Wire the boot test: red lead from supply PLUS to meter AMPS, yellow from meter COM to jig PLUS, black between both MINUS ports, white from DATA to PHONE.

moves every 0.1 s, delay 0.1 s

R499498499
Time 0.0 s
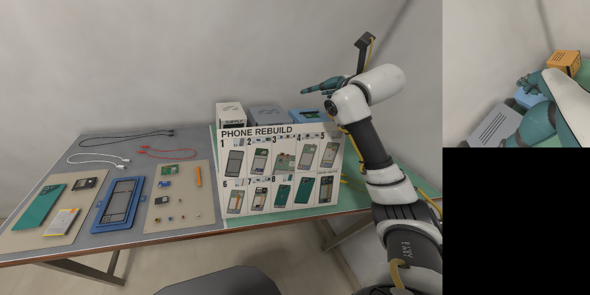C542 R578551389452550572584502554096t515488623i521606624m504606625r487607622l472604602e598585286

Rm500498500
Ri498500500m500481499r500489501l500498501
Ri496500500m500456485r500458494l502476507
Ri495500500m502445462r502437467l506446496
Rm502459456r503450448l507439468
Ri498500500m502483469l505462455
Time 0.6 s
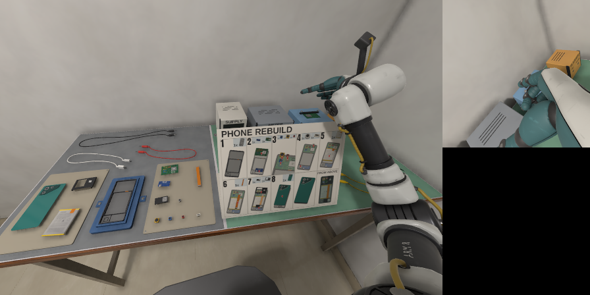C542 R578551389452550572584503554076t515488623i517605624m505552599r488550602l476562605e598585286

Rl501489465
Rm500499494l500500486
Rt500501500i500499500m500500496r500501495l500501494
R498494499501499499500t500512501i500489501
R497488498502498498500t500514501i500488501
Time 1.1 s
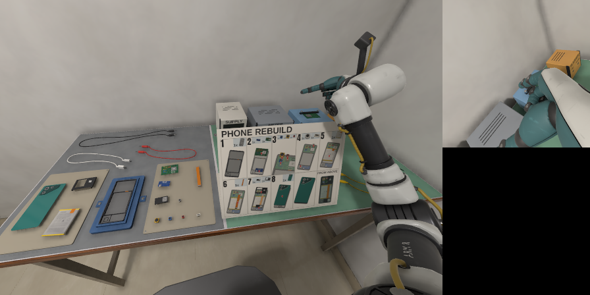C542 R578551389452550572584502554069t515489623i516604624m506544575r490540568l478538561e598585286

R495480496504496496500t500513499i500485495r500500499
R494474495506494494500t500511493i500486488
R492467494508493492500t500513485i500487484
R491461492509492490500t501510485i501490488
R490458490510491489500t501511489i501490494
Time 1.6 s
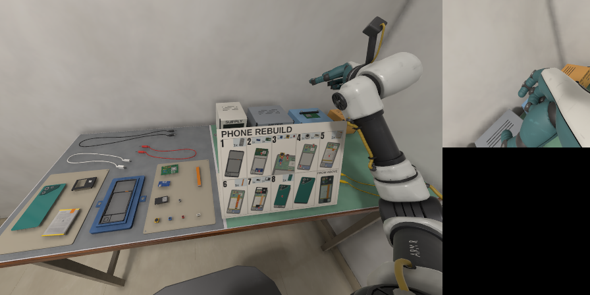C542 R576541388451548572580491560037t515510617i516580613m506544575r490540566l478539560e600581286

R490458489510492489500t500505497i500501500
R491462489510493490500t500511497i501493497m500500498r500500498l500501498
R492467490509494491500t501504499i501496500m500500499r500499500l501500500
R493474491507495493500t501502499
R494481493505496495500m500500501r500500501l500500501
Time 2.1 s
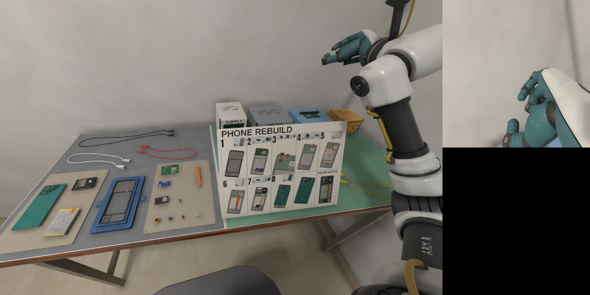C542 R572521382449545574566465567018t517524606i517570607m506544573r490540566l479539559e602574287

R496488496t500501500
Rt500507498i501491496m500500499r500501499l500500499
Rt500501500i499500500m501500500r499500500l501500500
Rm500500501
R498498499m500500501
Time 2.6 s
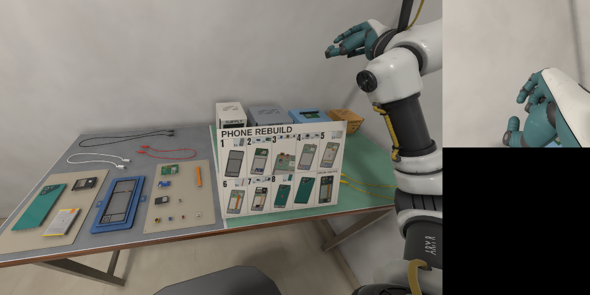C542 R571518381449544574563461567013t517526606i517566607m506544574r490540566l479539560e603573287

Ri500502500
Rr501500500
B501504502
B503512506
B506521510
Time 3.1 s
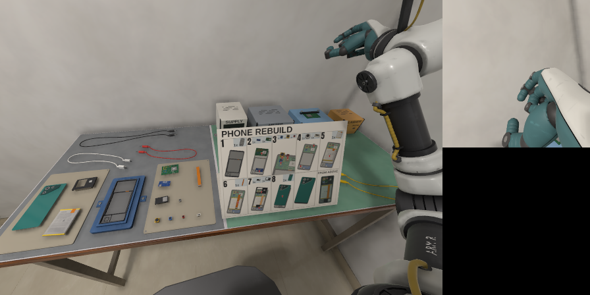C542 R571518381449544574563462567017t517525606i517570608m506544574r490540566l479539560e603573286

B508528513
R493496501500500499500 B510536517
R496497502 B512543520
B514550524
B515556527
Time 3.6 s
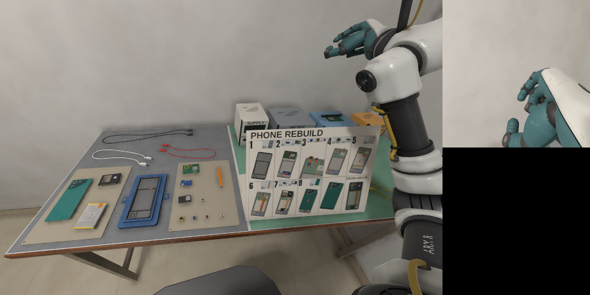C542 R570518380449544574563461567017t517525606i517570608m506544574r491540566l479539560e601573287

B515560529
B516565531
B518568532
B519572534
B519573534
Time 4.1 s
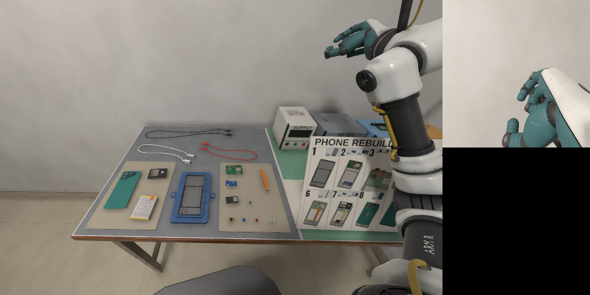C542 R571518381449544574563461567017t517525606i517570608m506544574r491540566l479539560e606573286

B518573535
B519574535
B518572535
B518570533
B517567532
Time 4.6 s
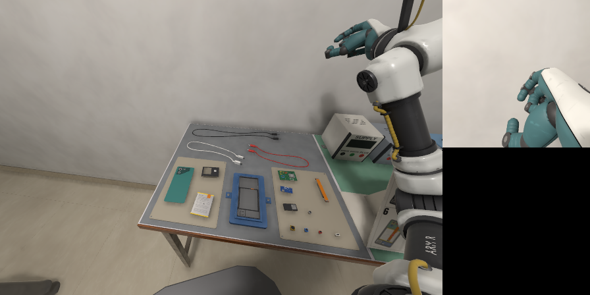C542 R571518381449544574563461567017t517525606i517570608m506544574r491540566l479539560e607573285

B516562530
B515557528
B514551525
B512546521
B510538518
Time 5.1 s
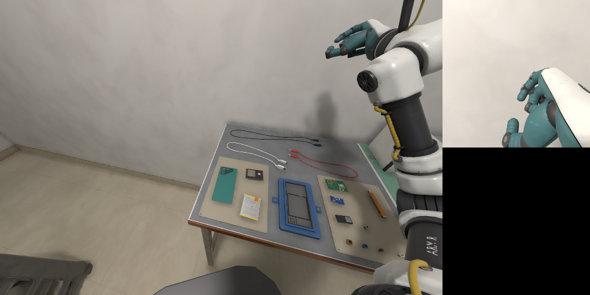C542 R572518381449545574563461567017t517525606i517570608m506544574r491540566l479539560e607572285

R500498498 B508531515
B506522511
B504514507
B502506503
hold
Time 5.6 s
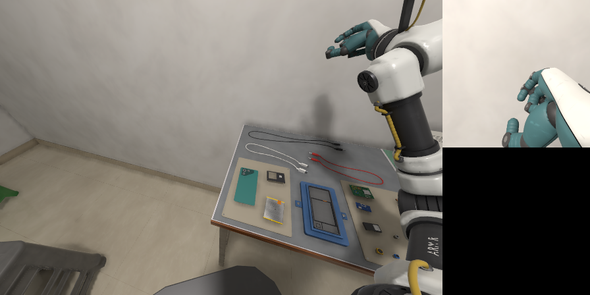C542 R572518381449544574563461567017t517525606i517570608m506544574r491540566l479539560e605572286

hold
hold
hold
hold
hold
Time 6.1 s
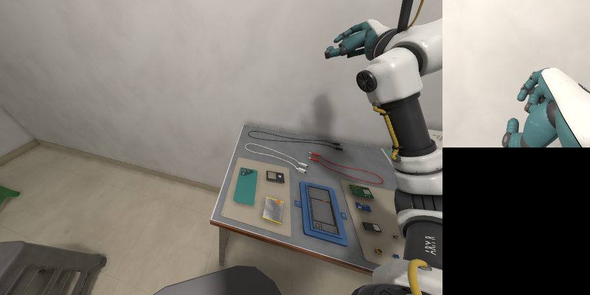C542 R571518381449544574563461567017t517525606i517570608m506544574r491540566l479539560e602573287

hold
hold
hold
R498496499501500499500
R499493497503501496500
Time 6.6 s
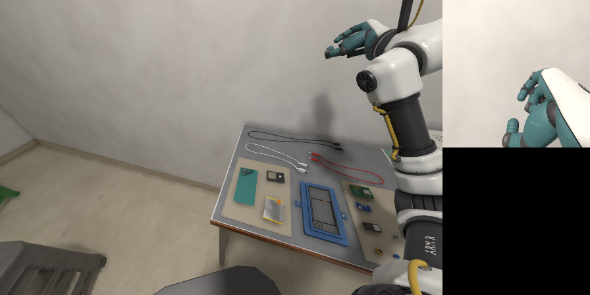C542 R571518381449544574563461567017t517525606i517570608m506544574r491540566l479539560e603573287

R500487495506502492500
R501481492510502487500
R500476490514502482500
R496472486516502477500
R488468482519502472500
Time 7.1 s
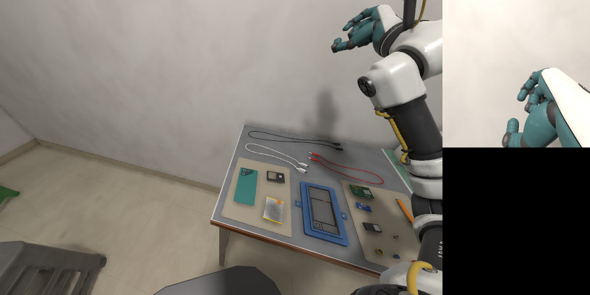C542 R573510378461542582554438557017t517525606i517570608m506544574r491540566l479539560e606570282

R477467479520501467500e513483482
R465469477521498461500e513477480
R452475474522496457500e513472479
R440485471522493453500e510470482
R429498469521490449500
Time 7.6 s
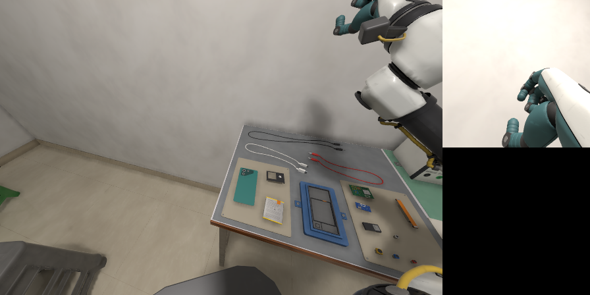C542 R558497366482527595499404527017t517525606i517570608m506544574r491540566l479539560e614558272

R422513467519488446500
R419531465517485445500
R422548463515482445500
R429562462513480445500e496466494
R442571462511479447500
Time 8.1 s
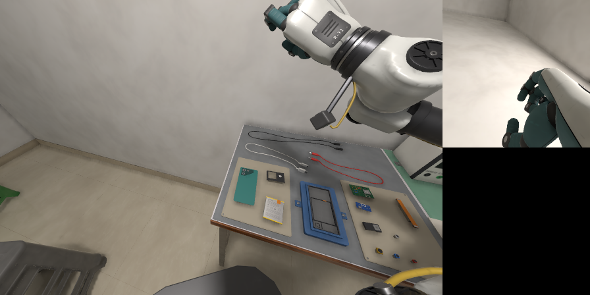C542 R524508350479515597422437493017t517525606i517570608m506544574r491540566l479539560e616538265

R455577461509478449500
R470577463506479453500
R483573464504480457500
R493565467502481462500
R500555471501483468500
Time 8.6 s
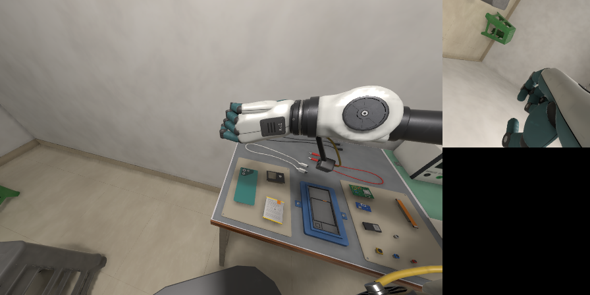C542 R503550329460528587415525454017t517525606i517570608m506544574r491540566l479539560e611519264

R504544477501486474500
R505532482500489480500
R504520488500493487500
R502509494500497493500
hold
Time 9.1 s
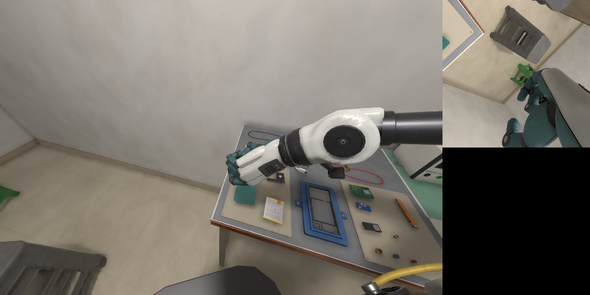C542 R505569320457542580440552440017t517525606i517570608m506544574r491540566l479539560e606511265

R499499499499500499500
hold
hold
R501500502500498498500
R506502505501496496500
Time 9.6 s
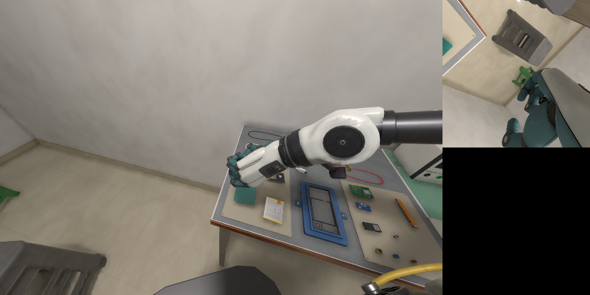C542 R506570319457543579442554439017t517525606i517570608m506544574r491540566l479539560e605510265

R512505508501493493500
R517507510501491491500
R521508513501489488500
R524509514502488486500
R526510515502488485500
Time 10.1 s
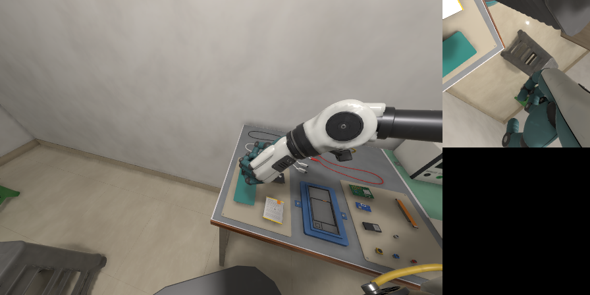C542 R513573323453548574457561433017t517525606i517570608m506544574r491540566l479539560e609517266

R526511515502488485500
R526511516502487485500
R526510516501487485500
R526510515501487485500
R526510515502487484500
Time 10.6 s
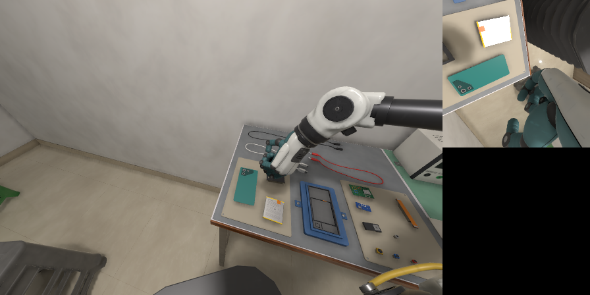C542 R528580331450559563493571429017t517525606i517570608m506544574r491540566l479539560e608517268

R525510515502487485500
R526510515502487485500
R526511515502487485500
R526511515502487485500
R525510515502488485500
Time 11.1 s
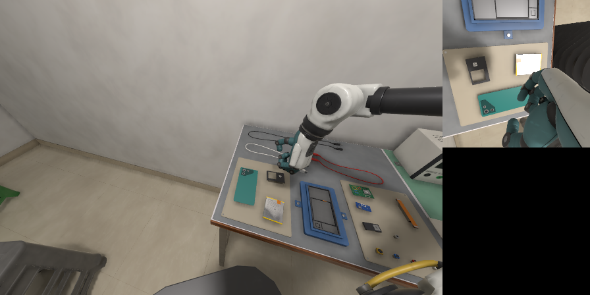C542 R542587339453570554529570435017t517525606i517570608m506544574r491540566l479539560e603511272

R525510515502488485500
R525510514502487485500
R526510515502487485500
R526510515502487485500
R526511515502487485500
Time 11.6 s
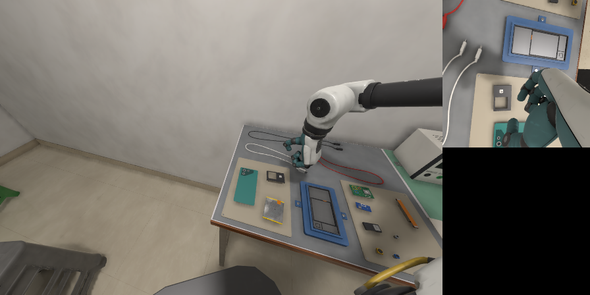C542 R556593347460579546559561447017t517525606i517570608m506544574r491540566l479539560e597507278

R525511514502487485500
R525510514502487485500
R526510514502487485500
R525510514502487485500
R525511514502487485500
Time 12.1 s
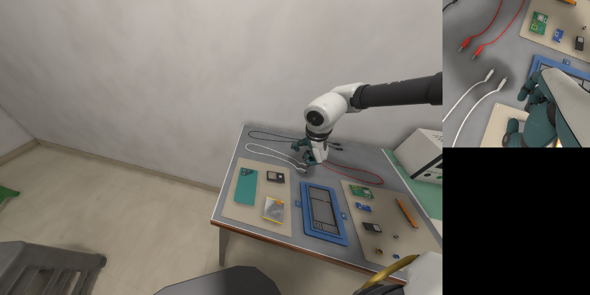C542 R569599353470586541581545464017t517525606i517570608m506544574r491540566l479539560e593506283

R525510514502487485500
R526510513502487485500
R526510513503487485500
R525511513503487485500
R525511513502487485500
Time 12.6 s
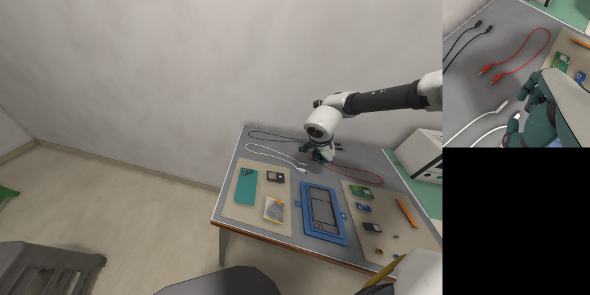C542 R585606362485591539597521489017t517525606i517570608m506544574r491540566l479539560e591509288

R525511514502487485500
R525510514502487485500
R525511513502487485500
R525511513502488485500
R524511512502488486500
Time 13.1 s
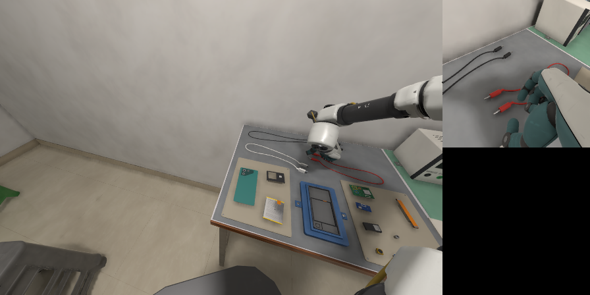C542 R597612369499592540599497511017t517525606i517570608m506544574r491540566l479539560e589513294

R524510512502488486500
R522509511502488487500
R518507509502490489500
R513505506502493492500
R509503503501496494500
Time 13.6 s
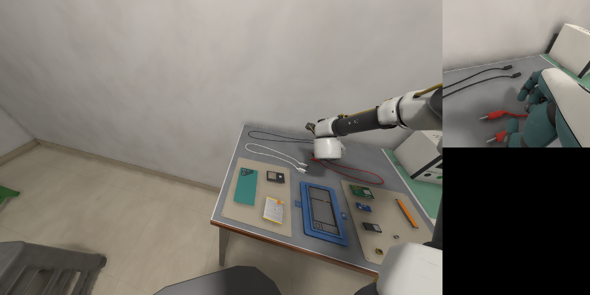C542 R610619376511589544591473532017t517525606i517570608m506544574r491540566l479539560e588519299

R504500501501498497500
hold
hold
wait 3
R499496498
hold
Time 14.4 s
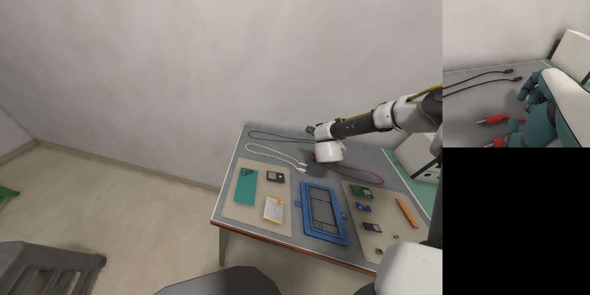C542 R612620377513588545589470534017t517525606i517570608m506544574r491540566l479539560e587521300

hold
hold
R499499500498500501500
R498500503495499503500
R498502505493499504500
R498503506491499505500
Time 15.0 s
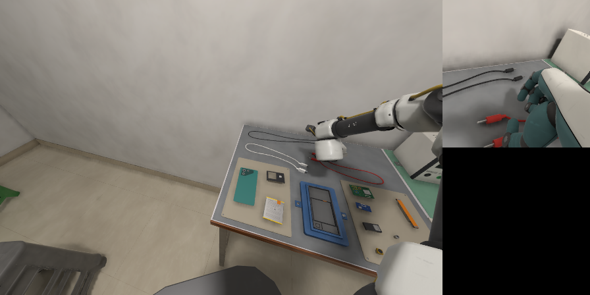C542 R612620377511590542590472535017t517525606i517570608m506544574r491540566l479539560e588521300

R498503506491499506500
R497502506491498506500
R497503506491498506500
R497504506491499506500
R498504507491499506500
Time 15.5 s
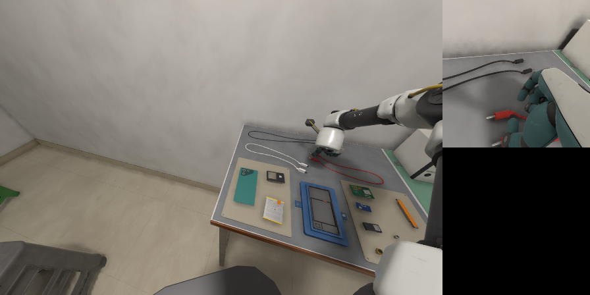C542 R610623380502596527591487540017t517525606i517570608m506544574r491540566l479539560e587523301

R498505506491498506500
R498508505494498505500
R498512502496499504500
R498511500
R499508499499500501500
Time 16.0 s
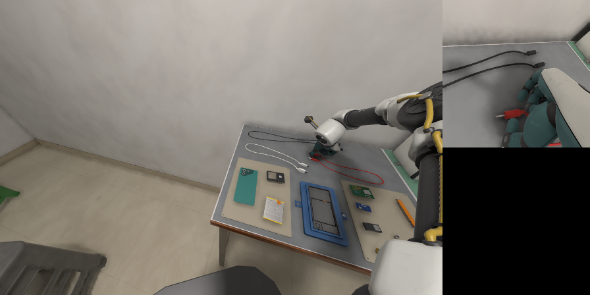C542 R609627383492599514590501543017t517525606i517570608m506544574r491540566l479539560e586528304

R499503498
hold
hold
hold
hold
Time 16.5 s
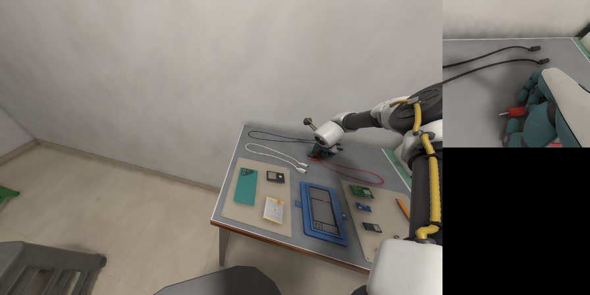C542 R609630383492599513590502543017t517525606i517570608m506544574r491540566l479539560e585530305

hold
R499499498
hold
hold
R499498499
hold
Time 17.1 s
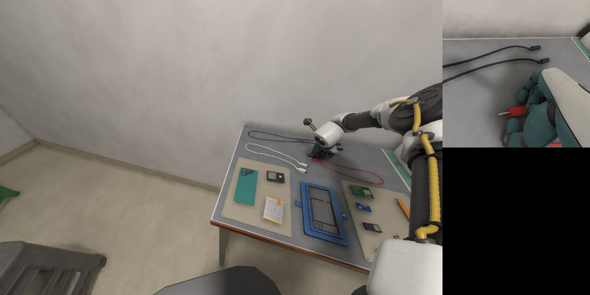C542 R609630383492599514590502543017t517525606i517570608m506544574r491540566l479539560e585530305

hold
hold
Rt500505500i500495500
hold
Ri500495500
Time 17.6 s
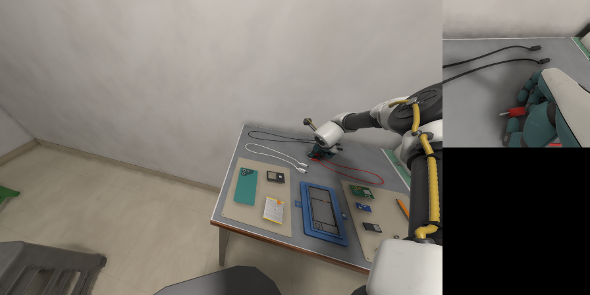C542 R609630383492599514590502543014t517527606i517567608m506544574r491540566l479539560e585530305

Ri501495500
Ri501495500
Rt501502500i501495500
Rt500503500i500495500
Rt500504500i500495500
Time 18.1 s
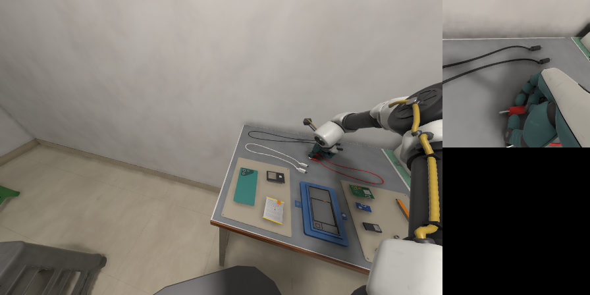C542 R609630383492599514590502543006t517531606i518560608m506544574r491540566l479539560e585530305

Rt500504500i500495500
R499499498t501502498i501497498
R499500498t502512493i503489492m500500497r500500497l500500498
Rt502520487i504482486l500500497
Rt503522487i503481486m500500497r500500497
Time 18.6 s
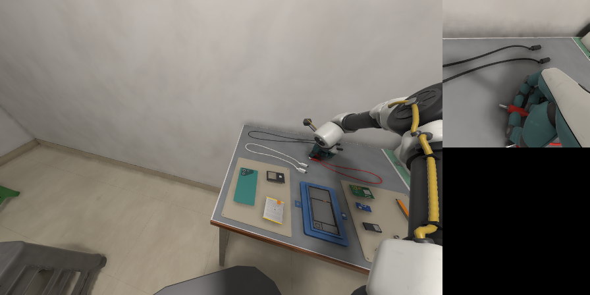C542 R609631383492599514590502543000t518534605i523555606m506544573r491540565l479539559e585530306

R499499498t503522487i500480487m500500497r500500497l501500497
Ri503479486m500500497
R499500498m500500497r499500497l501500498
Rt503521486i504479484m500500497r499500497l500500498
hold
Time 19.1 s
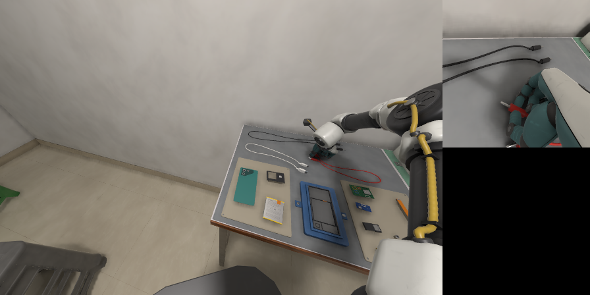C542 R609631383492599514590502543000t518536605i519555608m506544568r490540561l480539555e585531306

Rm500500497r500501497l500500498
R499500498
hold
Rm500501498r500501499l500501499
hold
R499497498
R499494498i505479483r500501499l500501499
R499490498500500499500
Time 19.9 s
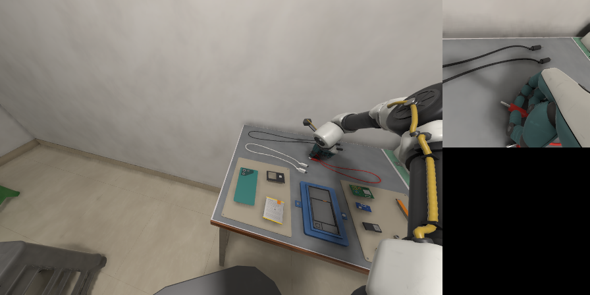C542 R609631383492599514590502543000t518536605i519555608m506545563r490541557l478540552e585530306

R498486498502500498500
R498484498503500497500r499501499l500501500
R498482498505501496500
R499480497508501494500
R499477497511501492500
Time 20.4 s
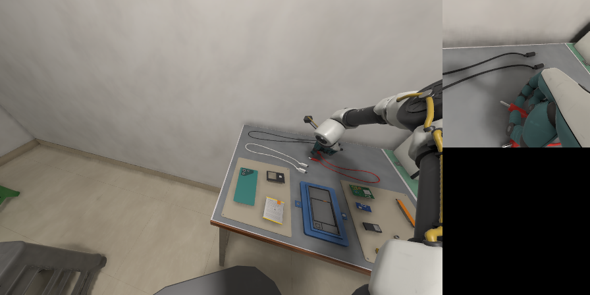C542 R609625383495598517590497542000t518536605i519555608m506545563r490542556l478542551e585526304

R503471494512503491500
R511462489511507491500
R520456483508511494500
R527456477502514498500
R531460474498515502500
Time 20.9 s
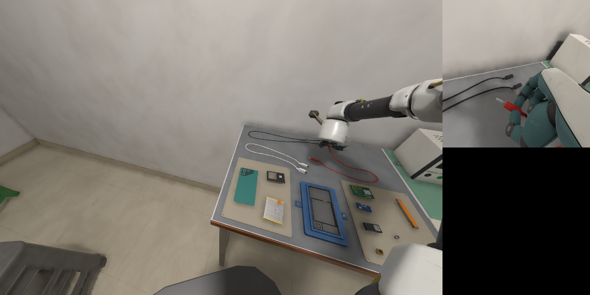C542 R614609380511593534592478532000t518536605i519555608m506545563r490543556l478542551e590517295

R532461473496516504500
R530464475496515505500
R525468478496513504500
R520474482496510503500
R515480487497507502500
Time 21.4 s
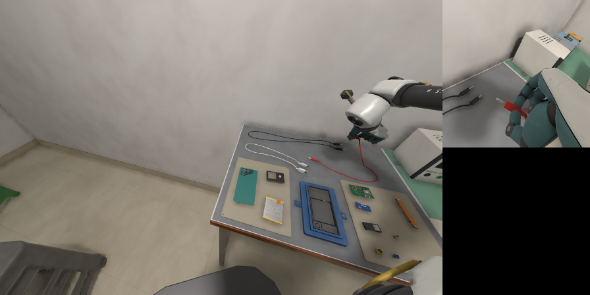C542 R629591368513596527598485509000t519536605i519555608m506545563r490543556l478542551e603519279

R509487491499504501500
R504493495
R500497498500501500500
hold
hold
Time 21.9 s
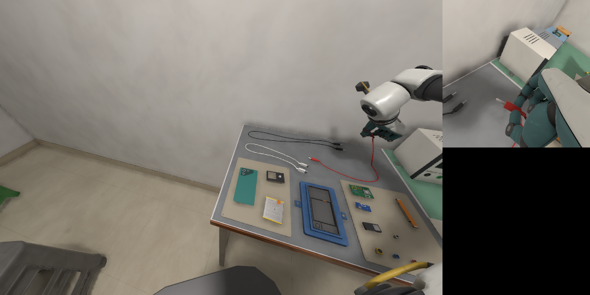C542 R634586364512596524599487502000t519536605i519555608m506545563r490543556l478542551e606520275

hold
hold
B500498499
B499492497
B498485494
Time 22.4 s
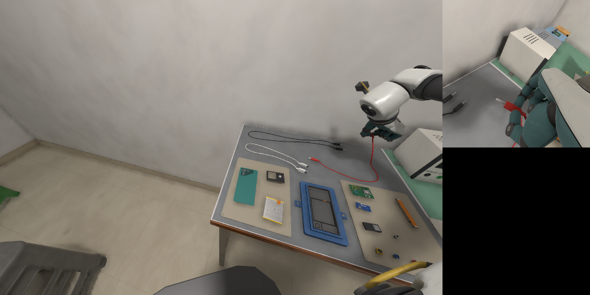C542 R634586364512596523599487502000t519536605i519555608m506545563r490543556l478542551e606520276

B498477490
B497471487
B496465485
B495460483
B495457482
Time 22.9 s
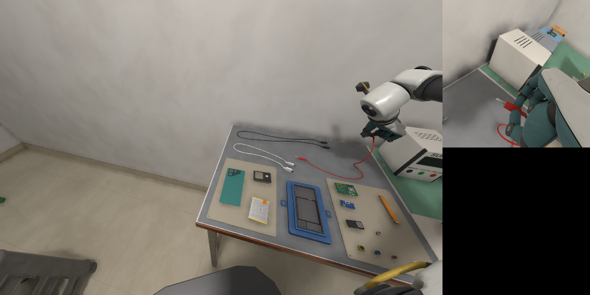C542 R635586364512596523599487502000t519536605i519555608m506545563r490543556l478542551e606520276

B495454480
Rt502521487i505479482 B495453480
B495453480
B494454481
B495457482
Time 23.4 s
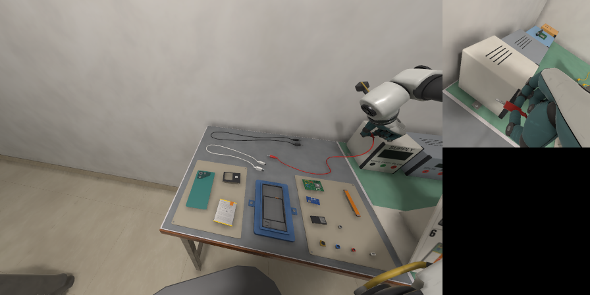C542 R634586364512596523599487502000t519536606i519555608m506545563r490543556l478542551e606520275

B495461483
B496466485
B497472488
B498478490
B499485493
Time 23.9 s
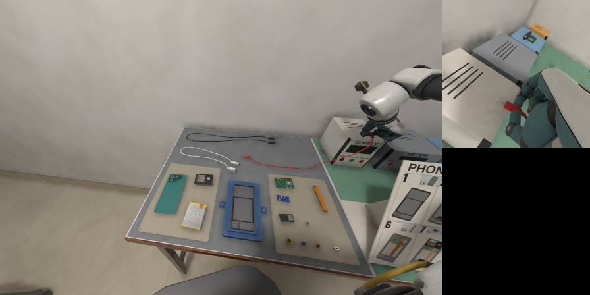C542 R633586364512596524599487502000t518536606i519555608m506545563r490543556l478542551e605520276

B499492497
hold
hold
hold
hold
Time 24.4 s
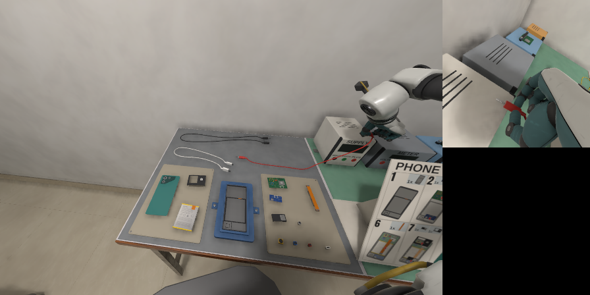C542 R633586364513596524599487502000t518536606i519555608m506545563r490543556l478542551e605520275

hold
R500499499
R499497499
R498489498
R499481497
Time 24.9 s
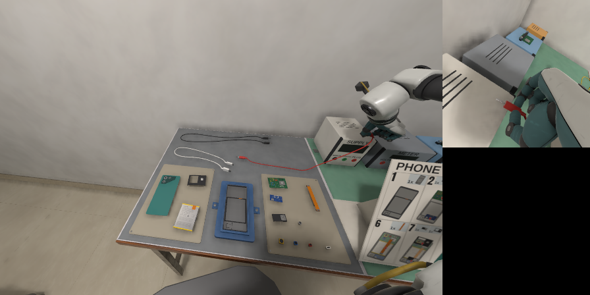C542 R634586364512596523599487502000t518536606i519555608m506545563r490543556l478542551e605520276

R500469496500501501500
R501463495499502502500
R505471488497504504500
R509489482496506507500
R510519480496507508500
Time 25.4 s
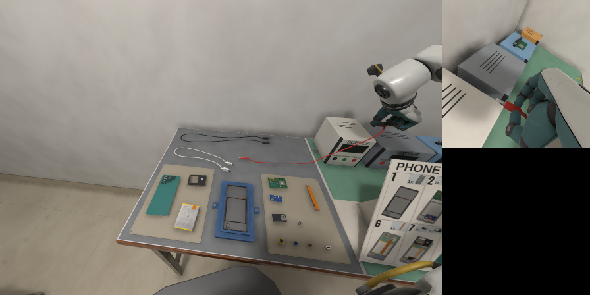C542 R635573362510597521599489499000t518536606i519555608m506545563r490543556l478542551e605516273

R509541482496506507500
R506554487497505505500
R503556491498503503500
R501556494499502502500
R500555495499501501500
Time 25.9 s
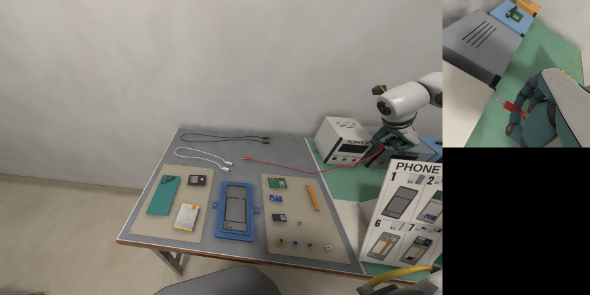C542 R639593355501599515599500490000t518536606i519555608m506545563r490543556l478542551e611530271

R500548496
R500542496500501500500
R500529498500501501500
R499520498t501520488i505478481
R499509498
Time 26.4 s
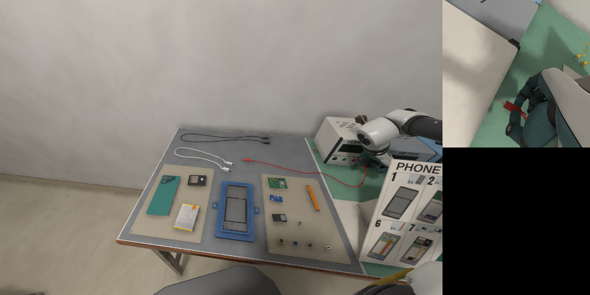C542 R639616353500599514599501488000t518536606i519555608m506545563r490543556l478542551e609533278

R499503498
hold
hold
R499497498
hold
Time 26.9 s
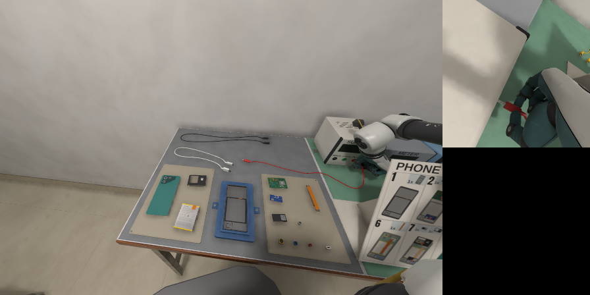C542 R639620353499599514599502488000t518536606i519555608m506545563r490543556l478542551e608533280

hold
hold
R499500499502499499500
R498501500504498499500
R498502502504497499500
R499501504503498499500
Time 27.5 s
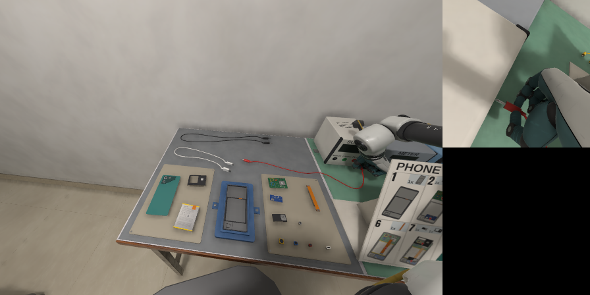C542 R639621354500599517599502490000t517536606i519555608m506545563r490543556l478542551e609534278

R500499505
R499498505
R499498505
R500498504
hold
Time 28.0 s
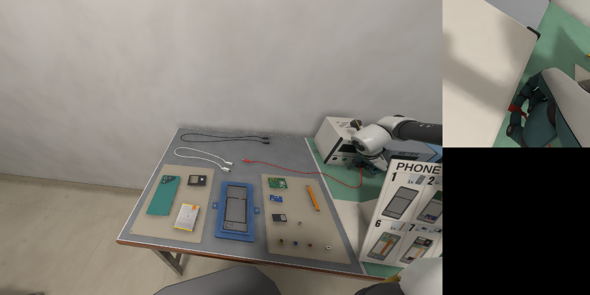C542 R640622357501598519600501491000t517536606i519555608m506545563r490543556l478542551e607532282

hold
hold
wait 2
R498497500
R498497501
R498497503
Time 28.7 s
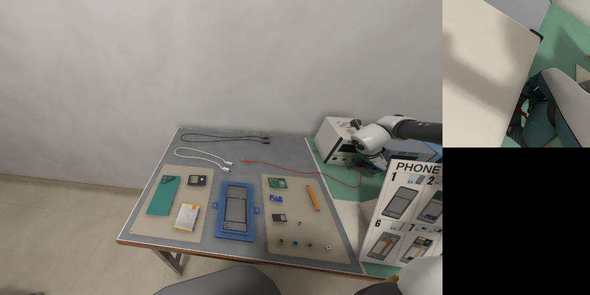C542 R640622358501598519600501491000t517536606i519555608m506545563r490543556l478542551e606532283

R499498504501500500500
R499498504501501500500
R498498504
R498497504
R499497504
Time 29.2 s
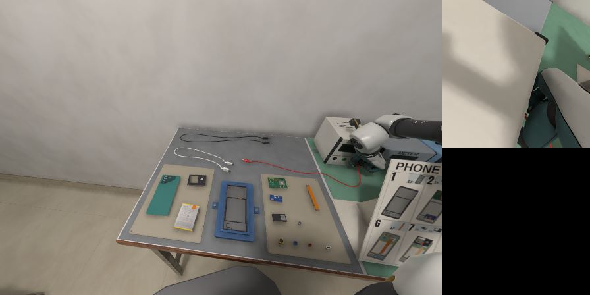C542 R640622359501598519599501490000t517536606i519555608m506545563r490543556l478542551e604531286

R499497505500500500500
R498497506500501500500t504520489
R498497506
hold
hold
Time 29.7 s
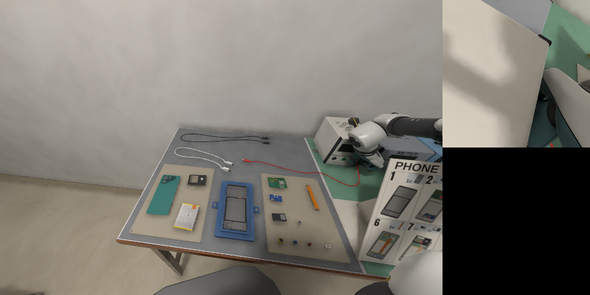C542 R640622361501598519599501489000t516536606i519555608m506545563r490543556l478542551e602531289

hold
hold
R498497502
R498497500
R498497499
R497497497
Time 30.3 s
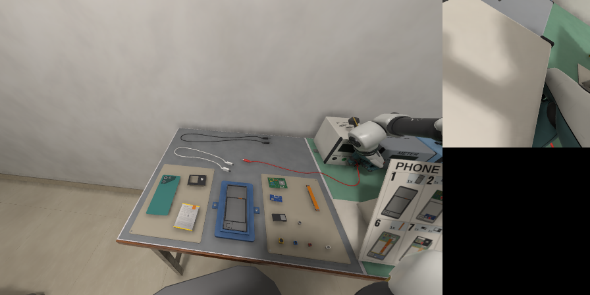C542 R640622361501598519599501489000t517536606i519555608m506545563r490543556l478542551e602531289

R497497496
R497497496
R497497496
hold
hold
hold
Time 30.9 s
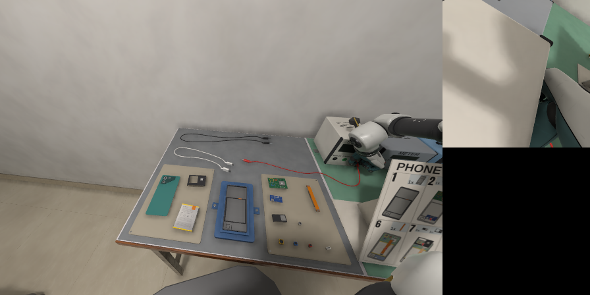C542 R639622360501598519599501489000t518536606i519555608m506545563r490543556l478542551e603531286

hold
hold
R498497497
hold
hold
R498497498
Rt503520488i505478479
hold
R498497497
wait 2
R499497498
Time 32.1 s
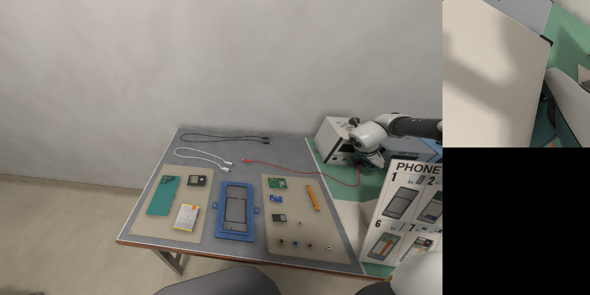C542 R639622360501598519599501489000t518536606i519555608m506545563r490543556l478542551e603531287

hold
hold
hold
R499498498
hold
hold
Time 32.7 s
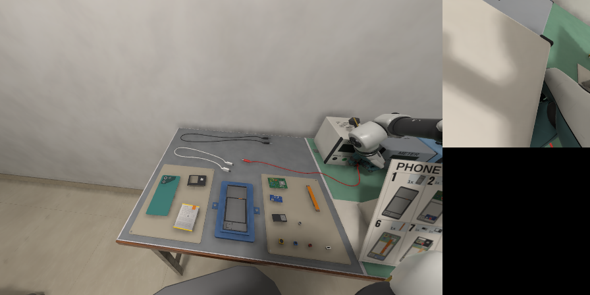C542 R640622360501598519599501489000t518536606i519555608m506545563r490543556l478542551e603531287

hold
Rt503515492i504482486
Rt501505498i501493496
Rt500499500i500501500
Rt500497500i500503500
Rt500495501i500505499
Rt499490500i499511499m500499505r500500503l501498503
Rt499492502m500498507r500499503l500499503
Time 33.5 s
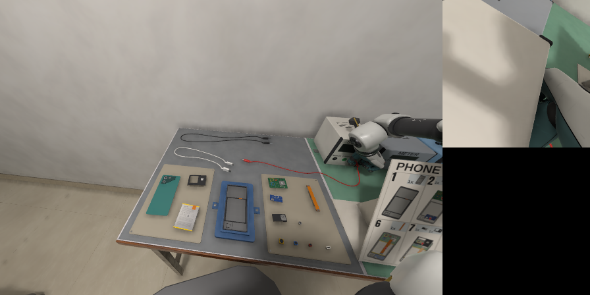C542 R640622360501598519599501489002t518534606i519558608m506545563r490543556l478542551e603531287

Rt500498500i499505501m500498507r500498507l500499504
Rm500500506r500499503
Rt500502499m500501504r500500502
Rm500501503r500500502l501498503
hold
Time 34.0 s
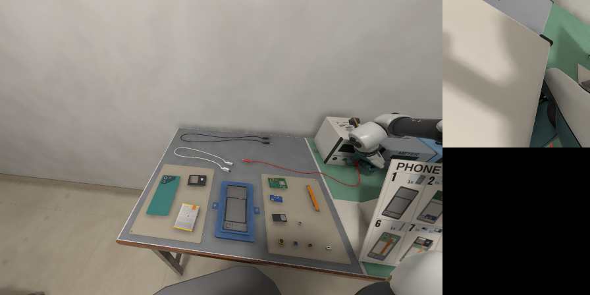C542 R640622360501598519599501489013t518527607i518567608m506543573r490541561l478540556e603531287

R499497498r500500502l501499503
R498493496r500500502
R498489493r500500502
R498484490
R499480488
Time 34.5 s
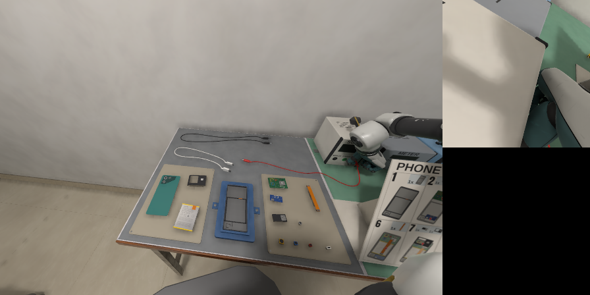C542 R640620359501598519599501489012t517528606i518567608m506543574r490541565l479539559e604531285

R499477488500500498500
R498476488500500496500
R496477490501499494500
R492480496502497489500
R488485502503494485500
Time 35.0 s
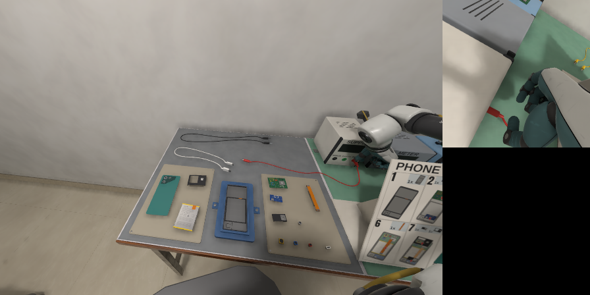C542 R639610355505598520599497489012t517528606i518567608m506543574r490541565l479539559e612536272

R484489506503491482500
R480494508504489483500
R475498508504487484500
R470504508503486487500
R465510506502484490500
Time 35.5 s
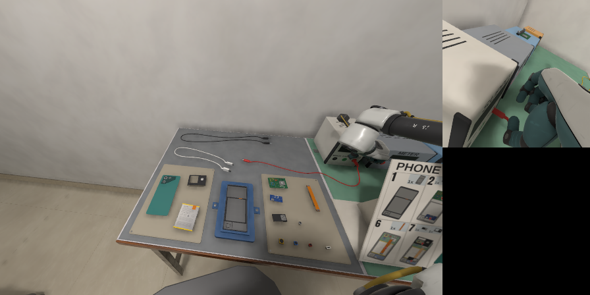C542 R632606358528592529595470504012t517528606i518567608m506543574r490541565l479539559e610531275

R460515504501482492500
R456521500501481495500
R456524497500481497500
R460524493498483499500
R467520492498487501500
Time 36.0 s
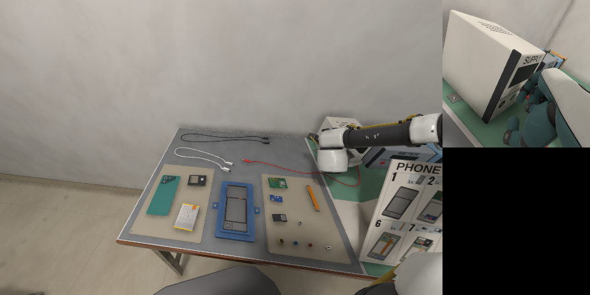C542 R612615360529587540585457532012t517528606i518567608m506543574r490541565l479539559e599522288

R475515492498491502500
R483510494498494502500
R491504496499496501500
hold
hold
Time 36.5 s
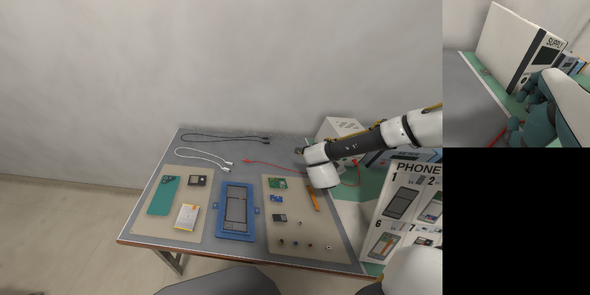C542 R601623357521589541579460546012t517528606i518567608m506543574r490541565l479539559e593521295

hold
B500501502
B498505511
B494513527
B490522545
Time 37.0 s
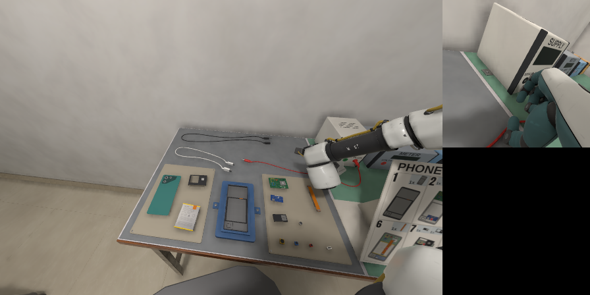C542 R600623357520589541579461546012t517528606i518567608m506543574r490541565l479539559e593521294

B487529558
B485534567
B484534569
B485532566
B487527556
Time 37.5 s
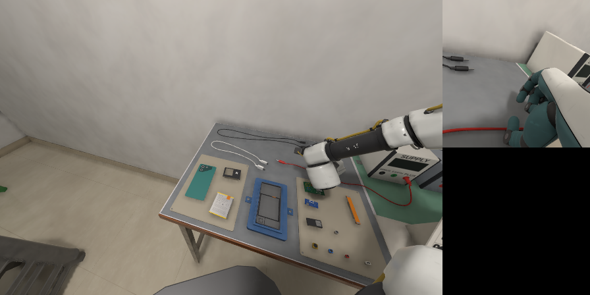C542 R600622357521589541579460546012t517528606i518567608m506543574r490541565l479539559e590521295

B491521542
B495511524
hold
hold
hold
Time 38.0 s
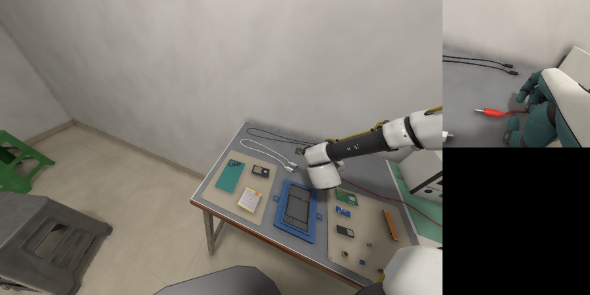C542 R602622358521589541579460546012t517528606i518567608m506543574r490541565l479539559e595522295

hold
hold
hold
hold
hold
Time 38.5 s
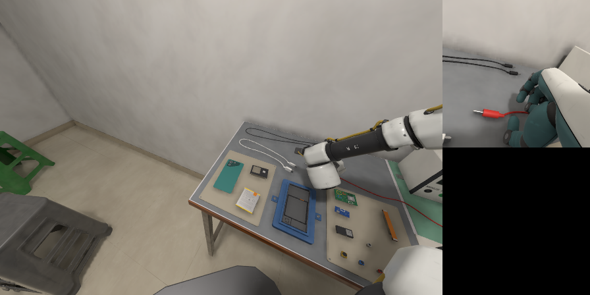C542 R601622357521589541579460546012t517528606i518567608m506543574r490541565l479539559e594521294

hold
R497496498
R495493497501500500500
R494492497
R495493497501500500500
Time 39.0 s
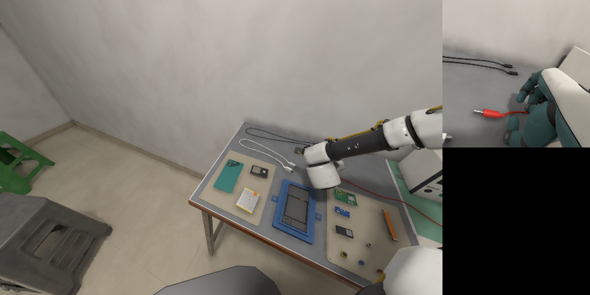C542 R600622357521589541579460546012t517528606i518567608m506543574r490541565l479539559e594521294

hold
hold
hold
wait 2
R499499500498499501500
R498500502496499503500
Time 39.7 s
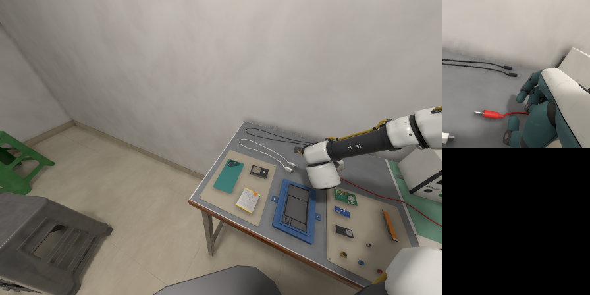C542 R599620357521588542579460546012t517528606i518567608m506543574r490541565l479539559e594521293

R498501504494498505500
R499502505493498507500
R499502505493497507500
R498502506493497507500
R498502506493497507500
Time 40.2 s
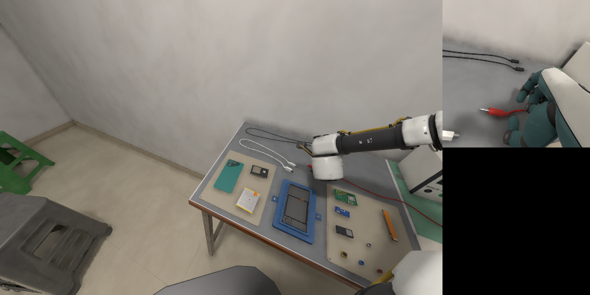C542 R598622358511594533581472552012t517528606i518567608m506543574r490541565l479539559e599522288

R498502506493498507500
R498503506492498507500
R498503506492497507500
R498503506492497507500
R499504505493497507500
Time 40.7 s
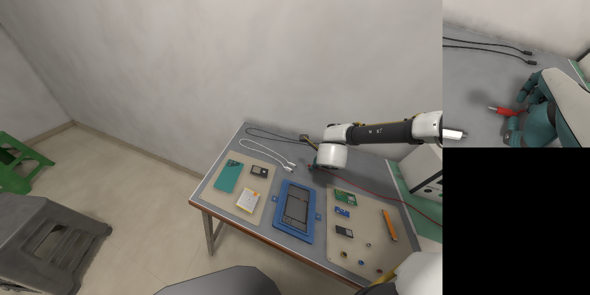C542 R597624361498598520581489558012t517528606i518567608m506543574r490541565l479539559e600523287

R499508504495498506500
R499512502497499504500
R498511500
R499507500
R499503499500500500500
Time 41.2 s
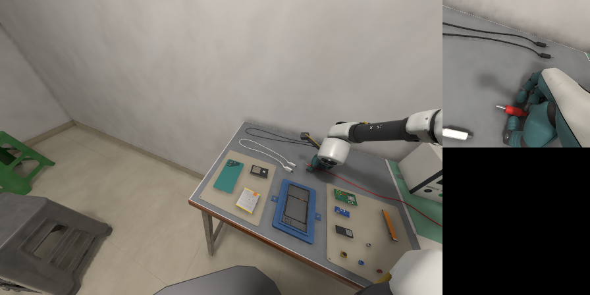C542 R597630363490599512579501561012t517528606i518567608m506543574r490541565l479539559e598524290

hold
hold
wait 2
Rt500505500i500495500
hold
Ri500495500
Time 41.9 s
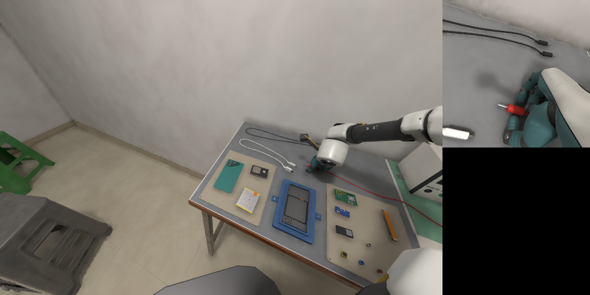C542 R597631363490599512579501561011t517528607i518566608m506543574r490541565l479539559e597524291

Ri500495500
Rt500501500i500495500
Rt500501500i500495500
Rt500503500i500495500
Rt500502500i500497500
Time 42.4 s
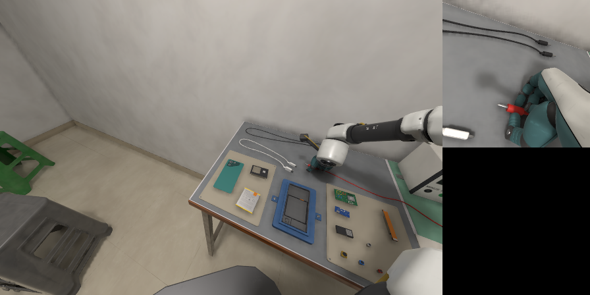C542 R597631363490599512579501561003t517533607i518558608m506543574r490541565l479539559e597524291

Rt501508495i502492495m500500499r500500499l500500499
R499500499t503516490i504484489m500500497r500500497l501500498
Rt503523484i505479483l501500497
R499499499t503521486i505480485m500500497r500500497
Rt503522486i505479485m500500497r500500497l501501497
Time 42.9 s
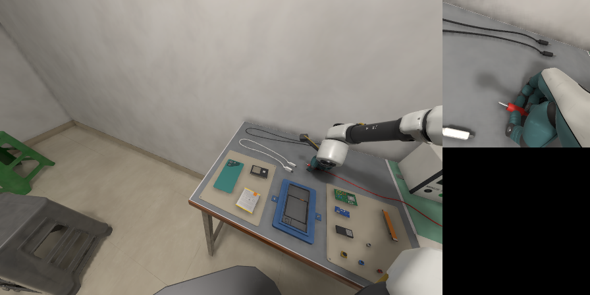C542 R597631363490599512579501561000t518536605i519556607m506544572r490541563l479539557e597524292

R499499498t502518489i504482488m500500497
Rt501514492i503485491m500500497r500500497l500501498
R499500498t501511494i503487493m500500497l500500498
Rt501514492i503485491m500500497r500501497l500500498
Rt502517490i504483489m500500497l500501498
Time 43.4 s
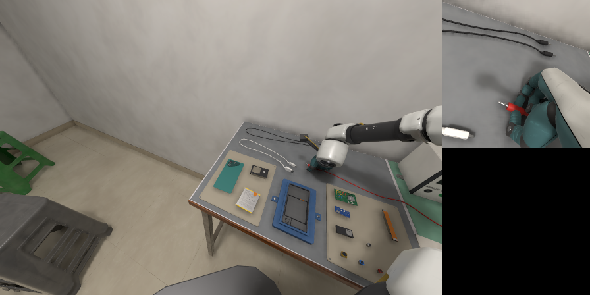C542 R597631363490599512579501561000t518536605i519556607m507544568r490541560l479540554e597524292

Rt502519488i504481487m500500497r500501498
Rt503521487i505479486m500501498r500501498l500501499
Rt503522486i505479485l500501499
Rm500501499r500501499
Ri505479484
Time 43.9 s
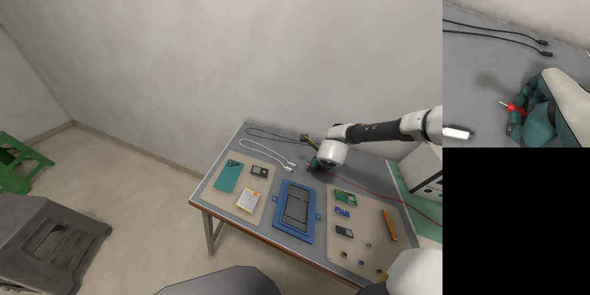C542 R597631363490599512579501561000t518536605i519556607m507544563r490542556l478541551e597524292

R499498499
R499495499
R499492499
R499489498501500499500t502518489i504481487r499501499
R499487498502500498500t501514492i503485491m500501498l500501499
R499485498503500496500t500510495i502489494
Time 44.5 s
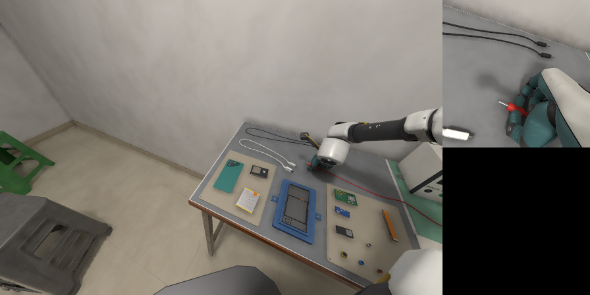C542 R597629363490599512579501561000t518536605i519556607m507545562r490543556l478542551e598524290

R499484499505500494500t501509495m500500499
R499482498508501492500m500500501
R499479498510502490500
R500475498511503488500
R502471497511506488500r500500501l501499501
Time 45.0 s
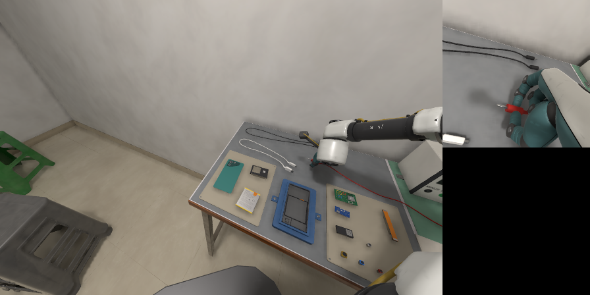C542 R597621363501597522579485559000t517535606i521555608m507546562r489543555l478543550e599521287

R508466495509511493500t502512494i500489493m500499501
R513463493506515499500t502514492i500487491
R517466492503516505500t503517490i502484489
R517469491500516508500t503519489i504483488
R516471492499516509500t503521487i504481486
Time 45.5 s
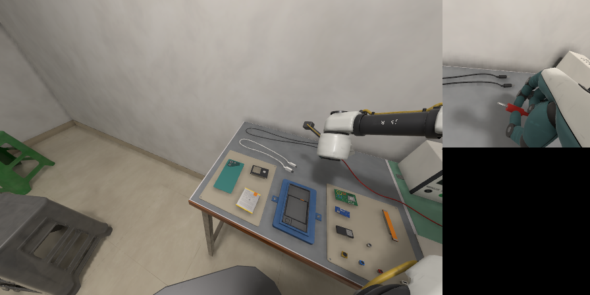C542 R603605362515593533587472540000t518535606i519555607m507545563r490543556l478542551e604520279

R515472493499515508500t503523485i505479484
R512476494499514507500t503521487i505480485
R510480495499511506500t503517491i504484489m500501499r500501499l500501499
R507484496500508505500t502512494i503487492
R505489497500506503500t501509495i502490494
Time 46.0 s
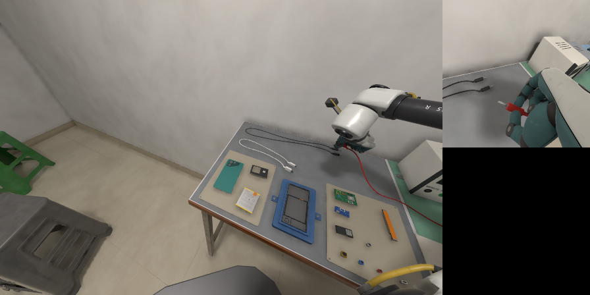C542 R609594359509595529597485519000t518536605i519555607m507545563r490543556l478542551e610526270

R503494498t501510495
R500496499500501500500r500499500l500499500
hold
hold
hold
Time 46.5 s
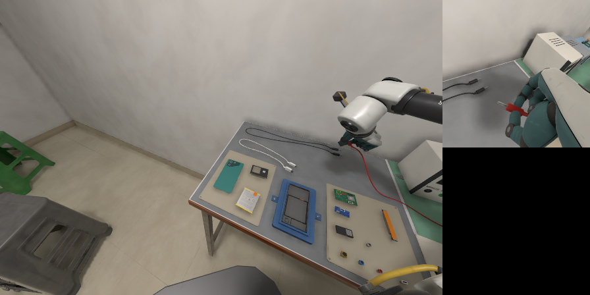C542 R611590358507596528599489512000t518535606i519555608m507546562r490543555l478542550e611527269

hold
R499498500
hold
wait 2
B500499499
B499496497
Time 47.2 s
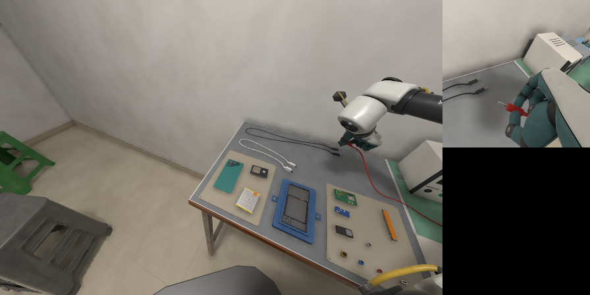C542 R612590358508596528599489512000t518535606i519555608m507546562r490543555l477542550e611527269

B497491494
R500499500 B495485491
B494480488
B493475485
B491471483
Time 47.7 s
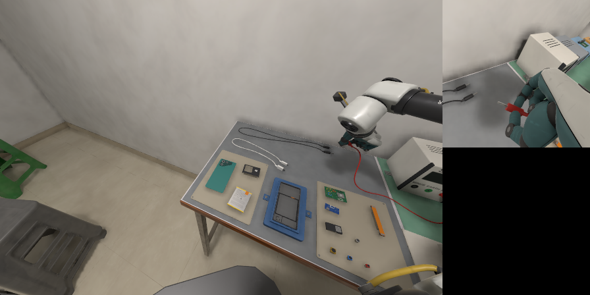C542 R612590358508596528599489512000t518535606i519555608m507546562r490543555l477542550e612527269

B490468480
B489464478
B488461476
B487459475
B486457473
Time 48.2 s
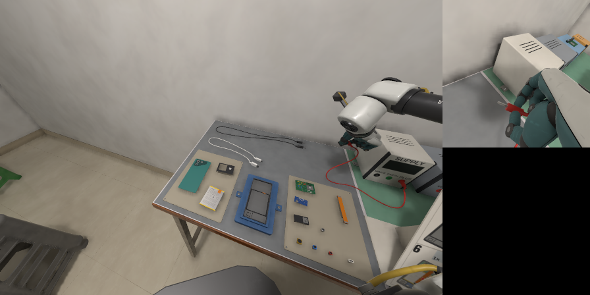C542 R612590358508596528599489512000t518535606i519555608m507546562r490543555l477542550e609527271

B486456472
B485455471
B485455472
B486456473
B486456473
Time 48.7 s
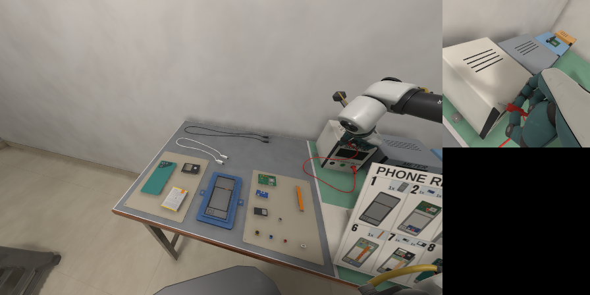C542 R611590358507596528599489512000t518535606i519555608m507546562r490543555l477542550e608526271

B487458474
B488461476
B488464477
B489467479
B491470481
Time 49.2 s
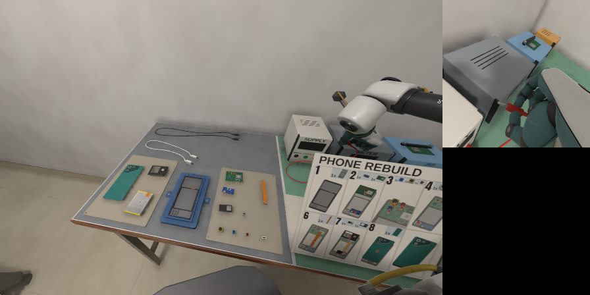C542 R611590358507596528599489512000t518535606i519555608m507546562r490543555l477542550e608526270

B493474484
B494479487
B495485490
B496490493
B498494497
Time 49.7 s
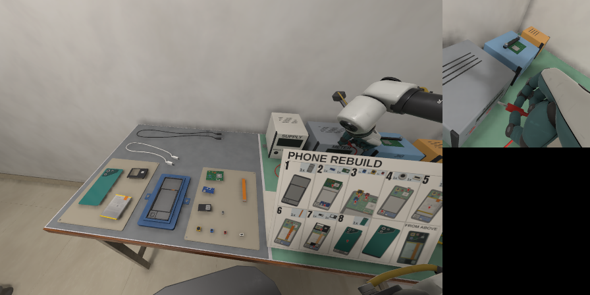C542 R611590358507596528599489512000t518535606i519555608m507546562r490543555l477542550e609526270

hold
hold
hold
hold
hold
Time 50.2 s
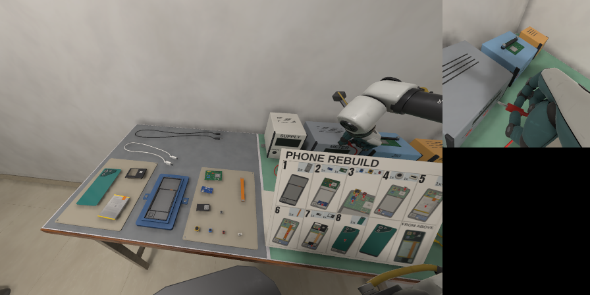C542 R611590358508596528599489512000t518535606i519555608m507546562r490543555l477542550e611526269

hold
hold
hold
R500505499500502501500
R502512498500504502500
R505522496500507504500
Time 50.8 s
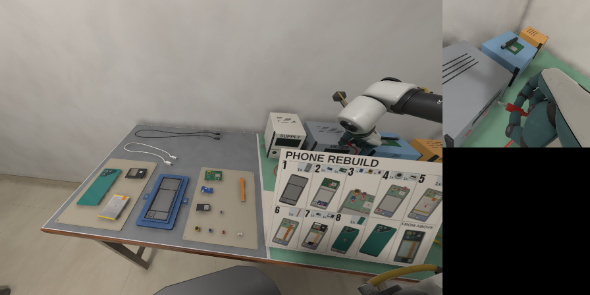C542 R612591358507596528599489511000t518535606i519555608m507546562r490543555l477542550e611526270

R506528496500509505500
R507535495500511506500
R507538495501511506500t501511495i503488492m500499501l501500501
R506537495501509505500t501512494i503487491
R505531496500507504500t501515492i503485489
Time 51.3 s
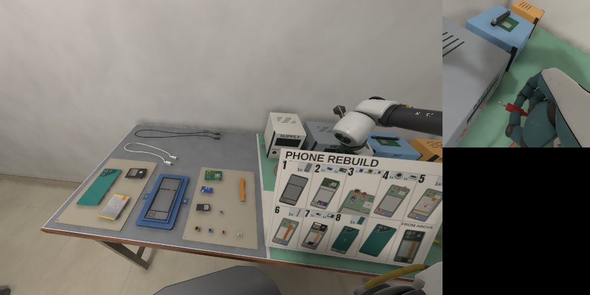C542 R615605356504596527600497497000t518535606i519555608m507546562r490543555l477542550e609527275

R502522497t502517490i504483487
R500515498t502520489i504481486
R499507499t502519489i504482486
R499501499t501514493i503485490m500501499r500501499l500501499
Rt501510496i502489493
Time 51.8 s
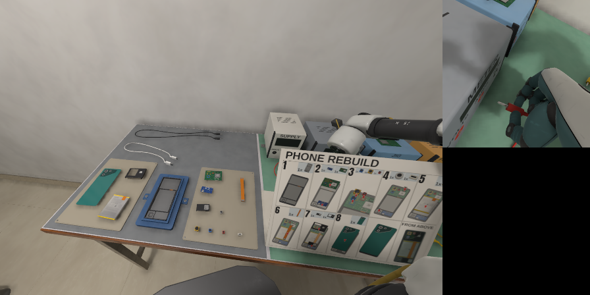C542 R616619355502596527599502489000t518536606i519555607m507545563r490543555l478542551e605527281

Rt501509496
Rl501499500
hold
hold
hold
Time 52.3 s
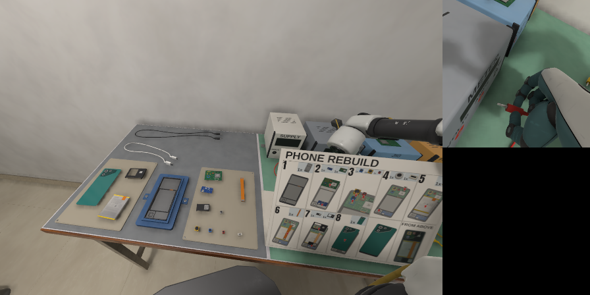C542 R616619355501596527599502489000t518535606i520555608m507546562r490544555l478542550e605527282

R500500500499502500500
R501502503497505501500t501510495m500499501r500499501l500500501
R501504505496506501500
R500504506496506501500
R500504505496505500500
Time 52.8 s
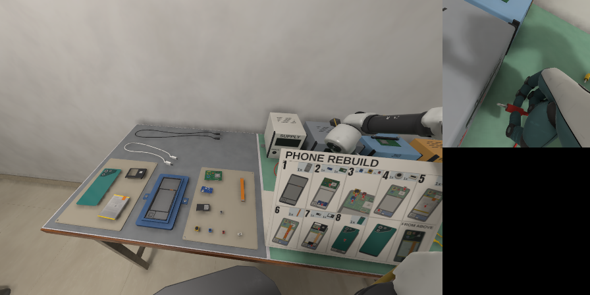C542 R617621357502597523598502483000t517535606i520555608m507545563r490543556l478542551e600524287

R500502504497504500500
R500501501498503500500
hold
hold
hold
hold
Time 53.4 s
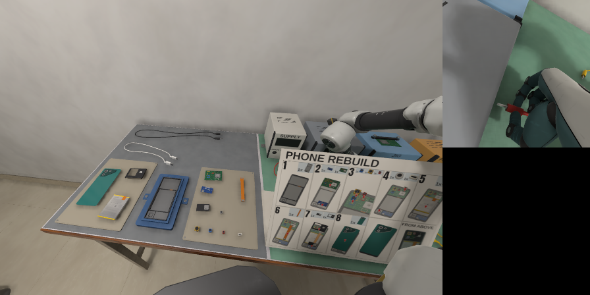C542 R617623358503598519597502477000t517535606i520555608m507545563r490543556l478542551e595523294

hold
R499498498
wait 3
R499497499
R499497501501501500500
R499498501501502500500
R499499501t502510495
R499498501500502501500
R500497502
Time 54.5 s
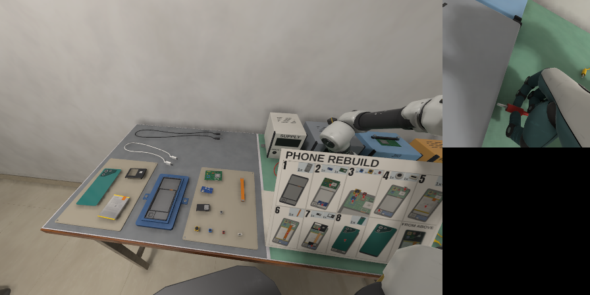C542 R617623359503598520597502476000t518535606i520555608m507545563r490543556l478542551e594523295

R500498502501501500500
R499498502
R499498503500501500500
R500498504
R500498504
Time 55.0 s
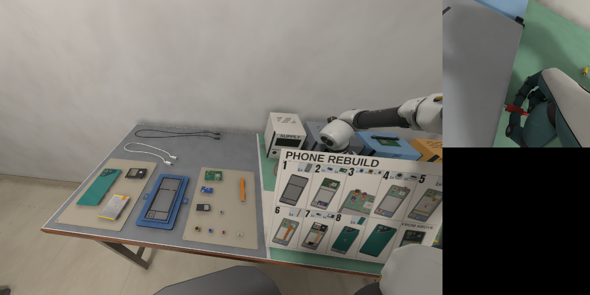C542 R617622360503598520596503474000t518535606i520555608m507545563r490543556l478542551e592524296

R500498503
hold
hold
hold
R499498500
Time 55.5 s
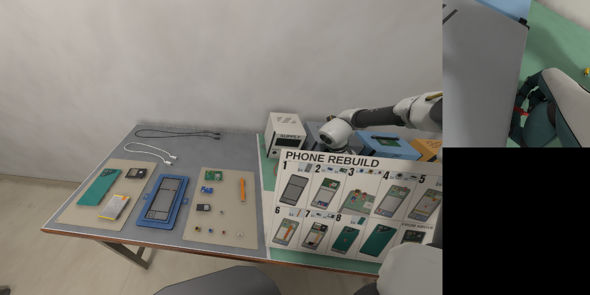C542 R618623362503598520596503473000t518535606i520555608m507545563r490543556l478542551e591524298

R499498502
R499498503
R499498504501501500500t503513493i502487491
R499498504t503515492i502485490
R499497505t504518490i503483488
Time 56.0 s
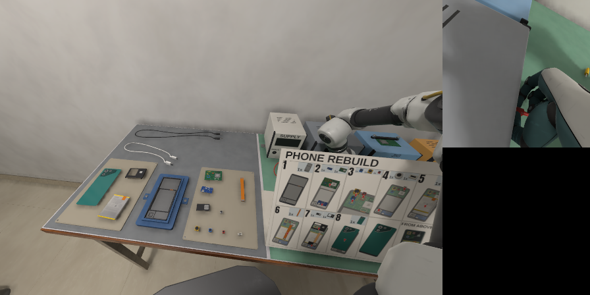C542 R618623363503598520596503473000t517535606i520555608m507545563r490543556l478542551e590524299

R500497506t504520488i504482486
R500498506500501500500t505522486i505480484
R499498505t505523485i505479483
R499497506t505522486
R500498507
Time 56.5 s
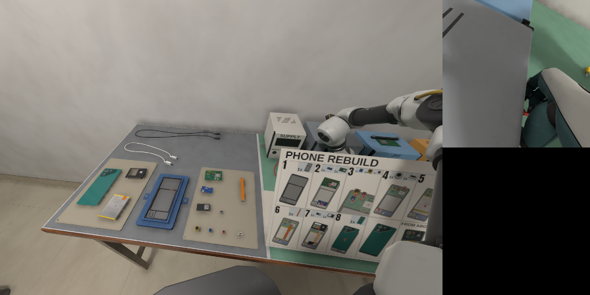C542 R618623365503598520596503471000t517536605i519555607m507545563r490543556l478542551e589525301

hold
hold
hold
R499498505
R498498506
hold
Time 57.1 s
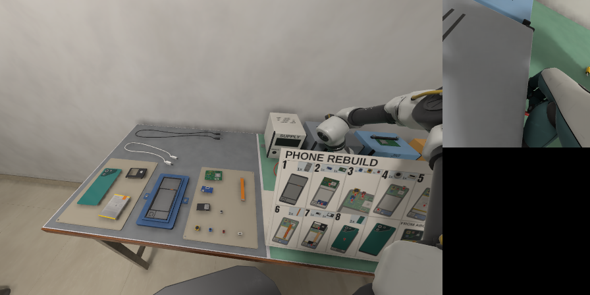C542 R618623366503598520596503471000t516536605i519555607m507545563r490543556l478542551e588525302

hold
R498498506500500499500
hold
R498498506500500500500
hold
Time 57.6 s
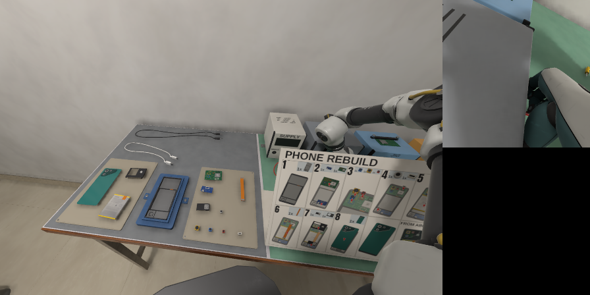C542 R617623366504598520596502471000t516537605i519556607m507545563r490543556l478542551e588525303

hold
R499497507
R499497508
hold
R499498509t505522486i505479484
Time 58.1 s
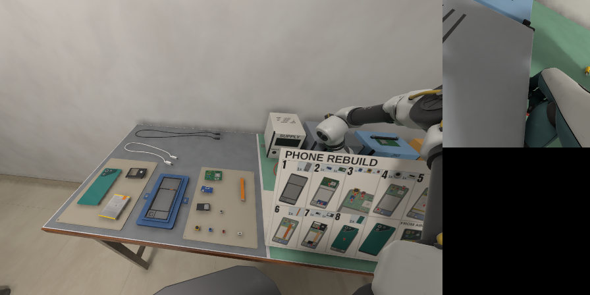C542 R617623366503598520596503471000t515537605i519556607m507545563r490543556l478542551e588525303

hold
hold
hold
hold
R498497507
R497497508
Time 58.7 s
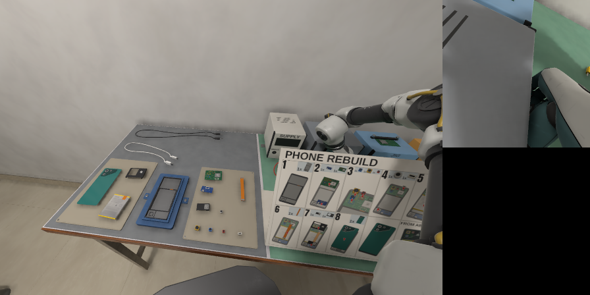C542 R618623367504598520596503471000t513537605i519556608m507545563r490543556l478542551e587526303

hold
R498498509
hold
hold
hold
hold
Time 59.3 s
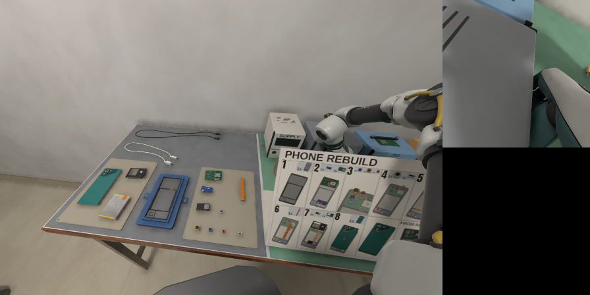C542 R618623367504598520595503470000t512538604i519556608m507545563r490543556l478542551e587526304

R498497509
hold
R498497510
hold
hold
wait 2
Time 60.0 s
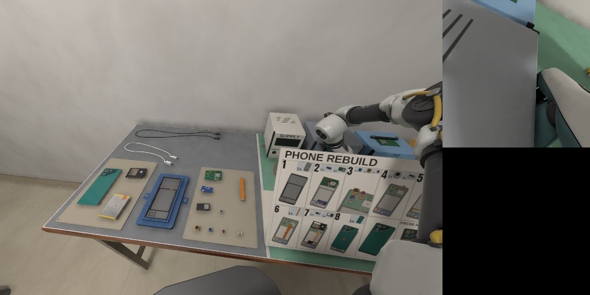C542 R618622368504598520596503471000t512538604i519556608m507545563r490543556l478542551e586526304

hold
R497498505
R497498503
R496498500
R496498498
R496498496
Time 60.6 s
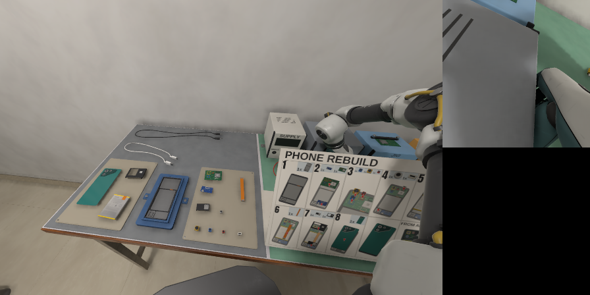C542 R618622368503598520596503471000t512538604i519556608m507545563r490543556l478542551e586525303

R496498495
R496498495
hold
R496498496
R496498497
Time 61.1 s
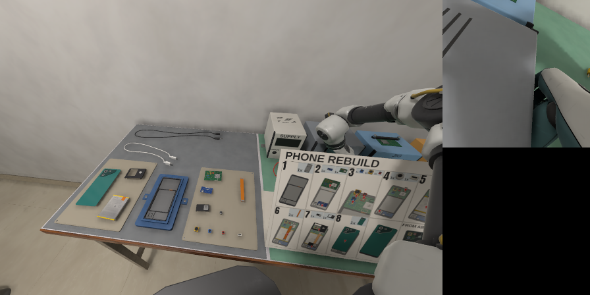C543 R617622366504598520596503471000t514537605i519556608m507545563r490543556l478542551e587525301

hold
hold
R496498498
hold
hold
R499497498
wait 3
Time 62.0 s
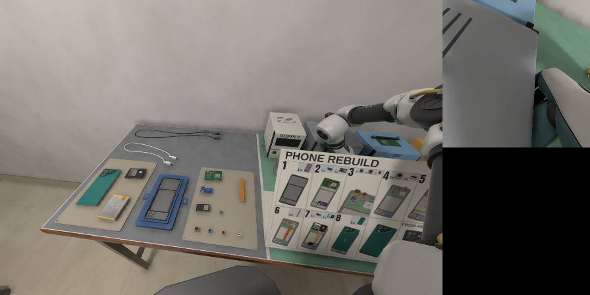C542 R618622366503598520596503471000t514537605i519556608m507545563r490543556l478542551e587525301

R499498498
Rt506521486
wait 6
Rt505520487i504479485
Rt503510494i502489494
Rt500499500i500499500
R499498498t500498500i499502500
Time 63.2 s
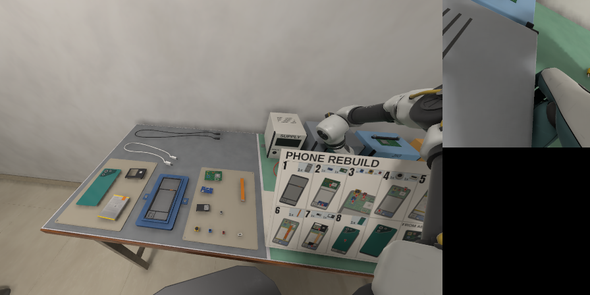C542 R618622366503598520596503471000t513537605i519556608m507545563r490543556l478542551e587525301

Rt500496501i499504499
Rt501490501i499510499m500499503r500499502l500499502
Rt503489502i499511499m500499506r500499504l500499503
Rt503495500i499507500m500500506r500497505l501498506
Rt503500500i500501500m500500506r500499506l501499504
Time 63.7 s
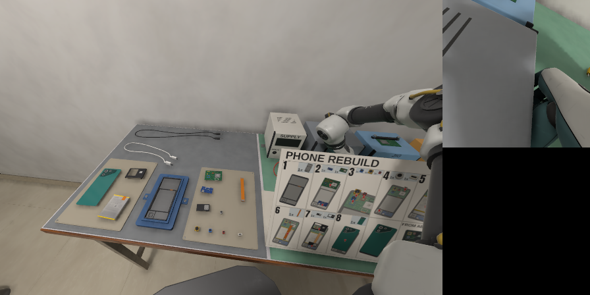C542 R618622366503598520596503471012t514527606i518566607m507544566r490542558l478541553e588525302

Rm500500506l500500503
Rr500501503l500500502
Rr500500502
Rt501501500r500500502
R498495498l501500501
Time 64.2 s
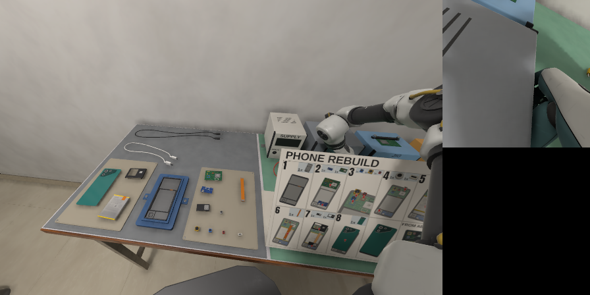C542 R618622366504598520596502471013t517527606i518567607m507544574r490541564l478540558e588525302

R497492495r500500501
R497488491t501500500
R500485487l500499501
R505481481501498499500
R510479474503495498500
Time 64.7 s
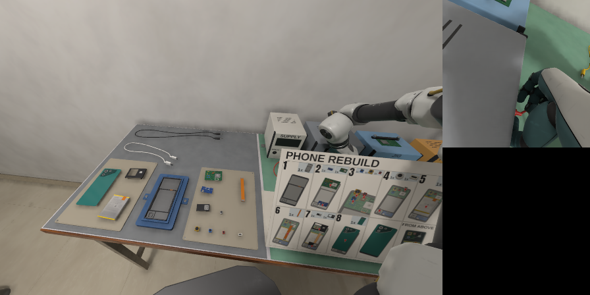C542 R618618363504598520596502471012t518528606i518567607m507544574r490541566l479539559e590523298

R506476477507493497500
R497471488511491496500
R490463499512491496500
R489453506510493496500
R491445507507496497500
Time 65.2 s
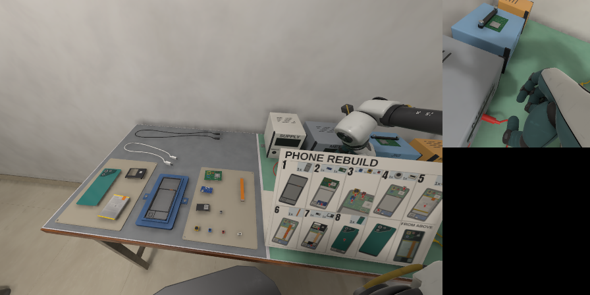C542 R618603358505593536599501485013t518528606i518567607m507544574r490541566l479539560e608527276

R495441505504498498500
R497444500
R499451497
R499459495
R499469495
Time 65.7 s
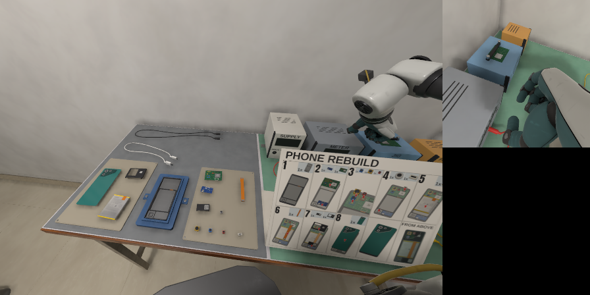C542 R616577359506591540599499488013t518528606i518567607m507544574r490541566l479539560e610523268

R499480496501499501500
R499490498
R499497500500500500500
R499498500
R498498500
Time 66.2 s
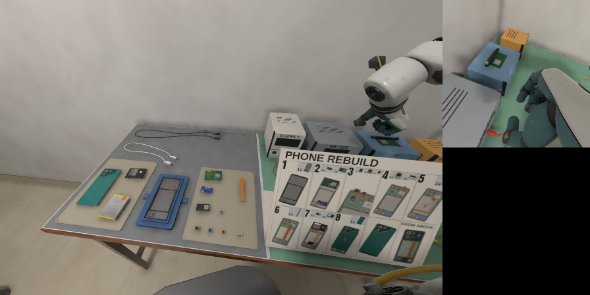C542 R616570358505591541599500488013t518528606i518567607m507544574r490541566l479539560e610521265

hold
B497497499
B492494497
B487490494
B482486492
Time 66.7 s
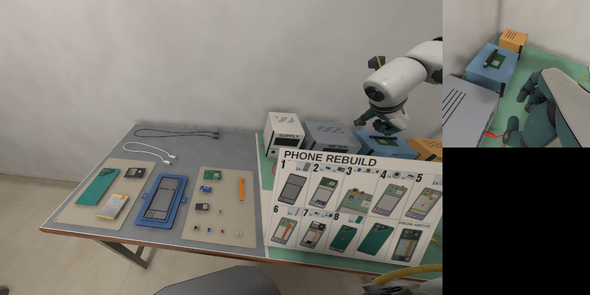C543 R617570358505591540599499488013t518528606i518567607m507544574r490541566l479539560e610520265

B478482490
B474480488
B471477487
B468475486
B467473485
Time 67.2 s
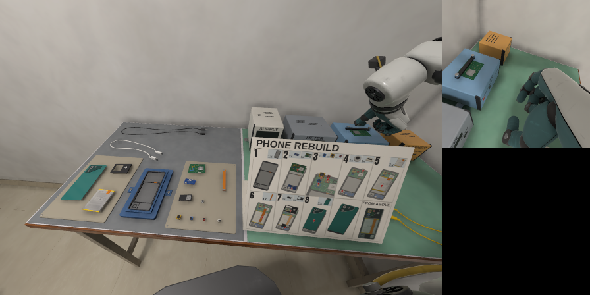C542 R616570358505591541599500488013t518528606i518567607m507544574r490541566l479539560e609521267

B464472483
B463471483
B463471483
B463470483
B464471484
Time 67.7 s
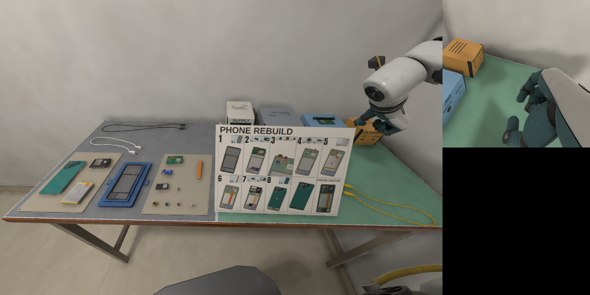C542 R616570358505591541599500488013t518528606i518567607m507544574r490541566l479539560e608520268

B464472484
B467475485
B470476486
B474479488
B477481489
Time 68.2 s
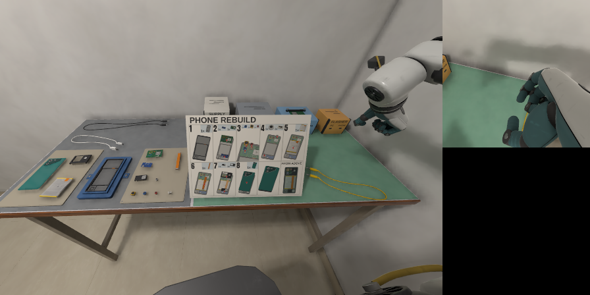C542 R616570358505591541599500488013t518528606i518567607m507544574r490541566l479539560e608520268

B481485491
B486489494
B490493496
B495496498
hold
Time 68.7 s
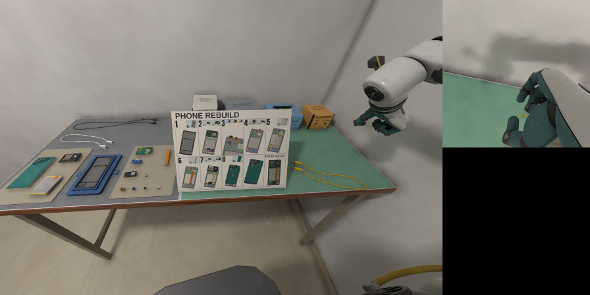C542 R616570358505591541599500488013t518528606i518567607m507544574r490541566l479539560e609520266

hold
hold
hold
hold
hold
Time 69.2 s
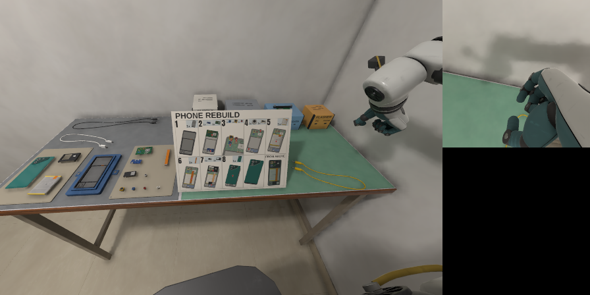C542 R616570358505591540599500488013t518528606i518567607m507544574r490541566l479539560e610520265

hold
hold
R499501502501500498500t499496500i499503500
R499504504502499495500
R498508506502498491500
R496511509503496489500
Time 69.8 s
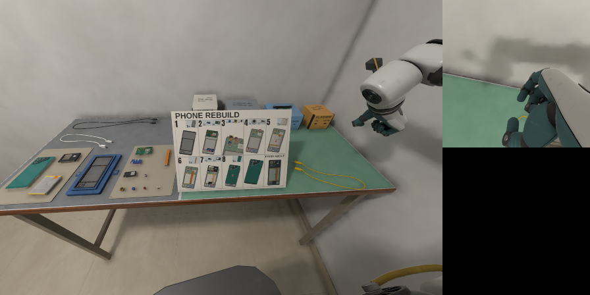C542 R616571359507591541599498488015t517526606i517568607m507544574r490541566l479539560e610520266

R492517512504494487500
R489522514505491487500
R483528514504488487500
R479531512503486489500
R473536509501484492500
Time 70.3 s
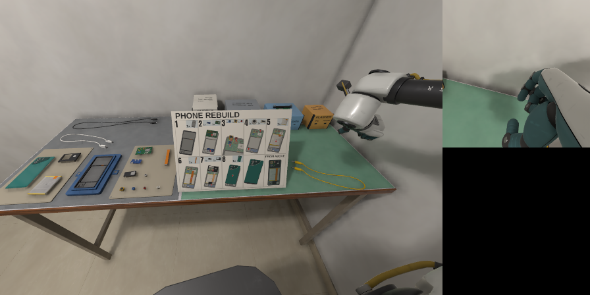C542 R613581365521584549597476500018t517524606i517570607m507544574r490541566l479539560e604515274

R470539506500483495500
R469541501499483498500
R470540497498484500500
R470540493496485502500
R471538490495486503500
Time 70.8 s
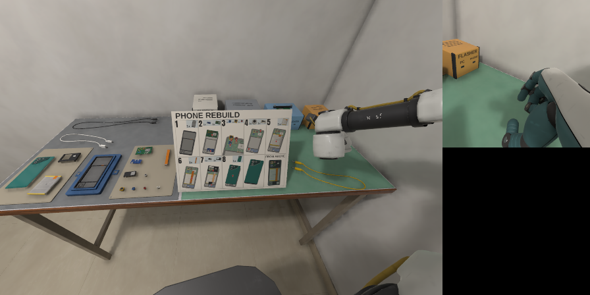C542 R599602368513583554591468527018t517524606i517570607m507544574r490541566l479539560e594513288

R475532489495488503500
R479527489495491503500
R485519491496494502500
R490512492497496502500
R494506495
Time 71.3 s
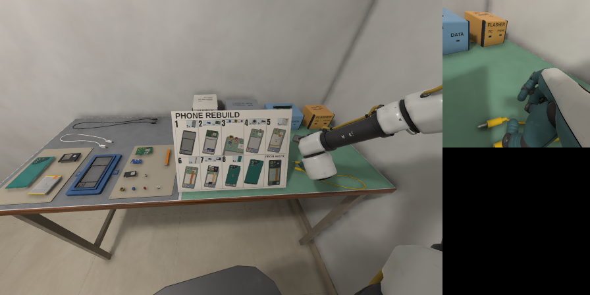C542 R587619363499588548585476546018t517524606i517570607m507544574r490541566l479539560e587515297

R498501497500499501500
R499498499
hold
hold
hold
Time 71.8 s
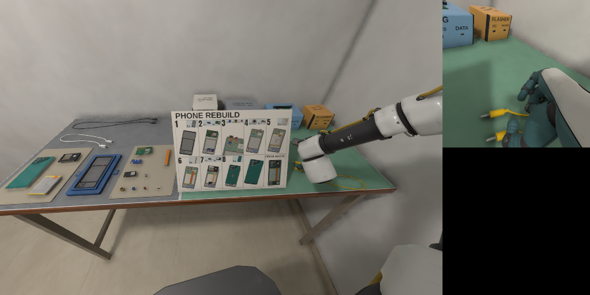C542 R585621362497588547585478548018t517524606i517570607m507544574r490541566l479539560e587515297

R499498500
hold
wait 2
R499499500499497499500t500503499i500498499
R499499501498495499500t501511497i502490497m500500498r500500498l500501498
R500500502496493499500t500504499i500496499m499500500r500499500l500500499
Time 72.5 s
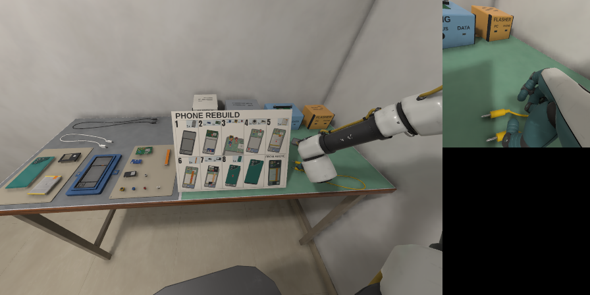C542 R585621363496589546583477551016t517525606i517569607m507544574r490541566l479539560e588515297

R500500502496491499500t501512496i502489496m500500498r500500498l501501498
R499501502496491499500t500498501i500499501m500500501r500500501l501500501
R499500503495490499500t500496502i499504502
R499500503495491499500m500500502
R499500503496491499500l500500501
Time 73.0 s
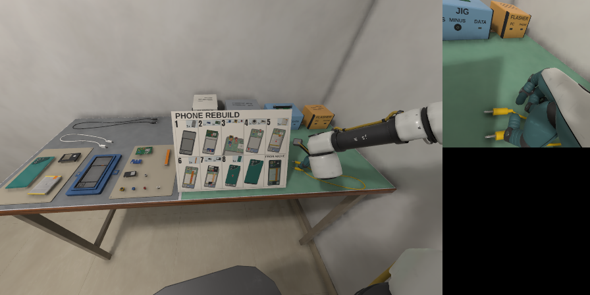C542 R585622364491592537574481565009t518530605i518564607m506544574r490540566l479539559e595519291

R499501503496491499500
R499500503495490499500t500499500
R499500503495490500500
R499500503496490500500
R499501503496491499500
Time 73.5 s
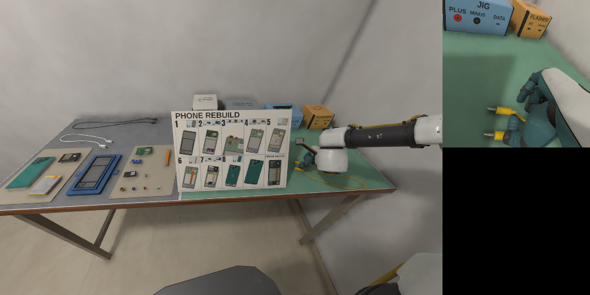C542 R585623366487595528562486577012t518527606i517566607m506544574r490540566l479539560e601523285

R499501503495491499500
R499501503495491499500
R499501503495490499500
R499501503495490499500
R499501503496491499500
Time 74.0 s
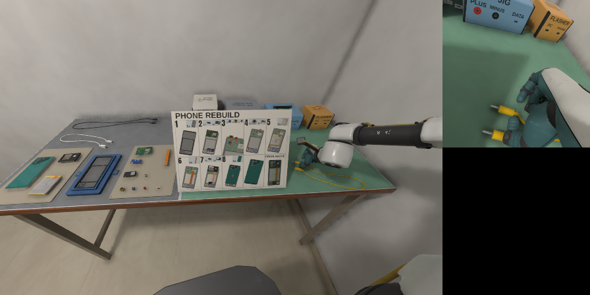C542 R585624367485597517548492587012t517527606i517566607m506544574r490540566l479539560e603525284

R499501503496491499500
R498501503495490499500
R498500503495490499500
R499501502496491499500
R499503501497493500500
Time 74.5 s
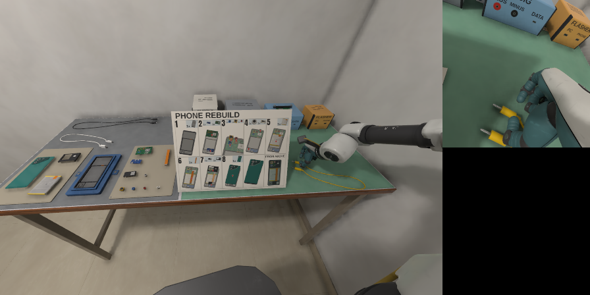C542 R585626369485599507534499594012t517527606i517566607m506544574r490540566l479539560e603527285

R499505501498494500500
R498507500
R499507500
R499505501500500500500
R500502504
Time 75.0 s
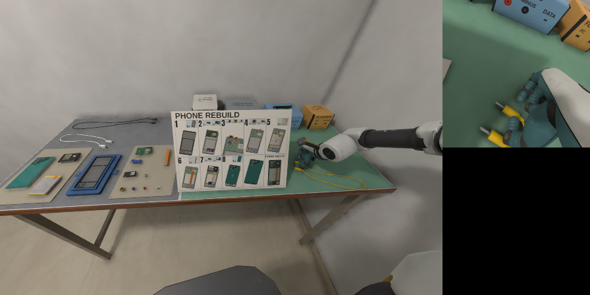C542 R585629370484599502526502596013t517527606i517566607m506544574r490540566l479539560e602529287

R501503504
R501503504
R500501502
R499499500
Ri500501501
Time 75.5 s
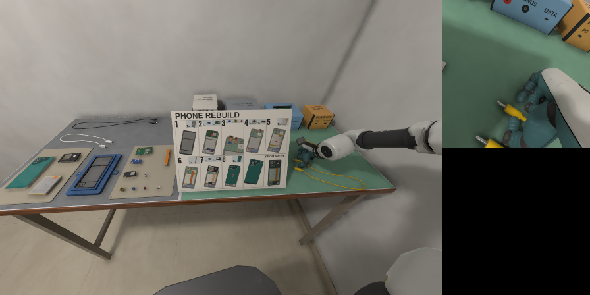C542 R586631373485599502526502596012t517527606i517566607m506544574r490540566l479539560e600530290

hold
Rt500505500i500496501
hold
Ri500496500
R498500497t500502500i500495500
hold
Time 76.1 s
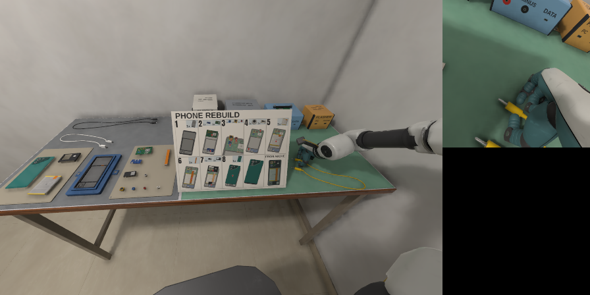C542 R586631373485599503526502596006t517532606i518563607m506544574r490540566l479539560e600530291

Rt500502500i500496500
Rt500503500i500496500
Ri500496500
Rt500498500i500500501
Rt501507496i501493496m500500498r500500499l500500499
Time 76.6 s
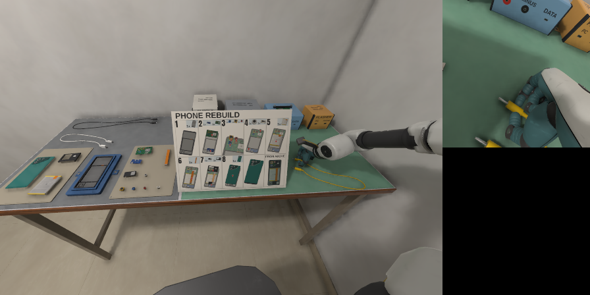C542 R586631373485599503526502596002t517534606i518558607m506544574r490540566l479539560e600530291

Rt502517490i503485490m500500497r500500497l500500497
R498499497t503523486i504480486m500500497
Rm500500497r500500497l501500497
R498499497t503521488i504480487m500500497r500500497l501501498
Rt503517491i503483490m500500497l501501498
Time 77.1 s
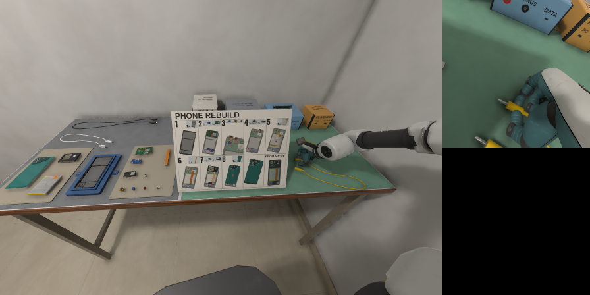C542 R586631373485599502526502596000t517537604i519556606m507544571r490540563l479539557e600530291

Rt503516491m500500497r500500497l500500498
Rt503519488i504481487m500500497l500500498
Rt504521486i505479485m500500497r500500497l500500498
Rm500500497l500501498
Rt504521487r499501498
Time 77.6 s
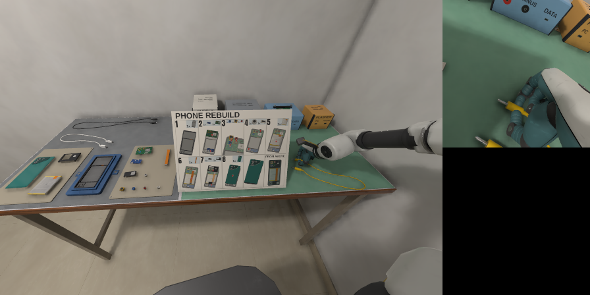C542 R586631373485599503526502596000t517537605i519556607m507544566r491540559l479540553e600530291

Rm500501498l500501499
R499497498
R499495498r500501499l500501499
R498492497t503519488i504481486
R497490493t503515491i504484489m500501499r500501498l500501499
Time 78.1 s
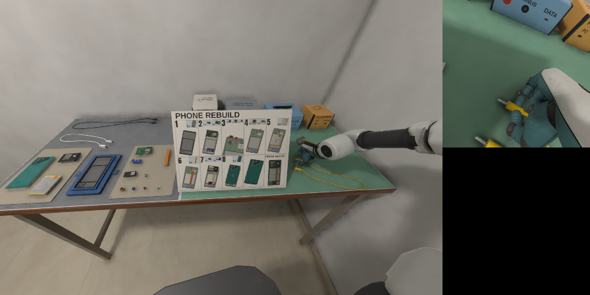C542 R586631373485599502526502596000t517537605i519556607m507545563r490541557l478541552e600530290

R497490489499500499500t502511494i502488492m500501498r500501498l500501498
R497493482500499497500t502508496i502490494l500500499
R497495478502499495500r500502500
R500493482506501494500m500500501
R503490491509502493500t502513493i501488492r500501501l500500501
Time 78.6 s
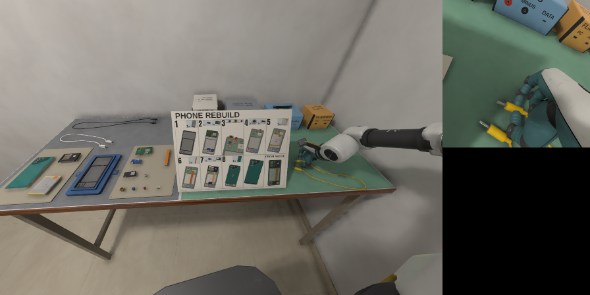C542 R585628367488599503526500597000t517536605i520556607m507546561r490543555l478542550e605530284

R508484502512505494500t503516491i503485490m500499501
R513478510514509496500i502485490
R519474514513513498500t503511494i501489493m500500499r499500499l501500500
R522475513511516499500t502510495i502490494e504504493
R525477510508517500500m500501500e500496499
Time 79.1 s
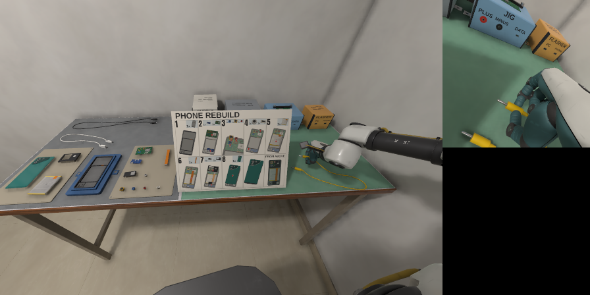C542 R591619370497597524537479591000t518536605i519556607m507545562r490544556l478542551e612537273

R525479507505518501500t501510496m500500501e499494500
R527481504503518503500t502509496i502491495e500497499
R527484501502518503500e499495501
R526485498501518504500e499496500
R525486496500519504500e498494501
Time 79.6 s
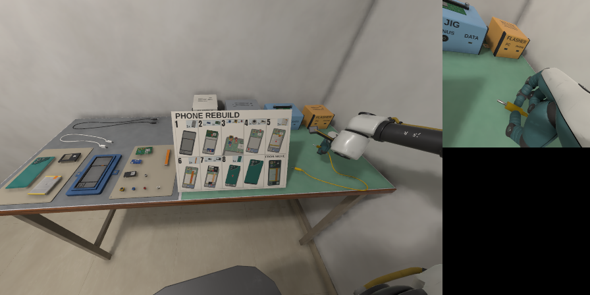C542 R605610374503595532563473573000t518536606i520556607m507545562r489544555l478542550e612534273

R523486495499518505500e498494501
R522486494499518505500e497494502
R521486493499518506500e498495501
R519487492498518506500e497493502
R518486491498518507500e497494502
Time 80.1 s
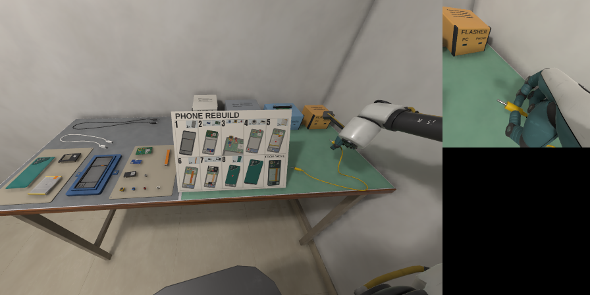C542 R617604372505595530585481549000t518536606i520556607m507545562r489544555l478542550e611531273

R516486491498517507500
R514485490499517507500
R511485490499516507500
R509486491499514507500
R507488492499512506500
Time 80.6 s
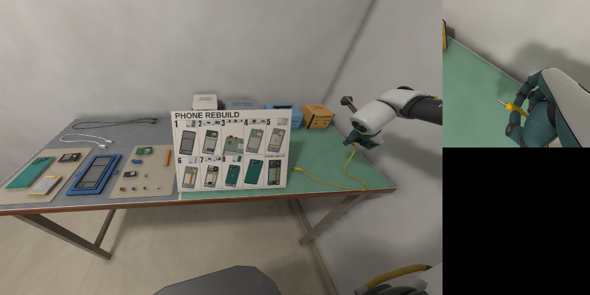C542 R625598368501596527597492523000t518536606i520556607m507545562r489544555l478542550e609527274

R505491493499510505500
R502493495499507504500
R501495497
hold
hold
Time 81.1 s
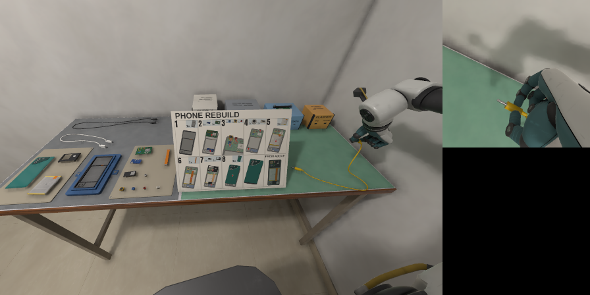C542 R628594365497597525600502506000t518536606i520556607m507545562r489544555l478542550e608525274

hold
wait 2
B504502502
B512507507
B522513512
B530518517
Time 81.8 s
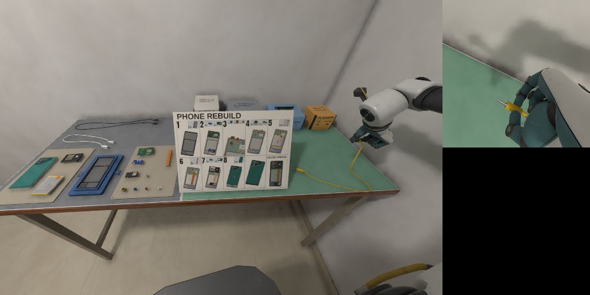C542 R627594365496597526600502506000t518536606i520556607m507545562r489544555l478542550e608525274

B538522522
B544526526
B547528527
B547529527
B546528527
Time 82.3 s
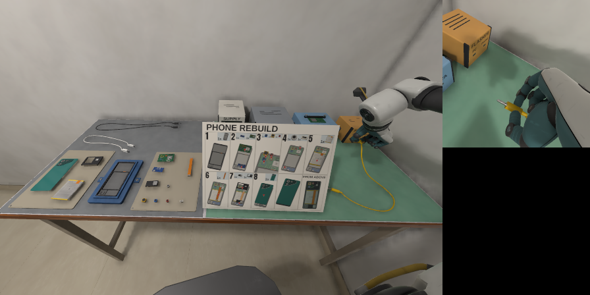C542 R628594365497597525600502506000t518536606i520556607m507545562r489544555l478542550e611525270

B541525524
B535521520
B527516516
B518510511
B508504505
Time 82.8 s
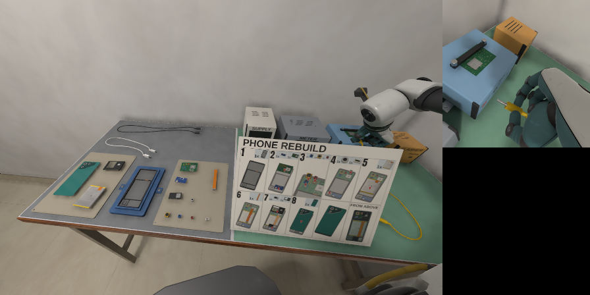C543 R629594364497597525600501506000t518536606i520556607m507545562r489544555l478542550e610526272

hold
hold
hold
hold
hold
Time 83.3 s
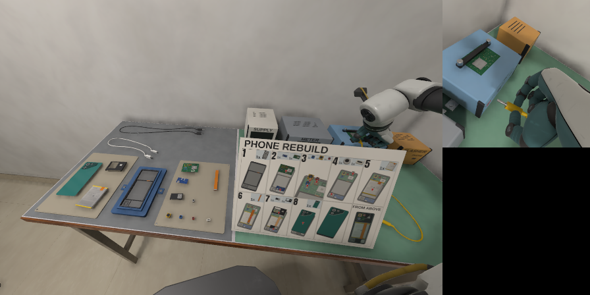C542 R628594365496597525600502506000t518536606i520556607m507545562r489544555l478542550e608526274

hold
hold
hold
hold
hold
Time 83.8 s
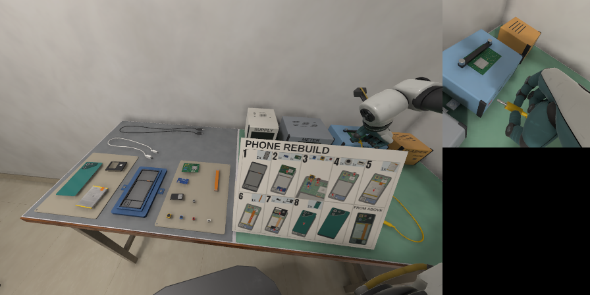C542 R628594365497597525600502506000t518536606i520556607m507545562r489544555l478542550e609525274

R499501497500502501500
R499504496500505501500
R500508494500508502500
R501510493500510503500
R501514491500513504500
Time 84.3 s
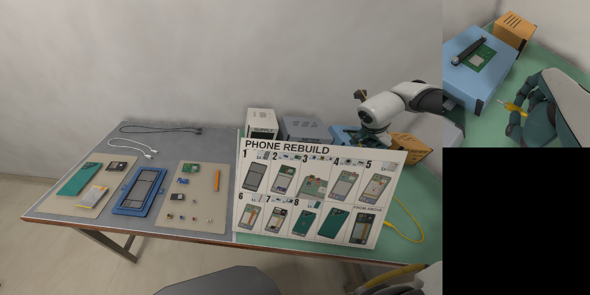C542 R628597363496597525600504498000t518536606i520556607m507545562r489544555l478542550e608525275

R501516490501515504500
R501518489501517503500
R501518488500518503500
R501517488500517502500
R501515488500516501500
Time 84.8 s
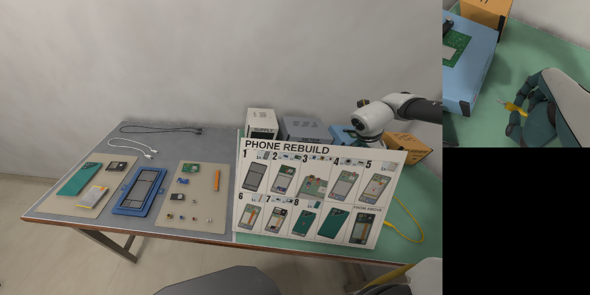C542 R629606359498596527595510470000t518536606i520556607m507545562r489544555l478542550e606525280

R502513488500514501500
R501510490500512501500
R500507492501509500500
R500504494500506500500
R499501496500503500500
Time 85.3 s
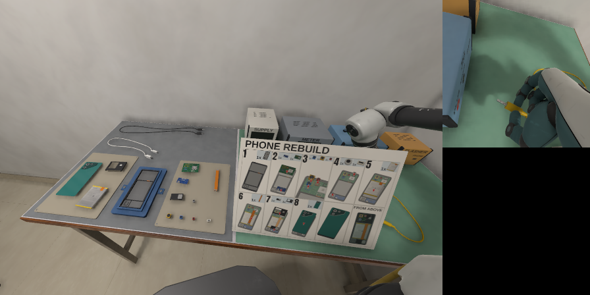C542 R630613355503596528586511451000t518536606i520556607m507545562r489544555l478542550e604526283

R499499498
hold
hold
R495497501500498499500
R491496505500495498500
R484495508501492498500
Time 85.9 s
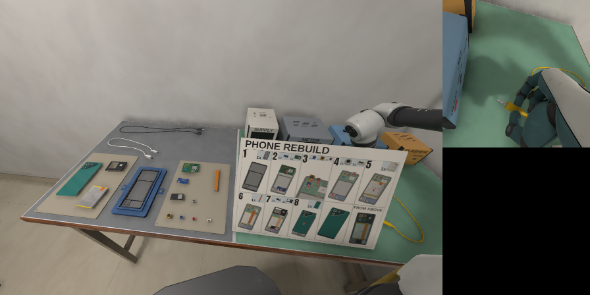C542 R630613354503596527586511449000t518536606i520556607m507545562r489544555l478542550e603526284

R479495510501490497500
R473496512500487496500t502509496i501490494r500500501
R468497513500484496500
R465499512500483496500
R466501510500484497500
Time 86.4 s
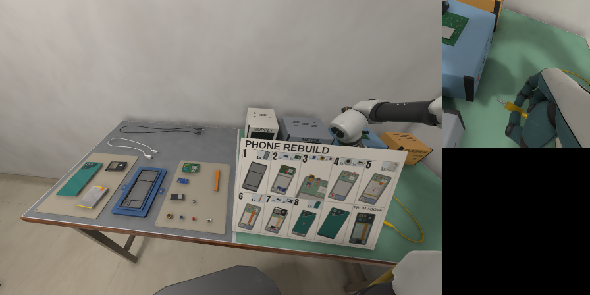C542 R619612360503596528595506468000t519535606i519556607m507545562r490543556l478542551e598521289

R470507507499486498500
R476511504499489499500
R485513501500494499500
R494512500
R499507499
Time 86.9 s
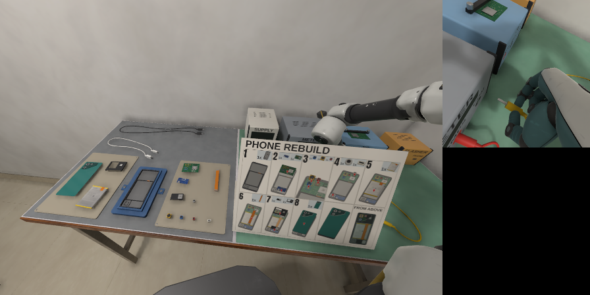C542 R606617364501596528599502489000t519535606i519556607m507545562r490543556l478542551e590517295

R500502499500500500500
hold
R499497498
hold
R499500501499498500500
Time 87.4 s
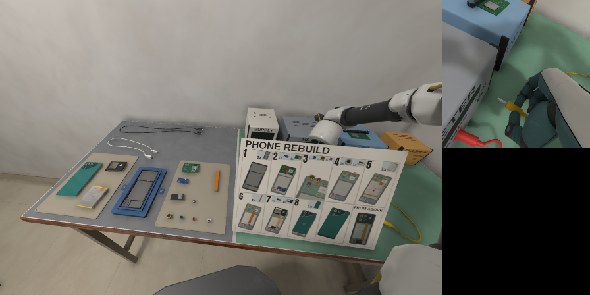C542 R606619364501596528599502489000t519535606i519556607m507545562r490543556l478542551e589518297

R500502503497497500500
R500504504496496500500
R500504505496496500500
R500503505496496501500
R500502503497496500500
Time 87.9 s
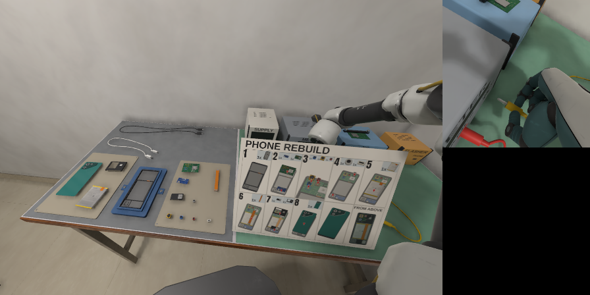C542 R606622366500597522600501495000t519535606i519556607m507545562r490543556l478542551e587520299

hold
R499499499499499500500
hold
hold
R500499501
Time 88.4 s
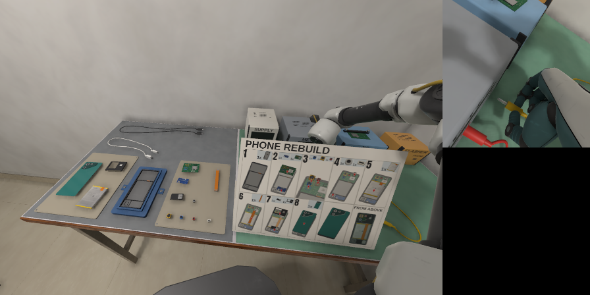C542 R606622367499598519600502498000t519535606i519556607m507545562r490543556l478542551e586520300

R501499503500501500500
R501499505
R500498505
R500498504
R500498504
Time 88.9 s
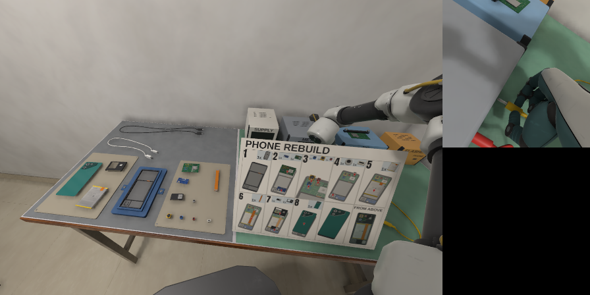C542 R606623370499598519600502497000t519535606i519556607m507545562r490543556l478542551e585521302

R500497504
R500498504
hold
hold
Rt501512494i502488492
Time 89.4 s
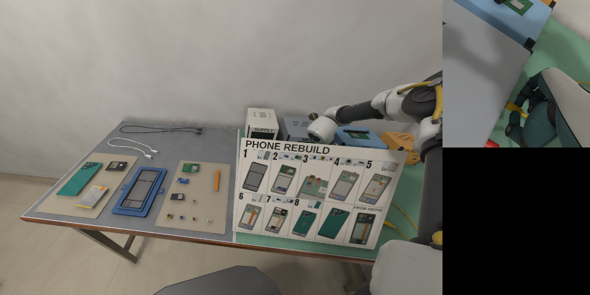C542 R607623372499598519600502497000t518535606i519556607m507545562r490543556l478542551e583522304

Rt502515493i503486491
R499497500t502518490i503483488
R499497501t503520488i503481486
R499497502500501499500t503516491i503484489r500500499
R499498504t503515492i503485489
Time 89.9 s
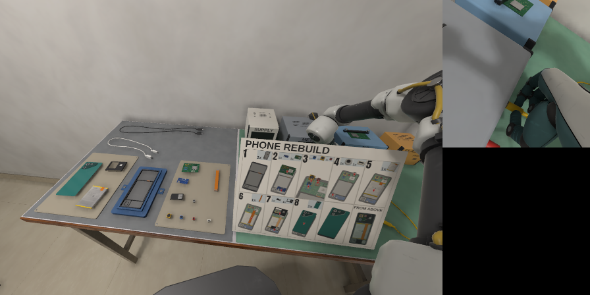C542 R607623372499598519600502497000t518536605i519556607m507545562r490543556l478542551e583522304

R498498505500501500500t503517491i504483488
R499498505t504519489i505481486
R499498505t504521487i505479484
R499498505500501500500
R499498506
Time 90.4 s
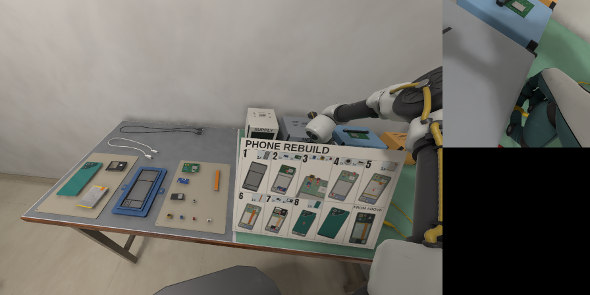C542 R607623374499598519600502495000t517537605i519556607m507545562r490543556l478542551e582523306

R499498507
R499498508
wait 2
Rt505521486i505480485
hold
R499498507500500500500
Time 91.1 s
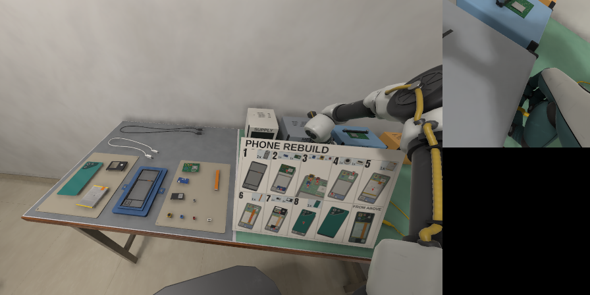C542 R607623375500598519600502494000t516537604i519556607m507545562r490543556l478542551e581524307

hold
R498498507
hold
R498497508
hold
hold
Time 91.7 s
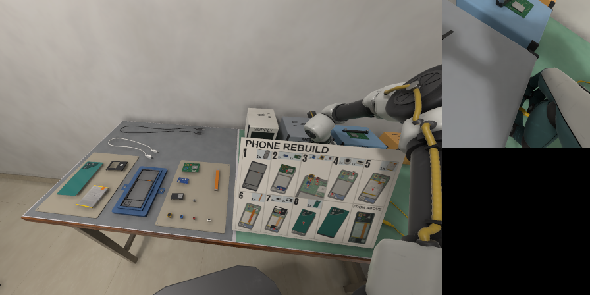C542 R607623375500598519600502493000t515538604i519556607m507545562r490543556l478542551e580524308

R498498507
hold
hold
R498498508
hold
R498497509
R498497510
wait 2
R498498508
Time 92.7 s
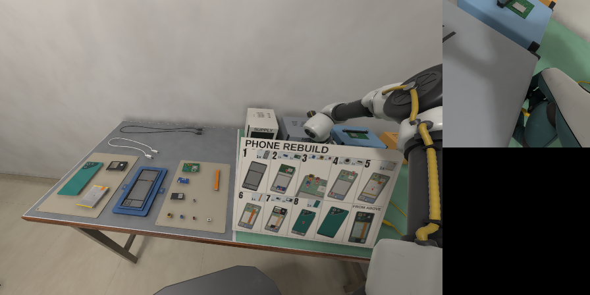C542 R607623376500598519600502493000t514538604i519557607m507545562r490543556l478542551e580524308

hold
hold
R498498509
hold
R498497510
R498497510
R498498510
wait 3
R498497509
R498497510
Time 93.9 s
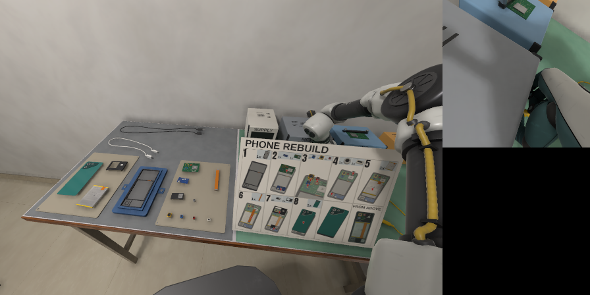C542 R607623377500598519600502493000t513538604i519557607m507545562r490543556l478542551e579525309

R498497511
R498497511
hold
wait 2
R498497507
R498497504
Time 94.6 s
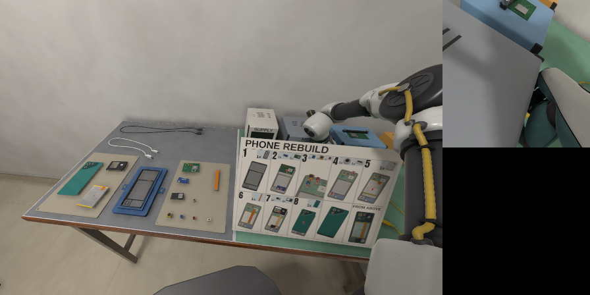C542 R607623377500598519600502493000t513538604i519557607m507545562r490543556l478542551e579525309

R497498503500498500500
R497498502
R497497502
R497497501
R497498501500499500500
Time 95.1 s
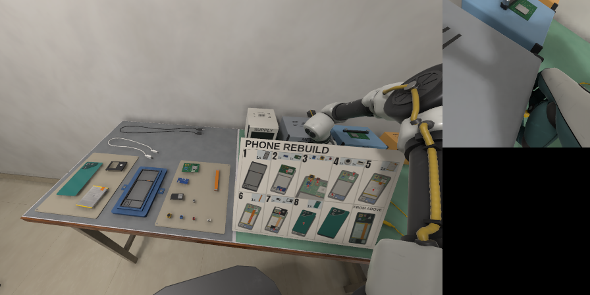C542 R607623376499598519600502494000t514538604i519557607m507545562r490543556l478542551e580524307

R497498500
R497497500500498500500
hold
R498498500
hold
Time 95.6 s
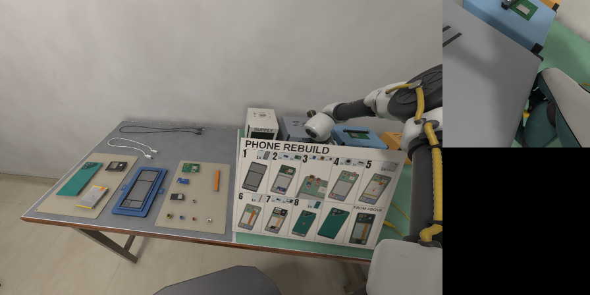C542 R606622376499598519600502496000t515538604i519557607m507545562r490543556l478542551e580523306

R498498499
R498498499500499499500
hold
hold
R499498499
R499498499500500500500
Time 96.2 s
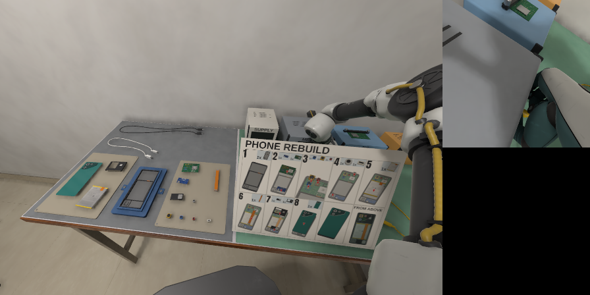C542 R606622376499598519600501496000t515538604i519557607m507545562r490543556l478542551e580523306

hold
hold
R499498499
Rt504520487
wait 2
Ri505480486
Rt502510495i502489494
Rt500499500i500499500
Rt500498500i500502500
Rt501496500i500504499
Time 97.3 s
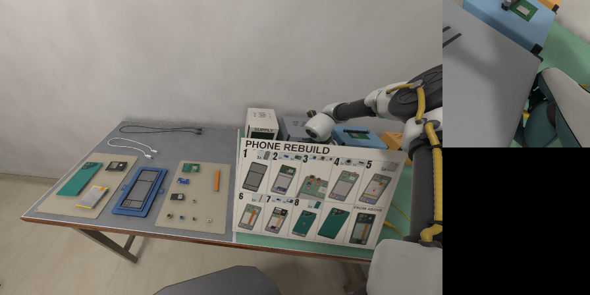C542 R607622376499598519600501496000t515536605i518558608m507545562r490543556l478542551e581523306

Rt501492502i499508499m500499503r500498502l500498502
Rt502491502i499508500m500498507r500499504l500499503
Rt502496501i499505501m500498507r500498507l501498506
Ri500501501m500499507l500500504
Ri500499500m500500505r500500504l500500502
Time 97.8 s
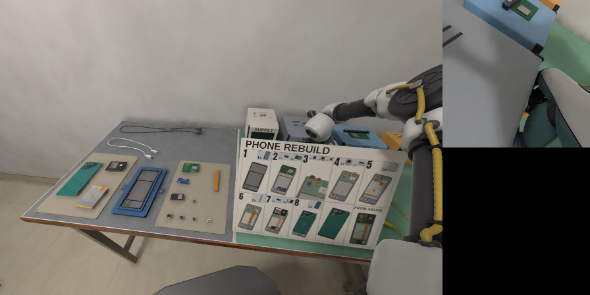C542 R607622376499598519600501496012t517527606i517567608m507543569r490541561l478540555e581523306

Rr500500502l500500502
Rr500500502
Rm500500501
R499498496r500500502l501500501
R497498492r500499501
R496497488r500499501
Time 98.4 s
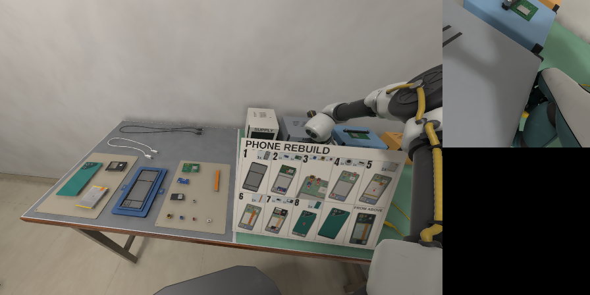C542 R607622375499598519600501496011t517528606i517566608m507543574r490541565l478540558e581523306

R497497487l500499501
R498498490
hold
hold
Rt500501500i500499500
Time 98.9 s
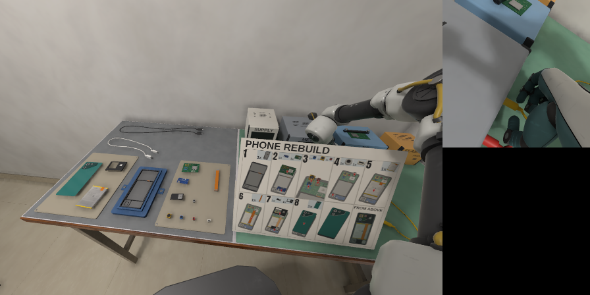C542 R606622371499598519600501496011t517528606i517566608m507543574r490540566l478539559e583521304

Rt500505500i500495500
hold
Ri500495500
hold
Rt500501500i500501500
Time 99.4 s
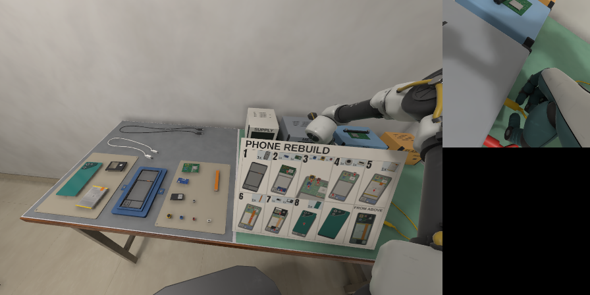C542 R606622371499598519600501496004t517533606i518561608m507543574r490540566l478539559e583521304

Rt500497500i500499499
Rt501504497i502492496m500500499r500500499l501500499
Rt502513493i503484492m500500497r500500497l501501498
Rt503521488i505480487m500500497l501500497
Rt503519488i503482487m500500497r500500497l501500497
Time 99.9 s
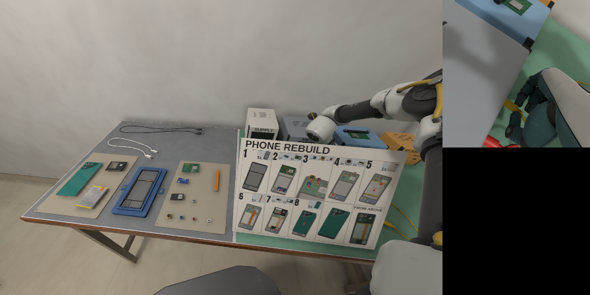C542 R606622371499598519600501496000t518535604i520556606m507543573r490540565l479539558e583521304

Rt503521487i503480486m500500497r500500497l500500498
Rm500500497r500500497l500500498
Rt503521486i504479486m500500497r500500497l500500498
Ri505478485m500500497r500501497l500501498
Rt504522485m500500497r500501497l500501498
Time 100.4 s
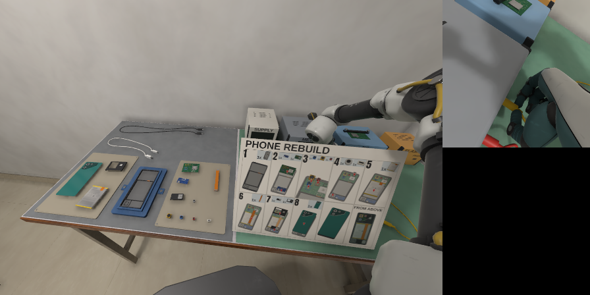C542 R606622371499598519600501496000t517538605i519556607m507543568r490540561l479540555e583521304

R499498500
R499498502t504523484i505478484m500501498r500501498l500501498
R499499504500501500500
R499498506
R499498508501501500500i505477484m500501499r500501499
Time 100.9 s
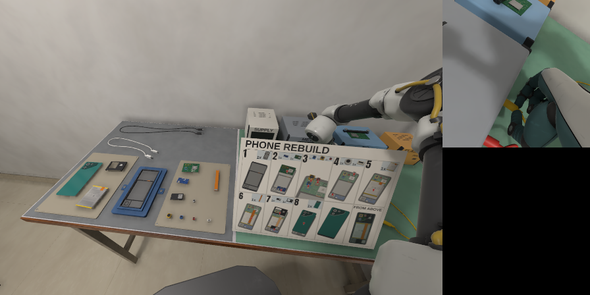C542 R606622372499598519600501496000t516538606i519555607m507544564r490541557l478541551e582522305

R500498509501501500500
R499498509
hold
hold
hold
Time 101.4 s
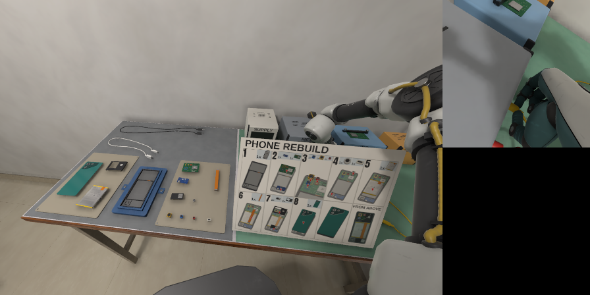C542 R606622374500598519600501494000t514538606i519555608m507545563r490542556l478541551e581523306

R498498505500500500500
R498498503
R497498500
R497498498
R497498496
R496498495
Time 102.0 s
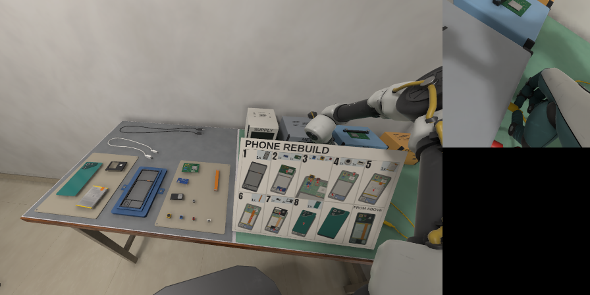C542 R606622372500598520600502494000t515538606i519555608m507545563r490542556l478541551e582522305

R496498495
hold
hold
hold
R497498499t503523483i505477483r499501500
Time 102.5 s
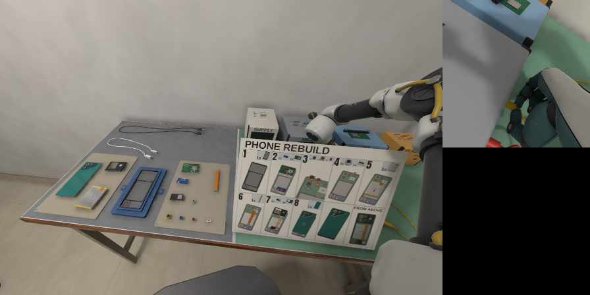C542 R605622371500598519600502494000t519539606i519554608m507545563r490542556l478541551e582521304

hold
R498498499
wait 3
R498497498
hold
hold
R498498497i506476482
hold
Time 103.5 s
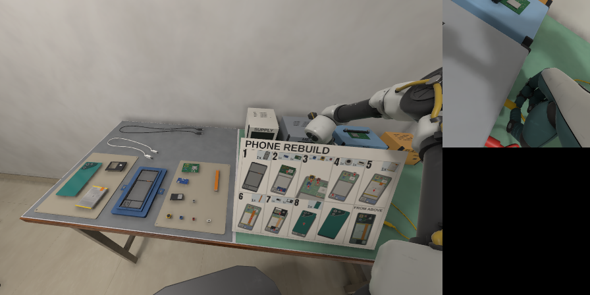C542 R605622371500598519600502494000t519540606i519554608m507545563r489543556l478541551e582521304

hold
R498498498
hold
hold
R499498498
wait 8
Rt502519487i505481486m500500501r500500501l500500501
Rt500505495i502495495m500499505r500500503l500500503
Rt499492500i499509499m500499509r500498508l501498507
R499498499t498487502i498513500m499500506r500499505l501499504
Rt498486503i498513501m499500506l500499502
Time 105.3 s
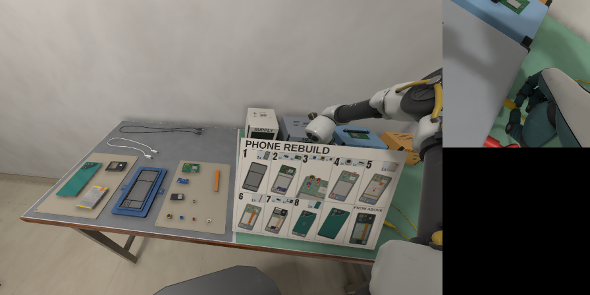C542 R606623371500598519600502494000t519536605i519558607m507544570r490541562l478540556e583522304

Rt499493500i499507500r500500502l500500502
Rt500499499i500501500m500500502
Rm500500501
Rr500500501l501500501
Ri500499500r500499501
hold
Rr500499501
R499495497
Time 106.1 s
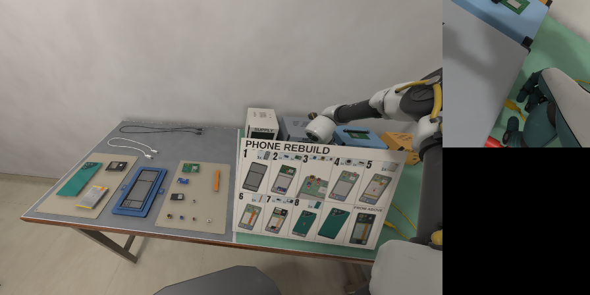C542 R606623371500598519600502494013t518527607i518567608m506544574r490540565l479540559e583522304

R498491495l500499501
R498486492
R498483489501501500500
R500480485505502499500
R500477481509503498500
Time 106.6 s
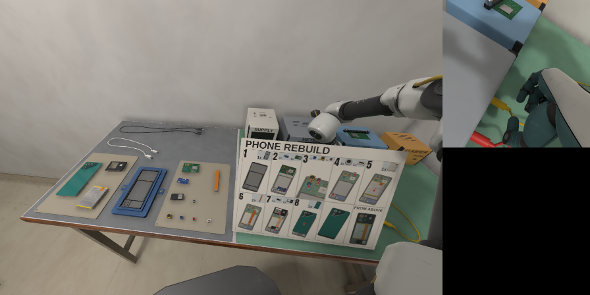C542 R605617368500598520600502493013t517527607i518567608m506544574r490540566l478539560e585519300

R498469483513503497500
R495459487515503497500
R494460493513505501500
R494468497509508506500
R494480500507510509500
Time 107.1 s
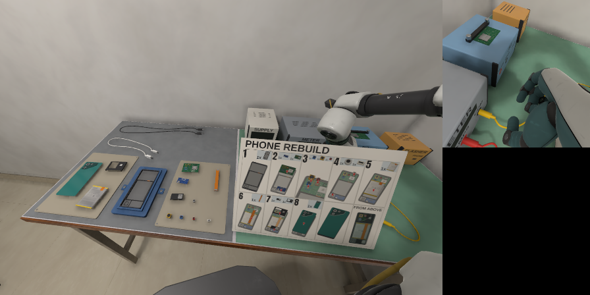C542 R604601363503591541599503487013t517527607i518567608m506544574r490540566l478539560e597514285

R493490500506512511500
R493497500506513512500
R493498501507514513500
R493499501507515513500
R493499501506515513500
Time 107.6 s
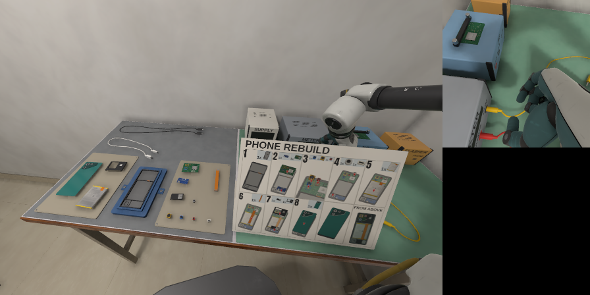C542 R601597364495586552591525467013t517527607i518567608m506544574r490540566l478539560e599514281

R493499501506514513500
R493498502506514513500
R493498502506514512500
R494498502505515512500
R494498502505515512500
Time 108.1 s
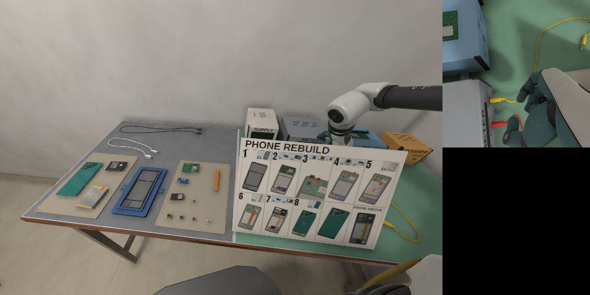C542 R597597366492578562572548449013t517527607i518567608m506544574r490540566l478539560e600515281

R494497502505515512500
R494497502505515512500
R495496503505515512500
R495496503505515512500
R495496503505516512500
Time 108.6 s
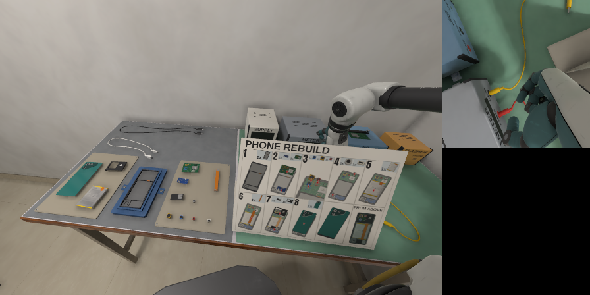C542 R595596368494572569547563438013t517527607i518567608m506544574r490540566l478539560e602517280

R495496503504516512500
R495496504504515511500
R496496504504515511500
R497496504503516512500
R497495504503516512500
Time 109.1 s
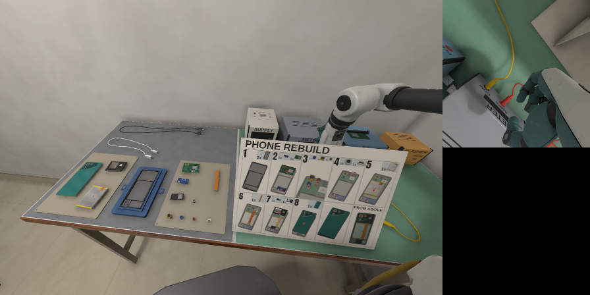C542 R594595371501565576511575435013t517527607i518567608m506544574r490540566l478539560e603518280

R497495504503516511500
R497494504503516512500
R497494504503516512500
R498494504503515512500
R499494504503515511500
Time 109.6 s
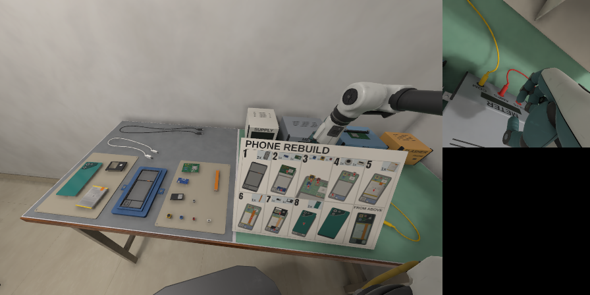C542 R593593373508563577480577439013t517527607i518567608m506544574r490540566l478539560e603520280

R499495503502511508500
R499496501501505504500
R499498499500501501500
hold
hold
hold
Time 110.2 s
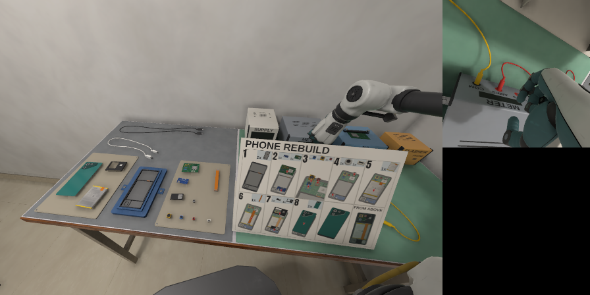C542 R593592375513563577462575445013t517527607i518567608m506544574r490540566l478539560e604521279

hold
R499498498
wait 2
R499496501501507505500
R499494503501513509500
R499493505501516512500
R500493505501516512500
R500493505502516512500
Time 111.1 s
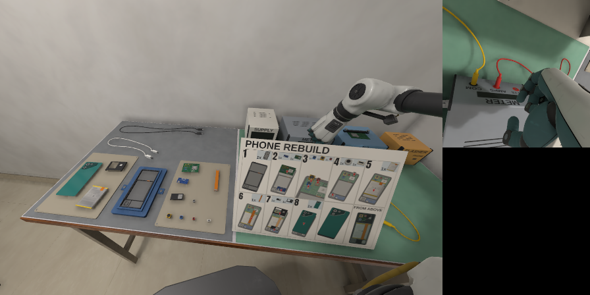C542 R593591376517564575447571452013t517527607i518567608m506544574r490540566l478539560e604522279

R501493505502516512500
R501493504501516512500
R501492504501515512500
R501492505501515513500
R501492505501515513500
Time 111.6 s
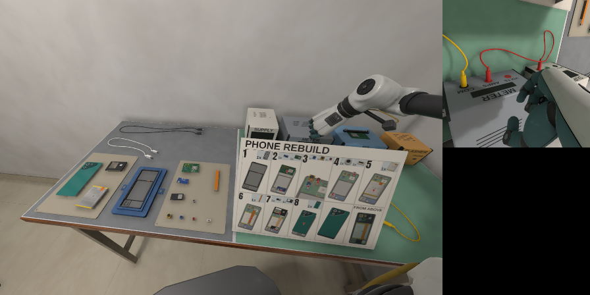C542 R594588379524567570423557472013t517527607i518567608m506544574r490540566l478539560e605524279

R502492505500516513500
R502492505500516513500
R503491505500515513500
R503491505501515513500
R504491505501515513500
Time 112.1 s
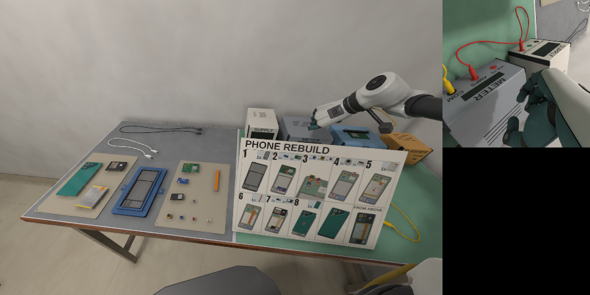C542 R596585382526573563407537496013t517527607i518567608m506544574r490540566l478539560e606525279

R504491505500515513500
R505491505500514513500
R505490505500514513500
R505490504500514514500
R505490504500514514500
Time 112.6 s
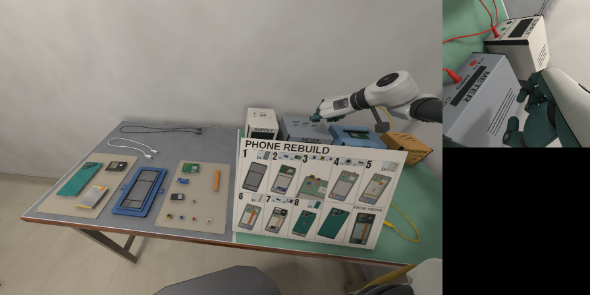C542 R598582385525578557403517518013t517527607i518567608m506544574r490540566l478539560e607527278

R506491505500514514500
R507490505500514514500
R508490504499514514500
R508490504499514514500
R508491504500513514500
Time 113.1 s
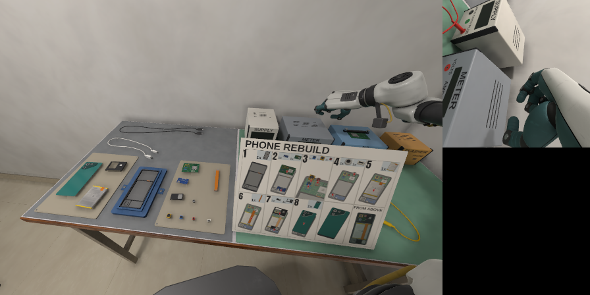C542 R601578388517584551410493542013t517527607i518567608m506544574r490540566l478539560e608529278

R508491504500513515500
R509490504500513515500
R509490504500513515500
R510490503500513515500
R511490503500513515500
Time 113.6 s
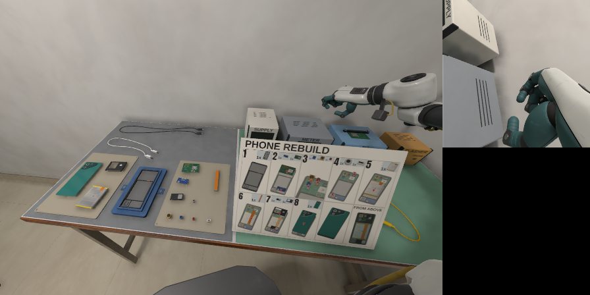C542 R606574392505588547429470564013t517527607i518567608m506544574r490540566l478539560e608531278

R512490503500513515500
R512492503500513515500
R513493502500512515500
R514494502500512516500
R514495501500512516500
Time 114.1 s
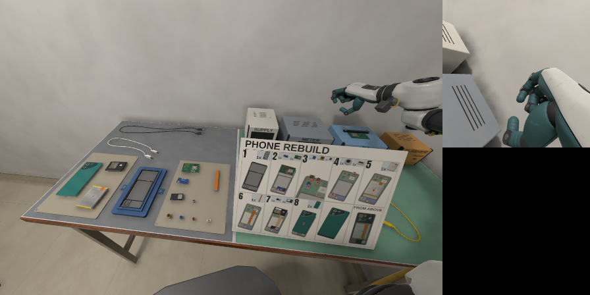C542 R612571394491588547455455577013t517527607i518567608m506544574r490540566l478539560e609533277

R513499501500512515500
R511507500501510512500
R508516499501507508500
R504519498
R501516497500501501500
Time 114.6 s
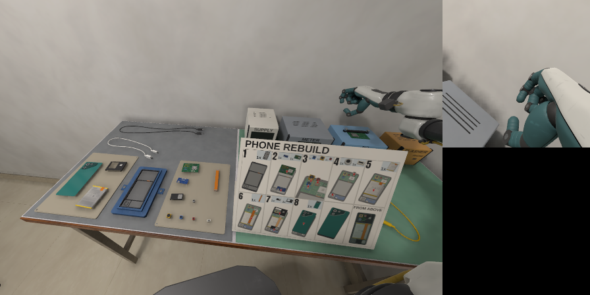C542 R619574396479584550482447583013t517527607i518567608m506544574r490540566l478539560e610536277

R499508497
R498502497
hold
hold
hold
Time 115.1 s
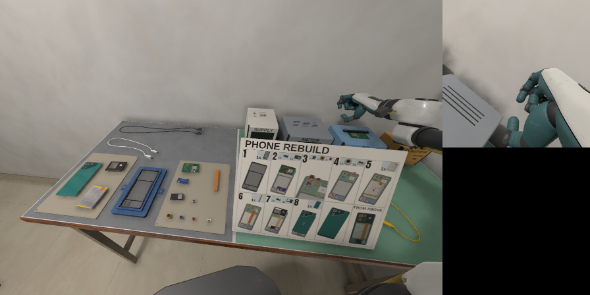C542 R619579395479584550483447583013t517527607i518567608m506544574r490540566l478539560e610538277

hold
hold
R498497497
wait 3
B500502497
B498508486
B496517471
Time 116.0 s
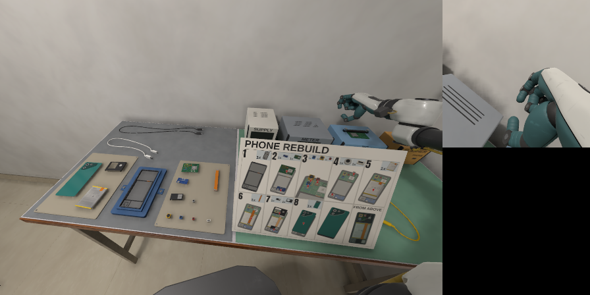C542 R619579395479584550483447583013t517527607i518567608m506544574r490540566l478539560e610538277

B495526456
B494535443
B493541433
R497497495 B492545426
B493546423
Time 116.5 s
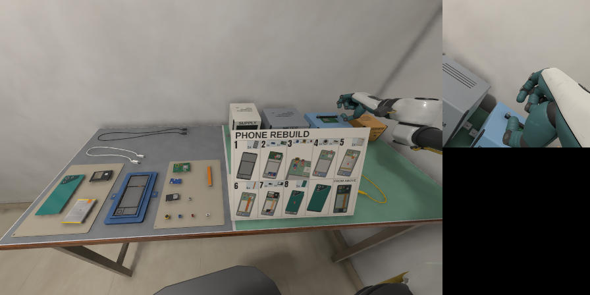C542 R618578395479584550483446583013t517527607i518567608m506544574r490540566l478539560e611538281

B493546423
B493543427
B493539434
B494533444
B495526457
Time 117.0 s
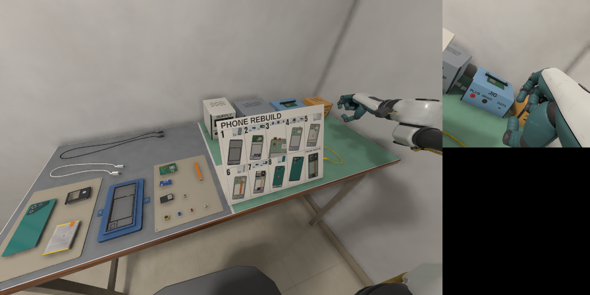C542 R619578395479584550483446583013t517527607i518567608m506544574r490540566l478539560e611538281

B497516472
B499507488
hold
hold
R498498500
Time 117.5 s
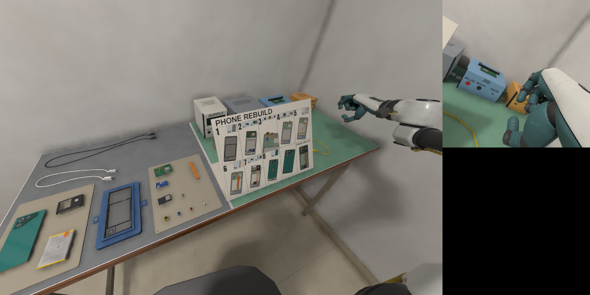C542 R620579395479584550483446583013t517527607i518567608m506544574r490540566l478539560e611538277

hold
hold
hold
hold
hold
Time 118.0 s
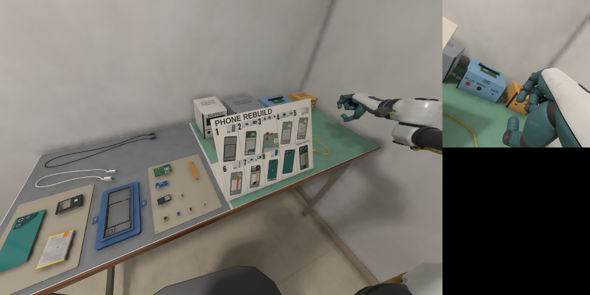C542 R619578395479584550483447583013t517527607i518567608m506544574r490540566l478539560e611538277

hold
R498503498e500505502
R498511498e500514502
R498520498e501524502
R499526499e501528502
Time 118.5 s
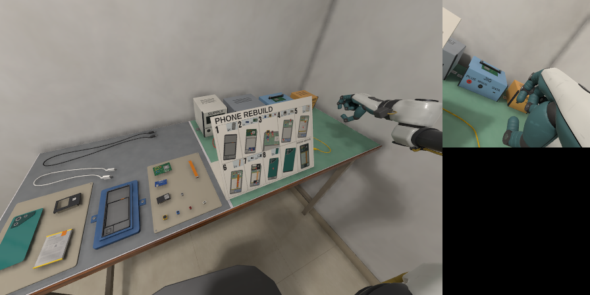C543 R619579394479584550483447583013t517527607i518567608m506544574r490540566l478539560e611537276

R499525499e501528502
R499520498500500500500e502527501
R498516497e502528500
R498515497e502529500
R498516497e502530499
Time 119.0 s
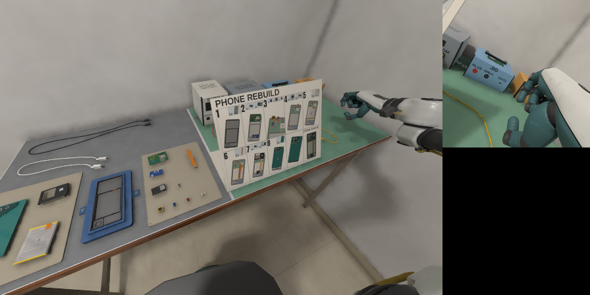C545 R621580390479584550483447583013t517527607i518567608m506544574r490540566l478539560e613539271

R499516497e502532499
R499511497e503534498
R499503496e502526498
Re501512499
hold
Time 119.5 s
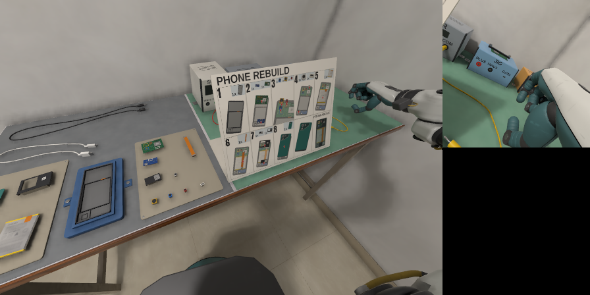C548 R622575384479584550484447583013t517527607i518567608m506544574r490540566l478539560e615543265

hold
hold
R498506497
R498512498499500499500
R498520498497500499500
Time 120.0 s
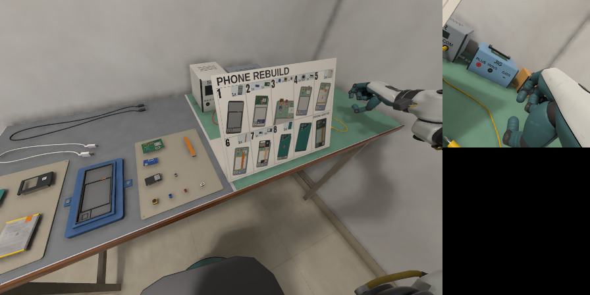C548 R622577384479584550483447583013t517527607i518567608m506544574r490540566l478539560e616544265

R498524499496501499500
R498527499496501499500
R498526499497501499500
R498521499498500499500
R498515498498500499500
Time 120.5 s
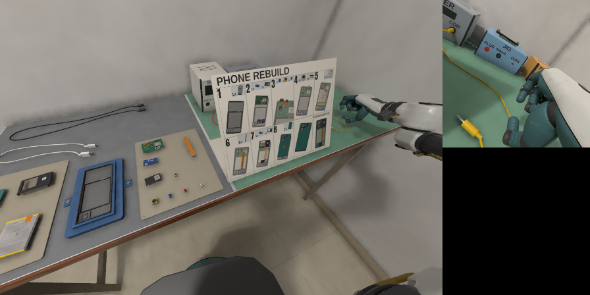C548 R622590385481587545483452586013t517527607i518567608m506544574r490540566l478539560e614542268

R498506497
hold
R499497497
hold
hold
R497498497497500500500
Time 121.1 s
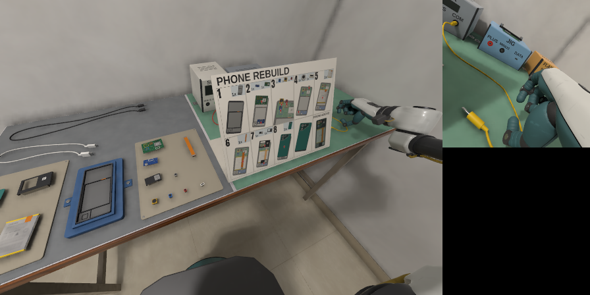C548 R622593385481588544483453587013t517527607i518567608m506544574r490540566l478539560e613541270

R495499496495500499500
R493500495492501499500
R492501494491501499500
R492501494490501500500
R492502494490500500500
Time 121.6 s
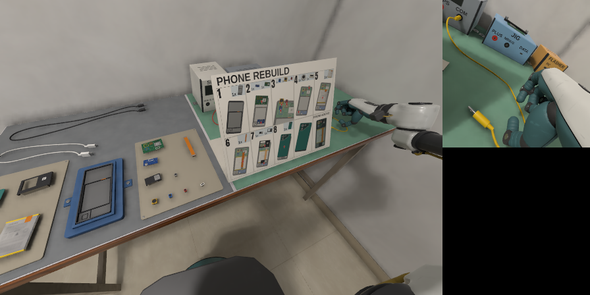C548 R620594384483592535483462591013t517527607i518567608m506544574r490540566l478539560e612539271

R492502494489500499500
R492502494490500499500
R492501494490501499500
R492502494490501499500
R492501494490501499500
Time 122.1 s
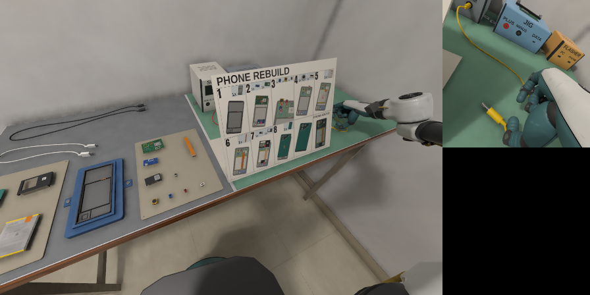C548 R617597381484597518484479597013t517527607i518567608m506544574r490540566l478539560e610535275

R492502494490500499500
R492503495490500500500
R492504495490500500500
R494508496492501499500
R496511496495500499500
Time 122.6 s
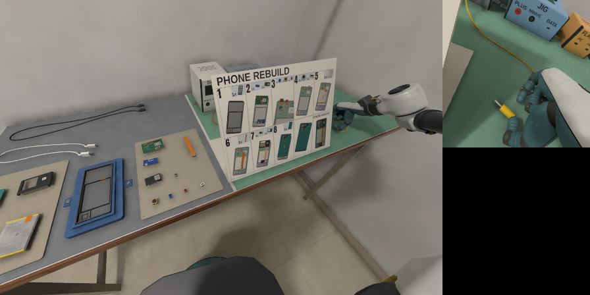C548 R613600379484599501484497599013t517527607i518567608m506544574r490540566l478539560e606532281

R498511497
R498507498
R499502498
hold
hold
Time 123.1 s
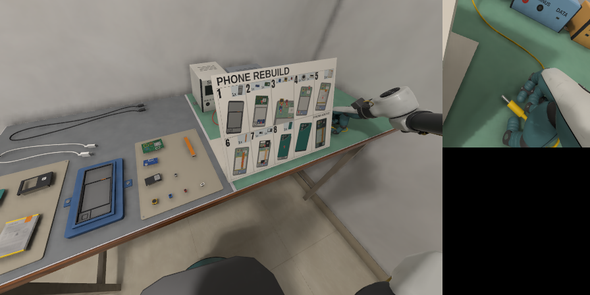C548 R613604379485599496485502599013t518527606i518567607m506544574r490540566l478539560e604533284

Rt500505500i500495500
hold
hold
R498500498i501495500
hold
Rt500502500i501495500
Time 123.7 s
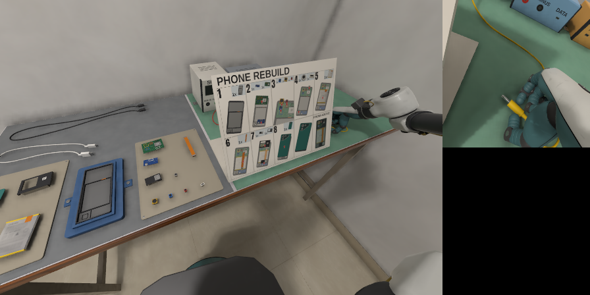C548 R613605379485599496485501599006t518532606i518562607m506544574r490540566l478539560e604533284

R499499497t500503500i500496500
Rt500503500i500496500
Rt500502498i500497498
Rt501512494i502489493m500500497r500501498l501501498
Rt503520488i504482487r500500497
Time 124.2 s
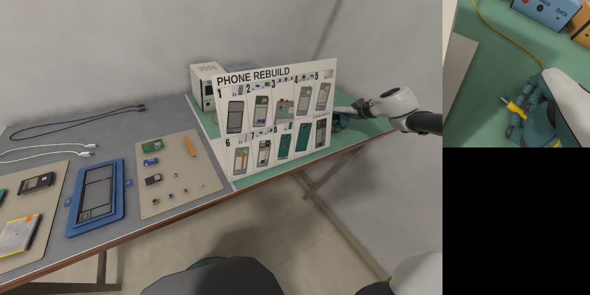C548 R613605379485599496485502599002t517534606i518557608m506544574r490540566l478539560e604533284

Rt503522487i504481487m500500497l501500497
R498498498t503522487i504480487m500500497r500500497l501500497
R498499498m500500497r500500497
Ri504479486m500500497r500500497l500500498
Rm500500497r500500497l500500498
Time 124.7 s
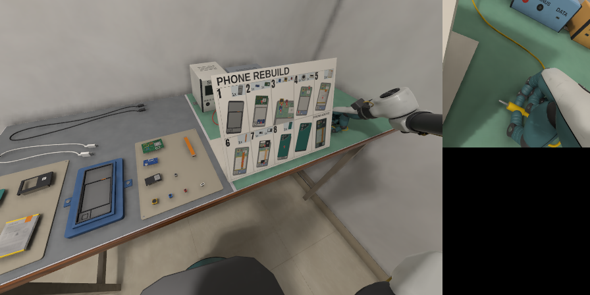C548 R613605379485599496485501599000t516537605i519556607m506544569r490540562l479539556e604533284

hold
Rt505521487m500500497r500501497l500501498
hold
Rm500501497l500501498
hold
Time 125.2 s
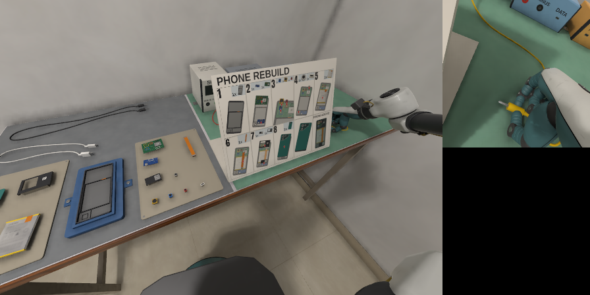C548 R613605379485599497485501599000t516537605i519555607m506544565r490541558l478540553e604533284

Rr500501499l500501499
R499497498500500500500
R499494498
R498490498r500501499
R498487498501500500500t504517490i503483488m500501499l500501499
R498485497503501500500t504512493i503487491m500501498r500501498l500501498
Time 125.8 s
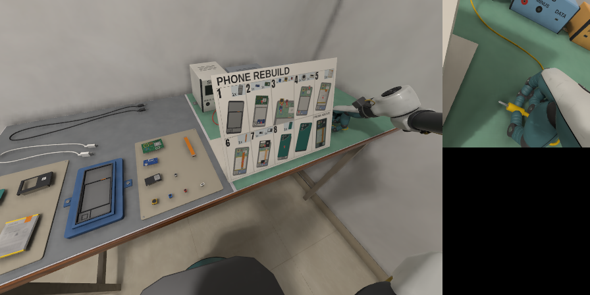C548 R612603378485599497485501599000t516536605i519555607m506545563r490542556l478541551e604532283

R499484497506501500500t503508496i501490494
R500482497510501500500r499501499
R500481497513501500500m500500501r499501500l500500501
R499479496516501501500
R499477496518500500500
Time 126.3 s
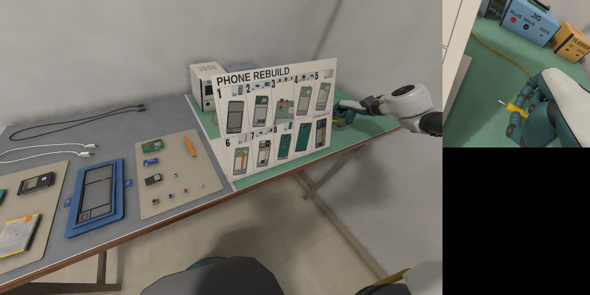C548 R613595379485598512486486598000t517535606i519555607m506546561r490543555l478542550e610533275

R499478496517498497500
R499480496514494493500
R499483496510491489500
R499488496505489487500
R500491495502489485500
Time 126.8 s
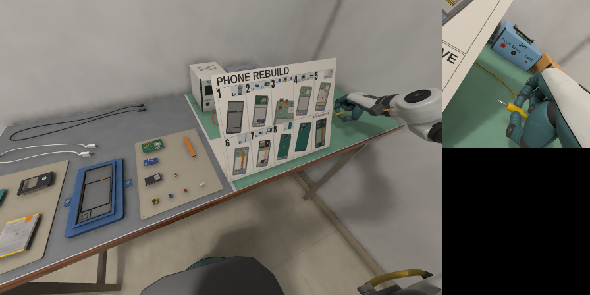C548 R613586379493594535475465590000t517535606i519555607m506546562r489543555l477542550e616546263

R501491495500489484500
R501492495500489485500
R501492495499488485500
R501493495499489485500
R501491496499489484500
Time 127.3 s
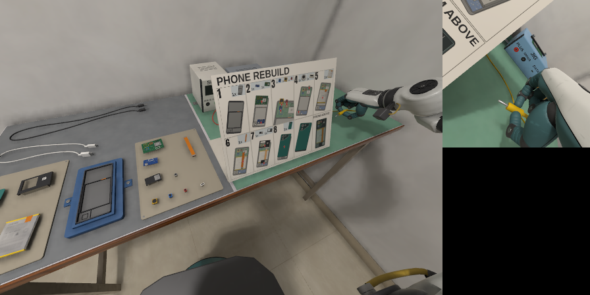C548 R615583378511593535449475582000t517535606i519555607m506546562r489543555l477542550e616541264

R500492496500489484500
R501493495500488484500
R501493495499488484500
R501492495499489484500
R500493495500489485500
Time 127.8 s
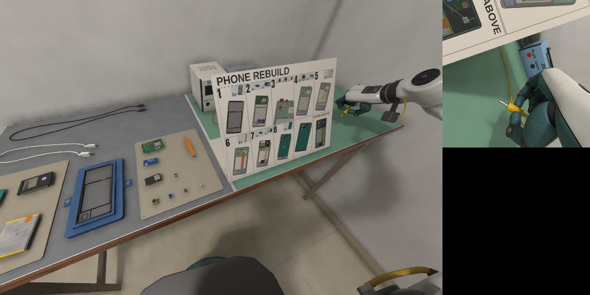C548 R617580377529588538429493570000t517535606i519555607m506546562r489543555l477542550e614536266

R501493495500489485500
R502493495499489484500
R501493495499489484500
R500493496500488485500
R501493495500488485500
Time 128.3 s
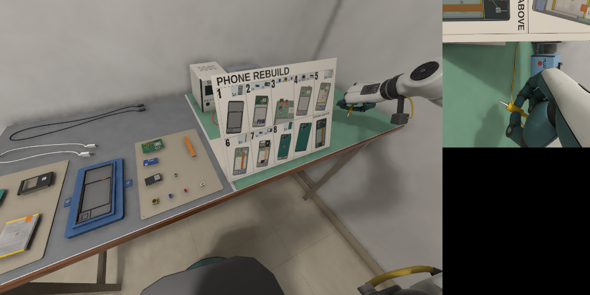C548 R618577376544578545418515555000t517535606i519555607m506546562r489543555l477542550e614532266

R502493495499489484500
R502493495499489484500
R501494496500490486500
R501495496500491488500
R501495496500493490500
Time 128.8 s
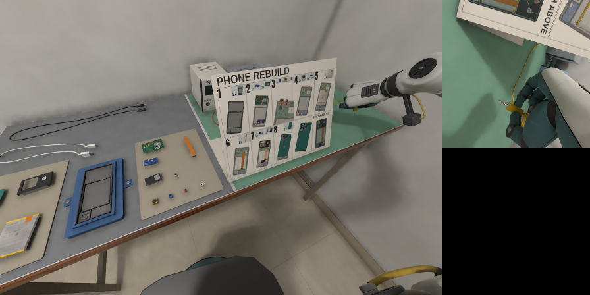C548 R620574376553565554415538538000t517535606i519555607m506546562r489543555l477542550e614530265

R500496496499494492500
R499497497500496495500
R499497498500498497500
hold
hold
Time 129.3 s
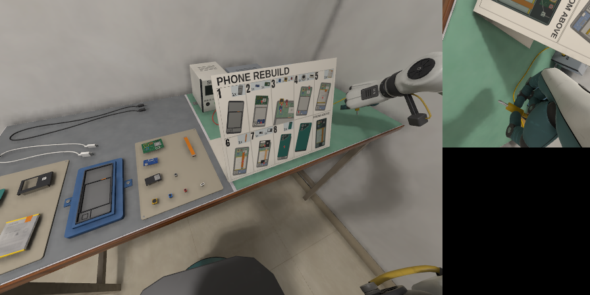C548 R621573375555559558417547531000t517535606i519555607m506546562r489543555l477542550e614530264

hold
B501498502
B504491509
B509479522
B516466537
B522455549
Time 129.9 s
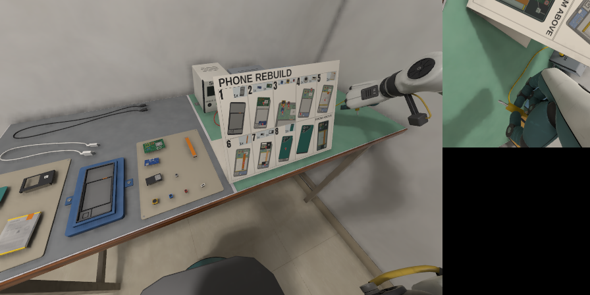C548 R621573375556559558417547531000t517535606i519555607m506546562r489543555l477542550e615530268

B527447558
B529443563
B528444562
B526447558
B523454550
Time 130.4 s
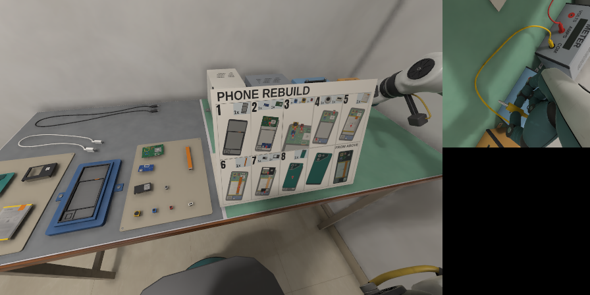C548 R621574375555560558417547531000t517535606i519555607m506546562r489543555l477542550e613530264

B518465540
B511477526
B504490512
hold
hold
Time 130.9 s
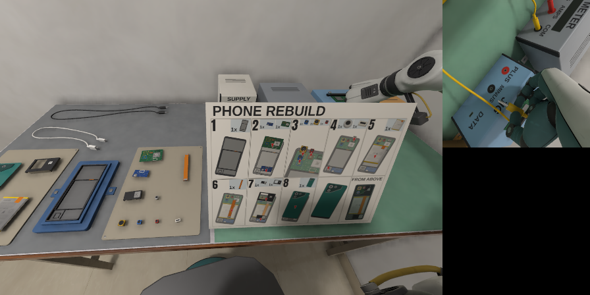C548 R620573375556560558417547531000t517535606i519555607m506546562r489543555l477542550e612530263

hold
hold
R502502500
hold
hold
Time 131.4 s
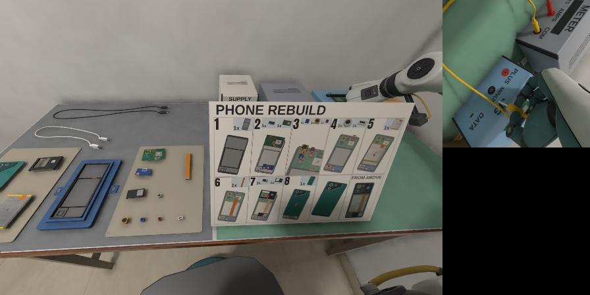C548 R621574375555560558417547531000t517535606i519555607m506546562r489543555l477542550e614530265

hold
hold
hold
R500498498500498498500
R500498498499496495500
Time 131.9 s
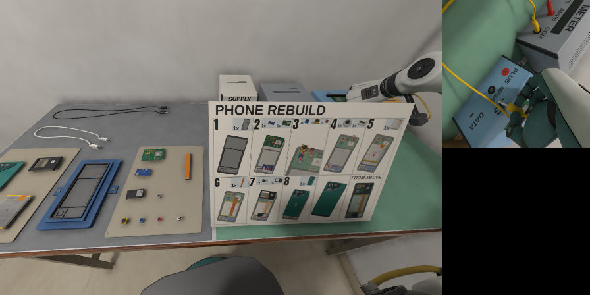C548 R621573375555559558417547531000t517535606i519555607m506546562r489543555l477542550e614530264

R499499498499494493500
R498499497498491490500
R498499497497489488500
R499499497497487486500
R499499498497487486500
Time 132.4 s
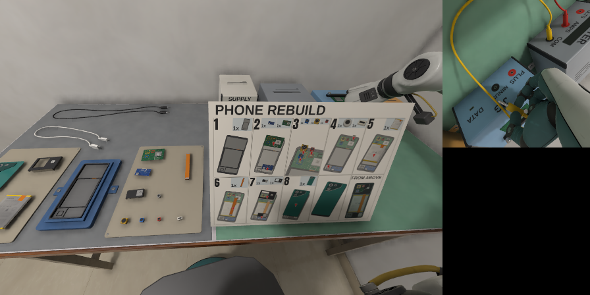C548 R621573375556553564422561517000t517535606i519555607m506546562r489543555l477542550e613529265

R499499498496486486500
R498499498496486486500
R498499497496486486500
R498499497496486486500
R498499498496486486500
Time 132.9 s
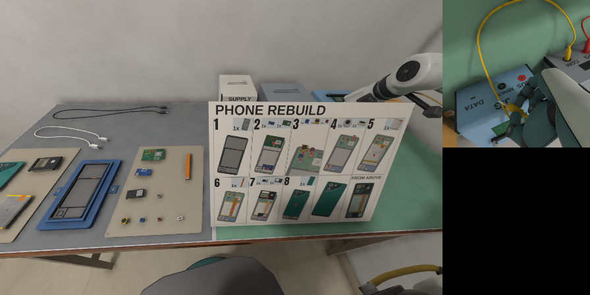C548 R620574375550544574438579495000t517535606i519555607m506546562r489543555l477542550e612526266

R497499498496486486500
R497499498495486487500
R497499498495486487500
R498500498495486487500i502490493m500499501r500500501
R497500498495485487500
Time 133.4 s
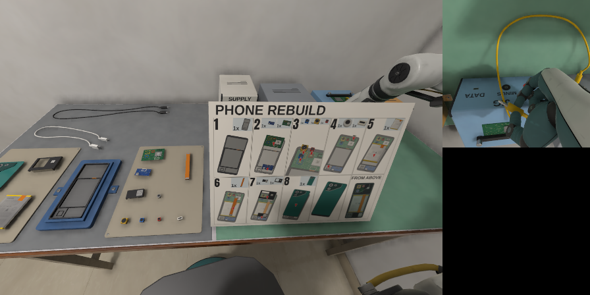C548 R619574375540539583463590476000t517535606i519555607m506546562r489543555l477542550e611523267

R497500498494485487500
R496499497494486487500
R496500497494486487500
R496500497494485488500
R497500498494485488500
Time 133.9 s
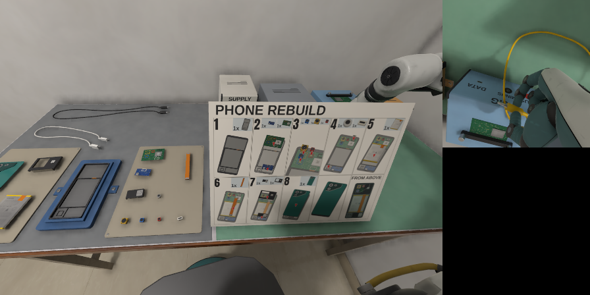C548 R617575375527540587492591460000t517535606i521555607m506545563r490543556l477542551e609521268

R496500498494486488500
R496500497494485488500t503509496i500490493
R496501497493485488500
R497501497493487489500
R497500498496492493500
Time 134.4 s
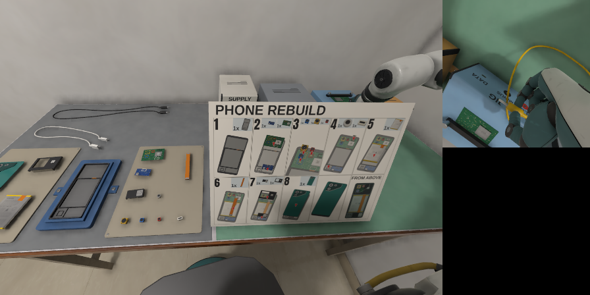C548 R615577375513546588522585452000t519535606i519555607m506545563r490543556l477542551e608519269

R498498498499496497500
hold
hold
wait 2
R499498499
R500498500
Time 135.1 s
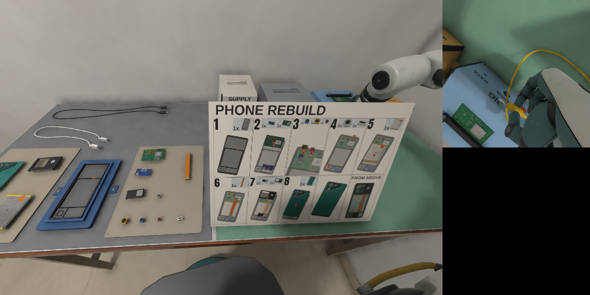C548 R615577374510548587529583452000t519535606i519555607m506545563r490543556l477542551e608518269

hold
hold
hold
R497499497497494496500
R496500497494489491500
R496501496492485488500
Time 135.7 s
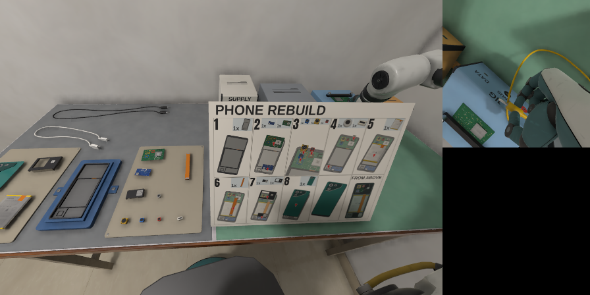C548 R615577375509549587531582451000t519535606i519555607m506545563r490543556l477542551e607518270

R496502496492485488500
R496502496492485489500
R496502496492485489500
R496502496492485489500
R496502495491486489500
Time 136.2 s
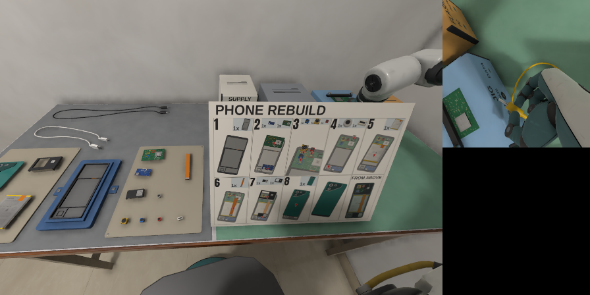C548 R613579373497560580559566453000t519535606i519555607m506545563r490543556l477542551e605515271

R497502495491486489500
R497502495491486490500
R497502495491485490500
R497502495491485489500
R497502495491486489500
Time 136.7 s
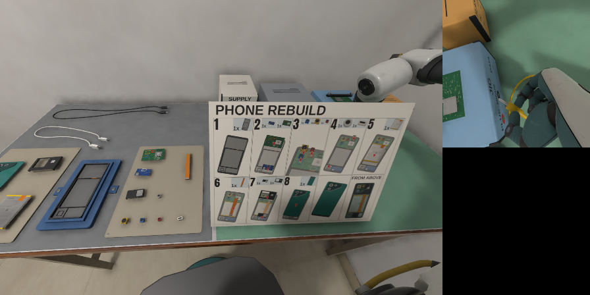C548 R611582371490573568581546462000t519535606i519555607m506545563r490543556l477542551e604514273

R497502494490486490500
R497502494490486490500
R498503494490486490500
R498503494490486490500
R498503494489486490500
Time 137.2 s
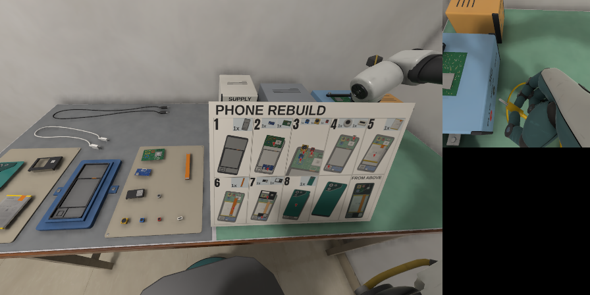C548 R610585368490585552595524479000t519535606i519555607m506545563r490543556l477542551e602512274

R499504494489487490500
R499504494489487491500
R499505494490488492500
R499507494492490493500
R499510496495493495500t500510496i502491494
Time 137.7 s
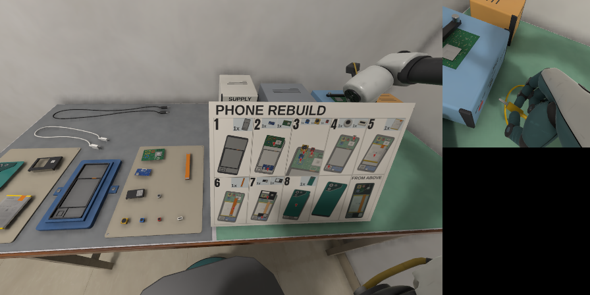C548 R610588365494594532600506499000t519535606i519555607m506545563r490543556l477542551e599510277

R499511497
R499507498499499499500
hold
hold
hold
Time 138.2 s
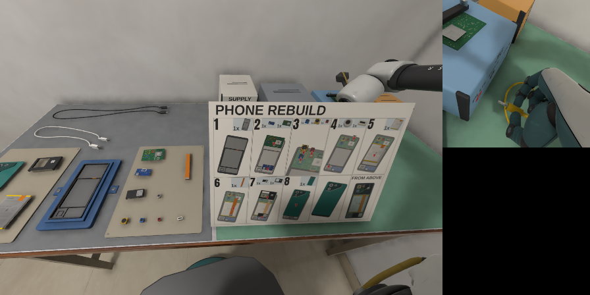C548 R610593364497596527600502506000t517535606i520555607m506545563r490543556l477542551e598511279

hold
hold
hold
R500500501499500500500
R500502504497500500500
R499503506495500500500t503510495
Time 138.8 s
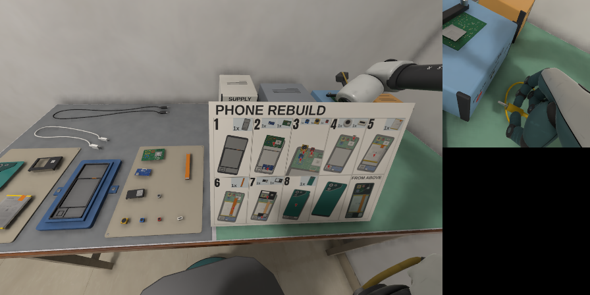C548 R610593364497596527600502505000t517535606i520555607m506545563r490543556l477542551e598511279

R499503507494500499500
R499503506495501499500
R499502504496501500500
R499500502
hold
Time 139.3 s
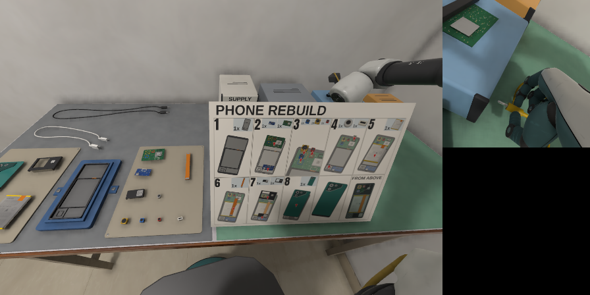C548 R610596367497598517600502504000t518535606i520555607m506545563r490543556l477542551e592510287

hold
hold
R499498500
R499499502501499500500
R498499504
R498498504
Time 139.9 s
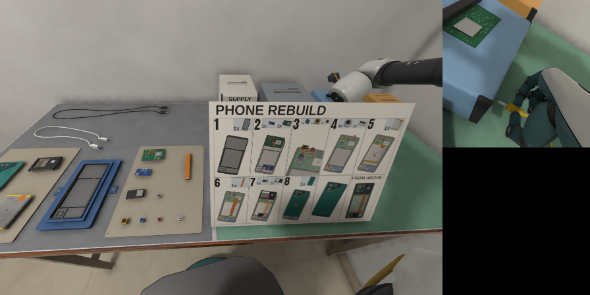C548 R610596368497598518600502505000t518535606i520555607m506545563r490543556l477542551e591511288

R499497504
R499498504
R499498504
R499498504
hold
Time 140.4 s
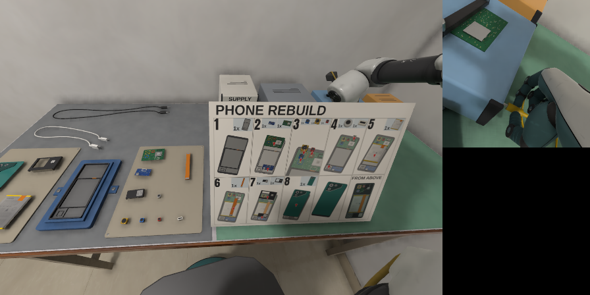C548 R610596371497598518600502505000t518535606i520555607m506545563r490543556l477542551e589511290

hold
hold
R499498499
R499498500
R498498502
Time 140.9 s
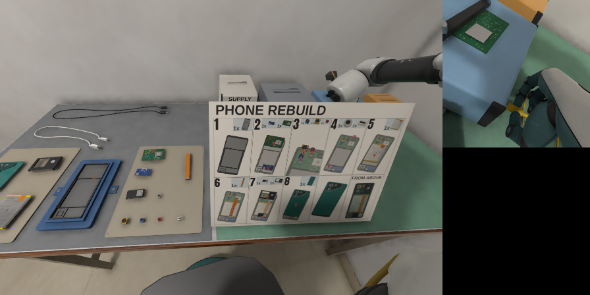C548 R610596372497598518600502505000t518535606i520555607m506545563r490543556l477542551e588511291

R498498503t503512494i501490493
R498498504500501499500t504514493i502487492
R498497504t504516491i503486490
R499498505t504519490i504484489
R499498504500501500500t504521488i504482487
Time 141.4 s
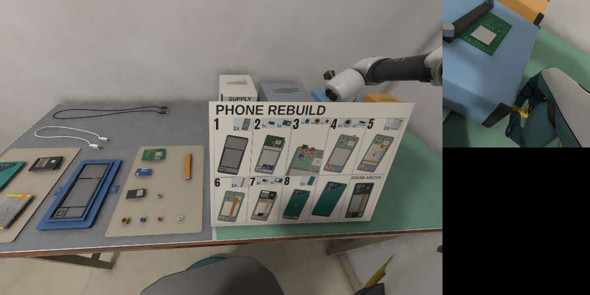C548 R609596374498598518600501504000t518535606i519555607m506545563r490543556l477542551e586511293

R499498504t505522487i505480485
R499497505501501500500
R499498506i505480484
Rt505521487
hold
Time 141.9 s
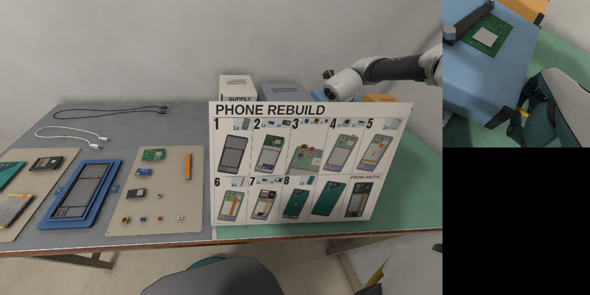C548 R609596375498598518600501503000t517536605i519555607m506545563r490543556l477542551e585512295

hold
R498497504
R497498504
R497498503
hold
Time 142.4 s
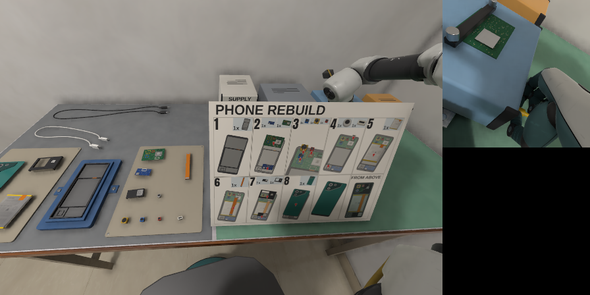C548 R609596376498598518600501502000t517537605i519556607m506545563r490543556l477542551e584512295

R498498503
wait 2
R498498502
R498498500
R498498498
R498498497
R498498496
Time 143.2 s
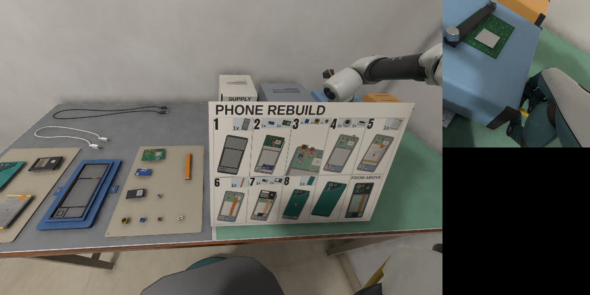C548 R609596375498598519600501503000t517537605i519556607m506545563r490543556l477542551e584512294

R498498495
hold
R498498495
R498498496
hold
R498498497
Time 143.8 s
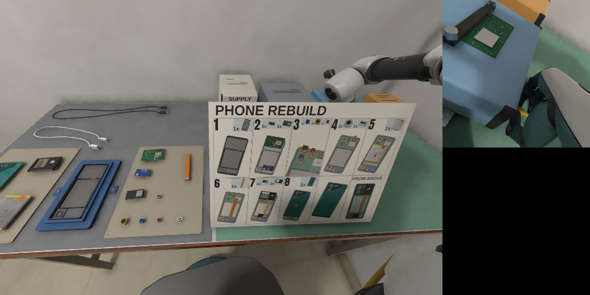C548 R609596374498598519600501503000t518536605i519555607m506545563r490543556l477542551e585511292

hold
R498498497
hold
R498498497
hold
hold
R499498498
hold
hold
hold
R499498498
hold
hold
hold
Rt503520488i505479483
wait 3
Rt503517491i504483487
Rt501507497i501492496
Rt500499500i500501500
Rt500497500i500503500
Rt501495501i500504499
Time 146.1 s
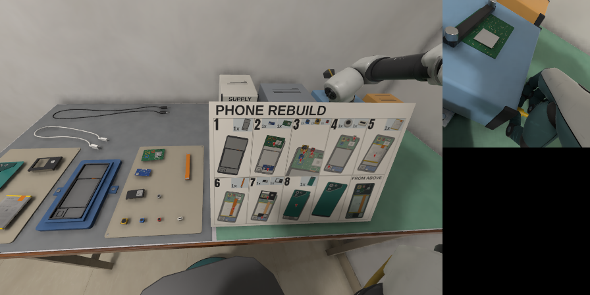C548 R609596375498598518600501503000t518535606i519556607m506545563r490543556l477542551e585511293

Rt500490501i499510500m500499505r500500503l501498503
Rt499493501i498510500m500500506r500498506l501498505
Rt499497500i499506501m500500506r500499504l501497504
Ri500501500m500500506r500498505l501499504
Rt500501500m500499505l500500503
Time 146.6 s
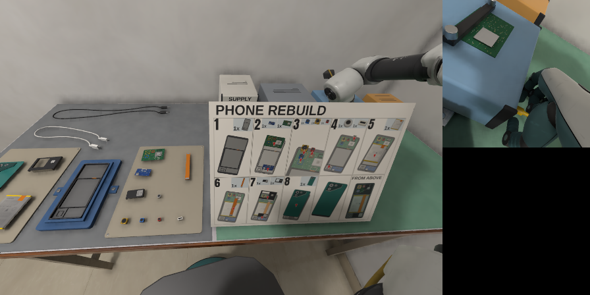C548 R609596374498598518600501503015t518526606i517567607m506544568r490542560l478540554e585511293

Ri500499500r500498503
Rm500500502r500500502l500500502
Rr500500502
R499494497
R499491494
R499486491
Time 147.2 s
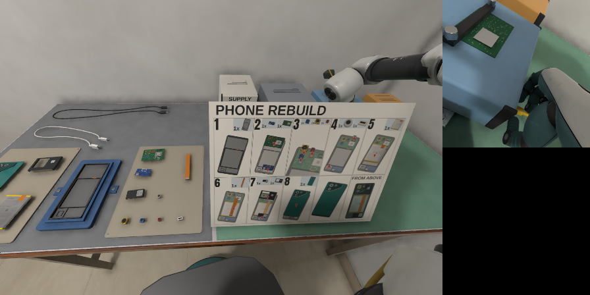C548 R609596374498598518600501503013t517527606i517567608m506544574r490540566l478539559e585511293

R501483489502500500500
R503479485506500500500
R505476481510500500500
R501468483513499499500
R497460488514498499500
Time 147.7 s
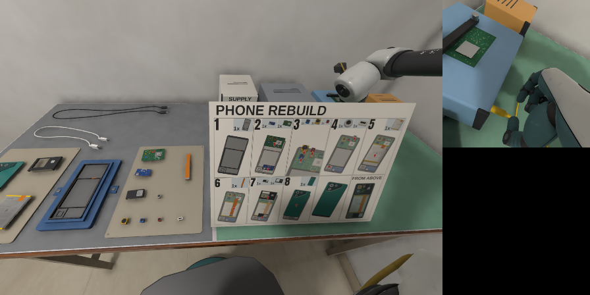C548 R611588369498597526600501503013t517527606i517567608m506544574r490540566l478539559e593508282

R496453494510499499500
R497450497506499500500
R498453499
R498460498
R499469498
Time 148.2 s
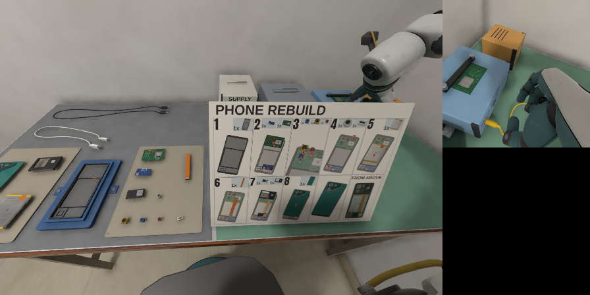C548 R610565367498591540600500505013t517527606i517567608m506544574r490540566l478539559e599504269

R499478497
R499487498
hold
hold
hold
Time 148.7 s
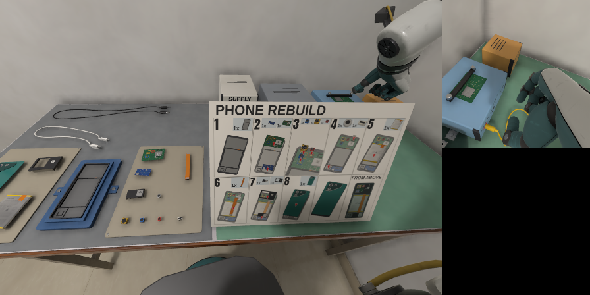C548 R609556366498592540600500505013t517527606i517567608m506544574r490540566l478539559e598500267

hold
hold
B500506508
B500517523
B500531541
B499543557
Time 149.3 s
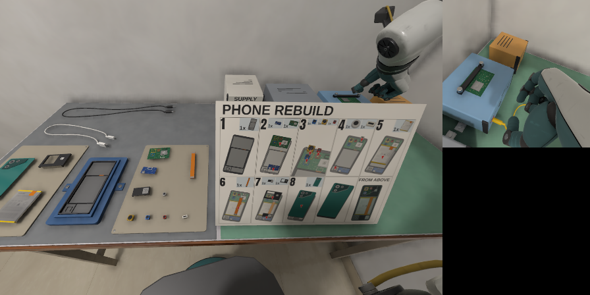C548 R608557366497591540600501505013t517527606i517567608m506544574r490540566l478539559e598500266

B499551567
B499553570
B499551568
B498546562
B499536549
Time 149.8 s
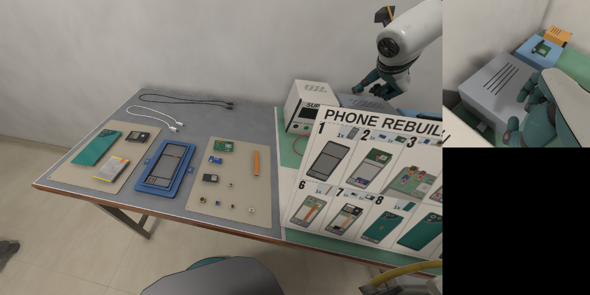C548 R610556366498592540600500505013t517527606i517567608m506544574r490540566l478539559e602500265

B500524533
B501511517
B504507513
B510513523
B517525541
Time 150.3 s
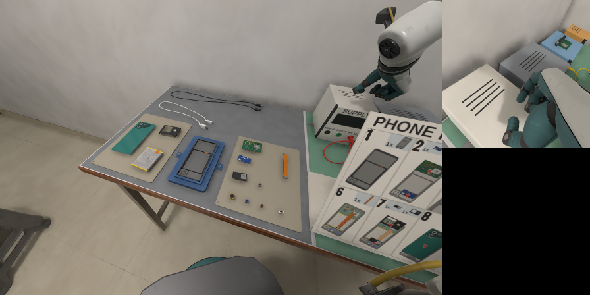C548 R610556366498591540600500505013t517527606i517567608m506544574r490540566l478539559e599501268

B523535557
B527541567
B528543570
B527541567
B523535559
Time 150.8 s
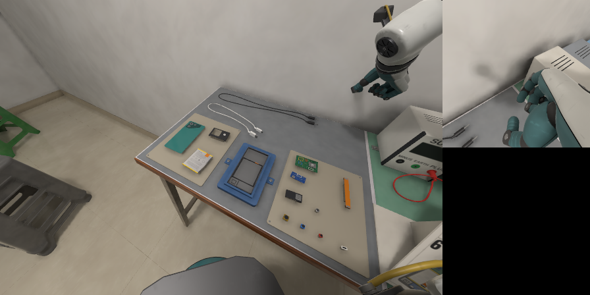C548 R609556366498592540600500505013t517527606i517567608m506544574r490540566l478539559e598499267

B518527546
B511517530
hold
hold
hold
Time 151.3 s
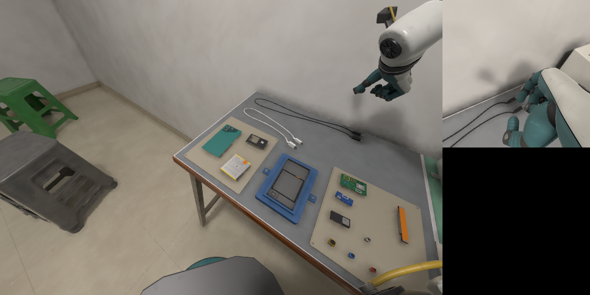C548 R611556366498592540600500505013t517527606i517567608m506544574r490540566l478539559e600501266

hold
hold
hold
hold
hold
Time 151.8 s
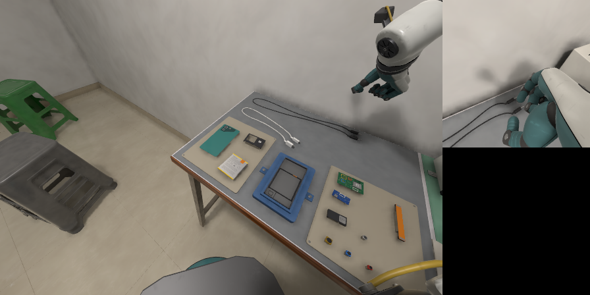C548 R609556366498592540600500505013t517527606i517567608m506544574r490540566l478539559e598500267

R502505498500499498500t500497500i500502500
R503512499500499496500t499497500i499503500
R505521500499498493500
R508527500499497491500
R510536500499496489500t500499500
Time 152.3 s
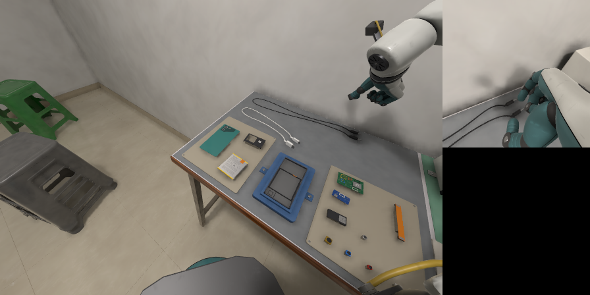C548 R611561367502592540600495507017t517525606i517569608m506544574r490540566l478539559e598502269

R512542499499496488500
R513545500498496486500
R513543500498496486500
R511537500499497488500
R508530499499497491500
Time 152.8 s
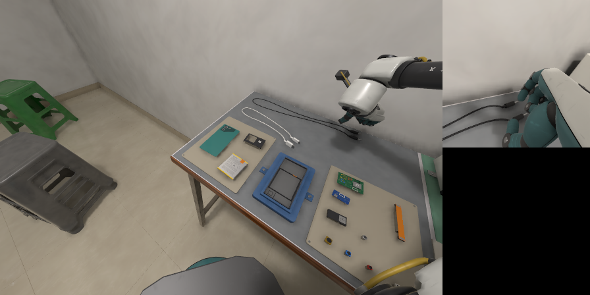C548 R619585367521590538595472515018t517524606i517570608m506544574r490540566l478539559e599509276

R506521499499498493500
R504515498500499495500
R502507499500499497500
hold
hold
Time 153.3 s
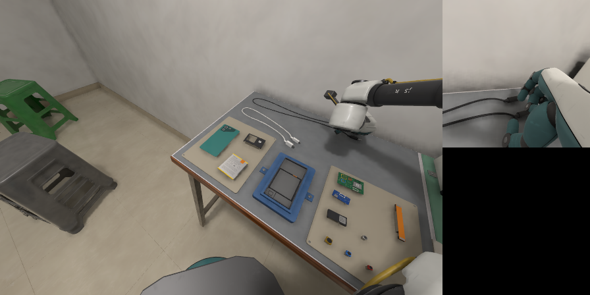C548 R622594367528588537591463519018t517524606i517570608m506544574r490540566l478539559e597513282

hold
R499498500499500502500
R500500503497500504500
R500501505496500506500
R500502506495500507500
R500501506494499508500
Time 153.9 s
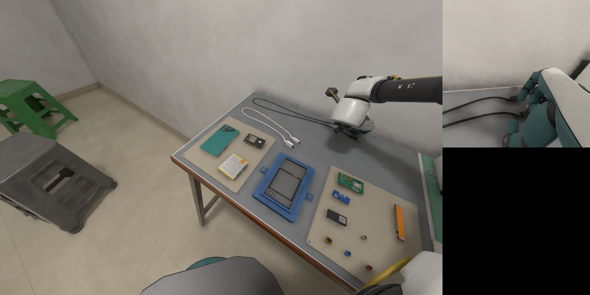C548 R622595369522592534593470520018t517524606i517570608m506544574r490540566l478539559e596513283

R500501507494499508500
R500501507495499509500
R499502507495499508500
R500502506495499508500
R500502506494499508500
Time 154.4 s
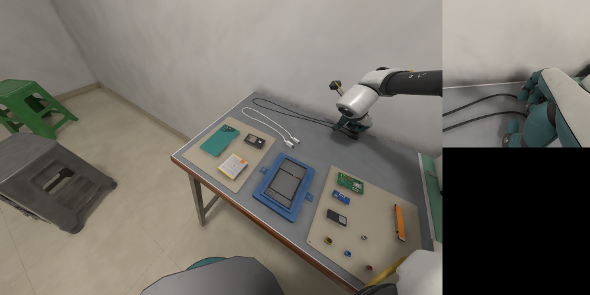C548 R621597373508597524596486524018t517524606i517570608m506544574r490540566l478539559e595514285

R500503506494500509500
R499504507495500508500
R499508505497499506500
R499511503498499504500
R500510500
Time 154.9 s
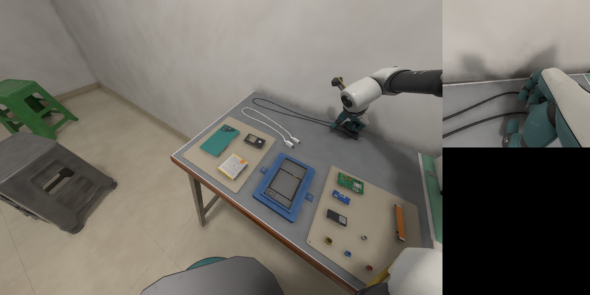C548 R621601376495599516597501525018t517524606i517570608m506544574r490540566l478539559e593517290

R500506498
R499502498
hold
hold
R499499498
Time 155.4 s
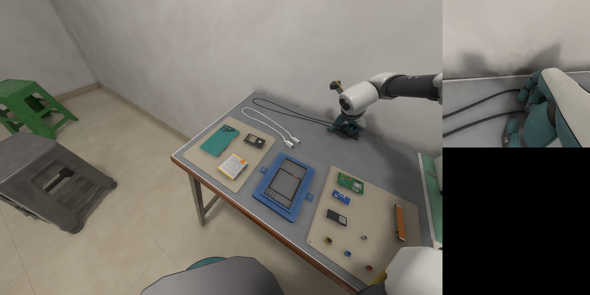C548 R621604376494599515597502525018t517524606i517570608m506544574r490540566l478539559e592519291

Rt501505500i501495500
hold
hold
Ri500495500
Rt500501500i500495500
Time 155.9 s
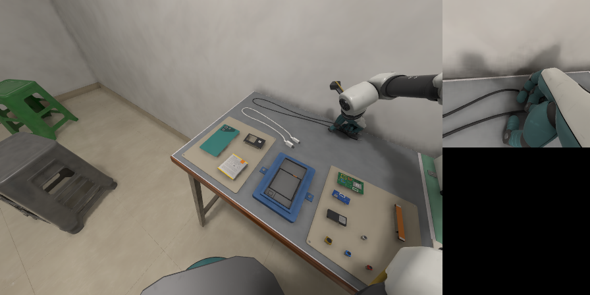C548 R621604376495599515597501525011t518528606i518566608m506544574r490540566l478539559e593519291

Rt500502500i500495500
Rt500503500i501495500
Rt500503500i501495500
Rt500503500i501495500
Rt500503500i500494500
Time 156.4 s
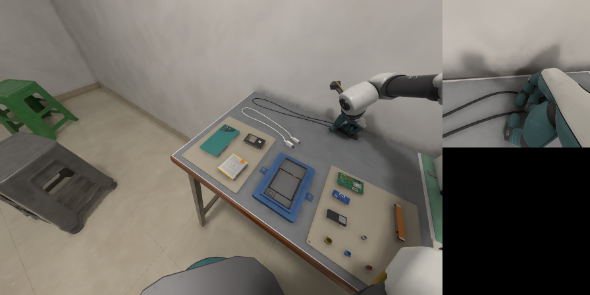C548 R621604376495599515597501525005t518532607i518561608m506544574r490540566l478539559e593519291

Rt500503500
Rt500503500i501494500
Rt500498500i501494499
Ri501494499
Ri501494499
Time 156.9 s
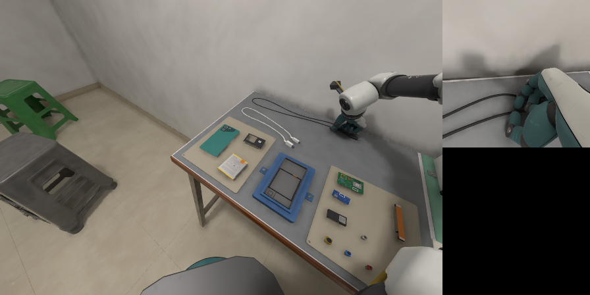C548 R621604376495599515597501525000t518534607i519555609m506544574r490540566l478539559e593519291

hold
R498500498i501495499
Rt500502499i500498498
Rt500505498i500496497m500500498r500500499l501500499
Rt501508497i501494496m500500497r500500497l501500497
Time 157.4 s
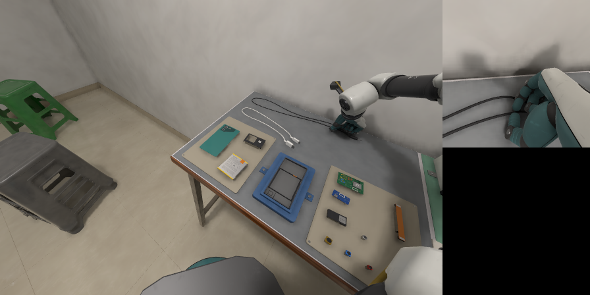C548 R621604376495599515597501525000t518533606i520551608m506544574r490540566l478539559e592519291

Rt501508497i502493496m500500497
Ri501493496m500500497r500500497
Rt500507497i501493496m500500497r500500497l501501498
Ri502492496m500500497l501501498
R499497498m500500497r500500497l500501498
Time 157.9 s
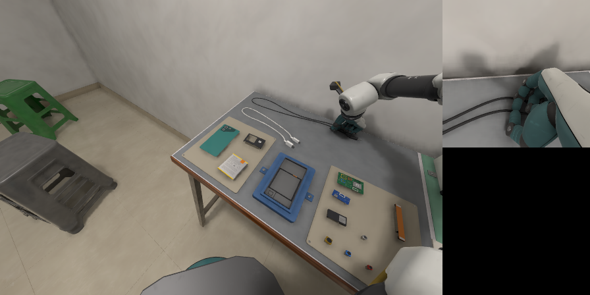C548 R621605376495599515597501525000t518536606i521549607m506544569r490540561l479540555e593519291

R497493496t500508496m500500497r500501497l500500498
R494489492i502492495m500500497l500500498
R488489485m500500497r500501498l500501498
R482492478m500500497r500501498l500501498
R478495474m500501498
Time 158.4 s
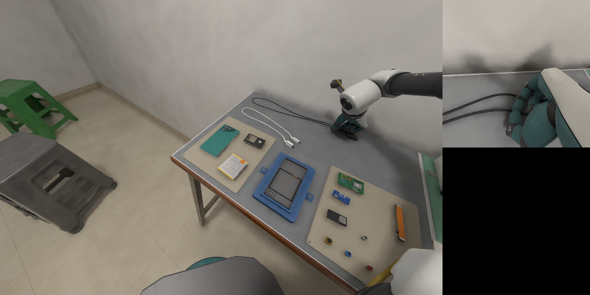C548 R619602373494599515597502525000t518536606i519549608m506544565r490541558l478541552e594517288

R477496473r500501499
R477497472r500501499
R478498472
R478498473r499501499
R477498474
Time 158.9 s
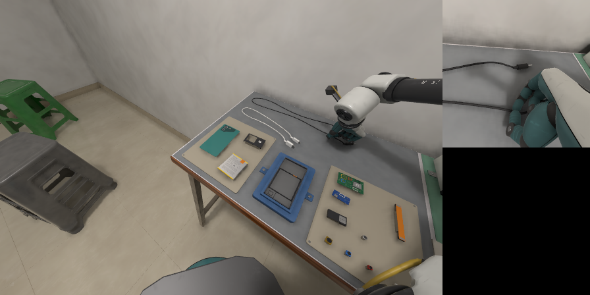C548 R608601360495599516597501525000t518536606i519549608m506545563r490542556l478542551e601515278

R477499474
R480501477
R487505484
R493507491
R497505496
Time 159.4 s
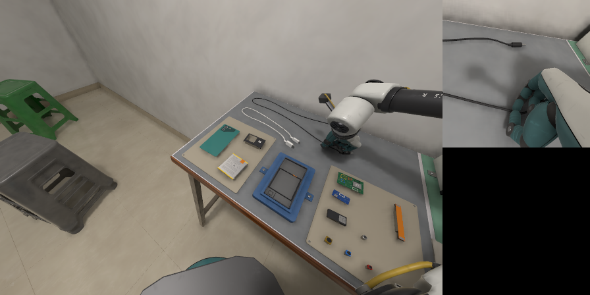C548 R598602349495599516597501525000t518536606i519549608m506545563r489543556l478542551e607518271

hold
R499498499
hold
hold
Ri502493495
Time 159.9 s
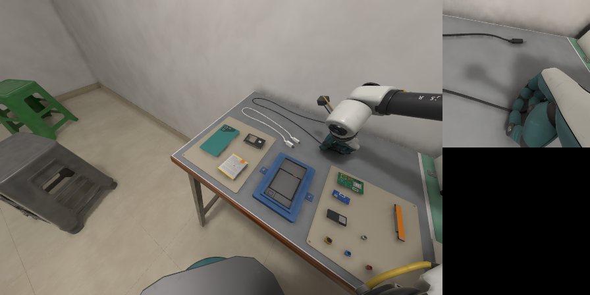C548 R598604349494599515597502525000t518536606i519549608m506545563r489543556l478542551e607518271

Rt500502498i500501498m500499503r500499503l501499502
Rt500495500i499512500m500499507r500499504l501498506
Rt500491502i498517501r500498508
Rt500490503i498516501m500500504r500499504
Rt500495500i499508500m500500502l500500502
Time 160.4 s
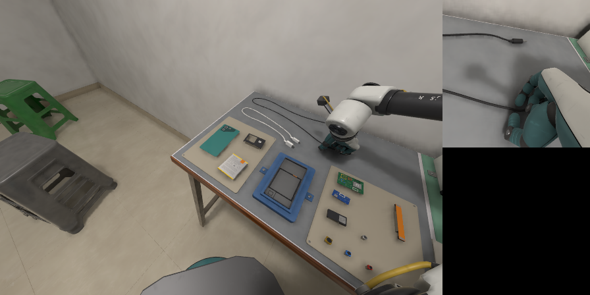C548 R598604349494599515597502525004t518532606i518560607m506544569r490541561l479540556e607518271

Rm500500505r500500502l500500502
hold
Rr500500502
Rr500500502l501500501
Rt499500500
hold
R499496499i500499500
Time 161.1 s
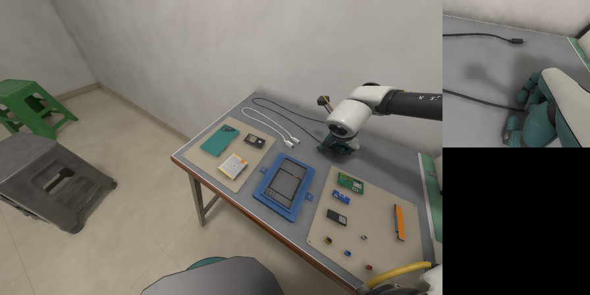C548 R598604349494599515597502525013t518527606i517568608m506544575r490540566l479539559e607518272

R499493499
R499488499
R499483499
R499479499500501500500
R500480498501505502500
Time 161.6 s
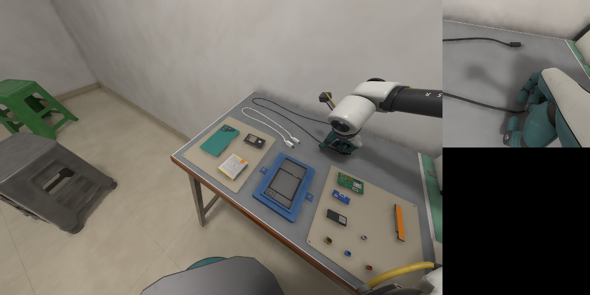C548 R598600349494599515597502525013t517527606i517567608m506544575r490541566l479539559e607518270

R501484498502510504500
R501491497503514505500
R502496497503517506500
R501499496503518507500
R501499496503519506500
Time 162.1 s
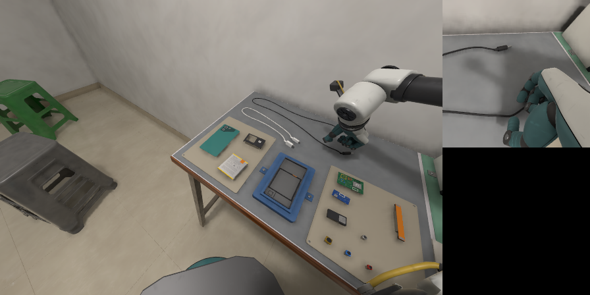C548 R598594348492598519599507510013t517527606i517567608m506544575r490541566l479539559e607516269

R502499496504519506500
R502499497504519505500
R502499497503519505500
R501499497503519505500
R501500496503519505500
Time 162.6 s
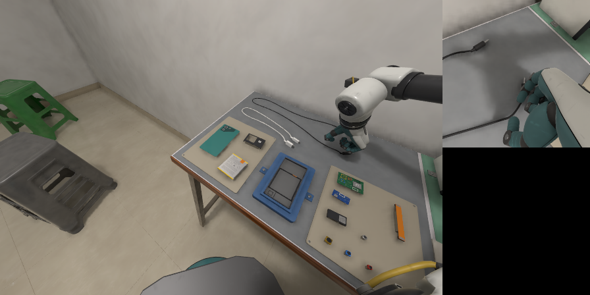C548 R599594347489595529596518478013t517527606i517567608m506544575r490541566l479539559e605515271

R501499496503519504500
R501499496503519503500
R501499497503519503500
R501499497503519503500
R501498496503519503500
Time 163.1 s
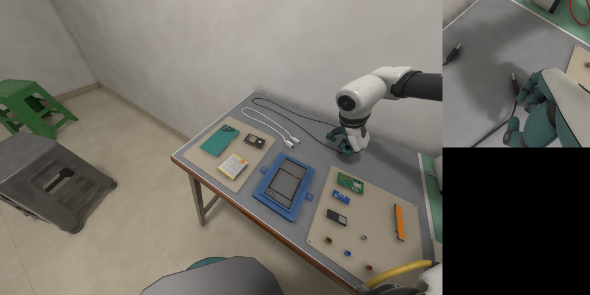C548 R600595346494593537580527446013t517527606i517567608m506544575r490541566l479539559e604514273

R501498496503519503500
R501498496503519502500
R501498497503520502500
R500498496502520502500
R500498496502519501500
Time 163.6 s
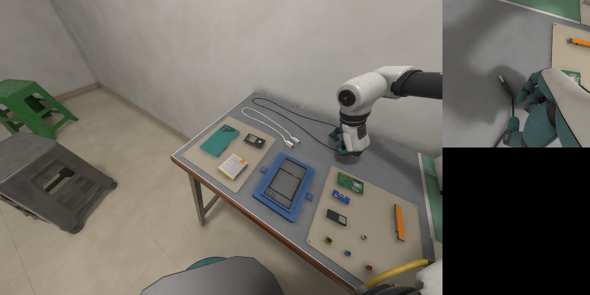C548 R602595345504590543555533424013t517527606i517567608m506544575r490541566l479539559e603514275

R499498496502519501500
R499498497502520501500
R499498497502520501500
R499498496502519500500
R499497496502518500500
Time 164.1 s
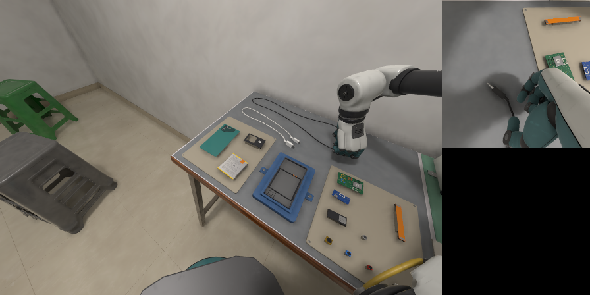C548 R602595344517589542525537411013t517527606i517567608m506544575r490541566l479539559e601513277

R499497497502516500500
R499497497501513500500
R498498498501510500500
R498498498500507500500
hold
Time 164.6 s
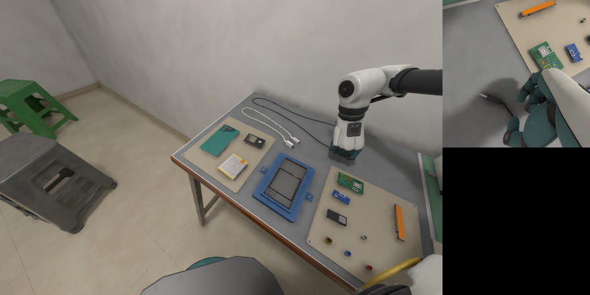C548 R602594343528588538501539408013t517527606i517567608m506544575r490541566l479539559e599513279

hold
R501499499499499501500
R503500499496499502500
R506501499493499502500
R507501499492499502500
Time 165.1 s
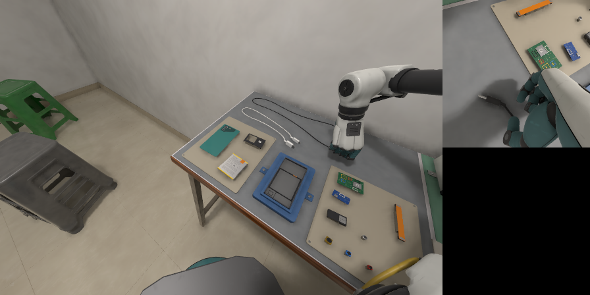C548 R603595343528589536499538407013t517527606i517567608m506544575r490541566l479539559e599513280

R507502499491499503500
R507502499491499503500
R507502500491499503500
R507502500491499503500
R507503499491499503500
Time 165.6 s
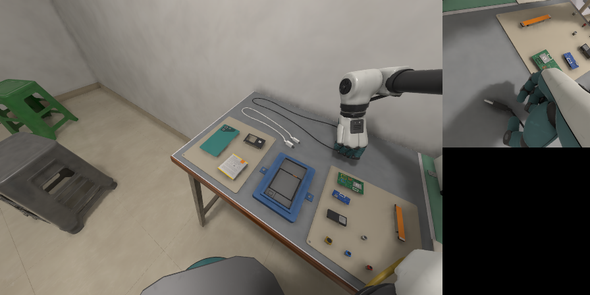C548 R606597342523595522499523403013t517527606i517567608m506544575r490541566l479539559e595515287

R507503499491499503500
R507503499491498503500
R506505499492498503500
R504508499494499502500
R503511499496500501500
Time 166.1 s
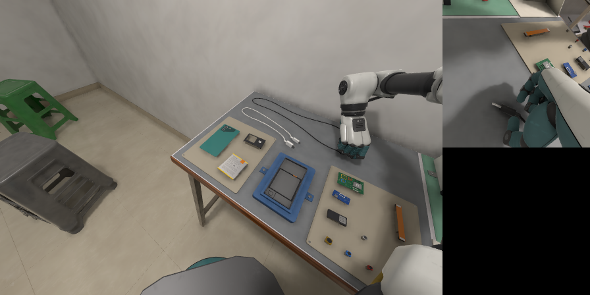C548 R610600342516598506500506400013t517527606i517567608m506544575r490541566l479539559e590521294

R501510499
R500507498
hold
R499500498
hold
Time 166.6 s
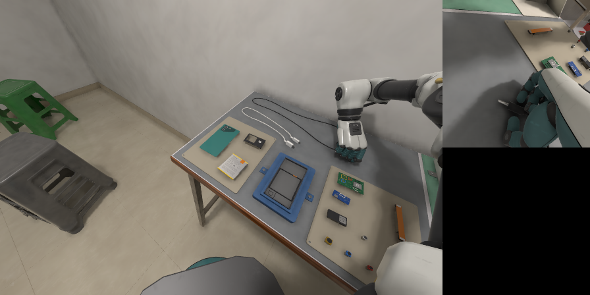C548 R611604342515599502501502400013t517527606i518566607m506544575r490541566l479539559e589524297

hold
Rt500505500i500496501
hold
Ri500496500
Ri501495500
Ri501495500
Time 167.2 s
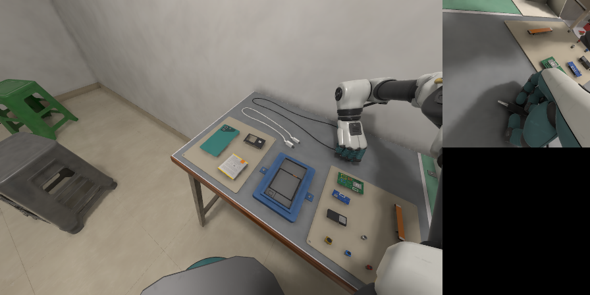C548 R611604342515599502500502400007t517532606i518563608m506544575r490541566l479539559e589525297

Rt500502500
Rt500502500i500496500
Rt500503500i500496500
Rt501503500i500498500
R499500498t501503498i501497498m500500499r500500499
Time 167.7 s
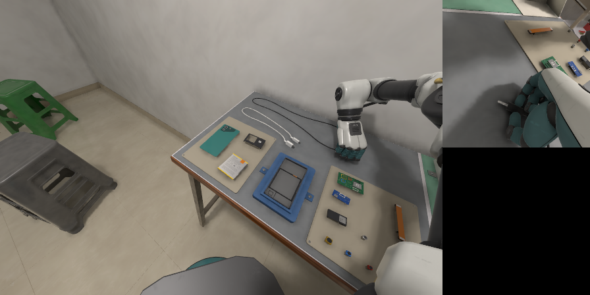C548 R611605342515599502500502400002t517534606i518558607m506544575r490541566l479539559e589525297

Rt502512493i503488493m500500497r500500497l500500498
Rt503520487i504481487
R500498499t503521486i502481486m500500497r500500497l501500497
Rt504522486i499481487m500500497r500500497
Rt505520488i503481488m500500497l501501498
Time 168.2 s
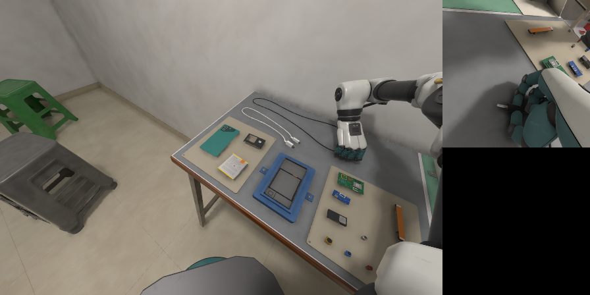C548 R611605342515599502500502400000t516536604i521556606m506544571r490540563l479539557e589525297

Rt504516492i503484491m500500497r500500497l500500498
Rt503514493i502486492m500500497l500500498
Rt503516490i503484489m500500497r500501497l500500498
R499497498t504519488i504482487m500500497r500501497l500501498
R499493498t504520487i504481486m500500497l500501498
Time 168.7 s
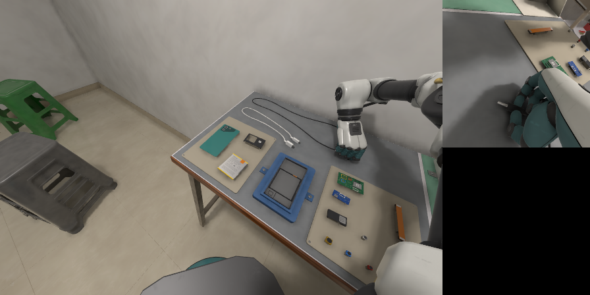C548 R611605342515599502500502400000t517536605i519556607m507544567r490540560l479540554e589525297

R499490498r500501498l500501498
R499488498502500499500i504481487m500501498
R499487498503500499500
R499483498506499498500r500501499l500501499
R499481498508499497500
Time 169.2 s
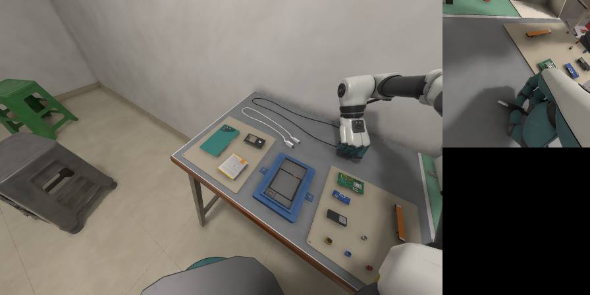C548 R611601342516599504501504400000t517537605i519556607m507545563r490542556l478541551e590522295

R499478498511499496500
R499474498513500496500
R499464498515499496500
R499455498514499496500
R499450497509499497500
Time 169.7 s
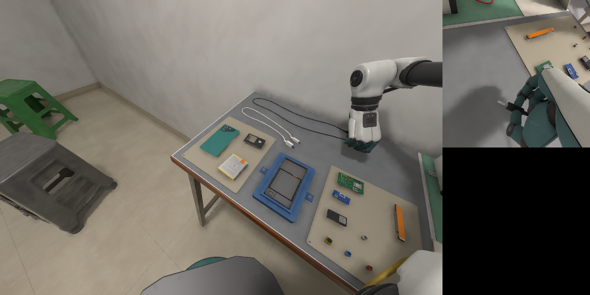C548 R611591343521595521502521402000t517537605i519556607m507545563r490543556l478542550e597514283

R499450498505500498500
R499456499
R499464499
R499473499
R499481499
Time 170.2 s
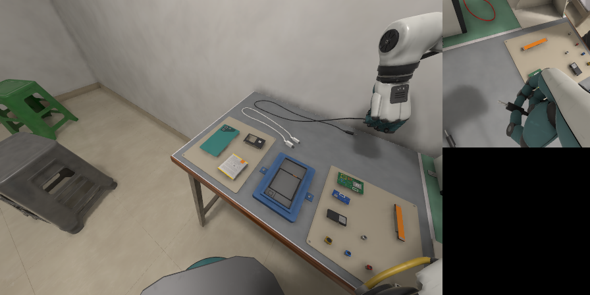C548 R612567343524591533504533406000t517537605i519556607m507545563r490543556l478542550e597506275

hold
hold
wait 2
R499498498
R499499498
hold
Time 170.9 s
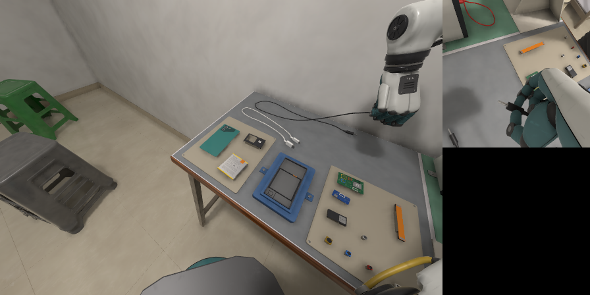C548 R611562343524591533504532406000t517537605i519556607m507545563r490543556l478542550e596504275

hold
hold
hold
B498497497
Rt503519489i504481486 B495493494
B492489490
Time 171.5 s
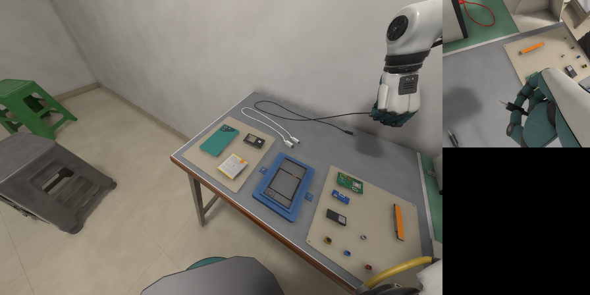C548 R612562343524591532504532406000t517537605i519556607m507545563r490543556l478542550e597504275

B490485487
B487481483
B484478480
B482475476
B480472473
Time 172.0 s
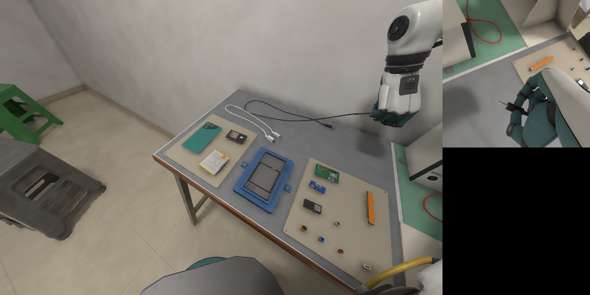C548 R612563343524591532504532406000t517537605i519556607m507545563r490543556l478542550e597504274

B478469471
B476467469
B474464467
B472463465
B471461464
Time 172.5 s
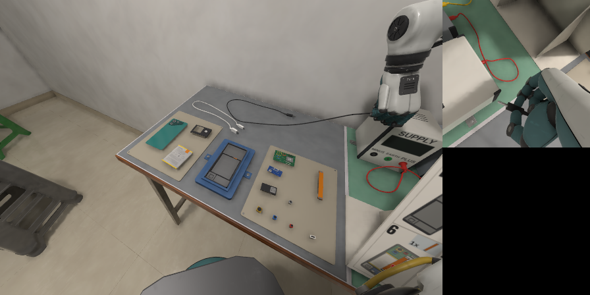C548 R612563343524591533504532406000t517537605i519556607m507545563r490543556l478542550e594504276

B471460462
B471460463
B471461462
B470460462
B471461463
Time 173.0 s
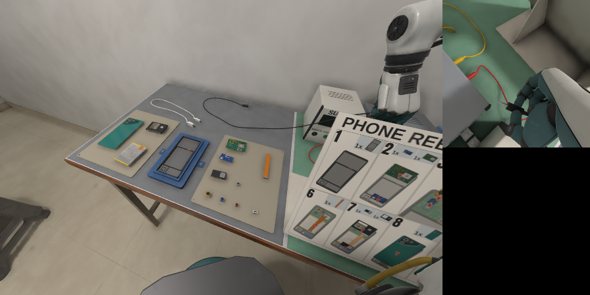C548 R611563343524591533504532406000t517537605i519556607m507545563r490543556l478542550e593504277

B472462465
B474464466
B475465467
B476467469
B478470472
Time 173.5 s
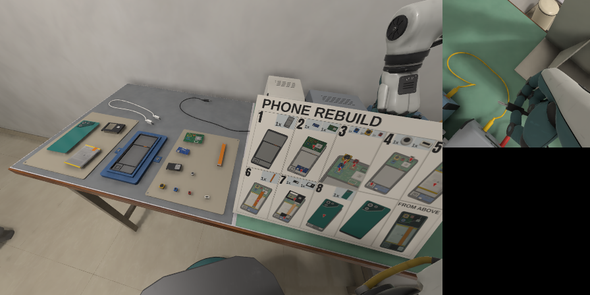C548 R611562343524591533505532406000t517537605i519556607m507545563r490543556l478542550e593504277

B480473475
B483476478
B485479481
B488483484
R499498499 B491487487
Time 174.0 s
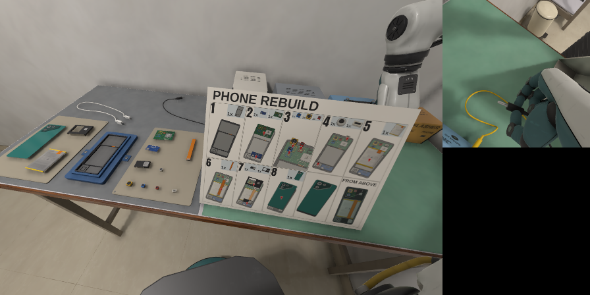C548 R611563343524591533504533406000t517537605i519556607m507545563r490543556l478542550e594504276

B494491491
B497495495
hold
hold
hold
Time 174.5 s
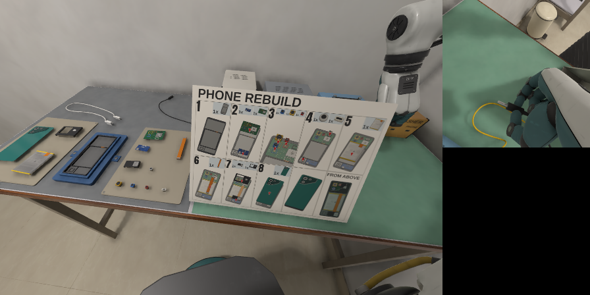C548 R611562343524591533504533406000t517537605i519556607m507545563r490543556l478542550e596504275

hold
hold
R501500499500497500500
R502502501500494499500
R503505502500491498500
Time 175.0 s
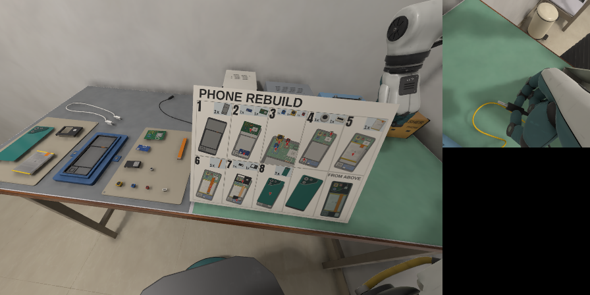C548 R612563343523591533507532406000t517537605i519556607m507545563r490543556l478542550e596504275

R505508503500489498500
R506510504500486498500
R507510506499483498500
R507510506499481497500
R507511506499481497500
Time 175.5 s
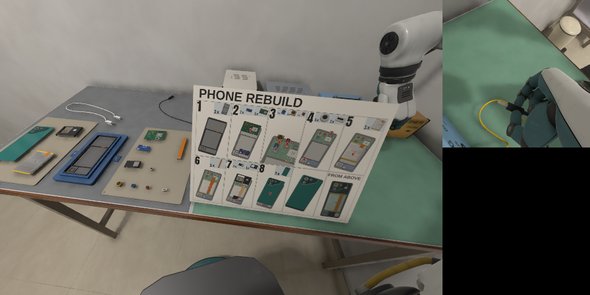C548 R615568346518591537530531410000t517537605i519556607m507545563r490543556l478542550e598506275

R506511506499482497500t504519489i505481485
R505510506498482496500
R505509505498482496500
R504509505497482496500
R504509505497482497500
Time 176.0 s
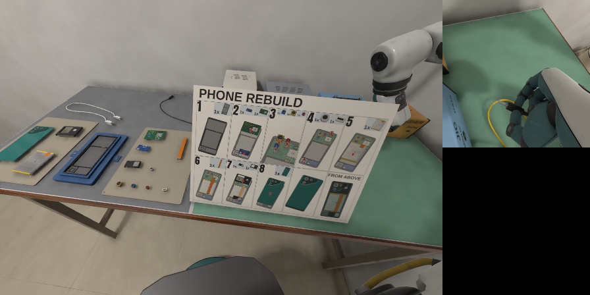C548 R618574350512591539557526422000t518536605i519556607m507545563r490543556l478542550e600508274

R503509506497481496500
R502508505498482496500
R502508505497482496500
R502508505497482496500
R501508505497482495500
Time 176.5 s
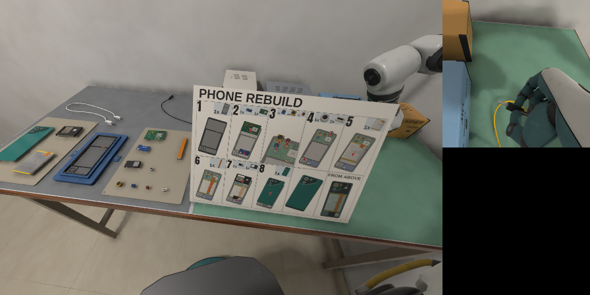C548 R619580353505593537580518443000t518536605i519556607m507545563r490543556l478542550e602511273

R500508505497482495500
R500508505496482495500
R500509505496483495500
R499509504496484495500
R498510503497486496500
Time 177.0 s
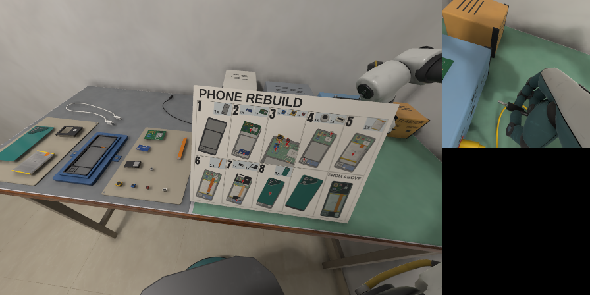C548 R620586356502595531596507473000t518536605i519556607m507545563r490543556l478542550e603513273

R498511503498488497500
R499513501499492498500
R499513500499496499500
R499508499
hold
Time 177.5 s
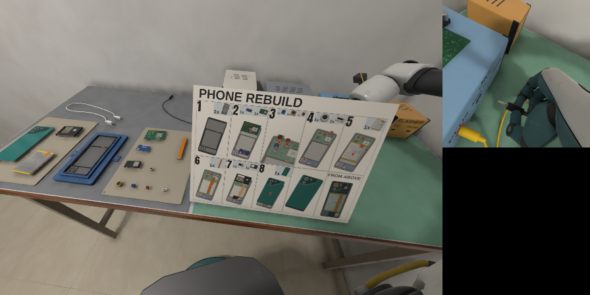C548 R620593358501596527599502488000t518536605i519556607m507545563r490543556l478542550e604516274

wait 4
R500497499
hold
hold
hold
R499501501498501500500
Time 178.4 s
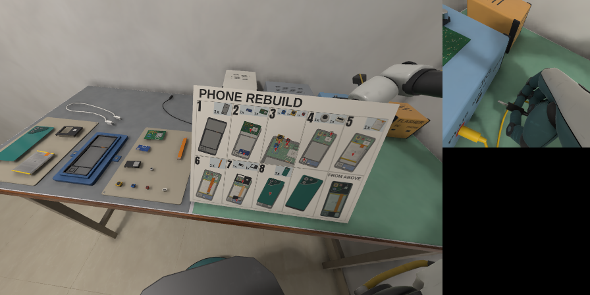C548 R620593358501596528599502488000t518536605i519556607m507545563r490543556l478542550e604516274

R499504505496502500500
R499505510494502500500
R499505512494502500500
R499503511
R499501508499501500500
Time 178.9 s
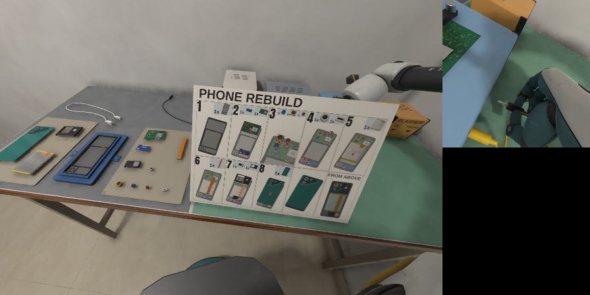C548 R620595361502598522599502486000t518536605i519556607m507545563r490543556l478542550e597513283

R500498505
R500497503t503519490i505480484
R500498503
R500498503
R500498502
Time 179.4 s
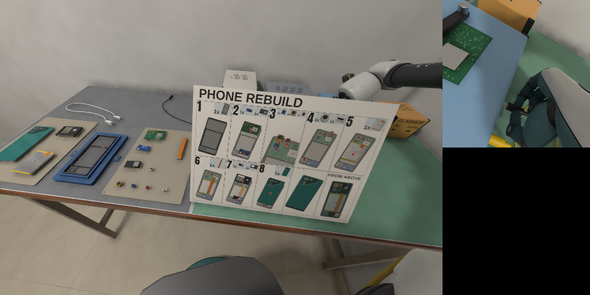C548 R620596365502598519599501484000t518536605i519555607m507545563r490543556l478542550e593513287

R499498500
Rt502517491i504482486r499501500
Rt502513494i504485489m500501499r499501499
Rt501508497i502489492
R499498501
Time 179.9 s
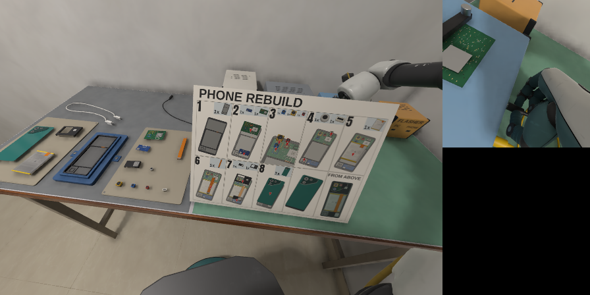C548 R620596366502598519599501484000t517536605i519556607m507545563r490543556l478542550e592513288

R499498503t501510496i502488491
R499497505500501500500t502513494i501486489m500499501
R498497505t502515492i501484488r500500501
R498498504500501500500t503518490i503482486
R499498504t504520489i505481485
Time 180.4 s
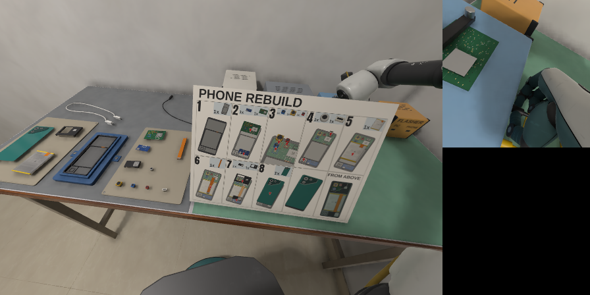C548 R620596367502598519599501483000t517536606i519556607m507545562r490543555l478542550e590514290

R500498506t504522487i505479483
R500498506500501500500
R499498505
Rt504521488
R499498502
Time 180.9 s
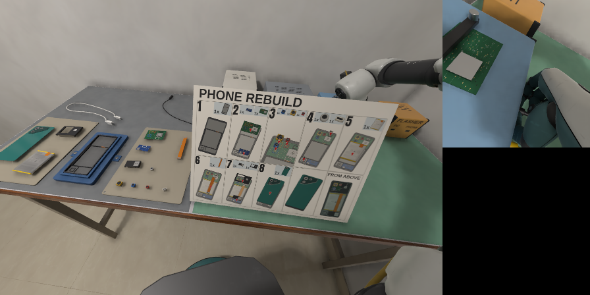C548 R620596369502598519598502482000t517537605i519556607m507545563r490543556l478542550e589514292

hold
hold
R499498500
R498498499
R498498497
R498498496
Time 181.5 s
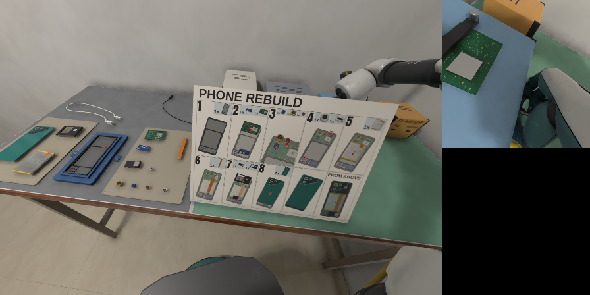C548 R620596369502598519598502482000t517537605i519556607m507545563r490543556l478542550e589514292

R498498495
hold
R498498495
R498498496
hold
hold
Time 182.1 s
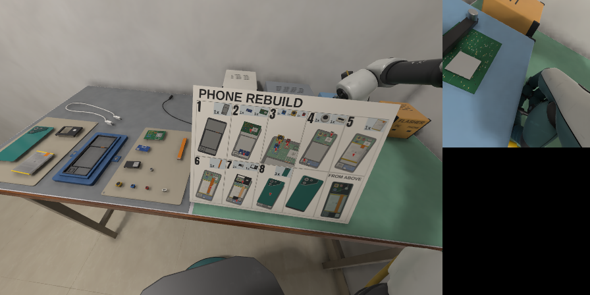C548 R620596368502598519598502482000t518537605i519556607m507545563r490543556l478542550e590514290

hold
R498498497
hold
hold
hold
R498498497
hold
hold
hold
R499498498
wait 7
Rt502515492i503484488
Rt501504498i501494497
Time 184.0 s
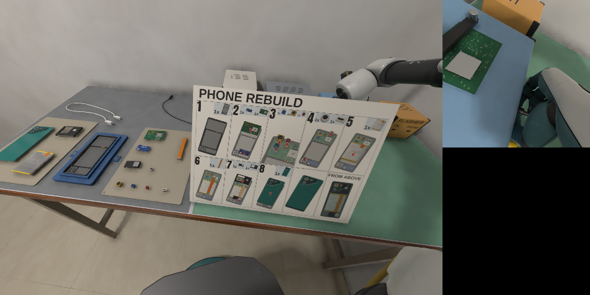C548 R620596368502598519598502482000t518537605i519556607m507545563r490543556l478542550e590514291

R499498499t500499500i500501500
Rt500496501i499503500
Rt500495501i499506500
Rt500491501i499510500m500499505r500500503l500499501
Rt500491501m500498507r500498506l500499504
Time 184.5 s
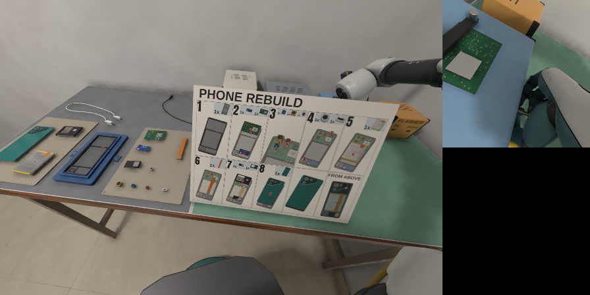C548 R620596368502598519598502482004t518533606i518560607m507545563r490543556l478542550e590514291

Rt499491501i499504500m500498508r501496505l501498507
Rt499491501m500500506r500498505l501499504
Rt499491501m500501504r500501503
Rt499490501r500501503l500500502
Rm500500502r500500502
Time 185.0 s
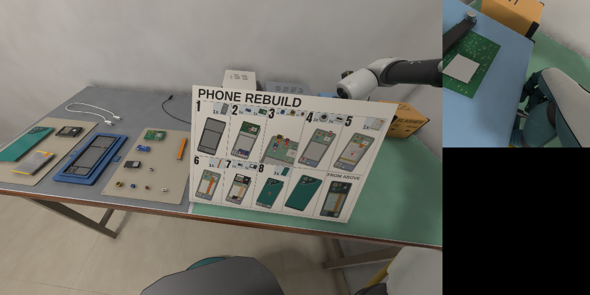C548 R620596368502598519598502482010t517530605i517567607m507543573r490540563l478540556e589514291

R496498498t499490501
R495495497t499489502r500499501l500500501
R494491495t499489502
R494487492t499489502
R497485488502500499500l501499501
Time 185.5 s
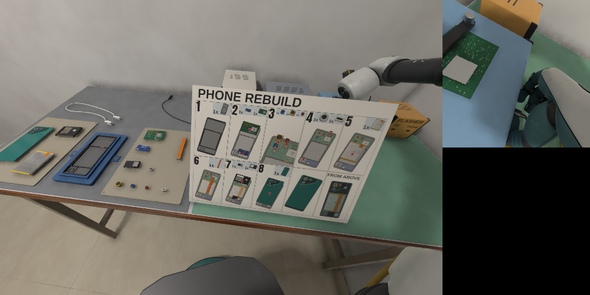C548 R620595368501598519598502482014t518526605i517567607m507543574r490540566l478540559e590513290

R503481483505499498500t500504499
R505477480508498497500t501508499
R502472483511497496500t500508499
R497466490513497496500t500504500
R497459498510499495500t500502501
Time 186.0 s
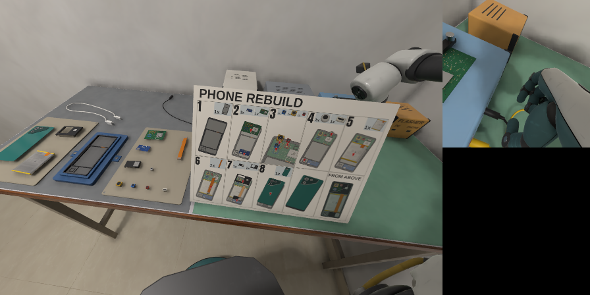C548 R621585361504595529599500484015t517525605i517567607m507543574r490540566l479539559e600511276

R500456502506501495500
R501459504502503496500
R501465504501503497500
R500474502500502498500
R500482501500501499500
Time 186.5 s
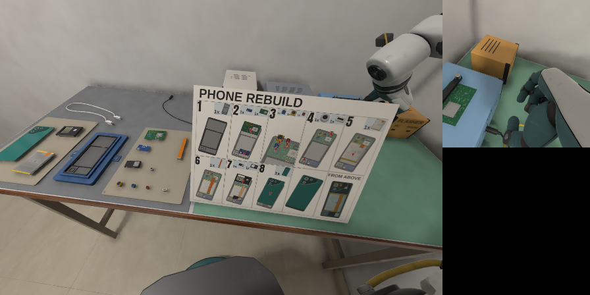C548 R621566362511591539598495483012t517527606i517567607m507543574r490540566l479539559e600505270

R499490500
hold
hold
hold
B502502502
B506509508
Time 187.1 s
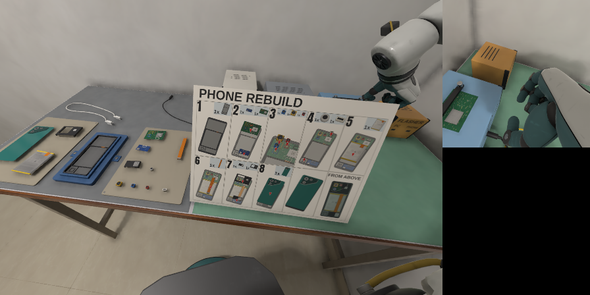C548 R621561363513591539598494482012t517527606i517567607m507543574r490540566l479539559e598503271

B511518516
B517527525
B522535532
B527543539
B531550545
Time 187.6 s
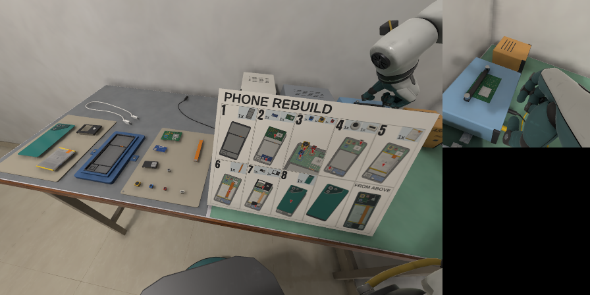C548 R620561363512591539598494482012t517527606i517567607m507543574r490540566l479539559e596502271

B534555550
B536559554
B537562556
B538562556
B537561555
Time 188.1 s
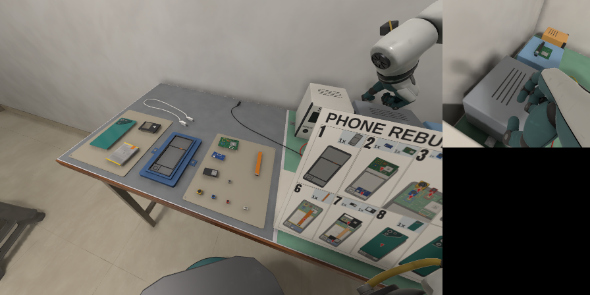C548 R621561363512591539598494482012t517527606i517567607m507543574r490540566l479539559e597502271

B536560555
B533556551
B530550545
B528544540
B523537534
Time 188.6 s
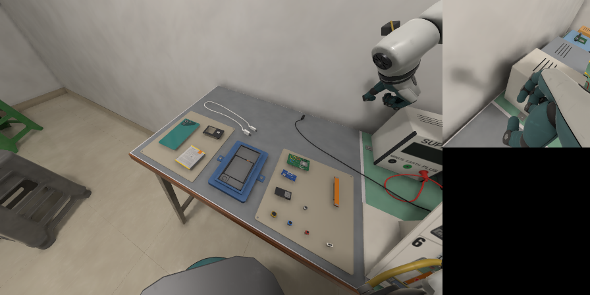C548 R622561362513591539598494482012t517527606i517567607m507543574r490540566l479539559e599503270

B519529528
B513520519
B507511510
hold
hold
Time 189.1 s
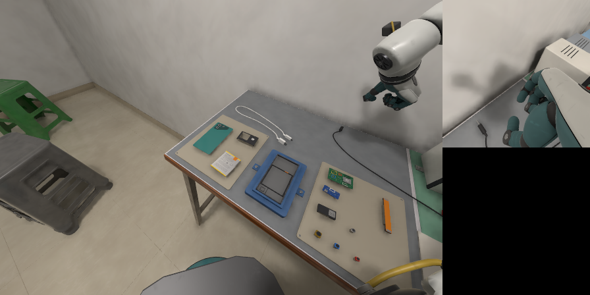C548 R622561362513591539598494482012t517527606i517567607m507543574r490540566l479539559e600503270

hold
hold
hold
hold
hold
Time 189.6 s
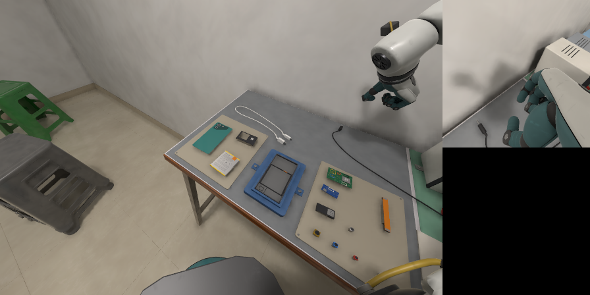C548 R621561363512591539598494482012t517527606i517567607m507543574r490540566l479539559e597503271

hold
R500506500500500499500
R499514502500501498500
R499525504500502497500
R500532506501503496500
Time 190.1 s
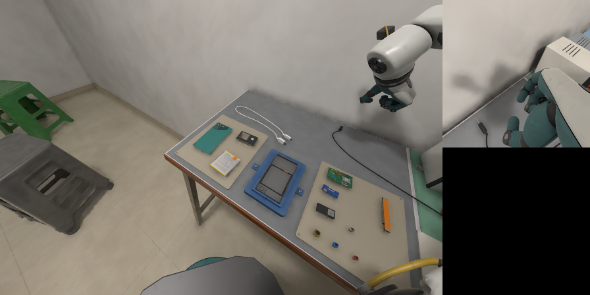C548 R621564364514591539598493482012t517527606i517567607m507543574r490540566l479539559e597503273

R500541508501503495500
R500545508500503494500
R500544507500503494500
R500536506501502495500
R500526504501502497500
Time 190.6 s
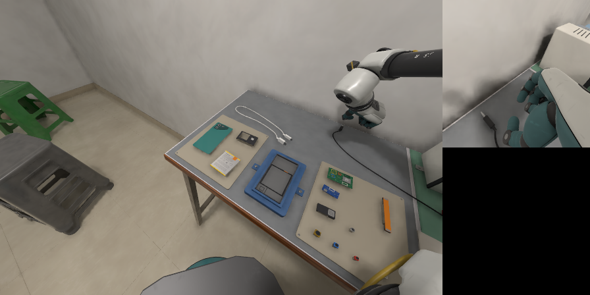C548 R622585368524589538596484476012t517527606i517567607m507543574r490540566l479539559e590508286

R500517502500501498500
R499508500500501499500
hold
R499498499
hold
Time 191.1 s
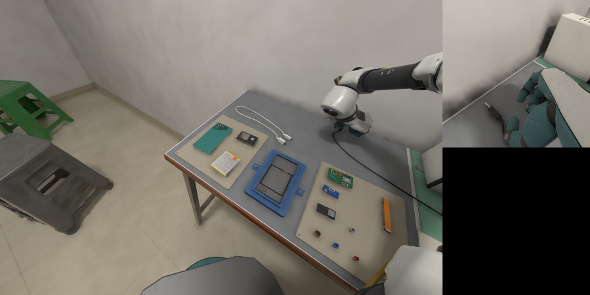C548 R623594369528588538595481474012t517527606i517567607m507543574r490540566l479539559e586512292

hold
R500499501499500502500
R501500503497500504500
R502501505495500506500
R502502505494501507500
R503503506493501507500
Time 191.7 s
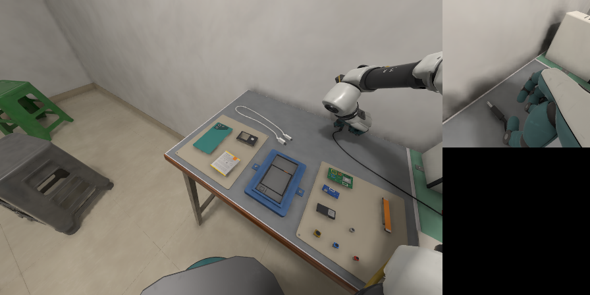C548 R623595371523591534596485475012t517527606i517567607m507543574r490540566l479539559e586513293

R503502506493501508500
R502502506494501508500
R502502506494501508500
R502504506494501507500
R502505506494500507500
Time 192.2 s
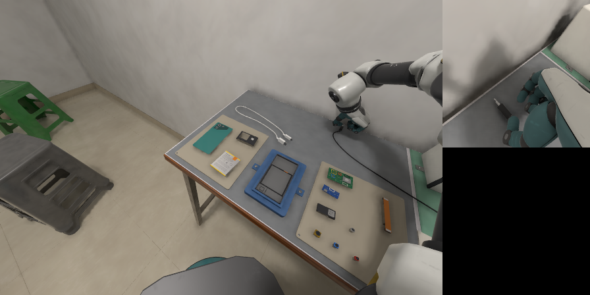C548 R624598374512596524596494474012t517527606i517567607m507543574r490540566l479539559e584518298

R502508504496500506500
R501511502498500504500
R500511500499500502500
R499507499
R499502498
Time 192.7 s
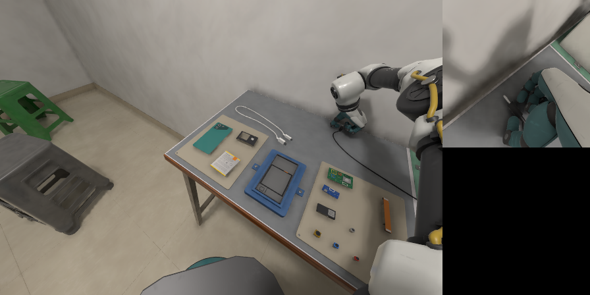C548 R625603376503599516596502474012t517527606i517567607m507543574r490540566l479539559e582525302

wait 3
R499499498
hold
R499499498
Rt500501500i500498500m500500499
Rt500504499i501496499m500500497r500501498l500500498
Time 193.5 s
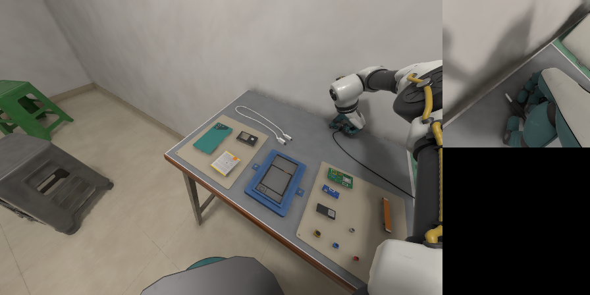C548 R625605377502599516596502474012t517527606i517567607m507543574r490540566l479539559e582526302

Rt500507498i501493498r500500497
Rt500509497i501492497m500500497r500500497l501500497
Rt501515494i502487494m500500497r500500497
R499498499t503520489i504482489m500500497r500500497l501501498
R499499499t502514493i502487494m500500497r500500497l500500498
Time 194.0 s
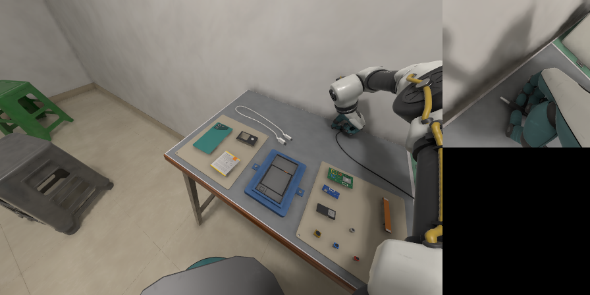C548 R625605376502599516596502474000t517536604i519559605m507543570r490540563l479539556e582526302

R499499498t502510495i502489495m500500497r500500497l500500498
R499500498t501505498i500493497m500500497l500500498
Rt502507497i498491496m500500497r500501497l500501498
Rt502510495i501489494m500500497l500501498
R499500498t503512494i502487493m500501498l500501498
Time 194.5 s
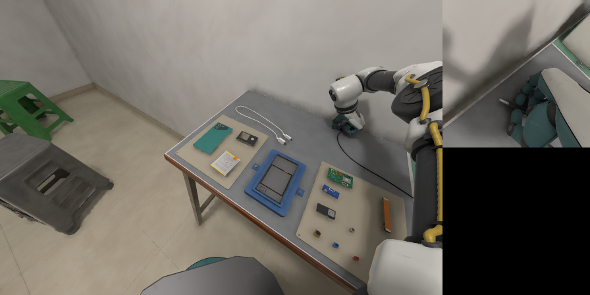C548 R625605377503599516596502474000t517538604i519558606m507543565r490540558l479540553e582526303

Rt503515492i503485491r499501499
Rt503517490i503483489m500501499l500501499
Rt503518489i504483488m500501499r500501499
Rt504520488i504480487r500502499
R499498499t503520488
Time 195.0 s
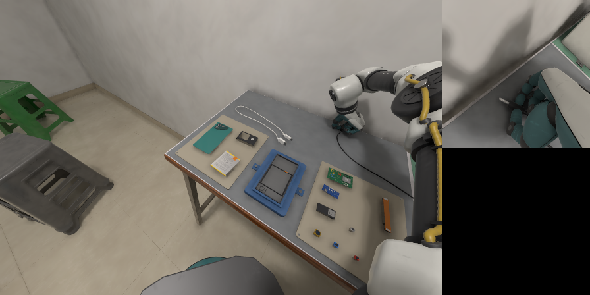C548 R625605377503599516596502474000t518538604i519558605m507545563r490542556l478542551e582526303

R499495498
R499492498
R499489496500501500500t503519489i504481487
R500487493501503500500t502515492i503485490m500500499r500501499l500501499
R503486489501506500500t502510495i502488493m500501498r500501498
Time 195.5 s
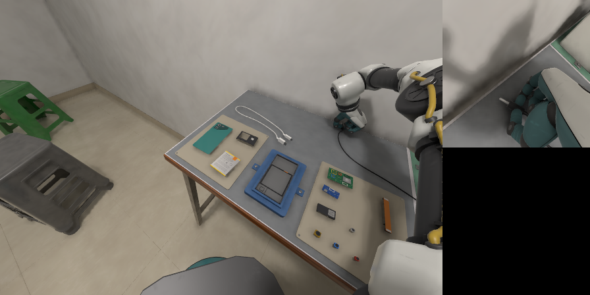C548 R625603376503599515596502473000t518538604i519558607m507545562r490543556l478542551e582525302

R505485484501508500500t502507497i502490495m500501499r500501499
R507483478502512499500t502508496
R509482474503514499500m500499501r500500501
R511481470503517500500
R512481467503518500500i499491494l500499501
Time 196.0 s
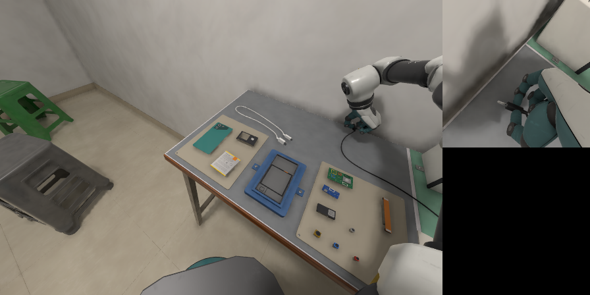C548 R629595367507598519590502456000t517537605i522557607m507545562r490544555l478543550e587520296

R512481466503519500500t503512494i499488492m500500501
R511480466503518499500t504514492i501486490
R506473467502516499500t504516490i500484488l501500500
R499465468502512499500t504518488i499483487
R487458476501503499500t504520487i504481486
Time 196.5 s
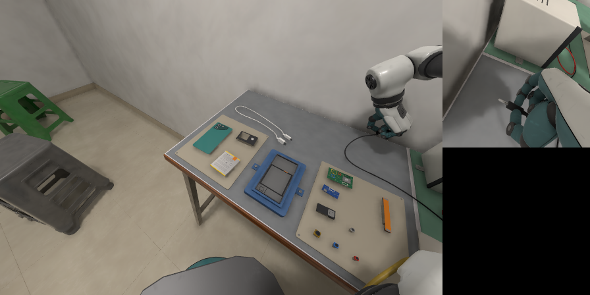C548 R634584351513597521572505431000t518537605i519557607m507545563r490544556l478542551e596515284

R477456485499494499500t503521487i504480485
R474460493498490498500
R476468498498490498500
R482477499499491499500t503517490i504483488m500500499
R488483499499494500500t502513493i503487491m500501498r499500498l500501499
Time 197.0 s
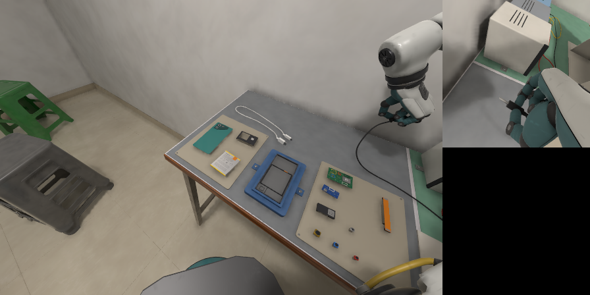C548 R625567346513597522578503437000t519538605i519557607m507545563r490544556l478542551e599506274

R494490498500497500500t502509496i502490494
R497495499500499500500t501508496i502491494r500500499
Rm500499501r500500501l500499501
hold
R499498498
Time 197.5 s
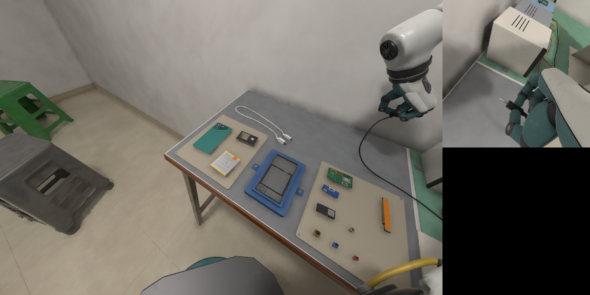C548 R622563346512597522581503442000t519537605i519557607m507545561r490544555l478542550e598504272

B498499498
B492496493
B482491486
B471485478
B463481471
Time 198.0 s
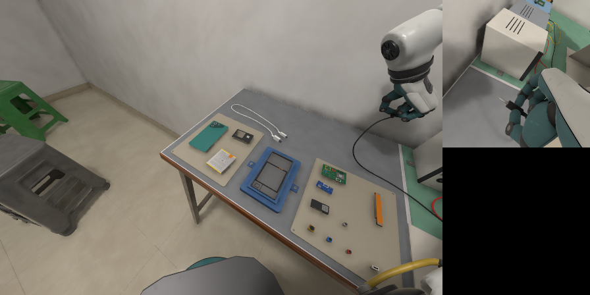C548 R623563345513597521581502442000t519537605i519557607m507545562r490544556l477542551e598504272

B458479467
B456479466
B458480467
B464483471
B472487477
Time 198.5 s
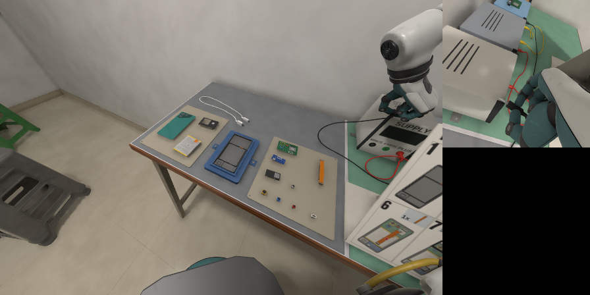C548 R622563346512597522581503442000t519537605i519557607m507545562r490544556l477542551e597504272

B482491485
B492496493
hold
hold
hold
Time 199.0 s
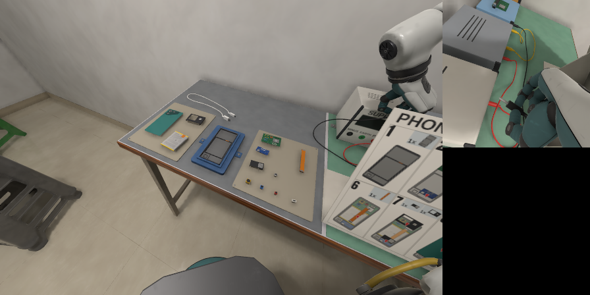C548 R622563346512597522582503442000t519537605i519557607m507545562r490544556l477542551e597503272

hold
hold
hold
hold
hold
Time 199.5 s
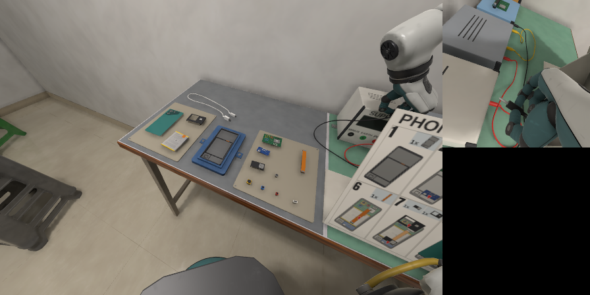C548 R622563346512597522581503442000t519537605i519557607m507545562r490544556l477542551e598504272

hold
R497504498500499500500
R494512497501497500500
R491522497501495499500t500508497i502490493m500500501l501500500
R488529497501494499500
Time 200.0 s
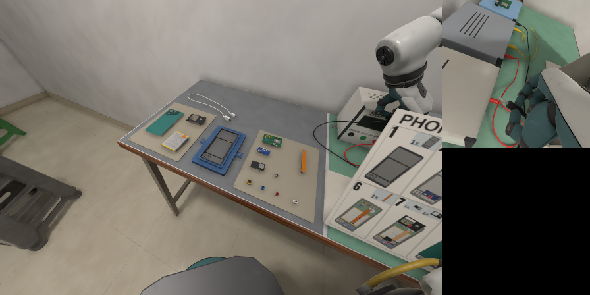C548 R621567346512597522583503444000t519537605i519557607m507545562r490544556l477542551e599505272

R486537497501493499500
R485540497501492499500
R486539497501493499500
R489533498501495499500
R494524498
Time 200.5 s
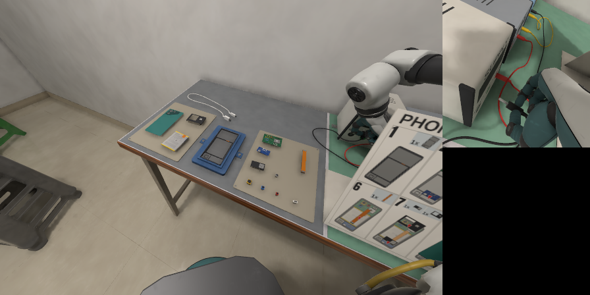C548 R614586345511596525589502455000t518537606i519557607m507545563r490544556l478542551e602511272

R498516498500499500500
R499507498
R499501499
hold
hold
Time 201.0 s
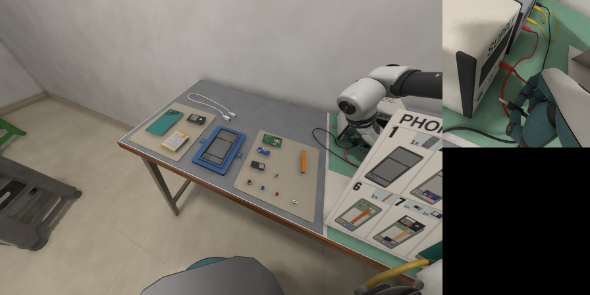C548 R614593345511596526590502456000t518537606i519557607m507545563r490544556l478542551e603513274

hold
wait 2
R501500500498498501500
R502501503497496502500
R502503505496495502500
R502503505495495502500
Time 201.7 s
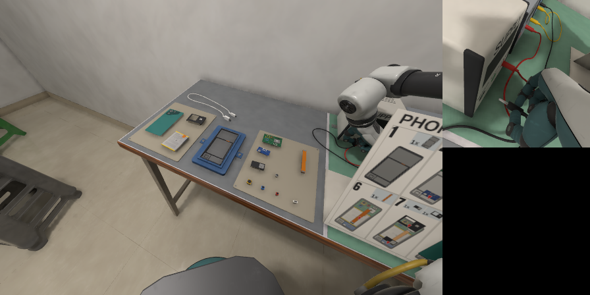C548 R614594346508597523591502459000t518537606i519557607m507545563r490544556l478542551e602514275

R502503504495495502500
R502502504496496502500
hold
hold
hold
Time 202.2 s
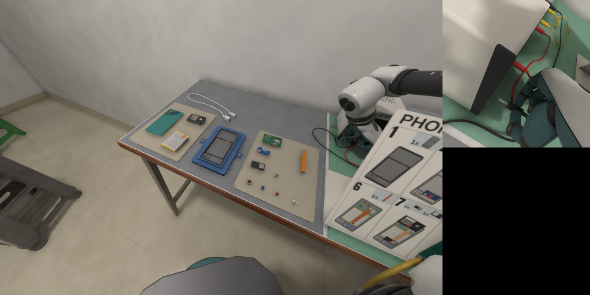C548 R615596348504599517594502465000t518537606i519557607m507545563r490544556l478542551e600513278

R499498498500500500500
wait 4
R500498501
R501498503
R502498504
R502498503
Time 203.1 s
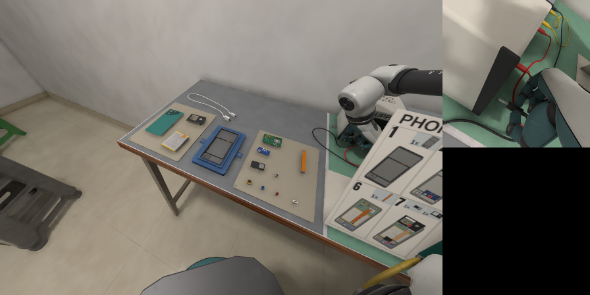C548 R615596349504599516594502465000t518537606i519557607m507545563r490544556l478542551e599513279

R501498503
R501498503
R501498504
R502498504501500499500
hold
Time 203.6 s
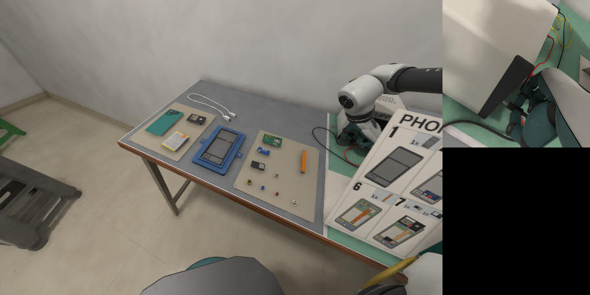C548 R617596351504599516594502465000t518537606i519557607m507545563r490544556l478542551e598513281

hold
hold
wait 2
R500498500
R500498502500501500500
R501498504
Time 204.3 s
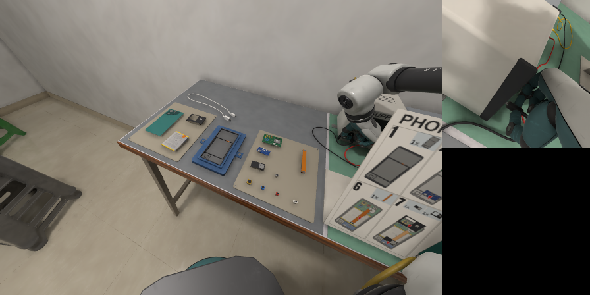C548 R617596352505598517594501465000t518537606i519557607m507545563r490544556l478542551e597513282

R501498504500501500500t501510495i503489492
R501498504500501500500t501512494i503487490
R501498504t502515492i504485489
R502498505500501500500t502517491i504483487
R502498505t503519489i505481485
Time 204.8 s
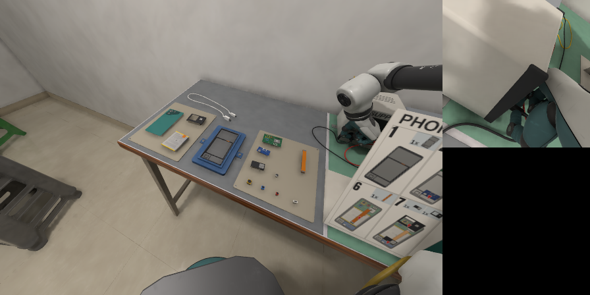C548 R618596354505598517593501463000t517537606i519557607m507545563r490544556l478542551e595512284

R501498504t503520488i505480483
hold
hold
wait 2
R499498499
R499498498
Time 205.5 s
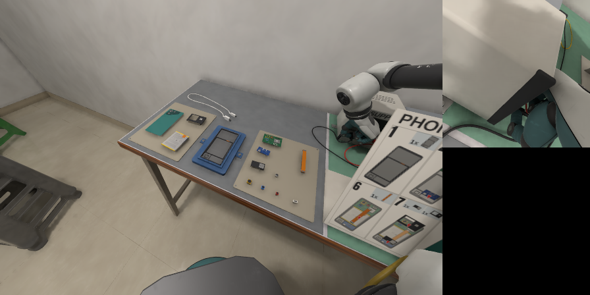C548 R618596355505599516592501462000t517538605i519557607m507545563r490544556l478542551e594513286

R498498497
hold
R498498496t503517491i504482485m500500499
Rt502513494i503485488
R498498497t501508497i502488492r500500499
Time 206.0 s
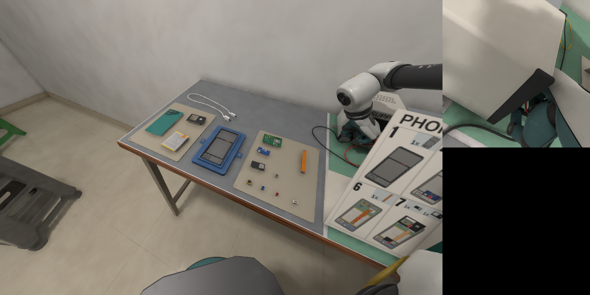C548 R618596355505598517593501462000t518538605i519557607m507545563r490544556l478542551e595512285

Rt501511496i503486490
Rt501513494i502484488
Rt501516491i502482485
Rt502518489i505481484m500500501r500500501
Rt502520487i505479482
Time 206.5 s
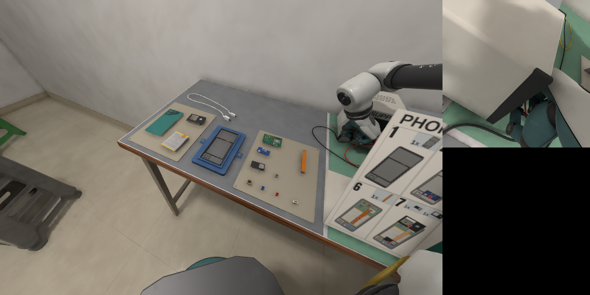C548 R618596354505599516593501462000t518538606i519557607m507545562r490544555l478542550e595512284

Rt502520488
hold
Rt501512494i503487491
Rt500501499i500498499
Rt500498500i500502500
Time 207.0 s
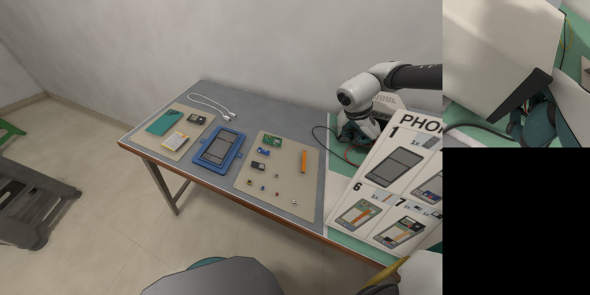C548 R618596354505598516593501462000t518538605i519557607m507545563r490544556l478542551e595512284

Rt500496501i500504500
Rt499492501i499508500m500499502r500499502l500499501
Rt499490501i499508500m500499506r500498504l500499503
Rt499494501i499505500r500498506l501498506
Rt500498500m500500506r500500504
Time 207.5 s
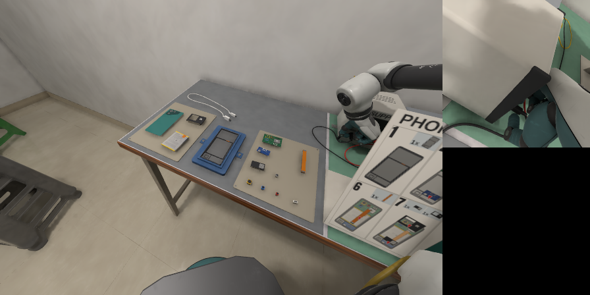C548 R618596354505599516593501462008t518531606i518564607m507544564r490543557l478541551e595512285

Rm500500506r500501503l500500502
Rt500500499r500500502l500500502
Ri500500501r500500502l501499503
hold
R499496498r500499501l500500502
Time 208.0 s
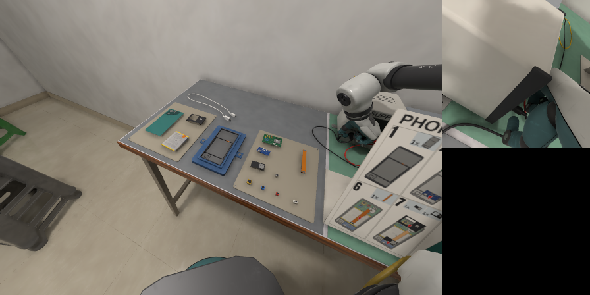C548 R618596354505599516593501462013t518527606i517567607m507544574r490542564l478539558e595512285

R498492497r500499501
R497488494501501500500
R496483491502501499500r500499501
R495480487504502497500
R494478484507503495500
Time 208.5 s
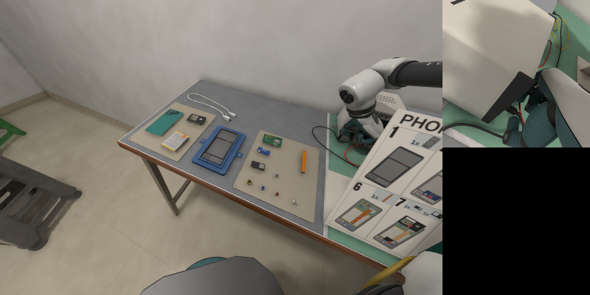C548 R617592352506598518592501462013t518527606i517567608m507544574r490541565l478539560e596511281

R494478485510504494500
R494480488512503494500
R494484492511502495500
R495488495508502497500
R497492497504502498500
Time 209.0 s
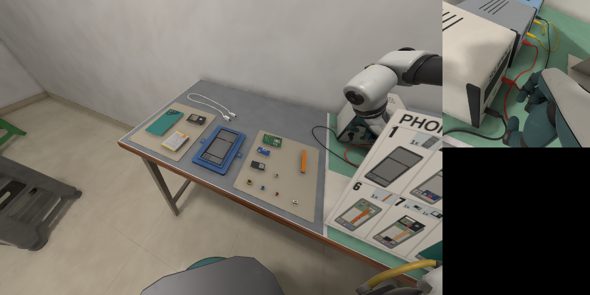C548 R615583348515594532591500458013t518527606i517567608m507544574r490540566l478539560e603511271

R498495498502501499500
hold
hold
hold
B502502502
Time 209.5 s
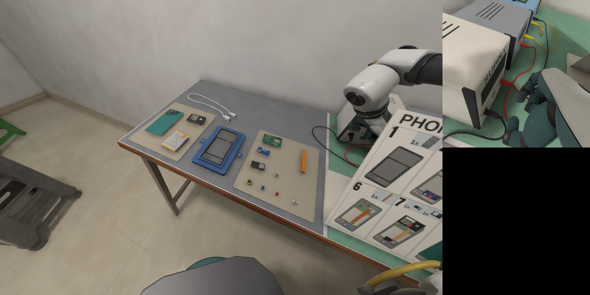C548 R614581347518591537590500456013t518527606i517567608m507544574r490540566l478539560e604511270

B507507507
B515516516
B523526525
B531535534
B537543541
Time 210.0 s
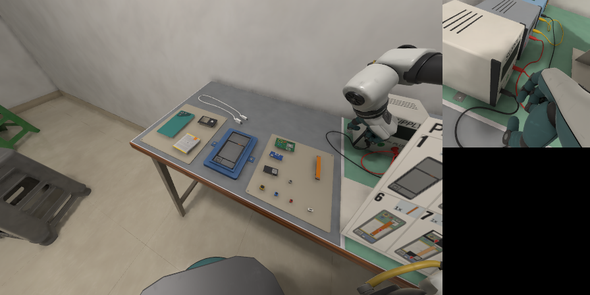C548 R613581347517591537590501456013t518527606i517567608m507544574r490540566l478539560e604510268

B541548546
B543551549
B545553551
B544552550
B542549548
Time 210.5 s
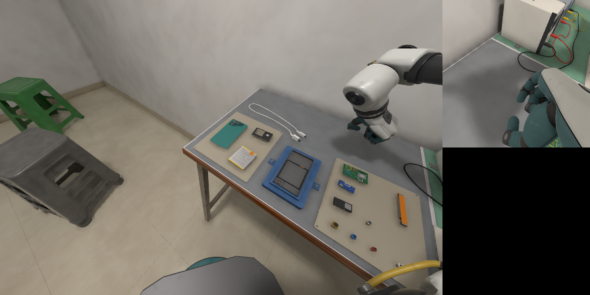C548 R614581347518591537590500456013t518527606i517567608m507544574r490540566l478539560e607510266

B538544543
B533538538
B527530530
B519521521
B511512512
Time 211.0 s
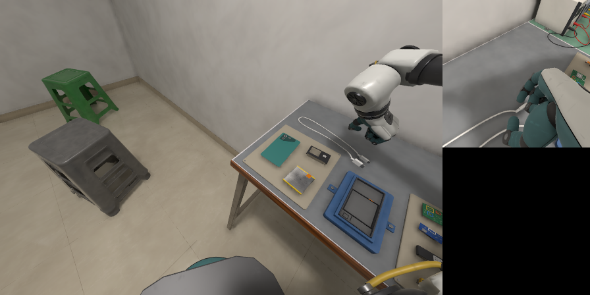C548 R615581346518591537590500456013t518527606i517567608m507544574r490540566l478539560e607511267

hold
hold
hold
hold
hold
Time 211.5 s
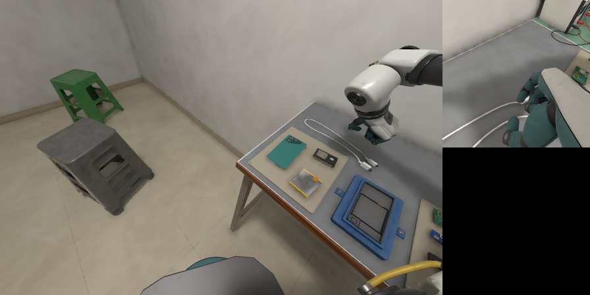C548 R614581347517591537590501456013t518527606i517567608m507544574r490540566l478539560e604511270

hold
hold
hold
R500499501499498499500
R499500503498495497500
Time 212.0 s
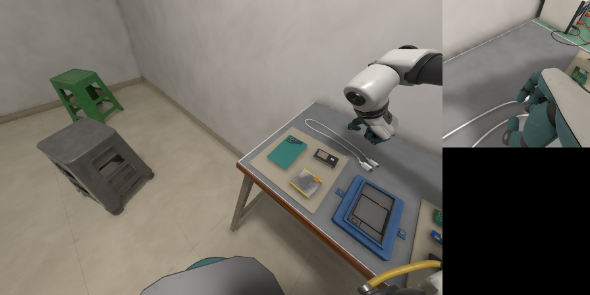C548 R614581347518591537590500456013t518527606i517567608m507544574r490540566l478539560e604511269

R498502507497492495500
R498503509497489494500
R499504511496487493500
R500505512495485492500
R500506513495484491500
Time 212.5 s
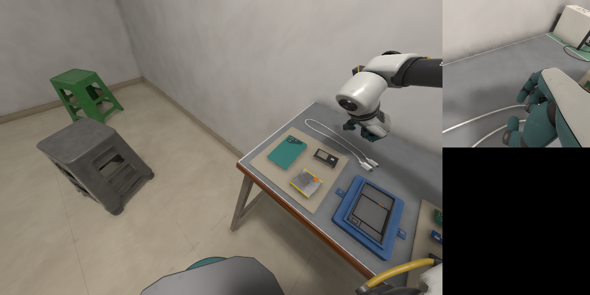C548 R614583352520592534596489473013t518527606i517567608m507544574r490540566l478539560e601508273

R499506514495483491500
R498506514495484491500
R499506514495484490500
R499506513495484491500
R499506513495483491500
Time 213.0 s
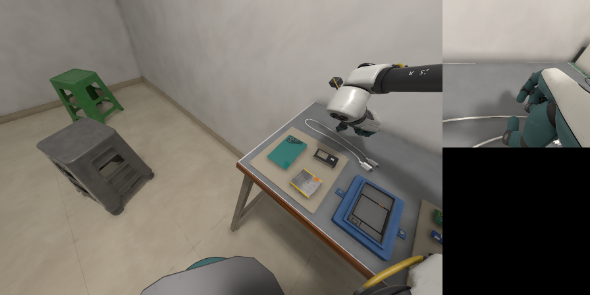C548 R615587359526591532596472502013t518527606i517567608m507544574r490540566l478539560e596507279

R499506514495483491500
R499506513495484491500
R499506513495484491500
R499506513495485491500
R499505512496486492500
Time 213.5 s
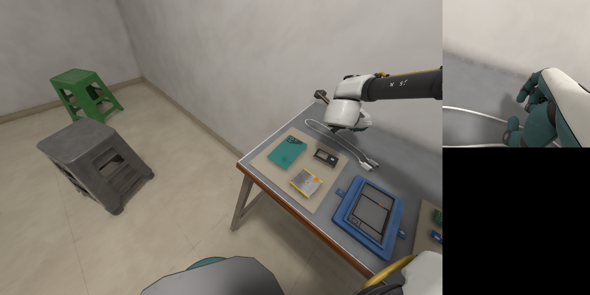C548 R615592367531590531585459532013t518527606i517567608m507544574r490540566l478539560e594508283

R499503509497488493500
R500502506498491495500
R500501503498494497500
R499499502
hold
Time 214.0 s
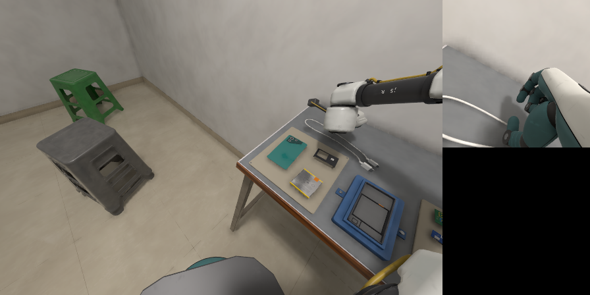C548 R615594371534589532575454548013t518527606i517567608m507544574r490540566l478539560e593510285

hold
hold
R500499500499500502500
R499500501498500504500
R499500503497499507500
R498501505496499509500
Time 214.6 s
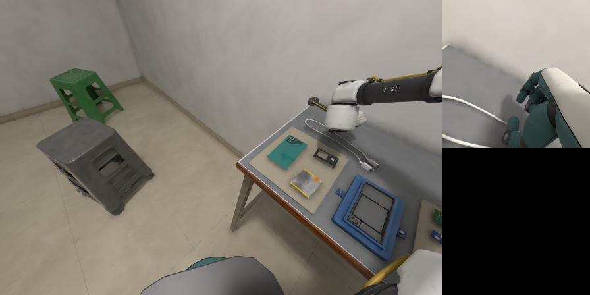C548 R615594372532589531575456549013t518527606i517567608m507544574r490540566l478539560e593510285

R498501506496499509500
R498502505496499509500
R498501505496499509500
R499501505496500510500
R499501505496500509500
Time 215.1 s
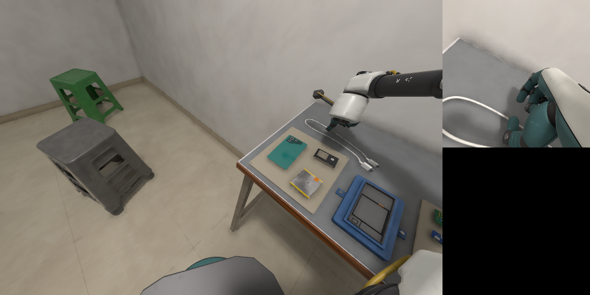C548 R613596375517596524580473553013t518527606i517567608m507544574r490540566l478539560e594511284

R499502505496499509500
R498502505496499509500
R498502505496499509500
R498503505496499509500
R498504505496499509500
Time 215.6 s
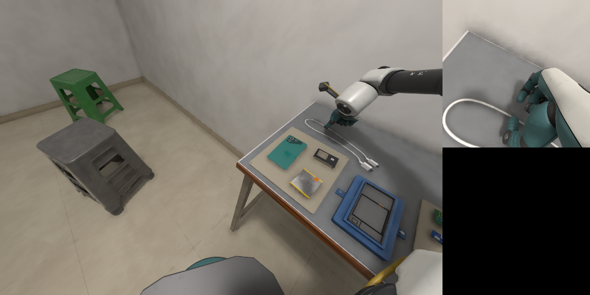C548 R612598378501599517583490555013t518527606i517567608m507544574r490540566l478539560e595514286

R499507504497499507500
R499510502499500505500
R499511499
R499508498
hold
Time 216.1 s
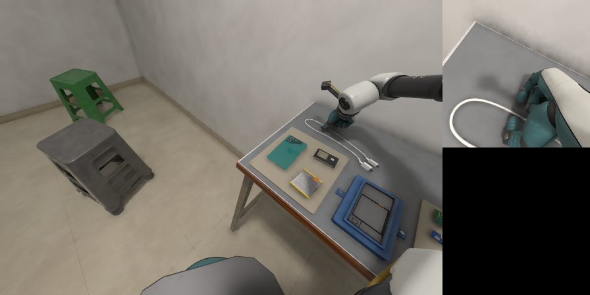C548 R612603380490599512583502556013t518527606i517567608m507544574r490540566l478539560e594518289

hold
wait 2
Rt500505500i501495500
hold
Ri500495500
Ri500495500
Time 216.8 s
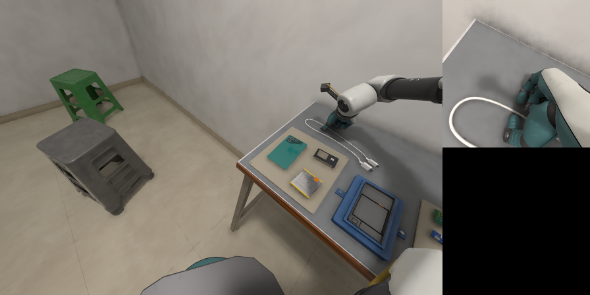C548 R612604380490599513583501556008t518531606i518563608m507544574r490540566l478539560e594518289

Rt500501500i500495500
Rt500502500i501495500
Rt500503500i501495500
Rt500503500i501496500
R499499499t500503500i500496500
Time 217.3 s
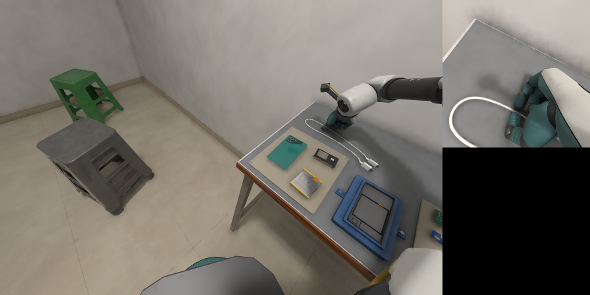C548 R612605380490599513583501556001t518534606i519556607m507544574r490540566l478539560e594518289

Rt500503500i500496500
Rt500503500
Rt500503500
R499500498t500503500i501496499
Rt500504500
hold
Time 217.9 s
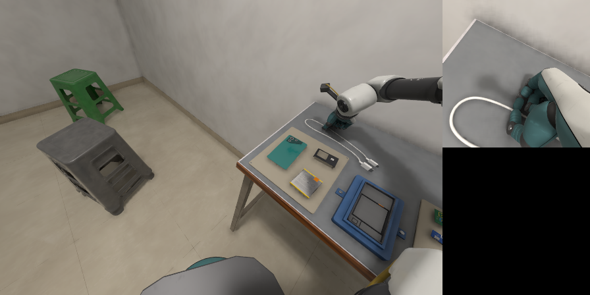C548 R612605380490599513583501556000t518538606i519551608m507544574r490540566l478539560e594518289

Rt500502499i500497499l501500499
R499500499t500505497i500494497m500500497r500500497l501500497
Rt500508495i501492495
Rm500500497r500500497l501500497
Rm500500497r500500497l501500497
Rt500508496m500500497
R499499499m500500497r500500497l500500498
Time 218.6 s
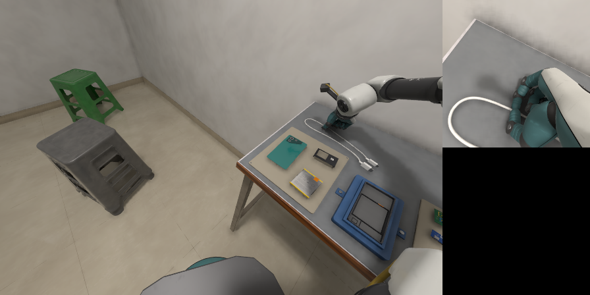C548 R612605380490599513583501556000t519538606i522551608m507544570r490540562l479539556e594518289

Rm500500497r500500497l500500498
R499497499m500500497l500500498
R499491499m500500497r500501498l500501498
R499482498m500500497
R500470495500501499500t499507496i499494496m500501498r500501499
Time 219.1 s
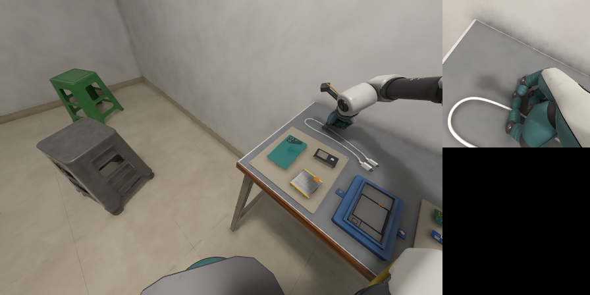C548 R612604380490599512583502556000t519538606i522551608m507544565r490540558l479540553e594518289

R501462491501503497500t499505497i498496497r499501499l500501499
R502456487502507495500t499504498i498496498r499502499
R503455484502509494500m500500501l500501500
R504454482503510493500t500505497i501495497
R505455480503511492500t500506497i501494496
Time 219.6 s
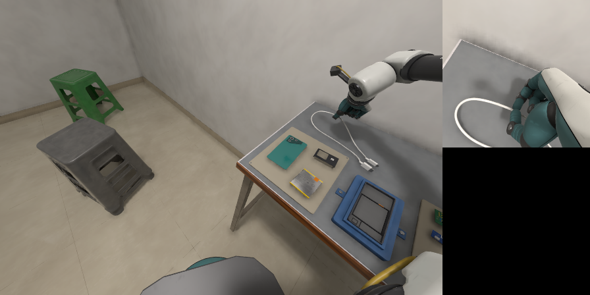C548 R613586376497599515587496549000t518538607i519551608m507545563r490542557l478541551e596511281

R505455479503512491500t500507497m500500499
R505455479502512492500t501508496i502493495r500501499l500500499
R505455480503511492500i502492495
R505455481503510493500t501509495
R505455482503510495500
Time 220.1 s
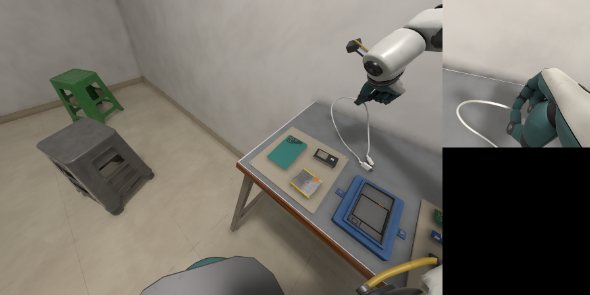C548 R616566367512597519593482532000t518538607i519551608m507545563r490543556l478542551e597502272

R504453483503510496500
R504454484503509497500t500506497i501494496
R503453485503508498500t500504498i501496497
R504453485503507499500m500500501r500499501l501500501
R504453486504507499500m500500502
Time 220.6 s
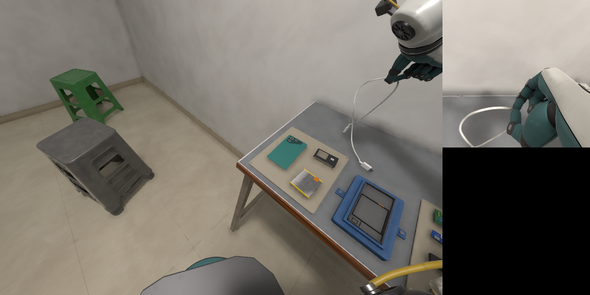C548 R620541359523595522595473513000t518538607i519551608m507545563r490543556l478541551e594494265

R503453486504507500500l501500502
R503453486504506500500r500500501
R503452485503506500500
R504453485503507499500
R503453486504507499500
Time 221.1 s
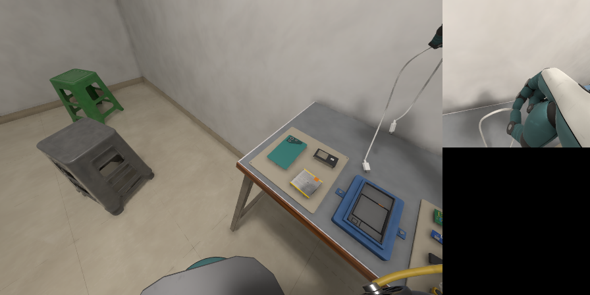C548 R622518352526593525596473501000t518538607i519551608m507545565r490542558l479541553e589487260

R503454487504507500500
R503457487504506500500
R503461488503506500500
R502470490502504499500
R501479493502503499500
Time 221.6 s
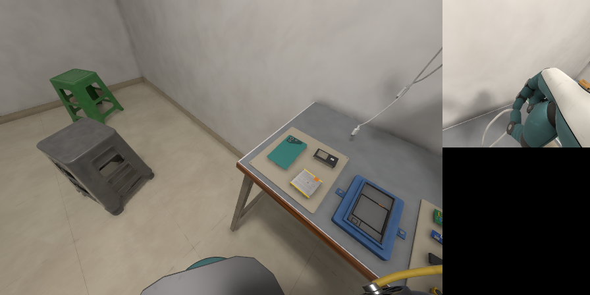C548 R625496346530591528595473488000t518538607i519551608m507545565r490542558l479541553e581482259

R500488496
hold
hold
hold
hold
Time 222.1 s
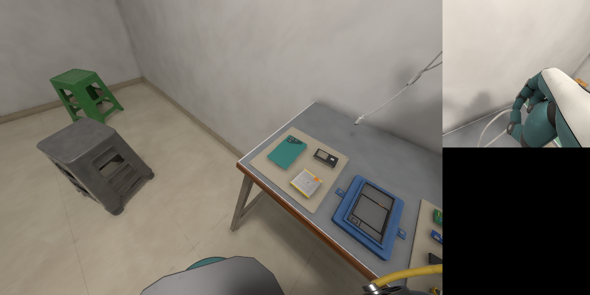C548 R625491345531591529595472485000t518538607i519551608m507545565r490542558l479541553e579481259

hold
hold
hold
hold
hold
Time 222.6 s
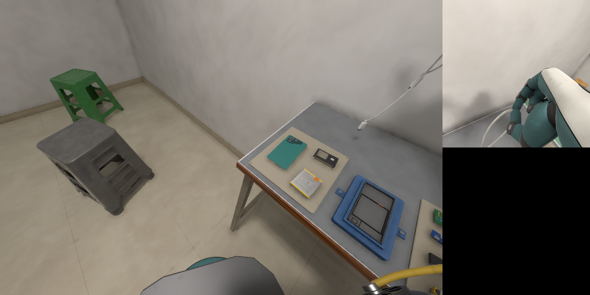C548 R625491345531591529595472485000t518538607i519551608m507545565r490542558l479541553e579481259

hold
hold
hold
hold
hold
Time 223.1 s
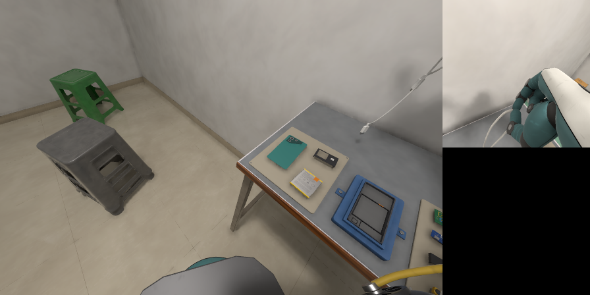C548 R625491345531591529595472485000t518538607i519551608m507545565r490542558l479541553e579481259

hold
hold
hold
hold
hold
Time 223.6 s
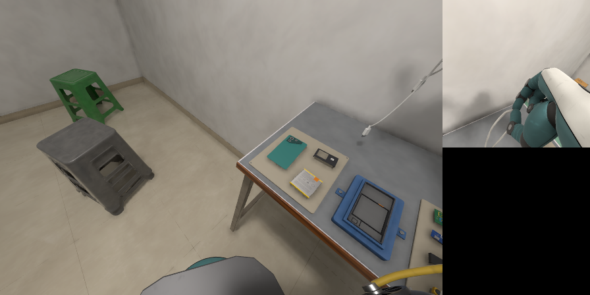C548 R625491345531591529595472485000t518538607i519551608m507545565r490542558l479541553e579481259

hold
hold
hold
hold
hold
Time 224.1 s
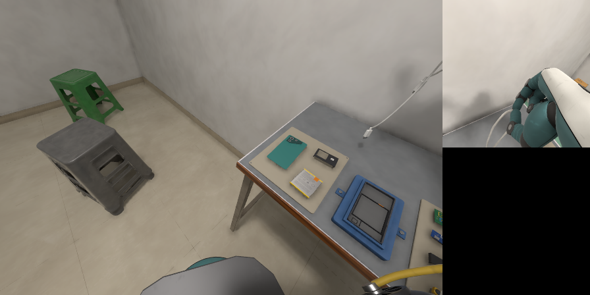C548 R625491345531591529595472485000t518538607i519551608m507545565r490542558l479541553e579481259

hold
hold
hold
hold
hold
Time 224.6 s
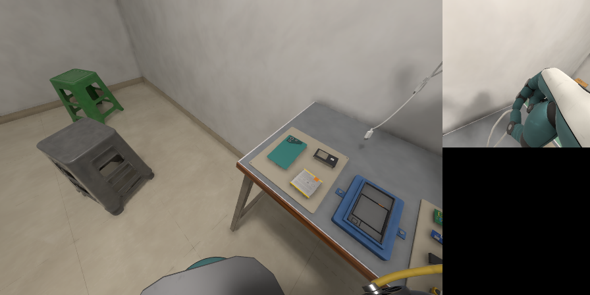C548 R625491345531591529595472485000t518538607i519551608m507545565r490542558l479541553e579481259

hold
hold
hold
hold
hold
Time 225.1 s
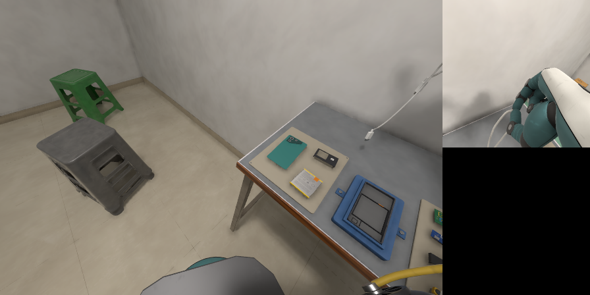C548 R625491345531591529595472485000t518538607i519551608m507545565r490542558l479541553e579481259

hold
hold
hold
hold
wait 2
R504498498499501502500
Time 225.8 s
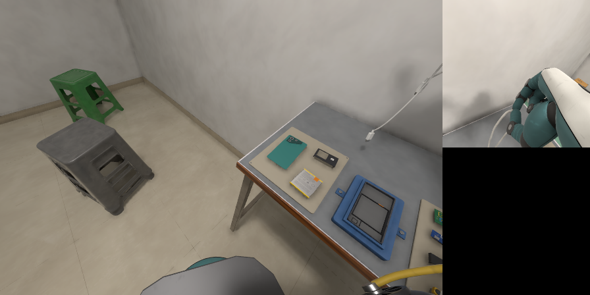C548 R625491345531591529595472485000t518538607i519551608m507545565r490542558l479541553e579481259

R510498498499501504500
R517498499499501506500
R522498498499501507500
R524497496498502507500
R523495494499502506500
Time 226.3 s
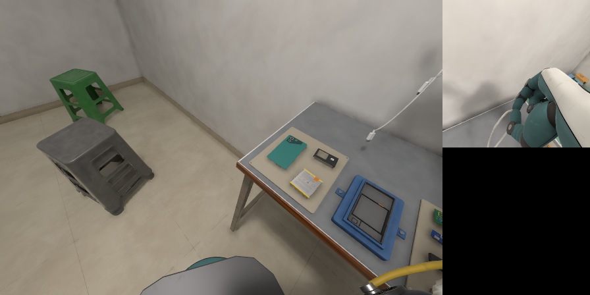C548 R633491345523594526597481484000t518538607i519551608m507545565r490542558l479541553e581483264

R517493494499502504500
R511493495500501503500
R505495496500501501500
hold
hold
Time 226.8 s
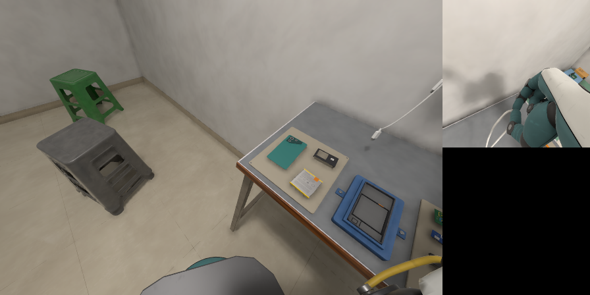C548 R639489343518595524597487481000t518538607i519551608m507545565r490542558l479541553e580487271

hold
hold
hold
R498499498
hold
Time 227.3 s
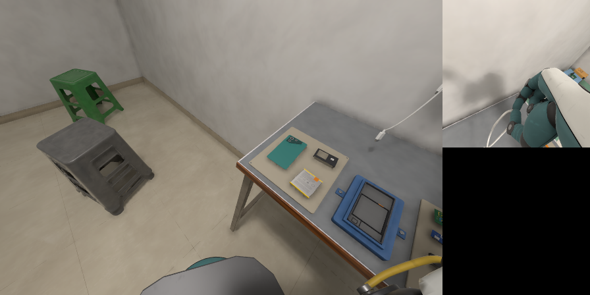C548 R639489343518595524597486481000t518538607i519551608m507545565r490542558l479541553e580487271

hold
hold
hold
R499495497e501499502
R499489496e501493501
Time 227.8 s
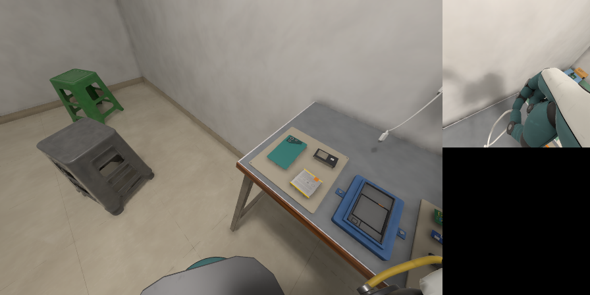C548 R639489343518595524597486481000t518538607i519551608m507545565r490542558l479541553e580486271

R499481495e501486500
R499475496501500500500e500482502
R499471497e497482508
R499472498e497483510
R498476499e498483508
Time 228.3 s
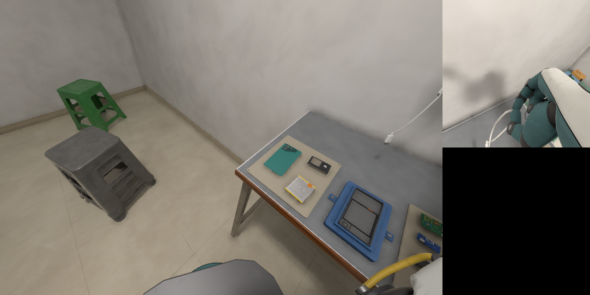C545 R638488346518595525597487481000t518538607i519551608m507545565r490542558l479541553e578489276

R499477499e499483506
R499477499e500483505
R498478498e501482503
R498478498e500484504
R498479498e500484504
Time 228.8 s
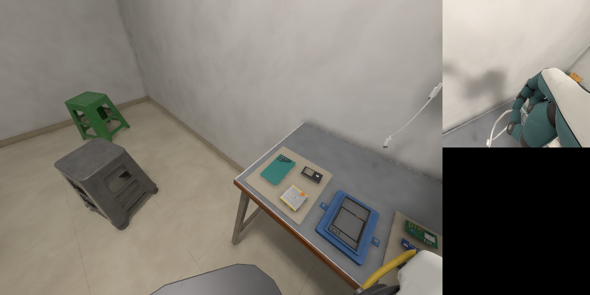C543 R637489351518595525597487481000t518538607i519551608m507545565r490542558l479541553e576490283

R498479499e500485506
R498479500e500486507
R499480499e500485506
R499479499e500486506
R499479499e500486507
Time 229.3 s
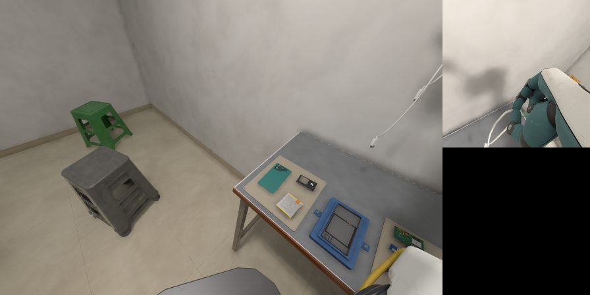C541 R636491356518595525597487481000t518538607i519551608m507545565r490542558l479541553e574494289

R498479499e499486508
R498482499499500500500e502482501
R498487499e507476490
R498494499e506484490
Re504496496
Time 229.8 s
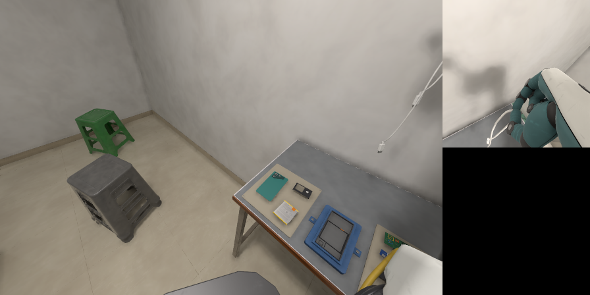C540 R635494359518595524597486481000t518538607i519551608m507545565r490542558l479541553e573496292

hold
hold
hold
hold
hold
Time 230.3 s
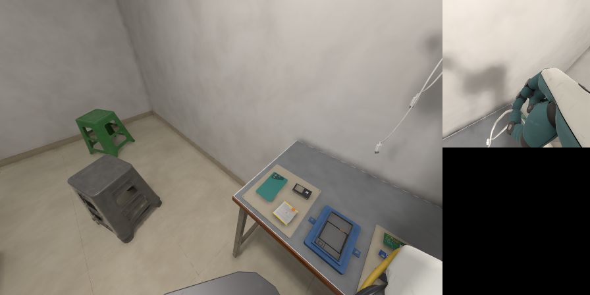C540 R635494359518595524597487481000t518538607i519551608m507545565r490542558l479541553e574494290

B499498498
B497496495
B494493492
B492491490
B490488487
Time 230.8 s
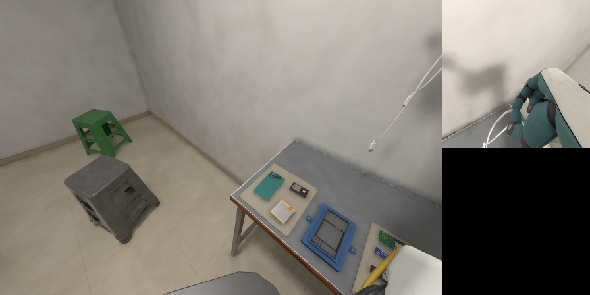C540 R635494359518595524597486481000t518538607i519551608m507545565r490542558l479541553e575494290

B489486484
B487483481
B485482479
B483480477
B481477474
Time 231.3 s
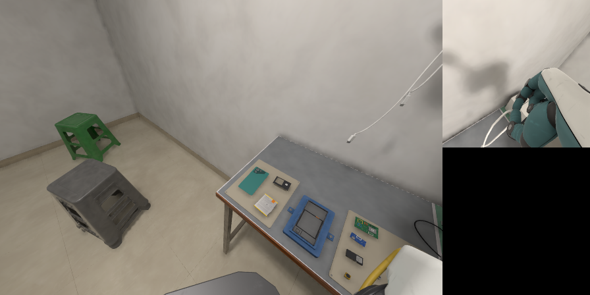C540 R635494359518595524597487481000t518538607i519551608m507545565r490542558l479541553e572494291

B479475472
B477473470
B476472468
B475470466
B474469465
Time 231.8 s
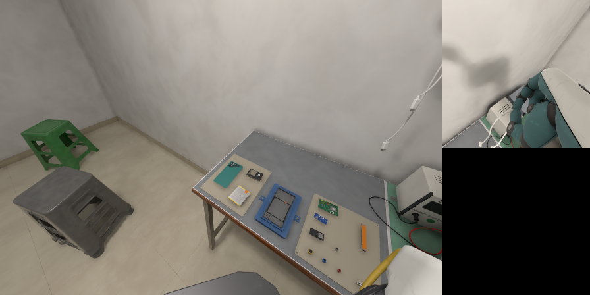C540 R635494359518595524597487481000t518538607i519551608m507545565r490542558l479541553e571494292

B473468463
B472467462
B471466461
B470465460
B469464459
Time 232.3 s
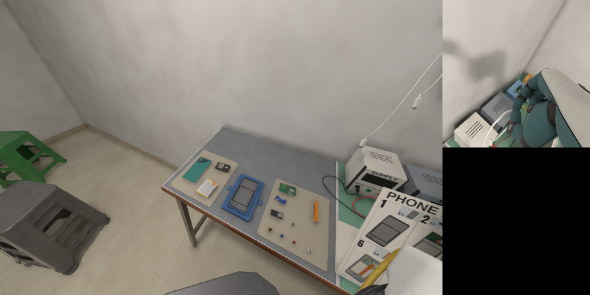C540 R635494359518595524597487481000t518538607i519551608m507545565r490542558l479541553e571494292

B469464458
B468464458
B468464457
B469463458
B469463458
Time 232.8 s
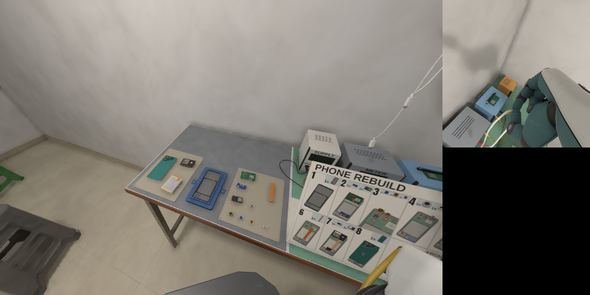C540 R635494359518595524597487481000t518538607i519551608m507545565r490542558l479541553e570494292

B469464459
R499499498 B470466460
B471466461
B471466461
B472467463
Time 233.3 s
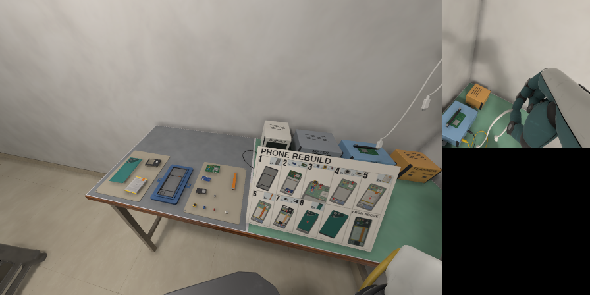C540 R635494359518595524597487481000t518538607i519551608m507545565r490542558l479541553e573494290

B473469463
B475470465
B477472468
B478473470
B478474471
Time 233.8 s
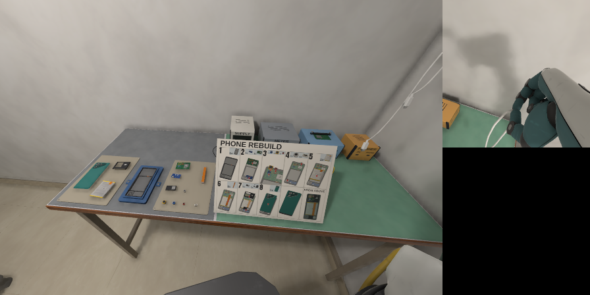C540 R635494359518595524597487481000t518538607i519551608m507545565r490542558l479541553e571494292

B480477473
B482479476
B485481478
B486483481
B488485483
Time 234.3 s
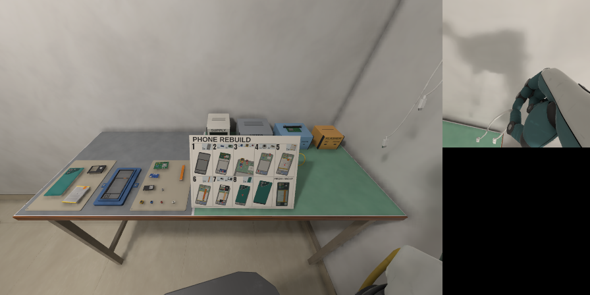C540 R635494359518595524597487481000t518538607i519551608m507545565r490542558l479541553e571494292

B490487486
B492490489
B494493492
B496495494
hold
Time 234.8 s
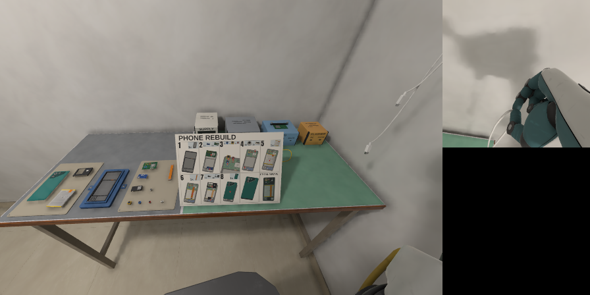C540 R635494359518595524597487481000t518538607i519551608m507545565r490542558l479541553e572494291

hold
hold
hold
R501505503501499500500
R503511509501497500500
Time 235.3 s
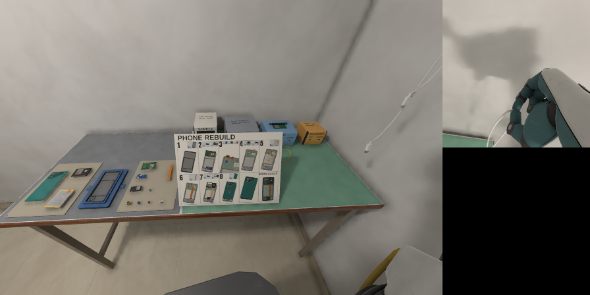C540 R635494359518595524597486482000t518538607i519551608m507545565r490542558l479541553e574494290

R504520517502495501500
R504527523503494501500
R503534529504492502500
R502539532505491503500
R500543533506491504500t500505497i501495497
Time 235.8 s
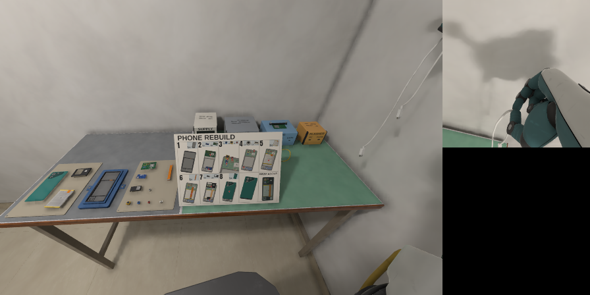C540 R637507371513595530599489491000t518538607i519551608m507545565r490542558l479541553e578498291

R498543530506492505500t500506497i501494496m500500499r500500499l500500499
R496539525506493505500
R495532519506494505500t501507496i502493495r500501498
R494524514505495504500t501508496i502492495m500500499l500500499
R495516508504497503500
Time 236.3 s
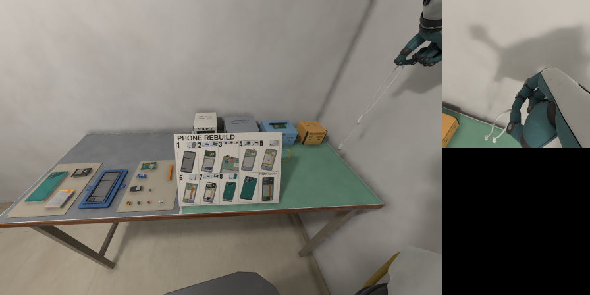C540 R636528386500592540600498503000t519539607i521551608m507545564r490543556l478541552e584504292

R497507503t500506497i500494496
R498501499t500504498i501496497
Rm500500501r500499501l501500501
hold
R499498498m500500502
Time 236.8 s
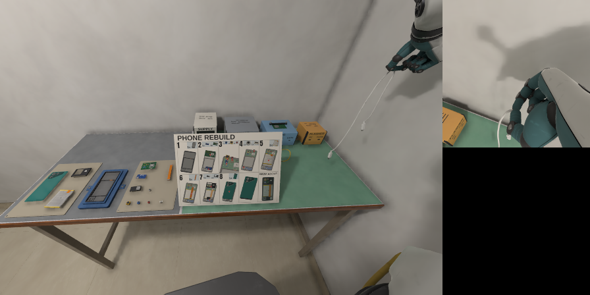C540 R635531388498591542600500505000t518539607i519551608m507545563r490543557l478541551e586505291

Rr500500501
Rl500500501
hold
hold
hold
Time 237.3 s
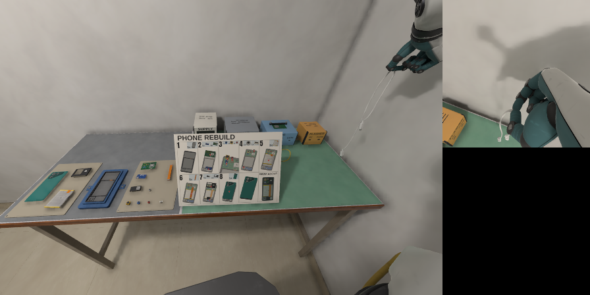C540 R635531388498591542600500505000t518539607i519551608m507545565r490542558l478541553e586506292

hold
hold
R498506498
R499515498
R499525497
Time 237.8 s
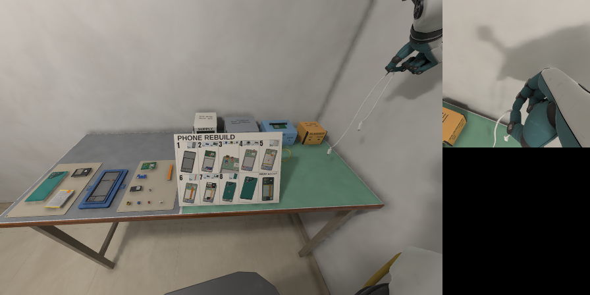C540 R635533388498591542600500505000t518539607i519551608m507545565r490542558l478541553e586505291

R500531497
R498535497
R497536498
R493535498
R490534497
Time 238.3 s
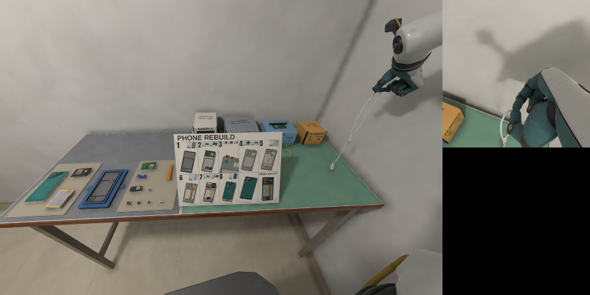C540 R635548388498591542600500505000t518539607i519551608m507545565r490542558l478541553e591508288

R485532497499500500500
R481531497
R477530497
R475528497499499500500
R475526497498500500500
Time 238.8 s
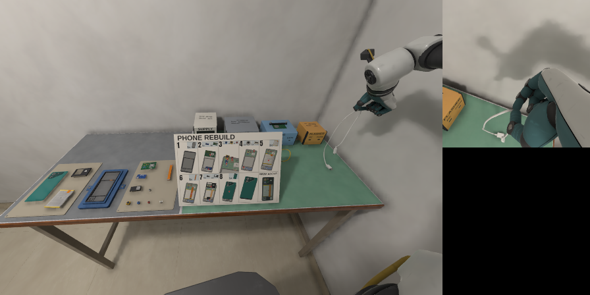C540 R627567387498591541600500505000t518539607i519551608m507545565r490542558l478541553e594510287

R474526498498500500500
R474526498
R474527497499500500500
R475527495498500500500
R477528493
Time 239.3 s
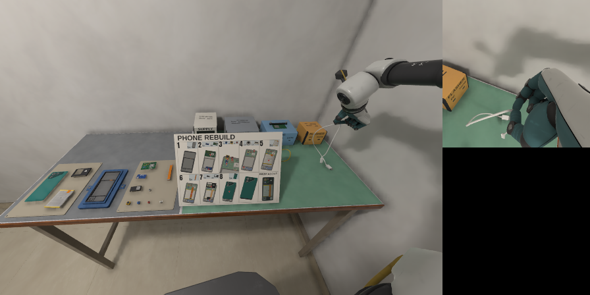C540 R614582386498592539600500505000t518539607i519551608m507545565r490542558l478541553e591510290

R482530490498500500500
R488530487498500500500
R495530483497500500500
R500529480497500500500
R503529478497500500500
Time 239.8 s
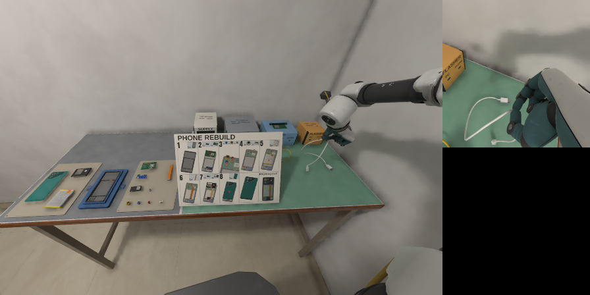C540 R608596381498593536600500505000t518539607i519551608m507545565r490542558l478541553e590512294

R505528477497500500500
R506528477497500500500
R506528477497500500500
R506528477497500500500
R506528477496500499500
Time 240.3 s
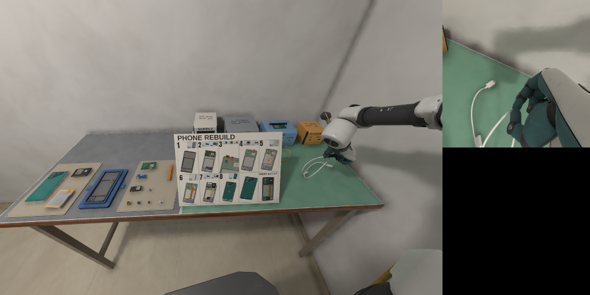C540 R611613369498595530600500505000t518539607i519551608m507545565r490542558l478541553e596519291

R506528477496500499500
R506527478497500500500
R506528477497500500500
R506528478497500500500
R506529478496500500500
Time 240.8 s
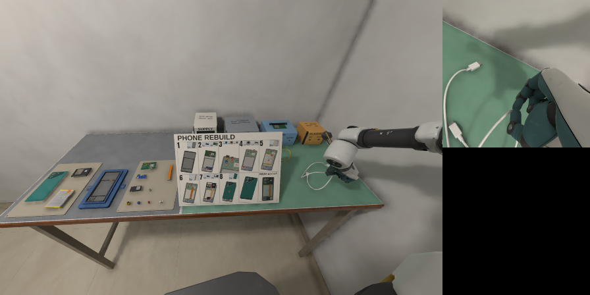C540 R615629358499597524600500505000t518539607i519551608m507545565r490542558l478541553e602528288

R505529480496500500500
R504530483496500499500
R503529486496500499500
R502524490496500499500i501495497
R501517494497500500500
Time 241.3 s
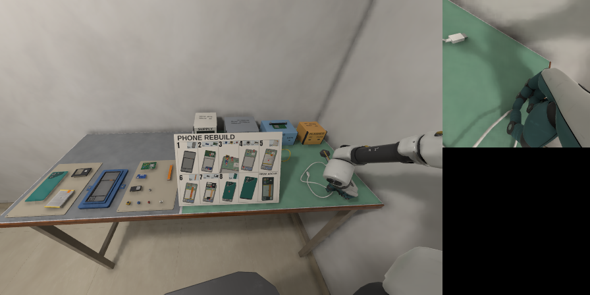C540 R617645349499598518600500505000t518539607i519552608m507545565r490542558l478541553e601533292

R500508497
hold
R499498498
hold
hold
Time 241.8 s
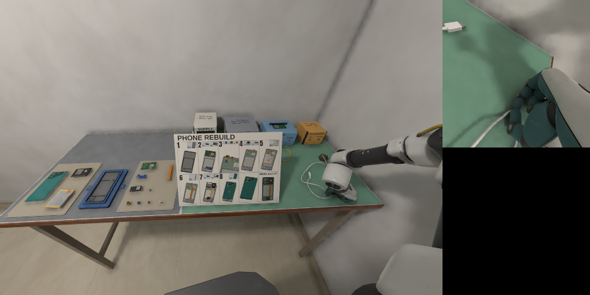C540 R618648348499599516600500505000t518539607i519551608m507545565r490542558l478541553e598535296

hold
hold
R500498499
hold
hold
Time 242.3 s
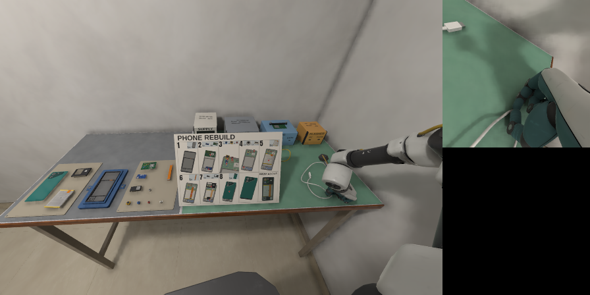C540 R618648348499599516600500505000t518539607i519551608m507545565r490542558l478541553e598535296

hold
Rt500502499i500498498m500500501r500500501
Rt499491503i498510501m499499504r500498503l500500502
Rt498480502i497523501m500498505r500500504l501498504
Rt498478502i497526501m500500503r500499506l500499503
Rt499484500m500500506r500499505
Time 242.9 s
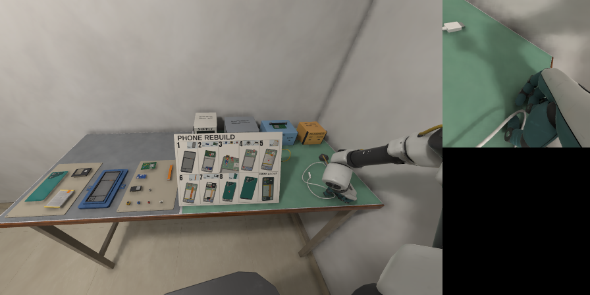C540 R618648348499599516600500505007t517530609i518562609m506543569r490541561l478541555e598535296

Rt500493499l500500502
hold
Rr500500501
Rl500500501
hold
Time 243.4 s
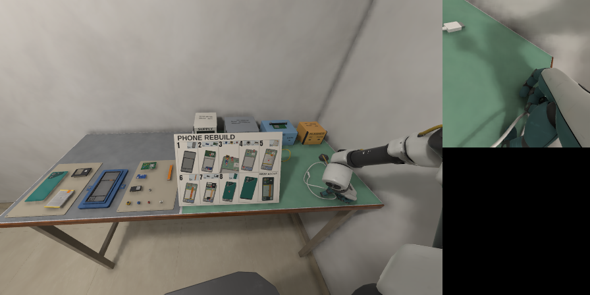C540 R618648348499599516600500505031t516515608i516579609m506543574r490540566l478540558e598535296

hold
Rl500499501
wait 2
Rl501500500
hold
R499496499
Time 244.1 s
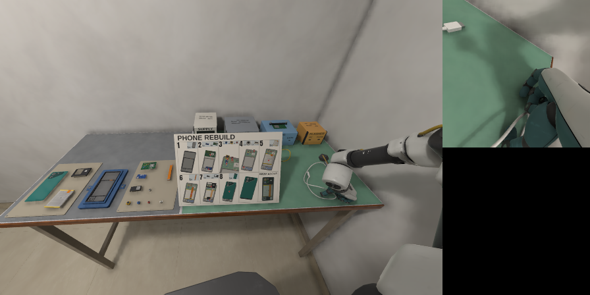C540 R618648348499599516600500505031t516515608i516579609m506543574r490540566l478539559e598535296

R499492499
R499487499
R500483499
R502479502
R505475506
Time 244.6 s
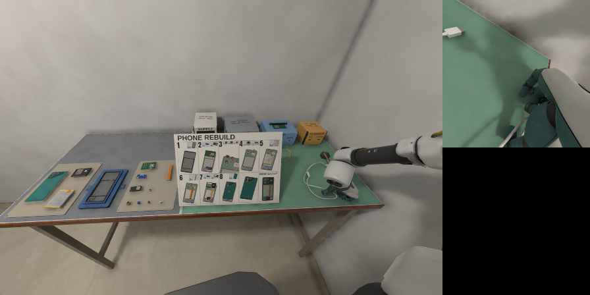C540 R618644348499599516600500505031t516515608i516579609m506543574r490540566l479539559e601534292

R507475508
R507480508
R505487505
hold
R500497500
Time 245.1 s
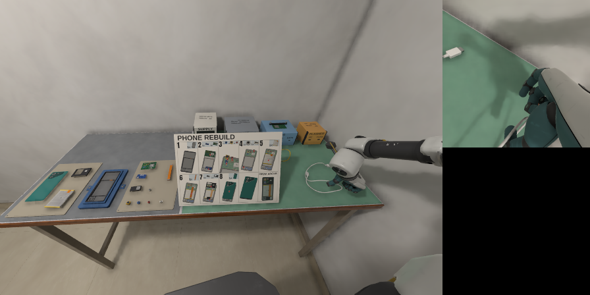C540 R621635352499599516600500505031t516515608i516579609m506543574r490540566l479539559e606534285

hold
hold
R494499494498500499500
R488500489495500499500
R483497485493500499500
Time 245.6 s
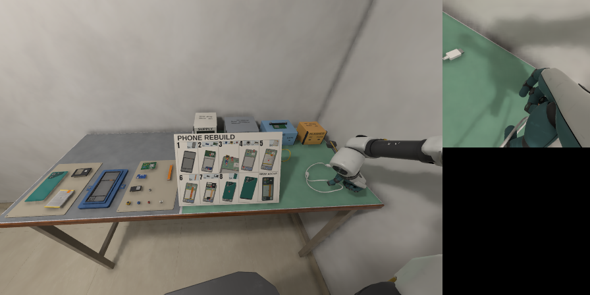C540 R621635352499599515600500505031t516515608i516579609m506543574r490540566l479539559e606534285

R483492485492500499500
R487483490493500500500
R492476495494501500500
R496475499496501500500
R498479500497500500500
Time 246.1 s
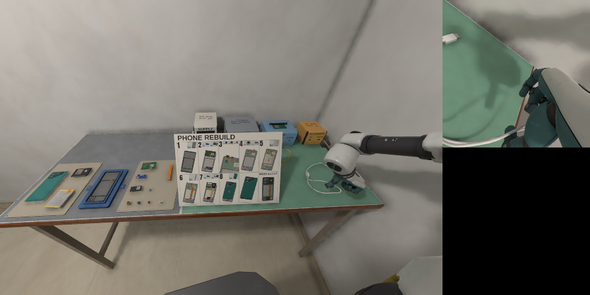C540 R615631346500600504600499505031t516515608i516579609m506543574r490540566l479539559e606531284

R499488500
R499495499
hold
hold
hold
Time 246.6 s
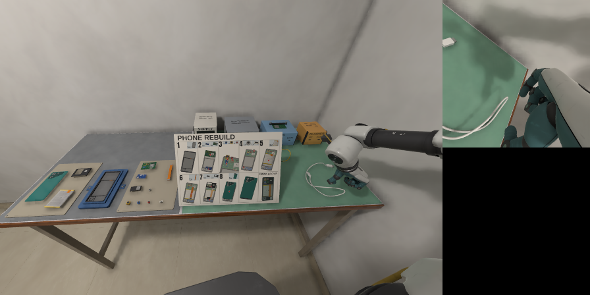C540 R614625346500600500600500505031t516515608i516579609m506543574r490540566l479539559e607531282

hold
hold
hold
Rt500500499i500499498
R499496500501502500500t500505498i500495498
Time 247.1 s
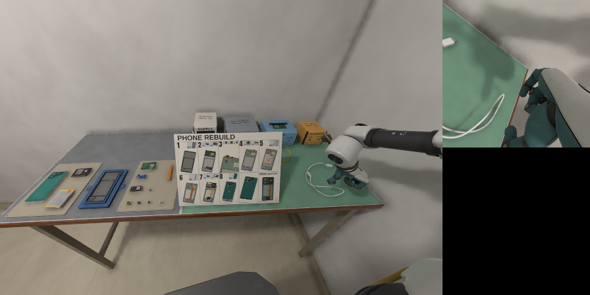C540 R614625346500600500600500505031t516515608i516579609m506543574r490540566l479539559e607531282

R500494501502505501500i500495499
R500491502504508502500i500495500
R500489502505511503500t501504500i501495500
R501487502506514504500
R501485503506516504500i500497500
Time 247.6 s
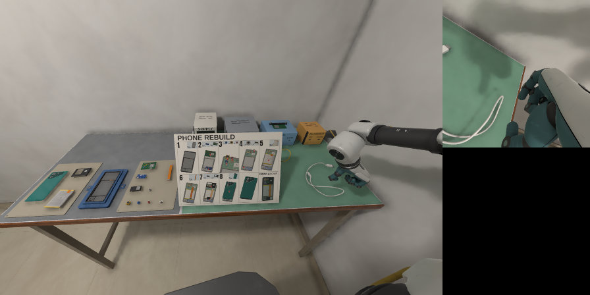C540 R614621347498600506600503493021t517521606i517571607m506543574r490540566l479539559e607530281

R501485503507517505500t500502500
R501484503507517504500
R501485503507517504500t500499500i500499500
R500485503507516504500t500502499i501496499m500500498r500500499l500500499
R500486503507514504500t500501500i500499500m500500499l500500501
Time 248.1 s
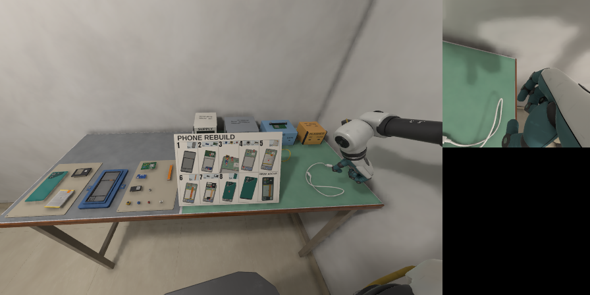C540 R615614350494598519593513465018t517523606i517569607m506543574r490540566l479539559e607529280

R500489502505512503500i500501500m500500501r499500500l500500501
R500491501504509502500m500500501r500500501
R500493501503506502500
hold
R499498500500501500500
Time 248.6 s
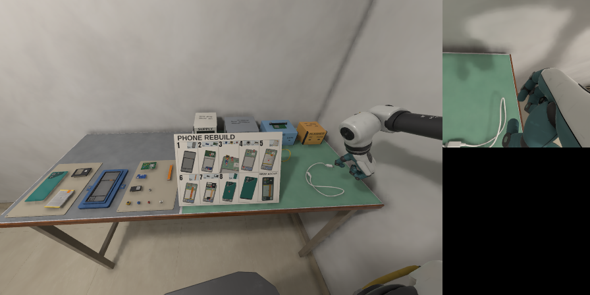C540 R616610352493596528585521451017t517524606i517569607m506543574r490540566l479539560e608529278

hold
hold
R499498499 B500499500
B501494503
B502485508
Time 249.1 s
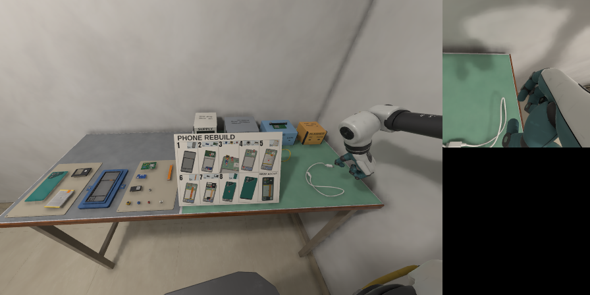C540 R616610352493596528584520450017t517524606i517569607m506543574r490540566l479539560e608529279

B505474515
B507465520
B509457525
B509453527
B510451528
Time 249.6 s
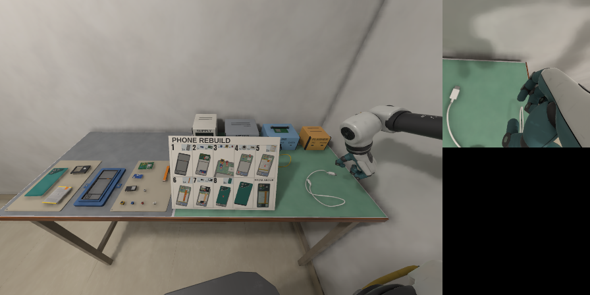C540 R617610352493596528584521450017t517524606i517569607m506543574r490540566l479539560e609529279

B510452527
B509457525
B507463521
B505473516
B503483510
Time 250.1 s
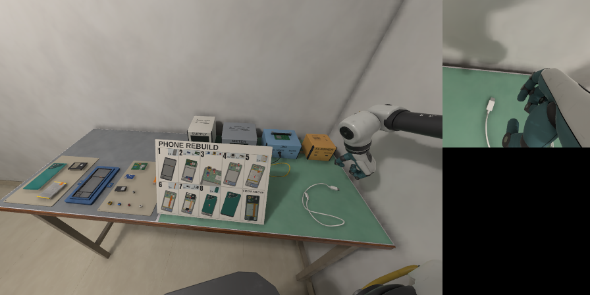C540 R615611351493596528584520450017t517524606i517569607m506543574r490540566l479539560e605528277

hold
hold
hold
hold
hold
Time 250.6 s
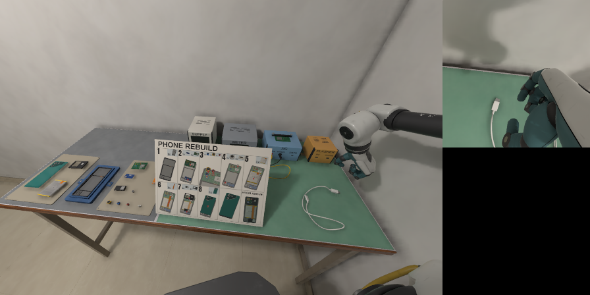C540 R615610352494596528585520451017t517524606i517569607m506543574r490540566l479539560e608528279

hold
hold
hold
hold
hold
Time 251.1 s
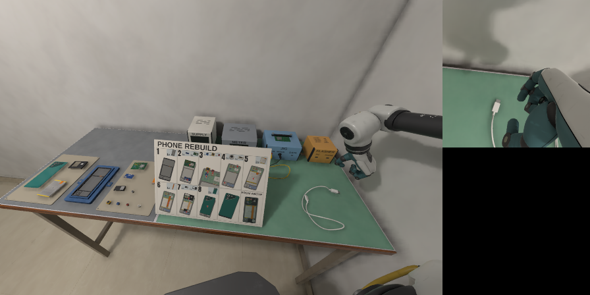C540 R616610352493596528584521450017t517524606i517569607m506543574r490540566l479539560e608529279

hold
Re502507498
R500498499e503511496
Re504515495
Re504516495
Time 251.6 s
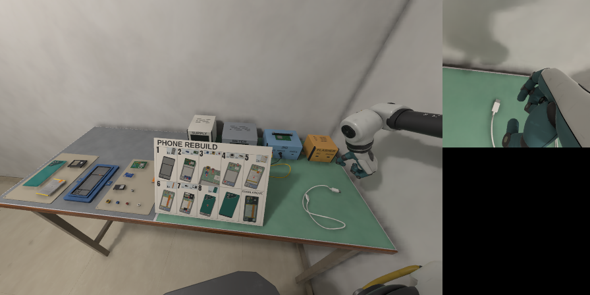C540 R616608351493596528584520450017t517524606i517569607m506543574r490540566l479539560e608529278

Re504519495
Re504522494
Re504525494
Re504527495
R499497499e504528495
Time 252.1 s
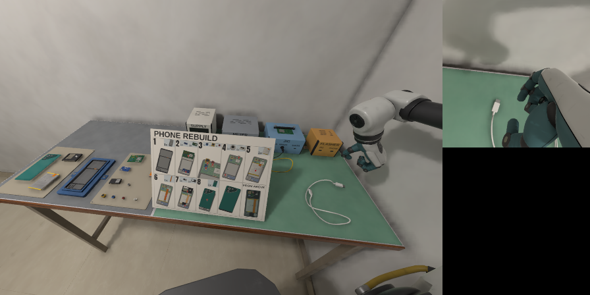C541 R617599349493596528584520450017t517524606i517569607m506543574r490540566l479539560e611529273

Re503527496
Re503526497
Re502525498
Re501524499
Re501524500
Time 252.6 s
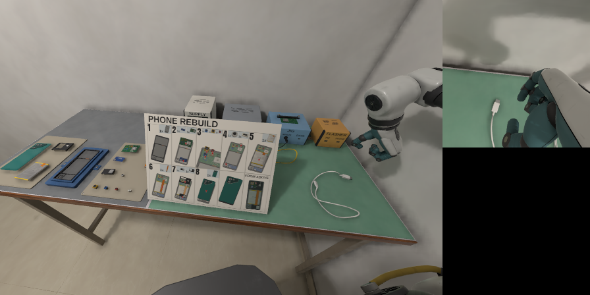C543 R617589345493596528584520450017t517524606i517569607m506543574r490540566l479539560e613531267

Re500523500
Re500522501
Re499520501
R499499499e499519501
Re498516501
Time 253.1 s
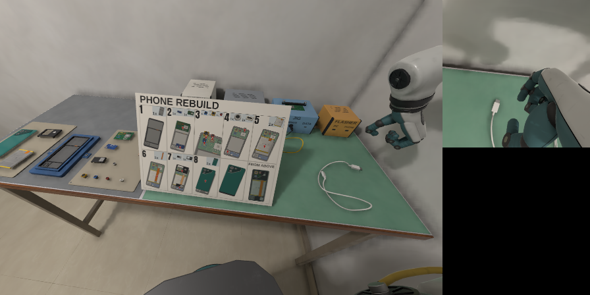C546 R619575340493596528584520450017t517524606i517569607m506543574r490540566l479539560e614528261

Re498513501
Re498510502
R499498499e499508501
Re499506501
R499500499
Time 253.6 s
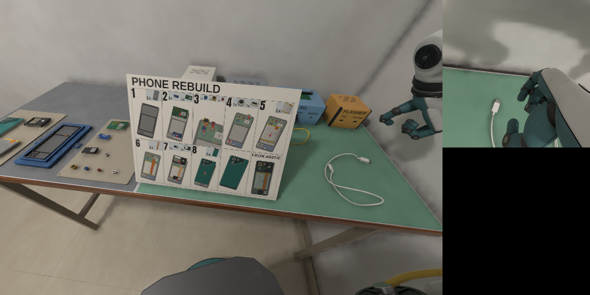C548 R620566336493596528584520450017t517524606i517569607m506543574r490540566l479539560e614525258

hold
R499499499
hold
hold
R498501500501502501500
R498504501502505503500
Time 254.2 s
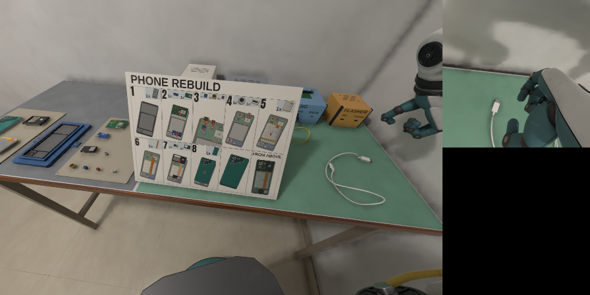C548 R620566335493596528584520450017t517524606i517569607m506543574r490540566l479539560e614525258

R497507502502509504500
R497509503503512505500
R496510503504514506500
R496511503504516508500
R496511502504517508500
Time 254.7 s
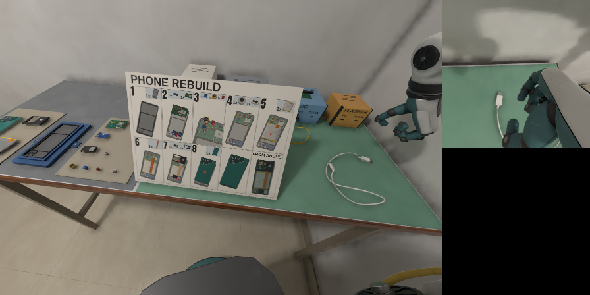C548 R619570337491594534573529438017t517524606i517569607m506543574r490540566l479539560e614525259

R496511502504518507500
R496511502503518507500
R497511502503519507500
R498510502503519506500
R498510502502519506500
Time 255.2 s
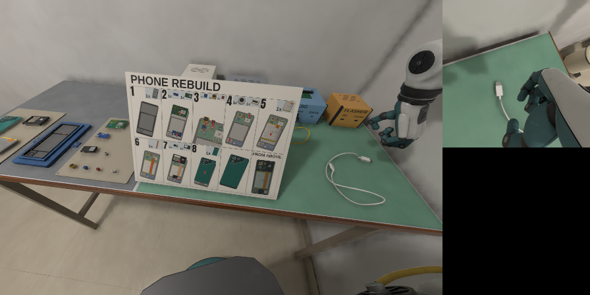C548 R617577339492590543543542420017t517524606i517569607m506543574r490540566l479539560e614526262

R498509501502518506500
R498509501502519506500
R498510501501519505500
R499510501501519505500
R499511501501518505500
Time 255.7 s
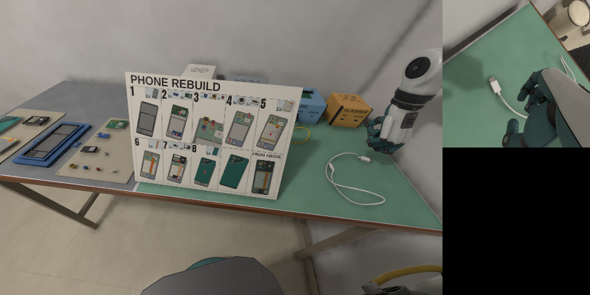C548 R617582341499588547510547412017t517524606i517569607m506543574r490540566l479539560e613527264

R500514501501518505500
R500518500500516503500
R500521499500512502500
R499520499500506502500
R499516498
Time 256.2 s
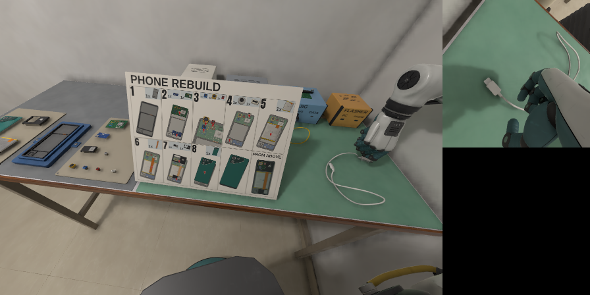C548 R618592342506588547483547413017t517524606i517569607m506543574r490540566l479539560e613530266

R499508498500501500500
R499502498
hold
hold
hold
R501499498498501500500
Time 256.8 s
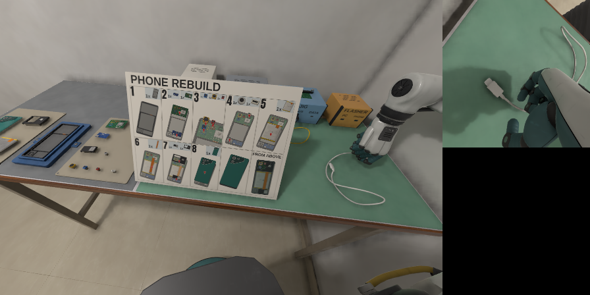C548 R618596342506588546482547414017t517524606i517569607m506543574r490540566l479539560e614533266

R502499497495502500500
R502500497492503499500
R503500497491504499500
R503501497491505499500
R504501496491505499500
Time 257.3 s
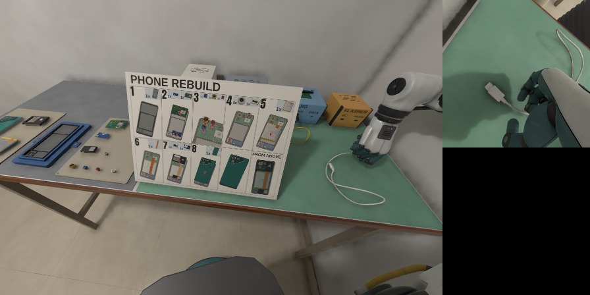C548 R619597341508592537478538410017t517524606i517569607m506543574r490540566l479539560e610527272

R504501496490504499500
R504501496490504499500
R503501497491505499500
R504501497491505498500
R504501497491504498500
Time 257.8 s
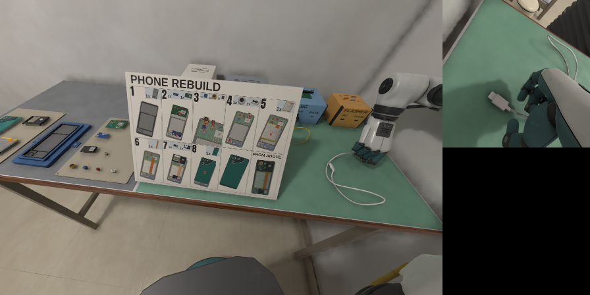C548 R622598339512597520471523407017t517524606i517569607m506543574r490540566l479539560e603525282

R504501496490504499500
R504502496490505499500
R504503497491505499500
R503508497493503499500
R501511497495502499500
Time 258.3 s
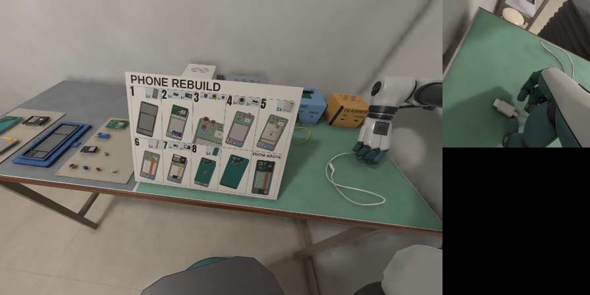C548 R624600338515599502464508407017t517524606i517569607m506543574r490540566l479539560e597530292

R500511497
R499507498
R499503498
hold
Ri499501501
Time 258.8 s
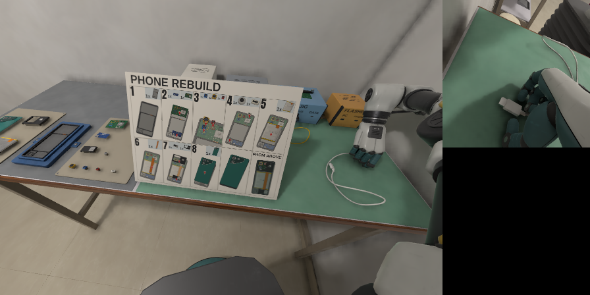C548 R625605337516599497462503407017t517524606i517569607m506543574r490540566l479539560e595534295

Ri499501502
Rt501505500i500497502
Ri500496501
R499500498i500496501
Rt500502500i500495500
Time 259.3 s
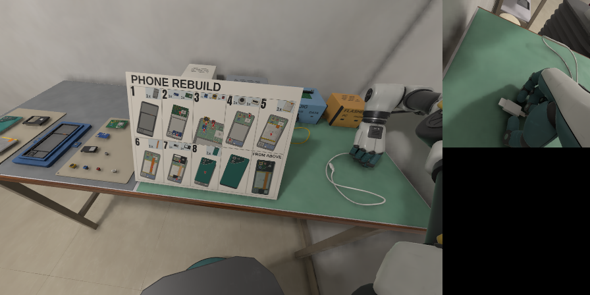C548 R625605337516599497462503407012t518528606i517567607m506543574r490540566l479539560e595535295

R500499499
Rt500502500i501496501
Rt500502500i500496501
Rt500503500i500496501
Rt500503500i500495500
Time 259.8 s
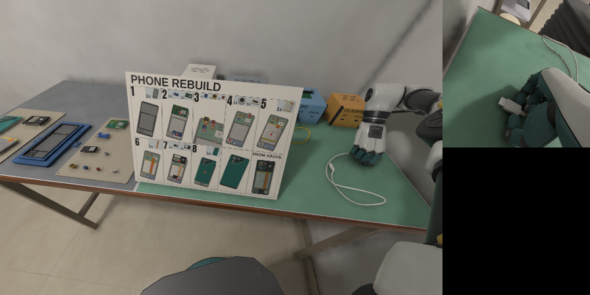C548 R625605337516599497462503407006t518531607i518562608m506543574r490540566l479539560e595534295

Rt500501500i500499500
Rt500501499i500498499m500500499r500500499l500500499
Rt501503498i501496498m500500497r500500497l500500497
Rl501500497
Rt501504498i501495498m500500497r500500497
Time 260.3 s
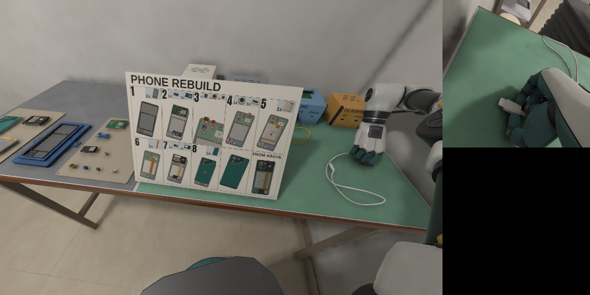C548 R625605337516599497462504407004t518532606i518560607m506543572r490540564l479539558e595534295

Rt500504498m500500497r500500497l501501497
Rm500500497
Rm500500497r500500497l500500498
Rt500506497i501493497m500500497r500500497l500500498
Rt501514493i503486492r499501498
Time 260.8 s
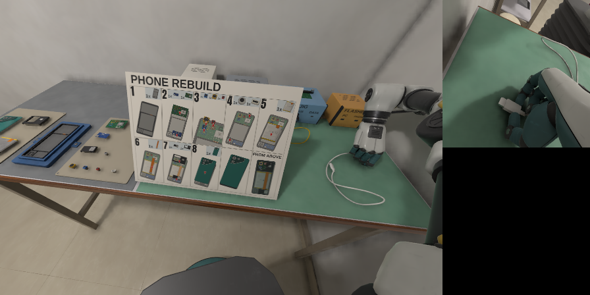C548 R625605337516599497462504407004t518533606i518560607m507543568r491540560l479540554e595534295

Rt502522487i504479486m500501498l500501499
Rt502524485i505477484m500501498r500501498l500501499
Rm500501498r500501498l500501498
Ri505477484m500501498
Rr500501499l500501499
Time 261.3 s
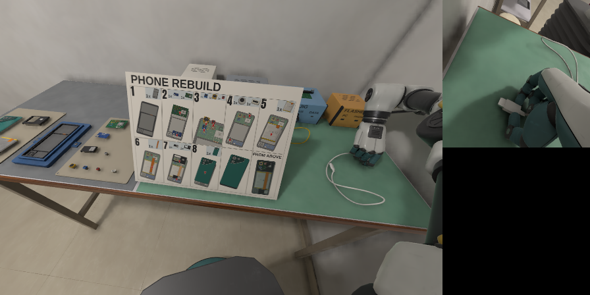C548 R625605337516599497462504407004t518533606i519560608m507545564r490541557l478541552e595534295

R499497498r500501499
R499495498
R499491498t502523485i505478484m500500499r499501499
R499487498500499500500t502519488i504481487m500500498r499501498l500500499
R498483498501497501500t501515492i503485491l500501498
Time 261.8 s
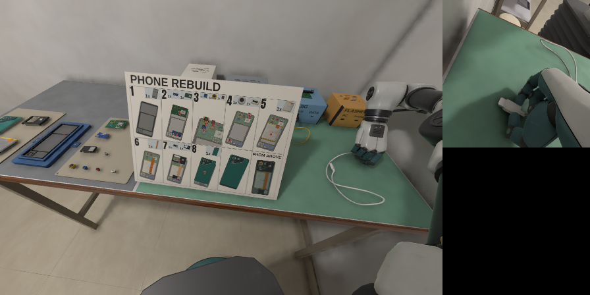C548 R625603337516599498462504407004t518533607i518560608m507545563r490543556l478542551e595534295

R498481499502494501500t501511494i502488493r500501499
R498479499503491502500l501500500
R499478500503487502500m500500501l500499501
R499476500504484502500
R498476501504482502500
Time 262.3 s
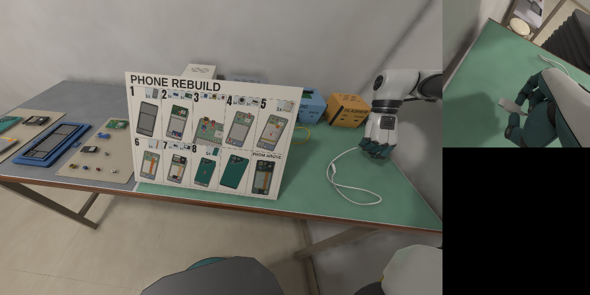C548 R625594338513599504477507403004t518533606i518560608m507545562r490544555l478542550e596527291

R498477500505482502500
R499478501505482501500r500500501l501500500
R500479501505482500500
R501481502504482499500
R502484503504481499500
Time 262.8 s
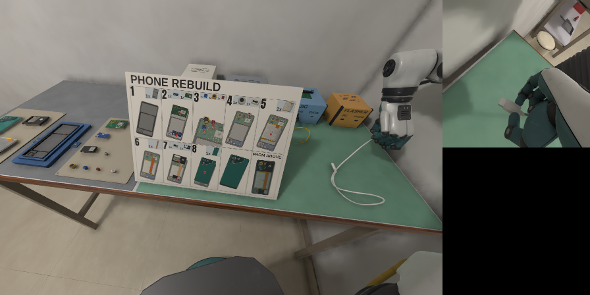C548 R625583340507598516509515402004t518533606i518560608m507545562r490543556l478542550e598518284

R504487505505481498500
R505489505505482497500
R506491506504482496500
R506493507504482496500
R506495509504482495500
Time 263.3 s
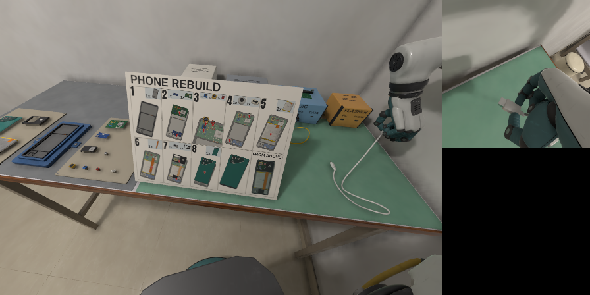C548 R627578344505597525541521411004t518533606i518560608m507545562r490543556l478542550e601514278

R507497510504482495500
R508499510503482494500
R508500511502482494500
R507501511502482494500
R507502512502482494500
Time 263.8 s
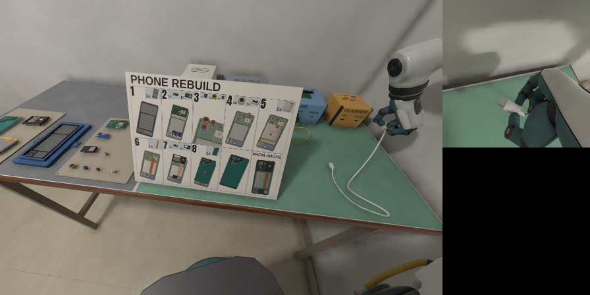C548 R631578350505595531566520428004t518533606i518560608m507545562r490543556l478542550e602514275

R507504513502482493500
R507504513501482493500
R506505512500482493500
R506505512500482493500
R504505512500483493500
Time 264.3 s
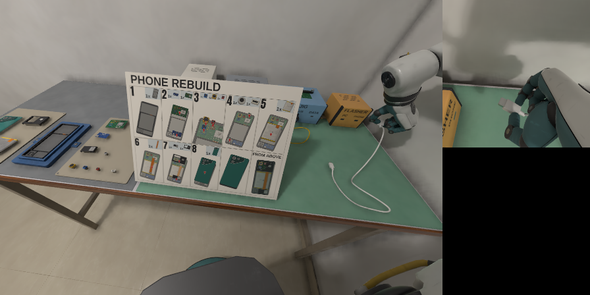C548 R635581357505594534589511456004t518533606i518560608m507545562r490543556l478542550e603515274

R503505512500483492500
R502506512500482492500
R501508511500483493500
R500513509500486494500
R500519507500489495500
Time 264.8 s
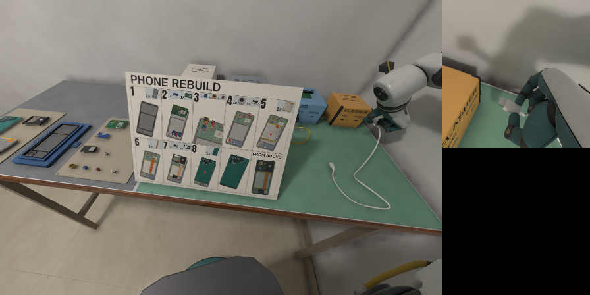C548 R637586364506593535599499485004t518533606i518560608m507545562r490543556l478542550e605517274

R500520503
R499515500500498499500
R499507498
hold
hold
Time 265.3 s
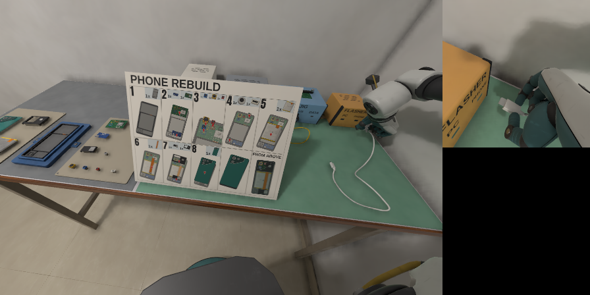C548 R637594366507593535600496493004t518533606i518560608m507545562r490543556l478542550e605520276

hold
R499498498
hold
hold
hold
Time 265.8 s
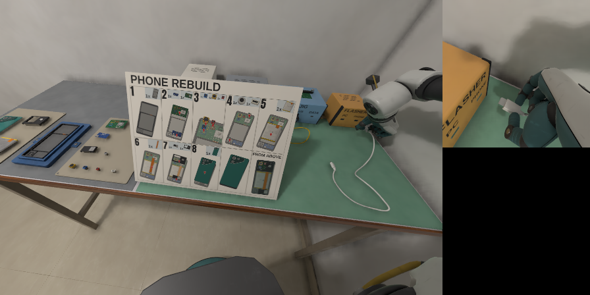C548 R637594366506593535600496493004t518533606i518560608m507545562r490543556l478542550e605520276

hold
hold
R499498499498501500500t500511495i503487492
R499499499496501500500
R498499500493501500500
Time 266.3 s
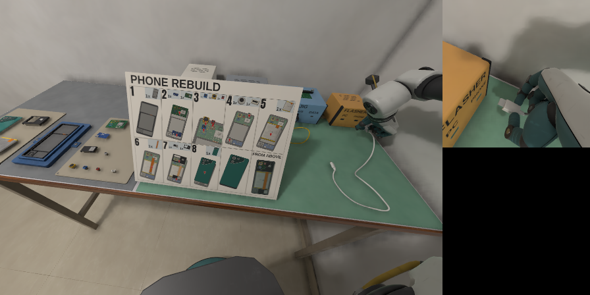C548 R637594366507594534600496492004t518533606i519559608m507545562r490543556l478542550e604520277

R498499500492502500500
R498499501491502500500
R498499500492502501500
R499500500492502501500
R499499500492502500500
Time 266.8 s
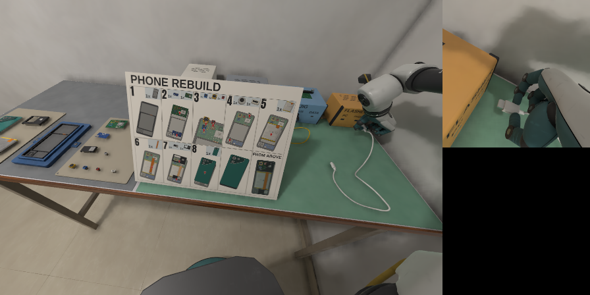C548 R637595366507598520599495489004t517533607i522559608m507545562r490543556l478542550e598518285

R498499500493501500500
R498499500495501500500
R499499499497501500500
R499498498499500500500t502511494
R499498498
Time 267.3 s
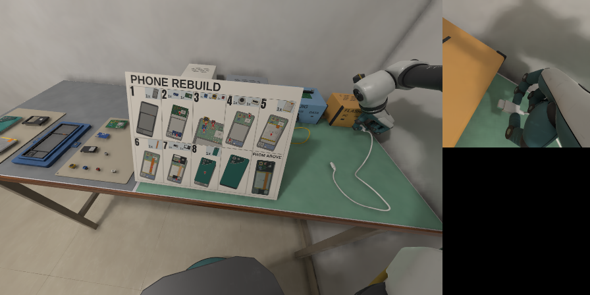C548 R637596366507599510599494488004t517533607i522559608m507545562r490543556l478542550e593519291

hold
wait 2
Rt503511495
hold
R499497499500502500500
R499497500499504500500
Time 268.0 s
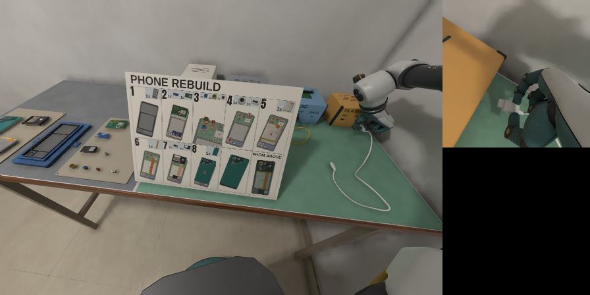C548 R637596366507599510599494488004t519533607i522559608m507545562r490543556l478542550e593519291

R500498501499505500500
R500498502499505500500
R499498502499505500500
R499498502499505500500
R499498501499506500500
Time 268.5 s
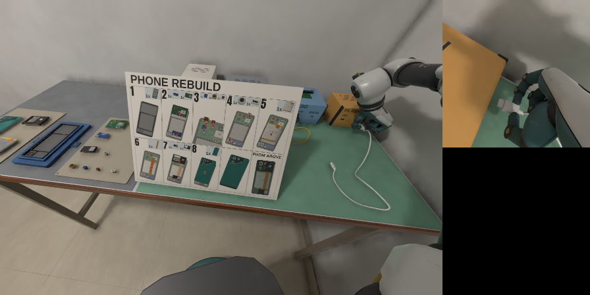C548 R637596368507599508598494481004t519533607i522559608m507545562r490543556l478542550e589521295

R500497502499506500500
R500497504500504500500
R500498505500502500500
R499498504
R499498501
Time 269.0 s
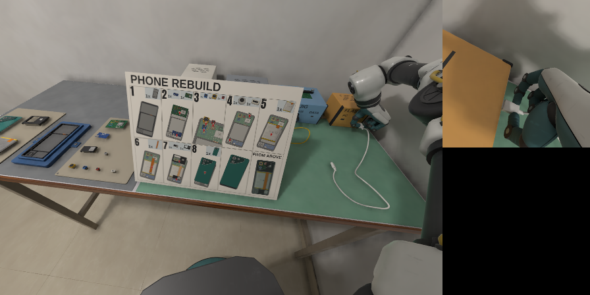C548 R638596370508600506596494473004t519533607i522559608m507545562r490543556l478542550e586526300

Rt503512495
hold
hold
hold
hold
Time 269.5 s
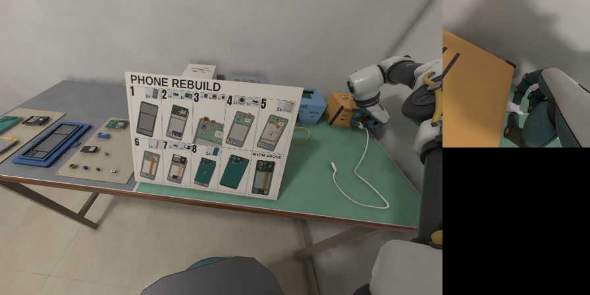C548 R638596371508600506596494473004t519533607i522559608m507545562r490543556l478542550e585526301

R498498497
hold
hold
R499497498
hold
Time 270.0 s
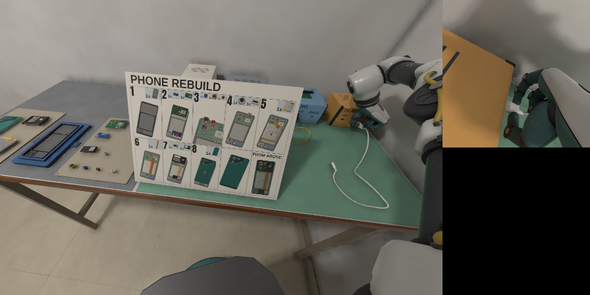C548 R637596371508600506596494473004t519533607i522559608m507545562r490543556l478542550e585526300

hold
hold
R499498499500499500500
R499498499500498500500t504512494
R499498498500497500500
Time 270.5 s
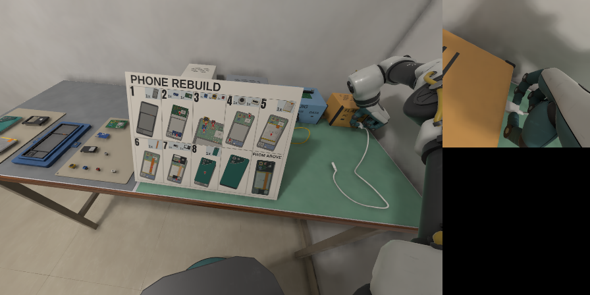C548 R637596371508600506596494473004t520533607i522559608m507545562r490543556l478542550e585526300

R499497498500497500500
hold
R499498499500498499500
R499498498500497499500
R499498498501497500500
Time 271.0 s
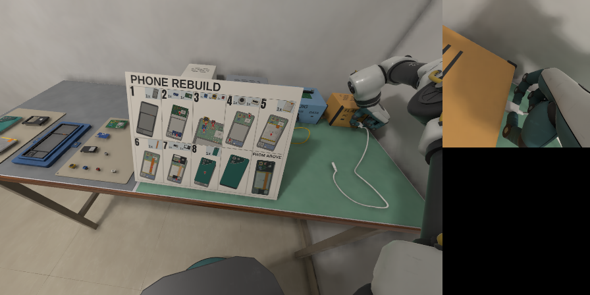C548 R638596371508600506597494478004t521533607i522559608m507545562r490543556l478542550e586525300

R499498498501498500500
R499498499500498500500
R499498499500497500500
R499498499500497500500
R499498498500498500500
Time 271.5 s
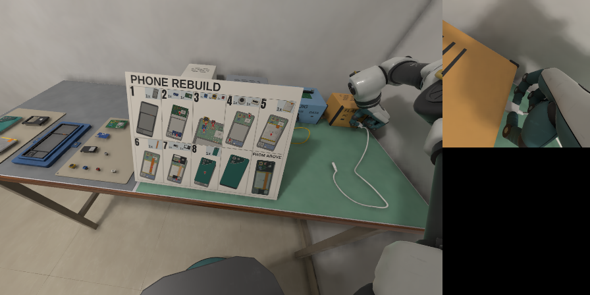C548 R638596371508600507598494482004t521533607i522559608m507545562r490543556l478542550e587524299

R499497499500498500500
R499497500
R500497502500499500500
R500498504
R499498503
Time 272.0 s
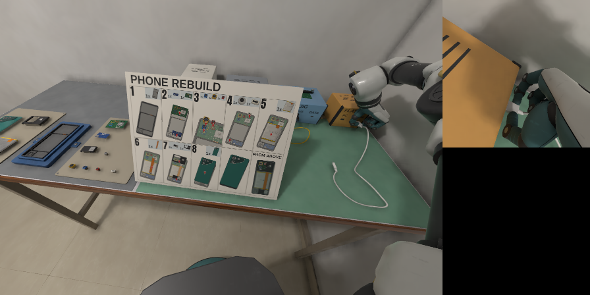C548 R638595372507600507599494485004t521533607i522559608m507545562r490543556l478542550e587524299

Rt502514493i499485490
Rt503517491i500483488
Rt503520489i501481486
Rt502517491i502485490r500500499
R500497499t502515493i503488493
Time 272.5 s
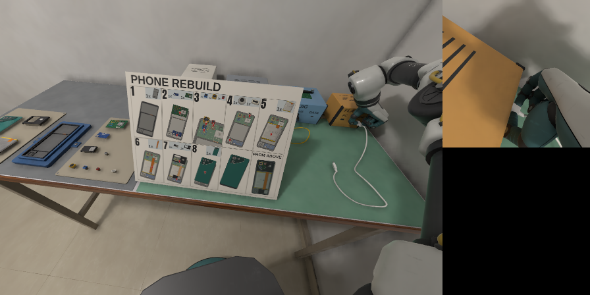C548 R638596373507600506599494486004t521533607i518558607m507545562r490543556l478542550e586525300

R500497500t502517491i503486491
R499497502t502520489i502482487
Rt503522487i500478482
Rt503524485i504478483
Rt503525484
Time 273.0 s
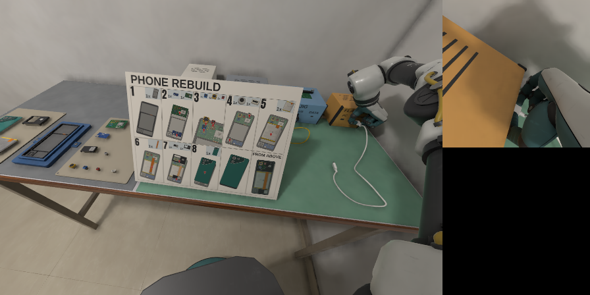C548 R638596374507600506599494486004t521533607i518558608m507545562r490543555l478542550e586526301

hold
hold
R501497501
R501498502
hold
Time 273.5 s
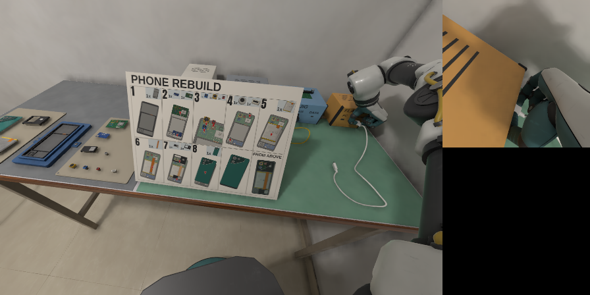C548 R638596374507600506599494486003t521533607i518558608m507545562r490543555l478542550e586526301

hold
R501497501
R501497502
R501497503
R501497503
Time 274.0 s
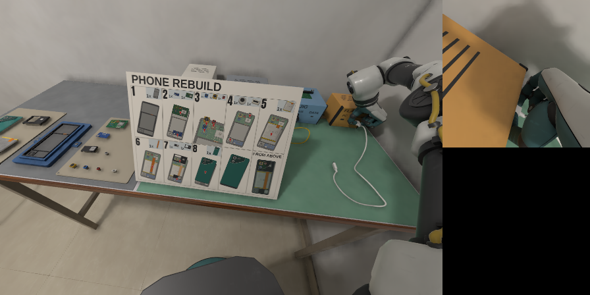C548 R638596375507600506599494486003t521533607i518558608m507545562r490543555l478542550e585527302

R501496503
Rt502524484
hold
hold
R500496502
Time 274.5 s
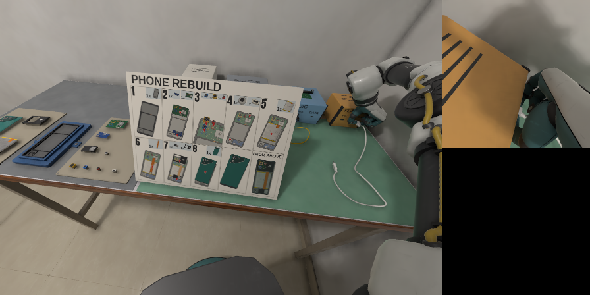C548 R638596376507600506599494486003t519533607i518558608m507545562r490543555l478542550e585528302

R500497503
hold
hold
R500497504
R500497506
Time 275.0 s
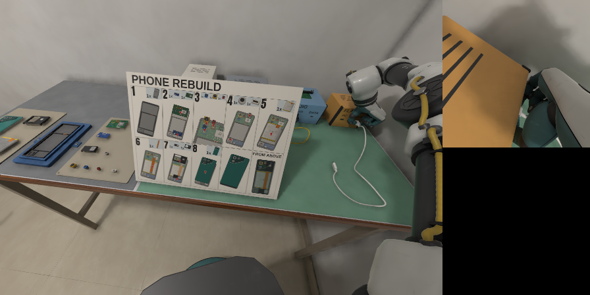C548 R638596376507600506599494486003t519534606i518558608m507545562r490543555l478542550e585529303

hold
hold
hold
hold
R498496499
R498496498
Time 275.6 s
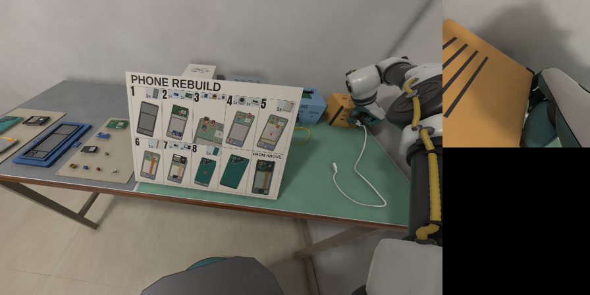C548 R638596377507600506599494486002t518535605i518558607m507545562r490543555l478542550e584530303

R498496496t504523487
R498496495
R498496494
hold
R498496495
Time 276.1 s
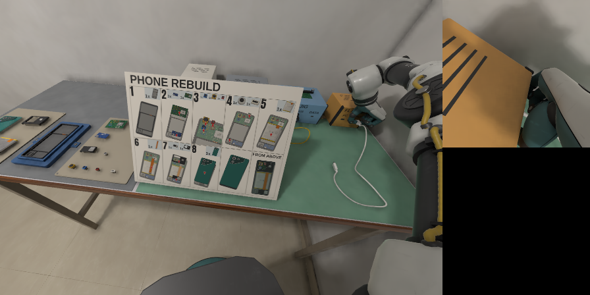C548 R638596376507600507599494486002t519535606i518558607m507545562r490543555l478542550e584528301

hold
hold
R498496496
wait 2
R498497497
hold
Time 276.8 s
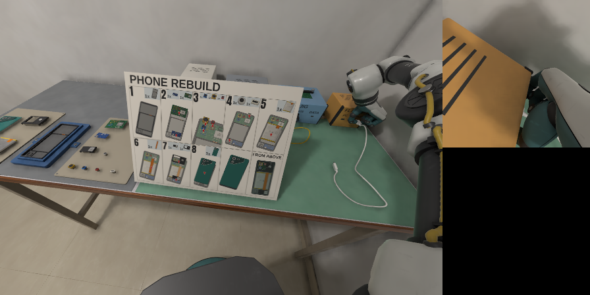C548 R638596376507600506599494486002t519534606i518558607m507545562r490543555l478542550e584528301

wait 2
Rt501515492i503485491
Rt500503499i500497499
Rt500498500i500501500
Rt500496501i499503499
Rt500493501i499506499m500499502r500499501l500499501
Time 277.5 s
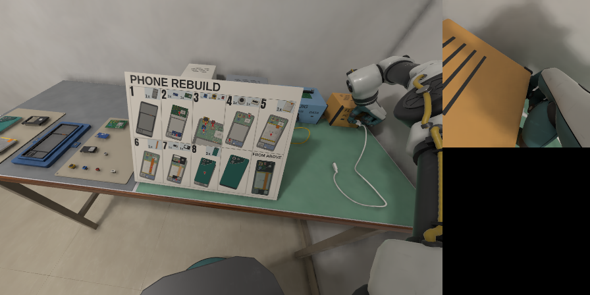C548 R638596376507600507599494486004t519533607i518560608m507545562r490543555l478542550e584528302

Rt499493501i499507499m500499506r500497503l501497503
Rt498497499i499505500r500499505l500499504
Ri500501501m500500506r500497505l501499503
Rt499501499i500499500m500500506r500499506l501500506
Ri500499500
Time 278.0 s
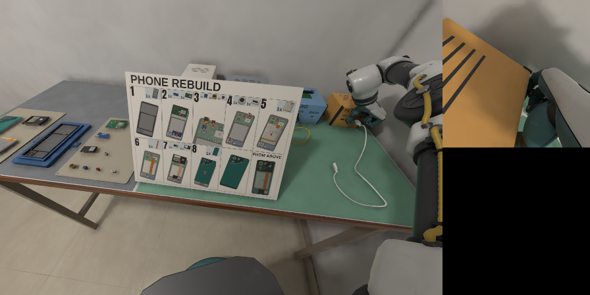C548 R638596376507600507599494486014t518526607i517567607m507544568r490541559l478540554e584528302

Rm500500503r500501503
Rr500500502
R499496497
R499493495m500500501r500500501l500499501
R499488492501500500500
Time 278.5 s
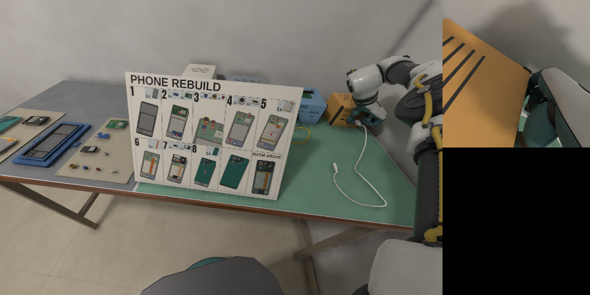C548 R638595376507600507599494486013t517527606i517567608m507544574r490540566l479540559e584528302

R498484490503500500500
R498481489506499500500
R498480487509499500500
R497481486513499500500
R494483484517498501500
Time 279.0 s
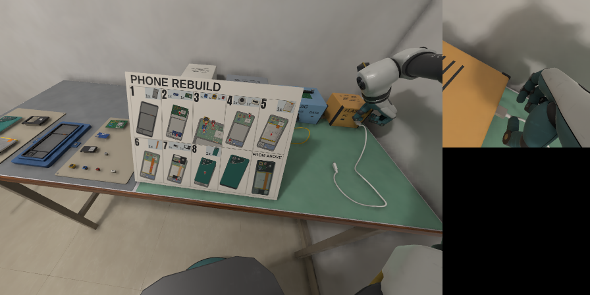C548 R638588372507598516599495486013t517527606i517567608m507544574r490540566l479539560e590519294

R486489484518497502500
R471500483516496502500
R458512484512495502500
R451520487508495502500
R452523489504496502500
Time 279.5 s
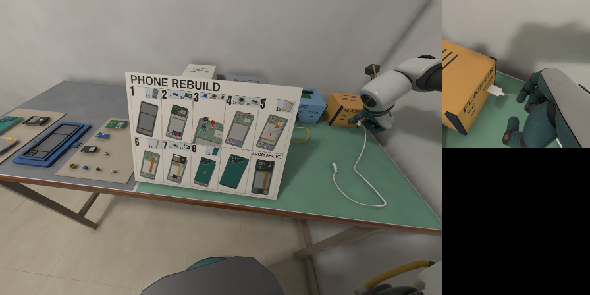C548 R627587366503591541600501491013t517527606i517567608m507544574r490540566l479539560e605517274

R457522490502497501500
R465517491501497501500
R475512493501498501500
R484507495501498501500
hold
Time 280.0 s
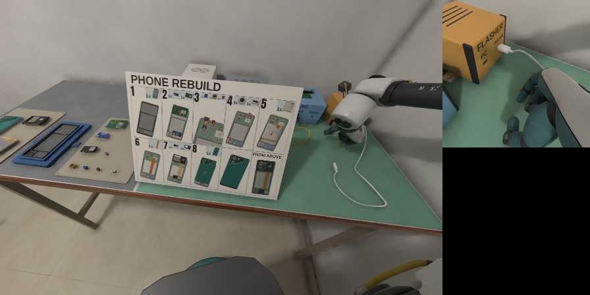C548 R608597362498589545600503497013t517527606i517567608m507544574r490540566l479539560e603515275

hold
R499498499
hold
R499498499
hold
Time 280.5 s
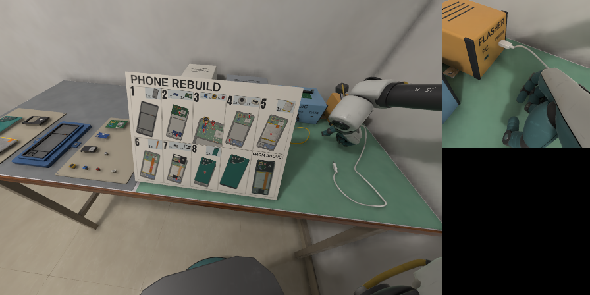C548 R606598362497589546600504498013t517527606i517567608m507544574r490540566l479539560e603515275

hold
R500498500
hold
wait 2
B499502499
B497510494
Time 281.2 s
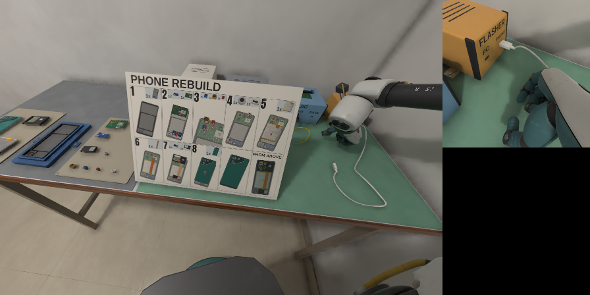C548 R606598362497589546600504498013t517527606i517567608m507544574r490540566l479539560e603515276

B493523487
B488537479
B484548474
B482555469
B482558467
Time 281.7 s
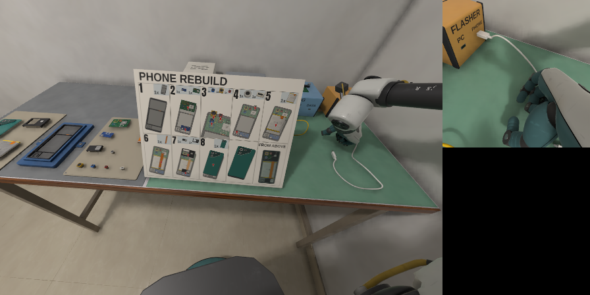C548 R605598361497589546600504498013t517527606i517567608m507544574r490540566l479539560e604514278

B483556468
B484551471
B487541477
B490530482
B495516491
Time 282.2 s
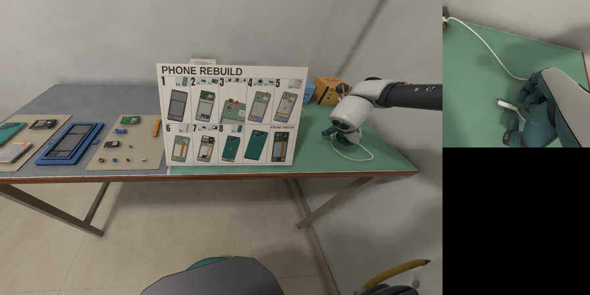C548 R606598362498589546600504498013t517527606i517567608m507544574r490540566l479539560e604515276

hold
hold
hold
hold
R496494497
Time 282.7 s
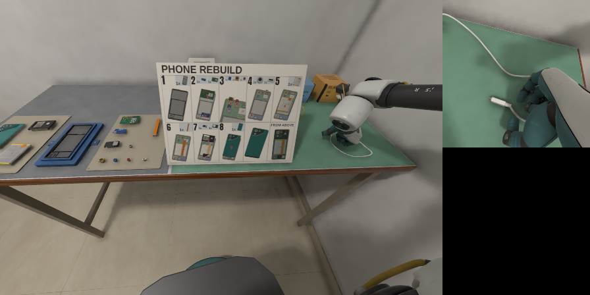C548 R606599362497589545600504498013t517527606i517567608m507544574r490540566l479539560e602515275

hold
hold
hold
R501495499
R502491499501500500500
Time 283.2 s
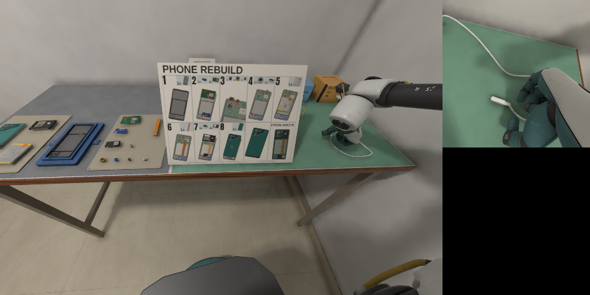C548 R606598362497589546600504498013t517527606i517567608m507544574r490540566l479539560e603515276

R502489499
R502491499
R501494499
hold
R499498499501500500500
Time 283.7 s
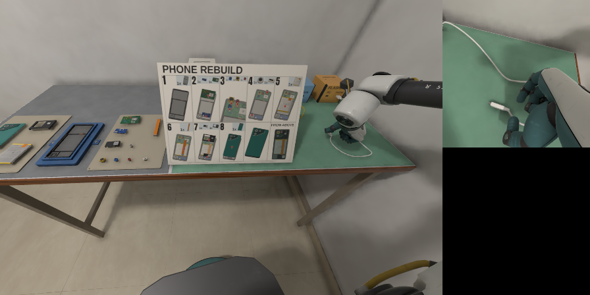C548 R607595362497589546600504498013t517527606i517567608m507544574r490540566l479539560e604515273

hold
hold
R498499500498499499500t500505500i500495500
R496500501496497497500
R494501503494496495500i501495500
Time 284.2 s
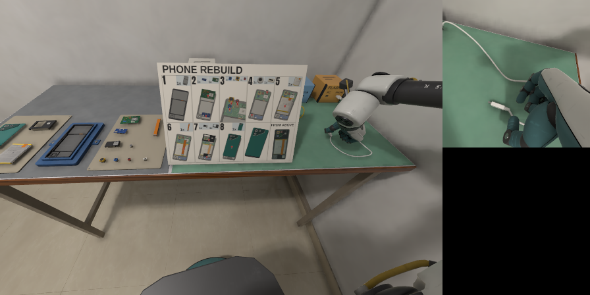C548 R607595363498589545600503499010t517529607i518564608m507544574r490540566l479539560e604515274

R492502503492495495500t500502500
R491503504491495495500
R492503504492494494500t500498499i500498499
R492502504492494494500t501504497i501493497m500500498r500500498l500501498
R492502503492494494500t500501499i500498499m499500500r499500500l500501500
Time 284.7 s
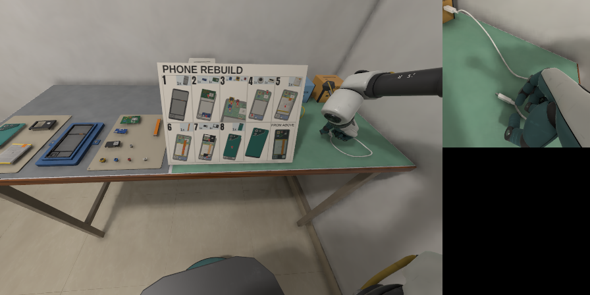C548 R604598364502594534600495507005t517532606i518560608m507544574r490540566l479539560e594509283

R492503503492495495500t501506498i501496498m500500498r500500498l500501498
R492504503492495495500t500499502i499504502m500500501r500500501l500500501
R493506503493495495500
R495508502494496496500
R499508501497499498500
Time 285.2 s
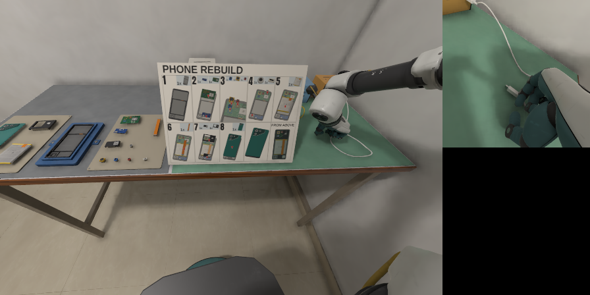C548 R601600366509597521598487518002t518534606i518559607m506544574r490540565l478539559e585507291

R503506500499502499500
R505502499500503500500
R505498499500504500500
R505497500500505500500
R505498500500505500500
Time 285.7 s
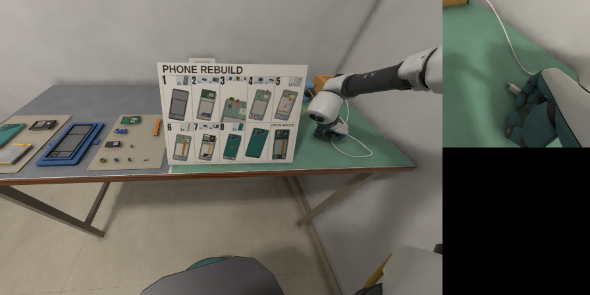C548 R602604367511598517598486515003t518533607i518560608m506544574r490540566l478539560e582509294

R505498500500504500500
R505499500500504500500
R505500500500505500500
R504500500500505500500
R504499500501505500500
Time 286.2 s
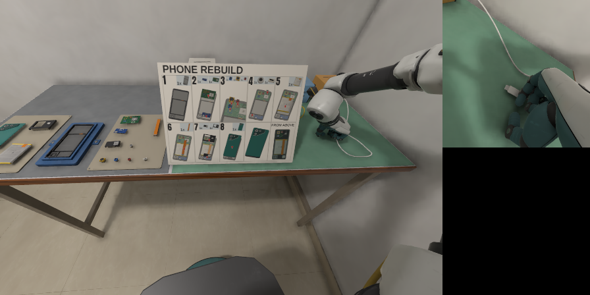C548 R605604367513598516599486507003t518533607i518560608m506544574r490540566l478539560e581510295

R505498499501504500500
R505498499500504500500
R505498499500504500500
R505498500500505500500
R505499500500505500500
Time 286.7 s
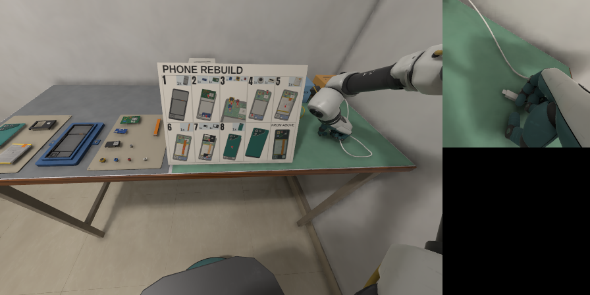C548 R608604368514598516599486499003t518533607i518560608m506544574r490540566l478539560e581512297

R504499500500505500500
R504500499500504500500i500501501
R505500499500504500500i500502501
R506500499500505500500
R508500499500505500500i499503502
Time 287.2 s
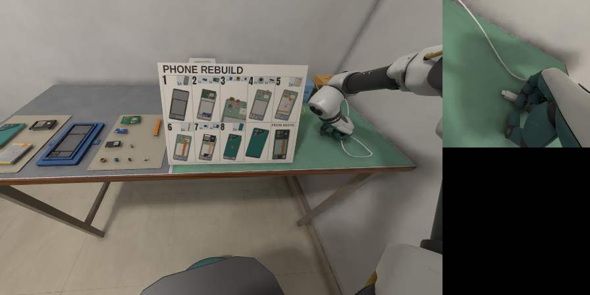C548 R611604368515598514599486491003t518533607i519559607m506544574r490540566l478539560e580513298

R510500499500504500500i499504502
R510500498500504501500
R509500498500504502500
R506500498501502503500i499504503
R503500498501501504500i499505503
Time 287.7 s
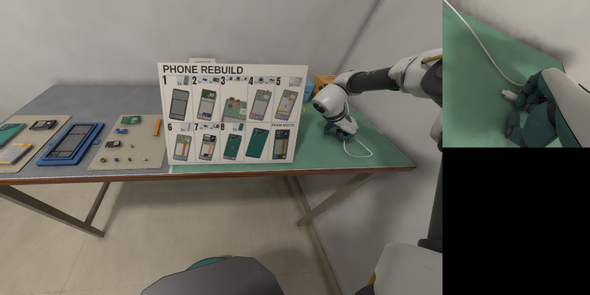C548 R615604368515598513598487485003t518533607i518559607m506544574r490540566l478539560e581516299

R502501498501500505500
R502501499501500505500
R502501499501500505500i498506504
R502502499501500505500
R502502498500500505500
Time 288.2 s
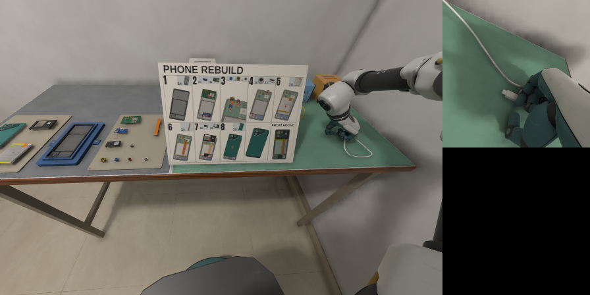C548 R615604369508599515599495484003t518533607i518559607m506544574r490540566l478539560e584516297

R502502498500500505500i498507504
R502503498500500505500
R502503498501500505500i498508505
Ri498509505
hold
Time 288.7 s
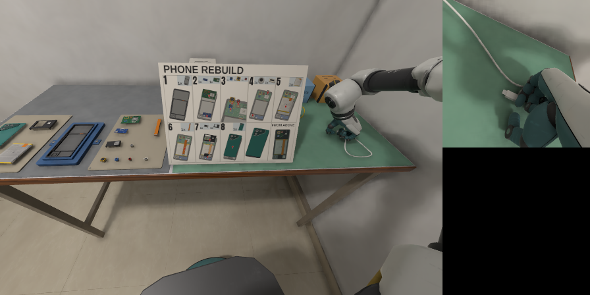C548 R616604369501599516599502483003t518533607i518558606m506544574r490540566l478539560e587516296

hold
R500501498i498510506
R500499498i497511506
R501498498
R502498498i498509504
R503499498
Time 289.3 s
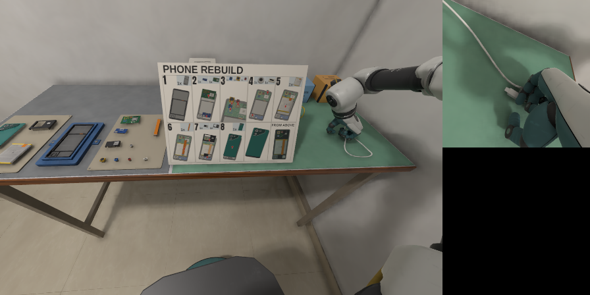C548 R616603369500599516599503483005t518533607i517563609m506544574r490540566l478539560e587516295

R505500498i499504502
R505500498i499502501
R505500498i499501501
R503500498i500499500
Ri500499500
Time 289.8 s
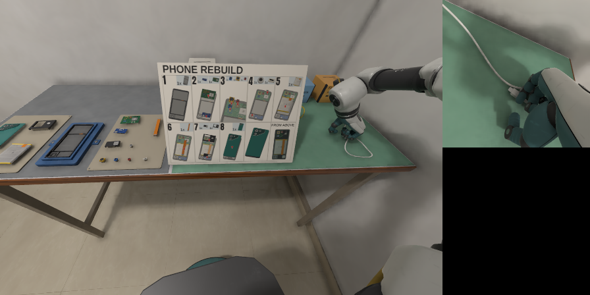C548 R618603369500599516599503483007t518533607i517566610m506544574r490540566l478539560e588516294

Ri500499500
Ri500498500
Ri500498499
R499498498i500498499
R499495498i500498499
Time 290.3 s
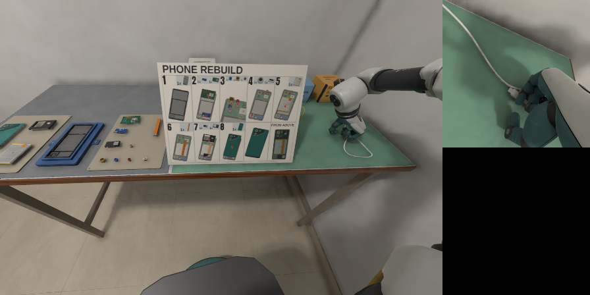C548 R618603369500599516599503483005t518533607i517563610m506544574r490540566l478539560e588517294

Ri500498499
hold
hold
hold
R501498498
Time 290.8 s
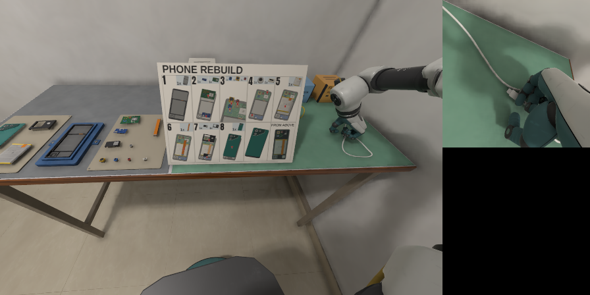C548 R618602368499599516599503483004t518533607i518561608m506544574r490540566l478539560e588516294

R504498497
R505498497
R505498497
R504498497
R503498497
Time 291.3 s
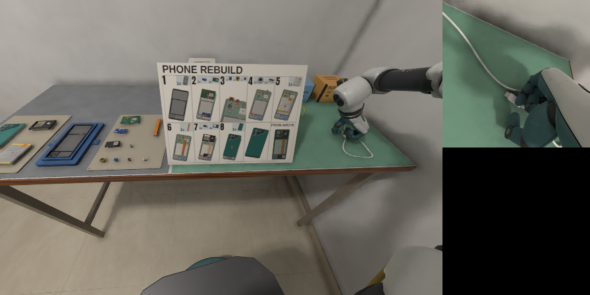C548 R620602368499599516599503483004t518533607i518561608m506544574r490540566l478539560e589517293

R502498497
hold
hold
hold
hold
hold
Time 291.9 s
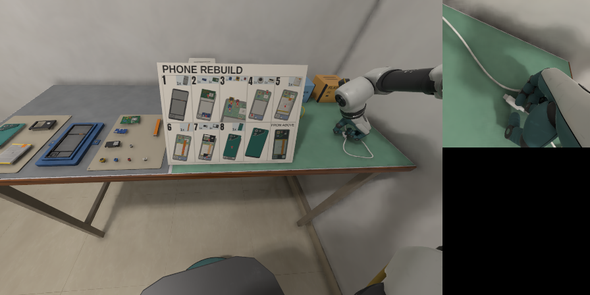C548 R621602367499599516599503483004t518533607i518561608m506544574r490540566l478539560e590517292

R498498498
hold
R499498498
hold
hold
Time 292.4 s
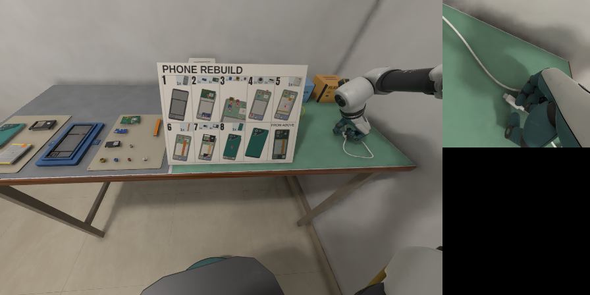C548 R621602367499599516599503483004t518533607i518561608m506544574r490540566l478539560e590517292

hold
hold
R500499499500502500500
R501499498500504500500
R502499498500506500500
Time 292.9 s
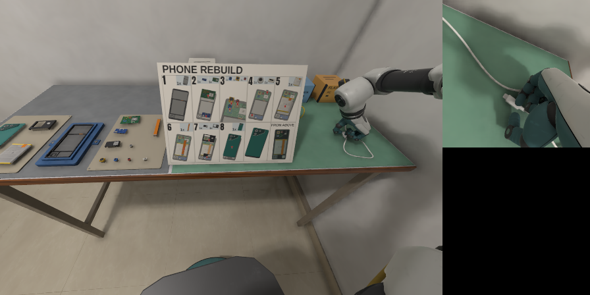C548 R621602367500599516598503482004t518533607i518561608m506544574r490540566l478539560e590517292

R503498498500507500500
R503499498500508500500
R503499498500507500500
R503500498500505500500
R503500498
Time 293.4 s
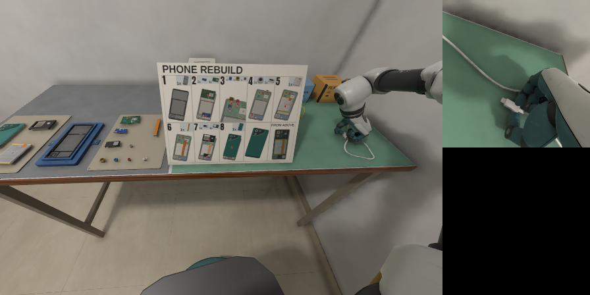C548 R623603367501599516595503470004t518533607i518561608m506544574r490540566l478539560e588519295

R502501497500501500500
R502502497i500501500
R502503497
R502503498
R501502498i499503503
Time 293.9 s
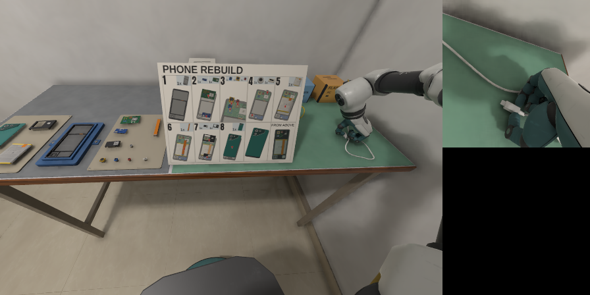C548 R625604367502599516595503469003t518533607i519558605m506544574r490540566l478539560e589520296

Ri499504504
Ri499505504
hold
hold
Ri500500501
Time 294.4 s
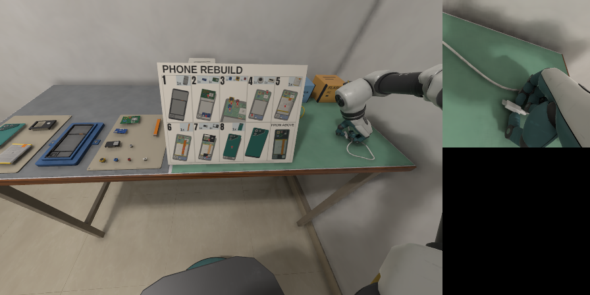C548 R625605366502599515595503469004t518533607i518562608m506544574r490540566l478539560e589521296

hold
Ri500499500
hold
Ri500499500
Rt499504500i500494500
Rt500504500
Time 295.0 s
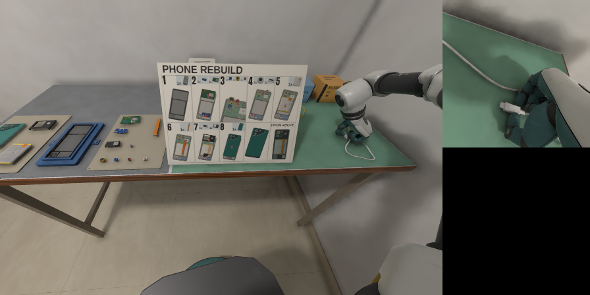C548 R625605366502599515595503469004t518533607i518562608m506544574r490540566l478539560e589520296

Ri501495500
Rt500500498i500498498
Rt500503497i501495497m500500497r500500498l501500498
Rt500504497r500500497
R499499499i501495498m500500497l501500497
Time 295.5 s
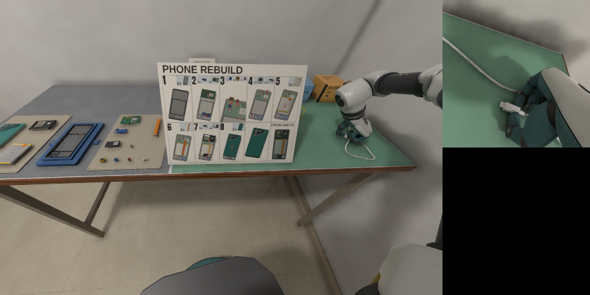C548 R625605366502599515595503469002t518534607i518558608m506544574r490540566l478539560e589520296

Rm500500497r500500497
Rm500500497r500500497l501500498
Rm500500497l500500498
Rm500500497r500500497l500500498
hold
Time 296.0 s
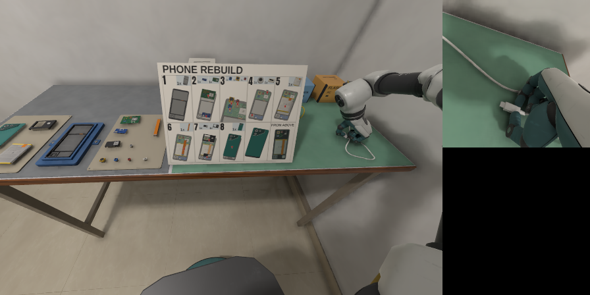C548 R625605366502599515595503469001t518535606i518558608m507544568r490540561l479539555e589521296

Rm500500497r500501497l500501498
hold
Rm500500497l500501498
Rt501507497i501492496m500501499r500501499l500501499
Rt502515492i503485491m500500501r500502500
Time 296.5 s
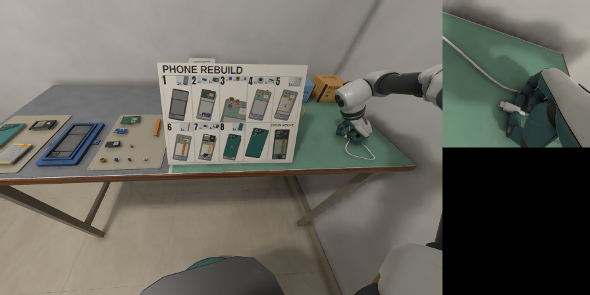C548 R625605367502599515595503469001t518535606i518558608m507544565r490541558l479540553e589521296

Rt503523485i505478484m500500501
Rt503524484i505477483r499501500
Rm500501499r499501499l500500499
Rt503525483
Rm500501499
R499497499i505476482m500500499r500500499
R499495499
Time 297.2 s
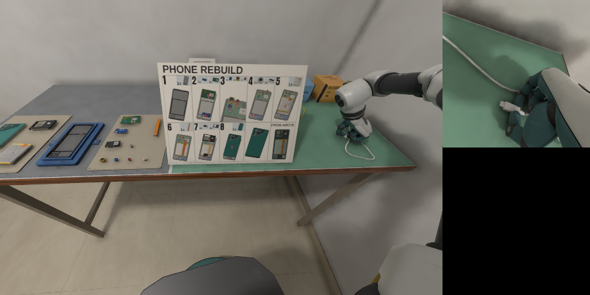C548 R625605367502599515595503469001t518536606i519558608m507545564r490543557l478541551e589521296

R499491498501500500500
R499487498
R499484498503500500500
R499482498506500501500
R500478498509500502500
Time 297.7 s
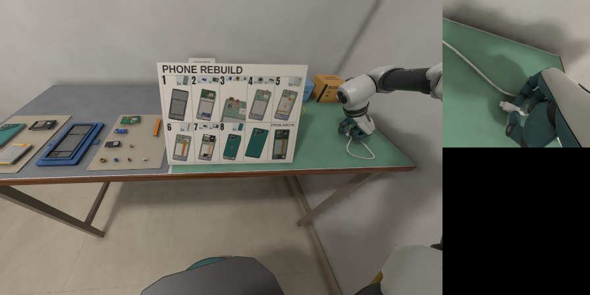C548 R625602366502599516595504469001t518536607i519558609m507545563r490543556l478541551e589518294

R500474497512500502500
R500471497514500502500
R499468497513500502500
R499468498510500501500
R499473499
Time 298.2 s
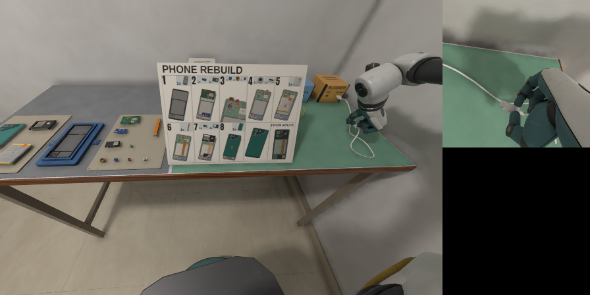C548 R625588367498593537595514471001t518536607i519558609m507545563r490543556l478541551e598514281

R499480499
R499488499500500500500
hold
hold
hold
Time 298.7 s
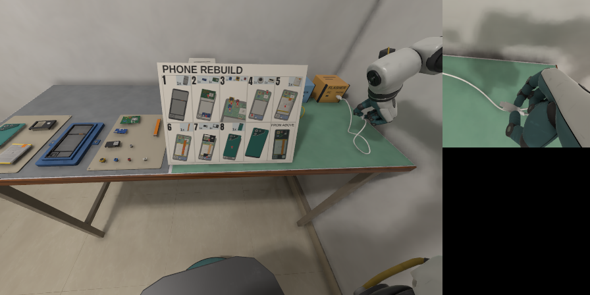C548 R625580367498591541595515471001t518536607i519558609m507545563r490543556l478541551e600511277

hold
B505498504
B514495510
B525492518
B533489525
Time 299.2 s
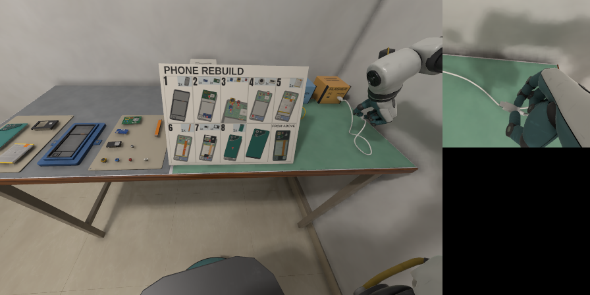C547 R625579368498591541595515471001t518536607i519558609m507545563r490543556l478541551e600512279

B540487531
B544486533
B545486533
B541487531
B535489527
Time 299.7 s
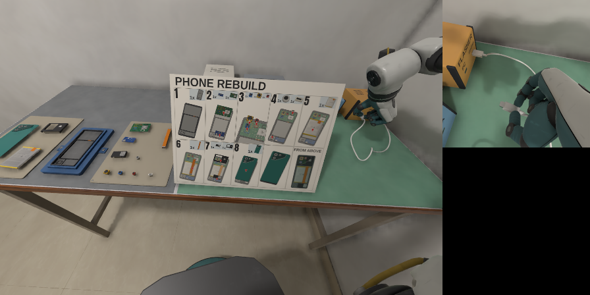C548 R625580367498591541595515471001t518536607i519558609m507545563r490543556l478541551e599511281

B527491521
B517494513
hold
hold
hold
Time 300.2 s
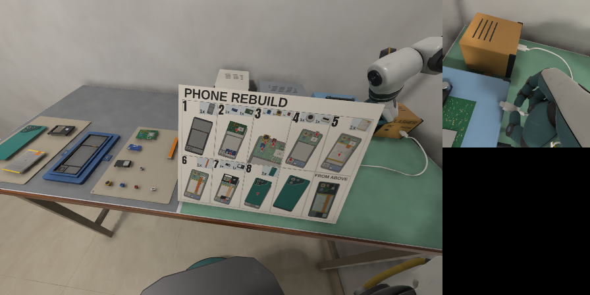C548 R625580366498591540595515471001t518536607i519558609m507545563r490543556l478541551e600511275

hold
hold
hold
hold
hold
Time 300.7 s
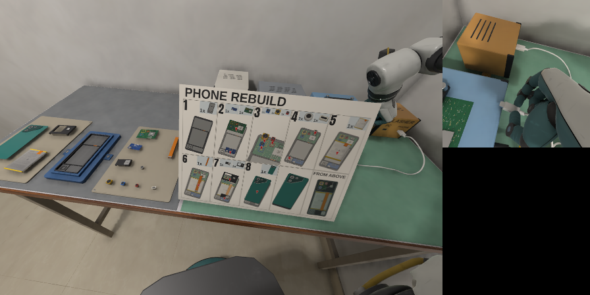C548 R625580367498591541595515471001t518536607i519558609m507545563r490543556l478541551e599511277

hold
hold
R499491498
R500484496499499499500
R500475493497498498500
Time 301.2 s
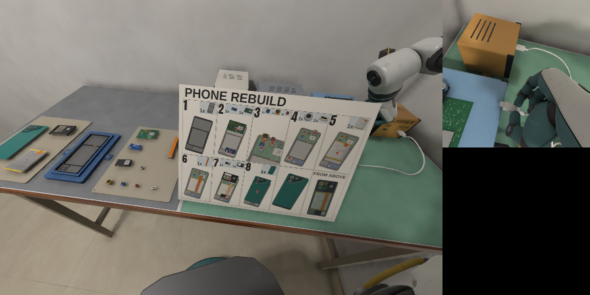C548 R625580367498591541595515471001t518536607i519558609m507545563r490543556l478541551e600511277

R501474489495496497500
R502486483493494495500
R503505478490493493500
R503526480491494493500
R502537486493496495500
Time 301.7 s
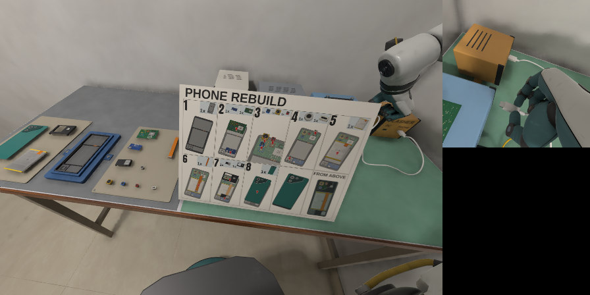C548 R626573361501595531597506478001t518536607i519558609m507545563r490543556l478541551e602510273

R501539492496498498500
R500532495498499499500
R499524497
R499515498
R499507498
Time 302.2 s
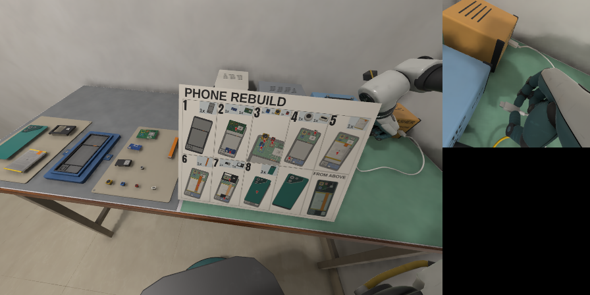C548 R627590356504597524598500482001t518536607i519558609m507545563r490543556l478541551e604517274

hold
hold
hold
R499499499503499499500
R499500500505498498500
R499501500507497498500
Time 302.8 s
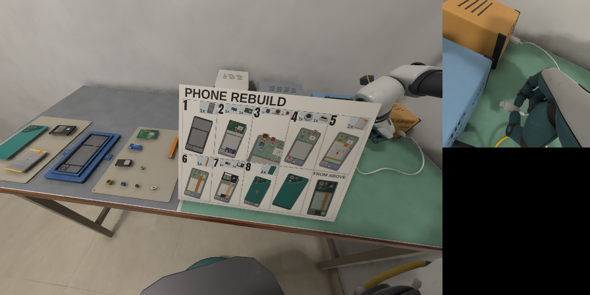C548 R627593356505597526598500482001t518536607i519558609m507545563r490543556l478541551e605518274

R499501500509497498500
R498502500510496498500
R499501500509497498500
R499501500508497498500
R498500501506498498500
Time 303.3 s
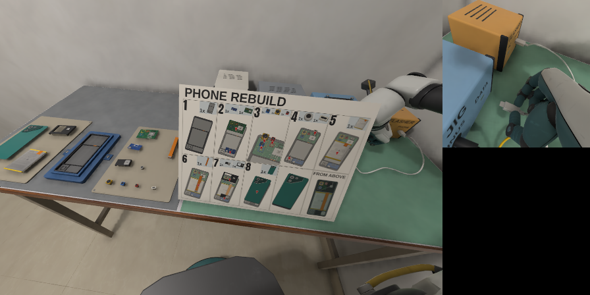C548 R627595358506592538599499487001t518536607i519558609m507545563r490543556l478541551e612527267

R497500501504499499500e507526494
hold
hold
hold
hold
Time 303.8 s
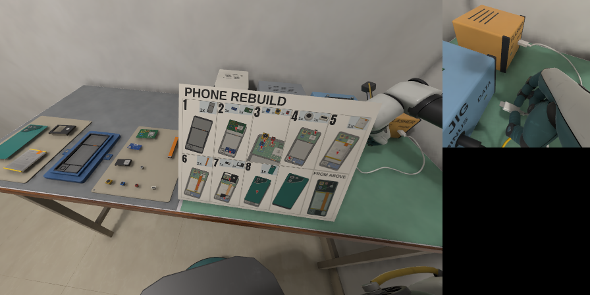C548 R626595359507589545599498489001t518536607i519558609m507545563r490543556l478541551e616538263

hold
R502498502500499500500e495483505
R503498507500499501500
R502497510500499501500
R500497510
R500498506
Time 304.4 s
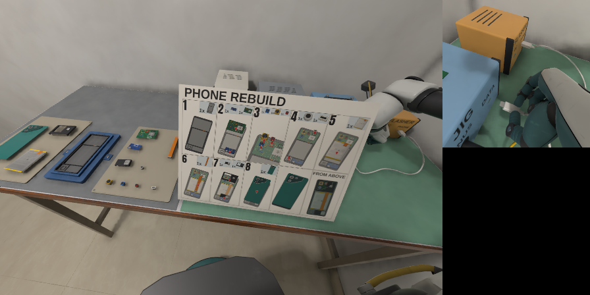C548 R627595362506589545600499490001t518536607i519558609m507545563r490543556l478541551e611527268

hold
hold
R499497498
hold
hold
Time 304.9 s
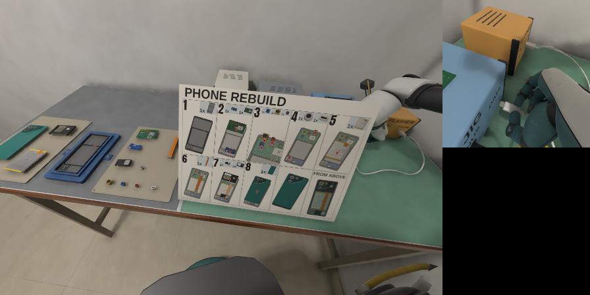C548 R628595363505589545600499491001t518536607i519558609m507545563r490543556l478541551e609523270

hold
R499497499
hold
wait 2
R500499500
R500499502501499501500
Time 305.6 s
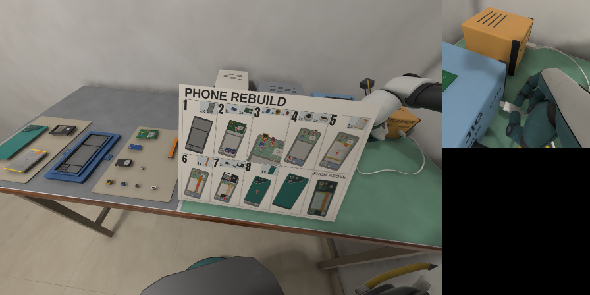C548 R628595363505589545600499491001t518536607i519558609m507545563r490543556l478541551e609523271

R499498503
R499498503
R500498504
R500498504
hold
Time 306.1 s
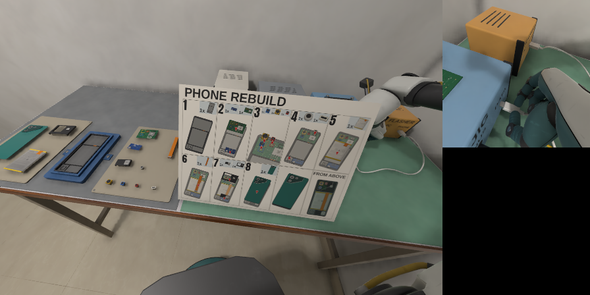C548 R628595365504589546600500491001t518536607i519558609m507545563r490543556l478541551e607521273

hold
hold
R499497501
R499497502
R499497503
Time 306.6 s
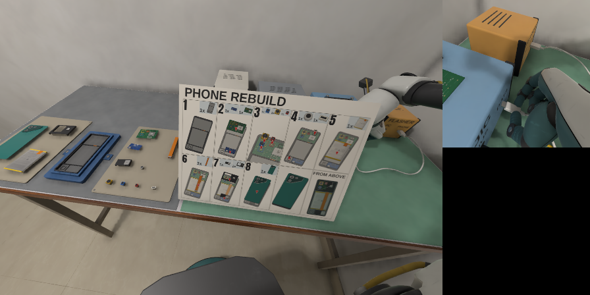C548 R628596366504589546600500491001t517536606i519558609m507545563r490543556l478541551e606520274

hold
Rt506525482i506475480l500501500
hold
hold
R500498500
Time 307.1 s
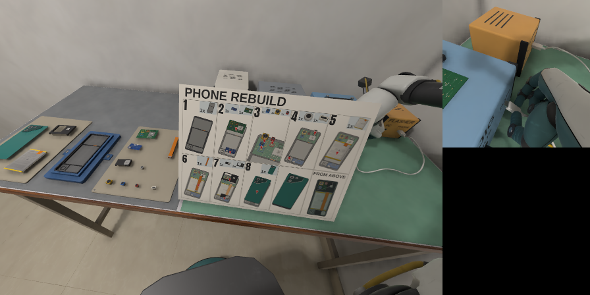C548 R628595367504589546600500491001t516536606i518558609m507545563r490543556l478542551e605520275

R500498502
hold
hold
hold
R499497501
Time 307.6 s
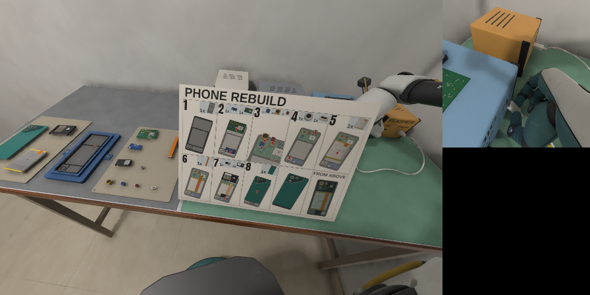C548 R628596368504589546600500491001t516536606i518558609m507545563r490543556l478542551e605519276

R499498502
hold
hold
hold
hold
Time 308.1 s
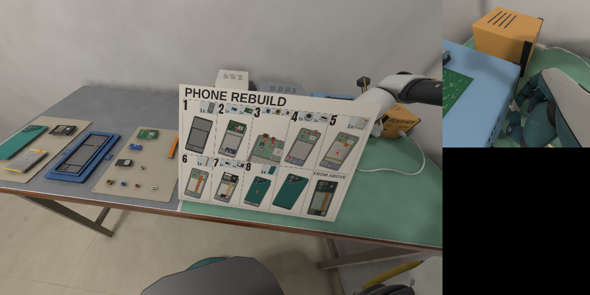C548 R628596369504589546600500492001t518536607i518558609m507545563r490543556l478542551e604519277

hold
R499498499500499500500
R499498499500498500500
R500498499500497500500
R500497499500497500500
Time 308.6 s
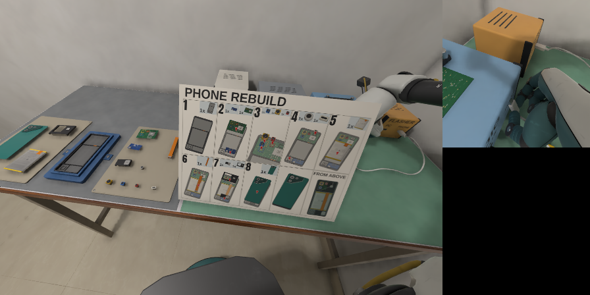C548 R628596369503589546600500493001t519536607i518558609m507545563r490543556l478542551e604519276

R500498499500497500500
R499498500500497500500
hold
hold
hold
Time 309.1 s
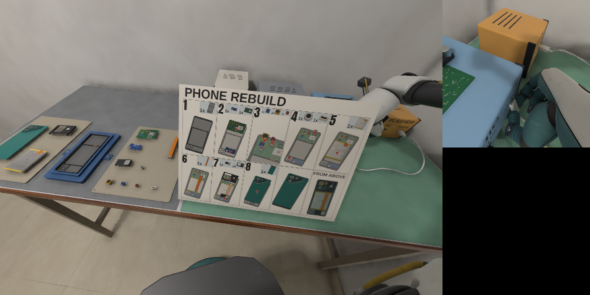C548 R628596369501589546600500498001t519535607i518558609m507545563r490543556l478542551e606520275

hold
R500498498
hold
hold
R499498499
hold
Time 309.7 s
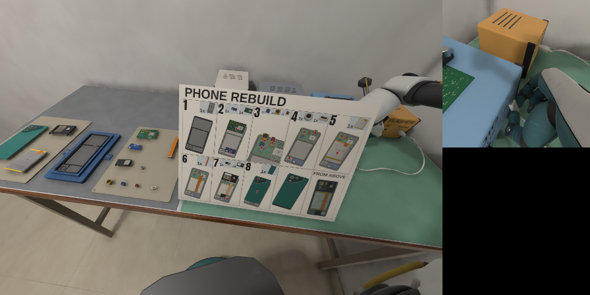C548 R628596369501589546600500498001t519535607i518557609m507545563r490543556l478542551e606521275

hold
hold
R499498498
hold
hold
R499498498499500500500t502523484i505478483m500500499
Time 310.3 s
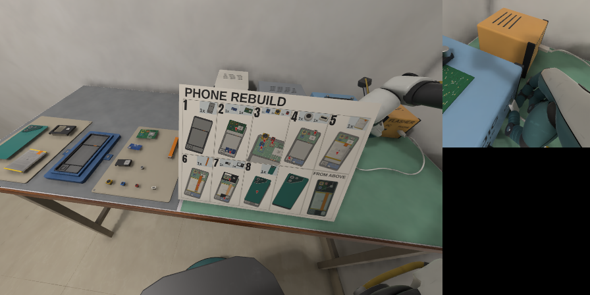C548 R628596369501589546600500498001t519535607i518557609m507545563r490543556l478542551e606521274

R499497497498501500500t501519488i504481487m500501498r500501498l500501499
R499497496498501500500t500515491i503485490
R499497495497501500500t500513493i503487492r500501499l501500499
R499498493496502500500m500500501l501499500
R499497492495504500500
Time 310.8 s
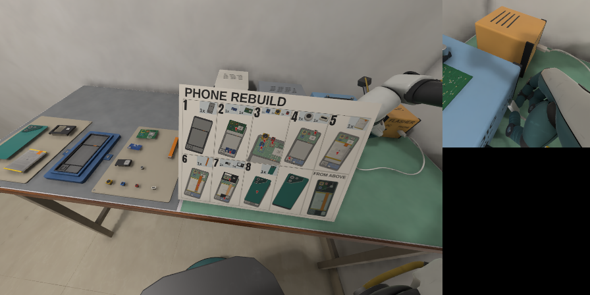C548 R628595368502590543600500496001t518535607i518557609m507546561r490544555l478543550e606520275

R499497490494505500500
R499496489493505500500
R503497486492504501500m500499500r500499501l500500501
R507497483491502501500
R509498481491501501500
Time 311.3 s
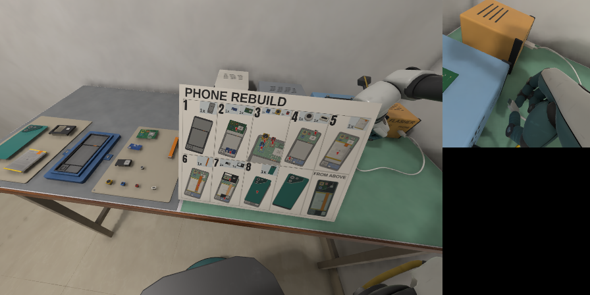C548 R628595363504594533599500489001t518535607i518557609m507546562r490544555l478542550e604518276

R511499481492500501500
R512501481492500501500
R514503481493500502500
R515506483495500502500
R516509485497500503500
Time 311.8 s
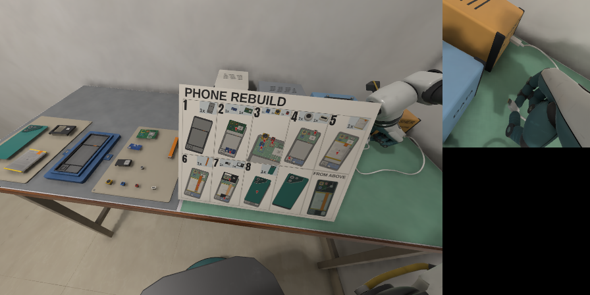C548 R635597353501598518599501489001t518535607i518557609m507545562r490543556l478542551e609523271

R512511490498500502500
R507509496
R502506501
R500504503
R499503503
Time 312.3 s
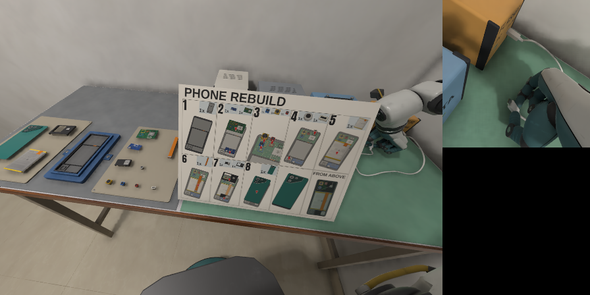C548 R640602351499599516599503489001t518535607i518557609m507545562r490543556l478542551e612529269

R500503503500500500500
R500503503
R500503503
R499502502
hold
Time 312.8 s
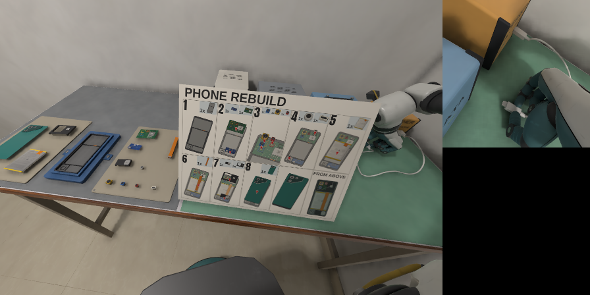C548 R640604353499599515599503488001t517535607i518557609m507545562r490543556l478542551e608526274

Rt502516491i503485490m500500501l501500500
Rt502519489i504482488
Rt503522486i505479485
R499500500t503524484i505478483
Rt504526482i506476481
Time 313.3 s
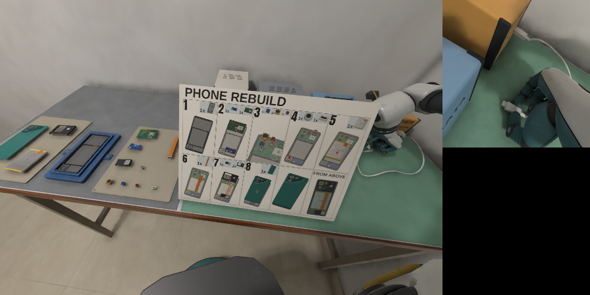C548 R640604353499599515599503488001t517535607i518557609m507545563r490543556l478542551e608526275

R499501501
hold
R499501501
hold
hold
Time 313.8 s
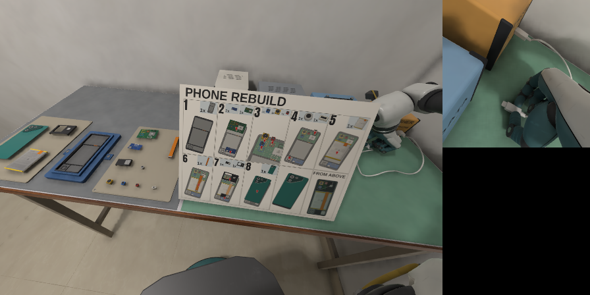C548 R640605354499599515599503488001t517535607i518557609m507545563r490543556l478542551e607525276

hold
R499497499
R499493500
R496487500
R491481500500501501500
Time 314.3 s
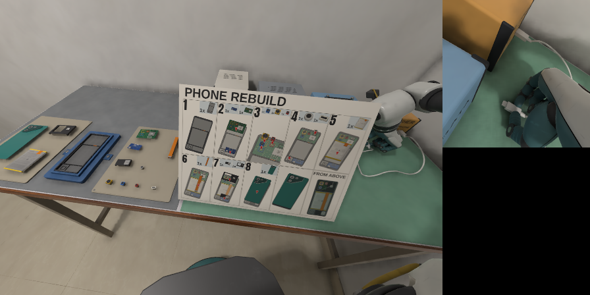C548 R640603354499599515599503488001t517535607i518557609m507545563r490543556l478542551e607525275

R484482500500502502500
R478486502500502502500
R475490504500502502500
R477491505501502502500
R482493506501502502500
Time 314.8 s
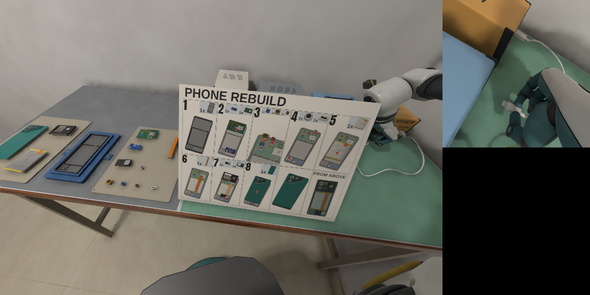C548 R631597356496599515599506485001t517535607i518558609m507545563r490543556l478542551e605520277

R489495507
R495497505
hold
hold
hold
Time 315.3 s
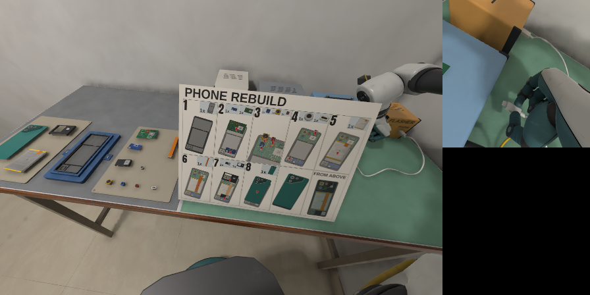C548 R627596359495599516598507484001t517535607i518558609m507545563r490543556l478542551e601517280

hold
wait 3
R499498499499500499500
R499497500498499497500
R499497502498499496500
R499496502498499495500
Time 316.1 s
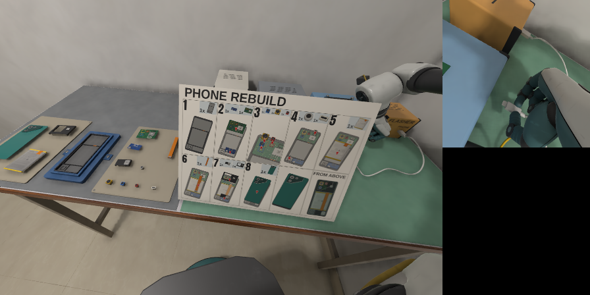C548 R627596359497599515599506484001t517535607i518558609m507545563r490543556l478542551e600517281

R499496502498499495500
R499496502498498495500
R499497502498498495500
R499497503498498495500
R499497506498499497500
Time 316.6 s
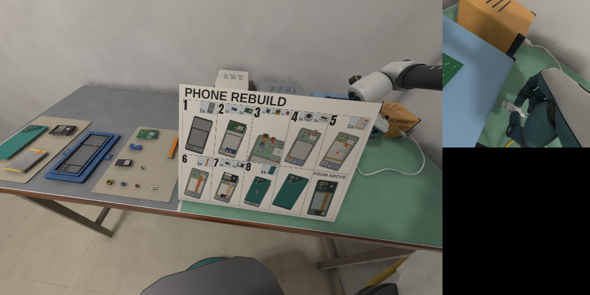C548 R627595361505599511599497487001t517535607i518558609m507545563r490543556l478542551e596515285

R500497508
R500498505
R500498501
hold
hold
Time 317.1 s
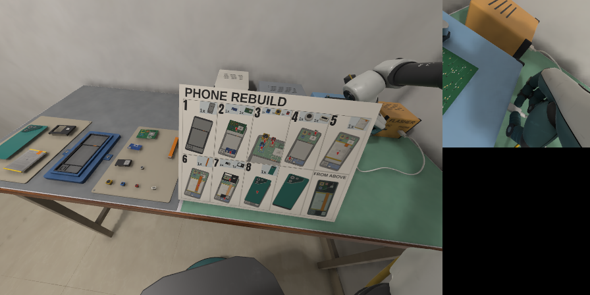C548 R628595364507599509599494488001t517535607i518558609m507545563r490543556l478542551e592515289

R499498501501500499500
R499498503
R499497504
R500497504
hold
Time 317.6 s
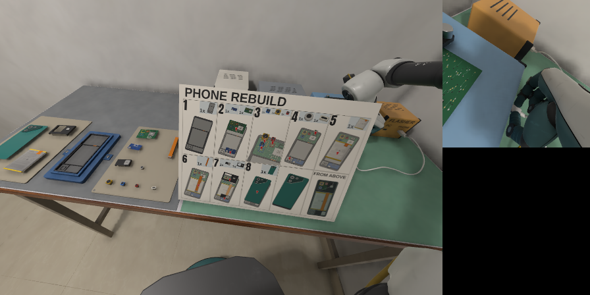C548 R628595365508599510599493488001t517535607i518558609m507545563r490543556l478542551e591515290

R499497502
hold
hold
hold
hold
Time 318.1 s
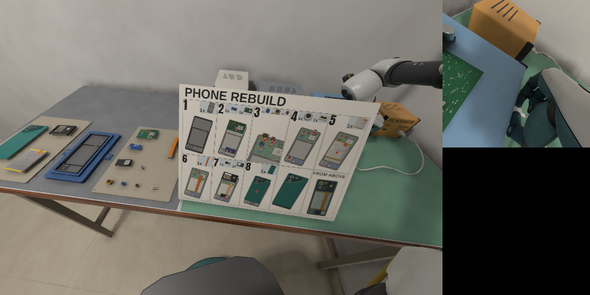C548 R628595366508599510599493488001t517536607i518558609m507545563r490543556l478542551e590516292

hold
R499497499
R499497497
R499498496
R499499495
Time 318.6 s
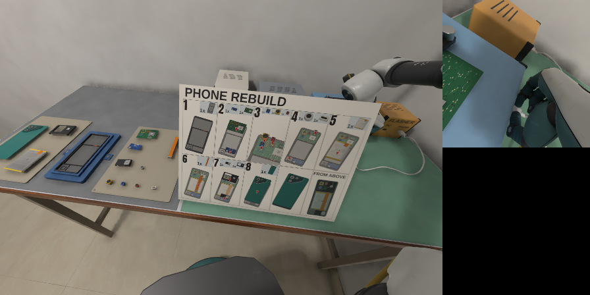C548 R628595365508599510599493488001t517536607i518558610m507545563r490543556l478542551e591515291

R499499495
R499498496
hold
hold
hold
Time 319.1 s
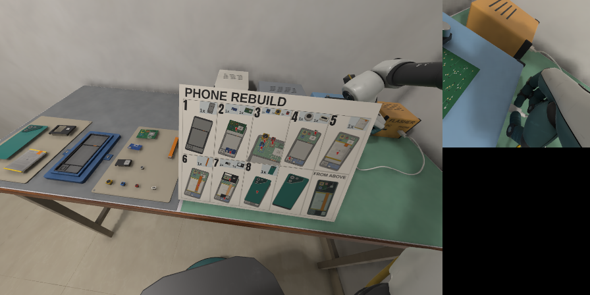C548 R628595364508599510599493488001t517536607i518558610m507545563r490543556l478542551e592515290

hold
hold
hold
hold
R499498500
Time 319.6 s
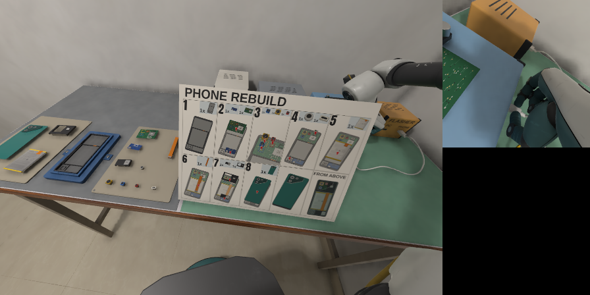C548 R628595364508599510599493488001t517536607i518558610m507545563r490543556l478542551e592515290

R499498502
R499498503
R500498503
hold
hold
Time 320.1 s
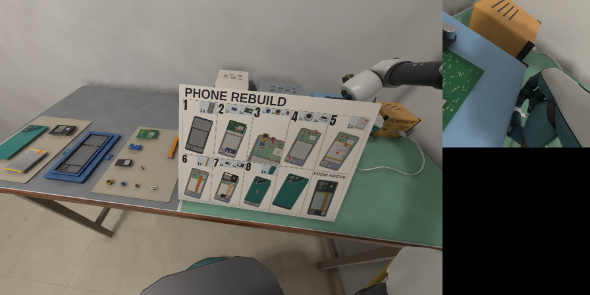C548 R628595366508599510599493488001t516536607i518558610m507545563r490543556l478542551e591515291

hold
R498498497
R498498493
R498498488
R498497486
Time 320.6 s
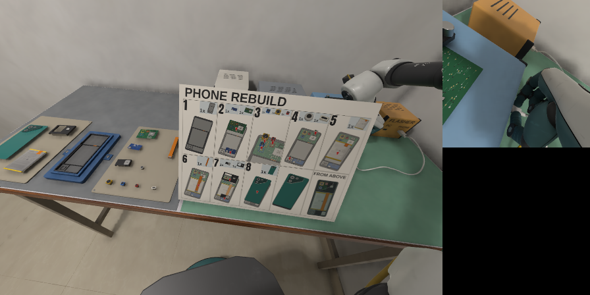C548 R627595365508599510599493488000t516536607i518558610m507545563r490543556l478542551e591515290

R497496487
R497497489
R498497493
hold
hold
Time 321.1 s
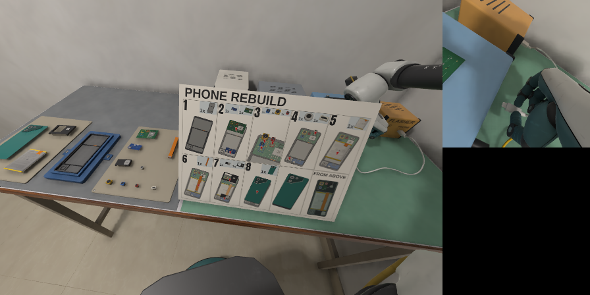C548 R627595360508599510599493488000t516536607i518558610m507545563r490543556l478542551e595514286

hold
R500498500499501500500
R500499501499503499500
R500499501500504499500
R500498501500504499500
R501498501500505499500
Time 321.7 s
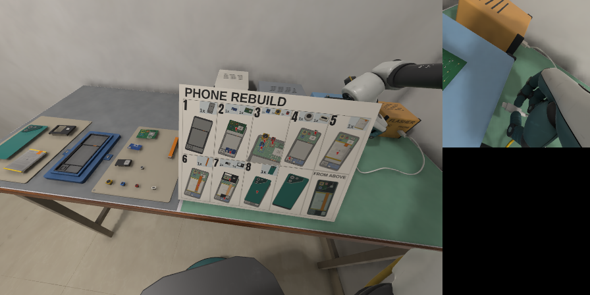C548 R627595361509599509598492484000t516536607i518558610m507545563r490543556l478542551e593514288

R501498502500505499500
R500498505
R500498507500501500500
R500498505
Rt506525482i506475479
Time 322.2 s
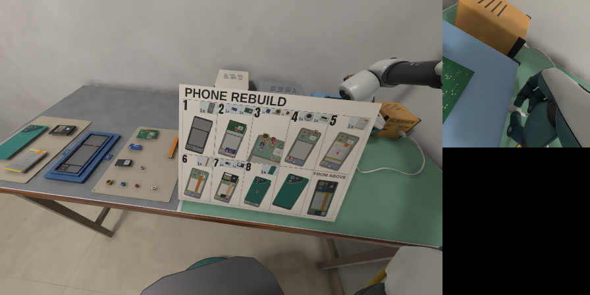C548 R628595363511599508597491479000t516536607i518558610m507545563r490543556l478542551e590515292

R499497499501500500500
R499498498
hold
hold
R500497500
R500497501501501500500
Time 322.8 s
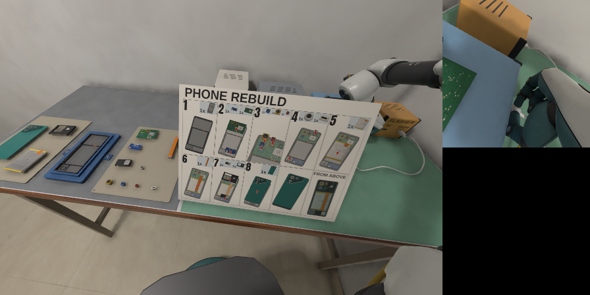C548 R628595364510599509597492479001t519536607i518557610m507545563r490543556l478542551e589516292

R500497502
R499498502
R500498502
R500498502
hold
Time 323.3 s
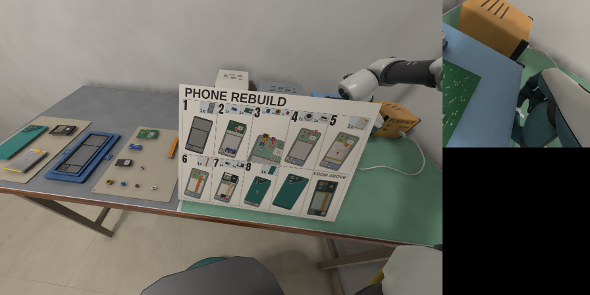C548 R628595365510599509597492478001t518535607i518557610m507545563r490543556l478542551e588516294

hold
R500498501
R500498500
R499497499
hold
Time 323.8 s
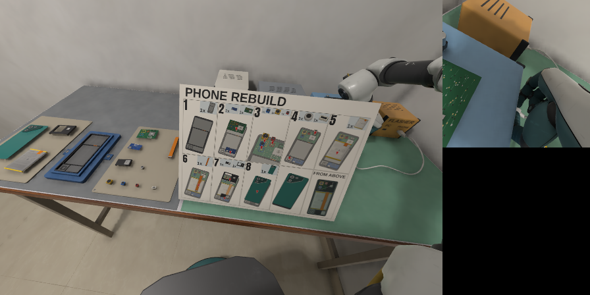C548 R628595366511599509597492478001t518536607i518557610m507545563r490543556l478542551e588517294

R498498500
hold
R498498500
hold
hold
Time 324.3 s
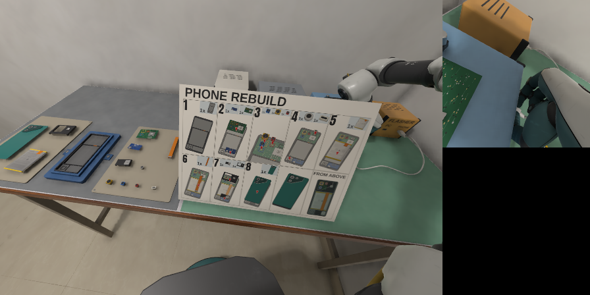C548 R628595366511599509597492478001t518535607i518557610m507545563r490543556l478542551e588516294

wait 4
R499498499
hold
hold
hold
R499499499
hold
hold
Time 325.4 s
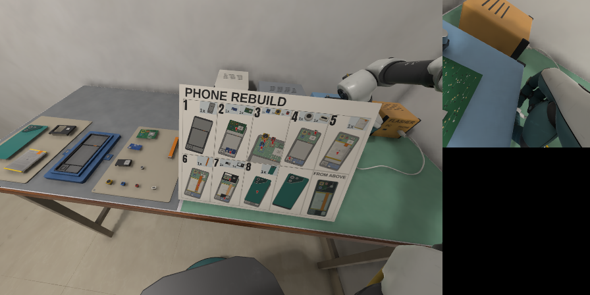C548 R628596365511599509597492478001t519536607i518557609m507545563r490543556l478542551e588516294

hold
R500498499500499500500
R499498499500498500500
R499498499500498500500
R499497499500498500500
R499497499500497500500
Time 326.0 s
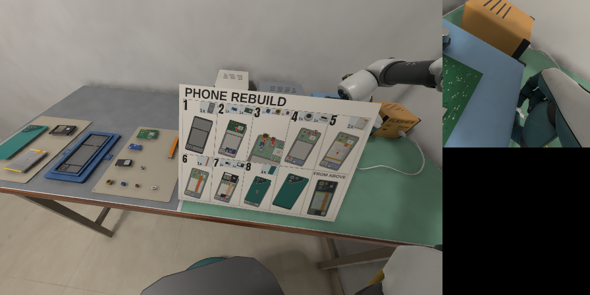C548 R628596365510599509598492480001t519535607i518557610m507545563r490543556l478542551e588516294

R499497500500497500500
R499498499500497500500
hold
R500498499500498500500
R500497500500497500500
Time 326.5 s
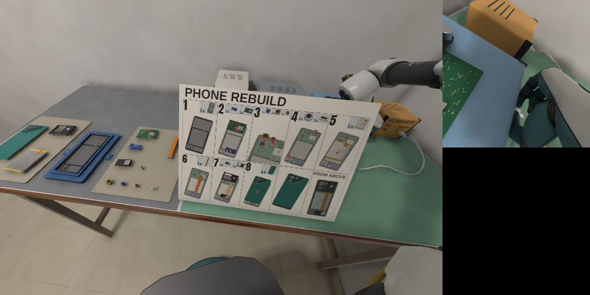C548 R628596365510599510598492484001t519535607i518557609m507545563r490543556l478542551e589516292

R500497500500497500500
R500498499500497500500
hold
R499498499
hold
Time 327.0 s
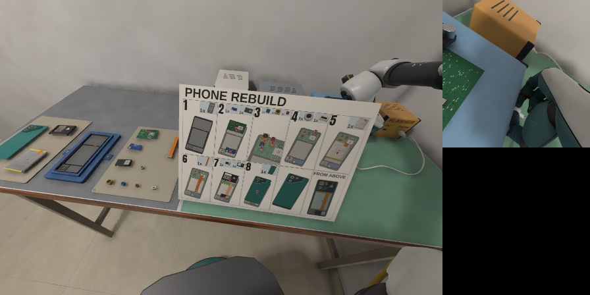C548 R628595366509599510599492488001t519536607i518557609m507545563r490543556l478542551e590515291

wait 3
R499498499500499500500
R499498499500498500500
R499498499500498500500
R499498499500498500500
R499498499500498500500t501526482
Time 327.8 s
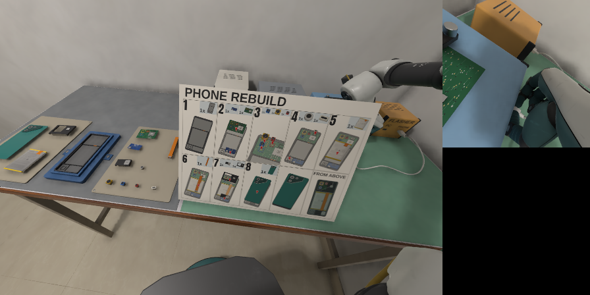C548 R628595366509599510599492490001t520536607i518557609m507545563r490543556l478542551e591515291

R499498500500498500500
R499498499500498500500
R499497499500498499500
R499497499500498500500
R499498500500498500500
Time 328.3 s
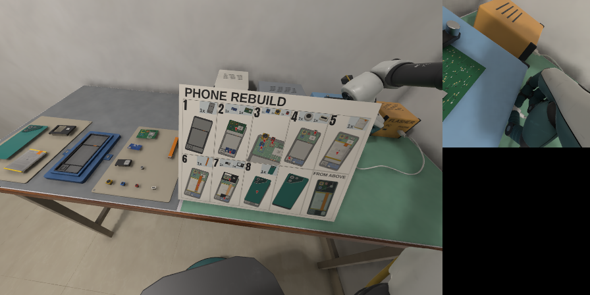C548 R628595366509599510599492494000t519536607i518558610m507545563r490543556l478542551e592515290

hold
hold
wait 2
R499498500
R500498501
R500498502
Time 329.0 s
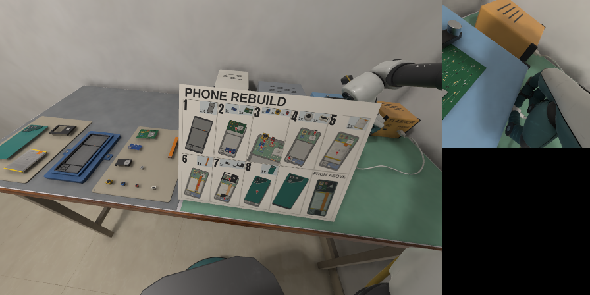C548 R628595366509599510600492495000t519536607i518558610m507545563r490543556l478542551e592515290

hold
R499498502t503525482i507475478
hold
hold
R499497503
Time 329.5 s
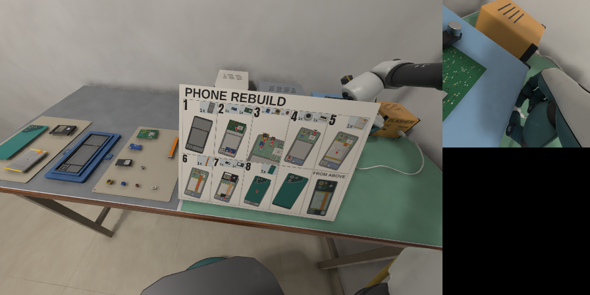C548 R628596366509599510600492495000t518536607i518558610m507545563r490543556l478542551e592515291

R499497504
hold
R498497504
hold
hold
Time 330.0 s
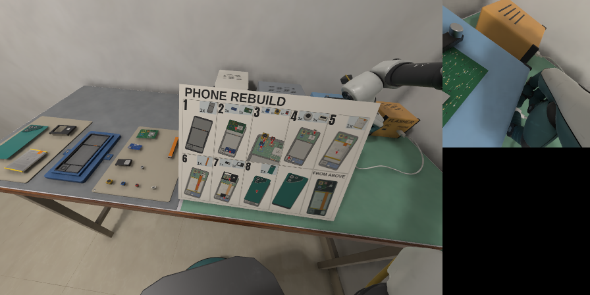C548 R628595367509599510600492495000t517536607i518558610m507545563r490543556l478542551e591516291

R499498504
R499498505
hold
hold
Rt505524482i506477481
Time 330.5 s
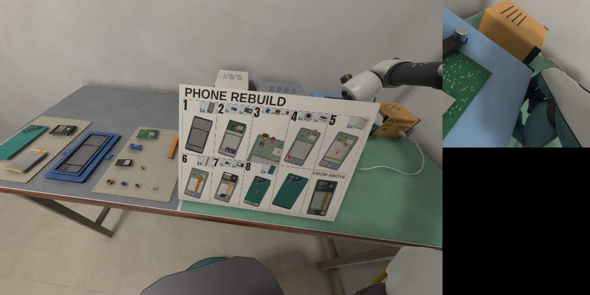C548 R628595368509599510600492495000t516539606i519555608m507545563r490543556l478542551e590516292

Rt505521485i505480486
hold
Rt505522484i505480485
Rt505523482i505479483
Rt505524482
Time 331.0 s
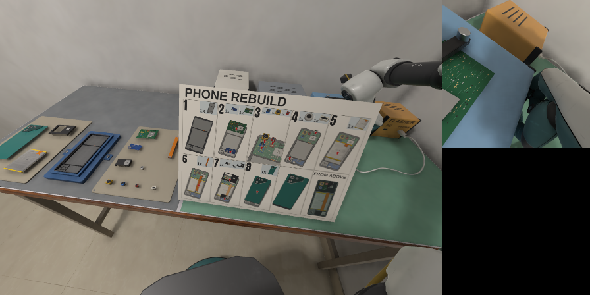C548 R628595368509599510600492495000t517541606i519551607m507545563r490543556l478542551e590516291

R499497497t505522483i505480483
R498496491t503512491i503490491m500499503r500499502l500499501
R497494484t501495498i499507498m500499504r500499504l501498505
R494493476t500484501i498517501m500500507r500498509l501497507
R490493471501501501500t500483503i498517502m500500505l501498507
R486496469501502501500t500488503
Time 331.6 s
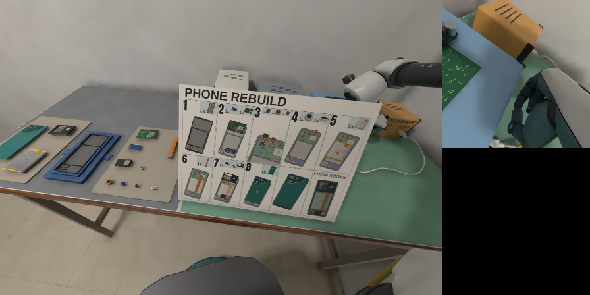C548 R628594364509599510600492495000t517540604i519554605m507544566r490542559l478540554e594514286

R483498470501503502500t500497500m500499505r500500502
R481500472501504503500i499500500
R480502474502505503500i500499500
R479504477502506504500
R479506481502506504500
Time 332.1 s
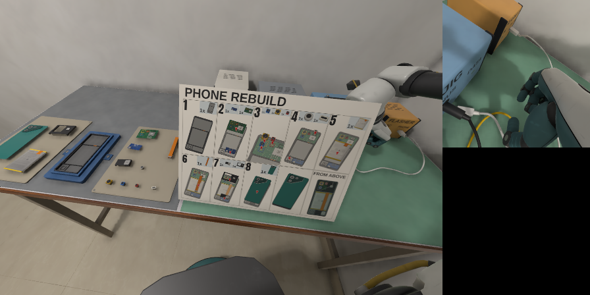C548 R619594349505599513599496489014t517526607i517568608m507543574r490541566l479539559e605516273

R483505486502505503500i500499500
R488504490501504502500t500501500
R493501494
R497499497500501501500
hold
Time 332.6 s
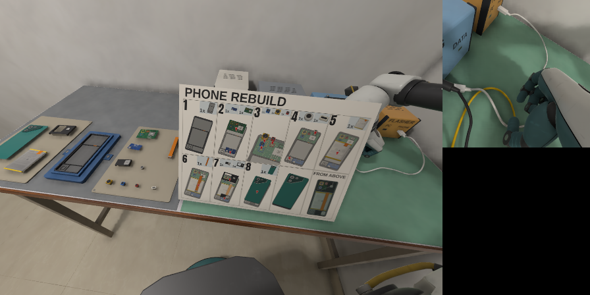C548 R612597343502599515598501481013t517527606i517567608m507543574r490541566l479539559e608520270

hold
hold
hold
R499499500
hold
hold
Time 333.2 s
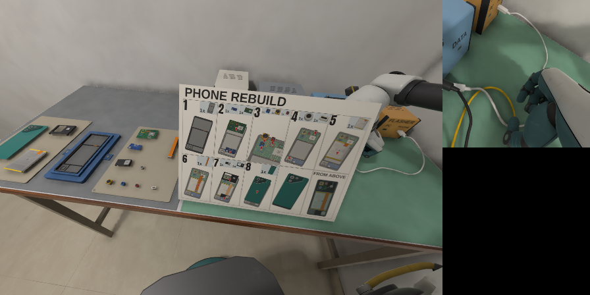C548 R612597343501599516598502481013t517527606i517567608m507543574r490541566l479539559e608520270

hold
R497503503500501500500
R495509506500502500500
R494513507500503500500
R496513505
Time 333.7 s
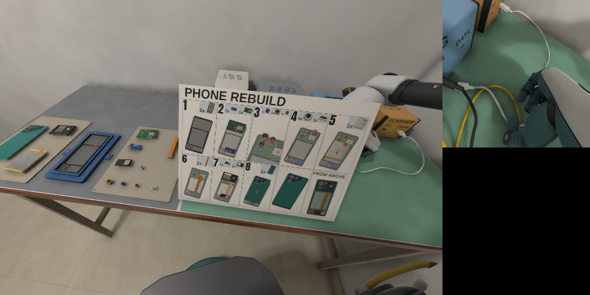C548 R611599345502599515598502480013t517527606i517567608m507543574r490541566l479539559e605517274

R498511502
R499507499
hold
hold
R499499499
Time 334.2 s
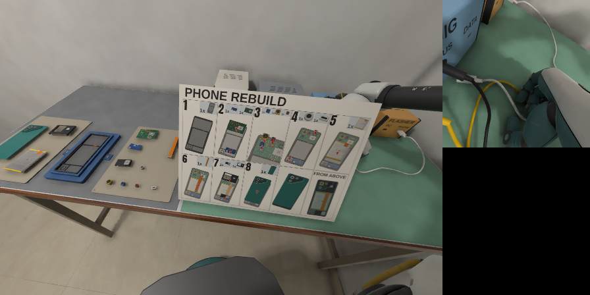C548 R610605346502599515598502478013t517527606i517567608m507543574r490541566l479539559e601516278

hold
Rt501504500i501495500
hold
hold
Rt500502500i500495500
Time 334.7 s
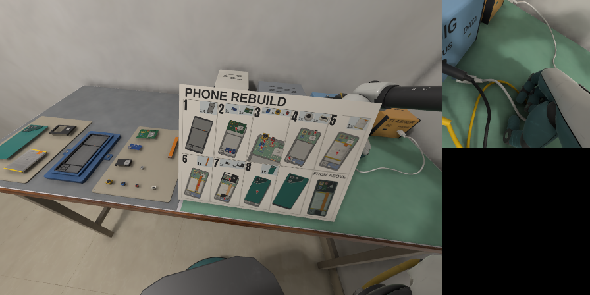C548 R610605346502599515598502478010t517529607i518566608m507543574r490541566l479539559e601516279

Rt500502500i500495500
Rt500502500i501495500
Rt500503500i501495500
Rt500503500i501495500
Rt500503500i500495500
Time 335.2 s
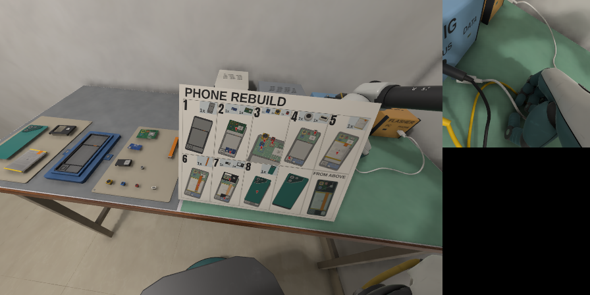C548 R610605346502599515598502478003t518533607i519560608m507543574r490541566l479539559e601516279

Rt500503500i500494500
Ri501494500
Rt500503500i501494499
Ri501494499
Rt500504499i501495498
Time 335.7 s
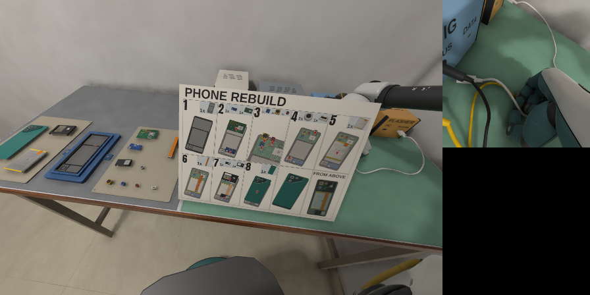C548 R610605346502599515598502478000t518537607i519553609m507543574r490541566l479539559e601516279

Rt500504499i501495498
Rt500504499
Rt500504500
Rt500504500
Rt500505500
R500498499
Rt500505499i499499499
R500499499t500506499
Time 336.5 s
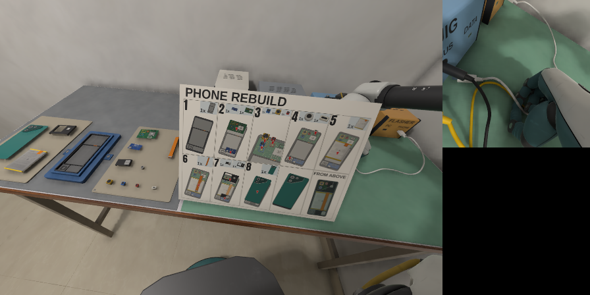C548 R610604346502599515598502478000t517541608i520551609m507543574r490541566l479539559e602516278

Rt501503498i500497498
Rt501503497i501496497m500500498r500500499l500500499
Rt501500498i501498498
Rt500494499i499506499m500500499l500501500
Rt500488501i498513500m499500501r500499501l500500501
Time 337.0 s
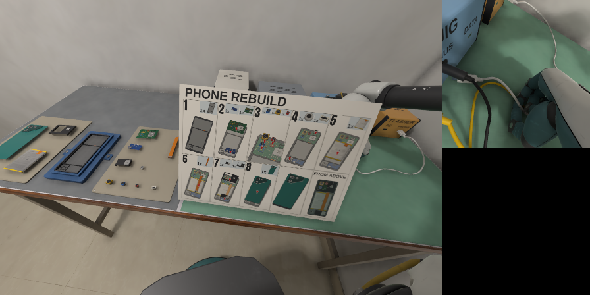C548 R610605346502599515598502478000t517541607i519552608m507543573r490541565l479539559e602516278

Rt500489500i498514500
Ri498511501r500500501
Rt500496499i499507500
hold
Rt500499500
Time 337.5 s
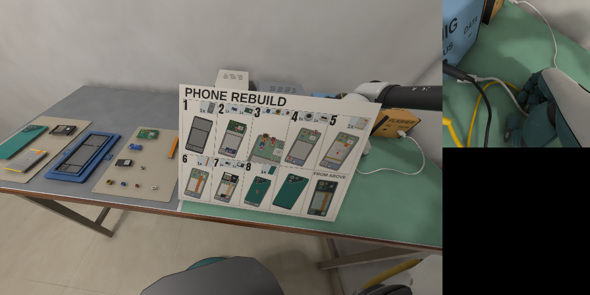C548 R610605346502599515598502478011t517529606i517567608m506543574r490540566l478539560e601516278

hold
Ri500500501
R498496499i500498500
R498493499i500497500
R497491500
R497490500
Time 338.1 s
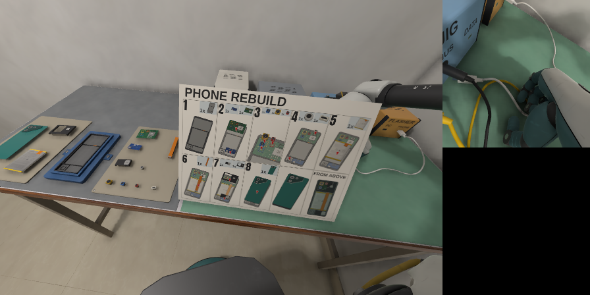C548 R610603346502599515598502478012t517528606i517567608m506543574r490540566l478539560e601515278

Ri500499500
hold
R499498498
hold
Rt500503500i500496500
Rt501505500i501495500
R500497499i501495500
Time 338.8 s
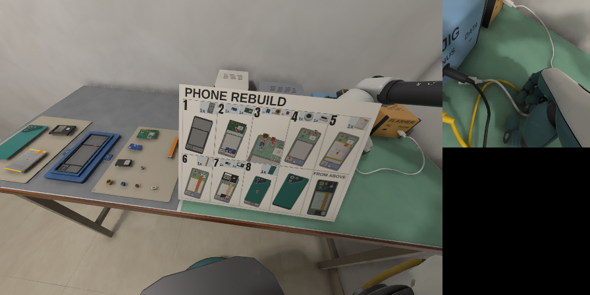C548 R609602346502599515598502478011t517528606i517566608m506543574r490540566l478539560e601514278

Rt500503500i500495500
R500496499i500495500
Rt500501500i501495500
Rt500502500i501495500
Rt500503500i501495500
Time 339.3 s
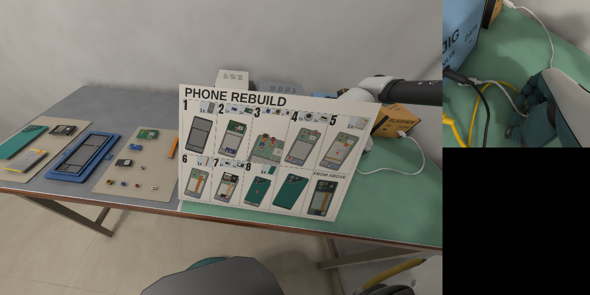C548 R609601346502599515598502478002t517533606i518558608m506543574r490540566l478539560e601514277

Rt500503500i500495500
Rt500503500i500495499
Rt500503500i501495499
Rt500503500i501495499
Rt500504500
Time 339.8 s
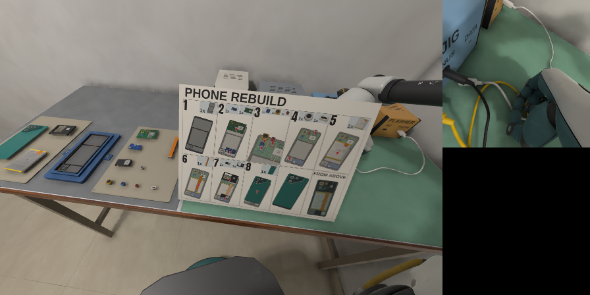C548 R609601346502599515598502478000t518537607i519552608m506543574r490540566l478539560e601514277

Rt500505499i500497498
Rt500506499
Rt500502499i500498498
Rt500499498i500500498
Rt500494499i499507499
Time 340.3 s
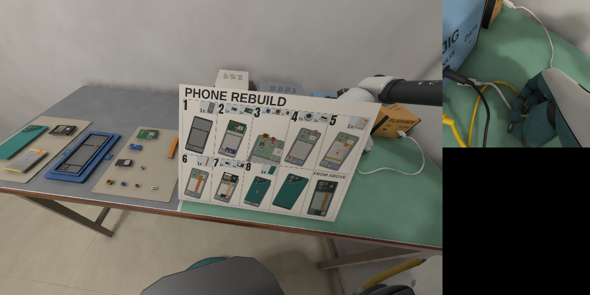C548 R609601346502599515598502478000t517539608i519551609m506543574r490540566l478539560e601514277

Rt500490500i498513499
Rt500490501i498513500
Rt500494500
hold
Ri500501500
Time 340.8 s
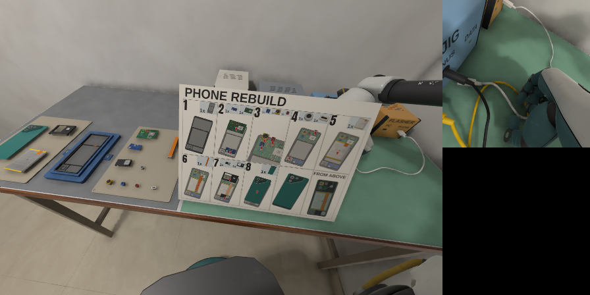C548 R609601346502599515598502478010t517529607i518565608m506543574r490540566l478539560e601514277

hold
R498498499
R496499499
R496501499
R498503498
R499505498
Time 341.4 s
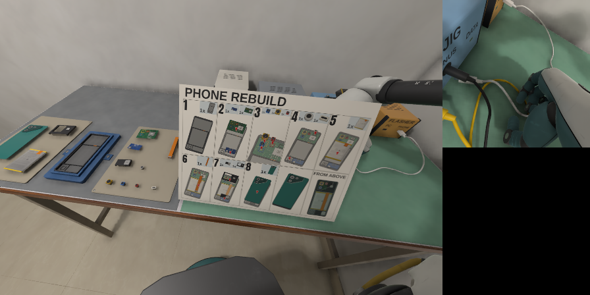C548 R608602347502599515598502478011t517528607i518566608m506543574r490540566l478539560e601514278

R499505499
R499502499
hold
hold
hold
Rt500504500i500496500
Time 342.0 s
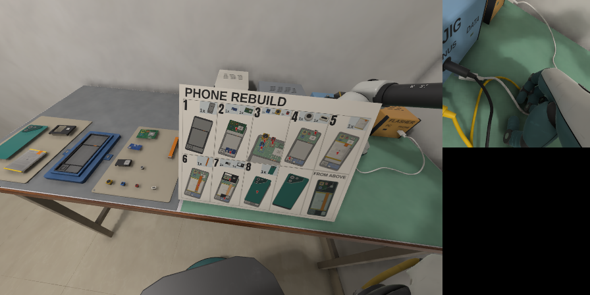C548 R608604346502599515598502478011t517528607i518566608m506543574r490540566l478539560e600514279

Rt500505500i500495500
Ri500495500
Ri500495500
Rt500501500i500495500
Rt500502500i501495500
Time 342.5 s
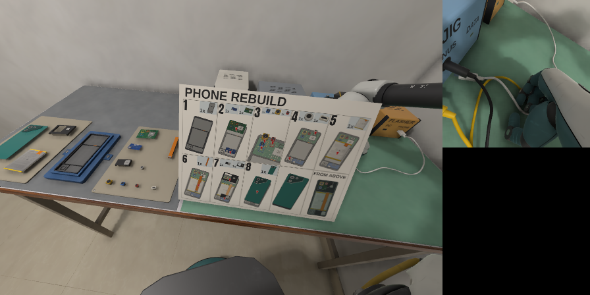C548 R608604346502599515598502478003t517533607i518560608m506543574r490540566l478539560e600514279

Rt500503500i501494500
Rt500503500i501494500
Rt500503499i500495499
Rt500503499i500495498
Ri501495498
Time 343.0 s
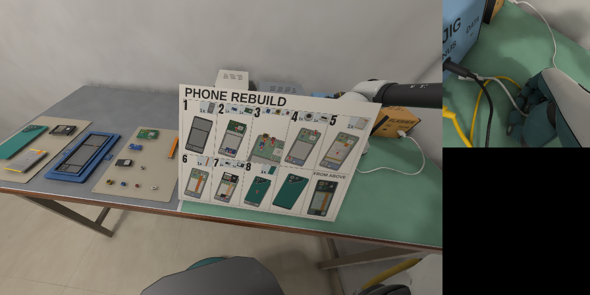C548 R608604346502599515598502478000t517537607i519552608m506543574r490540566l478539560e600514279

Rt500504500
Rt500504500
Rt500502499i500498499
Rt501505497i501494496m500500499r500500498l501500498
Rt501508495i501492494m501500497r500500497
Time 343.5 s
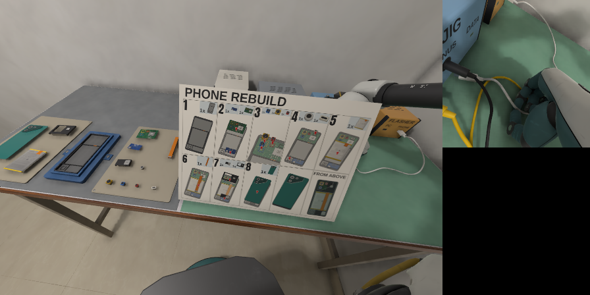C548 R608604346502599515598502478000t517538607i519551609m506543574r490540566l478539560e600514279

R500497499i502491494r500500497l501500497
R500494498i500492495m500500497r500500497
R502489497501502499500m500500497r500500497l501500497
R504482496500503499500m500500497r500500497
R509477496500505499500m500500497r500500497l500500498
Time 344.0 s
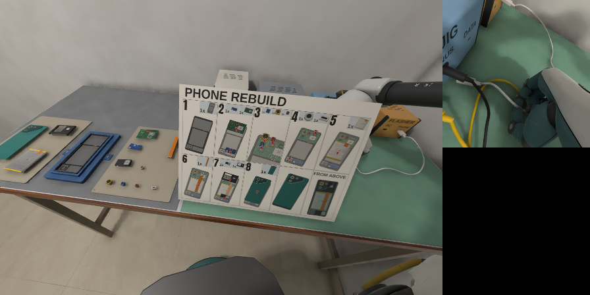C548 R609601346503599516597501476000t517540605i520549607m506543569r490540561l479539555e601514278

R515475495500508499500t502506497m500500497r500500497l500500498
R520476495500511499500m500500497l500501498
R524481495500512499500m500500497r500501498
R526486496500512500500m500501498l500501499
R527492497500512500500m500501498l500501499
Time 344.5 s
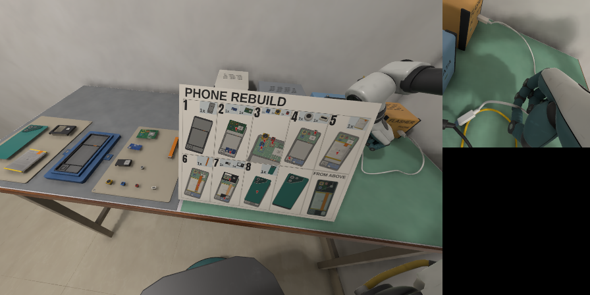C548 R619591344506599515592500461000t517540605i520549607m506543564r491541558l479540552e603514274

R527496497500513500500m500501499r499501499
R525503494500513499500m500501499l500501499
R520509490500512499500r499501499
R512516484500510499500r500501499l500501499
R504521480500508500500r500502499
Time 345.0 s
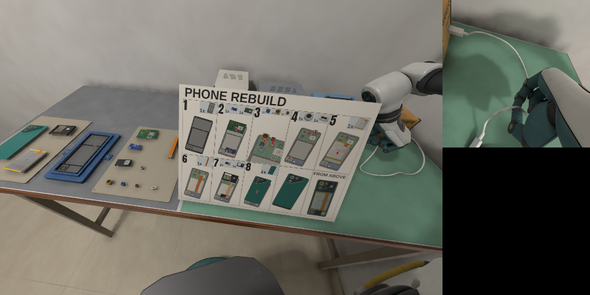C548 R630592342509599513583500444000t517540605i520549607m506545563r490542557l478541551e604518275

R497520481500506500500
R494516485
R493510489500502500500
R494507492
R497502495
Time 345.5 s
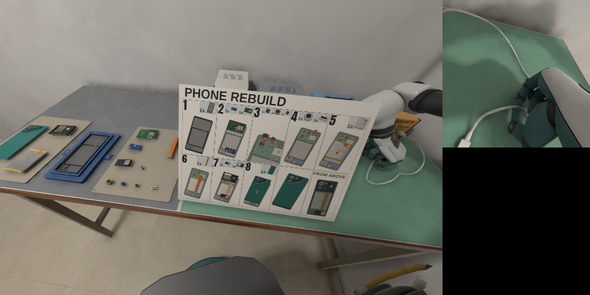C548 R630602334510599512577500436000t517540605i520549607m506545563r490543556l478542551e609526271

hold
hold
hold
R499498499
R501498499
R507498501500499500500
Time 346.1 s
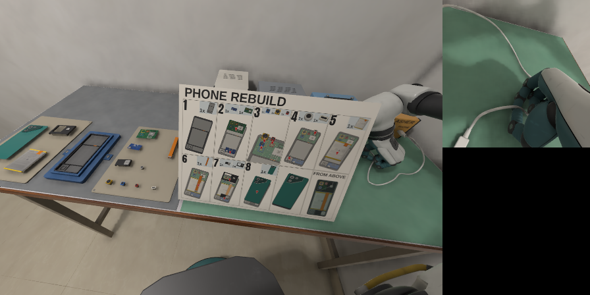C548 R630603334510599512577500436000t517540605i520549607m506545563r490543556l478542551e610527271

R515497504500498500500
R521497507500497499500
R525496509500496499500
R527497510500496500500
R528497510501496500500
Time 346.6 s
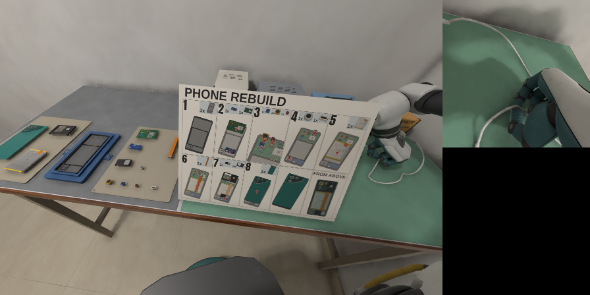C548 R636603336510599512579500438000t517540605i520549607m506545563r490543556l478542551e609526273

R527497509501495500500
R527497508500496500500
R527498506
R525498503501501499500
R515498496501505499500
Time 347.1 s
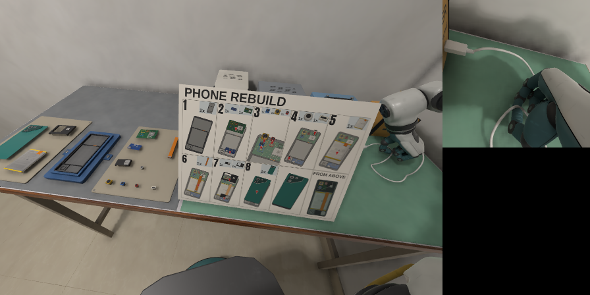C548 R651602342508599512583500444000t517540605i520549607m506545563r490543556l478542551e606526278

R504497489501509499500
R495497486500511500500
R491497485500511500500
R487498485500510500500
R485499485500510500500
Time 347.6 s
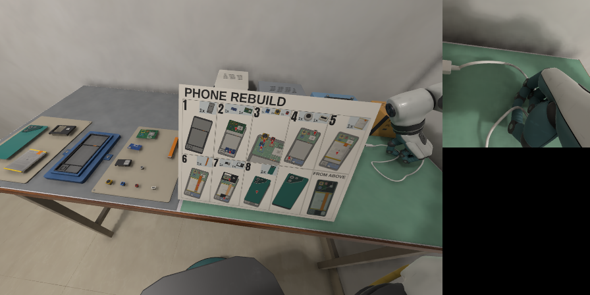C548 R656602339510599512575500434000t517540605i520549607m506545563r490543556l478542551e606527279

R482498485500510500500
R479498486500511500500
R477498486500511500500
R475498486500510500500
R473498487500508500500
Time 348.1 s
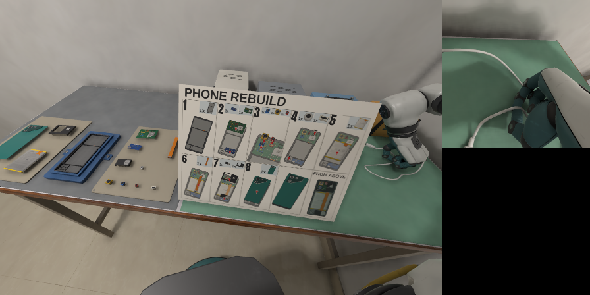C548 R647602333513599510562500421000t517540605i520549607m506545563r490543556l478542551e608527275

R470498489500506500500
R470499492500504500500
R470499494500503501500
R474499497
R479499498
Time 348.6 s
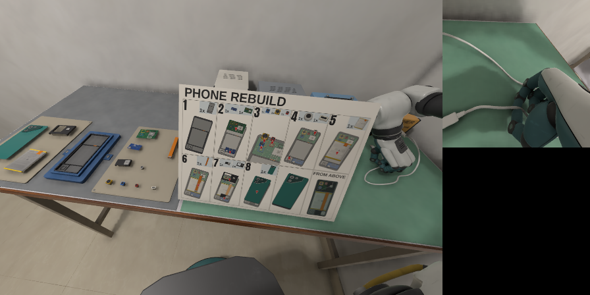C548 R632603328514599509552500415000t517540605i520549607m506545563r490543556l478542551e609527272

R485499499
R489499500
hold
R497498499
hold
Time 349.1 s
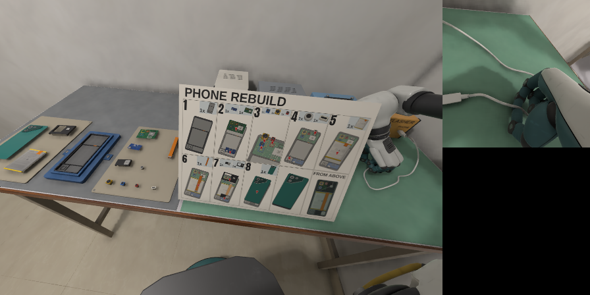C548 R625603328514599509552500414000t517540605i520549607m506545563r490543556l478542551e608524274

hold
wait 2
Rt501504498i500496497m500500501r500499501l500500501
Rt501497501i499505500m500499505r500498504l501498503
Rt501489502i498515501m500498508r500498508l501497505
Rt501486503i498517501m500499506r500498508l501498507
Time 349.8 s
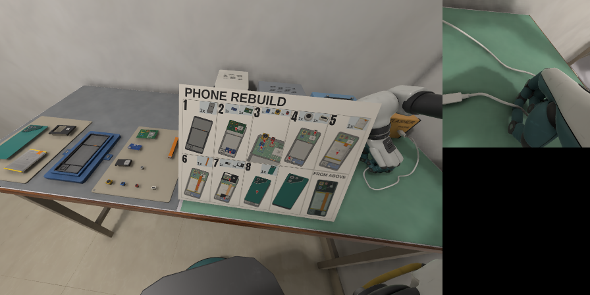C548 R625603328513599509552500414000t517540605i520549607m506545563r490543556l478542551e608525274

Rt500489502
Rt500495500m500500505r500500502l500500503
Rm500500504r500500501l500500502
Rr500500501
hold
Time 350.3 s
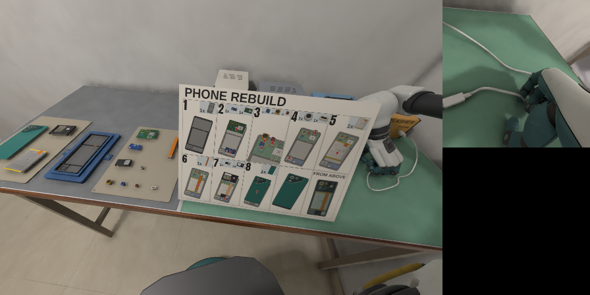C548 R625603328513599509552500414014t518526607i517567608m506543573r490540565l479539559e608525274

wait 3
R499496498
R499493498
R500487500
R502481501500498500500
R506482504500494500500
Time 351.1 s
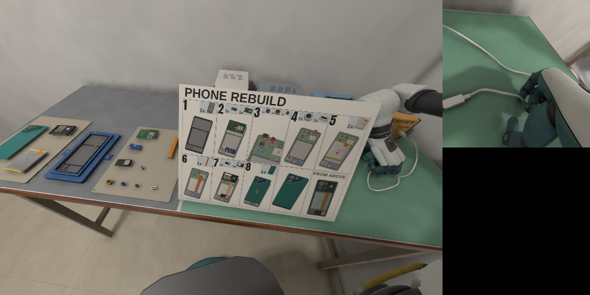C548 R625601328513599509552500414014t518526607i517567608m506543574r490540566l479539560e608524273

R511488507500490500500
R514494509499488499500
R515495510500488499500
R514496510500488500500
R513497509500487500500
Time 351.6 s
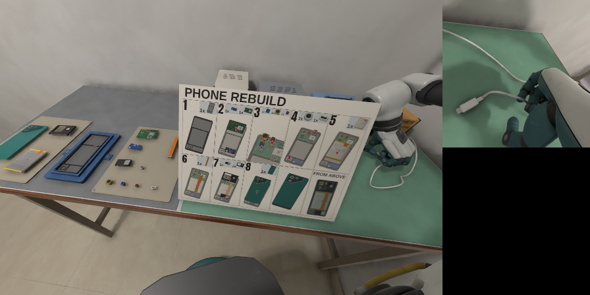C548 R631596332512599510565500424014t518526607i517567608m506543574r490540566l479539560e608523273

R511499509500487500500
R510500508500487500500
R509500508501487500500
R508500508501488500500
R507500507500489499500
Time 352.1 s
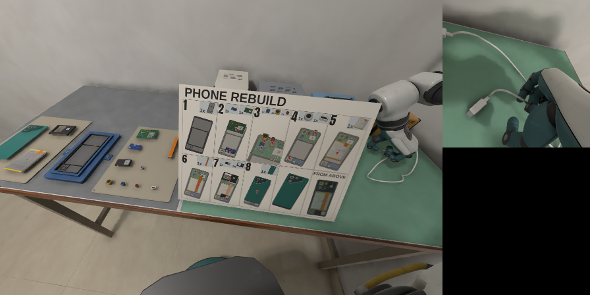C548 R637596338509599512580500440014t518526607i517567608m506543574r490540566l479539560e609524271

R506499505500492499500
R503498502500495500500
R501498500
hold
hold
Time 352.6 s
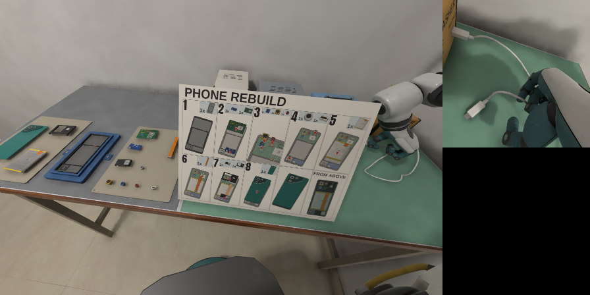C548 R639597341507599513587500451014t518526607i517567608m506543574r490540566l479539560e609525271

hold
hold
R499498498
hold
R499498497
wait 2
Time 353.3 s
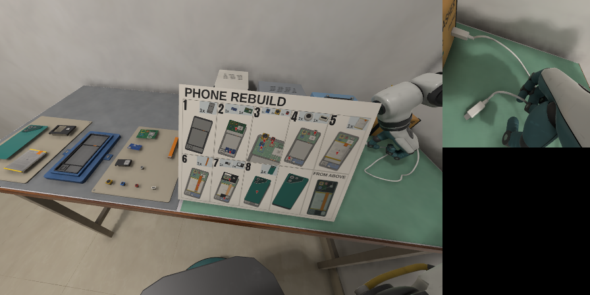C548 R639597341507599513587500451014t518526607i517567608m506543574r490540566l479539560e610525271

hold
R496498497501502499500
R492499495501505499500
R489499493500508500500
R487499491500509500500
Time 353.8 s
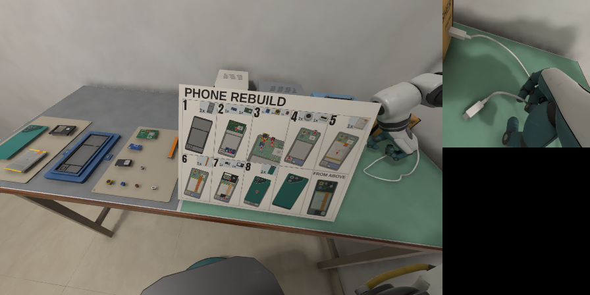C548 R638597340509599514586500448014t518526607i517567608m506543574r490540566l479539560e610525271

R487499491500509500500
R487500491500509500500
R487501492500510500500
R487503492501510500500
R488505492501510500500
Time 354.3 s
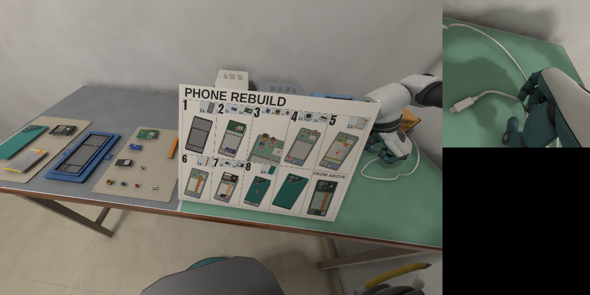C548 R632598336511599512576500435014t518526607i517567608m506543574r490540566l479539560e608523273

R489506492500509500500
R490506493500508500500
R490506494500508501500
R491505495500506501500
R493504496500504500500
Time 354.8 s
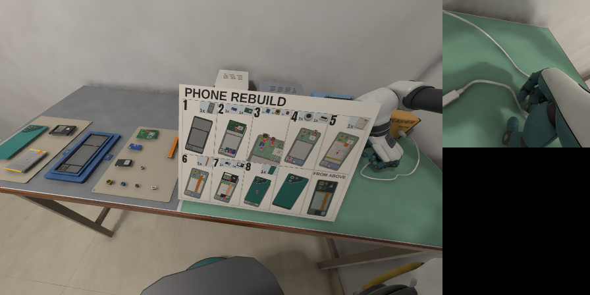C548 R627602333512599511565500424014t518526607i517567608m506543574r490540566l479539560e606522276

R496502497
hold
hold
R500497495
R500495492
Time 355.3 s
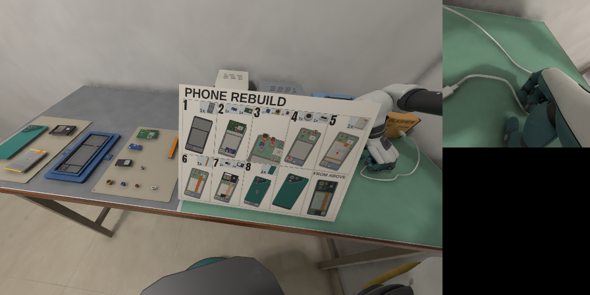C548 R625603333513599510562500422014t518526607i517567608m506543574r490540566l479539560e605522277

R499490492
R500486496
R502484501500497500500
R505486506500493500500
R508490510500490500500
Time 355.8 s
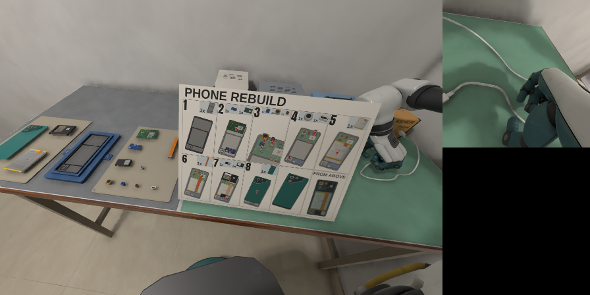C548 R626599331512599511564500423014t518526607i517567608m506543574r490540566l479539560e608523273

R510494512500489500500
R510496512500488500500
R509497512500488500500
R509497512500488500500
R510496513500488500500
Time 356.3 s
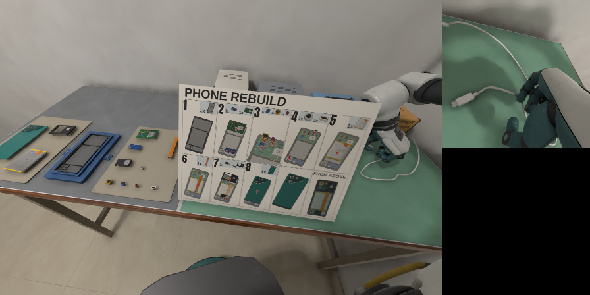C548 R631597338509599512578500438014t518526607i517567608m506543574r490540566l479539560e607522274

R510496513500488500500
R509497513501488500500
R508500512501488500500
R507502512501488501500
R507503513501488501500
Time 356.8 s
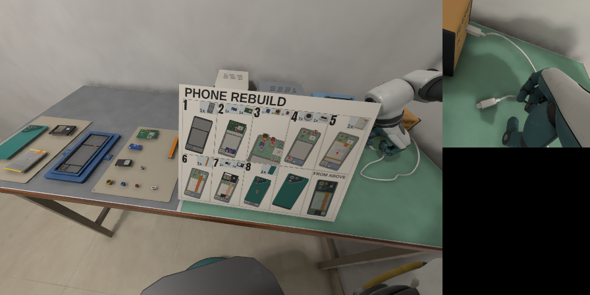C548 R636597345506599514589501454014t518526607i517567608m506543574r490540566l479539560e606521275

R507502514501488501500
R507502513501488501500
R506502512501489501500
R505503510501490501500
R504503508501492500500
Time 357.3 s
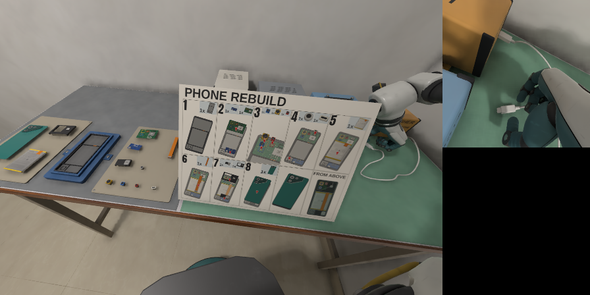C548 R640599353501599515597503475014t518526607i517567608m506543574r490540566l479539560e605522277

R502505505
R501507502500498500500
R501507500
R503507499
R506504499
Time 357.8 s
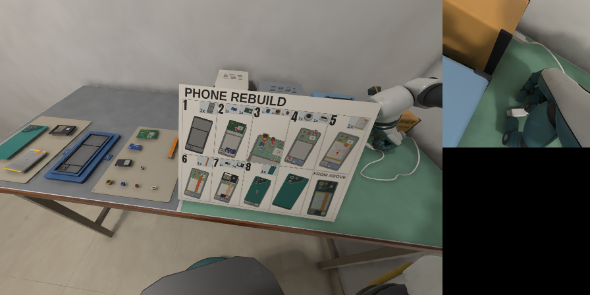C548 R641603355499599516598504481014t518526607i517567608m506543574r490540566l479539560e604523279

R508501498
R506498495
R502497491
R498497490
R495497491
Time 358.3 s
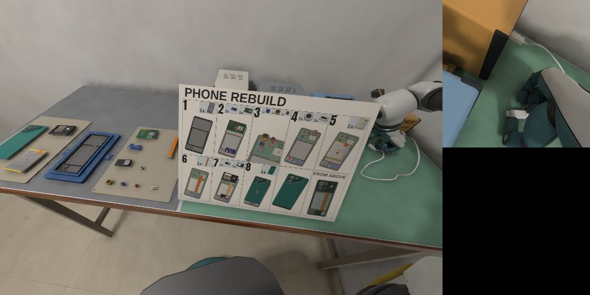C548 R644604354499599516598504481014t518526607i517567608m506543574r490540566l479539560e606525278

R496497493
hold
hold
hold
R499498498500498500500
R499498498500496500500
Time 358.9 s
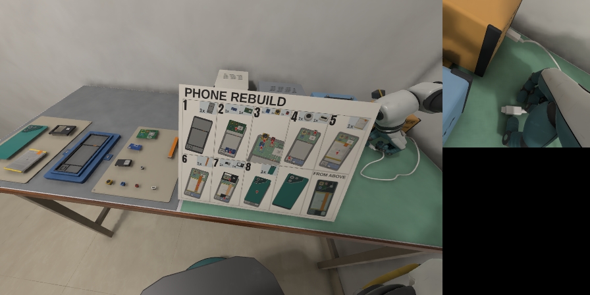C548 R643604352499599516598504481014t518526607i517567608m506543574r490540566l479539560e607526275

R499498497501494500500
R499498497501494500500
R500498497500494500500
R500498497500494500500
R499498497500494500500
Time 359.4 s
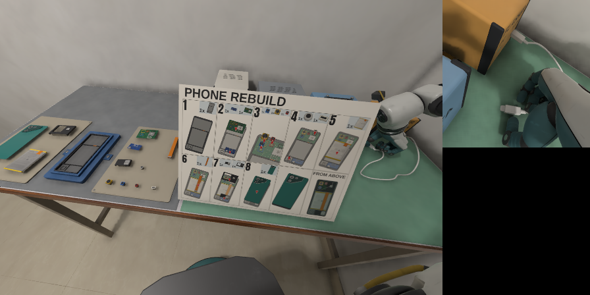C548 R643604352498599516599504490014t518526607i517567608m506543574r490540566l479539560e610529271

R499498497500494500500
R499499497
R499501498500498500500
hold
hold
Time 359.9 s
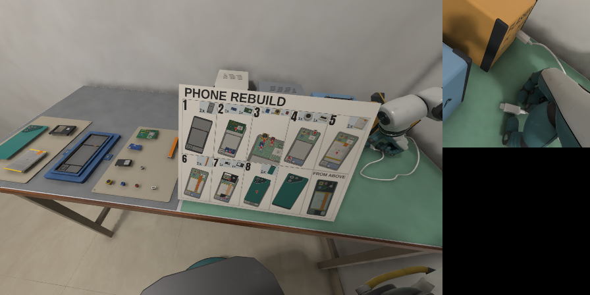C548 R643605352496599515600504498014t518526607i517567608m506543574r490540566l479539560e613533268

Rt500505500i501495500
hold
Ri500495500
Rt500502500i500495501
hold
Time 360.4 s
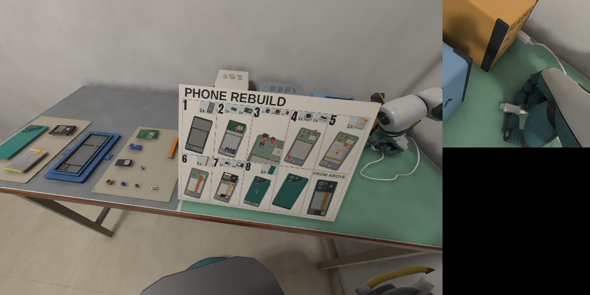C548 R643605352496599515600504498007t518531607i518562607m506543574r490540566l479539560e613533268

Rt500502500i501495500
Rt500503500i501495500
Rt500503500i501495500
Rt500500499i500498499
Rt500504497i500495497m500500498r500500498l500500498
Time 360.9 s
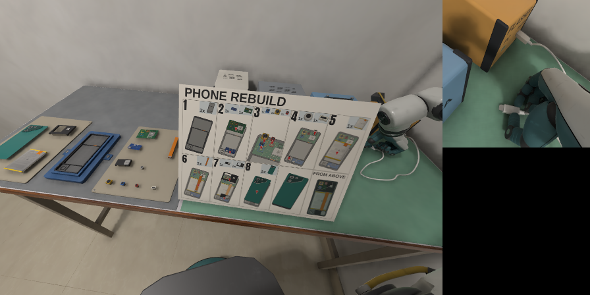C548 R643605352497599515600504498002t518533607i519557609m506543574r490540566l479539560e613533268

R499500498t501505497i501494497m500500497r500500497l501500497
Rt500505498m500500497r500500497
Rm500500497r500500497l501501497
Rm500500497r500500497
Rt500505498m500500497r500500497l500500498
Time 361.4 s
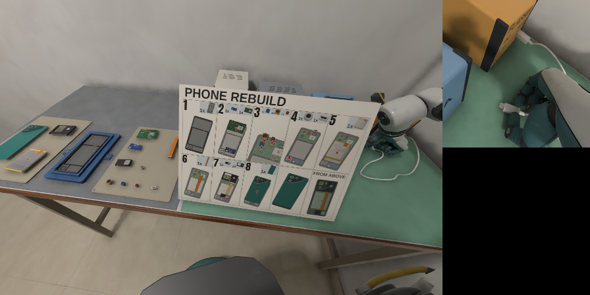C548 R643605352497599515600504498001t518534606i519557608m507544570r490540562l479540556e613533268

Rt500507497i501492496m500500497r500500497l500500498
Rt501515492i502485491m500500497r500501498
Rt502523485i504478484l500501498
Rt503525483i505477482m500501498r500501498
Ri505476482m500501498l500501498
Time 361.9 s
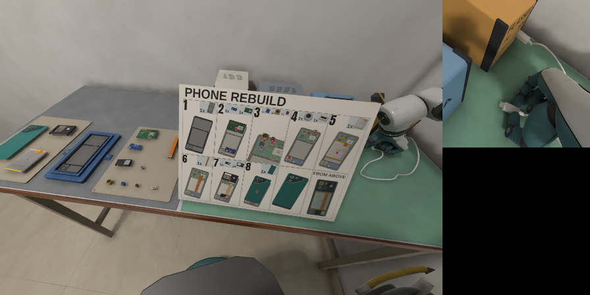C548 R643605352497599515600504498001t518534606i519556608m507544566r490541559l479540553e613533268

Rt503525483m500501498r500501498
Rl500501499
Ri506476481m500500499r499501499
hold
hold
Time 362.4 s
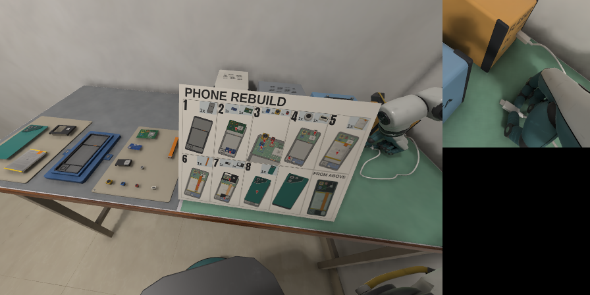C548 R643605352497599515600504498001t520534607i518556608m507545563r490542556l478542551e613533268

hold
hold
R499494498
R498490498
R493484499
R487481501501501500500
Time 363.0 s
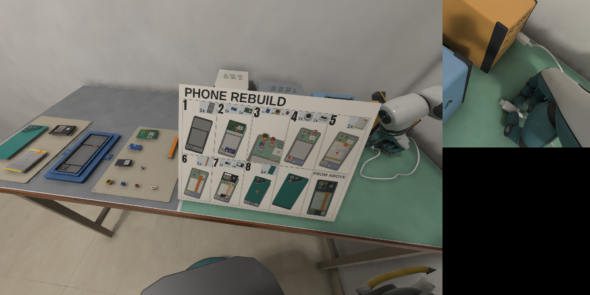C548 R643603352496599515600504498001t520534607i518556609m507545563r490542556l478542551e613533267

R480483503501502500500
R475488505500503500500
R472491507500503500500
R473491508500503500500
R478493508500503500500
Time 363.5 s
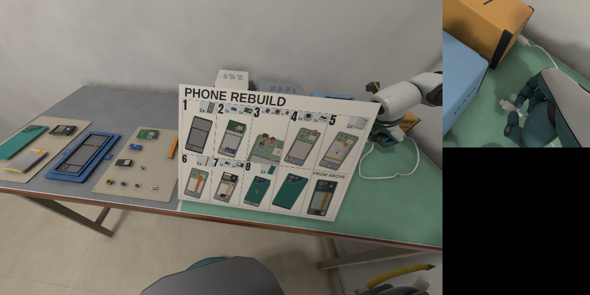C548 R633597355497599516600504495001t520534607i518556609m507545563r490542556l478542551e609523272

R485495508t501526481r500501499
R492496505
hold
hold
hold
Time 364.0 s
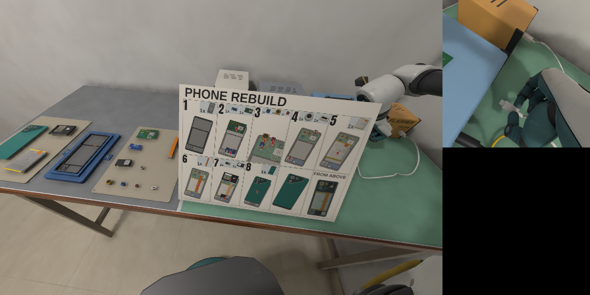C548 R627596358498599516600503492001t520534607i518556609m507545563r490543556l478542551e603517277

hold
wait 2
R501498503499500500500
R503498507
R503498510499499500500
R501498509
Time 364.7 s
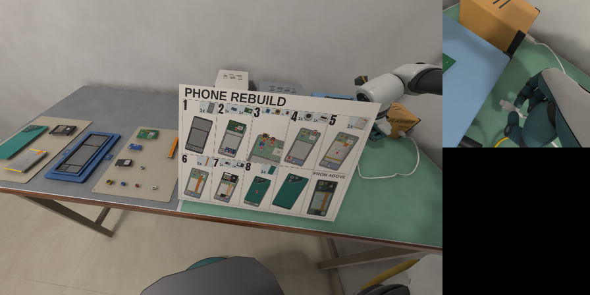C548 R627596360498599515600504492001t520534607i518556609m507545563r490543556l478542551e601517280

R500497505
R499497501
hold
hold
Rt500525481
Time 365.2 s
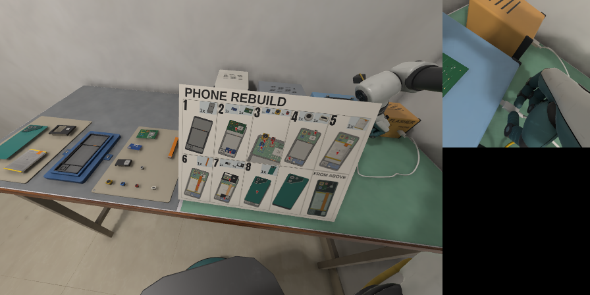C548 R628595363497599514600504493001t520534607i518556609m507545563r490543556l478542551e599516283

hold
R499498499
R500498501
R500498502
R500498503
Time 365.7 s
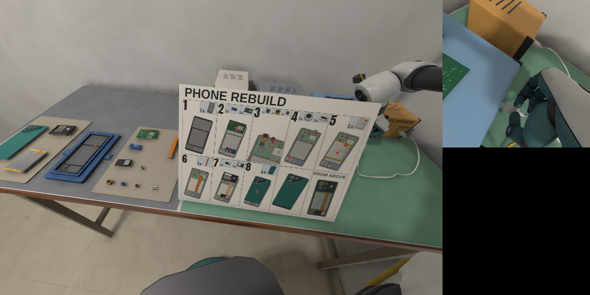C548 R628596363497599514600504493001t517534607i518556609m507545563r490543556l478542551e598516283

R499498503i506476479
R499498503
R500497502
hold
R499498500
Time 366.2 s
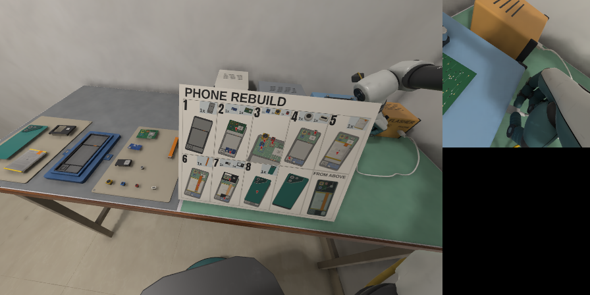C548 R628595365497599514600504493001t516535607i519557609m507545563r490543556l478542551e597517285

hold
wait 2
R500498499
hold
R501498498
hold
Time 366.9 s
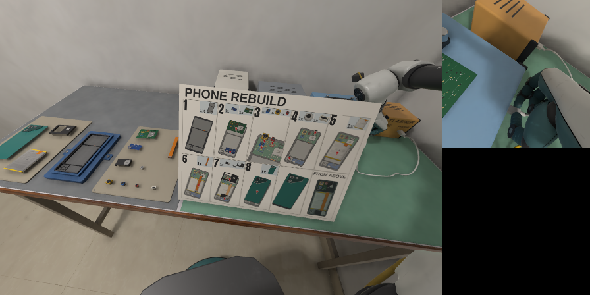C548 R628596365497599514600504493001t515535607i519557610m507545563r490543556l478542551e596517286

R501498499
R501498499
hold
R500498498
R501498498
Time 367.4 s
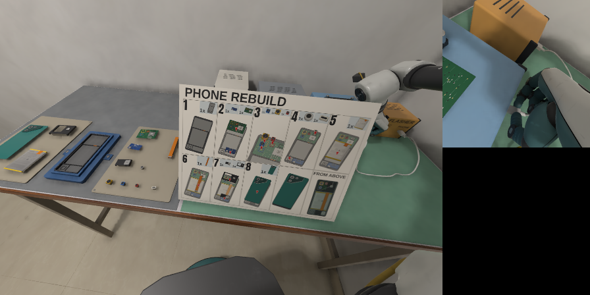C548 R629596365497599514600504493001t515535607i519557610m507545563r490543556l478542551e597517286

R501498499500501501500
R500498499t505524482
R499498499500500500500
hold
hold
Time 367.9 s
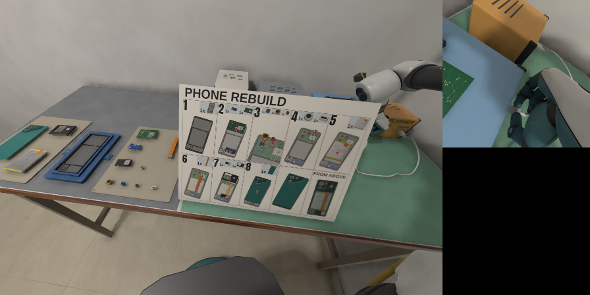C548 R630596365497599514600505492001t515535607i519557610m507545563r490543556l478542551e597517285

hold
hold
hold
R498497499
hold
hold
hold
Rt506524483
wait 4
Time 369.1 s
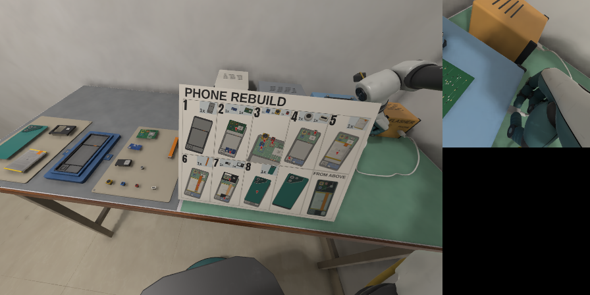C548 R629595365497599514600505492001t516535607i519556609m507545563r490543556l478542551e597517285

hold
R499497499
hold
hold
R499497499
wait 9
R499498500t507525483
hold
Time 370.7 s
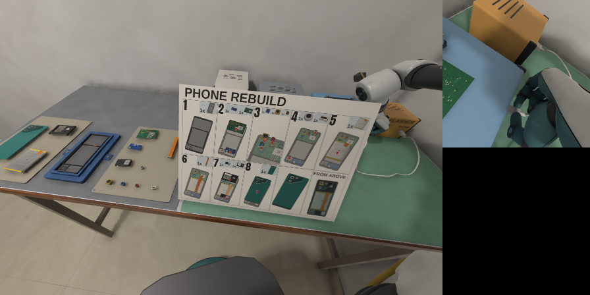C548 R629595365497599514600505493001t516535607i519556610m507545563r490543556l478542551e597517285

hold
hold
R500498501
hold
R500498500
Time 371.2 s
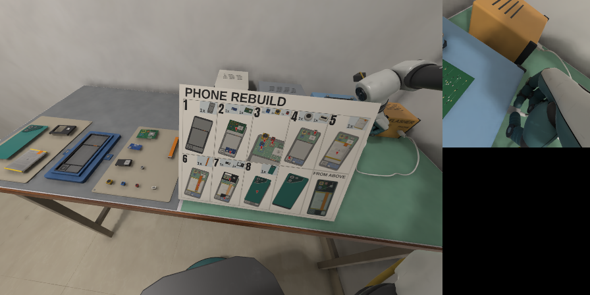C548 R630595365497599514600504493001t517534607i519556609m507545563r490543556l478542551e597517286

hold
hold
hold
R499498501
hold
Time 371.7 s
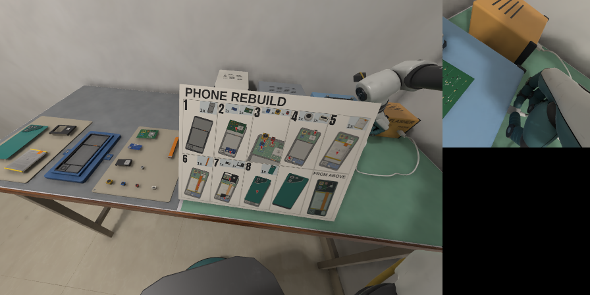C548 R630595365497599514600504493001t517534607i519556609m507545563r490543556l478542551e597517286

hold
hold
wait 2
R499498500
R499498500501502500500
hold
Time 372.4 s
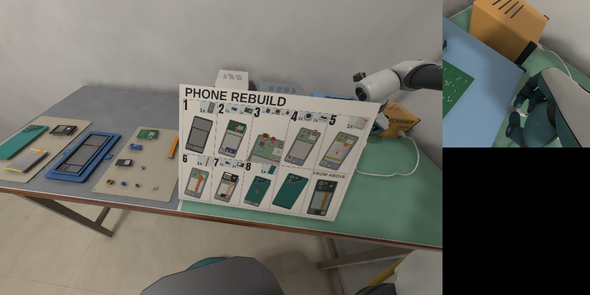C548 R630595365497599514600504493001t518534607i519556609m507545563r490543556l478542551e597517286

R499498500500503500500
R499498500500503500500
R499498500500503500500
R499498500500502500500
R499498500500502500500
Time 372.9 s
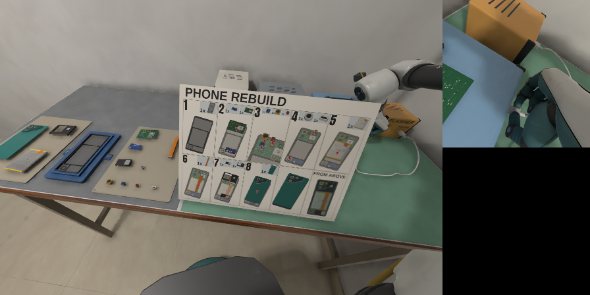C548 R629595365497599515599505488001t518534607i519556609m507545563r490543556l478542551e596517287

R499498500500503500500
R498498500500503500500
hold
hold
hold
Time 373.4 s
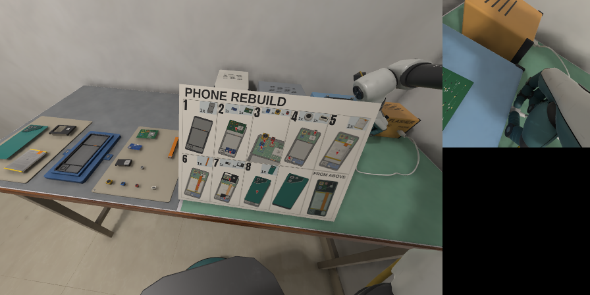C548 R629596365498599515599505484001t519534607i519556609m507545563r490543556l478542551e595517288

hold
R499497501
hold
R499498502
hold
hold
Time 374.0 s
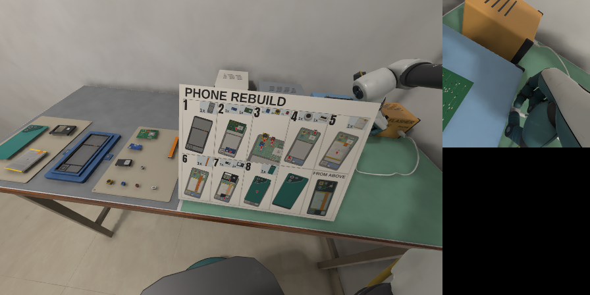C548 R629595366497599514599505484001t519534607i518556609m507545563r490543556l478542551e594517289

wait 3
R499498501
R499498500
hold
R499498499
Rt504525484i507476478
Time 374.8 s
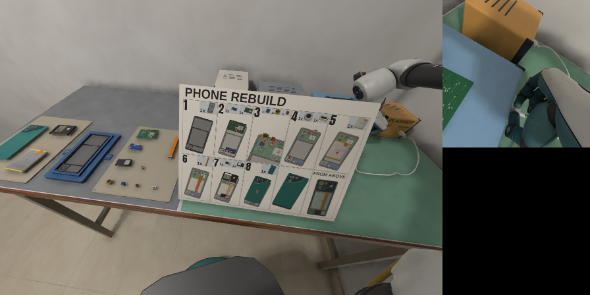C548 R629596365497599514599505484001t519534607i518556609m507545563r490543556l478542551e595517288

hold
hold
hold
R499498499
hold
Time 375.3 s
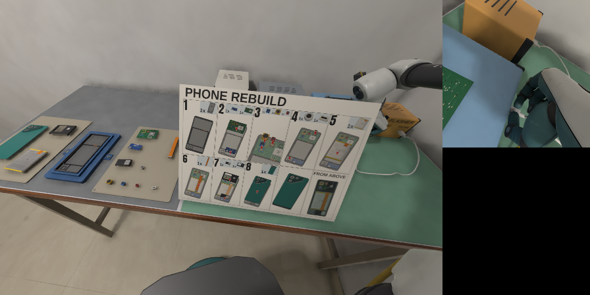C548 R629595365498599515599505484001t519534608i518556609m507545563r490543556l478542551e595517288

hold
R499497499
hold
R499497499
R499497499t502527481i506478481
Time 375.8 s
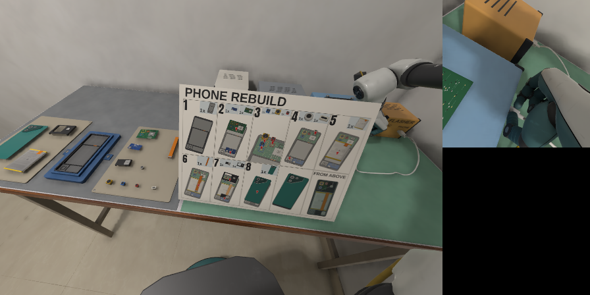C548 R629595365498599515599505484001t521533608i519555608m507545563r490543556l478542551e595517288

Rt502526480i501491503
R499497498i499497510
Rt497499500i495517518m500500503r500499503l501499502
Rm500499506r500498506l501498504
Rm500499507r500498507l501498506
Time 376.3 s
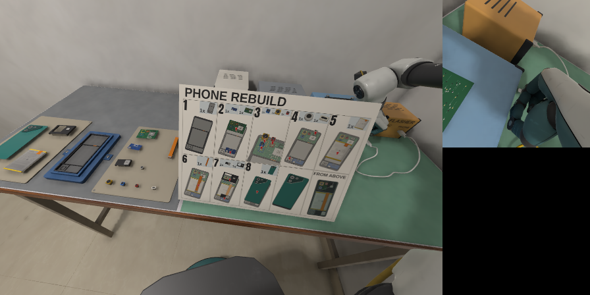C548 R629595365498599515599505484000t518543608i523536594m507544565r490542558l478541552e595517287

Rm500499506r500499506l500499505
Rm500500505
Rr500500502l500500502
hold
R499499498r500500501
R499500498
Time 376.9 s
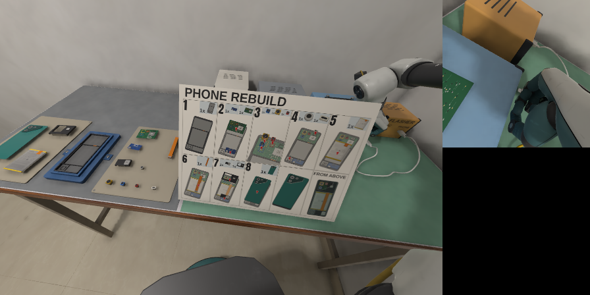C548 R629595365498599515599505484000t517541610i522542598m507543573r490541565l478539559e595517287

R499501499
R499500499
Rm499500501
hold
hold
hold
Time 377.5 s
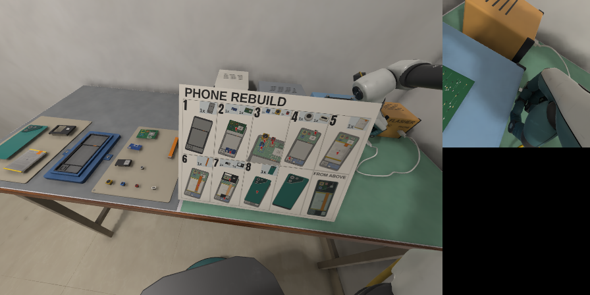C548 R629596365498599515599505484000t517540610i522542598m506543574r490541566l478539559e595517288

hold
hold
hold
hold
hold
hold
hold
hold
hold
hold
hold
hold
hold
hold
hold
hold
hold
hold
hold
hold
Ri498509510
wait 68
R501496490i498508507
R504494482t501500497i498511509
R510494476500499499500t501494497i497518510
R517496475500499498500t501489498i496522509
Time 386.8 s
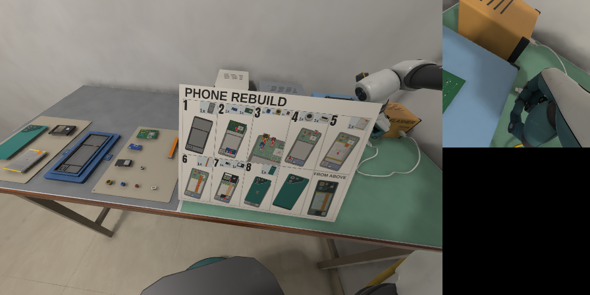C548 R630595362498599515599505484000t516540610i521543599m506544574r490541566l478539559e598517284

R522498475501498497500t501490497i497519507
R523499477501498497500
R519499480500498497500t500497499
R514499485
R507498491
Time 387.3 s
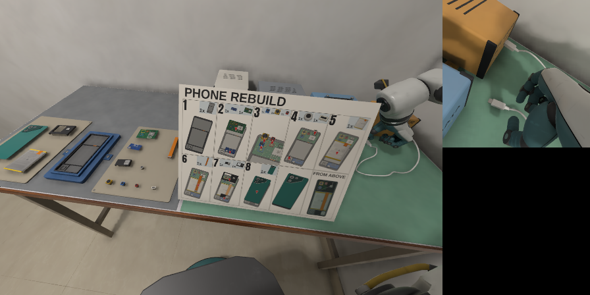C548 R639595352500599516599502487012t517528607i518566608m506544574r490541566l478539559e610526269

R502498496500500499500
hold
hold
R500502503500498501500
R501506508500497502500
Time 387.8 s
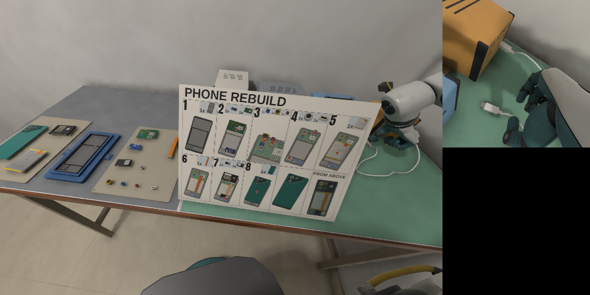C548 R642595350502599515599500488012t517527607i518566608m506544574r490541566l478539559e613529267

R501511512500496502500
R501514513501495502500
R501515509
R500512503501498501500
R499508500
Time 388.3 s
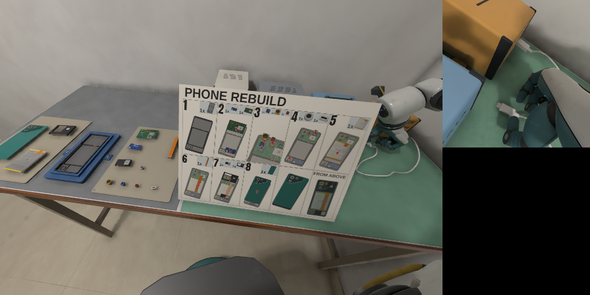C548 R643602355498599515600503494012t517527607i518566608m506544574r490541566l478539559e608526274

R499505498
R499502498
R499500498
hold
Ri499501500
Rt500505500i500495500
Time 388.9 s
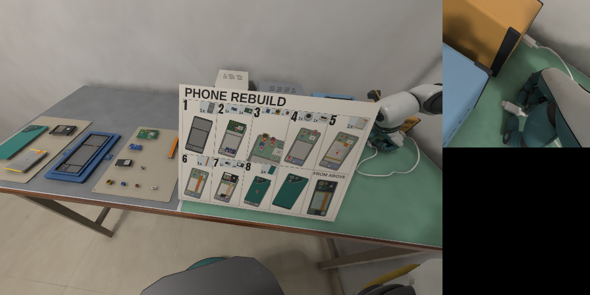C548 R643605356497599516600503495012t517527607i518566607m506544574r490541566l478539559e608527275

hold
hold
Rt500502500i500496501
Ri500496501
Rt500502500i501495501
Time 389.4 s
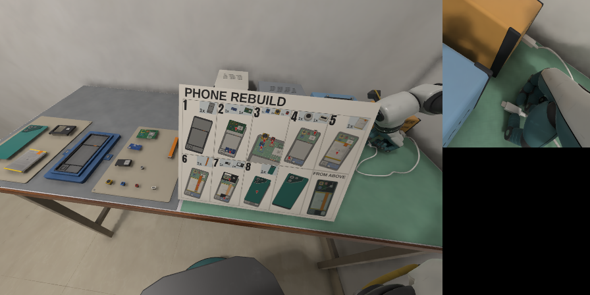C548 R643605356498599516600503495005t517532607i518562608m506543574r490541566l478539559e608527275

Rt500503500i501495500
Rt500503500i501495500
Rt500499499i500499499
Rt500501498i500497498m500500499r500500499l501500499
Rt501503497i501496497m501500497r500500497l501500497
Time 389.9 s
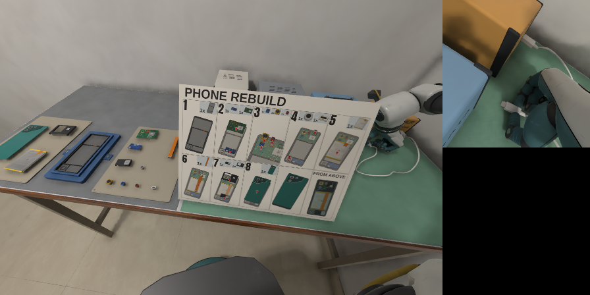C548 R643605356497599516600503495002t517533607i519558608m506543574r490541565l478539559e608527275

hold
Rt500504499m500500497r500500497
R499498498i500496499m500500497r500500497l501500498
Rm500500497l501501498
Rt501506497i501493497m500500497r500500497l500500498
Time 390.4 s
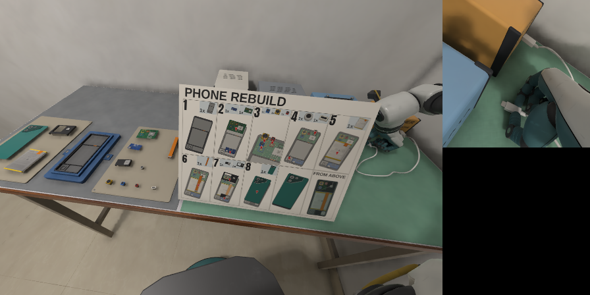C548 R643605356497599516600504495001t517534606i519558607m506544569r490540561l479540555e608527275

R499499498t502514493i503486492m500500497r500501498l500501498
Rt503522487i504480486m500500497r500501498
Rt503524484i505478484m500500497r500501498l500501498
Rt503525483i505477483m500501498
Rm500501498r500501498
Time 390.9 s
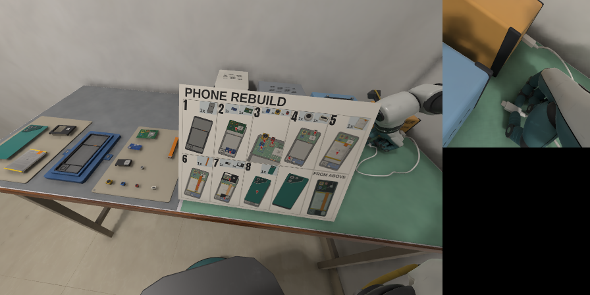C548 R643605356497599516600503495001t518535606i519557608m506544565r490541558l479541552e608527275

Ri505477483l500501499
R499498498
R499495498
R499492498
R498488498t503521486i505480485m500501499r499501499
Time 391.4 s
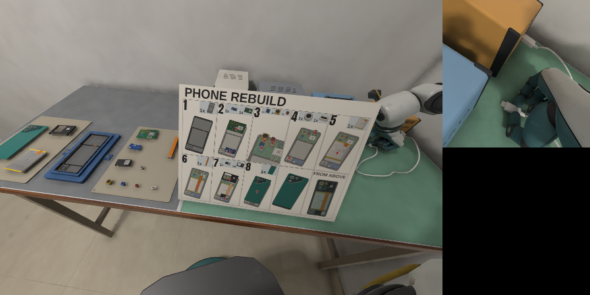C548 R643604356497599516600504495001t518535607i519557608m506545563r490542556l478542551e608526275

R496486498t502517489i503483488m500501498r499501498l500501499
R490486500500501500500t502513493i503487492m500501498
R483487501500503500500t501512493i502488492m500500499r500501499l500500499
R479489502500503500500l500499500
R478491502500503500500
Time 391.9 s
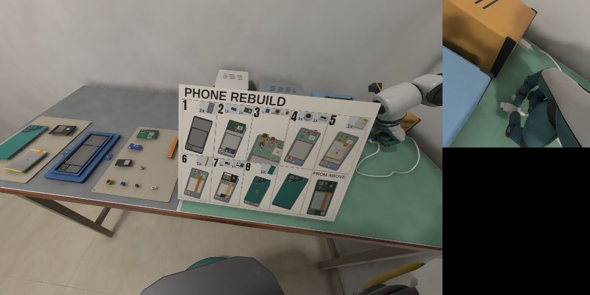C548 R638599357498599516600504493001t518535606i524556608m506546561r490543555l478543550e607524275

R478493502500503500500
R478493502500503500500
R480494503t505512493m500500501r500500501
R484495503500501500500
R491497501
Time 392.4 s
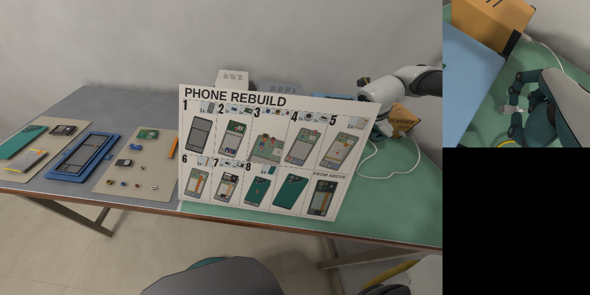C548 R628596359499599516599503489000t515535606i527555608m506545562r490544555l477542550e602518279

Rt506512493i494489492
hold
hold
hold
Rt503512493i501489493
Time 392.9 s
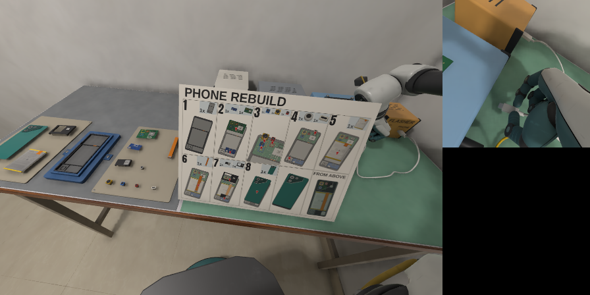C548 R627596359498599516599503488001t519535607i520557608m506546562r490544556l477542550e601517280

hold
Ri499488492
Rt499509496i497494498l501500501
Rt499511495i498491496
Rt498501503i499500503m500498512r500497510l501497509
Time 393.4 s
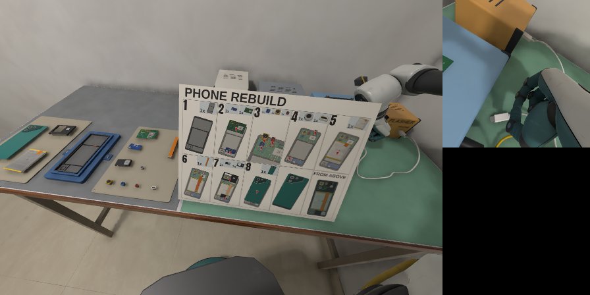C548 R627596359498599516599503488000t519540604i520551605m506546562r490544556l478542551e601517280

Rt498502502
Rt499502499i500498500
R499498498500499500500t501505497i501495497m500500502r500500502
R499498499500497500500t500500498i500501498
R499499499500494500500t500492501i499510500
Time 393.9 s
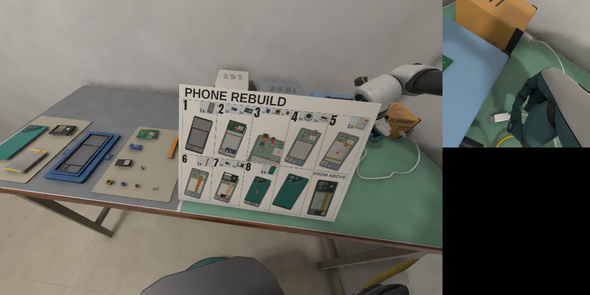C548 R627596359498599516599504489000t518540606i520551608m506543574r490541566l478539559e601517280

R499500500500490500500t499487502i498515501m500500501r500500501
R498500500500486500500i498512501
R498500500501484500500
R499500499501484500500t500498499
R499501499500484500500
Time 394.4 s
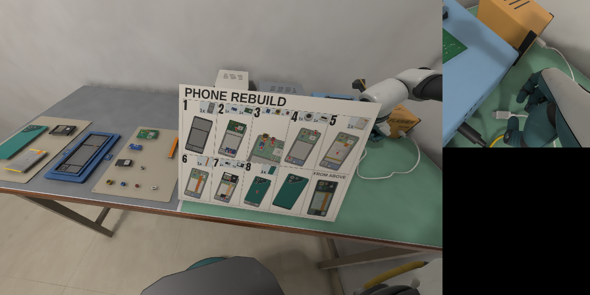C548 R627597359495599515600504507011t517528608i518566608m507543575r490541566l478539559e605520275

R499501500500484500500
R498500500500485500500
R498500500500486500500
R499500499500490499500
R499499499501493499500
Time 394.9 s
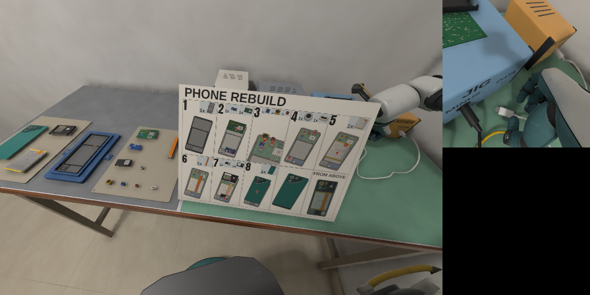C548 R626598360491599513593504536012t517528607i517566608m507543575r490541566l478539559e612529267

R499498499
hold
hold
R499504498
R499509498500500501500
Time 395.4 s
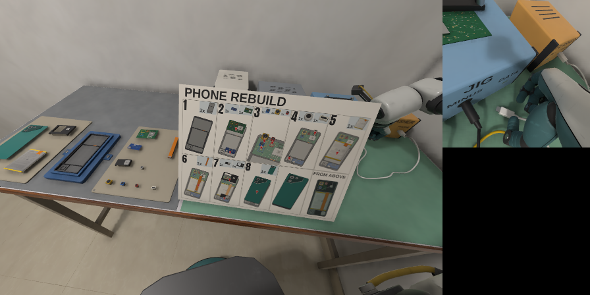C548 R626599360491599513592503540012t517528607i517566608m507543575r490541566l478539559e614533265

R499511498
R499510498
R499507498
R499505498
R499502498
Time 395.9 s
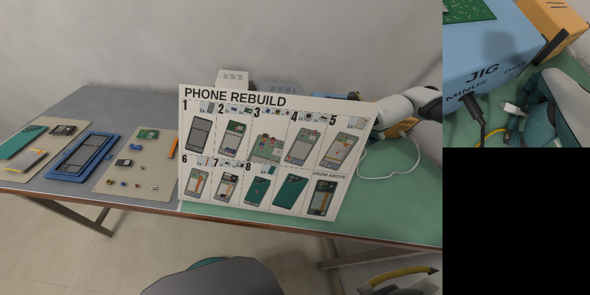C548 R626604360490599513592504540012t517528607i517566608m507543575r490541566l478539559e613533267

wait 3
Ri500501501
hold
hold
Ri499501501
hold
R499500498499500500500
hold
hold
Rt500505500i500496501
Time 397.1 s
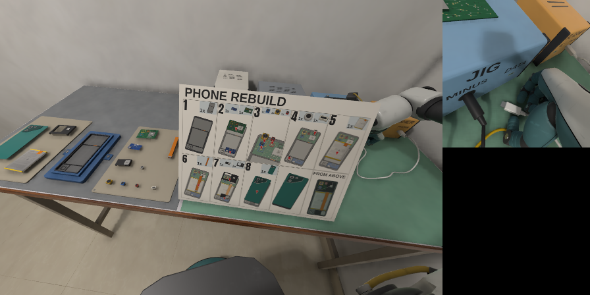C548 R626605360491599513592504540012t517528607i517566607m507543575r490541566l478539559e613532268

hold
R499499498i500496501
Rt500502500i500495500
Ri500495500
Rt500501500i500495500
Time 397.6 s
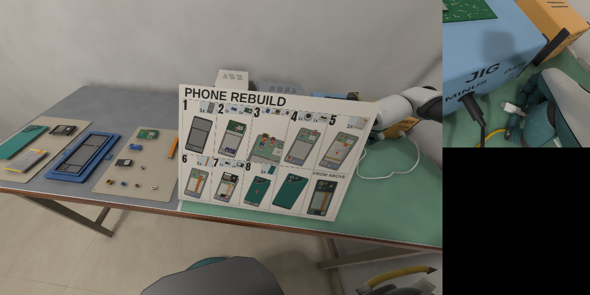C548 R626605360491599513592504540005t517532607i518562608m507543575r490541566l478539559e613532268

Rt500502500i500495501
Rt500503500
Rt500500499i500499499
Rt501504498i501496498m500500498r500500498l501501499
Rt501505497i501494497m500500497r500500497l501501497
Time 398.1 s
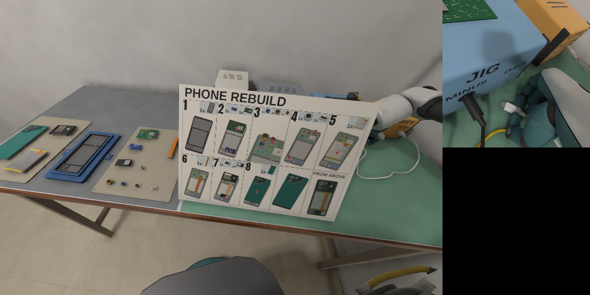C548 R626605360490599513592504540002t517533607i518558608m507543575r490541566l478539559e613532268

Ri501495498m500500497
Rm500500497r500500497l501500497
Rm500500497r500500497
Rm500500497l500500498
Rt500507497i501493497m500500497r500500497l500500498
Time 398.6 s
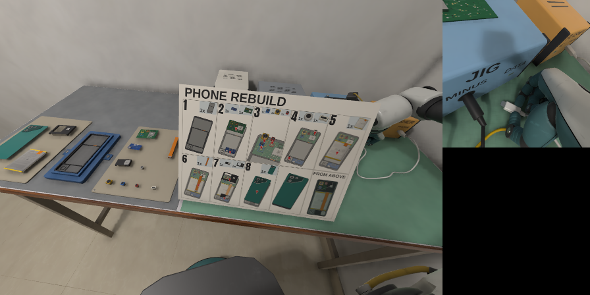C548 R626605360490599513592504540001t518534606i519557608m507543570r490541562l479540556e613532268

Rt502514492i503486491m500500497l500501498
Rt503522486i505479485m500500497r500501498
Rt503525484i505477483m500500497r500501498l500501498
Rm500501498r500501498
Rt503525483m500501498
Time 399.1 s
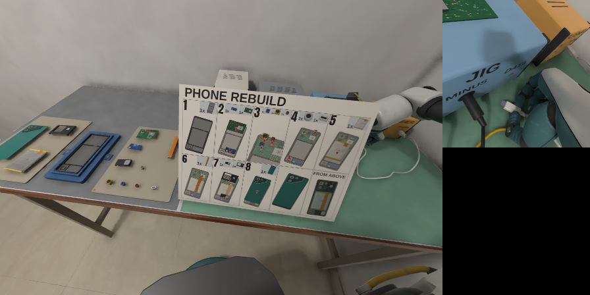C548 R626605360490599513592504540001t518535606i519557608m507544565r490541558l479541552e613532268

Ri505476482r499501498l500501499
R499500498m500501499
Rt502518488i503483488m500500502r500500501l500500501
Rt500505496i500496496m500500506r500499506l501498503
Rt500495500i499506499m500499510r500499505l500499505
Rt499493502i498508500m500499508l500499504
Rt500492502i499509501r500500502
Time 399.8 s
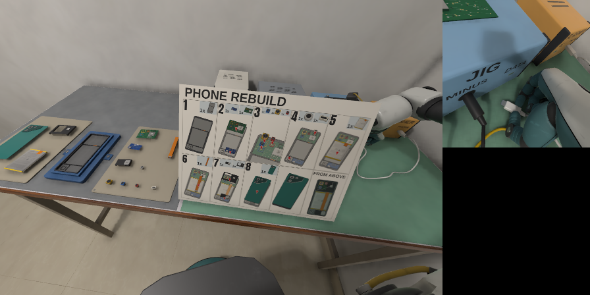C548 R626605360490599513592504540001t518535606i518558607m507544567r490541560l479540553e613532268

Rt499494501i499507502r500500502l500500502
Ri499505501r500500502
Rt499497500r500500502l500500502
Rt500502499i500499500r500499502l501499502
Rt501508497i501494498m500500498r500499500l501499500
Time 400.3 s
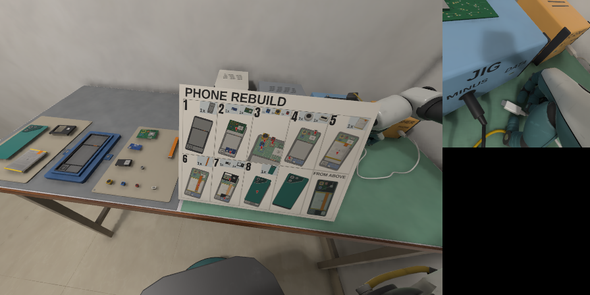C548 R626605360490599513592504540013t517527607i517566607m507543574r490541564l478540558e613532268

Rt501513495i502489496m500500497r500500497l501500498
R499498498t501514495i502488495m500500497
R498496498501501497500t500495503i499505503m499500502r500500502l500500502
R498496499503502495500t500492503i499507503m499500502r500500502l500500502
R498498499503503494500t500491503i499508503m500500502r500500502
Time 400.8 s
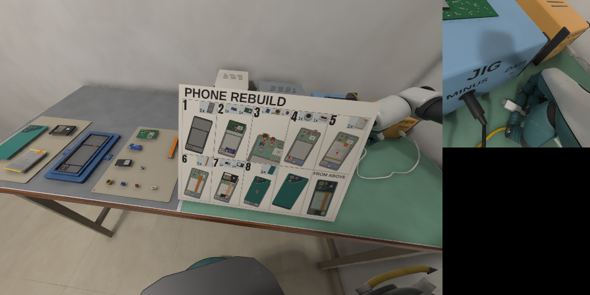C548 R626605360493599513592501539004t518533605i518561606m506543572r490540564l479539558e613532267

R498499499503503494500t500496501i500503501m500500501r500500501l500500501
R498500498i500499500
R498502498501501498500t500498501m500500501r500500501
hold
R499502499
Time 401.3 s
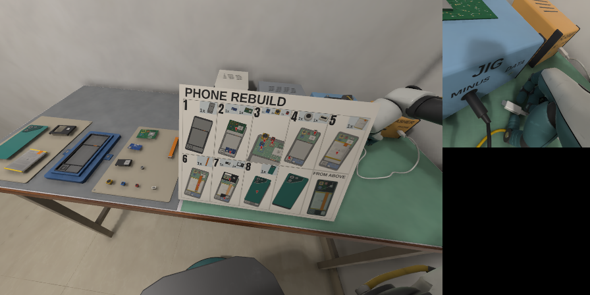C548 R626605361500599517593494536010t517530606i518565608m506543574r490540566l478539560e612529269

hold
Rt500497502
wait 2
Rt501497503
R499502498
Rt501496503
hold
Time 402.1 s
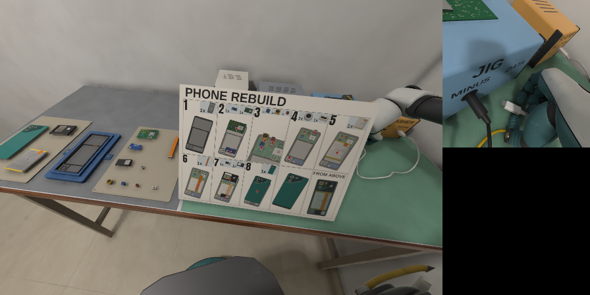C548 R626605361500599517593494536010t517529606i518565608m506543574r490540566l478539560e612529270

hold
R499503499499500502500
R499503500498500504500t501496503
hold
hold
hold
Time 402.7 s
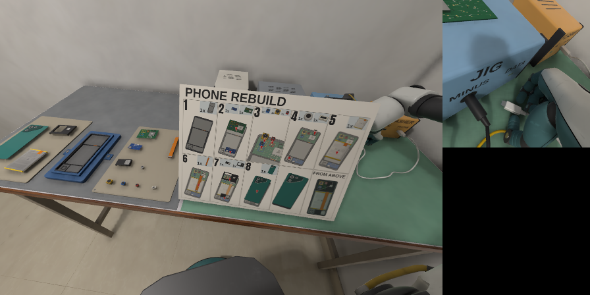C548 R626605361496599515593498536010t517529606i518565608m506543574r490540566l478539560e611528270

R498502499t501503501i501495500
R498501499
R499500499500500500500t500504500i500495500
Rt501503500i500495500
R500499499t501503500i500495500
Rt501499500i501495500
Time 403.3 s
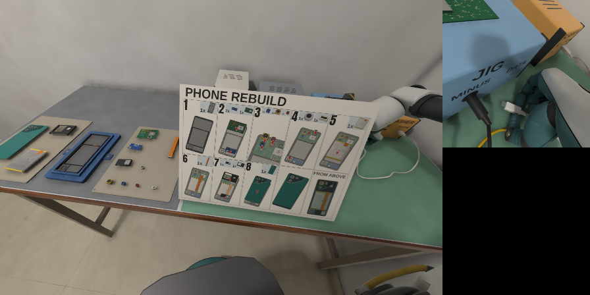C548 R626605361496599515593499536004t517532606i518559608m506543574r490540566l478539560e611529270

Rt500499500i500499499
Rt501503499i501497498m500500499r500500499l501500499
Rt501505498i501495497m500500497r500500497l501500497
R499499498
Rt500504499m500500497r500500497l501500497
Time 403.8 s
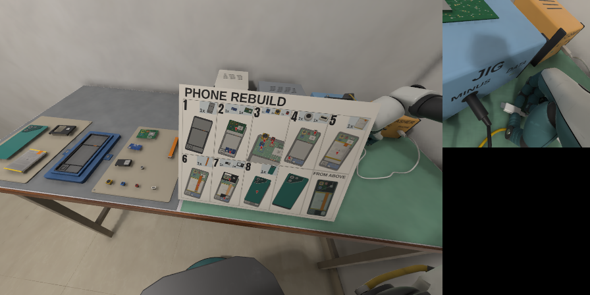C548 R626605361496599515593498536002t517533606i519557608m506543574r490540565l479539559e611529270

Rm500500497r500500497l501500498
R500500499m500500497l500500498
Rt500504498m500500497r500500497l500500498
hold
Rm500500497r500501497l500501498
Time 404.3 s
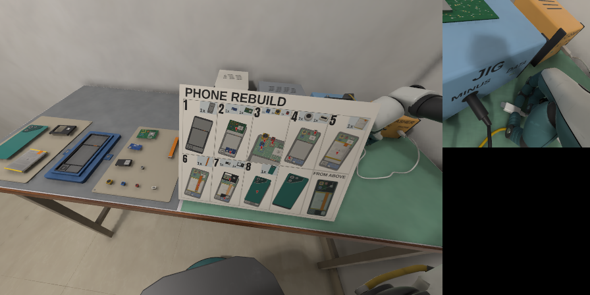C548 R626605361496599515593498536001t518534606i519557608m506543568r490540560l479539555e611528270

hold
Rm500500497r500501498l500501498
hold
Rt501510495i502489494m500501499r499502500
R500499498t502518489i504482488m500501501
Rt503524484i504477482m500501500r500501500l500501500
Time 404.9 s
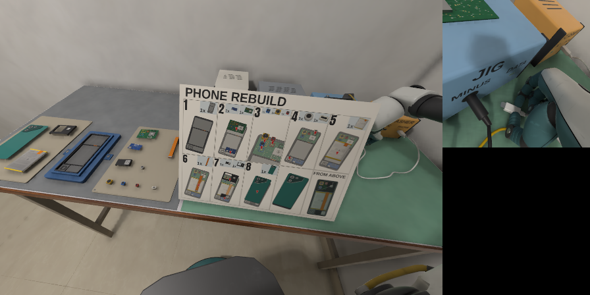C548 R626605361496599515593498536001t518534606i519557608m506544564r490541557l478541552e611528270

Rr500500499
Rt503525484i505476482m500501499
Rr500501499l500500499
Rt503525483m500500499r500501499
R499496498
R499493498i506475480
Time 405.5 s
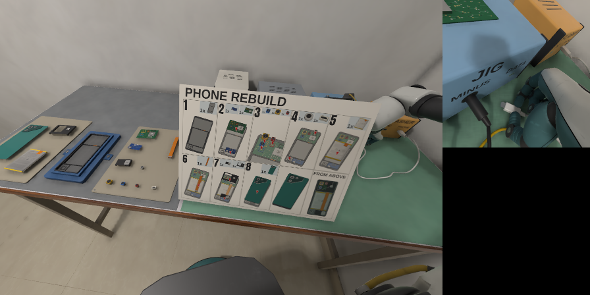C548 R626605361496599515593498536001t518534606i519557609m506545563r490543556l478541551e611529270

R499490498500501500500
R499487498500503500500t504526482
R499487498500505500500
R500488498500508500500
R500490498500510500500
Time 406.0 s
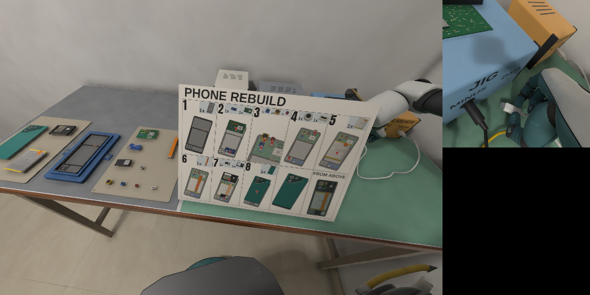C548 R626601361496599515595498533001t517534607i518557609m506545563r490543556l478541551e611527269

R500490498500512500500
R499491497500512500500
R499492497500512500500
R500493498500512500500
R500495498500511500500
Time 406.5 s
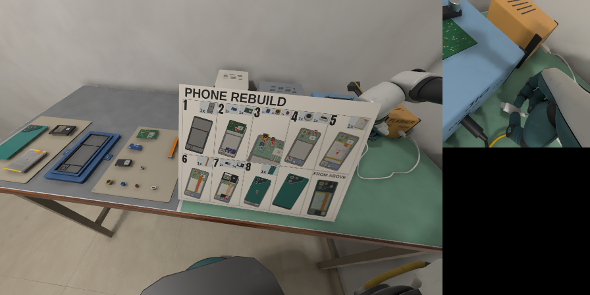C548 R626597360499599516599499513001t517534607i518557609m506545563r490543556l478541551e605519275

R500496497500511500500
R500497497500512500500
R500497498500512500500
R499497498500512500500
R499498498500512500500
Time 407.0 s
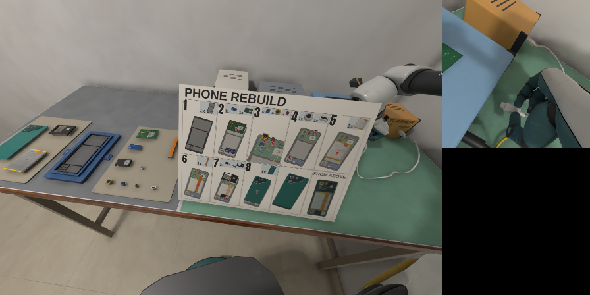C548 R627596360503599515600499493001t517534607i518557609m506545563r490543556l478541551e600516281

R500498497500511500500
R500497498500510500500
R499497498500508500500
R499498498500506499500
R499498498
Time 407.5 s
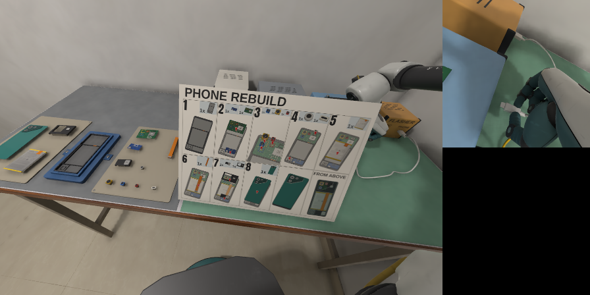C548 R627596359505599515597499475001t517534607i518557609m506545563r490543556l478541551e595515286

hold
hold
hold
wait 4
R500497502500498500500
R501497505500496501500
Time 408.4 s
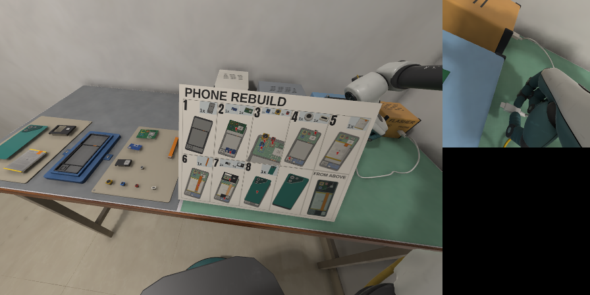C548 R627596359506599514596498472001t517534607i518557609m506545563r490543556l478541551e595515287

R501496507500496501500
R501497507501497500500
R500497507
R500497505
R499497503500499500500
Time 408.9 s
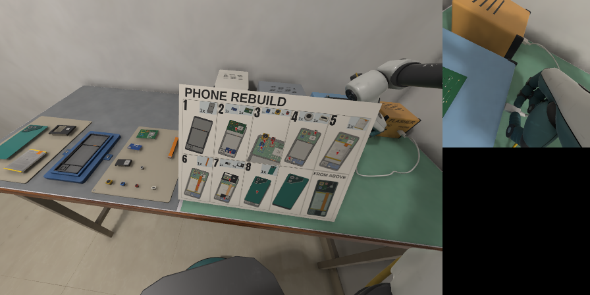C548 R628595363505599515597499477001t517534607i518557609m506545563r490543556l478541551e593515288

R500498500
hold
hold
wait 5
R499497499
R499497500
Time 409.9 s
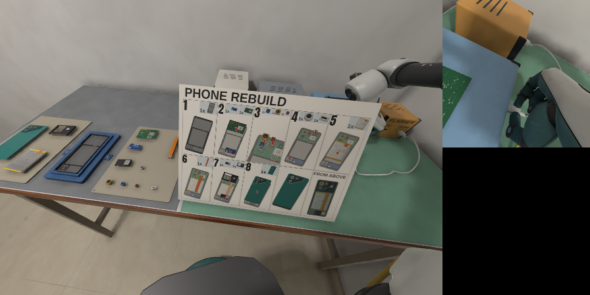C548 R628595364505599515597499478001t517534607i518557609m506545563r490543556l478541551e593516289

R499498501
R499498501
hold
hold
hold
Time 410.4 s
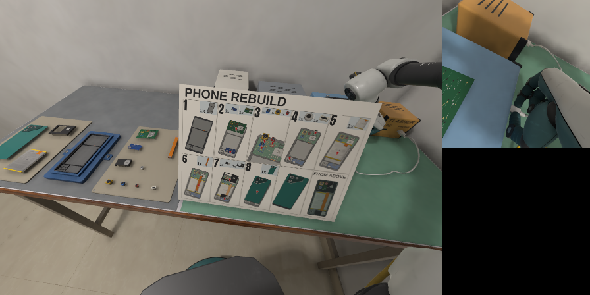C548 R628595365505599515597499478001t517535607i518557609m506545563r490543556l478541551e592516290

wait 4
R499498498
R499498497
R499497496
hold
R498497498
hold
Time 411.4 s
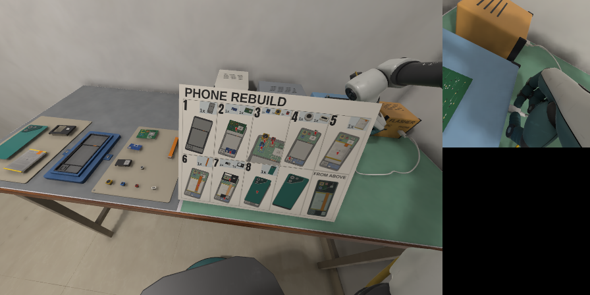C548 R628595364505599515597499478001t517534607i518557609m506545563r490543556l478541551e592515289

hold
R500498500
hold
R499498500
R499497500
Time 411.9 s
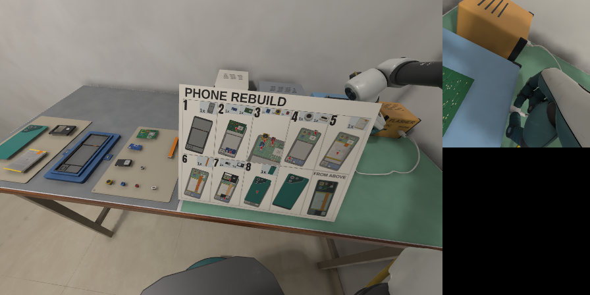C548 R628595365505599515597499478001t517535607i518557609m506545563r490543556l478541551e592516290

hold
hold
hold
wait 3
R499497498
R499498497
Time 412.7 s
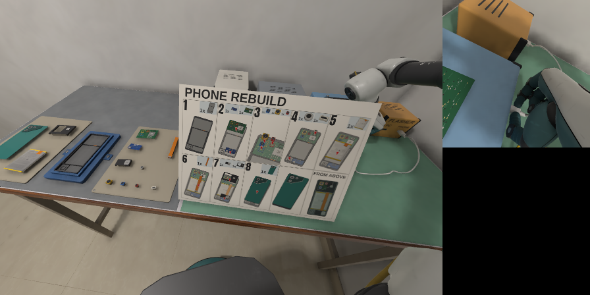C548 R628595365505599515597499478001t517535607i518557609m506545563r490543556l478541551e592516290

R500499496
R500500496
R500500497
hold
R500499500
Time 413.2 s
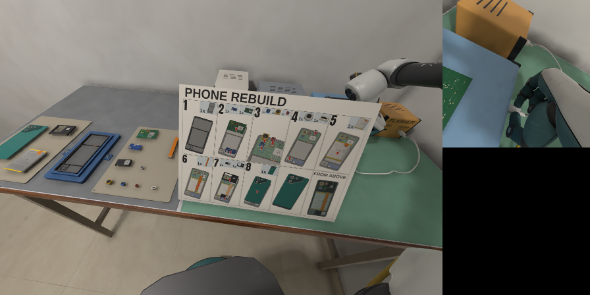C548 R628595364505599515597499478001t517535607i518557609m506545563r490543556l478541551e592516289

R499498500
R499498500
R499497500
hold
hold
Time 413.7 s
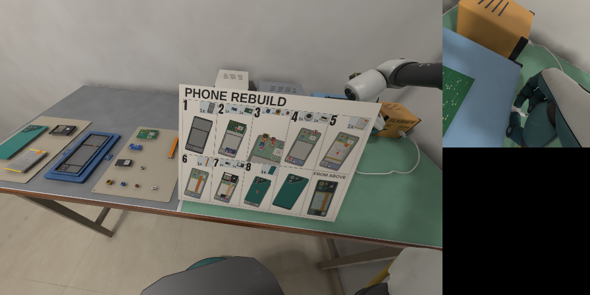C548 R628596365505599515597499478001t517535607i518557609m506545563r490543556l478541551e592516290

hold
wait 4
R499498498
R499498496
hold
hold
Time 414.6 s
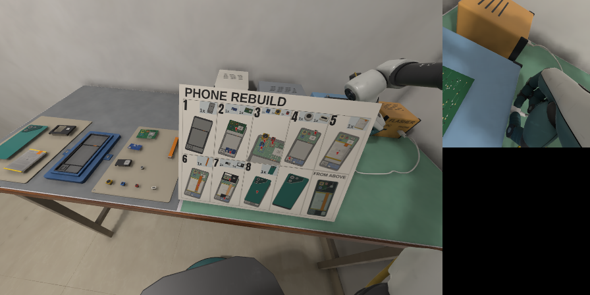C548 R628596365505599515597499478001t517535607i518557609m506545563r490543556l478541551e592516290

hold
hold
R499498498
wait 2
R499498498500501500500
R498497498500502500500
R498497498500504500500
R498497499500505500500
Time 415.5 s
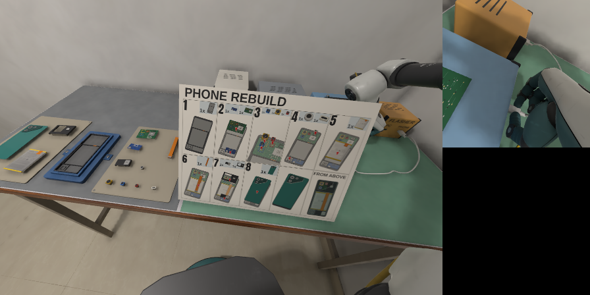C548 R628596364505599515597499476001t517535607i518557609m506545563r490543556l478541551e592516290

R498498499500506500500
R498497499500506499500
R499497498500505499500
R499497498500505500500
R499498498500504500500
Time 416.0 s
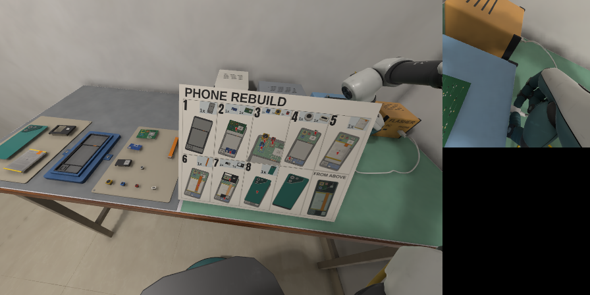C548 R628595364507599514594498467001t517535607i518557609m506545563r490543556l478541551e590516292

R499498498500503500500
hold
hold
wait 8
R499498499
R499498500
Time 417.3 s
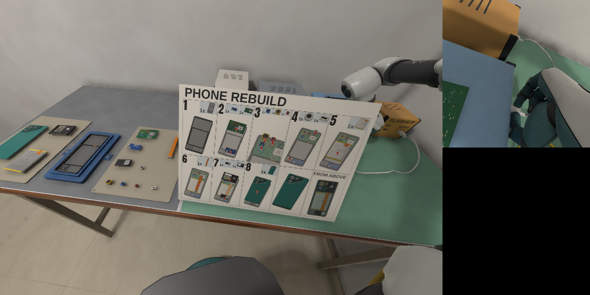C548 R628595364507599514593498463001t517535607i518557609m506545563r490543556l478541551e589517293

R499498501
R499498501
R499498500
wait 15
R499498499
hold
hold
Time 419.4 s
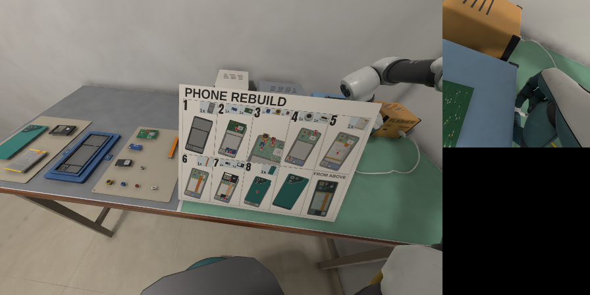C548 R628595365507599514593498463001t517535607i518557609m506545563r490543556l478541551e588517294

hold
hold
hold
hold
hold
hold
R498497499
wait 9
R498498499
hold
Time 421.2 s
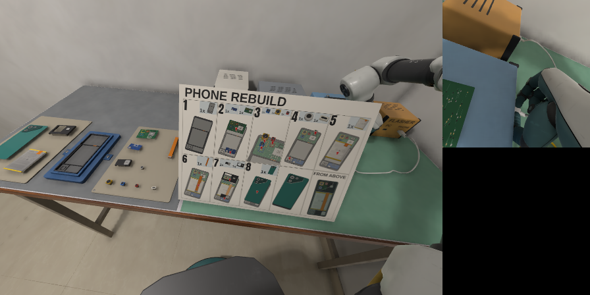C548 R627595365507599514593498463001t517535607i518557609m506545563r490543556l478541551e588517295

hold
hold
hold
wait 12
R498498499
hold
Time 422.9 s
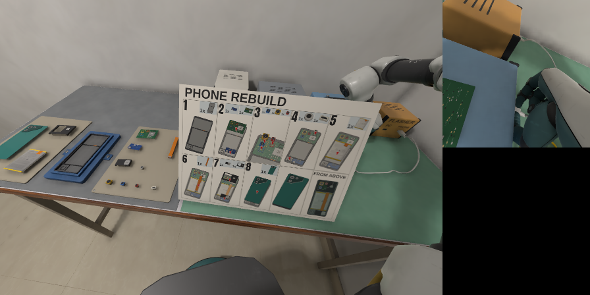C548 R627595365507599514593498463001t518535607i518557609m506545563r490543556l478541551e588517295

hold
hold
hold
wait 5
R498498499
hold
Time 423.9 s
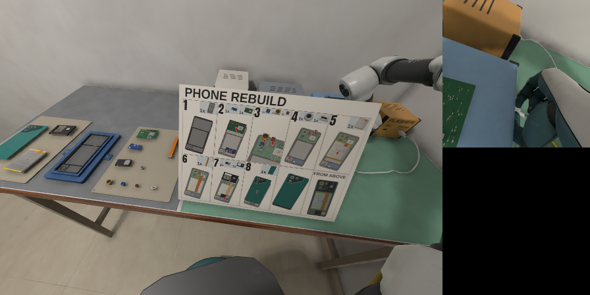C548 R627595365507599514593498463001t518535607i518557609m506545563r490543556l478541551e588517295

hold
hold
hold
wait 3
R500498498500498500500
R500498498500496500500
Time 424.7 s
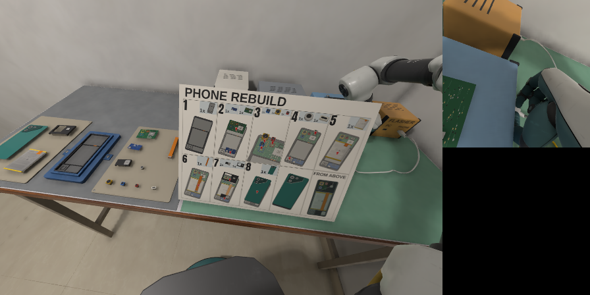C548 R626595365507599514593498463001t519535607i518557609m506545563r490543556l478541551e587517295

R500498498500495500500
R500498498500495500500
R500498498500495500500
R500498498500495500500
hold
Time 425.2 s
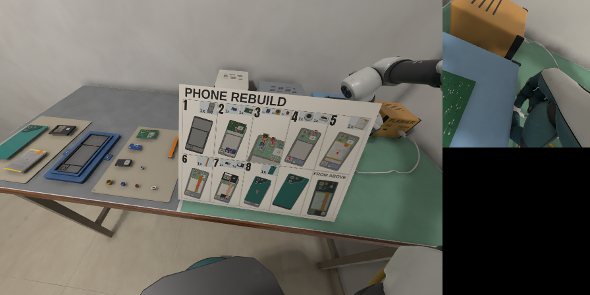C548 R627595365506599514596498471001t519535607i518557609m506545563r490543556l478541551e589516292

hold
hold
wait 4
R500498499500497500500
R500498499500496500500
R501498498501495500500t501526481i506474479
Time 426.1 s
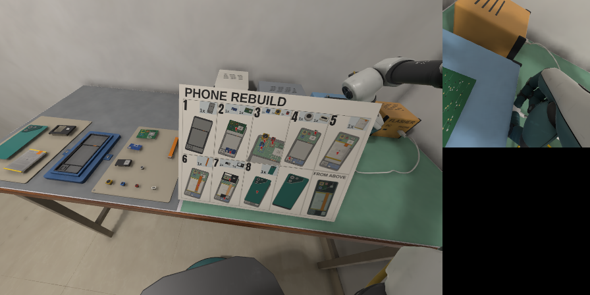C548 R627595365506599514597498474001t519535607i518557609m506545563r490543556l478541551e590516291

R500498499501495499500
R500498499500495499500
R499498499500495500500
hold
R499498499
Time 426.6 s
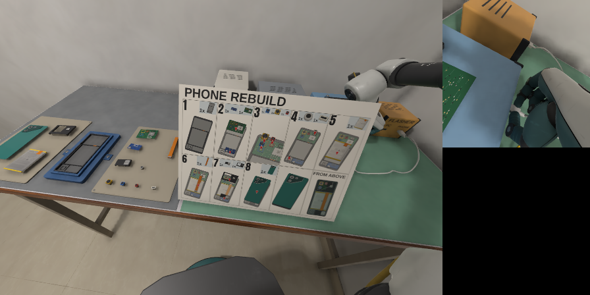C548 R628595365505599515598498481001t518535607i519557609m506545563r490543556l478541551e592515289

hold
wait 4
R499497499500498500500
R499497499500497500500
R499498499500496500500
R499498499500496500500
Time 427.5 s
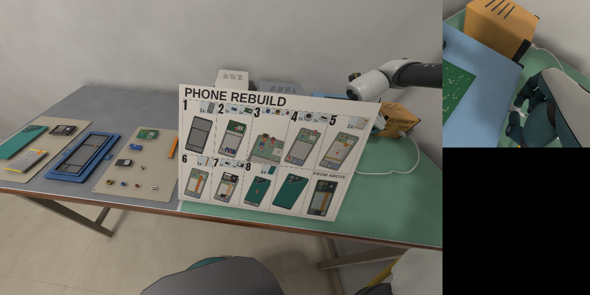C548 R628595365504599515599498485001t518535607i518557610m506545563r490543556l478541551e593515288

R499498499500496500500
R499498499500496500500
hold
hold
hold
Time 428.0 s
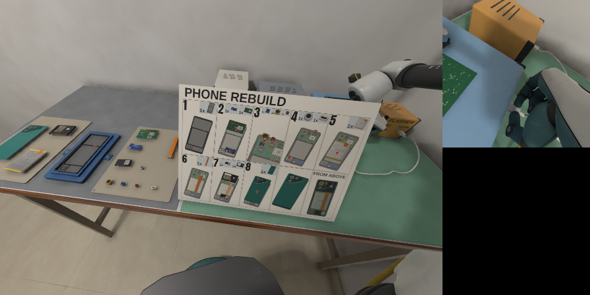C548 R628595365503599515600498491001t518535607i518557610m506545563r490543556l478541551e595516286

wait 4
R499498500
hold
R499497501
R499497501
hold
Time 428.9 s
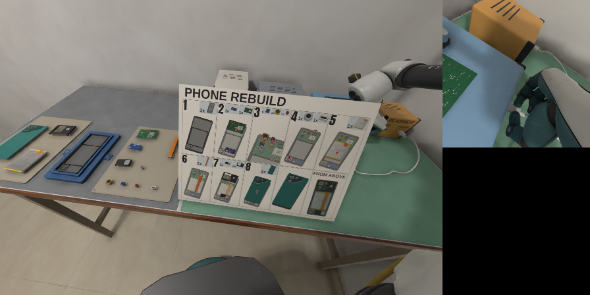C548 R628595365503599515600498491001t518535607i518557610m506545563r490543556l478541551e595516287

R499498500
hold
hold
Rt505524482i506473477
hold
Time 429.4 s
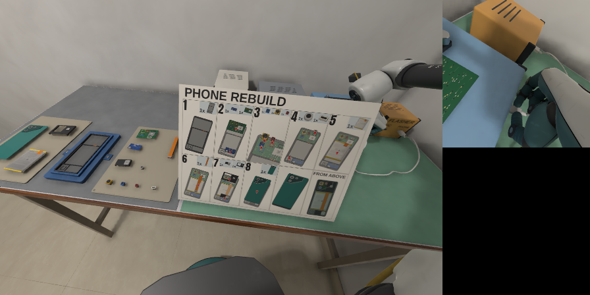C548 R629595366503599515600498491000t515536607i519557610m506545563r490543556l478541551e595516287

hold
R498498499500502500500
R497498500500503500500
R497498500500504500500
R497498500500504500500
R497498500500505500500
R497498501500504500500
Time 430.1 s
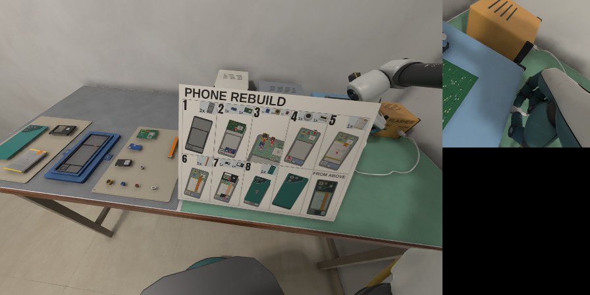C548 R628595366504599515599498486000t515536607i519557610m506545563r490543556l478541551e593516289

hold
R498498501500501500500
hold
hold
hold
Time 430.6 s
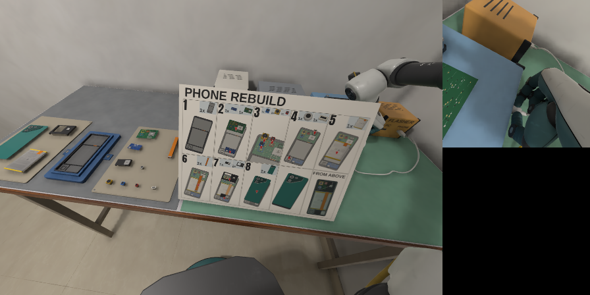C548 R628595366504599515598498482000t515536607i518557610m506545563r490543556l478541551e592516291

hold
Rt506524483
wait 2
R499498499
R499498498
R499498495
R499498493
R499498490500502500500
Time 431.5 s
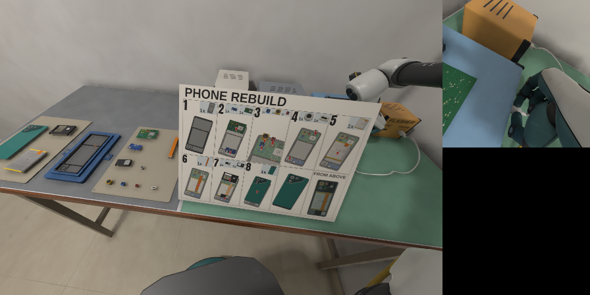C548 R628595365504599515598498482000t515536607i519557610m506545563r490543556l478541551e593516289

R499498488500504499500
R497498487500505499500
R496498488500506500500
R497498490500506500500
R498498493500505500500
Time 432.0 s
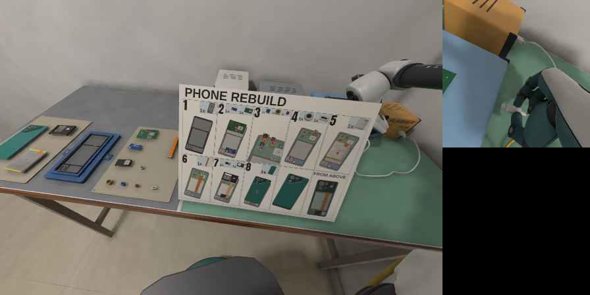C548 R627595360506599515597498475000t515536607i519557610m506545563r490543556l478541551e595515286

R499498496
hold
R499498498
hold
Rt507524483i506473476
hold
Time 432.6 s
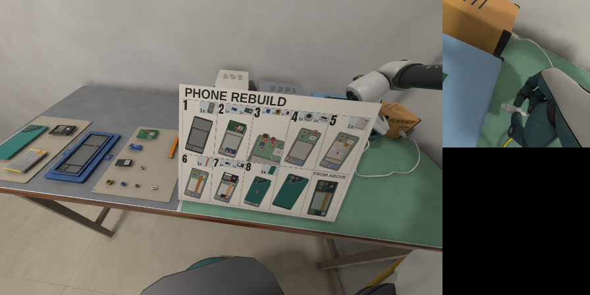C548 R627595359506599514596498471000t515536607i519557610m506545563r490543556l478541551e595515286

hold
hold
R500498501500502500500
R500498503500503500500
R499498505500504500500
R499497506501505500500
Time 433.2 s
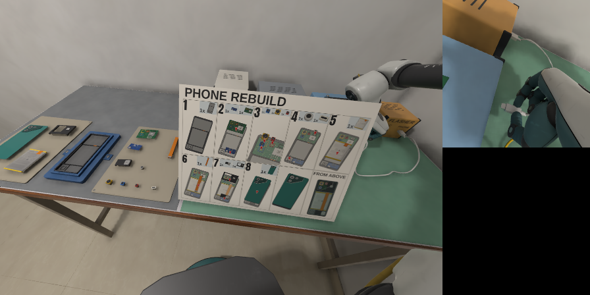C548 R628595360507599514595498470000t515536607i519557610m506545563r490543556l478541551e594515288

R500498506501504500500
R500498506501503500500
R500498506
R499498505
R499498502500500500500
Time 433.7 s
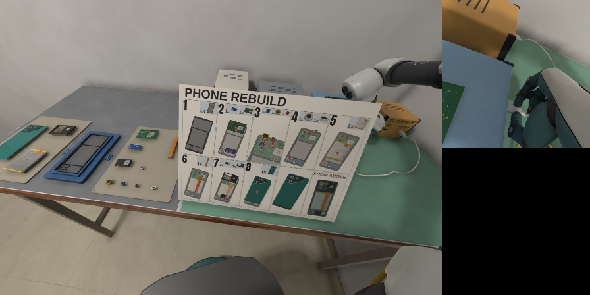C548 R628595363507599514593498464000t515536607i519557610m506545563r490543556l478541551e590516292

hold
hold
hold
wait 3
Rt508524483
hold
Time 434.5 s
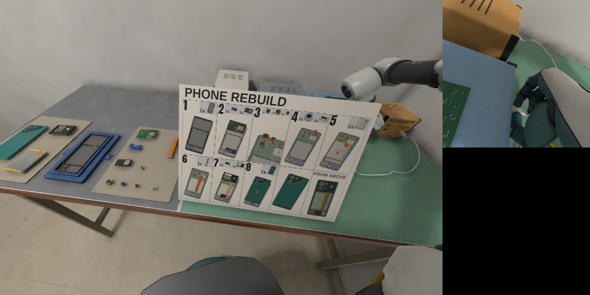C548 R628595364507599514593498464000t515536607i519557610m506545563r490543556l478541551e589517293

hold
hold
Ri506475478
hold
R499497499
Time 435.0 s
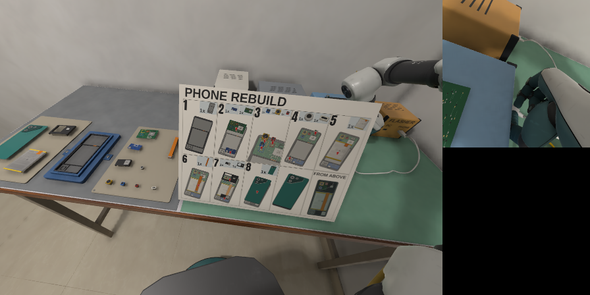C548 R628595364507599514593498464001t521535607i519556609m506545563r490543556l478541551e589517293

R499497500
R500497501
R500498502
hold
R500498502
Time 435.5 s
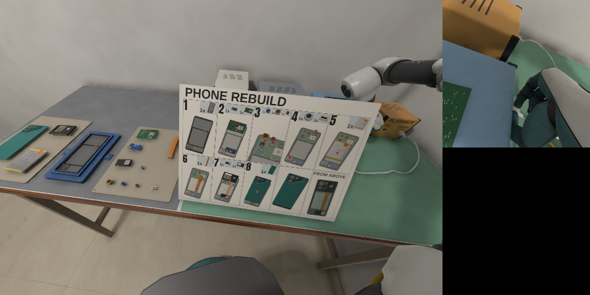C548 R628595365507599514593498464001t521535607i518556609m506545563r490543556l478541551e589517294

Rt501526482
hold
hold
hold
hold
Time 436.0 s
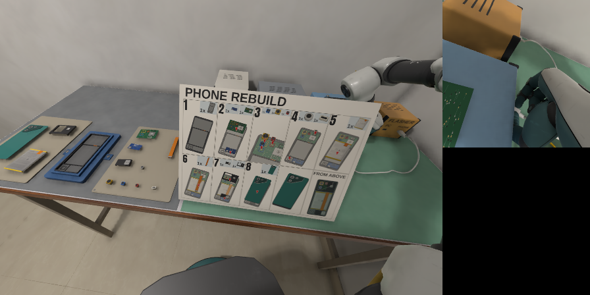C548 R628595365507599514593498464001t520535608i518556609m506545563r490543556l478541551e588517295

hold
R500498499
R500498498
R499498497
R499498496
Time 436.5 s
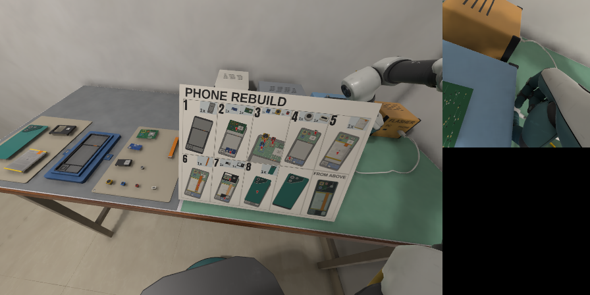C548 R628595365507599514593498464001t520535608i518556609m506545563r490543556l478541551e589517294

hold
hold
R499497498
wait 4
R499498495500498500500
R498498492499495500500
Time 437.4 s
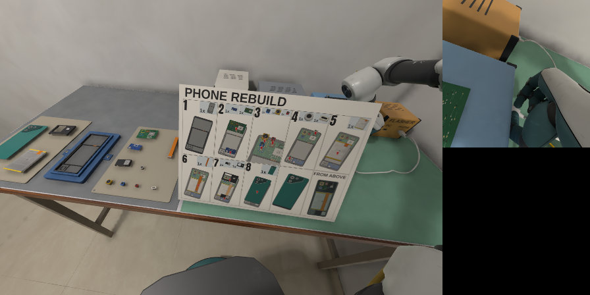C548 R628595364507599514593498464001t520535608i518556609m506545563r490543556l478541551e589517293

R498498491500493500500
R499498493500493500500
R500498495500493500500
R500498496500492500500
R499498496500492500500t501526481
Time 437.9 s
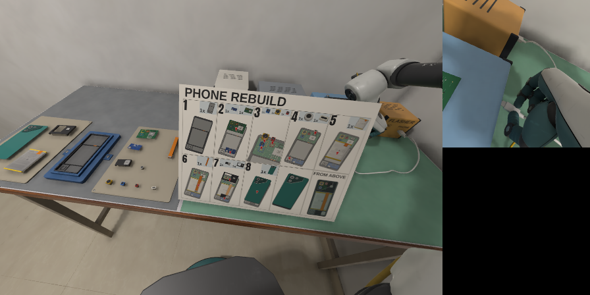C548 R628595362506599514597498474001t520535608i518556609m506545563r490543556l478541551e593515288

R499498496500493500500
R499498496500494500500
R499498497500494500500
R499498497
hold
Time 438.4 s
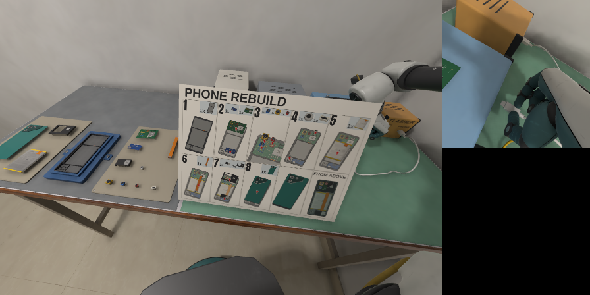C548 R627595361504599515599498486001t520535608i518556609m506545563r490543556l478541551e597515283

hold
hold
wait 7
R500498503501500499500
R501498507501501499500
R501498509
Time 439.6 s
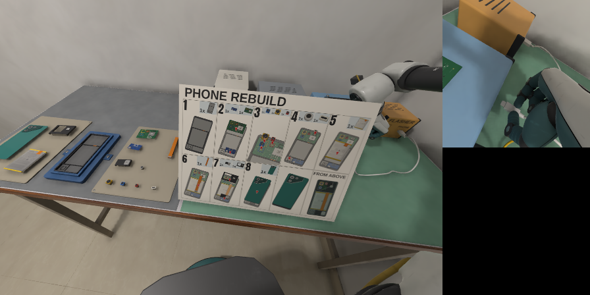C548 R628595362504599515599498487001t520535608i518556609m506545563r490543556l478541551e597515284

R500497507501501500500
R500497503
hold
hold
R499498499t500526481i506474478
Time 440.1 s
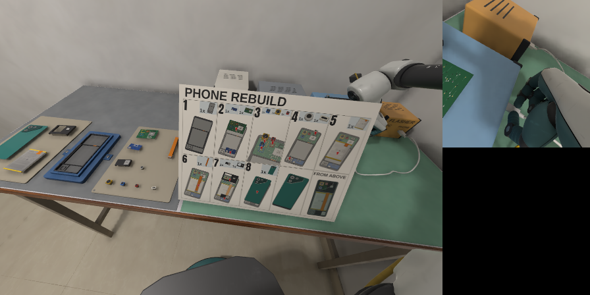C548 R628595364504599516599498486001t520535608i518556609m506545563r490543556l478541551e595515287

hold
hold
hold
hold
hold
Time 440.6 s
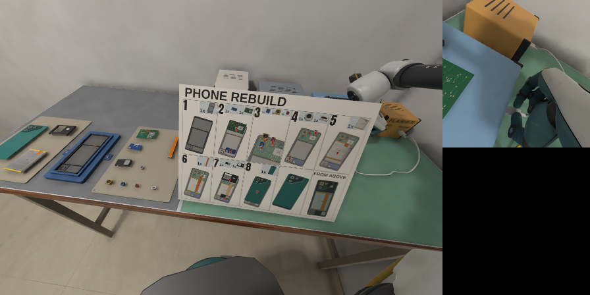C548 R628595364504599516599498486000t515535607i519557610m506545563r490543556l478541551e594515287

hold
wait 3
R499498496t506521485i505477481
R499498495t505518488i504479484
R499498494t505517490i504481486
R498498494t505516490i504482487
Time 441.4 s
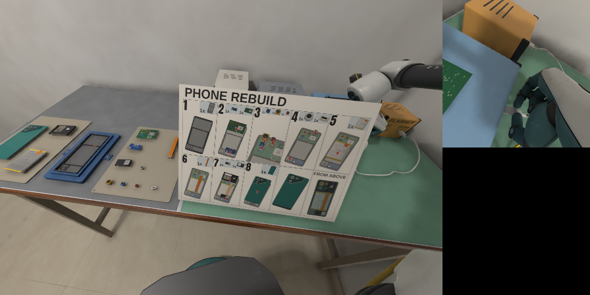C548 R628595364504599516599498486001t514535607i519556610m506545563r490543556l478541551e595515286

R498498494t505515491i503484488
R499497494t505514491i503485489
Rt505514492i503486490
Ri502486491
hold
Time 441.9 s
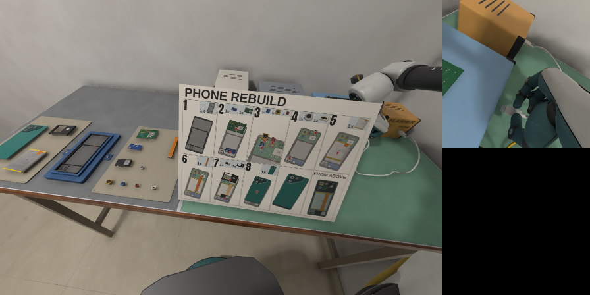C548 R628595362504599516599498486001t515534607i519556609m506545563r490543556l478541551e597515284

Rt504513493
Ri501487492
hold
Rt504513493
hold
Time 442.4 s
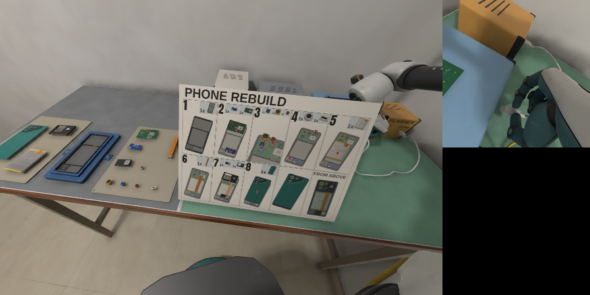C548 R628595362504599516599498486001t516534607i521555609m506545563r490543556l478541551e597515284

hold
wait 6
Rt504513492i500488492
hold
hold
hold
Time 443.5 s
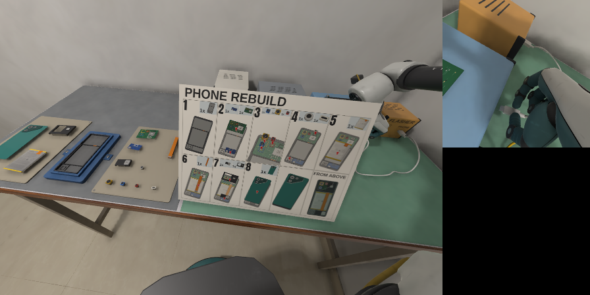C548 R628595362504599516599498486001t517534607i520555609m506545563r490543556l478541551e597515284

hold
hold
hold
hold
hold
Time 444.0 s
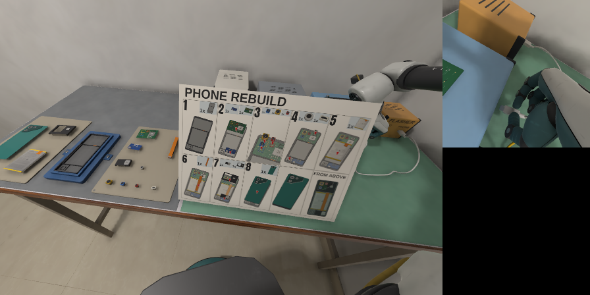C548 R628595362504599516599498486001t518533607i520555609m506545563r490543556l478541551e597515284

hold
hold
hold
hold
hold
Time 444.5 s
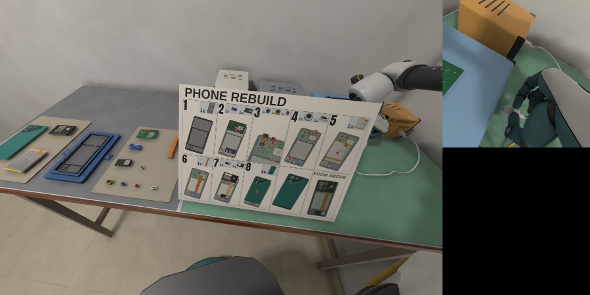C548 R628595362504599516599498486001t518533607i520555609m506545563r490543556l478541551e597515284

hold
hold
hold
hold
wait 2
R501502493
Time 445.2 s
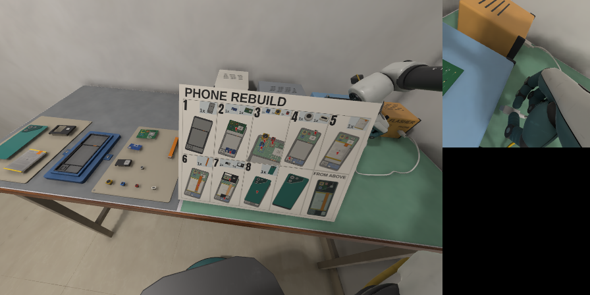C548 R628595362504599516599498486001t519533607i520555609m506545563r490543556l478541551e597515284

R502507488499499500500
R504511485
R504512486499499500500
R503511490500499500500
R501510494
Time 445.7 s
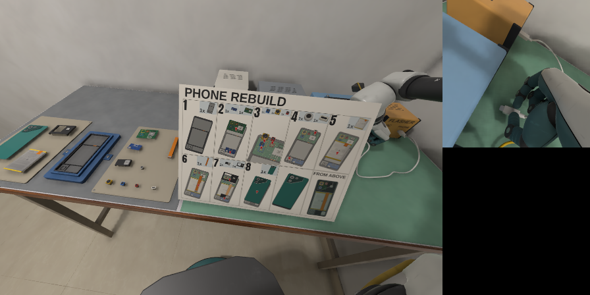C548 R630600357504599515599498487001t519533607i520555609m506545563r490543556l478541551e601518281

R500508497
R499506497t502514492i501489493
R499502498
Rt500514493i501488492
R500501499
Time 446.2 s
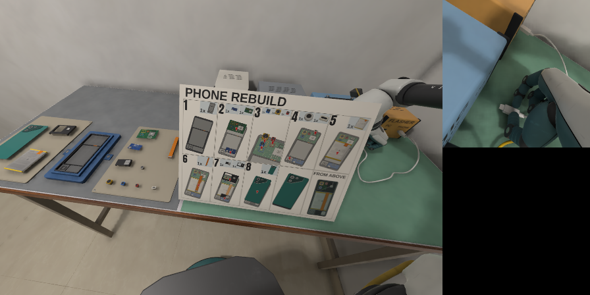C548 R630603356504599515599498488001t519534607i521555609m506545563r490543556l478541551e602520280

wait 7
R499498499500500500500
hold
hold
hold
hold
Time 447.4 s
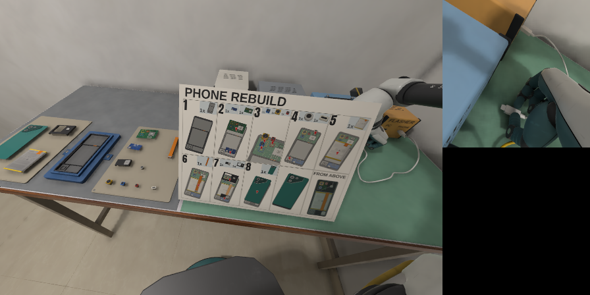C548 R630603356504599515599498488001t517534607i518556609m506545563r490543556l478541551e602520281

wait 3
Rt502513493
Rt501508496i501493495m500499503r500499502l501500501
Rt501500498i500504498m500498507r500498506l501499503
Rt500495501i499510499m500499509l501498507
Rt500493501i499511499l500499505
Rt500494500i499507500m500501504r500500502
Rt500498499m500500503r500500502l500500502
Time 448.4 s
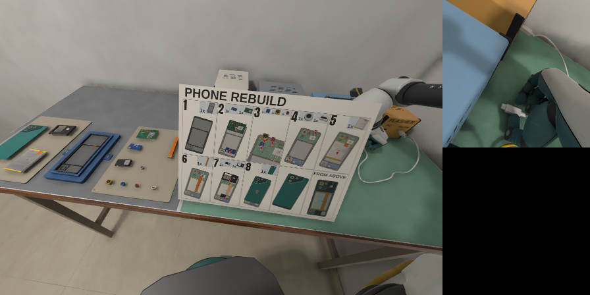C548 R630604356504599515599498488009t517530607i518564608m506543572r490541562l479540557e602520281

Rr500500502
Rr500500502
Rl500500501
Rr500499501
Rr500499501
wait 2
R500500496500497501500
R500503495500494501500
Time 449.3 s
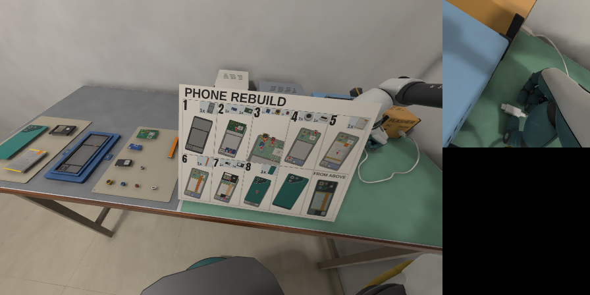C548 R630603356504599515599498488012t517528606i517567607m506543574r490540566l478540559e602520281

R500504496500495501500
R499502498
R499502498
hold
Ri500499500
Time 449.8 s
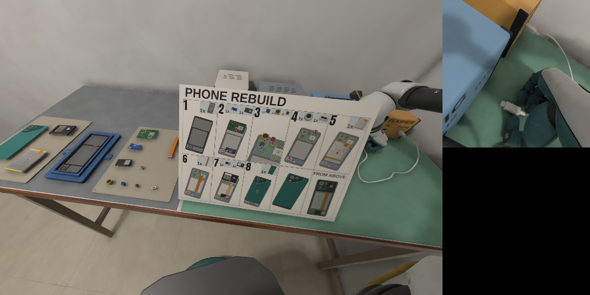C548 R630605356502599515600499493011t518528606i517567607m506543574r490540566l478540559e604521278

hold
Ri500499501
Rt499499502
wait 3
Rt500505501i501495500
R499501498t500505500
R499500498i501495500
Ri500495500
R500499499i500495500
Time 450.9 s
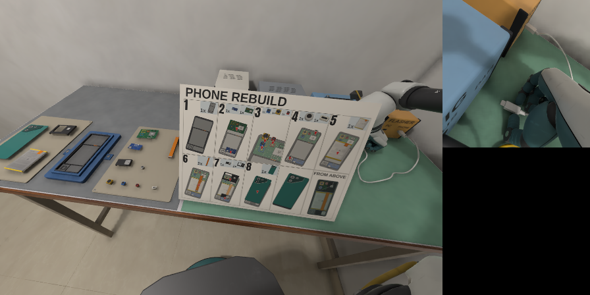C548 R630605356502599515600500493006t518531606i518561608m506543574r490540566l478540559e605522278

Rt499498500i500495500
R499499498t500497500i501495500
R499499498t500501500i500498499m500500499
Rt501505499i501497498m500500497r500500498l501500498
Rt501506499i501497498r500500497
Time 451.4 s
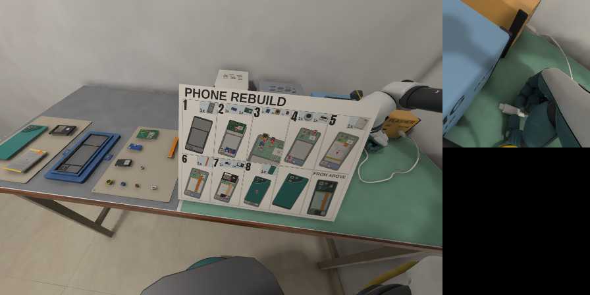C548 R630605356502599515600499493004t517530606i519556608m506543574r490540566l478540559e604522278

Rt500505498i501496498m500500497l501501497
Rt500505498m500500497r500500497
Ri500495498m500500497r500500497l500500498
Rm500500497l500500498
Rm500500497r500500497l500500498
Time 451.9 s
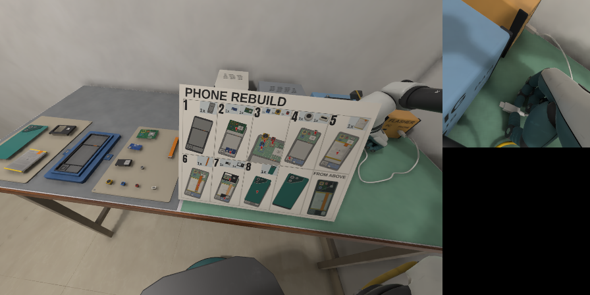C548 R630605356502599515600499493001t518534606i519557608m507543570r490540562l479540556e604521278

Rt501511495i502489494m500500497r500501498l500501498
Rt502519489i504482488m500501498
Rt503525483i506477482m500501498r500501499l500501498
Rm500501498r500501498
Ri506476482m500501498
Rt503525483l500500499
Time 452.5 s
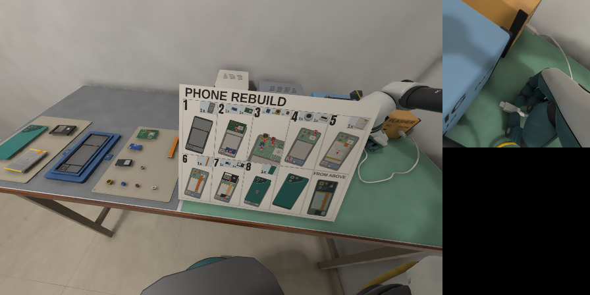C548 R630605356502599515600499493001t518534606i518557608m507544565r490541558l478541552e604521278

Rr499501499
R499498499t503523485i505478484
Rt501513492i502489491m500499504r500500503l501499503
Rt500500499i500503497m500499508r500499504l501497505
Rt499494502i496508499m500500508r500498508l501498507
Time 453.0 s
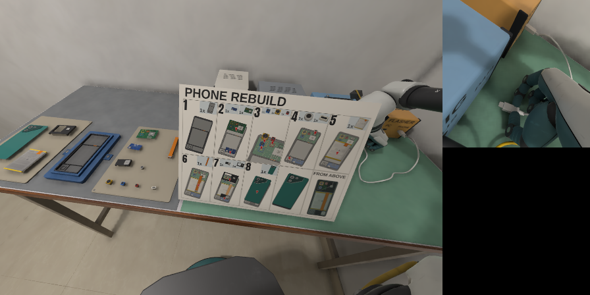C548 R630605356502599515600499493001t518535606i521556609m507545564r490542557l478541552e604521278

Rt500493502i492509500m500500506
Rt500493502i496507501m500500504r500499505l500500503
Rt500496499i499502500r500500502l500500502
hold
R500499498
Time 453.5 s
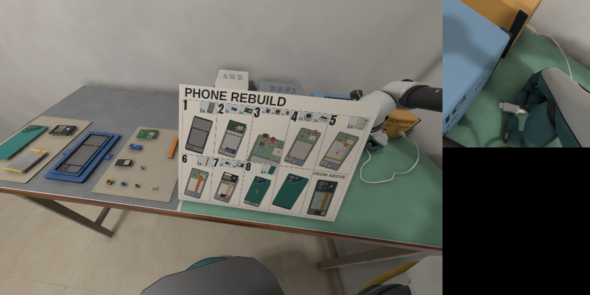C548 R630605356502599515600499493012t518528607i517566608m507544574r490540566l479539559e604521278

Rt500501500i500499500
Rt500502500
R499496498500500499500
R499496499
R499496500
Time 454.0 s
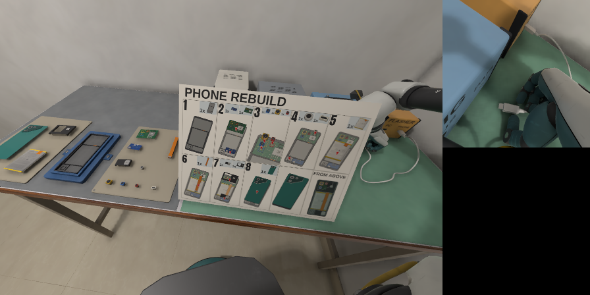C548 R630604356502599515600499493010t518529606i518565608m507544574r490540566l479539560e604521278

R499498500
R499498500
hold
R500499499
R500501498
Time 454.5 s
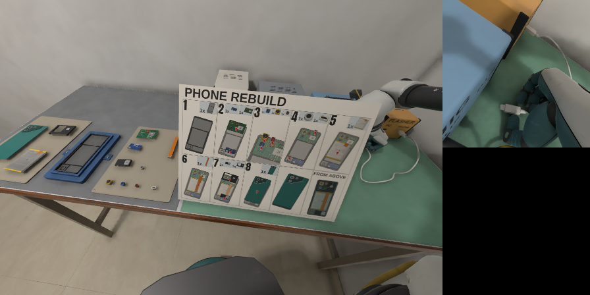C548 R630604356502599515600498493010t518529606i518565608m507544574r490540566l479539560e604521279

hold
R499500498
hold
hold
Rt499500501
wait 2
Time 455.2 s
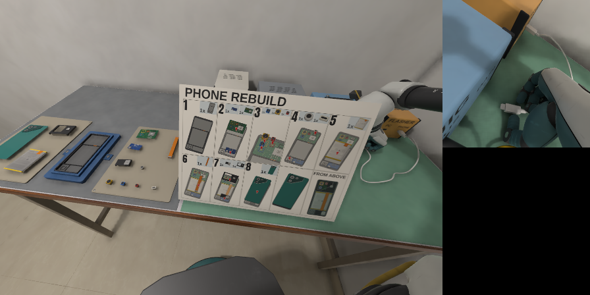C548 R630605356502599515600499493010t518530606i518565608m507544574r490540566l479539560e604521279

Rt500504500i501495500
hold
Ri501495500
Ri500495500
Rt499502500i500495500
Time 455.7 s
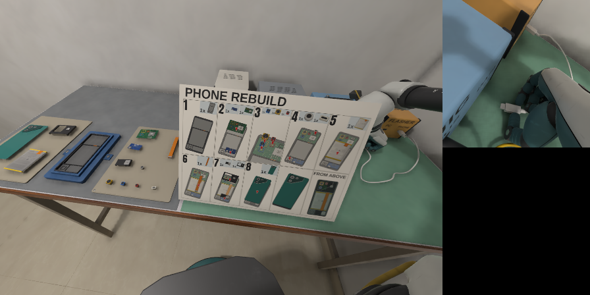C548 R630605356502599515600499493005t518533606i518561608m507544574r490540566l479539560e604521279

Rt500499501i500499500
Rt500502499i501497498m500500499r500500499l500500499
Rt500505498i501495497m500500497r500500497l501500497
hold
Rm500500497r500500497l501501497
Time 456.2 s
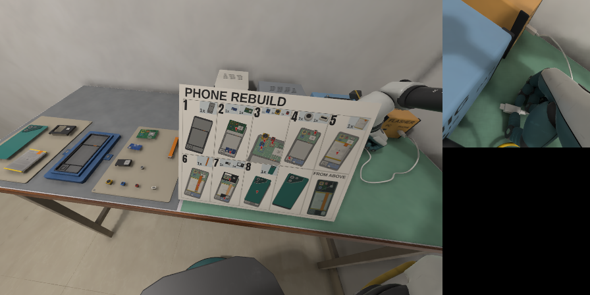C548 R630605356503599515600498493002t518534606i519558608m507544573r490540565l479539559e604521279

Rm500500497r500500497l501501497
Ri501495498m500500497
Rm500500497r500500497l500500498
Rt500505498i501494497m500500497l500500498
Rt501512494i502487493m500500497r500501498l500501498
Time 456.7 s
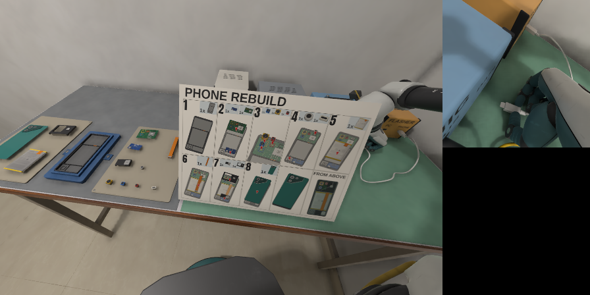C548 R630605356503599515600498493002t518534606i519558608m507544568r490540561l479540554e604521279

Rt502520488i504480487
Rt503524484i503477483m500501498r500501499l500501499
Rt503525484m500501498r500501498l500501499
Ri504477482
Rm500500499l500500499
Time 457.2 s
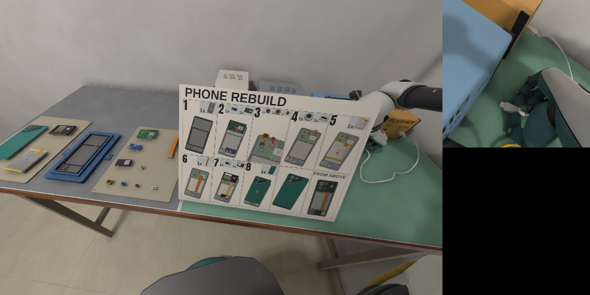C548 R630605356503599515600498493001t517535606i520557608m507545565r490541558l479541552e604521279

Rt505524484m500500499r499501499l500500499
Rt504521486i504479484
Rt504520488i504480486r500501499
Rt504518489i504481487r500501499
Ri503482488
Rt503517490i503483488
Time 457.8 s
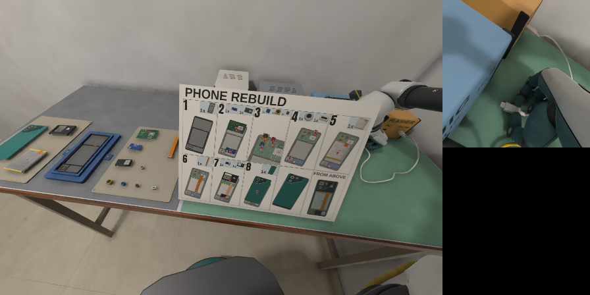C548 R630605356503599515600498493001t516535606i519557608m507545563r490542556l478542551e604521279

hold
Rt503516491i503483489
Ri503484489
hold
hold
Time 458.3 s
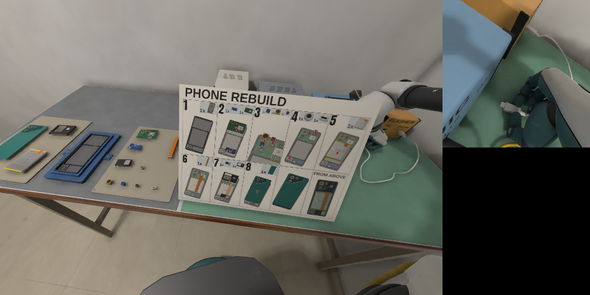C548 R630605356503599515600498493001t516535606i519557608m507545563r490543556l478542551e604521279

R499495498
R499491498
R498487499500501500500t502514492i503485490
R498486499500503499500t501509496i502489494m500500499
R497486501500506499500t501507497i502491495
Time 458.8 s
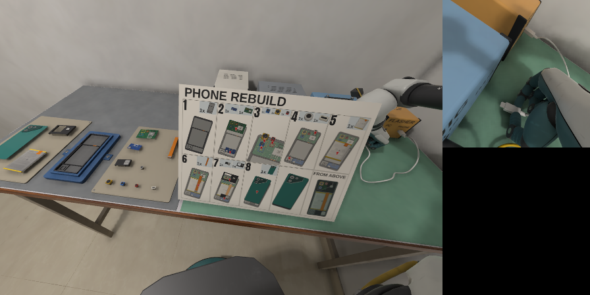C548 R630603356502599515600499493001t517534606i519557608m507545563r490543556l478542551e604520278

R496487502500509500500
R495488502500510500500
R495489502500509500500t500507497i501492495
R494490503500508500500
R494491503500506500500
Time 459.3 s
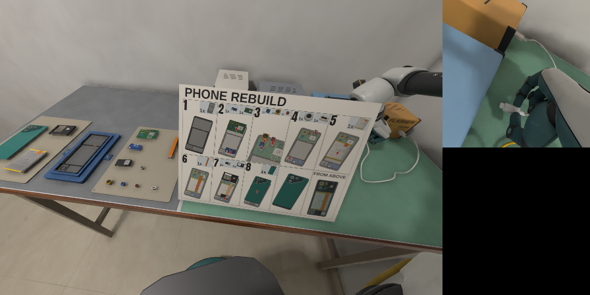C548 R629597357505599514598498479001t517534606i520556609m507545562r490543556l478542551e598516283

R496494502
hold
hold
R499498498
hold
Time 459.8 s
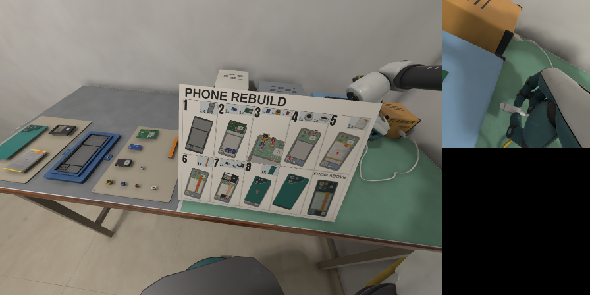C548 R628595359506599514597498474001t516534606i519557609m507545562r490543556l478542551e595515286

hold
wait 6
R500497503501502500500
R500497507501504500500
R500497509
R499498508500502500500
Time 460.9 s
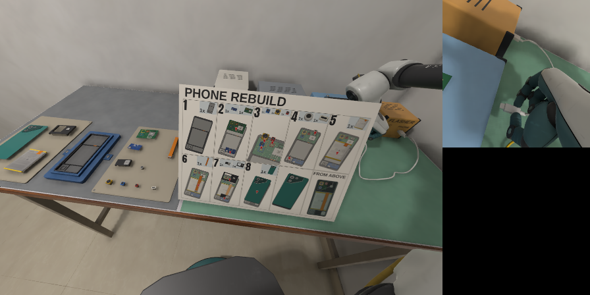C548 R628595360506599515596498472001t516534606i519557609m507545562r490543556l478542551e594515288

R500497506
R500497505
R500497502501500500500
hold
hold
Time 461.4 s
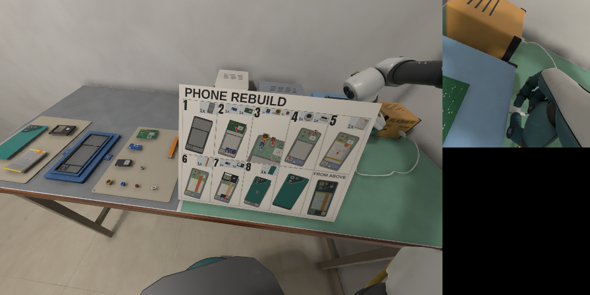C548 R628595364506599514595498470001t516534606i519557609m507545562r490543556l478542551e591516291

hold
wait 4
R499499500
R499499501
R499498501
R500497501
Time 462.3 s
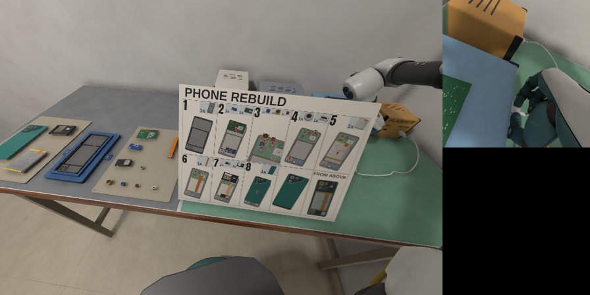C548 R628595365506599515595498470001t516534606i519557609m507545562r490543556l478542551e590516292

hold
R499498500
Rt501509496i502490494m500500501
Rt501508496i502491494
Rt501509495i501490493
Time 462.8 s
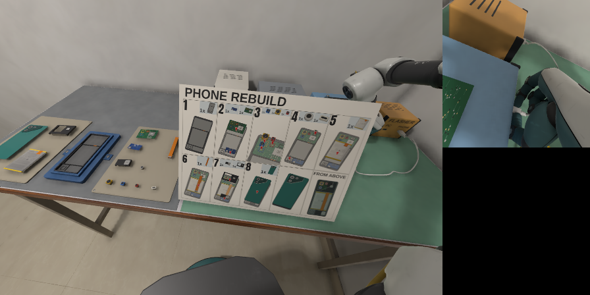C548 R628595365506599515595498470001t515534606i520556609m507545562r490543556l478542551e590516292

Rt502510495
Rt502510495
Rt502508496i502490494
Rt502507496i502491495
hold
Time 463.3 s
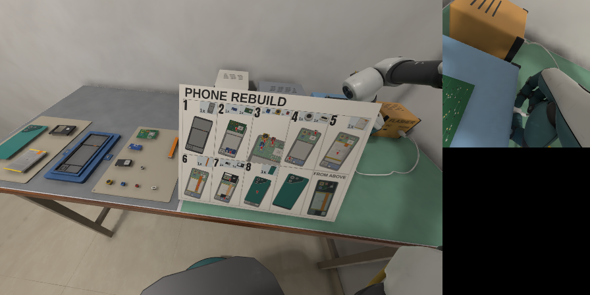C548 R628595365506599515595498470001t514534606i520556608m507545563r490543556l478542551e590516292

Ri500492495
hold
hold
hold
hold
R499498497
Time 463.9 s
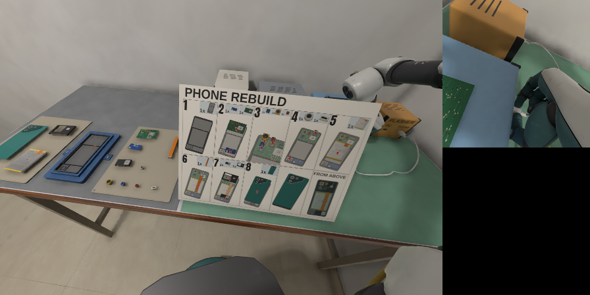C548 R628595365506599515595498470001t514534606i518557608m507545563r490543556l478542551e590516292

R499498496
R500498496
R501498497
hold
hold
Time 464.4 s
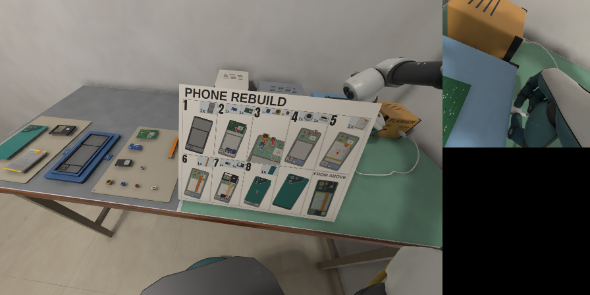C548 R628595364506599515595499470001t515534606i518557608m507545563r490543556l478542551e591516292

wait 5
R499497500
hold
R500498501
hold
R499498500
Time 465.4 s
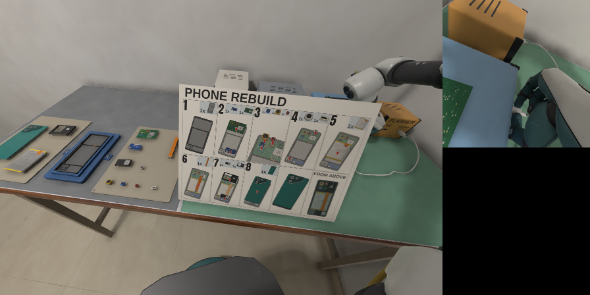C548 R628595365506599515595498470001t515534606i518557608m507545563r490543556l478542551e590517292

hold
hold
hold
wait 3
R499498499
hold
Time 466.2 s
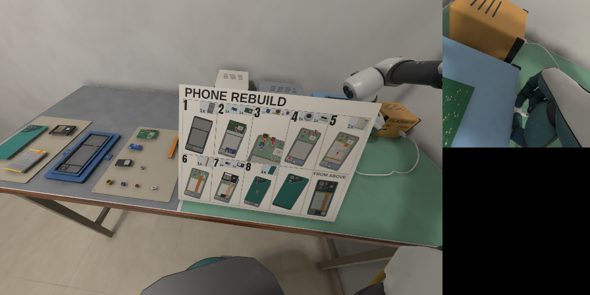C548 R628595365506599515595498470002t515534606i518557608m507545563r490543556l478542551e590517292

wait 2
R499498499
hold
Rt501509495i502490494
Rt502510495i503488493
Rt502509495i502489494
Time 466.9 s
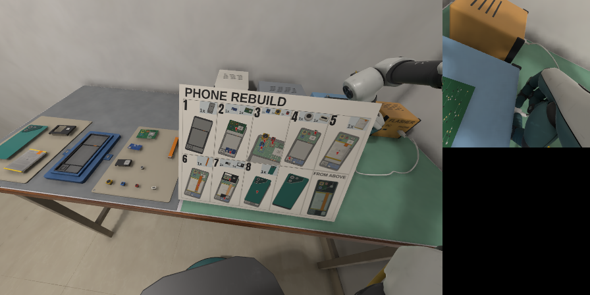C548 R628595366506599515595499470001t514534606i518557608m507545563r490543556l478542551e590517293

Rt502507496i502492495
hold
hold
Ri502491494
Rt502508496
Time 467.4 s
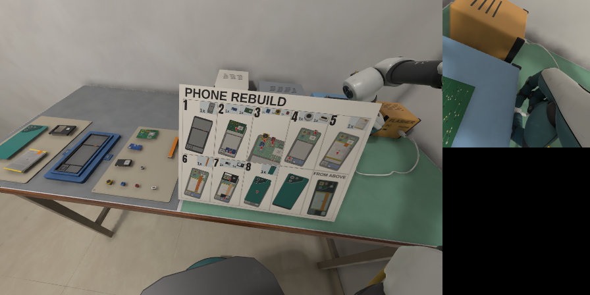C548 R628595366506599515595498470001t514534606i519557608m507545563r490543556l478542551e590517293

Rt502509495i501490494
Rt502510495
Ri500489494
Rt503509495i501490494
R498498498t502507496i502492495
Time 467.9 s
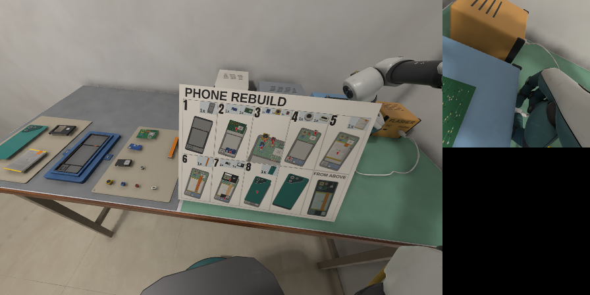C548 R628595366506599515595499470001t514534606i519557608m507545563r490543556l478542551e590517293

hold
R498498499
hold
hold
Rt502508495i502490494
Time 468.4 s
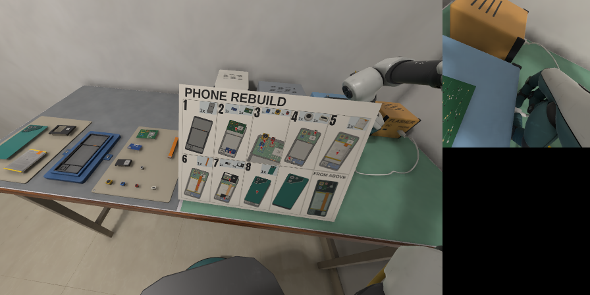C548 R628595366506599515595499470001t515534606i519557608m507545563r490543556l478542551e589517293

Rt502510494i502489493
Rt502511494i501488493
R499498499t503513493
Rt503514492i498487492
Rt504514492
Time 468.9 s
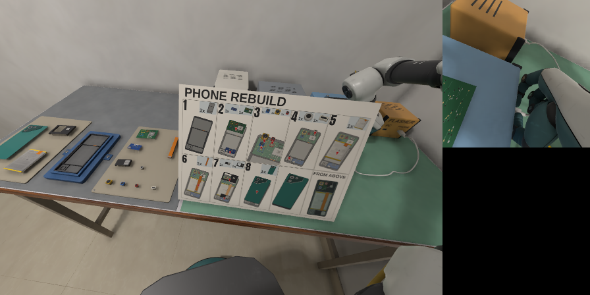C548 R628595366506599515595499470001t514535606i522556608m507545563r490543556l478542551e589517293

Ri501485490
Rt504512494i502487491
Rt504509495i502488492
Rt504506497i502491495m500500499
hold
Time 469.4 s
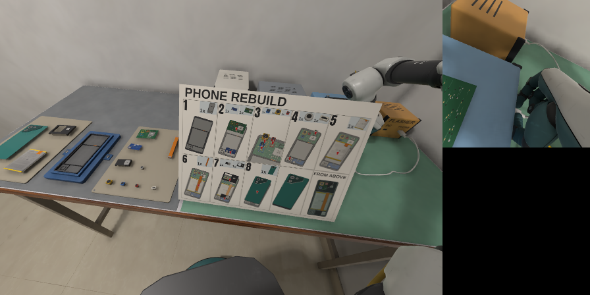C548 R628595366506599515595498470001t514535606i518557609m507545563r490543556l478542551e590517293

Rt502507496i501492495
hold
hold
hold
hold
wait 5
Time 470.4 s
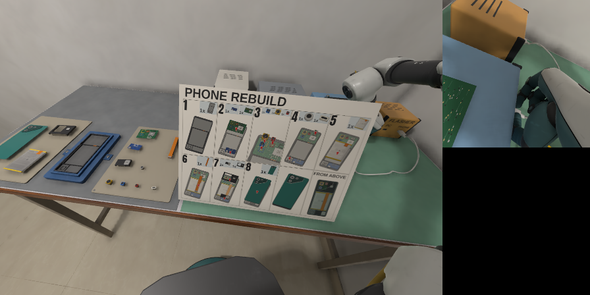C548 R628595366506599515595498470001t516534607i519556609m507545562r490543556l478542551e590517293

R499498495
R498498492
R499499487500499500500
R500500485500497500500
R502503485500495500500
R503504487500493500500
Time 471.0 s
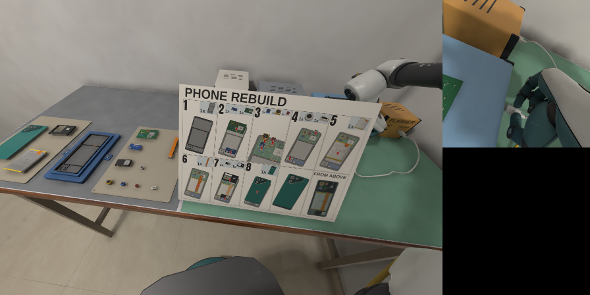C548 R628596362506599515596498472001t516534607i519556609m507545562r490543556l478542551e593516289

R503505488499492500500
R503506489499493500500t500507496m500500501
R502509491500495500500
R502511494500497500500
R501510496
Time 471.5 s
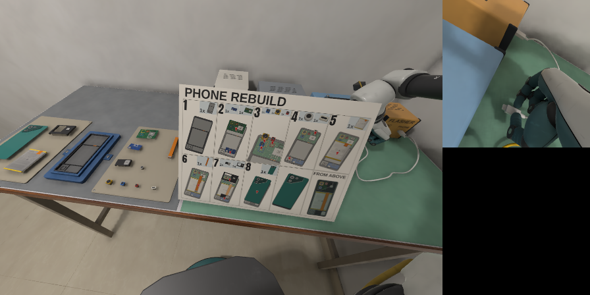C548 R630600357504599515598499483001t516534607i519556609m507545563r490543556l478542551e600518281

R500507497
hold
R499499498
hold
hold
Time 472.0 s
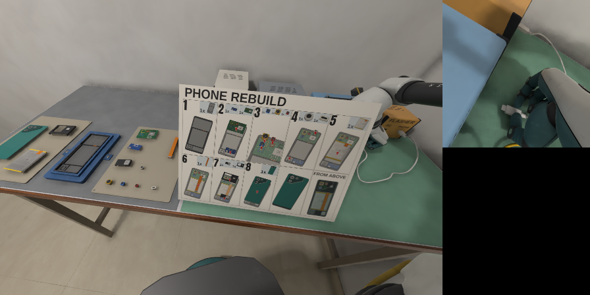C548 R630603356504599515599499484001t515534607i519556609m507545563r490543556l478542551e601519281

hold
R499498499501499500500
hold
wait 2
Rt500504498i500496498
Rt500500501i500499500
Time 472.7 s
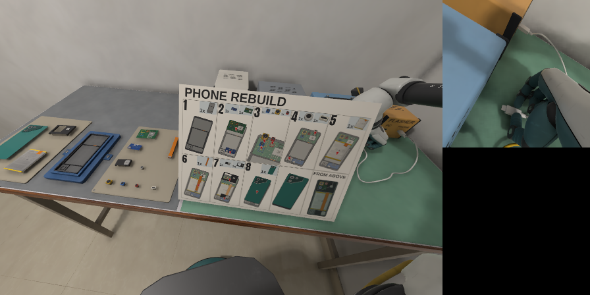C548 R630603356504599515599499485001t515534607i519556609m507545563r490543556l478542551e601520281

Rt500498500i500502500
Rt500495501i500505500
Rt500491500i499511499m500499503r500499502l500499501
Rt502495500m500499507r500497503l501497503
Rt502498499i499505499m500498507r500498506l501498505
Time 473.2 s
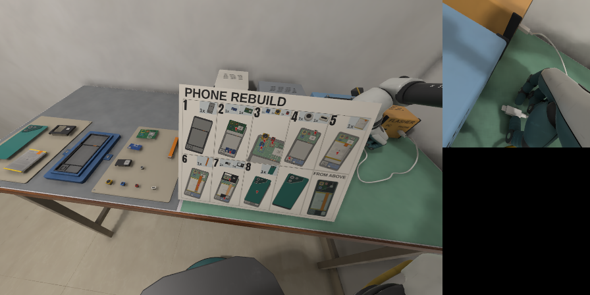C548 R630603356504599515599499485011t515528607i518564608m507544565r490542557l478541551e601520281

Rm499500506r500499504
Rm499500505l500500502
Rr500500502l500500502
Rm500500502r500500502
Rr500500502
Rr500500502l501500502
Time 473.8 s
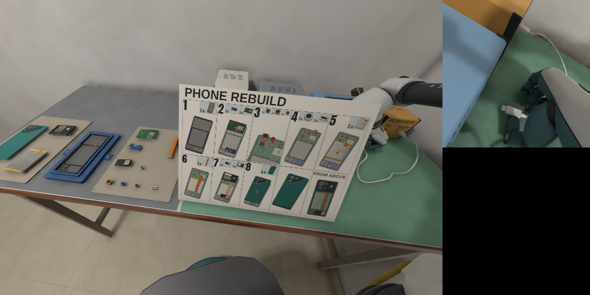C548 R630603356504599515599499485012t517528606i517567608m506543574r490540562l478539557e601520281

Rr500500502
Rr500500502
Rl500500501
hold
R499499498500498499500
R498500498500494499500
R498501498500493500500
R498501498500495500500
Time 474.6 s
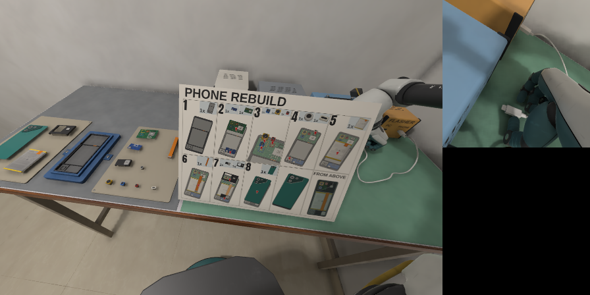C548 R630604356504599515599498488012t517528606i517567608m506543574r490540566l479539559e602520280

R499501498
R499500498
R499500498
Rt501500500
Rt501499501
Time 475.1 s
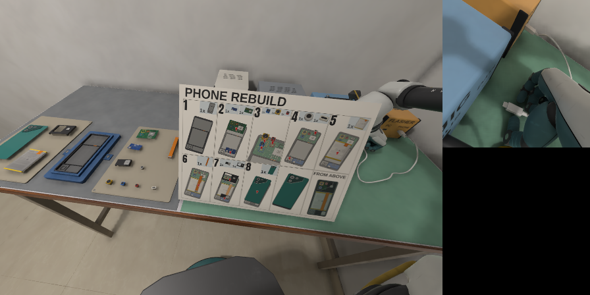C548 R630605356503599516600498493012t517528606i517567608m506543574r490540566l479539559e603521279

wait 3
Rt500504501i500495500
hold
Ri500495500
Rt500503500i501495500
Ri501495500
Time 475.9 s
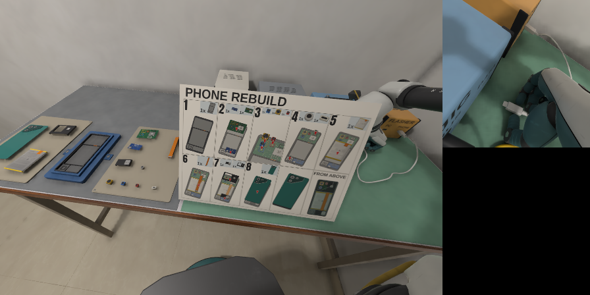C548 R630605356503599516600498493007t517530606i518562608m506543574r490540566l479539559e604521279

R500499499t500499500i501495500
Rt500497500i500495500
Ri500495500
Ri500495500
R499499498i500499500
Rt500503500i500498499
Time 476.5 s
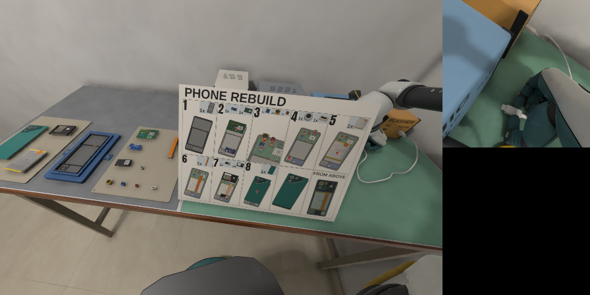C548 R630605356503599516600498493004t517529606i519554608m506543574r490540566l479539559e603521279

Rt501506499i501496497m500500497r500500497l501500497
hold
Rt500504498i501495497m500500497r500500497
Rt500504498i501493497m500500497r500500497l501500497
Rm500500497
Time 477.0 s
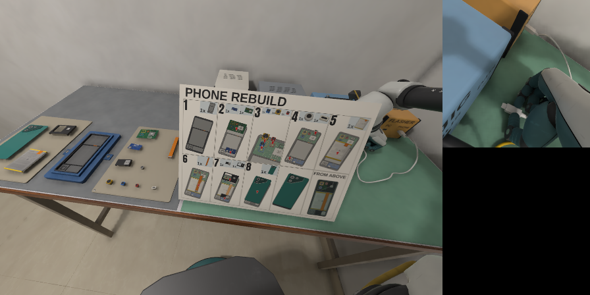C548 R630605356503599516600498493002t518533606i519555608m506544571r490540563l479539557e603521279

Rm500500497r500500497
Rt501510495i503487493m500500497r500501497l500501498
Rt502519489i505480486l500501499
Rt503525483i506475480m500501498l500501499
Rm500501498r500501498l500501499
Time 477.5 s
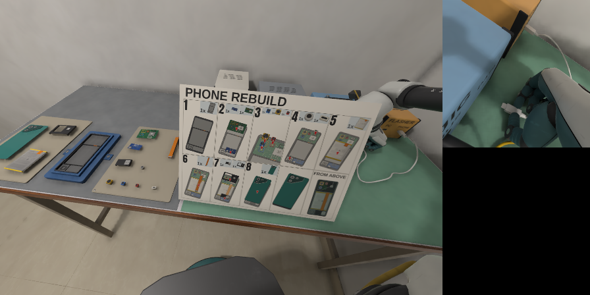C548 R630605356503599516600498493001t518533607i518555609m506544566r490541558l479540553e604521279

Ri506474479m500501498
Rt503525482m500501498l500501499
Rt503525482r499501499l500501499
R500498499
R500497499
R500494498
R499491498t502522485i505476482m500500499r500501499l500500499
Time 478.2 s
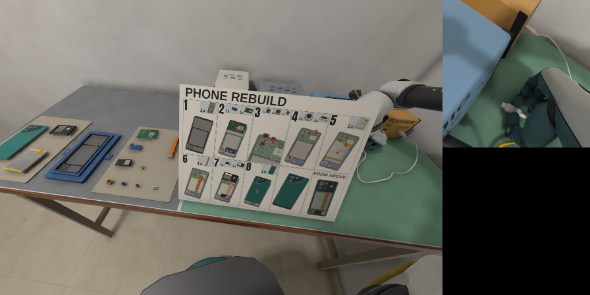C548 R630604356503599515600498493001t519534607i519556610m506545563r490542556l478542551e603521279

R499489498t501518488i504479485m500500498r500501498l500501498
R499488498t500514491i503483489
R499488500500501500500t500513492i503484490
R498486502500503500500l500499501
R497487504500505500500
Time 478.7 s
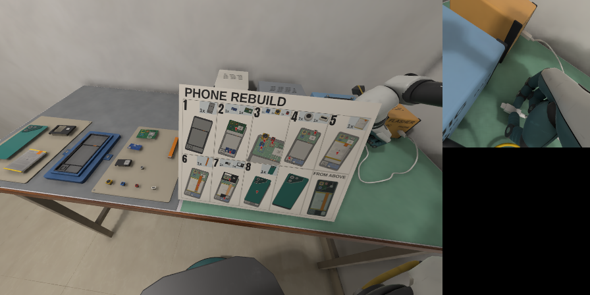C548 R630600356503599516600498492002t518534607i519555610m506545561r490543555l478543550e604519278

R496488506500505500500
R496491506500505500500
R497492505500504500500m500500501r500500501
R498494502500503500500
hold
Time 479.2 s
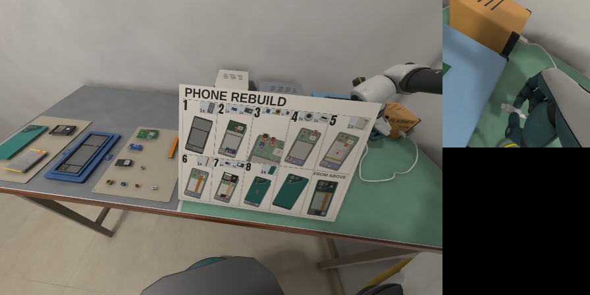C548 R629596359504599515599498484002t518533607i519555610m506545561r490543555l477542551e598516283

hold
hold
hold
R499497499
hold
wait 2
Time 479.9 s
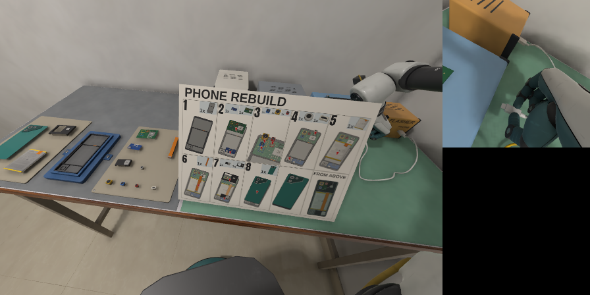C548 R629595360505599515598498483002t518533607i519555610m506545562r490543556l477542551e598515283

R500498502
R499498505500501500500
R499498507
R499498506
R500498505501501500500
R500498504
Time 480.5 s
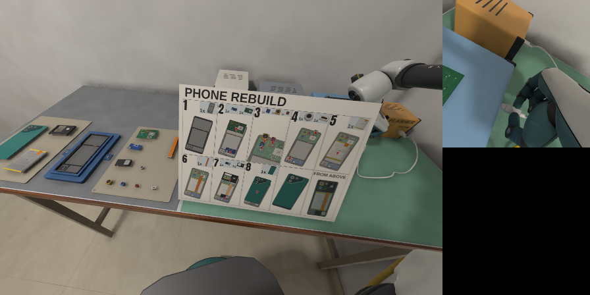C548 R629595362505599515598498482002t518533607i519555610m506545562r490543556l477542551e595515287

hold
R499498501
hold
hold
hold
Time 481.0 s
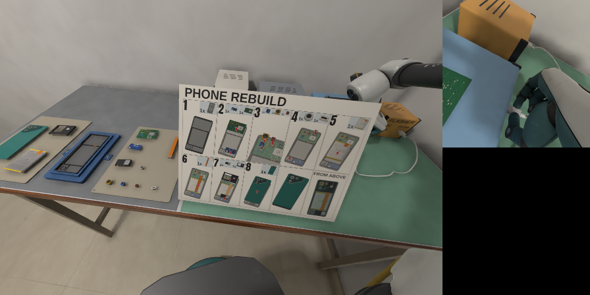C548 R629595364505599515598498481002t518533607i519555610m506545562r490543556l477542551e593516288

hold
hold
hold
hold
R499497499
hold
R499497499
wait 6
R499498500
hold
R499497501
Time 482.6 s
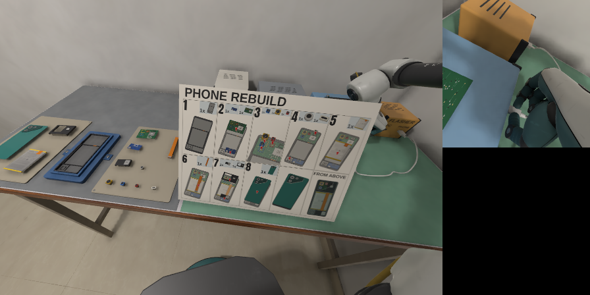C548 R629595365505599515598498481002t518533607i519555610m506545562r490543556l477542551e593516289

R499497501t502513492l501500500
hold
Rt503514491i504483488
Rt503517490i504481486
Rt503519488i505479484
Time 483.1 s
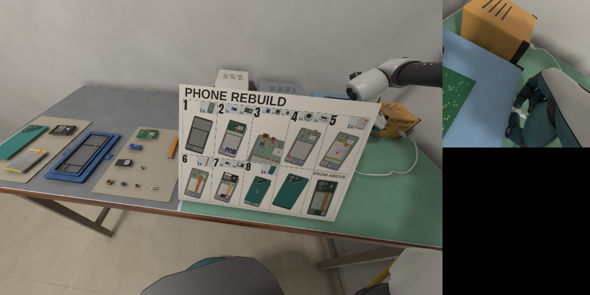C548 R629595366505599515598498481002t518533607i518555610m506545562r490543556l478542551e592516290

Rt503522486i506477482
Rt503524484i506475479
Rt503526482i507474477
hold
hold
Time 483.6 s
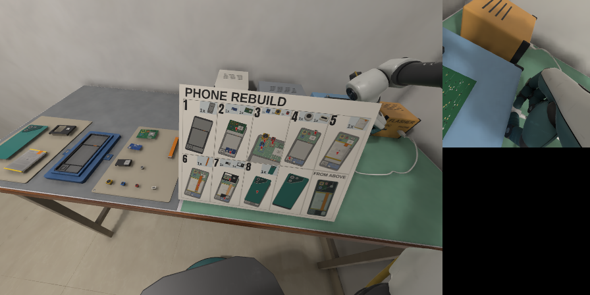C548 R629595366505599515598498481002t519533608i518555610m506545562r490543556l478542551e592516290

Rt503526481
hold
hold
hold
hold
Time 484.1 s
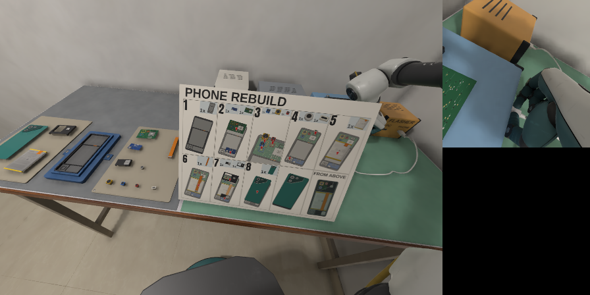C548 R629595366505599515598498481002t519533608i518555610m506545562r490543556l478542551e592516290

R500499498
R499499498
hold
R499498498
Rt501524483i506476479
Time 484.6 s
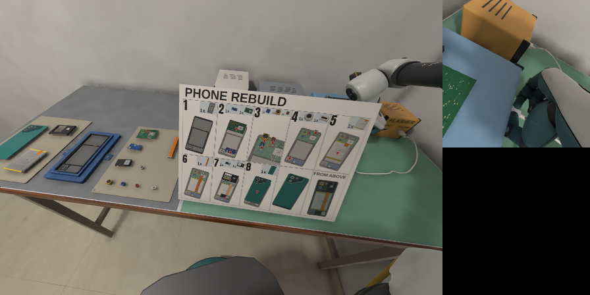C548 R629595365505599515598498481001t520534608i518555610m506545562r490543556l478542551e593516289

Rt501523484i506476480
Rt500519488i505479484m500500499r500501499l500501499
Rt500515491i504483488
Rt499513492i503485489
hold
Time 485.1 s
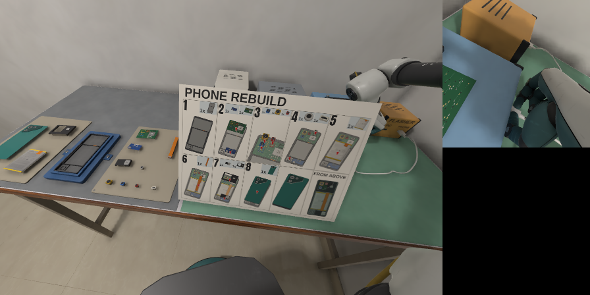C548 R628595365505599515598498481002t520533608i518555610m506545561r490544555l478543550e593516289

hold
hold
R499498499
R499498500m500500501r500499501l501499501
hold
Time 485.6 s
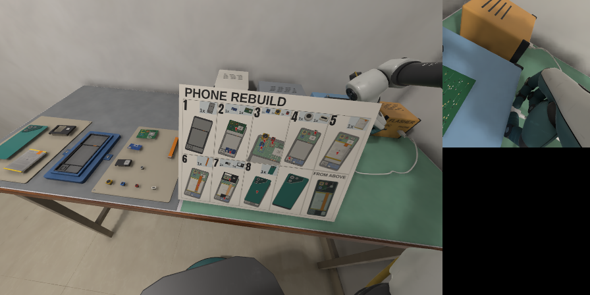C548 R628595365505599515598498481002t520533607i519555610m506545561r490544555l478543550e592516289

R499498501t500514492i503483488
Rt500517490i503481486
Rt501519488i505479484
Rt501522486i505477482
Rt502524484i506476479
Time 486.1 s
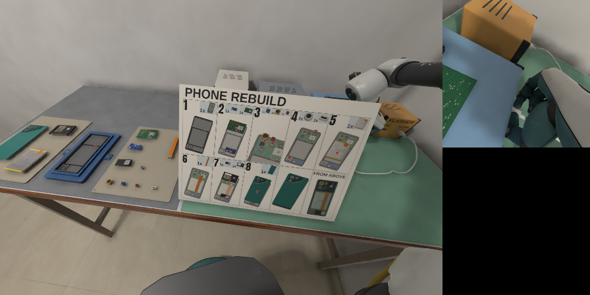C548 R628595366505599515598498481002t519533608i518555610m506545562r490543556l478542551e592516290

Rt502526482i507474477
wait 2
R499498499500498500500
R499498498500495499500
R499498498500494500500
R499498497500494500500
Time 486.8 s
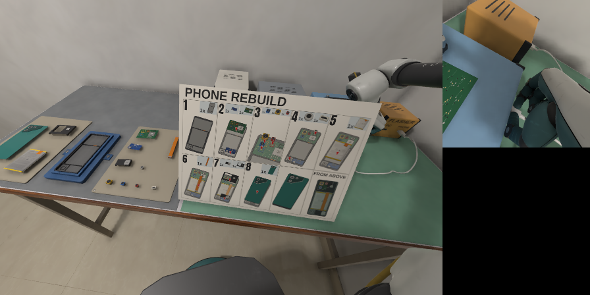C548 R628595366505599515599497485002t520533608i518555610m506545562r490543556l478542551e593516289

Rt501522485i506476481r500500499
Rt500519488i505479484
Rt499514491i504483488m500500499r499501499l500501499
R499498499t499513492i503484489
Rm500500501
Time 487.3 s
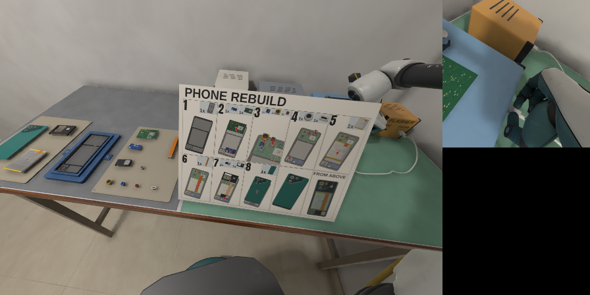C548 R628595365504599515599498489002t520533608i518555610m506545562r490544555l478542550e594515287

Rm500500501l500499501
Rt499514492i503483488r500499501
Rt500517490i504481486
Rt499513493i502484489l501500500
R499498499i503484489
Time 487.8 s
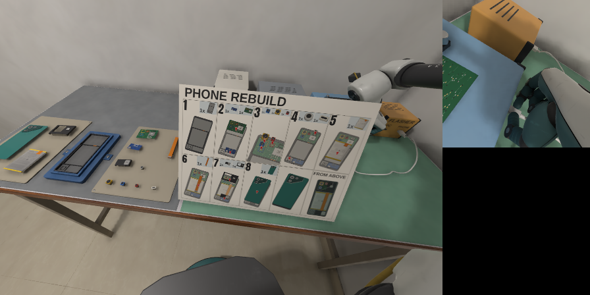C548 R628595365504599515599498489002t519533608i519555610m506545562r489543556l477542551e594515287

hold
R500498500t500514492i503483488
R500498501t501517490i504481485
Rt501518489i504480484
Rt502519489i505479483
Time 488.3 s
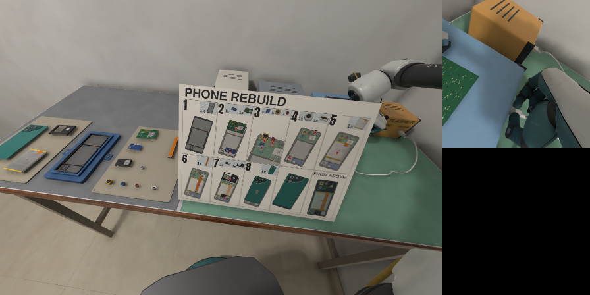C548 R629595366504599515599498489002t517533607i518555610m506545562r490543556l478542551e594516288

Rt503521486i506477480
Rt503523485i506475478
Rt504526482i507473475
hold
hold
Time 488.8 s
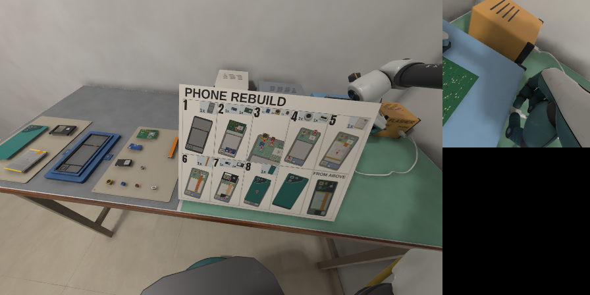C548 R629595366504599515599498489002t517534607i519555610m506545562r490543556l478542551e594516288

R499498499500498500500t504525483
R500498499500496500500
R501498499500496500500
R501498499500496500500
R501498499500496500500
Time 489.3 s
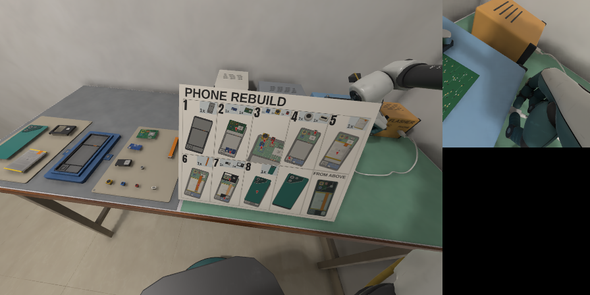C548 R629595366503599515600498494001t517534607i519555611m506545562r490543556l478542551e595516287

R501498499500496500500
hold
Rt504524485i507474477
R500498498t504524484i507474476
Rt504525483i507473475
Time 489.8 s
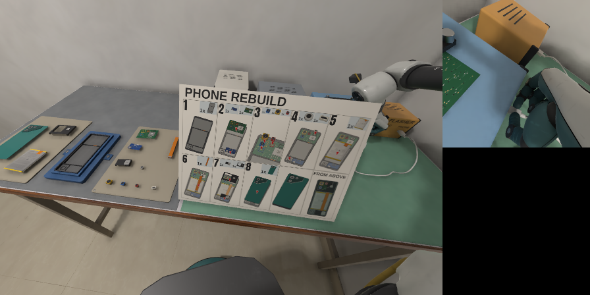C548 R629595366502599516600498498001t517534607i518555611m506545562r490543556l478542551e597516285

hold
hold
hold
R501498498
R502498498
R502498498
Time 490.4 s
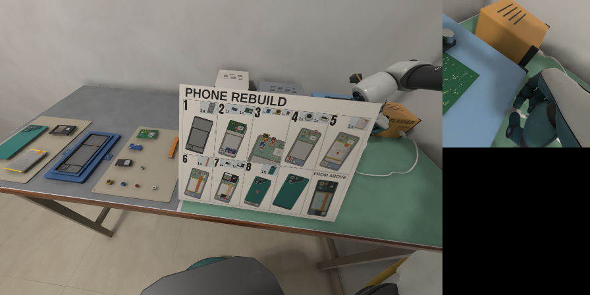C548 R630595366502599515600498498001t517534607i519555611m506545562r490543556l478542551e597516285

hold
hold
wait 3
R500499499500502500500
R499498499500504500500
R499498499500505500500
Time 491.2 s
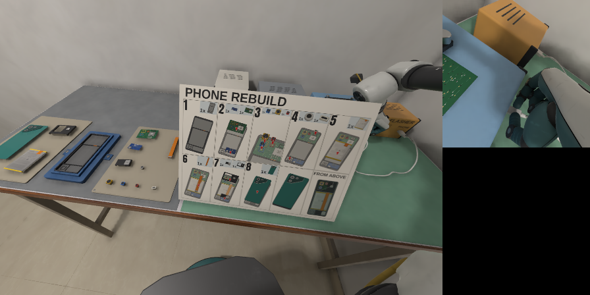C548 R630595366502599515600498497001t517534607i519555611m506545562r490543556l478542551e597516285

R499498499500505500500
R498498500501505500500
R498498500501505499500
R499498500
R499498500500502500500
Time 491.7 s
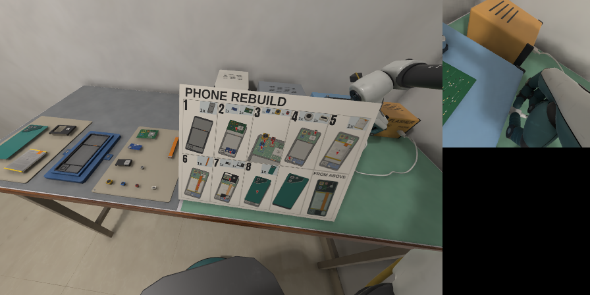C548 R630595366504599516599497489001t517534607i518555611m506545562r490543556l478542551e595516287

hold
hold
R500498500
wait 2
R499498500500501500500
R499498500500502500500t505525483i507473474
R499498500500502500500
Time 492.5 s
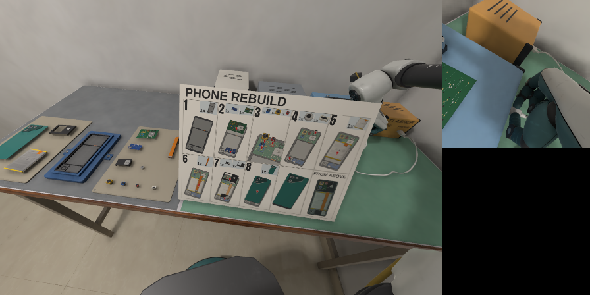C548 R630595366504599516599498488001t517534607i518555611m506545562r490543556l478542551e594516288

R498498500500502500500
R498498501500503500500
R498498501500503500500
hold
hold
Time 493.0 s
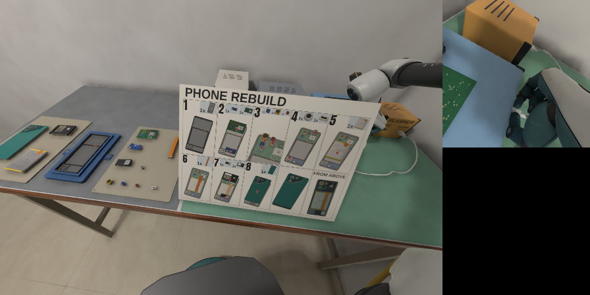C548 R629595366505599515599498484001t517534607i519555611m506545562r490543556l478542551e593516290

hold
hold
Rt505525484
hold
hold
R499498499
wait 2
R499498498500499498500
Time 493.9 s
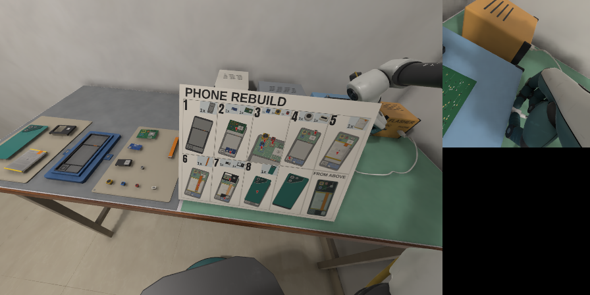C548 R629595366505599515599498483001t517534607i519555610m506545562r490543556l478542551e593516289

R499498498500497496500
R499498498500496495500
R499498498500496496500t505524486i507474476
R499498498500496496500t505521487i506476478
R499499498500496496500t504519489i505478481r500501499
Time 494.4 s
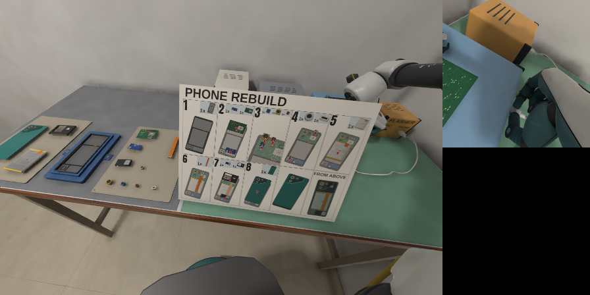C548 R629595365509598515599492488002t518533607i519555610m506545562r490543556l478542551e593515288

R499499498500497497500t503521488
Rt501517492i505482485m500500499
Rt500513494i504485489
Rt499516490i502490494
Rt498517489i500497502m500500501
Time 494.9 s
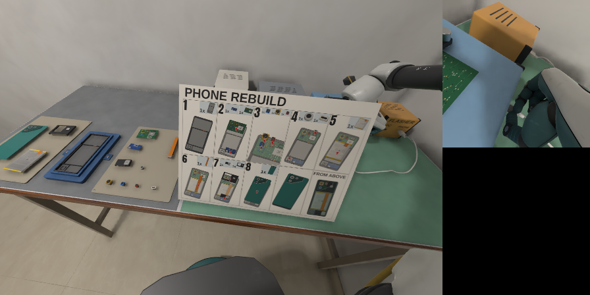C548 R629595365513598516599488492000t521535609i521543600m506545562r490544555l478542551e593515288

Rt499520487i501495501
Rt500522485i501493499
Rt500518488i500496501m500500501r500499501l500500501
Rt500515490i500498503m500499502r500499502l501499502
Ri500499503m500499503r500499503l501499502
Rt499513492i499500504m500500501r500500501l501500501
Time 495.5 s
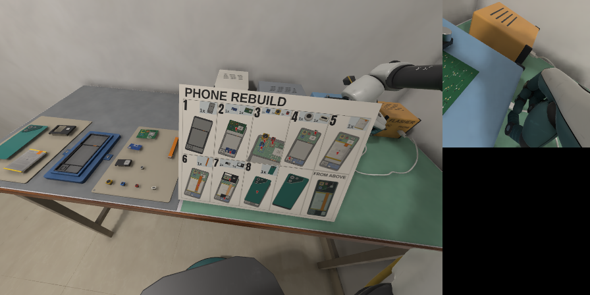C548 R629595365513598516599488492000t519536609i521544600m506545563r490543556l478542551e593515288

Rt499511493i499501504m500501498r500501498l500501498
Rt499510494i499502505
Rt499508494i499502505m500501497r500501498
Rt499507495i499503505m500501497r500501498l500501498
Rt499505496i499503504m500500501r500500501l500500501
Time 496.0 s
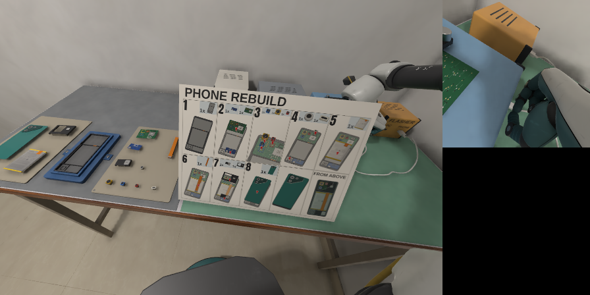C548 R629595365513598516599488492000t518535610i520547604m507546561r490544555l478542550e593515288

Rt500505496i500501501m500498505r500498503l501499503
Rm500499503r500499502l501499502
R500498495t500501498i500502500m500500502r500499502l500499501
R502499490t500495501i499509502m500500502r500500502l500499502
R504501484500501501500t500490500i498515501m500498508r500498506l501498506
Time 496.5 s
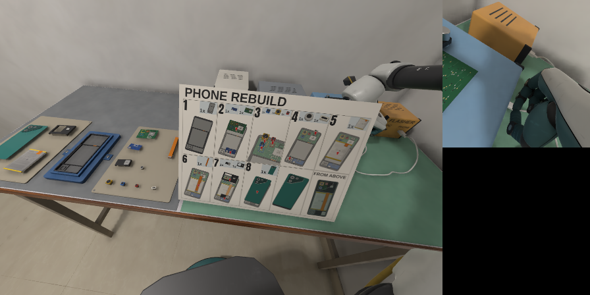C548 R630595364513598515599488492000t518538606i520551606m507545565r490542558l478541552e594515287

R506502479500502502500t500490501i498514501r500499504l501499504
R507502476500502502500m500500507
R506502476500502501500t500497499r500500502l500500502
R505502478500501501500t500499499
R504501481500501501500r500500502
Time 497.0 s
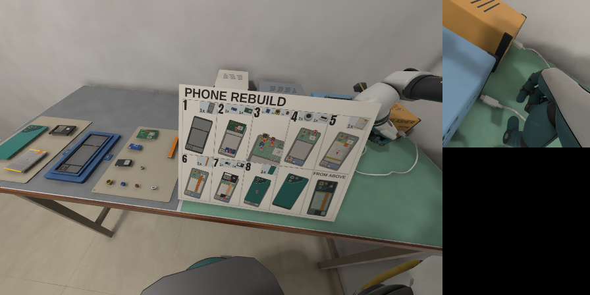C548 R633597354511598515599491489013t518527607i518567608m507544574r490541563l478539558e603518278

R503500487r500500502l501500501
R501499492
R500499496r500499501
hold
hold
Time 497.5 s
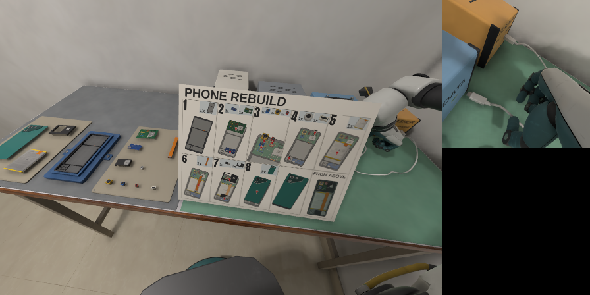C548 R634598350510598515599492489013t518527606i518567608m507544574r490541566l479539559e609524271

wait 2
R501499505
R502500512
R503502518499500501500
R503502520
R504502521
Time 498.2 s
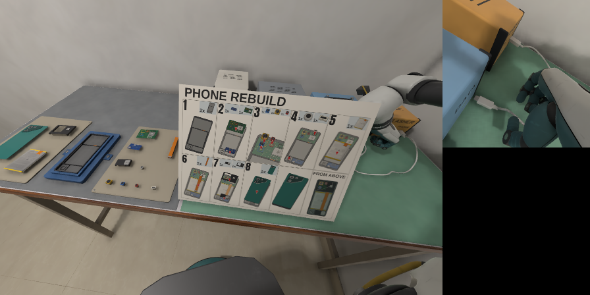C548 R635599355509599514599492488013t518527606i518567608m507544574r490540566l479539559e604520277

R503502519
R502503513
R501504508
R500505503
R499506499
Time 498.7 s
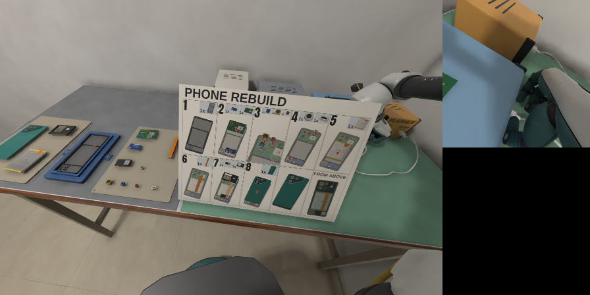C548 R637601363509599514599493488013t518527606i518567608m507544574r490540566l479539559e596520288

R499505498
R500503498
R500501498
R499500498
hold
hold
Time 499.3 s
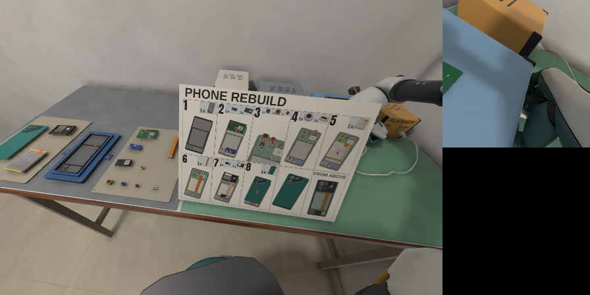C548 R637604364509599514599493489013t518527606i518567608m507544574r490540566l479539559e596521289

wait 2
Rt499499501
hold
Rt499499502
hold
Rt500504501i501495500
Rt500505500i500495500
Ri500495500
Ri500495500
R500499498i501495500
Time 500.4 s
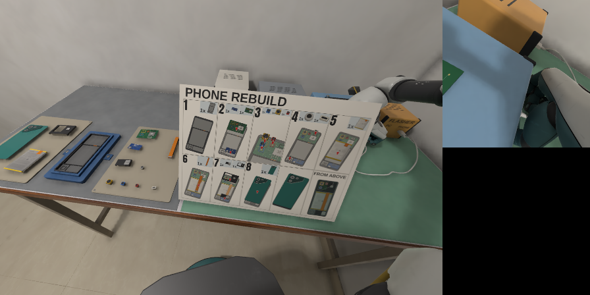C548 R637605364509599514599493489006t518532606i518562608m507544574r490540566l479539559e596521289

Rt500502501i501495500
Rt500503501i501495500
Rt500499500i500499499
Rt500501499i500498498m500500499
Rt501504497i501496496m500500497r500500497l500500498
Rt501506497i501494497
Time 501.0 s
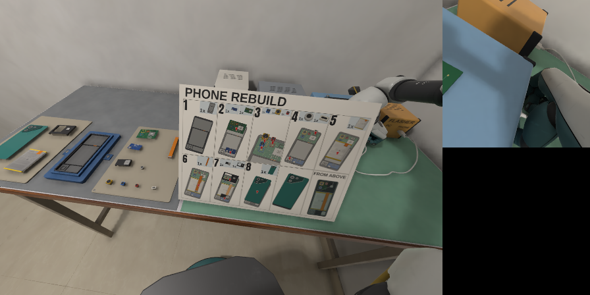C548 R637605364509599514599493489003t518532606i519557608m507544574r490540566l479539559e596521289

R499499498t500505498m500500497r500500497l501500497
Rt500505498i501493497m500500497r500500497
Rm500500497r500500497l501501498
Rm500500497r500500497l500500498
hold
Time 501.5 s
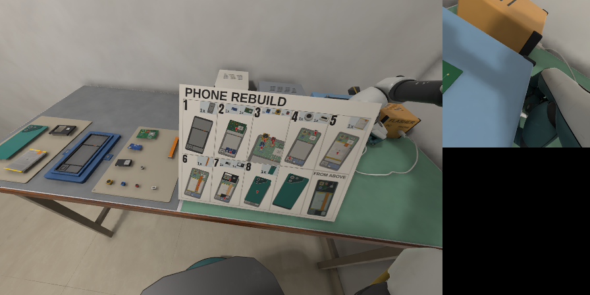C548 R637605364509599514599493489001t518534606i519557608m507544569r490540561l479539555e596521289

Rm500500497r500501497l500500498
hold
Rm500500497l500501498
R499498499
Rm500501498r499501499l500501499
R499497498
R498496497
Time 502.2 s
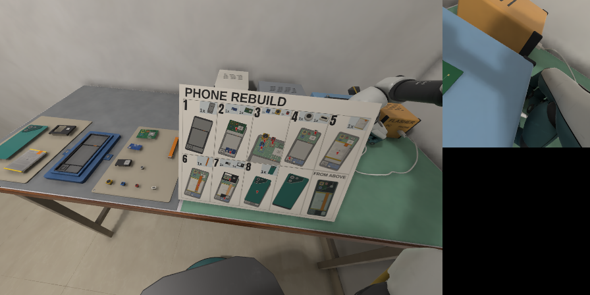C548 R637605364509599514599493488001t518534606i519557608m507544564r490541557l479540552e595521289

R496496495r500501499l500501499
R493496492
R489497489501499499500
R488497486
R487497486
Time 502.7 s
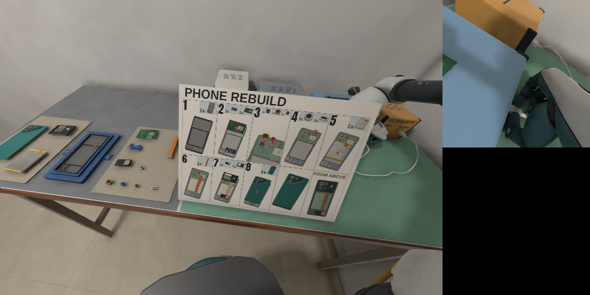C548 R635604362509599514599493489002t518534606i519557608m507545563r490542556l478542551e597520287

R489498488
R491499490
R494498493
R497498495
R498498497t500506497i501492496r500501500
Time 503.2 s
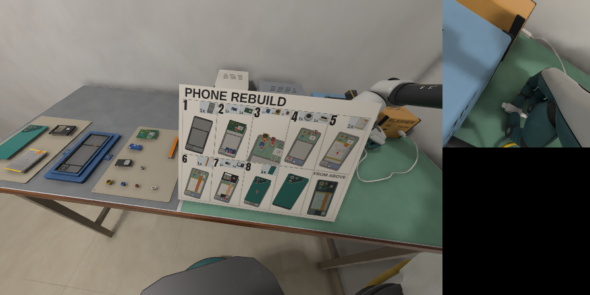C548 R630604356510598515599492489002t518534606i519557608m507545563r490542556l478542551e600519282

hold
hold
hold
hold
R499499499
R499500499
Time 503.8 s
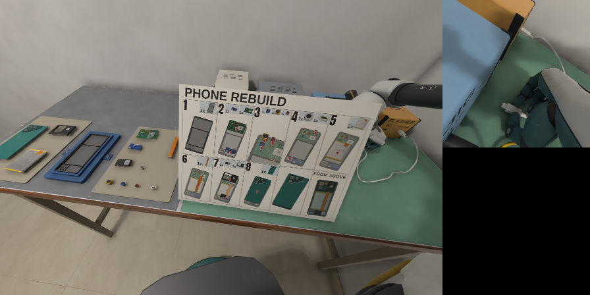C548 R629604356510598515599492489002t518534607i518556608m507545563r490543556l478542551e601519282

hold
R499499498
hold
hold
hold
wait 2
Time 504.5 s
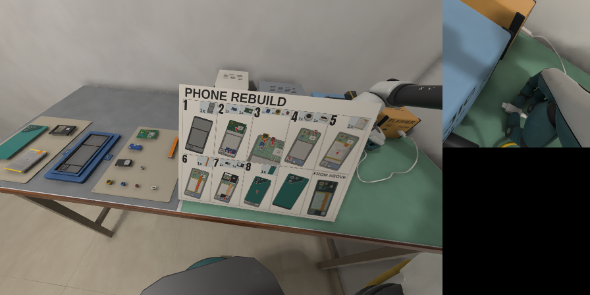C548 R629604356510598515599492489002t518534606i518556608m507545563r490543556l478542551e600519282

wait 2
R500497499
R500495499
R499492499
R499490498
R499489498
R499488499
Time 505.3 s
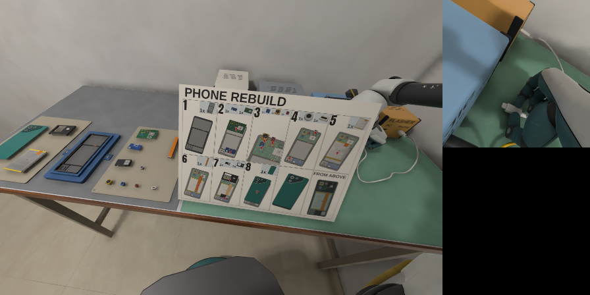C548 R629603356510598515599492489002t518534607i518556608m507545563r490543556l478542551e601518281

R498486501
R498486504500498500500
R497487506
R497490506500498500500
R497492505501498500500
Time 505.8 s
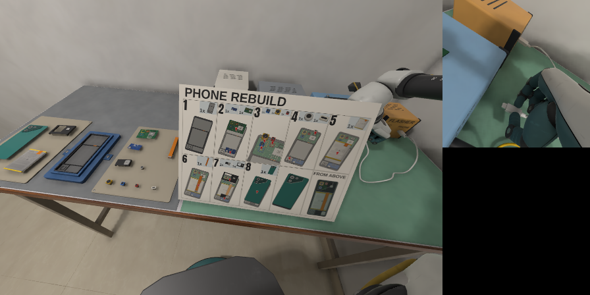C548 R629597358509598515599492491002t518534607i518556608m507545563r490543556l478542551e600516281

R498493504501498500500
hold
hold
hold
hold
hold
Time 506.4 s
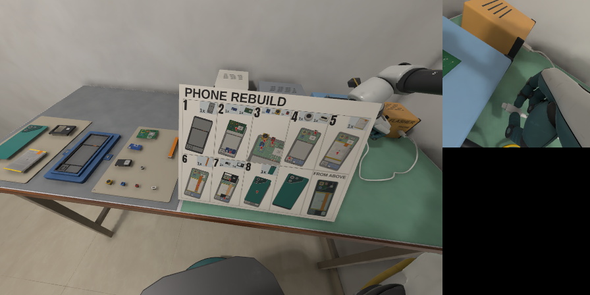C548 R628595360509598516599492493002t518534607i518556608m507545563r490543556l478542551e599515281

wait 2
R499498501
R500498504
R500498506
R500498507
R500497505
R500497504
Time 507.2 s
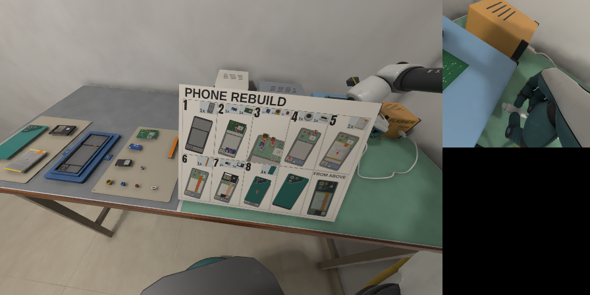C548 R629595363509598516599492493002t518534607i518556608m507545563r490543556l478542551e597515284

R500498503
R499498502
hold
hold
R500498498
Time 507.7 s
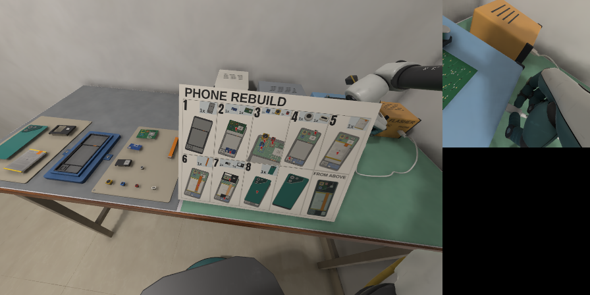C548 R629595365509598516599492493002t518534607i518556608m507545563r490543556l478542551e595515286

hold
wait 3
R499498499
R499498500
R499498501
hold
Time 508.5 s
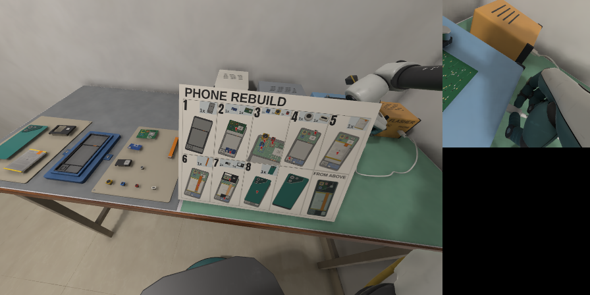C548 R629595365509598516599492493002t518534607i518556608m507545563r490543556l478542551e595515286

hold
hold
hold
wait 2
R499498500
hold
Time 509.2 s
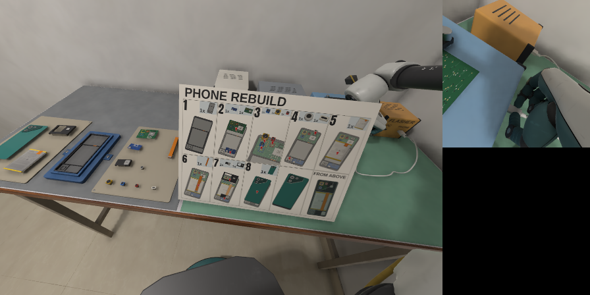C548 R629595365509598516599492493002t518534607i518556608m507545563r490543556l478542551e594515287

R500498501
hold
hold
hold
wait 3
R499498498
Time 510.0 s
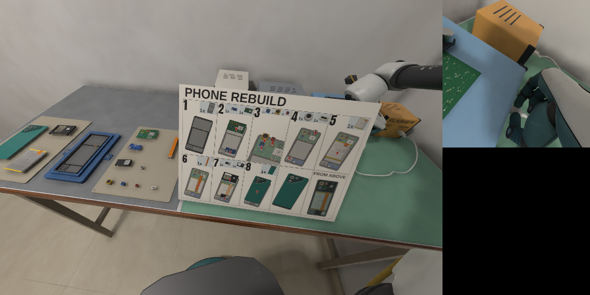C548 R629595366509598516599492493002t517534606i518556609m507545563r490543556l478542551e594515288

R499498497
hold
R499498496
hold
hold
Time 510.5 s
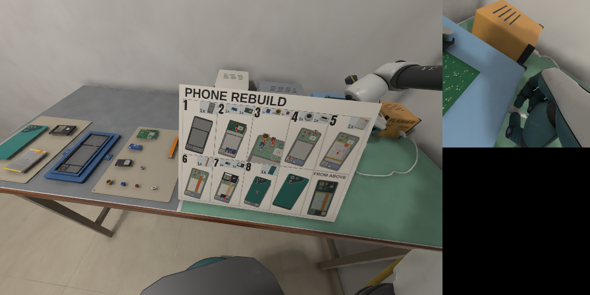C548 R629595365509598516599492493002t517534606i518556608m507545563r490543556l478542551e594515287

hold
hold
hold
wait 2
R500497498
R500497499
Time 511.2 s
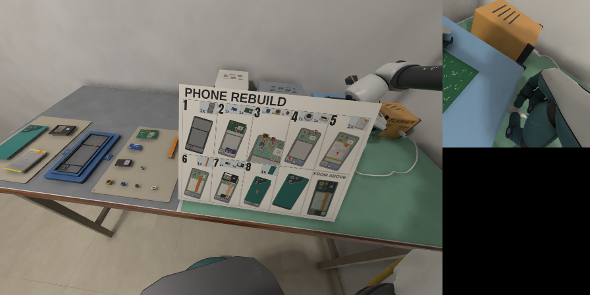C548 R629595365509598516599492493002t517534607i518556608m507545563r490543556l478542551e595515287

R500498499
hold
hold
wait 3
R500498500
hold
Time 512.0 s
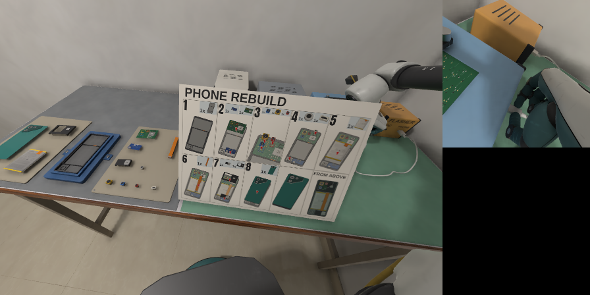C548 R629595365509598516599492493002t517534607i518556608m507545563r490543556l478542551e595515287

R499498501
R499498501
hold
hold
hold
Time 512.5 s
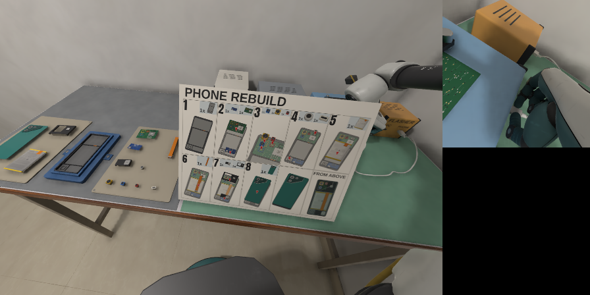C548 R630595366509598516599492493002t517534606i518556609m507545563r490543556l478542551e594515288

Rt503506497
hold
hold
R499497500
hold
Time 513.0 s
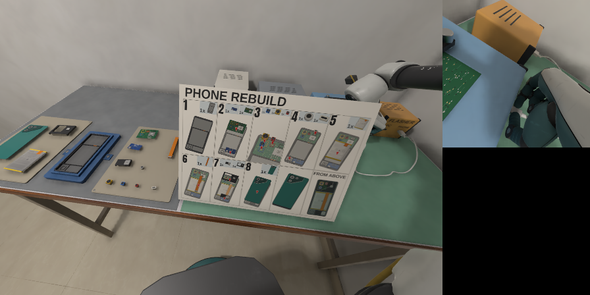C548 R630595366509598516599492493002t518534606i518556609m507545563r490543556l478542551e594515288

R499498501
hold
hold
Rt500506497i501493496
Rt500504498i501495497
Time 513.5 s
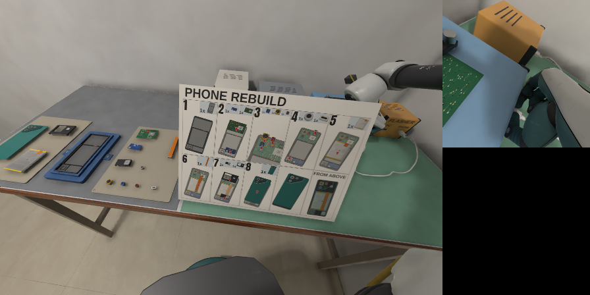C548 R629595367509598516599492493002t519534607i518556608m507545563r490543556l478542551e593515288

Rt500503499i501496498m500500501r500499501l501499501
Rm500499502r500499502l501499502
Rm500499503r500499502
Rr500500502l500500502
hold
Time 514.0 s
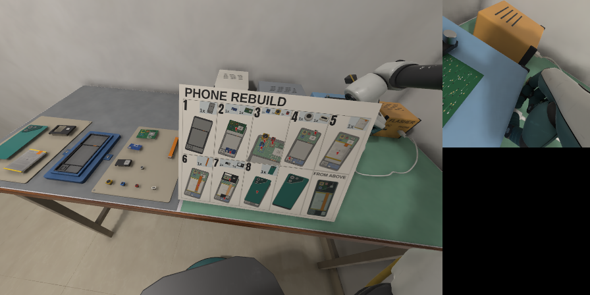C548 R629595367509598516599492493001t519533607i519556608m507544565r490542558l479541552e593515288

hold
hold
R499498497
R499498496
R499499493
R498499492
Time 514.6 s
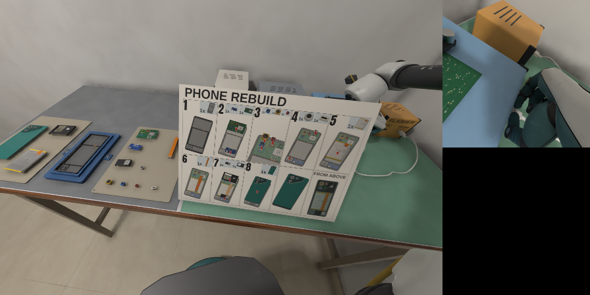C548 R629595366509598516599492493001t518533607i519556608m507544566r490542559l478541554e594515288

R498501491
R498504491
R499506490
R499506490
R499507488499501500500
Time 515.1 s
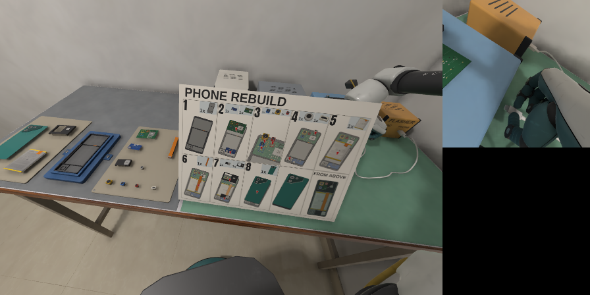C548 R629598362509598516599492493001t518533607i519556608m507544566r490542559l478541554e597516285

R499508486
R499507486500502500500t499504497m500500501
R499506488500502500500
R499504492
R499503496
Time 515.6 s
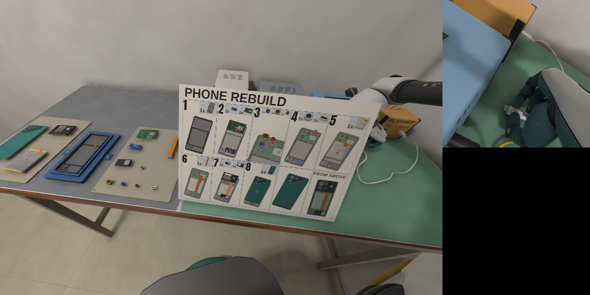C548 R629602357509598515599492491001t518534607i519556609m507544567r490542559l478541554e600518281

hold
hold
hold
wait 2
Rt500502499i500496498r500499501l501499501
Rt500499500i500502499m500500503r500500502l501499502
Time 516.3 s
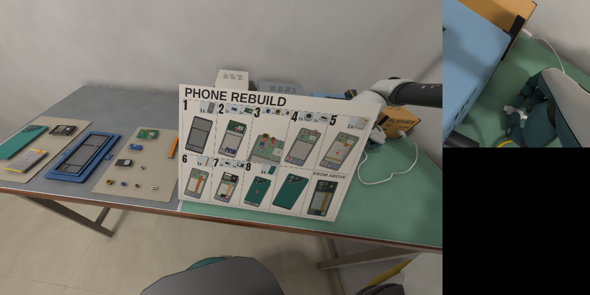C548 R629603356509599515599492491001t518534606i519556609m507544567r490542559l478541554e601518281

Rt500495502i499507499m500500506r500500502l500498503
Rt500494500i499509499r500500502l500498503
Rt500495500m500499503r500500502l500499503
Rm499500502
Rr500500502
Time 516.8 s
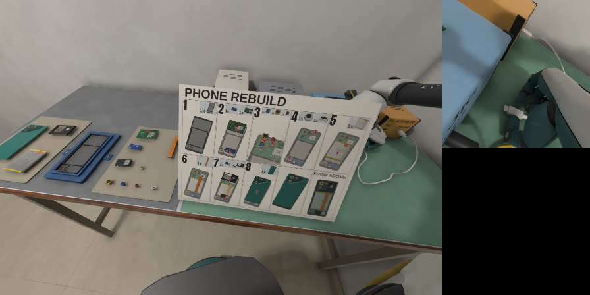C548 R629603356509599515599492491010t517528607i518565608m507543573r490542562l479538558e601518281

Rl500501501
Rr500500502
Rr500499501
Rr500499501
R499498497
R499498496r500499501
R499498496
R499497497
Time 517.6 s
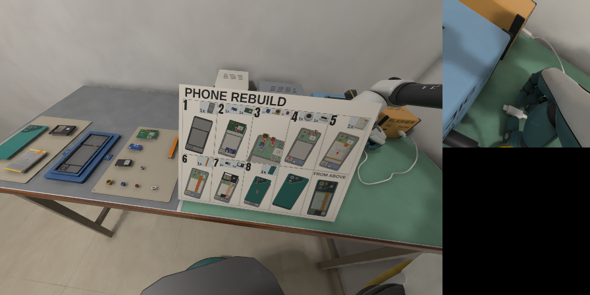C548 R629603356509599515599492491012t517528607i517566608m506544574r490541565l478539559e601519281

hold
R499498498
hold
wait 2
R499499497500498500500
R500500497500496499500
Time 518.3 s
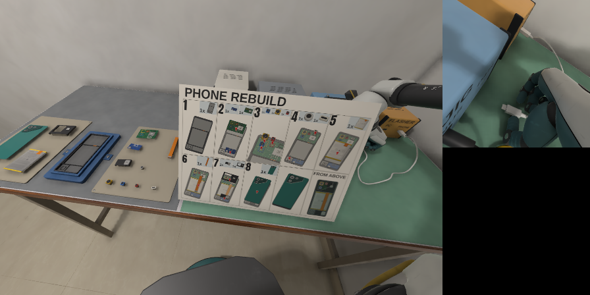C548 R629603355509599515599492491012t517528607i517566608m506544574r490540566l478539559e601519280

R500501497
R500501498501498500500
R499501499
R499500499500500500500
hold
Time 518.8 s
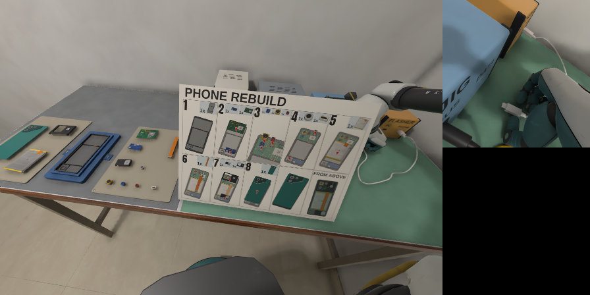C548 R629604355509598516600492495011t517528606i517566608m506544574r490540566l478539559e603520279

hold
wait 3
Rt500504500i500495500
hold
Ri500495500
Rt500503501i501495500
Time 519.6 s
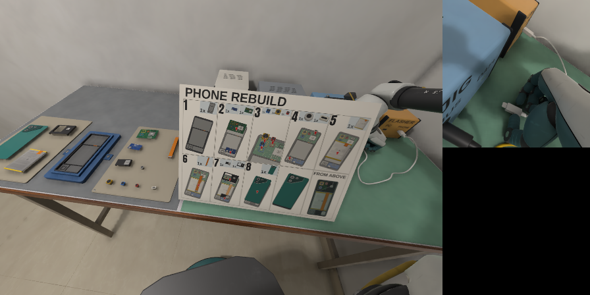C548 R629605355509598515600492495007t517531606i518562608m506543574r490540566l478539559e603520279

Ri501495500
Rt500498501i501495500
Rt500496500i500495500
Rt500500499i500498499
Rt500504499i500497498m500500499r500500498l501500499
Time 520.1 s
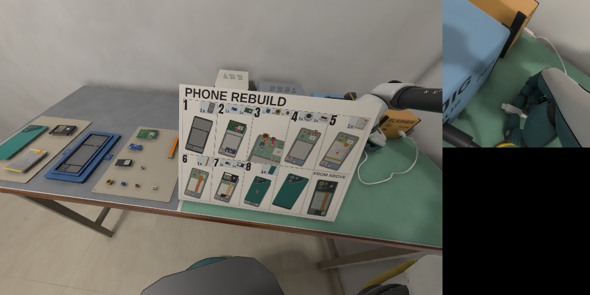C548 R629605355509598515600492495003t518532606i519556608m506544574r490540566l478539559e603520279

Rt501507499i501495497m500500497r500500497l501500497
R499499498t500507498i501495497
Ri501493497m500500497r500500497l501500497
Rm500500497r500500497
Rt500506497m500500497l500500498
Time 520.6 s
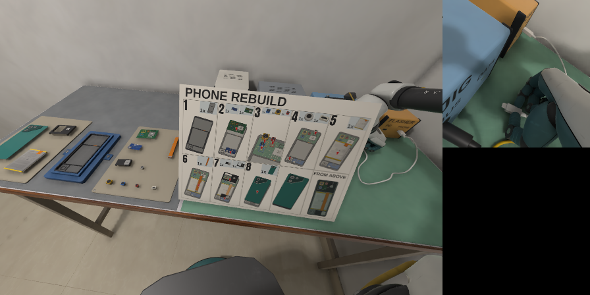C548 R629605355509598515600492495001t518534606i518557608m506544571r490540563l479539556e603520279

R500500499m500500497r500500497l500500498
hold
Rm500500497r500501497l500501498
Rt502513494i503487492r499501499
Rt503521488i505480486m500501498r499501499
Rt504525484i506476482r499501499l500501499
Ri506476481m500501498
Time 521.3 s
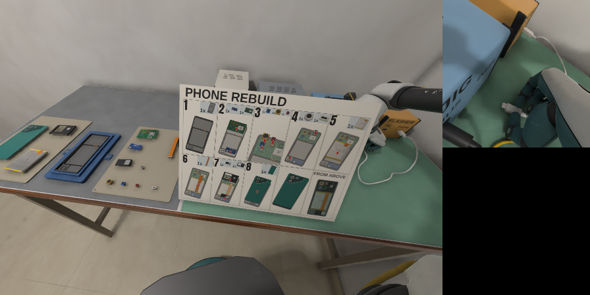C548 R629605355509598515600492495001t518534606i518556609m506544565r490541558l479541552e603520279

Rt504526483r500501499l500501499
Rr500501499
hold
R500498499
R500497499i506475480r500501499
R500495498
R499492498t503524484i505477482r500501499
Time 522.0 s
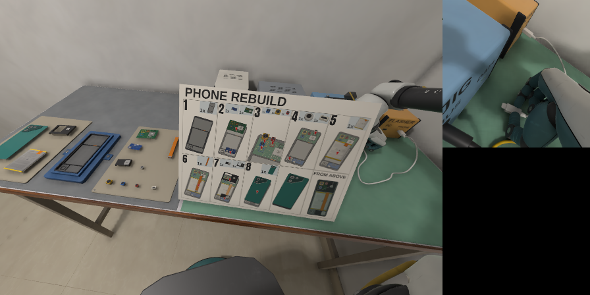C548 R629604355509598515600492495001t518534607i519556609m506545563r490542556l478542551e603520279

R499489498t502521487i504480485m500500499r500501499l500500499
R499488498t502517490i504483489m500501498r500501498l500501499
R499487500t501514492i502486491r500501499
R498486504500502500500i503486491m501500500
R499486507500503500500
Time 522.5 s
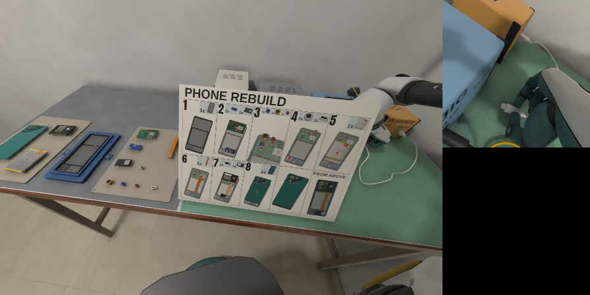C548 R629600355509598515600492495002t518534607i519556609m506546561r490544555l478543550e604519277

R498488508500504500500
R498491507500504500500
R499492506500503500500
R499494504501502500500
R499495501
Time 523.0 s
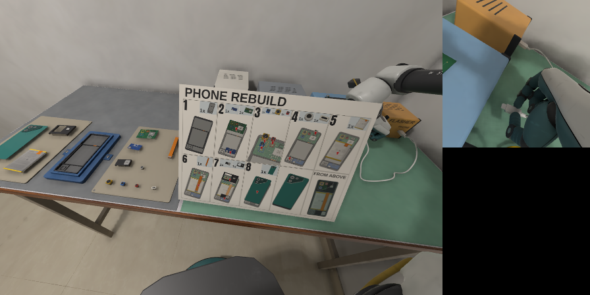C548 R629595359510599514599492489001t517534607i518556610m507545562r490544555l478543550e598515283

hold
hold
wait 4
R499498502
R500498505
R500498507
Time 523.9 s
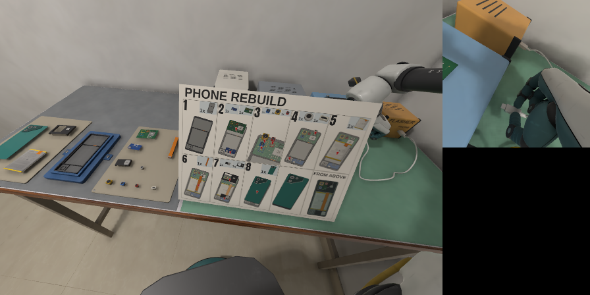C548 R629595360510598515599492488001t517534607i518556610m507545562r490544555l478543550e597515283

R500497506
R500497505
R500497505
R500498503
R500498502
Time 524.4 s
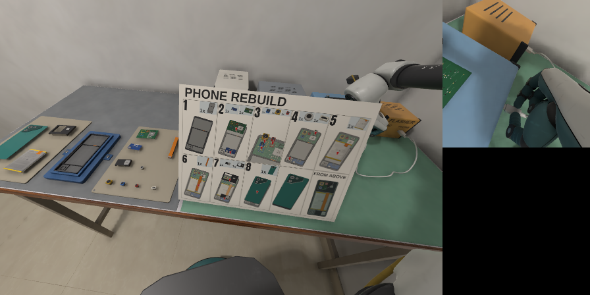C548 R629595364510598515599492488001t517534607i518556610m507545562r490544555l478543550e594515287

Rt502513493i503485490m499500501r500500501l500499501
hold
R499498499
hold
hold
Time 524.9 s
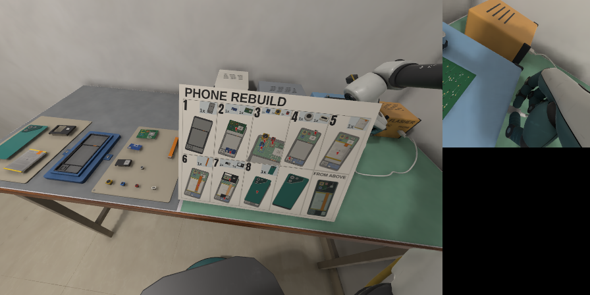C548 R629595365510598515599492488001t518534607i519556610m506545563r490544556l478542551e593515288

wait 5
R500498499
R500498500
hold
R499497500
Rt503516492i503483487l501500500
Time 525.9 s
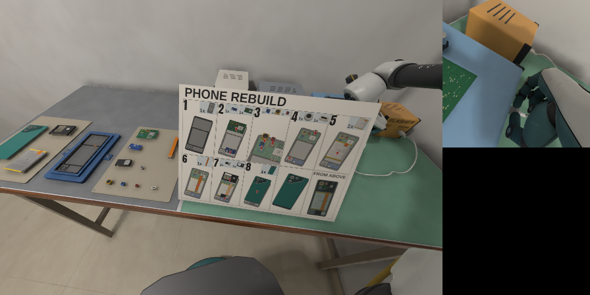C548 R629595365510598515599492488001t517534607i520556610m506545563r490544556l478542551e593515289

Rt503517491i503482486
Rt504520489i504480484
Rt504522487i505478483
Rt505525484i506477480
Rt505527482i506475478
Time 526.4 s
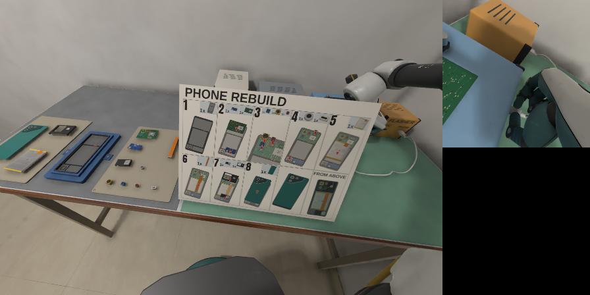C548 R629595366510598515599492488001t517534607i519556610m506545563r490544556l478542551e593515289

hold
hold
R499498498
R499498496
hold
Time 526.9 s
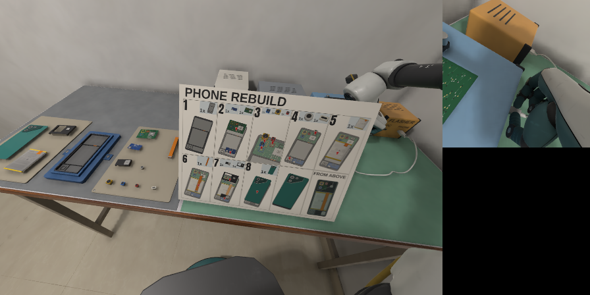C548 R629595365510598515599492488001t517534607i519556610m506545563r490544556l478542551e593515289

R499497497
hold
hold
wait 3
R499498497t503523485i505477482
R499498495t503519488i505480485
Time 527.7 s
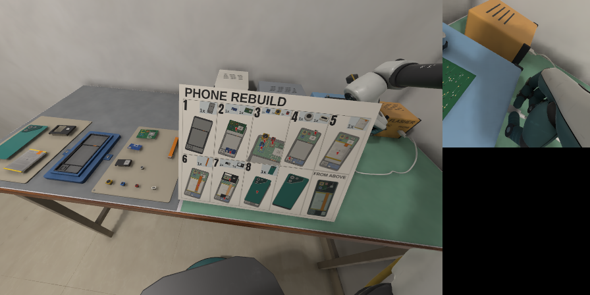C548 R629595365510598515599492488001t518534608i519556610m506545563r490544556l478542551e593515288

R498499493t502517490i504482487
R498499492t502516491i504484488
R498501491t500515492i503485489
R498504491t500513493i503489492
R499505491t499511493i501493496
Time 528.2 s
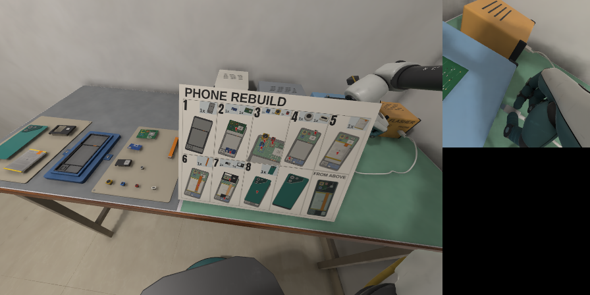C548 R629595362510598515599492488002t520533609i519554607m506545563r490544556l478542551e595515286

R499506491t500511493i499500504
R499508489499497500500t499508495i499501505
R499511488499494500500i500499502r500499500
R500509489500494500500t500508496i501495498m500500501
R500505493t501509495i501494497r500499501l500500501
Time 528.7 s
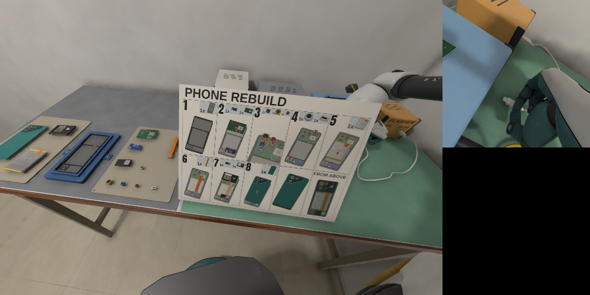C548 R629600358509599514599492492000t518538606i520549606m506545563r490543556l478542551e600517282

R499500497500499500500t501509495i501493497
Rt501510494i501493496r499500500
Rt501510495m500500499r499501499l500500499
Rt500504498i500498499m500501497r500501498l500501498
Rt500502499i500501500m500500498
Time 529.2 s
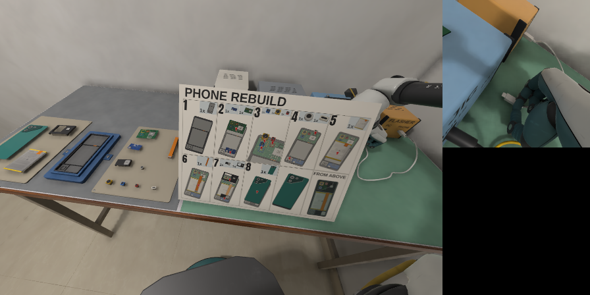C548 R629602356509599515600492495000t518539606i520549607m506545564r490542557l478542552e602518280

Rt500498499i500506500m500500502r500499502l501499501
Rt500491501i499513501m500499506r500498506l501498504
Rt500488501i498516501m500498508r500499507l501498505
Rm500500507r500499505l501498507
Rt500496499i499505500m500500506
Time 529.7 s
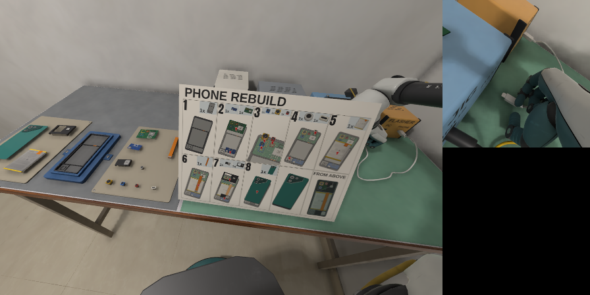C548 R629602356509599515600492495006t517531607i519562608m506544567r490541560l478540554e602518280

Rm500500505r500500502l500499504
Ri500499500m500499503r500500502
Rr500500502
hold
Rr500499501
Rr500499501
hold
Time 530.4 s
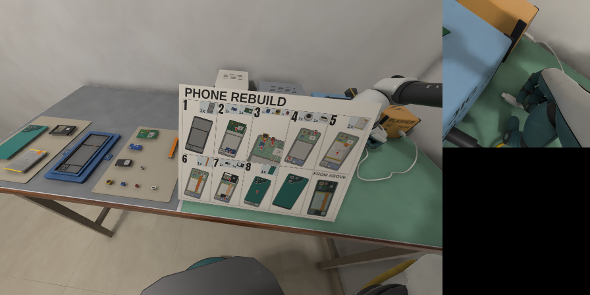C548 R629602356509599515600492495012t517527606i518566608m506543574r490540566l478539560e602518280

R500498499
R503496499500501500500
R506495500500502500500
R509496500501503500500
R510498500501504500500
R509500500
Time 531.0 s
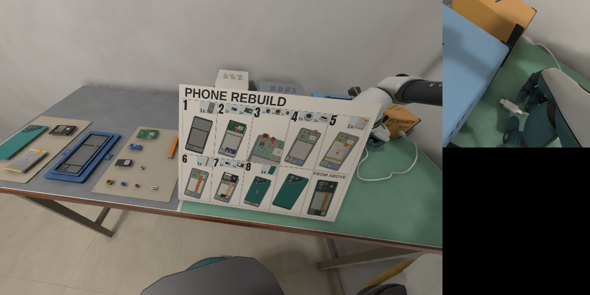C548 R632601357509598515599492492012t517527606i518566608m506543574r490540566l478539560e602519280

R506500500500502500500
R503502499
R500505499
R499505499
R499503499
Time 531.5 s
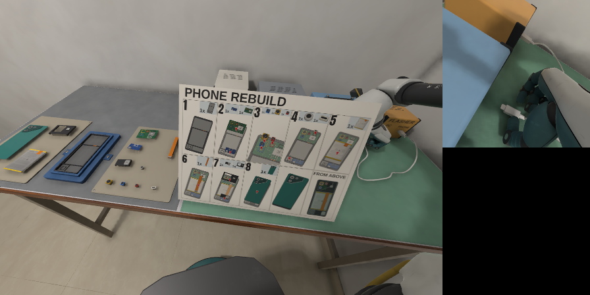C548 R634604358509598515599492489012t517527606i518566608m506543574r490540566l478539560e601520282

R499501498
R499500498
hold
Rt500500501
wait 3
Rt500505500i501495500
Ri500495500
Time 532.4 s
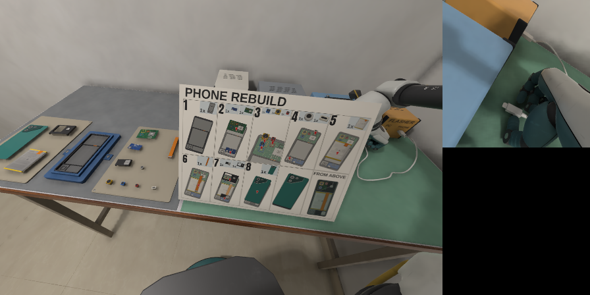C548 R634604358509598515599493489012t518528606i518566608m506543574r490540566l478539560e600520283

Ri500495500
Ri500495500
Ri501495500
Rt500502501i501495500
Rt499503501i500497500
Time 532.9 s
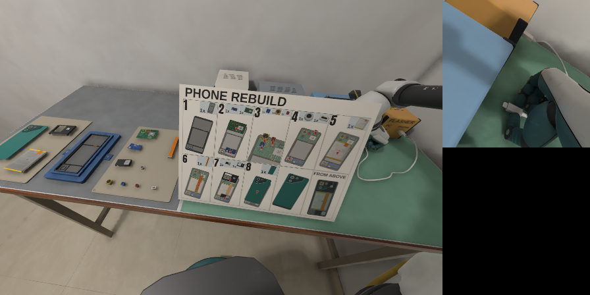C548 R634605358509598515599493489003t518533606i518559608m506543574r490540566l478539560e600520283

Rt499500500i500499499
Rt500502498i500497497m500500498r500500499l500500498
Rt500504497i501494496m500500497r500500497l501500497
Rm500500497
Rm500500497r500500497l501501497
Rm500500497r500500497
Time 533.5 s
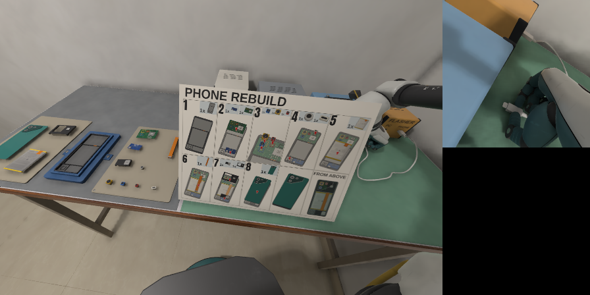C548 R634605358509598515599493489001t518534606i518557607m506544571r490540563l479539557e600520283

Rm500500497l501501498
Rm500500497r500500497l500500498
R499497498
R499496498m500500497r500501497l500500498
R499494499
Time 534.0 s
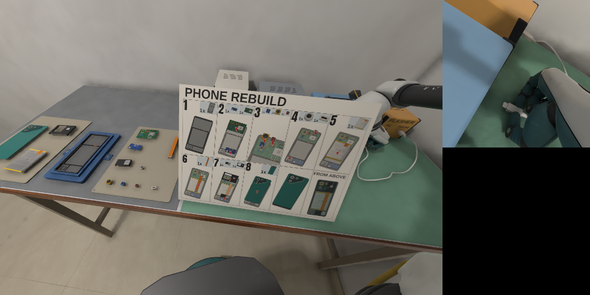C548 R634605357509599515599493489001t518534606i518557607m506544567r490540560l479540554e601520283

R499492499t500504498m500500497r500501498l500501498
R499490499
R499489498
R498488499m500501499r499501499l500501499
R495486500
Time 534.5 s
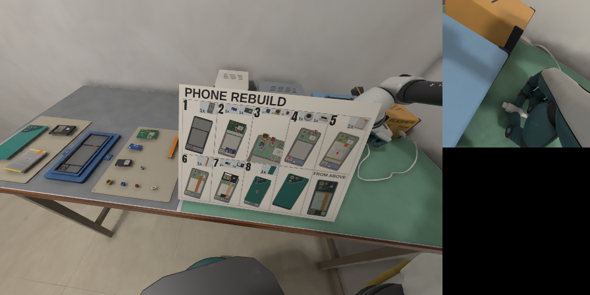C548 R634601357509598515599493489001t518534606i518557607m506544563r490541557l478541551e601519282

R491486502
R489488503r500502499
R489491503500499500500
R490493502
R492494502500499500500
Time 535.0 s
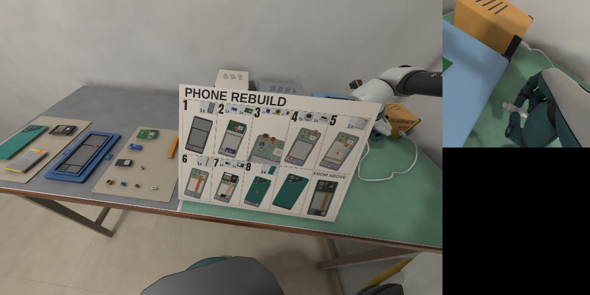C548 R630596359509598515599492490002t518534606i518557607m506545563r490543556l478542551e599516282

hold
hold
hold
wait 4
R499497501
R499497505
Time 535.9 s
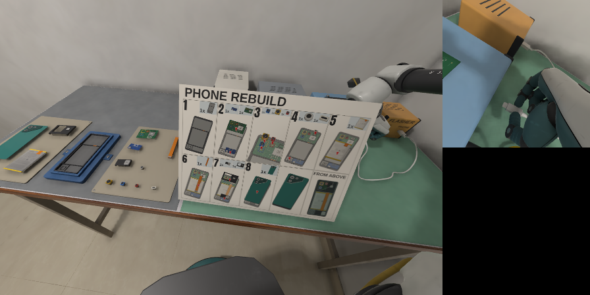C548 R628596360509599515599492491002t518534606i518557607m506545563r490543556l478542551e598515283

R500497507
R500498507
R500498506
R500498504
R500498503t501505497i501495498
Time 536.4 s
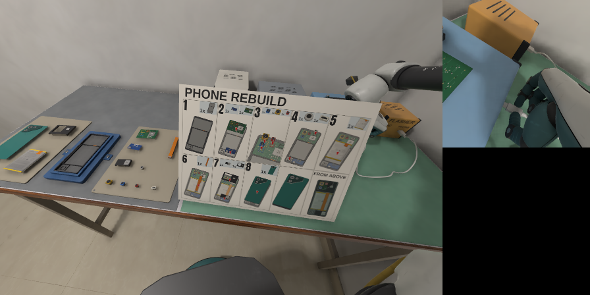C548 R629595364509599515599492491002t518534606i518557607m506545563r490543556l478542551e595515286

R500498502
R499497501
hold
hold
hold
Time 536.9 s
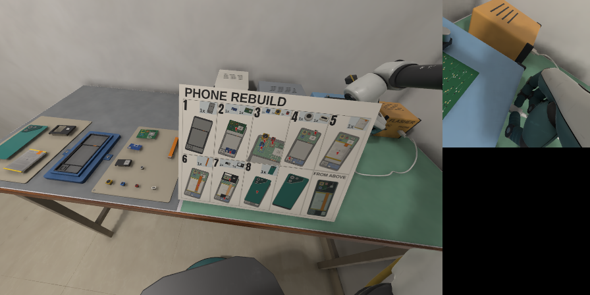C548 R629595365509599515599492491001t518534606i519557608m506545563r490543556l478542551e593515288

hold
hold
hold
R499499498
R500499498
R500499499
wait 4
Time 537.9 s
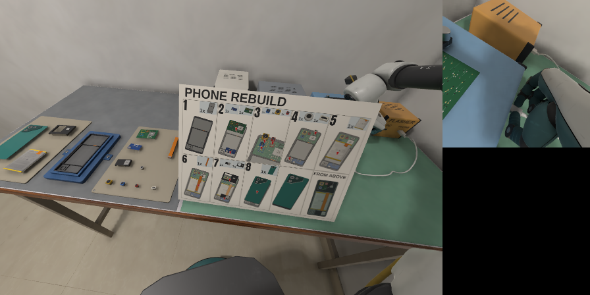C548 R629596365509599515599492491001t518534606i519557608m506545563r490543556l478542551e593515288

hold
hold
hold
R499498499
R499498500
hold
R499497500
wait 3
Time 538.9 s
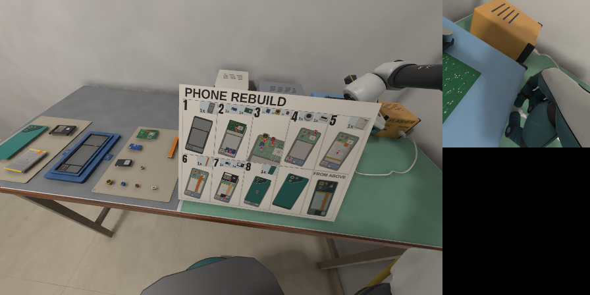C548 R629596366509599515599492491001t518535606i519557608m506545563r490543556l478542551e593515289

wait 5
R499498498
R499498497
hold
hold
R498498498t499504498i501494497
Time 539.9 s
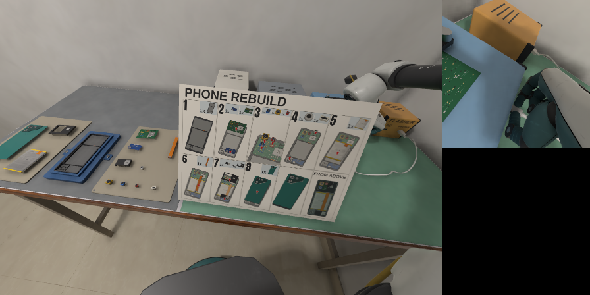C548 R629596366509598515599492491001t518535606i519557608m506545563r490543556l478542551e593515288

hold
hold
hold
hold
hold
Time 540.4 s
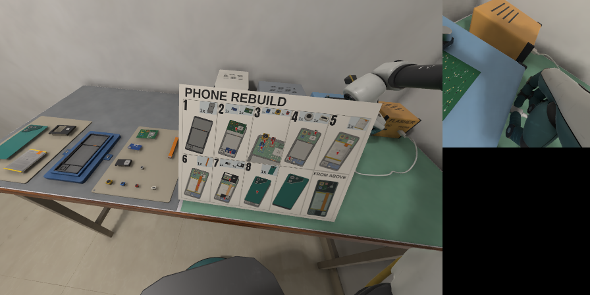C548 R629596365509599515599492491001t517535606i518557608m506545563r490543556l478542551e593515288

hold
hold
hold
R500498499
hold
hold
R499497499
hold
hold
hold
hold
hold
R499498499
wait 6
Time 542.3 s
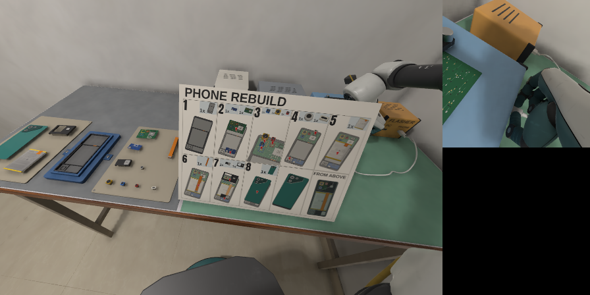C548 R629596366509599515599492491001t517535606i518557608m506545563r490543556l478542551e593515289

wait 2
R500498499t502510495i503488493m500500501r500499501l500500501
Rt503518489i504481486m500500502r500499502
R500497500t504522486i502479483m500500501r500500501
R499497500t505521486i499481484m500500499r500501500
R499497500t505519488i502481487m500501498r500501498l500501499
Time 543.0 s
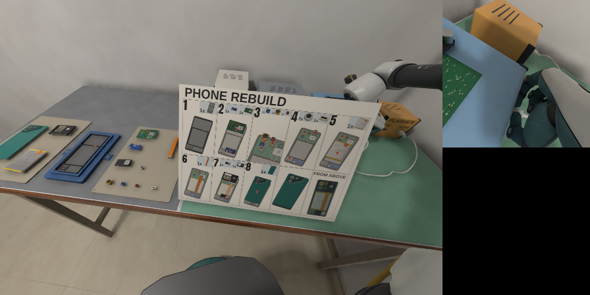C548 R629595366509598515599492491001t516535606i521556608m506545564r490542557l478542552e593515289

R499497500t503516491i502485491m500501497l500501498
R499497501t501514492i502489495
R499498501t501516489i500496501m500500499l501500500
Rt501514491i500498504m500500501
Rm500499502r500500501l501499501
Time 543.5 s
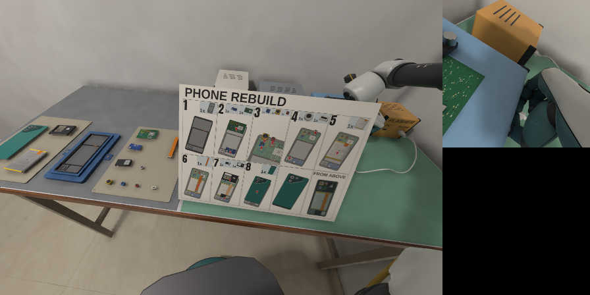C548 R629595367509599515599492490000t518535609i521545599m506546561r490543555l478543550e592515290

Rt501512492i499499505m500499503r500499502l501499502
Rt501513493i499499505m500499503r500499503
Rt501510495i499501506m500499504r500499503l500499503
Ri499501505m500500505r500499504l500499503
Rt501511494i499500504m500500505l500499503
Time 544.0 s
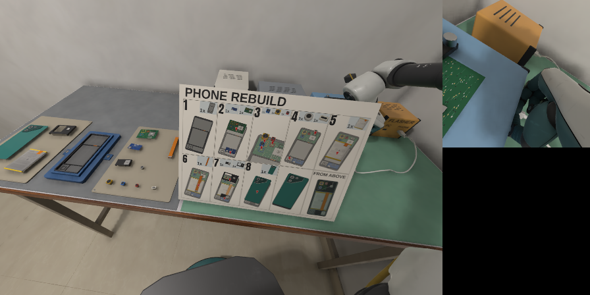C548 R629595367509598515599493490000t517535610i521544601m507544566r490542559l478541553e592515290

Rt500507496i498507506m500500505r500499504l501499504
Rm500500504r500499504
Rt501507496m500500504l500499503
Rt502514491i500497501m500500502
Ri501493497m500500499r500500499l500500499
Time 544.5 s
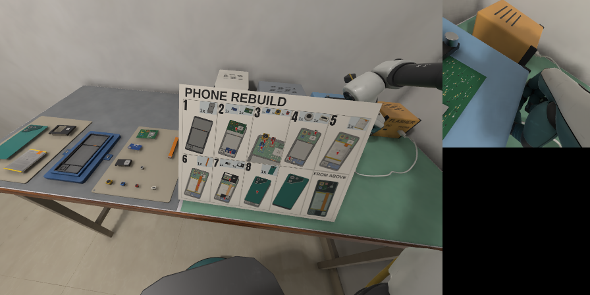C548 R629595367509598515599492491000t517539609i519551607m507544572r490541564l479539558e592515290

R499498496i501494497
R498497489t501502497i500500498m500500499r499500500l501500500
R498497482t501492499i499510500m499500502r500500502l500500502
R498498476t500486501i498515501r500500502
R498500474500501500500i498514502
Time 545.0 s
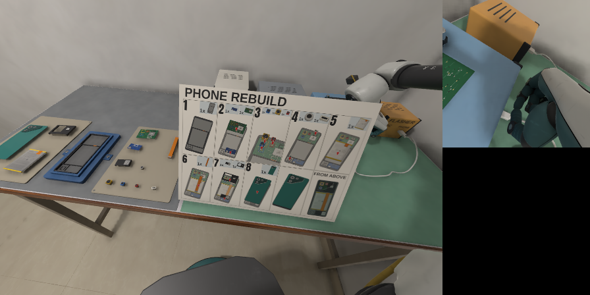C548 R629595363509598515599492491000t518537606i519556607m506544573r490540565l479539559e595515286

R499502474t500493500m500500501r500500501
R499502476500502500500
R500502478
R499501482
R499500489
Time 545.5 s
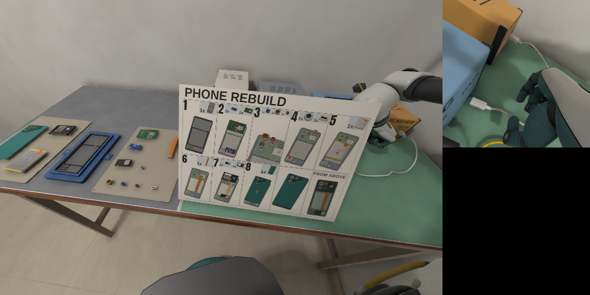C548 R629596352509598515599493489013t517528606i517567608m506544574r490540566l478539559e605519275

hold
Ri500499499
hold
hold
hold
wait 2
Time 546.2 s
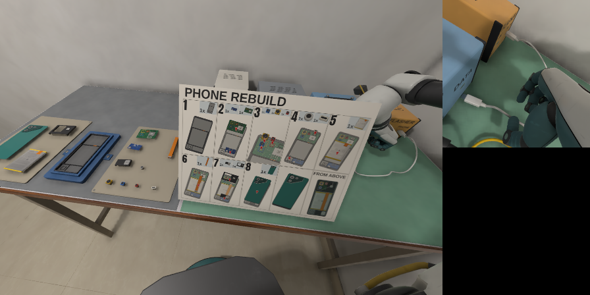C548 R629597350509598515599492489012t518527606i517567607m506544574r490540566l478539559e607521272

R500499501502500499500
R500499504505499499500
R500500506507499500500
R500500507507499500500
R500500508507499500500
R500500507507498500500
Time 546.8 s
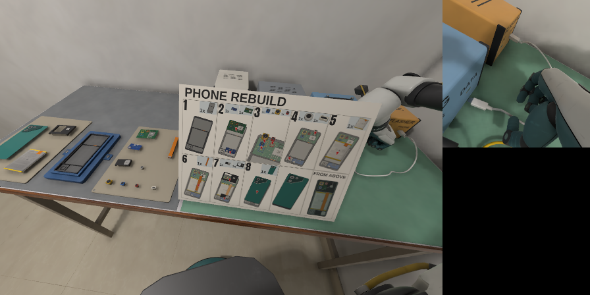C548 R629597352509597521599493489012t518527606i517567607m506544574r490540566l478539559e608522271

R501500507508498500500
R501500507508498500500
R500500507508498499500
R500500507507498499500
R500500507507499500500
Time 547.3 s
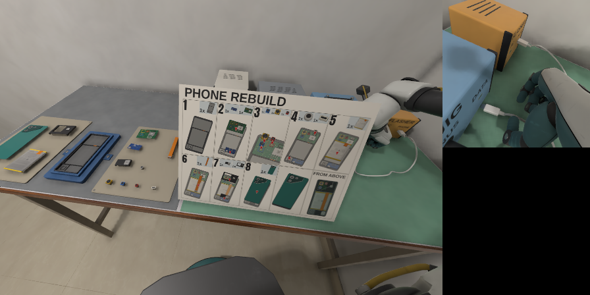C548 R630598358509593535599494492012t518527606i517567607m506544574r490540566l478539559e610525270

R501501507507499500500
R500505505506499500500
R500508502504499500500
R500505500
hold
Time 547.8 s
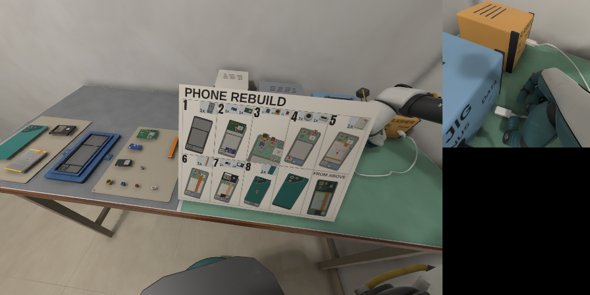C548 R630601362508589545600495493012t518527606i517567607m506544574r490540566l478539559e611527270

hold
hold
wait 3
R499501499500499500500
R499503500500498500500
R499504499
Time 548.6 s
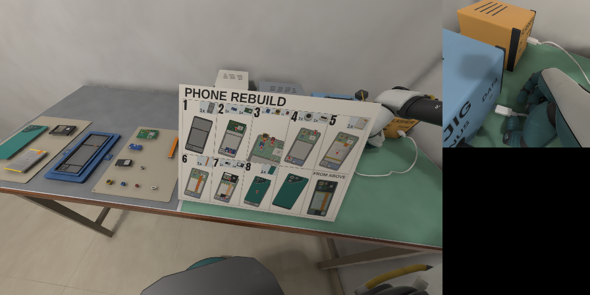C548 R630602362507589545600495494012t518527606i517567607m506544574r490540566l478539559e610527270

R499503499
R499502498
R499500499
R499500498
hold
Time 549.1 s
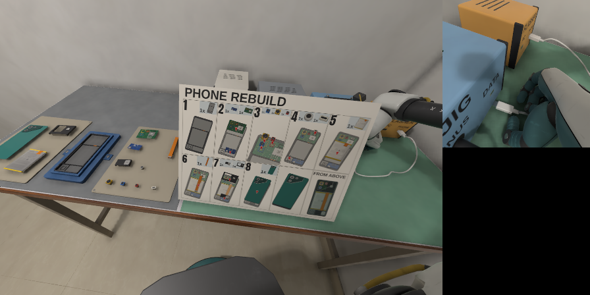C548 R630604363507589545600495495012t518528606i517567607m506544574r490540566l478539559e610527271

hold
Rt499500501
hold
hold
hold
hold
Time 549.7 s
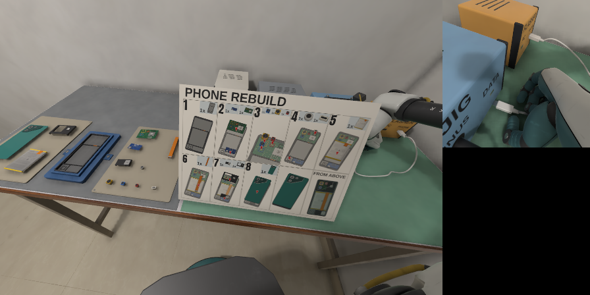C548 R630604363507589545600495495012t518528606i517567607m506544574r490540566l478539559e610527272

R500501499500501503500t499500501
R500502499501501506500
R500502499501501505500
Rt499499501
hold
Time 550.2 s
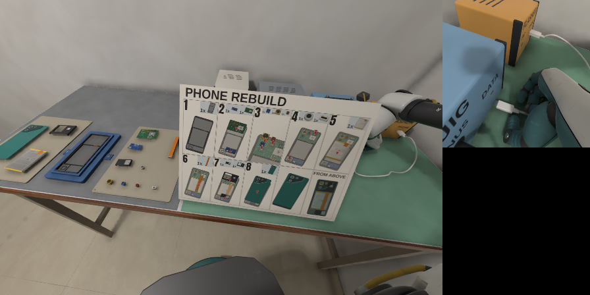C548 R630605363502589546600501494011t517529606i517566607m506544574r490540566l478539559e611529271

Ri500500501
Rt499499501
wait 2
Rt500504500i500495500
R499500499
Rt500505500
Ri501495500
R499499498
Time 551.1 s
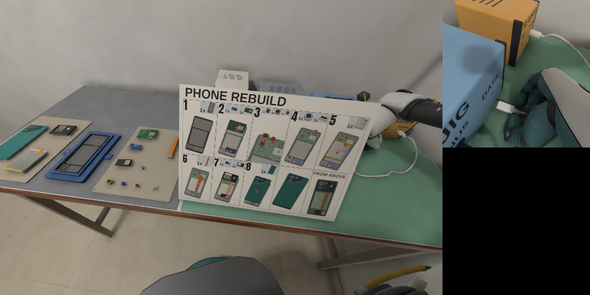C548 R630605363502589546600501494007t517531606i518563608m506543574r490540566l478539559e611529271

Rt500498500i501495500
Rt500496500i500495500
R500500498i500495500
Ri500495500
Ri501495500
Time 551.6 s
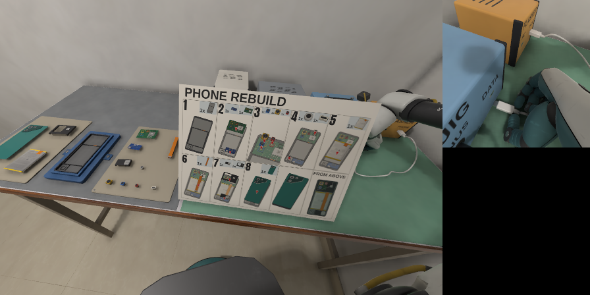C548 R630605363502589546600501494004t518530606i519556608m506543574r490540566l478539559e611529270

hold
Ri501496499
Rt500501500i500499499
Rt500504499i500497498m500500498r500500498l501500499
Rt500506498i501495497m500500497r500500497l501500497
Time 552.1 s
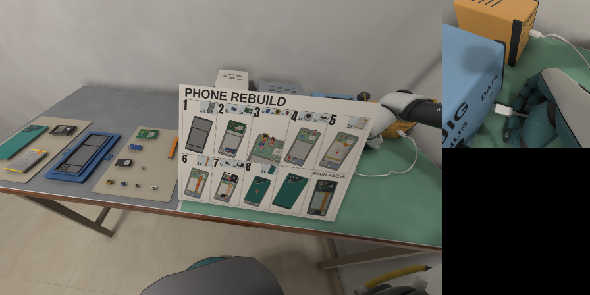C548 R630605363502589546600501494003t518529606i520552608m506544574r490540566l478539559e611529270

Rt500506498i501494497m500500497
Rt500506497i501492496m500500497r500500497l501500497
R500500499m500500497r500500497
Rt500505497i502491495m500500497l500500498
Rt500505497m500500497r500500497l500500498
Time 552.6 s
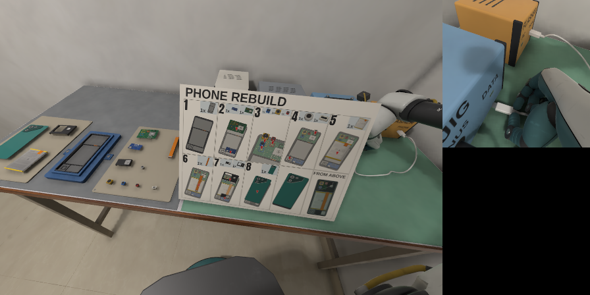C548 R630604363502589546600501494001t518533607i519554609m506544570r490540562l479539556e611529270

hold
Rt500506496i501490494m500500497r500501497l500501498
hold
R500500499m500500497r499501498l500501498
hold
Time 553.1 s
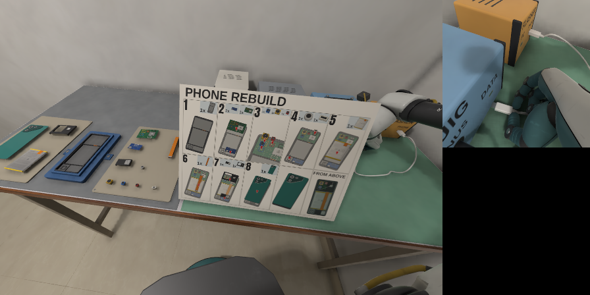C548 R630605363502589546600501494001t518533607i520554609m506544565r491541558l479540553e611529270

R500499498
Rm500501499r500501499l500501499
R500499497
R499500497
hold
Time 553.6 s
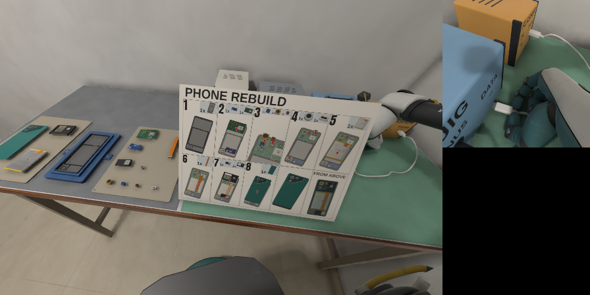C548 R630604362502589546600501494001t518533607i520554610m506545563r490542556l478541551e612530269

R499499497
hold
hold
R499500498
hold
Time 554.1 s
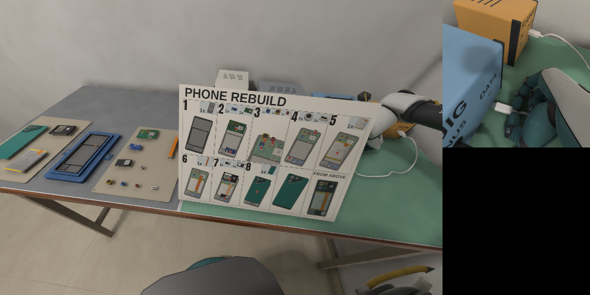C548 R630604362502589546600501494001t519533607i520554610m506545563r490542556l478542551e612531269

hold
R499498498
R499498497
R499497497
R499496497i500490494r500501499
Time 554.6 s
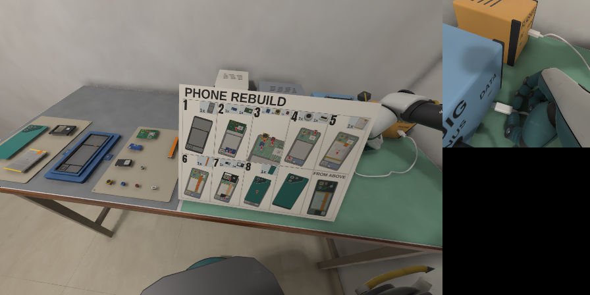C548 R630604362502589546600501494001t519533607i520554610m506545563r490542556l478542551e612531268

R499496497t499505497
R499496497t499502498i500492496r500501500
Rm500500502r500500502l501499502
R500497499500500500500t500502499m500500503
Rr500499502
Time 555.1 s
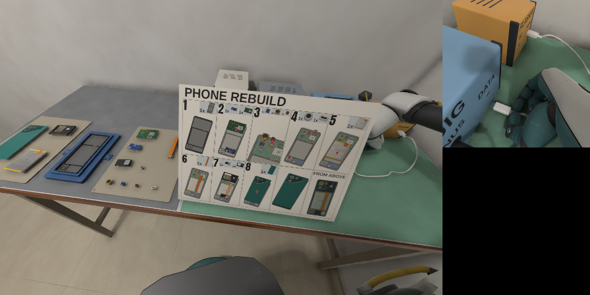C548 R629604361502589546600501494000t518534606i519550608m506545563r490543556l478541551e613533267

hold
R499497498
hold
hold
Rt500503498i501495497m500499501r500500501l500500501
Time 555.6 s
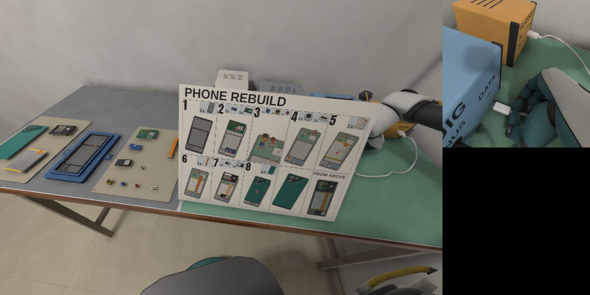C548 R630603362502589546600501493000t518534607i519550608m506545565r490542558l479541553e613533267

hold
hold
R499499498
R499500498
R499500498
R499500498
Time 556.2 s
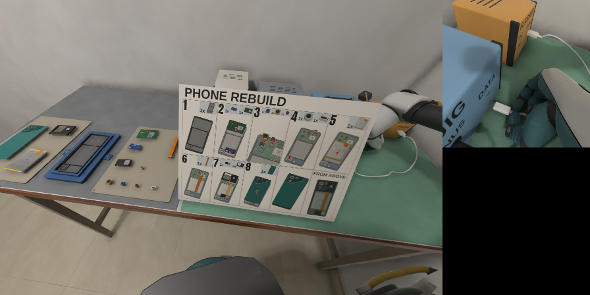C548 R629604361502589545600501494000t518534607i519550608m506544566r490542559l479541554e613533267

hold
hold
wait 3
Rt500504498i501494496
R500499499m500501499r500500499l500500499
R500500499r500501498
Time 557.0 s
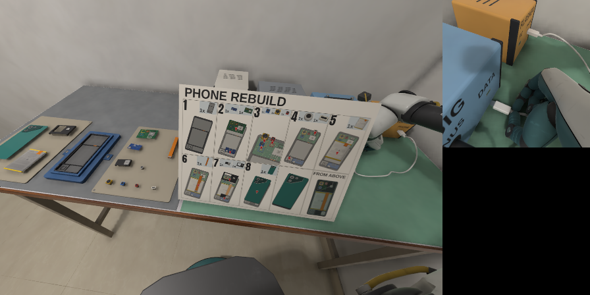C548 R629604361502589546600501494000t518534607i519550608m506544566r490542559l479541554e613532267

Rm500501498l500501499
R499500498t500505498l500501499
Rt500506497i502493495r499500499l500501499
Rt500507497i502492495m500500499
Rt500508496i502491494r500500499
Rt500509495i502490493
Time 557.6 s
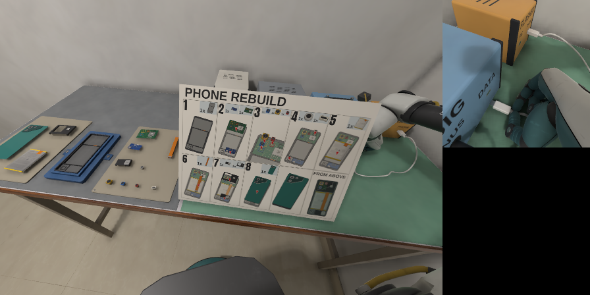C548 R630605362502589546600501493000t518534606i519550608m506545564r490543557l478542552e613532268

Rt500510495i502489493m500500499r500501499l500500499
hold
R499498498
R499497498i502489492
R499496497
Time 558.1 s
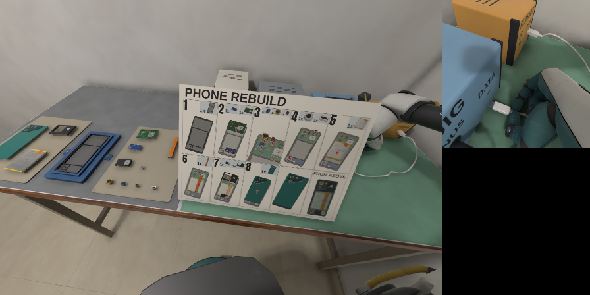C548 R630604362502589546600501493000t518534607i520550608m506545563r490543556l478542551e613532268

R499493496t500508496i501491494
R499492496t500505497i501494495
R499493497e507524491
Rm500500501e505520494
R499497498i499497498r500499500l501500501
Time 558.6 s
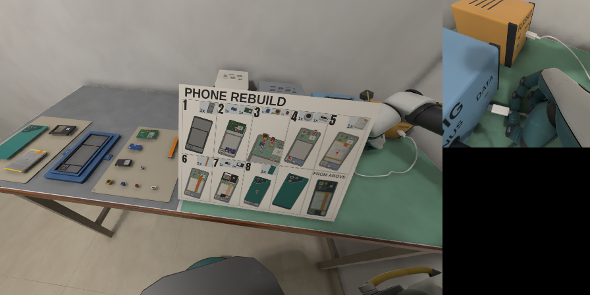C548 R629603361502589545600501493000t518534607i522549608m506545563r490543556l478542551e615539264

Rt501504499i499497499r500499501
Rt501505498i499496498
Ri499499499
Rt501506497i499498498
Rt501507497i500497497m500500501
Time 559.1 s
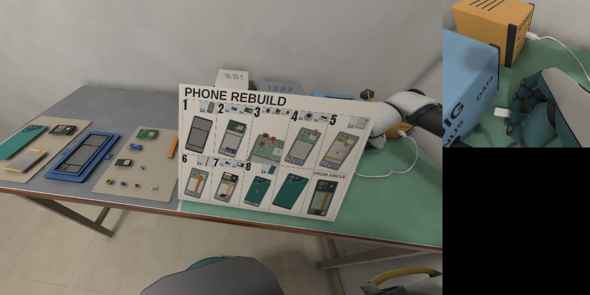C548 R629602361502589545600501493000t518537606i521547606m506545564r490542557l478542552e616541264

R500493498e498487502
R500485498t500501500i499500500m500501498r500501498l500500499e494464505
R499475498501500500500t500499500i499501500m500500501r500500501l500499500e492451507
R498471497m500499502r500499502l501499502e492453506
R499471497m500499504r500499503e492456506
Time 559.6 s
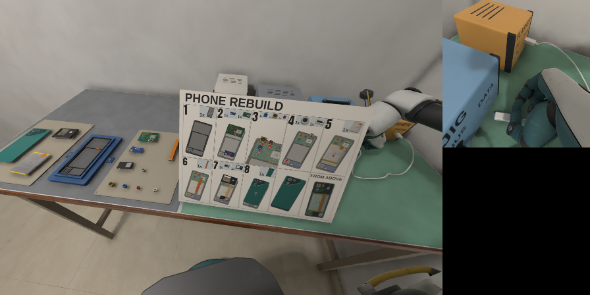C547 R629601362502589546600501494000t518537606i520549607m506545563r490543556l478542551e613532266

R500475498t500503499i500498499r500499503l501499503e490458508
R499481499499500500500t501507497i501495497r500500501l500500501e489461511
Rt501509496i501493496m500500499r500500499l500501499e490471511
Rt501505498i501496498m500500497r500501497l500501498
Rt500499500i500501500l500501498
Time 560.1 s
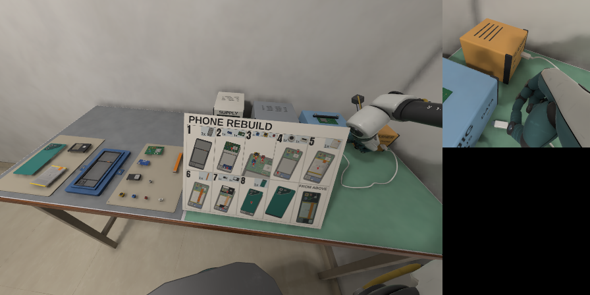C544 R627604368502589546600501494000t518538605i520549606m507544567r490542560l478541554e607526277

hold
Ri499501500m500500501r500500501l500500501
Rm500500503
R502495498500499499500t500499500i499502500m500500503r500499502l501499502
R506492499501498499500t500494502i499510501r500500503l501499503
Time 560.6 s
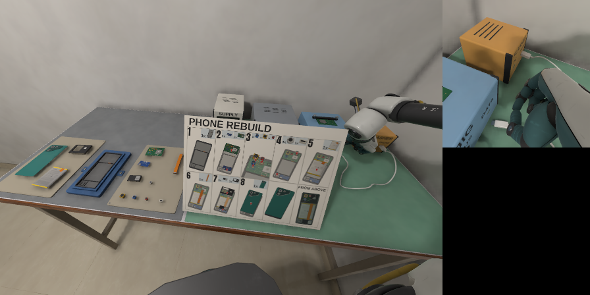C544 R627605368502589545600501494000t517537605i520550607m507544565r490542558l478541552e607526277

R508490499501497499500t500489501i498517501m500498505r500498506l500500503
R509489499501496499500t500489501i498517501r500500504l500499505
R506492499501497500500m500500506r500500502
R502495499r500500502
hold
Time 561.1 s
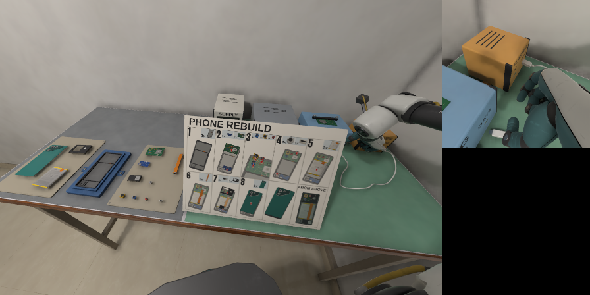C544 R631601369501589547600500499015t517525607i517569608m507542572r490541564l478540558e611531272

Ri500499500
Rr500499501
Rt500499501i500501502
Rt500493509i498509511
Rt502480517i498523517
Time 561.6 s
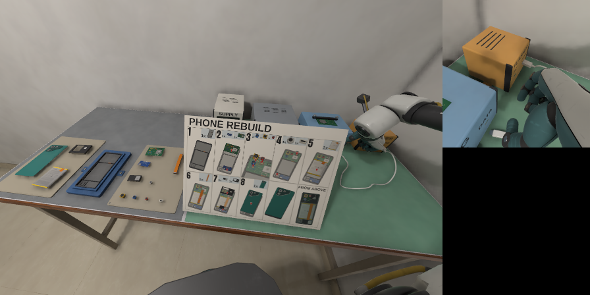C544 R631601369500588547600500499017t517524607i517570608m507543574r490540566l478540559e611531272

Rt501470514i498530512
Rt498472507i500524504
Ri501512499
Rt497493499
hold
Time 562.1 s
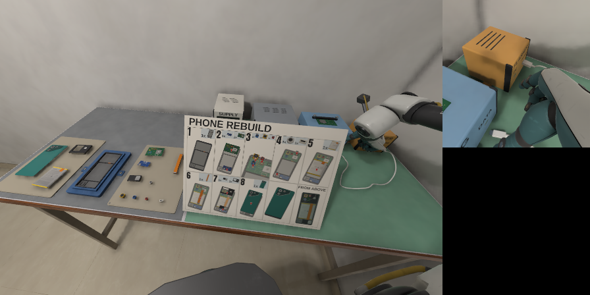C544 R631601369500588547600500499067t517491624i515604624m507543574r490540566l478540559e611531272

Rt499502501i500499501
Rt500515501i500489501
hold
Ri499486500
Ri500486500
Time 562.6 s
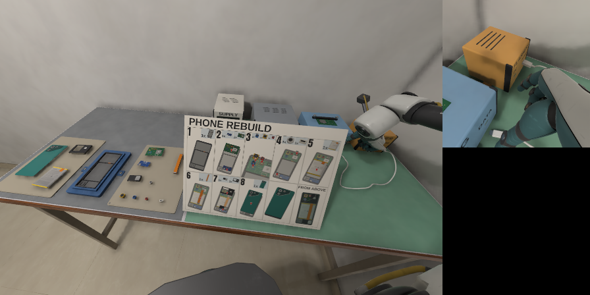C544 R631601369500588547600500499055t515499626i515596625m507543574r490540566l478540559e611531272

Rt500503498i500486500
Rt500510499i500487500
Rt500512500i500488500
Rt500512500i500488500
Rt500510500i500496500
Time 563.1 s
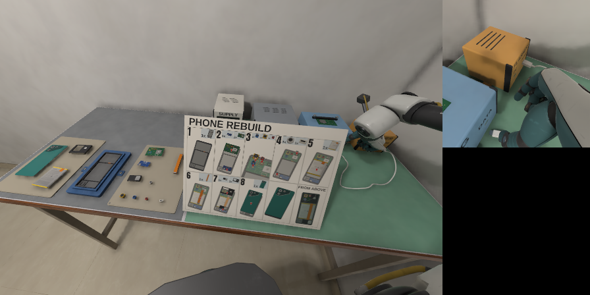C544 R631601369500588547600500499032t515512624i515575625m507543574r490540566l478540559e611531272

Rt500509500i500496500
Rt500499500i500499500
Rt500502499i501492499m500500499r500500499
Rt500504500i500499500m499500500r499500500
Rt500504500
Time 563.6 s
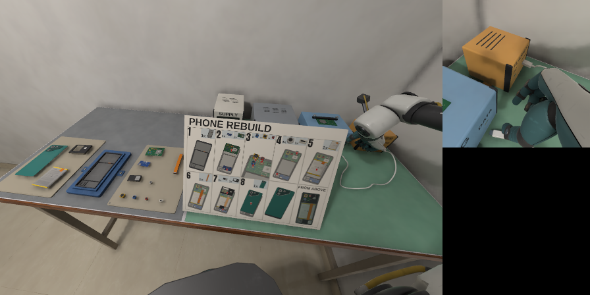C544 R631601369500588547600500499019t515521624i515567625m507543574r490540566l478540559e611531272

Rt500503501m500500501
Rt500503499i500495499m501500500
Rt500510497i501488497m500500497r501500497l501500498
Rt500504499i500498499m499500500r501500500l501500500
Rt499498501i499506501m500500501r500500501
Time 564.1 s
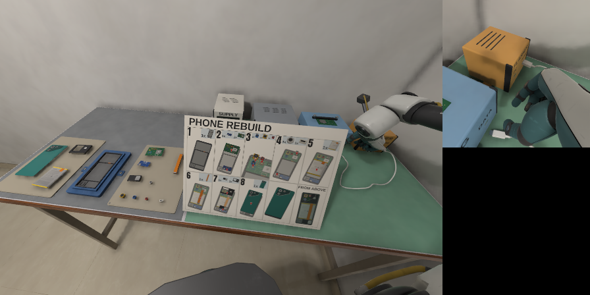C544 R631601369500588547600500499012t515527624i516564625m507543574r490540566l478540559e611531272

Rt500495502i499508502m500500502
Rt500495501i499506501
R497501499500498499500t500496501i500504501
R495505500501496499500t500497500
R492511501501494500500
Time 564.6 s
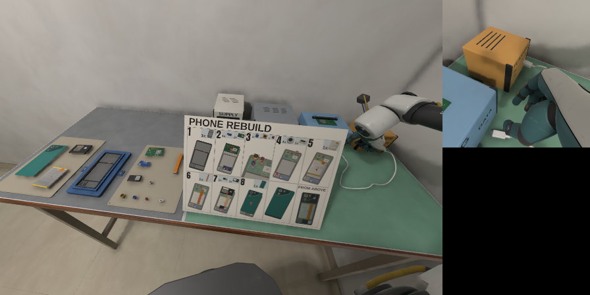C544 R631601369500588547600500499014t515526624i515568625m506543574r490540566l479540559e611531272

R491514502501493500500
R491518502501493500500
R492520502501495500500
R494519502
R496515501
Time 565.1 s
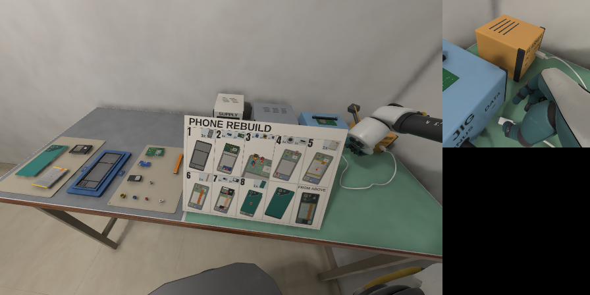C544 R627610371495588548599500510018t515524624i515570626m506543574r490540566l479540559e610532274

R498509500
R499503499
hold
hold
hold
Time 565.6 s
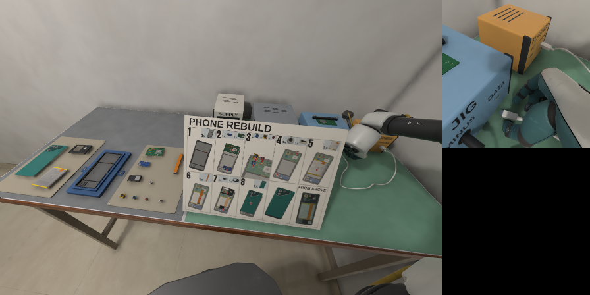C544 R626615371495588548599500511018t515524624i515570626m506543574r490540566l479540559e607529279

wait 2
R499500498501498500500
R499502498
R499503498
R499502498500499500500
R499502498
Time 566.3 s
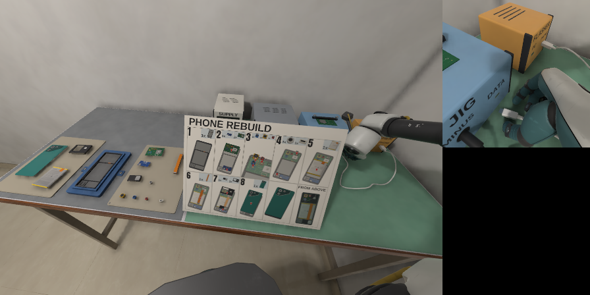C544 R626616371494587549599500512018t515524624i515570626m506543574r490540566l479540559e607530279

R499501498
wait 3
Ri499500499
hold
Rt499500501
hold
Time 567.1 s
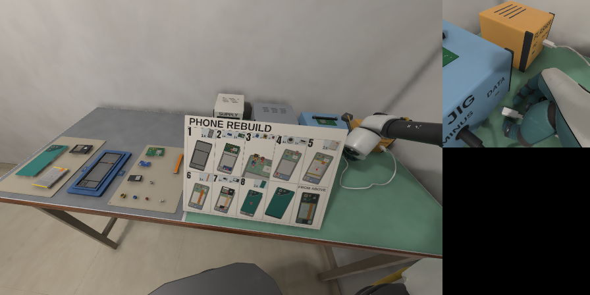C544 R626617371493587549599500513017t516524624i515569625m506543574r490540566l479540559e608531279

Rt499503500i500498500
Rt499499500i500500501
hold
Rt499505500i500496500
Ri500494500
Rt499506500
R500500499t499507499i500495500
Rt499507499i500494500
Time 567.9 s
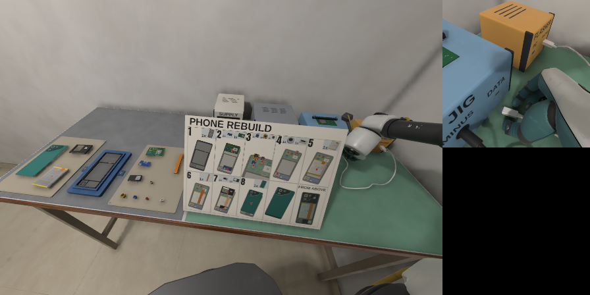C544 R626617371493587549599500513012t516526625i515564626m506543574r490540566l479540559e608531279

Rt499507499i501494500
Ri501494500
Rt499504500i501493500
Rt499504500i500494500
Rt499505500i500498499
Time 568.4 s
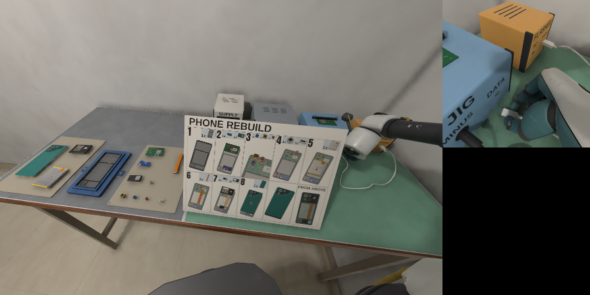C544 R626617371494587549599500513003t516532624i516558626m506543574r490540566l479540559e607531279

Rt499504499i501494498
Rt500508497i502489496m500500498r500501498l500500499
Rt500509497i502491497m500500497r500500497l500500497
Ri501494498m500500497
Rt500510497m500500497r500500497
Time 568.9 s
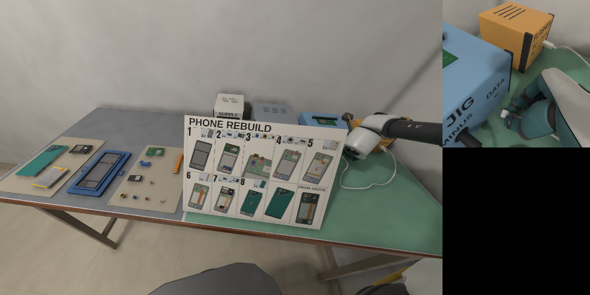C544 R626617371494587549599500513000t516533625i517552626m506543572r490540564l479540558e607530279

Rt500511497i501495498m500500497r500500497l500501498
hold
Rt500510498m500501498r500501498
hold
R499498499t499507498i500496498m500500499
Rt500502499i500499500m500499500
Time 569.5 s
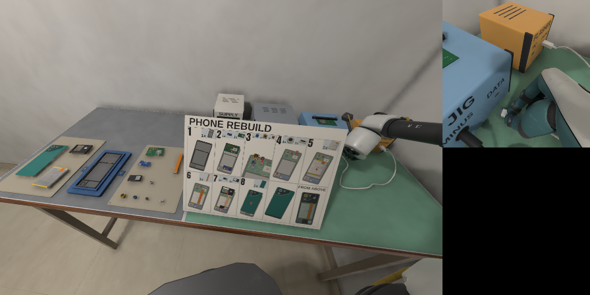C544 R626617371494587549599500513000t516535625i518547624m506544568r490541560l478541555e608530279

Rt500499500i500501501m500499501r500499501
R498496498t500497500i500503501
R498494498t500495500i499505502
R499494498t500484500i498525501m500500503r500500502l500500502
Rt500489500i498521501m500500504l501498503
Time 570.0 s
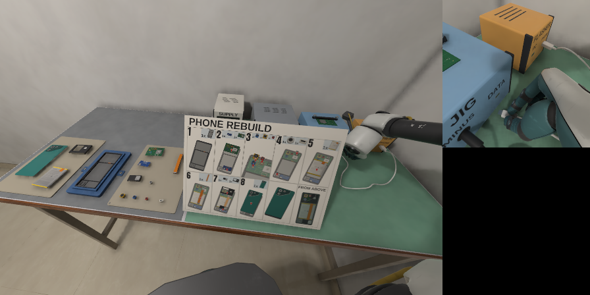C544 R626616371494587548599500513001t516531625i518551626m506543569r490540561l478541555e608531278

Rt499496499i498515499m500500504r500500502
Ri499504499r500500502l500499503
Rt499502500m500500502r500500502l500500502
R499495499r500500502
R499490499
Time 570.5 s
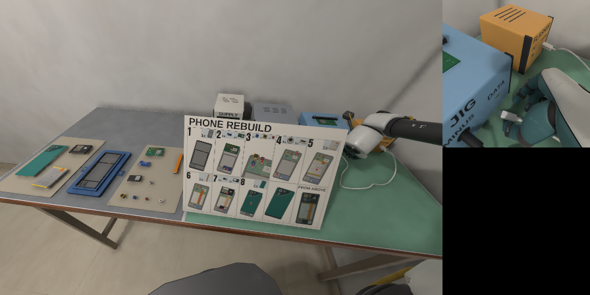C544 R626615371494587548599500513017t515524624i516570625m506543574r490540565l478539559e608531277

R501483498500501500500
R503477496500504500500
R506474495500506500500
R507476494499508500500
R508480494499508500500
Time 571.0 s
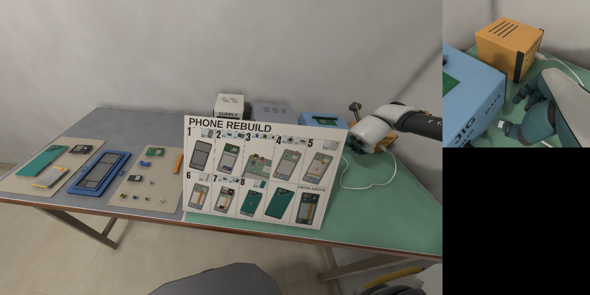C544 R628608371496587549600500509017t515524625i516570625m506543574r490540565l479539559e611533273

R507485495499507500500
R505489496499505500500
hold
hold
hold
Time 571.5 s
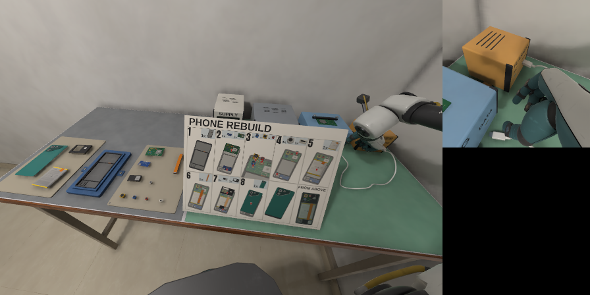C544 R631601369501588547600500498017t515524625i516570625m506543574r490540565l479539559e611531272

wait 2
R499498498t500494501i499508502
Rt500482502i499521502
Rt500471500i500530499
Rt500471497i500526496
hold
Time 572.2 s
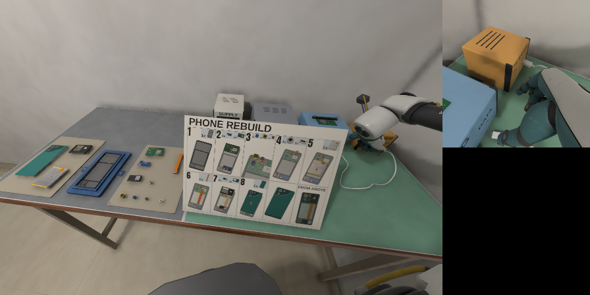C544 R631601369501588547600500498053t515501626i515596626m506543574r490540565l479539559e611531272

Ri500506498
hold
hold
Rt500501501i500498501
Rt500515501i500483499
Rt500516499i500482497
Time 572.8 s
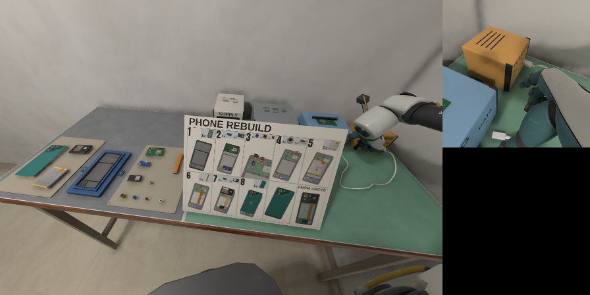C544 R631601369501588547600500498071t515488623i515605624m506543574r490540565l479539559e611531272

Rt500512501i500486494
Ri501487484
Rt501500499i501489487
Rt501499497i502490491
Rt500504494i501491498
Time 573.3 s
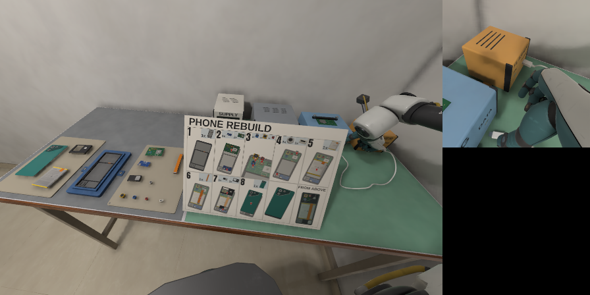C544 R631601369501588547600500498041t515504625i516577610m506543574r490540565l479539559e611531272

Rt501510487i501495500
Rt501511484i501495500
Rt501510487i501496500
Rt500509494i500497500
Rt501509498
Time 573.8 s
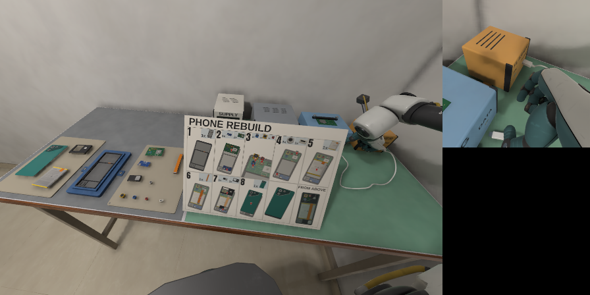C544 R631601369501588547600500498024t516516609i518568608m506543574r490540565l479539559e611531272

Rt500501499i500498499
Rt500501499i501496498m500500498r500501499l500500498
Rt500503500i500500499m500501500r500500501l501500500
Ri500501501r500500501l500500501
Rt501504500m500500501l500500501
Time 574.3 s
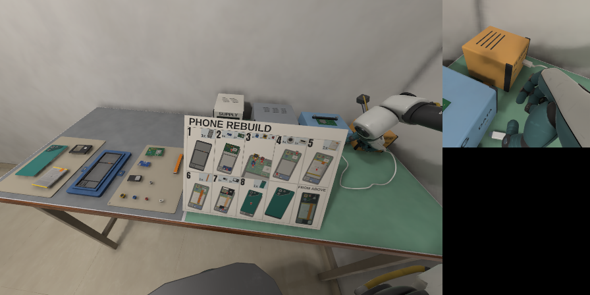C544 R631601369501588547600500498015t517523606i518564607m506543573r490540565l479539559e611531272

Rt500501499i500499500
Rt500503498i500496498m500500498r500501498l500500498
Rt500501500i500501500m500500501r499500500l501500500
Ri500502501m500500501
Rr500500501l500500501
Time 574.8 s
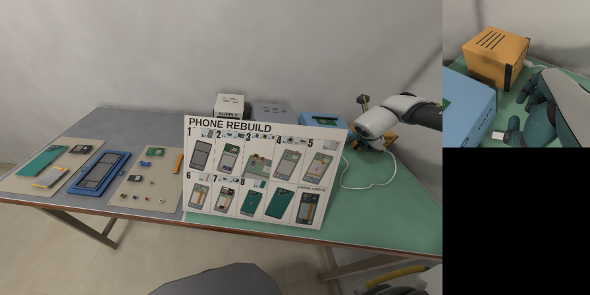C544 R631601369501588547600500498011t517528606i518565607m506543574r490540565l479539559e611531272

hold
R498501499500499500500
R496506500500497500500
R494512501501495501500
R492516502501493501500
R492518502501492501500
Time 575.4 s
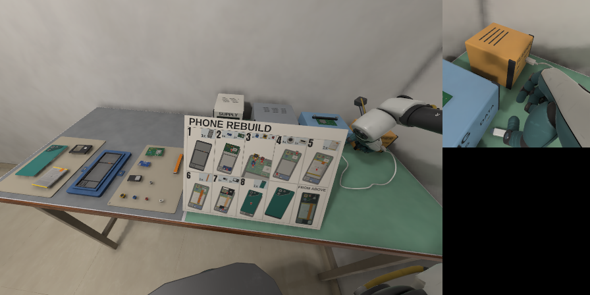C544 R630604370498588547600501502012t517528606i518566608m506543574r490540566l478539560e611532272

R492518502501493501500
R494520501501495501500
R496520501500497501500
R497518501
R497514500
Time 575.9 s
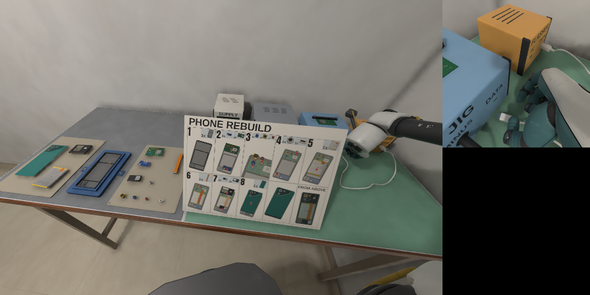C544 R627615371492588548599502513012t517528606i518566608m506543574r490540566l478539560e609532277

R498508499
R499503498
hold
hold
hold
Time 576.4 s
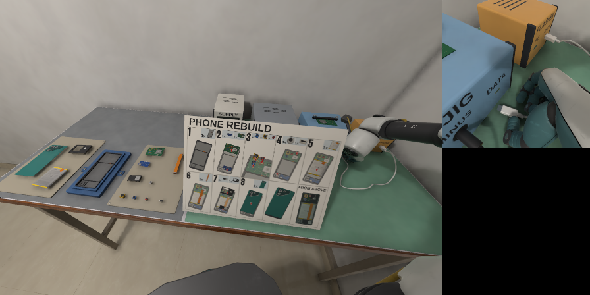C544 R626620371491588548599503513012t517528606i518566608m506543574r490540566l478539560e606530281

R499499499
R499501498
R499502498
R499501498
R499499499
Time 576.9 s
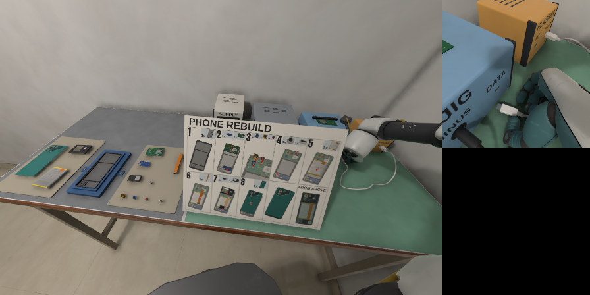C544 R626622371491588547599503513012t517528606i518566608m506543574r490540566l478539560e605530282

R499499499501500500500
hold
R499499498
Ri499500500
hold
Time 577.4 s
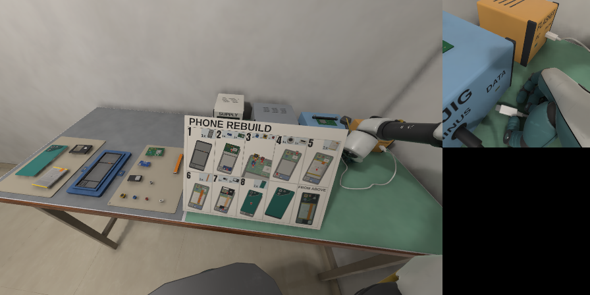C544 R626622372492587548599503513012t517528606i518566608m506543574r490540566l478539560e605530283

hold
hold
R498498498
R497498497
hold
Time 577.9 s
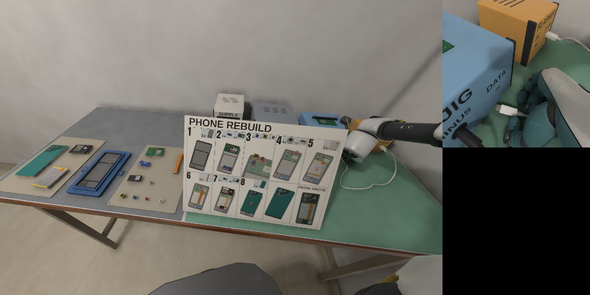C544 R626622372492587548599503513012t517528606i517566608m506543574r490540566l478539560e605530283

R497498497
R498499498
hold
hold
hold
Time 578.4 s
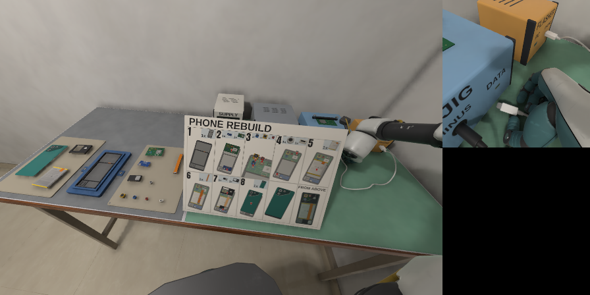C544 R626622371492587548599502513012t517528606i517566607m506543574r490540566l478539560e605530283

hold
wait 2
R499498499494500499500
R499498500488500497500
R499498500485500497500
R498498501486500497500
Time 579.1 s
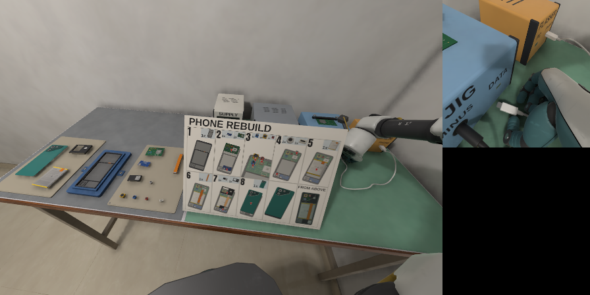C544 R626622371493591541599502513012t517528606i517566608m506543574r490540566l478539560e602528286

hold
R499499499497500499500
hold
hold
hold
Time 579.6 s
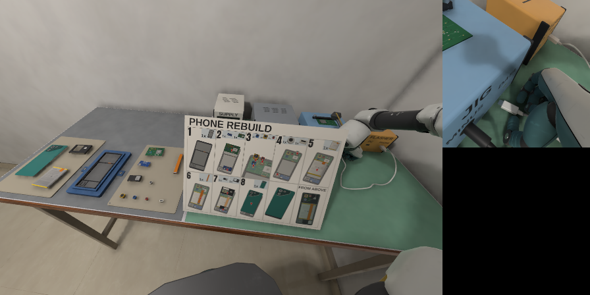C544 R626622371496596529599501512012t517528606i517566608m506543574r490540566l478539560e598527291

hold
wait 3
R500498500501505500500
R500498501502508501500
R499499501502506501500
hold
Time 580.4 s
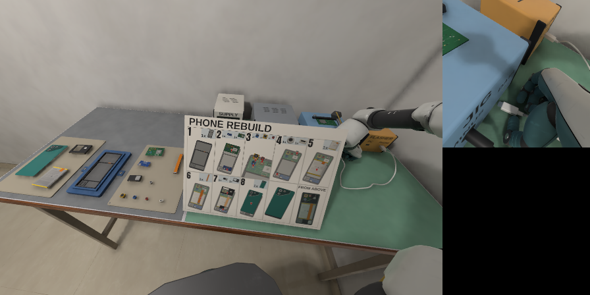C544 R626622372497595531600501506012t517528606i517566608m506543574r490540566l478539560e597527293

R499499499500501500500
R499500499
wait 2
Rt500500501
hold
Ri499501501
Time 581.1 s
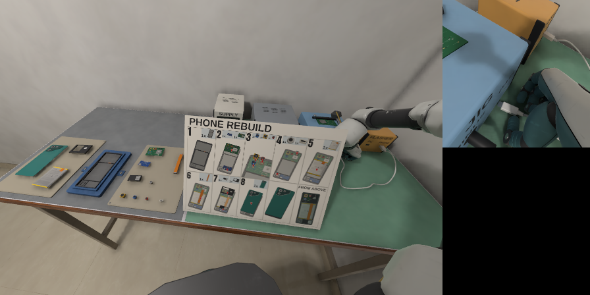C544 R626622372497595531600501504011t517528606i517566607m506543574r490540566l478539560e596527294

Ri500501501
hold
hold
Rt500505500i500495500
R499499498
hold
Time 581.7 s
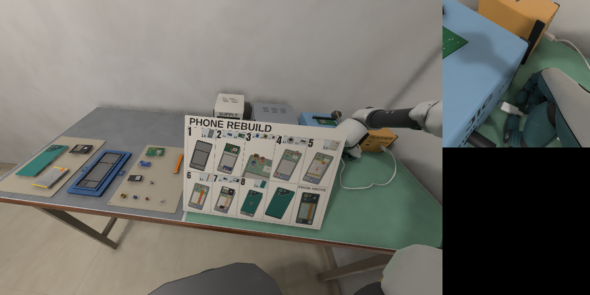C544 R626622372497595531600501504011t517529607i517566608m506543574r490540566l478539560e596527294

Ri500495500
hold
Rt500498500i501495500
Rt500496500i501495500
Ri501495500
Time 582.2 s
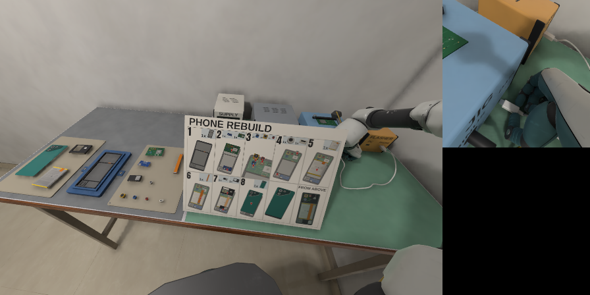C544 R626622372497595531600501504003t517533606i518559608m506543574r490540566l478539560e596527293

R499499499i500495500
Rt500500501i499500500
Rt500504499i500498499m500500499r500500499l501500499
Rt501506498i501496498m500500497r500500497l501500497
R499500498t501507497i501494497
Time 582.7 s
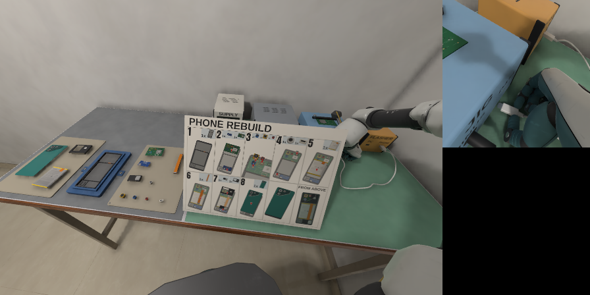C544 R626622372497595531600501504004t517530606i519555608m506543574r490540566l479539559e596527294

Ri501493497m500500497r500500497l501500497
Rt500506497m500500497r500500497l501500497
Rm500500497
Rm500500497r500500497l500500498
Rm500500497r500500497l500500498
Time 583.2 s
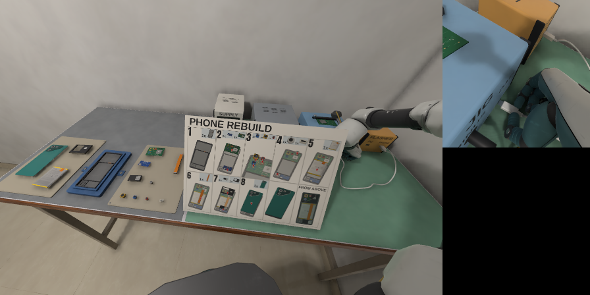C544 R626622372497595531600501504001t519533607i519556608m506544570r490540561l479539555e596527294

hold
R500500498501500500500m500500497r500501498l500501498
R500500498504501499500
R500500498506502499500
R499500498507503499500m500501498r499501499l500501499
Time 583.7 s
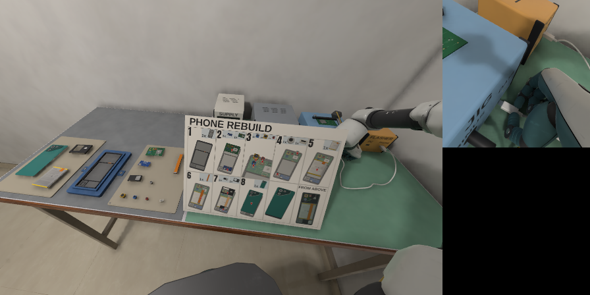C544 R626622372498595532600501504001t519533607i519556608m507544565r490540558l479540552e596527293

R499500498507503499500
R499500499507503499500
R499500499507503499500r500501499l500501500
R499500499507503499500
R499500499505502499500
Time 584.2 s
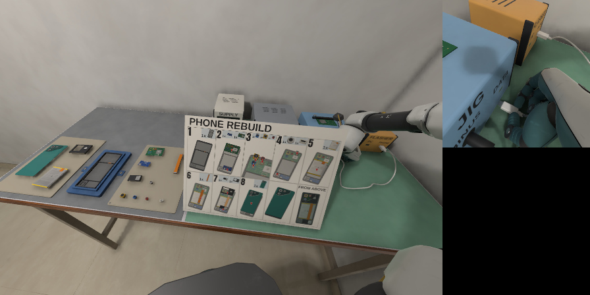C544 R626622372502590544600499499002t519533607i519556608m507545563r490542557l478541551e597526293

hold
hold
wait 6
R499499500
R500499501
R500499502
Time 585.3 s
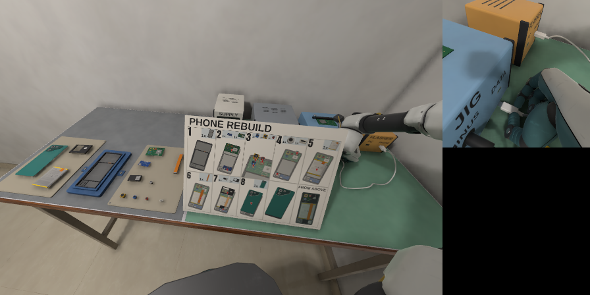C544 R626622373503588548600498497002t519533607i518556609m507545563r490542556l478542551e596526293

hold
R500499502501500500500
hold
R500499503
hold
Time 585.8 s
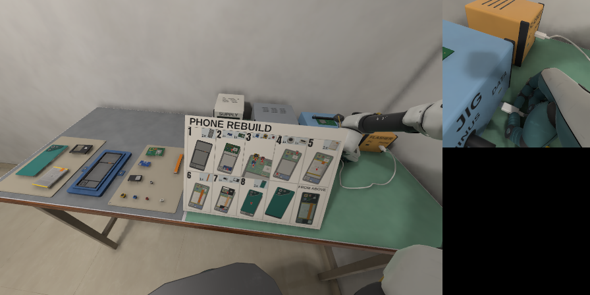C544 R626622373503587548600498496002t518533607i518556609m507545563r490542556l478542551e596526294

hold
hold
hold
hold
hold
R499500502
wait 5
R499499501
R499499500
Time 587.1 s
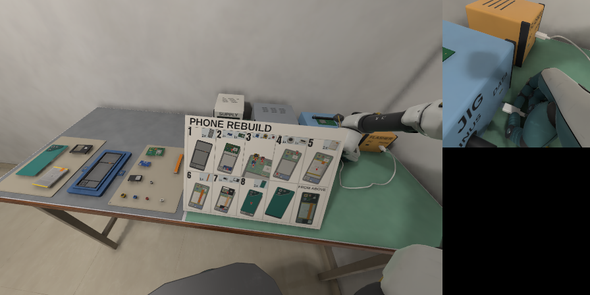C544 R626622374504587548600498496002t518533606i518556609m507545563r490542556l478542551e596526294

hold
R498499499
hold
hold
hold
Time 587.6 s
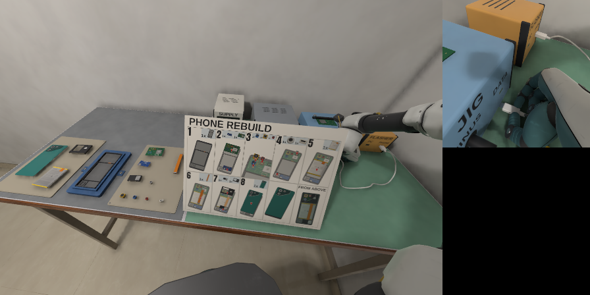C544 R626622373503587548600498496002t518533607i518556609m507545563r490542556l478542551e596526294

hold
hold
Rt501510495i503488493r500501500
R499500499t501512493i503486491
R499499499i503485491
hold
Rt501513493
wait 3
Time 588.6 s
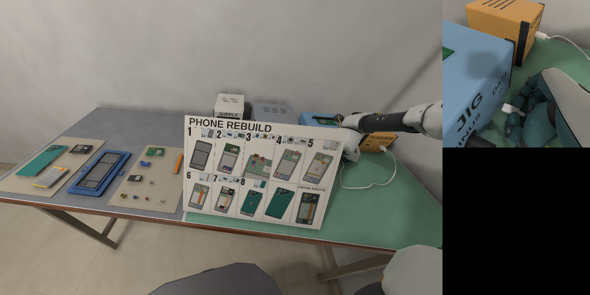C544 R626622373503587548600498496001t518534607i519556609m507545563r490543556l478542551e596526294

R499500500
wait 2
R499498499
R499497498
R499496497
R499494497t500509495i501488493r500500499
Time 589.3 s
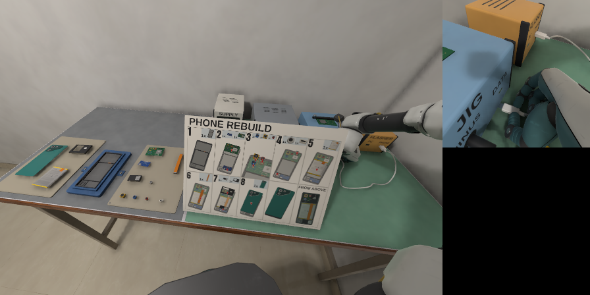C544 R626622373503587548600498496001t518534607i519556609m507545563r490543556l478542551e596526293

R498493496t500506497i501491495m500501499l500500499
R498493496
hold
hold
hold
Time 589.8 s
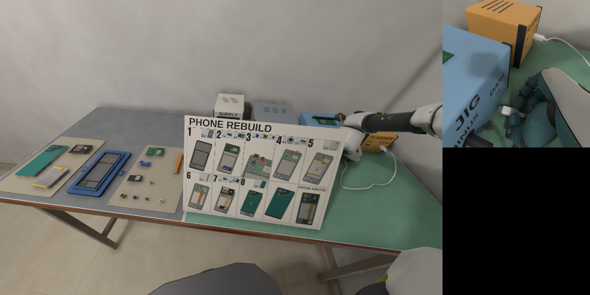C544 R626620372503587548600498497002t517533607i519555609m507546562r490543556l478542550e598525291

hold
hold
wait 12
R500499499
hold
hold
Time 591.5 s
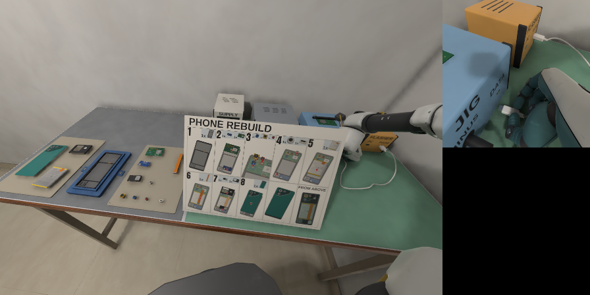C544 R626620372503588548600498497002t517533608i518555609m507546562r490543556l478542550e598525291

hold
R499497498
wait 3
R499499499
hold
hold
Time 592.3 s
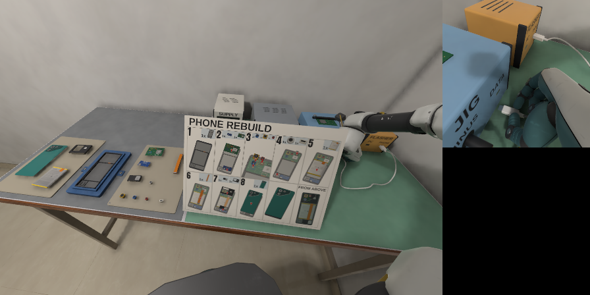C544 R626620372503587548600498497002t517533608i518555609m507546562r490543556l478542550e597526291

hold
hold
R499498498
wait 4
R499499499
hold
hold
Rt501507496m500500501
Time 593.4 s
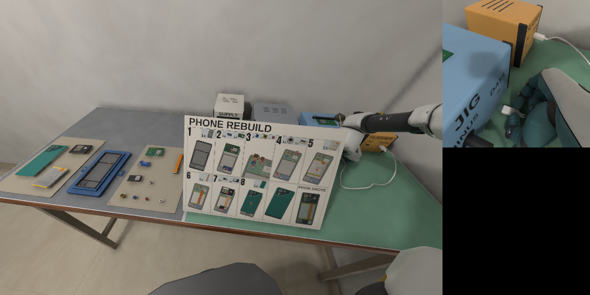C544 R626621372503587548600498497002t517533607i518555609m507546562r490543556l478542550e597526292

hold
hold
hold
hold
R499494497
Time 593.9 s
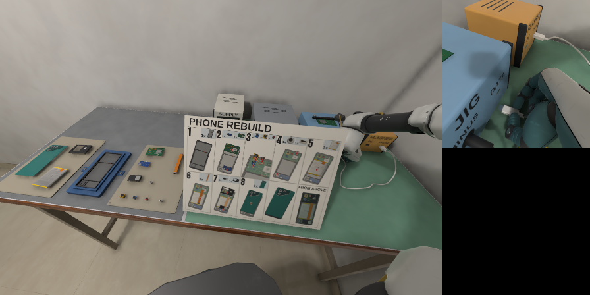C544 R626621372503587548600498497002t518533607i518555609m507545563r490543556l478542550e597526292

R499489496500501500500
R500486496500503500500
R500487496500504500500
R500487496500504500500
R500487497500503500500
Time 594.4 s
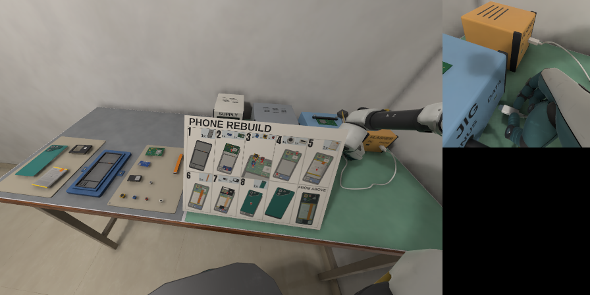C544 R626616371505588548600498493002t518533607i518555609m507545563r490543556l478542550e599524289

R501486498500503500500
R500487499
R500491499
hold
hold
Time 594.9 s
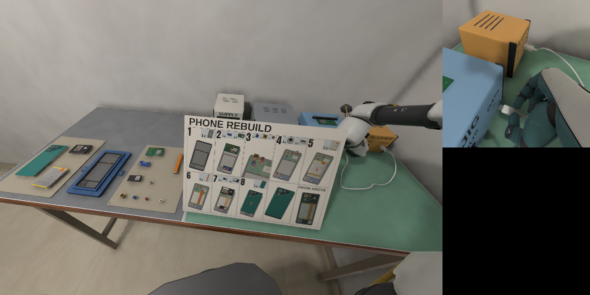C544 R627612371506588548599498490002t518533607i518555609m507545563r490543556l478542550e600523287

R499497499
hold
hold
hold
R499497499
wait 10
R500499498
hold
hold
hold
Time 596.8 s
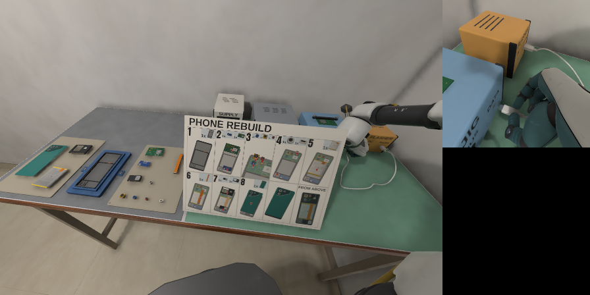C544 R627612371506588548599498490002t518533607i518555609m507545563r490543556l478542550e600523287

R498498499
R498498501
R499498502
R500498502500499500500
hold
hold
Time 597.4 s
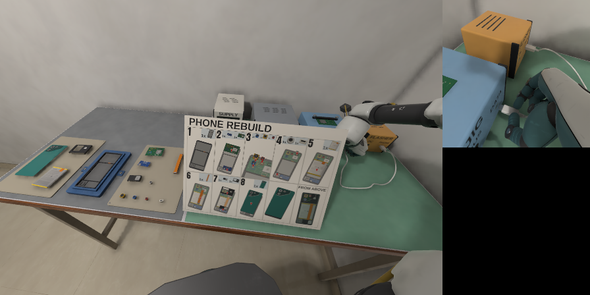C544 R627612372506588548599498490002t518533607i518555609m507545563r490543556l478542550e599523288

R499498498
hold
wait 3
R500498499
R500498500
hold
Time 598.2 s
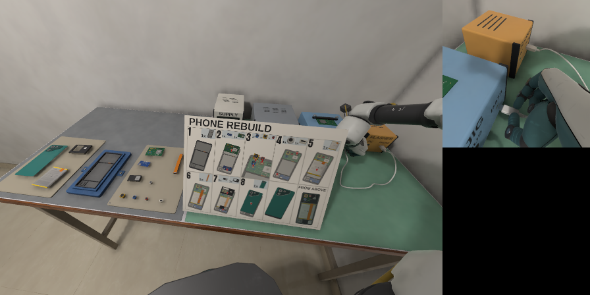C544 R627612372506588548600498490002t518533607i518555609m507545563r490543556l478542550e599523288

R499498501
hold
R499498500
hold
R499498500
hold
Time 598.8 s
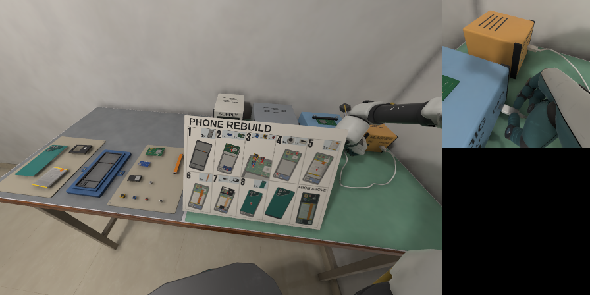C544 R627612373506588548600498490002t518533607i518555609m507545563r490543556l478542550e598523289

Rt500508496i502491495
Rt500509495i502490494l501500501
Rt500511494i502488493
Rt501507496i501491495
Rt501508496
Rt502507496
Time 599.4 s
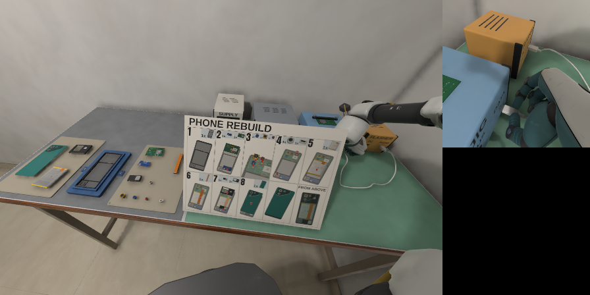C544 R627612373506588548600498490002t517533607i519555609m507546563r490543556l478542551e598523289

hold
hold
R499498494t501508495
R499500490
R499503488t501507496
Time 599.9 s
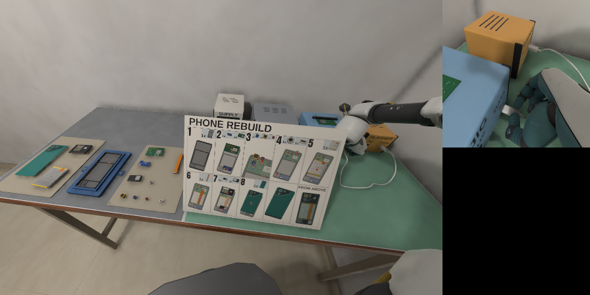C544 R627612373506588548600498490002t517533608i518555610m507546563r490543556l478542551e598523289

R499506490499500500500
R499508492
R499509493498501500500
R499508493498501500500
R499507493497500500500
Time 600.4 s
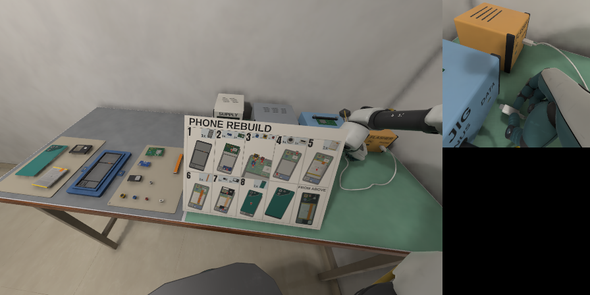C544 R627616369506588546600498490002t518533608i518555610m507546563r490543556l478542551e600525287

R499505493496500500500
R499504494496500500500
R499502495496500500500
R499501495496500500500
R499499496496500501500
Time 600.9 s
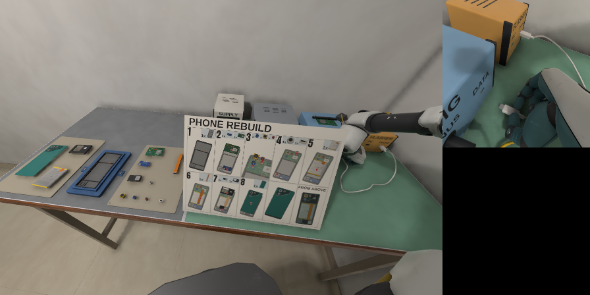C544 R626620366506591541599498490002t518533608i518555610m507546563r490543556l478542551e600525288

R499498497496500501500
R499498497496500501500
R499498497496500500500
R499498497496500500500
R499498496496500501500
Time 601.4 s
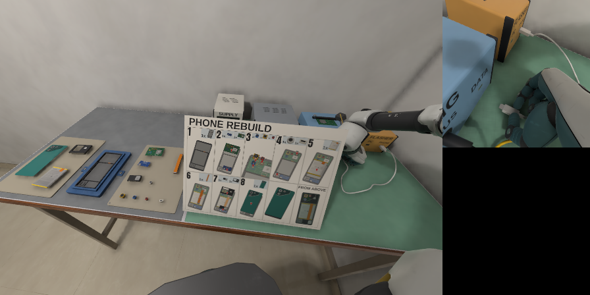C544 R626620365505594534600498490002t518533608i518555610m507546563r490543556l478542551e599525289

R499499496496500501500
R499499497496500501500
R499498497496500500500
R499498497495500501500
R499499496495500501500
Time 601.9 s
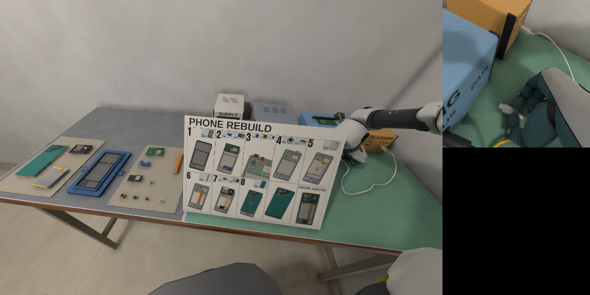C544 R626620364504596527600499490002t518533608i518555609m507546563r490543556l478542551e598525290

R499499497496500501500
R499499496496500500500t500508496i502491495
R499499496496500501500t500510495i502490494
R499499496496500501500t500511494i502488493
R499499497497500501500t501512493i503487492
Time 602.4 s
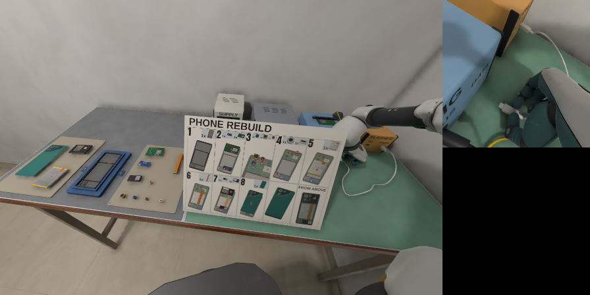C544 R626621362503598519600499490002t518533608i518555609m507546563r490543556l478542551e597525292

R499499497498500500500t501513492i503486491
Rt501515492i501485490
Ri503485490
hold
hold
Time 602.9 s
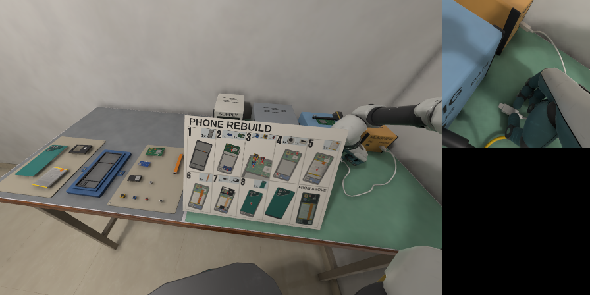C544 R626620362502599516600500490002t518533608i519555610m507546563r490543556l478542551e596525292

Rt501514492i502486491m500499500
Rt501508495i501494494m500499504r500499503l501499502
Rt500500498i499506497m500499506r500499504l501498506
Rt499495499i498511498m500499509r500498508
Rt499494500i498511500m500499508r500499504
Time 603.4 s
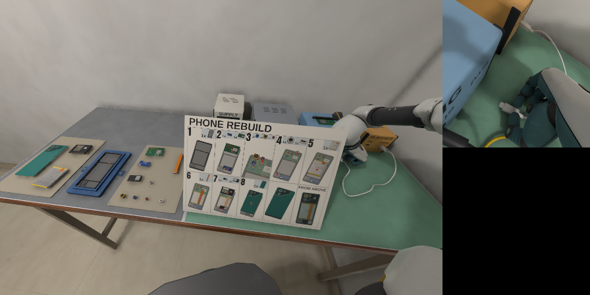C544 R626621362502599516600500490002t518533606i519557607m507544568r490542559l479540555e596525292

Rm500499504
Ri500502500m500500502r500500502l500500502
hold
hold
Rr500500502l500500501
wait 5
R500498494499500501500
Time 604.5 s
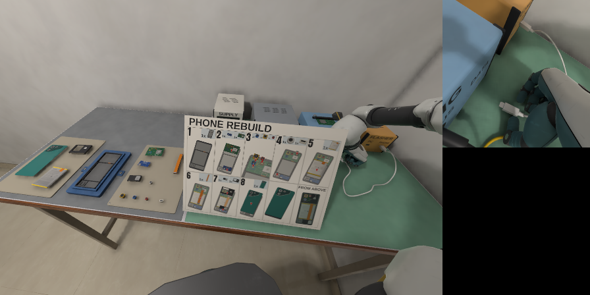C544 R626621362502599516600500490012t517527607i518566607m507543574r490541566l479540559e596525292

R500499489497500502500
R500500490498500502500
R500501495
R499501498
R499501499
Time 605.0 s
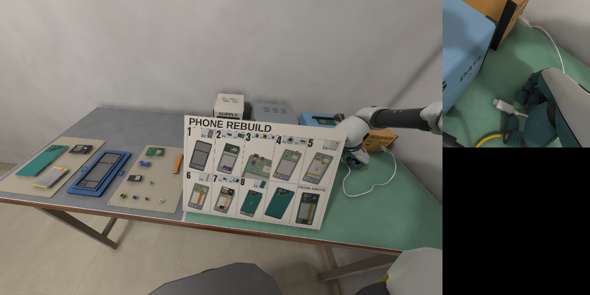C544 R626622359500599514600502490012t517527607i518566607m507543574r490541566l479540559e598526290

hold
hold
Rt501500500
hold
hold
Ri499500501
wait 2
Rt500505500i500496501
hold
Ri501495500
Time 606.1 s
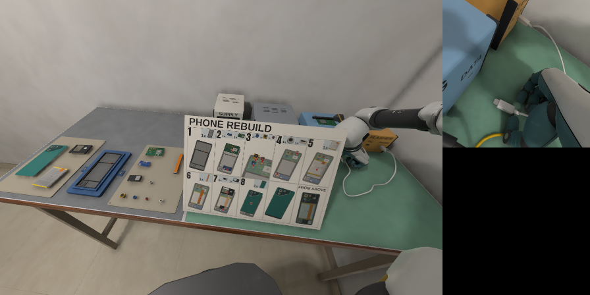C544 R626622359500599514600501490011t518529606i517565608m507543574r490541566l479540559e598526291

Rt500502500i501495500
Ri501495500
Rt500498500i500495500
Rt500496500i500495500
Ri500496500
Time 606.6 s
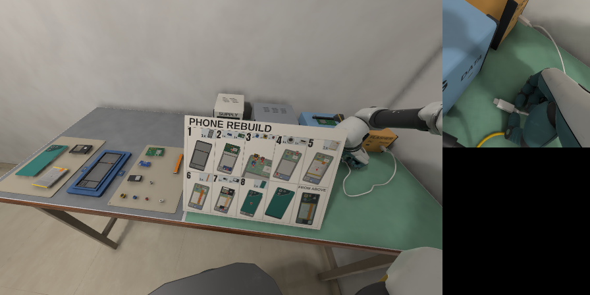C544 R626622359500599514600501490003t518533606i519558608m507543574r490541566l479540559e598526291

Ri501496500
R499500498i501496500
Ri501496500
Ri500496500
R499499499i500496500
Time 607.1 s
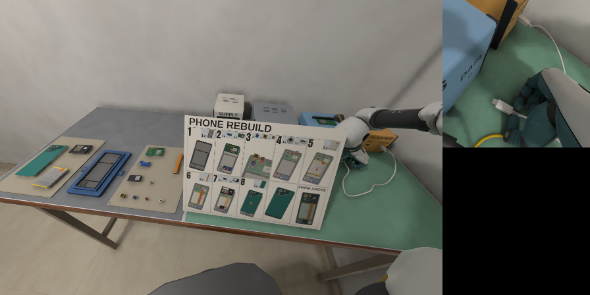C544 R626622359500599514600502490003t518530606i520552607m507543574r490541566l479540559e598526291

Rt499500500i499500500
Rt500504499i500498499m500500499r500500499
Rt501508498i501495497m500500497r500500497l500500497
R499499498t501509497i501494496l501500497
R499499498t500506498i501494497m500500497r500500497
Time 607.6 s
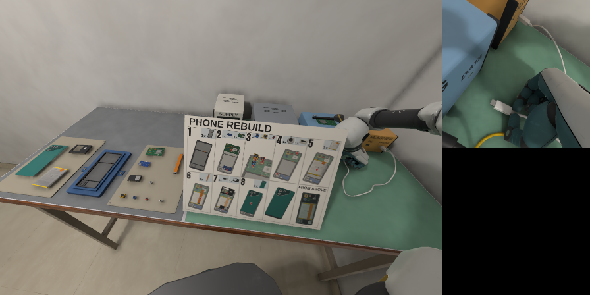C544 R626622359500599514600502490000t518531605i520549607m507543574r490541566l479540559e598526291

Rt500506497i501493495m500500497r500500497l501501498
Rt500507497i500492495m500500497l500500498
Ri501491495m500500497r500500497l500500498
R500500498m500500497l500500498
Ri502491494m500500497r499500497l500501498
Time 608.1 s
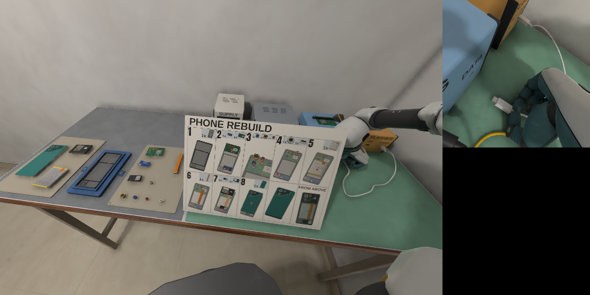C544 R626622359500599514600502490000t518535606i519549608m507544568r491541561l479540555e598526291

R499498498
R500498498t501508497m500500497r500501498l500501498
R500497498
R500495498t501507497m500501498r500501499
R499494498t501506497i502492495r500501499l500501499
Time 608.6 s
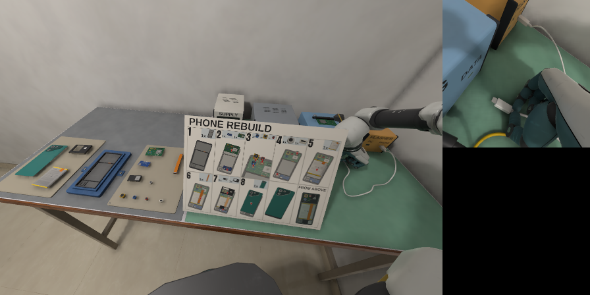C544 R626622359500599514600502490000t518535606i519549608m507544564r490541557l478541552e598526290

R499493498t500504498i501494496
R499494499t500503498i501495496m500500501l500500501
Rr499501501
R499497499m500500502
Rr500500501
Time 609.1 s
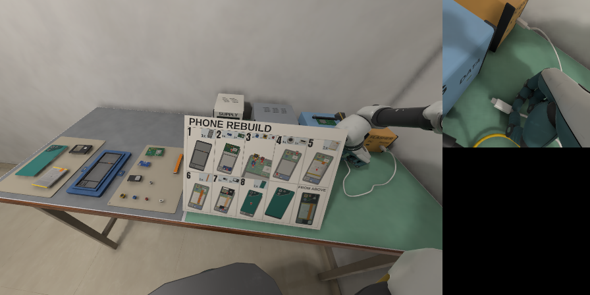C544 R626620359500599514600502490000t518535606i519550608m507544563r490542557l478542552e599525290

hold
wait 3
Rt500506497i501492495
Ri502492495m500500499r500500499
Rr500501499l501500499
Rm500500498
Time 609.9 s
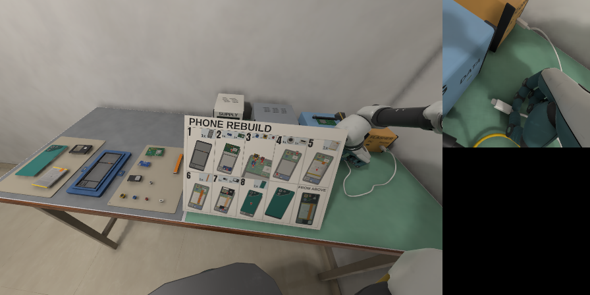C544 R626620359500599514600502490000t518535606i520550608m507544565r490542558l478542552e599525289

Ri502492494r499501499l500500499
hold
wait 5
R499497499497499496500
R499496499494499492500
R498496499492500490500
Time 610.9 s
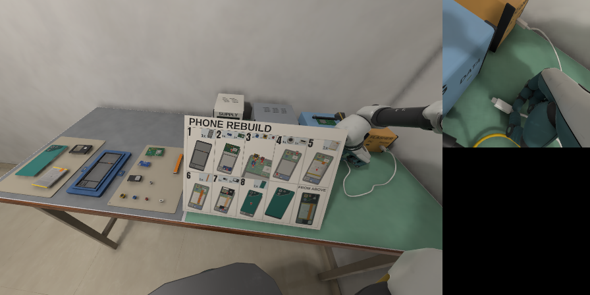C544 R626620359501599513600500491000t517535606i519550608m507544563r489543556l478542551e598525290

R498497499492501489500
R499498499493501490500
R499498499494501491500
R499498498496501494500
hold
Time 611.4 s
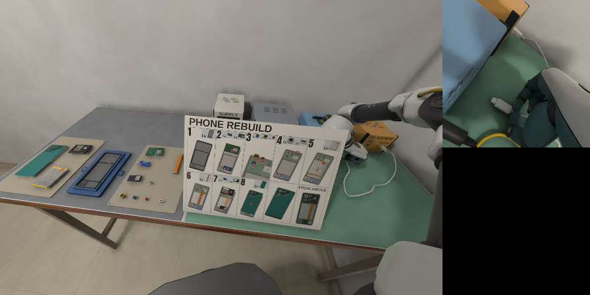C544 R627620358518598500598482491000t517535606i519550608m507544563r489543556l478542551e588525300

hold
hold
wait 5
R500499499
hold
hold
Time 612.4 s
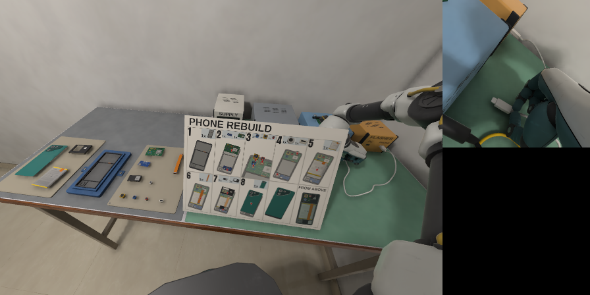C544 R627620358521598498597479491000t517535606i519550608m507544563r489543556l478542551e587525301

R499497498
hold
hold
hold
R499499499
hold
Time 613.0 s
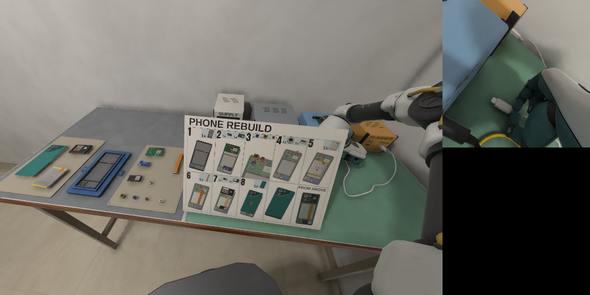C544 R627620358521598498597479491000t517535606i519550608m507544563r489543556l478542551e587525301

hold
hold
hold
hold
hold
hold
hold
R499499498
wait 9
R499499499
hold
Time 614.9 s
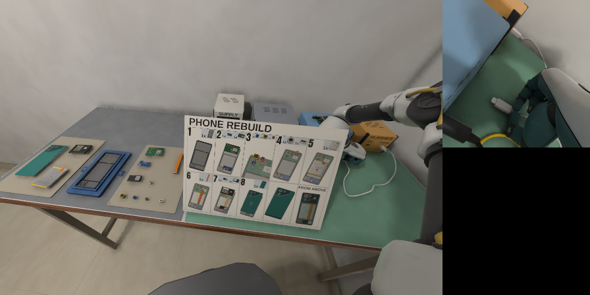C544 R627620358521598498597479491000t517535606i519550608m507544563r489543556l478542551e587525301

hold
hold
hold
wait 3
R500494498
R499490497501499501500
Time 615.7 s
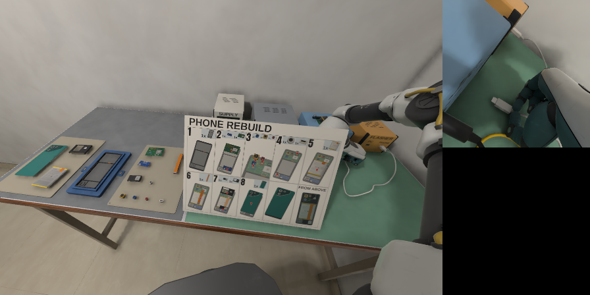C544 R627621358521598498597479491000t517535606i519550608m507544563r489543556l478542551e586526302

R499489496502499502500
R498490496502500503500
R498492495502500503500
R498493496502500503500
R498494495502500503500
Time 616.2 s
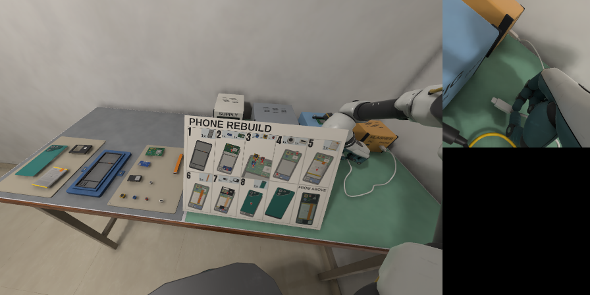C544 R626617357517599501598484491000t517535606i519550608m507544563r489543556l478542551e590523297

R499493496503500503500
R498493495503499503500
R498493495502499503500
R498491496502500502500
R499490497
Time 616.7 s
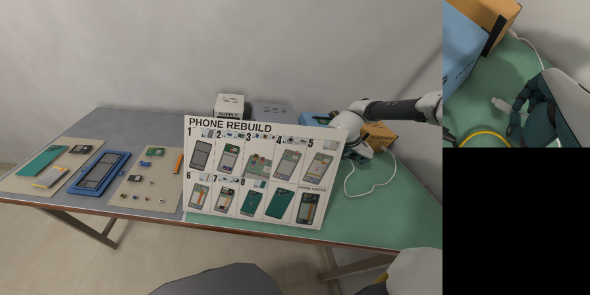C544 R626614356511599505599489492000t517535606i519550608m507544563r489543556l478542551e595522291

R499492498501500501500
hold
hold
hold
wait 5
R500498505
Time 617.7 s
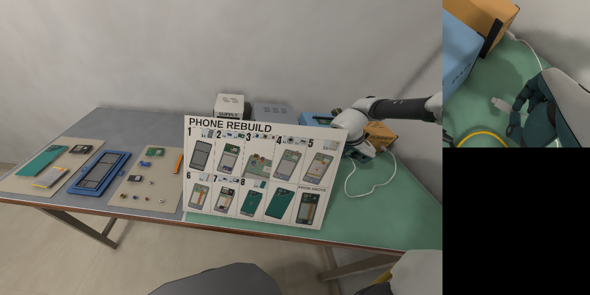C544 R625612356510599506599491491000t517535606i519550608m507544563r489543556l478542551e597521289

R500497511501501499500
R500497514
R500497513
R501497510
R501498506
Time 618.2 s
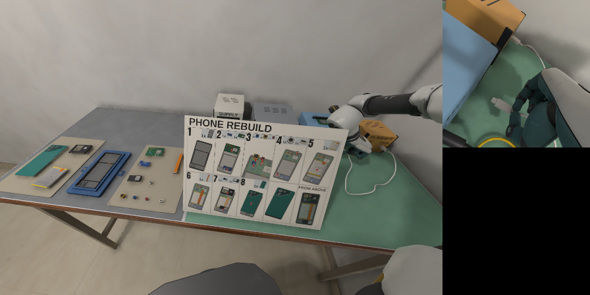C544 R626612362511599507599490490000t517535606i519550608m507544563r489543556l478542551e592521294

R500498502
R499498500
hold
hold
R500498503
R501498507499499501500
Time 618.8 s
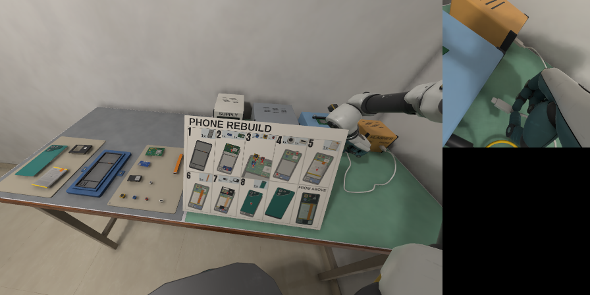C544 R626612363511599507599490490000t517535606i519550608m507544563r489543556l478542551e591522296

R501498509
R500497508
R499497505
hold
R499498499
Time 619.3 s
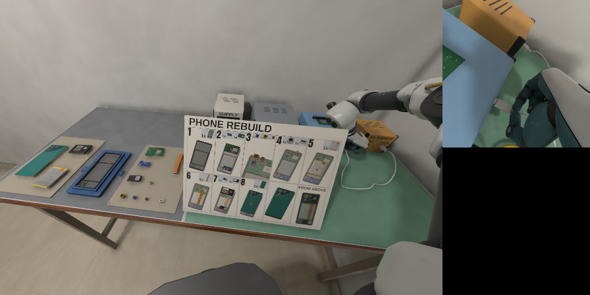C544 R627612367510599506599491491000t517535606i519550608m507544563r489543556l478542551e588523299

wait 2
R500498499
R500498500
hold
R499498500
R499498500
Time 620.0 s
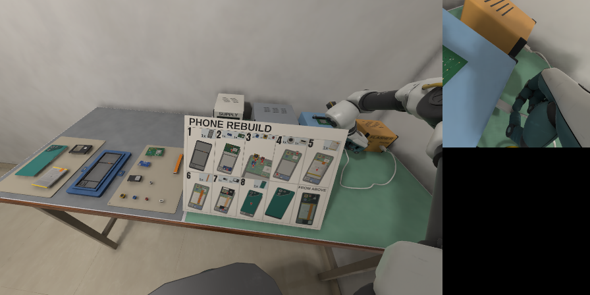C544 R627612368510599506599491491000t517535606i519550608m507544563r489543556l478542551e588523300

R499498500
R499498500
R499498501
hold
Rt501507497i502491494
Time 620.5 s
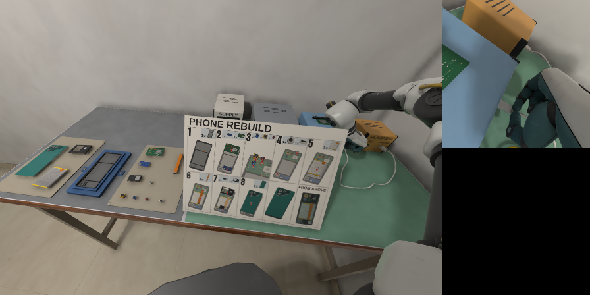C544 R627612369510599506599491491000t517535606i519550608m507544563r489543556l478542551e587524301

Rt501509496i502490493
R500498499t501510495i502489492
Rt502511494i503488491
Rt502513493i503486489
Rt502514492i503485488m500501500
hold
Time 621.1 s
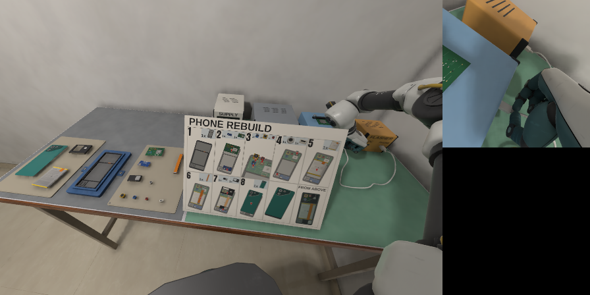C544 R627613369510599506599491491000t517535606i519549608m507544563r489543556l478542551e587524301

hold
hold
R499497500
R499497501
hold
hold
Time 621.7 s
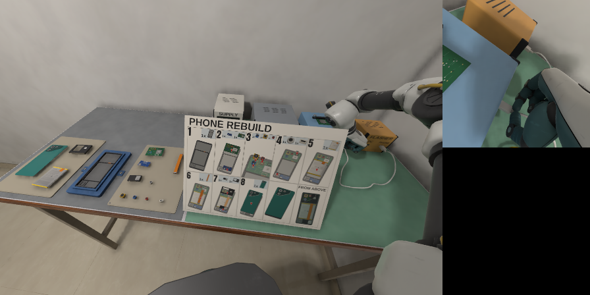C544 R627612369510599506599491491000t517535606i520549608m507545563r489543556l478542551e587524301

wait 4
R500498501
R500498502
R500497503
R500497503
hold
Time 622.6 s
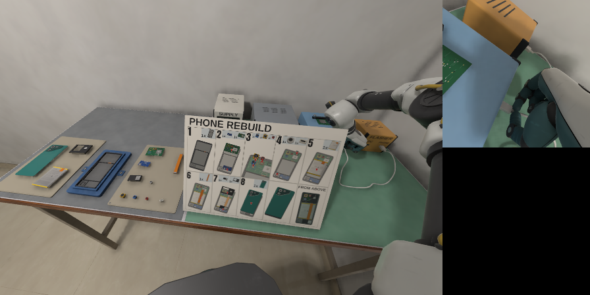C544 R627613370510599506599491491000t517535606i520549608m507545563r489543556l478542551e586524302

hold
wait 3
R499498503
R499498504
R499497505
R498497505
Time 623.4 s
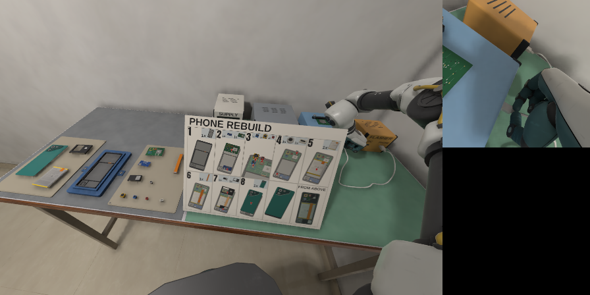C544 R627613370510599506599491491000t517535606i519550608m507545563r489543556l478542551e586525302

R498497505
hold
hold
hold
hold
R499497505
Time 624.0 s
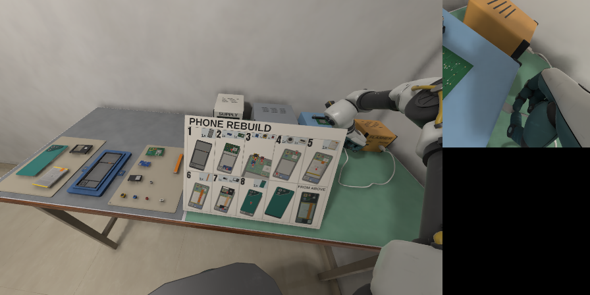C544 R627612371510599506599491491000t516535606i519550608m507545563r489543556l478542551e586525303

R499497506
R499498507
hold
R498498505
hold
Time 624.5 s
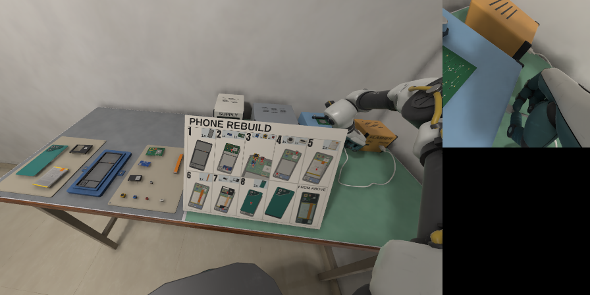C544 R627613371510599506599491491000t516535606i519550608m507545563r489543556l478542551e585526303

hold
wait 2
R499497503
R498497501
R498497498
R498498496
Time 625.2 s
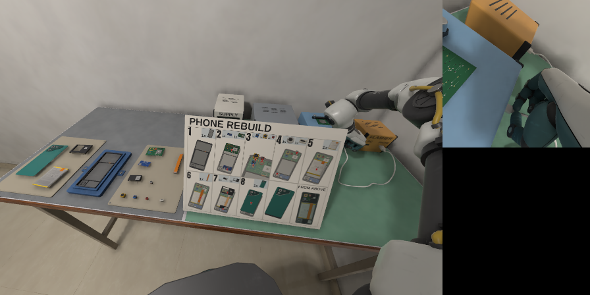C544 R627612371510599506599491491000t516535606i519549608m507545563r489543556l478542551e586525303

R498498495
R498497495t502512494i503487490r500500499
R498497495t502513493i503486489
Rt501514492
Rt501514492
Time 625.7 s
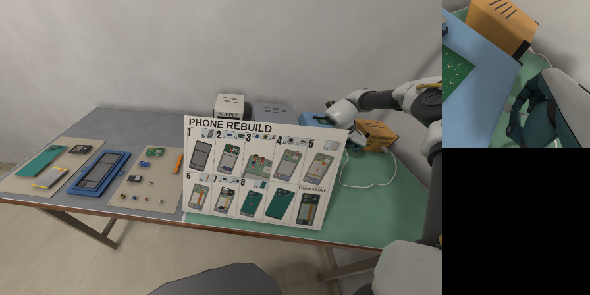C544 R627612369510599506599491491000t518535606i519549608m507545563r490543556l478542551e586524301

R499498496
hold
R499498497
hold
hold
R499498498
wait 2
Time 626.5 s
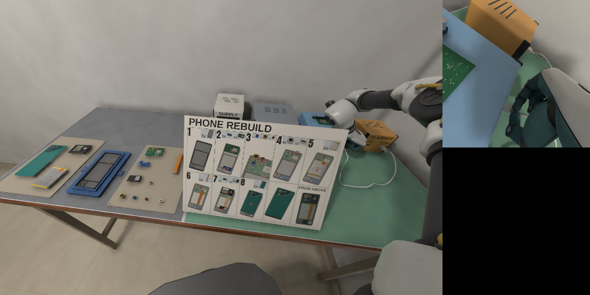C544 R627612370510599506599491491000t518535606i519549608m507545563r490543556l478542551e586524301

hold
R499498498
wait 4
Rt501512494i503489491m500499501r500500501l500500501
Rt500503498i500502496m500500502r500498504l500500503
Rt499493500i498515499m500497507r500497508l501498506
Rt499490502i498518500m499499506r500499505l501498507
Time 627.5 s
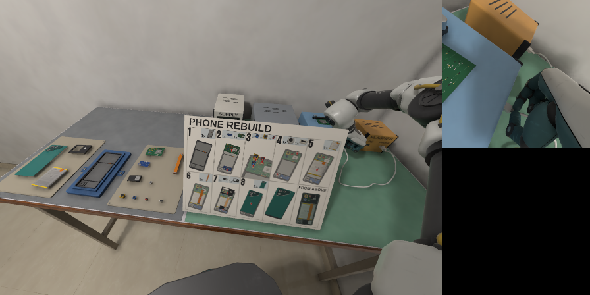C544 R627612370510599506599491491000t518535606i519550608m507545564r490542557l478541552e586524301

Rt499489503i498516502r500500503
Rt500495500i499507500m499501506r500500502l501499503
Ri500502500m500500505
Rr500500502
Rr500500502
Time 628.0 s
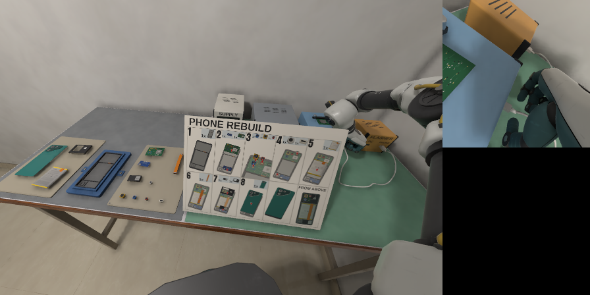C544 R627612370510599506599491491016t517525607i517569607m506543573r490540564l479539559e586524301

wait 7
R499495497
R499492495
R499487492501500500500
R498484490503500500500
R498481489506501501500
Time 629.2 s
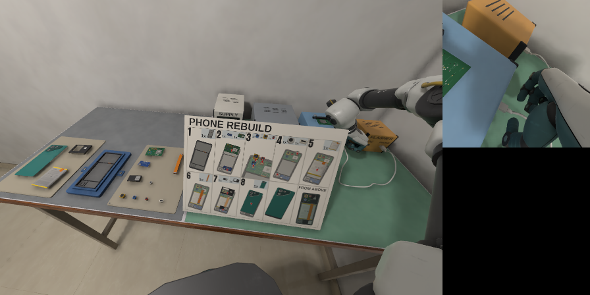C544 R627611369510599506599491491016t517525606i517569608m506543574r490540566l479539560e588522299

R499481488510501501500
R499481487513501502500
R498481486517500503500
R498479487516500503500
R498476489512501502500
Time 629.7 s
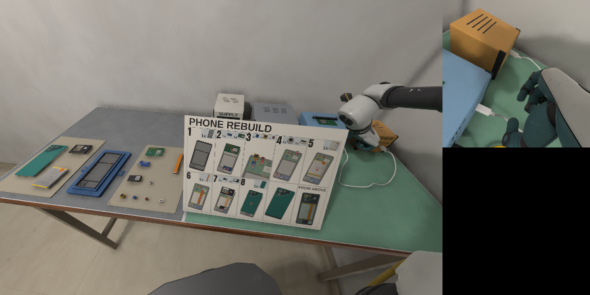C544 R626601364507596525599496489016t517525606i517569608m506543574r490540566l479539560e600519283

R498474491508501501500
R497472492506500500500
R497462491504500500500
R498452490502500500500
R498450490
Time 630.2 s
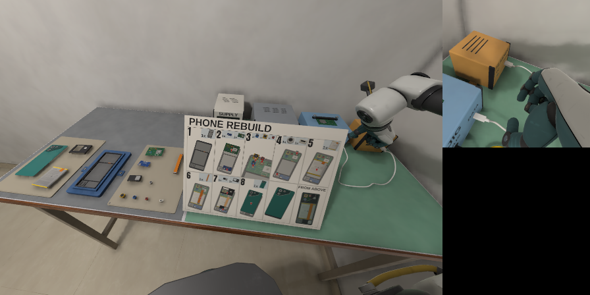C544 R625587360505592540599500488016t517525606i517569608m506543574r490540566l479539560e613531267

R498457491
R498466494
R498476496
R499486498
hold
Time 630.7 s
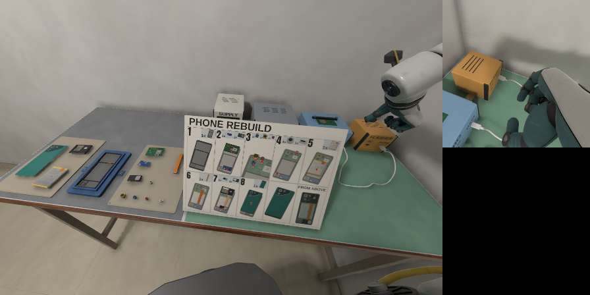C544 R625568357505591540599500488016t517525606i517569608m506543574r490540566l479539560e614527263

hold
hold
hold
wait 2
R498498500
hold
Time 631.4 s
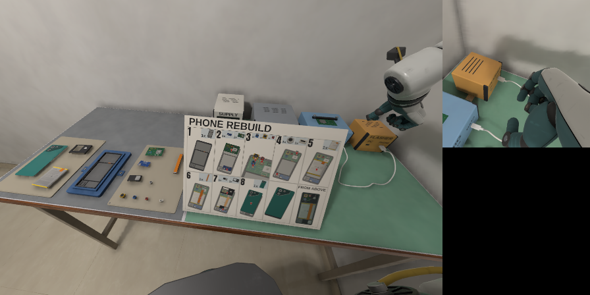C544 R625567357505591540599500488016t517525606i517569608m506543574r490540566l479539560e613526262

hold
hold
hold
hold
hold
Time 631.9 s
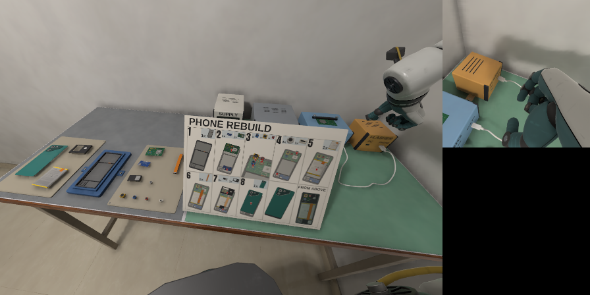C544 R625567357505591540599500488016t517525606i517569608m506543574r490540566l479539560e613526263

hold
hold
hold
hold
hold
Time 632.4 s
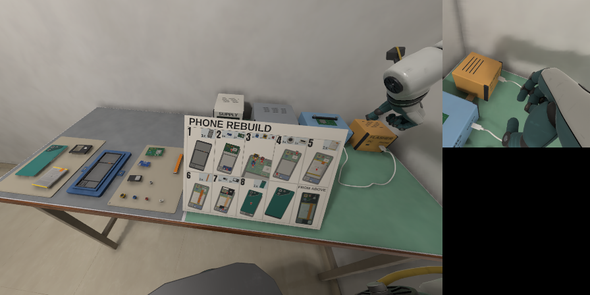C544 R625567357505591540599500488016t517525606i517569608m506543574r490540566l479539560e613526263

done
